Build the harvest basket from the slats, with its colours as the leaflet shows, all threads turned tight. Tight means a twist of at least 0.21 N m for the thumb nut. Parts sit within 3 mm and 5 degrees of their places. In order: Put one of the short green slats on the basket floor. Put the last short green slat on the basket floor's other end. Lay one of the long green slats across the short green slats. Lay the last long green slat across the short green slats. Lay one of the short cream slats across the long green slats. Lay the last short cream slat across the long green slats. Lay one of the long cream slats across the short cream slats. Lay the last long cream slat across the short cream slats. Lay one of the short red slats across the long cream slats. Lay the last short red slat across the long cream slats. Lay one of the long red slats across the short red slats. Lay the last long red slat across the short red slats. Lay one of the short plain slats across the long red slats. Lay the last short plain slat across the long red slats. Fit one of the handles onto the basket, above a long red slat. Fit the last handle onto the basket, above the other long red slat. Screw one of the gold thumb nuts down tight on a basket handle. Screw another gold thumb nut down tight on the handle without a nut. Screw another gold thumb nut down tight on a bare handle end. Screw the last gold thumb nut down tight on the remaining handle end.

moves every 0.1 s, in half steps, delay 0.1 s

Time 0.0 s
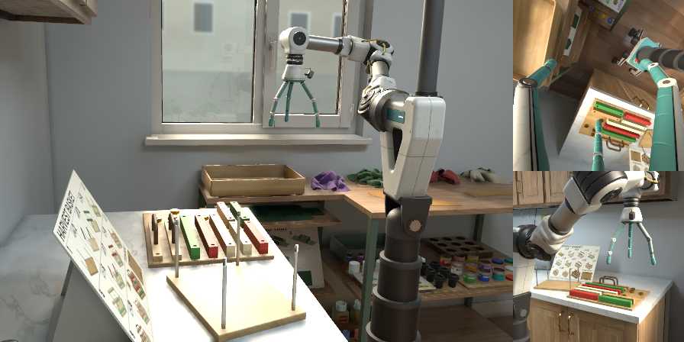C513 R531554686500600500514500401175t500404700i583548700m417548700e612491721

R501498496
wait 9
B501503505
B503511519
B506522536
B508531551
B509537561
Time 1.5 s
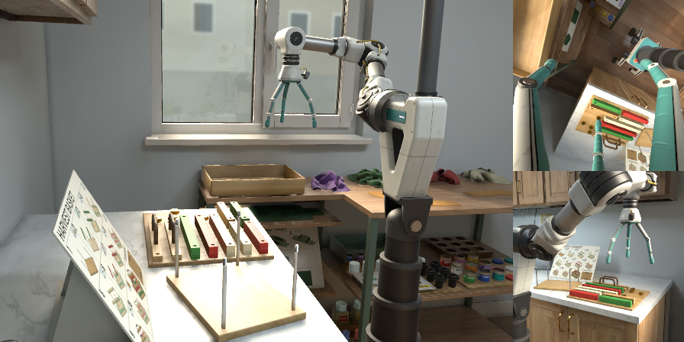C513 R526554679500600499520499402175t500404700i583548700m417548700e604490716

B510539564
B510536561
B508529551
B505520537
B503510519
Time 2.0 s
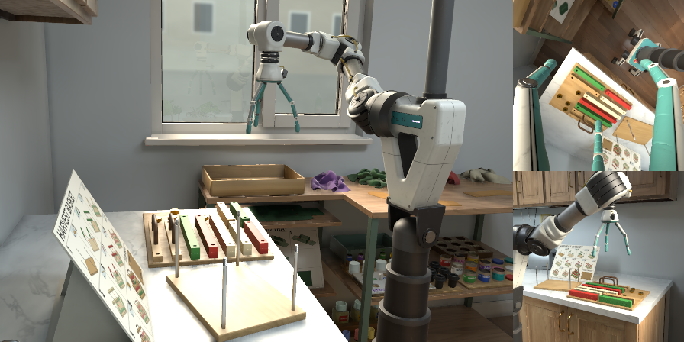C513 R507553634500600501541501409175t500404700i583548700m417548700e576490692

hold
hold
R500500507
hold
hold
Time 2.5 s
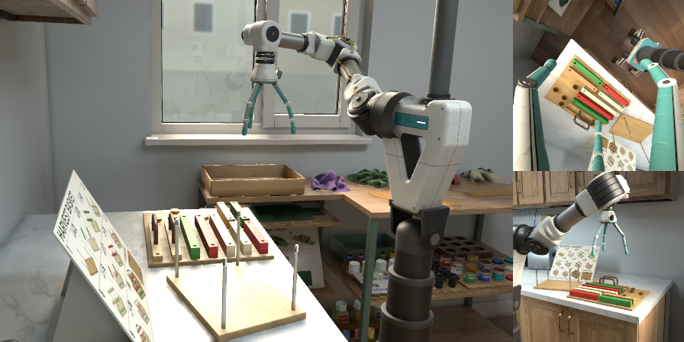C513 R504554632500600499544499410175t500404700i583548700m417548700e572491689

hold
hold
hold
hold
hold
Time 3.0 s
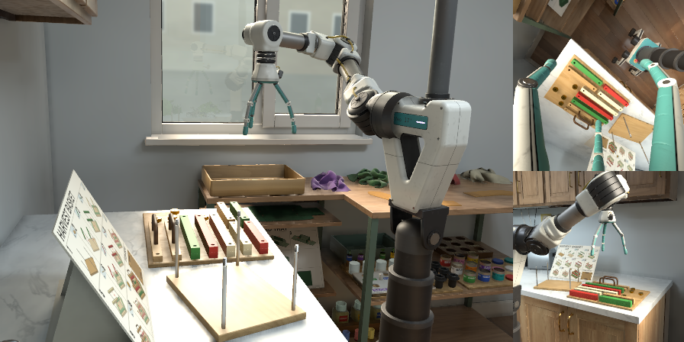C513 R505553630500600500544500410175t500404700i583548700m417548700e572491688

hold
R502500497
R499506497497498501500
R498514496494494498500e493532515
R493522496489492498500e487548520
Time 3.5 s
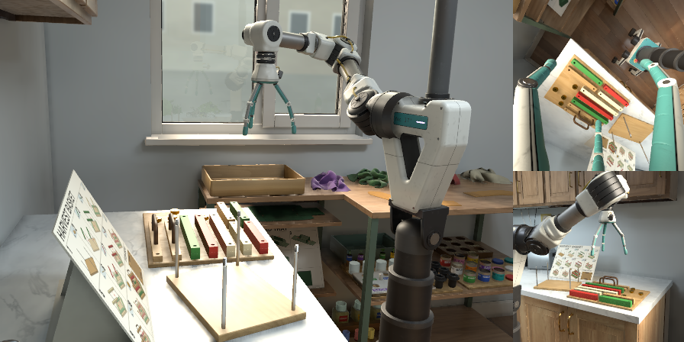C513 R505554630500600499544499410175t500404700i583548700m417548700e572492689

R488530492485488497500e481562526
R485538486482486498500e474574526
R482546476481480497500e467582526
R478552467479476496500e455590521
R474558455478472498500e445596515
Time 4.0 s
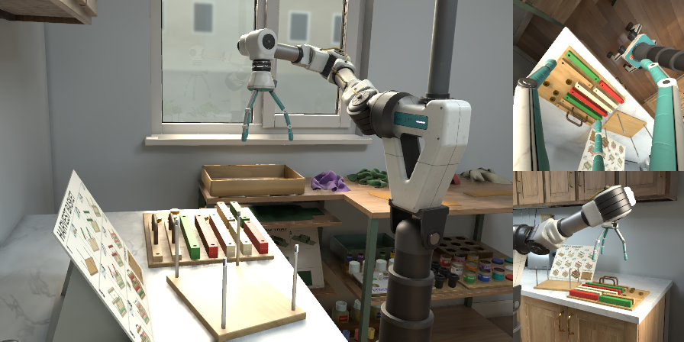C513 R503561628502599489551489415175t500404700i583548700m417548700e567503693

R471560441478466498500e435596508
R470560428478462500500e426594497
R470558414480456501500e414586485
R470554402483452504500e405578474
R472548392488448504500e395566463
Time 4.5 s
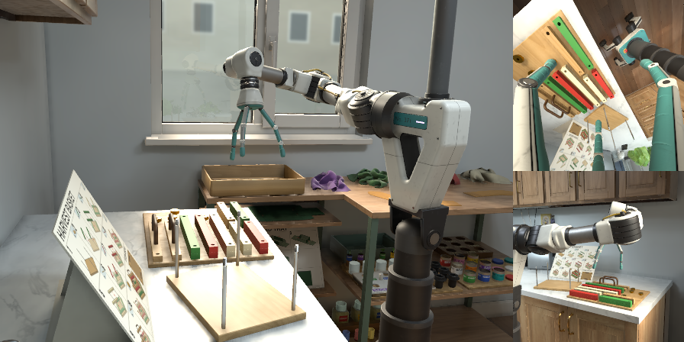C513 R496574613509596474572475435175t500404700i583548700m417548700e548526693

R474540386491446506500
R479532382495444508500
R480526383497444512500
R484518388500444514500e397518427
R487512394506444516500
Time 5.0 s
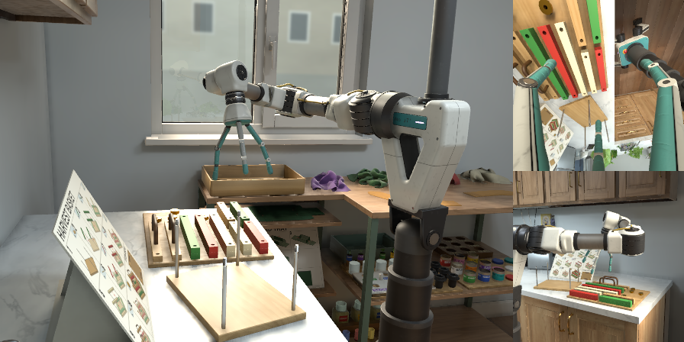C513 R491583590515595474593477470175t500404700i583548700m417548700e524537679

R488504404510448518500
R488502416514450519500
R487498428514456519500
R488494440516460520500
R488492452516464520500
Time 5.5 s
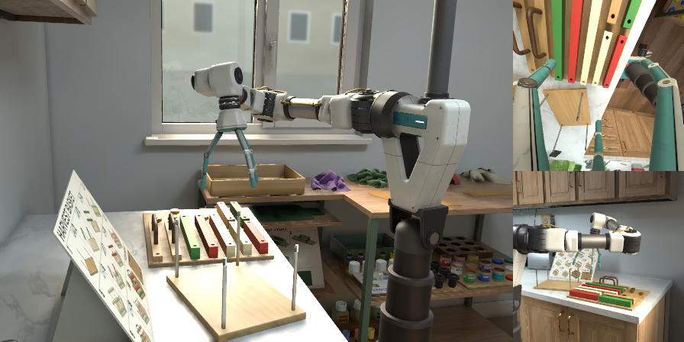C513 R487584573511599487599489504175t500404700i583548700m417548700e506538661

R489490462515470517500
R490490472515476514500
R490490479511482512500
R494492487509486508500
R498494492506492506500
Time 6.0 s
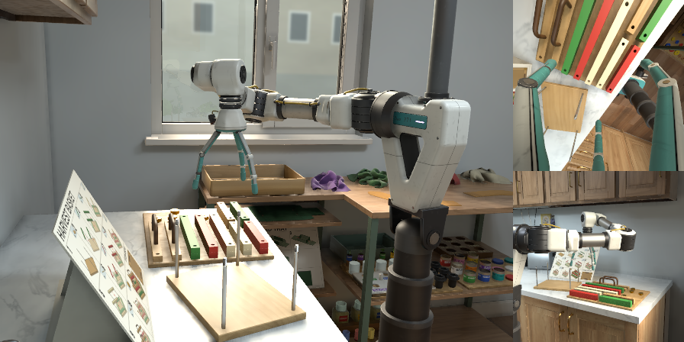C513 R484583567503600497598498522175t500404700i583548700m417548700e500536651

R500496496
hold
hold
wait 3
R507496497
hold
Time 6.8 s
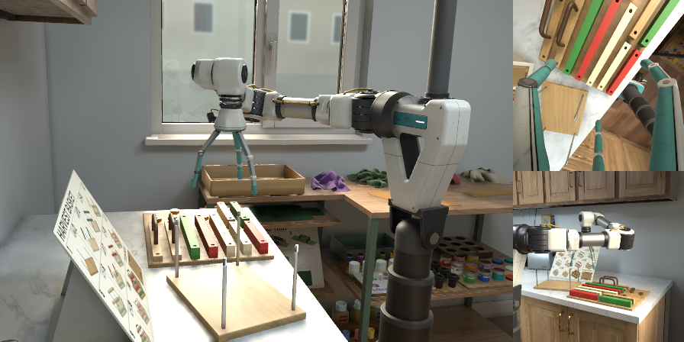C513 R483583566500600500597500525175t500404700i583548700m417548700e499536649

hold
R505496496
hold
hold
hold
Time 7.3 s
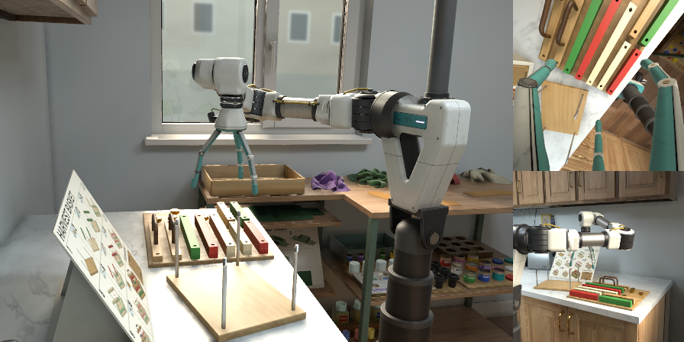C513 R483582566500600500597500525175t500404700i583548700m417548700e498536649

R505498515t500502500i498499500m502499500
R507500533t500508500i493496500m507496500
R510502566t500512500i490494500m510494500
R513506594t500511500i490495500m510495500
R515508624t500511500i491495500m510495500
R518508642t500511500i491495500m509495500
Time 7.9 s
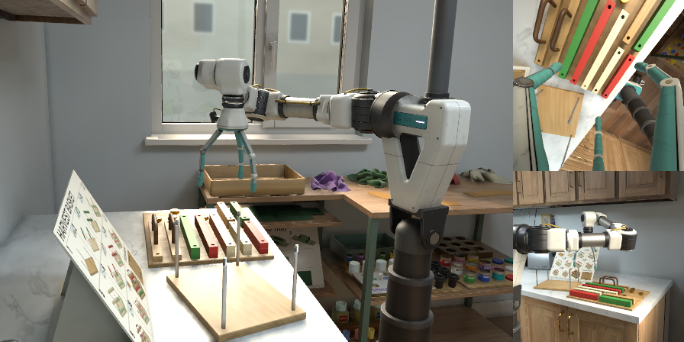C513 R484583574500600500597500525154t500416700i572542700m428542700e503536657

R519508655t500511500i491494500m509494500
R520508658t500511500i491494500m509494500
R521510656t500511500i491494500m509494500
R521510652t500511500i490495500m510495500
R518512638t500511500i490495500m510495500
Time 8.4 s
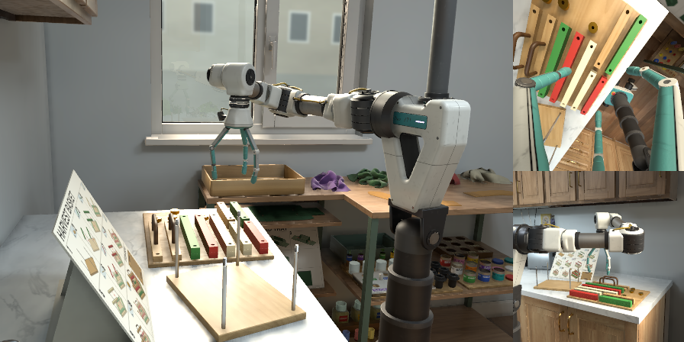C513 R487586606500600499597500525118t500435700i557533700m443533700e528534682

R516516620t500511500i490495500m510494500
R510534587t500511500i490494500m510494500e589486538
R507554559t500512500i490494500m510494500e565492525
R506572532t500512500i490494500m510494500e539496513
R503578514t500512500i490494500m510494500e523496508
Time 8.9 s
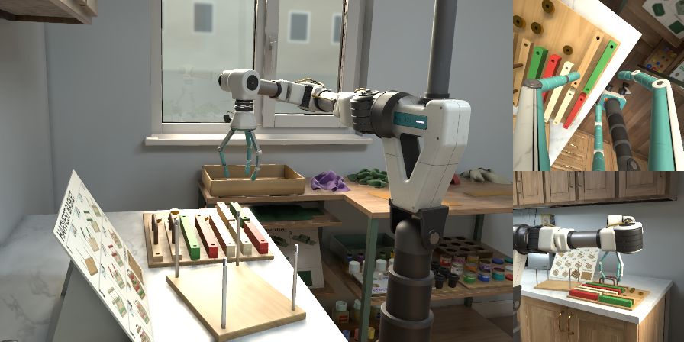C513 R490593630500600500597500525077t500456700i540523700m461523700e551530694

R505566503t500512500i489494500m511494500e512498503
R504550500t500511500i489494500m511494500e509500504
R504526498t500506500i495497500m505497500
Rt500503500i496497500m504497500
Rt500505498i494496498m506496498
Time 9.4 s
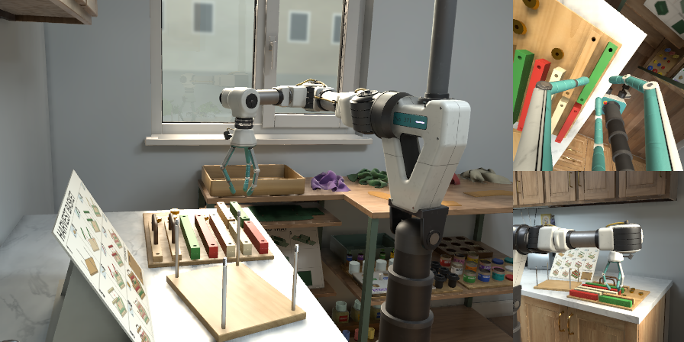C513 R490604631500600500597500525045t500472700i526515700m475515700e552530694

Rt500501500i498499500m502499500
Rt500499500
hold
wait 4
R502508497500498500500
R502520494
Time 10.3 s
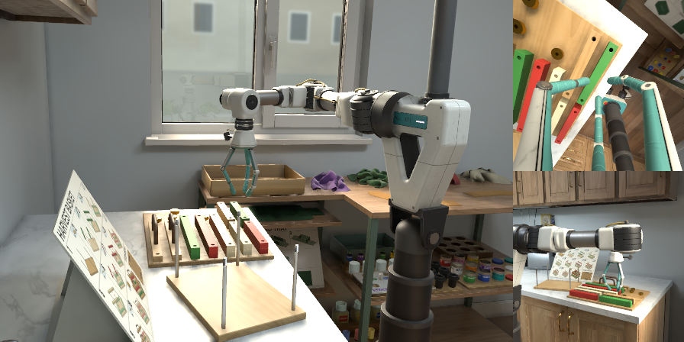C513 R490605631500600500597500525040t500473699i523513700m477513700e552530694

R500540493
R500556493
R500562496
R502558497
R504544498
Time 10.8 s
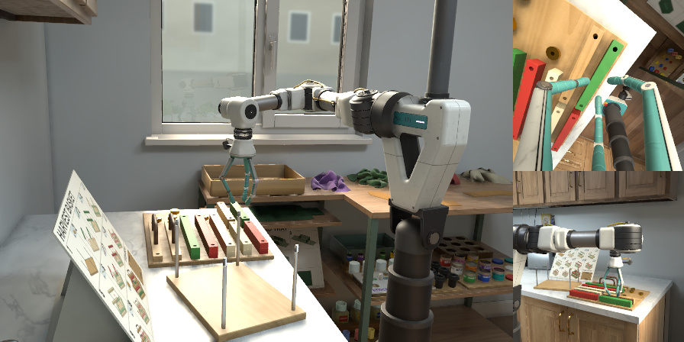C513 R489615630500600500597500526040t500473699i523513700m477513700e550530694

R504532498
R503518499501500503500
hold
hold
Rt500502500i497498500m503498500
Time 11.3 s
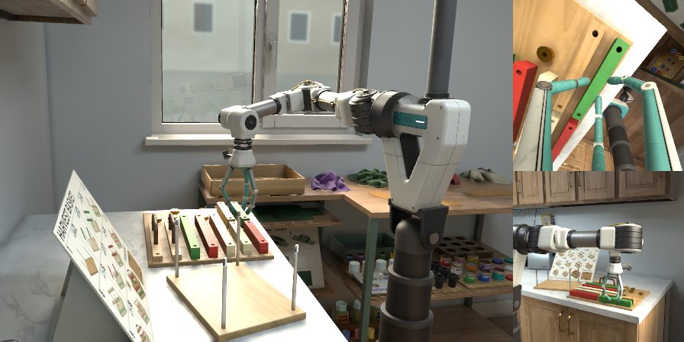C513 R490620630500600500597500526040t500473699i523513700m477513700e550530694

Rt500508500i492495500m508496500
Rt500511500i489494500m510494500
Rt500505498i493496497m507496497
Rt500517493i480486490m520486490
Rt500530487i466478481m534478481
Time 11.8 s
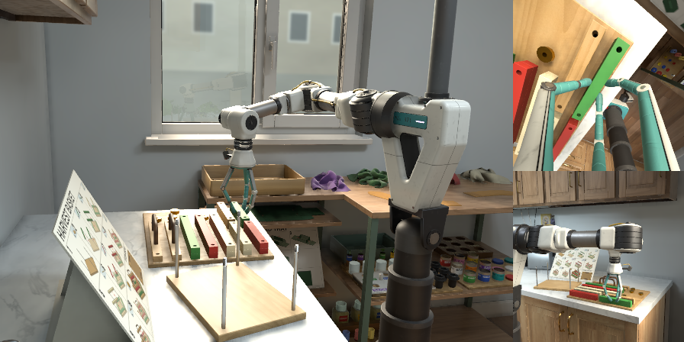C513 R490620630499600500597500526025t500477699i514510699m486510699e550530694

Rt500534486i466477480m534477480
Rt500536486i471476483m529476483
hold
Ri472476483m528476483
hold
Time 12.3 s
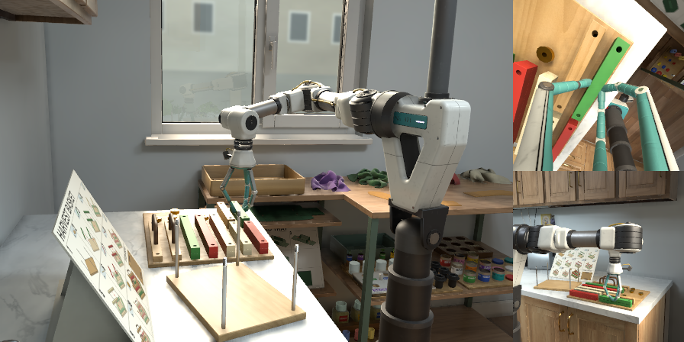C513 R490621630499600500597500526015t500479698i504509695m496509695e550530694

hold
R503482499
R503464499
R503432499
R504402498
R502374497e509502504
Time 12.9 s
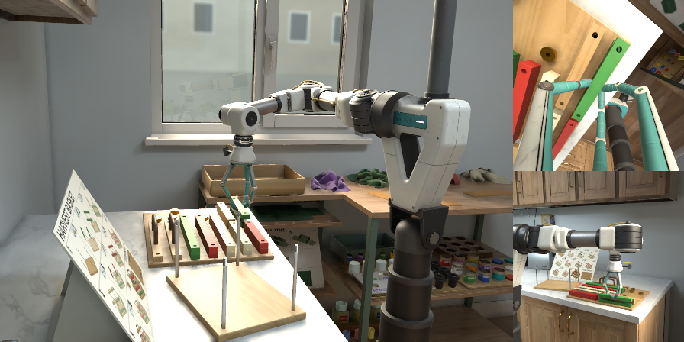C513 R490616630499600500597500526015t500479698i504509695m496509695e551530694

R503358492
R505362482500504500500i472476482
R507376464500508500500
R512406434501514498500
R515434407501520498500
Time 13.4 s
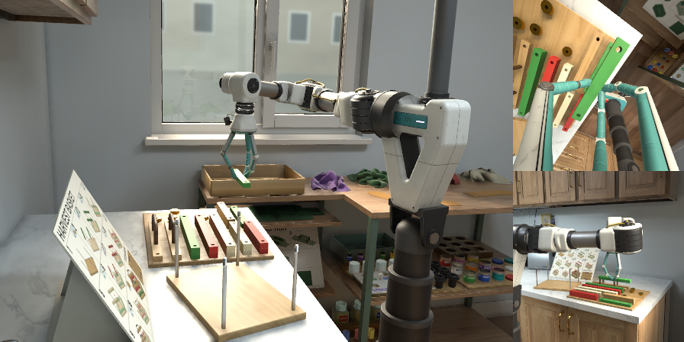C513 R490588627499600500597501523015t500479698i504509695m496509695e546530692

R517462378501526498500
R518480357500532500500
R521490345502534501500
R523494339501536503500e372514399
R524496337501536503500e377512388
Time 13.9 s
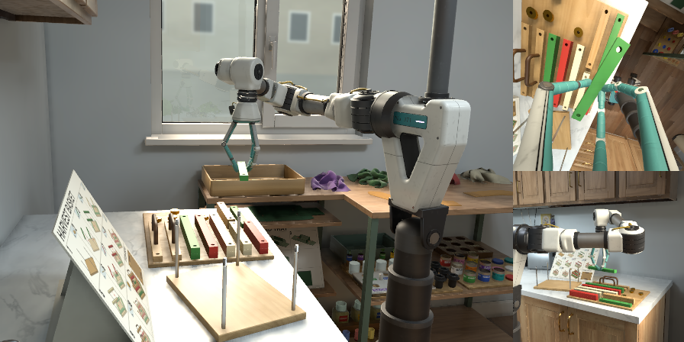C513 R493581601499600501600501504015t500479698i504509695m496509695e520534676

R523496339499536502500e386506374
R525496340500536500500e396498369
R525494340500536500500
R525494340499536502500e423456365
R523496339499538502500e436454363
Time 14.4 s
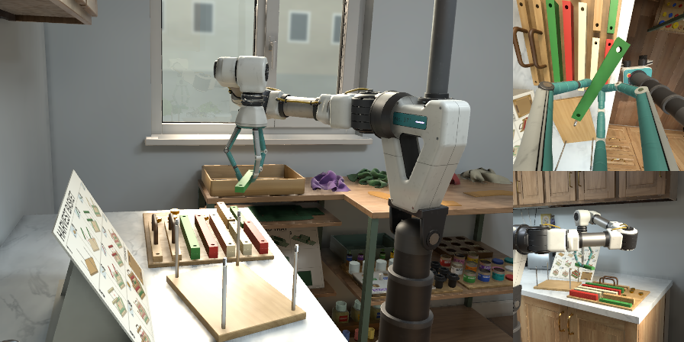C513 R496581571499600502598501481015t500479698i504509695m496509695e501534653

R522496340499538502500
R525496340499536502500e460450355
R523496339499536502500e470458355
R522494340499536502500e481462352
R523496342499536502500
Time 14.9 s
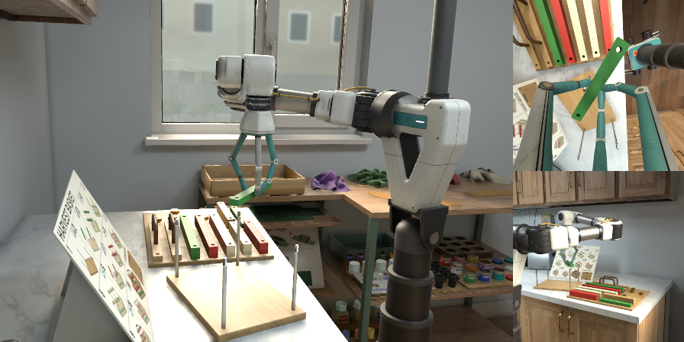C513 R500580537499600503590502456015t500479698i504509695m496509695e489524621

R522496340498536503500
R523496339498536503500
R525494340499536502500
R525496340499536502500
R523496342499534502500
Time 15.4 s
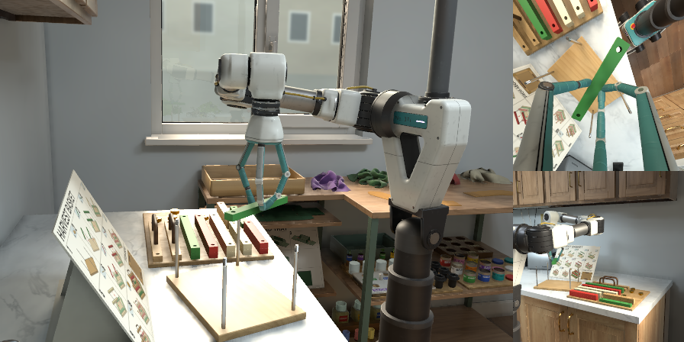C513 R505580501499600504573503432015t500479698i504509695m496509695e491520581

R522496348498534503500
R521496357498532503500
R518496376498528503500
R514498400499522502500
R511506431499516502500
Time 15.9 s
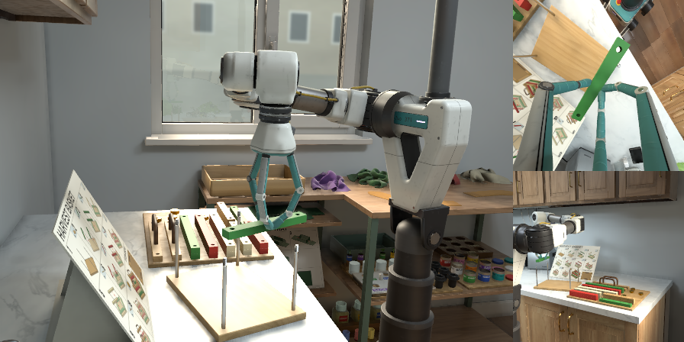C513 R508580473499600504557504418015t500479698i504509695m496509695e500518558

R508516458
R506524480
R503526492
R504518498499500502500
hold
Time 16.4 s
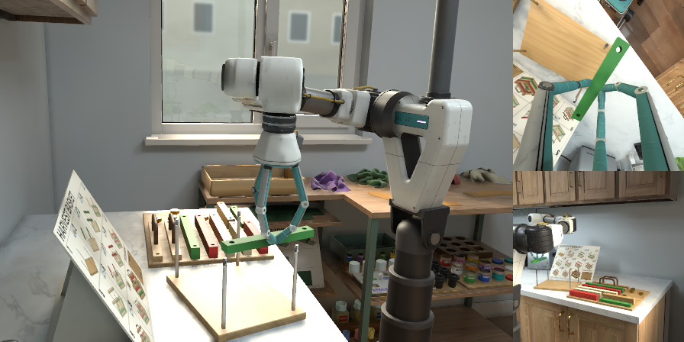C513 R509584463498600504551504414015t500479698i504509695m496509695e505520549

hold
hold
hold
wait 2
R496502509
R490508520499502502500
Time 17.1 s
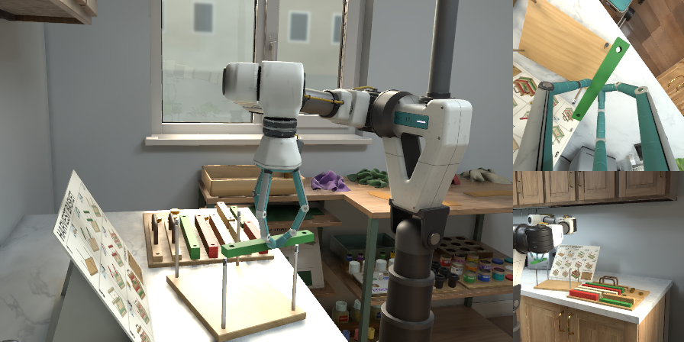C513 R509584463498600504551504414015t500479698i504509695m496509695e504520550

R485510526
R487510525
R492510516
R497512508
R501514503
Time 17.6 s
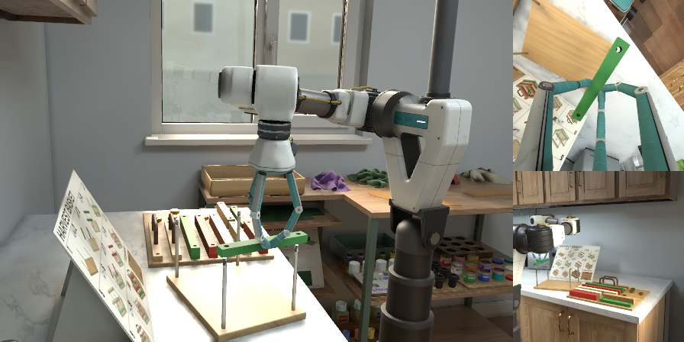C513 R507586468497600503550504414015t500479698i504509695m496509695e502521554

R503516499
R503514499
R504514498
hold
hold
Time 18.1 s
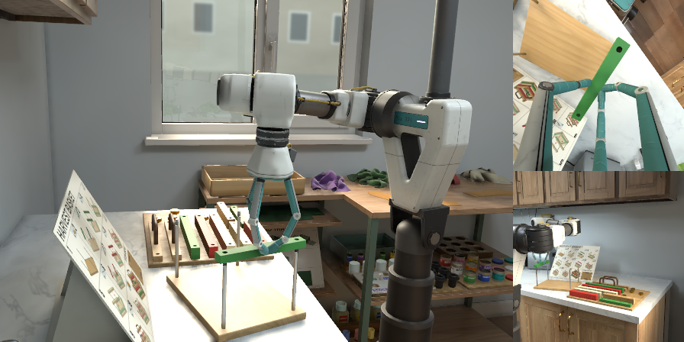C513 R506590468497600503550504414015t500479698i504509695m496509695e501523554

hold
hold
R503504499
R503508499499500502500
R503512499
R503512499
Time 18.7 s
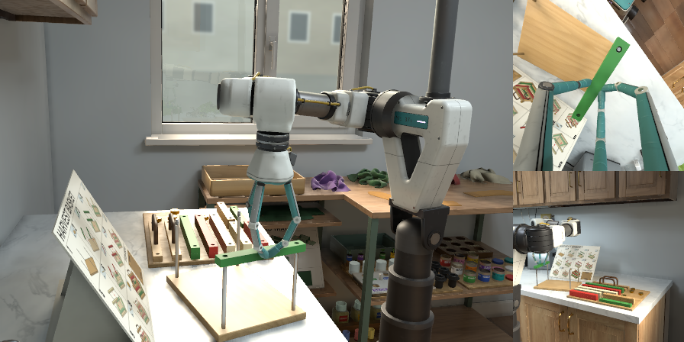C513 R506592468497600503550504414015t500479698i504509695m496509695e501524554

R503508499
R503504499
hold
hold
hold
R503512499
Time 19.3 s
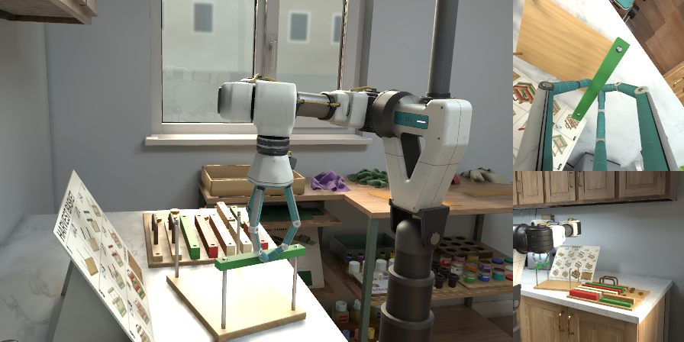C513 R506593468497600503550504414015t500479698i504509695m496509695e501525555

R503530499
R503560499501500498500
R503582499
R503602499
R503606499
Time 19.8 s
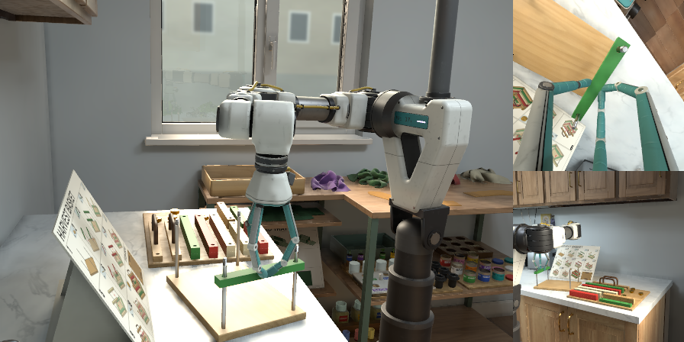C513 R506603468497600503550504414015t500479698i504509695m496509695e500529554

R504598500
R504586500
R503564499
R503544499t500527490i478482487m522482487
R503524499t500509498i492494497m508494497
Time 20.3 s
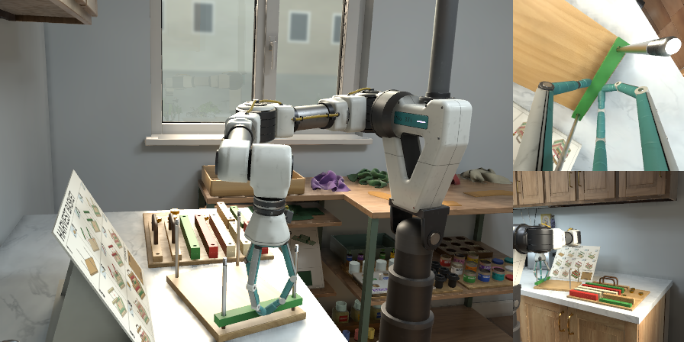C513 R506623468498600503550504414015t500479698i504510695m496510695e501540554

Rt500499500i501500500m499500500
Rt500499500i501500500m499500500
Rt500499500i501501500m499501500
Rt500499500i501501500m499501500
Rt500495500i508503501m493503501
Rt500492500i515503502m486503502
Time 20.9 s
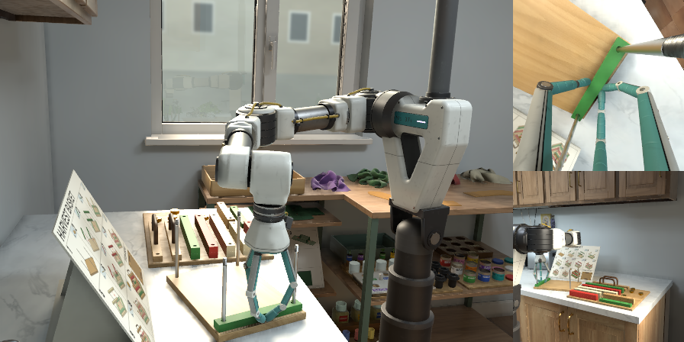C513 R506624468498600503550504414021t500475699i506512696m494512696e501541554

Rt500494501i514502503m485502503
Rt500499501i510501502m490501502
Rt500503500m495500501
Rt500503500i504500501
Rm498500500
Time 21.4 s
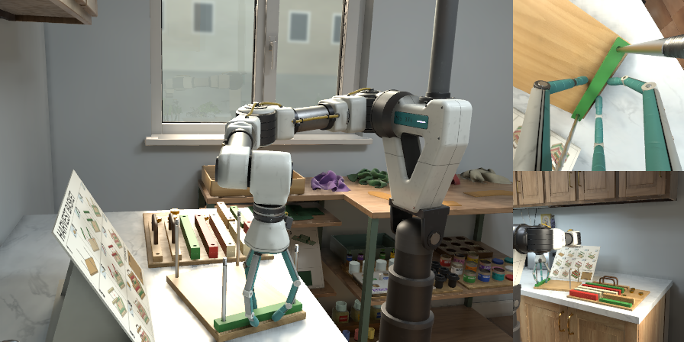C513 R506624468498600503550504414042t500471699i523514699m477514699e501541554

hold
Ri503501500
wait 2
Ri501500501
R503496499
R503484499
R503466499
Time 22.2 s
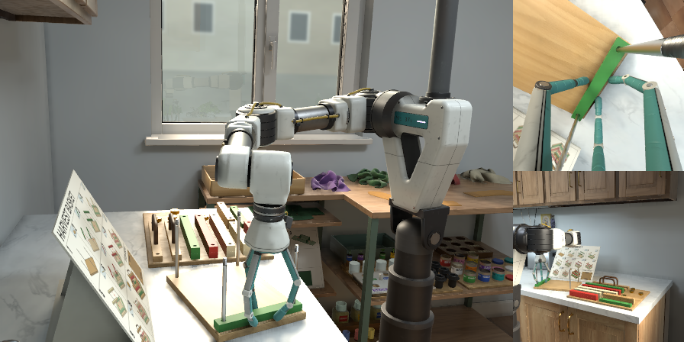C513 R506624468498600503550504414045t500472699i526514700m476514699e501541554

R503432499i499500500
R503400499
R504370498
R503354502
R502356511502498501500
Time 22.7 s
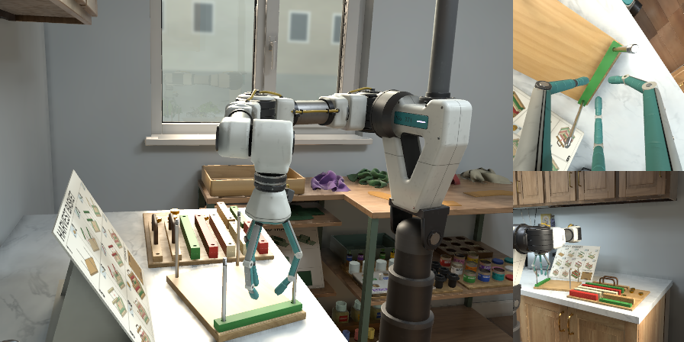C513 R506604468497600503550504414044t500472699i525514700m476514699e500530555

R500370529502494501500t500502500i498499499m501499500
R498398556502488501500t500504499i493496498m505497499
R494426584502482501500t500501500i499499500m501500501
R493456614502474501500
R490478638502468501500m498501501
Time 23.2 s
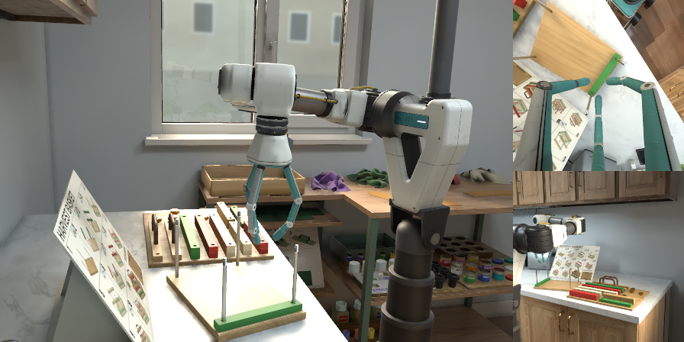C513 R505583480496600503558505419040t500474699i523513699m477513700e496520566

R489492654502464501500
R487496661502462501500
R489498662502462501500
R489498662504464500500
R490500660504464500500
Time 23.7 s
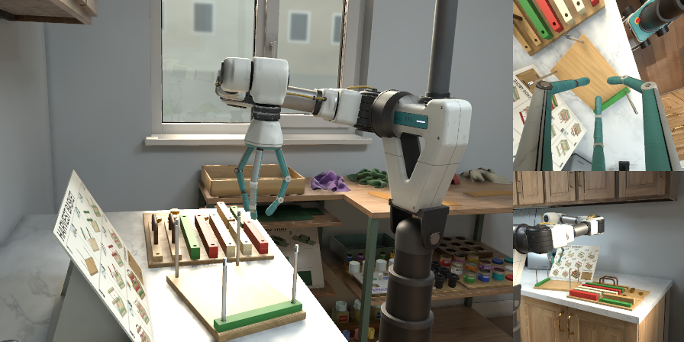C513 R501582513494600501577506437041t500473699i523513700m477513700e488521598

R490498660504464500500
R490498660503462502500
R489498662502462501500
R487498661502462501500
R487498661503462499500
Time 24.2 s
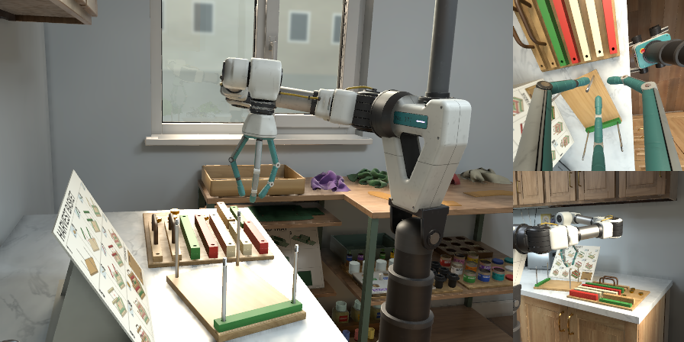C513 R498583547492600500591507460041t500473699i523513700m477513700e492524633

R487498661504462500500
R489498662503464502500
R489498662503464502500
R490498660503464502500
R488498659503462502500
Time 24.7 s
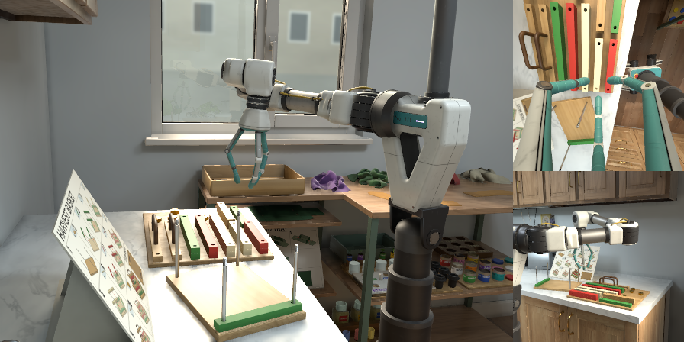C513 R495583578491600499598508483041t500473699i523513700m477513700e506528661

R488498659503462502500
R487496661502462501500
R488498659502462501500e654520601
R490502648502464501500e643520580
R491514632503468502500e627520561
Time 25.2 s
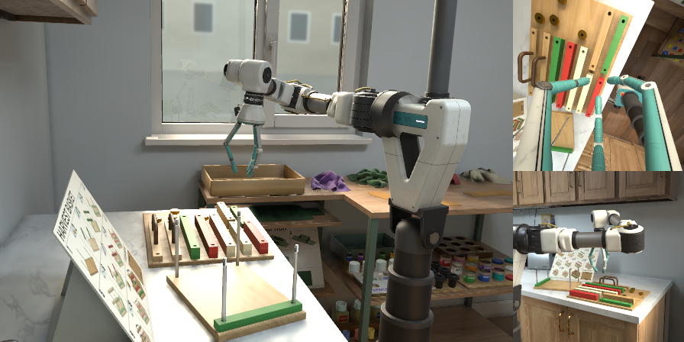C513 R492583614491600497599510512041t500473699i523513700m477513700e541533690

R494536606503474502500e607518545
R495560578502482501500e587514532
R499590547502488501500e564510522
R499610523e545504515
R502612508e527504510
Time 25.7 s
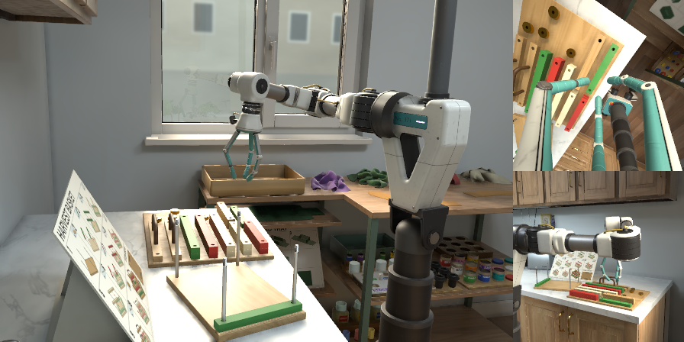C513 R490597630491600497596510525041t500473699i523513700m477513700e557535696

R502600501
R503574499
R504552498
R504528498
hold
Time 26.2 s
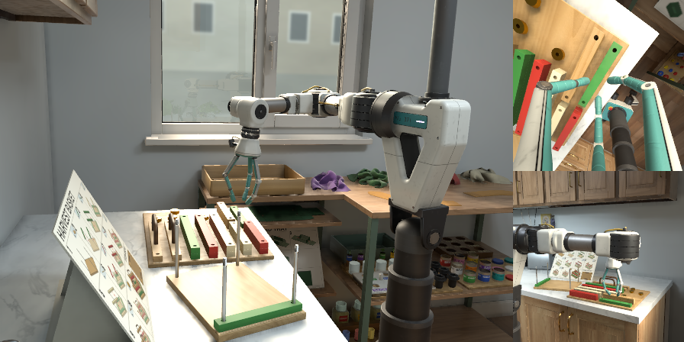C513 R490612630491600498596510526041t500473699i523513700m477513700e558535696

hold
hold
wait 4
R503510499
R503524499
R503544499
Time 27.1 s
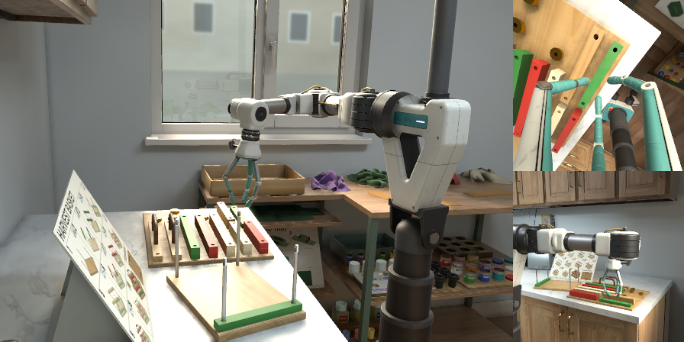C513 R490614630490599497596510526041t500473699i523513700m477513700e558535696

R502552497
R504550498
R503540499
R503522499
hold
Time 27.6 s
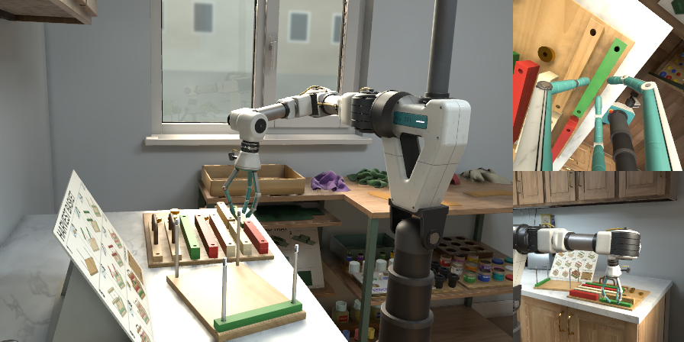C513 R490623630490600498596510526041t500473699i523513700m477513700e557535696

R502502497
Rt500502500i497499500m503498500
Rt500508500i492496500m508495500
Rt500512500i489494500m511494500
Rt500502499i496498498m504498498
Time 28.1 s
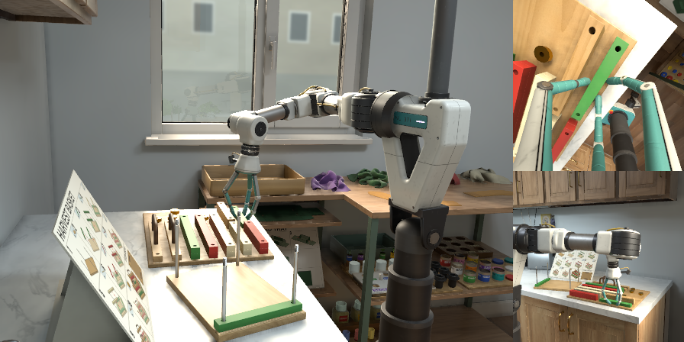C513 R490625630490599497596510526034t500476700i520512700m480511700e557535696

R503498499t500514494i483489492m518489492
Rt500527488i469480483m532480483
Rt500534486i464476480m536476479
Ri474478483m526477483
Rt500536486i471476483m528476482
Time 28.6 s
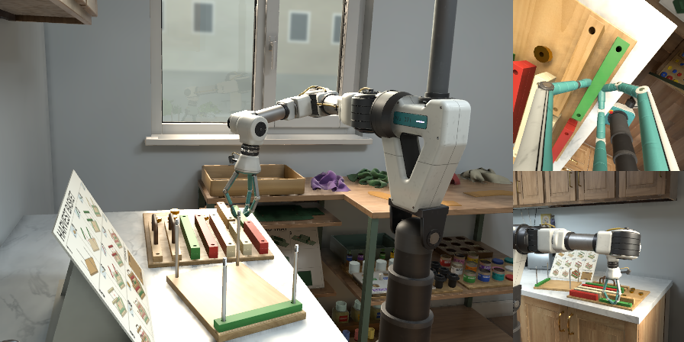C513 R490625630490599497596510526015t500479698i504510695m496510695e557535696

Rt500535486
hold
hold
R503482499
R503464499
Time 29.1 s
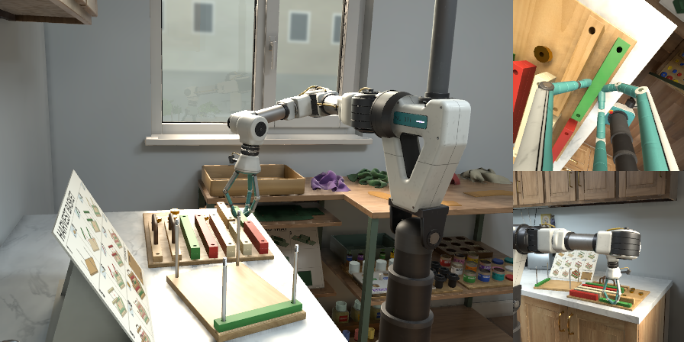C513 R490625630490599497596510526015t500479698i503510695m496510695e557535696

R501430498e516504505
R502402497e517508504
R502370497e511510505
R502354497
R503354488500504500500
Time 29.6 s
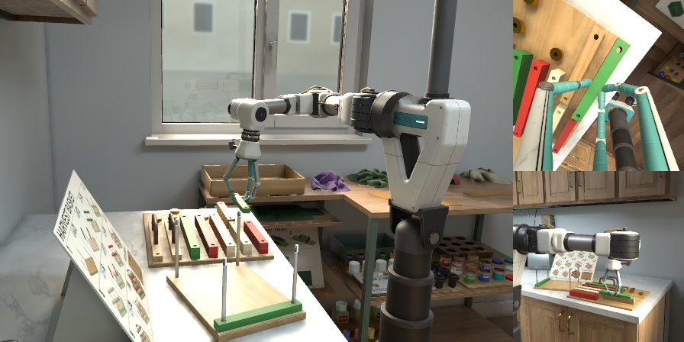C513 R490607630490599497596510525015t500479698i503510695m496510695e558536696

R501366472500510500500
R497394446501518498500
R492420416501526498500
R488452385501536498500
R487472361499544497500
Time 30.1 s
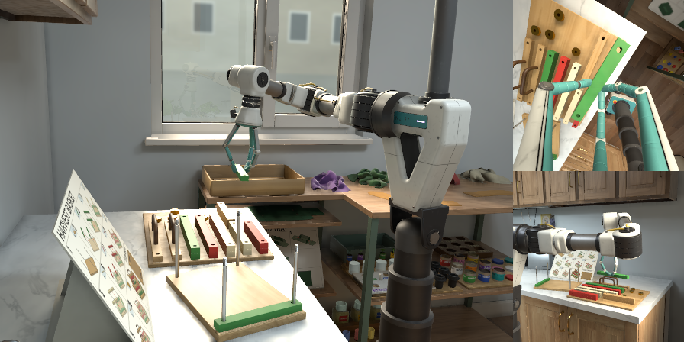C513 R489585623490599498598510517015t500479698i503510695m496510695e548534693

R487486347498550499500
R485492338498554499500
R486494337498554499500
R486496337498556499500e377474373
R486496337498554499500
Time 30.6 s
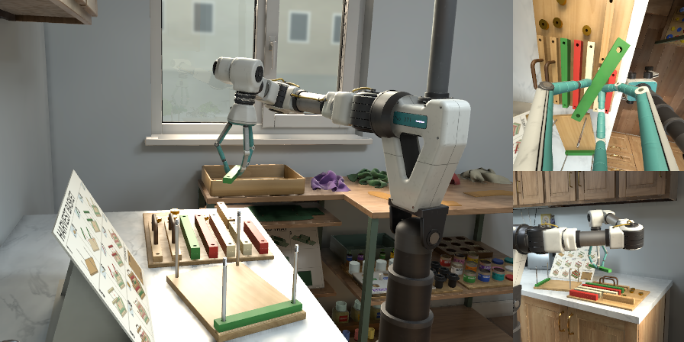C513 R486582593491600501598509483015t500479698i503510695m496510695e518530674

R486494337500554500500
R486494337500554500500
R486494337497556501500
R486494337497556501500
R487494339497554501500
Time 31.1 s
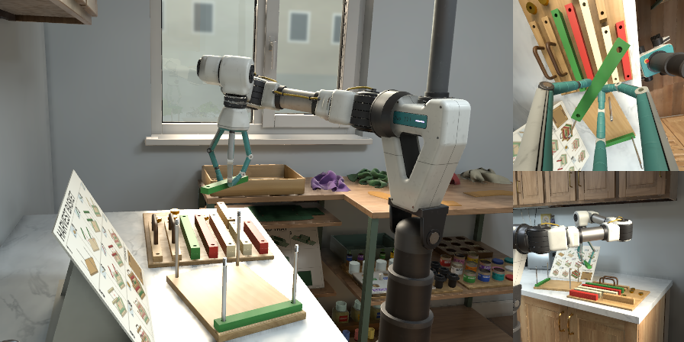C513 R482581556493600504582508443015t500479698i503510695m496510695e493525636

R486496344498552499500e465484351
R487496354497548501500
R488496374499542502500
R492496397499534502500
R496506428499524502500
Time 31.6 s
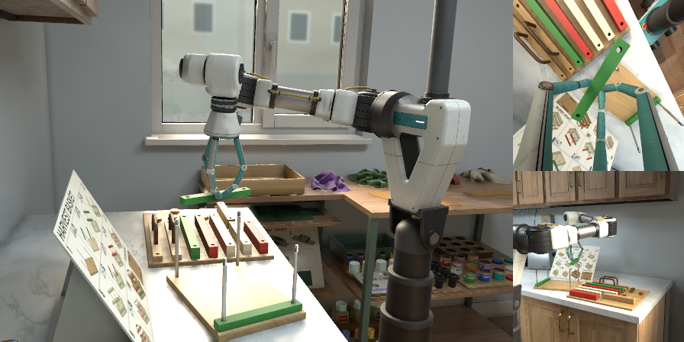C513 R479581528496600506560507420015t500479698i503510695m496510695e488522611

R498516456497516501500
R501524479
R503524492
R501516498
R503508499
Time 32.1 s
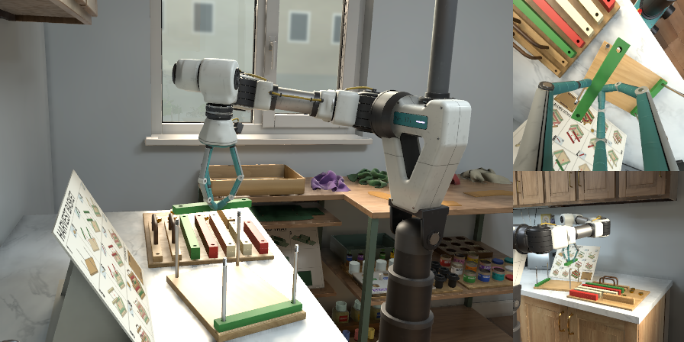C513 R478585518496600506550507413015t500479698i503510695m496510695e488524602

hold
hold
hold
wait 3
R497500508
R492500516503498499500
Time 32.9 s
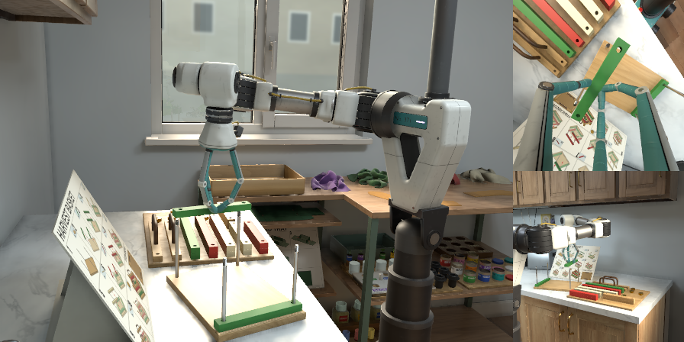C513 R478586518496600505550506414015t500479698i503510695m496510695e488524602

R489502521
R489502521
R494508513
R498512506
R502516501
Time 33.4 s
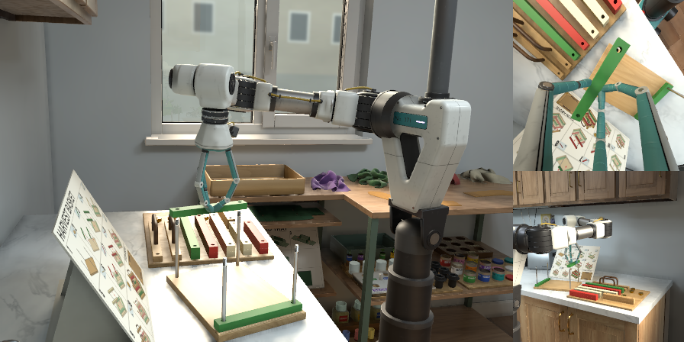C513 R475587522497600506551507414015t500479698i503510695m496510695e487525605

R503516499
R503518499500500500500
R503518499
R503518499
R503516499
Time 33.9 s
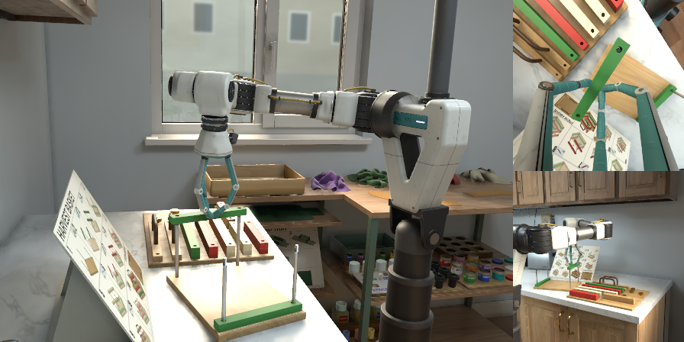C513 R475591522497600506551507414015t500479698i503510695m496510695e487527605

R503510499
hold
hold
hold
R504512498
R504530498
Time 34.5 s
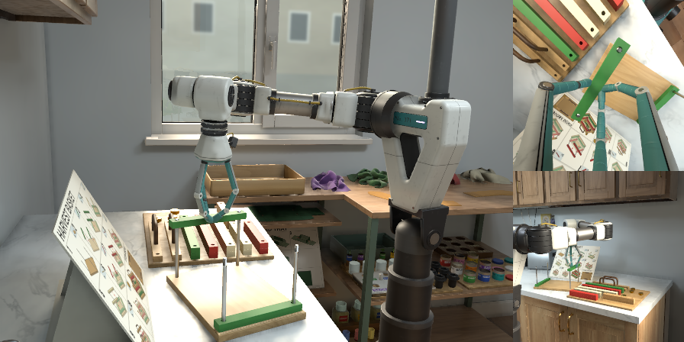C513 R475593522497600506551507414015t500479698i503510695m496510695e487528606

R506560499
R504582498
R503600499
R503606499
R503598499
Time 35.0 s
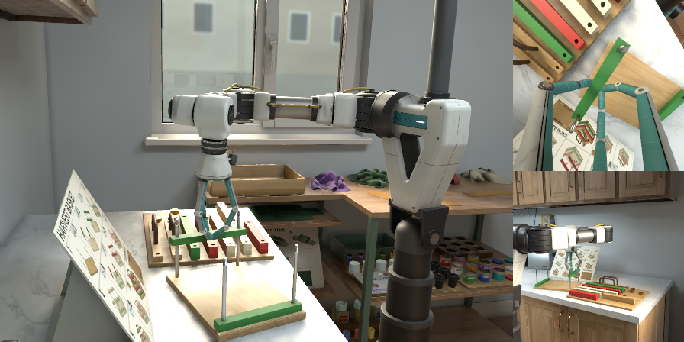C513 R475605522497600506551507414015t500479698i503510695m496510695e487534606

R504584500
R503562499
R504544500t500527491i478482488m522481488
R503524499t500509498i492494497m508493497
Rt500499500i501500500m499500500
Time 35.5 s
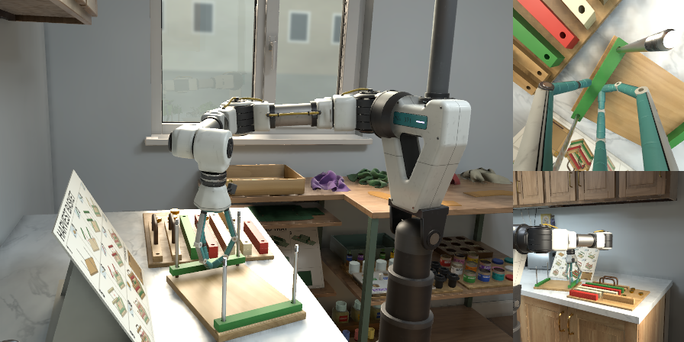C513 R475623522497600507551507414015t500479698i503510695m496510695e487543605

Rt500499500i501500500m499500500
Rt500499500i501501500m499501500
Rt500499500i502501500m499501500
Rt500495500i507503501m493503501
Rt500492500i515503502m487503502
Rt500495501i514502503m486502503
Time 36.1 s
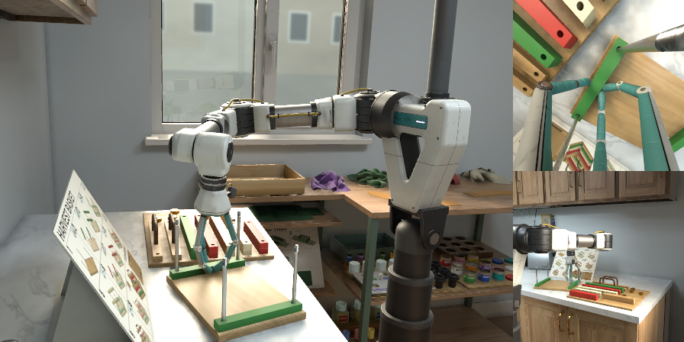C513 R475624522497600506551507414024t500474699i508513696m492512696e487543605

Rt500499501i510501502m490501502
Rt500502500i505500501m495500501
Rt500502500m497500500
hold
hold
R503484499
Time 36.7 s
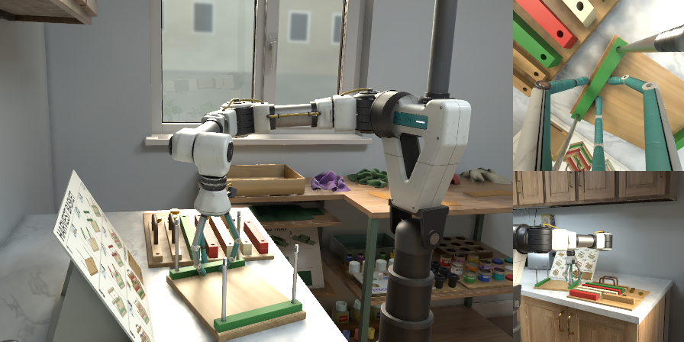C513 R475624522497600506551507414043t500471699i524514699m476514699e487543605

R504466498
R504432498
R503404499
R503374499e498438506
R503358502501498498500
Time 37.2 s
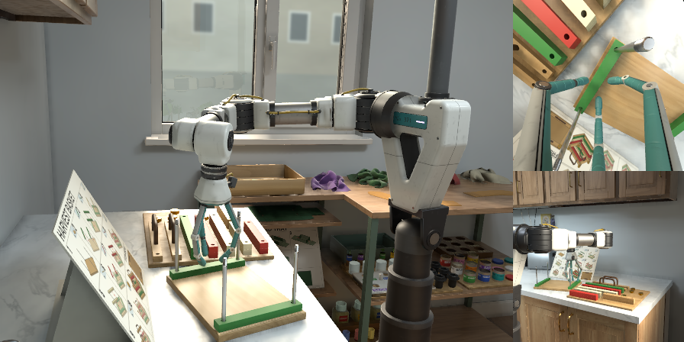C513 R475613522497600506551507414043t500471699i524514699m476514699e487536606

R499362513501492498500
R493380529501486498500t500499500i502501500m498500500
R484412554499472497500
R475440579498460499500
R466472609499446497500
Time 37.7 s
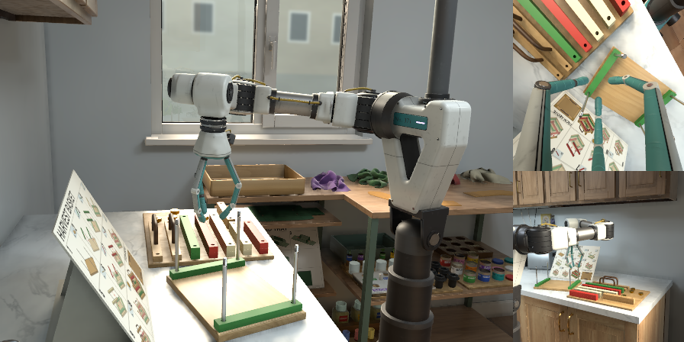C513 R474590526497600506557506418045t500471699i525515699m475514699e488527610

R460492629499434497500
R456506643498426496500
R454512649498424496500
R453514651498422496500
R453514651499422497500e549512620
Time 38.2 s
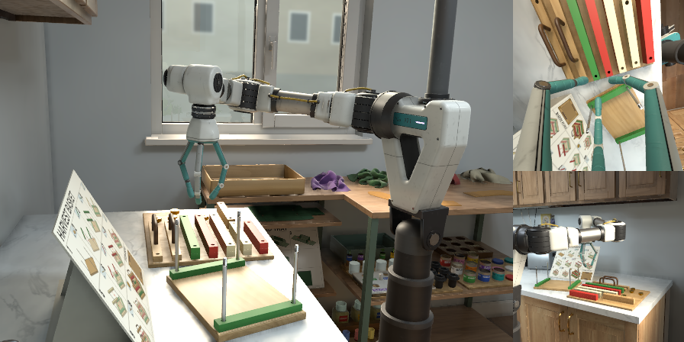C513 R465588552497600503587504451046t500470699i525515699m474514699e492528634

R454514649499422497500e556512609
R455512644499424497500e555508600
R461516632499430497500
R465522613499440497500
R475538584500454500500
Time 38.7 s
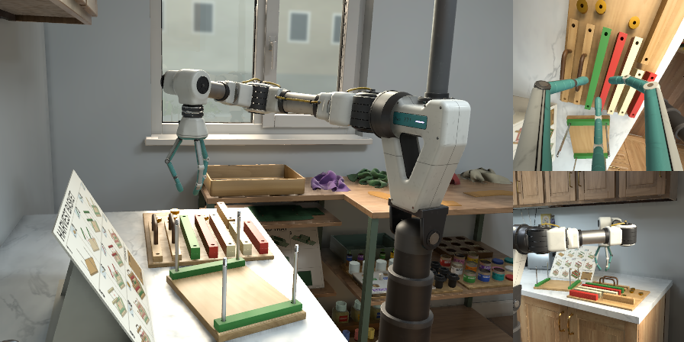C513 R454592585500600500600500508046t500470699i525515699m474514699e505531659

R483556556500468500500
R492572531
R497578512
R502566501
R503548499
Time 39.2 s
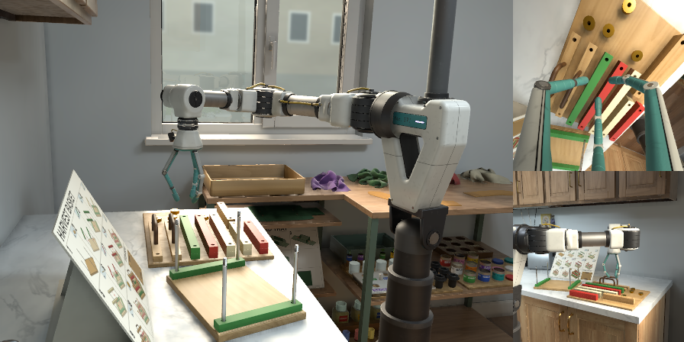C513 R451603595500600500597500526046t500470699i525515699m474514699e508535663

R504526498
hold
hold
hold
hold
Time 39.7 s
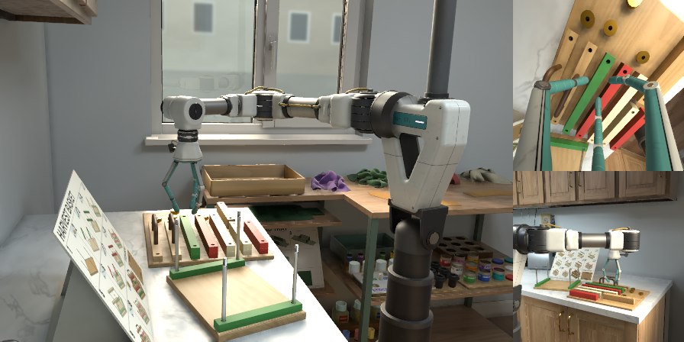C513 R451610595500600500597500526046t500470699i525515699m474514699e508536663

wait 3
R504508500
R504522500
R506540502
R506550502
R504546500
R503536499
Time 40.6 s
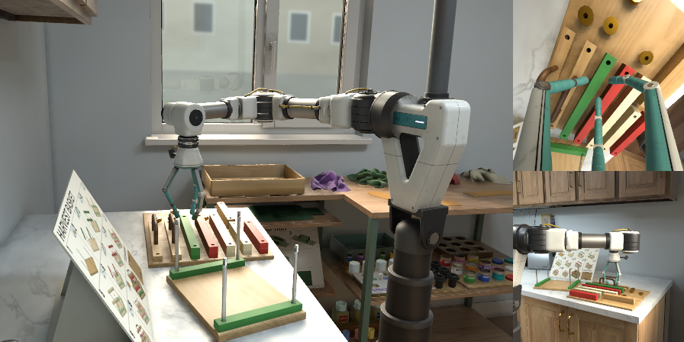C513 R451616595500600500597500526046t500470699i525515699m474514699e508538663

R504520498
R504508498
hold
Rt500502500i499499500m502500500
Rt500508500i494496500m507497500
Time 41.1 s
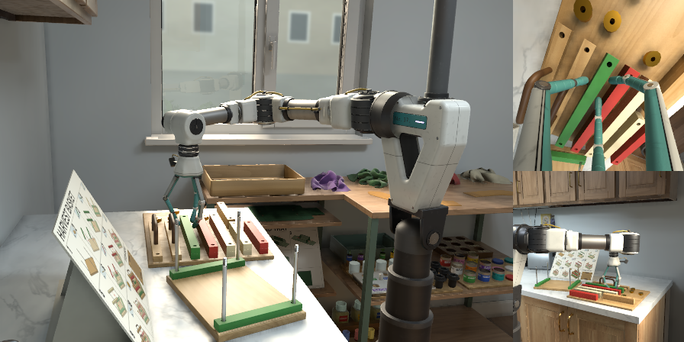C513 R451621595500600500597500526046t500471699i525515699m475514699e508540663

Rt500512500i491494500m510495500
Rt500512500i491494500m509494500
Rt500501500i500499500m500499500
R503498499t500513494i486490494m513490494
Rt500527489i471481486m529481486
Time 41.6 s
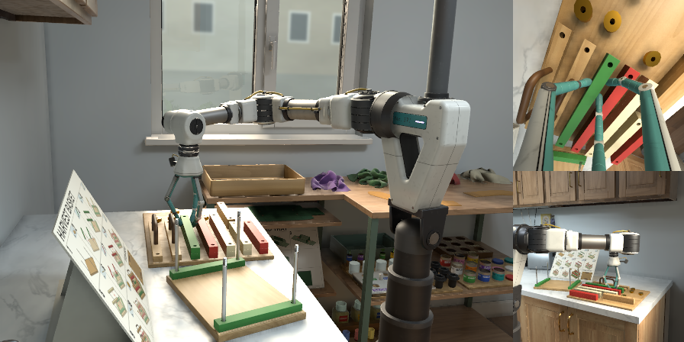C513 R451621595500600500597500526028t500478699i517511699m484511699e508540663

Rt500536484i462475479m538475479
Rt500536484i475476485m525476485
Rt500536484i482475487m518475487
Rt500533486i483473487m517473487
Ri484472488
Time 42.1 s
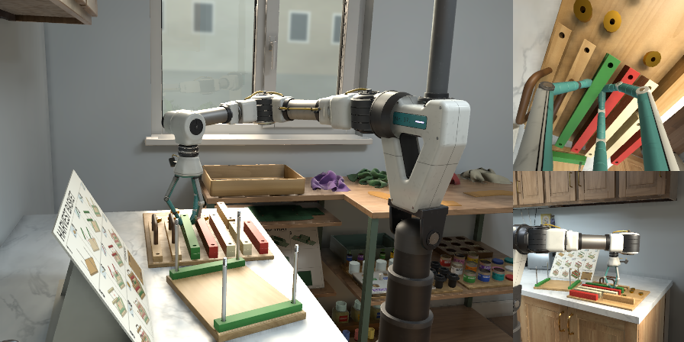C513 R451621595500600500597500526015t500480698i504510695m496510695e508540663

Rt500534486i485472488m516472488
Ri486473488m514473488
hold
R503488499i488473489m512473489
R503474499
R503448499i489472490m511472490
R504416498t500537485i490472490m510472490e501472503
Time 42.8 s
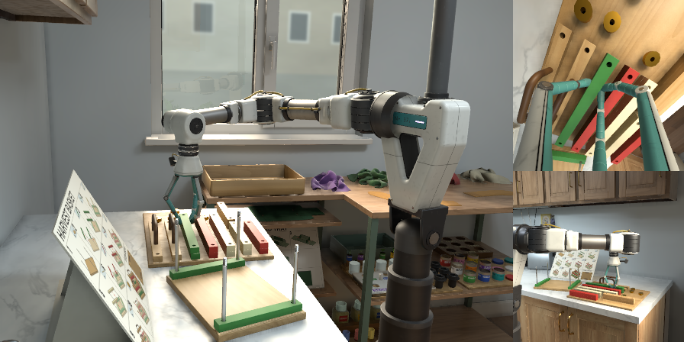C513 R451619595500600500597500526014t500478698i505508695m496508695e508539664

R504384498i491472490m509472490
R505360496i492472491m508472490
R506358487t500537486i474480484m526480483
R508370469500498500500
R515396443498494499500
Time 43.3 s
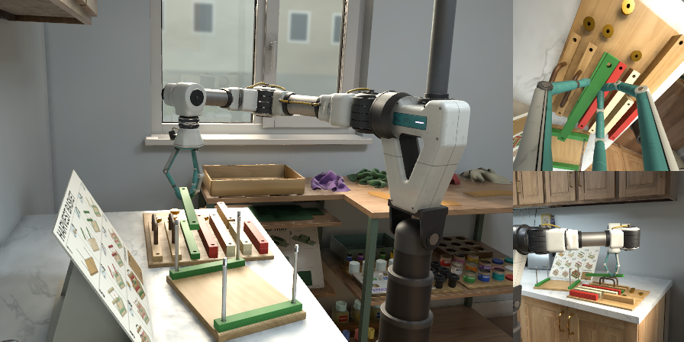C513 R452595594500600500597501526014t500478698i504509695m496509695e507531662

R520424413498492499500m525479484
R526452386497490501500
R529474362497488501500
R532486347496486500500e451486409
R533492341496486500500
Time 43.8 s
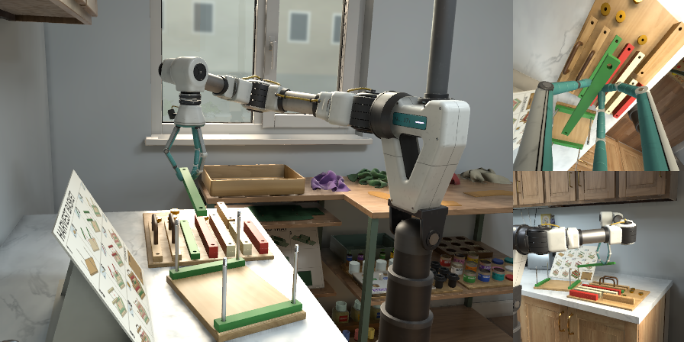C513 R455582574500600498595501532015t500479698i504509695m497509695e498528648

R535494339493486500500
R536494340493486500500
R536494340493486500500
R535494342494486501500
R534494344494486501500
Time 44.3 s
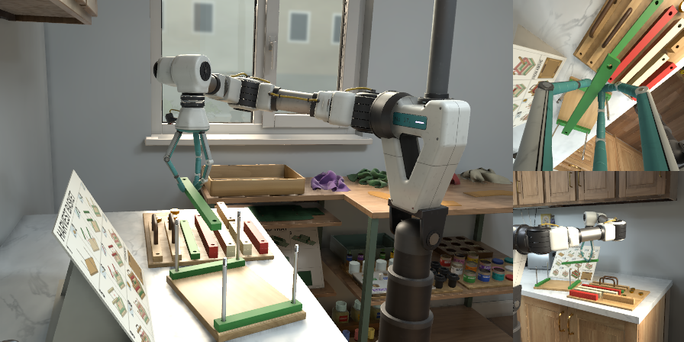C513 R462581540501600494591502541015t500479698i504509695m497509695e490526623

R532494350494486501500
R530494365494488501500
R526494386494490501500
R521500416
R514510445497496501500
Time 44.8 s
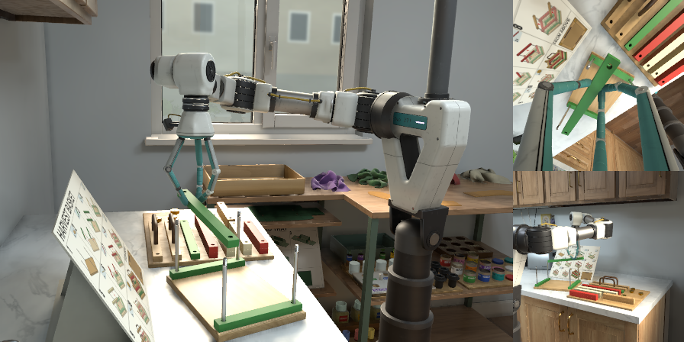C513 R467581511501600492587503549015t500479698i504509695m497509695e487525601

R511520469
R507526485497498501500
R503522495
R503514499
R503504499
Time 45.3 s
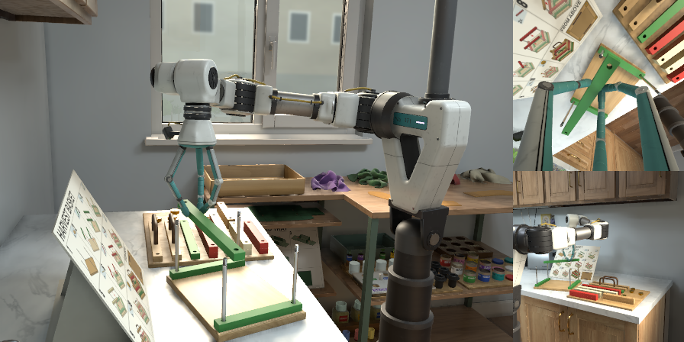C513 R469585506501600491586504551015t500479698i504509695m497509695e487527598

hold
hold
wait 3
R493498496495500497500
R482500491492502495500
R476502489488502492500
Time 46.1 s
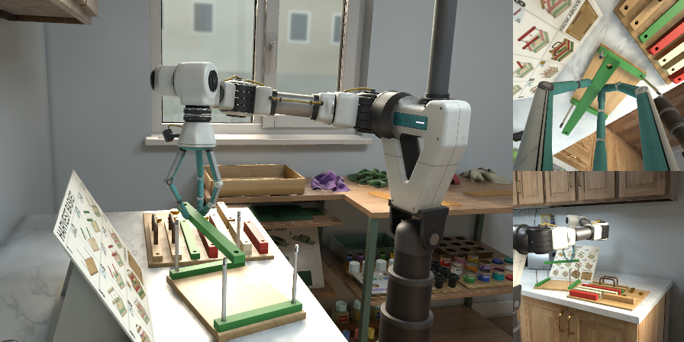C513 R468586505502599489586504551015t500479698i504509695m497509695e487528599

R476502489488502492500
R487504491
R493508496t500534487
R501512498
R503514499
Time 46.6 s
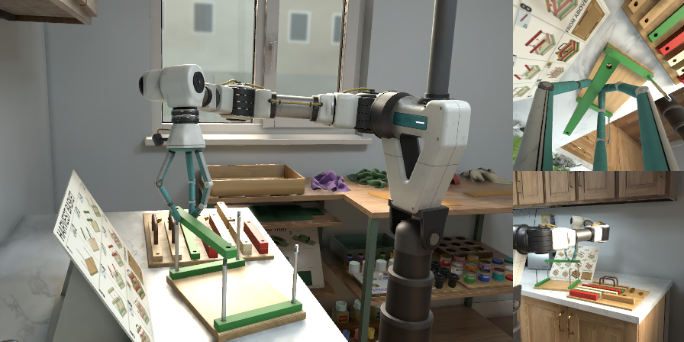C513 R464587503505598483587504549015t500479698i504509695m497510695e487531599

R503514499
R504516498
R503516499
R503520499
R503514499
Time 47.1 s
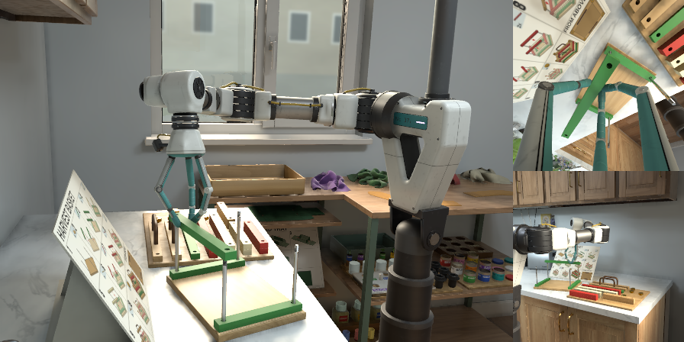C513 R464590503505598483587504549015t500479698i504509695m497510695e487532599

R504512500
R503512499
hold
hold
R504506500500496500500
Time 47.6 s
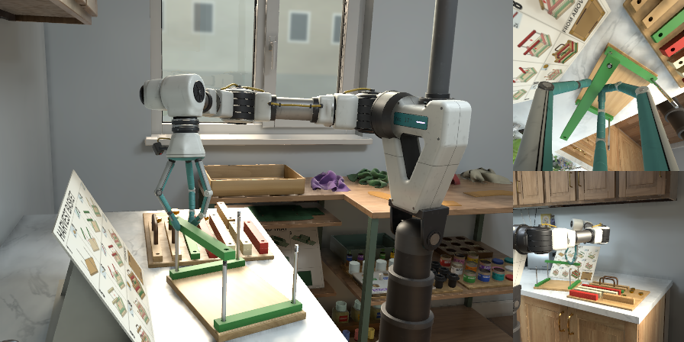C513 R464591503505598483587504549015t500479698i504509695m497510695e487533600

R506504502501490498500
R506502502503488499500
R507496500506488502500
R508492498507492504500
R507494497508496505500
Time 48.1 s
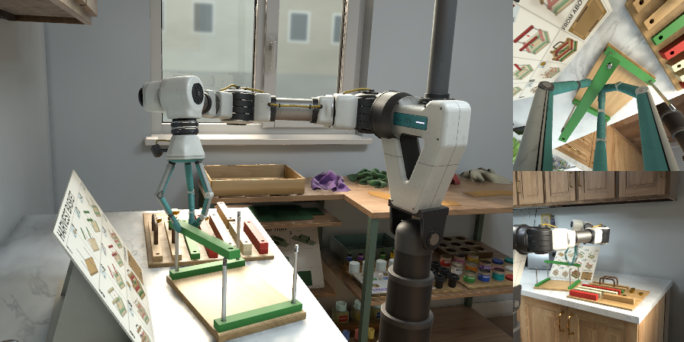C513 R465592504506599484584503554015t500479698i504510695m497510695e487533599

R505496496507498504500
R504498498
hold
hold
R502496501498500499500
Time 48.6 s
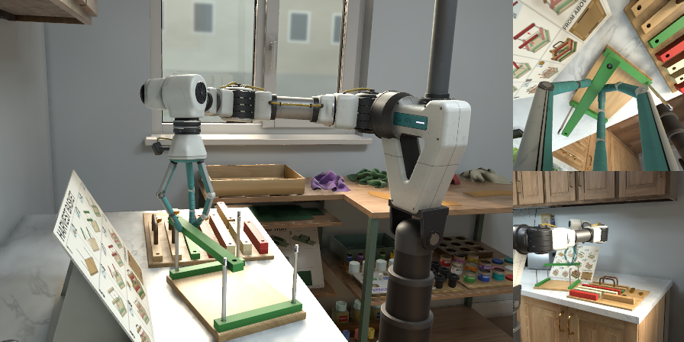C513 R465592504504599488583503556015t500479698i504510695m497510695e487532597

R502496501495500497500
R502494501493500496500
R502494501493500496500
hold
hold
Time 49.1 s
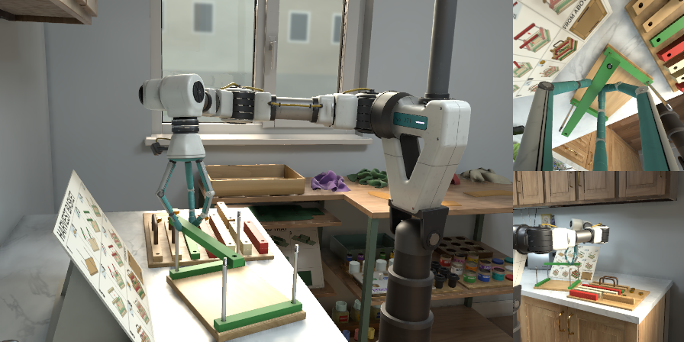C513 R465592504506599485583503556015t500479698i504510695m497510695e487533599

hold
R503492499
R503490499498500499500
R503490499
hold
hold
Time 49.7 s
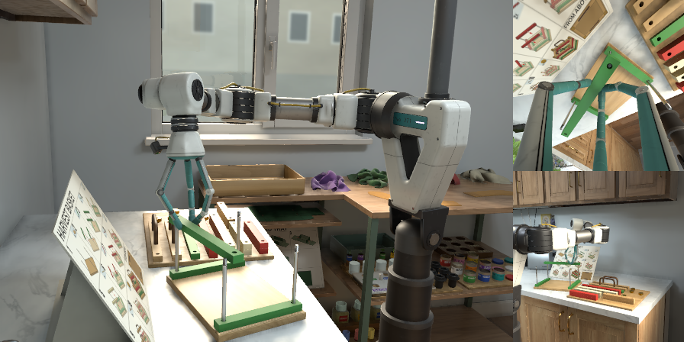C513 R465591504507599484583503556015t500479698i504510695m497510695e487533599

hold
R503490499
R503482499501500503500
R504478498
R504478498
R504484498
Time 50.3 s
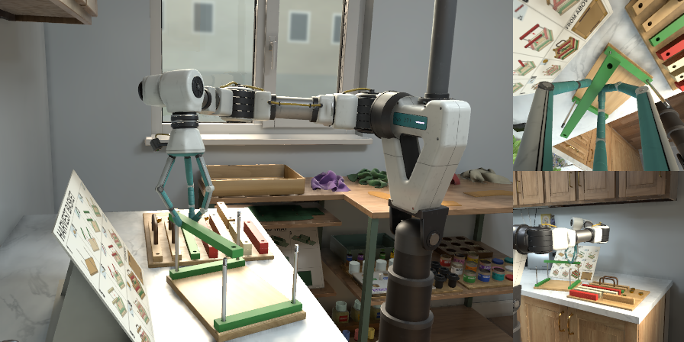C513 R465588504506599484583504556015t500479698i504509695m497510695e487531599

hold
hold
hold
R504492500500506500500
R504486500500510500500
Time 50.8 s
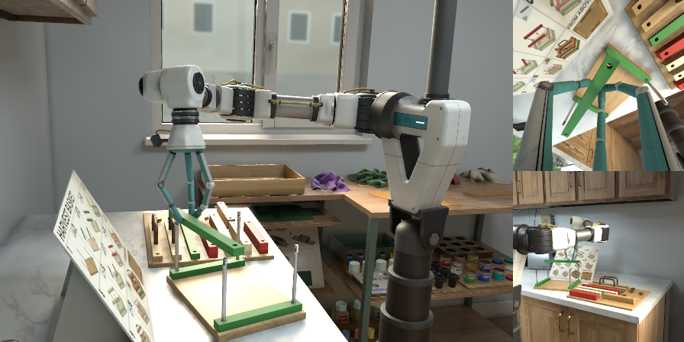C513 R465587504506599484583504555015t500479698i504509695m497510695e487531599

R509484504500514500500
R517486506500514500500
R527492510
R530496512
R525498509
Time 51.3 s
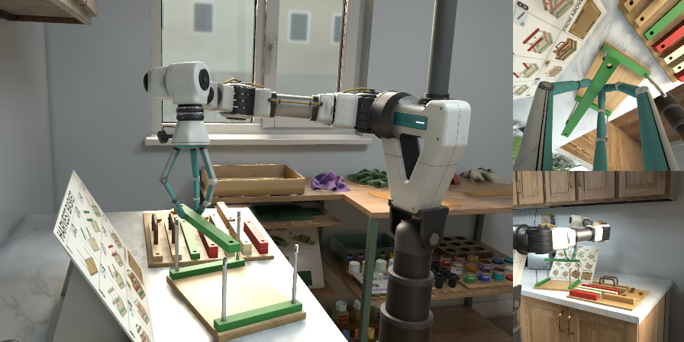C513 R468585505505599484587504549015t500479698i504509695m497510695e487530601

R516498505
hold
R504498500501500498500
hold
hold
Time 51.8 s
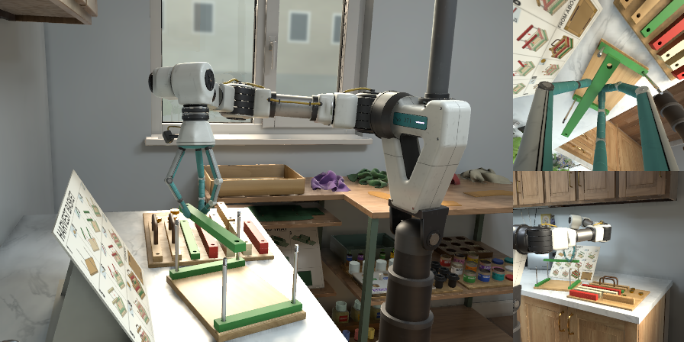C513 R469585506505599484587503549015t500479698i504509695m497510695e487530602

hold
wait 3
R493498493
R483500486499500502500
R473502483
R475504484497500501500
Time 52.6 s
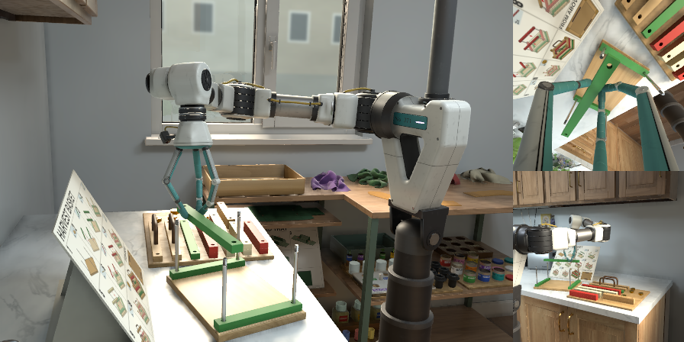C513 R467585505505599484587503549015t500479698i504509695m497510695e487530600

R483506489
R493510493
R499512497
R503514499
R503514499
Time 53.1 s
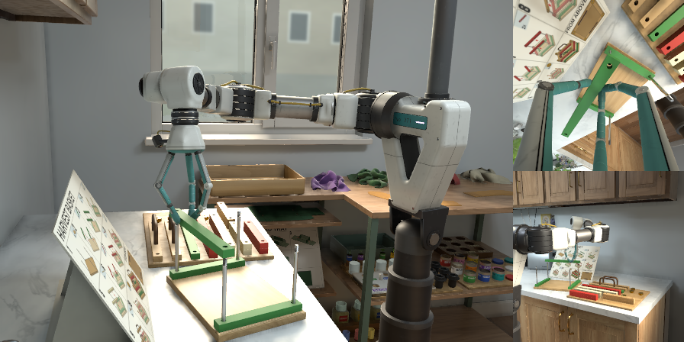C513 R464588503505598483587504548015t500479698i504509695m497510695e487531599

R503512499
R503508499
hold
hold
hold
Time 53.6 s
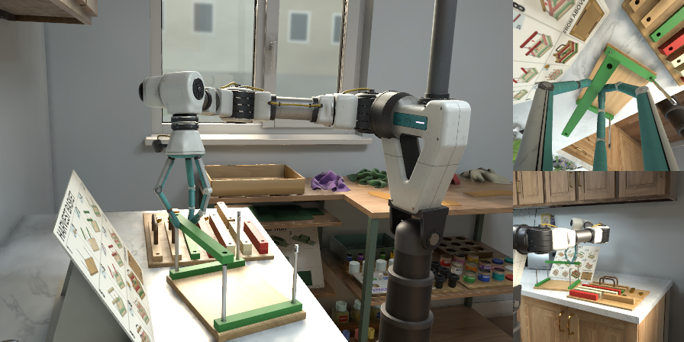C513 R464590503505598483587504548015t500479698i504509695m497510695e487532599

R504504498
R504508498502500501500
R503514499
R503514499
hold
R503506499
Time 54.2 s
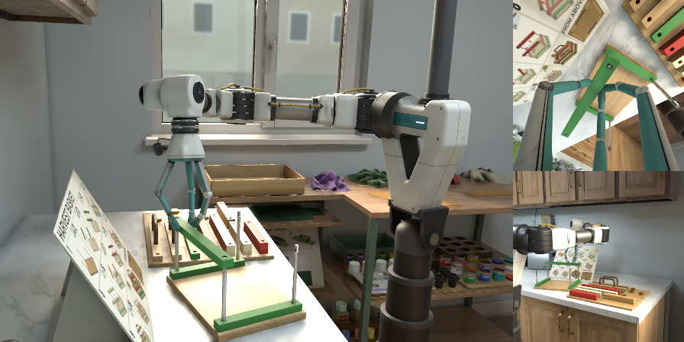C513 R464592503505599484587504548015t500479698i504509695m497510695e487533599

hold
hold
R503500499
R503496499503500499500
hold
R504498500
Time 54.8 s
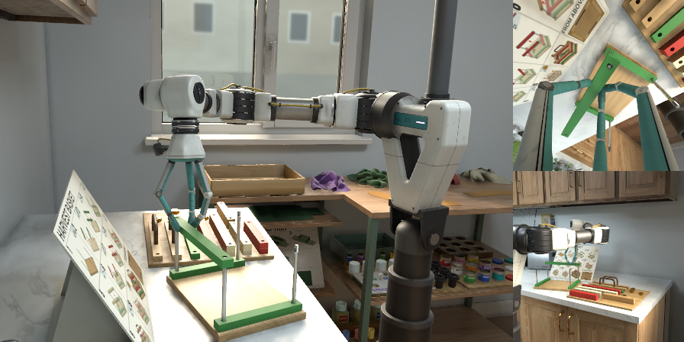C513 R464592503505599484587503549015t500479698i504509695m497510695e487533598

hold
R506498499
R504500498
hold
R504504498
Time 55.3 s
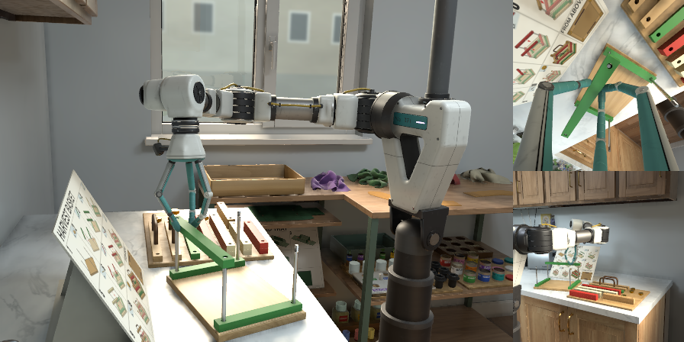C513 R464592503505599485587503548015t500479698i504510695m497510695e487533598

R503504499
R503504499
hold
R503500499
Re501498503
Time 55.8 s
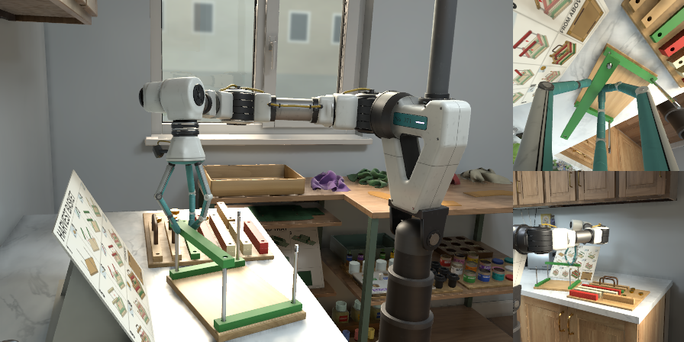C513 R464593503505599485587503549015t500479698i504509695m497510695e487534598

hold
hold
hold
hold
R504496500499500502500
hold
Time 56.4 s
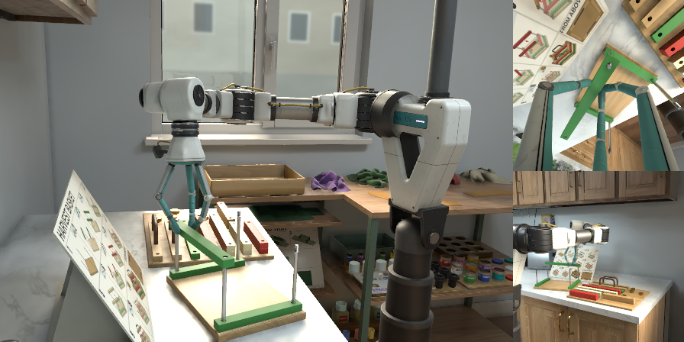C513 R464594503505599485587503549015t500479698i504509695m497510695e487533599

R503496499501502503500
hold
hold
R504498498502500501500
hold
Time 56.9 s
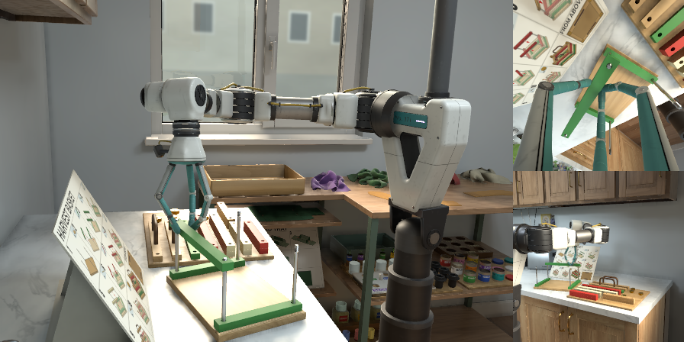C513 R464593503504599485588504548015t500479698i504509695m497510695e487533599

R504496498503500502500
R504496498503500502500
R504496498503500502500
hold
hold
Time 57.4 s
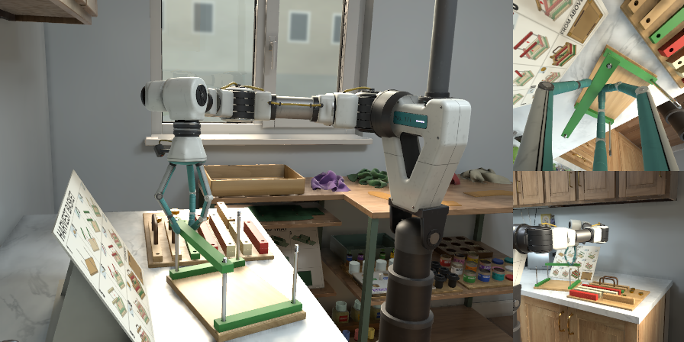C513 R464593503503599487588504548015t500479698i504509695m497510695e487532597

R503504499496500500500
R504514500494500498500
R503538502494500498500
R503560502
R503584499
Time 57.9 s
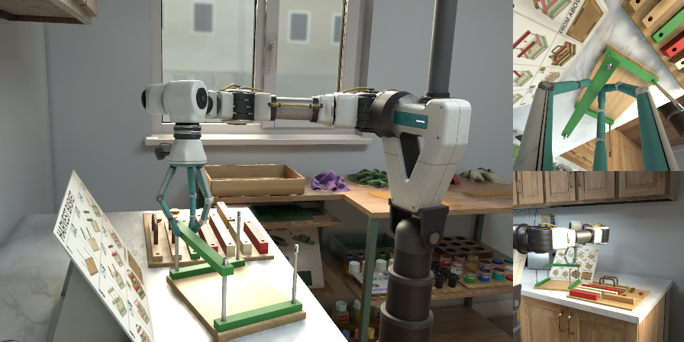C513 R464597503503599485588505548015t500479698i504509695m497510695e487535600

R503596499498500499500
R503592499
R503580499
R504558498
R504542498t500526491i481483489m519483489
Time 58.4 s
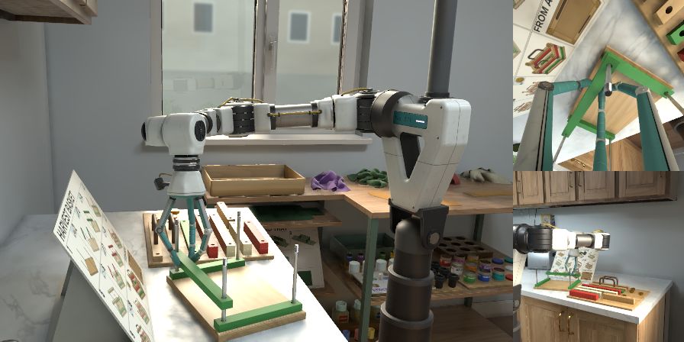C513 R464614503504599484588504548015t500479698i504509695m497510695e487543600

R504522498t500509498i493494497m507494497
Rt500499500i501500500m499500500
Rt500499500i501501500m499501500
Rt500499500i501501500m499501500
Rt500499500i501501500m499501500
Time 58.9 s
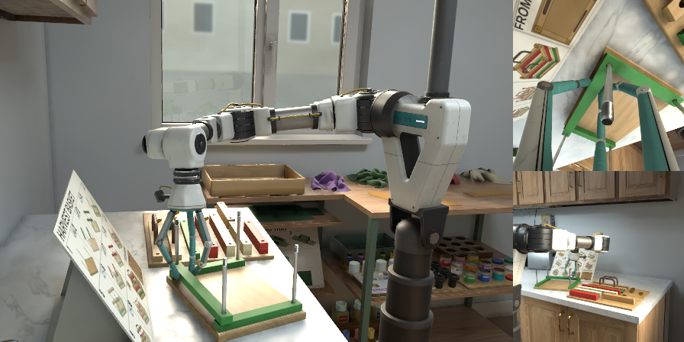C513 R464620503504599484588505548020t500476698i506511695m495511695e488546600

Rt500495500i507502501m493502501
Rt500493500i513503502m486503502
Rt500495501i513502503m486502503
Rt500499501i510501503m489501503
Rt500502501
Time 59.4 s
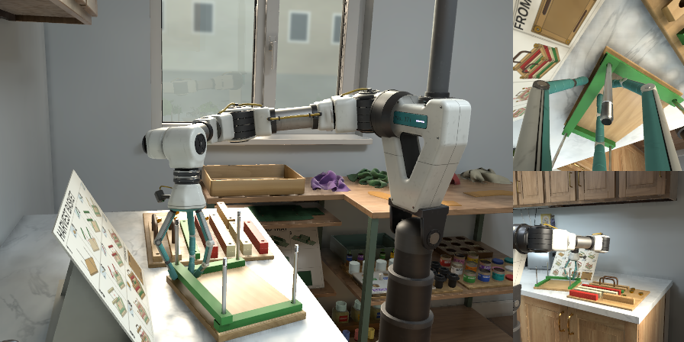C513 R464620503504599484588505548038t500469699i518514698m482514698e488546600

Ri503500501m497500501
hold
hold
R503482499m499500500
R503462499
R503426499
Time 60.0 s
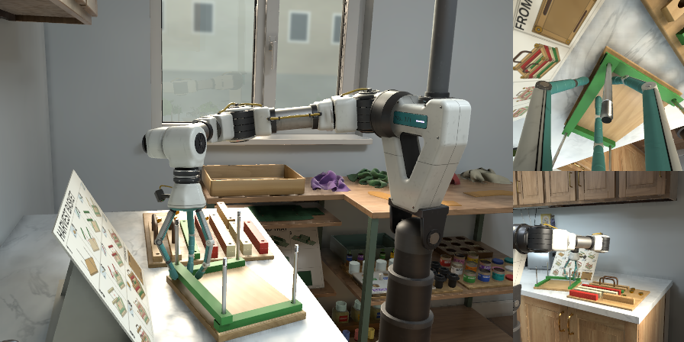C513 R464618503504599484588505548043t500471700i524514700m476514700e488545600

R503394499
R502366501
R502354508t500499500i502501500m499501500
R500366526502502501500
R496388550504504500500
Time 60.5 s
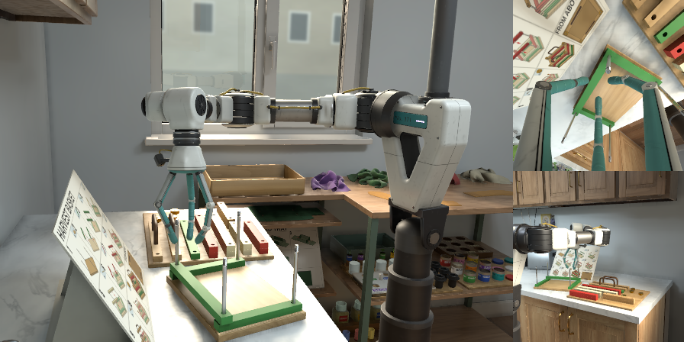C513 R464595504503599483588505548045t500471700i525514700m475514700e487536600

R492422583504506500500
R487450613507508500500e505472589
R484474640507510500500
R481488655509512501500
R480494661509514501500
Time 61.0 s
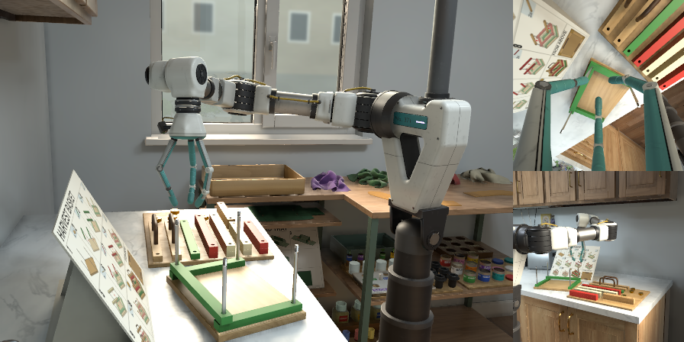C513 R461582528502599487591504542046t500470700i525515700m475515700e489528620

R481496663510514499500
R480498663510512499500
R480498663510512499500
R480498663512512500500
R482498662511512502500
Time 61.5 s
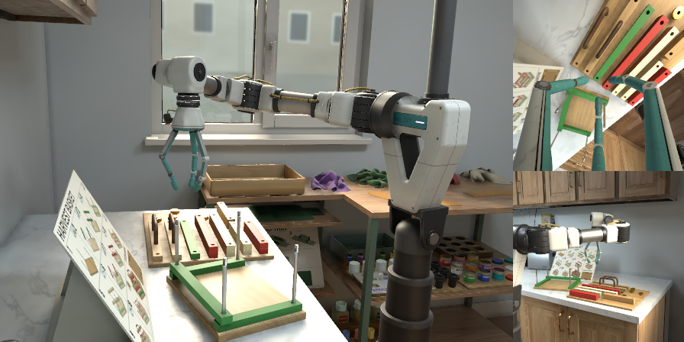C513 R456582563501600493594502534046t500470700i526515700m475515700e496529644

R483500656509512501500
R485508642509512501500e553500584
R487530616507510500500e542508565
R490556586507506500500e534514550
R494588553504504500500
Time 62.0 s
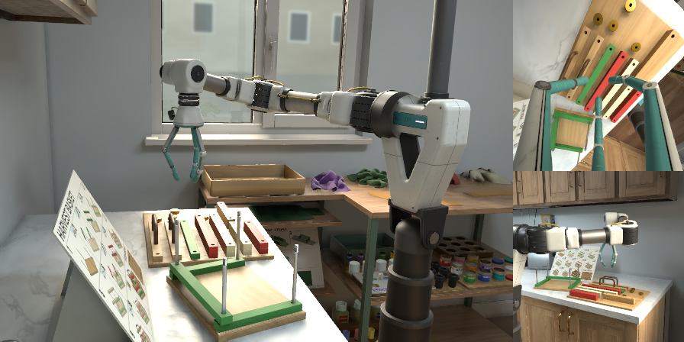C513 R452587591500600499596500527046t500470700i526515700m475515700e506530661

R499610528
R502614511
R503604502
R503578499
R503554499
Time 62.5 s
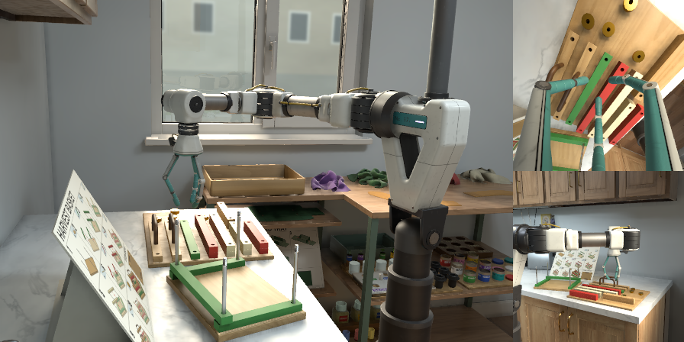C513 R451607595500600500597500526046t500470700i526515700m475515700e508535663

R504530500
hold
hold
hold
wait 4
R502510497t500503499i497498499m503498499
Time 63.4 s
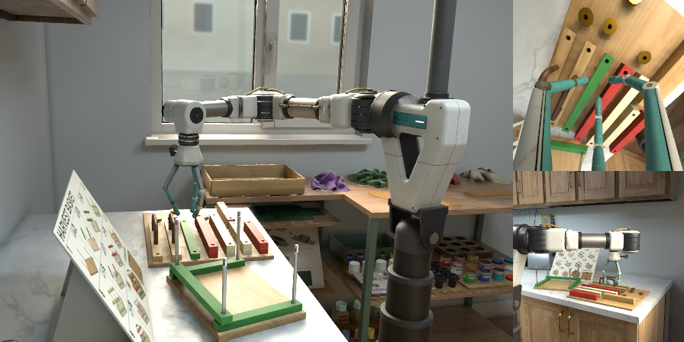C513 R451613595500600500597500526046t500470700i526515700m475515700e508537664

R502526497t500508498i491495497m509494497
R503544499t500502499i497498499m503498499
R503554499t500506499i493496499m507496499
R503550499t500497501i504502502m496503502
R503540499
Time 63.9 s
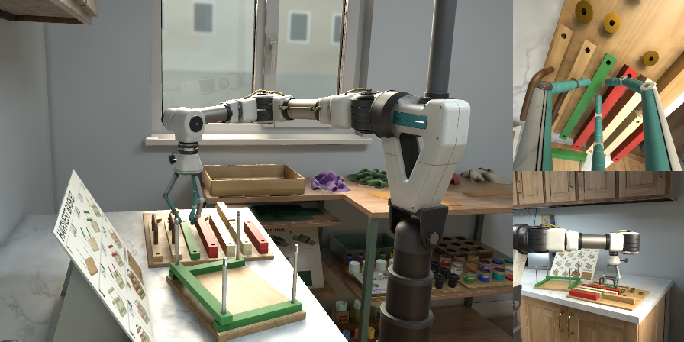C513 R451621595500600500597500526030t500477698i518511698m482510698e508540663

R503522499
hold
hold
R504498498t500502500i497499500m503498500
Rt500508500i492496500m507495500
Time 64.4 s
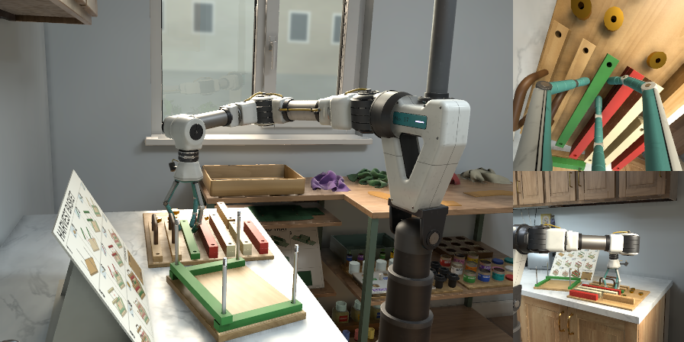C513 R451624595500600500597500526039t500474699i523513700m478513700e508541663

Rt500511500i489494500m510494500
Rt500499500i499499499m501499499
Rt500512495i487490493m515490493
Rt500526489i472481485m529481485
Rt500536485i464476480m536476480
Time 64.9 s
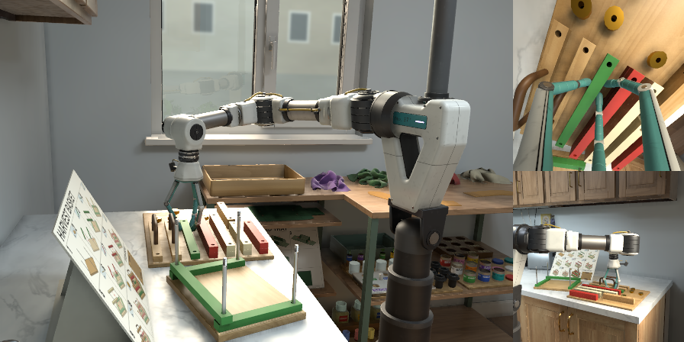C513 R451624595500600500597500526017t500478698i507509695m494509696e508541663

Rt500536485i476477486m523476486
Rt500535486i471476482m529476482
Ri472476483
hold
hold
R503482499
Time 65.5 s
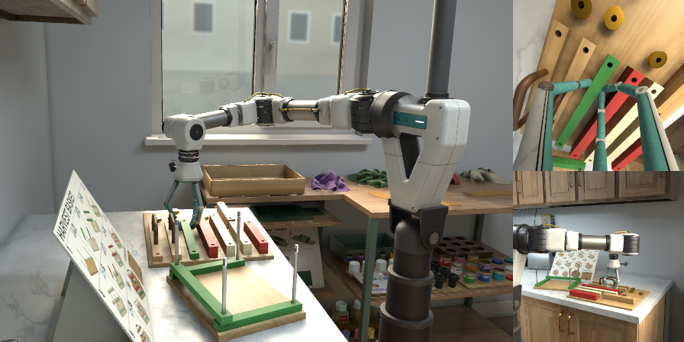C513 R451624595500600500597500526015t500479698i504510695m496510695e508541663

R503464499
R501430498
R503400499
R503370499e501464503
R504352498e497454498
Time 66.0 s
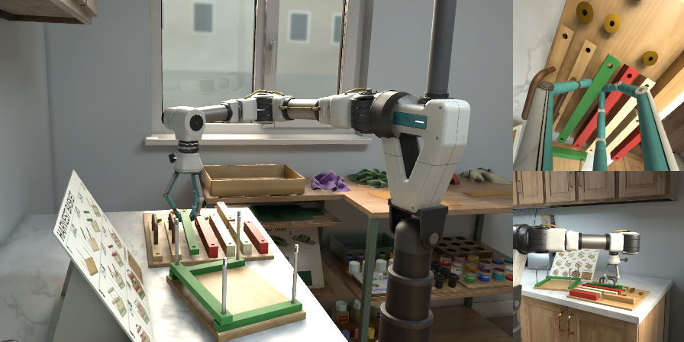C513 R451613595500600500597501526015t500479698i504510695m496510695e508537664

R511350490
R520364477500498500500
R535392456498494499500
R552420434498492499500
R571450408498490499500
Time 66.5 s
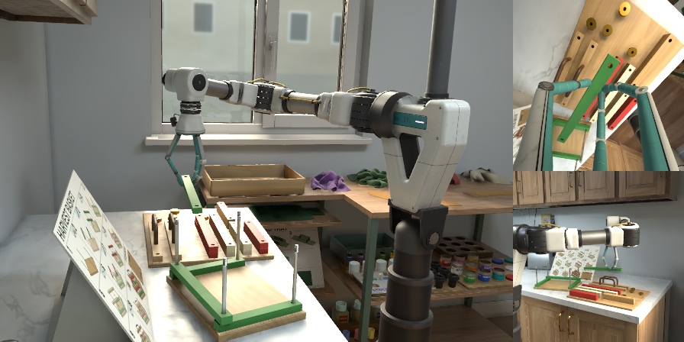C513 R453588592499600499596501527015t500479698i504510695m496510695e507530662

R586470389496488500500
R596486376496486500500
R599492371494484498500
R600494370494484498500e465492440
R600494370494486498500
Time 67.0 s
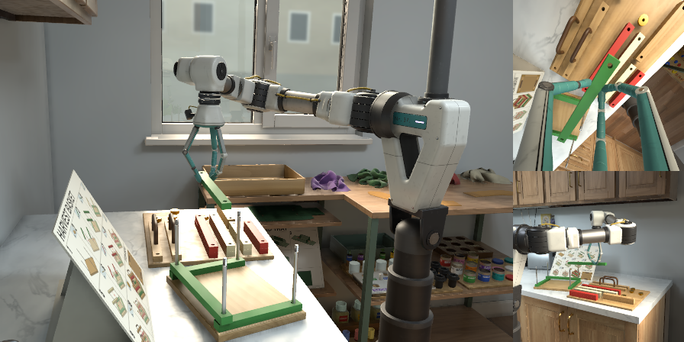C513 R472581567500600496593502536015t500479698i504510695m496510695e499528650

R602494371494486501500
R601492372493486500500
R599494376493486500500
R592494383494486498500
R579496399496488500500
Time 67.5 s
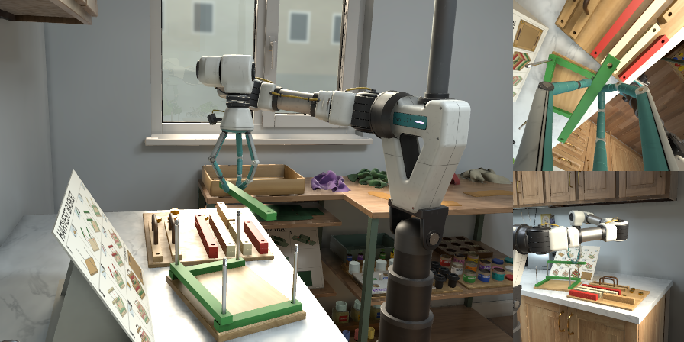C513 R490581543500600493589503545015t500479698i504510695m496510695e492526634

R566496416496490500500
R547506442
R530514465
R516524482498498499500
R509524494498498499500
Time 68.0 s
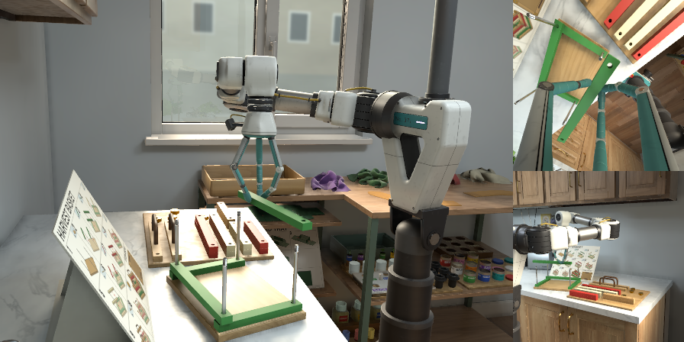C513 R503582526500600491586504550015t500479698i504510695m496510695e489526618

R506518499
hold
R503502499
hold
hold
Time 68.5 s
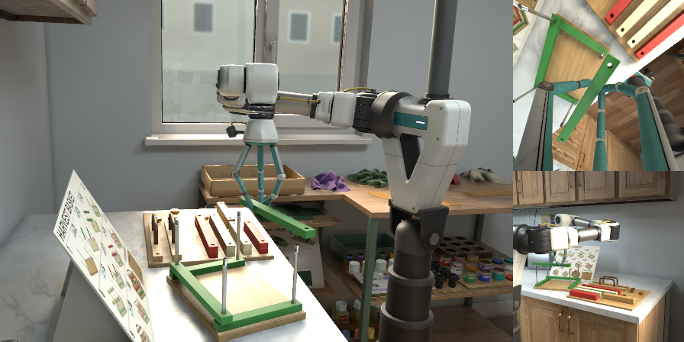C513 R503585526501600490586504551015t500479698i504510695m496510695e488528619

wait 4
R494500494e501496503
R484502487
R479504484501500503500
R481506485
R488508490
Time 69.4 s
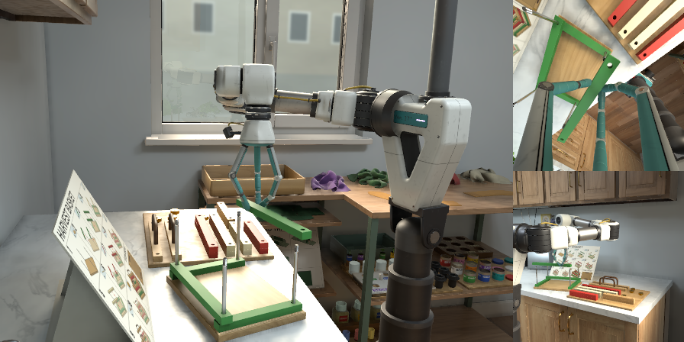C513 R500586524500600490586504551015t500479698i504510695m496510695e488527617

R494510494
R499512497
R503514499
R503516499
R503516499
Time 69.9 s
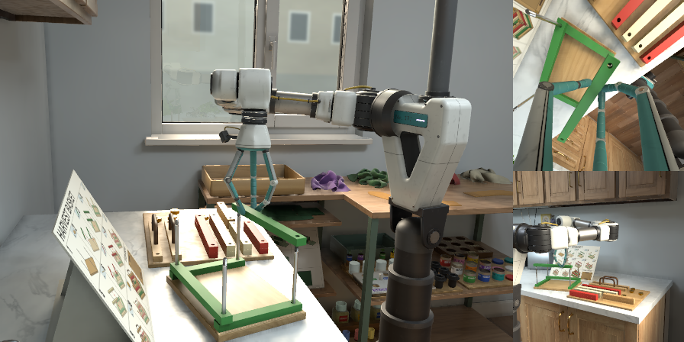C513 R499589523500600491586505551015t500479698i504510695m496510695e488529617

R503514499
R503514499
R503514499
R503514499
hold
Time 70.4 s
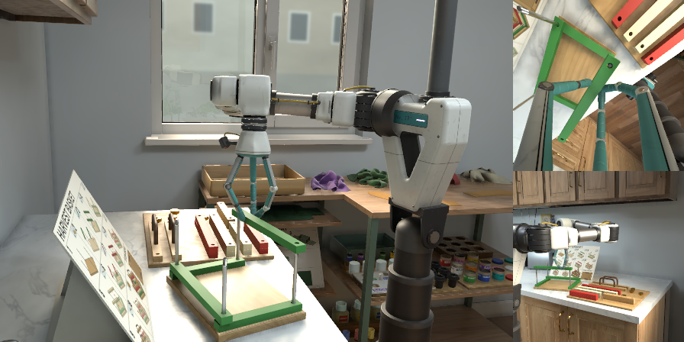C513 R499592523500600491586505551015t500479698i504510695m496510695e488530617

hold
hold
R503500499
R502498501498502499500
hold
R502498501
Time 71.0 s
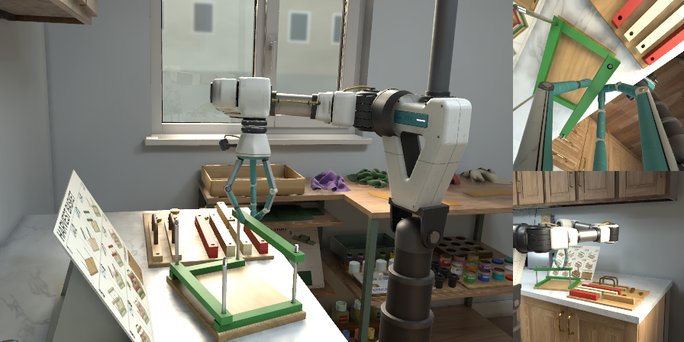C513 R499593523500600490586505550015t500479698i504510695m496510695e488531617

hold
hold
R503500499
hold
R503500499502500501500
R503500499
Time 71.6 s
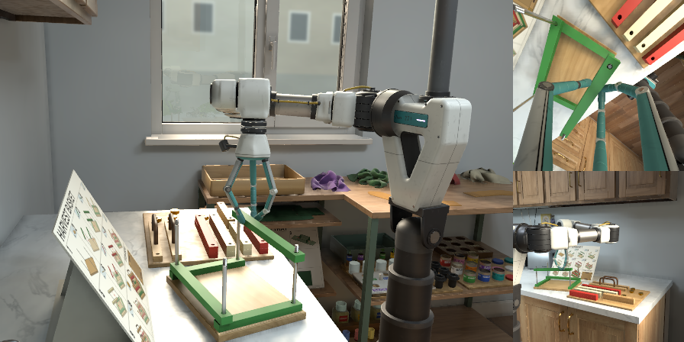C513 R499593523500599490586505550015t500479698i503510695m496510695e488531618

hold
hold
R503498499
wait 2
R502502501496500500500
R502512501493500500500
R503534502
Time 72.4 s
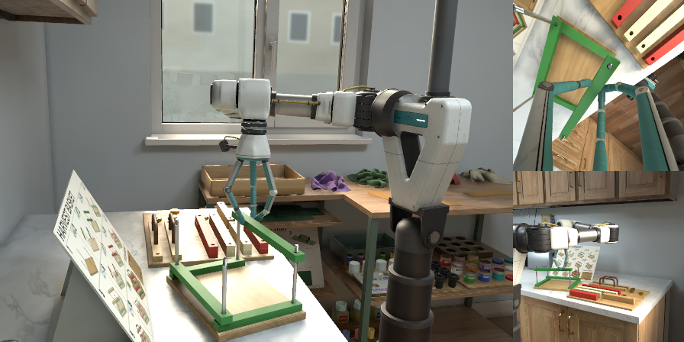C513 R499594523500599490586505550015t500479698i504510695m496510695e488532619

R502558501496500500500
R503582499
R503596499
R503600502t500534487
R503598499
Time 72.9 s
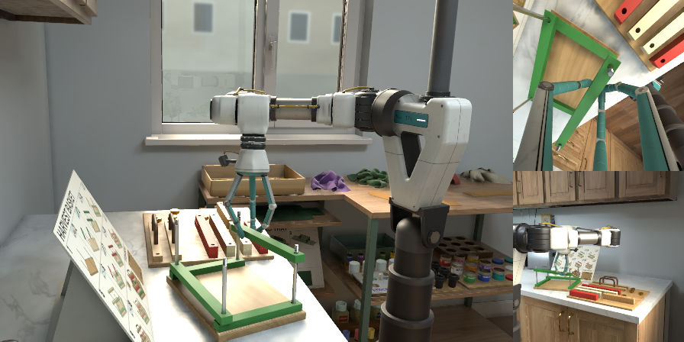C513 R499604523500599486586507550011t500481697i503508695m496508695e489537621

R503562499t500521492i471485484m529484484
R506542499t500519494i473486486m527485486e501516506
R503524499t500510497i483492492m517491492
R501510498t500492502i504503501m496503501
Rt500479504i519512504m481512504
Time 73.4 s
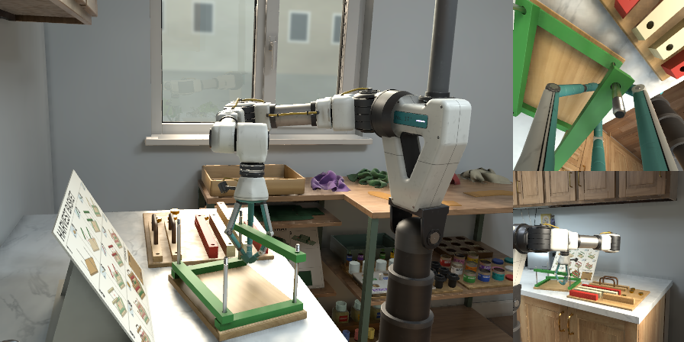C513 R498620523500599487586506550000t500493695i504501695m496501695e489544621

Rt500480505i520513505m480513505
Rt500487503m485509503
hold
hold
hold
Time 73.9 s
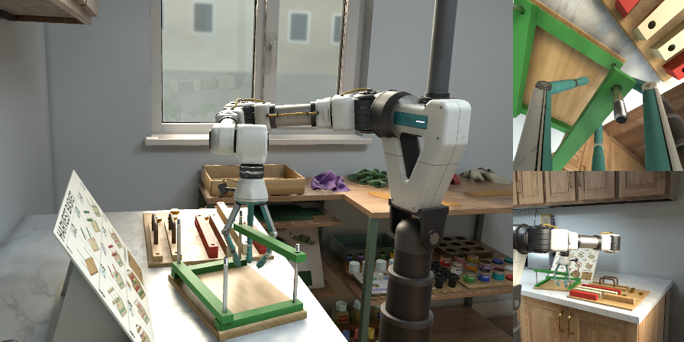C513 R498620523500599487586506550043t500472700i524514700m476514699e489544621

hold
R503494499t500495500i505503500m495503500
R504490498t500491500i508505500m492505500
R506480499501502498500i507504500
R507470500500502496500
R507456500502502494500
R507446500501502491500
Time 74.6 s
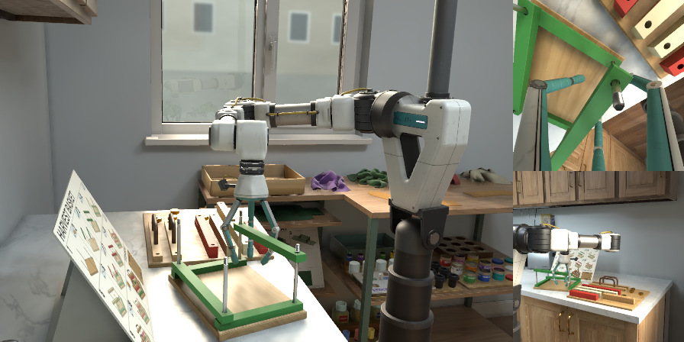C513 R499617523502599487587505549061t500463700i532519700m468519699e489543621

R507440500503502492500
R507438500502500494500
R506440499
R506444499501500498500
R503452499
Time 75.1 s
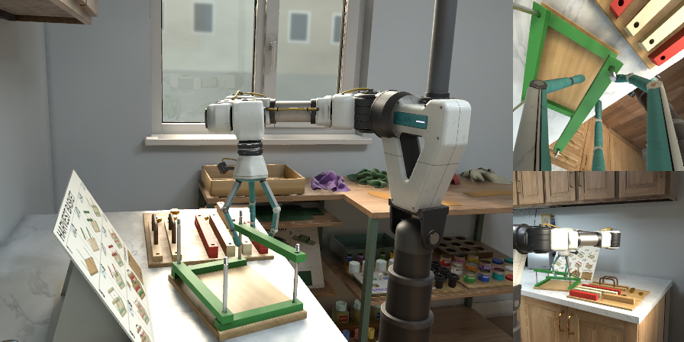C513 R500604524506599488587501549061t500463700i532519700m468519699e489538620

R503462499
R503476499
hold
hold
hold
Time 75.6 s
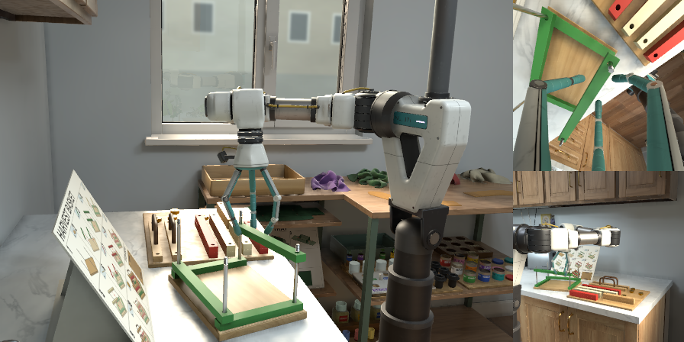C513 R500599524506599488587500549061t500463700i532519700m468519699e488536620

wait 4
R510496488t500505500i496497500m504498500
R517496473
R530494450502500501500t500505500i495497500m504498500
R541494429503500502500t500503499i496498499m503498499
R550494415505500503500t500510498i488493497m512493497e493486403
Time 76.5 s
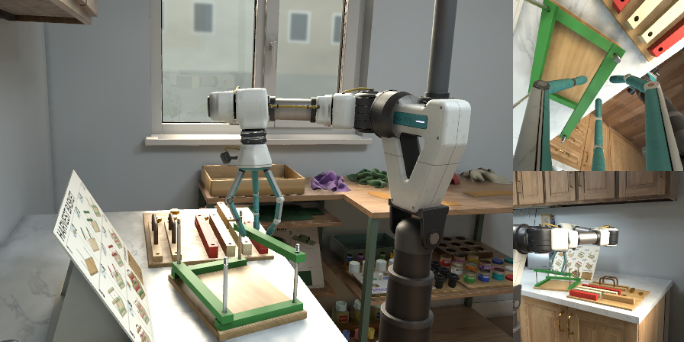C513 R503599519506599489587500549051t500468700i527516700m472516699e488535616

R554494409t500502500i498499500m502499500e498484396
R551494414503500502500t500498501i503502501m498501501
R546494425503500502500
R535494442
R526496460
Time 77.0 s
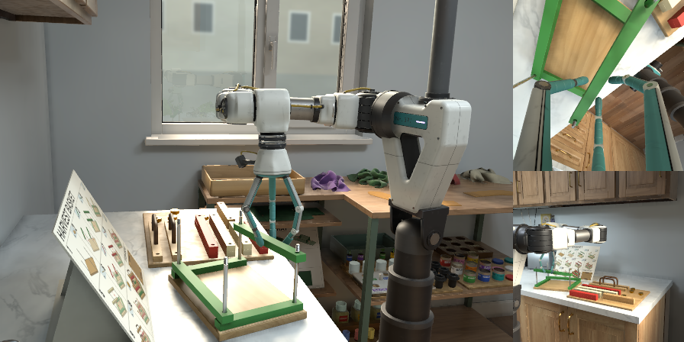C513 R512598502505600492587500549047t500470700i526515699m474515699e487533595

R517496478
hold
hold
Rt500503500i498499500m502499500
Rt500509500i493496500m507496500
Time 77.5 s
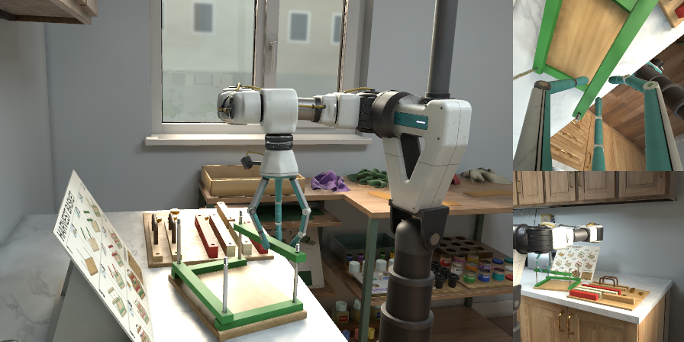C513 R515597498504600492587500549047t500470700i526515699m474515699e488532589

Rt500512500i490494500m510494500
Rt500512500i490494500m510494500
Rt500506498i494497498m505497498
Rt500519492i480487491m519487491
Rt500532486i467478482m533478482
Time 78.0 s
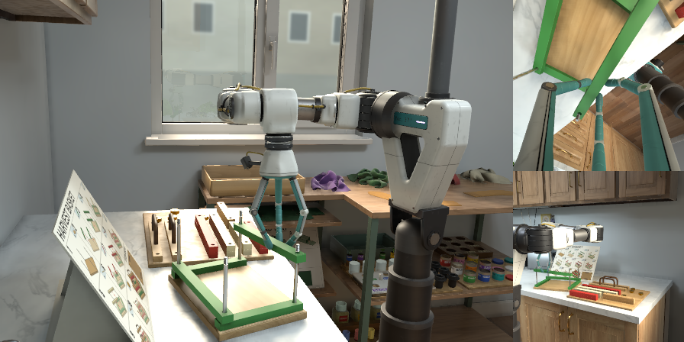C513 R515598498504600492587500549023t500479699i512511698m487511697e488532589

R503498499t500537484i468475482m533475482
Rt500538483i480476486m520476487
Rt500535486i481474487m517475488
Ri482473487m516474488
Rt500535485i483473487m516473488
hold
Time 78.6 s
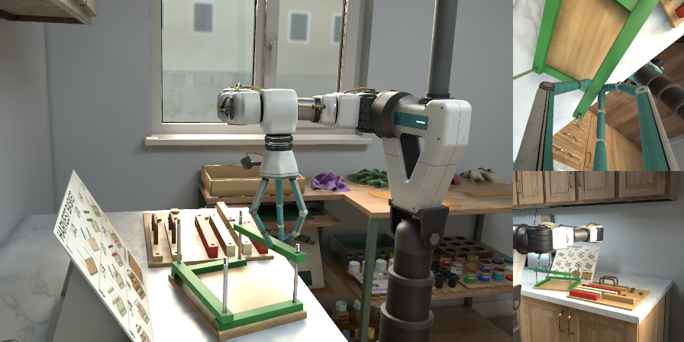C513 R515598498504600492587500549015t500479698i504509695m496509695e488532589

Ri485472488m514473489
hold
Ri486472488m512472489
R501498498502500501500i487472489m511472490
R502500497502500504500i488471489m510472490
R502504497504500505500
R503508495506500506500t500537484i490471489m509472490
R505512496507500507500i491471489m508471490
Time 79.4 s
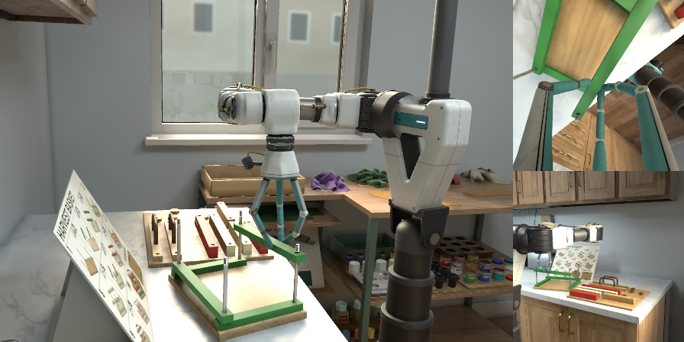C513 R515598498503600494587501549014t500478698i505508695m496508695e488532588

R505512496507500507500i492471490m507471491
R505512496506500509500
R505510496506500509500i493471490m505471491
R503510495507500507500
R502506497
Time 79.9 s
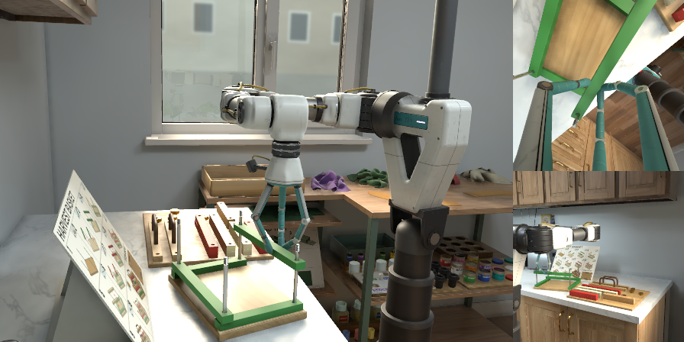C513 R515601498498600498587503549014t500477698i505507695m496507695e489531584

hold
hold
hold
R503506499
R502514501500500500500
R502530501
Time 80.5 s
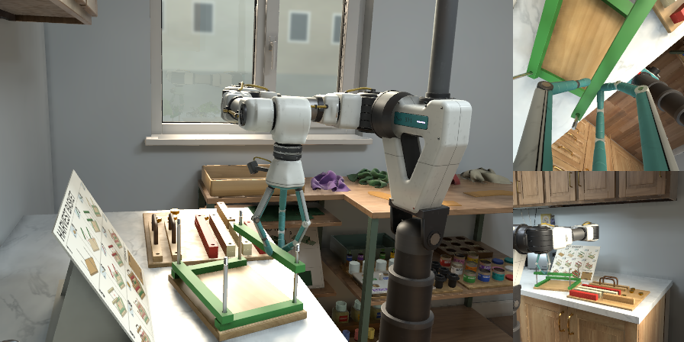C513 R515602498497600500587503549014t500477698i505507695m496507695e489531582

R502540501501500498500
R503550499
R503552499t500540483m505472492
R503554499
R503552499
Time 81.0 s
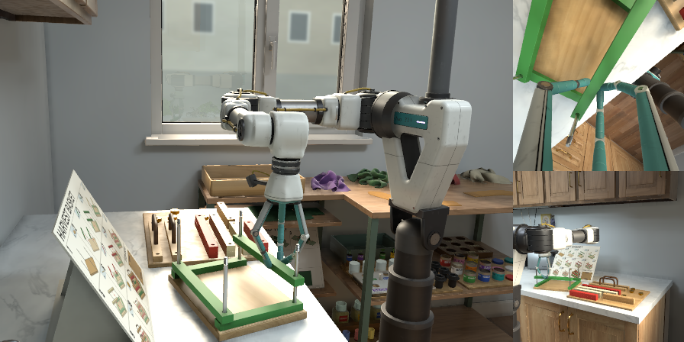C513 R515610498498600501587502549014t500476698i505507695m496507695e489535582

R503544499
R503532499t500531489i491484494m508484495
R503518499t500511497i498493498m502493498
Rt500499500i501500500m499500500
Rt500498500
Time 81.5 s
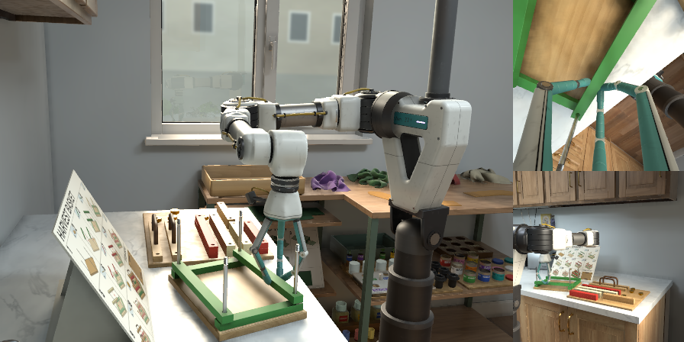C513 R515619498498600501587502549015t500476698i505507696m495507695e490540582

Rt500499500i502500500m498500500
Rt500499500i502500500m498500500
Rt500495500i508503501m492503501
Rt500494501i516506503m484506503
Rt500496501i515505503m484505504
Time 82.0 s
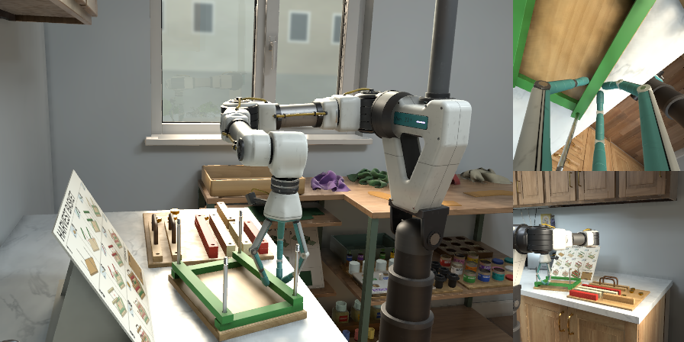C513 R515619498498600501587502549032t500469699i515511697m486511697e490540582

Rt500500501i509503502m490503502
Rt500503500m497501501
Rt500504500
Rm499500501
hold
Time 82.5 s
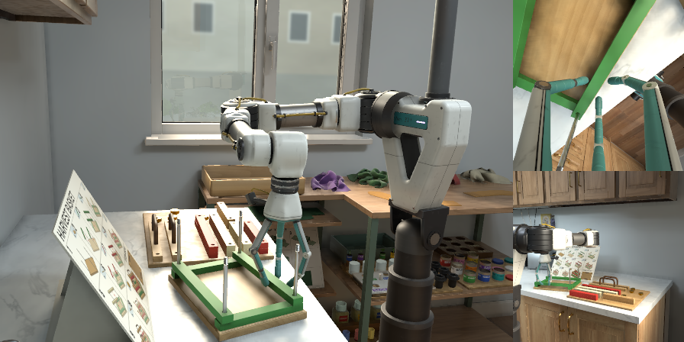C513 R515619498498600501587502549043t500472700i524514699m475514700e490540582

hold
R503484499
R503464499
R503428499
R503398499
R503370499
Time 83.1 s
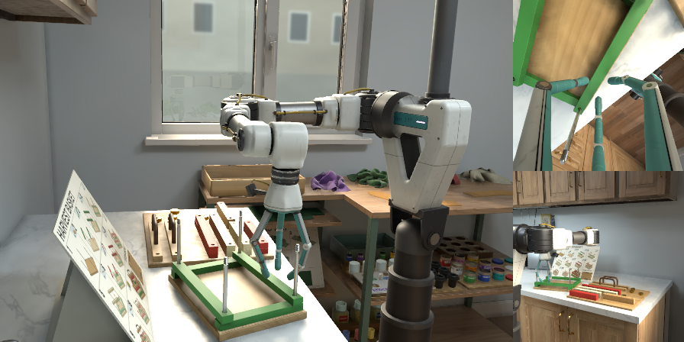C513 R515612498498600501587502549043t500472700i524514699m475514700e489538582

R501358506500500500500t500501500m501499500
R495366526500502500500t500505499i495497499m507496498
R489388550500504500500t500501500i500499501m501499500
R478422583500508500500
R470452609501510498500i502501501
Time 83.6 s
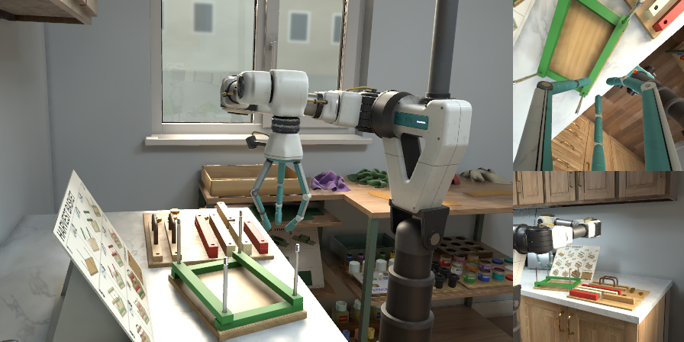C513 R513585505497600500588502547039t500474699i523513700m477513700e489523589

R463476635501512498500
R459490649501514498500e502502660
R456496657501516498500
R457498660501516498500
R458498658501516498500
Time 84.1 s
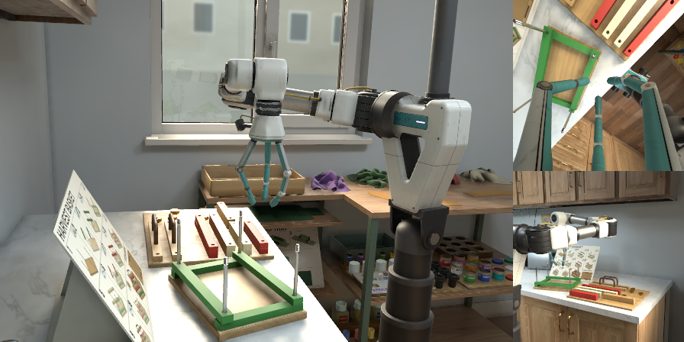C513 R504582535499600500593501538041t500473700i523513700m477513700e489524622

R456498657501514498500
R458500654501514498500
R459504645501514498500
R468520624501512498500
R475540598503510499500
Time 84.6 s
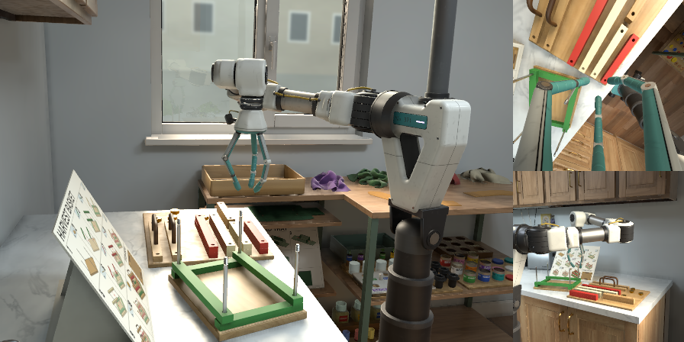C513 R495583564500600499596500529041t500473700i523513700m477513700e499527648

R484572566
R491596537e532526547
R496604517
R501598506
R504576500
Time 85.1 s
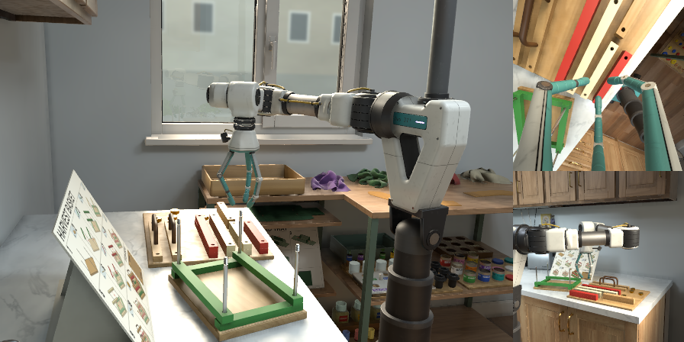C513 R492602576500600500597500526041t500473700i523513700m477513700e507534662

R504554498
R504530498
hold
hold
hold
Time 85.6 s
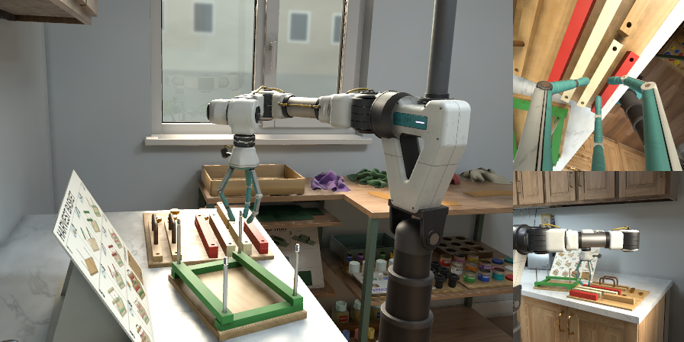C513 R492609576500600500597500526041t500473700i523513700m477513700e507536663

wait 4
R502510501
R502524501
R502542501
R503552502
R503548499
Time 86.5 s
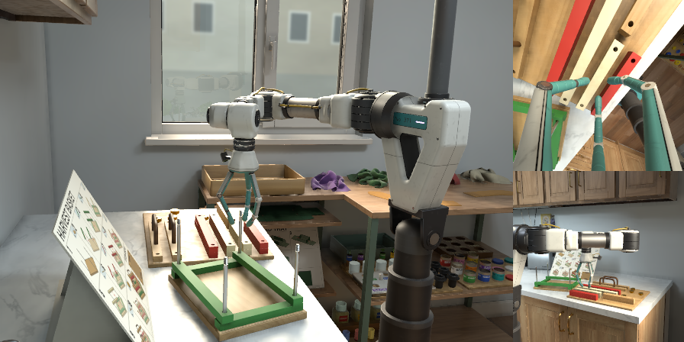C513 R492613576500600500597500526041t500473700i523513700m477513700e508537663

R503538499
R504522498
hold
hold
Rt500503500i497498500m503499500
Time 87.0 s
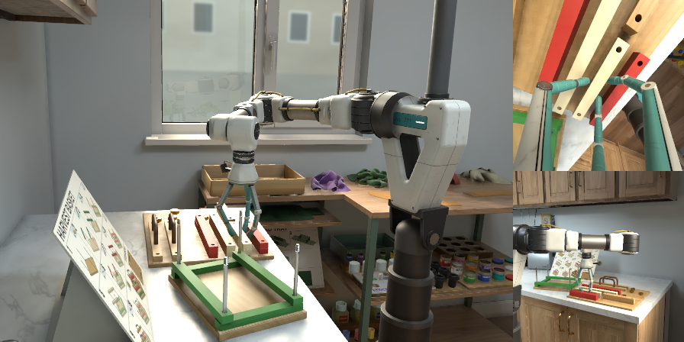C513 R492620576500600500597500526041t500473700i523513700m477513700e508540663

R503496499t500509500i492495500m508496500
Rt500512500i489494500m511494500
Rt500509497i489493496m511493496
Rt500521491i476484488m524484488
Rt500533484i465475479m535476479
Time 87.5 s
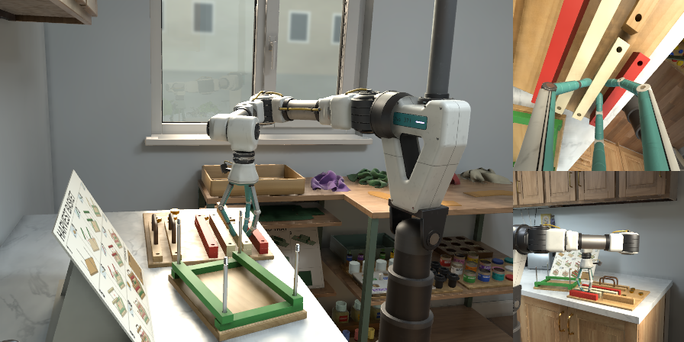C513 R492620576500600500597500526026t500478700i515511700m485511700e508540663

Rt500534486i469477482m530477482
Rt500537486i471476483m528476483
Rt500536486i471476482m528476483
hold
hold
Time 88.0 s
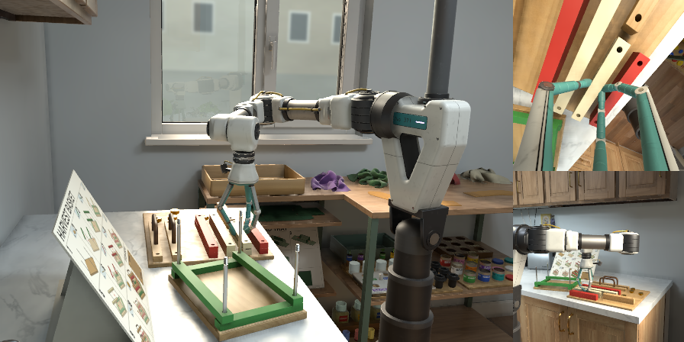C513 R492620577500600500597500526015t500479698i504510695m496510695e508540663

R503484499
R503466499
R503434499
R502404497
R502376497e503462507
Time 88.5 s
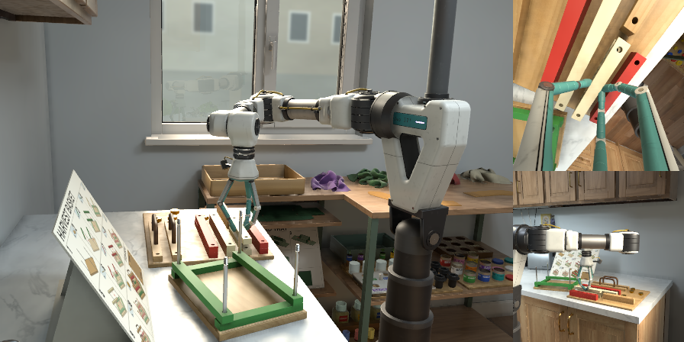C513 R492614577500600500597500526015t500479698i504510695m496510695e508537663

R503360495500502500500e498456499
R505364482500506500500
R509380463500512500500
R513410432500522500500
R518436405502530501500
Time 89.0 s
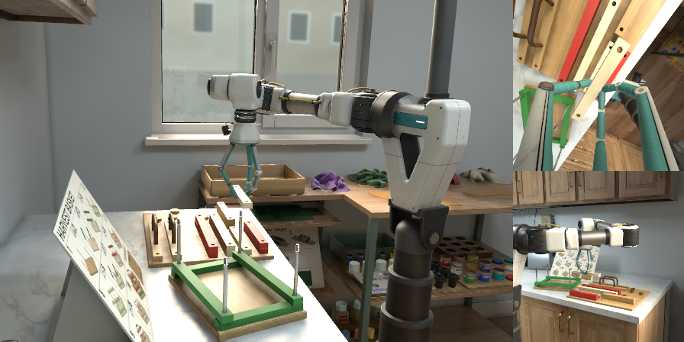C513 R492590574500600500597500523015t500479698i504510695m496510695e506530660

R521462378502540501500
R524478359502548501500e439472366
R526490345502552501500
R528494342501554503500
R529496340501554503500
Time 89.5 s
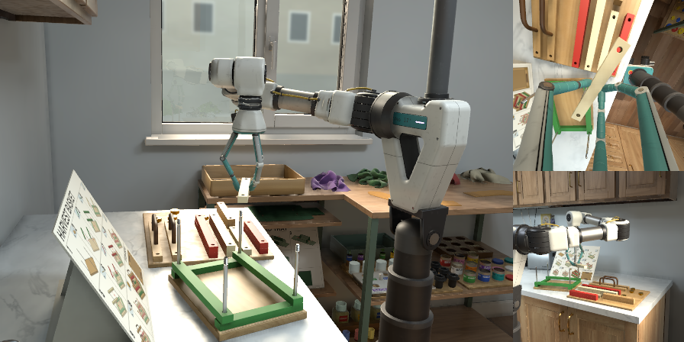C513 R496582550500600501600501495015t500479698i504510695m496510695e493525636

R528496342501554503500
R528496342499554502500
R526496341499554502500
R528494342499554502500
R528494342501554503500
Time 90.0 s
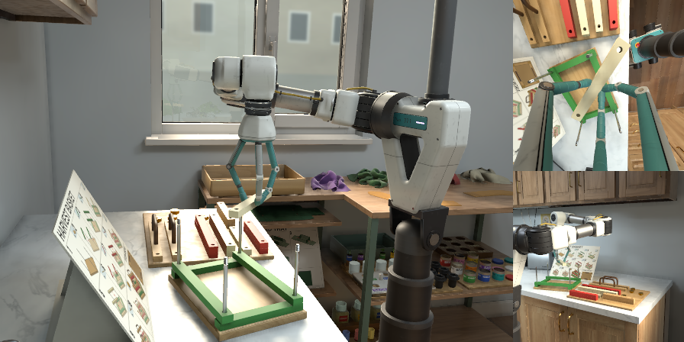C513 R501581514499600503589502454015t500479698i504510695m496510695e488520595

R528494342500552504500
R527496344500552504500
R525496350498550503500
R523496360499548502500
R522496381499540502500
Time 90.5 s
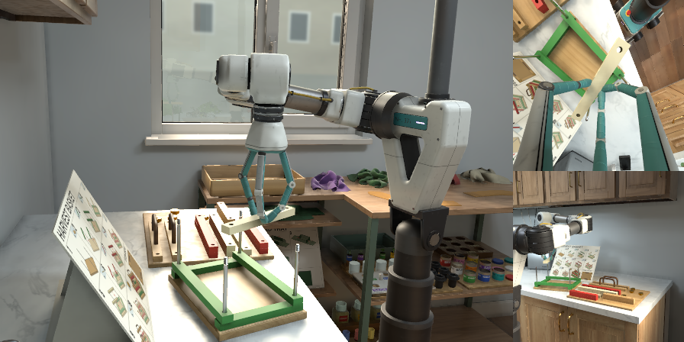C513 R506581482499600504565504425015t500479698i504510695m496510695e497518564

R518498402499534502500
R514506433498522503500
R510516459498514503500
R506524480
R503526492
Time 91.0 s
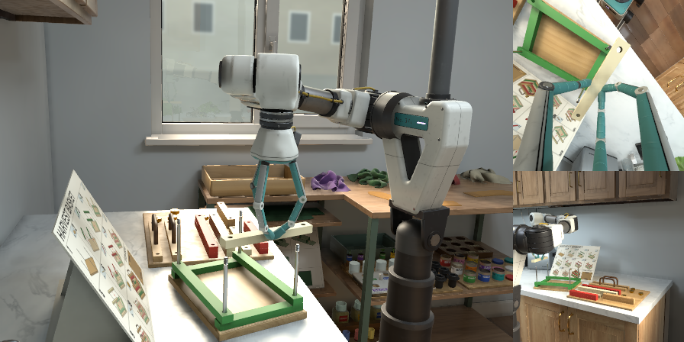C513 R509582465499600504549504413015t500479698i504510695m496510695e504519550

hold
R503508499
hold
hold
hold
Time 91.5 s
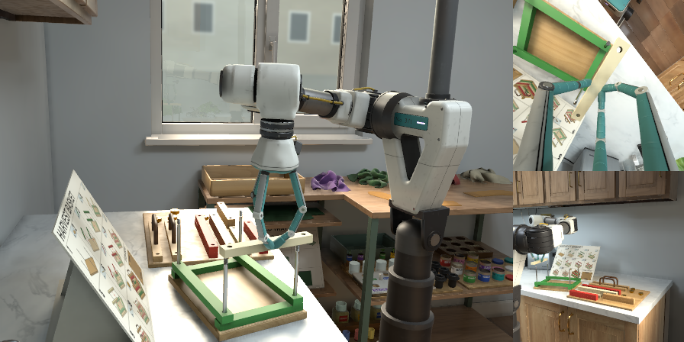C513 R509585464499600504549504413015t500479698i504510695m496510695e504520550

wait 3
R501500510
R497502519
R493502526498498499500
R491504525
R495508516
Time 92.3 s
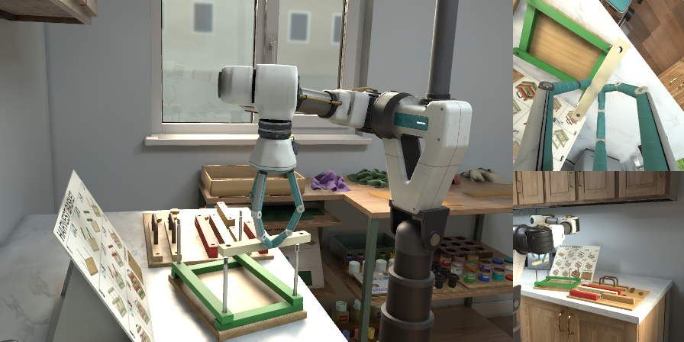C513 R507586468499600503550503413015t500479698i504510695m496510695e501520554

R500512507
R503516502
R503518499
R503518499
R503518499
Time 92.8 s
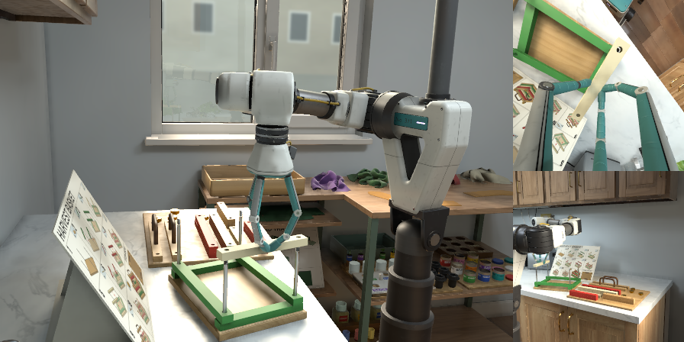C513 R507589469499600503550503413015t500479698i504510695m496510695e500522556

R503518499
R503518499
hold
hold
hold
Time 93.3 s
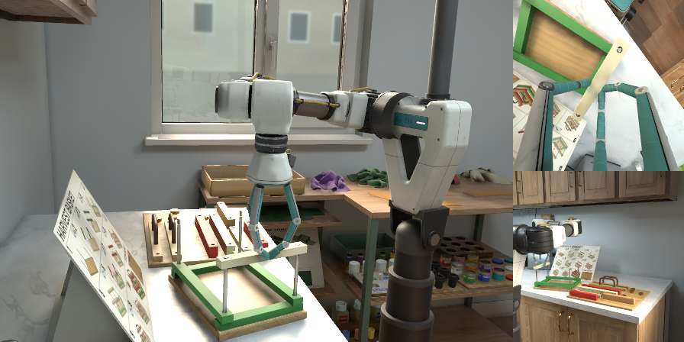C513 R507593469499600503550503413015t500479698i504510695m496510695e500524556

hold
R503514499
R503532499
R504564500
R503586499
R503594499
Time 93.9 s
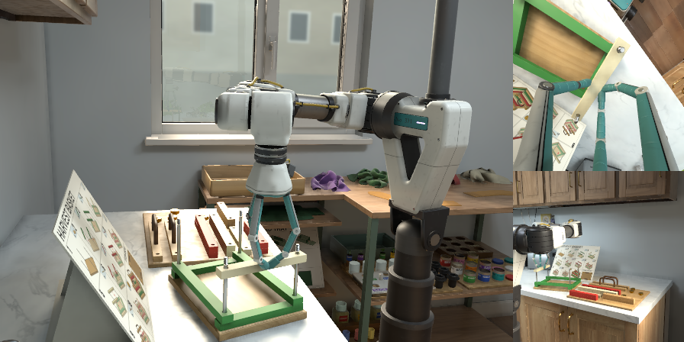C513 R507599469499600503550503413015t500479698i504510695m496510695e500526556

R503588499
R506568499
R504548500t500527491i478481488m522482488
R504526500t500509498i492493497m508494497
R503510499t500499500i501500500m499500500
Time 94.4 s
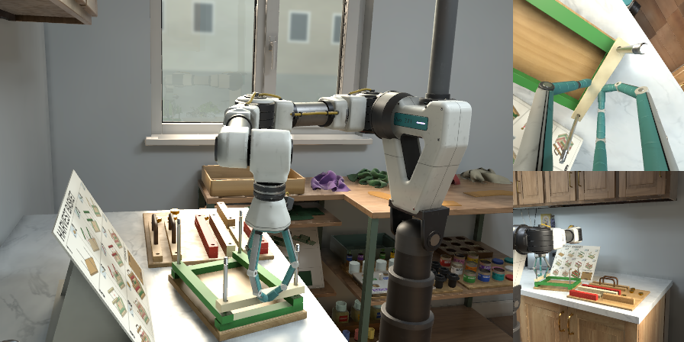C513 R507615469499600503550503413016t500479698i504510696m496510695e500536555

Rt500499500i501501500m499501500
Rt500499500i501501500m499501500
Rt500499500i501501500m499501500
Rt500495500i507502501m493502501
Rt500492500i514503502m487503502
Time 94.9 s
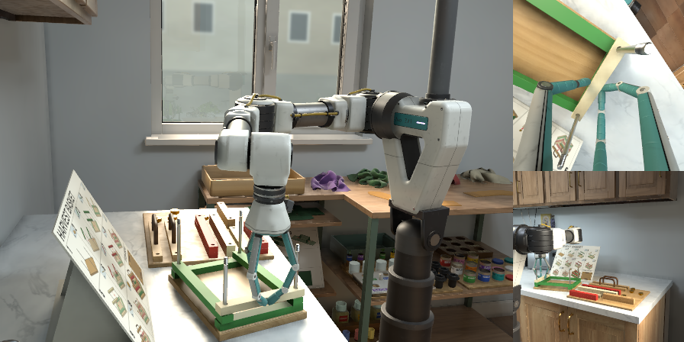C513 R507616469499600503550503413023t500474699i508512696m492512696e500536555

Rt500495501i514502503m486502503
Rt500499501i510501502m490501502
Rt500503500i505500501m494500501
Ri503500501m497500501
Ri502500500
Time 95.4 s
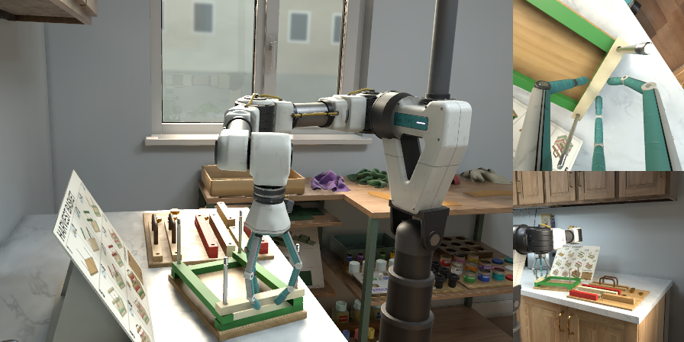C513 R507616469499600503550503413043t500472699i524514699m476514700e500536555

hold
Ri501500500
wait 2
R503482499
R503462499
R503428499
R502398501
R501374506500498500500
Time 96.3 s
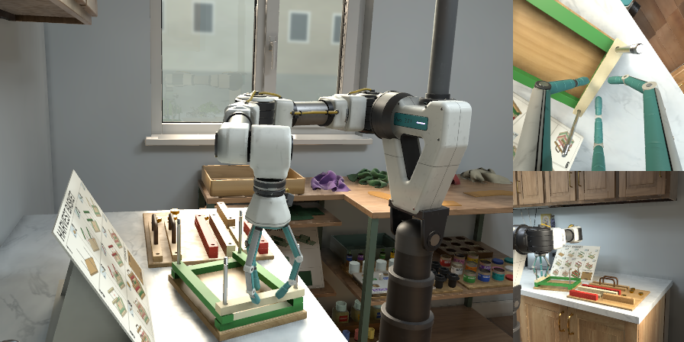C513 R507609469499600503550503413043t500472699i525514700m476514700e499531556

R502366516500494500500t500501501i499499500m501499500
R498380539500486500500t500503500i494497499m506497499
R496404566500476500500t500501500i499500500m501500500
R490438601500466500500
R484464628501456498500
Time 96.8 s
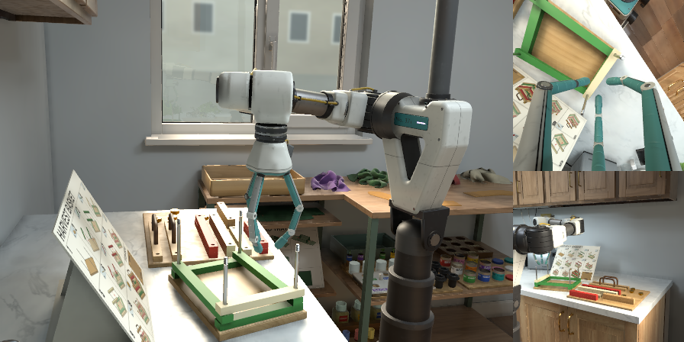C513 R506585476499600502557502418038t500474699i522513699m479513699e496520565

R482484650501448498500
R481492659501444498500m499500500
R482496665501442498500
R482498665501442498500
R484500666501442498500e494510668
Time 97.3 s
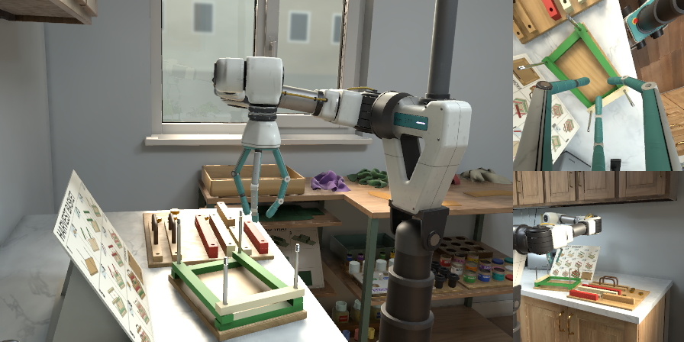C513 R502582504498600501581502442041t500473699i523514699m477514700e489520590

R482500665501442498500
R482498665501442498500
R482498665501442498500
R482498665501442498500
R483500663503442499500
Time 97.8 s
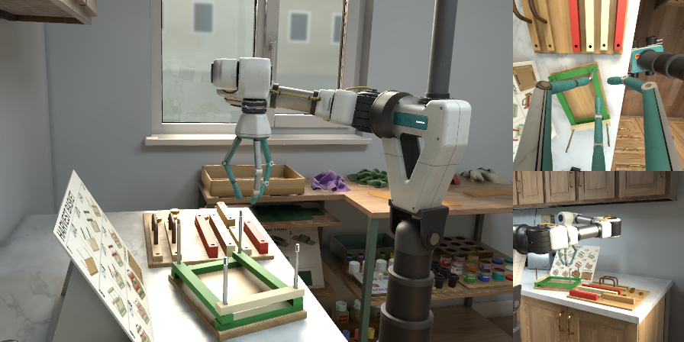C513 R497582539499600500598501480041t500473699i523514699m477514700e490523626

R484502654503446499500
R484510640503450499500
R488534611501460498500
R491560584501468498500
R496590550e543530563
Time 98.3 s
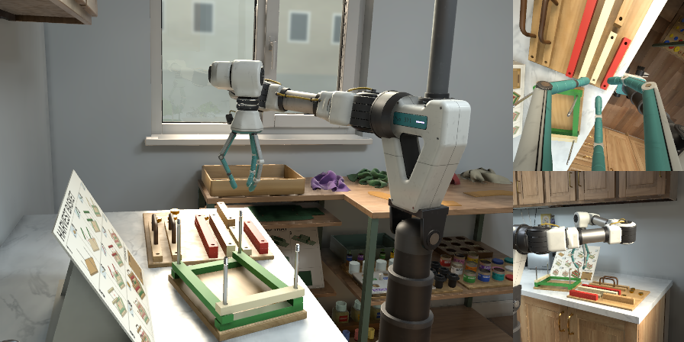C513 R493586572500600499598500519041t500473699i523514699m477514700e505530659

R500612526502490501500e529530540
R502614508502496501500
R503604499
R504578498
R504554498
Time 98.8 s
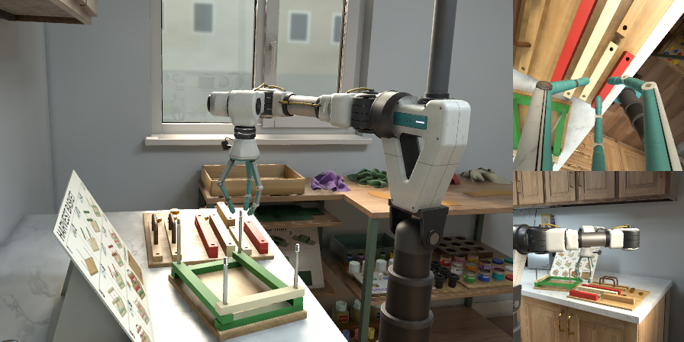C513 R492608577500600500597500526041t500473699i523514699m477514700e508536663

R503530499
hold
hold
hold
hold
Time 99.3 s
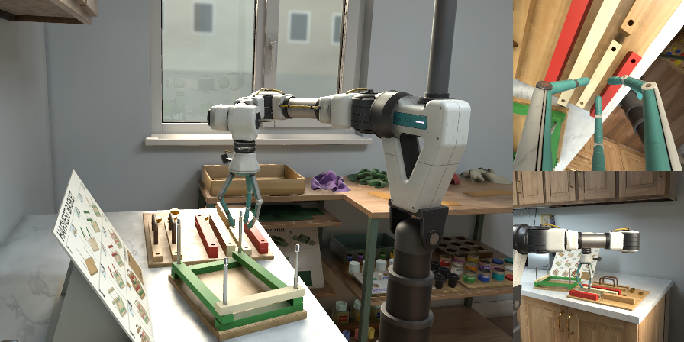C513 R492613577500600500597500526041t500473699i523514699m477514700e508537663

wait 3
R504510498
R504524498
R503542499
R503552499
R503548499
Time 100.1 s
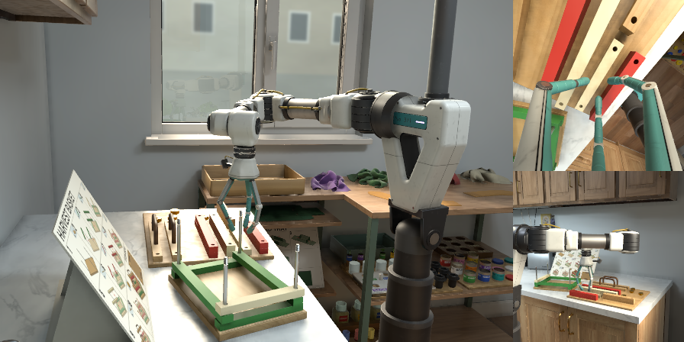C513 R492618577500600500597500526041t500473699i523514699m477514700e508538663

R503538499
R504520498
R504510498
hold
Rt500502500i498498500m503499500
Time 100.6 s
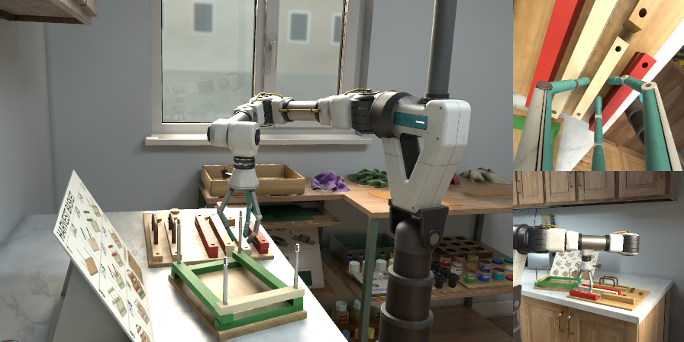C513 R492624576500600500597500526041t500473699i523514699m477513700e508541663

Rt500508500i493496500m507496500
Rt500511500i490494500m510494500
R503496499t500502499i497498499m503498499
Rt500514495i484489493m517488493
Rt500527489i470479484m531479484
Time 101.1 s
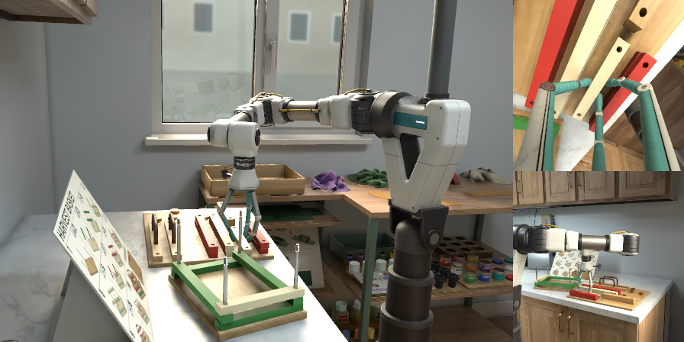C513 R493624576500600500597500526029t500477699i517511699m484511699e508541663

Rt500535485i465476480m535476480
Ri474478484m525478484
Ri477477485m522477485
Rt500532487i475478484m524478484
Rm524477484
hold
Ri474478484m525477484
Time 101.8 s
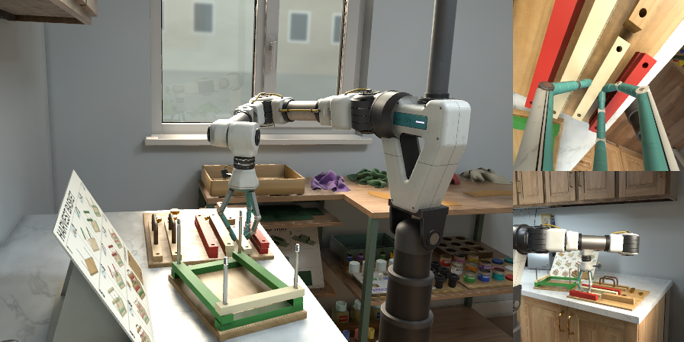C513 R492624577500600500597500526015t500479698i504510695m497510695e508541663

R503490499
R503478499
R503452499
R503422499
R504390498e505462508
R502364497
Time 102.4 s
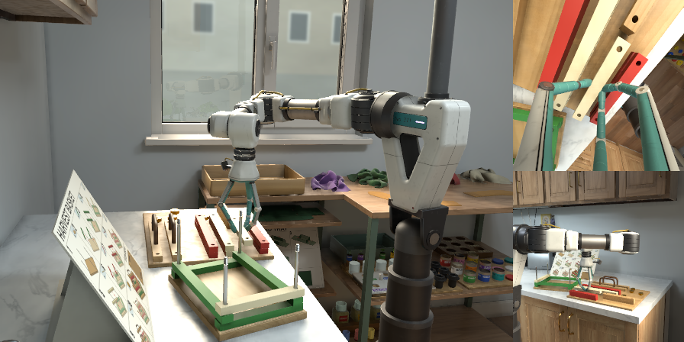C513 R492616577500600500597500526015t500479698i504510695m497510695e508539663

R502354494500502500500
R500356488500506500500
R497374475500516500500
R493400455500528500500
R488430433502542501500
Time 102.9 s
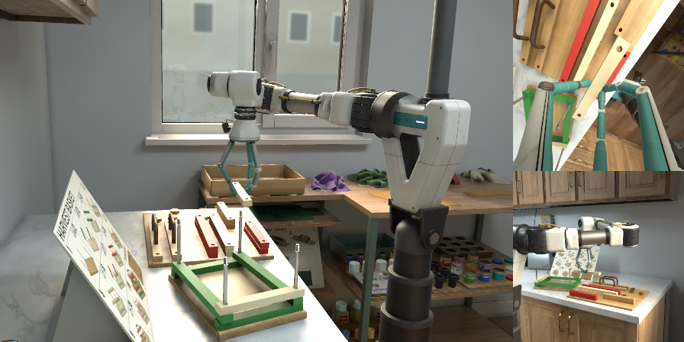C513 R492586573500600499598501518015t500479698i504510695m497510695e505529659

R484460414502556501500
R480478402502564501500
R478490393501570503500e455478404
R477492392501572503500
R478494391501572503500
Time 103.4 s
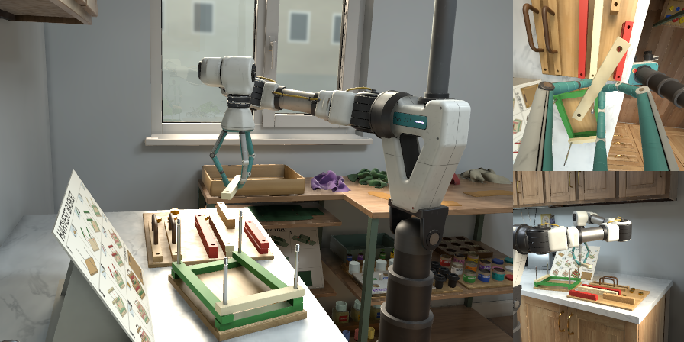C513 R487581556499600501598501479015t500479698i504510695m497510695e496526644

R478494391501572503500
R478496391501572503500
R477494392500570504500
R478494398500568504500
R480494409500562504500
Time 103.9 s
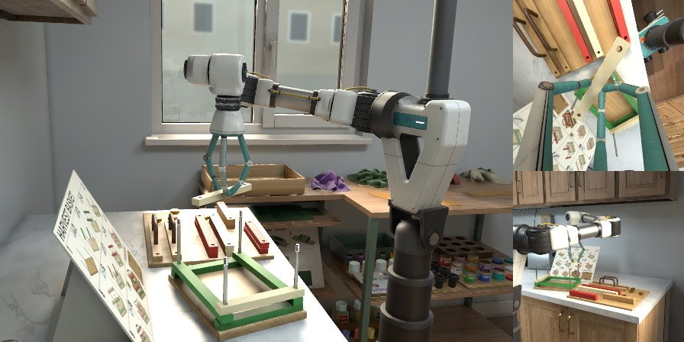C513 R481581532498600503572503430015t500479698i504510695m497510695e489521617

R484494421501552503500
R488500440499540502500
R493510460499526502500
R498520477499516502500
R501526491
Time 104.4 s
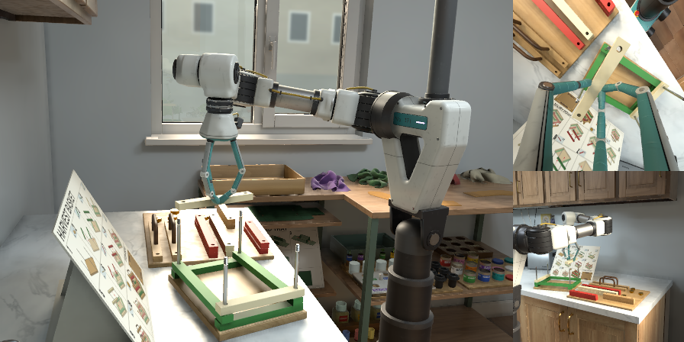C513 R478582520498600503549504413015t500479698i504510695m497510695e488521605

R502522497
hold
hold
hold
hold
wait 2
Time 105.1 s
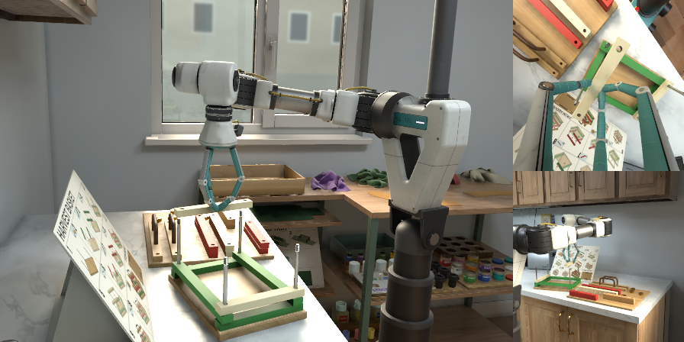C513 R478585519498600503548504413015t500479698i504510695m497510695e488523605

hold
R499500509
R495502516
R490504522
R489504521
R493508515
R498512506
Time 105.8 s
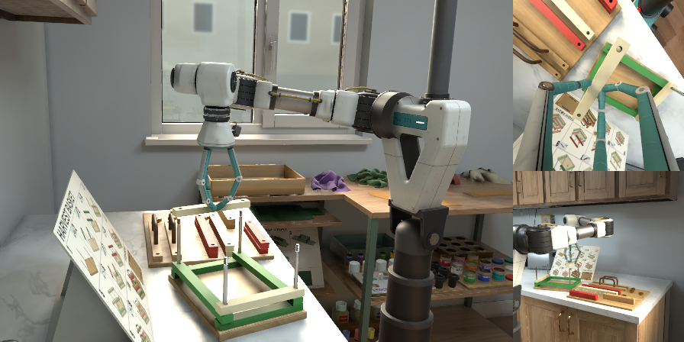C513 R476586522498600503548504413015t500479698i504510695m497510695e488523608

R502516501
R503518499
R503518499
R503518499
R504518498
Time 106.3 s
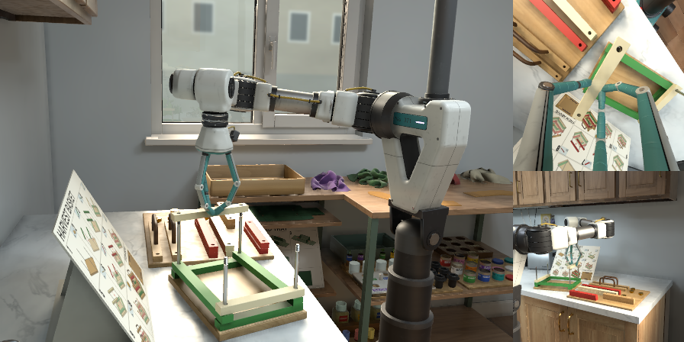C513 R476590523498600503548504413015t500479698i504510695m497510695e488525609

R504516498
R504510498499498502500
hold
hold
R503498499500500500500
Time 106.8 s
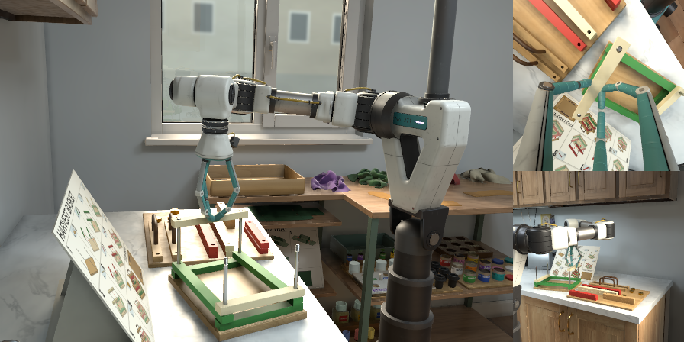C513 R476593523498600503549504413015t500479698i504510695m497510695e488527609

hold
hold
R504512500
R506530499
R504562500
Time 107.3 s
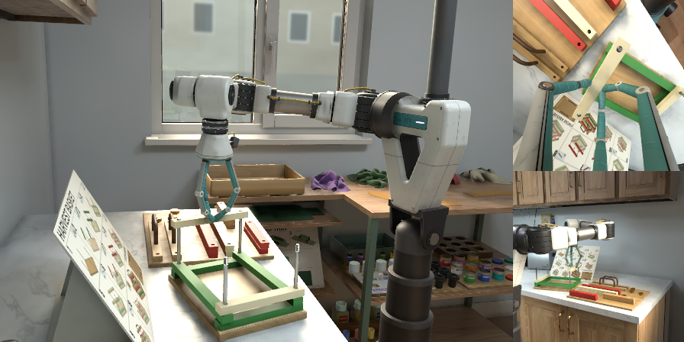C513 R476594523498600503549503413015t500479698i504510695m497510695e487528609

R503584499
R503594499
R503588499
R503568499499500502500
R503548499t500524491i480483489m520483489
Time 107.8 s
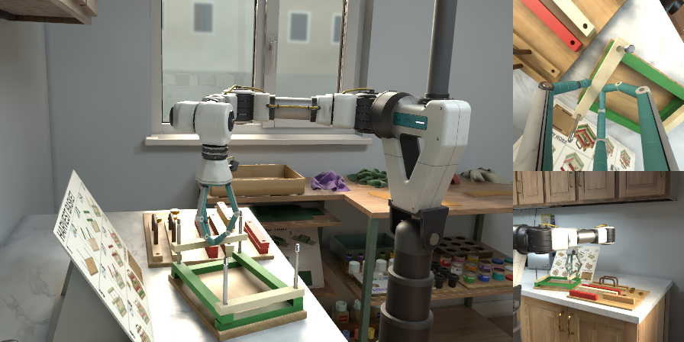C513 R476609523498600503549504413015t500479698i504510695m497510695e487535610

R503526499t500508498i493494497m507494497
Rt500499500i501500500m499500500e500500500
Rt500499500i501501500m499501500
Rt500499500i501501500m499501500
Rt500499500i501501500m499501500
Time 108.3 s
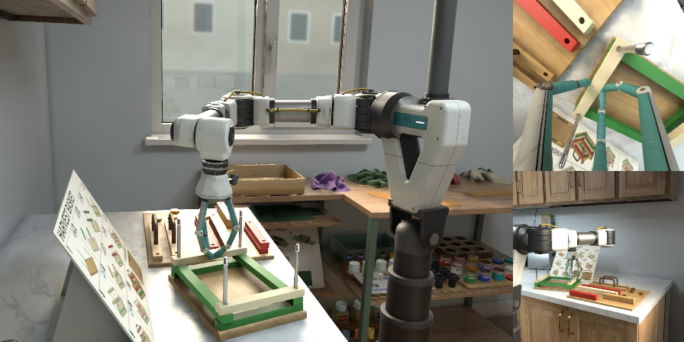C513 R476616523497600503549503413020t500477698i506512695m495512696e487537610

Rt500495500i507502501m493502501
Rt500492500i514503502m486503502
Rt500495501i514502503m486502503
Rt500499501i510501502m490501502
Rt500502501i505500502m494500502
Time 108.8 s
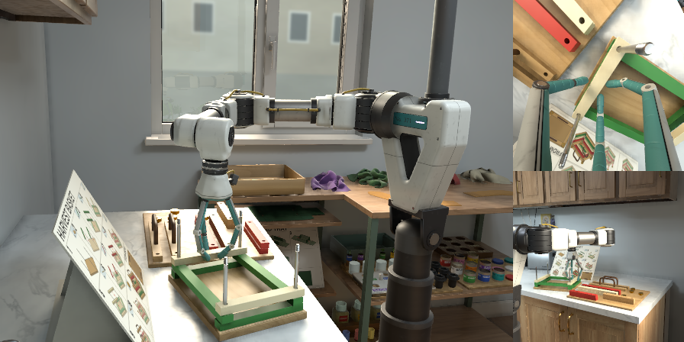C513 R476616523497600503549503413039t500469699i519514698m482514698e487537610

Rm497500501
hold
Ri501500500m499500500
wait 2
R504482498
R504462498
R504428498
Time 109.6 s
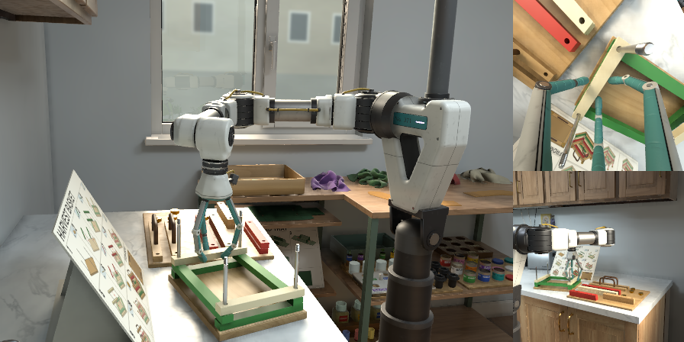C513 R476615523497600502549503413044t500471700i525515699m476514700e487536610

R503398502
R505378508500496500500
R504374519500488500500t500502500i499499500m501499500
R505394544501474498500t500505499i495497499m506496499
R504420572501458498500t500501500i499499500m501499500
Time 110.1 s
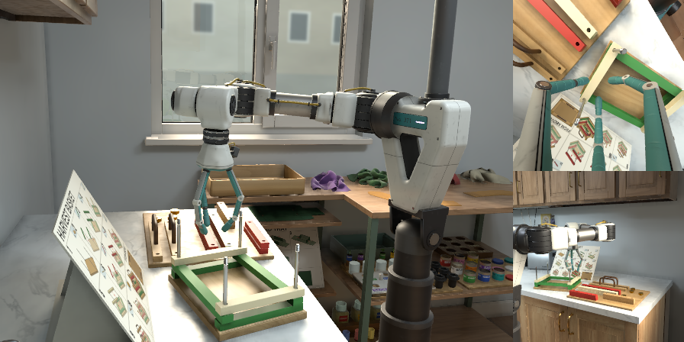C513 R476594525497600502552503415042t500473700i524514699m476514700e488526613

R504456605501440498500
R504484631501424498500
R505504651499412497500
R506512661500404496500
R507516664500402496500e568520658
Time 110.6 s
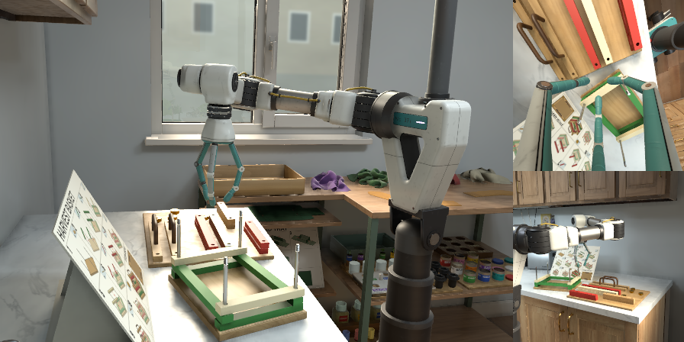C513 R476587549498600500586502449040t500473699i523513699m477513700e494527639

R508516662502402497500e575518646
R507516647501410498500e579518632
R507522630501420498500e576518611
R505536599501438498500
R503556569501456498500
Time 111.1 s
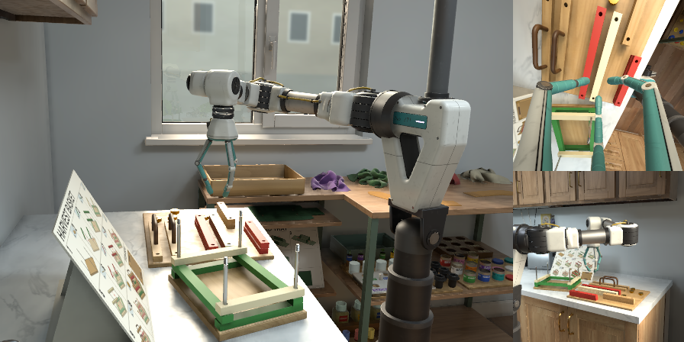C513 R477592581499600499599501510040t500473700i523513699m477513700e509531665

R504574538501474498500
R504582517
R504570505
R503552499
R503528499
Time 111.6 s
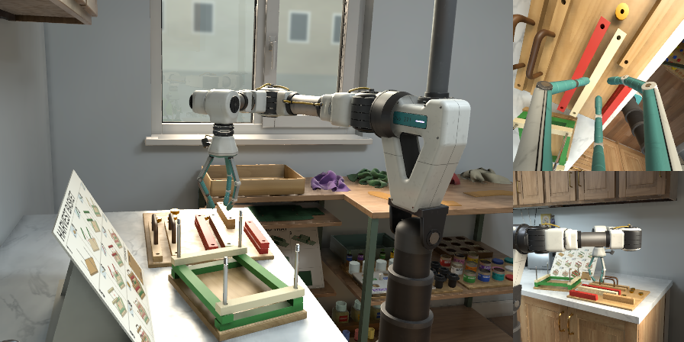C513 R477606588500600500597500526040t500473700i523513699m477513700e513535669

hold
hold
hold
hold
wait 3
R503510499
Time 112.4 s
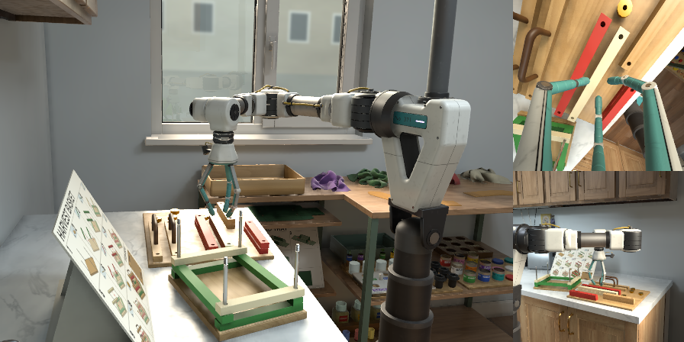C513 R477609588500600500597500526040t500473700i523513699m477513700e513535669

R503524499
R502542501
R502552501
R503548499
R503538499
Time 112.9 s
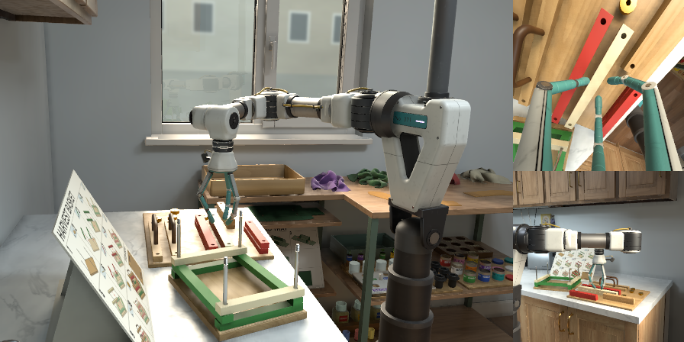C513 R477617588501600500597500526040t500473700i523513699m477513700e513537669

R503522499
hold
hold
Rt500503500i498499500m503499500
Rt500508500i493496500m507496500
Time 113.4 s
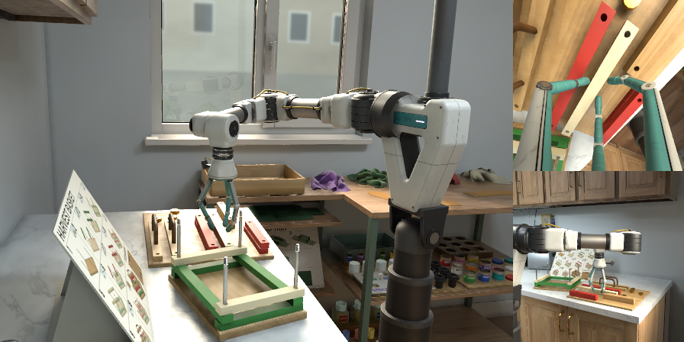C513 R477620588500600500597500526040t500473700i523513699m477513700e513538669

Rt500512500i490494500m510494500
Rt500503499i497498499m503498499
Rt500515494i484489493m517489492
Rt500528488i470480484m531479483
Rt500535485i465475480m535475480
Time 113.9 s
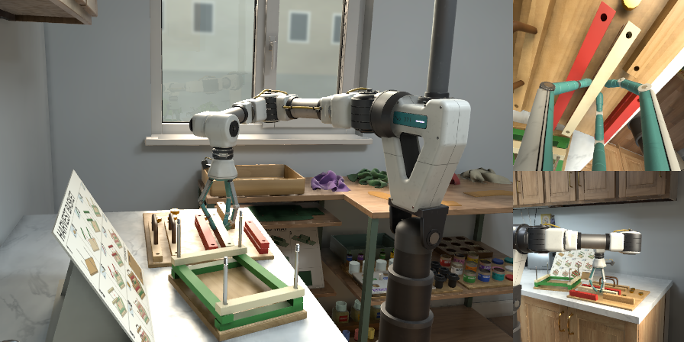C513 R477620588500600500597500526021t500479699i511511697m490510697e513538669

Rt500534486i473478483m527477483
Ri475477485m524477485
Ri474478484m525477484
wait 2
R502482497
R502464497
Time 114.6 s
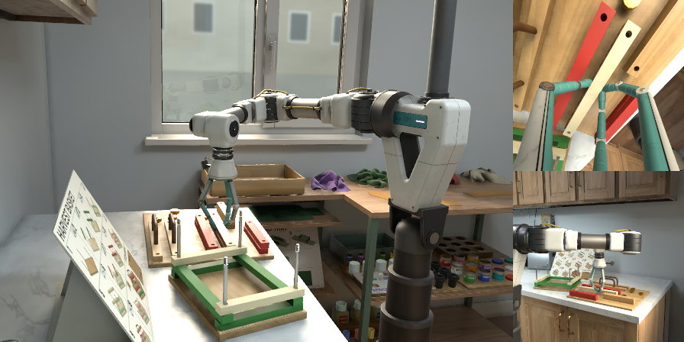C513 R477620588500600500597500526015t500480698i504511695m497511695e513538669

R502430497
R503400499e504474505
R503372499e502466504
R504358493e497464498
R502364478e485468483
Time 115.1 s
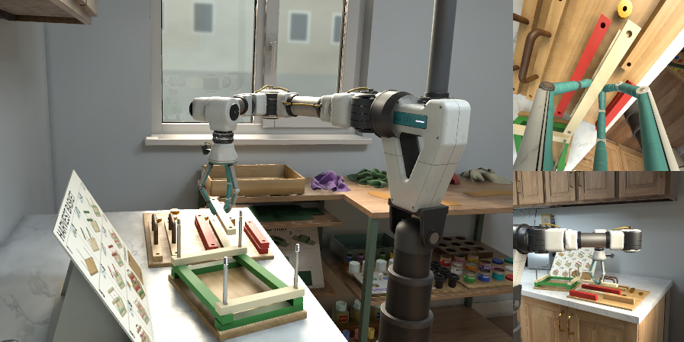C513 R477603588500600499597500525015t500480698i504511695m497511695e513533669

R503380459502498501500e471470464
R502410427502494501500e454472442
R501438398499492502500e444474424
R501464370499490502500
R500480352499488502500
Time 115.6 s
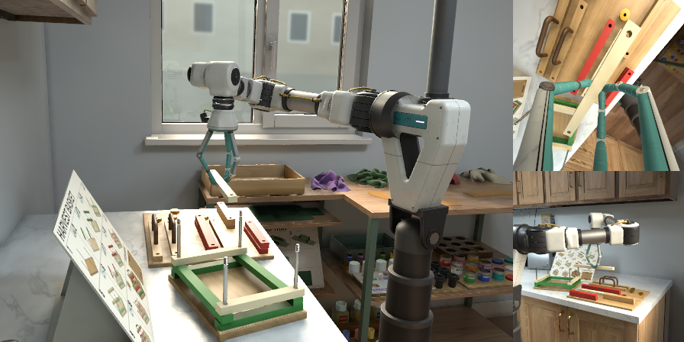C513 R477584578499600499596501528015t500480698i504511695m497511695e506528660

R500490341499488502500
R500494338498488503500
R501494336496488502500
R501494336496486502500e462488364
R501494336496486502500e471484360
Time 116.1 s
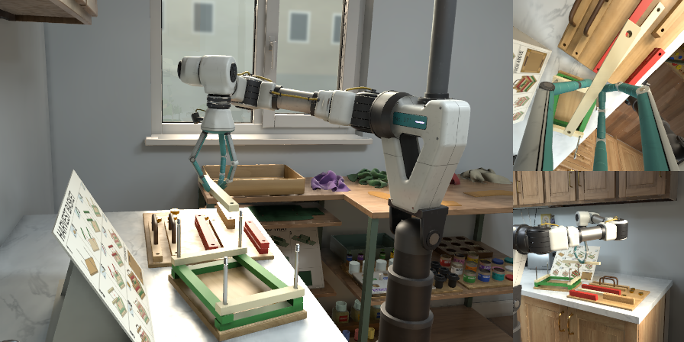C513 R476581543499600499593502537015t500480698i504511695m497511695e490524626

R501494339498486503500
R502494345498488503500
R501494354495488504500
R500494374496490502500
R501496398496492502500
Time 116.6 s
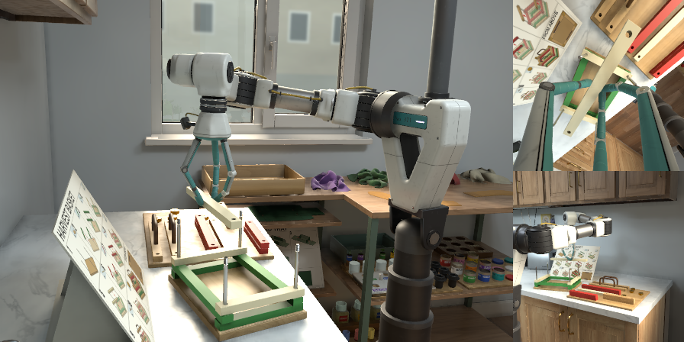C513 R475581510498600497589503545015t500480698i504511695m497511695e488522597

R502504430
R502514456
R502524478499498502500
R503526492
R504518498
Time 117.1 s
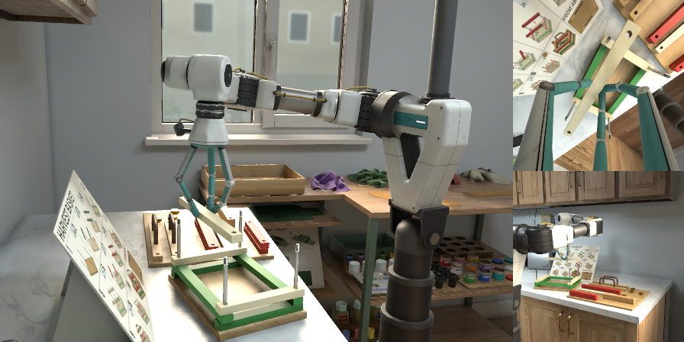C513 R475583498497600496588504548015t500480698i504511695m497511695e489523588

R504508500499500502500
hold
hold
hold
hold
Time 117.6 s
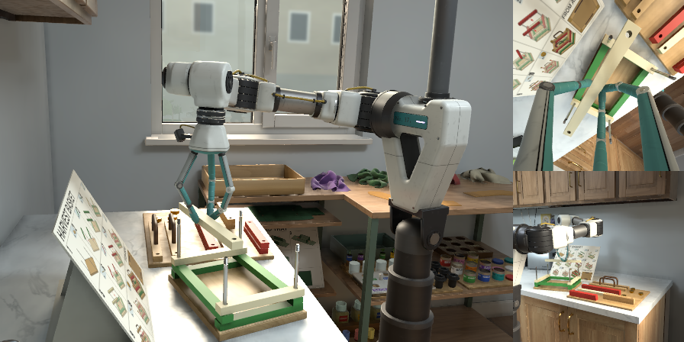C513 R475585498497600496588505548015t500480698i504511695m497511695e489524589

R504498498
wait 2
R496500488
R488502478
R483504470
R486506470
R491508477500500500500
R498512489
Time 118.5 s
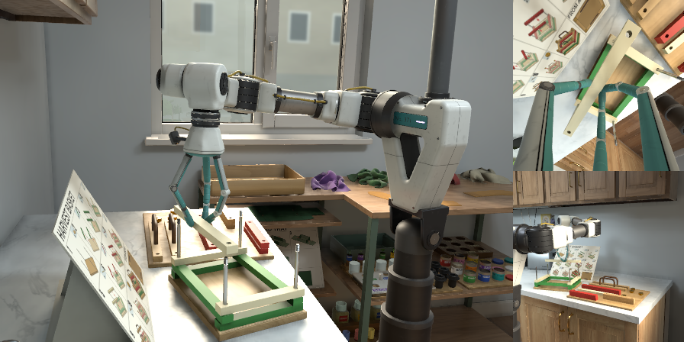C513 R472586493497600496588505548015t500480698i504511695m497511695e490524583

R500514496
R503516499
R503518499
R503518499
R503518499
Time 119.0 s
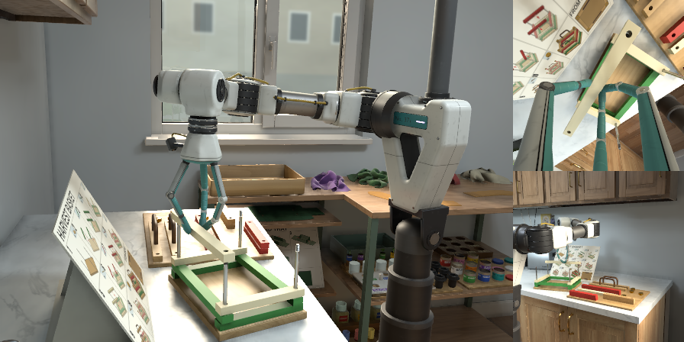C513 R471590493497600496588505548015t500480698i504511695m497511695e490526583

R503516499
hold
R503504499
hold
hold
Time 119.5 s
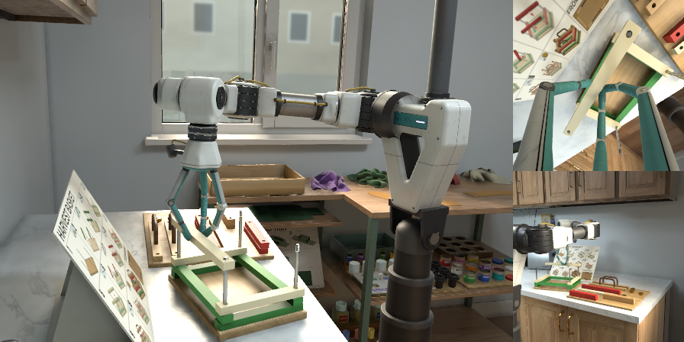C513 R471593493497600496588505548015t500480698i504511695m497511695e489527583

hold
R503510499498500499500
R504526500
R504550500t500532487
R503570499
R504578498
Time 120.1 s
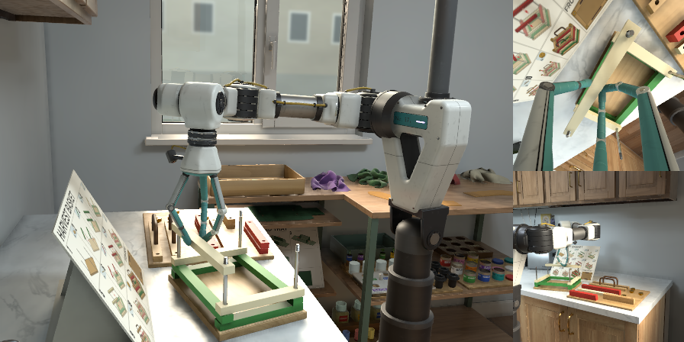C513 R471597493498600495588504548015t500480698i504511695m497511695e489530584

R504572498
R503556499
R504538500t500525491i480483489m520483489
R504522500t500509497i493494497m507494497
Rt500499500i501500500m499500500
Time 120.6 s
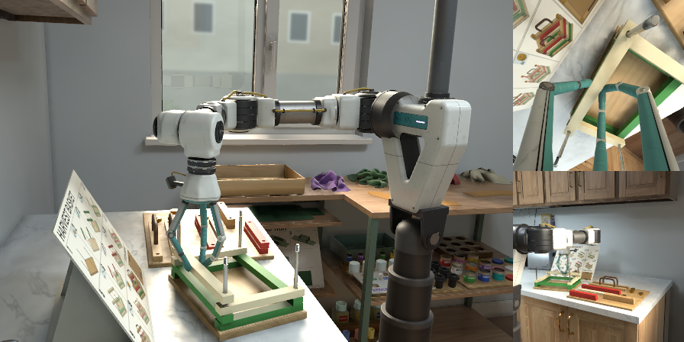C513 R471611493498600495588504548016t500480698i505511695m497511695e489537584

R503500499t500499500i501501500m499500500
Rt500499500i501501500m499501500
Rt500499500i501501500m498501500
Rt500495500i507502501m492503501
Rt500492501i513502503m484503503
Rt500495501i513502503m485501503
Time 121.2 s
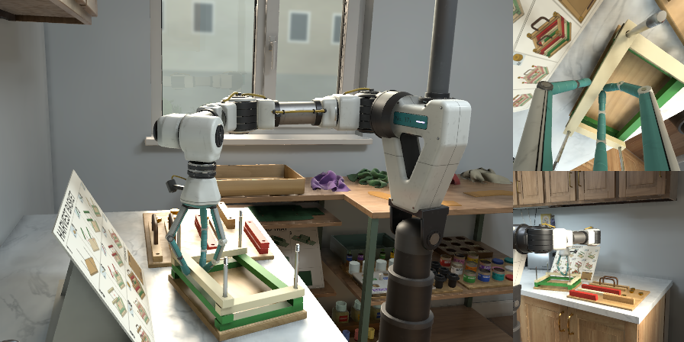C513 R471612493498600495588504548024t500475698i509513696m492513695e489537584

Rt500499500i509501502
Rt500502500i505500501m496500501
Ri503500501m498500501
Rm498500501
Ri501500500
hold
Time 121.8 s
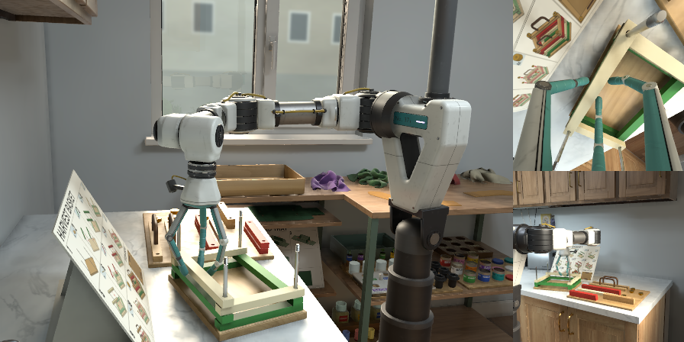C513 R471612493498600495588504548043t500472699i524514699m476514699e489537584

hold
R503484499
R503464499
R503432499
R503404499
R505386508500492500500
R505386518502482501500
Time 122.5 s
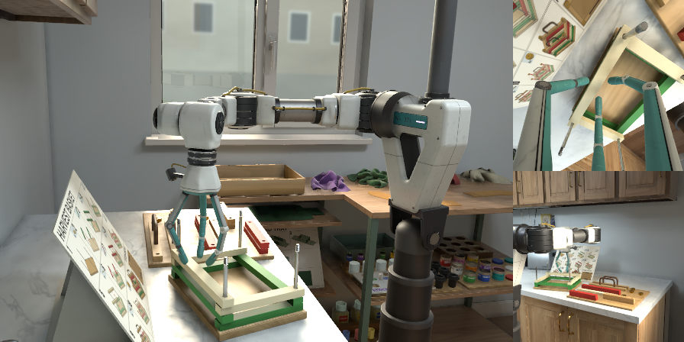C513 R471601493498600495588505548043t500472699i524514699m476514699e489531584

R507406538502462501500t500504499i495496499m506496499
R505434555502444501500t500501500i499499500m501499500
R506466575504426500500t500504500i495497499m505497499
R508490588504412500500t500499501i502501501m498501501
R508504595504404500500
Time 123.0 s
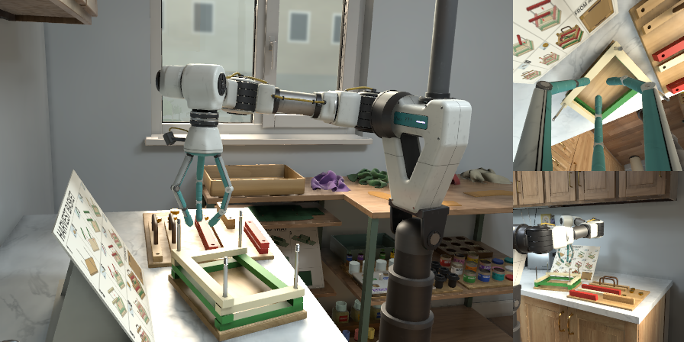C513 R472586501498600495571505571037t500474699i521512699m479512699e488525592

R508510598504402500500
R509512601504400500500m499501500
R510512599506400502500
R510512599506400502500
R510512599506400502500
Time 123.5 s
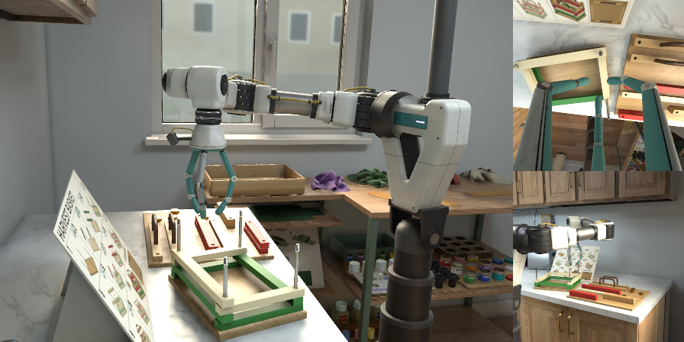C513 R473588524500600498501502600040t500473700i523513700m477514700e488528614

R510512599504400500500e517506596
R509510601503400502500
R510510599503400502500
R512510600502398504500
R512512600503398502500
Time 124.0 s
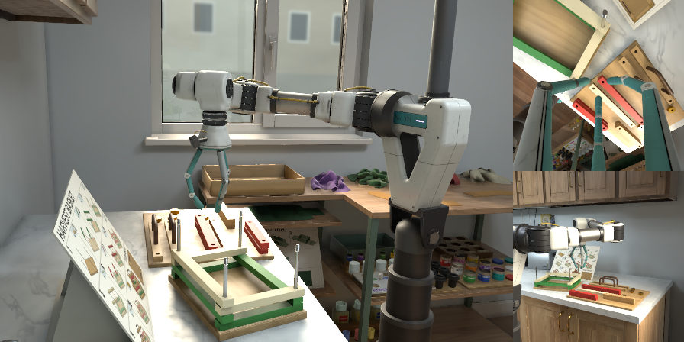C513 R474591545498600500435499576040t500473700i523513700m477514700e492529634

R512512600502398504500
R510512599504400505500
R510510599504402505500
R509512594502406504500
R508518584503416502500
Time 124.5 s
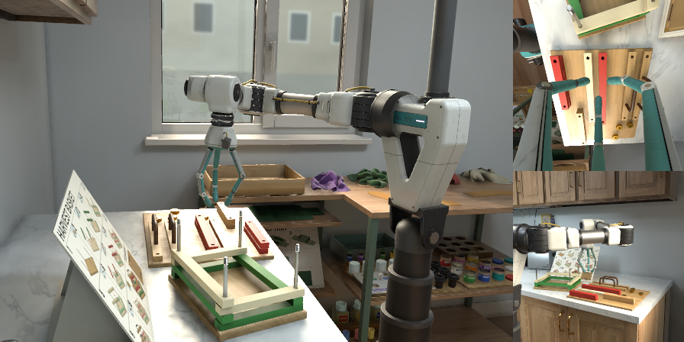C513 R476594566495600499401495515040t500473700i523513700m477514700e501532654

R507536564503434502500
R507556545503454502500
R504574524502474501500
R505580510
R503568502e506514506
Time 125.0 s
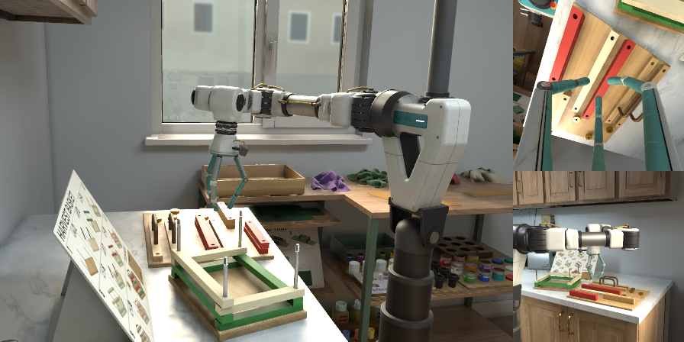C513 R476603577494600499403494477040t500473700i523513700m477514700e507535662

R504550498500498500500
hold
R503510499
hold
hold
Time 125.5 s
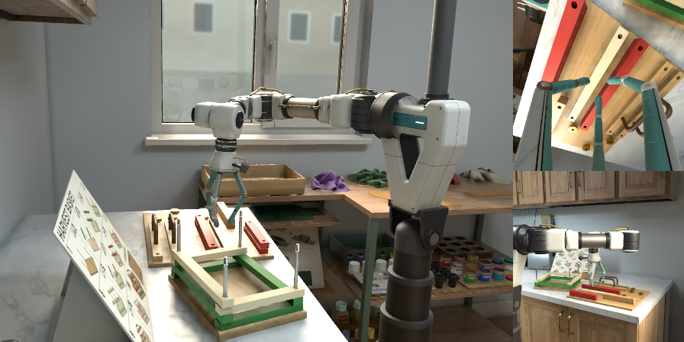C513 R477613578495600498403494474040t500473700i523513700m477514700e508537663

hold
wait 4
R504508498500500496500t500497500i503502500m498501500
R505520496503500492500
R505540496504500491500i502501500
R503552495503500492500
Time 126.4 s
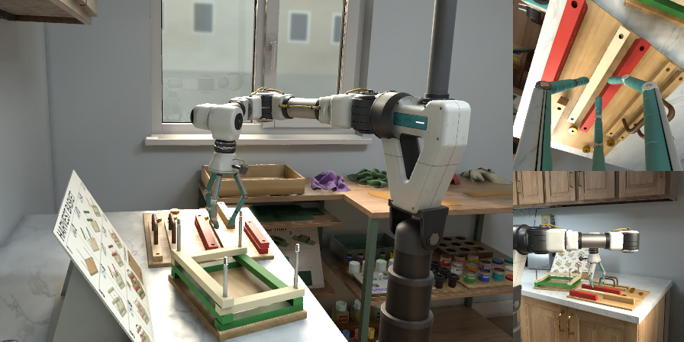C513 R477614578496600499403496475045t500471700i525514700m475514700e507537662

R504550498
R503540499
R503524499
hold
hold
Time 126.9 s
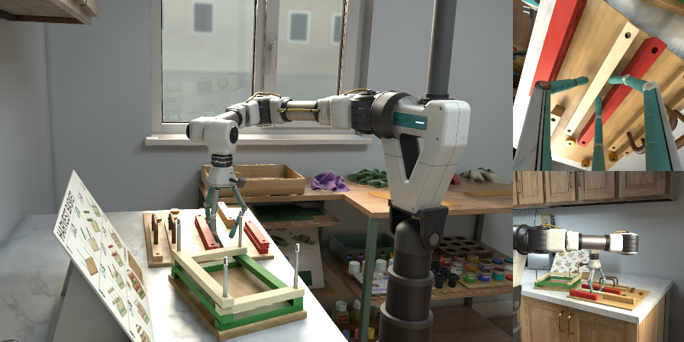C513 R477624577500600500403500475046t500471700i526515700m475514700e506541660

Rt500503500i497499500m503498500
Rt500509500i492496500m508495500
Rt500512500i489494500m511494500
Rt500511500i490494500m510494500
Rt500509497i490493496m510493496
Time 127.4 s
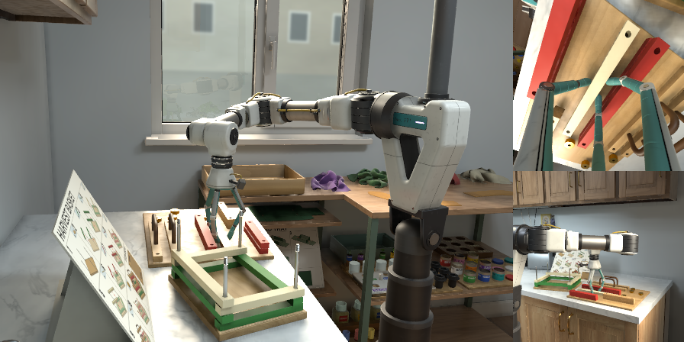C513 R477624577500600500403500475031t500478700i519512700m482511700e506541660

Rt500522490i477484487m524483487
Rt500532485i467477481m534476480
Rt500533486i470478482m531477481
Rt500533486
Ri474478484
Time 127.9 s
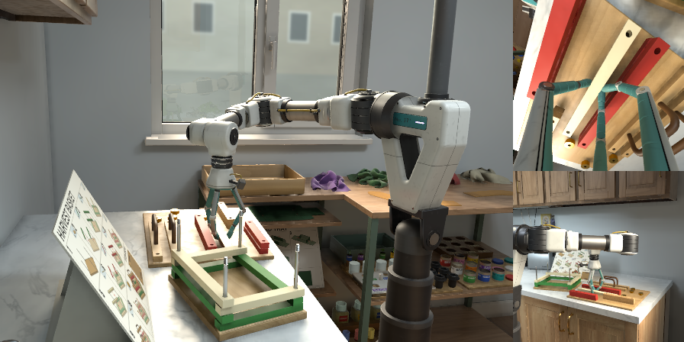C513 R477624577500600500403500475015t500479698i504510695m496510695e506541660

Rm526477483
Rt500532487m526476483
hold
R503490499
R503476499
R503448499
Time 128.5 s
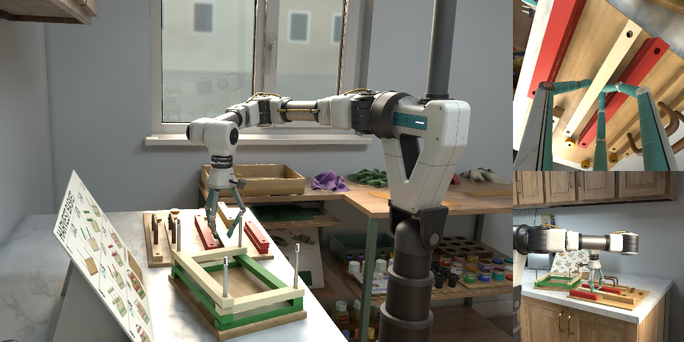C513 R477623577500600500403500475015t500480698i504511695m496510695e506541660

R503416499
R503384499
R504360498
R505352492e496456495
R509358482501498498500e486454484
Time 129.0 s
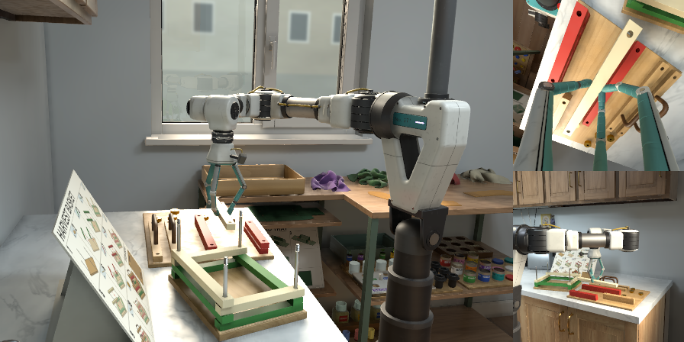C513 R477601577500600500403500475015t500480698i504511695m496510695e506534661

R517378463501496498500
R524406437501494498500
R535434408503492499500
R544462381503490499500
R551480362503488499500
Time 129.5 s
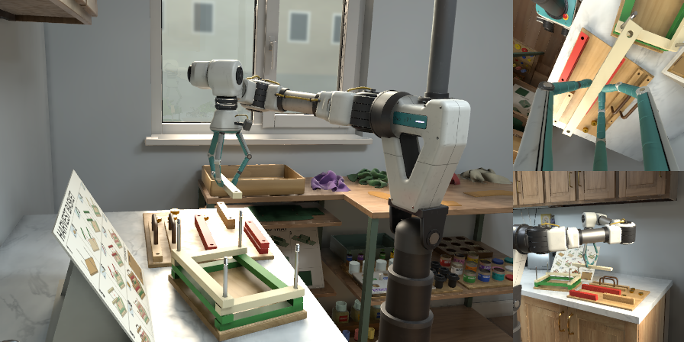C513 R482582564501600501404501470015t500480698i504511695m496510695e498527648

R556490350501486498500e449484369
R558492347501486498500e456482362
R558492347501486498500e464486360
R558494347501486498500e474486352
R558496347501486498500
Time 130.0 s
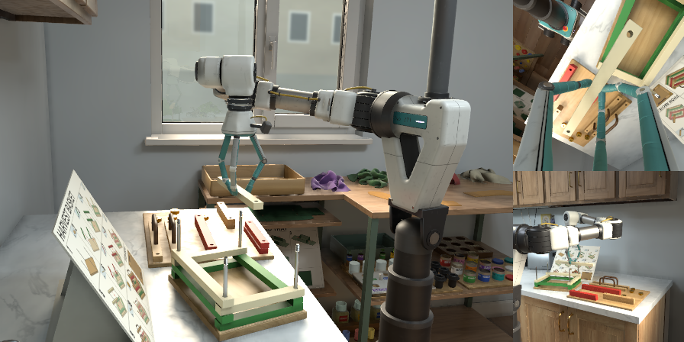C513 R493581532502600502408503461015t500480698i504511695m496510695e489524617

R557494351501488498500
R556494358500488500500
R550494370500488500500
R541496391500490500500
R531500418498492499500
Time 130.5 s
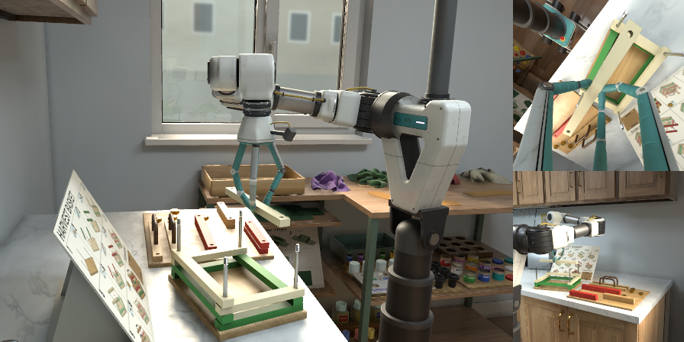C513 R503580504503600504412504453015t500480698i504511695m496510695e489522588

R522510447
R514520471
R508526488
R505522496
R504514498
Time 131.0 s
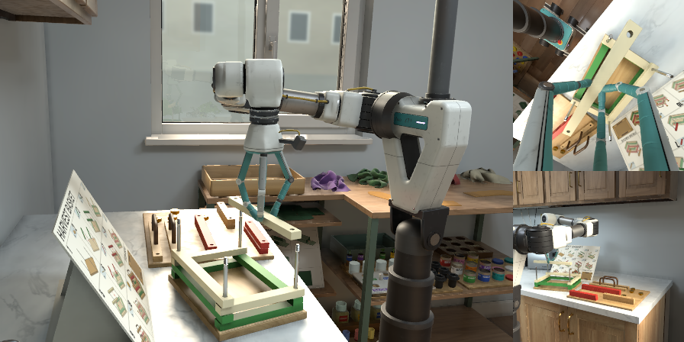C513 R506584497503600503413504451015t500480698i504511695m496510695e490524581

hold
hold
hold
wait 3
R510500511502498501500
R518502521
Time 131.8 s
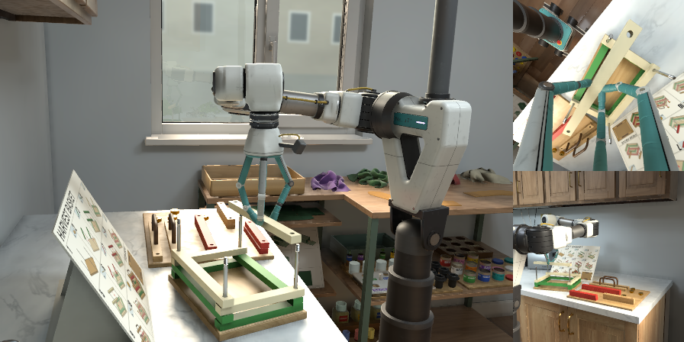C513 R506585497503600503413504451015t500480698i504511695m496510695e490524582

R522504528
R522504528
R517508518
R511512509
R506516502
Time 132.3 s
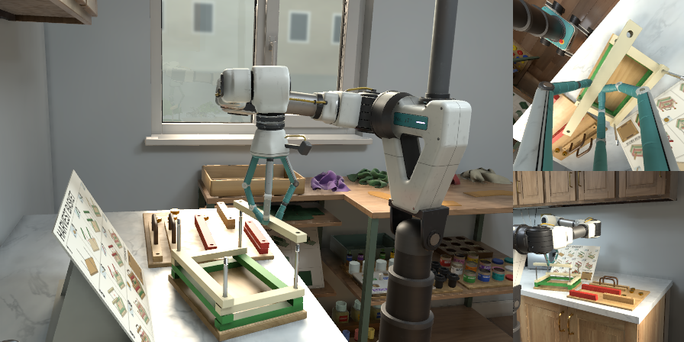C513 R509587502503600504413504451015t500480698i504511695m496510695e489525585

R503518499
R503518499
R503518499
R504518498
R504516498
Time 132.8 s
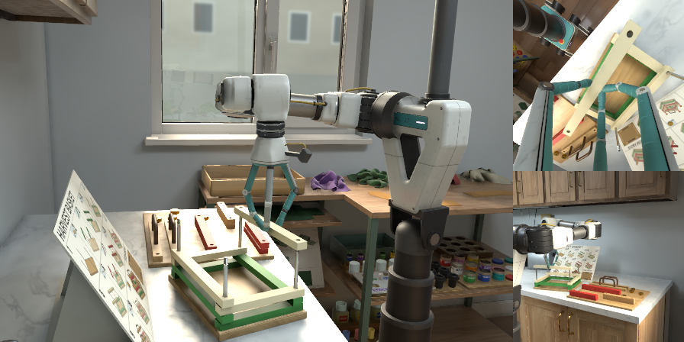C513 R509591502503600504413504451015t500480698i504511695m496510695e489527586

R504512498
R503504499499500502500
R503500499
hold
hold
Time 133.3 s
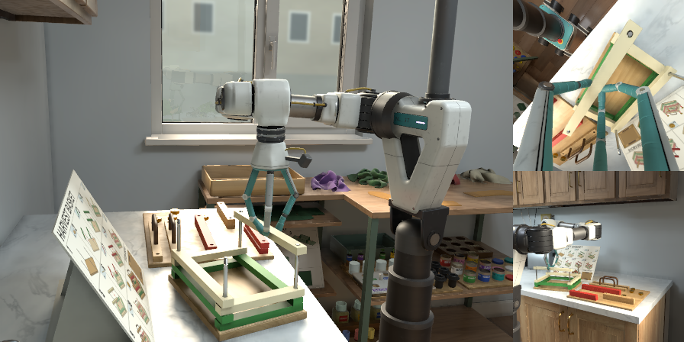C513 R509593502502600503413504451015t500480698i504511695m496510695e489528586

R503510499502500501500
R503526499
R503552499503500499500
R503570499
R504578498
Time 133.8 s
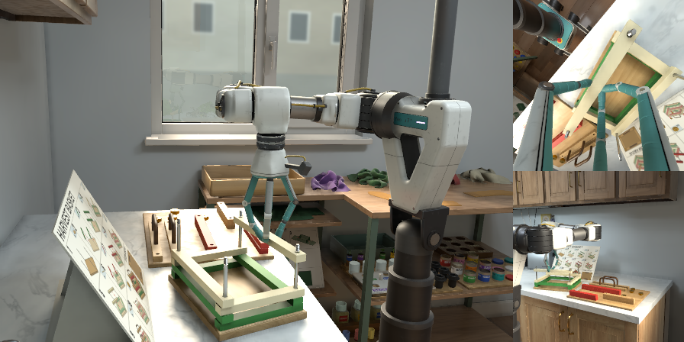C513 R509598502502600504413504451015t500480698i504511695m496510695e489530586

R504572498
R504556498
R503540499t500525491i480483489m520482488e500514504
R503522499t500509498i493494497m507494497
Rt500499500i501500500m499500500
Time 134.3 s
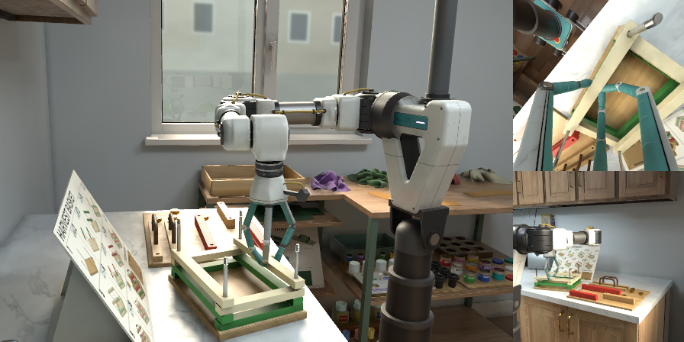C513 R509611502503600505413505451016t500480698i504511695m496511695e489537585

Rt500499500i501500500m499500500
Rt500499500i501501500m499500500
Rt500499500i502501500m499501500
Rt500495500i508503501m492503501
Rt500492501i513502503m484504503
Rt500494501i513501503m485502503
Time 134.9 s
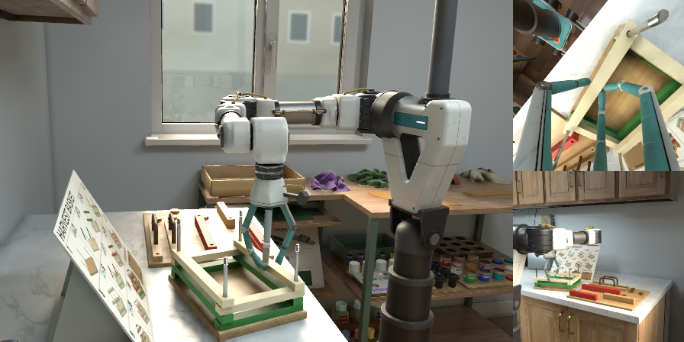C513 R509612502503600504413504451032t500472699i514514697m486514697e489537585

Rt500499501i509500503m491500502
Rt500502500i505500501m496499500
Rt500502500i503500501m498499500
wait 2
R503482499i501500500m499500501
R503464499
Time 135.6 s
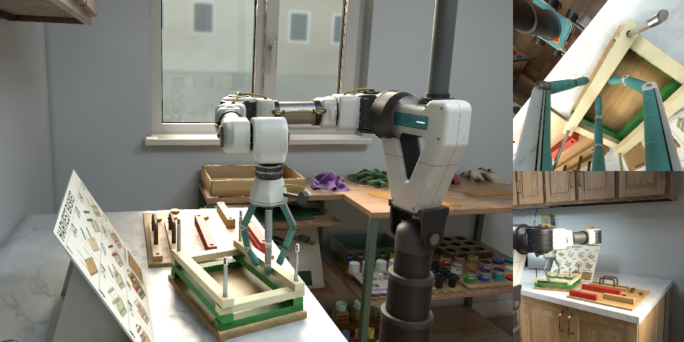C513 R509612502503600504413504451043t500472699i524514700m476514699e489537585

R503432499
R503406502
R502390511
R500388526499502502500t500499500i501501500m499501500
R497410553499506502500
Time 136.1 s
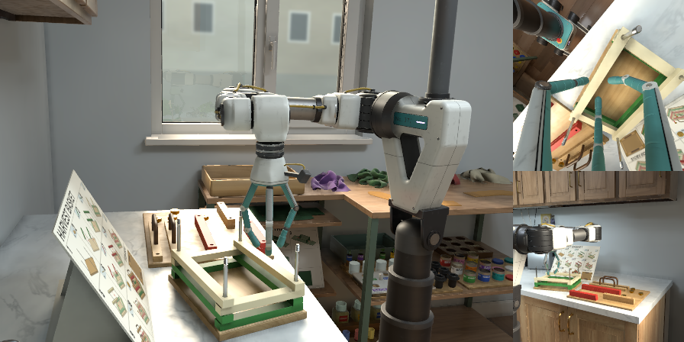C513 R509596503502600504413504451044t500472699i525514699m475514700e489528587

R494434579499508502500
R490466612500510500500
R486490633500514500500
R485506649499514502500
R485512657499516502500
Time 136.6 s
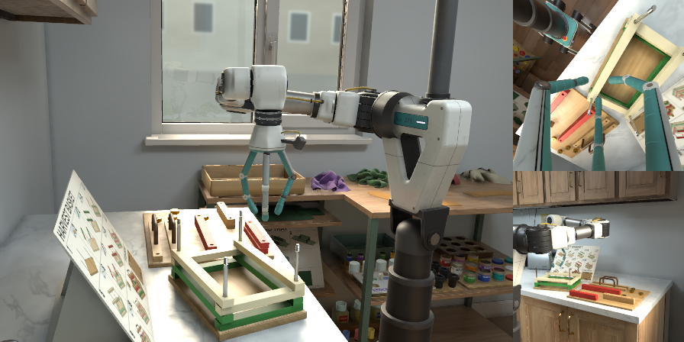C513 R506586523502600503410503457046t500471699i525515700m474515700e488526610

R485512659499516502500e532514675
R485512659500516500500e545516674
R486512658500516500500e561512675
R487514653500514500500
R489516638499514502500
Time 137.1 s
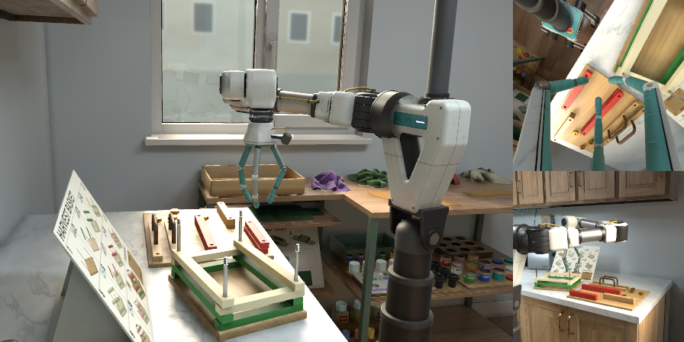C513 R503589553501600501406501466046t500471699i525515700m474515700e494529639

R491520618499512502500
R493536588
R495556559502506501500
R500574533
R501578513
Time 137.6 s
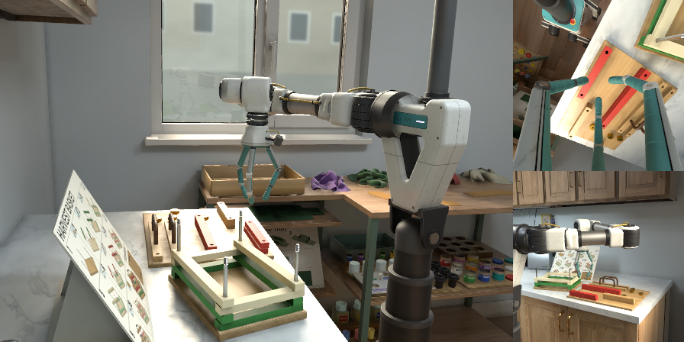C513 R500595576500600499404500474046t500471699i525515700m474515700e508532664

R502568504
R503550499
R503528499
hold
hold
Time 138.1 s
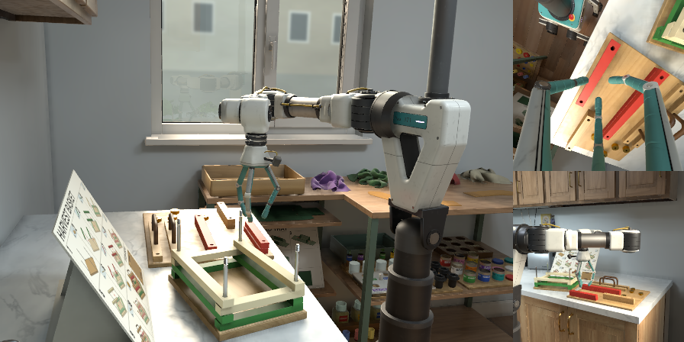C513 R500609578500600500403500474046t500471699i525515700m474515700e510537666

R504498498
hold
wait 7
R507510500
R509524501
R511542502
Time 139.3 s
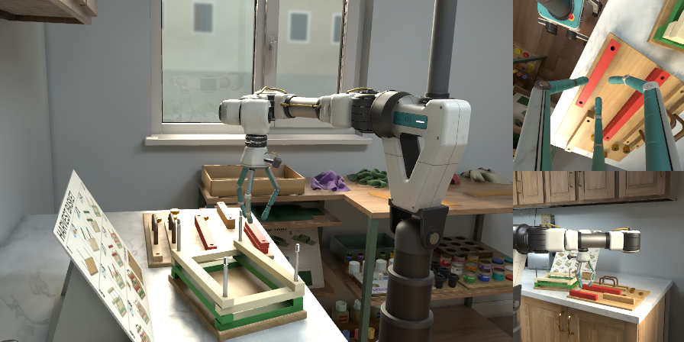C513 R500610578500600500403500474046t500471699i525515700m474515700e510537666

R509552501
R507550500
R506538499e506506506
R503522499e506502506
Re506498506
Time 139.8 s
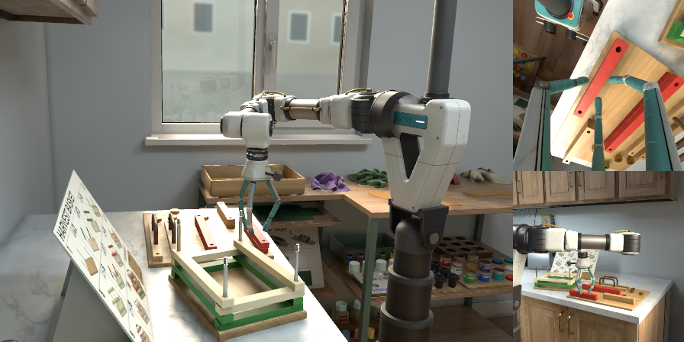C513 R501619579500600500403500474046t500471699i525515700m474515700e510540666

hold
Rt500502500i498498500m503498500
Rt500508500i493496500m508496500
Rt500511500i490494500m511494500
Rt500512500i489494500m510494500
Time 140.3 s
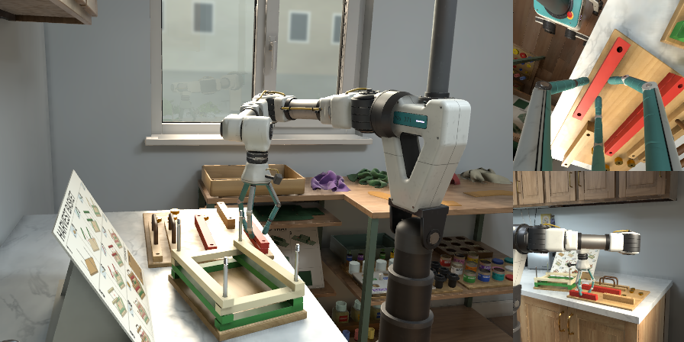C513 R501620579500600500403500474039t500474699i523513700m478513700e510539666

Rt500506498i493495497m507495497
Rt500519492i479485490m521485489
Rt500531486i467477481m534476480
Rt500535484i470476482m530476482
Rt500537484i481476487m519476487
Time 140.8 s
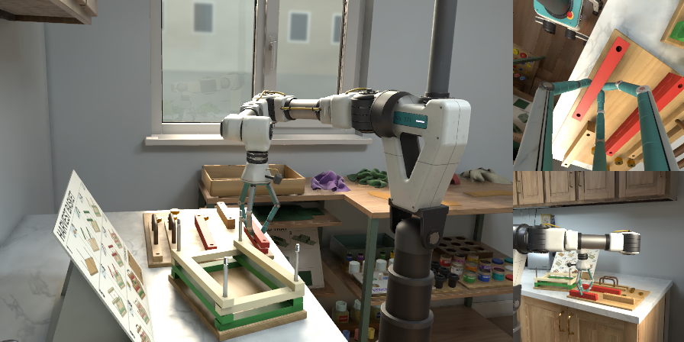C513 R501620579500600500403500474015t500479698i505509695m496510695e510539666

Rt500533487i482475487m518474488
Ri482474487m517473488
Rt500533487i483473487m516473488
hold
Rt500534486i485473488m514473488
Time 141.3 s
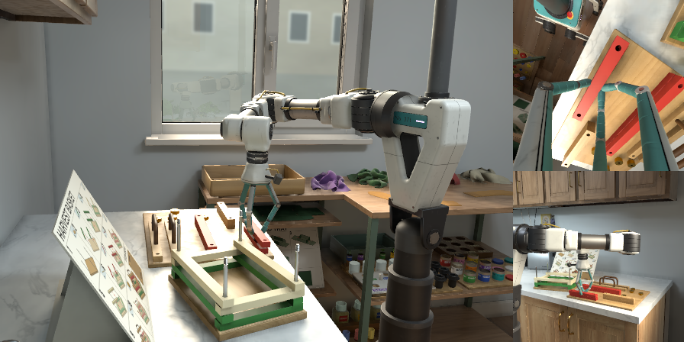C513 R501620579500600500403500474015t500478698i505509695m497509695e510539666

Rt500535486m513472489
R503490499i486473488m512472489
R503476499i487473489m511472490
R504450498
R504418498i489473490m509472490
R502386497
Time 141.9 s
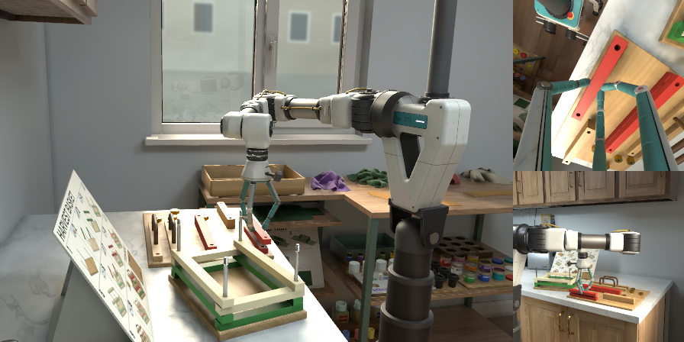C513 R501616579500600500403500474014t500477698i505507695m496507695e510538666

R502364497t500537485i491473490m507472490
R503358488500504500500e490458489
R504370472501510498500i493472490m506472491e480458473
R505396444501520498500
R505424415501532498500
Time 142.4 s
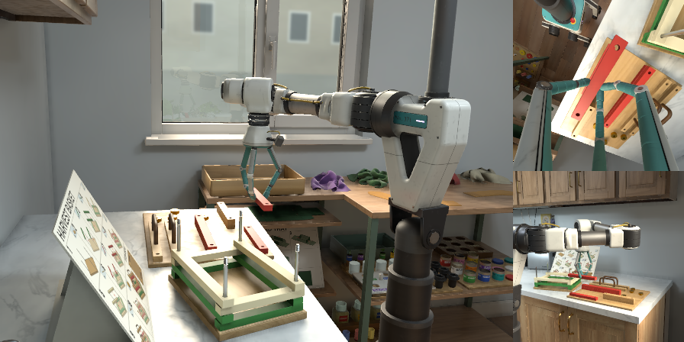C513 R501590576500600500403500478014t500476698i505506695m496506695e507530661

R505452385501542498500
R504474360499552497500e433478376
R506486347498556499500e438478360
R506492340498560499500e447478357
R507494338498560499500
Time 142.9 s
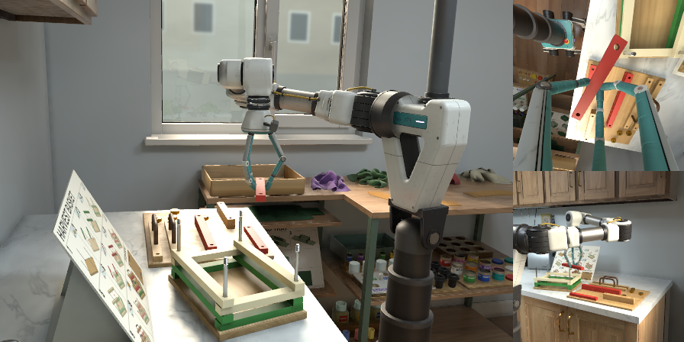C513 R502582551502600500401502510014t500475698i506506695m496506695e493524634

R507496338498560499500
R506496340498560499500
R504496338497560501500
R506494340497560501500t500539484m505473491
R506494340497560501500
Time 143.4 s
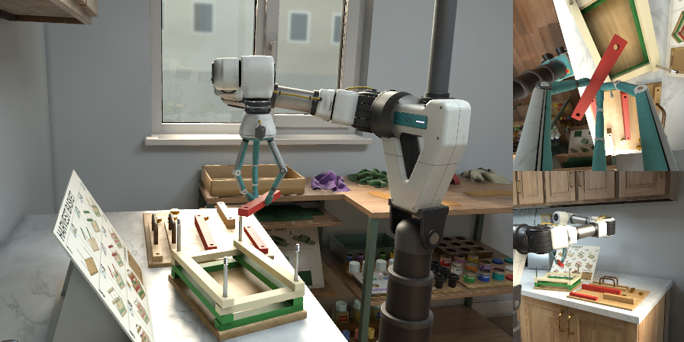C513 R502581520503600499412503547014t500475698i506506695m496506695e488522608

R506494342498560499500e519482360
R506494350498558499500e526484367
R507496364497550501500
R505496385497542501500
R505502415497532501500
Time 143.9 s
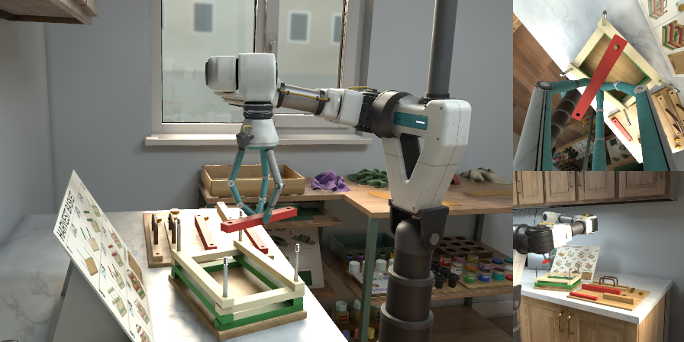C513 R503581488503600498439504579014t500475698i506506695m496506695e492519578

R502510444499522502500
R503520469499512502500
R503524485
R503522495i493473491m504473492
hold
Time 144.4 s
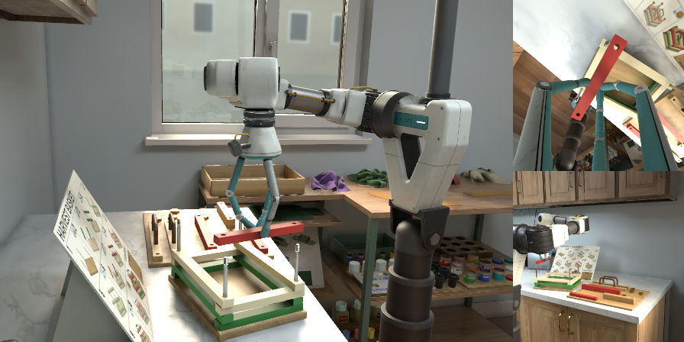C513 R503583476502600497452504588014t500475698i506506695m496506695e495519567

hold
hold
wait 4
R508500491t500540483
R512504481502502501500
R515504476
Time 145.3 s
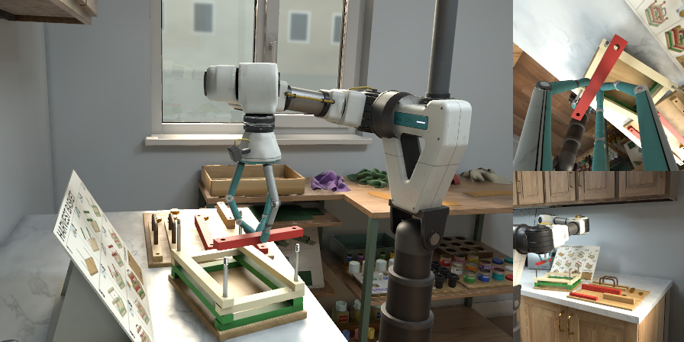C513 R503585476502600497452504588014t500476698i506506696m496506695e496521566

R513506475504502500500
R511508483
R505512492
R504516498
R503518499
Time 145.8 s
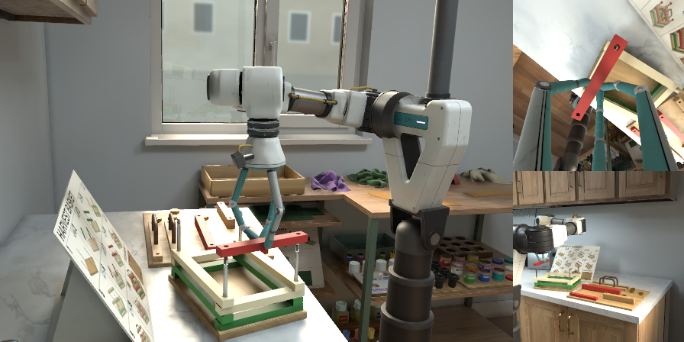C513 R505587472502600499453502588014t500476698i506506696m496506695e497521562

R503518499
R503518499
R503518499
R504518500
hold
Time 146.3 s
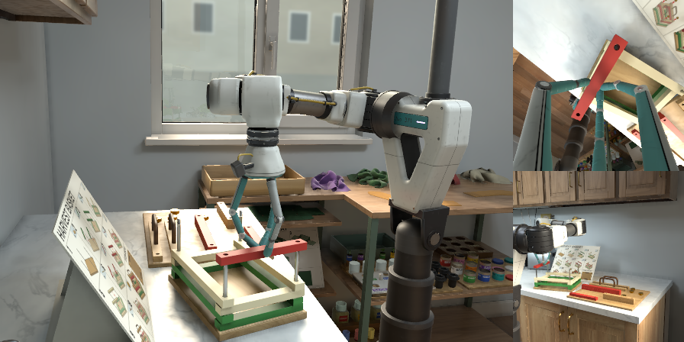C513 R504591472502600499453502588014t500476698i506506696m496506695e497523562

hold
hold
hold
R503514499
R504534498
R504560498502500501500
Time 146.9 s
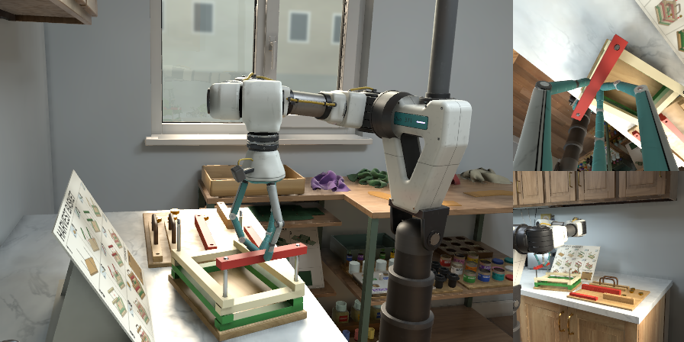C513 R505593472502600498453502588014t500476698i506506696m496506695e497524562

R502572497
R503568499
R503552499t500531489i491485494m506484495
R503528499t500511497i498493498m501494499
Rt500499500i501500500m499500500
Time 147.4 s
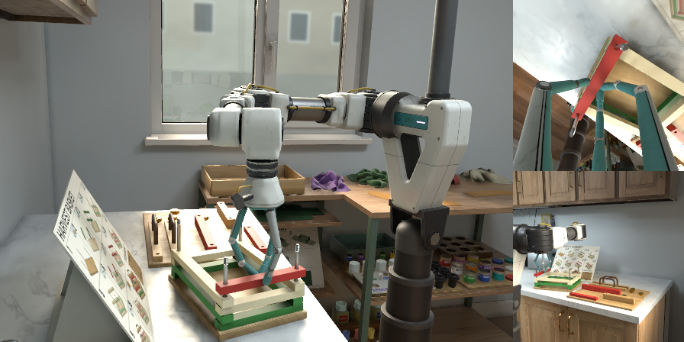C513 R505607472502600499453501588014t500476698i505507696m496507696e497532561

Rt500498500m499500500
Rt500499500i502500500m498500500
Rt500499500i502500500m498500500
Rt500496500i507503501m493503501
Rt500493501i516507502m483507502
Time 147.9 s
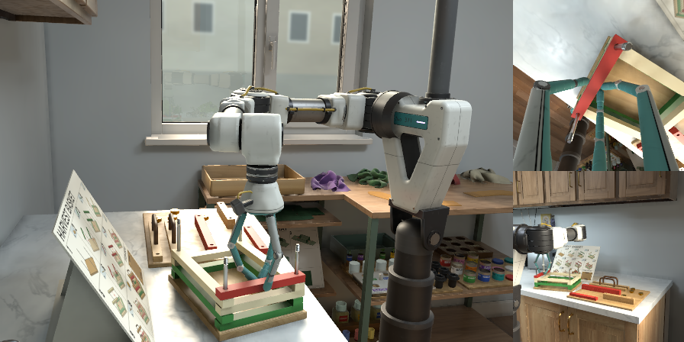C513 R505608472502600499453502588022t500471698i509508696m492509696e497532561

Rt500495501i514506502m485506502
Rt500499501i509503502m490503502
Rt500502501
Rt500504500m498500501
Rt500504500
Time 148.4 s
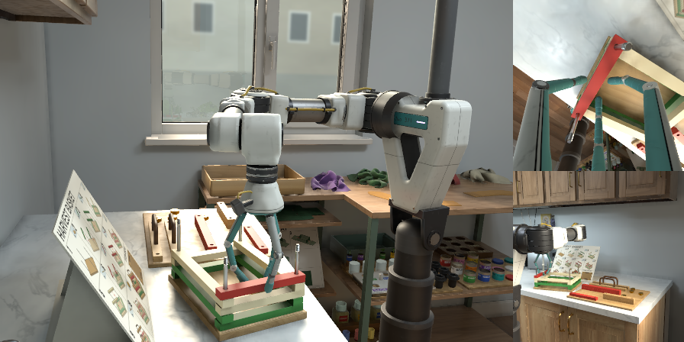C513 R505608472502600499453502588045t500468699i524514699m476514699e497532561

Ri501500500
hold
hold
R503484499
R503466499
R503434499
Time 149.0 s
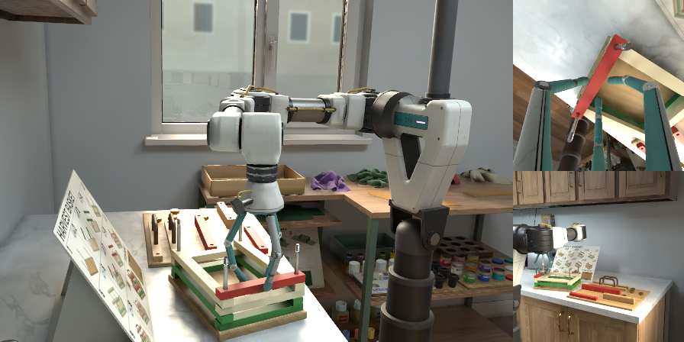C513 R505606472502600499453502588044t500471699i525514699m476514699e497531562

R502410504500498500500t500499500i501501500m499500500
R504394517500494500500
R502394534500488500500
R500412562500478500500
R499436590500468500500
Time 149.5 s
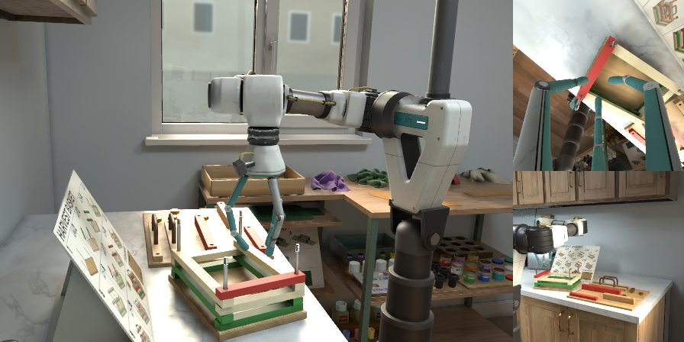C513 R504588475502600499449502586046t500470699i525515699m475514699e496523564

R500462619500458500500
R498482639502450501500
R500494652502444501500
R499498656502442501500
R498498658502442501500
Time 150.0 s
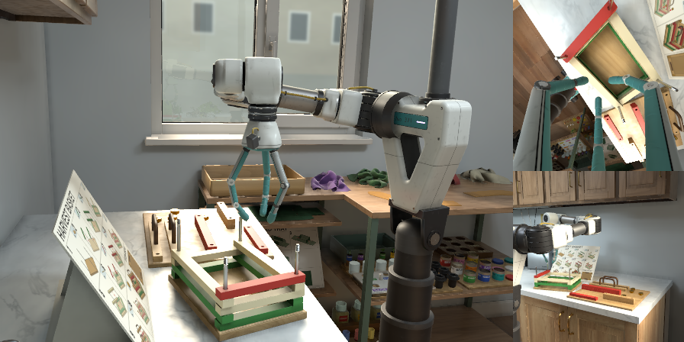C513 R503582505501600499422501562046t500470699i525515699m475514699e489520593

R498498658503442499500e497510653
R499498656503442499500
R501498658503442499500
R501498658503444499500
R500498659502444501500
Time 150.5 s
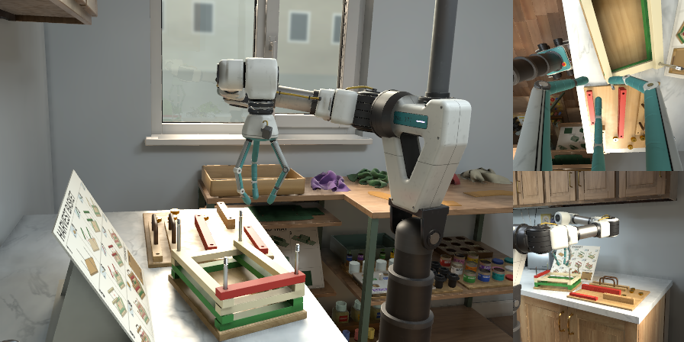C513 R502582538501600499403501525046t500470699i525515699m475514699e490523625

R499498656502442501500
R499500654502442501500
R500506640503448499500e573518642
R501518624503454499500
R500542595503464499500
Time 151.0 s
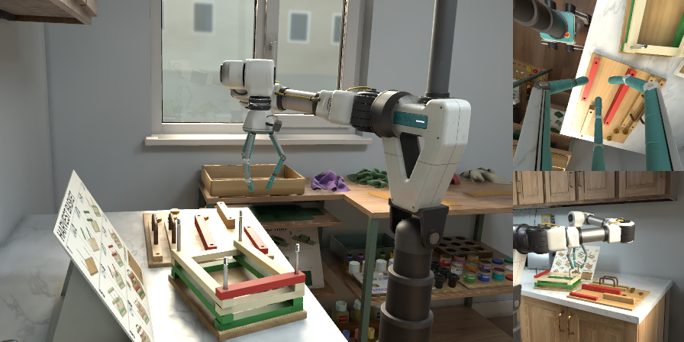C513 R501584569500600499401500486046t500470699i525515699m475514699e503527656

R502566568502474501500
R501594539
R503610518502492501500
R504610505
R503596499500498500500
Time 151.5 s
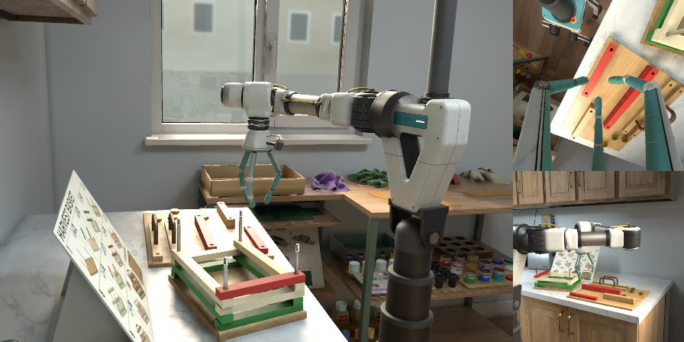C513 R501602579500600500403500475046t500470699i525515699m475514699e510534666

R504572498
R503550499
R503528499
hold
hold
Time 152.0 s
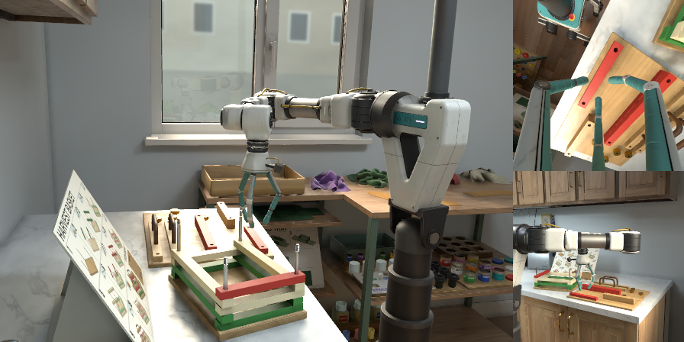C513 R501613579500600500403500474046t500470699i525515699m475514699e511538666

hold
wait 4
R501510498
R499524497
R499542497e502504504
R499550497
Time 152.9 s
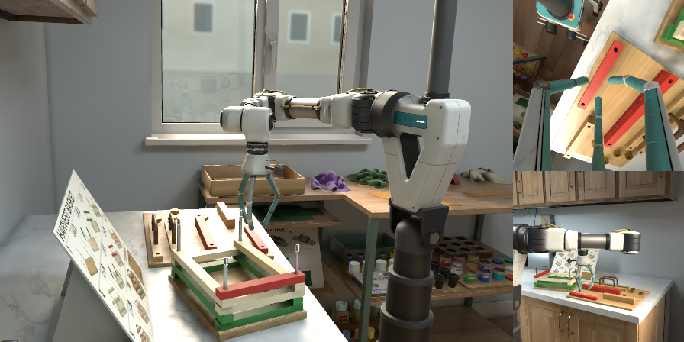C513 R501616579500600500403500474046t500470699i525515699m475514699e510539666

R501548498
R503538499
R503522499
R503510499
hold
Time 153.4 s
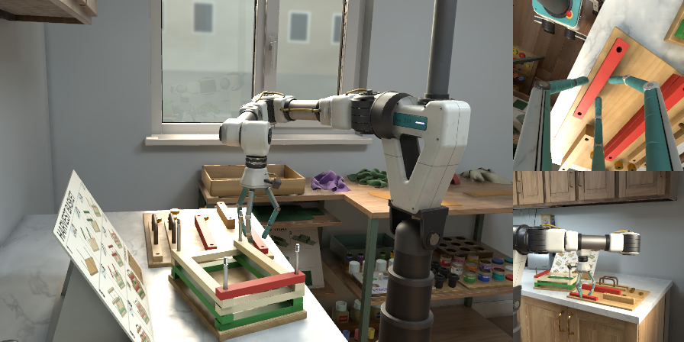C513 R501624579500600500403500474046t500470699i525515699m475514699e510540665

Rt500502500i499499500m502499500
Rt500508500i494496500m507496500
Rt500511500i491495500m510494500
Rt500511500i491495500m510494500
Rt500501500i500499500m501499500
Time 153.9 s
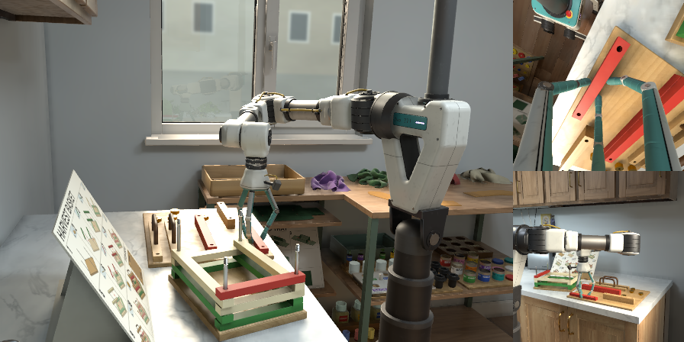C513 R501624579500600500403500474033t500477700i520512699m481511700e510540665

Rt500513495i487490495m514490494
Rt500527489i471480486m529480485
Rt500536484i462475479m537474478
Rt500537484i475476484m525474484
Rt500535485i481475487m518474487
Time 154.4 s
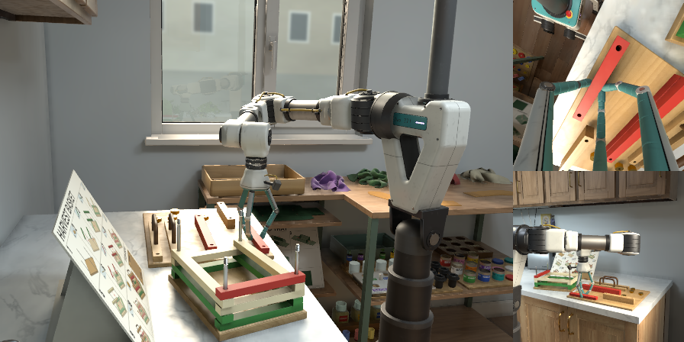C513 R501624578500600500403500474015t500479699i505510695m497510695e510540665

Rt500534486i474478484m525477484
hold
hold
R503484499
R503466499
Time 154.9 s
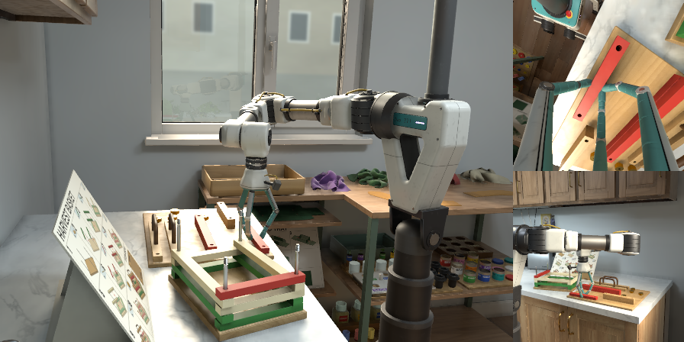C513 R501624578500600500403500474015t500479698i505510695m497510695e510540665

R503434499
R503404499
R504374498
R502356497
R500354493500504500500
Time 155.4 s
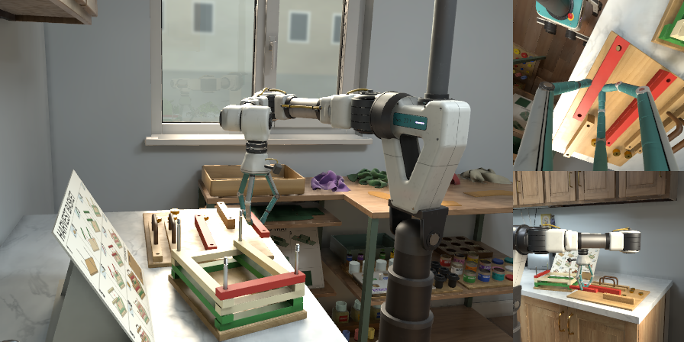C513 R501608578500600500403500474015t500479698i505510695m497510695e510535666

R495364485501512498500e489460484
R486390470501524498500e476464470
R475416453501536498500e467466455
R466448435501550498500
R457470422501560498500
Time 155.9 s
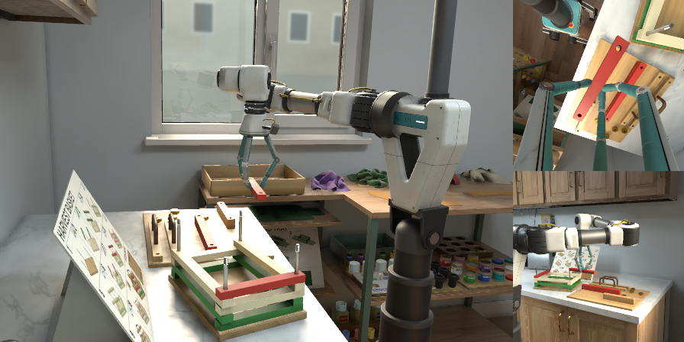C513 R497584573501600500401501489015t500479698i505510695m497510695e504528658

R454486413499568497500
R450492411498570499500
R450494408498572499500
R450494411498572499500
R451494409498572499500
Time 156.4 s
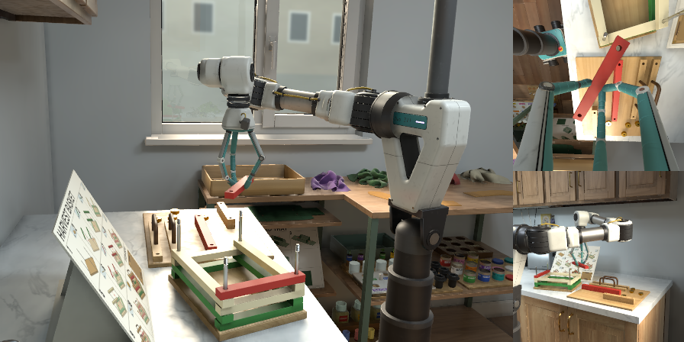C513 R488581558502600499405503532015t500479698i505510695m497510695e497526644

R450494411499572502500
R452494412499570502500e478484424
R454494416499566502500
R461494427498558499500
R469496442498548499500
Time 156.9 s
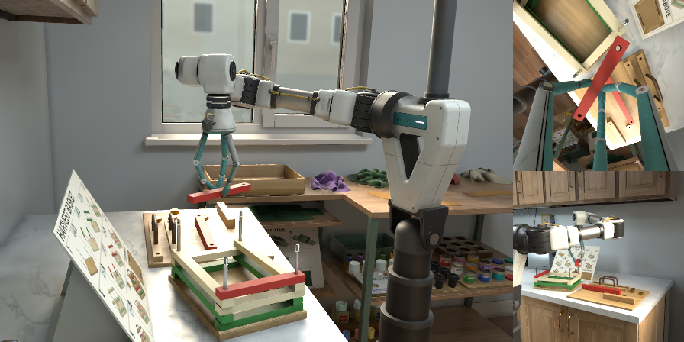C513 R476581537502600497436504577015t500479698i505510695m497510695e490523624

R479506458497534501500
R488516474499520502500
R496524488499510502500
R500524496
R502518497
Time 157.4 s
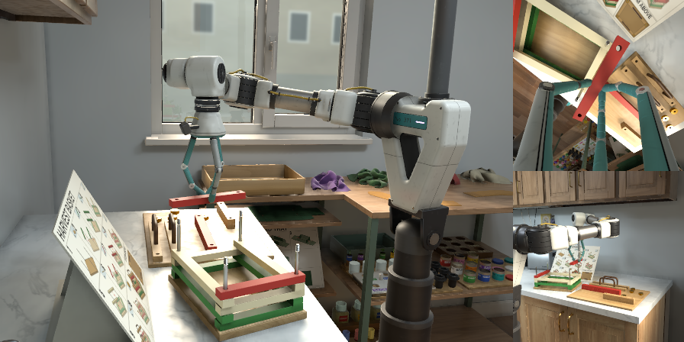C513 R472583531502600496452504588015t500479698i505510695m497510695e489523619

hold
hold
hold
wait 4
R508500491
R512502481
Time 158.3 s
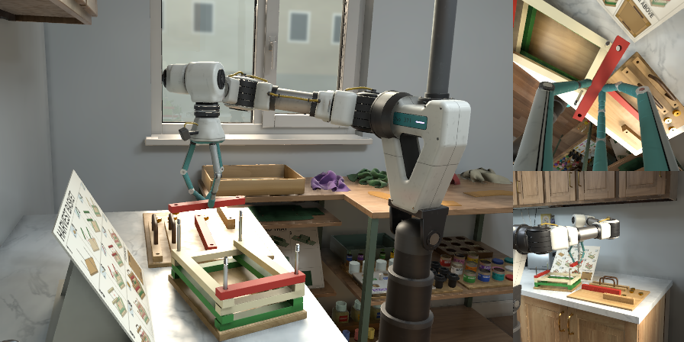C513 R472585530502600496453505588015t500479698i505510695m497510695e489525619

R516504475
R516504475
R512508481
R508512491
R505516496
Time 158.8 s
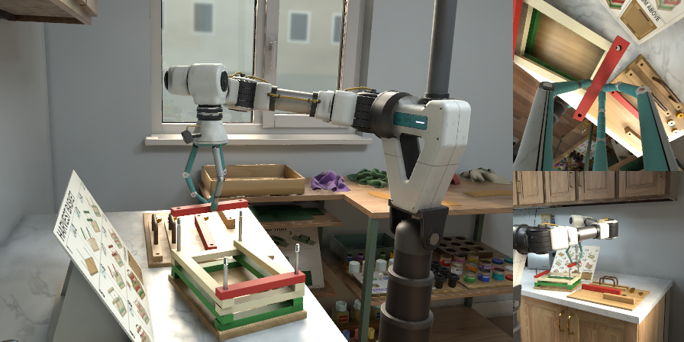C513 R474587526502600496453504588015t500479698i505510695m497510695e488525616

R504516498
R504518498
R503518499
R503518499
R503516499
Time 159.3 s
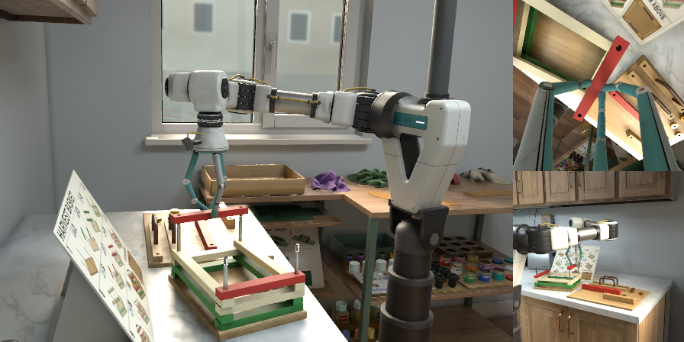C513 R474591526502600496453504588015t500479698i505510695m497510695e488527616

hold
hold
hold
hold
R503514499
R503534499
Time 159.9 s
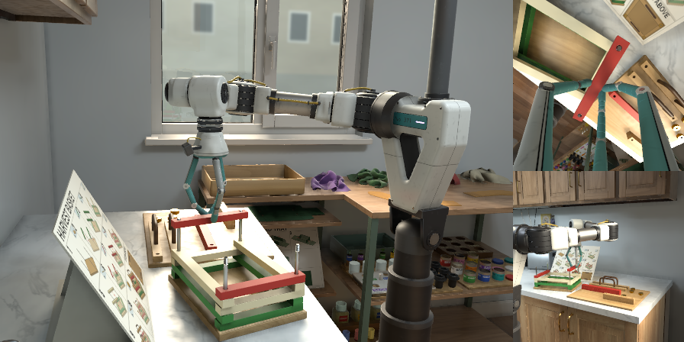C513 R474593526502600496453505588015t500479698i505510695m497510695e488528616

R503558499
R503572499
R504568500
R503552499t500526491i480483489m520483489
R504528500t500509498i493494497m507494497
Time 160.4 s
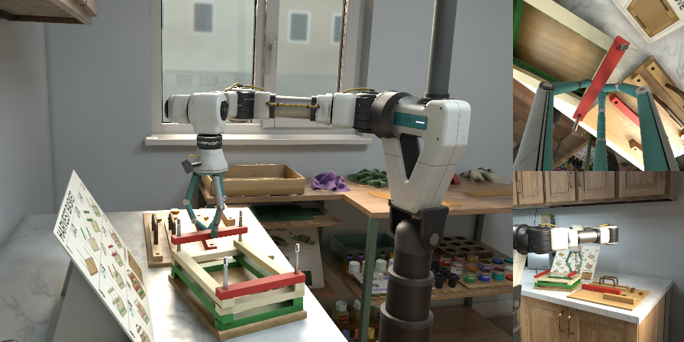C513 R474605526502600496453504588015t500479698i505510695m497510695e488534616

Rt500499500i501500500m499500500
Rt500499500i501500500m499500500
Rt500499500i501501500m499500500
Rt500499500i501501500m499501500
Rt500495500i507503501m492503501
Rt500492500i512503502m483504502
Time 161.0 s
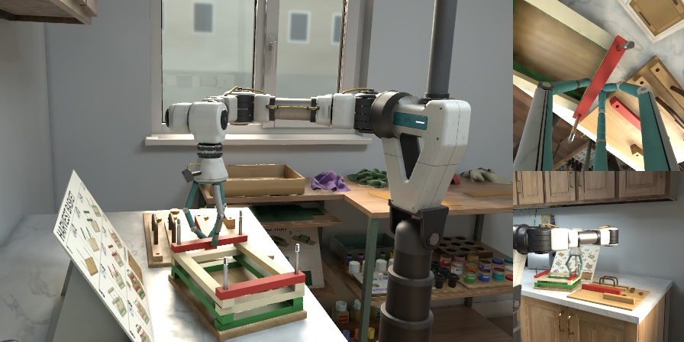C513 R475608526502600496453505588022t500476699i507512696m495512695e488535617

Rt500495500i513502503m484502503
Rt500499500i510501502
Rt500502501m496500502
Ri503500501
Rm499499501
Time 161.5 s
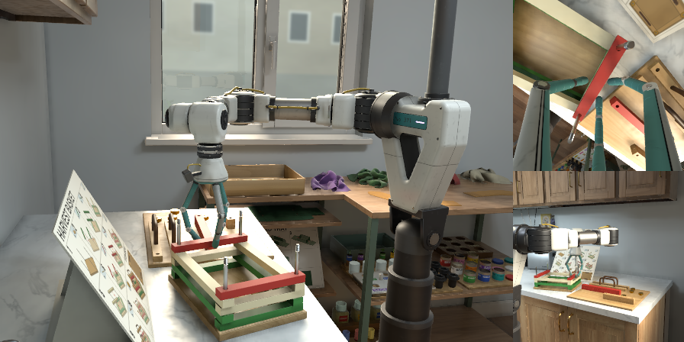C513 R475608526502600496453505588043t500470699i523515699m477515699e488535617

hold
hold
R502482497
R503462499
R503430499
R502404504500496500500t500499500i501500500m499501500
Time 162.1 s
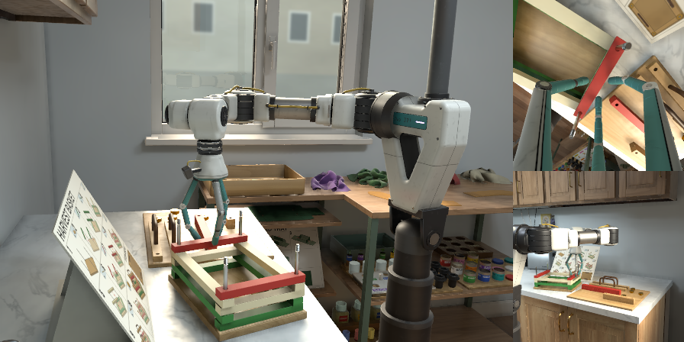C513 R474603526502600496453505588044t500471700i524515699m476514700e488533617

R500396519500484500500e504454519
R496406540502468501500e507460533
R490436567501446503500e513474558
R487464591501428503500e518488576
R482494610502412501500
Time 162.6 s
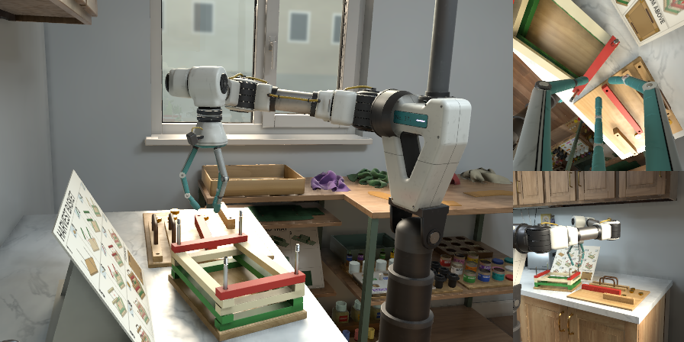C513 R473587533502600496436504576045t500470700i525515699m475515700e489526621

R481506621503404502500
R478512626502398504500
R480516627502398504500
R481518621502402504500
R485522609503410502500
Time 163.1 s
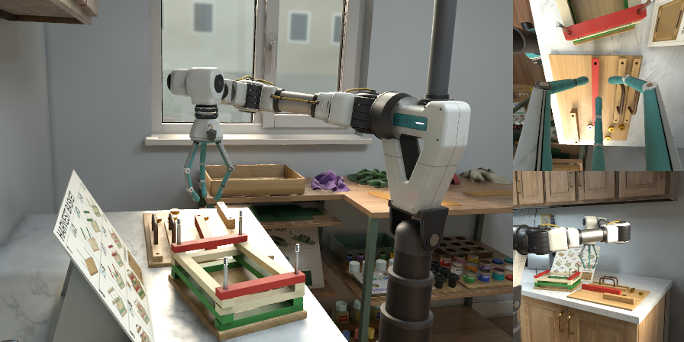C513 R468590562501600498401501511045t500470700i525515699m475515700e497529645

R488538585503428502500
R493556559502450501500
R497576534502470501500e518522531
R500582514
R502572504
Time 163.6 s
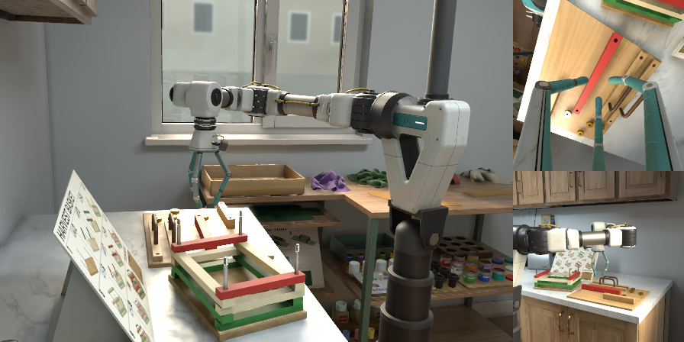C513 R466602574500600500403500475045t500470700i525515699m475515700e502533655

R504552498
R504528498
R504512498
hold
hold
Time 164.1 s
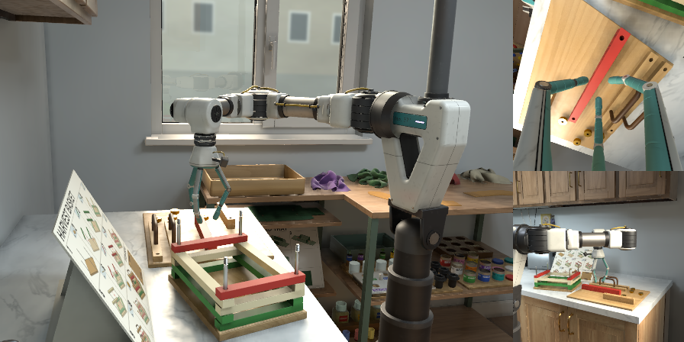C513 R466609574500600500403500475045t500470700i525515699m475515700e502536655

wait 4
R503510499
R503524499
R503542499
R503552499
R504550498
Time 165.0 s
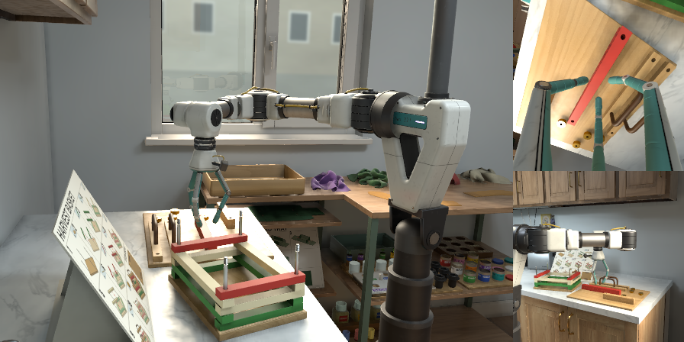C513 R466613574500600500403500475045t500470700i525515699m475515700e502537655

R504538498
R503522499
hold
hold
Rt500504500i498499500m503498500
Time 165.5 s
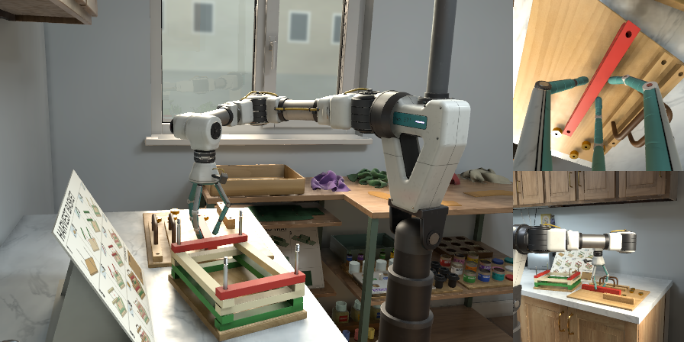C513 R466620574500600500403500475045t500470700i525515699m475515700e502539655

Rt500509500i493496500m508495500
Rt500513500i490494500m511493500
Rt500511500i490494500m510494500
Rt500512495i487492495m514491494
Rt500525489i474482487m527481486
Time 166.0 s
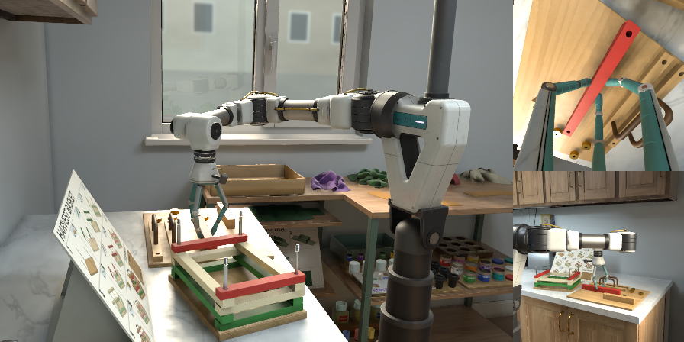C513 R466620574500600500403500475027t500479701i516511700m485511701e502539655

Rt500532485i469477482m531476481
Rt500535485i477477485m523476485
Rt500537484i481475487m519474487
Rt500534486i482474487m518473487
Ri483473487m517472487
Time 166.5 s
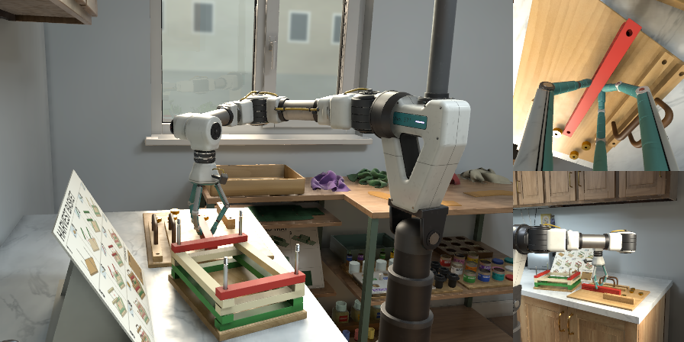C513 R466621574500600500403500475015t500480698i505510695m496510695e502539655

hold
Ri484473487m515472487
R504488498i485473488m514472488
R504474498
R504444498t500536485i487473489m512472488
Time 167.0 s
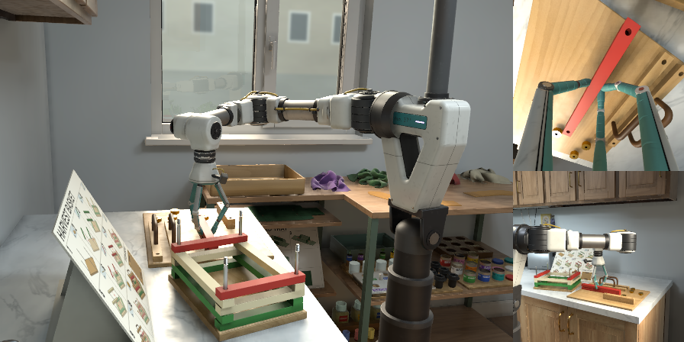C513 R466620574500600500403500475014t500478698i505508695m496508695e502539655

R503410499i488473489m511471489
R501378498t500537485i489473489m510471489e501462503
R503356495i491473490e498454496
R504356483t500537486i474481484m526480483e489452484
R506370461501496498500e481456464
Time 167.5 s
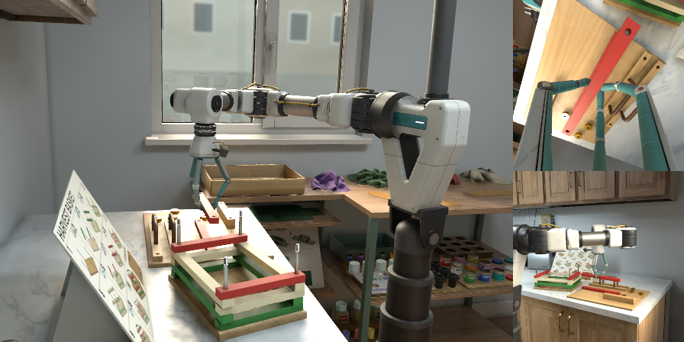C513 R465596574500600500403500475014t500477698i505508695m496508695e502532654

R508400432501494498500e467462436
R508432398503492499500t500535486i475479484m526478483e459470416
R510458371503490499500
R512478348503490499500
R513488335503488499500
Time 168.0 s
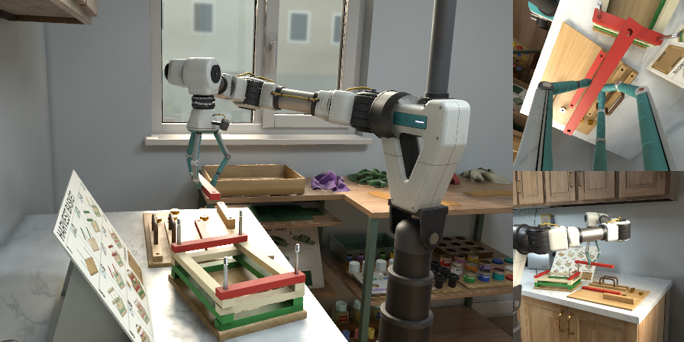C513 R467582553501600501405501469015t500479698i504509695m497509695e493525635

R514492331501488498500
R515494329500488500500
R514494331500488500500
R514494331500488500500
R514494331500486500500
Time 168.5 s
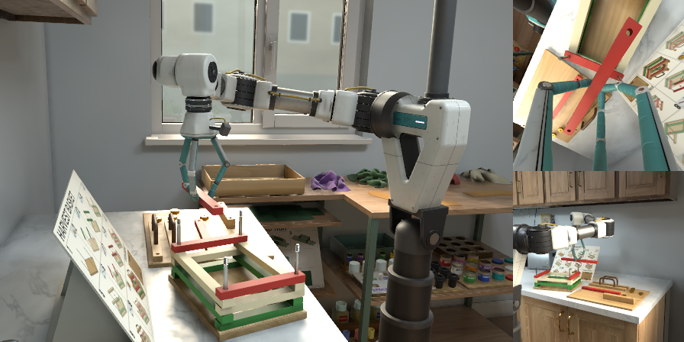C513 R469581522502600502407503462015t500479698i504509695m497509695e488523608

R514494333500486500500
R514494338500488500500
R513494354500490500500
R512494374499490502500
R510500404
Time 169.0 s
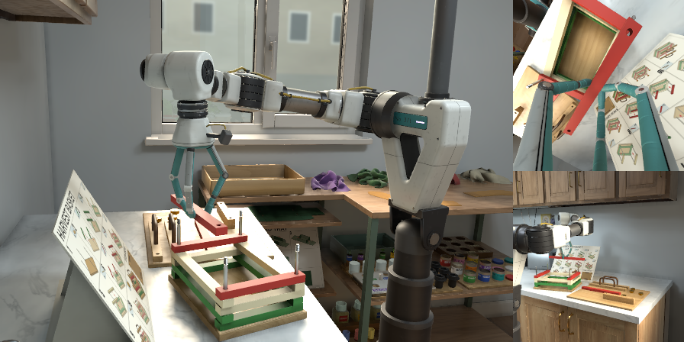C513 R471581486504600504411505454015t500479698i504509695m497509695e495521567

R506510435499496502500
R505520463
R504526483
R503522495499498502500
hold
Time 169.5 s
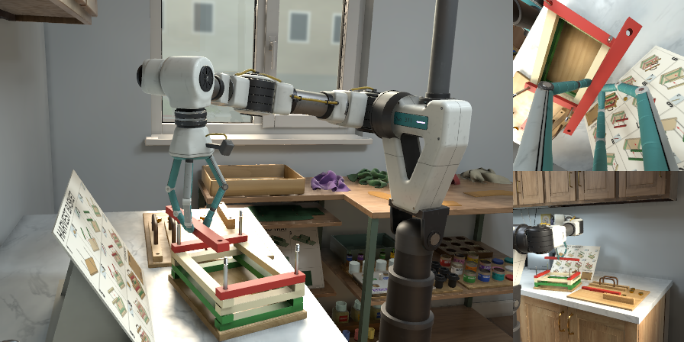C513 R471584477503600504412505452015t500479698i504509695m497509695e499523558

hold
R503500499
hold
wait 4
R510500511502502501500
R515502521503502502500
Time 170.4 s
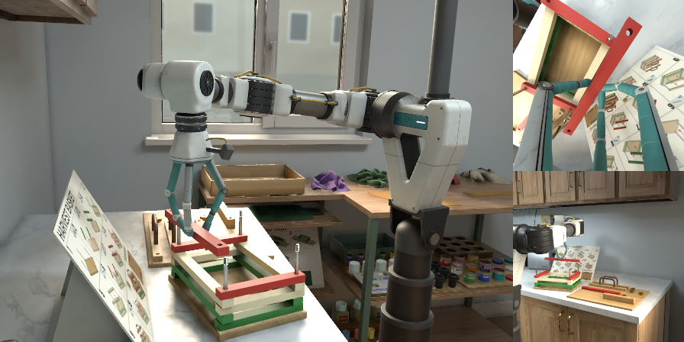C513 R471585477503600503413504451015t500479698i504509695m497509695e498523559

R519504529
R519506529503500502500
R514510519
R509514508
R506516502
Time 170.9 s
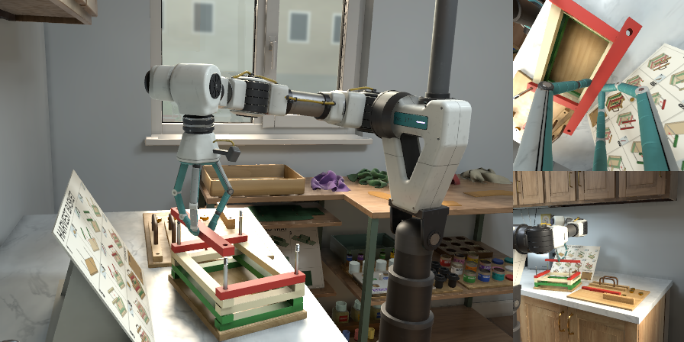C513 R474587482501600505412504452015t500479698i504509695m497509695e496524564

R504516500
R503518499
R503518499
R503518499
R503516499
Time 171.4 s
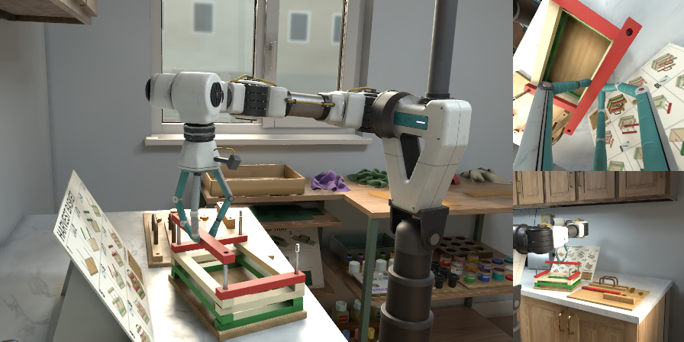C513 R474591482501600505412504452015t500479698i504509695m497509695e495526565

R503510499
hold
hold
hold
R506510499
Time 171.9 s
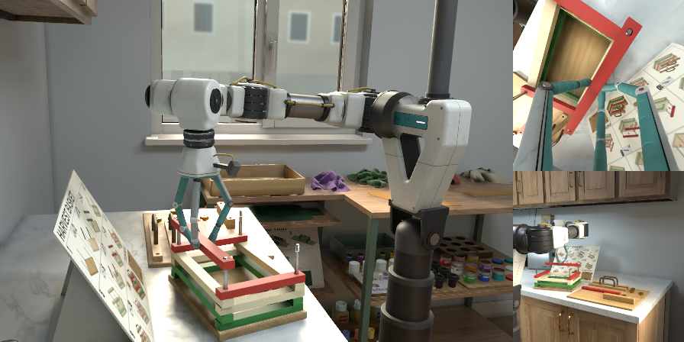C513 R474593482501600505412504452015t500479698i504509695m497509695e495527565

R506526499503500499500
R504544500
R503552499
R503548499
R503536499t500526491i481483489m520483488
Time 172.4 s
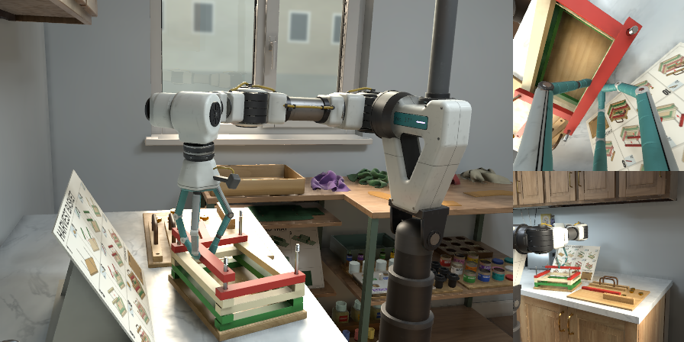C513 R474602482502600507412505452015t500479698i504509695m497509695e495531564

R503520499t500509498i493494497m507494497
Rt500499500i501500500m499500500
Rt500499500i501501500m499501500
Rt500499500i501501500m499501500
Rt500499500i501501500m498500500
Rt500494500i507502501m493502501
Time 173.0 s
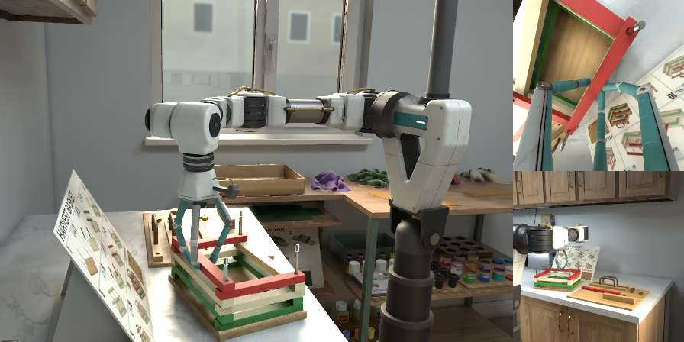C513 R474604482502600507412505452020t500476698i506511696m495511696e495533564

Rt500492500i513503502m485504502
Rt500495501i514503503m485503503
Rt500500501i510501502m490501502
Rt500503501m495500502
Ri503500501
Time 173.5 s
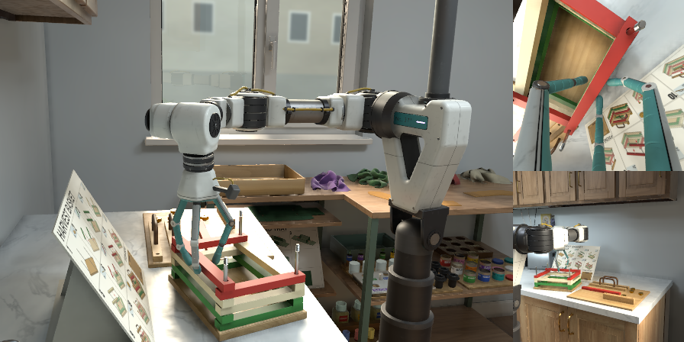C513 R474604482502600507412505452042t500470699i522514699m478514699e495533564

hold
Rm499500500
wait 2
R503482499
R504462500
R504432505
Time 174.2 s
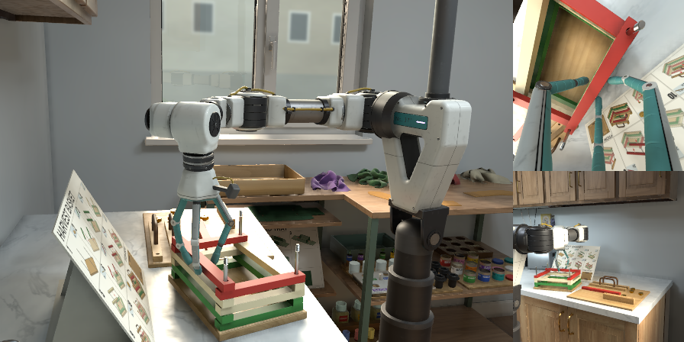C513 R474603482502600507412505452044t500472700i524514699m475515700e495533564

R502414516500502500500t500499500i501500500m499500500
R498412539499504502500
R497426567499506502500
R494454601497508501500
R491480629498510499500e466490635
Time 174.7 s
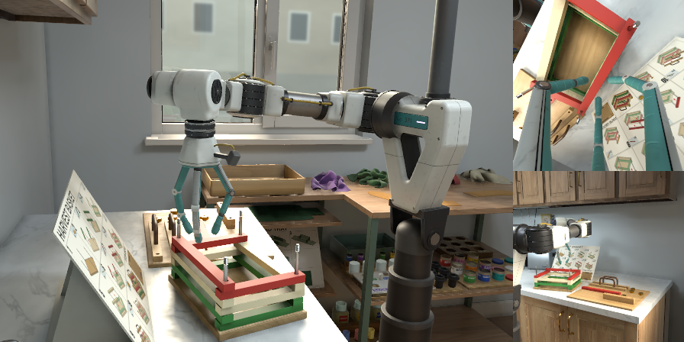C513 R473587492501600505411503455045t500471700i525514700m475515700e492524575

R489502650497512501500e468504653
R489512662497512501500e478510664
R491516665497512501500
R490516667498512499500
R488516666498512499500
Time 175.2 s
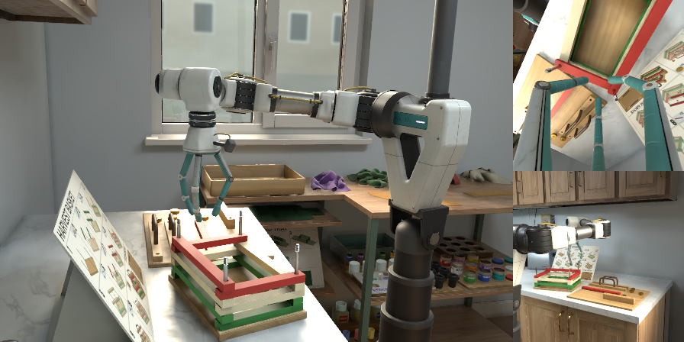C513 R470589521501600503408502461045t500471700i525514700m475515700e487525602

R488518666498514499500
R488518666499514502500
R489518664499514502500
R493518652499512502500
R493520633500510500500
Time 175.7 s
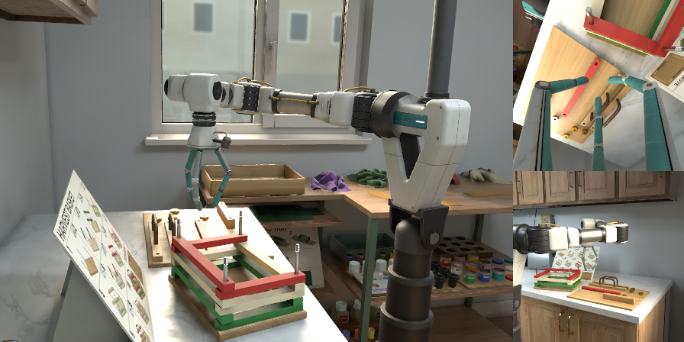C513 R467593559500600500404500471045t500471700i525514700m475515700e495530642

R495536604500508500500
R497554572
R498574539e523522538
R501582517e511520519
R502572504
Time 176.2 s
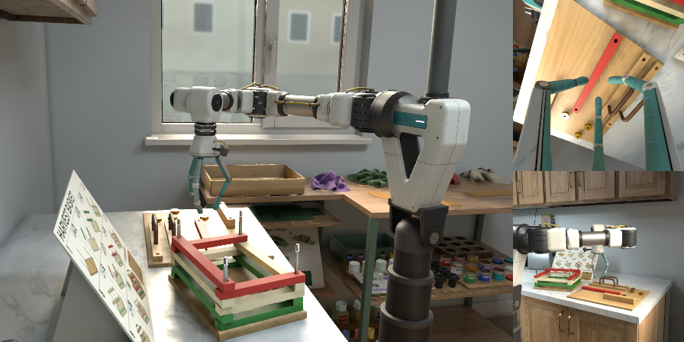C513 R466604574500600500403500475045t500471700i525514700m475515700e502534654

R503554499
R503528499
hold
hold
hold
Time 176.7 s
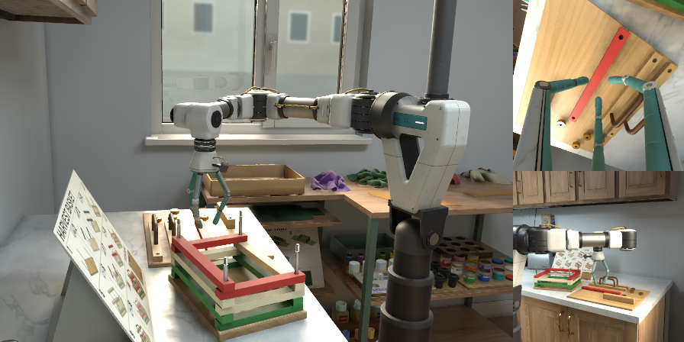C513 R466613574500600500403500475045t500471700i525514700m475515700e502536655

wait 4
R504510498
R506526499
R506544499
R506554499
R504552498
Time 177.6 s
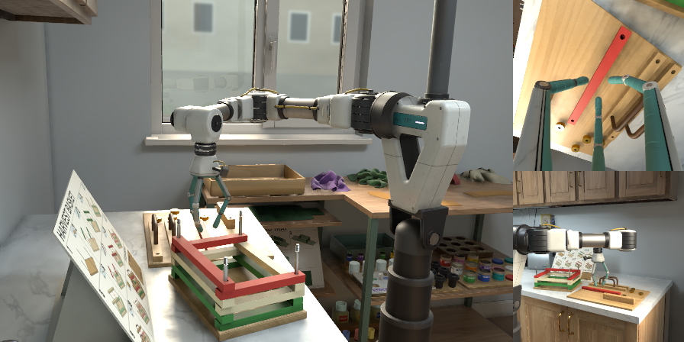C513 R466616574500600500403500475045t500471700i525514700m475515700e502537655

R503540499
R503524499
hold
hold
Rt500503500i497499500m503498500
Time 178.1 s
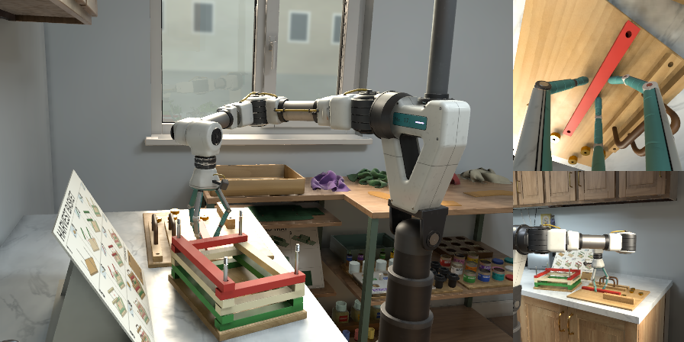C513 R466624574500600500403500475045t500471700i525514700m475515700e502540655

Rt500509500i493496500m508496500
Rt500512500i490494500m511494500
Rt500511500i490494500m510494500
Rt500509497i490493496m510493496
Rt500522491i476484488m524483488
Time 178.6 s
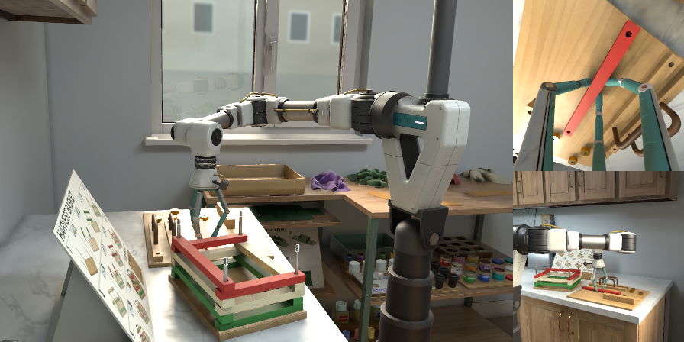C513 R466624574500600500403500475028t500479701i516511700m484512701e502540655

Rt500533484i466476480m534476479
Rt500535484i474476484m526476483
Rt500536484i482475487m519475487
Rt500533486i482474487m517474487
Ri483473487m517473487
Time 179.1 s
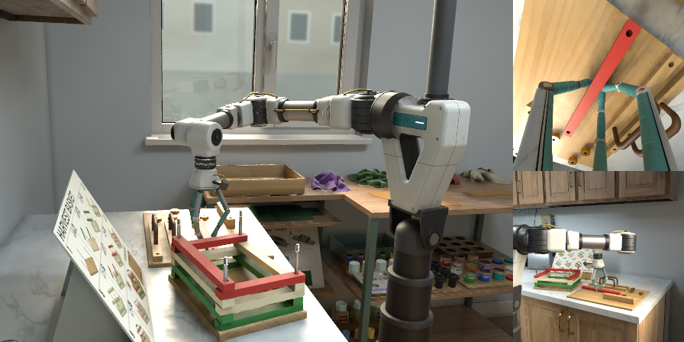C513 R466625574500600500403500475015t500479698i504510695m496510695e502540655

Ri484473488m516473488
Rt500534487i474479484m526478484
R503488499
R503474499
R503448499
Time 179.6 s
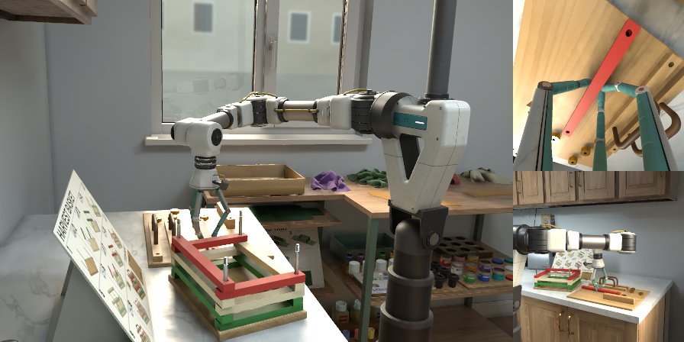C513 R466624574500600500403500475015t500478698i504509695m496509695e502540655

R504416498
R504384498
R504358498
R507350493e498452496
R511356483500498500500
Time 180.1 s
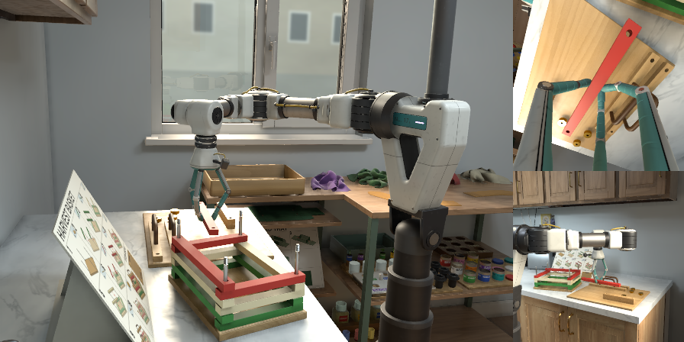C513 R466607574500600500403500475015t500478698i504509695m496509695e502535655

R522378462501496498500
R536408437501494498500
R547438409501492498500
R560464384503490499500e460480415
R571480367503488499500e457480396
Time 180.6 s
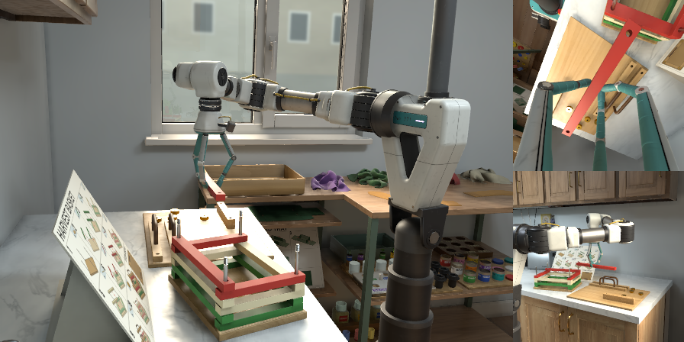C513 R470584566500600500404500472015t500478698i504509695m496509695e498527648

R578490357504486498500e459480383
R580492354501486498500
R578494353501486498500
R580494354501486498500
R579494356501486498500
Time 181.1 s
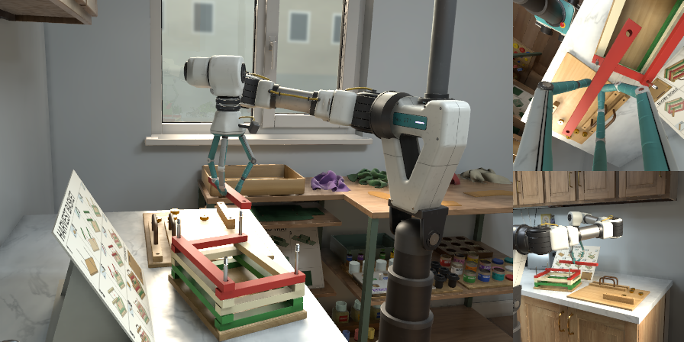C513 R487581534501600502408502462015t500478698i504509695m496509695e489523616

R578494357501488498500
R574494362501488498500
R567494377501490498500
R558494395500490500500e515488395
R545500422
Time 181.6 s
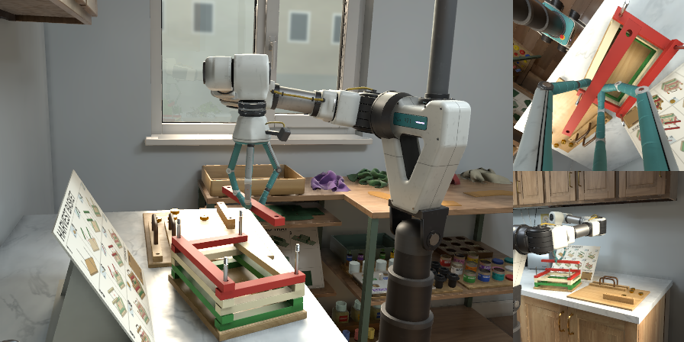C513 R501581506503600504411504454015t500478698i504509695m496509695e489521587

R531510448498494499500
R518522471
R509528487
R505522496
R503512499499500502500
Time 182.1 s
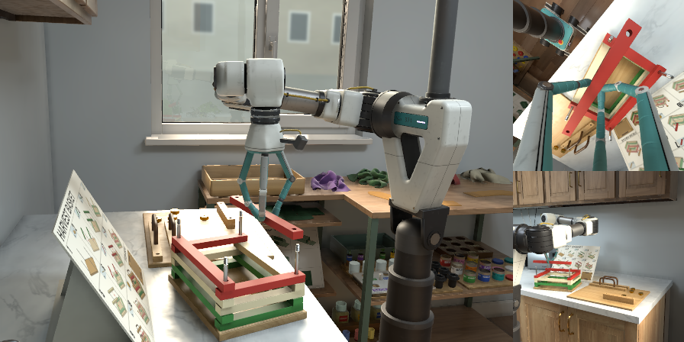C513 R506584497503600504413505451015t500478698i504509695m496509695e490522581

hold
R503500499
hold
hold
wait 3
R508500510
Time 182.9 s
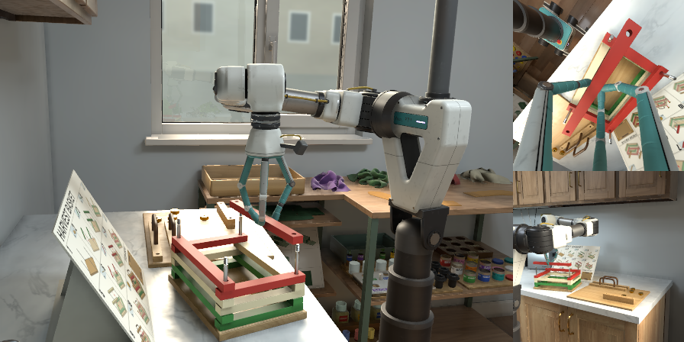C513 R506585497503600504413504451015t500478698i504509695m496509695e490522581

R513502520502500501500
R518504528
R519506526
R514508519
R509512508
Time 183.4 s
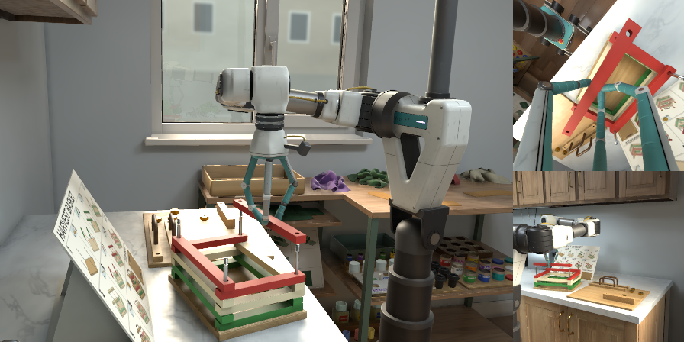C513 R508586501502600504413504451015t500478698i504509695m496509695e490523584

R505516503
R503518499
R504520498
R504518498
R504518498
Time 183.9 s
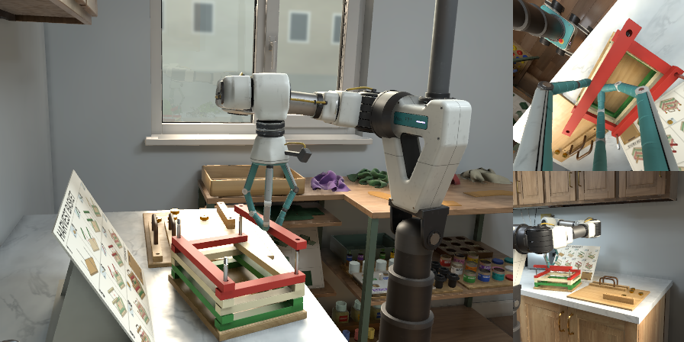C513 R509590502502600504413504451015t500478698i504509695m496509695e489525585

R503516499
R503512499
hold
hold
hold
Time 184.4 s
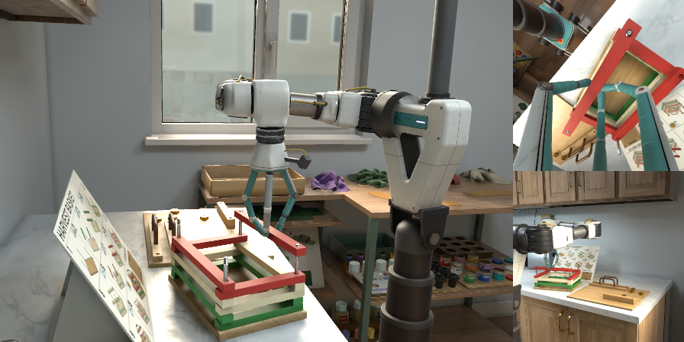C513 R509593502502600504413504451015t500478698i504509695m496509695e489527585

hold
R503510499501500498500
R503524499
R503542499
R503552499
R503548499
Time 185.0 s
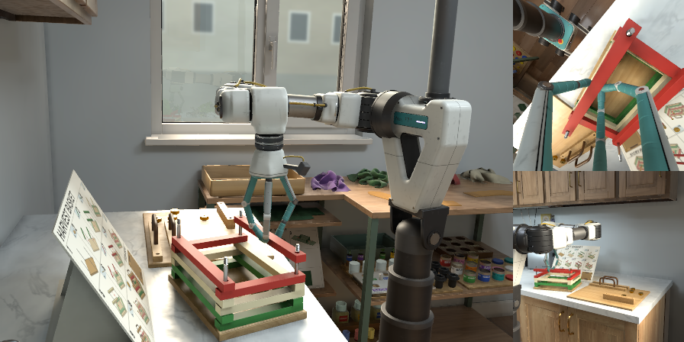C513 R509599502503600505413505451015t500478698i504509695m496509695e489530585

R504538498t500526491i480483489m520483489
R504520498t500509498i493494497m507494497
Rt500499500i501500500m499500500
Rt500499500i501501500m499501500
Rt500499500i501501500m499501500
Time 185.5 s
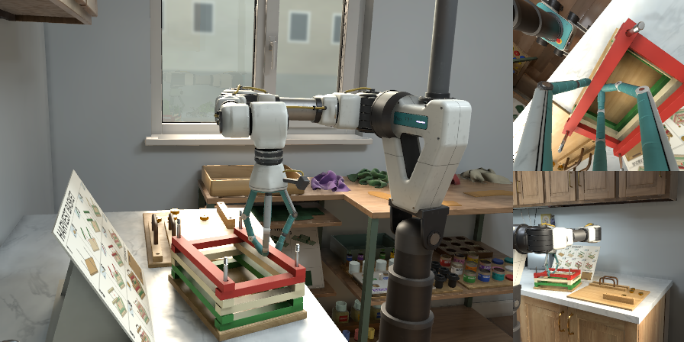C513 R509604502503600505413505451020t500476698i506511695m494511696e489533585

Rt500499500i502501500m499501500
Rt500495500i507503501m493502501
Rt500492500i513503502m486504502
Rt500495501i513502503m486503503
Rt500500501i510501503m490502503
Rt500503501i506501502m495500502
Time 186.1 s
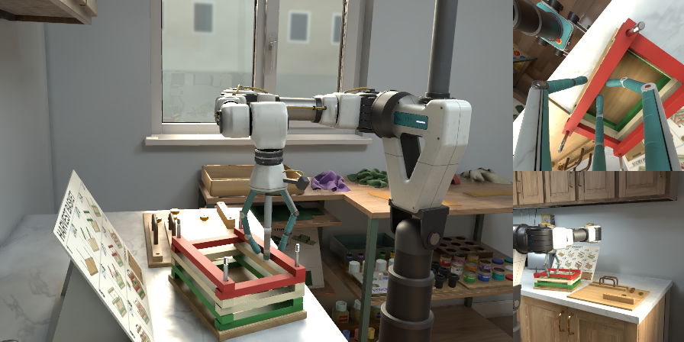C513 R509604502503600505413505451041t500468699i520514698m480514698e489533585

Rt500503500m497500500
Rm498500500
Ri501500500
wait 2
R503484499
R503466499
R502436501
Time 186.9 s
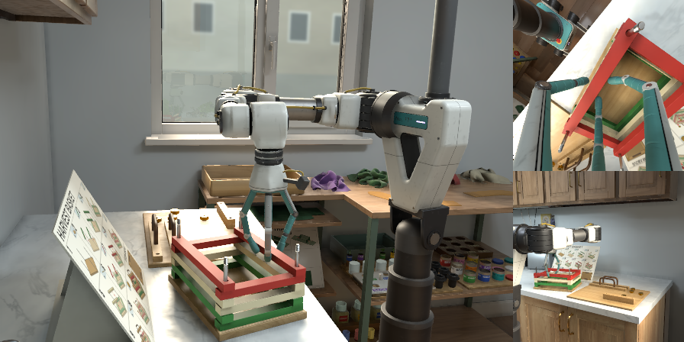C513 R509604502503600505413505451043t500472699i524514699m476514699e489532585

R500414507t500499500i501500500m499500500
R495402526
R490408548500502500500
R482428579500504500500
R475454605500506500500e493480610
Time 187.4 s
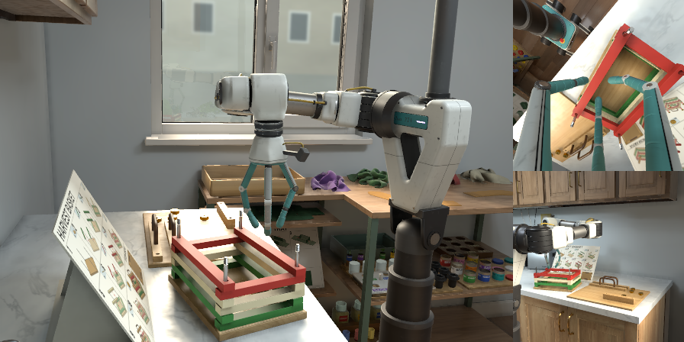C513 R508588505503600504413505452045t500471699i525514699m475514700e489525589

R469476630500508500500
R465488644499510502500
R465494651499510502500
R464496653501508503500
R464498653502508501500
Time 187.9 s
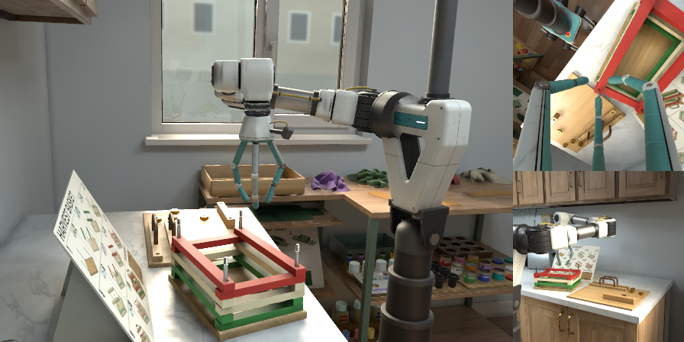C513 R500582534502600502410503457045t500471699i525514699m475514700e490524623

R464498653502508501500e549514660
R463498654500510500500e563510657
R464498655500510500500
R465498654499510502500
R464498653499508502500
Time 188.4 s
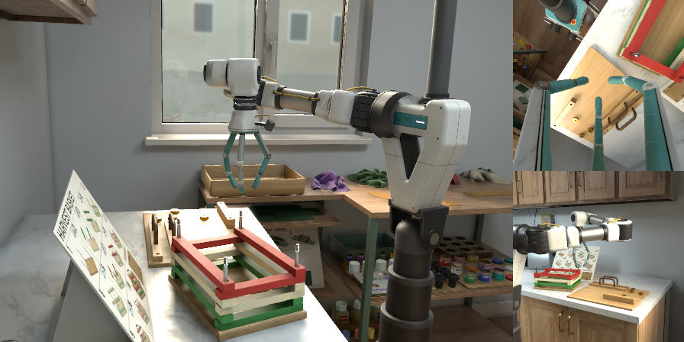C513 R491582567502600502407502463045t500471699i525514699m475514700e502527655

R464498653501508503500
R463498654502508501500
R463498654502510501500
R462498652499510502500
R465500646499510502500
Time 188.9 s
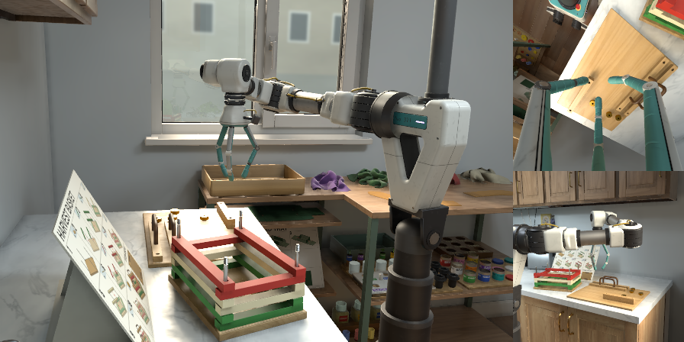C513 R484583596501600501405501468045t500471699i525514699m475514700e518530674

R470508635501508503500
R475524612502506501500
R480546587502504501500
R486576555
R492596531
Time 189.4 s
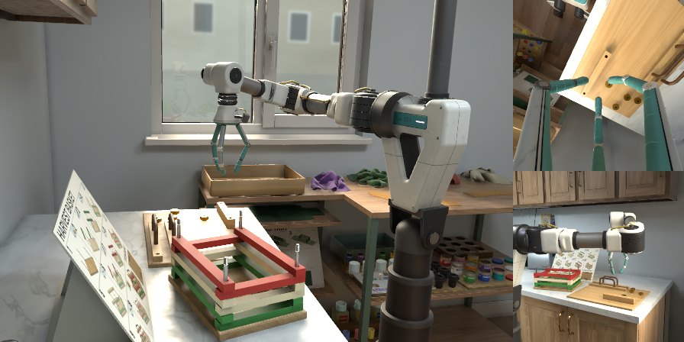C513 R477588624501600500404501474045t500471699i525514699m475514700e537533687

R500602512
R502594504
R504572500499502502500
R503550499
R504526498
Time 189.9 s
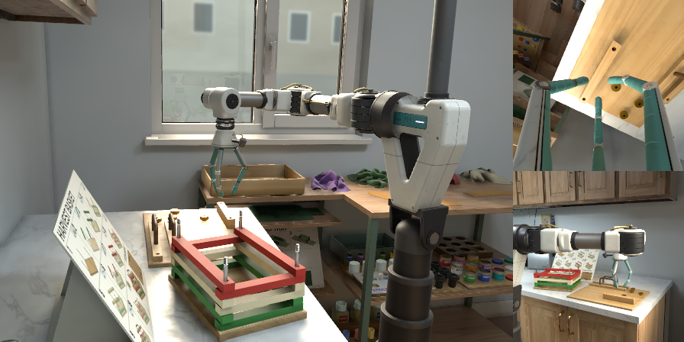C513 R476607627500600500403500474045t500471699i525514699m475514700e539534689

hold
hold
hold
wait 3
R504510498
R504524498
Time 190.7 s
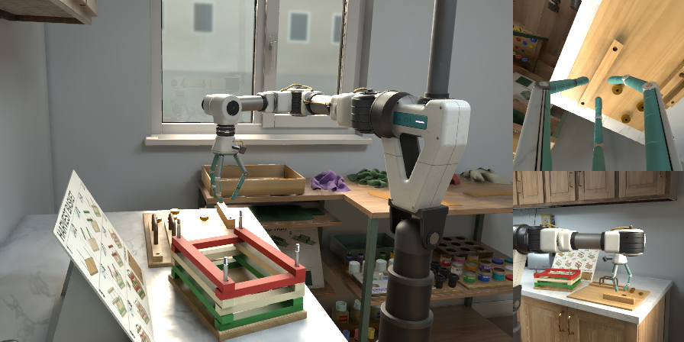C513 R476609626500600500403500475045t500471699i525514699m475514700e539534689

R504542498
R503550499
R503548499
R503536499
R504522498
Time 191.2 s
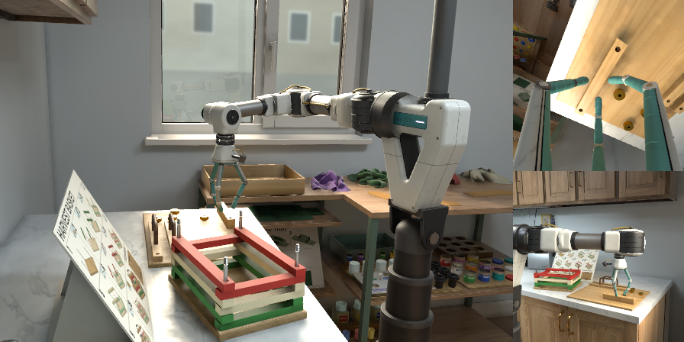C513 R476618626500600500403500475045t500471699i525514699m475514700e539535689

hold
hold
R503498499t500502500i498499500m502499500
Rt500508500i493496500m507496500
Rt500512500i490494500m510494500
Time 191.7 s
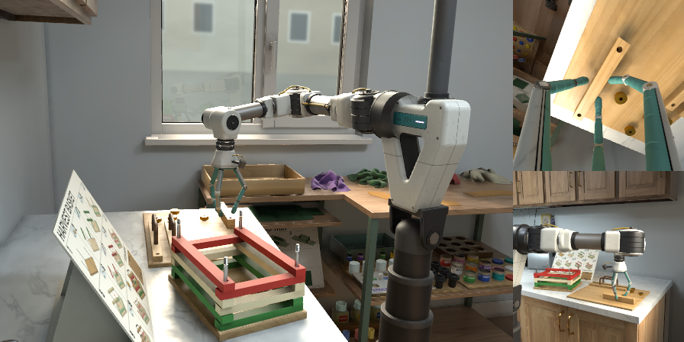C513 R476621626500600500403500475042t500472699i524514699m476514699e538535689

Rt500512500i490494500m510494500
Rt500505498i493495497m507495497
Rt500518492i479486490m521485490
Rt500531486i467477481m533477481
Rt500534485i467477480m533477480
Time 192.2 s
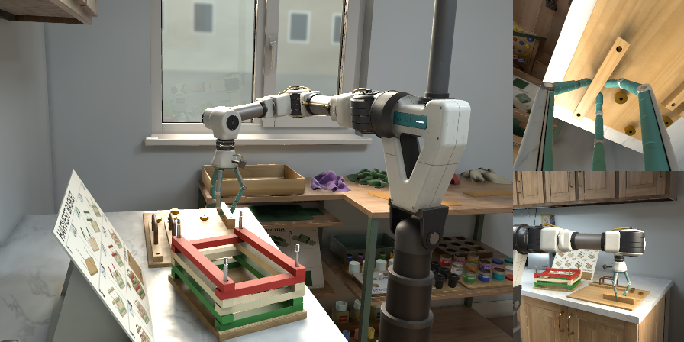C513 R476621626500600500403500475017t500478699i507510696m493510696e538535689

Rt500537485i472477482m529477482
Rt500536486i472477483
hold
hold
R503480499
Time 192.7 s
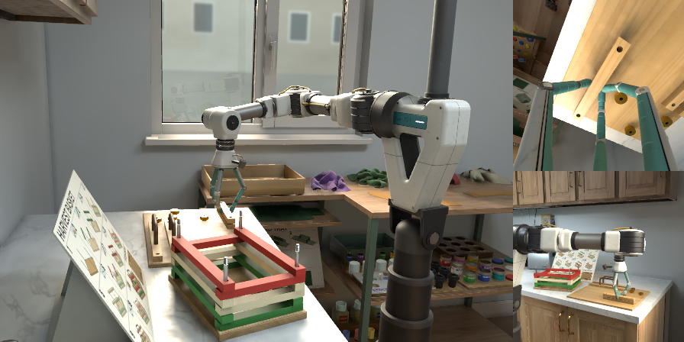C513 R476621626500600500403500475015t500479698i503510695m496510695e538535689

R503460499
R503426499
R502394497
R503366495
R504354491
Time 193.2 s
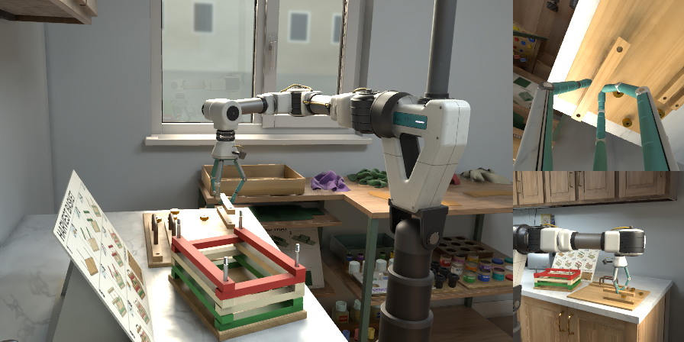C513 R476608626500600500403500475015t500479698i503510695m496510695e539534689

R508362472501506498500
R513384451501512498500
R518416416501520498500
R522446388501528498500
R528470361501534498500
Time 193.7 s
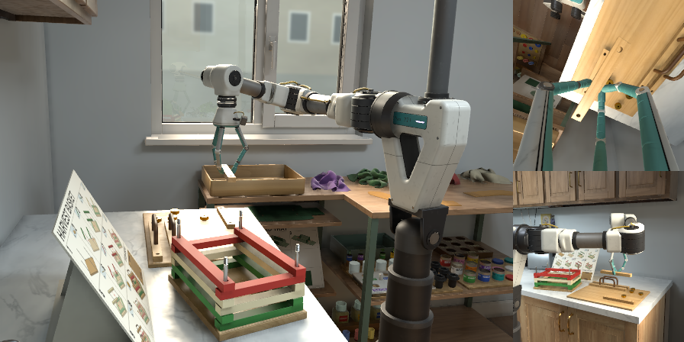C513 R477584617500600500402500482015t500479698i503510695m496510695e529533683

R530486346500538500500
R532492335500540500500
R533494334498542499500
R534494332498542499500
R533496334498542499500
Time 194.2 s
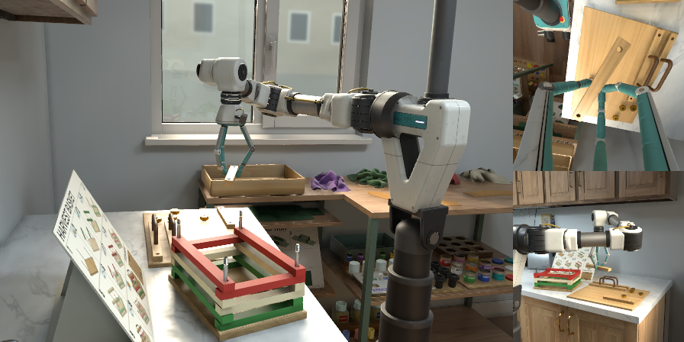C513 R482582589501600500400501506015t500479698i503510695m496510695e512533668

R533496334498542499500
R533496334498544499500
R533494334498544499500
R533494334498542499500
R533496334497542501500
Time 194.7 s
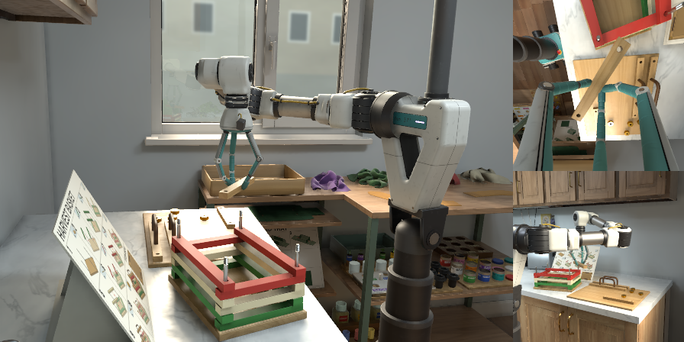C513 R489581551502600499408502539015t500479698i503510695m496510695e491533632

R533496334497542501500
R535496335499542502500
R535496335498542499500
R533496334498542499500
R532494335497542501500
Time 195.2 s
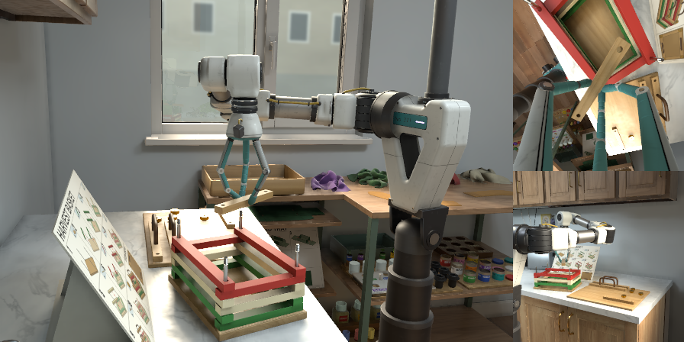C513 R495581516502600499424503565015t500479698i503510695m496510695e487532599

R532494340499540502500
R532496347499538502500
R529496366497534501500
R524498389497528501500
R518504424497520501500
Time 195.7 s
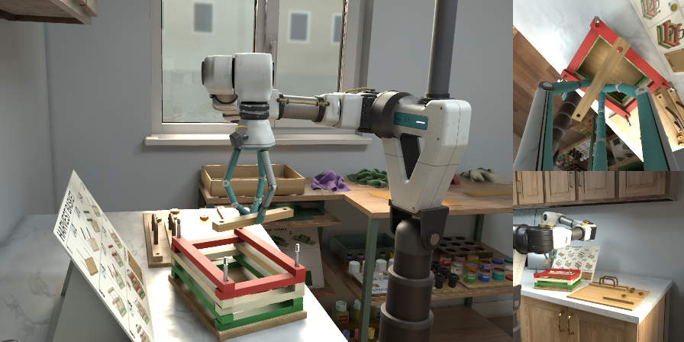C513 R501581487502600498442503582015t500479698i503510695m496510695e492529574

R513514451499512502500
R506524475499506502500
R504526491
R504520498
hold
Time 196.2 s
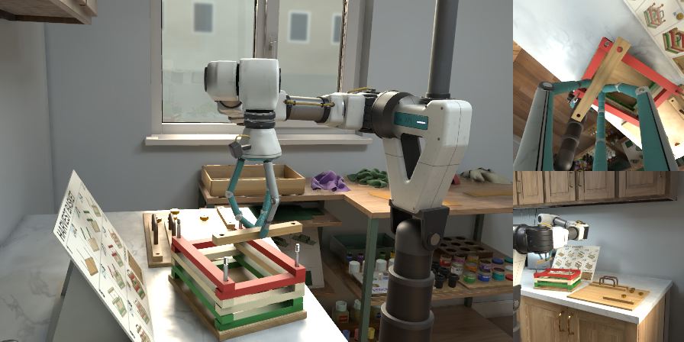C513 R502584476502600497451503587015t500479698i503510695m496510695e495530565

hold
hold
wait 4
R508500488
R514504478
R516506472
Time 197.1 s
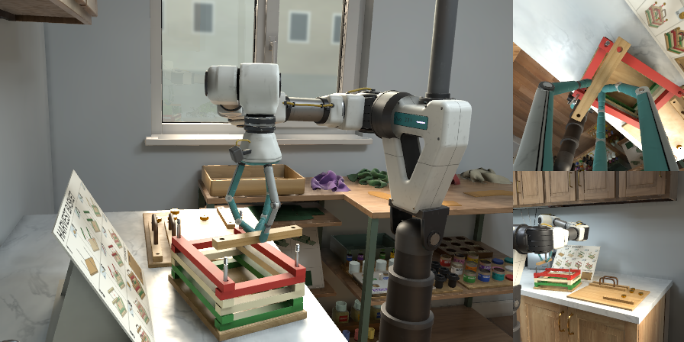C513 R503585476502600497451503587015t500479698i503510695m496510695e495530565

R516506472
R512508481
R508512491
R504516498
R503518499
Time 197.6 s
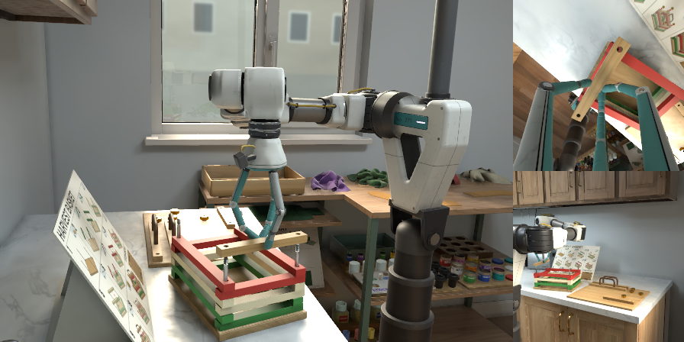C513 R505588471502600497450503587015t500479698i503510695m496510695e497531561

R503520499
R503518499
R503518499
R503516499
hold
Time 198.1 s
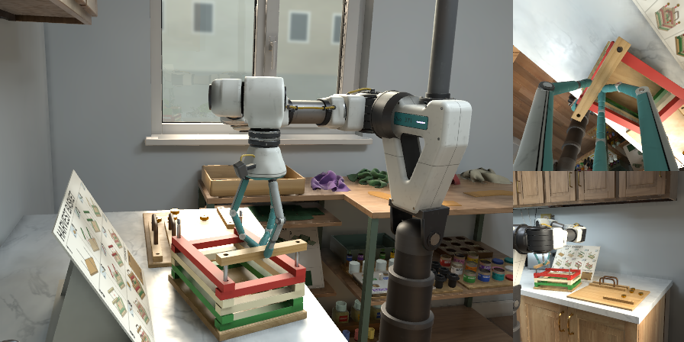C513 R505592471501600497450503587015t500479698i503510695m496510695e497534561

hold
R503500499
hold
hold
R503508499499500497500
R503516499
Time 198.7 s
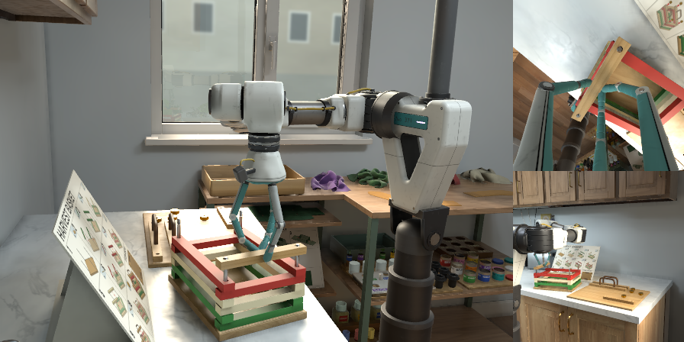C513 R505593471501600497450503587015t500479698i503510695m496510695e497534561

R503528499
R503532499
R504530498
R504522498t500527490i479482488m522482488
R504514498t500509498i493494497m508494497
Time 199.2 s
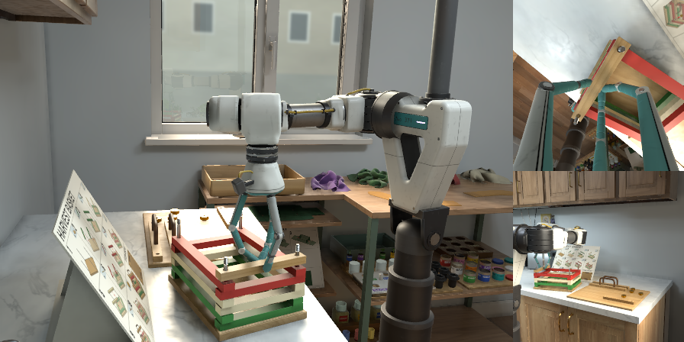C513 R505599471503600497451504587015t500479698i503510695m496510695e496537562

Rt500499500i501500500m499500500
Rt500499500i501500500m499500500
Rt500499500i501500500m499500500
Rt500499500i501501500m499500500
R503498499t500494500i508503501m492503501
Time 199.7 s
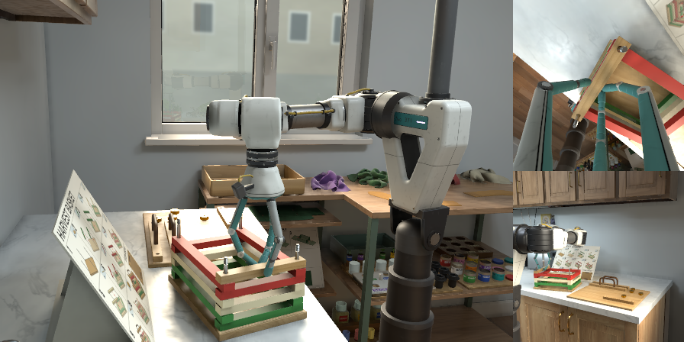C513 R505601471503600497451504587020t500476698i506512695m494512696e496538562

Rt500492501i516504503m484504503
Rt500495501i515502503m485503503
Rt500500501m491501502
Rt500503500i504500501m496499501
Rt500502500i502500501
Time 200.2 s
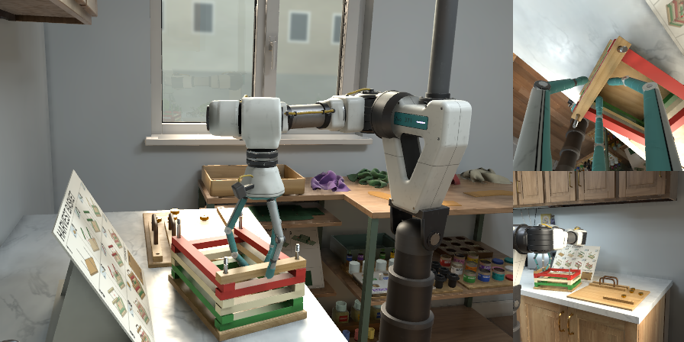C513 R505600471503600497451504587043t500470700i522514698m477515699e496538562

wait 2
R503484499
R502466501
R503440507m499500500
R501422517500496500500t500499500i501500500m498501500
R497416538500490500500
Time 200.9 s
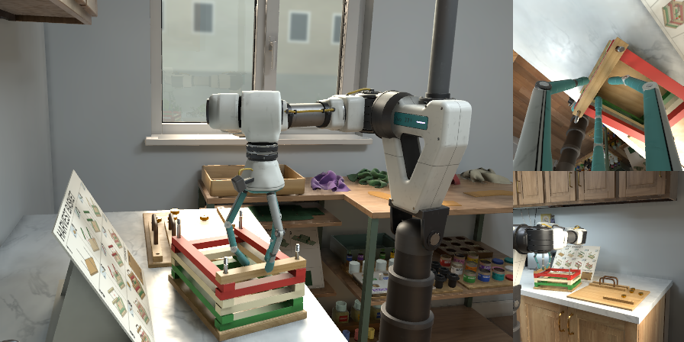C513 R505596472503600497451504587043t500472699i524515699m476514699e496536562

R490424563500484500500
R485448597502476501500i501500500
R480468623502470501500e464484612
R476486644502466501500
R474494652502464501500
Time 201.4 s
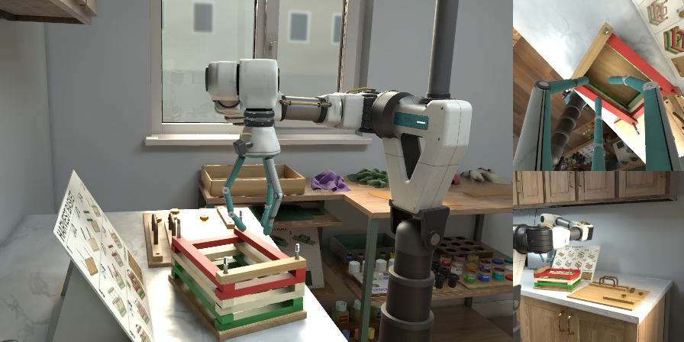C513 R502583489502600497438504579046t500471699i525515699m474515699e490529581

R473498656502462501500e479498651
R475498657503462499500e489500657
R475498657503460499500
R475498657503460499500
R475498657502460501500
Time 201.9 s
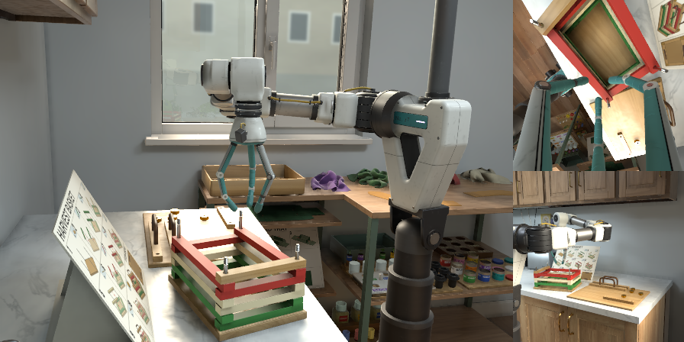C513 R496582519502600498421503561046t500471699i525515699m474515699e487529606

R473498656502462501500
R475498657502462501500
R475498657502462501500
R476498656502462501500
R476498656502462501500
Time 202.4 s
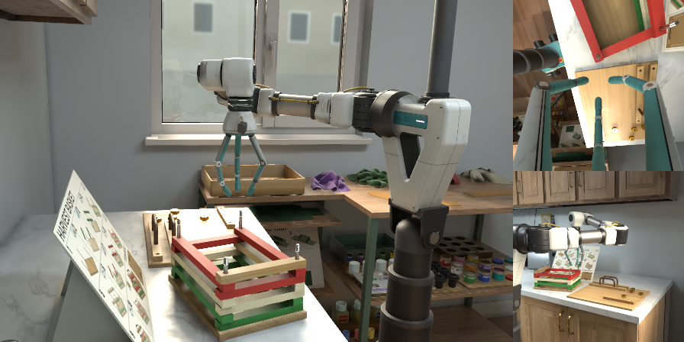C513 R489583555502600498406502534046t500471699i525515699m474515699e496532645

R476498656502460501500
R475498657502460501500
R473496656503460502500
R473498656503462502500
R473498656502462501500
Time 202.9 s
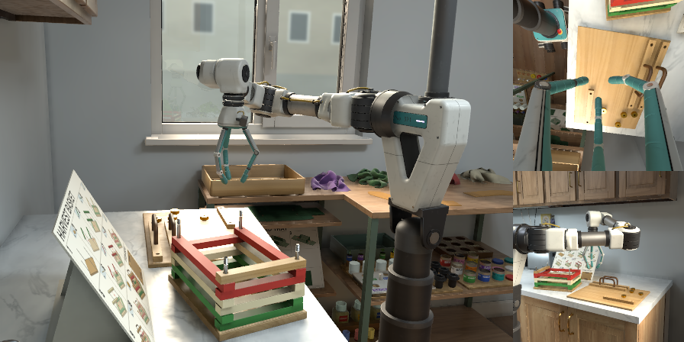C513 R483583588501600499400501507046t500471699i525515699m474515699e514533671

R474498655502462501500
R476504644502464501500
R479514629502466501500
R484536602502474501500
R490560575502480501500
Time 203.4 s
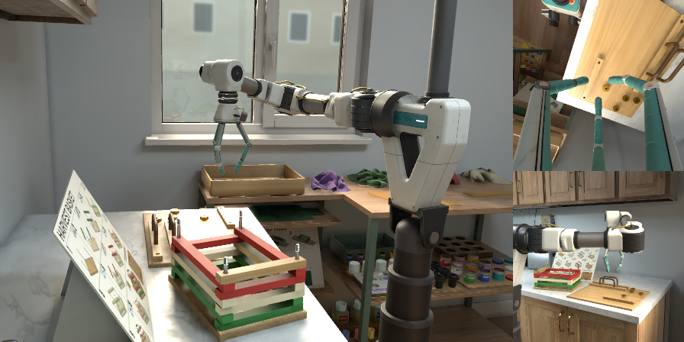C513 R477584618501600499402500481046t500471699i525515699m474515699e533532686

R495590544
R499608521
R500610507
R502598501
R503574499
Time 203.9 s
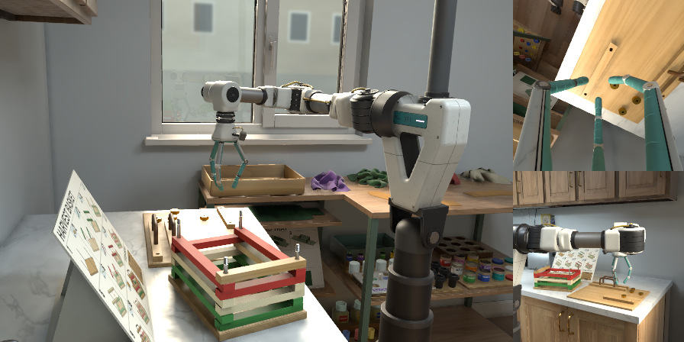C513 R476602626501600500403501475046t500471699i525515699m474515699e539533689

R506550499
R504526498
hold
hold
hold
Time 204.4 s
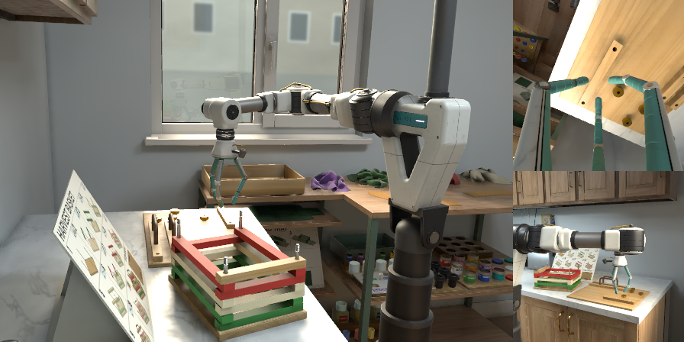C513 R476613626500600500403500475046t500471699i525515699m474515699e539533689

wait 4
R503510499
R503526499
R503544499
R503554499
R503552499
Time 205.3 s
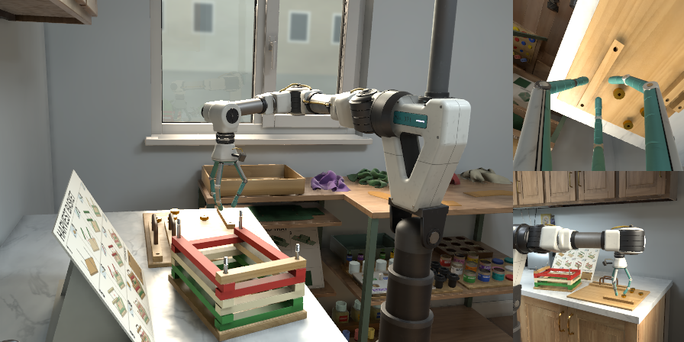C513 R476618626500600500403500475046t500471699i525515699m474515699e538534688

R504540498
R504522498
hold
hold
Rt500503500i498499500m502499500
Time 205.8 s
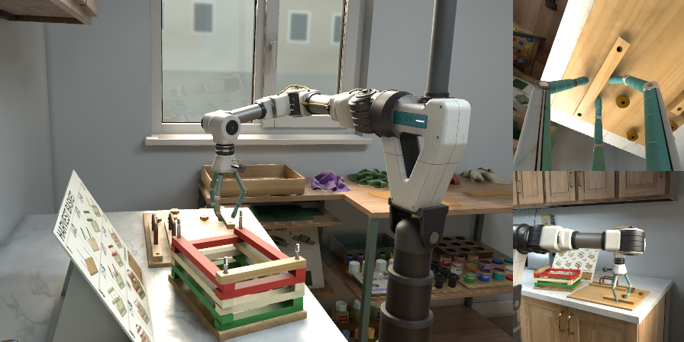C513 R476624626500600500403500475046t500471699i525515699m474515699e538534688

Rt500508500i493496500m507496500
Rt500512500i490494500m510494500
Rt500512500i490494500m510494500
Rt500506498i494496498m506496498
Rt500518492i480486490m520486490
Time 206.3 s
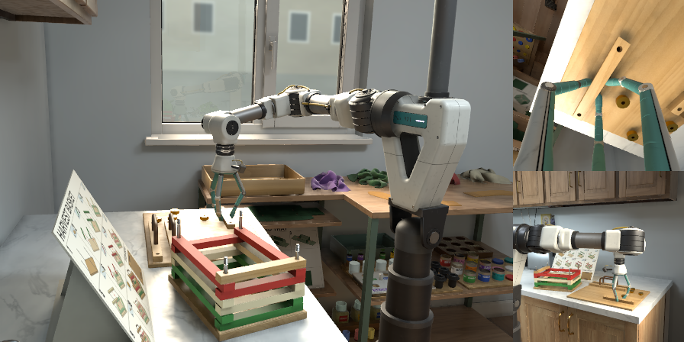C513 R476624626500600500403500475029t500479701i517512700m483512700e538534688

Rt500531486i466476481m533477482
Rt500536484i468475481m532475482
Rt500534486i474477484m526478484
hold
Rm524477484
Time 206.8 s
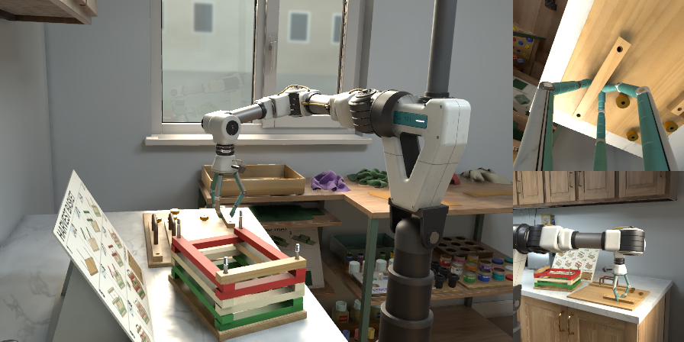C513 R476625626500600500403500475015t500480698i504510695m496510695e538534688

Rm525477484
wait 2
R501484498
R501466498
R501432498e509498504
R504404498e512496508
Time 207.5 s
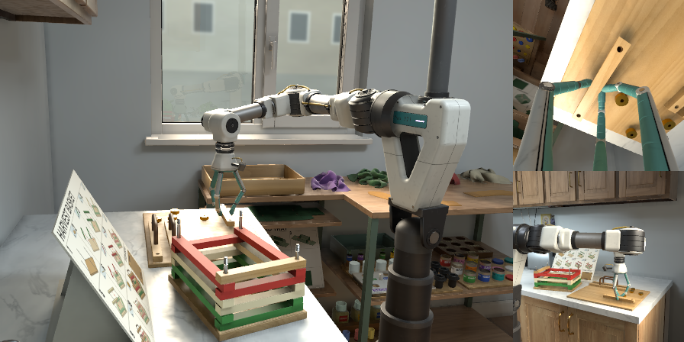C513 R476622626500600500403500475015t500480698i504510695m496510695e538534688

R504374498e510494506
R504356498e502492504
R503354488500502500500e489494495
R502366475500508500500
R501390451501518498500
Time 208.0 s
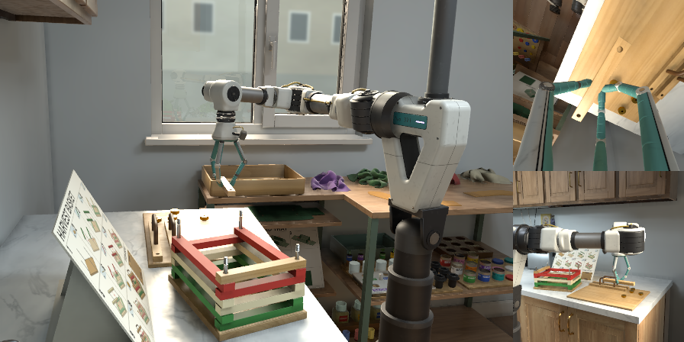C513 R476593625500600499403500476015t500480698i504510695m496510695e537533688

R499418423501530498500
R498448392501542498500
R497470367499552497500e406502432
R496484350499558497500e400500419
R498490344499560497500
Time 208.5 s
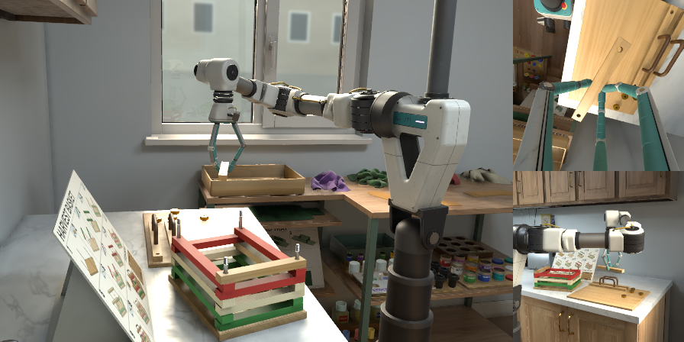C513 R475582607501600499400501501015t500480698i504510695m496510695e524534679

R497494341498562499500
R498494340498564499500
R498494340498564499500
R498494340498564499500
R498494340498564499500e435492380
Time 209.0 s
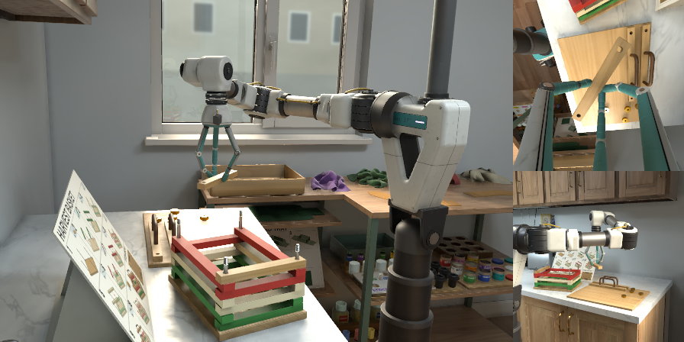C513 R474581574502600499410503544015t500480698i504510695m496510695e503534657

R497494341498564499500e442494375
R497494349498560499500e454488380
R498496359497556501500e462494385
R500494379497548501500
R502498401499540502500
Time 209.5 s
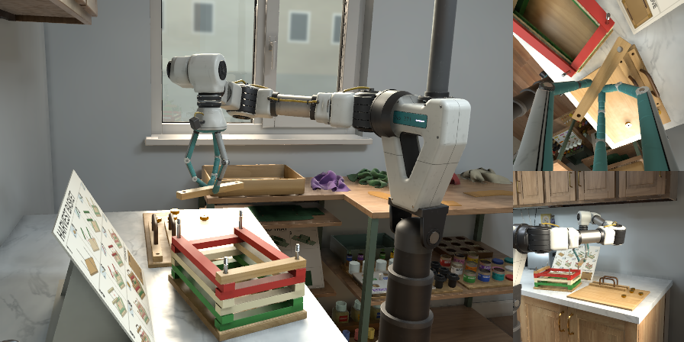C513 R472581542503600497437504578015t500480698i504510695m496510695e491532630

R501502432499528502500
R501516458499518502500
R503524481
R503526492
hold
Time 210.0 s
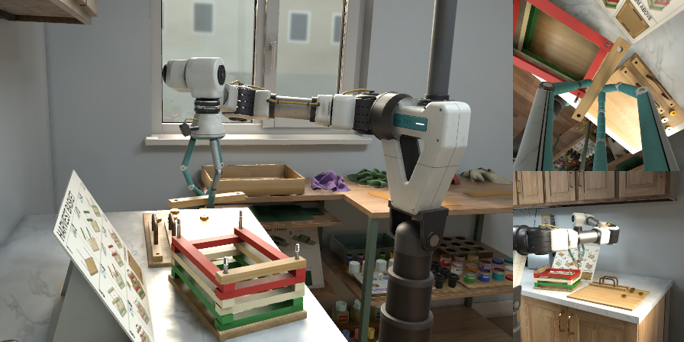C513 R472584530502600496451504587015t500480698i504510695m496510695e488533617

R503508499
hold
hold
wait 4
R509500489
R513502480
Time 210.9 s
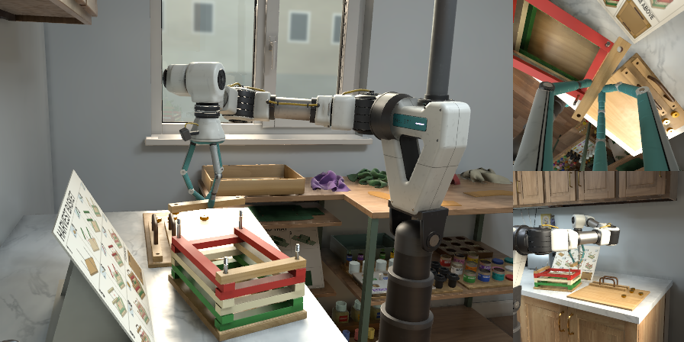C513 R472586530501600496451504587015t500480698i504510695m496510695e488534618

R517504473
R515504474
R512508481
R508512491
R505516496
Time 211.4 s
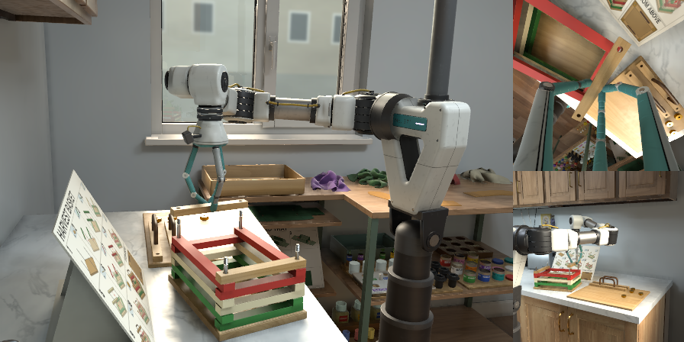C513 R474587526501600496451504587015t500480698i504510695m496510695e488534614

R503518499
R503518499
R503518499
R503516499
R503516499
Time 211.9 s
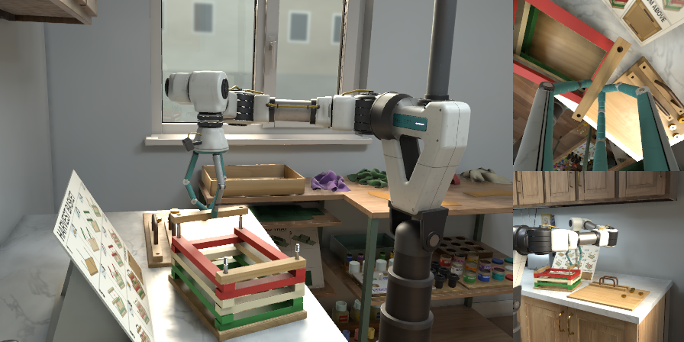C513 R474591526502600496451504587015t500480698i504510695m496510695e488536614

hold
hold
hold
hold
R504506500
R504516500499500497500
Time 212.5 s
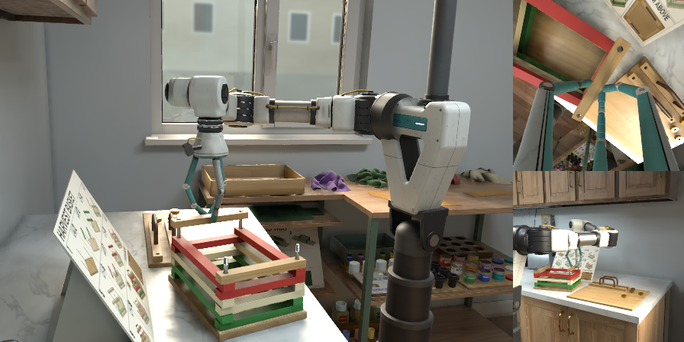C513 R474593526501600496451504587015t500480698i504510695m496510695e488537615

R503528499
R504532498
R504530498
R504522498t500526491i480483489m519483489
Rt500509497i493494497m507494497
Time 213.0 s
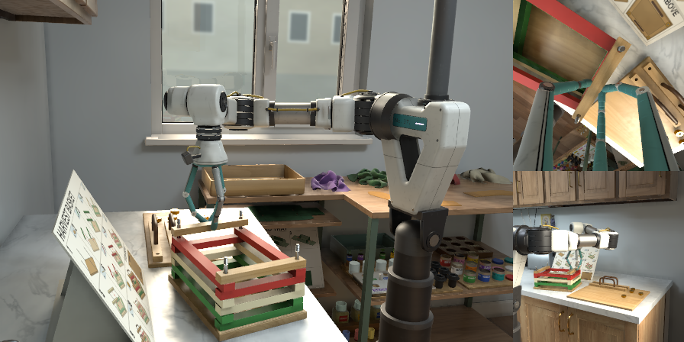C513 R474599526503600496451505587015t500480698i504510695m496510695e488540615

R503504499t500499500i501500500m499500500
Rt500499500i501500500m499500500
Rt500499500i501501500m499501500
Rt500499500i502501500m498501500
Rt500495500i508503501m492503501
Rt500492501i515503503m486503503
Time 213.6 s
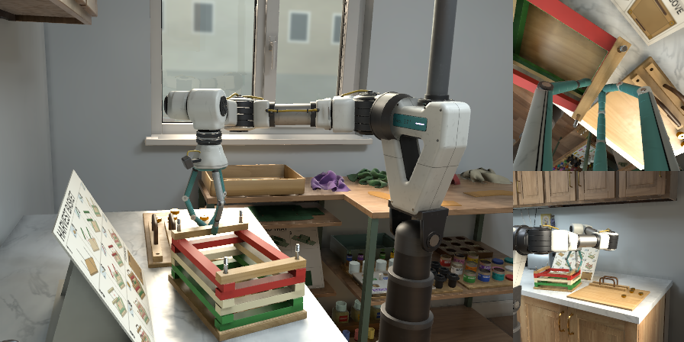C513 R474600526503600496451505587022t500476698i507513695m493513695e488541615

Rt500495501i514502503m487502503
Rt500499501i509500503m491500503
Rt500502500i504499501m495499501
Ri502499501
Rm498500500
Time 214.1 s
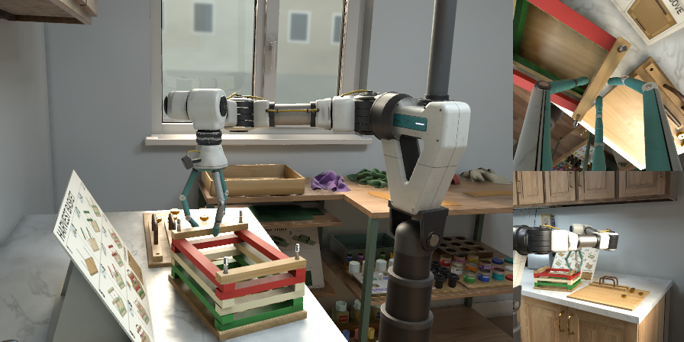C513 R474600526503600496451505587042t500471700i523514699m477514699e488541615

Ri501500500
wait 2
R503484499
R503468499
R500442504501494503500
R494426513501488503500t500499500i501501500m499501500
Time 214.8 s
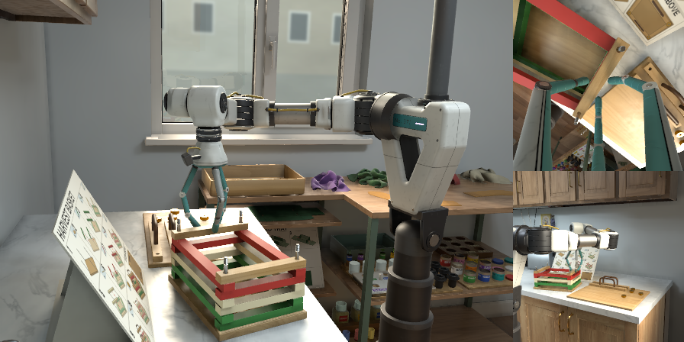C513 R474596526503600496450505587043t500472699i524514699m476514699e488539615

R482424529501472503500
R467436548502456504500
R449460572504436505500
R437480590503420507500
R430494602505410508500
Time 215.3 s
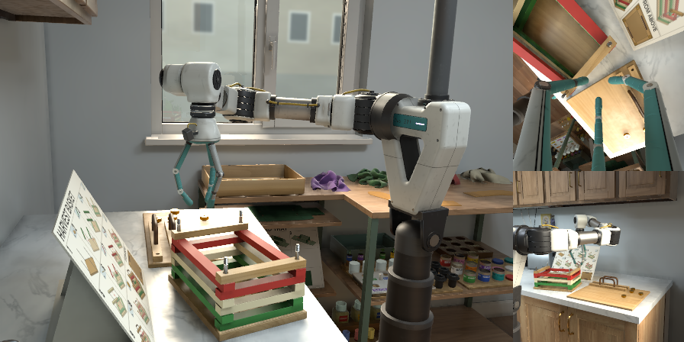C513 R466585537501600497424502565045t500471699i525515699m475515699e489533622

R425498609505404508500
R425500609505402508500
R426502607505402508500
R433506597505412508500
R443512585503424507500
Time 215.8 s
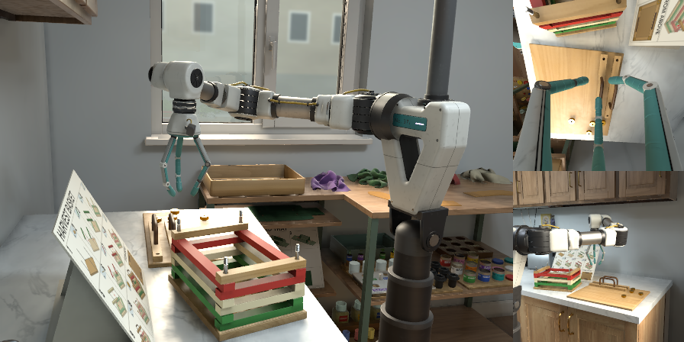C513 R451586557497600499400497510046t500471699i525515699m475515699e492533634

R458532561503442507500
R473552542502460504500
R486572522501476503500
R495578508
R502566501
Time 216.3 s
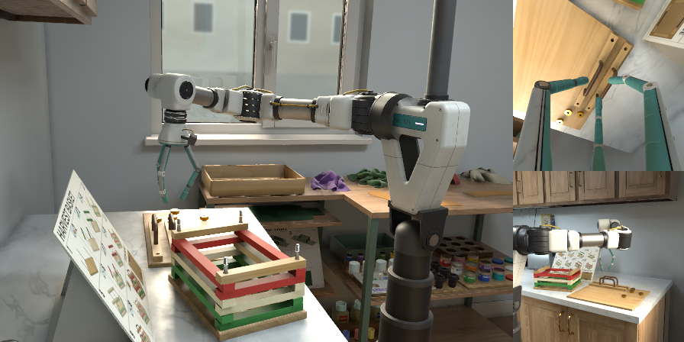C513 R443597568495600498403494475046t500471699i525515699m475515699e496538643

R503548499
R504526498
hold
hold
hold
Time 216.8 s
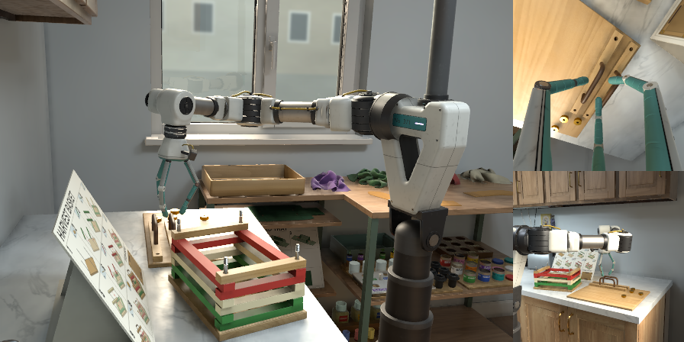C513 R443604568494600498403494474046t500471699i525515699m475515699e496540644

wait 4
R503510499t500501500i499499500m501499500
R504528500t500507498i492495498m507495498
R504556500t500502500i499499500m501499500e502514504
R504576500t500504499i495497499m505497499e502522501
R504582498t500498501i503502501m498501501
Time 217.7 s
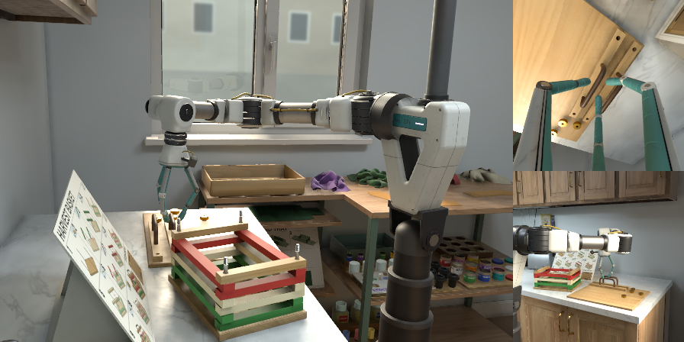C513 R443610568494600498403494474037t500474699i521512699m478512698e496541644

R504578498i502501501m498501501
R504560498
R503542499
R503524499
hold
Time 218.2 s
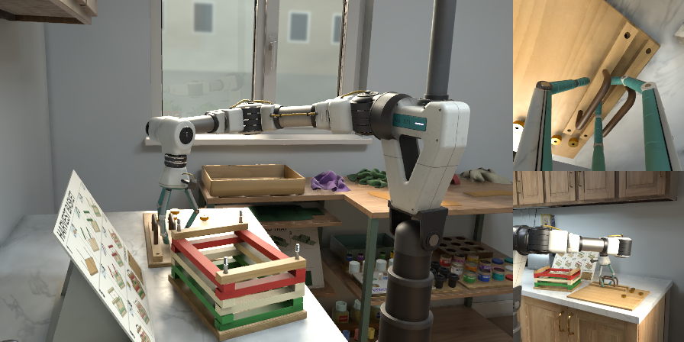C513 R443624568494600498403494474040t500473699i523513700m477513699e497547644

R503502499
Rt500502500i497498500m502499500
Rt500508500i493496500m507496500
Rt500511500i490494500m510494500
Rt500500499i499499500m501500500
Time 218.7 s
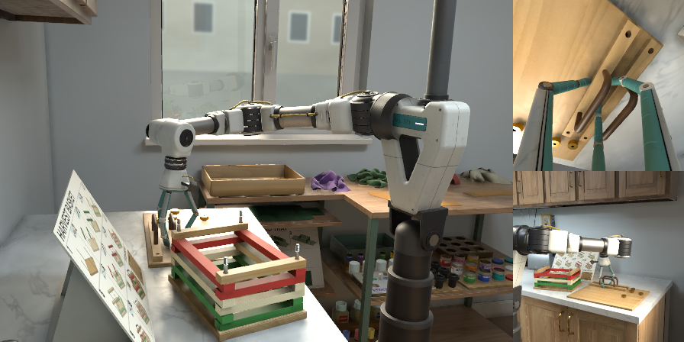C513 R443625568494600498403494474030t500478700i517511700m482512700e497547644

Rt500512495i486490493m513491494
Rt500526490i471480485m528481486
Rt500535486i463475479m536476480
Rt500536485i476476485m524477486
Rt500537485i472476482m528477483
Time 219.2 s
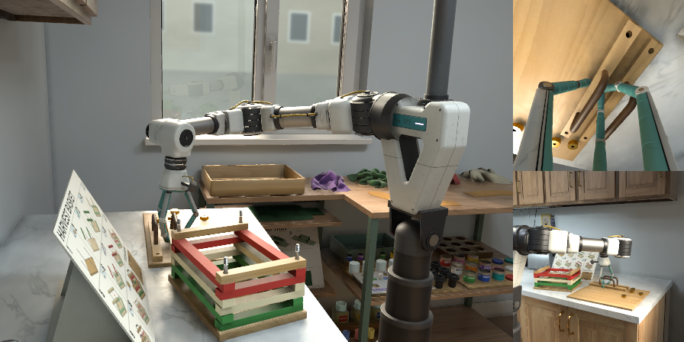C513 R443625568494600498403494474015t500479698i503509695m495509695e497547644

Rt500536486
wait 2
R503482499
R503464499
R503432499
R503404499i472476482
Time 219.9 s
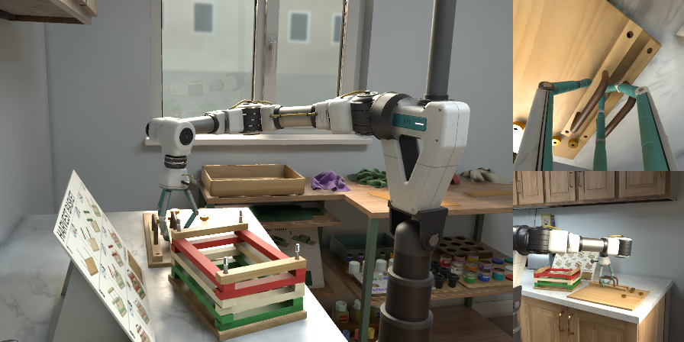C513 R443623568494600498403494474015t500479698i503510695m496510695e497546644

R504374498502500501500
R505356496
R508354488
R511366476501498498500
R518390454501496498500
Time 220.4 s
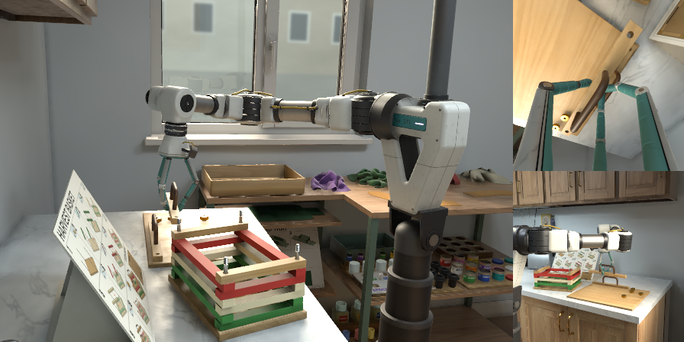C513 R444596567494600498404494474015t500479698i503510695m496510695e495536642

R525416428501494498500
R533446397501492498500
R539468373502490497500
R546484358502488497500
R549490351504488498500
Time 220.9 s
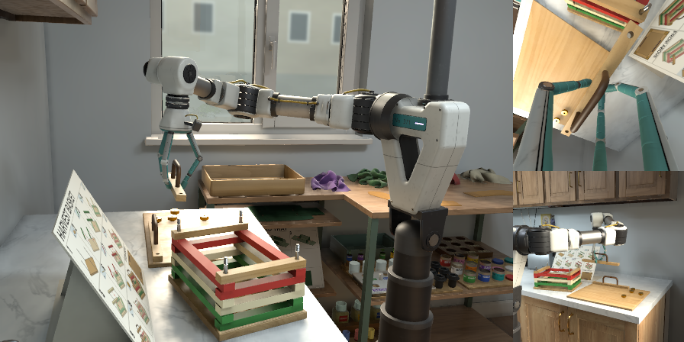C513 R448583553496600499405495470015t500479698i503510695m496510695e491531630

R550494349502488497500
R551494347502488497500
R549494346501488498500
R549494346501488498500
R550494349501488498500
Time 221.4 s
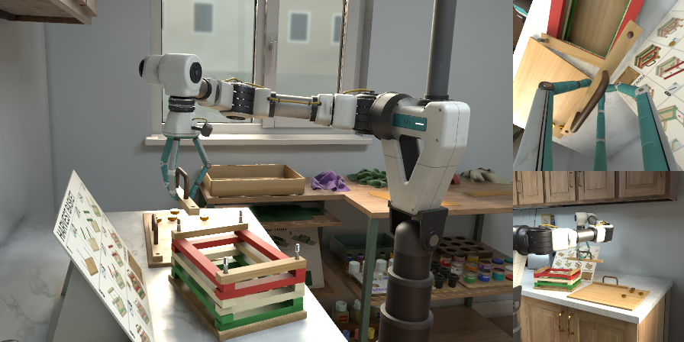C513 R458582521498600501408499462015t500479698i503510695m496510695e487529603

R549494351502488497500
R547494357501488498500
R544494364501488498500
R540494386500490500500
R533496407500492500500
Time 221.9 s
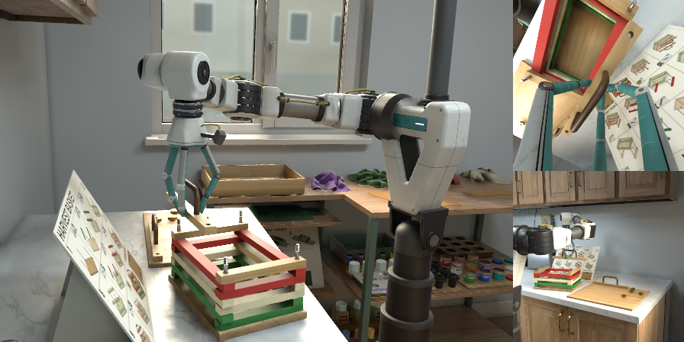C513 R468581488501600502412502453015t500479698i503510695m496510695e494526568

R524506437
R513516461498496499500
R507524481
R504526493
R504518498
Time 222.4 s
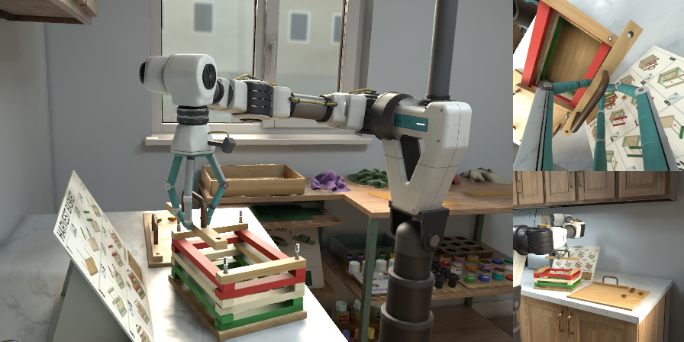C513 R471584477502600502413503450015t500479698i503510695m496510695e498527560

hold
hold
hold
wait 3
R510500511502500501500
R516502520
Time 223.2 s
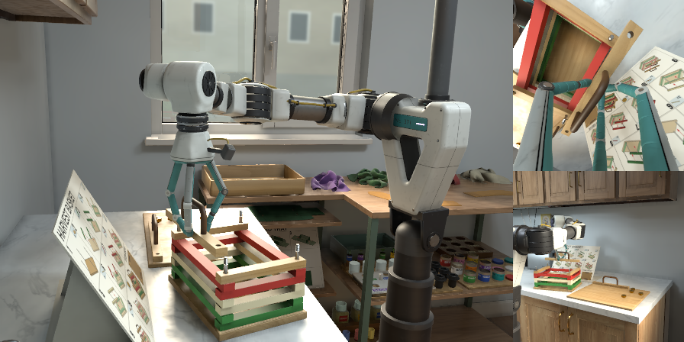C513 R471586477502600502413502450015t500479698i503510695m496510695e497528560

R520504527503498502500
R520504527
R514508519
R509512508
R506516502
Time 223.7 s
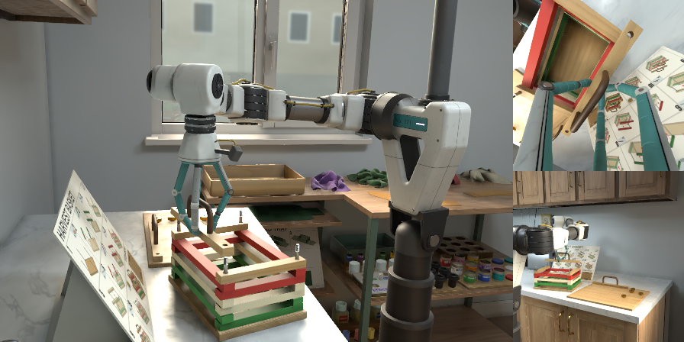C513 R474587482501600503414502450015t500479698i503510695m496510695e495529565

R504518500
R503518499
R503518499
R503518499
R504516498
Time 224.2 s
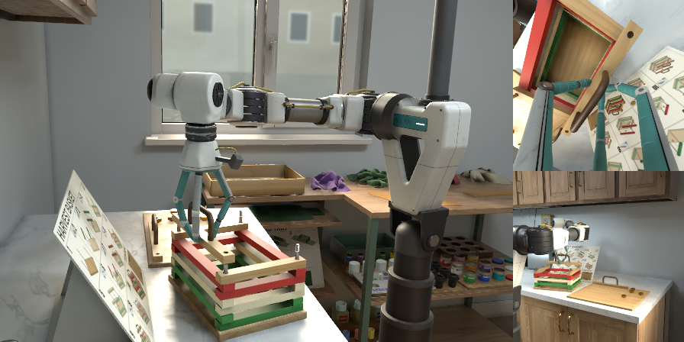C513 R474591482501600503414502450015t500479698i503510695m496510695e495532566

R503510499
hold
hold
hold
R504504500502500501500
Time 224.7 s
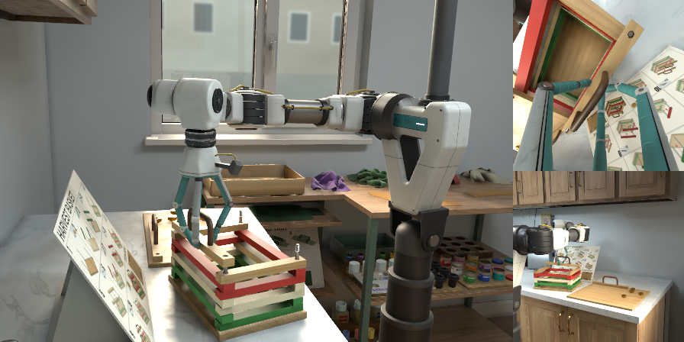C513 R474593482501600503414502450015t500479698i503510695m496510695e494532566

R506512499
R506516499
R506518499502500501500t500527490i478482488m521482488
Rt500509498i492493497m508494497
Rt500499500i501500500m499500500
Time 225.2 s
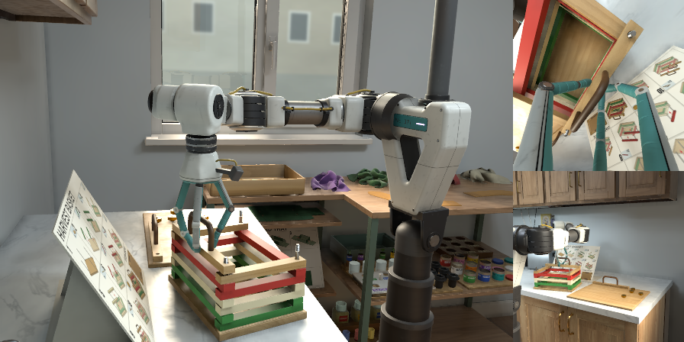C513 R474596482500600504414503450016t500479698i503510695m495510695e495534566

Rt500499500i501500500m499500500
R503500499t500498500i501500500m499500500
Rt500498500i501500500m499500500
Rt500495500i508503501m492503501
Rt500493500i517504502m484504502
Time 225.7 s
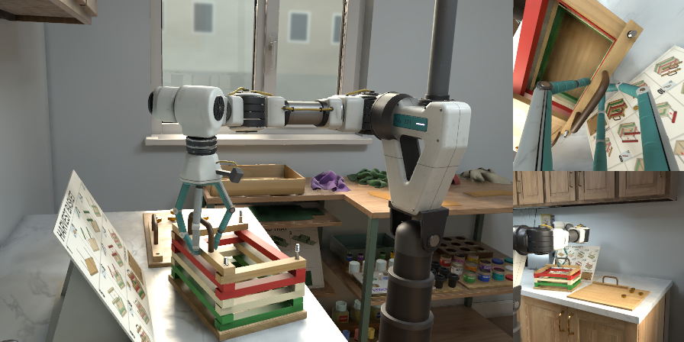C513 R474597482500600504414502450024t500474698i507512696m491512696e495534565

Rt500496501i516503503m485503503
Rt500500501i510501502m491501502
Rt500502501
Ri502499501m499499501
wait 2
Rm499500500
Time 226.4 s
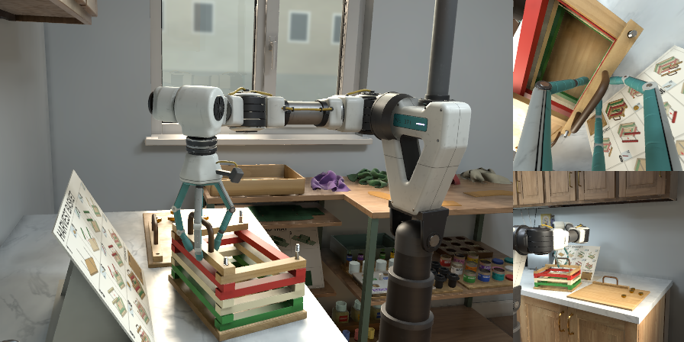C513 R474597482500600504414502450044t500472700i525514700m475514700e495534566

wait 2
R503484499
R503466499
R503432499
R503408502t500499500i501501500m499501500
R496392514
R487394532499502502500
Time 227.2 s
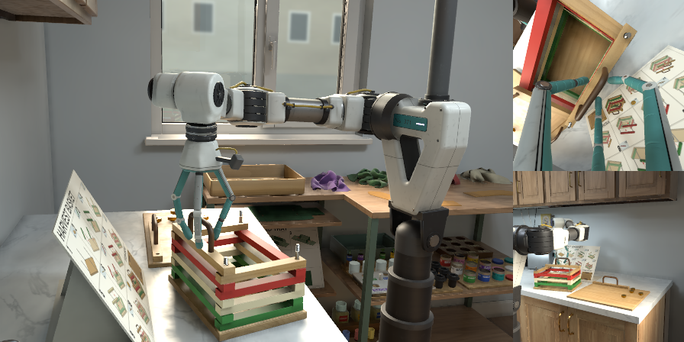C513 R474586482500600504414502450045t500471700i525514700m475515700e495527565

R472414558499506502500
R460438584499508502500e480456572
R446464610500512500500e474472600
R438482629500512500500e471488615
R434494640498514499500e473502623
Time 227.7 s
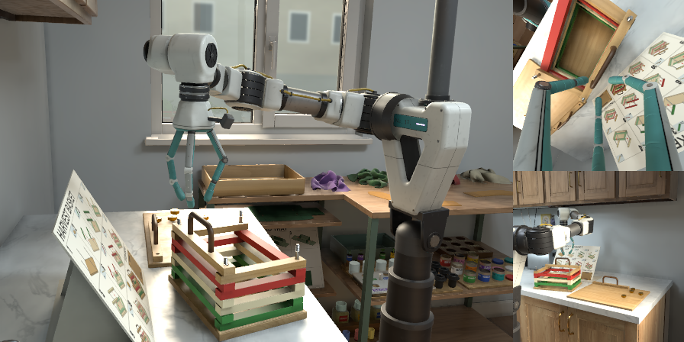C513 R466572497499600503411501454046t500471700i525515700m474515700e491519581

R431498644498514499500
R430498643498514499500
R431496641500512500500
R431496641499512502500
R432498642499514502500
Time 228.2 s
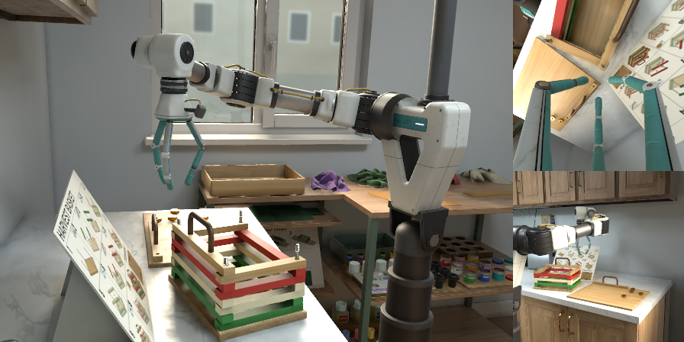C513 R451571527500600502407501462046t500471700i525515700m474515700e488521606

R432498642499514502500
R435500639500514500500
R439508625500512500500
R448522607500510500500
R462548580500508500500
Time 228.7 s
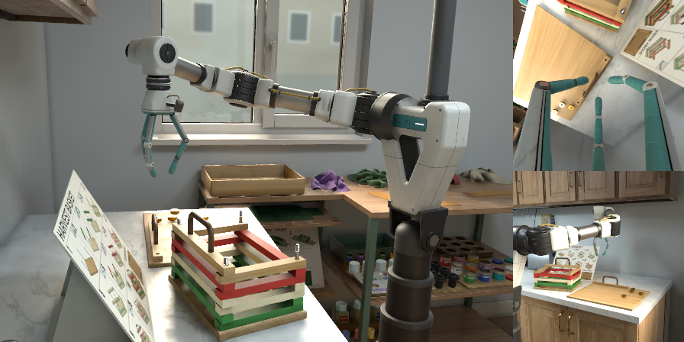C513 R438572553500600501404500471046t500471700i525515700m474515700e490522622

R474574555
R488602530
R496616514
R502614504
R503600499
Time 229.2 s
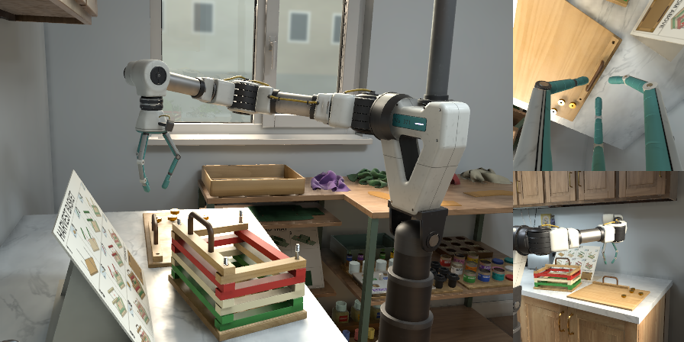C513 R432591565500600501403500474046t500471700i525515700m474515700e491532631

R504574498499500502500
R504550498
R503526499
hold
hold
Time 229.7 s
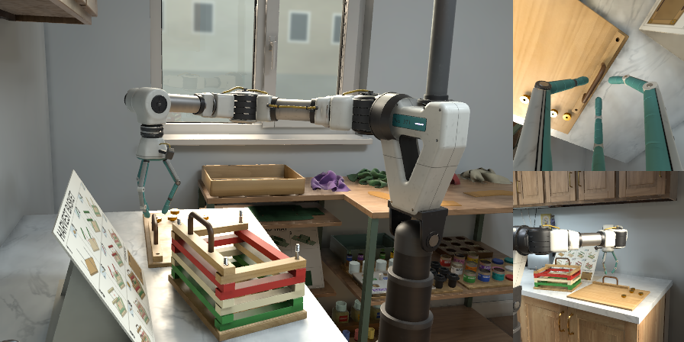C513 R432604565500600500403500474046t500471700i525515700m474515700e491537632

hold
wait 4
R506510499
R506526499
R504554500
R503574499
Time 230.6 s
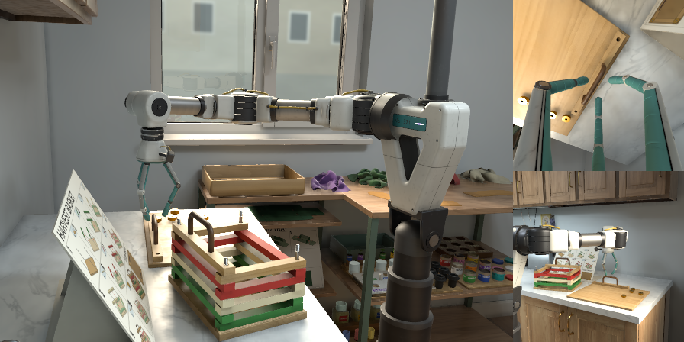C513 R432607565500600500403500474046t500471700i525515700m474515700e491538632

R503584499
R504578498
R503560499
R503542499
R503522499
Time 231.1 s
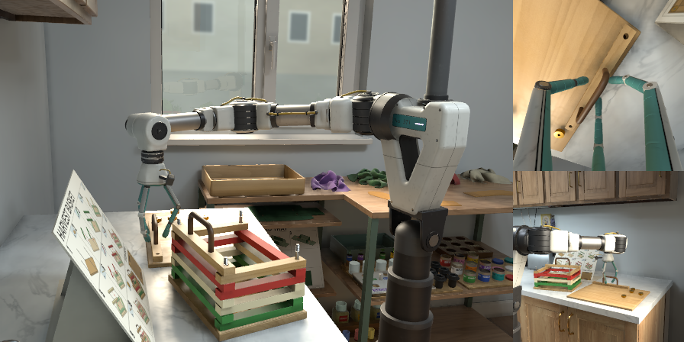C513 R432621565500600500403500474046t500471700i525515700m474515700e492544632

hold
hold
Rt500503500i497498500m502498500
Rt500509500i493496500m507496500
Rt500512500i489494500m510494500
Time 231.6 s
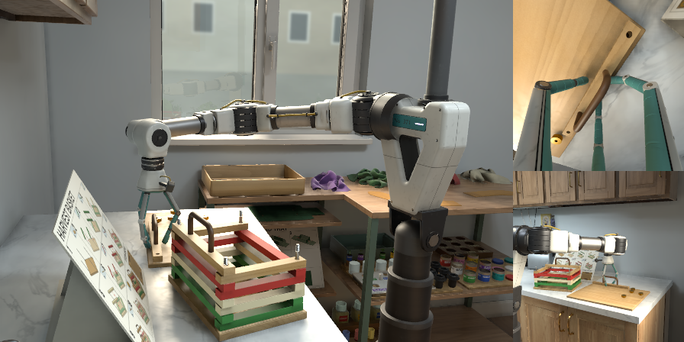C513 R432625565500600500403500474042t500473700i524514700m476514700e492545632

Rt500511500i490494500m511494500
Rt500506497i493495497m507495497
Rt500520492i480485490m520485490
Rt500532485i467477481m532477481
Rt500536484i470476482m530476482
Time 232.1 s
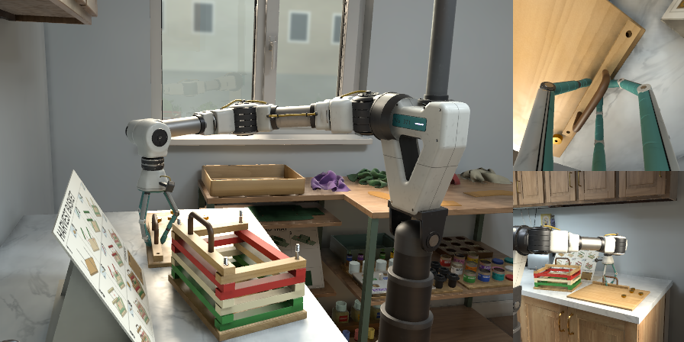C513 R432625565500600500403500474018t500479699i508510696m492510696e492545632

Rt500534485i475477484m525477484
Rt500533487i476476485
Rm524476485
Ri477475485
hold
R503488499
R503474499i478474485m523475485
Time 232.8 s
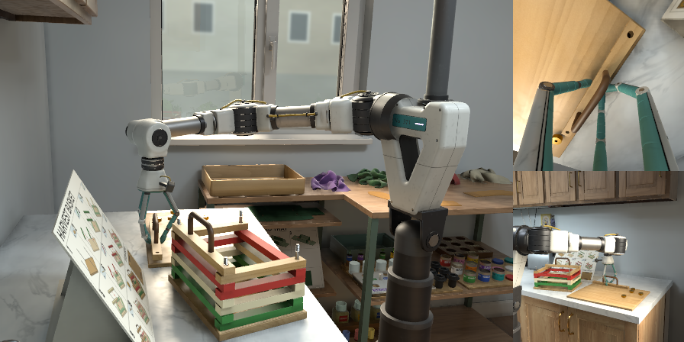C513 R432624565500600500403500474015t500480698i504511695m495510695e492545632

R503448499
R503416499
R503382499e495448497
R504356498i479473485m522474485
R509348494
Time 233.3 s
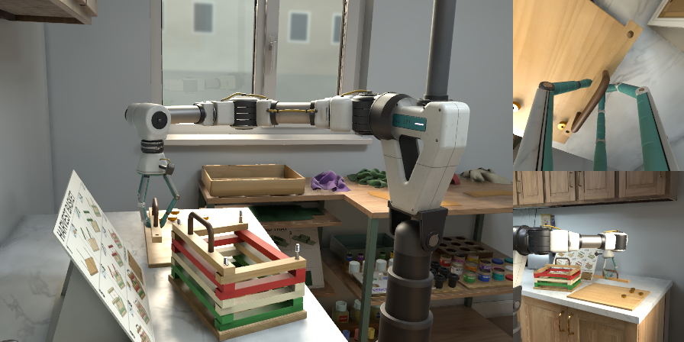C513 R431610565500600500403500474015t500480698i504510695m495510695e491541632

R519356486
R534380469501498498500
R555408452501494498500
R578438431501492498500
R598462414503490499500
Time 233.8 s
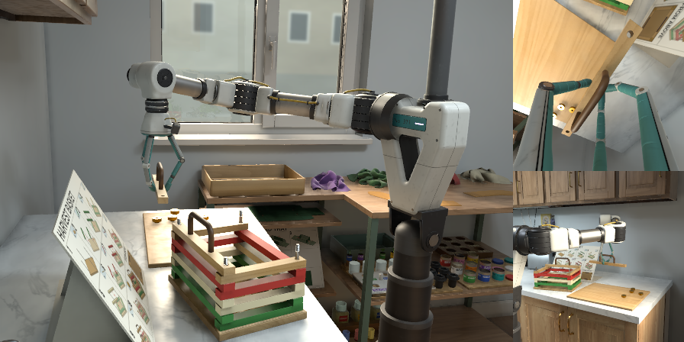C513 R439584558500600500404500472015t500479698i504510695m495510695e491528629

R613480399503490499500t500534486i480473485m521474485
R620490392504488498500
R625492388502488497500
R625494388502488497500
R624494389501488498500i481473486m520474486e491496430
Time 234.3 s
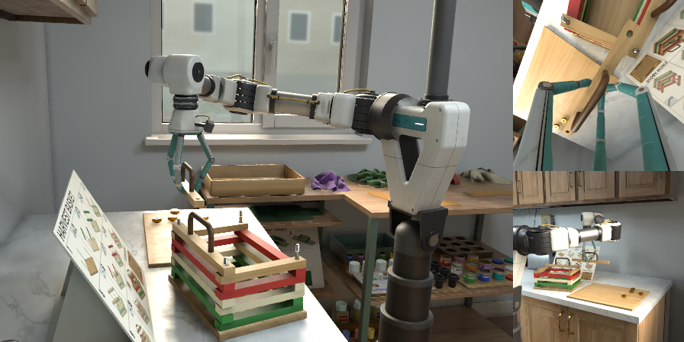C513 R463582537501600502407501464015t500479698i504509695m495509695e488527618

R625496390501488498500e493494419
R625494390501488498500e495492411
R624494389501488498500e498496406
R621492390499488497500i482473486m519474486e503490402
R618494395499488497500e510474404
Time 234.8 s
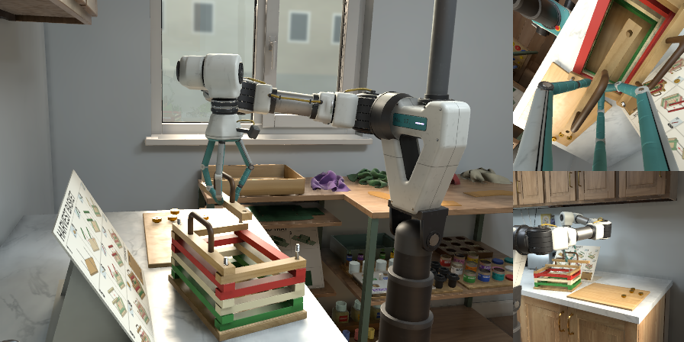C513 R488581514501600503410503456015t500478698i504509695m496509695e488525598

R606494406501490498500e513472413
R591496421501492498500e515476422
R569502440501494498500i483473486m518474486
R547512461
R527520480
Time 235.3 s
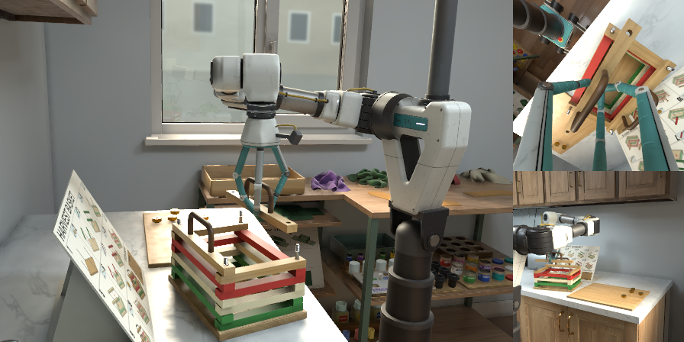C513 R504581499502600504413504451015t500478698i504509695m496509695e490521584

R514526490i483473487m517474487
R507522497
hold
R503504499i484473487m517473487
hold
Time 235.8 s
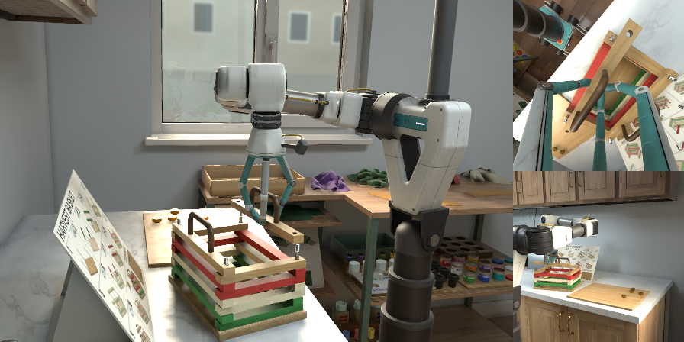C513 R507585497502600504413504451014t500478698i504509695m495508695e490523581

hold
Ri485473488m516473488
hold
hold
Ri474480484m525480484
hold
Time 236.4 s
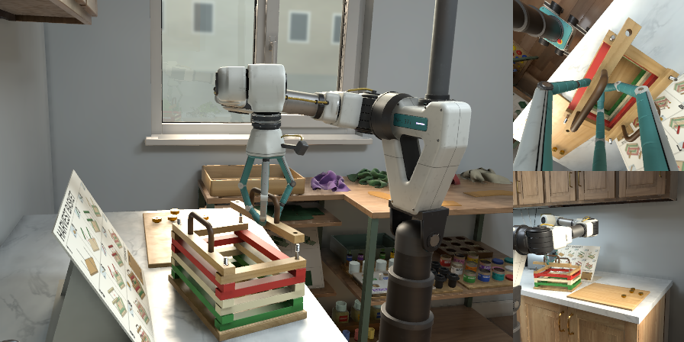C513 R507585497502600504413504451014t500478698i504508695m496508695e490523581

hold
R508500510t500534487
R513502520501502503500i475478484
R516502527
R517504525502502504500
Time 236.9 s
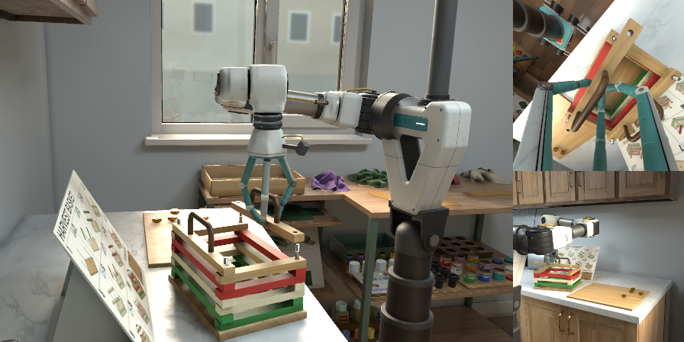C513 R508586500502600504413503452015t500479698i504509695m496509695e490524583

R514506516
R509512508
R505516503
R504518500
R503520499
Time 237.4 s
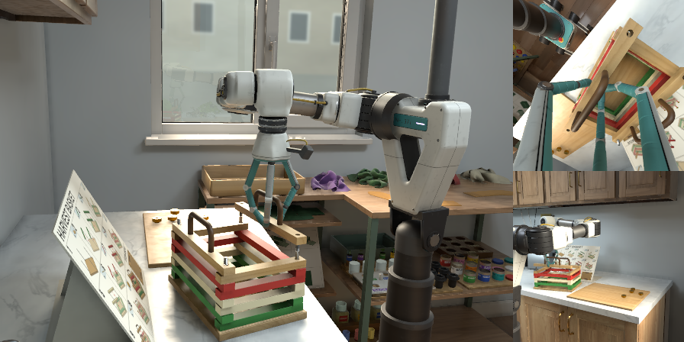C513 R509589502501600505412503452015t500479698i504509695m496509695e489525585

R504520498
R504518498
R503516499
R503510499
hold
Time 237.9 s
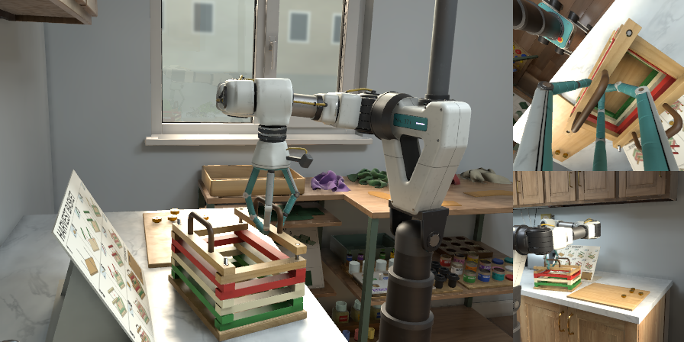C513 R509593502501600505412503452015t500479698i504509695m496509695e489527585

hold
hold
R503504499
R503510499498500499500
R503514499
R503516499t500526491i481483489m519483489
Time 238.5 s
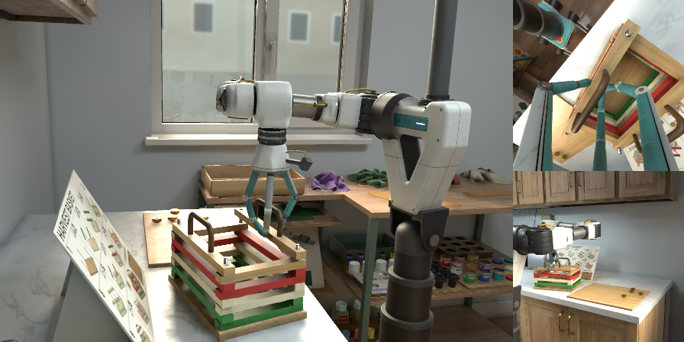C513 R509594502501600505412503452015t500479698i504509695m496509695e489527585

Rt500509498i493494497m507494497
R503510499t500499500i501500500m499500500
Rt500499500i501500500m499500500
Rt500498500i501500500m499500500
R504500498500500500500t500498500i501500500m499500500
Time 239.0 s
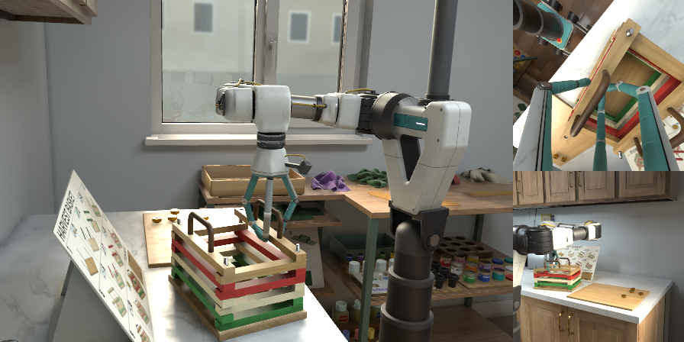C513 R509596502501600504412503452019t500476698i506511695m494511695e489529585

Rt500495500i507503501m492503501
Rt500494501i516504503m484504503
R503498499i515503503m485503503
Rt500499501i510501502
Rt500502500i504500501m496500501
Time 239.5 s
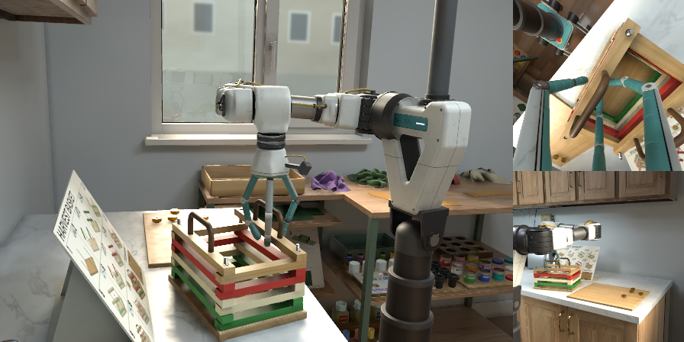C513 R509596502502600504412503452043t500469699i522514699m478514698e489529585

Ri502500501
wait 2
R504492498501500503500
R504488498503498507500t500500501
R506484499503498509500
R506486499
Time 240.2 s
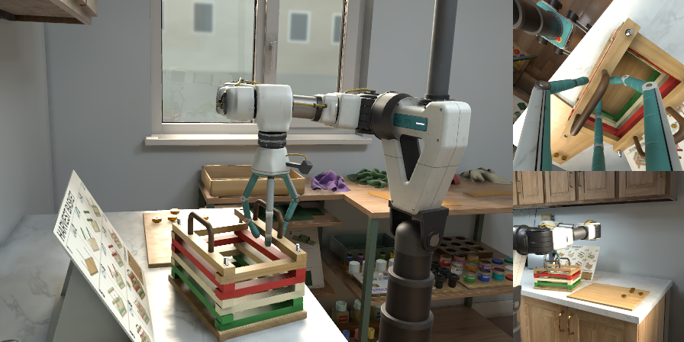C513 R509595502499600505413502451043t500471700i524514699m476514699e489527584

R506490499501500506500
hold
R503496499
Rt500504500i498498500m501499501
Rt500509500i493496500m506496501
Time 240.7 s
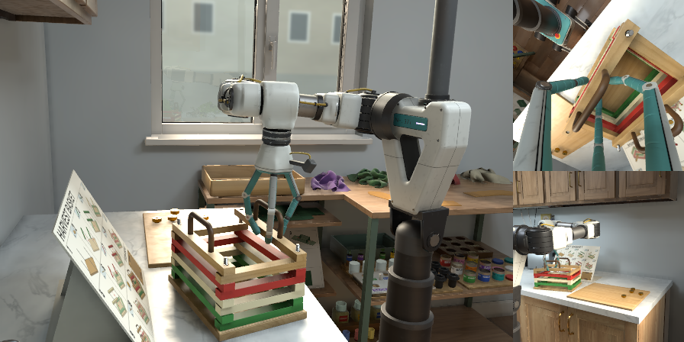C513 R509594502497600506413500451042t500472700i524514699m476514699e489526583

Rt500513499i490494500m510494500
Rt500502500i499499500m502499500
Rt500514495i486490494m514491494
Rt500527489i471481486m528481486
Rt500536484i461475478m539476478
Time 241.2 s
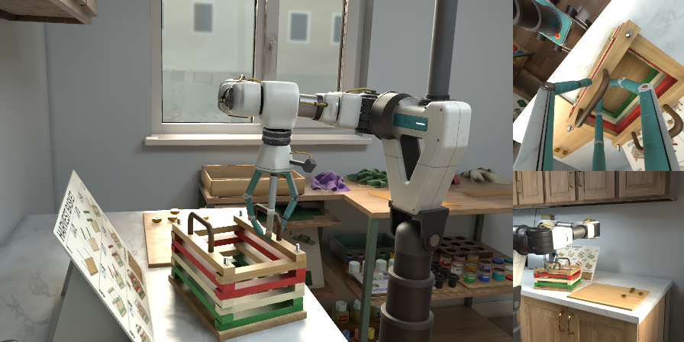C513 R509594502497600506413500451018t500479699i507510696m492510696e489526583

Ri472477483m529477482
Ri477476485m523476485
Rt500533487i478475485m523475485
Ri478474485m522474485
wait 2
R503500499i479473485m521473485
R503502499t500526490i484480489m516479489
Rt500509497i494493497m506493497
Rt500499500i500501500m500501500
Rt500499500i501501500m499501500
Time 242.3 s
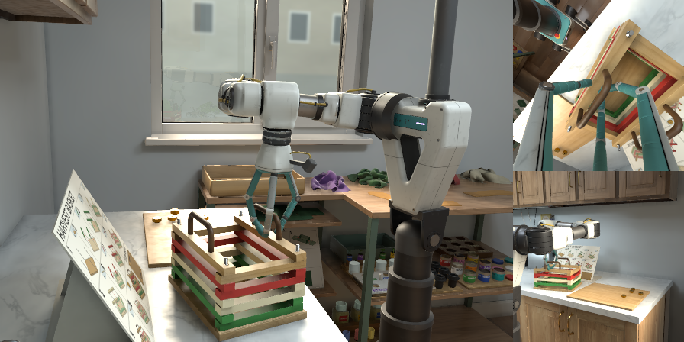C513 R509594502496600505413500451016t500479698i504510695m496510695e489526584

Rt500499500i502501500m498501500
Rt500498500i502501500m498501500
Rt500495500i508503501m493503501
Rt500491501i517505503m486504503
Rt500493501i515503503m486503503
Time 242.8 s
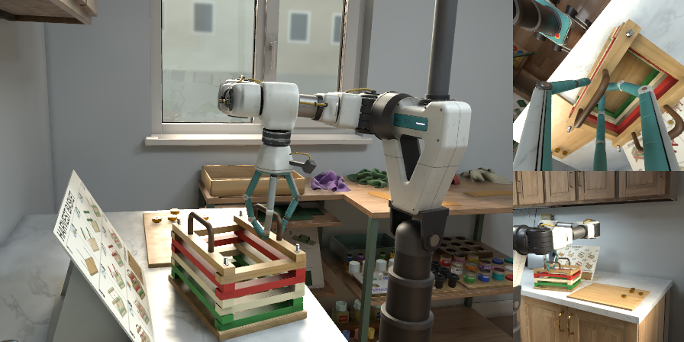C513 R509594502497600506413500451027t500474698i511513696m489513696e489526584

Rt500498501i510501503m490501502
Rt500502500m495500501
Rt500502500i502500501m497500501
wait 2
R503484499i501500500m499500500
R503464499
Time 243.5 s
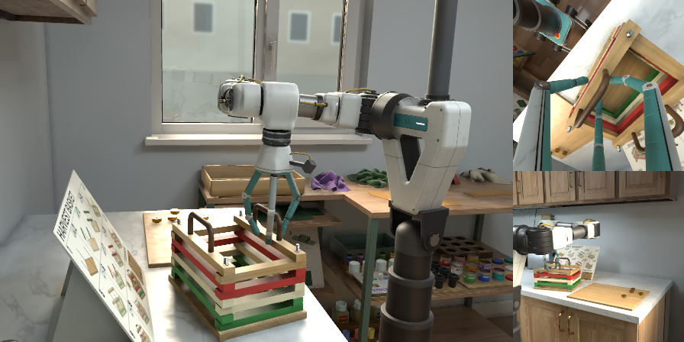C513 R509594502497600506413500451045t500471699i525515700m475515700e489526584

R502432501
R501408506i500499500m501499500
R493398522t500504499i494496498m506496498e504442527
R485404545500504500500t500501500i499499500m501499500e505428551
R472426577500506500500e500444585
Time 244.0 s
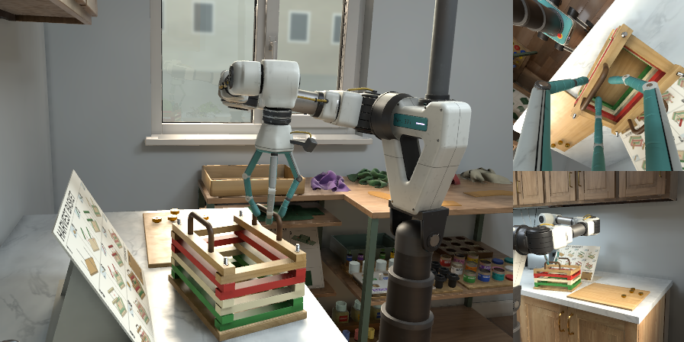C513 R508581503497600505413500451042t500472699i524514699m477513699e490520585

R462452604500508500500m497502501e495472615
R451474628498510499500e494500639
R445488641498512499500e500512652
R443494649498512499500e510518659
R443498651498512499500e521520656
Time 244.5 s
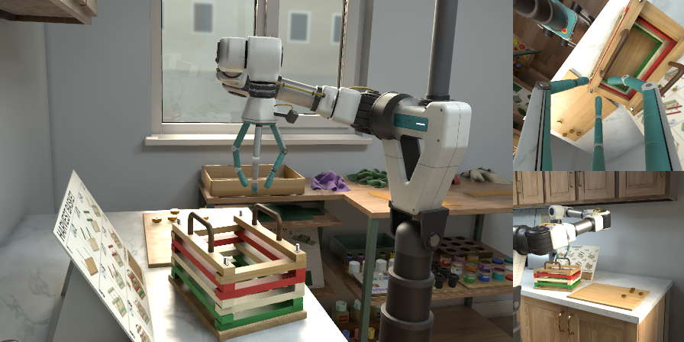C513 R498571527497600504410499457043t500472699i524514700m476514700e490514615

R443498651498512499500
R443498651501514498500
R443498651501514498500
R443498651500512500500
R441498650500512500500
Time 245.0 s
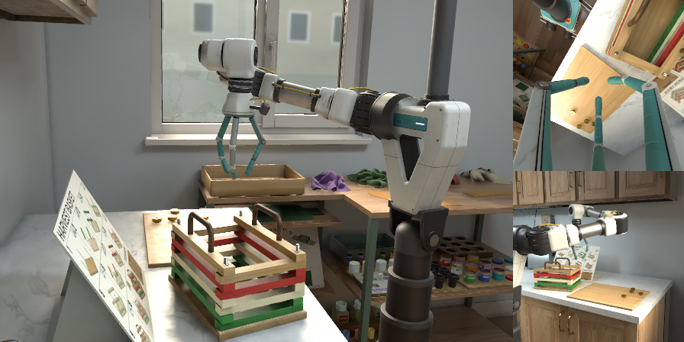C513 R487571556499600503406500465043t500472699i524514700m475514700e496518640

R443498651500512500500e570524621
R441498650498512499500
R442498653498512499500
R442498653498512499500
R443498651500514500500
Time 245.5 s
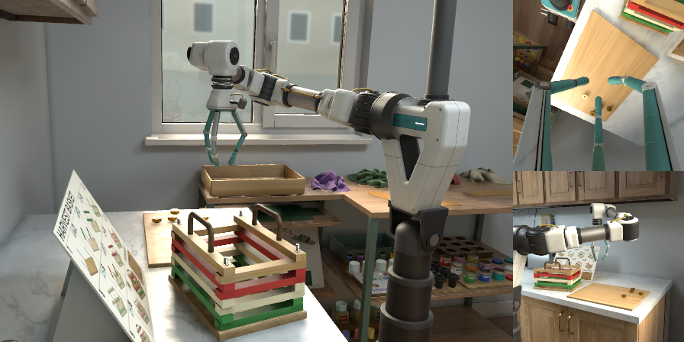C513 R473571591500600501403500474043t500472699i524514700m475514700e512525668

R445502641500512500500
R451510628500512500500
R462532604
R472558577502506501500
R484592547502504501500
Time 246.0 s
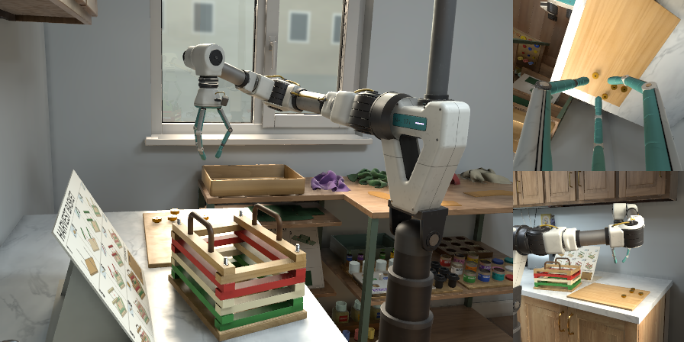C513 R463573616501600500402500481043t500472699i524514700m475514700e521529677

R492618523
R499636509
R503640502
R504628500
R504606498
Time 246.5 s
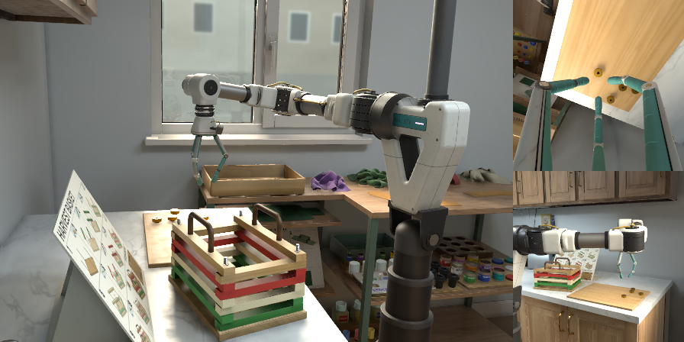C513 R460597623501600501401501483043t500472699i524514700m475514700e526534681

R504578498499500502500
R504552498
R503528499
hold
hold
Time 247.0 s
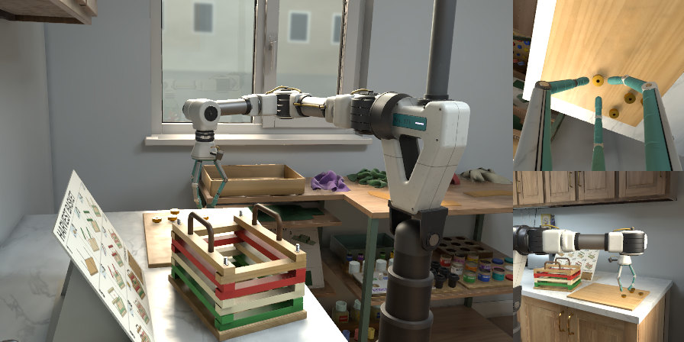C513 R460614623500600500401500483043t500472699i524514700m475514700e527536681

hold
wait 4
R506508499
R506520502
R508536503
R506546502
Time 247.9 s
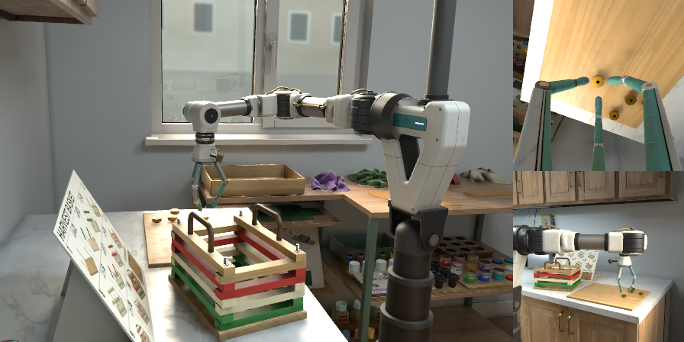C513 R460617623500600500401500483043t500472699i524514700m475514700e527537682

R504544500
R503534499
R503518499
R504506498
R504500498
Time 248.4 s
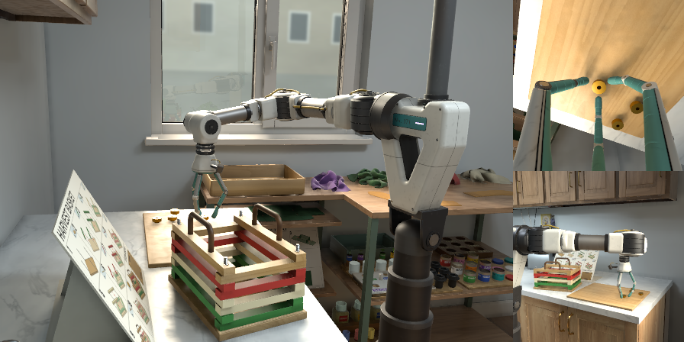C513 R461624623500600500401500483043t500472699i524514700m475514700e527538681

Rt500502500i497499500m503499500
Rt500508500i493496500m507496500
Rt500511500i490494500m510494500
Rt500511500i491495500m509494500
Rt500503499i494497498m505497498
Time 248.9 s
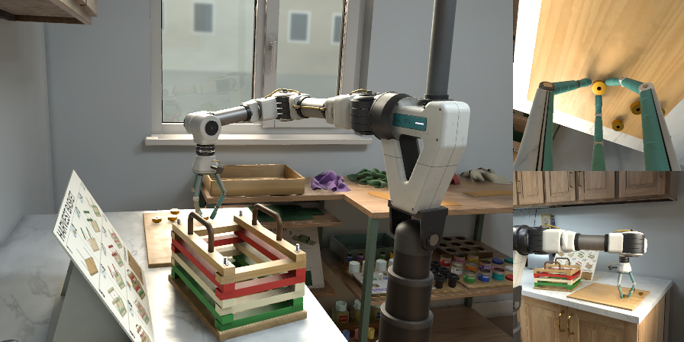C513 R461625623500600500401500483028t500480699i518510700m482511700e527538681

Rt500507497i487493495m513493495
Rt500513494i480488491m520489491
Rt500514495
Ri480489492
hold
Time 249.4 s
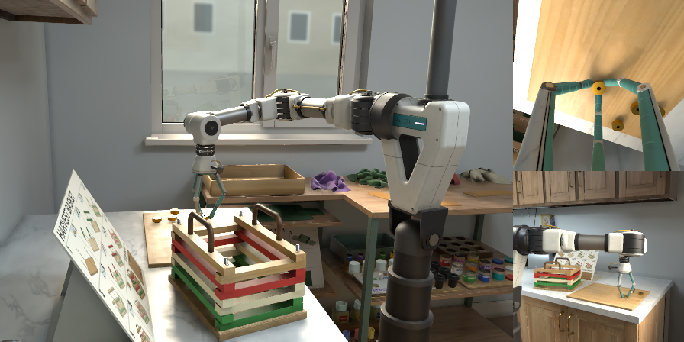C513 R461625623500600500401500483023t500483698i516509699m484508699e527538681

hold
R503482499m519491493
R503462499
R503426499
R504392498
R502362497
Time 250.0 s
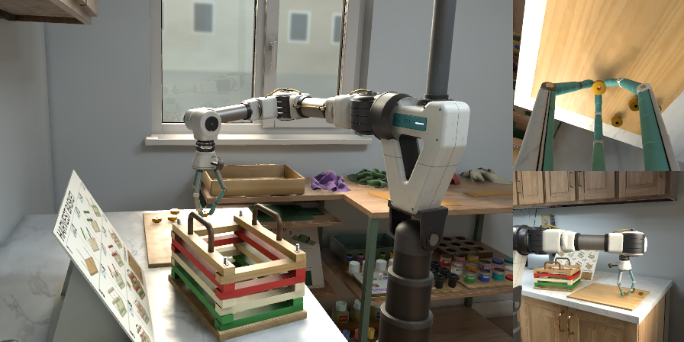C513 R461618623500600500401500483023t500483698i516509699m484509699e528537682

R503346495
R503350485500498500500
R502366468500496500500
R499398435501492498500
R497426405501488498500
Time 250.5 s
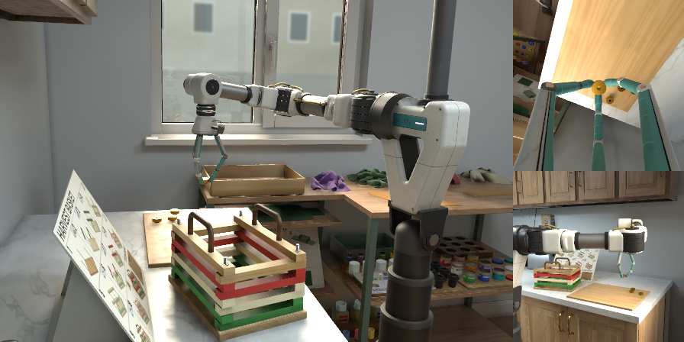C513 R460589620499600500402499482023t500483698i516509699m484509699e524533679

R495456371501484498500t500512496i480488491m519491493
R494476351500480500500
R495488338500478500500
R494492332499478502500
R495494330499478502500
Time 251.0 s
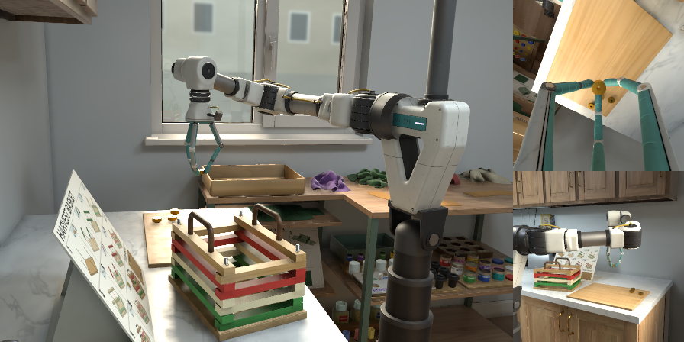C513 R459582593501600500405501470023t500483698i516509699m485509699e506531660

R495494330499478502500
R495494330500478500500
R495494330500478500500
R495496330499478502500
R494494332499478502500
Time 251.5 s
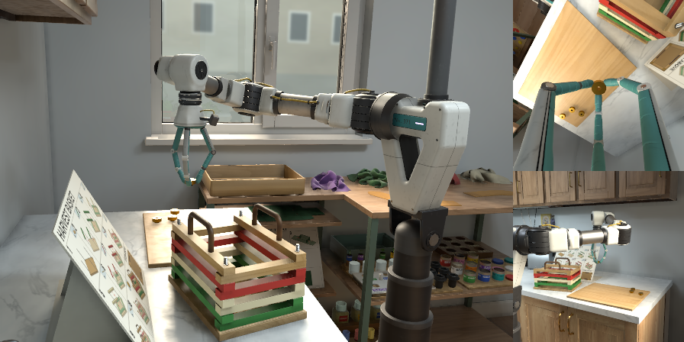C513 R457581561501600501410501456023t500483698i516509699m485509699e494530638

R494494335499478502500
R495494342499478502500
R497494360499482502500
R498496385499484502500
R500502419
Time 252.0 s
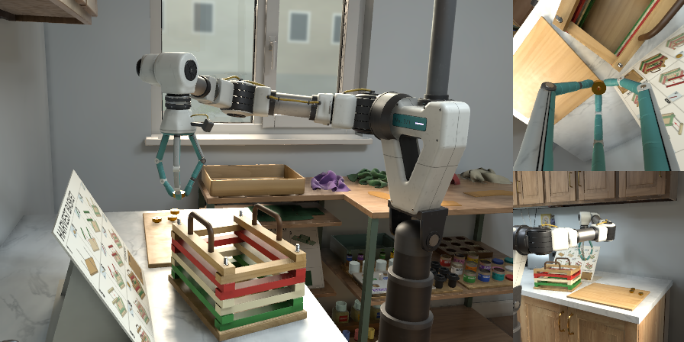C513 R455581525501600501419501442023t500483698i516509699m485509699e487528603

R500512448499492502500i479489491
R501522472
R502526489
R502520497499500502500
hold
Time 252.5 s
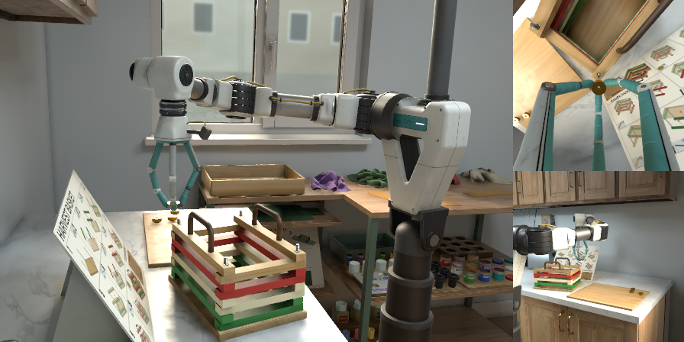C513 R454584516500600500421500438023t500483698i516509699m484509699e487529597

hold
hold
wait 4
R509498497500496500500
R513500494500492500500
R519502493500486500500
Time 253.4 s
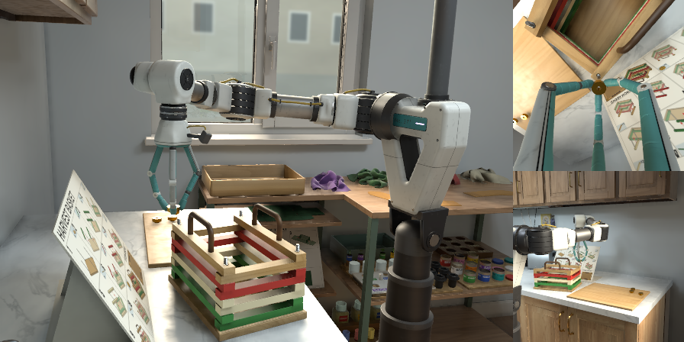C513 R454585516500600500421500438023t500483698i516509699m484509699e487530597

R523506491500484500500
R520508494500486500500
R515510495500490500500
R507508497
R504506498
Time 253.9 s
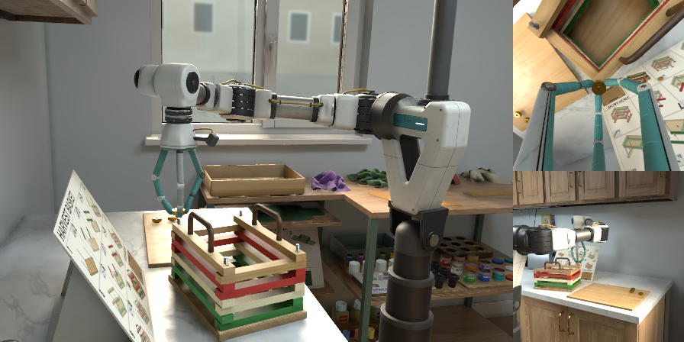C513 R458587515500600500428500431023t500483698i516509699m484509699e487531597

R504504498i479489491m520492493
hold
R504500500
R504500500
R504504500
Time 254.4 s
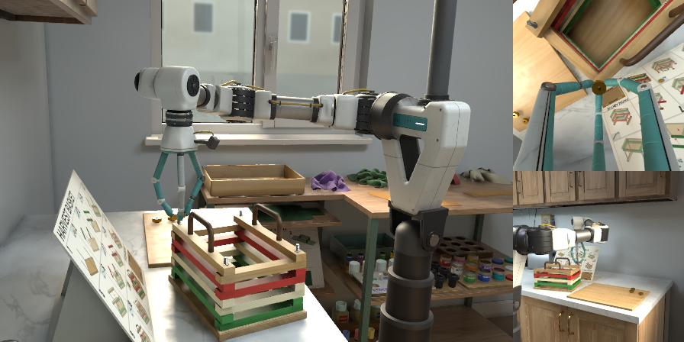C513 R458588515500600500428500431023t500483698i516509699m485510699e487531598

R503508499t500511497m519491493
R503514499
R504514498
hold
hold
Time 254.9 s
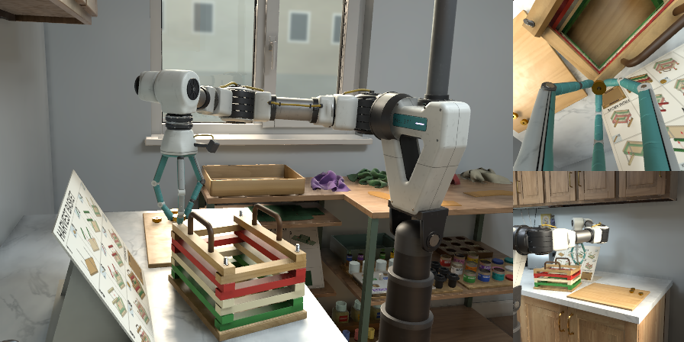C513 R458591515500600500428500431023t500483698i516509699m485509699e487533598

hold
R504500498500548500500
R504500498500598500500
R504500498500636500500
R504500498500648500500
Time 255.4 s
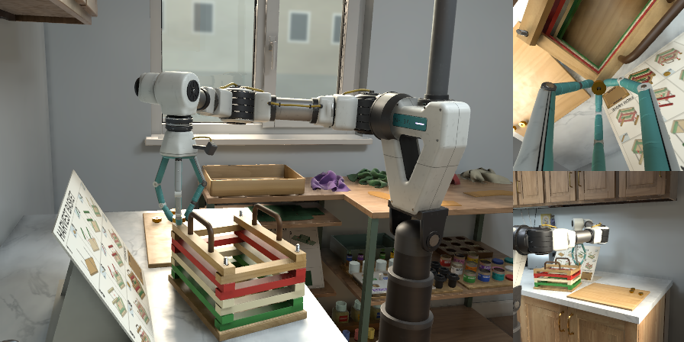C513 R458591515500600500410500456023t500483698i516509699m485510699e487533598

R504500498500652500500
R504500498500654500500
R503500499500654500500
R501500498500654500500
R501500498500654500500t501511497i478490492m519490493
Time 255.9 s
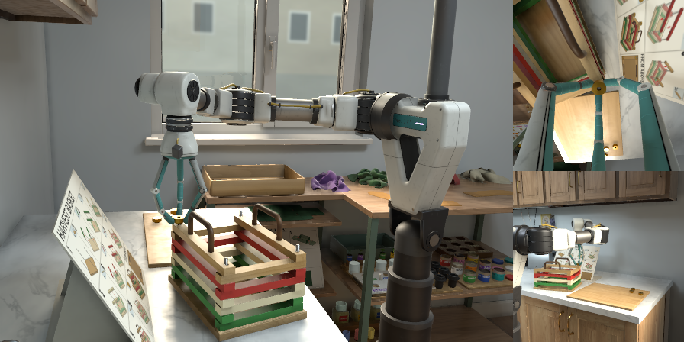C513 R458591515500600500413500550023t500483698i516509699m485510699e487534598

R501500498502654501500
R501500498502654501500
R503500499500654500500
R502500501500654500500
R502500501500654500500
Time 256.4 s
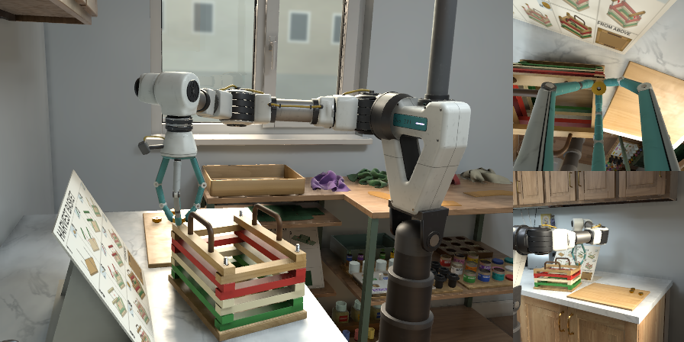C513 R458591515500600500516500599023t500483698i516509699m485509699e487535597

R502500501500654500500t501512496i477491491m518490493
R502500501500654500500
R503500502500654500500
R503500502500654500500
R504500500501654498500
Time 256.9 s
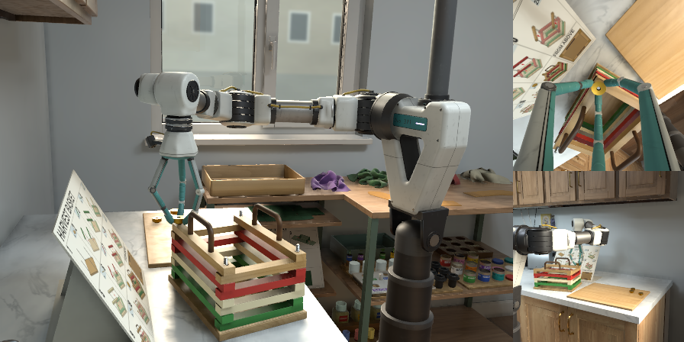C513 R458591515500600499595500531023t500482698i516509698m484508699e487536598

R504500500501654498500
R504500500501654498500
R504500500502654501500
R504500500502654501500
R504500500502654501500t501512497i479490492m520492493
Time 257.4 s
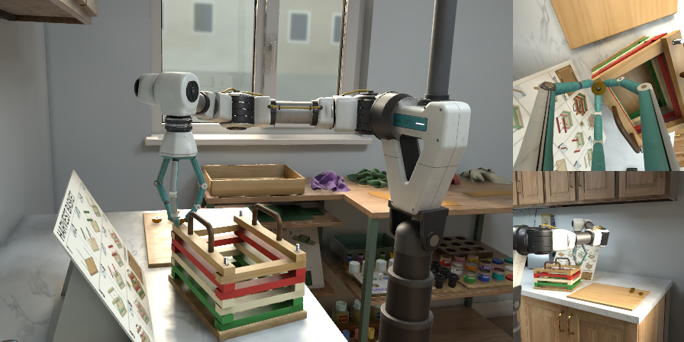C513 R458592515500600499578499438023t500482698i515509698m484508699e487536597

R504500500500654500500
R504500500500646500500t501509498i484492495m515494495
R504500500500606500500t500503499i494497498m505497498
Rt500499500i500501500m499499500
Rt500498500i500501500m499500500
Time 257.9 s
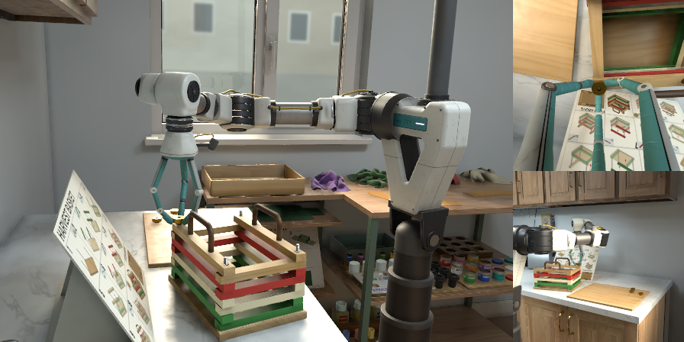C513 R458592515499600500482500402024t500482698i516510699m483510699e487538597

Rt500498500i501501500m498500500
R504498498t500497500i501501500m498501500
Ri502501500m498501500
R504496498500500500500m498501500
R503496499500496500500t500498500i503501500m498502500
R503496499500478500500t500497501
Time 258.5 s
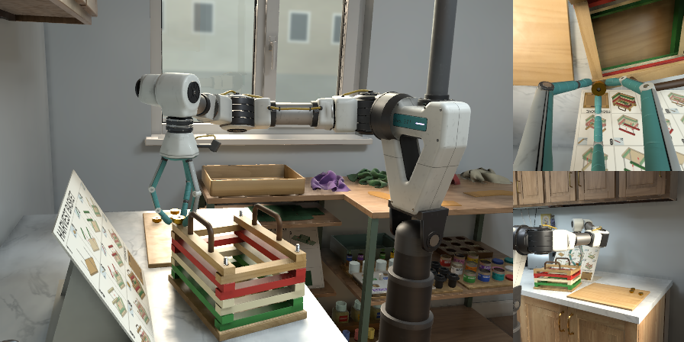C513 R458592515500600500478500402033t500478698i520512699m479511699e487538597

R503496499500452500500
R503494499500416500500
R503494499500386500500
R503494499500366500500
R503496499500358500500i501500500
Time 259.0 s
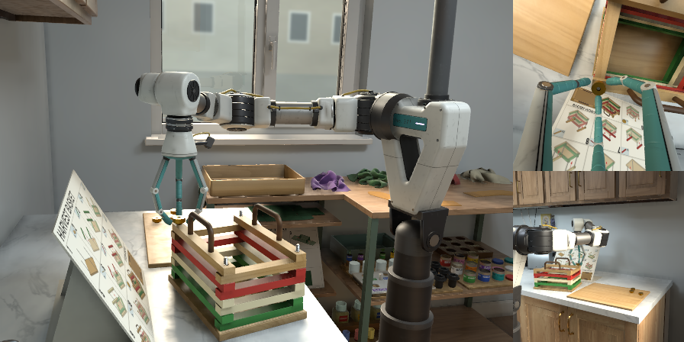C513 R458591515500600500527500404036t500475699i521512699m479512699e487537597

R503496499500354500500t500499500
R504496498500354500500
R504496498500354500500
R504496498500354500500
R503498499499354502500
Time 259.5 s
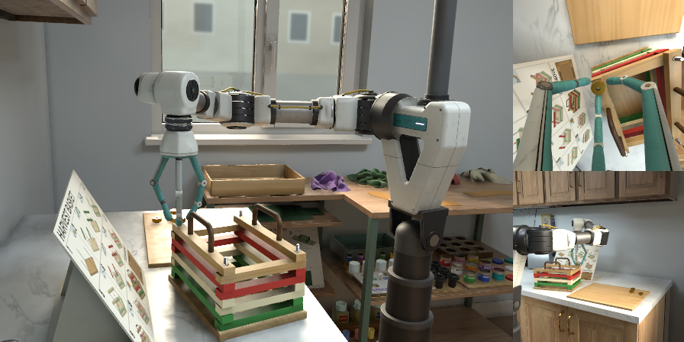C513 R458591515501600500599499484037t500474699i522512699m479512699e487536597

R503498499499352502500
R503498499500352500500
R503498499500352500500
R504498498500354500500
R504498498500354500500
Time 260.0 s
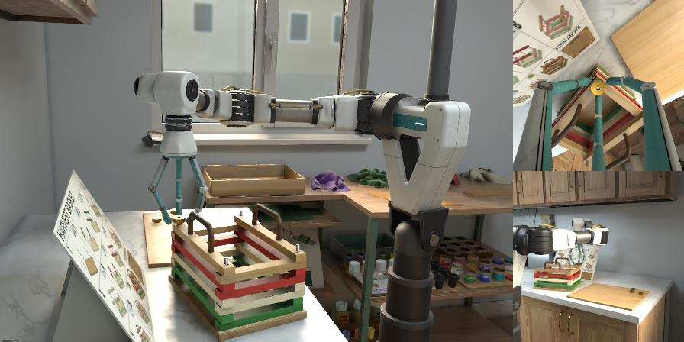C513 R458591515501600500563500578037t500474699i522512699m479512699e487535597

R503496499500354500500
R503498499500354500500
R503498499500354500500
R503498499500354500500
R503496499500352500500
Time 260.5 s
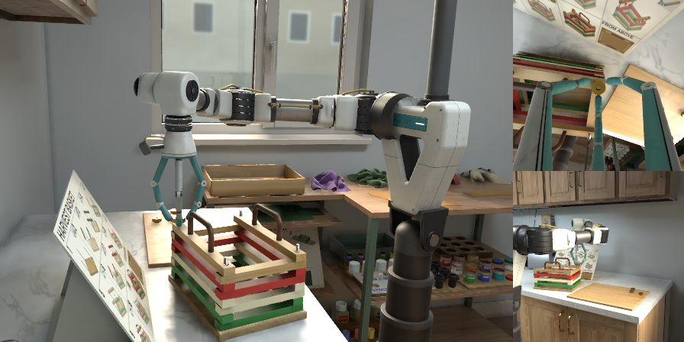C513 R458591515500600501464500593037t500474699i522512699m479512699e487534597

R503496499500352500500
R503496499498352499500
R504498500498354499500
R504498500500354500500
R506498499500354500500
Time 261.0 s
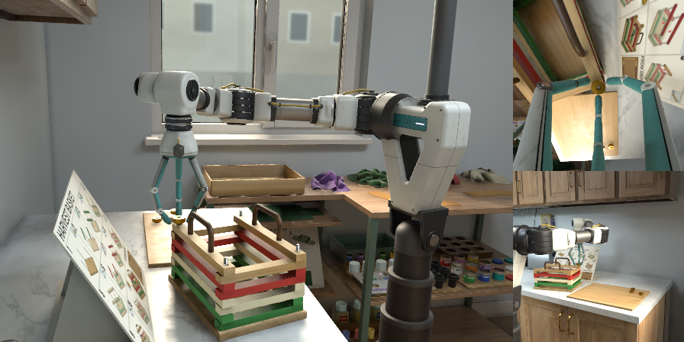C513 R458591515500600500401500515037t500474699i522512699m479512699e487533598

R504498498500354500500
R504498498500356500500t500502500i499500500m502499500
R503498499500372500500t500508500i494497500m506496500
R503498499500394500500t500511500i491495500m509495500
R503498499500432500500t500501500i498499500m502499500
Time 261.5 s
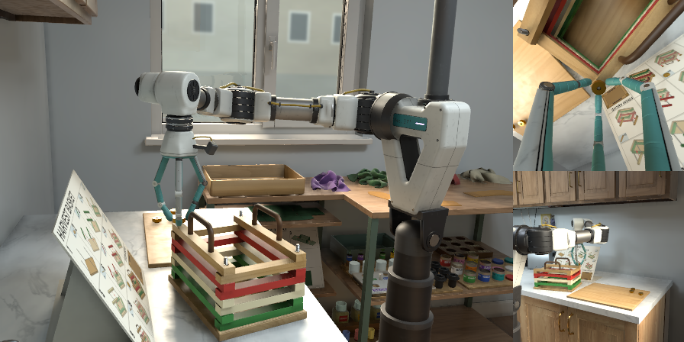C513 R458591515500600500431500428026t500482699i517510699m482509700e487532598

Rt500504498i493495497m509496497
Rt500509496i488491495m514493494
hold
Ri489492496
Rm512493496
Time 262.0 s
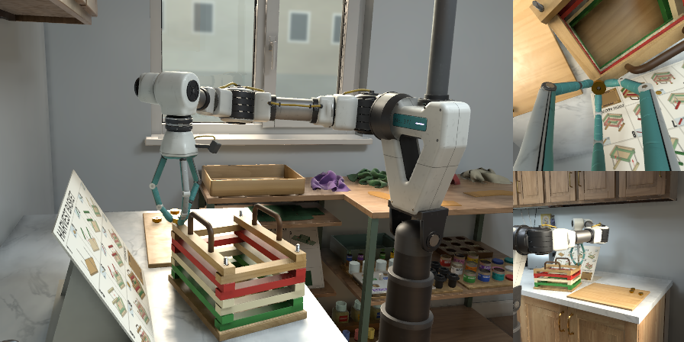C513 R458591515500600500442500418024t500482698i516511699m484509699e487532598

hold
Ri489492496
R504496500500524500500
R504496500500568500500
R504496500500610500500
R504496498500636500500
R504496498500644500500
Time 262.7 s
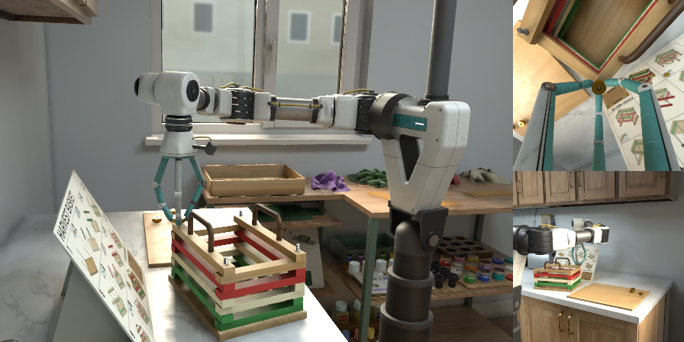C513 R458591515500600500415500447024t500482698i517510699m485510699e487533598

R504496498500646500500t500507498i487494496m510491496
R504496500502648501500
R504496500502648501500
R504496500502648501500
R504496500500648500500
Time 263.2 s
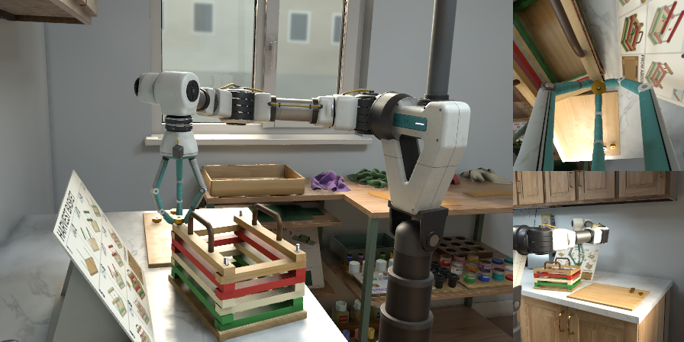C513 R458591515500600500417500556024t500482698i516510699m485509699e487533598

R504496500500648500500
R503496499500648500500
R503496499500648500500
R503496499502648501500
R504496500502648501500
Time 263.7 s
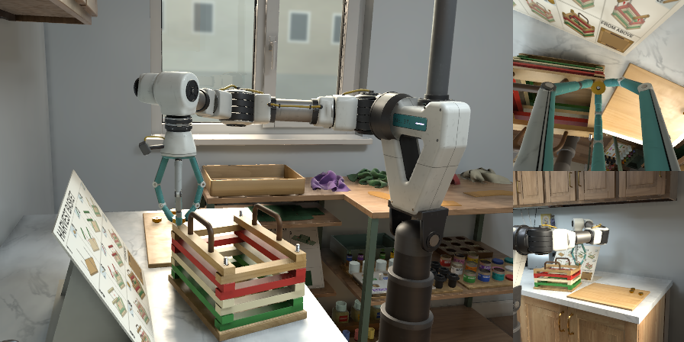C513 R458591515501600500508500600024t500481699i516509699m484508699e487534598

R506496499502646501500
R506496499500646500500
R503496499500648500500
R503496499500648500500
R503496499500648500500
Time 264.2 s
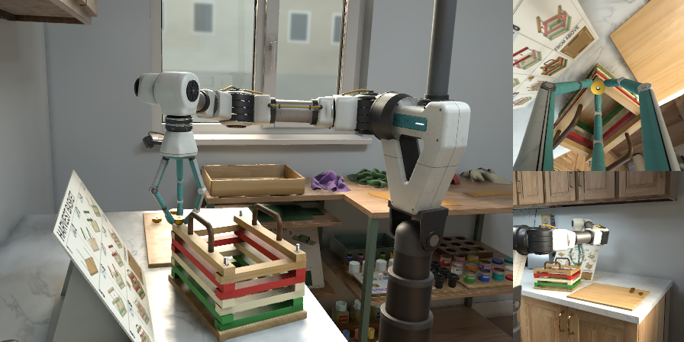C513 R458591515501600500590500543024t500481699i515510699m484508699e487535598

R503496499502648501500
R503496499502648501500
R503496499502648501500
R503496499500648500500
R504496500500648500500
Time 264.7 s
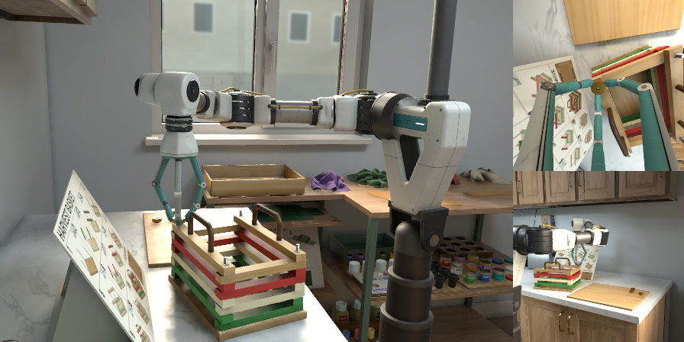C513 R458591515500600500587500451024t500481698i515510699m484508699e487536597

R504496500500648500500
R504496500500646500500
R504496500500646500500t500510497i487493495m513491495
R504496500500622500500t500505499i494496498m507495498
R504496500500578500500t500499500i500499500m501500500
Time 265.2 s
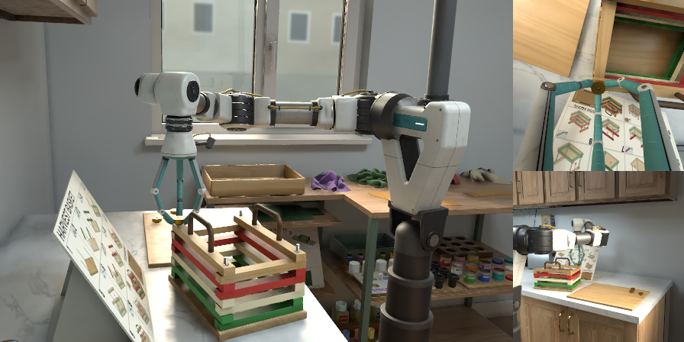C513 R458591515500600500494500400024t500482698i515511699m483508699e487537597

Ri501500500m499500500
Rt500498500i501501500m499500500
R503498499t500498500i501501500m498500500
Rt500497500i502501500m498500499
Ri502501500m498500499
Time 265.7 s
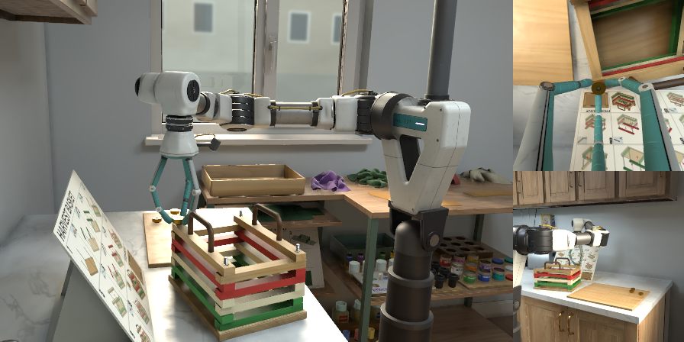C513 R458591515500600500478500402029t500479699i517511699m481510699e487537597

Ri502501500m498501500
Rt500498500i502501500
Rt500498501i502500501m499502501
R503498499500488500500t500498501
R503498499500468500500i502500500m499501500
R503498499500434500500
R503496499500400500500
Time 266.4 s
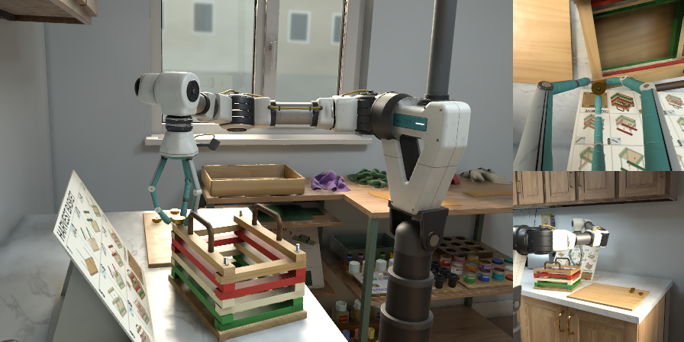C513 R458591515500600500488500401037t500475700i522512700m478512699e487537597

R503496499500374500500
R504498500500360500500
R506498499499356502500
R506498499499354502500
R504496498499354502500
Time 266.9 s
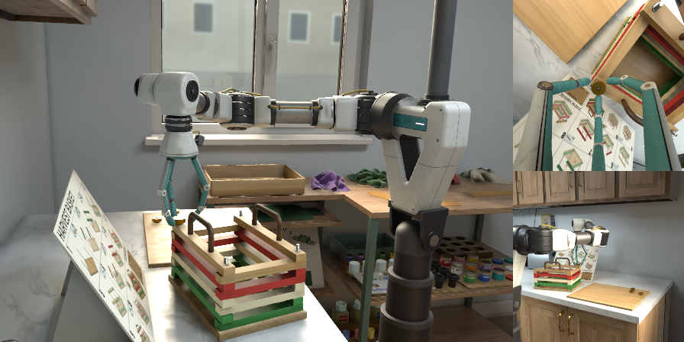C513 R458591515500600499571499430038t500475700i522513699m478512699e487536598

R503496499502354501500
R503498499502354501500
R503498499500352500500
R503498499500352500500
R503498499500352500500
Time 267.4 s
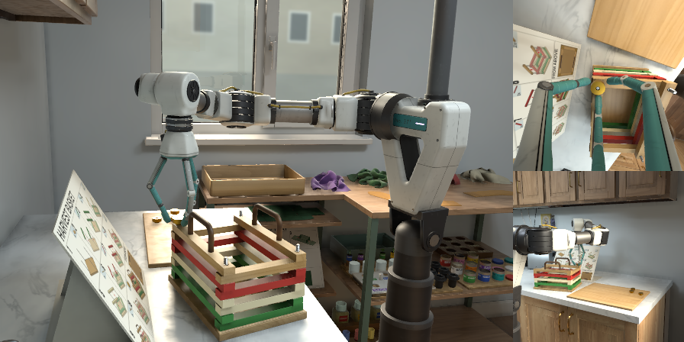C513 R458591515500600500596500526038t500475700i522513699m478512699e487535597

R503498499500354500500
R504498498500354500500
R504496498500354500500
R504498498500354500500
R503498499500354500500
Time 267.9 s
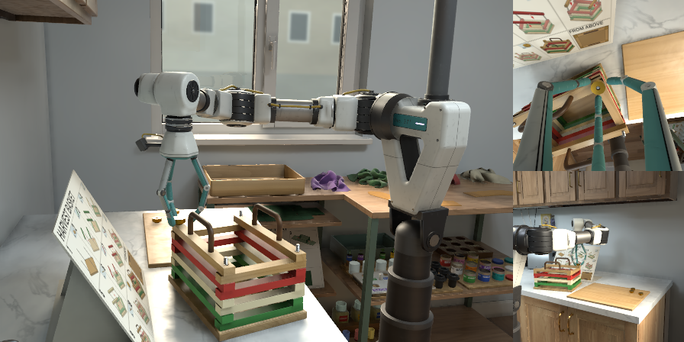C513 R458591515500600500535500594038t500475700i522513699m478512699e487534597

R503498499500354500500
R503496499498352499500
R503496499498352499500
R503496499500352500500
R503498499500354500500
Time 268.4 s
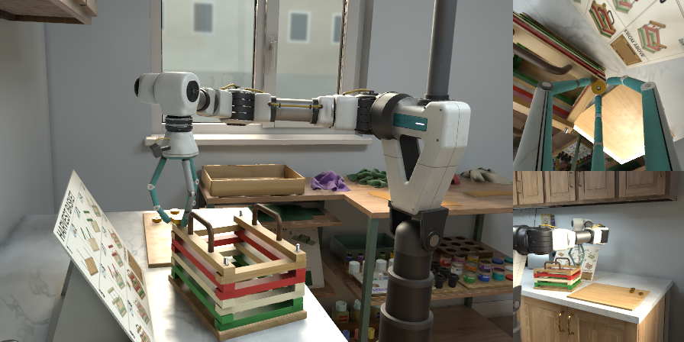C513 R458591515500600500429500570038t500475700i522513699m478512699e487533598

R503498499500354500500
R503498499500354500500
R503498499500354500500
R506498499500354500500
R506498499500364500500t500506500i495498500m505498500
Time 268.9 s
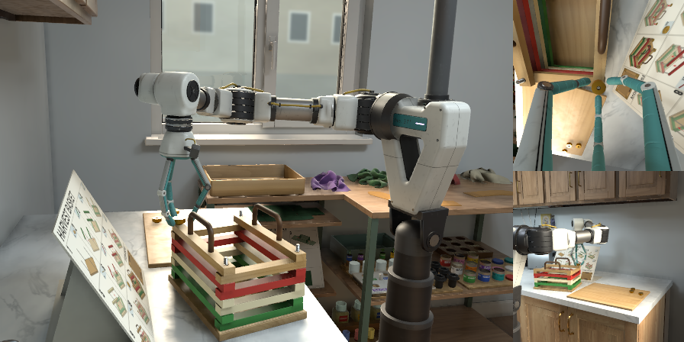C513 R458591515500600500404500474038t500475700i522513699m478512699e487533598

R504496498500380500500t500511500i491495500m509495500
R503496499500412500500t500503499i496498499m504498499
R503498499500450500500t500507498i490494497m510494497
R503498499500478500500t500513495i484490493m518491493
Rt500516495i481489493m520490493
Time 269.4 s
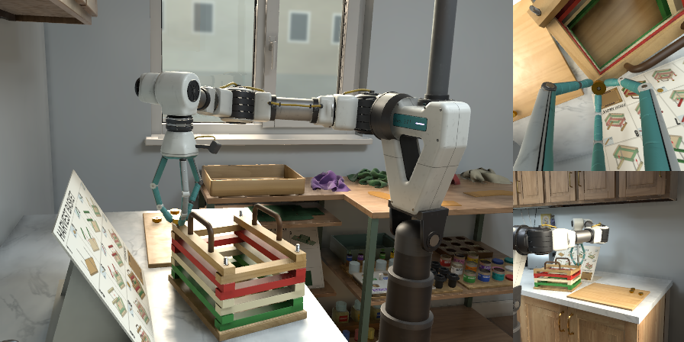C513 R458591515500600500442500419024t500482699i516510699m483509699e487532598

Rm520490492
Rt500514495
hold
hold
R503496499500548500500
R503496499500594500500
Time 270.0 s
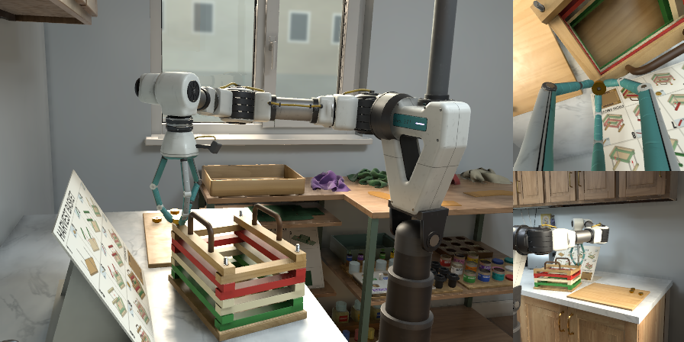C513 R458591515500600500439500421023t500483698i516509699m484510699e487533598

R503496499500630500500
R503496499500642500500
R503498499502646501500t500513496i480492493m518487493
R503498499502648501500
R503496499502648501500
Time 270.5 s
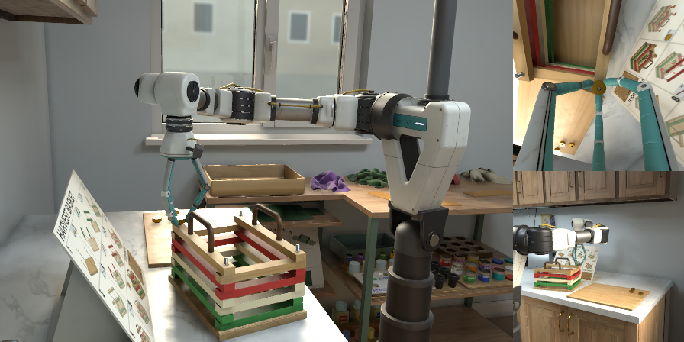C513 R458592515500600500400500496023t500483698i517508699m485510699e487533598

R502496501500648500500
R503496502500648500500i479493493m517487493
R503498502500648500500
R503498502502648501500
R503496502502648501500
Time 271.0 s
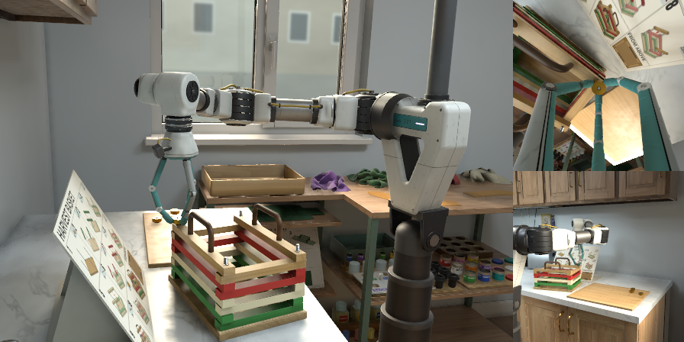C513 R458592515501600500456500590023t500483698i517508699m485509699e487534598

R503496502502648501500
R506498502500648500500i479494493
R506498502500648500500
R506498502500648500500
R506498502500646500500
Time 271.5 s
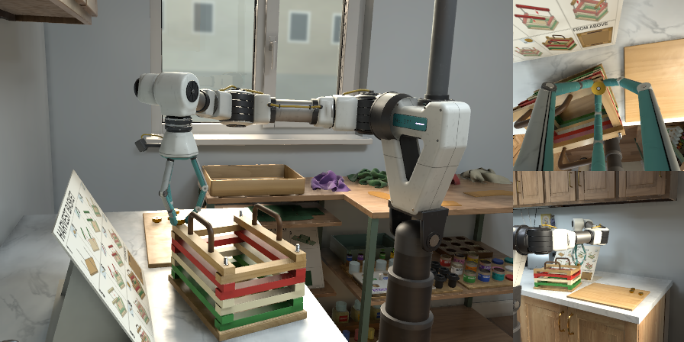C513 R458592515500600500548500588023t500482699i516508699m484508699e487534598

R507498500500646500500
R507496500500648500500
R507496500501648498500
R506496499501648498500
R506498499500646500500
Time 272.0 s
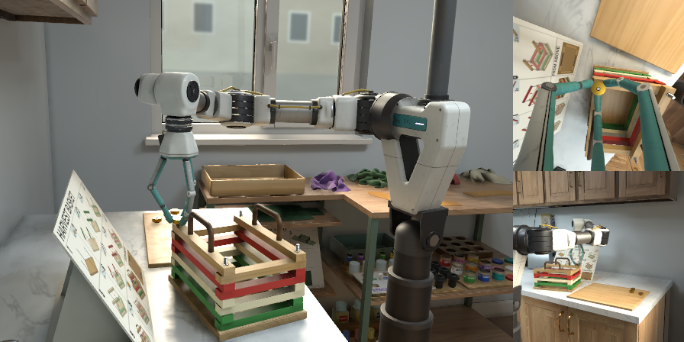C513 R458592515500600500600500491023t500482698i515509699m483508699e487536598

R506498499500648500500i482493493m520489492
R506498499500648500500
R504496498500648500500
R504496498500648500500
R504498498500648500500
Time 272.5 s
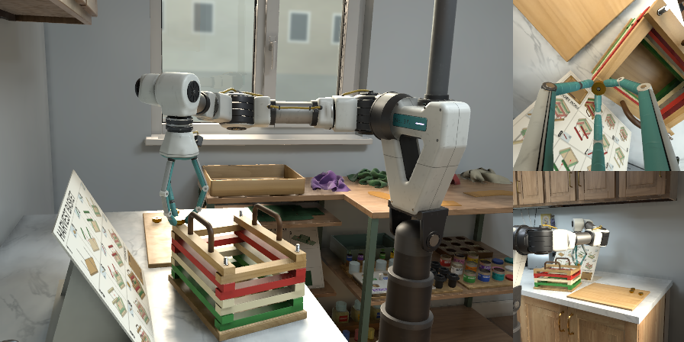C513 R458592515500600499542500409023t500483698i515509699m483508699e487537598

R504498498500640500500t500510497i486494495m515491494
R504498498500600500500t500504499i495498498m505497498
R504496498500556500500t500499500i500501500m499500500
Rt500499500i501501500m499500500
Rt500498500i501501500m498500500
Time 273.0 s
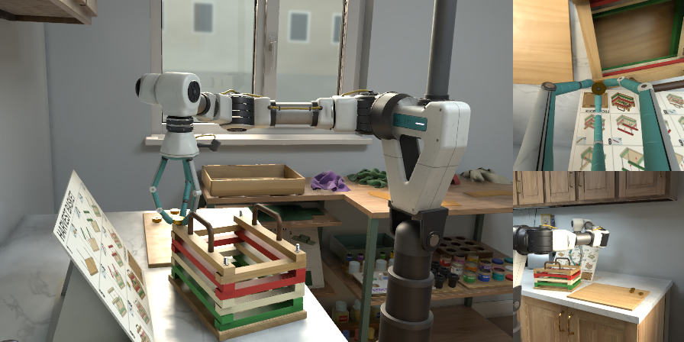C513 R458592515500600500478500403026t500481699i517509699m482510699e487538597

R503498499t500498500i502502500m498501500
Rt500497500i502502500m497501500
Rt500497500i503502500m497502500
Rt500497500
Ri502501500
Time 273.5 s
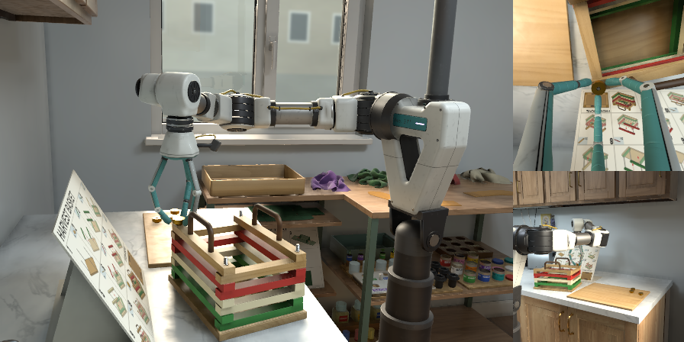C513 R458592515500600500477499403034t500477699i520512699m478511699e487538597

R503498499500496500500m500501500
R503498499500478500500t500499501i501500501
R503498499500452500500
R503496499500416500500
R503496499502386501500
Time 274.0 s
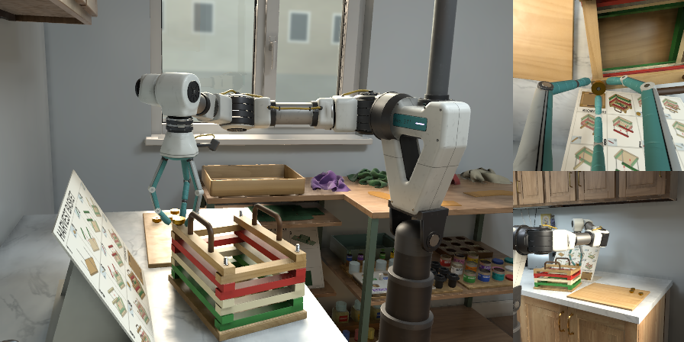C513 R458592515500600499493499400037t500475700i522512700m478512699e487538597

R503498499502366501500
R503498499500356500500
R503498499500354500500
R503496499500354500500
R504496500500354500500
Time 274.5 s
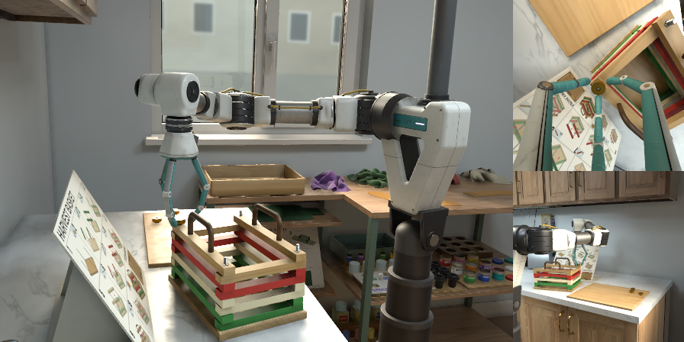C513 R458592515500600500584500445037t500475700i522512700m478512699e487536598

R504498498500354500500
R503498499500354500500
R503498499500354500500
R503496499499352502500
R504498498499352502500
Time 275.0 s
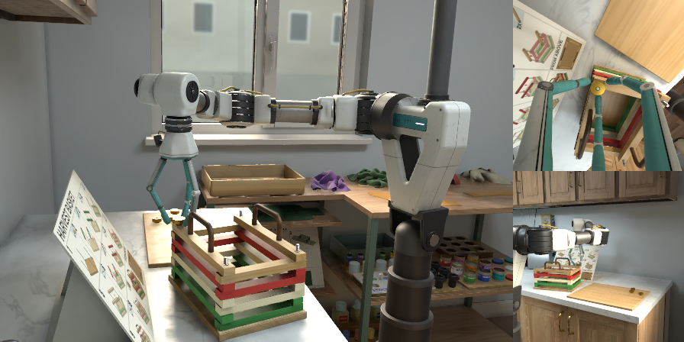C513 R458592515501600500594499535037t500475700i522512700m478512699e487535597

R504498498500352500500
R504498498500354500500
R503498499500354500500
R504498500500354500500
R504498500500354500500
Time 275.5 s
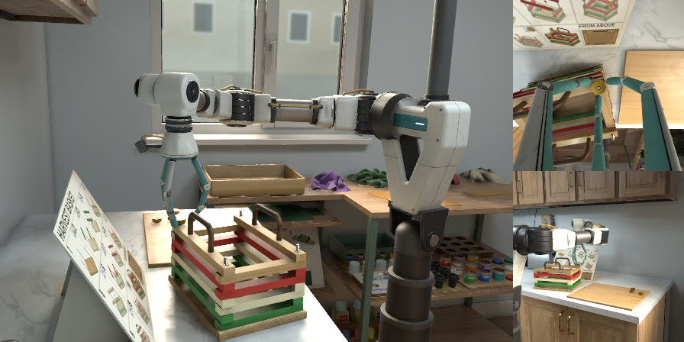C513 R458592515500600500516500599037t500475700i522512700m478512699e487534597

R503496499500354500500
R503496499500354500500
R503496499500354500500
R503498499500354500500
R503498499500352500500
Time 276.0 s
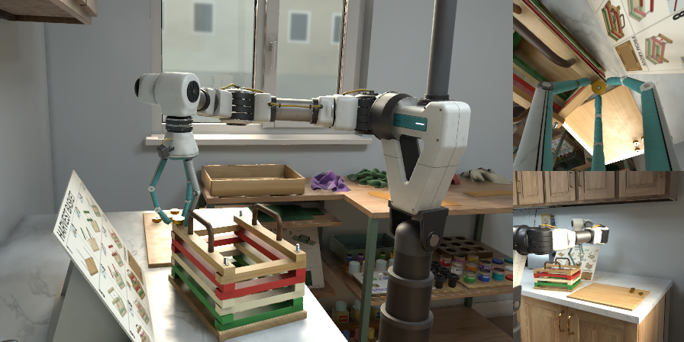C513 R458592515500600500416500555037t500475700i522512700m478512699e487533598

R503498499500352500500
R504498498500354500500
R504498498500354500500
R504498498500356500500t500503500i497498500m502499500
R503496499500372500500t500509500i492496500m507496500
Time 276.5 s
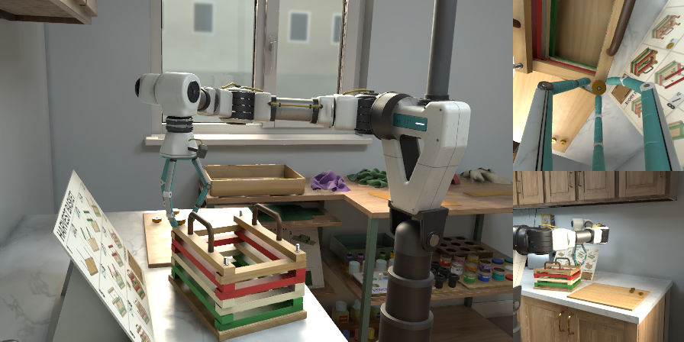C513 R458592515500600500407500464037t500475700i522512700m478512699e487533598

R503496499500394500500t500502499i498499499m501500500
R503496499500432500500t500506498i492495497m508496498
R503498499t500511496i485491494m514492495
Rt500512497i484490495m516491495
Rt500510497i486491495m514493495
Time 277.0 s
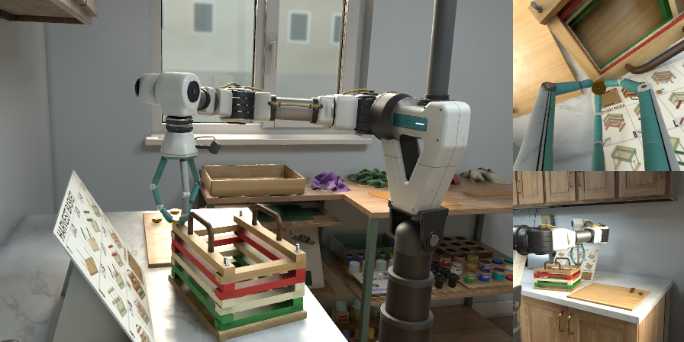C513 R458592515500600500442500419023t500483698i515510699m483508699e487533598

Rm514494495
hold
Rm514495495
hold
R504498500500524500500
R504498500500566500500
R506498499500604500500
R504498498500628500500
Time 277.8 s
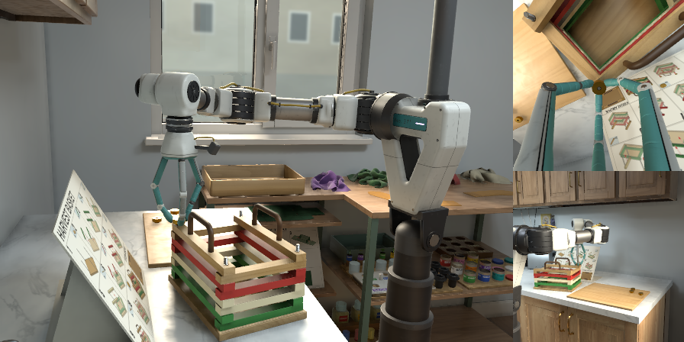C513 R458592515500600500427500432023t500483698i517509699m485510698e487533598

R504498498500636500500i483491494m513492495
R504498498500638500500
R504498498500640500500
R503498499500640500500t500511497i481492494m513491495
R503498499500640500500
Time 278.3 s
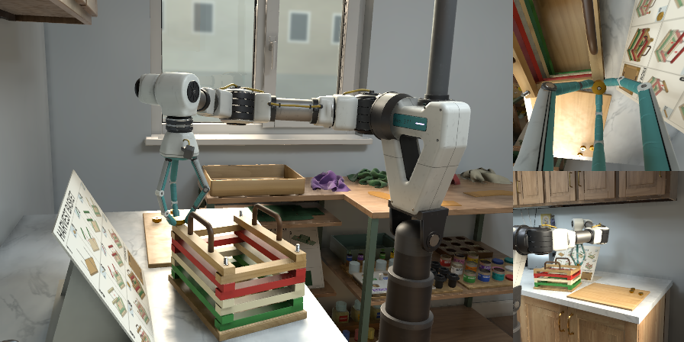C513 R458592515500600500405500531023t500483698i517508699m485510698e487533598

R503498499502640501500i480492493m514490495
R503498499502640501500t500512497
R503498499500640500500i479492493
R503498499500632500500t500513496m514490494
R502498501500616500500i478492492m515489494
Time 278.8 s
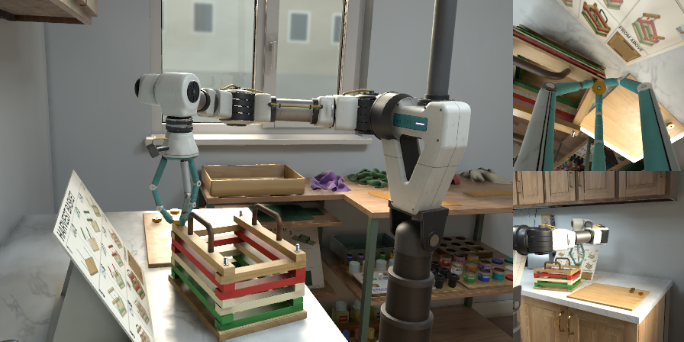C513 R458592515500600500474500596023t500483699i517508699m485510698e487534598

R502498501500600500500t500514495i476491491m516488493
R503498502500592500500
R503498502500588500500
R503498502502588501500
R504498500502588501500
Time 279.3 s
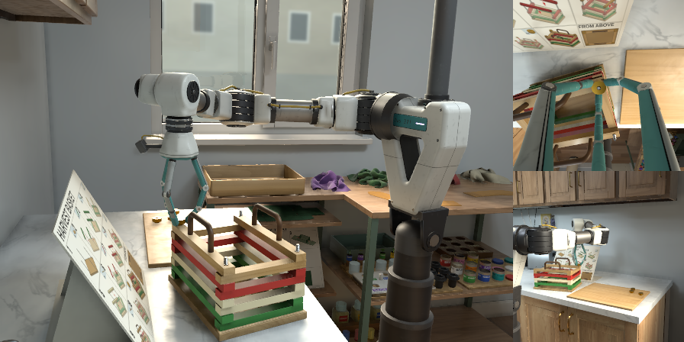C513 R458592515500600499540500592023t500482698i516508699m485509698e487535598

R504498500501588498500
R503498502500588500500i476493492m516489494
R503498502500588500500
R503498502500588500500
R503498502500588500500
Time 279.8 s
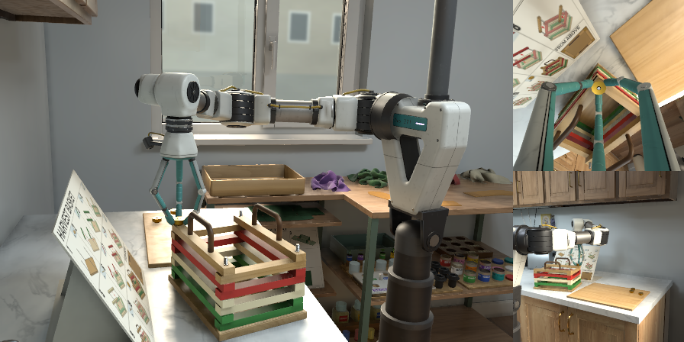C513 R458592515500600500583500556023t500482698i516508699m485509698e487535598

R504498500500588500500
R506498502501588498500m516487494
R506498502501578498500
R506498502500560500500
R504498500500544500500
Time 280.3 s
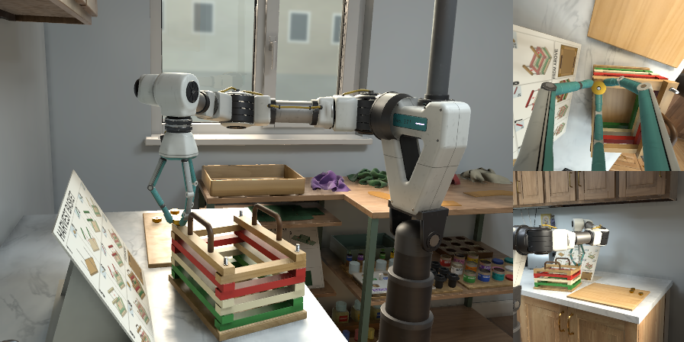C513 R458592515500600500600500500023t500482698i516508699m485509699e487536598

R504498500500534500500
R504498500500532500500t501515495i475494491m515487493
R504498500500530500500
R506498502500530500500
R507498500500530500500
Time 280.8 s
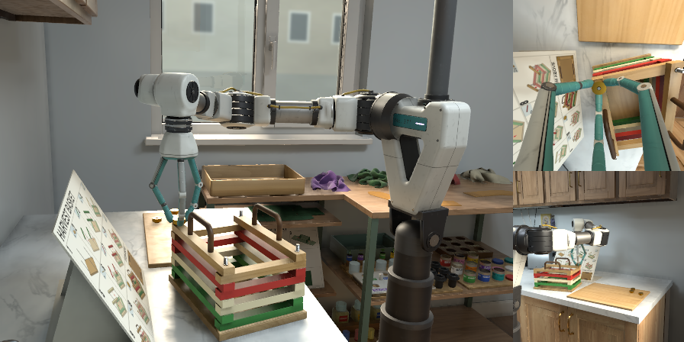C513 R457592515500600499597500475023t500483698i516508699m485509699e487536598

R506498499502530501500
R506498499502528501500t501515496i475495492m515485493
R507498497500528500500
R505498496500528500500t501514496i478497493m517483492
R505498496500540500500
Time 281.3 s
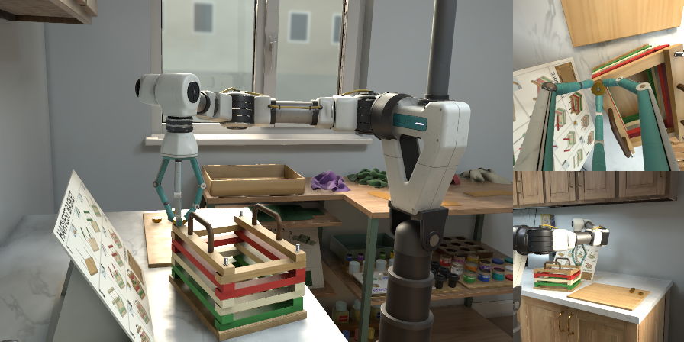C513 R458592515500600500589500454022t500483698i515506698m484511699e487536598

R505498496500558500500t501514495i477500492m516481492
R505498496500564500500
R503498495500556500500t501514495i475503492m514478492
R503496495500542500500t501513496m513477493
R503496495500534500500
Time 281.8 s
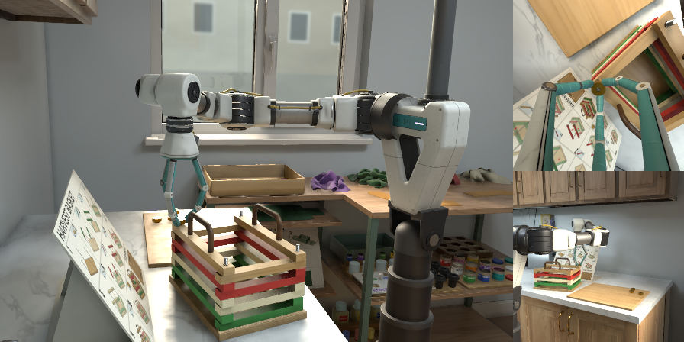C513 R458592515500600500566500425022t500484698i515504698m485513699e487537597

R503496495500530500500t501513496i475504493m512476492
R503498495500530500500
R504498498500492500500
hold
hold
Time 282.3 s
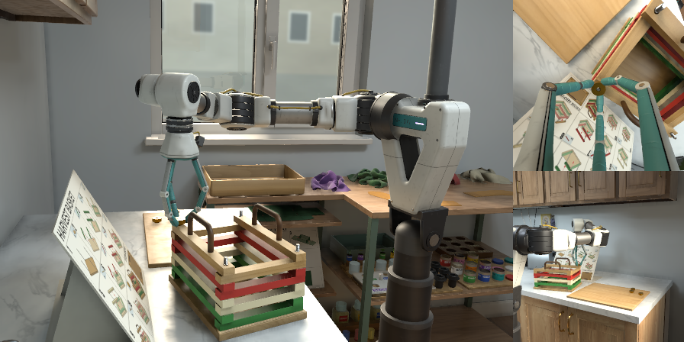C513 R458592515500600500561500421022t500484698i515503698m484512699e487537597

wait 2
Rt501507498i488499497m509489496
Rt500501500i499500500m501499500
Rt500499500i501501500m499500500
Rt500499500m498500500
Rt500498500i501502500m497500500
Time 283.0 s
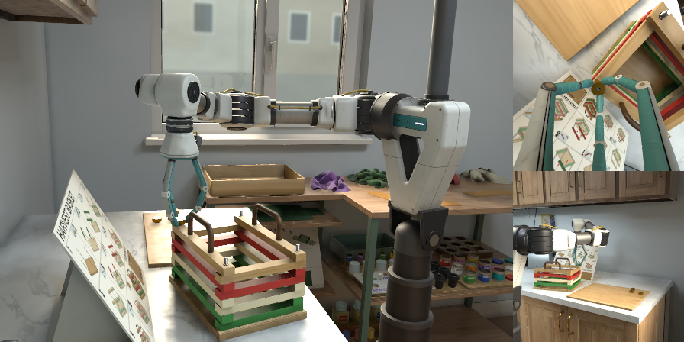C513 R458592515500600500563500422026t500481698i518504698m482513699e487537597

Rt500498500i501502500m497501500
Rt500492500i507508500m494502500
Ri506509501
Rt500495501
Rt500498501m499500500
hold
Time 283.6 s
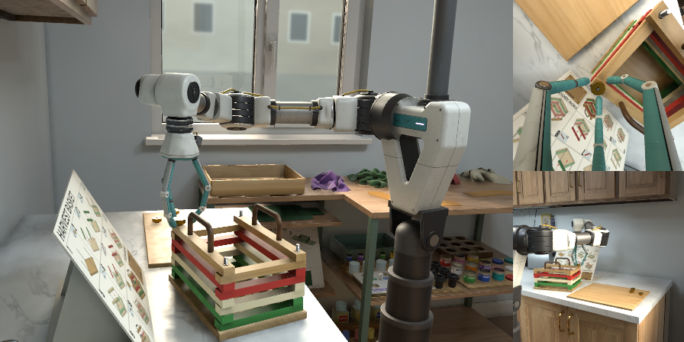C513 R458592515500600500563500422043t500472699i524513699m476515699e487537597

R503496499i500501500
R503490499
R502476501
R502464508500494500500
R499454521500484500500
R494460543500468500500
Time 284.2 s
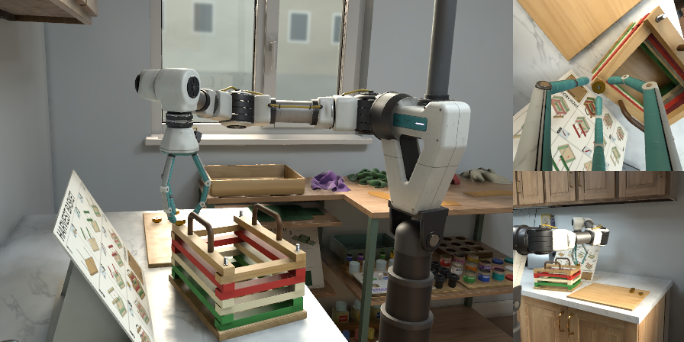C513 R458588516500600500564500423043t500472699i524514699m476515699e487535598

R487476572500448500500
R480496601500426500500
R474508629500406500500
R471516645500394500500
R471518652500388500500
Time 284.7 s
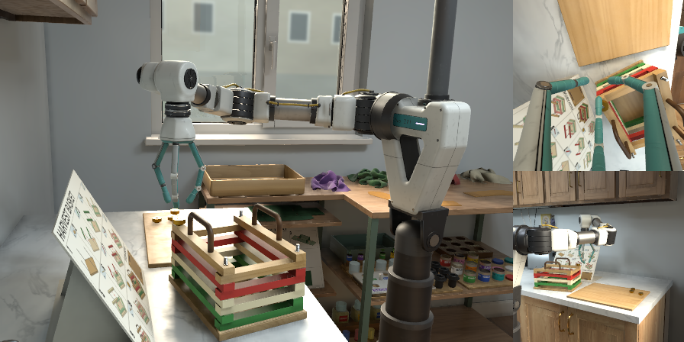C513 R453586537500600500594500467043t500472699i524514699m476515699e488535617

R471518655500384500500
R471518655502384501500
R470518654502384501500
R470518654502384501500
R470518654500382500500
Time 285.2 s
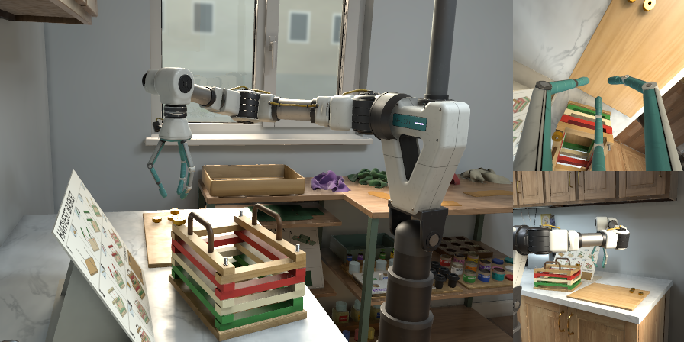C513 R447590567500600500592500539043t500472699i524514699m476515699e493536638

R469516656500382500500
R470516654500384500500
R470518654502384501500
R472518646502388501500
R476518634502398501500
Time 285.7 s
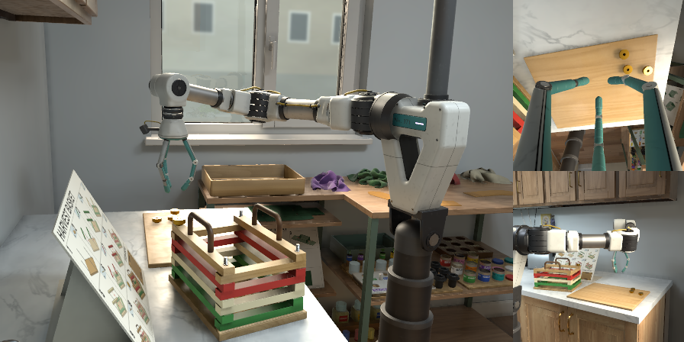C513 R440595599500600500533500594043t500472699i524514699m476515699e503537657

R479528610500416500500
R486546581500438500500
R491566551500458500500
R497578527
R501576510
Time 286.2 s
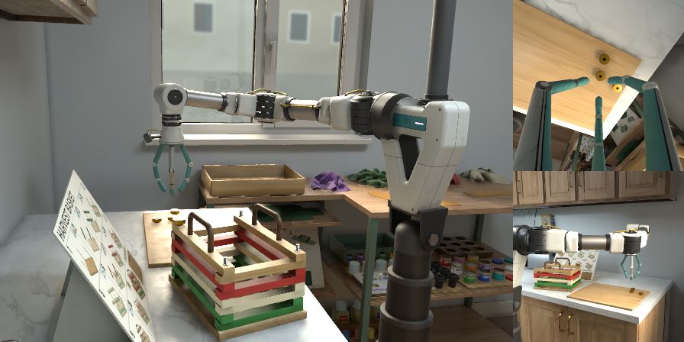C513 R435604618501600499483501599043t500472699i524514699m476515699e510539666

R503562502
R504540498
R504520498
hold
hold
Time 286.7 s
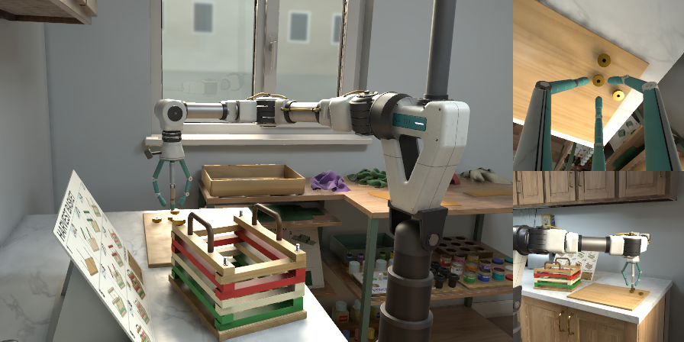C513 R435615619501600500481500598043t500472699i524514699m476515699e511542667

hold
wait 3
R504508498
R504520498502500501500
R504536498
R503544499e501508498
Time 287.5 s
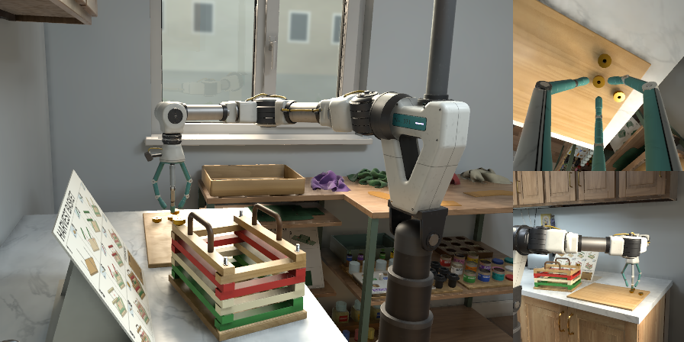C513 R435618619500600500481500598043t500472699i524514699m476515699e511543667

R503542499e501508498
R504532500499500502500e500504500
R506518499
R503506499
hold
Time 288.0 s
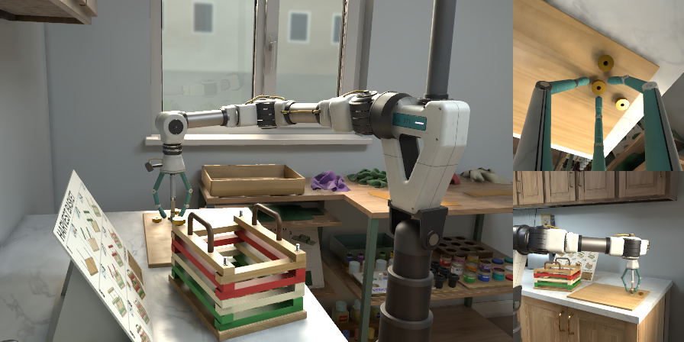C513 R435624619500600500481500598043t500472699i524514699m476515699e511544667

Rt500503500i498499500m502498500
Rt500508500i493496500m507495500
Rt500512500i490494500m510494500
Rt500510500i490494500m509494500
Rt500504499i496497499m504497499
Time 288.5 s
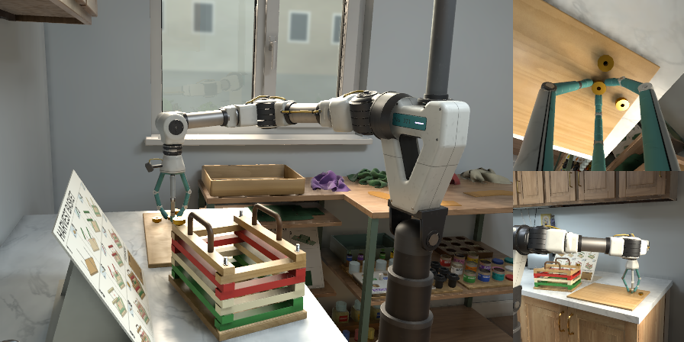C513 R435625619500600500481500598026t500481700i517510700m483510700e511544667

Rt500508496i488493495m512493495
Rt500514494i481489491m519489491
Rt500515495m519489492
Rt500514495
Ri482491493
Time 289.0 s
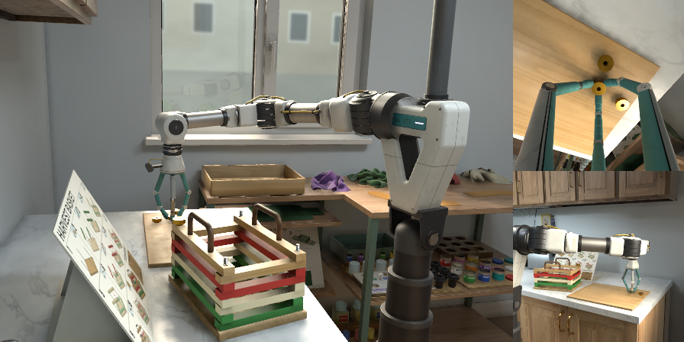C513 R435625619500600500481500598023t500483698i516508699m484509699e511544667

hold
Rt500513496
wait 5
R503494499
hold
Ri481492493m519488492
hold
hold
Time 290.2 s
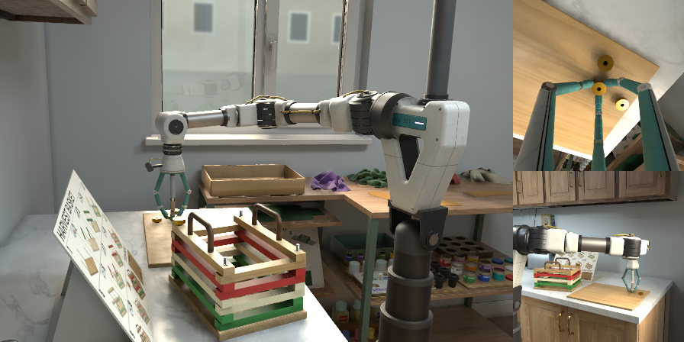C513 R435624619500600500481500598023t500483698i515509699m484509699e511544667

R503482499
R503462499
R503426499
R504392498
R504362498
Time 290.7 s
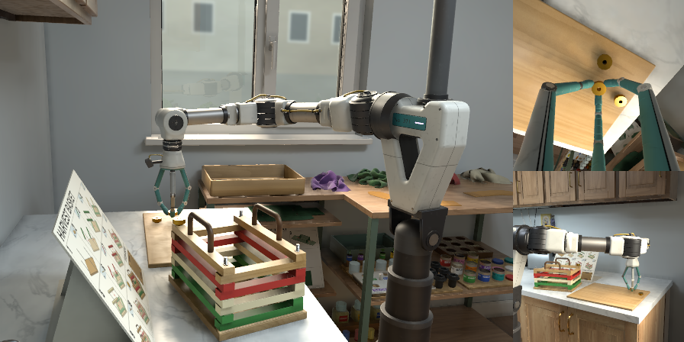C513 R435620619500600500481500598023t500483698i515510699m484509699e512542667

R504344498t500512497i482490493m521489492
R505338496500498500500
R509342489501494498500
R521364471501486498500
R532388450501474498500
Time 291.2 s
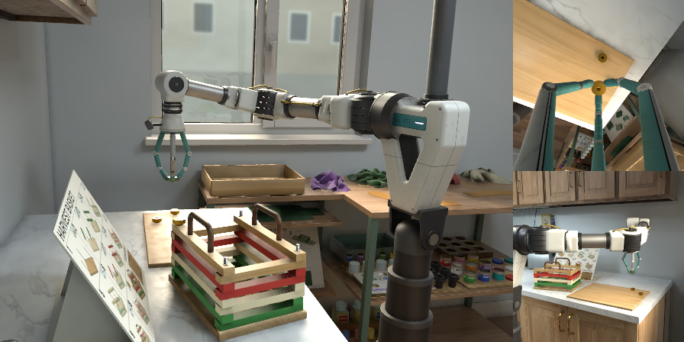C513 R435590619499600500480500598023t500483699i515509699m484509699e510535666

R549426420502458501500
R565454395502442501500i481492493
R578478374500432500500e478494474
R586490363500424500500e474496467
R590494356499422497500e469496459
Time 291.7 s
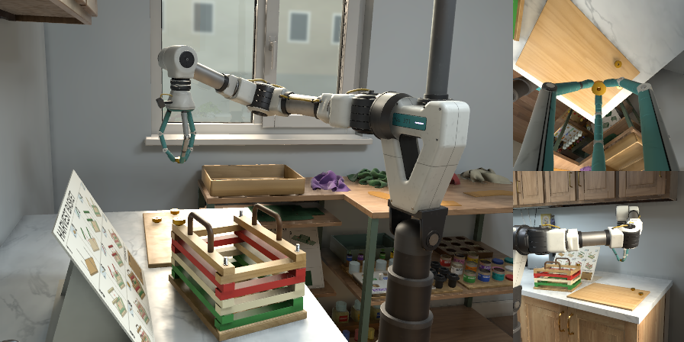C513 R445574603499600500451499587023t500483699i515509699m484509699e506532661

R591496354498420499500
R591496354498420499500
R591498354500420500500
R591498354501420498500
R591498354501420498500
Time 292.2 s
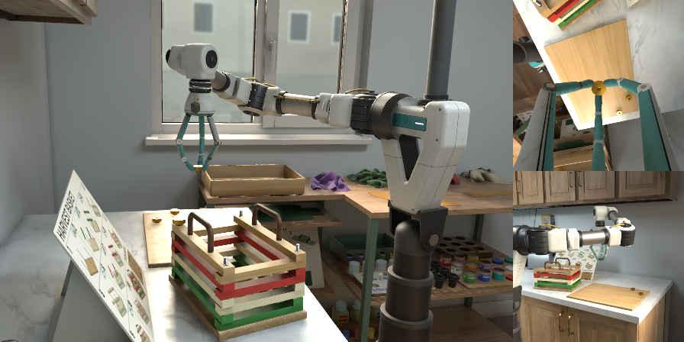C513 R465574570499600500409499542023t500483699i515509699m484509699e496531644

R591498354499420497500
R590498356498420499500
R590496356498420499500
R590496356498420499500
R590496356498420499500
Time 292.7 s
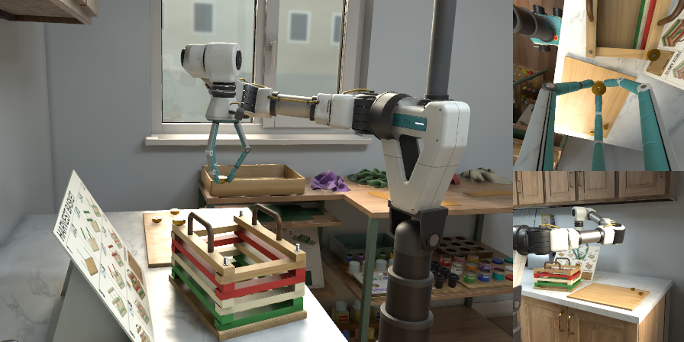C513 R481574543500600500400500491023t500483699i515509699m484509699e490531625

R590498356498420499500
R591498354499420502500
R591498354499420502500
R591498354499420502500e522412381
R589498358498422499500e530414384
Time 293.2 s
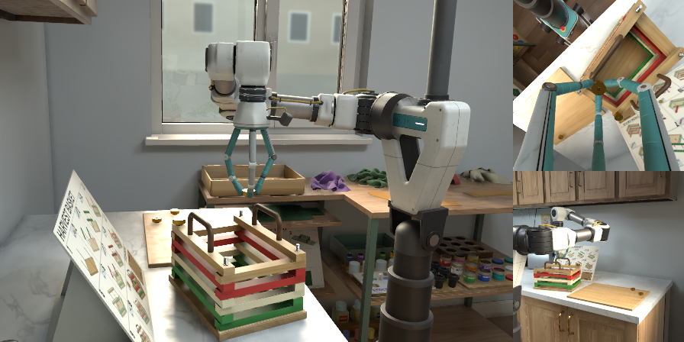C513 R501574509500600500426500433023t500483699i515509699m484509699e488527589

R584496366498426499500
R578498379498432499500
R562506400498444499500
R549516424497458501500
R533534452497474501500
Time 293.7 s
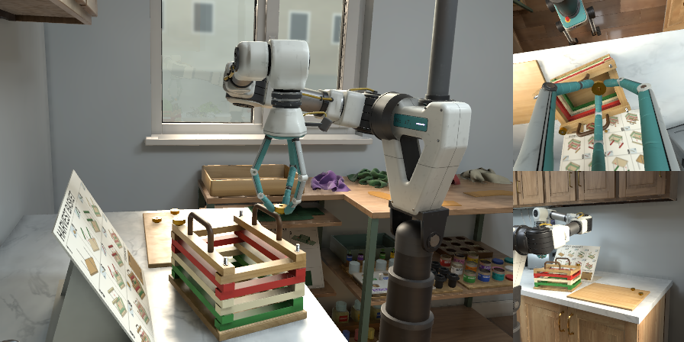C513 R516574485501600500463500407023t500483699i515509699m484509699e495518570

R519550474499486502500
R508552491500494500500
R504544498
R503526499
hold
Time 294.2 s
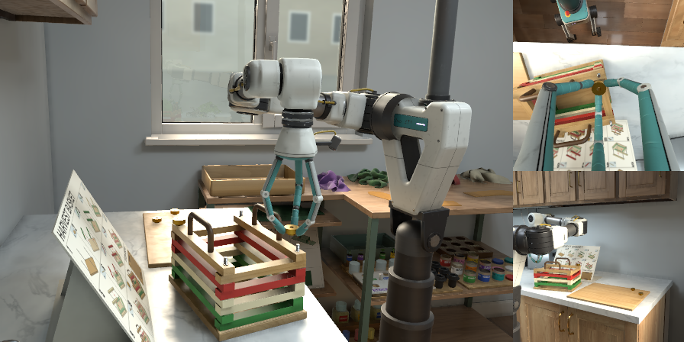C513 R520583479501600500475500403023t500483699i515509699m484509699e496523564

hold
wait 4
R503500499
hold
hold
Rm521489491
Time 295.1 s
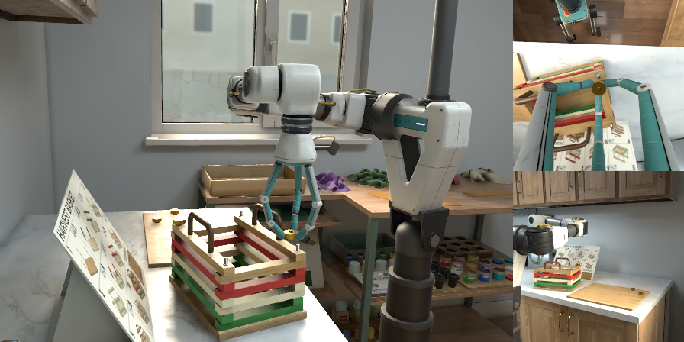C513 R520585479501600500475500403023t500483699i515509699m484509699e496524564

hold
hold
R509500501500496500500
R513502501499492502500
R521504504499488502500
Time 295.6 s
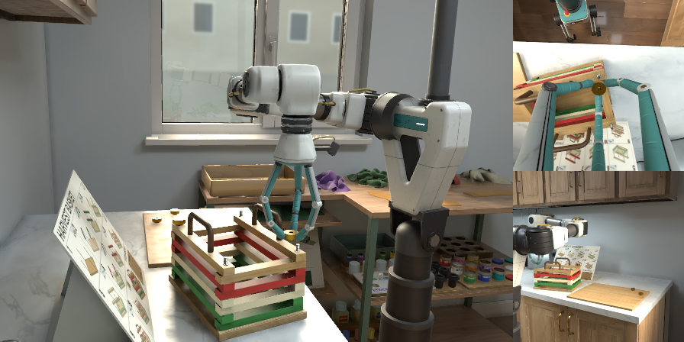C513 R520585479501600500475500403023t500483699i515509699m484509699e496524564

R526506505499486502500
R521510504500488500500
R515512503500490500500
R507510500
R503506499
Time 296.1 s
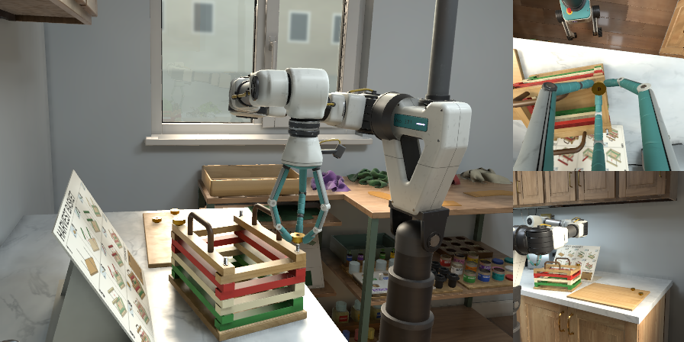C513 R523587480500600499484499401023t500483699i515509699m484509699e496525564

R504502498
R506502499
R506502499
R504502500t499511497i481492493
R503504502
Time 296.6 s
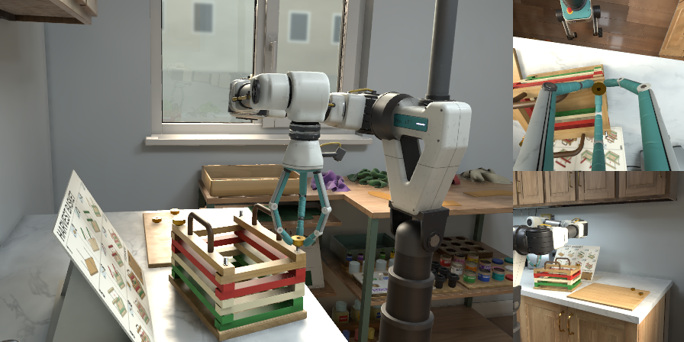C513 R524589480500600499485499401023t500483699i515509699m484509699e496526564

R503508499
R503512499
R503512499
R503508499
hold
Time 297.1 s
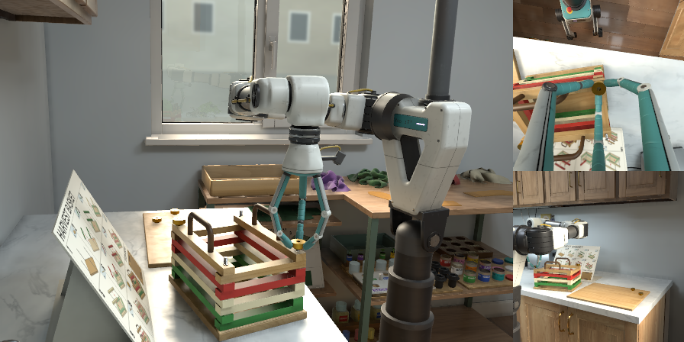C513 R523591480500600499485499401023t500483699i515509699m484509699e495527565

hold
R503500499502550501500
R504502498502598501500
R504502498500636500500
R504502498500648500500
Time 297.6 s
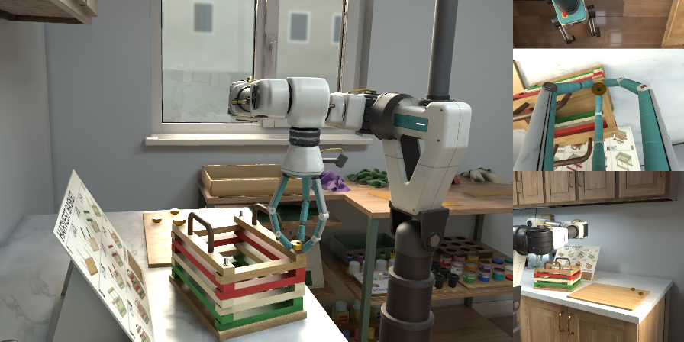C513 R523591480500600500455500411023t500483699i516509699m484510699e496526564

R503502499500652500500
R501502498500654500500
R501502498500654500500
R501502498500654500500t499511497i480494493m520487491
R501502498500654500500
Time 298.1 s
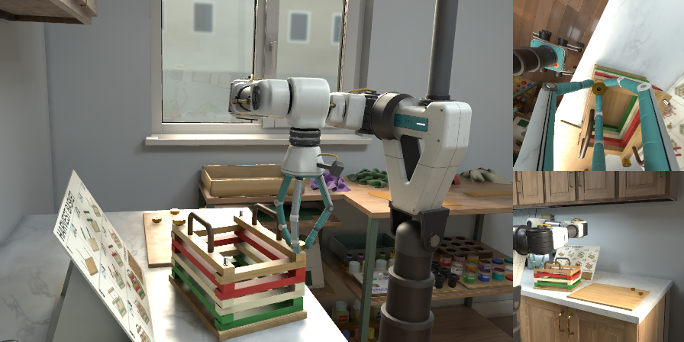C513 R523591480500600500400500498023t500483699i516508699m485510698e496525564

R501502498500654500500e501486503
R500502500500654500500
R500502500500654500500
R500502500502654501500
R500502500502654501500
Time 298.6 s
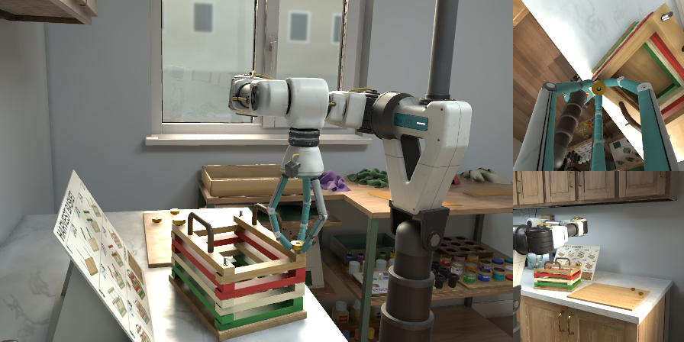C513 R523591480500600500453500588023t500483699i516508699m485509698e496522564

R502502501502654501500
R501502503500654500500t499511496i480495493m519488492
R501502503500654500500
R502502504500654500500
R503500502500654500500
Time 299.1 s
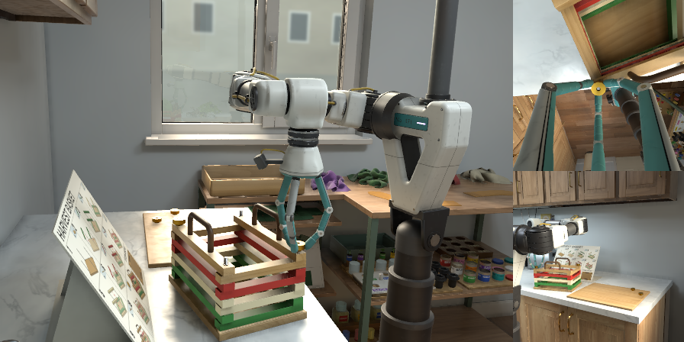C513 R523591480500600500548500588023t500482699i515509698m484509698e496521565

R503500502500654500500
R503500502502654501500
R504500500502654501500t499512497i483494494m521489492e504478500
R504500500500654500500
R504500500500654500500
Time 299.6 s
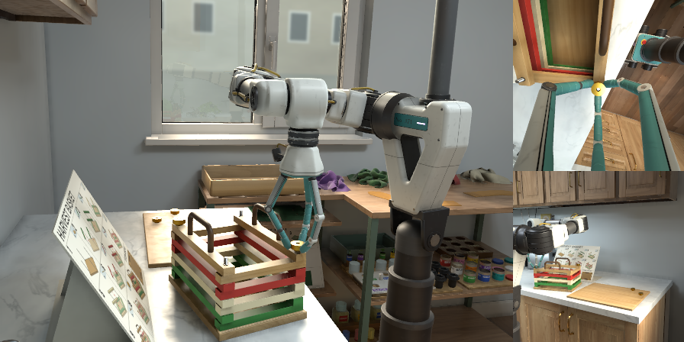C513 R523591480500600500599500487023t500483698i514510698m483509698e497516565

R504500500500652500500
R506502499500644500500t499508498i487495496m516492494
R504500500500604500500t500502500i495498499m505497499
R504502500500558500500t500499500i500501500m499500500
R503502499t500499500i501501500m499500500
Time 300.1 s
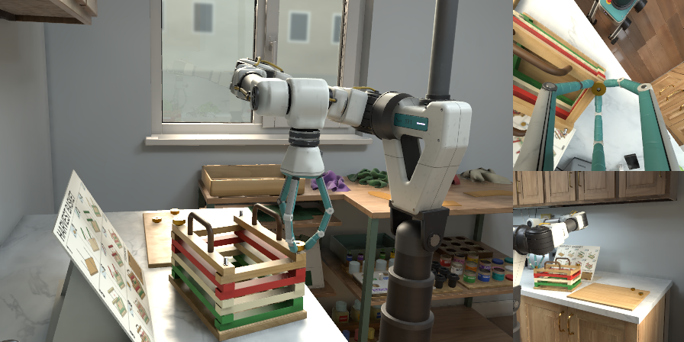C513 R523591480500600500546500411024t500483699i515510699m482510699e497513565

Rt500498500i501501500m499500500
Rt500497500i501501500m498500500
Rt500496500i502502500m497501500
R504498498500500500500m498501500
Rt500498500i502501500m500501500
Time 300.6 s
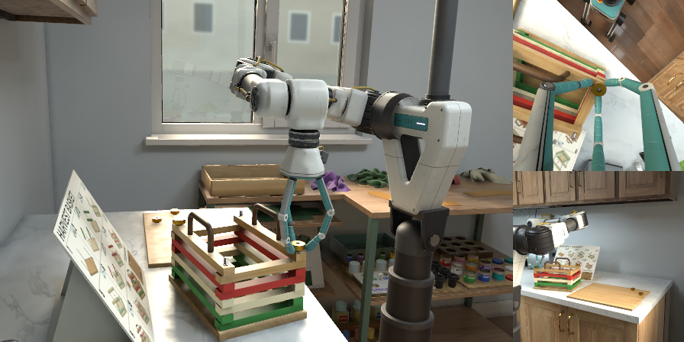C513 R523592480500600500542500409032t500478699i518512699m479511699e497513565

Rt500498500i502500500
R503498499500496500500i502500500m500501500
R503496499500478500500t500498501i502500501
R503496499500452500500m499500501
R503494499500416500500
R501496498500386500500
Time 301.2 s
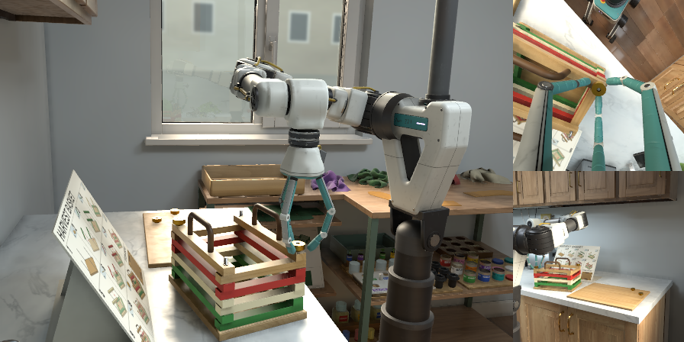C513 R523592480500600500551500414037t500475700i521513700m479513699e497514565

R501496498500366500500
R502496497500358500500
R504496498500354500500
R504496498500354500500
R503498499499354502500
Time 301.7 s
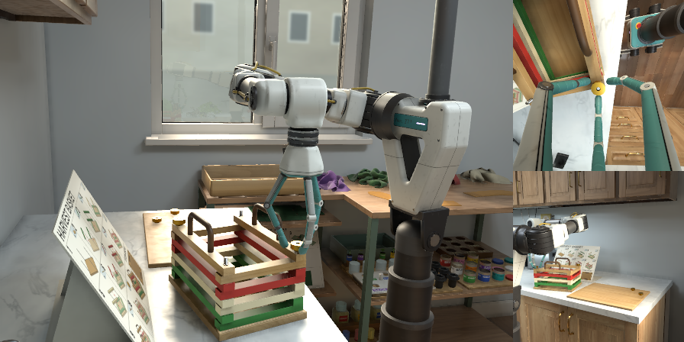C513 R523591480501600500600499497037t500475700i522513700m478512700e496518565

R503498499499354502500
R503498499500352500500
R503498499500352500500
R504498498500352500500
R504498498500354500500
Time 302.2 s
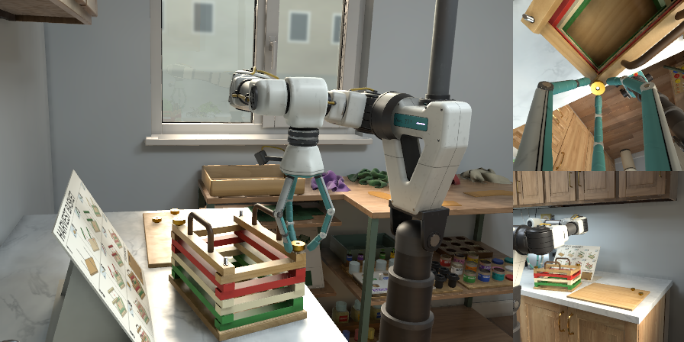C513 R523591480501600500552499585037t500475700i522513700m478512700e496521565

R503500499500354500500
R503500499500354500500
R503498499499354502500
R503498499499354502500
R504498500500354500500
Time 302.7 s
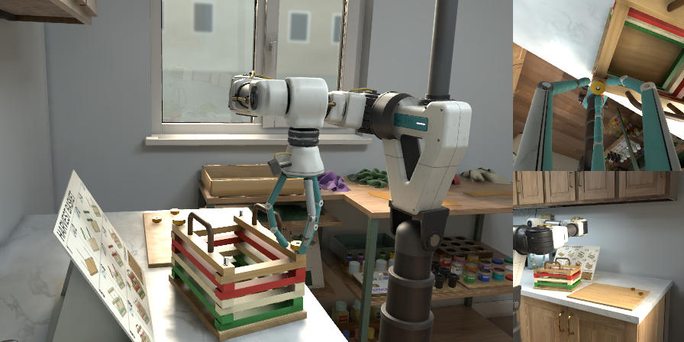C513 R523591480500600500452500588037t500475700i522513700m478512700e496524564

R503498499500354500500
R503498499500352500500
R503498499500352500500
R503498499500352500500
R503498499500354500500
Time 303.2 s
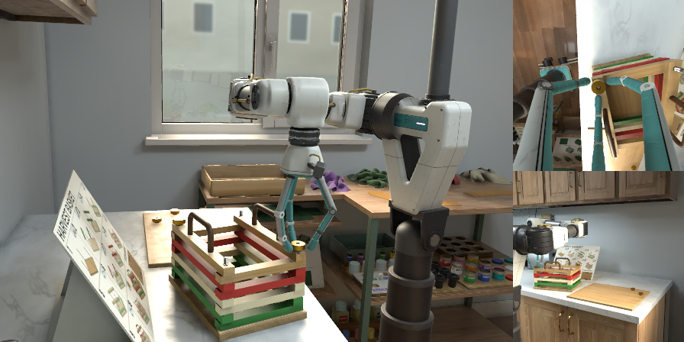C513 R523591480500600500400500502037t500475700i522513700m478512700e496526564

R503498499500354500500
R503498499500354500500
R504498498500354500500
R504500498500356500500t500504500i497498500m503498500
R504500498500372500500t500509500i492496500m508496500
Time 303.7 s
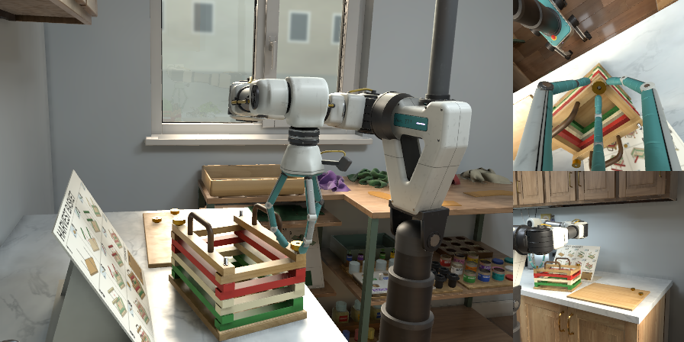C513 R523591480500600499439500420037t500475700i522513700m478512700e495527564

R503500499500394500500t500503499i497498499m504498499
R503498499500432500500t500508498i490494497m511494497
Rt500513495i484490493m517491493
Rt500516495i479487492m522489492
hold
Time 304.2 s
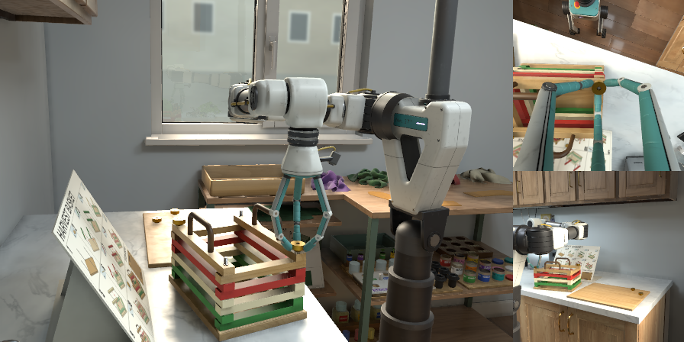C513 R523591480501600500503500400023t500483699i516510699m483508699e495528564

Rm521491492
hold
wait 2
R506496499502546501500
R504496500502592501500m522492492e500488500
R506498499502630501500
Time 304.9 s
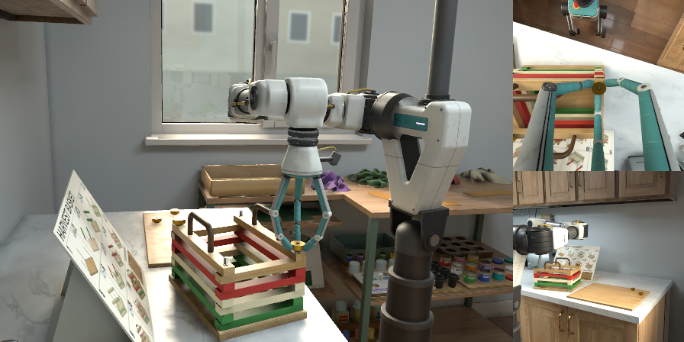C513 R523591480500600500492500400022t500483698i516510699m484508699e495528564

R506498499499642502500
R506498499499646502500
R503498499500646500500
R504498498500648500500
R503496499500648500500
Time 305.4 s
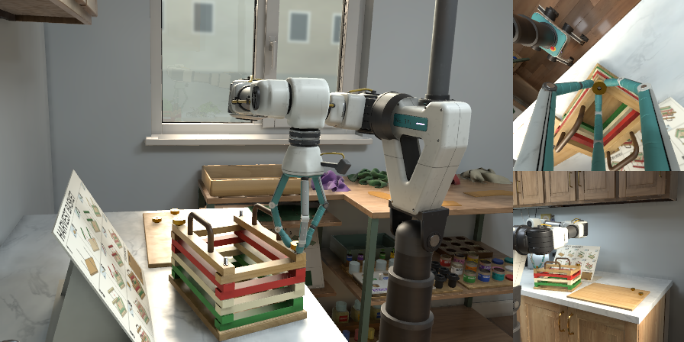C513 R523591480500600500407500463022t500483698i517509699m485509699e496526564

R504496498500648500500
R501498498500648500500i478490492m519490493
R501498498500648500500
R501498498500648500500
R501498498502648501500i477489491
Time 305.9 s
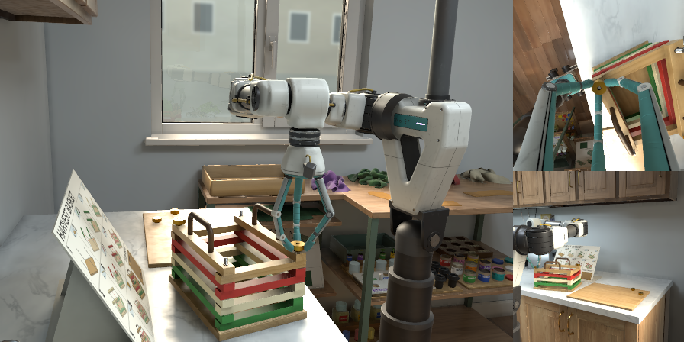C513 R524591480500600500422500563022t500483698i516509699m485508699e496524564

R500498500502648501500
R502498501502648501500
R502498501500648500500e502484501
R502498501500648500500
R502496501500648500500
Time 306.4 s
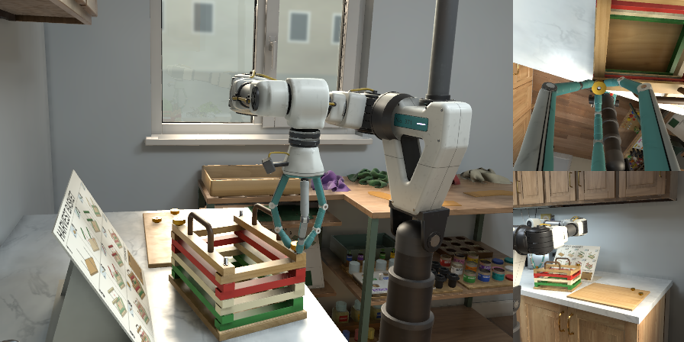C513 R523591480500600500516500599022t500483698i516509699m485508699e496522564

R503498502500648500500
R503498502502646501500
R503498502502646501500
R503498502502648501500
R503498502500648500500m521491492
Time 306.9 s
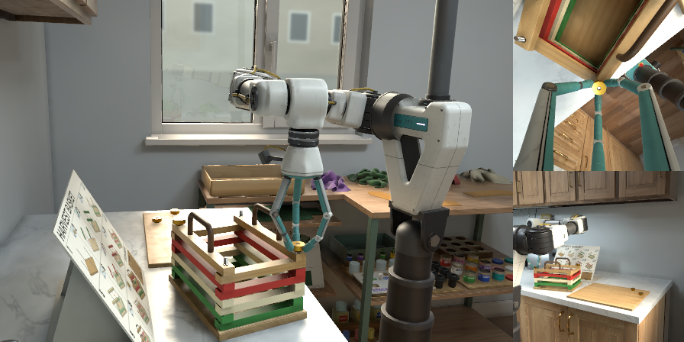C513 R523591480500600500594500535022t500483698i516510699m484508699e496519565

R505498503500648500500
R505498503500648500500
R506498502500648500500
R504496500500646500500
R504498500500638500500t500510497i483492494m516493494
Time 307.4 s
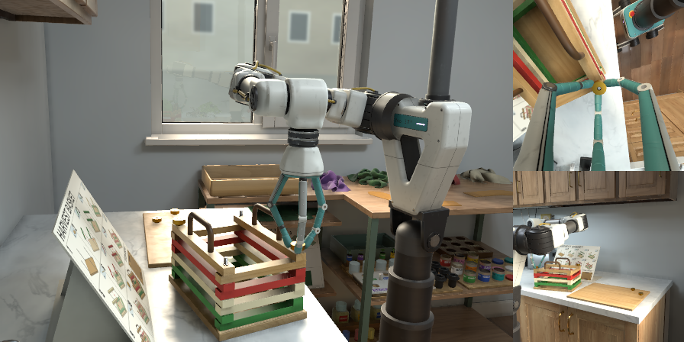C513 R523591480500600500577500436022t500483698i516510699m484508699e497516565

R504498500500600500500t500503499i494497498m505498498
R506496499500556500500t500499500i501500500m499500500
Rt500499500i501501500m499500500
Rt500498500i501501500m499500500
Rt500498500i501501500m498501500
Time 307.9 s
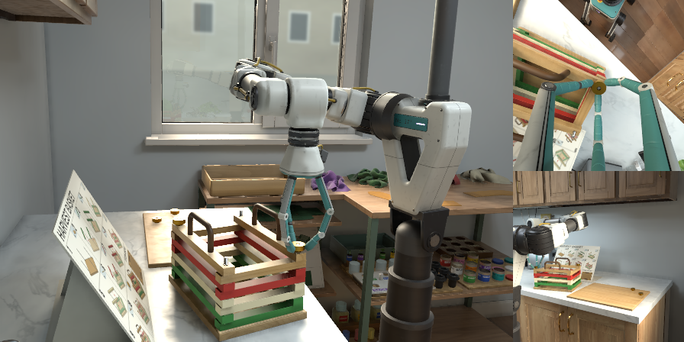C513 R523591480500600499542500409027t500481699i518511699m482509699e497514565

Rt500496500i503502500m496503500
R503500499t500495500i503502500
Rt500497501i503501500
Rt500498501m499501500
R503498499500496500500
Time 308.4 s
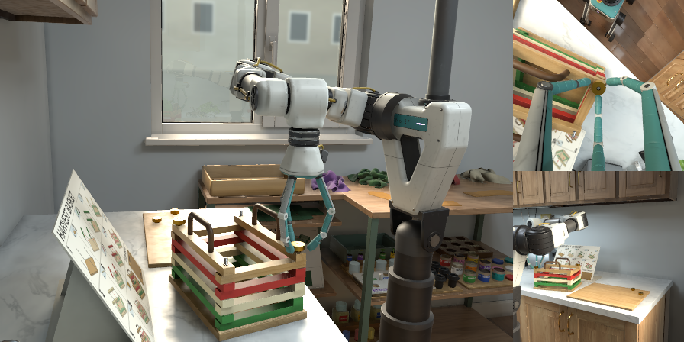C513 R523591480500600499542499409037t500475699i521513699m478512699e497514565

R503498499500478500500
R503498499500452500500
R503498499500416500500
R503498499500386500500
R504498498500366500500
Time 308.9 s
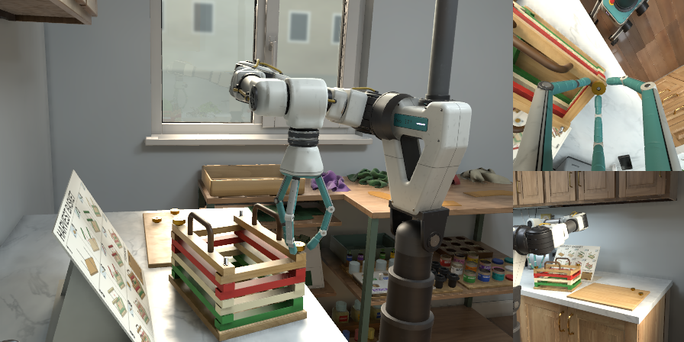C513 R523591480501600500574499433037t500475700i522513699m478512699e497516565

R504498498500358500500
R504498498500354500500
R503498499499354502500
R503498499499354502500
R504498500499354502500
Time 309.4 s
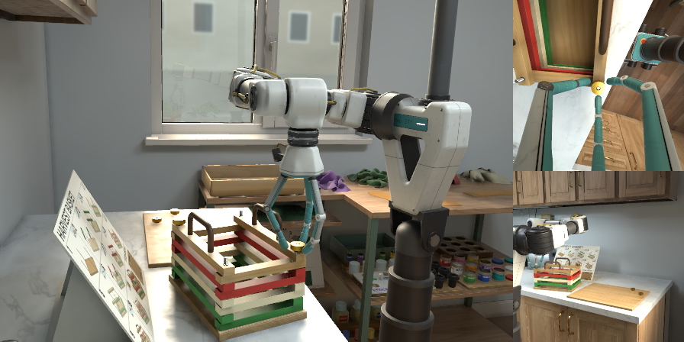C513 R523591480501600500596499528037t500475700i522513699m478512699e496520565

R503498499500352500500
R503500499500352500500e499510497
R504498498500352500500
R503498499499354502500
R504498500499354502500
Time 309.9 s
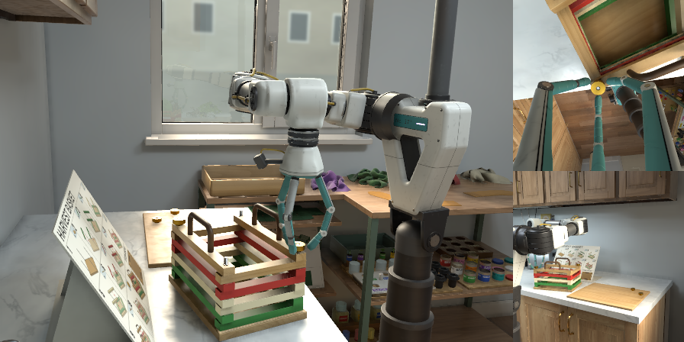C513 R523591480500600500523500597037t500475700i522513699m478512699e496522564

R503500499500354500500
R503500499500354500500
R504498498500354500500
R504498498500354500500
R503498499500352500500
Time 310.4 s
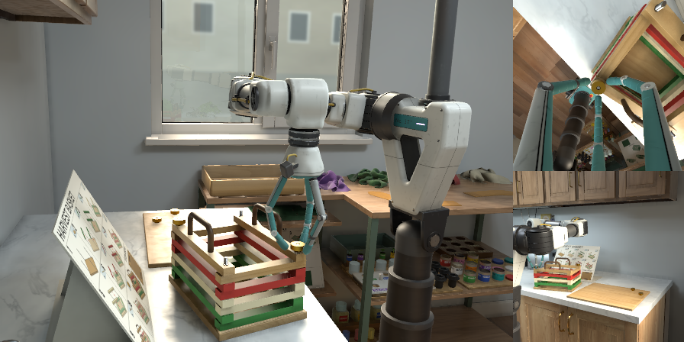C513 R523591480500600500427500569037t500475700i522513699m478512699e496524564

R503498499500352500500
R503498499500352500500
R503498499500354500500
R503498499500354500500
R503498499500354500500
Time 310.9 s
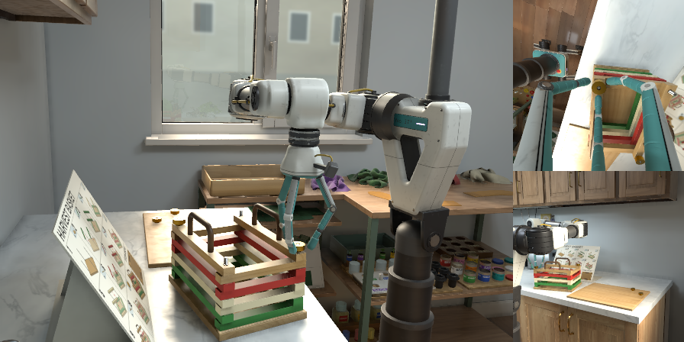C513 R523591480500600500404500471037t500475700i522513699m478512699e496526564

R503498499500354500500
R503498499500354500500
R503498499500356500500t500503500i498499500m503499500
R503498499500372500500t500509500i493496500m507496500
R503498499500394500500t500502500i499499500m502499500
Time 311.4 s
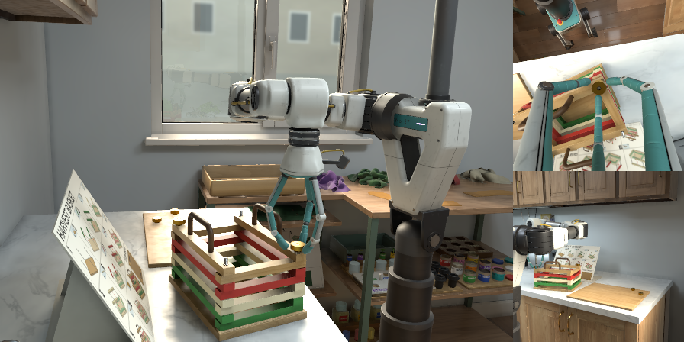C513 R523591480500600500475500403030t500479700i519511699m481511699e495528564

R503500499500432500500t500506498i492495498m508496498
Rt500511496i486492495m515492495
Rt500516495i480488493m520489493
R503498499i481488492m520489492
Ri481487493
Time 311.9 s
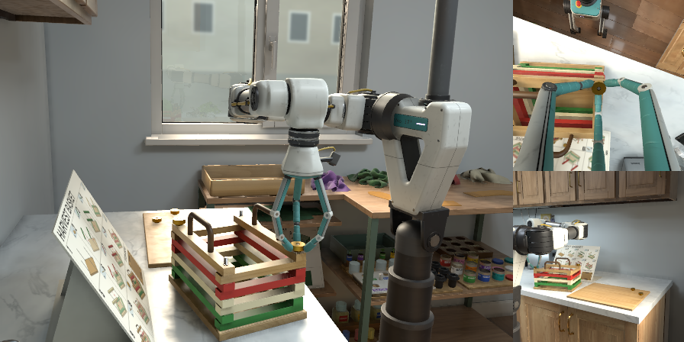C513 R523591480500600500504500400023t500483698i516511699m484509699e495528564

hold
Ri482487493
hold
R503498499500524500500
R503498499500568500500
R503498499500610500500t500511497i485489494m516492494
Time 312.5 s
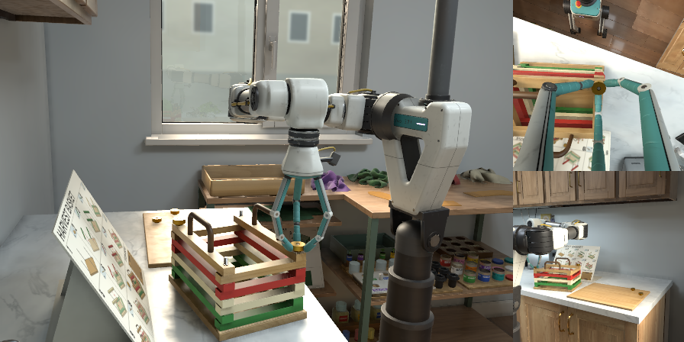C513 R523591480500600500497500400023t500483698i516510699m484509699e495528564

R504498500500636500500t500509497i487491495m512492495e499488502
R504498500500644500500i486492495m512491496
R504498500502646501500
R506498499502648501500m511491496
R504498498502648501500
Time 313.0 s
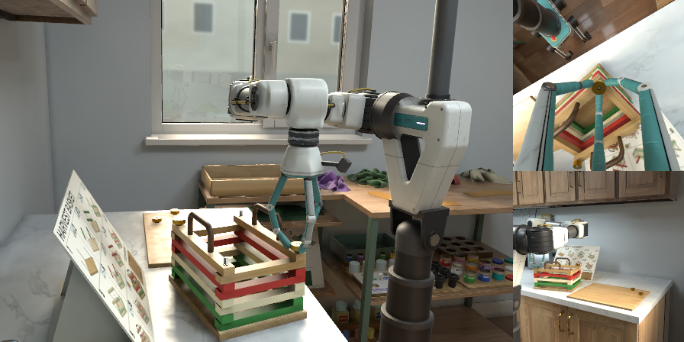C513 R523591480500600500417500444024t500483698i517509699m485510699e496526564

R503498499499648502500t500510497i484492494m512490495
R503498499499648502500
R503498499500648500500
R503498499500648500500i484492495m512490495
R503498499500648500500
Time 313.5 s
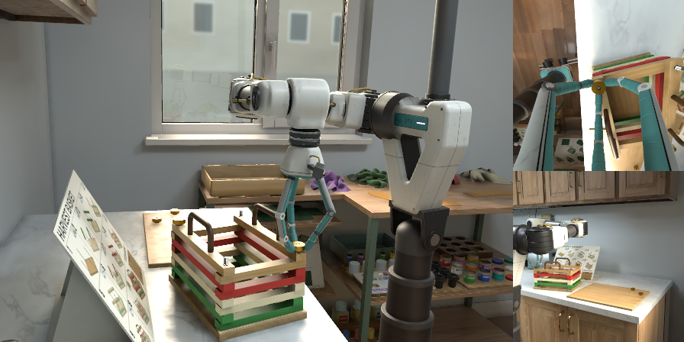C513 R523591480500600500411500545023t500482698i517509699m485509699e496525564

R503498499500648500500
R503498499500648500500t500510497i486493495m512491495
R503498499500648500500
R503498499502648501500
R503498499502648501500e503484499
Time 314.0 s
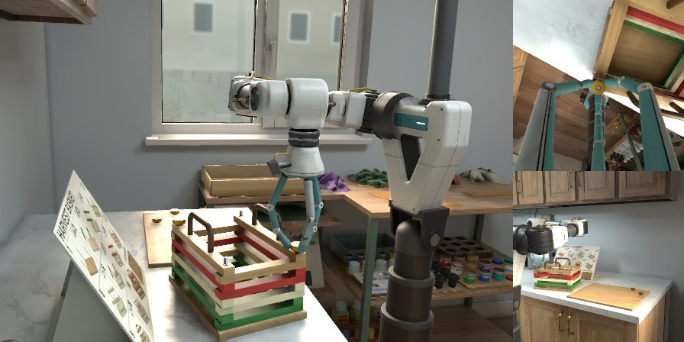C513 R523592480500600500485500599024t500482698i516509699m484509699e496523564

R503498499500648500500
R503498499500648500500
R504498500500646500500
R503498499500646500500
R503498499500648500500
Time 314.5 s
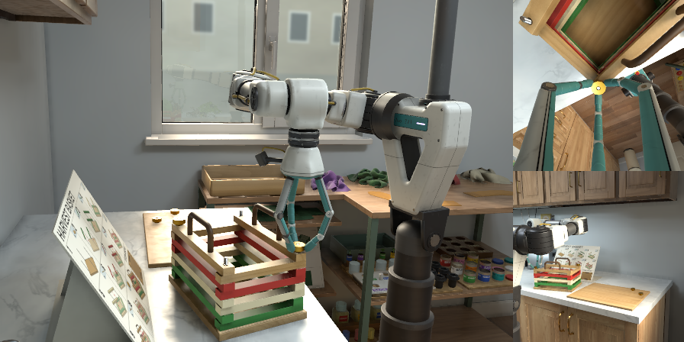C513 R523592480500600500578500562024t500482698i516509699m484509699e496520565

R504498500500648500500
R504498500500648500500
R503498499500648500500
R503498499500648500500
R504498500501648498500e506478499
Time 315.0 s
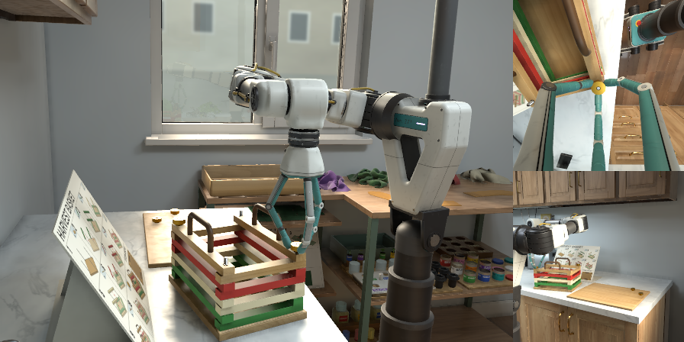C513 R523592480500600499588500453024t500482698i516510699m484509699e497517565

R504498500500622500500t500505499i493496498m506495498
R504498500500578500500t500500499i500500501m500499500
Rt500499500i501500500m499500500
Rt500498500i501501500m499500500
Rt500498500i502501499m499500499
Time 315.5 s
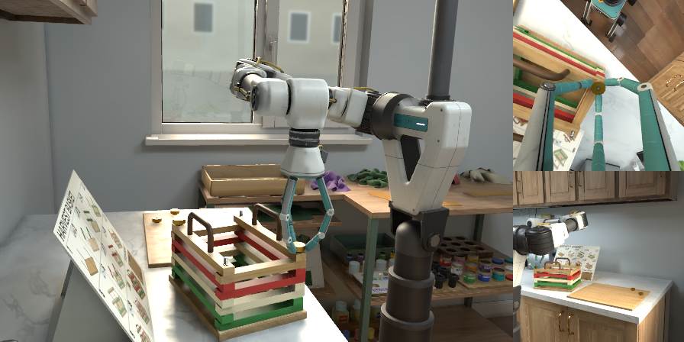C513 R523592480500600499542500409027t500481698i517510699m482511699e497514565

Rt500497500i503502500m498500500
Rm497500500
Rm498500500
R503498499500488500500t500499500i501501500m498501500
R501498498500468500500t500498501i501501500
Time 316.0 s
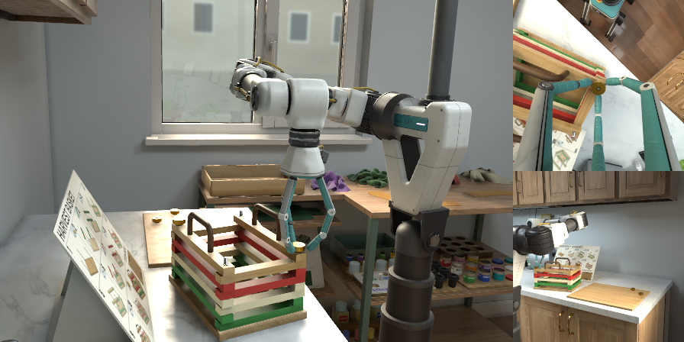C513 R523592480500600499542499409033t500477698i520512699m479511699e497514565

R503498499500434500500i501501500m499501500
R503498499500400500500
R503498499500374500500t500499500i501500500m500501500
R503498499502360501500
R503498499502354501500
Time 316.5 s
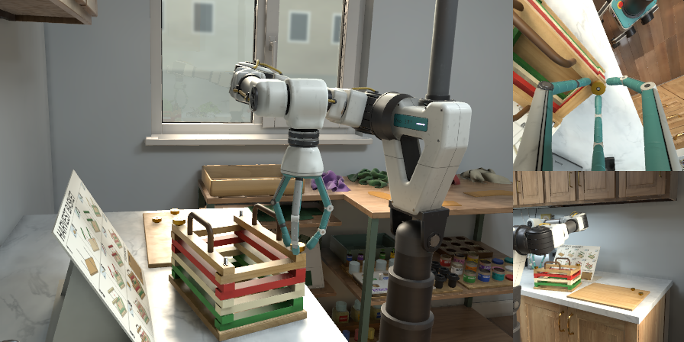C513 R523591480501600499585499448037t500475699i521512699m478512699e497517565

R504498498500354500500
R504498498500354500500
R503498499500354500500
R503498499500354500500
R503498499500354500500
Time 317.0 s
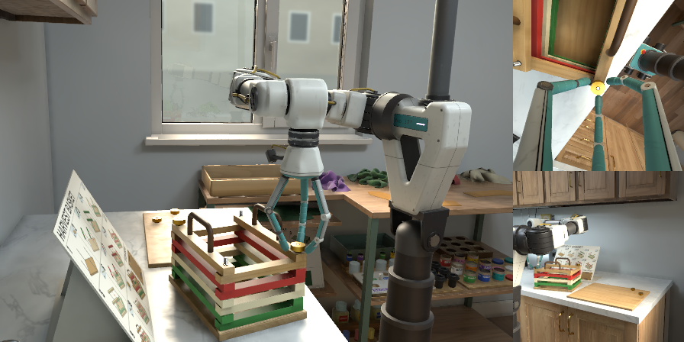C513 R523592480501600500592499538037t500475699i522512699m478513699e496520565

R503500499500352500500
R504498498500352500500
R503498499500352500500
R503498499500354500500
R503500499498354499500
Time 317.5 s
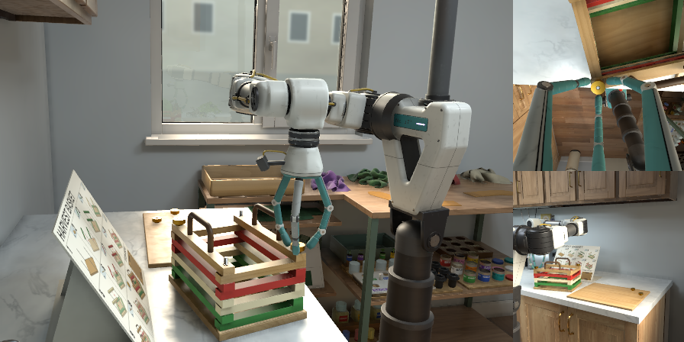C513 R523592480500600501502499600037t500475699i522512699m478513699e496523564

R503498499498354499500
R503498499500354500500
R503498499500354500500
R504500498500354500500
R504498498500352500500
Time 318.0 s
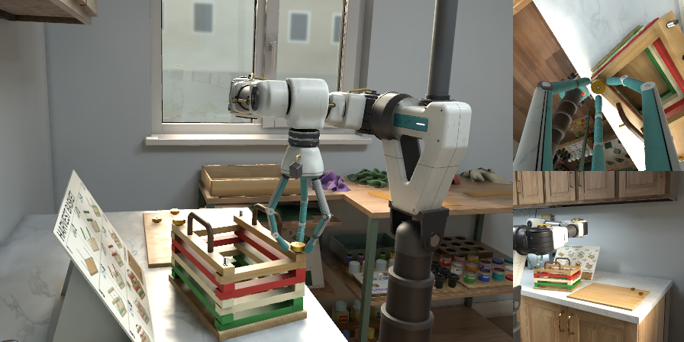C513 R523592480500600500421500561037t500475699i522512699m478513699e496525564

R503498499500352500500
R503498499500352500500
R503498499500354500500
R503498499500354500500
R503498499500354500500
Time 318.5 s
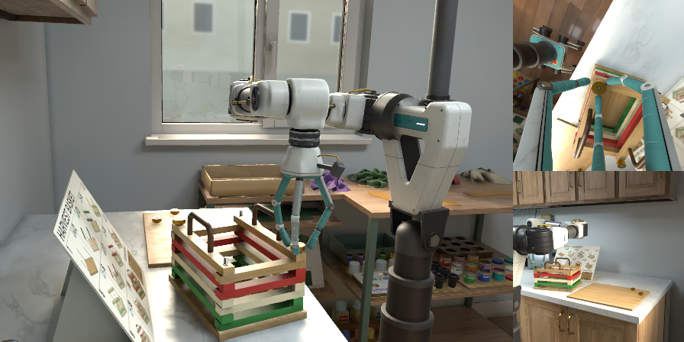C513 R523592480500600500408500461037t500475699i522512699m478513699e496527564

R503498499500354500500
R503498499500364500500t500505500i496498500m504497500
R503500499500382500500t500511500i491495500m509495500
R503500499500412500500t500502499i497498499m503498499
Rt500506498i491494497m509495497
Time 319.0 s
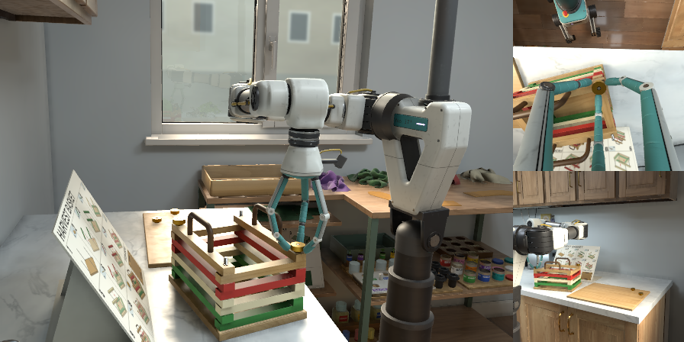C513 R523592480500600500482500402028t500480699i518511699m482510699e495528564

R503498499500478500500t500511496i484490494m517491494
Rt500510497i487492495m514493495
hold
Rt500508498i488493496
Rt500509497i487492495m515493495
Rt500510497i486492495m516493495
R504498498500506500500
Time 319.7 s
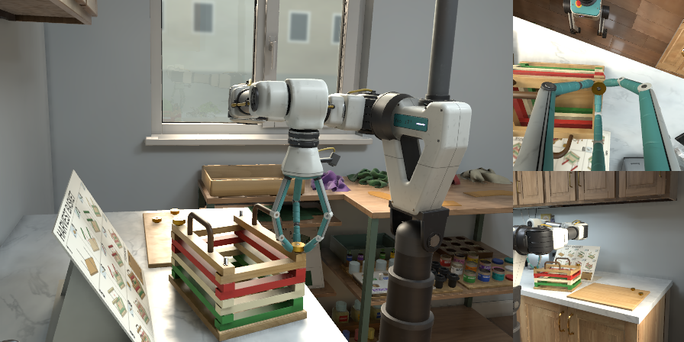C513 R523592480500600500504500400023t500482698i516509698m484508699e495529564

R504498498500544500500i485491495m517492494
R504498498500586500500t500511497i484490494m518491494e500488500
R503498499500620500500i483492494
R503498499502634501500i481494494m516489494
R503498499500638500500
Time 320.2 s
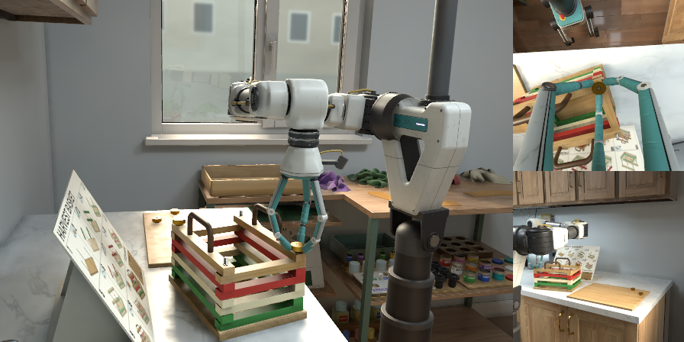C513 R523592480500600500449500414023t500483698i517507699m485510699e495527564

R503498499500640500500t500511496i479495493m515488493
R503498499500640500500t500512496m516487493
R503498499500642500500i478495493
R503498499500642500500m516486493
R502498501500642500500i477496493
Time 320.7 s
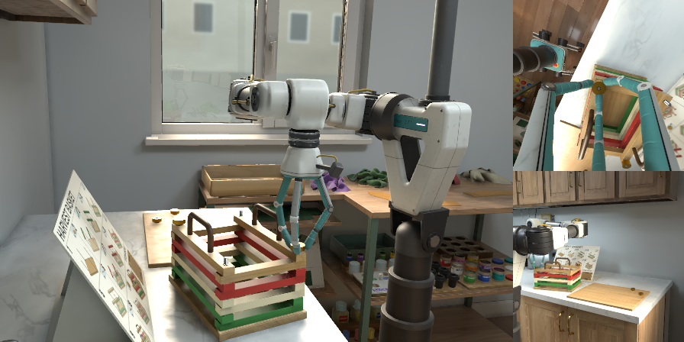C513 R523592480500600500400500496023t500483698i517507699m485510699e496525564

R502498501500640500500
R502498501502638501500
R502498501502624501500
R502498501502608501500i476498493m515485493
R502498501500596500500
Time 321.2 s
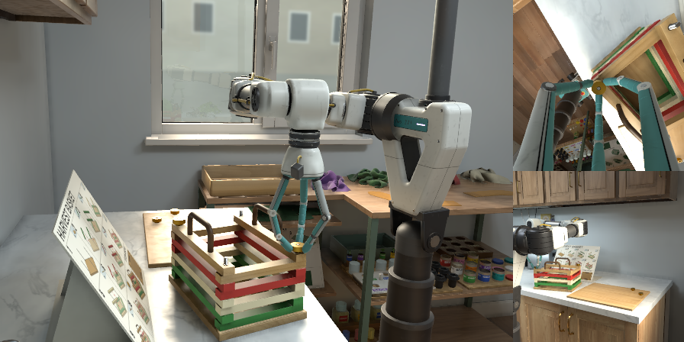C513 R523592480500600500437500577023t500483698i517507699m485509699e496524564

R502498501500590500500
R503498502500588500500
R503498502500584500500t500513496i476499493
R503498502500570500500
R503498502500552500500
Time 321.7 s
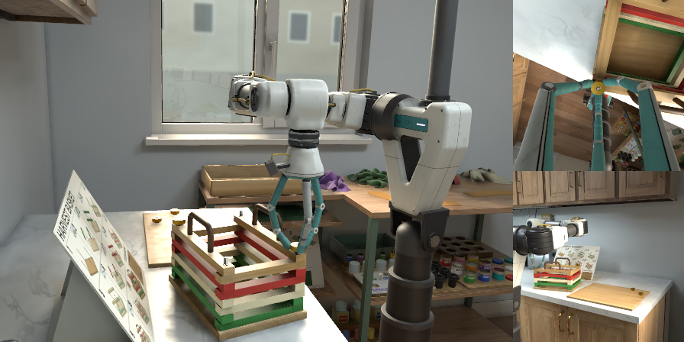C513 R523592480500600500487500599023t500482698i516507698m485509699e496523565

R503498502502538501500i476500493m516485493
R503498502502532501500
R504498500502530501500
R504498500500530500500i476502493m516483492
R505498503500530500500
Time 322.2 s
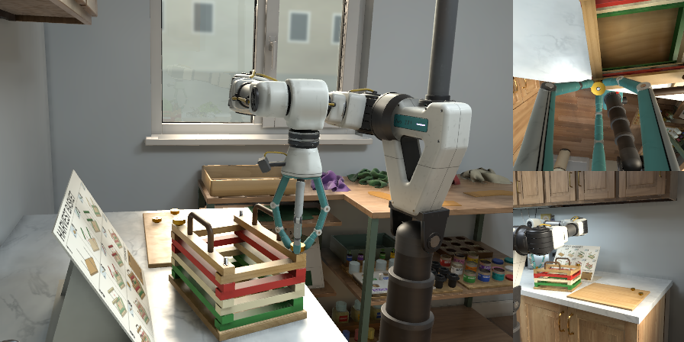C513 R523592480500600500514500599023t500483698i516506698m485510699e496522565

R505498503500530500500m514481492
R504498500500530500500i481495493
R501498498500530500500i493488496
R498498499500530500500i504486499m511481493
R498498499500534500500i503485499m509481493
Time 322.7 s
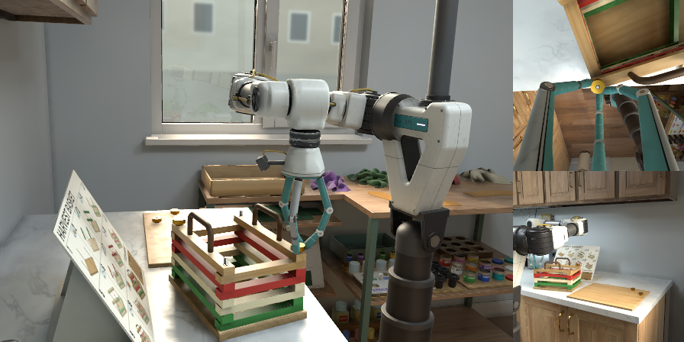C513 R524592480500600500535500594020t500480699i502515696m489509698e496522565

R498498499502548501500i501485499m506482494
R500498500502566501500
R498500499502580501500i499485497m504484495
R496500502500586500500i495482495m508497497
R495500504500588500500t500518494i491481494m507500498
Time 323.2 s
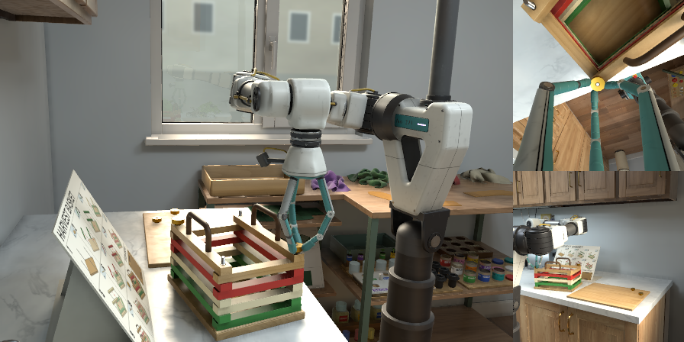C513 R524592480500600500573500568021t500480699i515512698m489494694e496521565

R498500503500586500500i487479493m504507501
R500500504502570501500
R501500503502552501500
R498500506502538501500t500514496i477486492m509498497
R498500506499532502500t500514496i472492492
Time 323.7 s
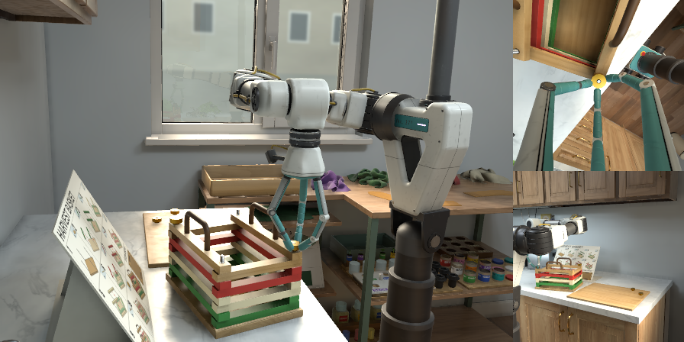C513 R524591479501600500596499528020t500482698i526507699m495501695e496520564

R498500506499532502500
R500498504499534502500
R500498504500548500500
R500498504500566500500t500511497i489488495m507496498
R501500506500578500500i492490497
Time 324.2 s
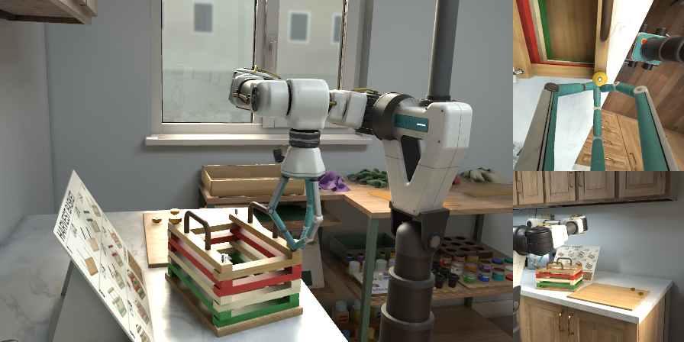C513 R523592479500600500600500498000t500492696i502505694m498498693e496519565

R504498505500584500500
R505498503500586500500t500493504i510501505m490509506
R503500502500588500500
R502500504502574501500
R503502507503548499500t500494502
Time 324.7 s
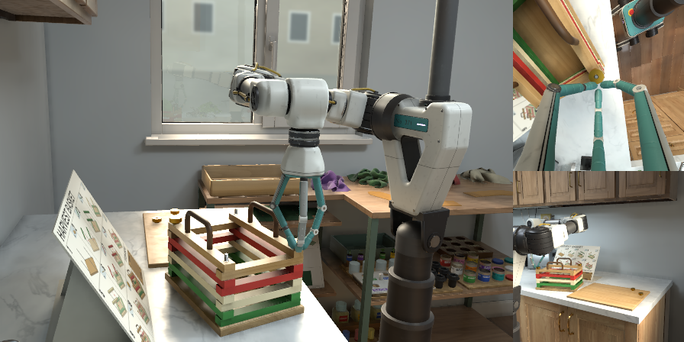C513 R523591479500600499585499447009t500490698i510506700m490506699e496517565

Rt500494502i501501500
R502502504t500493503
Rt500492503
R504502505500500500500t500491503
hold
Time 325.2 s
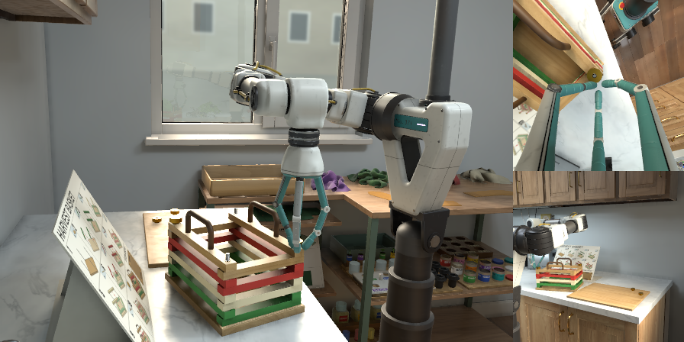C513 R523591479500600500575500434012t500489699i512507700m488507700e497517565

Rt500491503
R502498501500500500500t500490503
hold
Rt500489502
hold
hold
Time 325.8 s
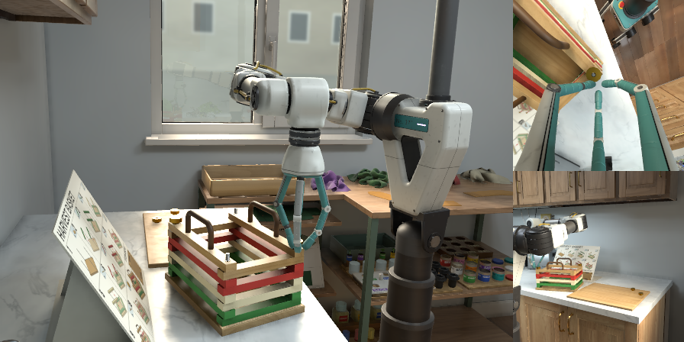C513 R523591479500600499575499434015t500486700i512507700m488507700e497517565

R501486506
R503472502500498500500t500495500i503501500m497502500
R504466500500490500500t500491500i508504500m492505500
R506472499500478500500t500486499i512507500m488507500
R504482498500462500500t500495499
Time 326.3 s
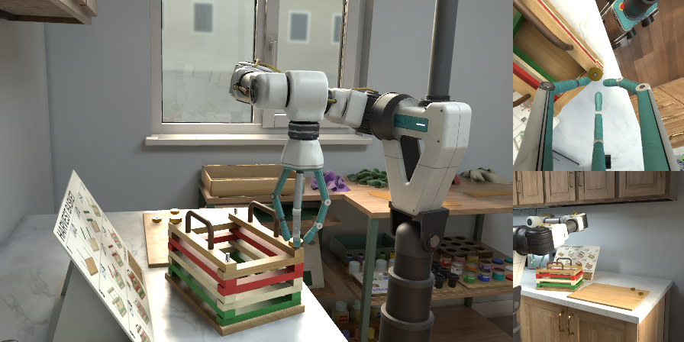C513 R523587480501600499578499438038t500469701i519511700m481511700e497515565

R504488498500448500500t500502499
R504492498500438500500t500505499
R503492499499432502500
R503494499499428502500t500501500
R503494499499428502500t500501500
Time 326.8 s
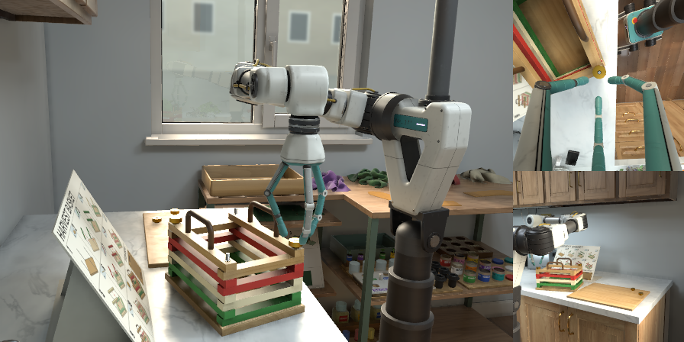C513 R523585480501600499596499471044t500471699i524514700m476514700e497515565

R503494499502428501500
R504494498502428501500
R504494498502428501500
R504494498500426500500
R503492499500428500500
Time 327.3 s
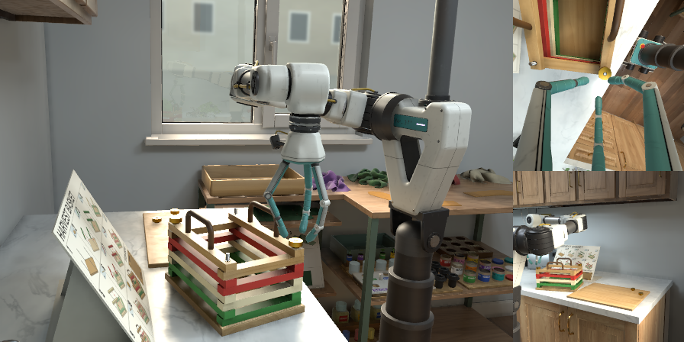C513 R523584480500600500597500523043t500472700i524514700m476514700e497517564

R503492499500428500500
R503492499499428502500
R503494499499426502500
R503494499500426500500
R503494499500428500500
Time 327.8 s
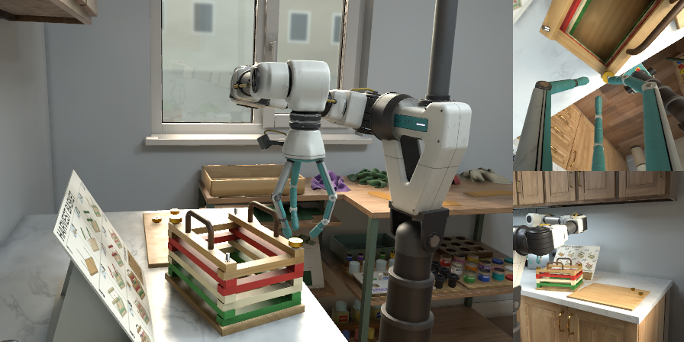C513 R523583480500600500573500569043t500472700i524514700m476514700e497518564

R503494499500428500500
R503494499500428500500
R503492499500428500500
R503492499500428500500
R504494498499430502500
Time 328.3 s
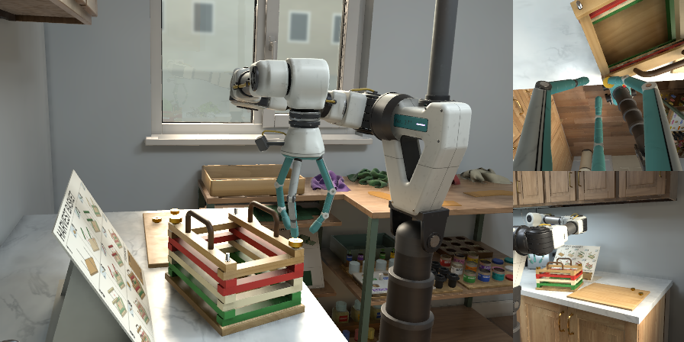C513 R523582480500600500529500596043t500472700i524514700m476514700e497519564

R504494498499434502500
R504494498500442500500
R503494499500452500500
R503496499500466500500
R503496499500476500500
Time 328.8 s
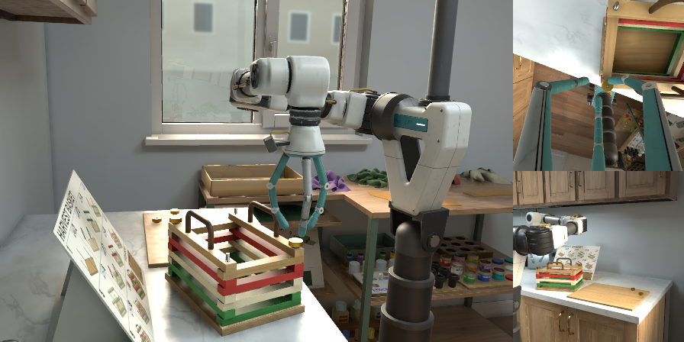C513 R523581480500600500487500599043t500472700i524514700m476514700e497520564

hold
R503498499
hold
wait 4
R503504507
R504512517
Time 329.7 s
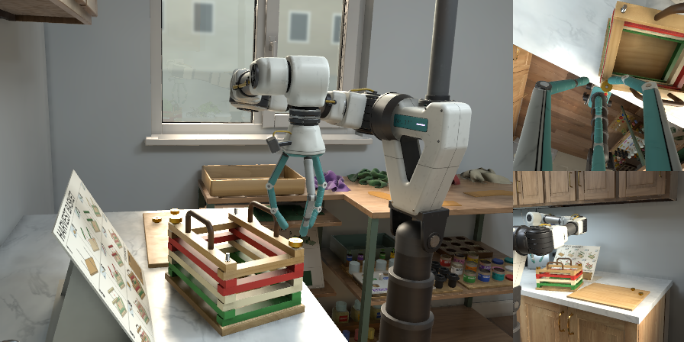C513 R523581480501600500479500598043t500472700i524514700m476514700e497520564

R502524530
R501532536
R500538529
R503540518
R503534509
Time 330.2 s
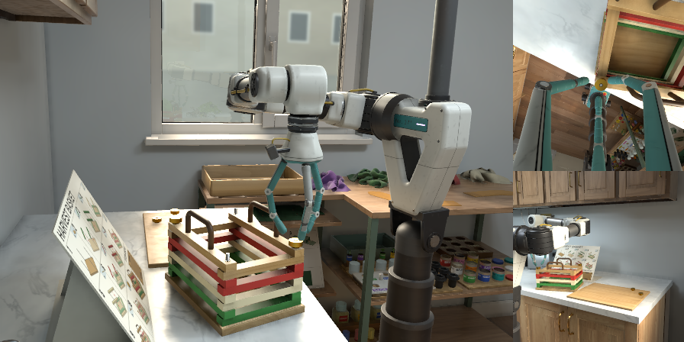C513 R523587485500600499479501598043t500472700i524514700m476514700e494524569

R503528502
hold
R503508499
hold
Rt500503500i497498500m503498500
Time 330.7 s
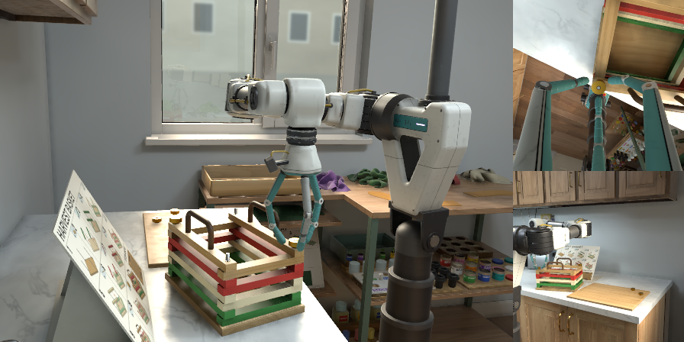C513 R523592486501600500479500598043t500472700i524514700m476514700e493526570

Rt500508500i492495500m508495500
Rt500512500i489494500m511493500
Rt500501500i498499499m503498499
Rt500505498i492496497m507496497
Rt500510496i487492495m512494495
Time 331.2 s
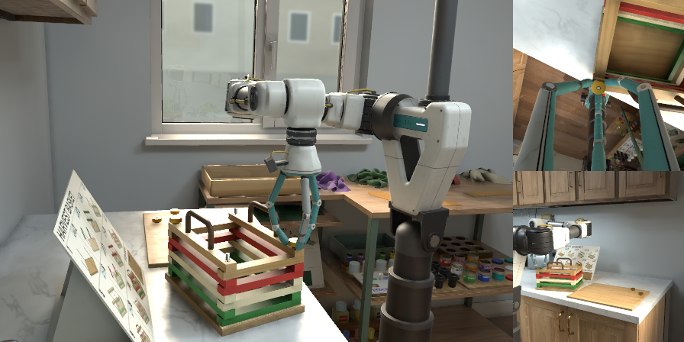C513 R523592486501600500479500598028t500479700i518510700m484509700e493526570

Rt500512497i485491495m514492495
Rt500510497
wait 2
R506498499499512502500
R506498499499524502500
R504498498500524500500
Ri485493494
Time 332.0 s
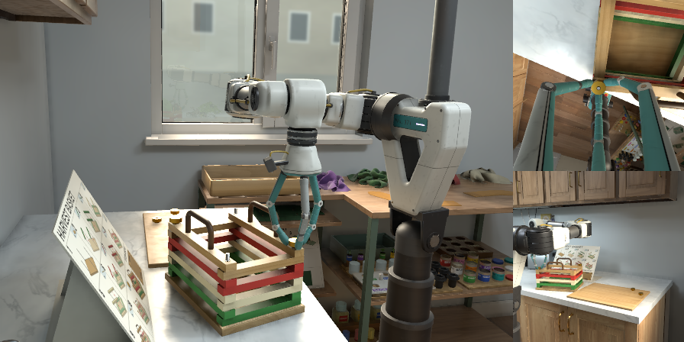C513 R523592486500600499488501599024t500481699i517508699m486509699e493525570

R503498499i484495494
Rt500511497i481494494m514489494
Rt500512496i479493493m516487493
Rt500514496i477492492m517486492
hold
Ri477493492
R504496498502504501500
R504496498502512501500
R506498499500516500500
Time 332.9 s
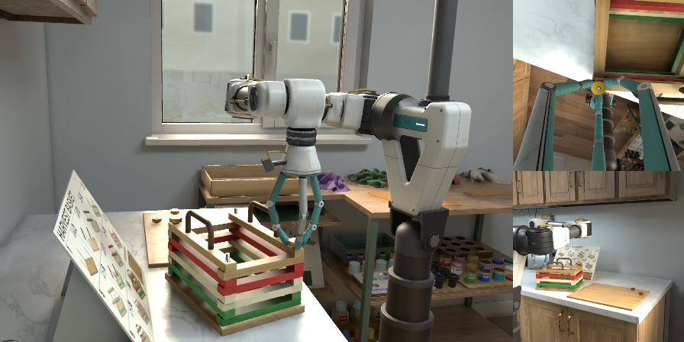C513 R523592486500600500491500600023t500482698i517508699m486509699e494525570

R504498500i476494492m517485492
hold
hold
Rt500513496i475496492
hold
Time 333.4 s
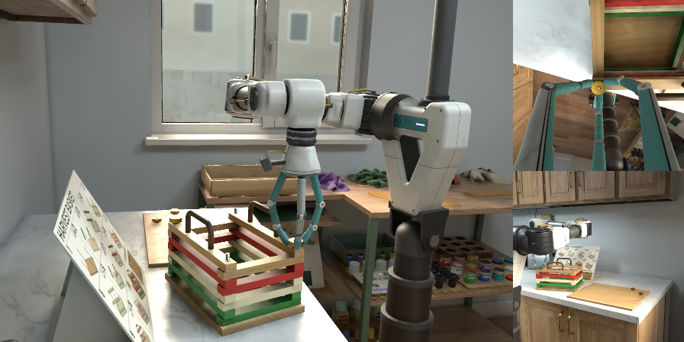C513 R523592486500600500497500600023t500482698i517508699m486510699e493525570

hold
R503496499502504501500i474497492m516483492
R503496499502508501500
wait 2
R504498498i484487493
Ri485486493
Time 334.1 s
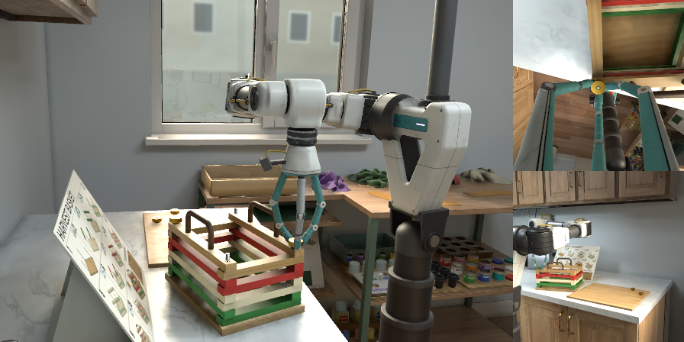C513 R523592486500600500500500600022t500481699i511514698m487509699e494525570

hold
Rt500515495i485486493m515484492
Ri486485493
hold
R502498497499504502500
R502498497499512502500t500515496i486484493m514484493
R502498497500516500500i487483493
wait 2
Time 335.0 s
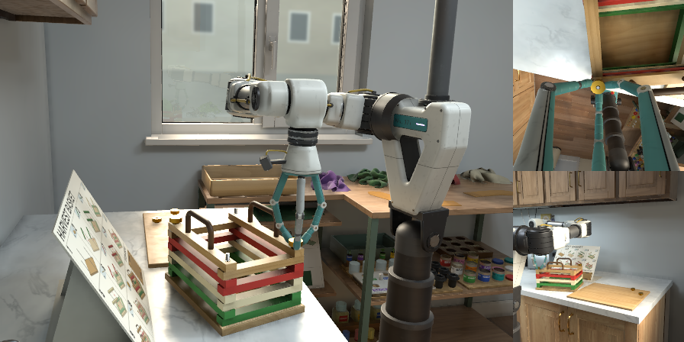C513 R523592487500600500505500600022t500480699i512512699m487509698e494525570

hold
Ri487484493m512484493
hold
hold
R502498497499528502500
R502498497499554502500t500516495i487483493m511485494
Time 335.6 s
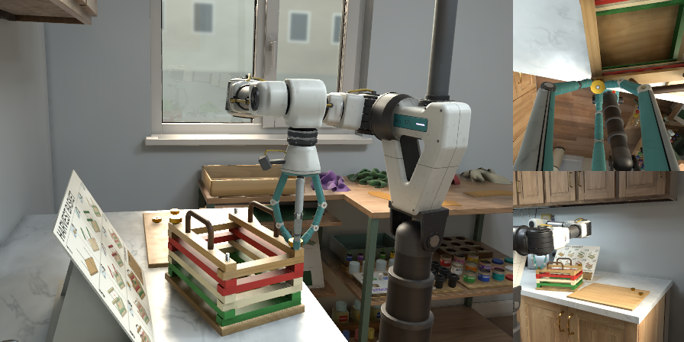C513 R523592487500600500508500600022t500480699i513511699m488508698e494525569

R502498497499574502500
R500498496500582500500
R500498496500584500500i484487493m507482494
R499498497500582500500
R499498497500568500500i481492493m503478494
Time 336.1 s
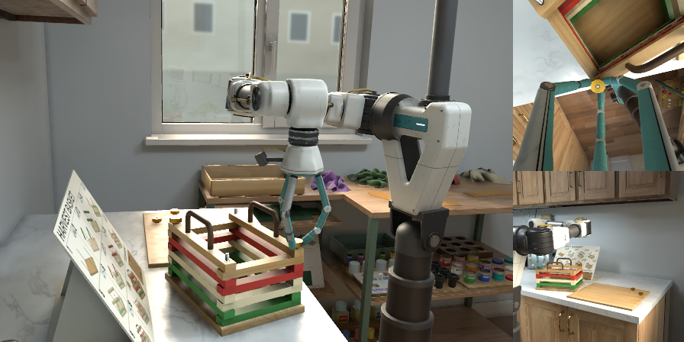C513 R524592486500600500560500580023t500479699i520504699m494512697e494524569

R503498499500490500500i479495494
Ri473495492m507487495
Rm508502499
Ri475489491m508507500
Rm510509499
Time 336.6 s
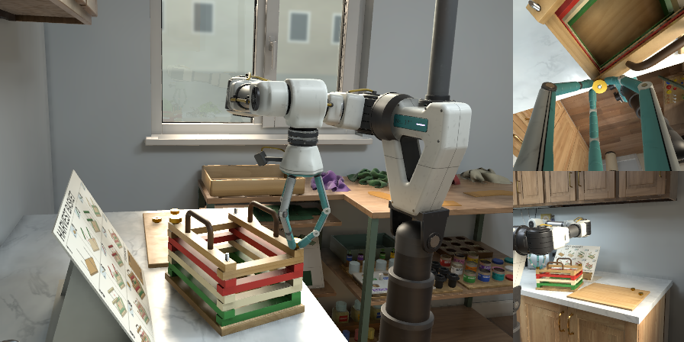C513 R523592486500600500556500583022t500484698i520509699m487495696e494524569

Rt501512496i477486491m512508499
R503490502t501512496i477485491m513509498
R502476504t501511496i478486491m511506498
R502468504500494500500t500505498i489493496m505503499
R503466502500484500500t500498500i500499499m500498499
R506472499500468500500t500494502i501502500m499497499
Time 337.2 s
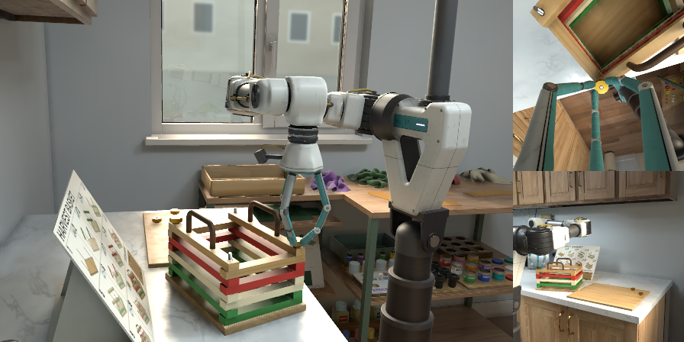C513 R523590486500600500556500583018t500488696i520507699m487499697e494523570

R505486496500452500500t500491502i508506502m492504501
R502492497500438500500t500488502i509507501m488513503
R503494499500430500500i505505500m490514502
R503494499499428502500i501503500m494510502
R503492499499426502500t500498500m498505501
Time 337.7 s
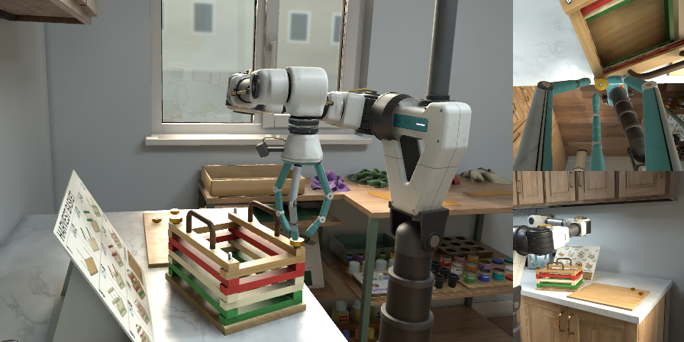C513 R524586486501600500520500598041t500473699i526514699m477510699e494523569

R503492499500426500500
R503492499502426501500m500501500
R504494498500426500500m500501500
R504494498500426500500
R503494499500426500500
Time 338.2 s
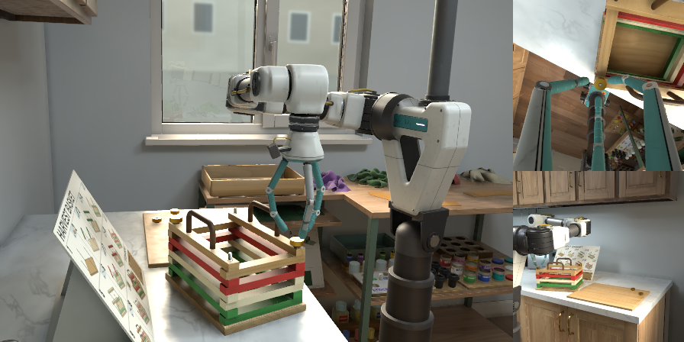C513 R524585486500600500467500595043t500472699i525514699m476514699e494523569

R503492499500426500500
R503492499499426502500
R503492499499426502500
R503494499500426500500
R503494499500426500500
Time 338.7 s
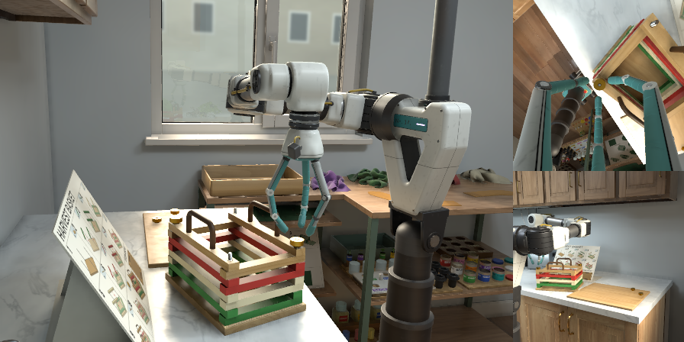C513 R524584486500600499427500569043t500472699i525514699m476514699e494524569

R504494498500426500500
R504492498500424500500
R503492499500426500500
R503492499500430500500
R503494499500438500500
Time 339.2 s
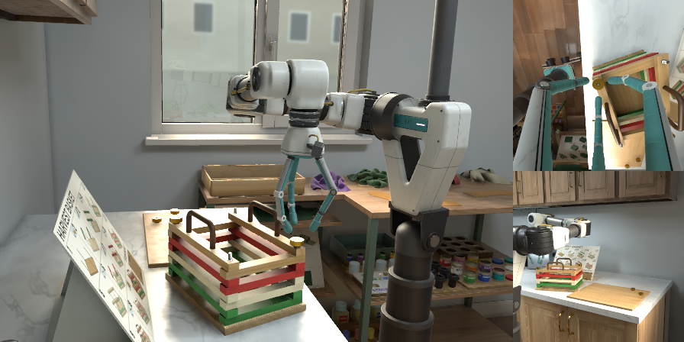C513 R524583486500600500402501522043t500472699i525514699m476514699e494524569

R503494499500446500500
R503496499502458501500
R504496498501470503500
R504498498499482502500
hold
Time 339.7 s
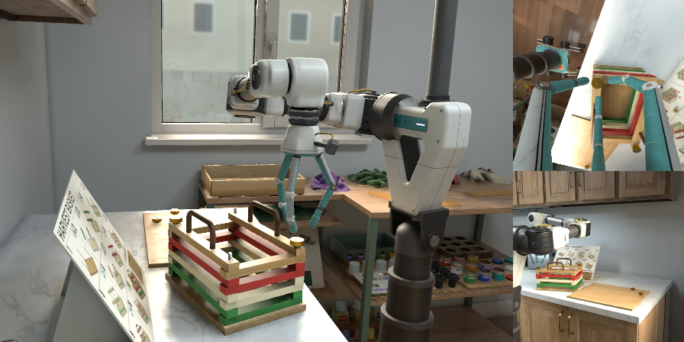C513 R523582486500600500401500484043t500472699i525514699m476514699e494525568

hold
R503498499
hold
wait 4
R502510504
R503522509
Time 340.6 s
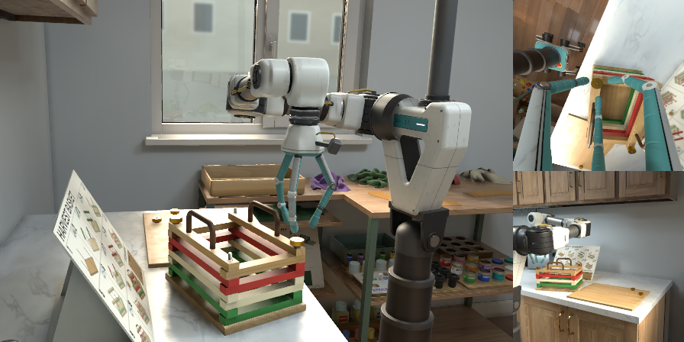C513 R523582486500600499402500481043t500472699i525514699m476514699e494525569

R503536509
R503542509
R502542504
R504536500
hold
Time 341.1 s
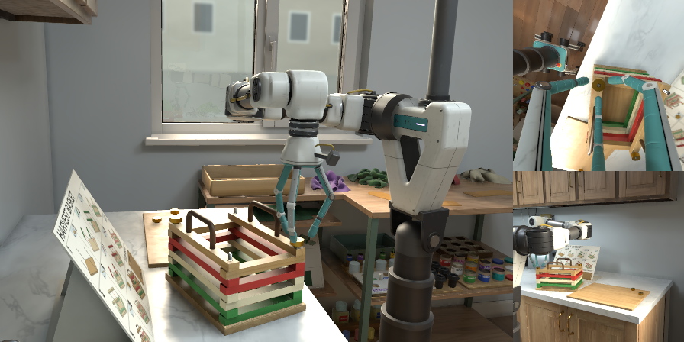C513 R523589488500600499402500481043t500472699i525514699m476514699e493529570

R504510500
R503502499
Rt500503500i498499500m502499500
Rt500508500i493496500m507496500
Rt500512500i490494500m510494500
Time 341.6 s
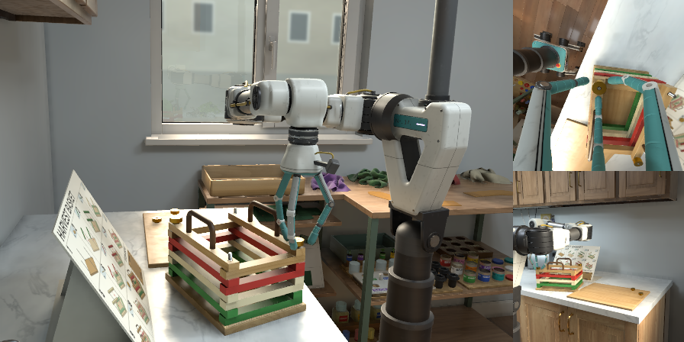C513 R523592488500600499402500481040t500474699i523513699m477513699e493530571

Rt500510500i490494500m510495500
Rt500504498i494497498m505497498
Rt500509496i487493495m512493495
Rt500510496i486492494m514492494
Rm513493495
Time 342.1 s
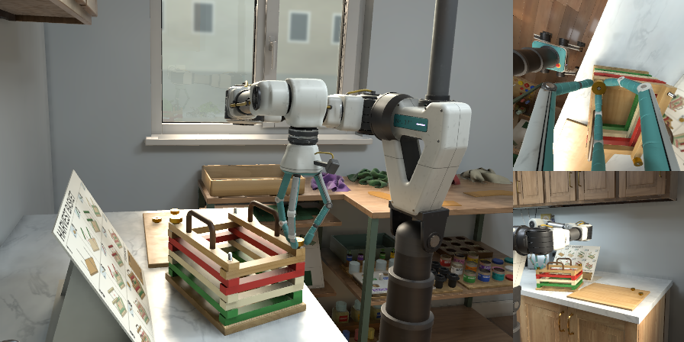C513 R523592488500600499402500481024t500482699i516509699m484509699e493530571

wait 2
R503498499500512500500
R503498499500524500500
R503498499500524500500
hold
Ri485495495m511491496
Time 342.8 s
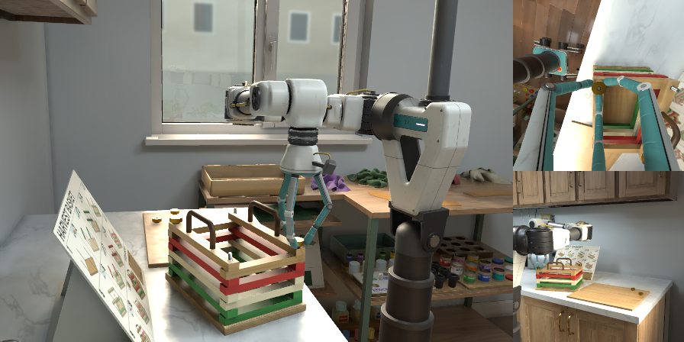C513 R523592488500600499400500492023t500482698i517508699m485510699e493530571

Rt500511497i482495494m513489495
Rt500513496i480494493m515488494
Rt500514496i478493492m517487493
hold
Rm517486492
R503496499502504501500
R503496499502514501500
R503496499500516500500i477494492
R503496499500514500500
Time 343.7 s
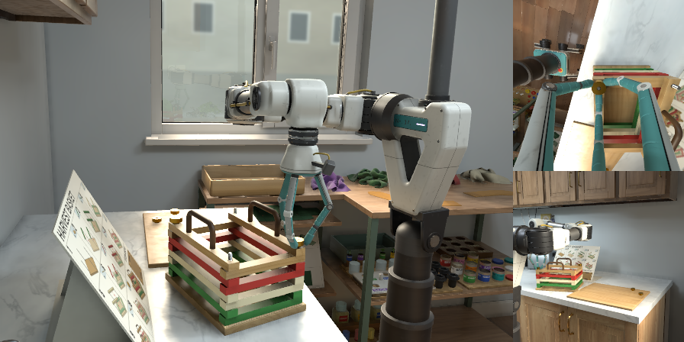C513 R523592488500600500400500497023t500483698i517507699m485510699e493530570

Ri477495492m516485493
hold
Ri476496492m516484493
R504498500500500500500
Ri476497492m515483492
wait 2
R503496499500504500500i475497492m515482492
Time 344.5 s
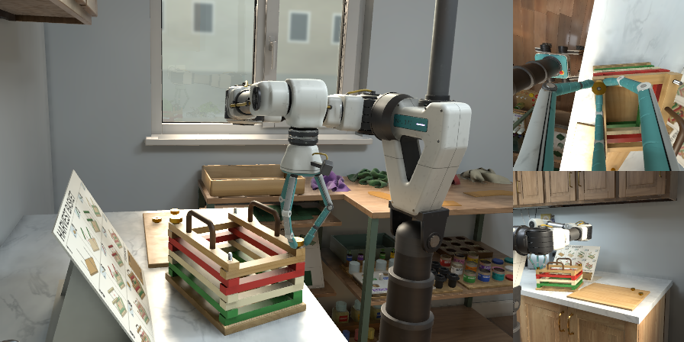C513 R524592488500600500400500500023t500483698i517508699m485510699e493530570

R503496499500508500500
Ri475498492
hold
Ri474499492m515481492
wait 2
Rt500506498i487499496m507490496
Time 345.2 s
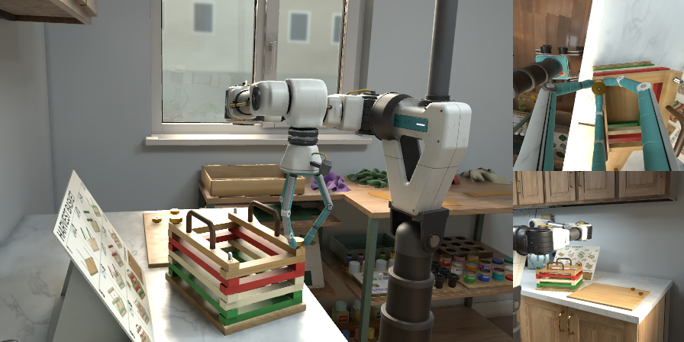C513 R524592488500600499400500503026t500482699i519507699m484512699e493530571

Rt500501500i500499500m501500500
Rt500499500i501501500m499500500
Rt500498500i501501500m499500500
Rt500498500i501502500m498500500
Rt500498500i501502500m498501500
Rt500493500i505505500m493503500
Rt500493500
Rt500494501m495501500
Ri501502500
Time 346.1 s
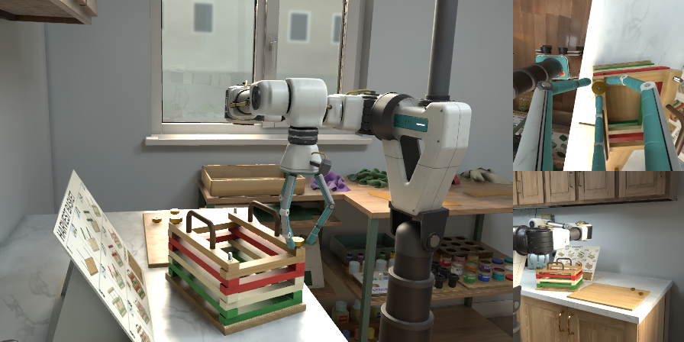C513 R524592488500600499400500504041t500474699i524513699m477515699e493530571

Ri500501500
hold
R503490499
R503476499
R501454503
R497430508
R486416522
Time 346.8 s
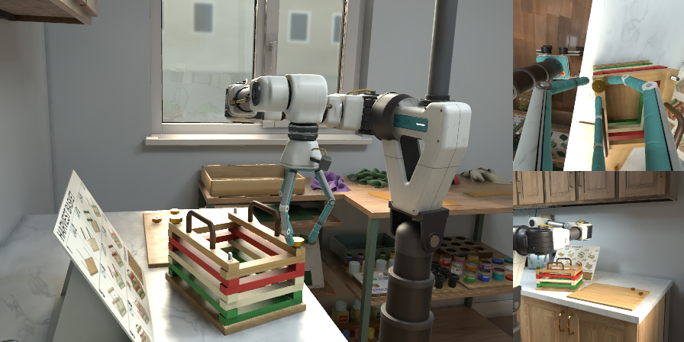C513 R523589488500600499400500504043t500472700i525514699m476514699e493528570

R472416539e492448545
R452434564e486444577
R431458589e481460604
R416478608e479482622
R409490620
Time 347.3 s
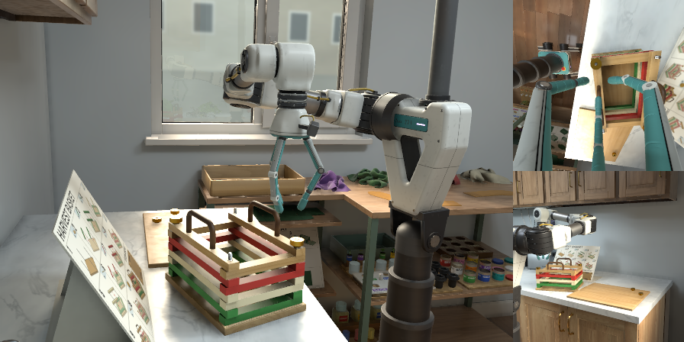C513 R514574499500600499400500504043t500472700i525514699m476514699e490518587

R406496625
R406498625
R404498626
R403498625
R403498625502502501500
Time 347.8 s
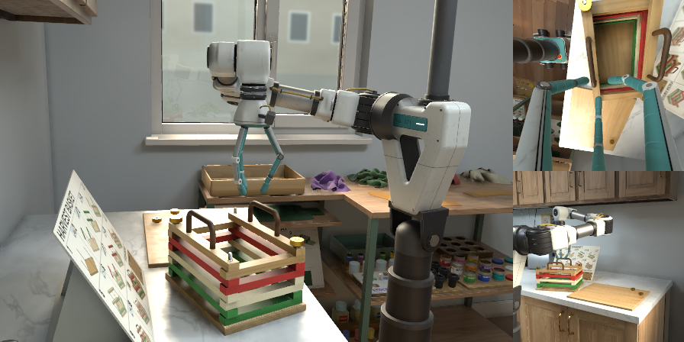C513 R494573525500600499400500504043t500472700i525514699m476514699e489521615

R403498625e522512614
R406498625e526512607
R404498626e530506600
R404498626502500501500
R403496625
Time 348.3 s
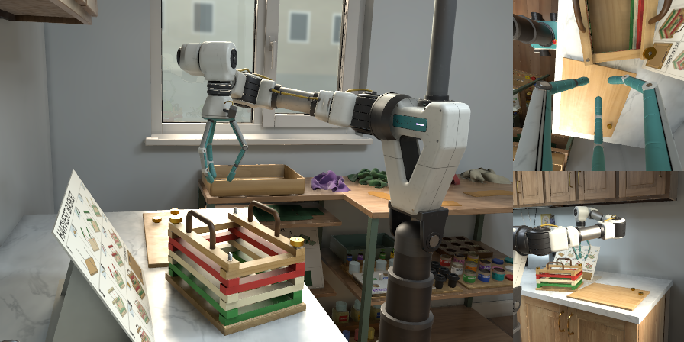C513 R473573552500600499400500504043t500472700i525514699m476514699e494523637

R403498625
R403498625
R404498626
R404498626
R404498626
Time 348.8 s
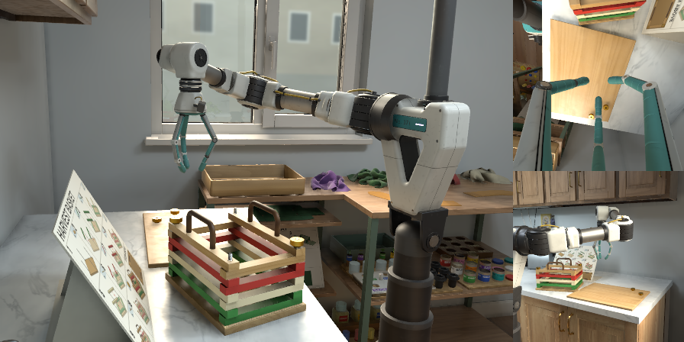C513 R452573578501600499400501504043t500472700i525514699m476514699e500526650

R403498625502500501500
R407498623e511494516
R412502615
R425516599
R439538580
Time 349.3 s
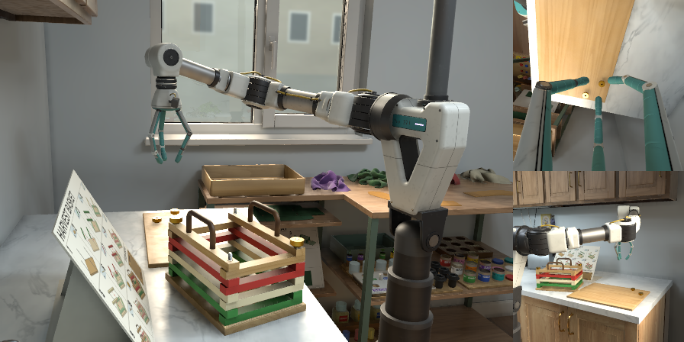C513 R434574602501600499400501504043t500472700i525514699m476514699e502525654

R460568555
R478600534
R492624516
R498636506
R503630499
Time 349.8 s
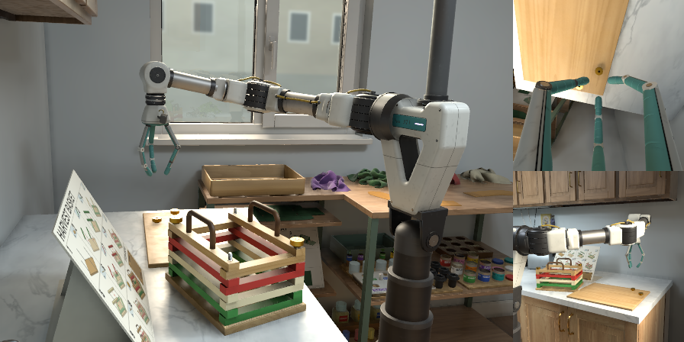C513 R424589614501600500400501504043t500472700i525514699m476514699e502530655

R504614498
R504588498
R506562499
R504538498
hold
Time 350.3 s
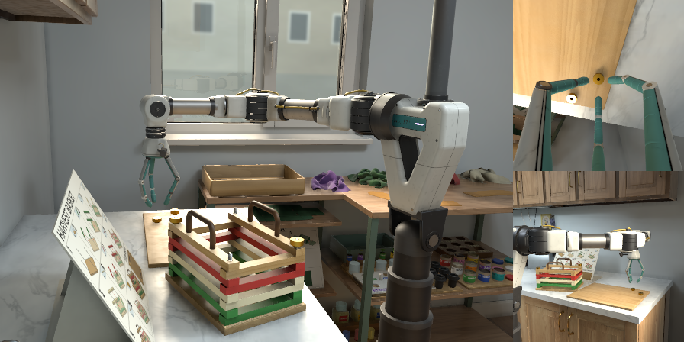C513 R424612614501600500400501504043t500472700i525514699m476514699e503538656

hold
hold
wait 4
R504494498
hold
hold
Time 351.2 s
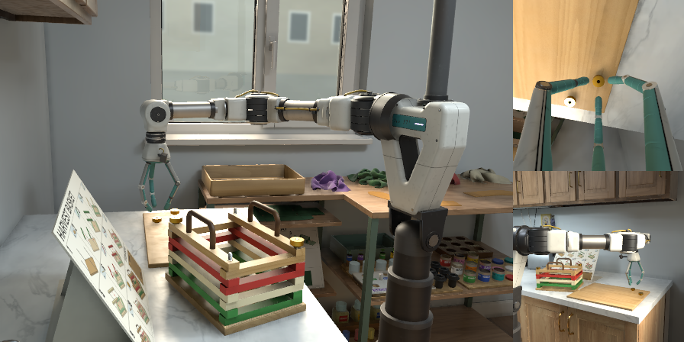C513 R424615613500600500400500504043t500472700i525514699m476514699e503539656

hold
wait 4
R504508500
R504522500
R506538502
R504546500
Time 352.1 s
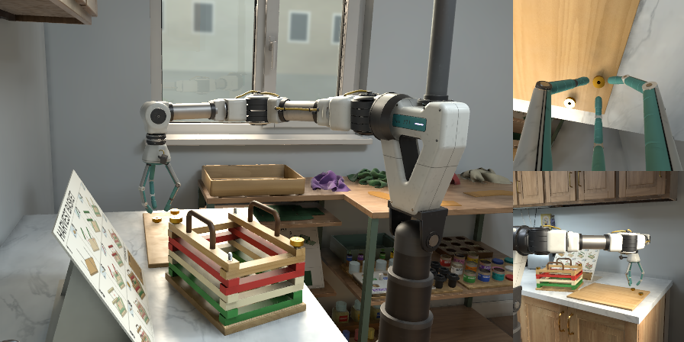C513 R424617614500600500400500504043t500472700i525514699m476514699e503540656

R504542500
R503532499
R503518499
hold
hold
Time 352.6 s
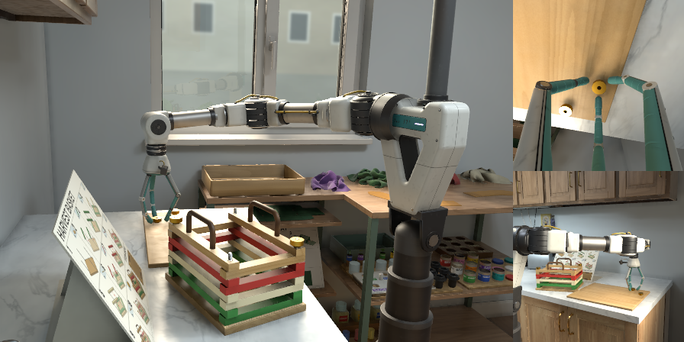C513 R424625614500600500400500504043t500472700i525514699m476514699e503543656

Rt500503500i497499500m502499500
Rt500509500i493496500m507496500
Rt500512500i490494500m510494500
Rt500506500i491494500m510494500
Rt500504498i495497498m504497498
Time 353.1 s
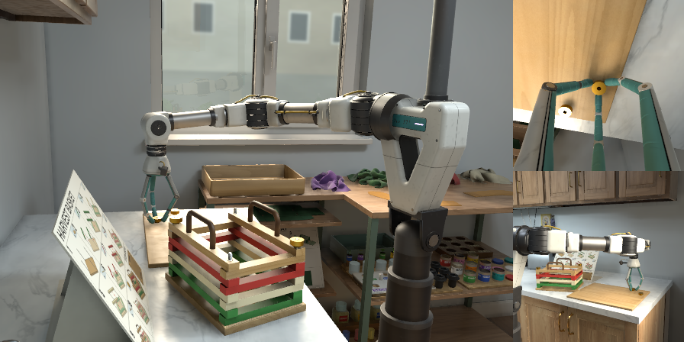C513 R424625614500600500400500504026t500482700i518510700m483510700e503543656

Rt500510496i488493495m511494495
Rt500516494i481490492m518490492
Ri481489492m519489492
hold
hold
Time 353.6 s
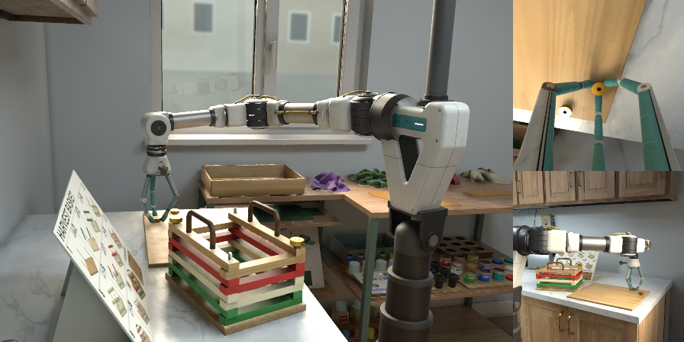C513 R424625614500600500400500504023t500483698i516509699m484509699e503543656

R503480499i481490493
R503462499
R504426498
R504396498
R504364498
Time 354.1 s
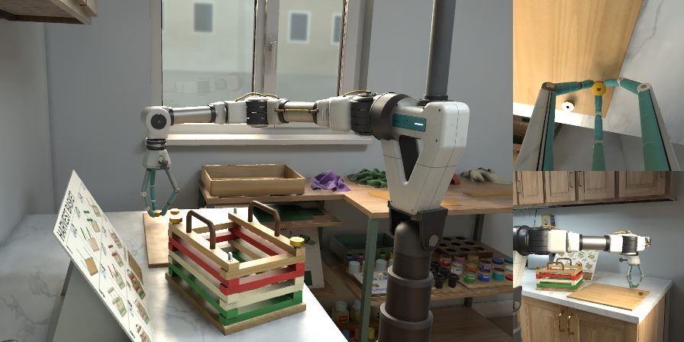C513 R424618614500600500400500505023t500483698i516509699m484509699e503541657

R504346498
R505338496
R506342490
R516362472501496498500
R524388451500492500500
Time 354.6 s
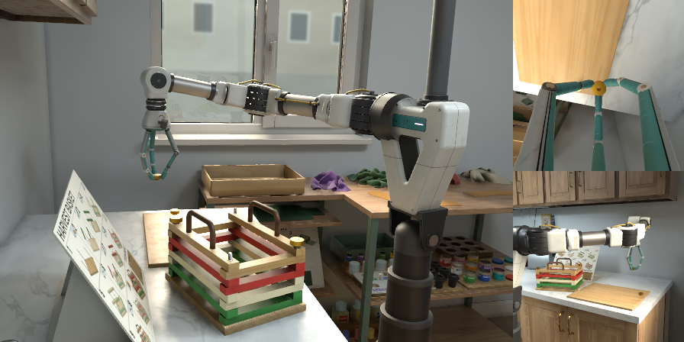C513 R425587613500600500400500504023t500483698i516509699m484509699e503532656

R539422418502486501500
R548452393502480501500e483480468
R558474369501476498500
R564488356501474498500
R567494348500472500500
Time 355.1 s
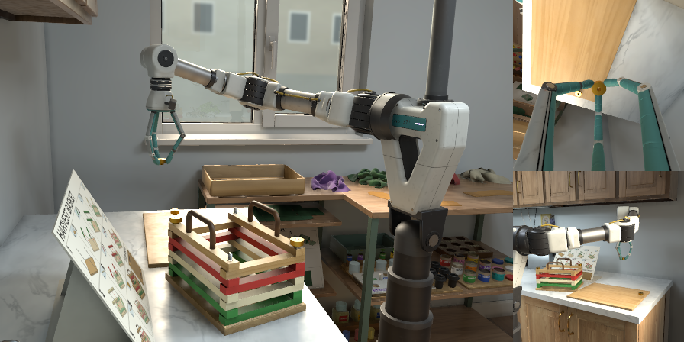C513 R434574591500600501400500490023t500483698i516509699m484509699e498526647

R569498345500472500500
R569498345498472499500
R569498345498472499500
R569498345498472499500
R569496345500472500500e476490408
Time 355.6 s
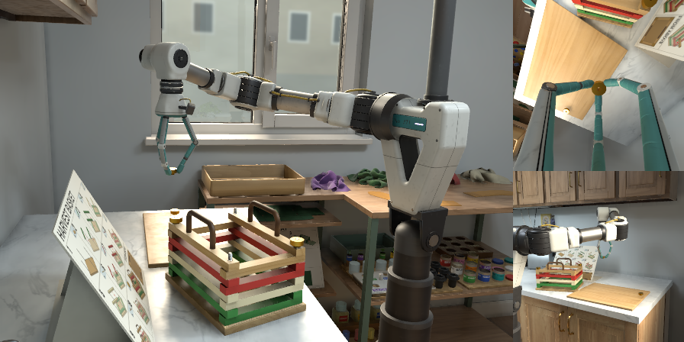C513 R446574562500600501404500472023t500483698i516509699m484509699e493525635

R570496347500472500500t500513496i481491492m520489492
R570496347500472500500
R570498347498472499500
R568498346498472499500
R568498346497472501500
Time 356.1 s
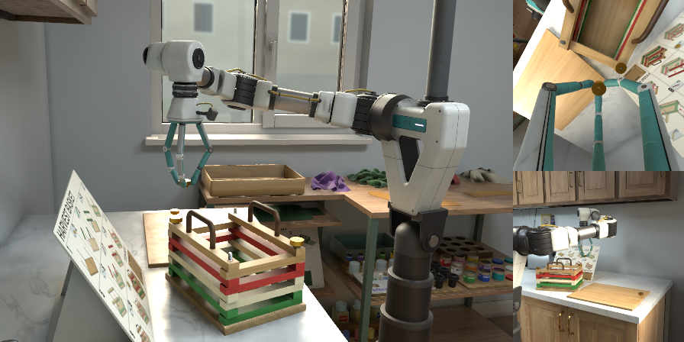C513 R461574527500600501412501452023t500483698i515509698m484509699e488523608

R568498346499472502500
R568496346499472502500
R568496346500472500500
R568496346500472500500
R570498347499472502500
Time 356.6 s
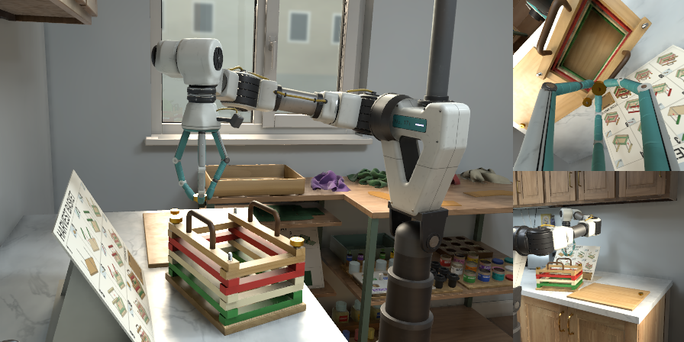C513 R473574498500600501423501437023t500483698i515509698m484509699e490522585

R566498357499474502500
R560500370497476501500
R548504395497482501500
R536514421499486502500
R523534453499492502500
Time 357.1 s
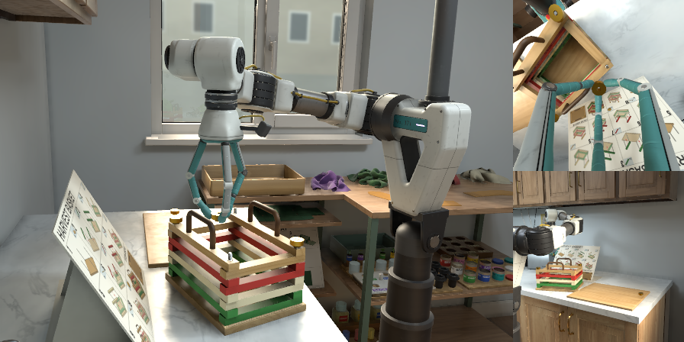C513 R485575471500600501434501425023t500483698i515509698m484509699e500520558

R513552475
R506554490
R504544498
R503524499
hold
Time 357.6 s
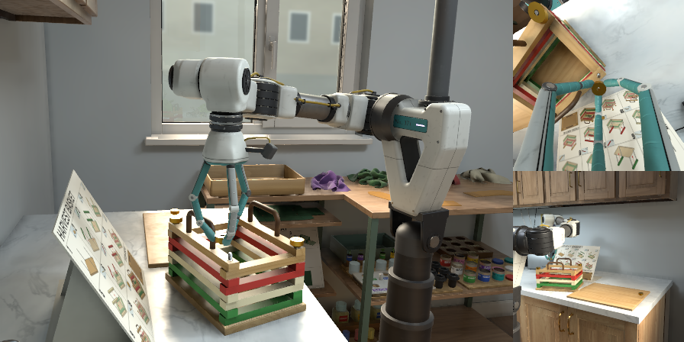C513 R487584466500600500436500423023t500483698i515509698m484509699e502524553

R503502499500498500500
Rt499512497i481491493
hold
hold
hold
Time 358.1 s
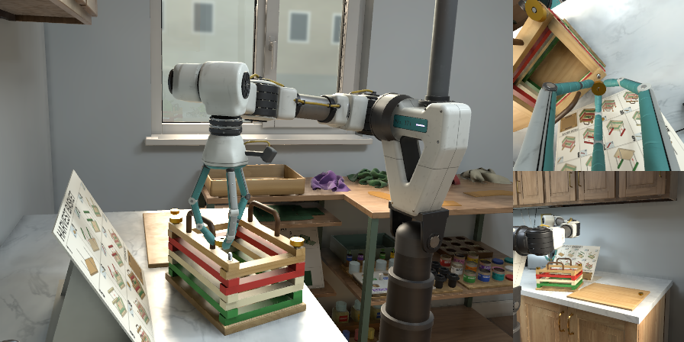C513 R486585466500600500437500422023t500483699i515509698m484509699e501525553

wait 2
R510500499500498500500
R516502498500494500500
R523504498500488500500
R525506497500486500500
R521508497500488500500
R514510497
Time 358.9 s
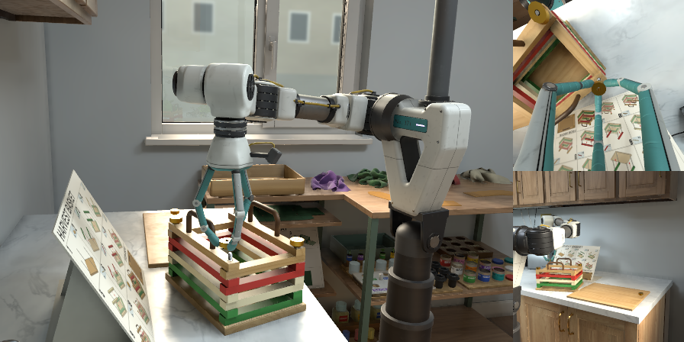C513 R489586466500600500441500419023t500483699i515509698m484509699e501526553

R507510497
hold
R504504498
R506502499
hold
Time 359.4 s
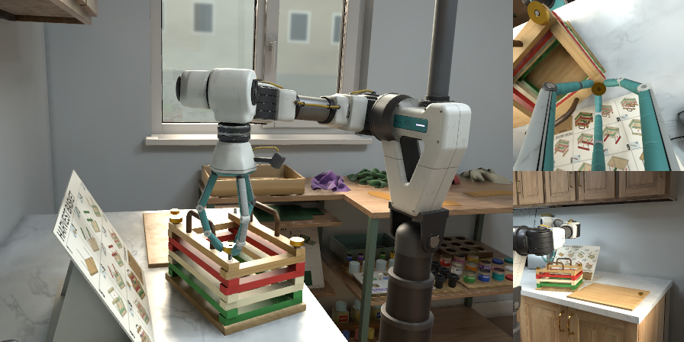C513 R490588465500600500444500417023t500483699i515509698m484509699e501527553

R506502502
R503506502t499510497i485492495m518491493
R503510499t499507498i489494496m515493494
R503512499t499509497i486493495m518491493
R504512498t499507498i488494496m515492494
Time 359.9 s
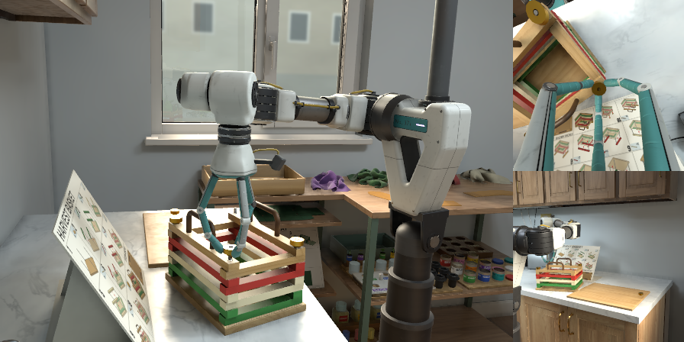C513 R490590466500600500444500417023t500483699i516509699m484510698e501528554

Rt499507498
Rt499507498
hold
hold
R506500499500548500500t499508498i487494496m516491494
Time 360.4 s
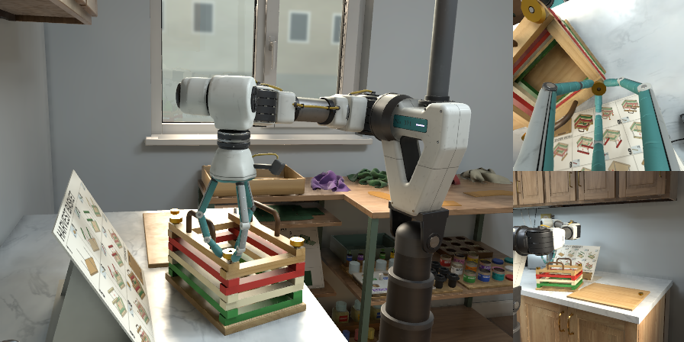C513 R490591466500600500444500417023t500483699i516509699m484510698e501529554

R504500498500596500500t499510497i484493494m518490493
R504502498500634500500t499512496i482492493m520489492
R504500498500648500500t499512496i481491493m521488491
R503500499500652500500t499512496
R501500498500654500500t499512496
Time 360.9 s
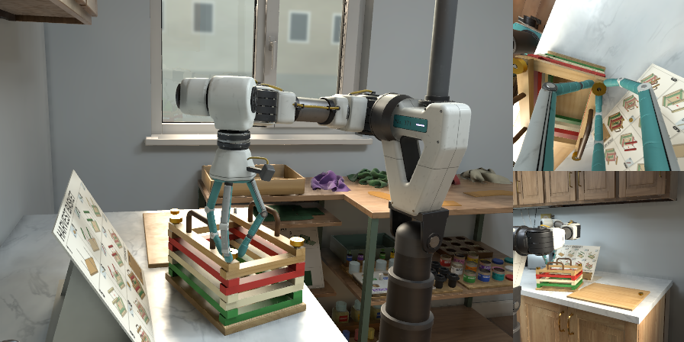C513 R490591465500600500401500487023t500484698i516509698m484510698e501529553

R501500498500654500500
R501500498502654501500
R500500500502654501500
R502500501502654501500t499512496i480493493m520487491
R502500501500654500500
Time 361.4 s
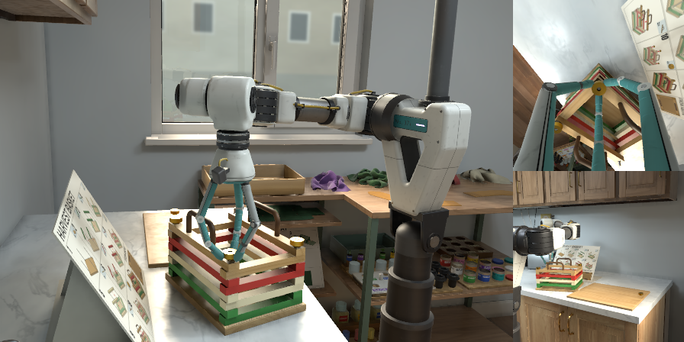C513 R490591465500600500443500582023t500483698i516508698m485510698e501528553

R502500501500654500500
R503500502500654500500
R503500502500654500500
R503500502502652501500
R503500502502652501500
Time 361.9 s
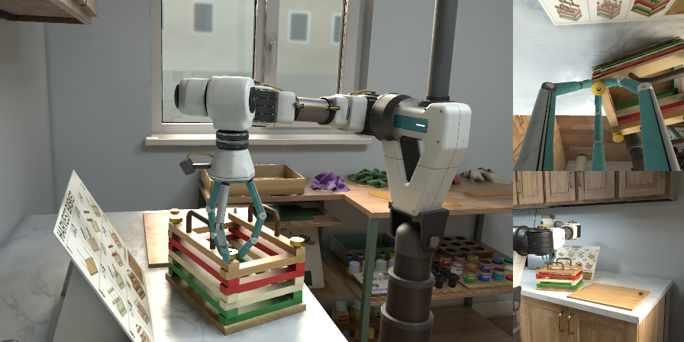C513 R490592465500600500548500588023t500482698i516508698m484509698e501528554

R503500502502652501500
R505500503500654500500t499513496i481494493m519489492
R505500503500654500500
R506500502500654500500
R506500502500654500500
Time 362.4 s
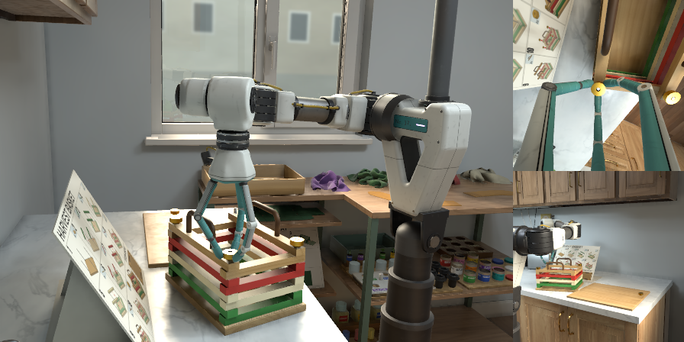C513 R490592466500600500600500498023t500483698i514509698m483508698e500528554

R507500500500654500500
R507500500500654500500
R506500499500654500500t499512496i483493494m521490492
R506500499500652500500
R506500499500644500500t499509498i487494496m516492495
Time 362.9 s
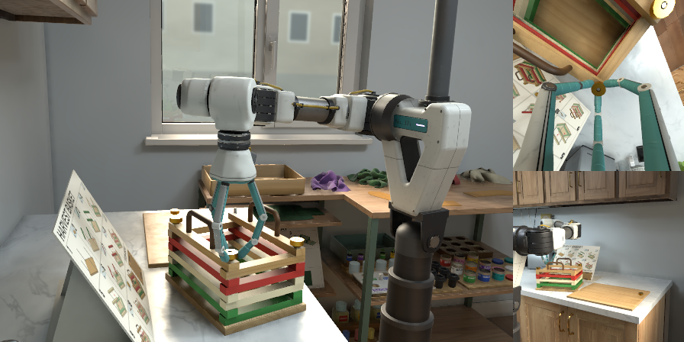C513 R490592466500600500554500416023t500483698i514509698m483509698e500528555

R506500499500604500500t500503500i495498499m505497499e503512492
R506500499500558500500t500499500i500500499m499500500
Rt500498500i501500500m499500500
Rt500498500i501501500m499500500
R503498499t500497500i502502500m499500500
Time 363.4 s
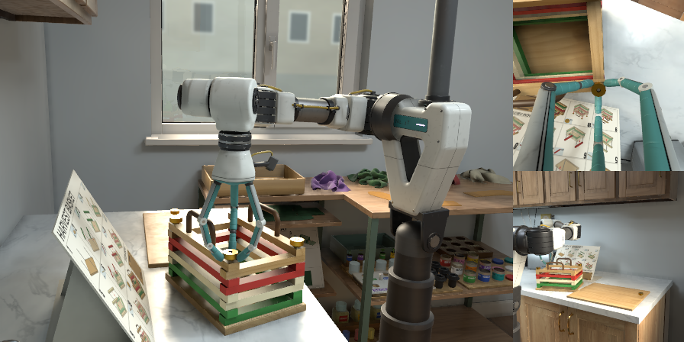C513 R491592466500600500500500400027t500482698i516510698m481511699e500529554

Rm498500500
R503498499500500500500
R503498499500496500500t500498500i501501500
R503496499500478500500t500497501i502501501m500501500
R503494499500452500500t500497501i503501501
R501494498500416500500m500502501
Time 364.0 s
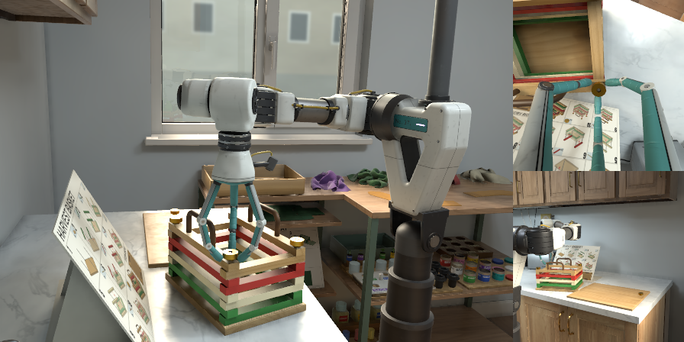C513 R491592466500600500506500400034t500477699i519512698m479511699e500529554

R501494498500386500500t500499500i502500501m499501501
R501494498500366500500t500499500
R504494498500358500500
R504496498500354500500
R504496498500354500500
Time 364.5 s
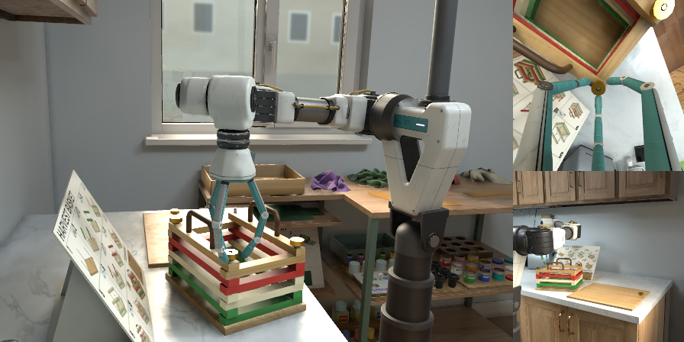C513 R490591466500600500578500438037t500475699i522513700m478512700e501529554

R503498499500352500500
R503498499499352502500
R503498499499354502500
R503498499499354502500
R503498499500354500500
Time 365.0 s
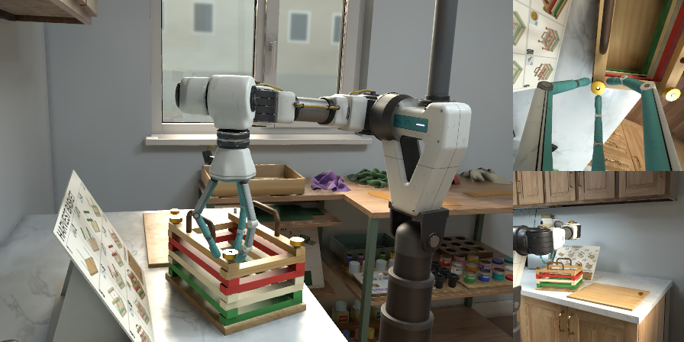C513 R490591466500600500593500537037t500475699i522513700m478512700e501528554

R503498499500354500500
R504498500500354500500
R504498500500352500500
R504498500500352500500
R503498499500352500500
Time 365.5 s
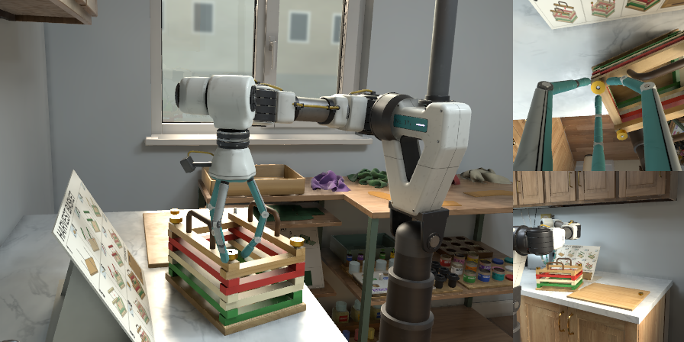C513 R490591466501600500514500599037t500475699i522513700m478512700e501528554

R503498499500354500500
R503498499500354500500
R503498499500354500500
R503498499500354500500
R503498499500354500500
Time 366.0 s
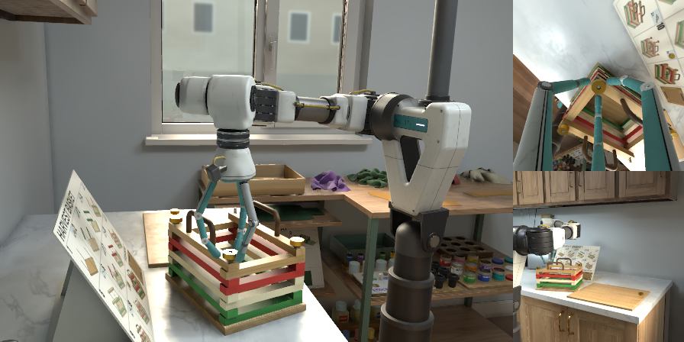C513 R490591466500600500421500562037t500475699i522513700m478512700e501528554

R503498499500354500500
R503498499500352500500
R503498499500352500500
R503498499500354500500
R503498499500356500500t500502500i497498500m503499500
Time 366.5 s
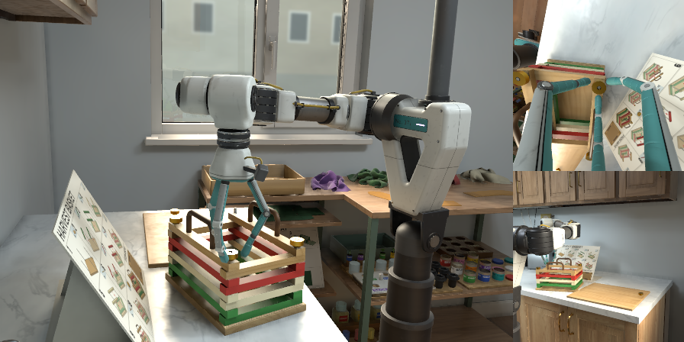C513 R490591466500600500404500472037t500475699i522513700m478512700e501528554

R504498498500372500500t500508500i492496500m508496500
R506498499500394500500t500501500i498499500m502499500
R506498499500432500500t500505499i493496498m507496498
Rt500509497i487492495m513493495
Rt500515495i481489492m520489492
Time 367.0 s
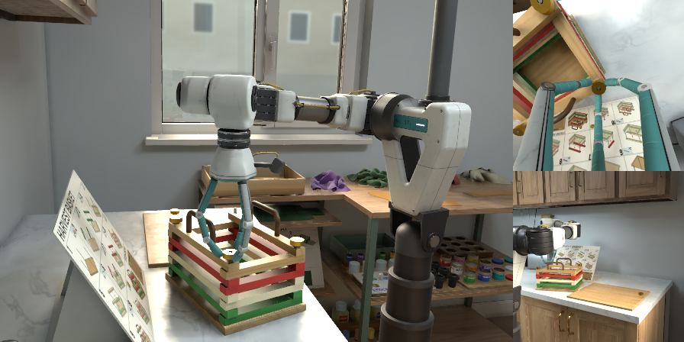C513 R490591466500600500457500410027t500479699i517510699m482510699e501528554

Rt500511497i484490494m517492494
Rt500510497i484490494m517492494
R503498499m518492494
Ri483489493m519492493
Rt500511496
hold
Ri482488493m520492493
R504498500
Rt500512496i481488492
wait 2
R504498500500546500500
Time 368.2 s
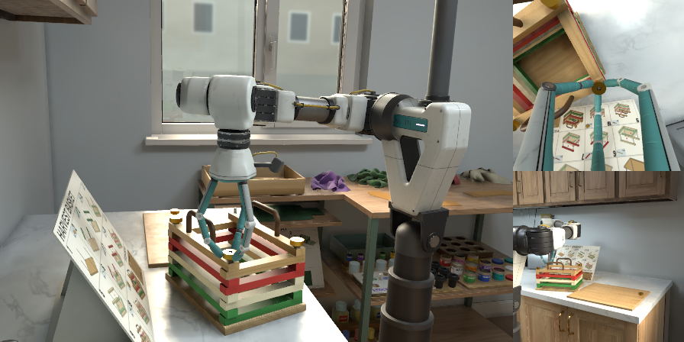C513 R490591466500600500462500408023t500483698i515510699m484508699e501528554

R504498500500592500500m521493492
R504498500500630500500
R504498500500642500500
R504498500500646500500t500511497i480490492m518490493
R503498499500646500500
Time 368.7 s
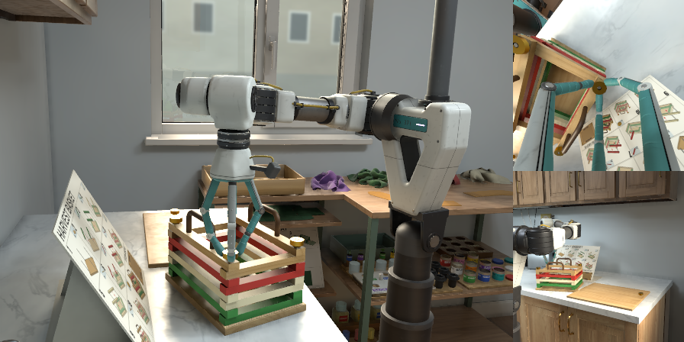C513 R490591466500600500411500455023t500483698i517508699m486510698e501528554

R503498499500648500500t500508498i482493494m514491495
R503498499500648500500t500506499i484495495m510493497
R504498500500648500500i483495494
R504500500500648500500t500507498
R504500500500648500500t500509497i481494494m513493495
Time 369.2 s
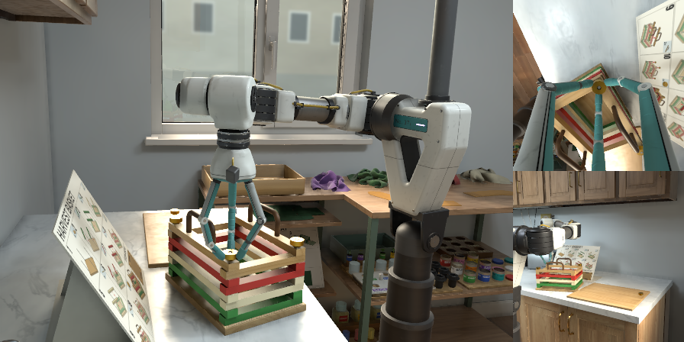C513 R490591466500600500417500555023t500482698i517509699m485509699e501528554

R503500502500648500500t500511496i479493493m515492494
R503498502502648501500t500512496i477492492m517490493
R503498502502648501500
R503498502500648500500m516491494
R504498500500646500500m517492494
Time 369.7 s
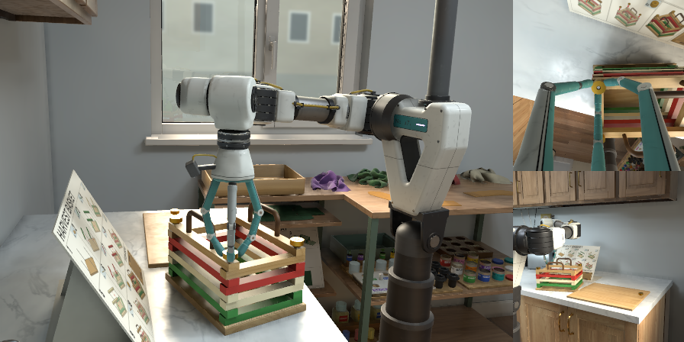C513 R490591465500600500507500600023t500482698i516508699m485508698e501528554

R506498502500646500500
R506500502501648498500e502512497
R506498502500648500500
R506498502500648500500
R506498502500648500500
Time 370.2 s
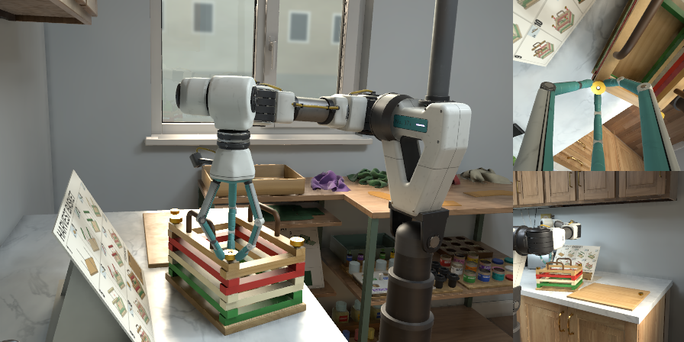C513 R490591465500600499594500534023t500481698i515509698m484507699e500528554

R504498500501648498500t500513496i480492493m519494493
R504498500501648498500
R504500500501646498500
R506498502500646500500
R506498502500648500500
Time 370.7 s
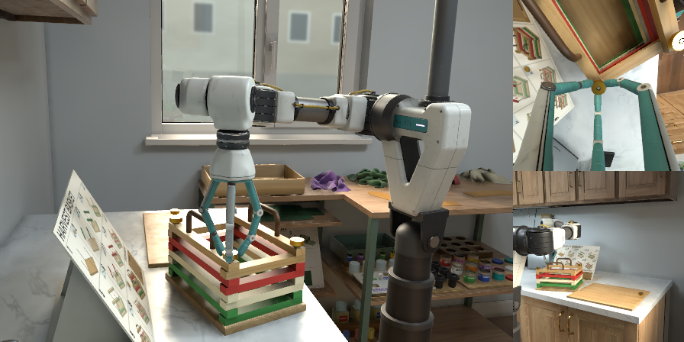C513 R490591466500600500583500444023t500482698i515509699m483508699e501528554

R504498500500648500500
R506498499500640500500t500509498i486492495m516494495
R506498499500600500500t500503499i495497498m505498498
R506498499500556500500t500499500i500500499m499500500
Rt500498500i500501500m499500500
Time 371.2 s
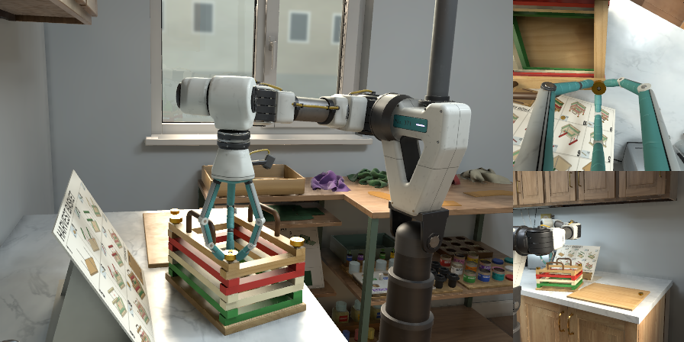C513 R490591466500600500502500400025t500482698i516510699m482509699e500528554

Rt500498500i501501500m499500500
Rt500498500i502501500m498500500
Rt500498500i502501500m498501500
hold
R503500499500496500500t500499500i503501500m499502500
R503500499500478500500t500498501m499502500
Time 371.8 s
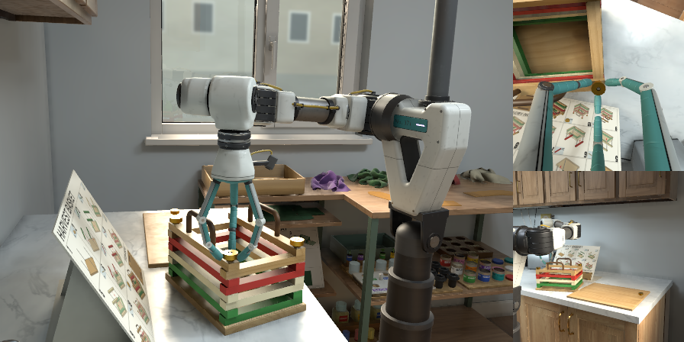C513 R490591466500600500500500400031t500478698i518512699m479510699e501528554

R503498499500452500500t500497501
R503498499500416500500i502500501
R503498499502386501500
R504498500502366501500m500501500
R504498500500356500500
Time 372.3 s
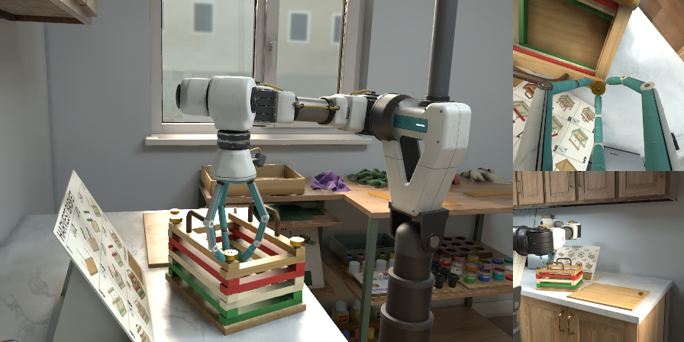C513 R490592466500600500556500417037t500475699i522512700m478512699e501528554

R504498500500354500500
R503498499500354500500
R503498499500354500500
R503498499500352500500
R503498499500352500500
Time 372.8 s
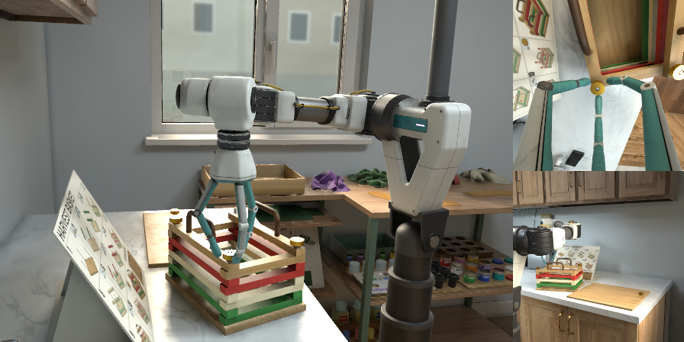C513 R490591466500600500600500507037t500475699i522512700m479513699e501528554

R503498499499352502500
R503498499499354502500
R503498499500354500500
R503498499500354500500
R503498499500354500500
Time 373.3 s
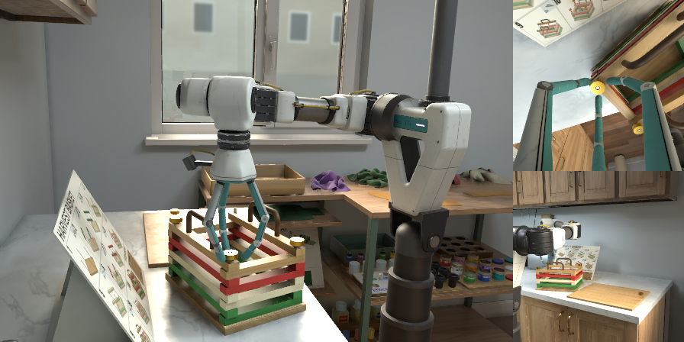C513 R490591466500600500553500585037t500475699i522512700m479513699e501528554

R503498499500354500500
R503498499500354500500
R503498499500352500500
R506498499500352500500
R506498499500352500500
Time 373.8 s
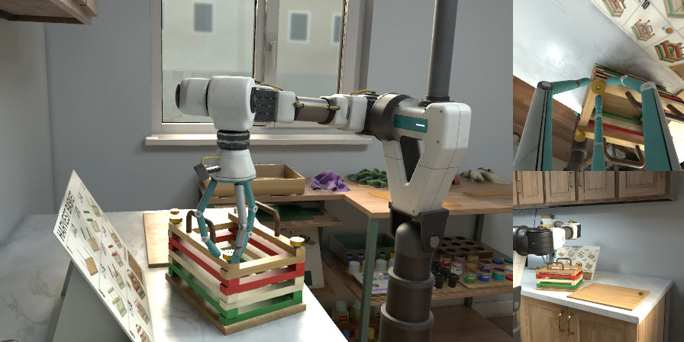C513 R490591466500600500453500588037t500475699i522512700m479513699e501528554

R503498499500354500500
R503498499500354500500
R503498499500354500500
R503498499500354500500
R503498499500354500500
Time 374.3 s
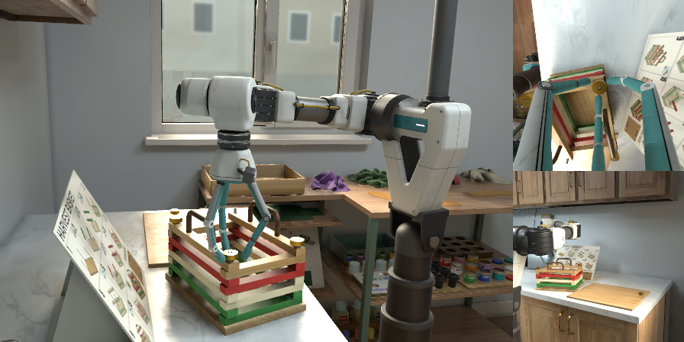C513 R490591466500600500400500503037t500475699i522512700m479513699e501528554

R503498499500354500500
R503498499500356500500t500502501i497499500m502499501
R503498499500372500500t500507501i492496500m506496501
R503498499500394500500t500501500i498499500m501499500
R506498499500432500500t500507498i491495497m508495497
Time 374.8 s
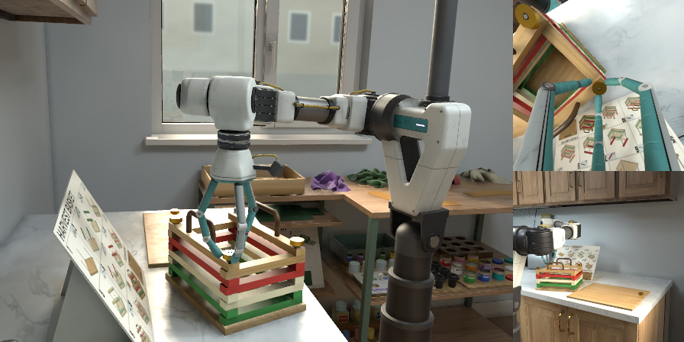C513 R490591466500600500448500414029t500480700i518511700m481510700e501528554

R506498499500464500500t500511496i485491494m515492494
Rt500516495i479487492m521488492
Rt500511497i483488494m518491494
hold
Rt500511496m519491493
Ri483488493
Rt500512496i482487493m520490493
R504496500500526500500i481486492m521490492
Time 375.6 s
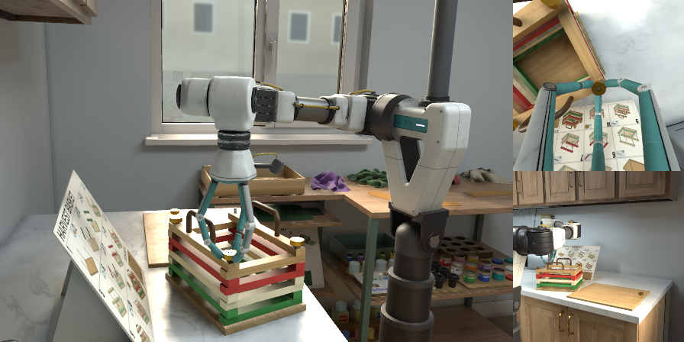C513 R490592466500600500462500407023t500483698i515511699m483509699e501528554

R503496499500570500500
R503498499500612500500
R504498500500636500500
R504496500500644500500t500513496i479488492m518487493
R504496500500646500500
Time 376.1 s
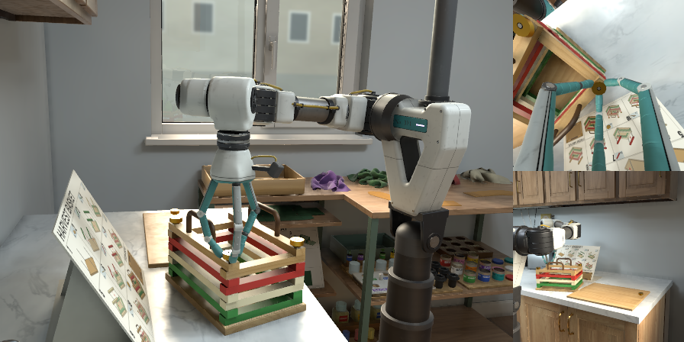C513 R490592466500600500422500437023t500483698i516509699m485511698e501528554

R504498500500648500500
R504498500500648500500
R503498499500648500500i478489492m517487493
R503496499500648500500
R503498499500648500500
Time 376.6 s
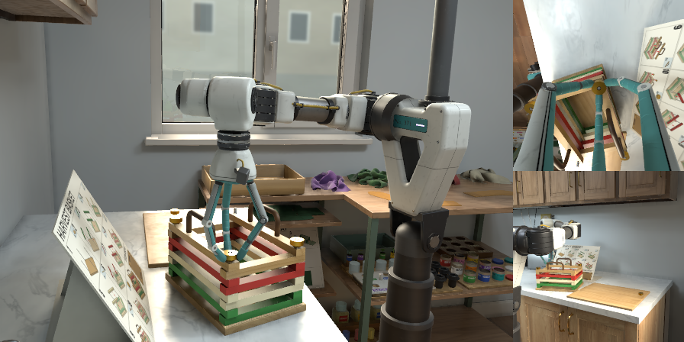C513 R490592466500600500411500546023t500483698i516509699m485510699e501528554

R503498499500648500500
R503498499500648500500e502508497
R504498500500648500500
R504498500500648500500i478490492m517487493
R503498502500648500500
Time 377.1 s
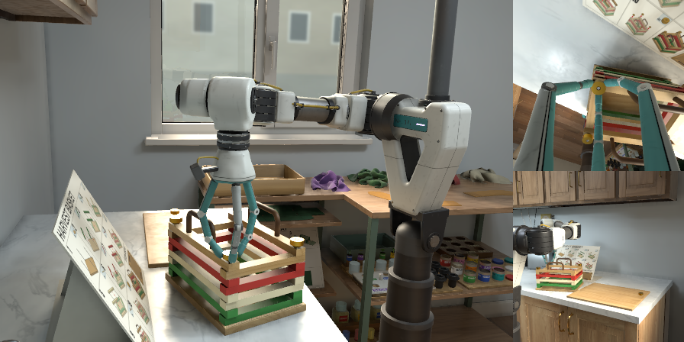C513 R490592465500600500486500599023t500483698i516509699m485509699e501528554

R503498502501648498500
R504498500501648498500
R504498500500648500500
R504496500502648501500i481490492m518489493
R504496500500646500500t500513496i483491493m516490494
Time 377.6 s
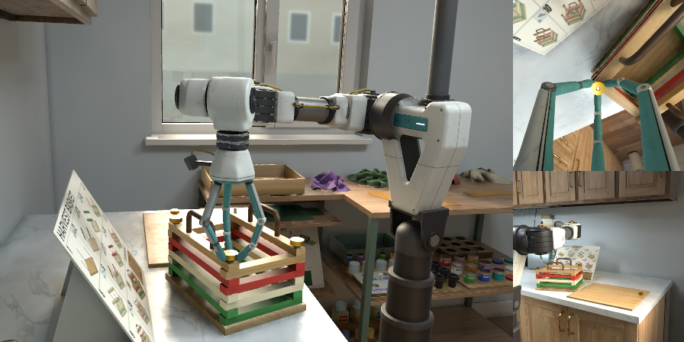C513 R490592466500600500585500553023t500482698i515510699m483508699e500529554

R504498500500648500500t500511497i486492495m515492495
R504498500500648500500t500510497i488493495m513493495
R504498500500648500500
R504498500500648500500i487492495m514492495
R504498500500648500500t500512496i485491494m517490494
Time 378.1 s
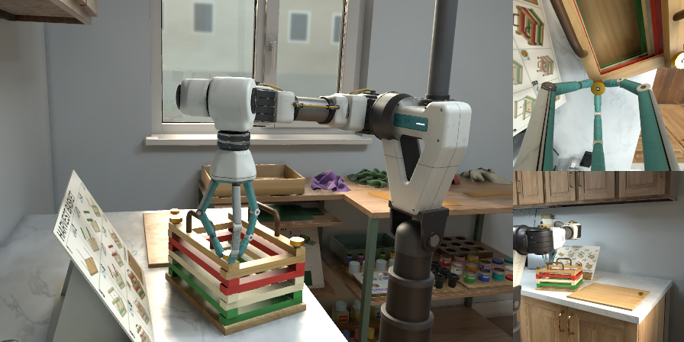C513 R490592466500600500588500452024t500482698i515510699m483508699e500529554

R503498502500648500500t500514496i483490493m519489493
R504498500500648500500i482489492m520489492
R504496500500622500500t500507498i491494497m510494497
R504496500500578500500t500499500i500499500m500499500
Rt500498500i501500500m499500500
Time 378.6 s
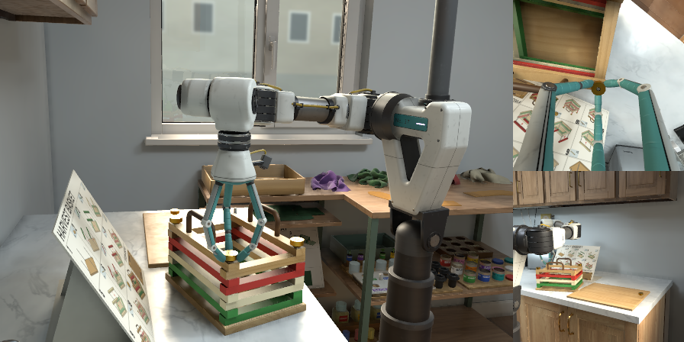C513 R490592466500600500509500400024t500483698i515511699m483509699e500528554

Rt500498500m498500500
Rt500498500i501501500
Rt500497500i502501500m498500500
Ri503502500m498500499
Ri502501500m498500499
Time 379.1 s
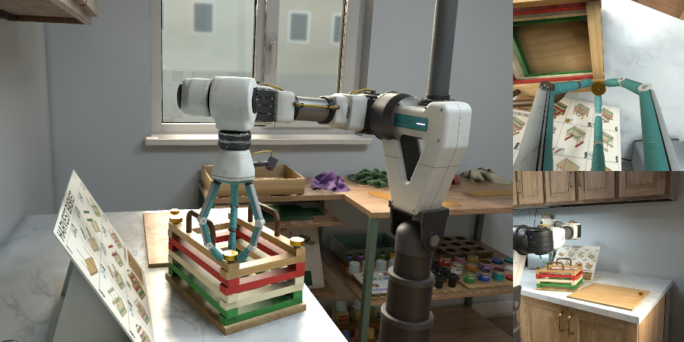C513 R490592466500600500499500400031t500478698i518512699m480511700e500528554

Rt500499501i502501500m499501500
Rt500498501i502500500
R503500499500488500500t500498501i502500500
R503498499500466500500t500498500i502500500m500501500
R503498499500434500500
R503498499500400500500
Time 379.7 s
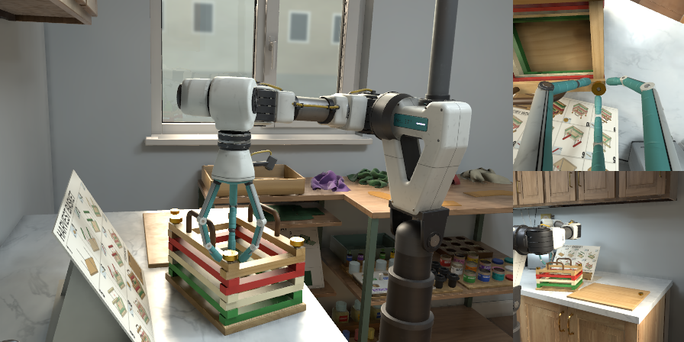C513 R490592466500600500506500400036t500476699i521513699m478512699e500528554

R503498499500374500500
R503498499500360500500
R503498499502356501500
R504498498502354501500
R504498498500354500500
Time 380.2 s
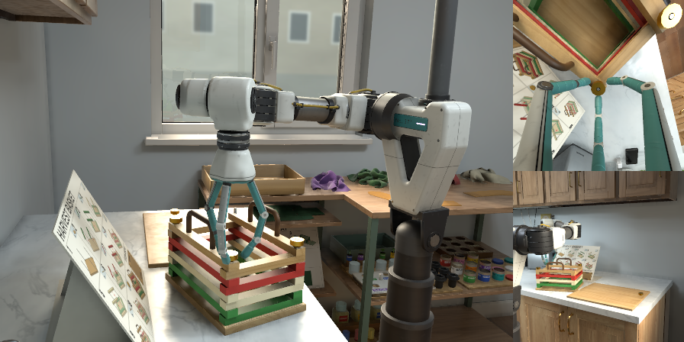C513 R490592466500600500584500447037t500475699i522513699m478512699e501528554

R504498498500354500500
R503498499500354500500
R503498499500352500500
R503498499500352500500
R503498499500352500500
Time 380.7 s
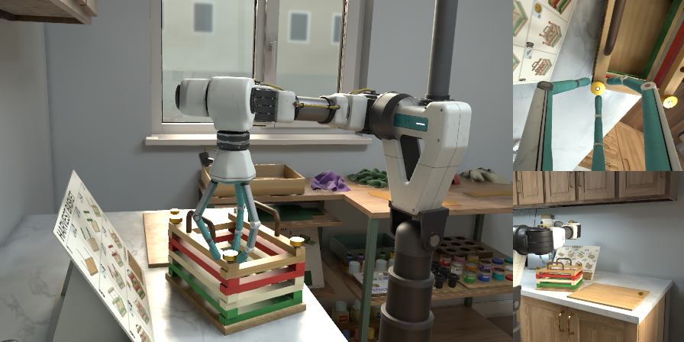C513 R490592466500600500589500547037t500475699i522513699m478512699e501528554

R503498499500354500500
R503498499500354500500
R504498500500354500500
R504498500498354499500
R503498499498354499500
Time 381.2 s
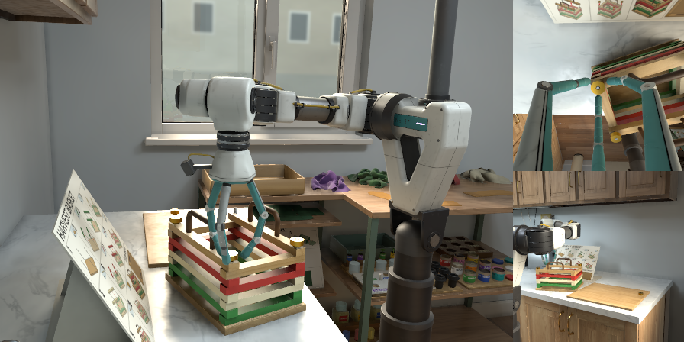C513 R490592466500600501504499600037t500475699i522513699m478512699e501528554

R503498499498354499500
R504498498500352500500
R504498498499352502500
R503498499499352502500
R503498499500354500500
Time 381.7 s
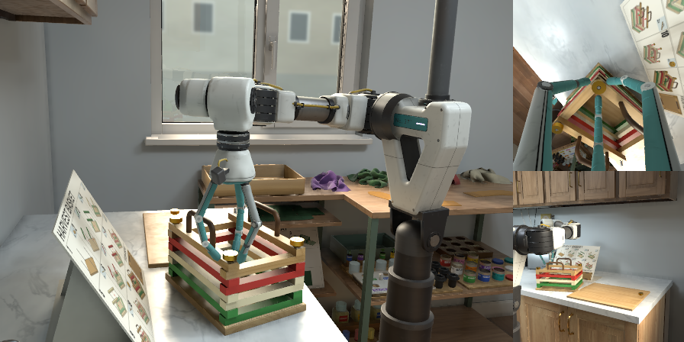C513 R490592466500600500415500553037t500475699i522513699m478512699e501528554

R503498499500354500500
R504498498500354500500
R503498499500354500500
R504498500500354500500
R504498500500364500500t500505500i495497500m504498500
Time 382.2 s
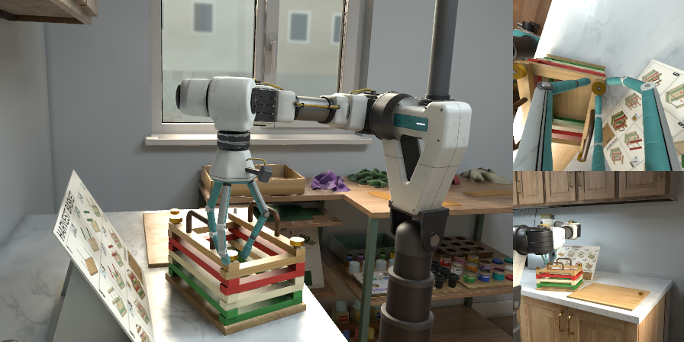C513 R490592466500600500412500453037t500475699i522513699m478512699e501528554

R503498499500380500500t500510500i491494500m509495500
R503498499500412500500t500502499i497498499m504498499
R503498499500448500500t500506498i491495497m509495497
Rt500511496i484491494m516492494
Rt500509497i487492495m513493495
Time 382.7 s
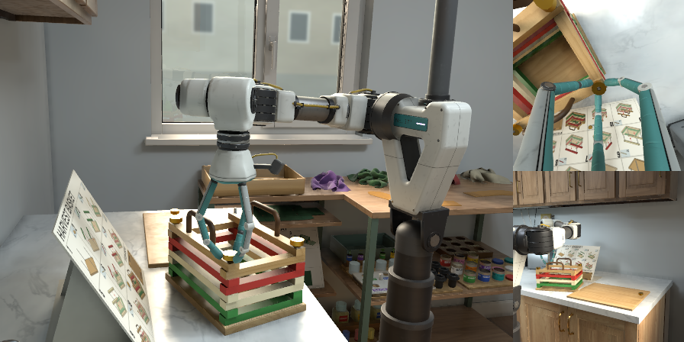C513 R490592466500600500459500409026t500481698i517510699m483509699e501528554

Rt500508498
Rm514494496
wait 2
R503498499502546501500
R503498499502590501500
R503498499500624500500
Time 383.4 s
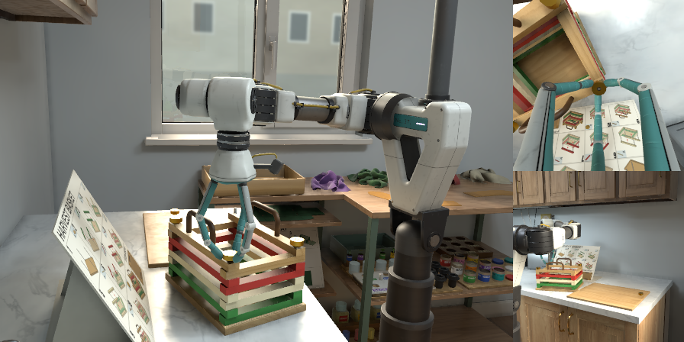C513 R490592466500600500452500412023t500482698i517508699m484510699e501528554

R503498499500636500500i486496496m512492496
R503498499500640500500i485497495m511490495
R503498499500640500500i484498495
R503498499500640500500e500510500
R503498502500640500500t500508497i483498495m512489495
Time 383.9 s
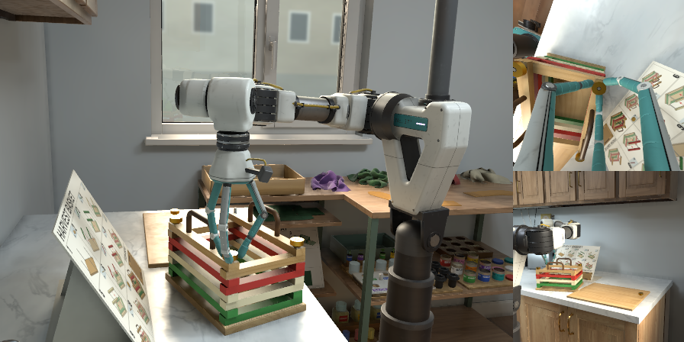C513 R490592465501600500402501480023t500483698i517507699m485510699e501528554

R503498502502640501500t500509497i482498495
R503498502502642501500t500510497i481498494m513488494
R503498502502642501500t500512496i478497493m515487493
R503498502500638500500m516486493
R503496502500624500500i477497493
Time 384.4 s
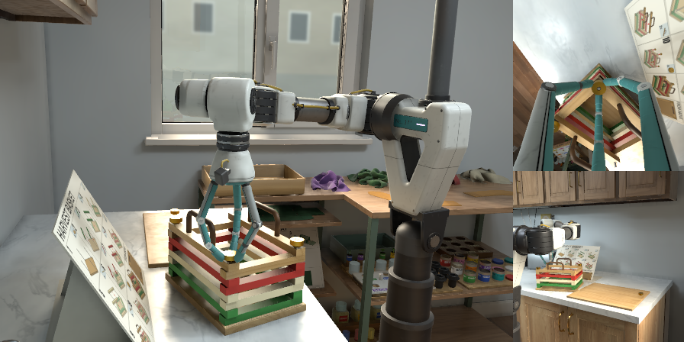C513 R490592465500600500438500578023t500483698i517507698m485510698e501529554

R503496502500608500500m516486493
R505496503502596501500
R505498503502590501500
R506498502502588501500t500513496i478499493
R506496502500588500500
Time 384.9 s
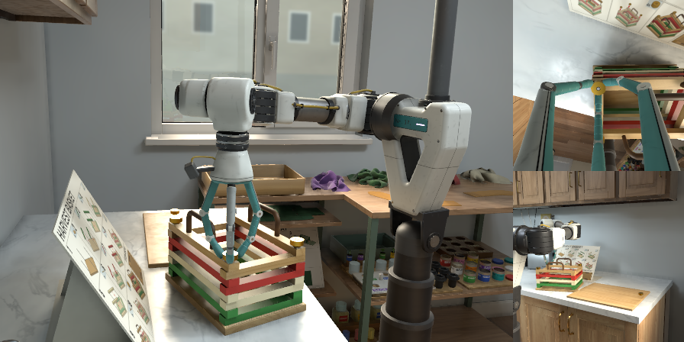C513 R490592465500600500502500600023t500482698i516507698m484509698e501529554

R506496502500588500500
R506496502500588500500
R506498502500586500500
R506498502500584500500
R506498502500568500500i478500493m516486493
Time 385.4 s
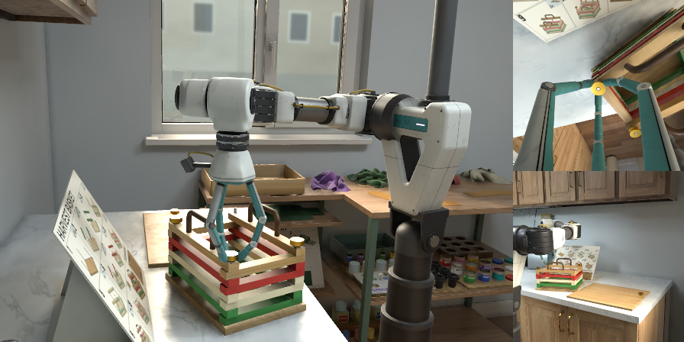C513 R490592466500600500565500576023t500482698i516507698m484509699e500529554

R506496502500552500500
R506496502500538500500
R504496500500532500500
R506498499500530500500
R506498499500528500500i478500493m517485492
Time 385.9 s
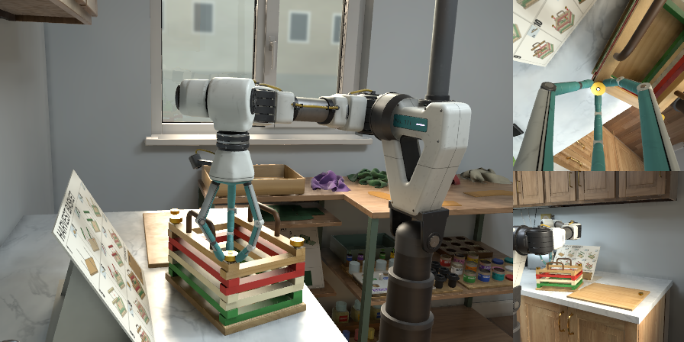C513 R490592466500600499587500550023t500482698i515508698m483509699e500529555

R507498500500528500500
R507496500500530500500
R506496499500530500500
R506496499501530498500
R506496499501528498500
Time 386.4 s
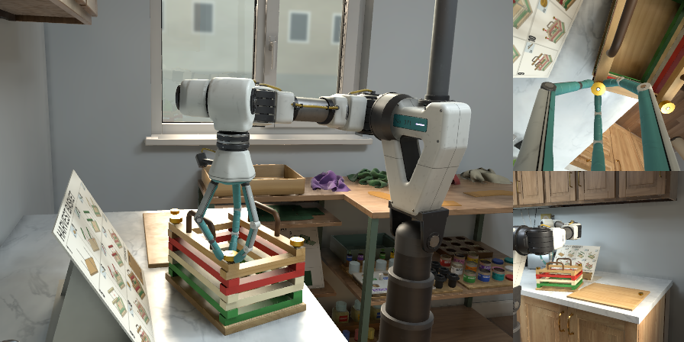C513 R490592466500600499594500533023t500482698i515508698m483508699e500529555

R506498499502528501500
R506498499502530501500
R507496500500530500500
R506496499500530500500
R506496499500530500500
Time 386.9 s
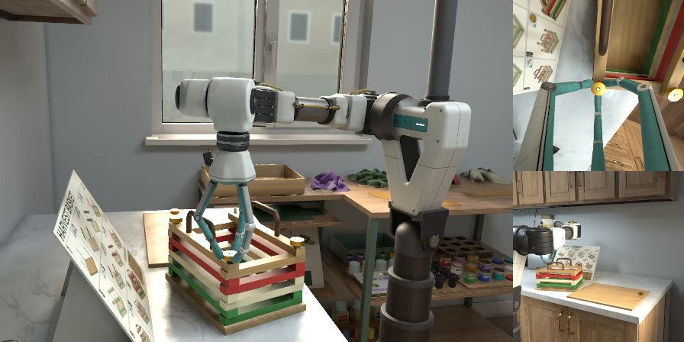C513 R490592466500600500599500511023t500482698i515508698m483508699e500529554

R506498499500530500500i479501494m518485492
R506498499500530500500
R506498499500530500500
R506496499500530500500
R506496499500528500500
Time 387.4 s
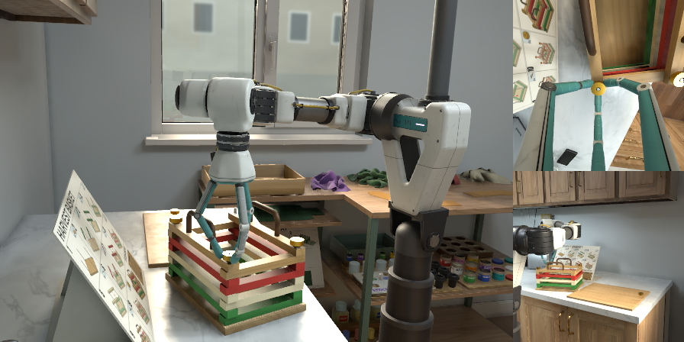C513 R490592466500600500599500490023t500483698i515508698m483509699e501529554

R506496499500528500500
R506498499500530500500
R506498499500530500500
R506498499500530500500
R506496499500530500500
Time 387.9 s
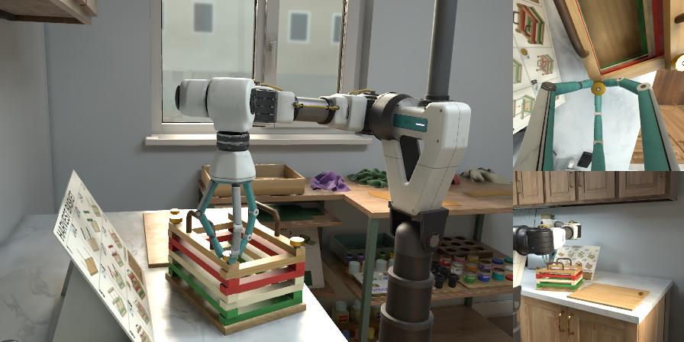C513 R490592466500600500596500472023t500483698i515508698m483509699e501529554

R506496499500530500500
R506496499500530500500t500511497m516484492
R506498499500530500500
R506498499500530500500i478504494m515482492
R504498498500530500500
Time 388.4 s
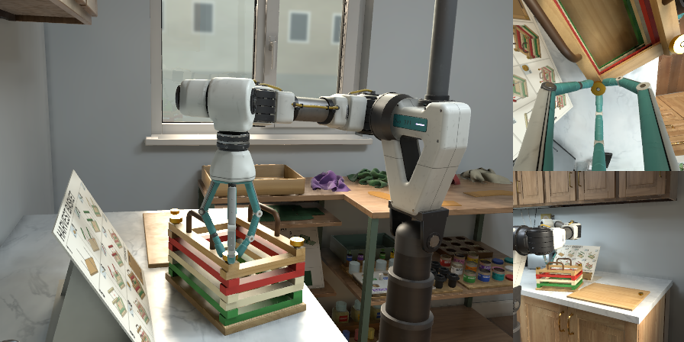C513 R490592466500600500587500451023t500483698i516506698m484511699e500529554

R503498499500496500500m515479492
Rt500514496i485496495m515479492
Rt500515495i495488497m513480492
Rt500514495i504486499
Ri505485500
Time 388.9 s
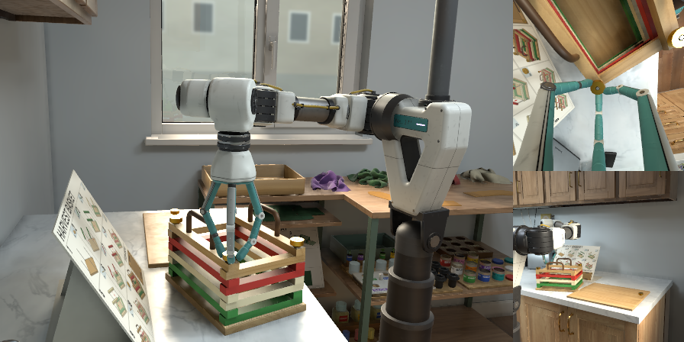C513 R491592465500600500587500451022t500481699i501516696m486509698e501529554

R501496503i505484500
R500484504i506484499
R500472504500498500500t500512497i501494500m510488495
R498466506500490500500t500505499i501497500m503496499
R502464504499478502500t500501499i499501499m499502500
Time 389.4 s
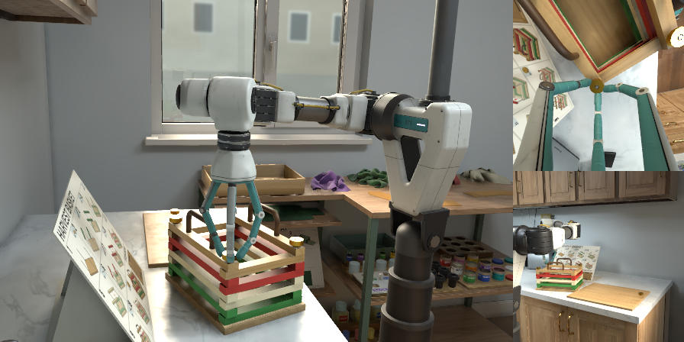C513 R490591465500600500587500451021t500478699i504514697m486506698e501528554

R504476505501462503500t500497500i499501499m497504501
R502488501502448501500t500489502i512505502m490508502
R501492498500438500500t500491501i517502502m490506501
R504492498500432500500t500495501i516500502m492505501
R506492499500428500500i509499501
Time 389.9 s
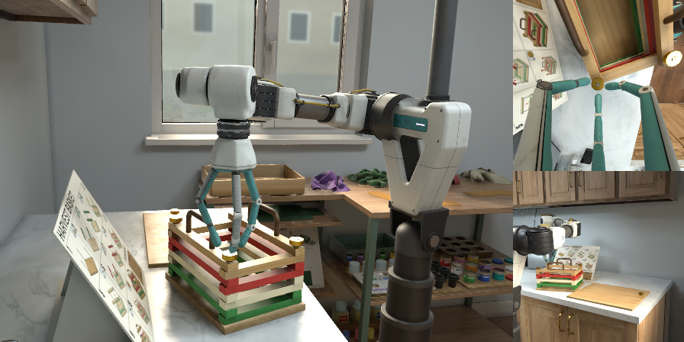C513 R490586466500600500598500481038t500472699i518516698m478512699e501525554

R503494499500428500500
R503494499500428500500i502499501
R503494499500428500500
R503492499499428502500
R504492498499428502500
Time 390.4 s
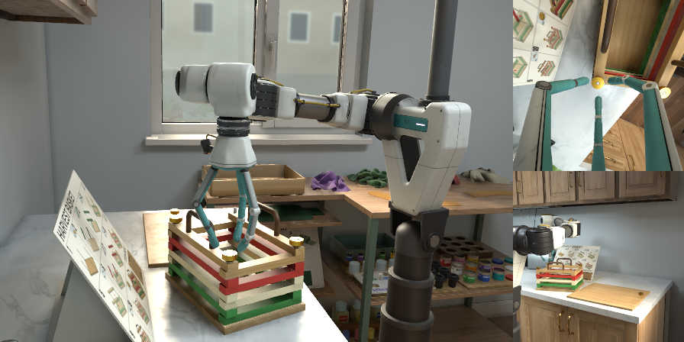C513 R490585466500600500595500532043t500472700i524514700m476514699e501525554

R503492499500428500500
R503494499500426500500
R503494499500426500500
R503494499500428500500
R504492500500428500500
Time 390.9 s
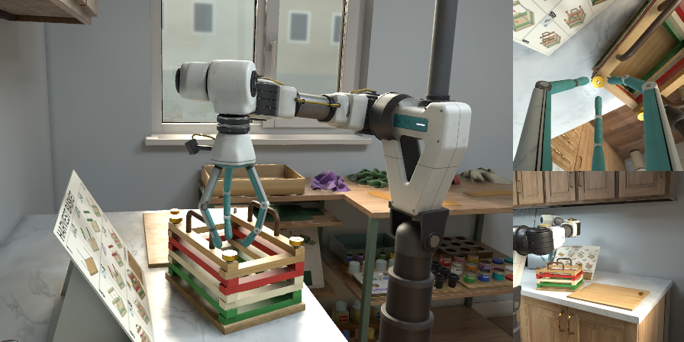C513 R490584466500600500570500572043t500472700i524514700m476514699e501525554

R506492499500428500500
R506492499500428500500
R503494499499428502500
R503494499499428502500
R503494499500428500500
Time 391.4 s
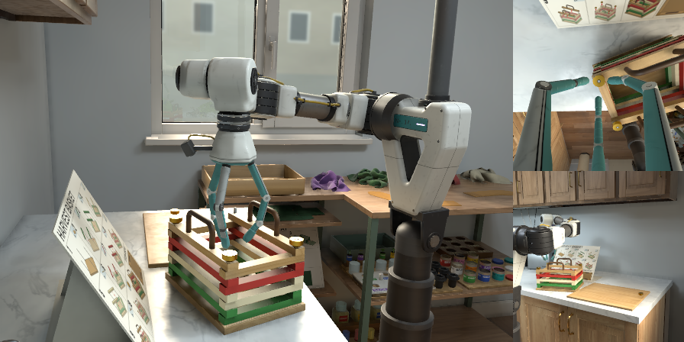C513 R490583466500600500525500597043t500472700i524514700m476514699e501524554

R503492499500430500500
R503494499500434500500
R503494499500442500500
R503494499500452500500
R503496499500464500500
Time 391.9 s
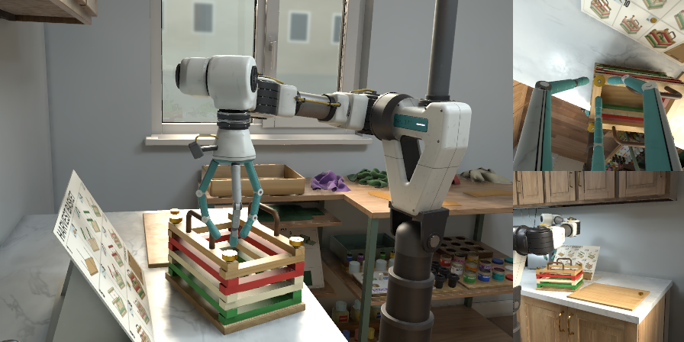C513 R490582466500600500477500597043t500472700i524514700m476514699e501524554

R506496499500476500500
hold
R504498500500494500500
R503498499
hold
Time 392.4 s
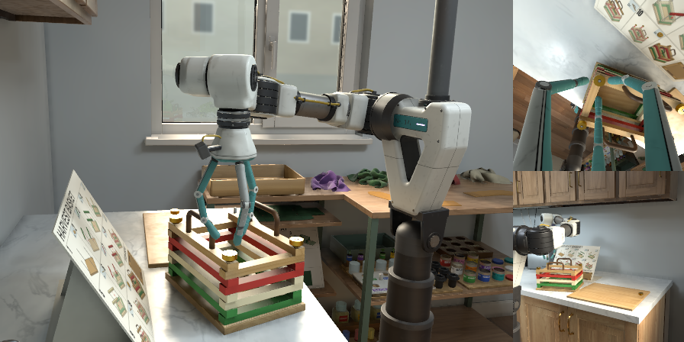C513 R490582466501600500460501592043t500472700i524514700m476514699e502523554

hold
hold
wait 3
R503510499
R503524499
R502538501
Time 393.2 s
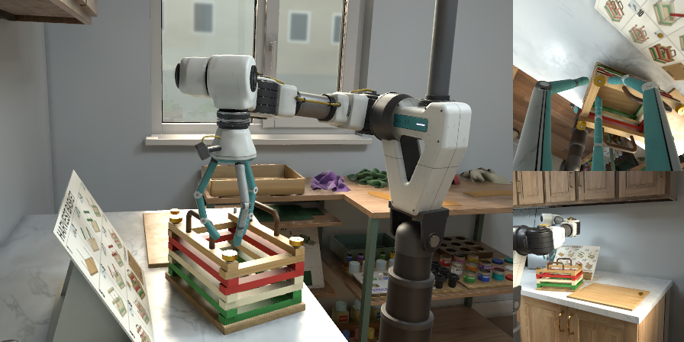C513 R490583466501600500460501592043t500472700i524514700m476514699e501524554

R500542500
R501540498
R503532499
R504520500
R503510499
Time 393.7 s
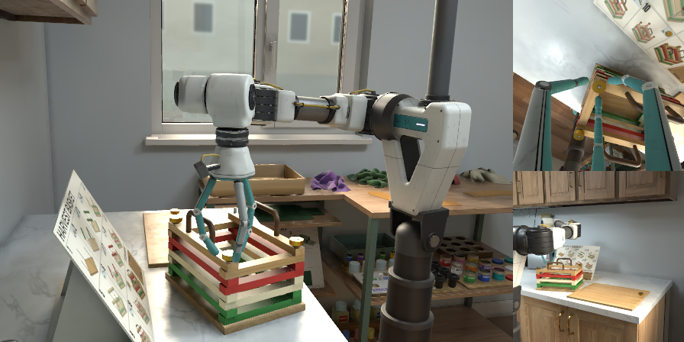C513 R490591466501600500460501592043t500472700i524514700m476514699e501528554

hold
Rt500503500i497498500m502499500
Rt500508500i492495500m507496500
Rt500512500i489494500m510494500
Rt500507500i499499500m506497500
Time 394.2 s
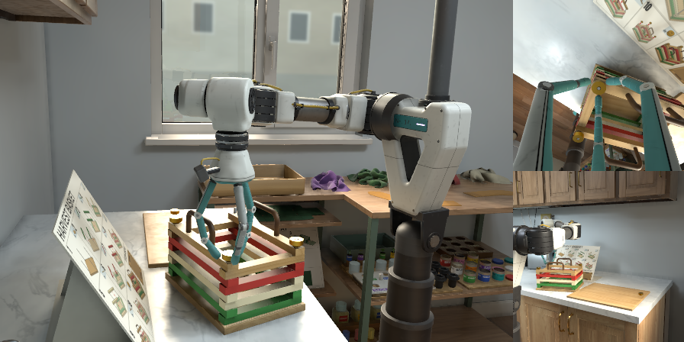C513 R490592466501600500460501592028t500480700i518510700m482510699e500529554

Rt500502499i494497498m504498499
Rt500506497i488493495m509495496
Rt500509496i485491494m512493495
Rt500508497
R506496499i487492495
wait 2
R506496499499514502500
R506496499499524502500
R504496500500524500500t500509497i485491494m513492495
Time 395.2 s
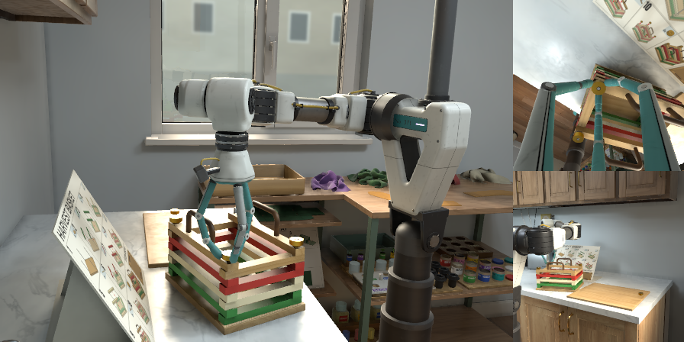C513 R490592466500600500463501593024t500482698i517510699m485510699e500529555

Rt500511496i482490493m514490494
Rt500509497i484492494m511491495
R504496498t500511497i482492494m513489495
Rt500512496i479491492m514488493
hold
Rm514487493
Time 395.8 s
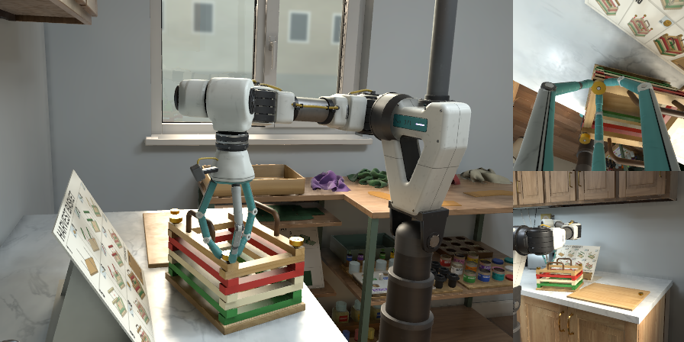C513 R490592466501600500471500596023t500482698i517509699m486510698e500529554

hold
R504496498499504502500
R504496498499512502500
R503496499500516500500
hold
Rm513485493
hold
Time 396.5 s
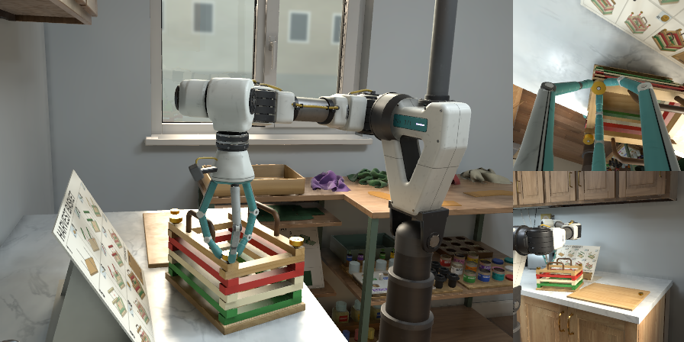C513 R490592466501600500477501597023t500482698i517508699m486510698e500529554

Ri478493492
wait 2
R504496498500506500500m512484494
R504496498500510500500
hold
Ri478494492m512483493
hold
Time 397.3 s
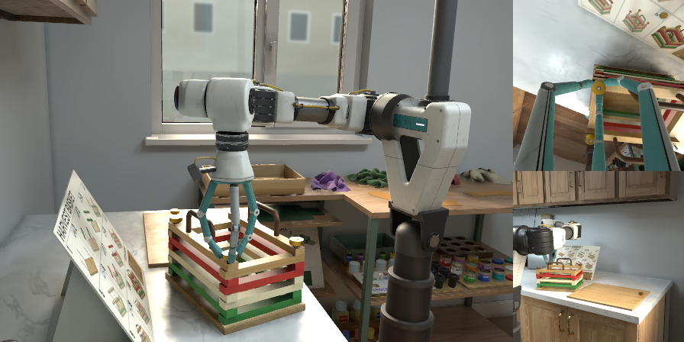C513 R490592466501600500481501598023t500482698i517508699m486510698e500529554

hold
R504496498501504503500i478494493m511481493
R504496498501508503500
hold
R504496498500506500500
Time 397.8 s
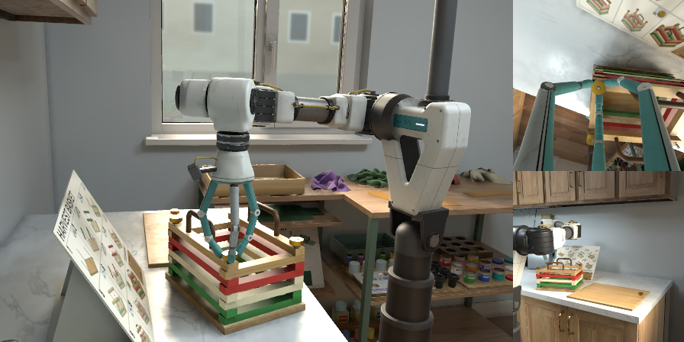C513 R490592466500600500484500599023t500482698i516509699m486510698e501528554

hold
hold
R504496498500504500500t501512496i479495493m511480493
R504496498500508500500
hold
Rm510479493
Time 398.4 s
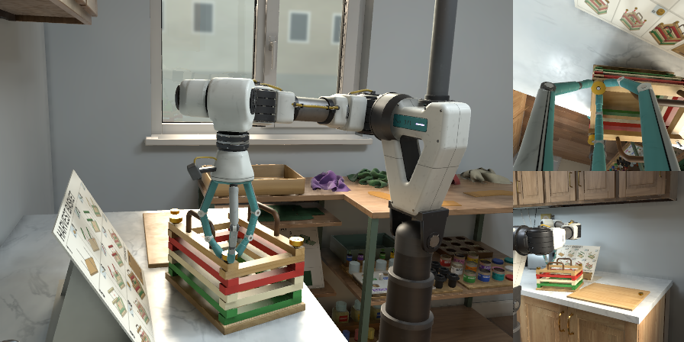C513 R490592466500600500486500599023t500482698i516509699m486510698e501528554

hold
hold
Rt500505499i489496497m508499498
Rt500499500i500499500m502509501
Rt500498500i501499499m501510501
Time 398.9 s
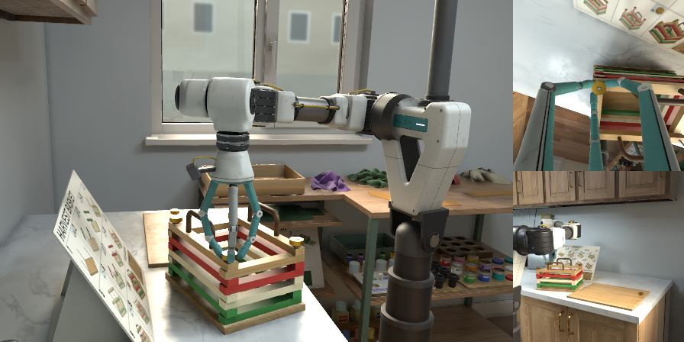C513 R490592466500600500487500599023t500483698i516510699m482500697e501528554

Rt500497500i501500499m499506500
Rt500497500m500505500
Rt500497500i501501500m500504500
Rt500494501i505503501m496506501
Ri506503501m494504501
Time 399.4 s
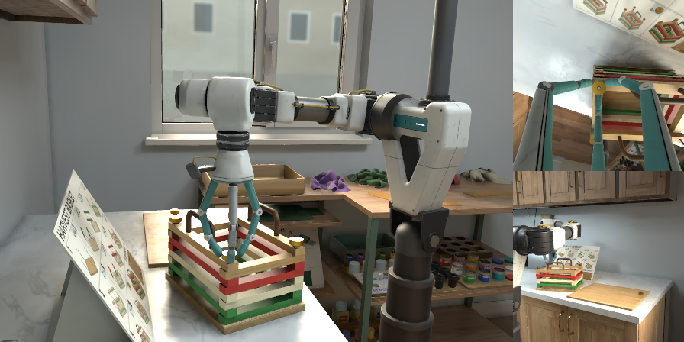C513 R490592466500600500488500599030t500478698i519511699m482511698e501528554

Rt500496501m495502501
Rt500498501i502501500
Rt500498501
Rm499500500
R503488499
R503474499
R502450504
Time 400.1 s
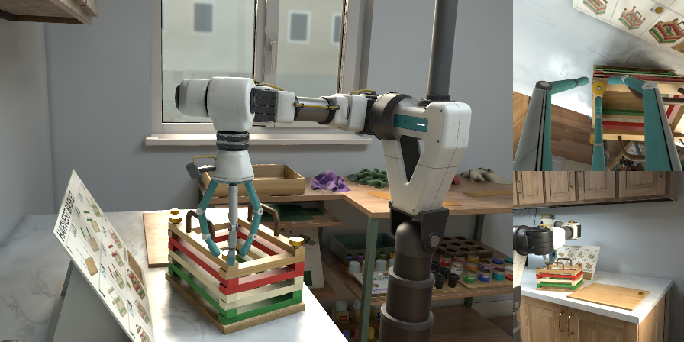C513 R490592466500600500488500599043t500472700i524514699m476514699e501528554

R501428510500498500500
R495416530500494500500
R485418552500488500500
R478436583500482500500
R466458612500478500500
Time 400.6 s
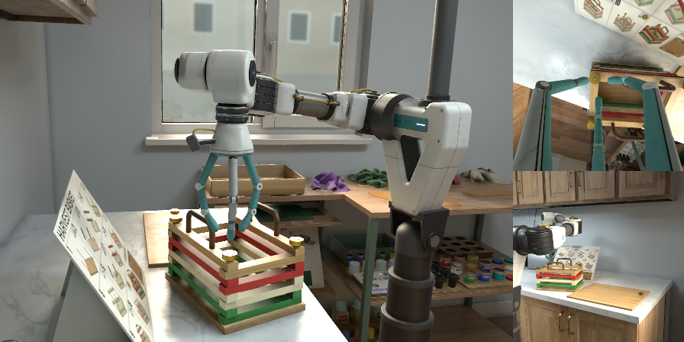C513 R489579470500600500485500599043t500472700i524514699m476514699e500522557

R458480635500474500500
R454490649500470500500
R453496655501468498500
R454498656503468499500
R454498656503468499500e485494645
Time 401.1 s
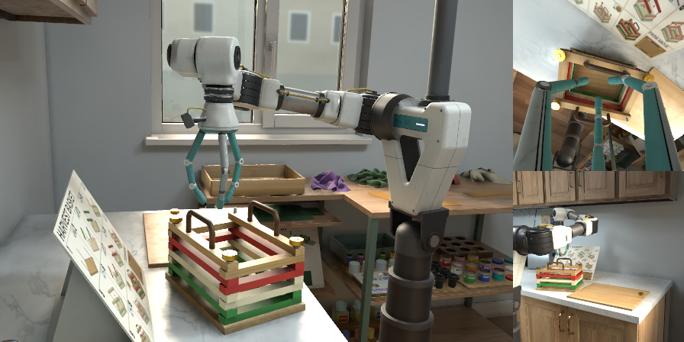C513 R479573500500600499464501593043t500472700i524514699m476514699e489521590

R454498653502468501500
R453498655502468501500
R454498656501466498500
R453498655501466498500
R453498655501468498500
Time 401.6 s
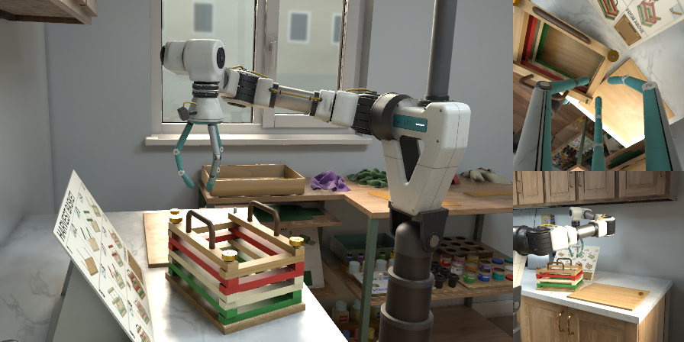C513 R469573529499600499446500584043t500472700i524514699m476514699e489521614

R453498655502468501500
R454498656502468501500
R454496656502468501500e544508616
R453496655502468501500
R453496655502468501500
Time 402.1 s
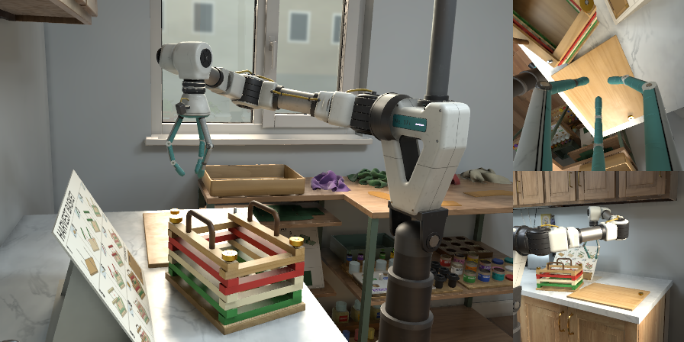C513 R459574562500600499428501569043t500472700i524514699m476514699e495525640

R453498655502468501500
R453498655502466501500
R453498655502466501500
R453496655502466501500
R453496655502468501500
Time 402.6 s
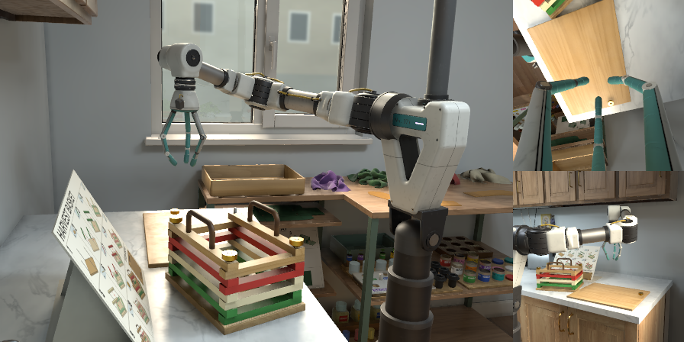C513 R448574595500600499413500550043t500472700i524514699m476514699e505527659

R455498652502468501500
R457502644502470501500
R464514627502474501500
R472534603502478501500
R480564572502484501500
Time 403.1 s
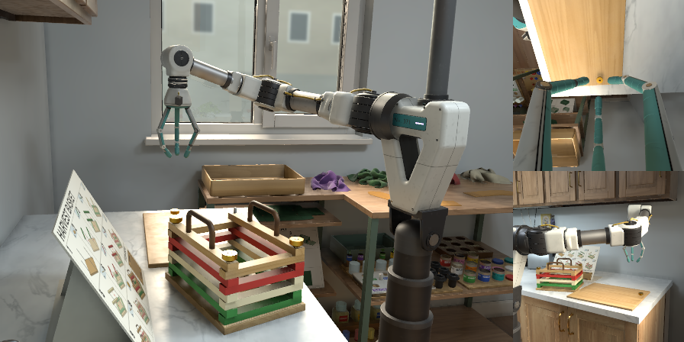C513 R437575628500600499404500528043t500472700i524514699m476514699e513529669

R488598545502490501500
R496622521
R502638508
R503632502
R503618499
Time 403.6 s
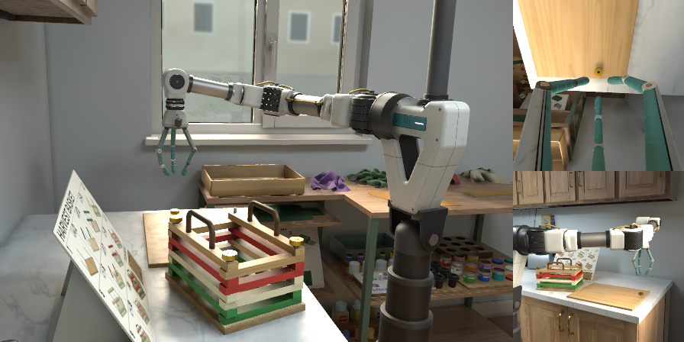C513 R435595636500600500403500523043t500472700i524514699m476514699e516534672

R503592499
R504566498
R506538499
R504518498
R504504498
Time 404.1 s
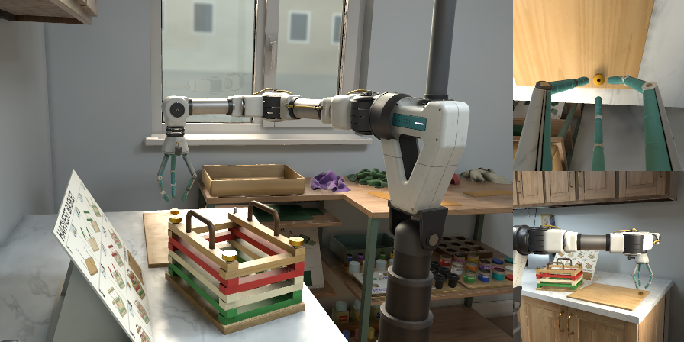C513 R435614636500600500403500523043t500472700i524514699m476514699e517538673

hold
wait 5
R501494498
hold
hold
R504496498
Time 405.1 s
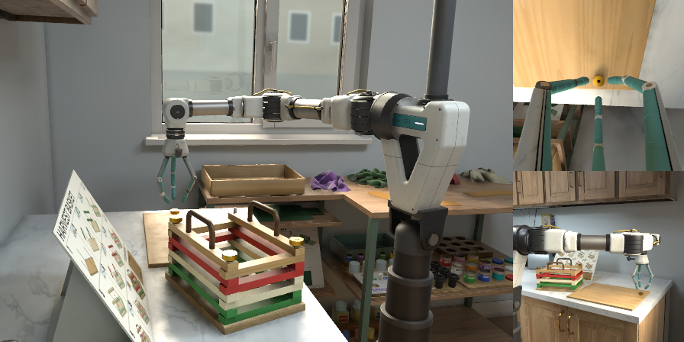C513 R435614636499600500403499523043t500472700i524514699m476514699e517538673

hold
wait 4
R503508499
R503522499
R504538500
R506546499
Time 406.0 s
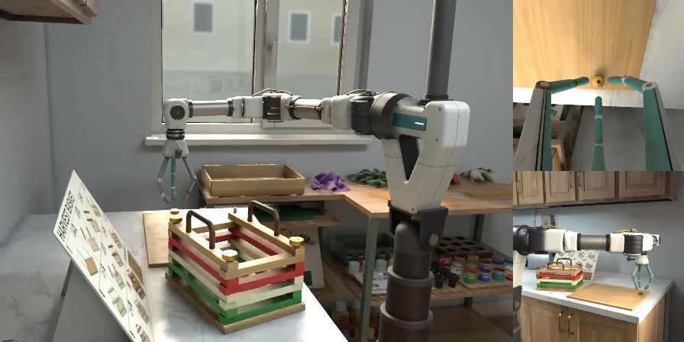C513 R435616636499600500403499523043t500472700i524514699m476514699e517539673

R504542498
R503532499
R503518499
hold
hold
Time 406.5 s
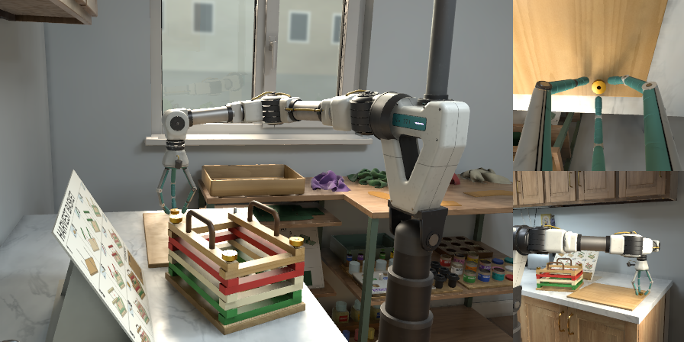C513 R435624636499600500403500523043t500472700i524514699m476514699e517541673

Rt500503500i498499500m502499500
Rt500509500i493496500m507496500
Rt500513500i490494500m510494500
Rt500506500i490495500m510494500
Rt500501500i499500500m504498500
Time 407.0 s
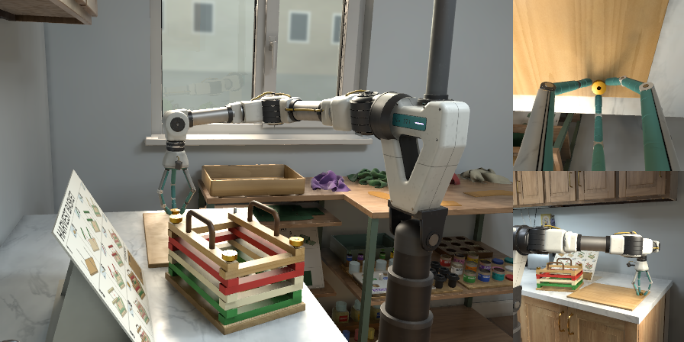C513 R435624636499600500403499523026t500482700i517510700m483510700e517541673

Rt500506498i495497498m505498498
Rt500513496i487492495m512494495
Rt500518494i479487491m519489492
Ri478486491m520488492
Ri478486491
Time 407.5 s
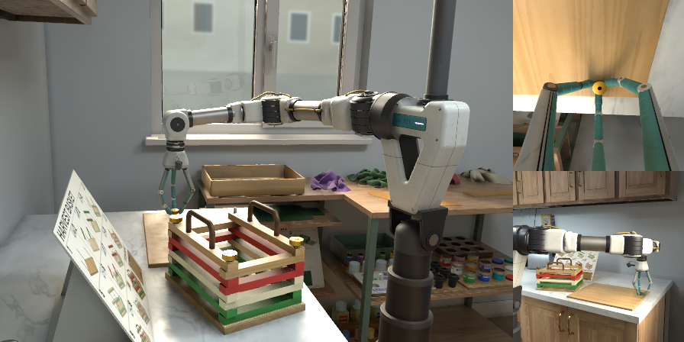C513 R435625636499600500403499523023t500484699i517510700m485509699e517541673

Rm520489492
Rm520490492
hold
hold
R504482498
R503462499
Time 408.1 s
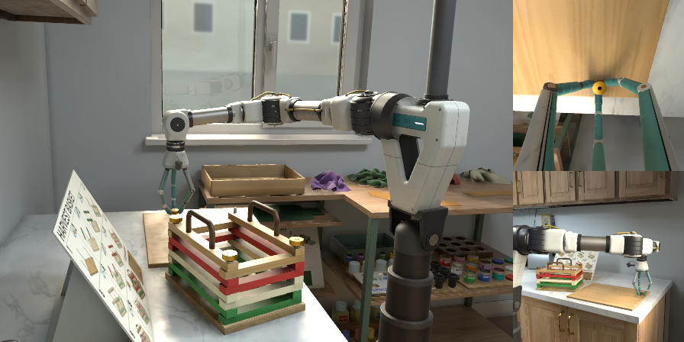C513 R435625636499600500403499523022t500484699i517510699m485509699e517541673

R503424499
R503392499e497474501
R502360497e495468497
R506346494501498498500e490462494
R511350483501494498500
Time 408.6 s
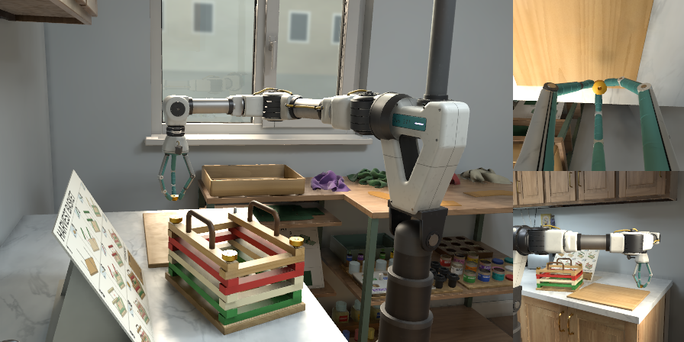C513 R435606636499600500403499523022t500484699i517510699m485509699e517535673

R521366468501488498500
R533398441500480500500
R548426414500470500500
R564456386500460500500
R572476366501452498500
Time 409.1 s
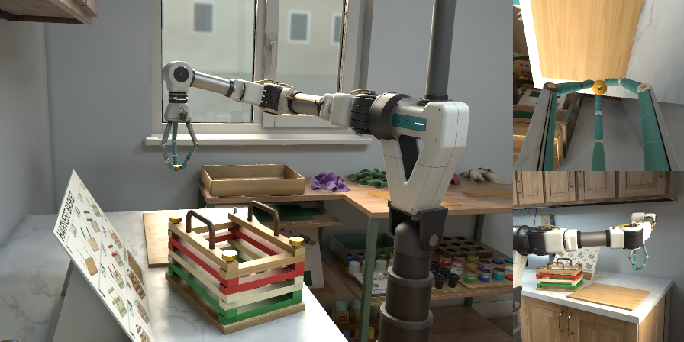C513 R440583626499600500401499510022t500484699i517510699m485509699e515531671

R580488354501448498500t500515495m520491492
R582494351501446498500
R583494349498446499500e467496459
R583494349498446499500e462490452
R583494349498446499500
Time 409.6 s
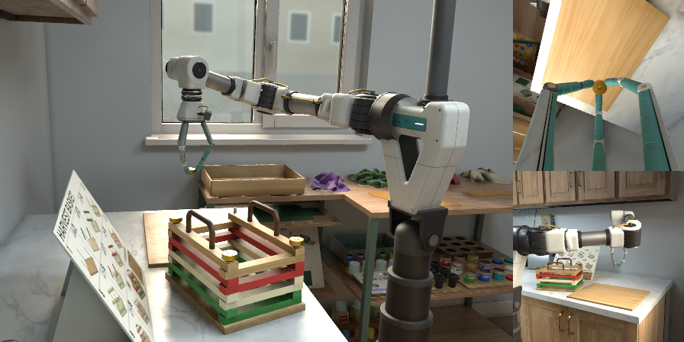C513 R454582599500600500403500477022t500484699i517509699m486509699e509531665

R585494350498446499500
R583494349498446499500
R582494351498446499500
R580494354498448499500
R578496360500450500500i477488490
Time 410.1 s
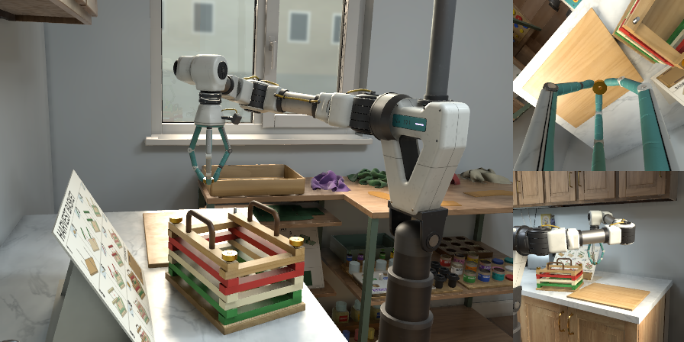C513 R472581565500600500421500438022t500484699i517509699m486509699e496528644

R570494376500456500500e464490408
R560496396500462500500
R543502426498474499500
R529514452498482499500
R515524476
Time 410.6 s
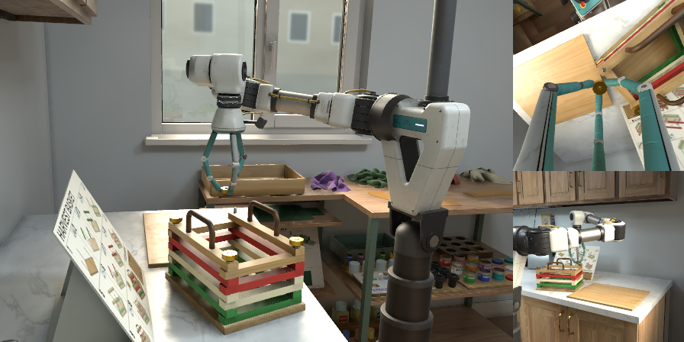C513 R484581543500600500440500420022t500484699i517510699m485509699e491527629

R508526491
R504520498
hold
hold
hold
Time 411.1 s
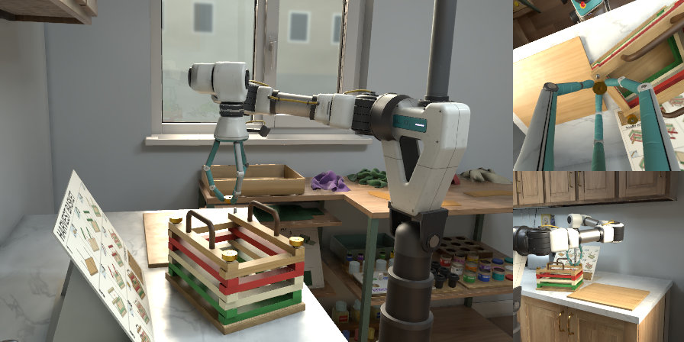C513 R485585540500600500444500417022t500484699i517510699m485509699e490529627

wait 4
R508498498500496500500t501514496
R514500500500492500500
R521502501500486500500
R522502502502482501500
R519506503502484501500
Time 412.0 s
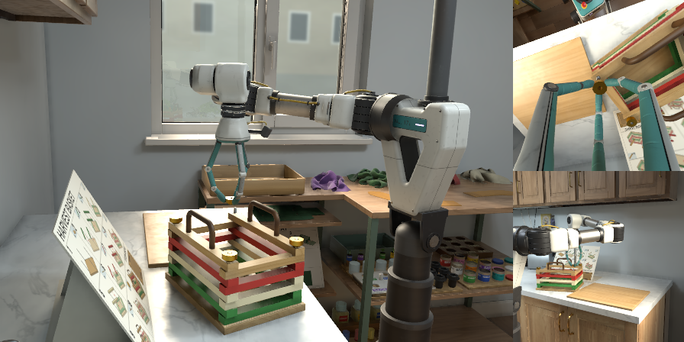C513 R487586540501600499447500415022t500484699i517510699m485509699e490529627

R513510501
R507510500500494500500
R503506499
R504502498
R505500496
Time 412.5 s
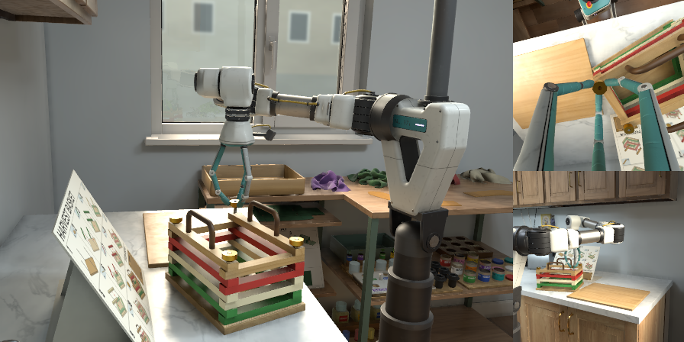C513 R489588541500600500454500411022t500484699i517510699m485509699e490530628

R506500499
R504502500
R503504502
R503508499
R503510499
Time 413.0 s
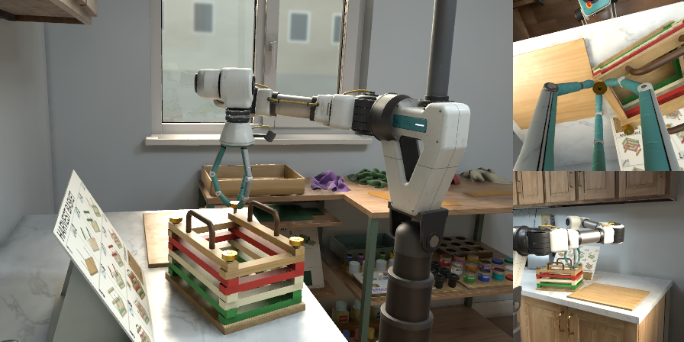C513 R489589541500600500454500411022t500484699i517510699m485509699e490531628

R504512498
R503508499
R503504499
hold
hold
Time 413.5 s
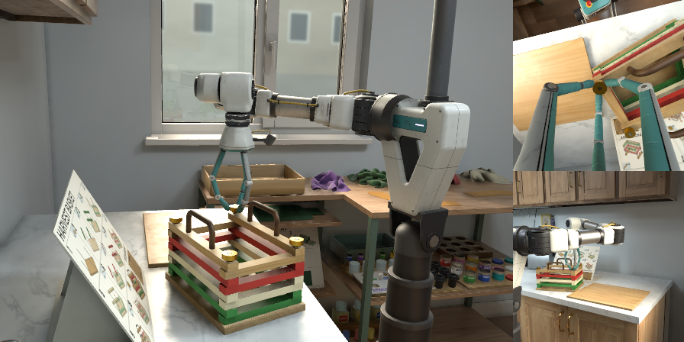C513 R489591541500600500454500411022t500484699i517510699m485509699e490532628

hold
R504500498500550500500t501513496m520492493
R506500499500598500500e502494504
R506500499500636500500
R507500497500648500500
R507500497500652500500
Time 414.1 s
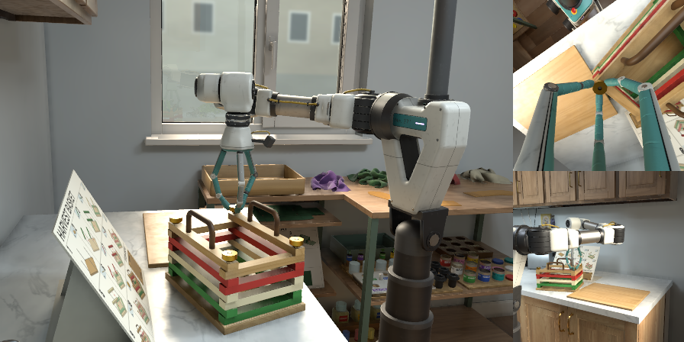C513 R489591541500600500415500447022t500484699i517510699m486510699e490531628

R505500496500654500500t501513496i476488491m518490493
R505500496500654500500e501496503
R502500497500654500500
R502500497500654500500
R502500497500654500500
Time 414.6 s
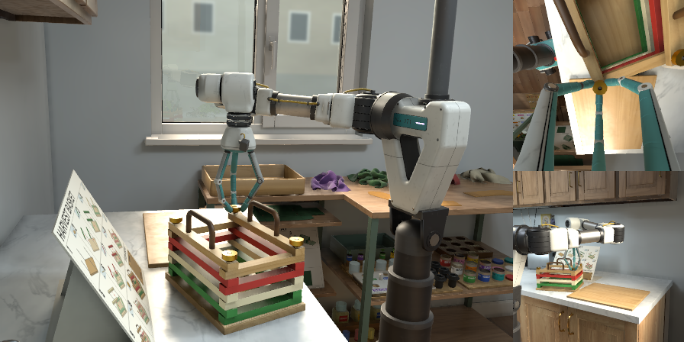C513 R489591540500600499409500541022t500484699i517510699m486510699e490530628

R501500498502654501500e501492503
R501500498502654501500
R501500498500654500500t501514496
R501500498500654500500t501514496
R500500500500654500500t501514496e504492505
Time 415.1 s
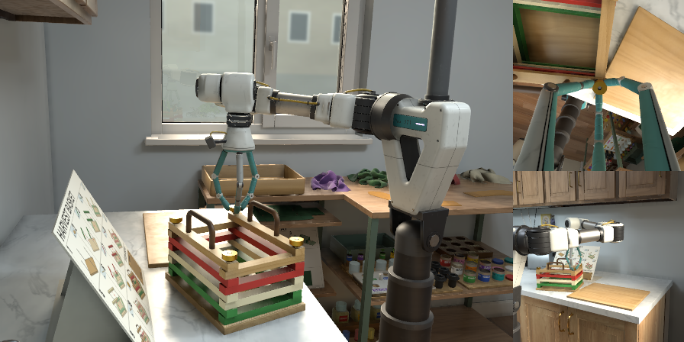C513 R489591540500600500506500600022t500484699i517510699m486510699e490529628

R500500500501654498500t501514495
R502500501500654500500
R502500501500654500500t501514495i476489491
R502500501500654500500t501514496
R503500502500654500500t501514496e503492507
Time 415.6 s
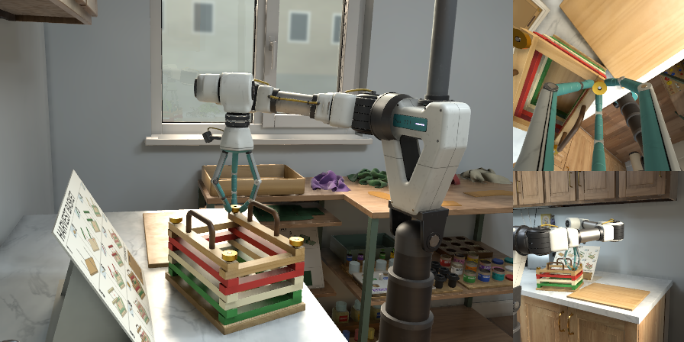C513 R488591540500600500587500550022t500484699i517509699m485509699e490528628

R503500502501654498500t501514496
R503500502501654498500t501514496
R503500502501654498500t501514495i476488490
R505500503500654500500t501514495
R505500503502654501500t501514496i477489491e503490509
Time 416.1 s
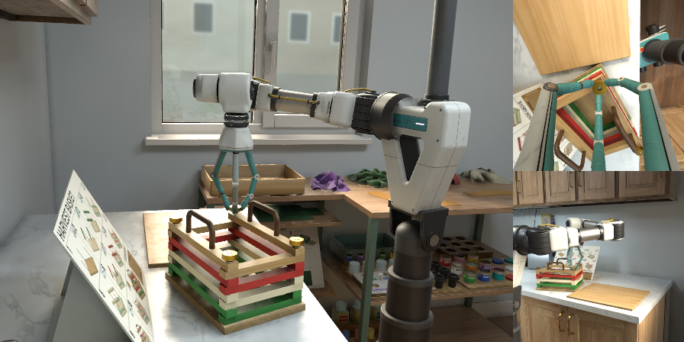C513 R488591540501600500577500437022t500484699i517510699m485509699e491526629

R506500502502646501500t501510497i482491494m514493495
R504500500500606500500t500503499i494497498m505498498
R504500500500558500500t500499500i501500500m500500501
Rt500499500i501500500m500501500
Rt500498500i501501500m499501500
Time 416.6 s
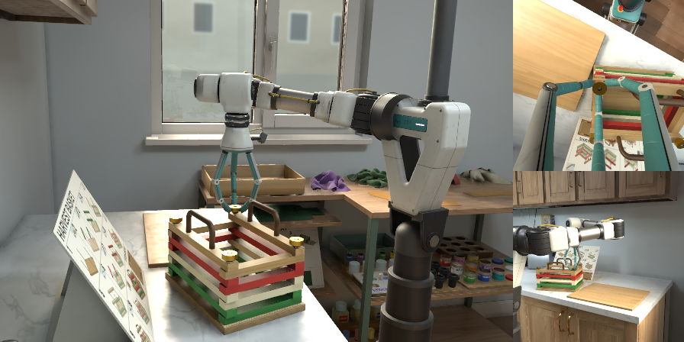C513 R488591541500600500510500401026t500483699i518511699m483510699e491525629

R504498498t500498500i502501500m499501499
Rt500494500i504502500m496502500
Rt500494500m496502500
Ri501501500
hold
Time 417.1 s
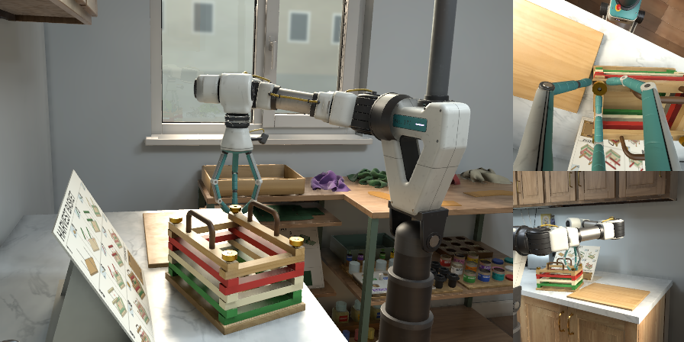C513 R489592541500600500509500400036t500476699i522513699m479513699e491525629

R503498499500496500500
R503496499500478500500
R504496498500454500500
R504496498500416500500i501500500
R505496496500386500500
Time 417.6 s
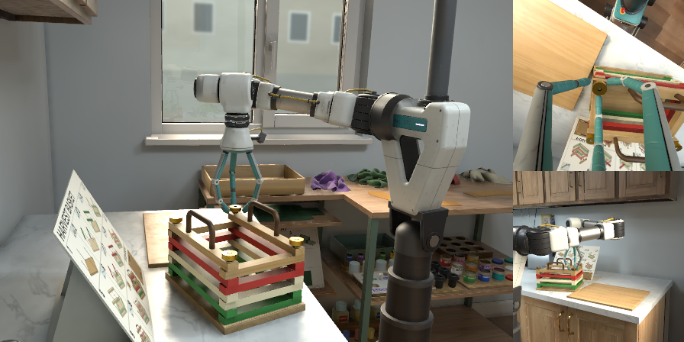C513 R489591541500600500531500405037t500475699i522513699m478513699e491525629

R505496496500366500500
R504496498500358500500e500506500
R504496498500354500500
R504496498499352502500
R504498498499352502500
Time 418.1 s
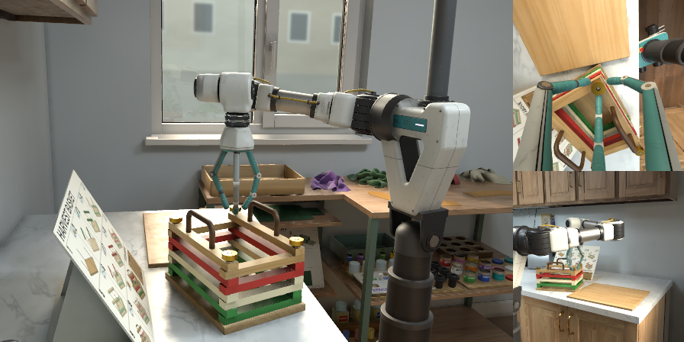C513 R489591540500600500597500474038t500475699i522513699m478513699e491527628

R503498499500354500500e501506503
R503498499500354500500
R503498499500354500500
R504498498500352500500
R503498499500354500500
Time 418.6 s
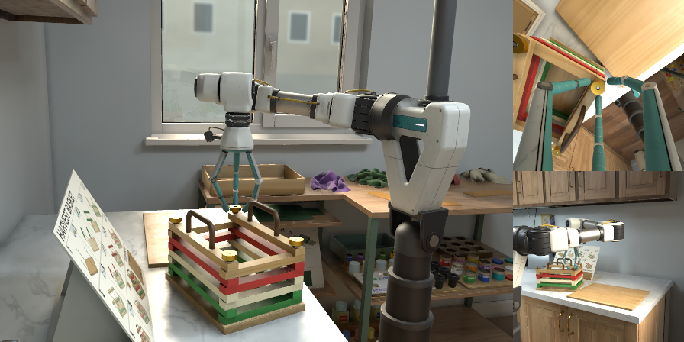C513 R489591540500600500570500571038t500475699i522513699m478513699e490528628

R503498499500354500500e501506506
R503498499500354500500
R503498499500352500500
R504498498500352500500
R504498498500354500500
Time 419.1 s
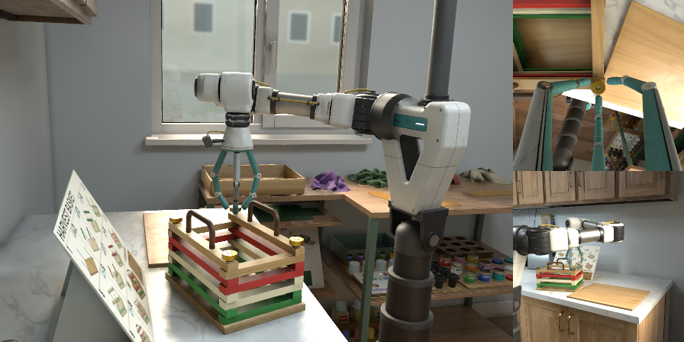C513 R489591540500600500484500599038t500475699i522513699m478513699e490529628

R503498499500354500500e501504506
R503498499500354500500
R503496499498354499500
R504498498498354499500
R503498499500352500500
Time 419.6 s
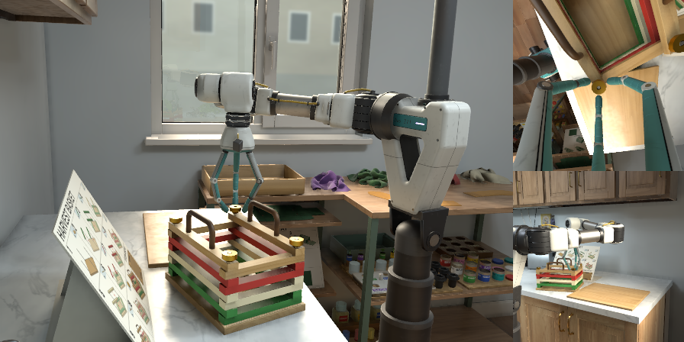C513 R489591540500600500403500526038t500475699i522513699m478513699e490531628

R503498499500352500500e501502506
R503498499500352500500
R504498498500354500500
R503498499500358500500t500502500i498499500m501499500
R503498499500372500500t500507500i494496500m506496500
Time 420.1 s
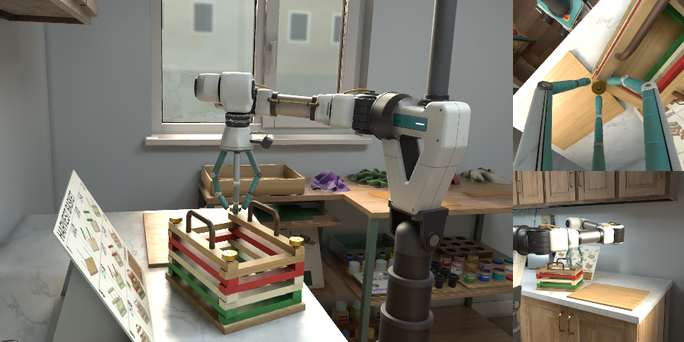C513 R489591540500600500429500429037t500476699i522513699m479513699e490532628

R503496499500394500500t500511500i490494500m509494500
R504496498500432500500t500501500i498498500m502498500
Rt500505498i492495497m508496497
R504498498500488500500t500510496i486491494m516493494
Rt500513495i483490493m518491493
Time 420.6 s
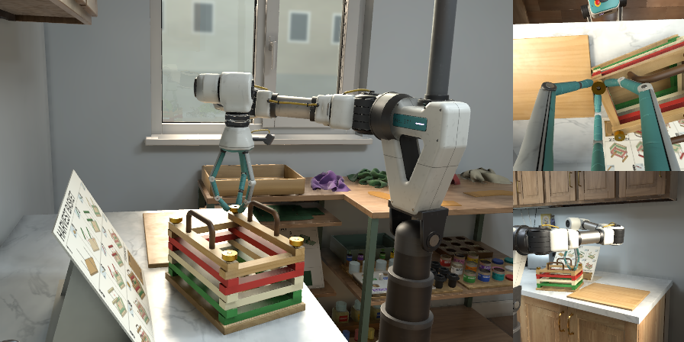C513 R489591540500600500470500405025t500482699i516510699m483509699e490532628

Rt500512496i484490494
Rt500512496i484489493m518491493
Rm518490493
Rt500512496i484488493m519490493
R504496500500524500500t500513496i483488493
R504496500502570501500e502494508
R504498500502612501500
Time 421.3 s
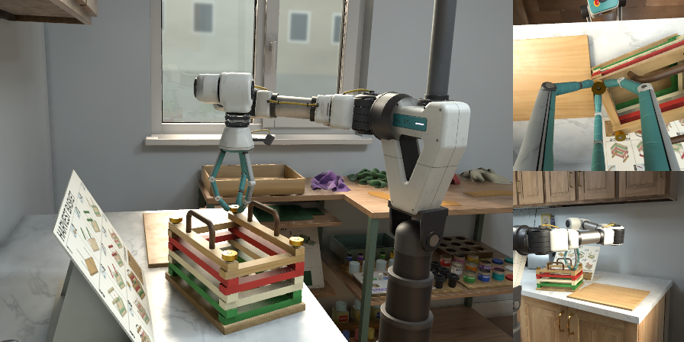C513 R489591540500600500465500407023t500483698i516510698m484509699e490532628

R504496500502636501500
R504496500500644500500
R504498500500646500500
R504498500500646500500i480490493m517488493
R504496498500646500500
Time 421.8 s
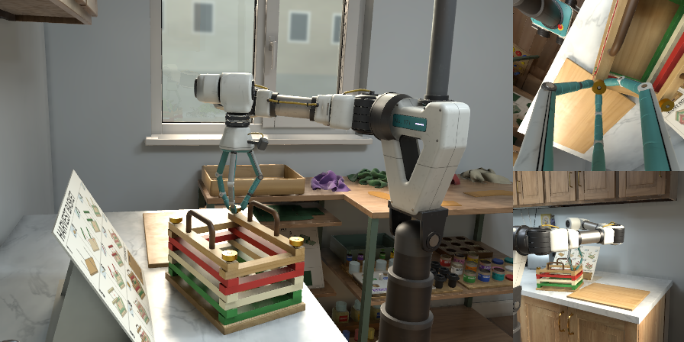C513 R489591540500600500401500486023t500483698i517509699m485509699e490532628

R504496498500648500500
R503498499500648500500
R504498500502648501500e502484508
R504498500502648501500
R503496499502648501500i479491492m516490493
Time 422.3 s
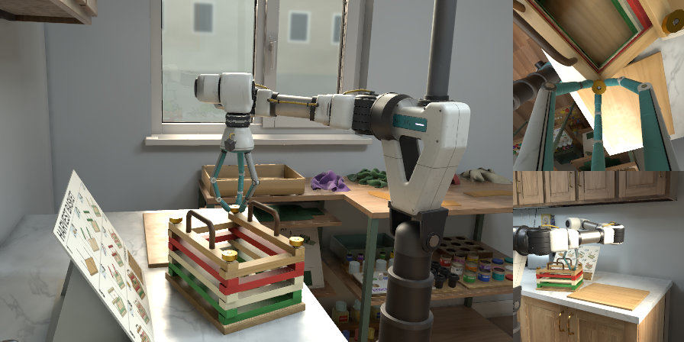C513 R489591540500600500438500579023t500483698i517509699m485508698e490530628

R503496499500648500500
R503498499500648500500
R504498500500648500500e504492505
R504498500502648501500
R504496500502648501500
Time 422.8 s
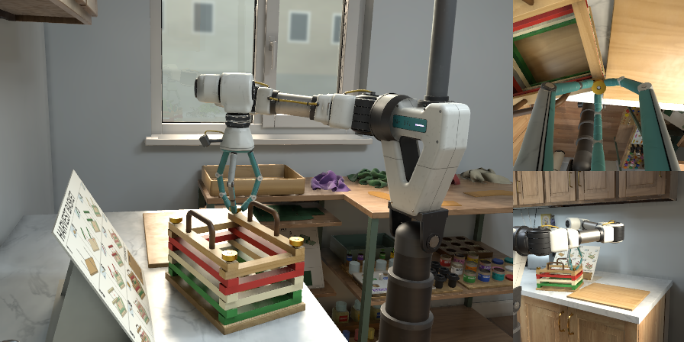C513 R489591540500600500528500596023t500482698i517509698m484507698e490529628

R504498500502648501500
R504498500500646500500i479493493m517492494
R504496500500646500500e503492507
R504496500500648500500
R504496500500648500500
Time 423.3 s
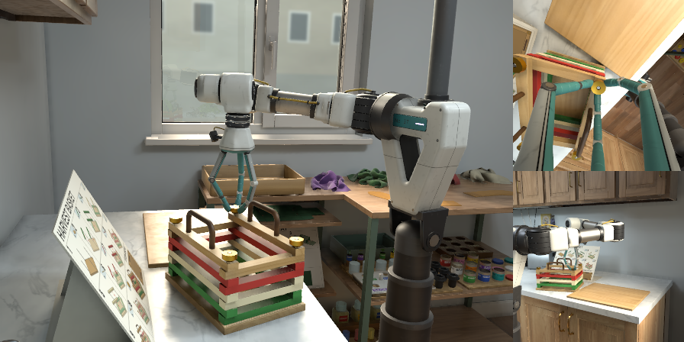C513 R489591540500600500599500513023t500482698i516509698m484507699e491527628

R504498500500648500500i481492493m518492493
R504498500500648500500
R504498500500648500500
R504496500501648498500e502490504
R504496500501646498500
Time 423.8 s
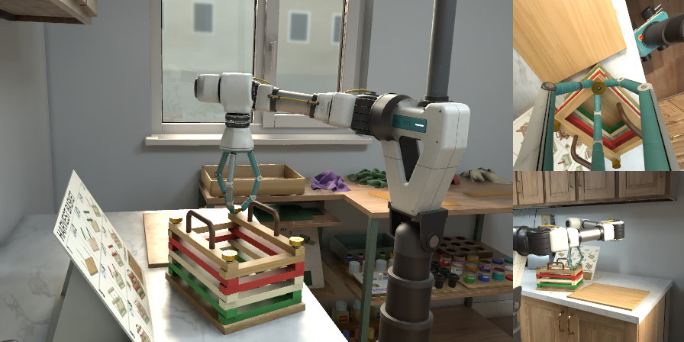C513 R489591540500600500568500427023t500483698i515510698m483507699e491526629

R506496499500622500500t500506498i491495497m510496497
R506498499500578500500t500499500i500499500m500499500
Rt500499500i501500500m499500500
Rt500498500i501501500m499500500
Rt500498500i502501500m499501500
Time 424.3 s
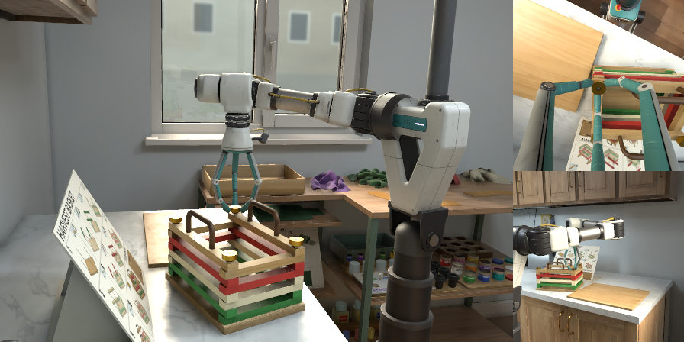C513 R489591540500600500510500400027t500481698i517510699m481508699e491525629

Rt500497500i502502500m499501500
Rt500498500m498501500
hold
R503496499500488500500t500499500i502500500m499502500
R503496499500466500500t500498501i502500500m499502500
R503498499500434500500t500497501m499502500
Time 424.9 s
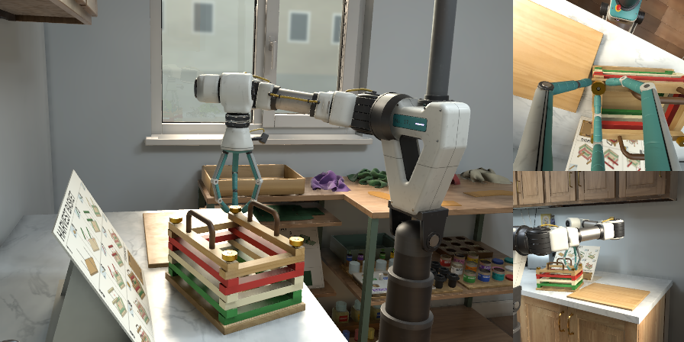C513 R489591540500600500513500401033t500477698i520512699m479511699e491525629

R503498499500400500500i501501501
R503498499500374500500m500501500
R504498498500360500500e501502503
R504498498499354502500
R504498498499354502500
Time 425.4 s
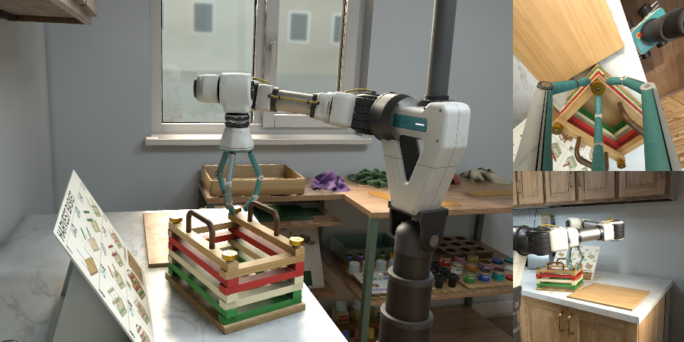C513 R489591540501600500578499438037t500475699i522513700m478512699e491526628

R504498500499354502500
R503498499500354500500
R503496499500354500500
R503498499500352500500
R504498498499352502500e501506506
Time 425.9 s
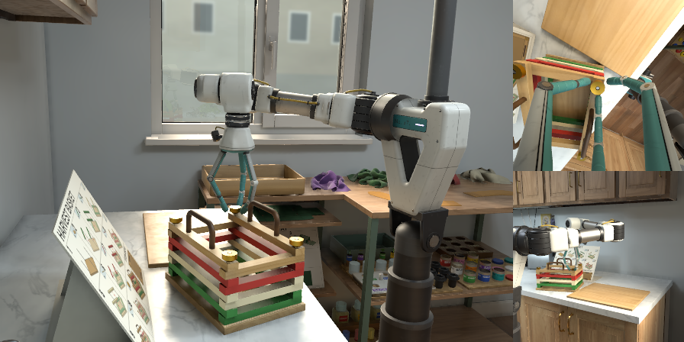C513 R489591540501600500593499537037t500475699i522513700m478512699e491528628

R503498499499352502500
R503498499499354502500
R503498499500354500500
R503498499500354500500e500504504
R503498499500354500500
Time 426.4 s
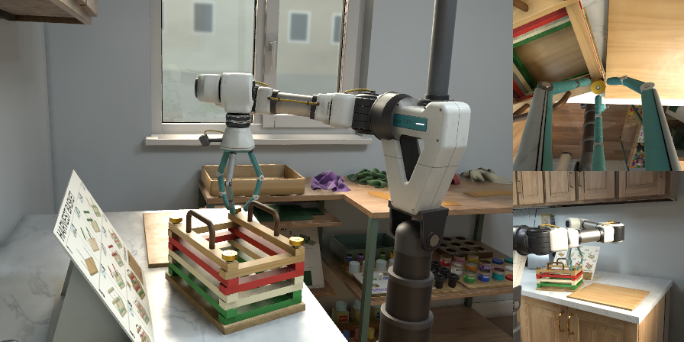C513 R489591540500600500514500599037t500475699i522513700m478512699e490529628

R504498498500354500500
R504498498500354500500
R503498499500352500500
R503498499500352500500
R503496499499352502500e502504508
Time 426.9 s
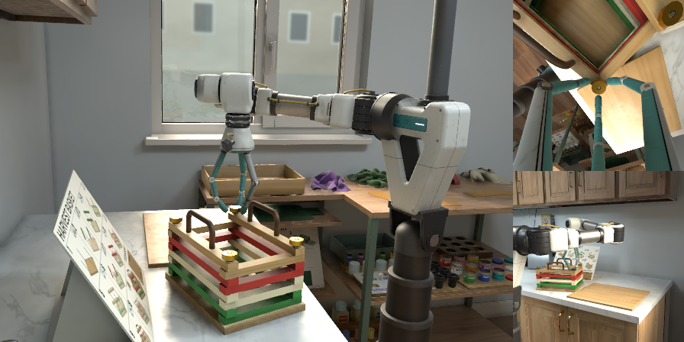C513 R489591540500600500422500562037t500475699i522513700m478512699e490530628

R504496498500354500500
R504498498500354500500
R504498498500354500500
R503498499500354500500e501506506
R503498499500354500500
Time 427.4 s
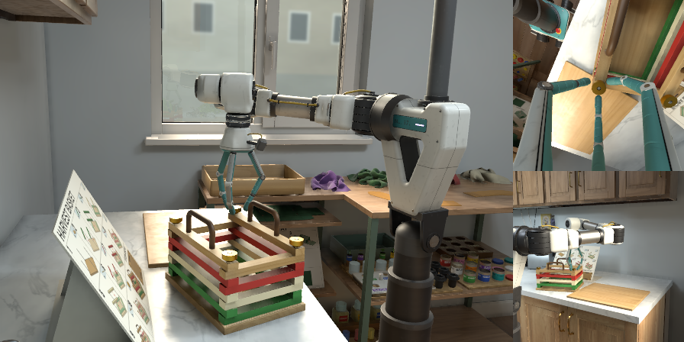C513 R489591540500600500407500463037t500475699i522513700m478512699e490531628

R503498499500364500500t500505500i495497500m505498500
R503498499500382500500t500511500i490494500m510495500
R503498499500412500500t500503499i495497498m504498499
R503496499500448500500t500506498i490494496m510494497
Rt500512495i483488492m517491493
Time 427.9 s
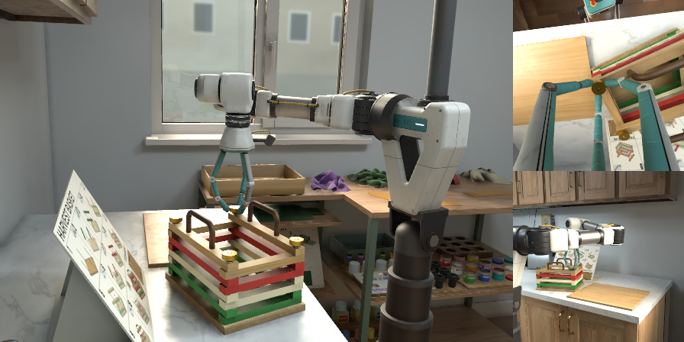C513 R489591540500600500469500405026t500481698i516511699m483509699e490533628

Rt500514495i480487492m520489492
hold
Rt500512496
Rm520490492
hold
R503496499500508500500
R503496499500548500500e502490504
R503496499500592500500
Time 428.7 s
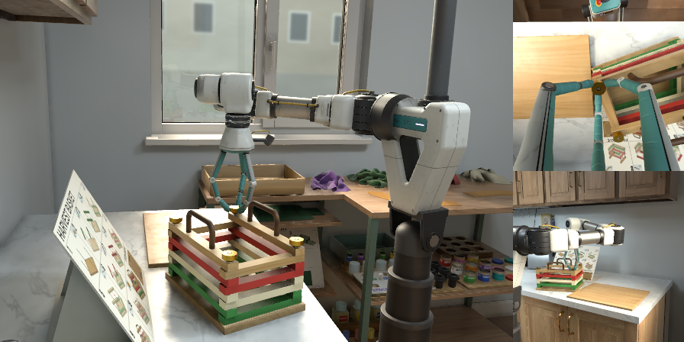C513 R489591540500600500469500405023t500483698i516509699m484509699e490533628

R504496498502626501500i479490492
R506496499502640501500
R504496498500646500500
R503496499500648500500
R503496499500648500500i478491492m518488492e502494508
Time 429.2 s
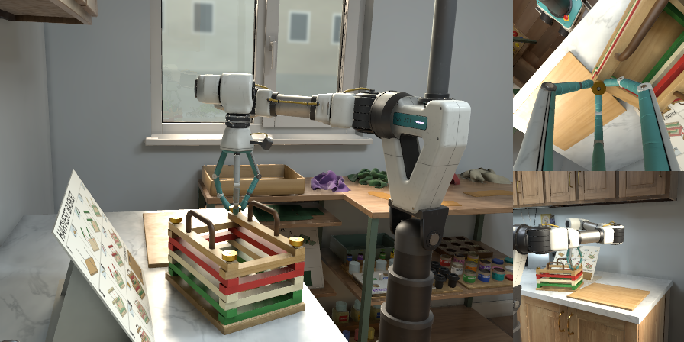C513 R489591540500600500406500465023t500483698i516509699m484510699e490532628

R503496499500648500500
R503496499500648500500
R504496500500648500500
R504496500502648501500
R504496500502648501500e501490503
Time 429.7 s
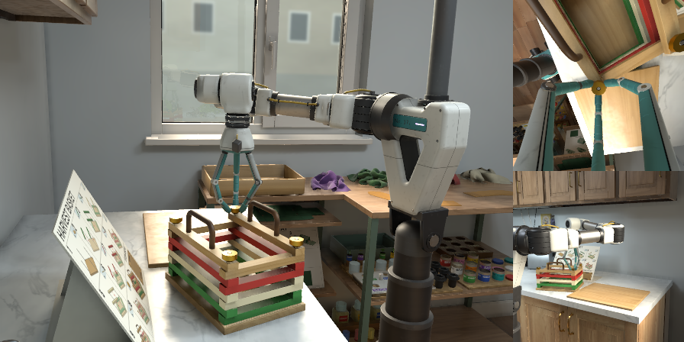C513 R489592540500600500423500564023t500483698i516510699m484509699e490531628

R504496500502648501500
R504496500500648500500
R504496500500648500500
R504496500500648500500i478492492m518490493
R504496500500648500500
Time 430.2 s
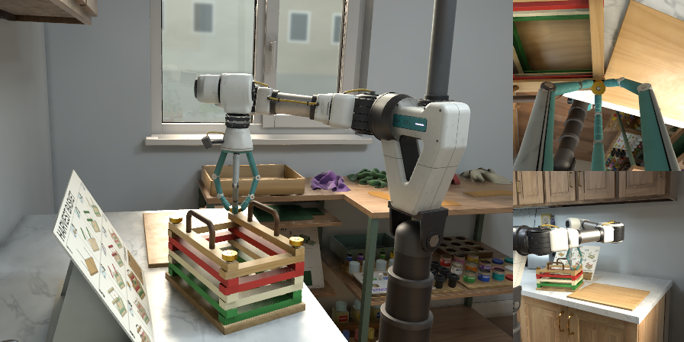C513 R489592540500600500518500598023t500482698i515510699m484508698e490529628

R504496500500646500500
R504496500500646500500
R504496500500648500500i483488493
R504496500500648500500t500511497i487489494m515491494
R503496499500648500500t500508498i490491496m512493496
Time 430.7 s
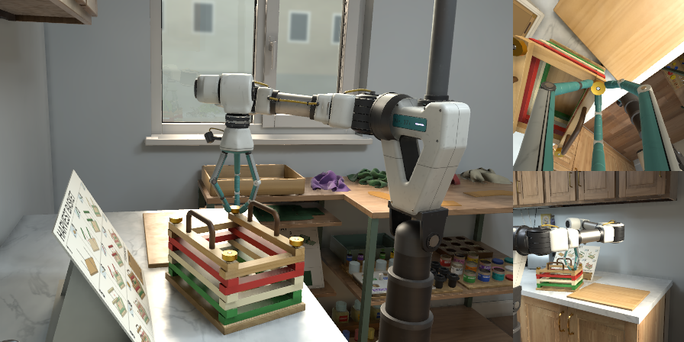C513 R489592540500600500590500543023t500482698i513512699m484509698e490529628

R503496499500648500500
R503496499500648500500t500510497i488491495m513493495
R503496499501648498500t500512496i486489494m515491494
R503498499501648498500t500513496i484488493m517490493e505474508
R504496500500648500500t500514496i483487493m518489493
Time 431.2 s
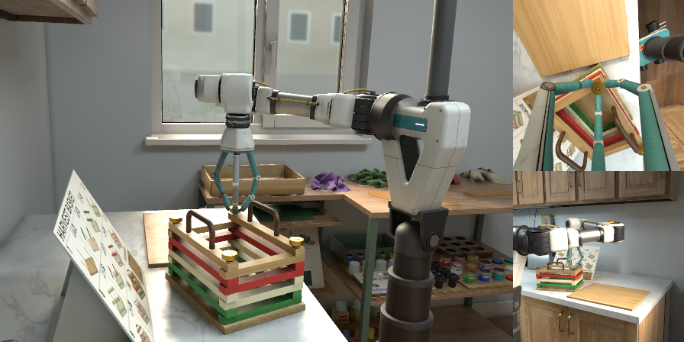C513 R489592540500600500576500435023t500482698i514511699m484509699e491528628

R504496500502640501500t500510497i487490495m514492495
R504496500502602501500t500503499i496497498m504497498
Rt500499500i501500500m499500500
Rt500498500i501500500m499500500
Rt500498500i501501500m498500500
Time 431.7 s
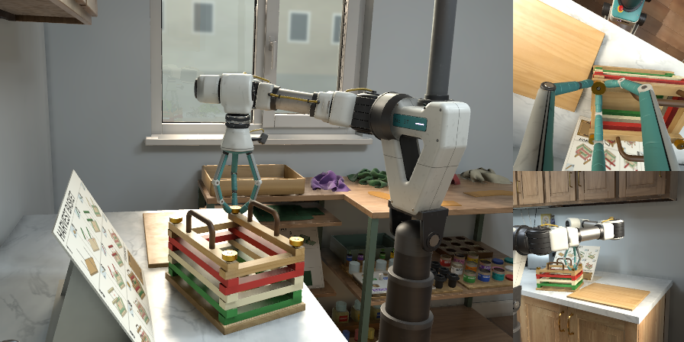C513 R489592540500600500510500401026t500481698i515512699m483511699e491525628

R503498499t500497500i502501500m498500500
Rt500498500i502501500
hold
R503498499500496500500t500499500i503501500m498501500
R504498498500478500500t500498501i503500500
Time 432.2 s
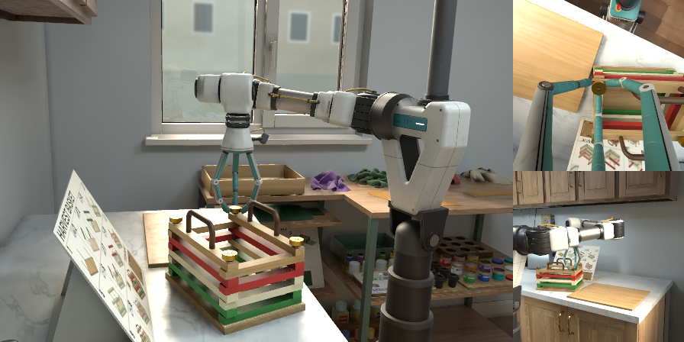C513 R489592540500600500510500400032t500478698i518513699m480511699e491525628

R504498498500452500500t500498501i503500500m498501500
R504498498500416500500t500498501i502499500
R503498499500386500500
R503498499500366500500e501504506
R503498499500358500500t500499500
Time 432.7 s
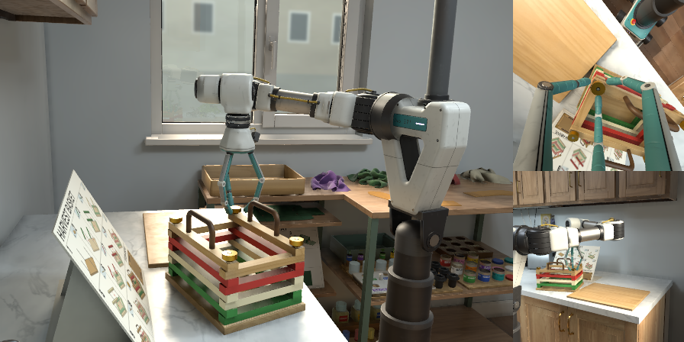C513 R489592540500600500564500423037t500475699i521513699m478512699e491526628

R503496499500354500500
R504496498500354500500
R503498499500354500500
R503498499500354500500
R503498499500354500500e501504506
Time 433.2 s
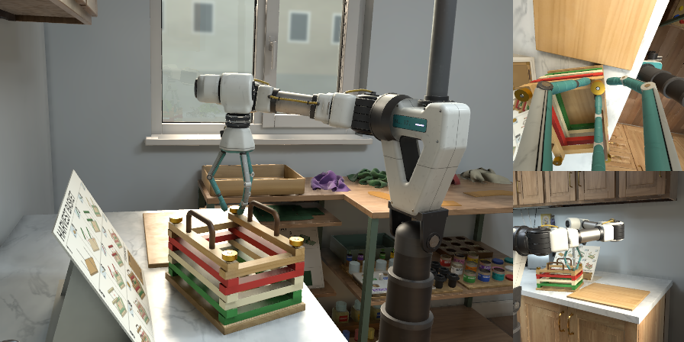C513 R489592540500600500599500516037t500474699i521513699m478512699e490528628

R504498498500354500500
R504498498500354500500
R504498498500352500500
R503498499500352500500
R503498499500354500500
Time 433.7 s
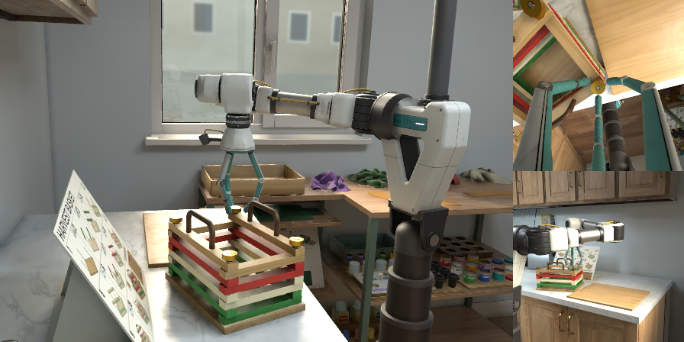C513 R489592540500600500545500589037t500474699i521513699m478512699e490529628

R503498499500354500500e500502507
R503498499500354500500
R503496499500354500500
R503496499498354499500
R503498499500354500500
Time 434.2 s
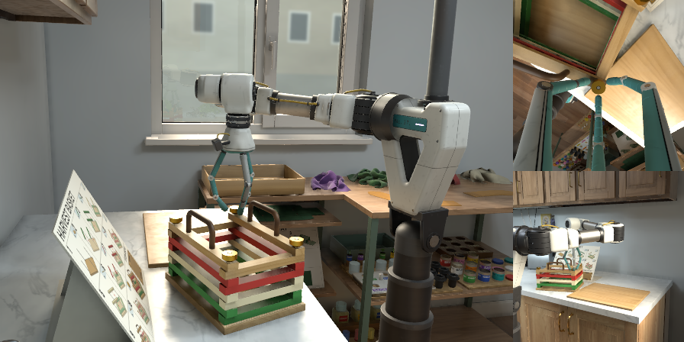C513 R489591540500600500445500584037t500474699i521513699m478512699e490529628

R503498499500354500500
R504498498500354500500e501502506
R504498498500354500500
R504498498500354500500
R503498499500352500500
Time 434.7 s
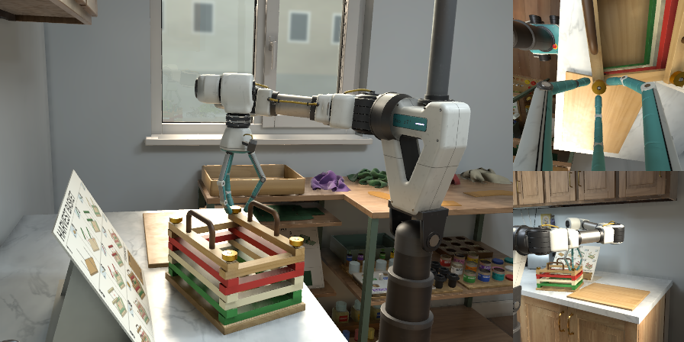C513 R489592540500600500400500495037t500474699i521513699m478512699e490531628

R503498499500352500500
R503498499500356500500t500502500i498499500m502499500
R503498499500372500500t500508500i494496500m507496500
R503496499500396500500t500503500i499499500m501499500e501500506
R503498499500432500500t500505498i494496498m506496498
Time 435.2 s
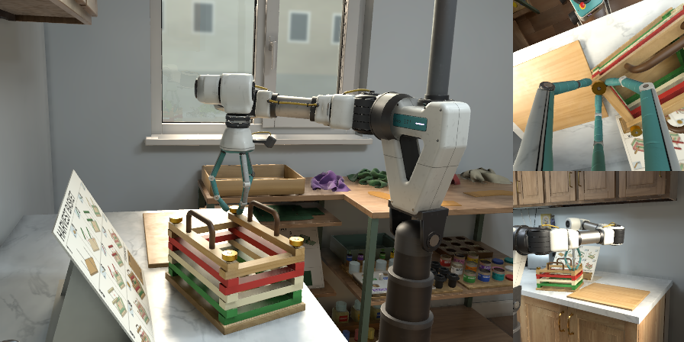C513 R489592540500600499450500413028t500480699i518510699m482510699e490532628

R504498498t500509497i487493496m513493496
Rt500516495i479488492m521488492
hold
Ri481489493m521490493
hold
Rm521491493
hold
R504496498500524500500
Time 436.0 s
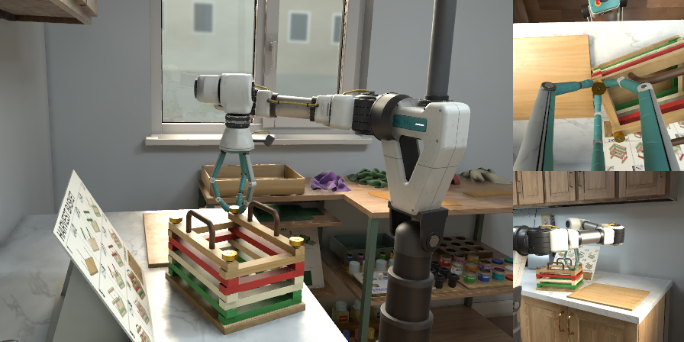C513 R489592540500600500470500405023t500482698i515509698m484508699e490532628

R504496498500566500500
R504496498500604500500
R503498499502628501500
R503498499502636501500i479493493m519487492
R504498498500638500500t500511497i481495494m515488494
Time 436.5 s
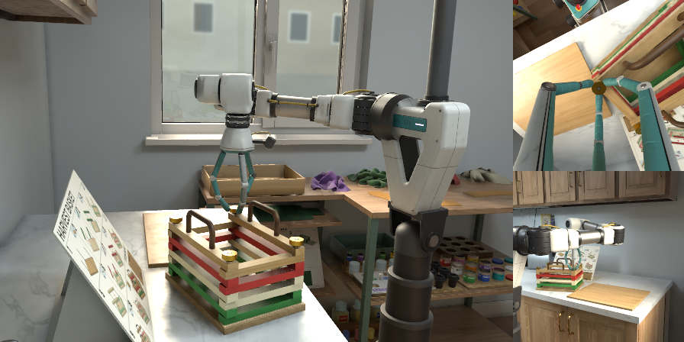C513 R489592540500600500423500436023t500483698i517507698m485510699e490532628

R503498499500640500500t500508498i484497495m512490495
R503498499500640500500
R503498499500640500500i485497496
R503498499500640500500t500510497i483496495m513490495
R503498499500640500500t500509498i484497496m512490495
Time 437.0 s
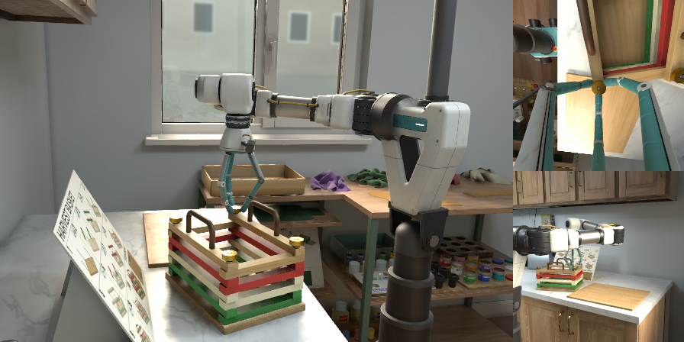C513 R489592540500600500402500520023t500482698i517508698m484509699e490532628

R504498500500640500500e503480507
R504498500500630500500t500510497i482496494m514489494
R504498500502614501500t500512496i480495493m516488493
R503498502500600500500t500514495i477494492m518486492
R504498500500592500500
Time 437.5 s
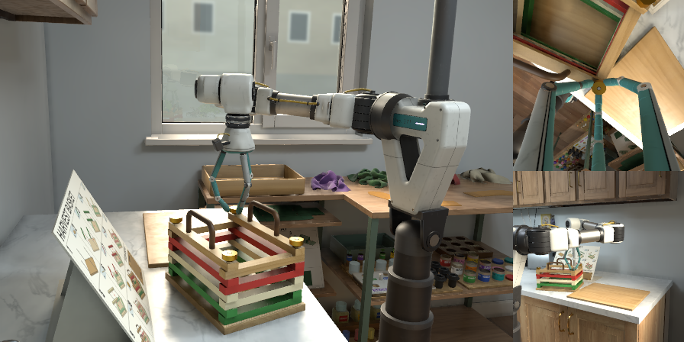C513 R489592540500600500466500594023t500482698i517507699m485509699e490530628

R504498500500588500500i477495492
R504498500502588501500t500513496
R504498500502588501500
R504498500500588500500
R504498500500588500500e500494507
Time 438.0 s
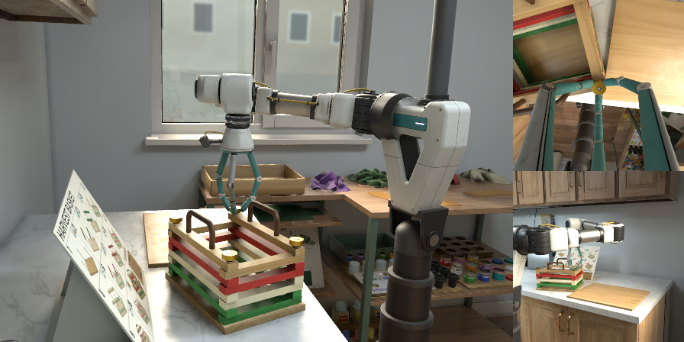C513 R489592540500600500528500596023t500483698i516507699m485509699e490529628

R504498500500588500500i476497492m517485492
R504498500500578500500
R504498500500560500500
R504498500500544500500
R504498500500534500500i476499493m517483492
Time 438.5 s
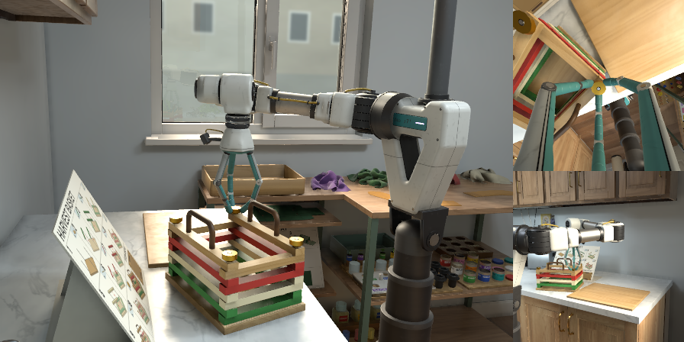C513 R489592540500600500571500570022t500483698i516507698m485510699e490528628

R506498499500530500500
R506498499500530500500
R506498499500530500500i476500493m516483492
R506498499500530500500
R506498499500528500500i475501492m516482492
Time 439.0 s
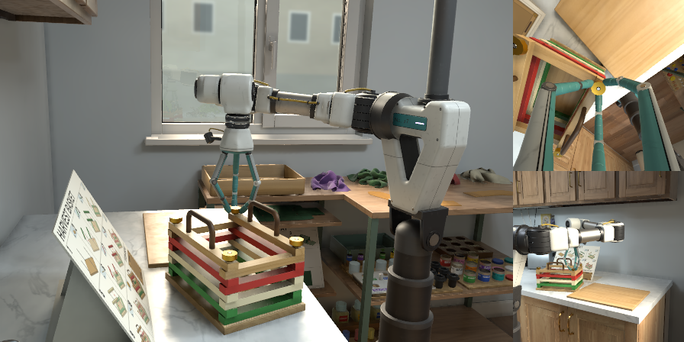C513 R489592540500600500585500552022t500483698i516507698m484509699e490528628

R506498499500528500500
R506498499500528500500
R506498499500530500500
R506498499500530500500
R506498499500530500500
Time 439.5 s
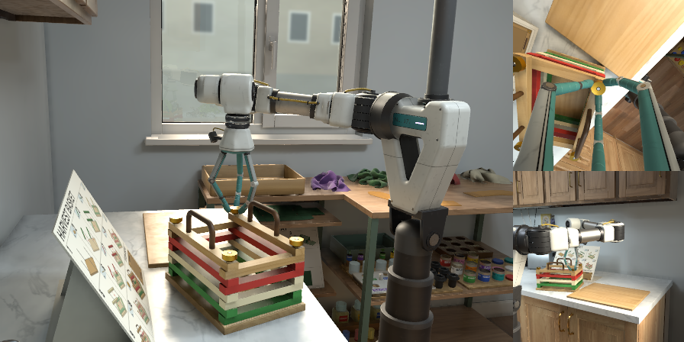C513 R489592540500600500595500532022t500483698i516507698m484509699e491528628

R506498499500530500500
R506498499500530500500i475502493m516481492
R506498499500530500500
R506498499501530498500
R504498498500494500500
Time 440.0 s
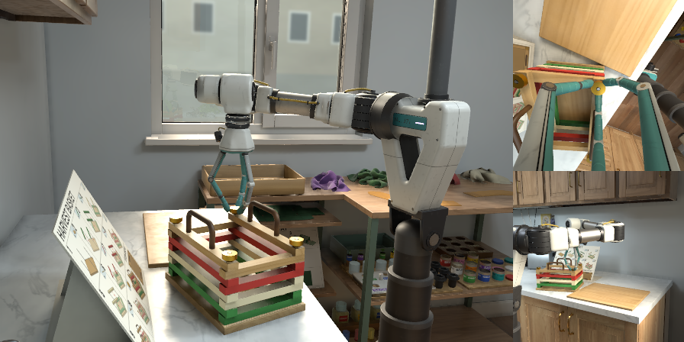C513 R489592540500600500599500513022t500483698i515507698m484509699e491528628

hold
hold
R504498498
hold
R504498498500504500500
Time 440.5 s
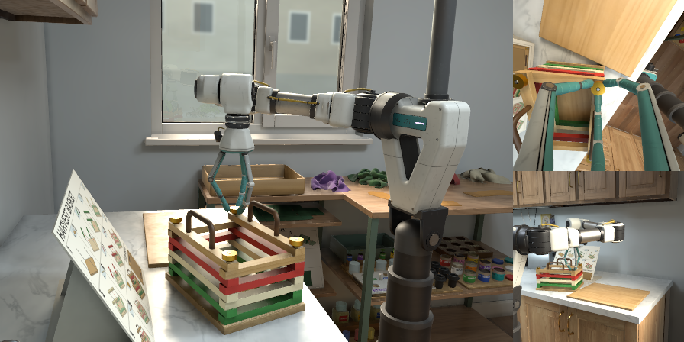C513 R488592541500600500599500516022t500483698i514508698m483508699e490529628

R504498498500514500500
R504498498500524500500
R504498498500532500500
R504498498500534500500
R504498498500536500500i477502493m517481491
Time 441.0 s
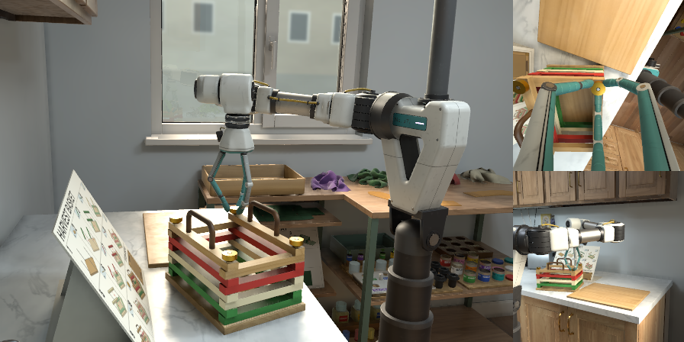C513 R489592541500600500600500503022t500483698i514508698m483509699e491529628

R505498496502536501500
R505498496502536501500
R505498496502534501500
R504498498499526502500
R504498498500500500500
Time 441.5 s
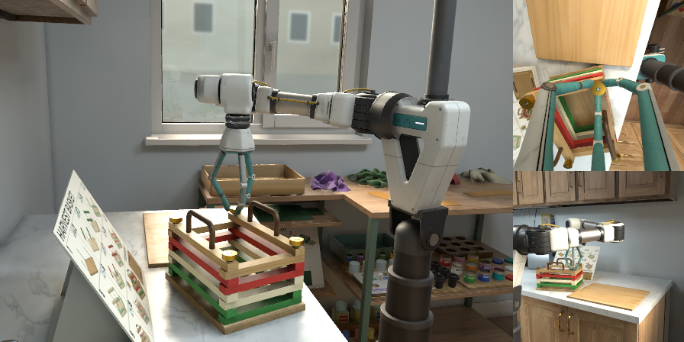C513 R489592541500600500598500479022t500483698i515508698m483509699e490529628

hold
hold
Rt500512496i478501493
hold
hold
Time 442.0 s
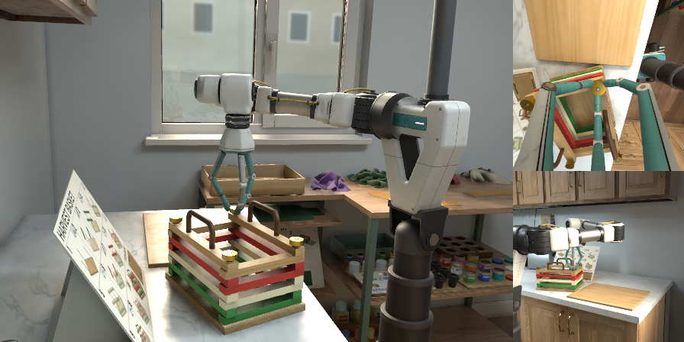C513 R489592541500600500598500481022t500483698i514508698m483508699e490529628

R504498498500506500500
R504498498500512500500
R504498498500514500500
hold
Ri479502494m518481491
hold
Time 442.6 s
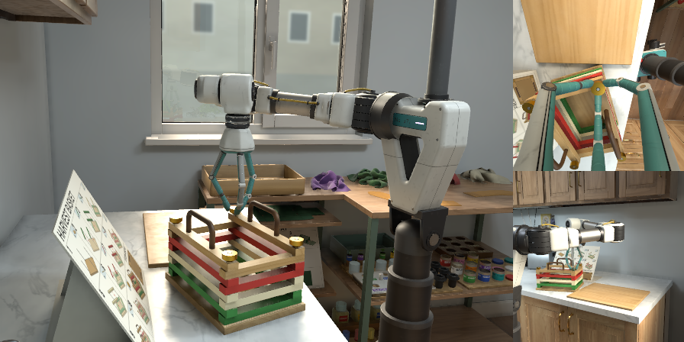C513 R489592541500600500597500476022t500483698i515508698m483509699e490529628

hold
Rt500508498i487498496m513487494
Rt500502499i496500499m504496498
Rt500499500i500501500m499500500
Rt500499500i500502500m498500500
Rt500499500i501502500m498500500
Rt500498500i501502500m498501500
Rt500493500i506505500m495503500
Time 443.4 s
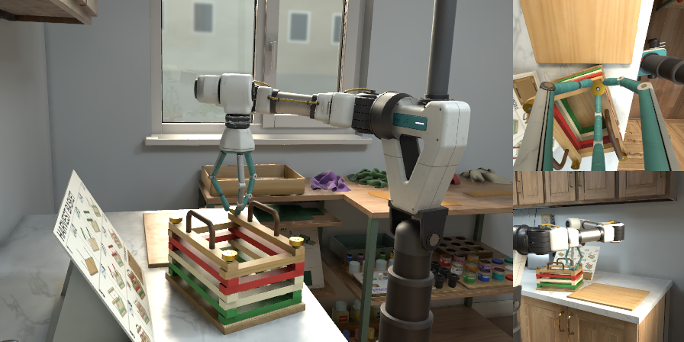C513 R489592540500600500597500475028t500480698i517508699m481510699e490529628

Rt500493500i507505500m495503500
Rt500495501
Rm498501500
Rt500499501i501501501
R503496499m500501500
R503494499
R503480499
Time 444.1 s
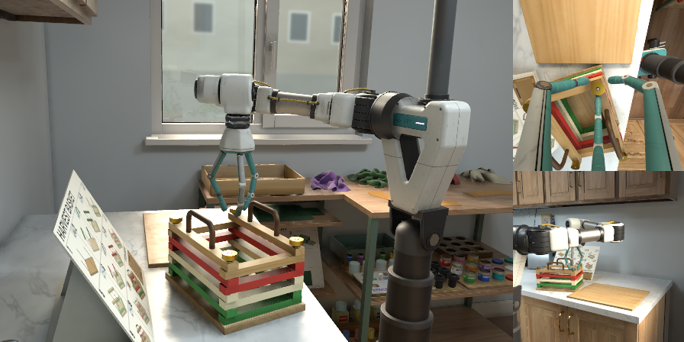C513 R489592540500600500597500475044t500472700i525514700m476514699e490529628

R503464499
R502434501
R501414506
R498408522
R494420546
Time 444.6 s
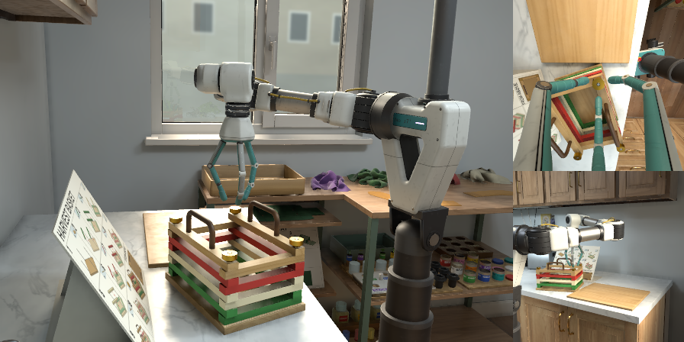C513 R488581541500600500597500475044t500472700i525514700m476514699e491524628

R484442580
R478462607
R474476626
R472482629e552510612
R476486615e552506600
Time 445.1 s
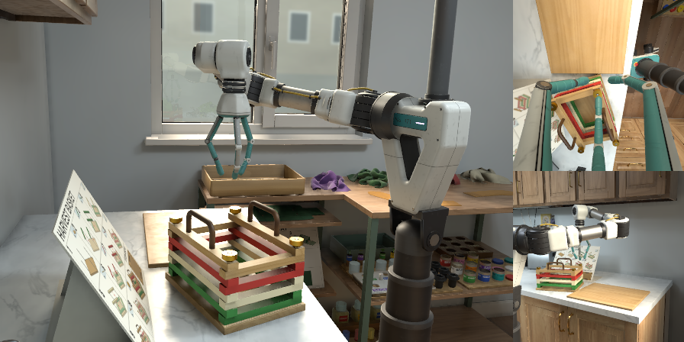C513 R484571560500600500597500475044t500472700i525514700m476514699e498523647

R482488595502500501500
R489492569
R492494545
R497496524
hold
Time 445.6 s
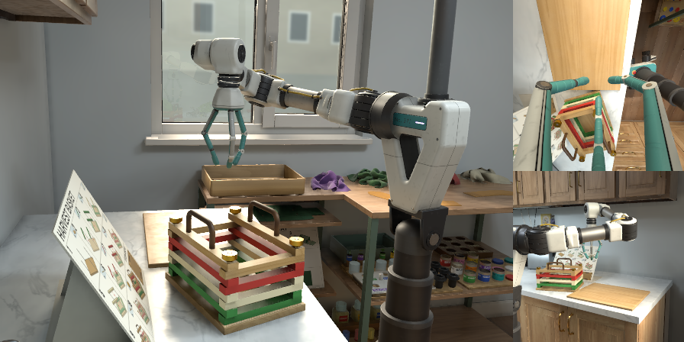C513 R480570577500600500597500475044t500472700i525514700m476514699e505524658

hold
hold
hold
hold
hold
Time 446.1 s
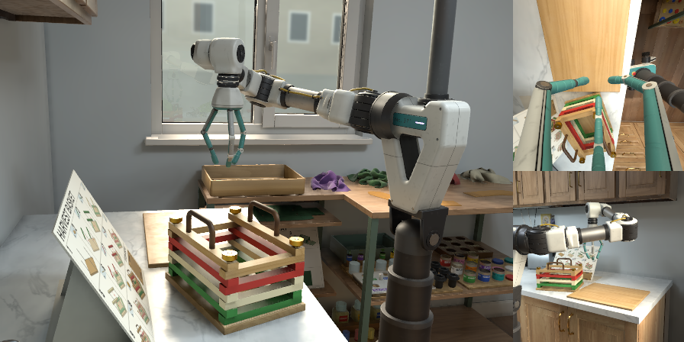C513 R480570578500600500597500475044t500472700i525514700m476514699e505524658

hold
hold
hold
hold
hold
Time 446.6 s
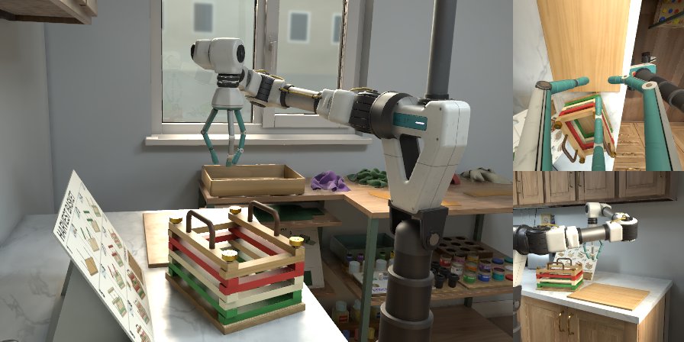C513 R480570578500600500597500475044t500472700i525514700m476514699e505524658

done
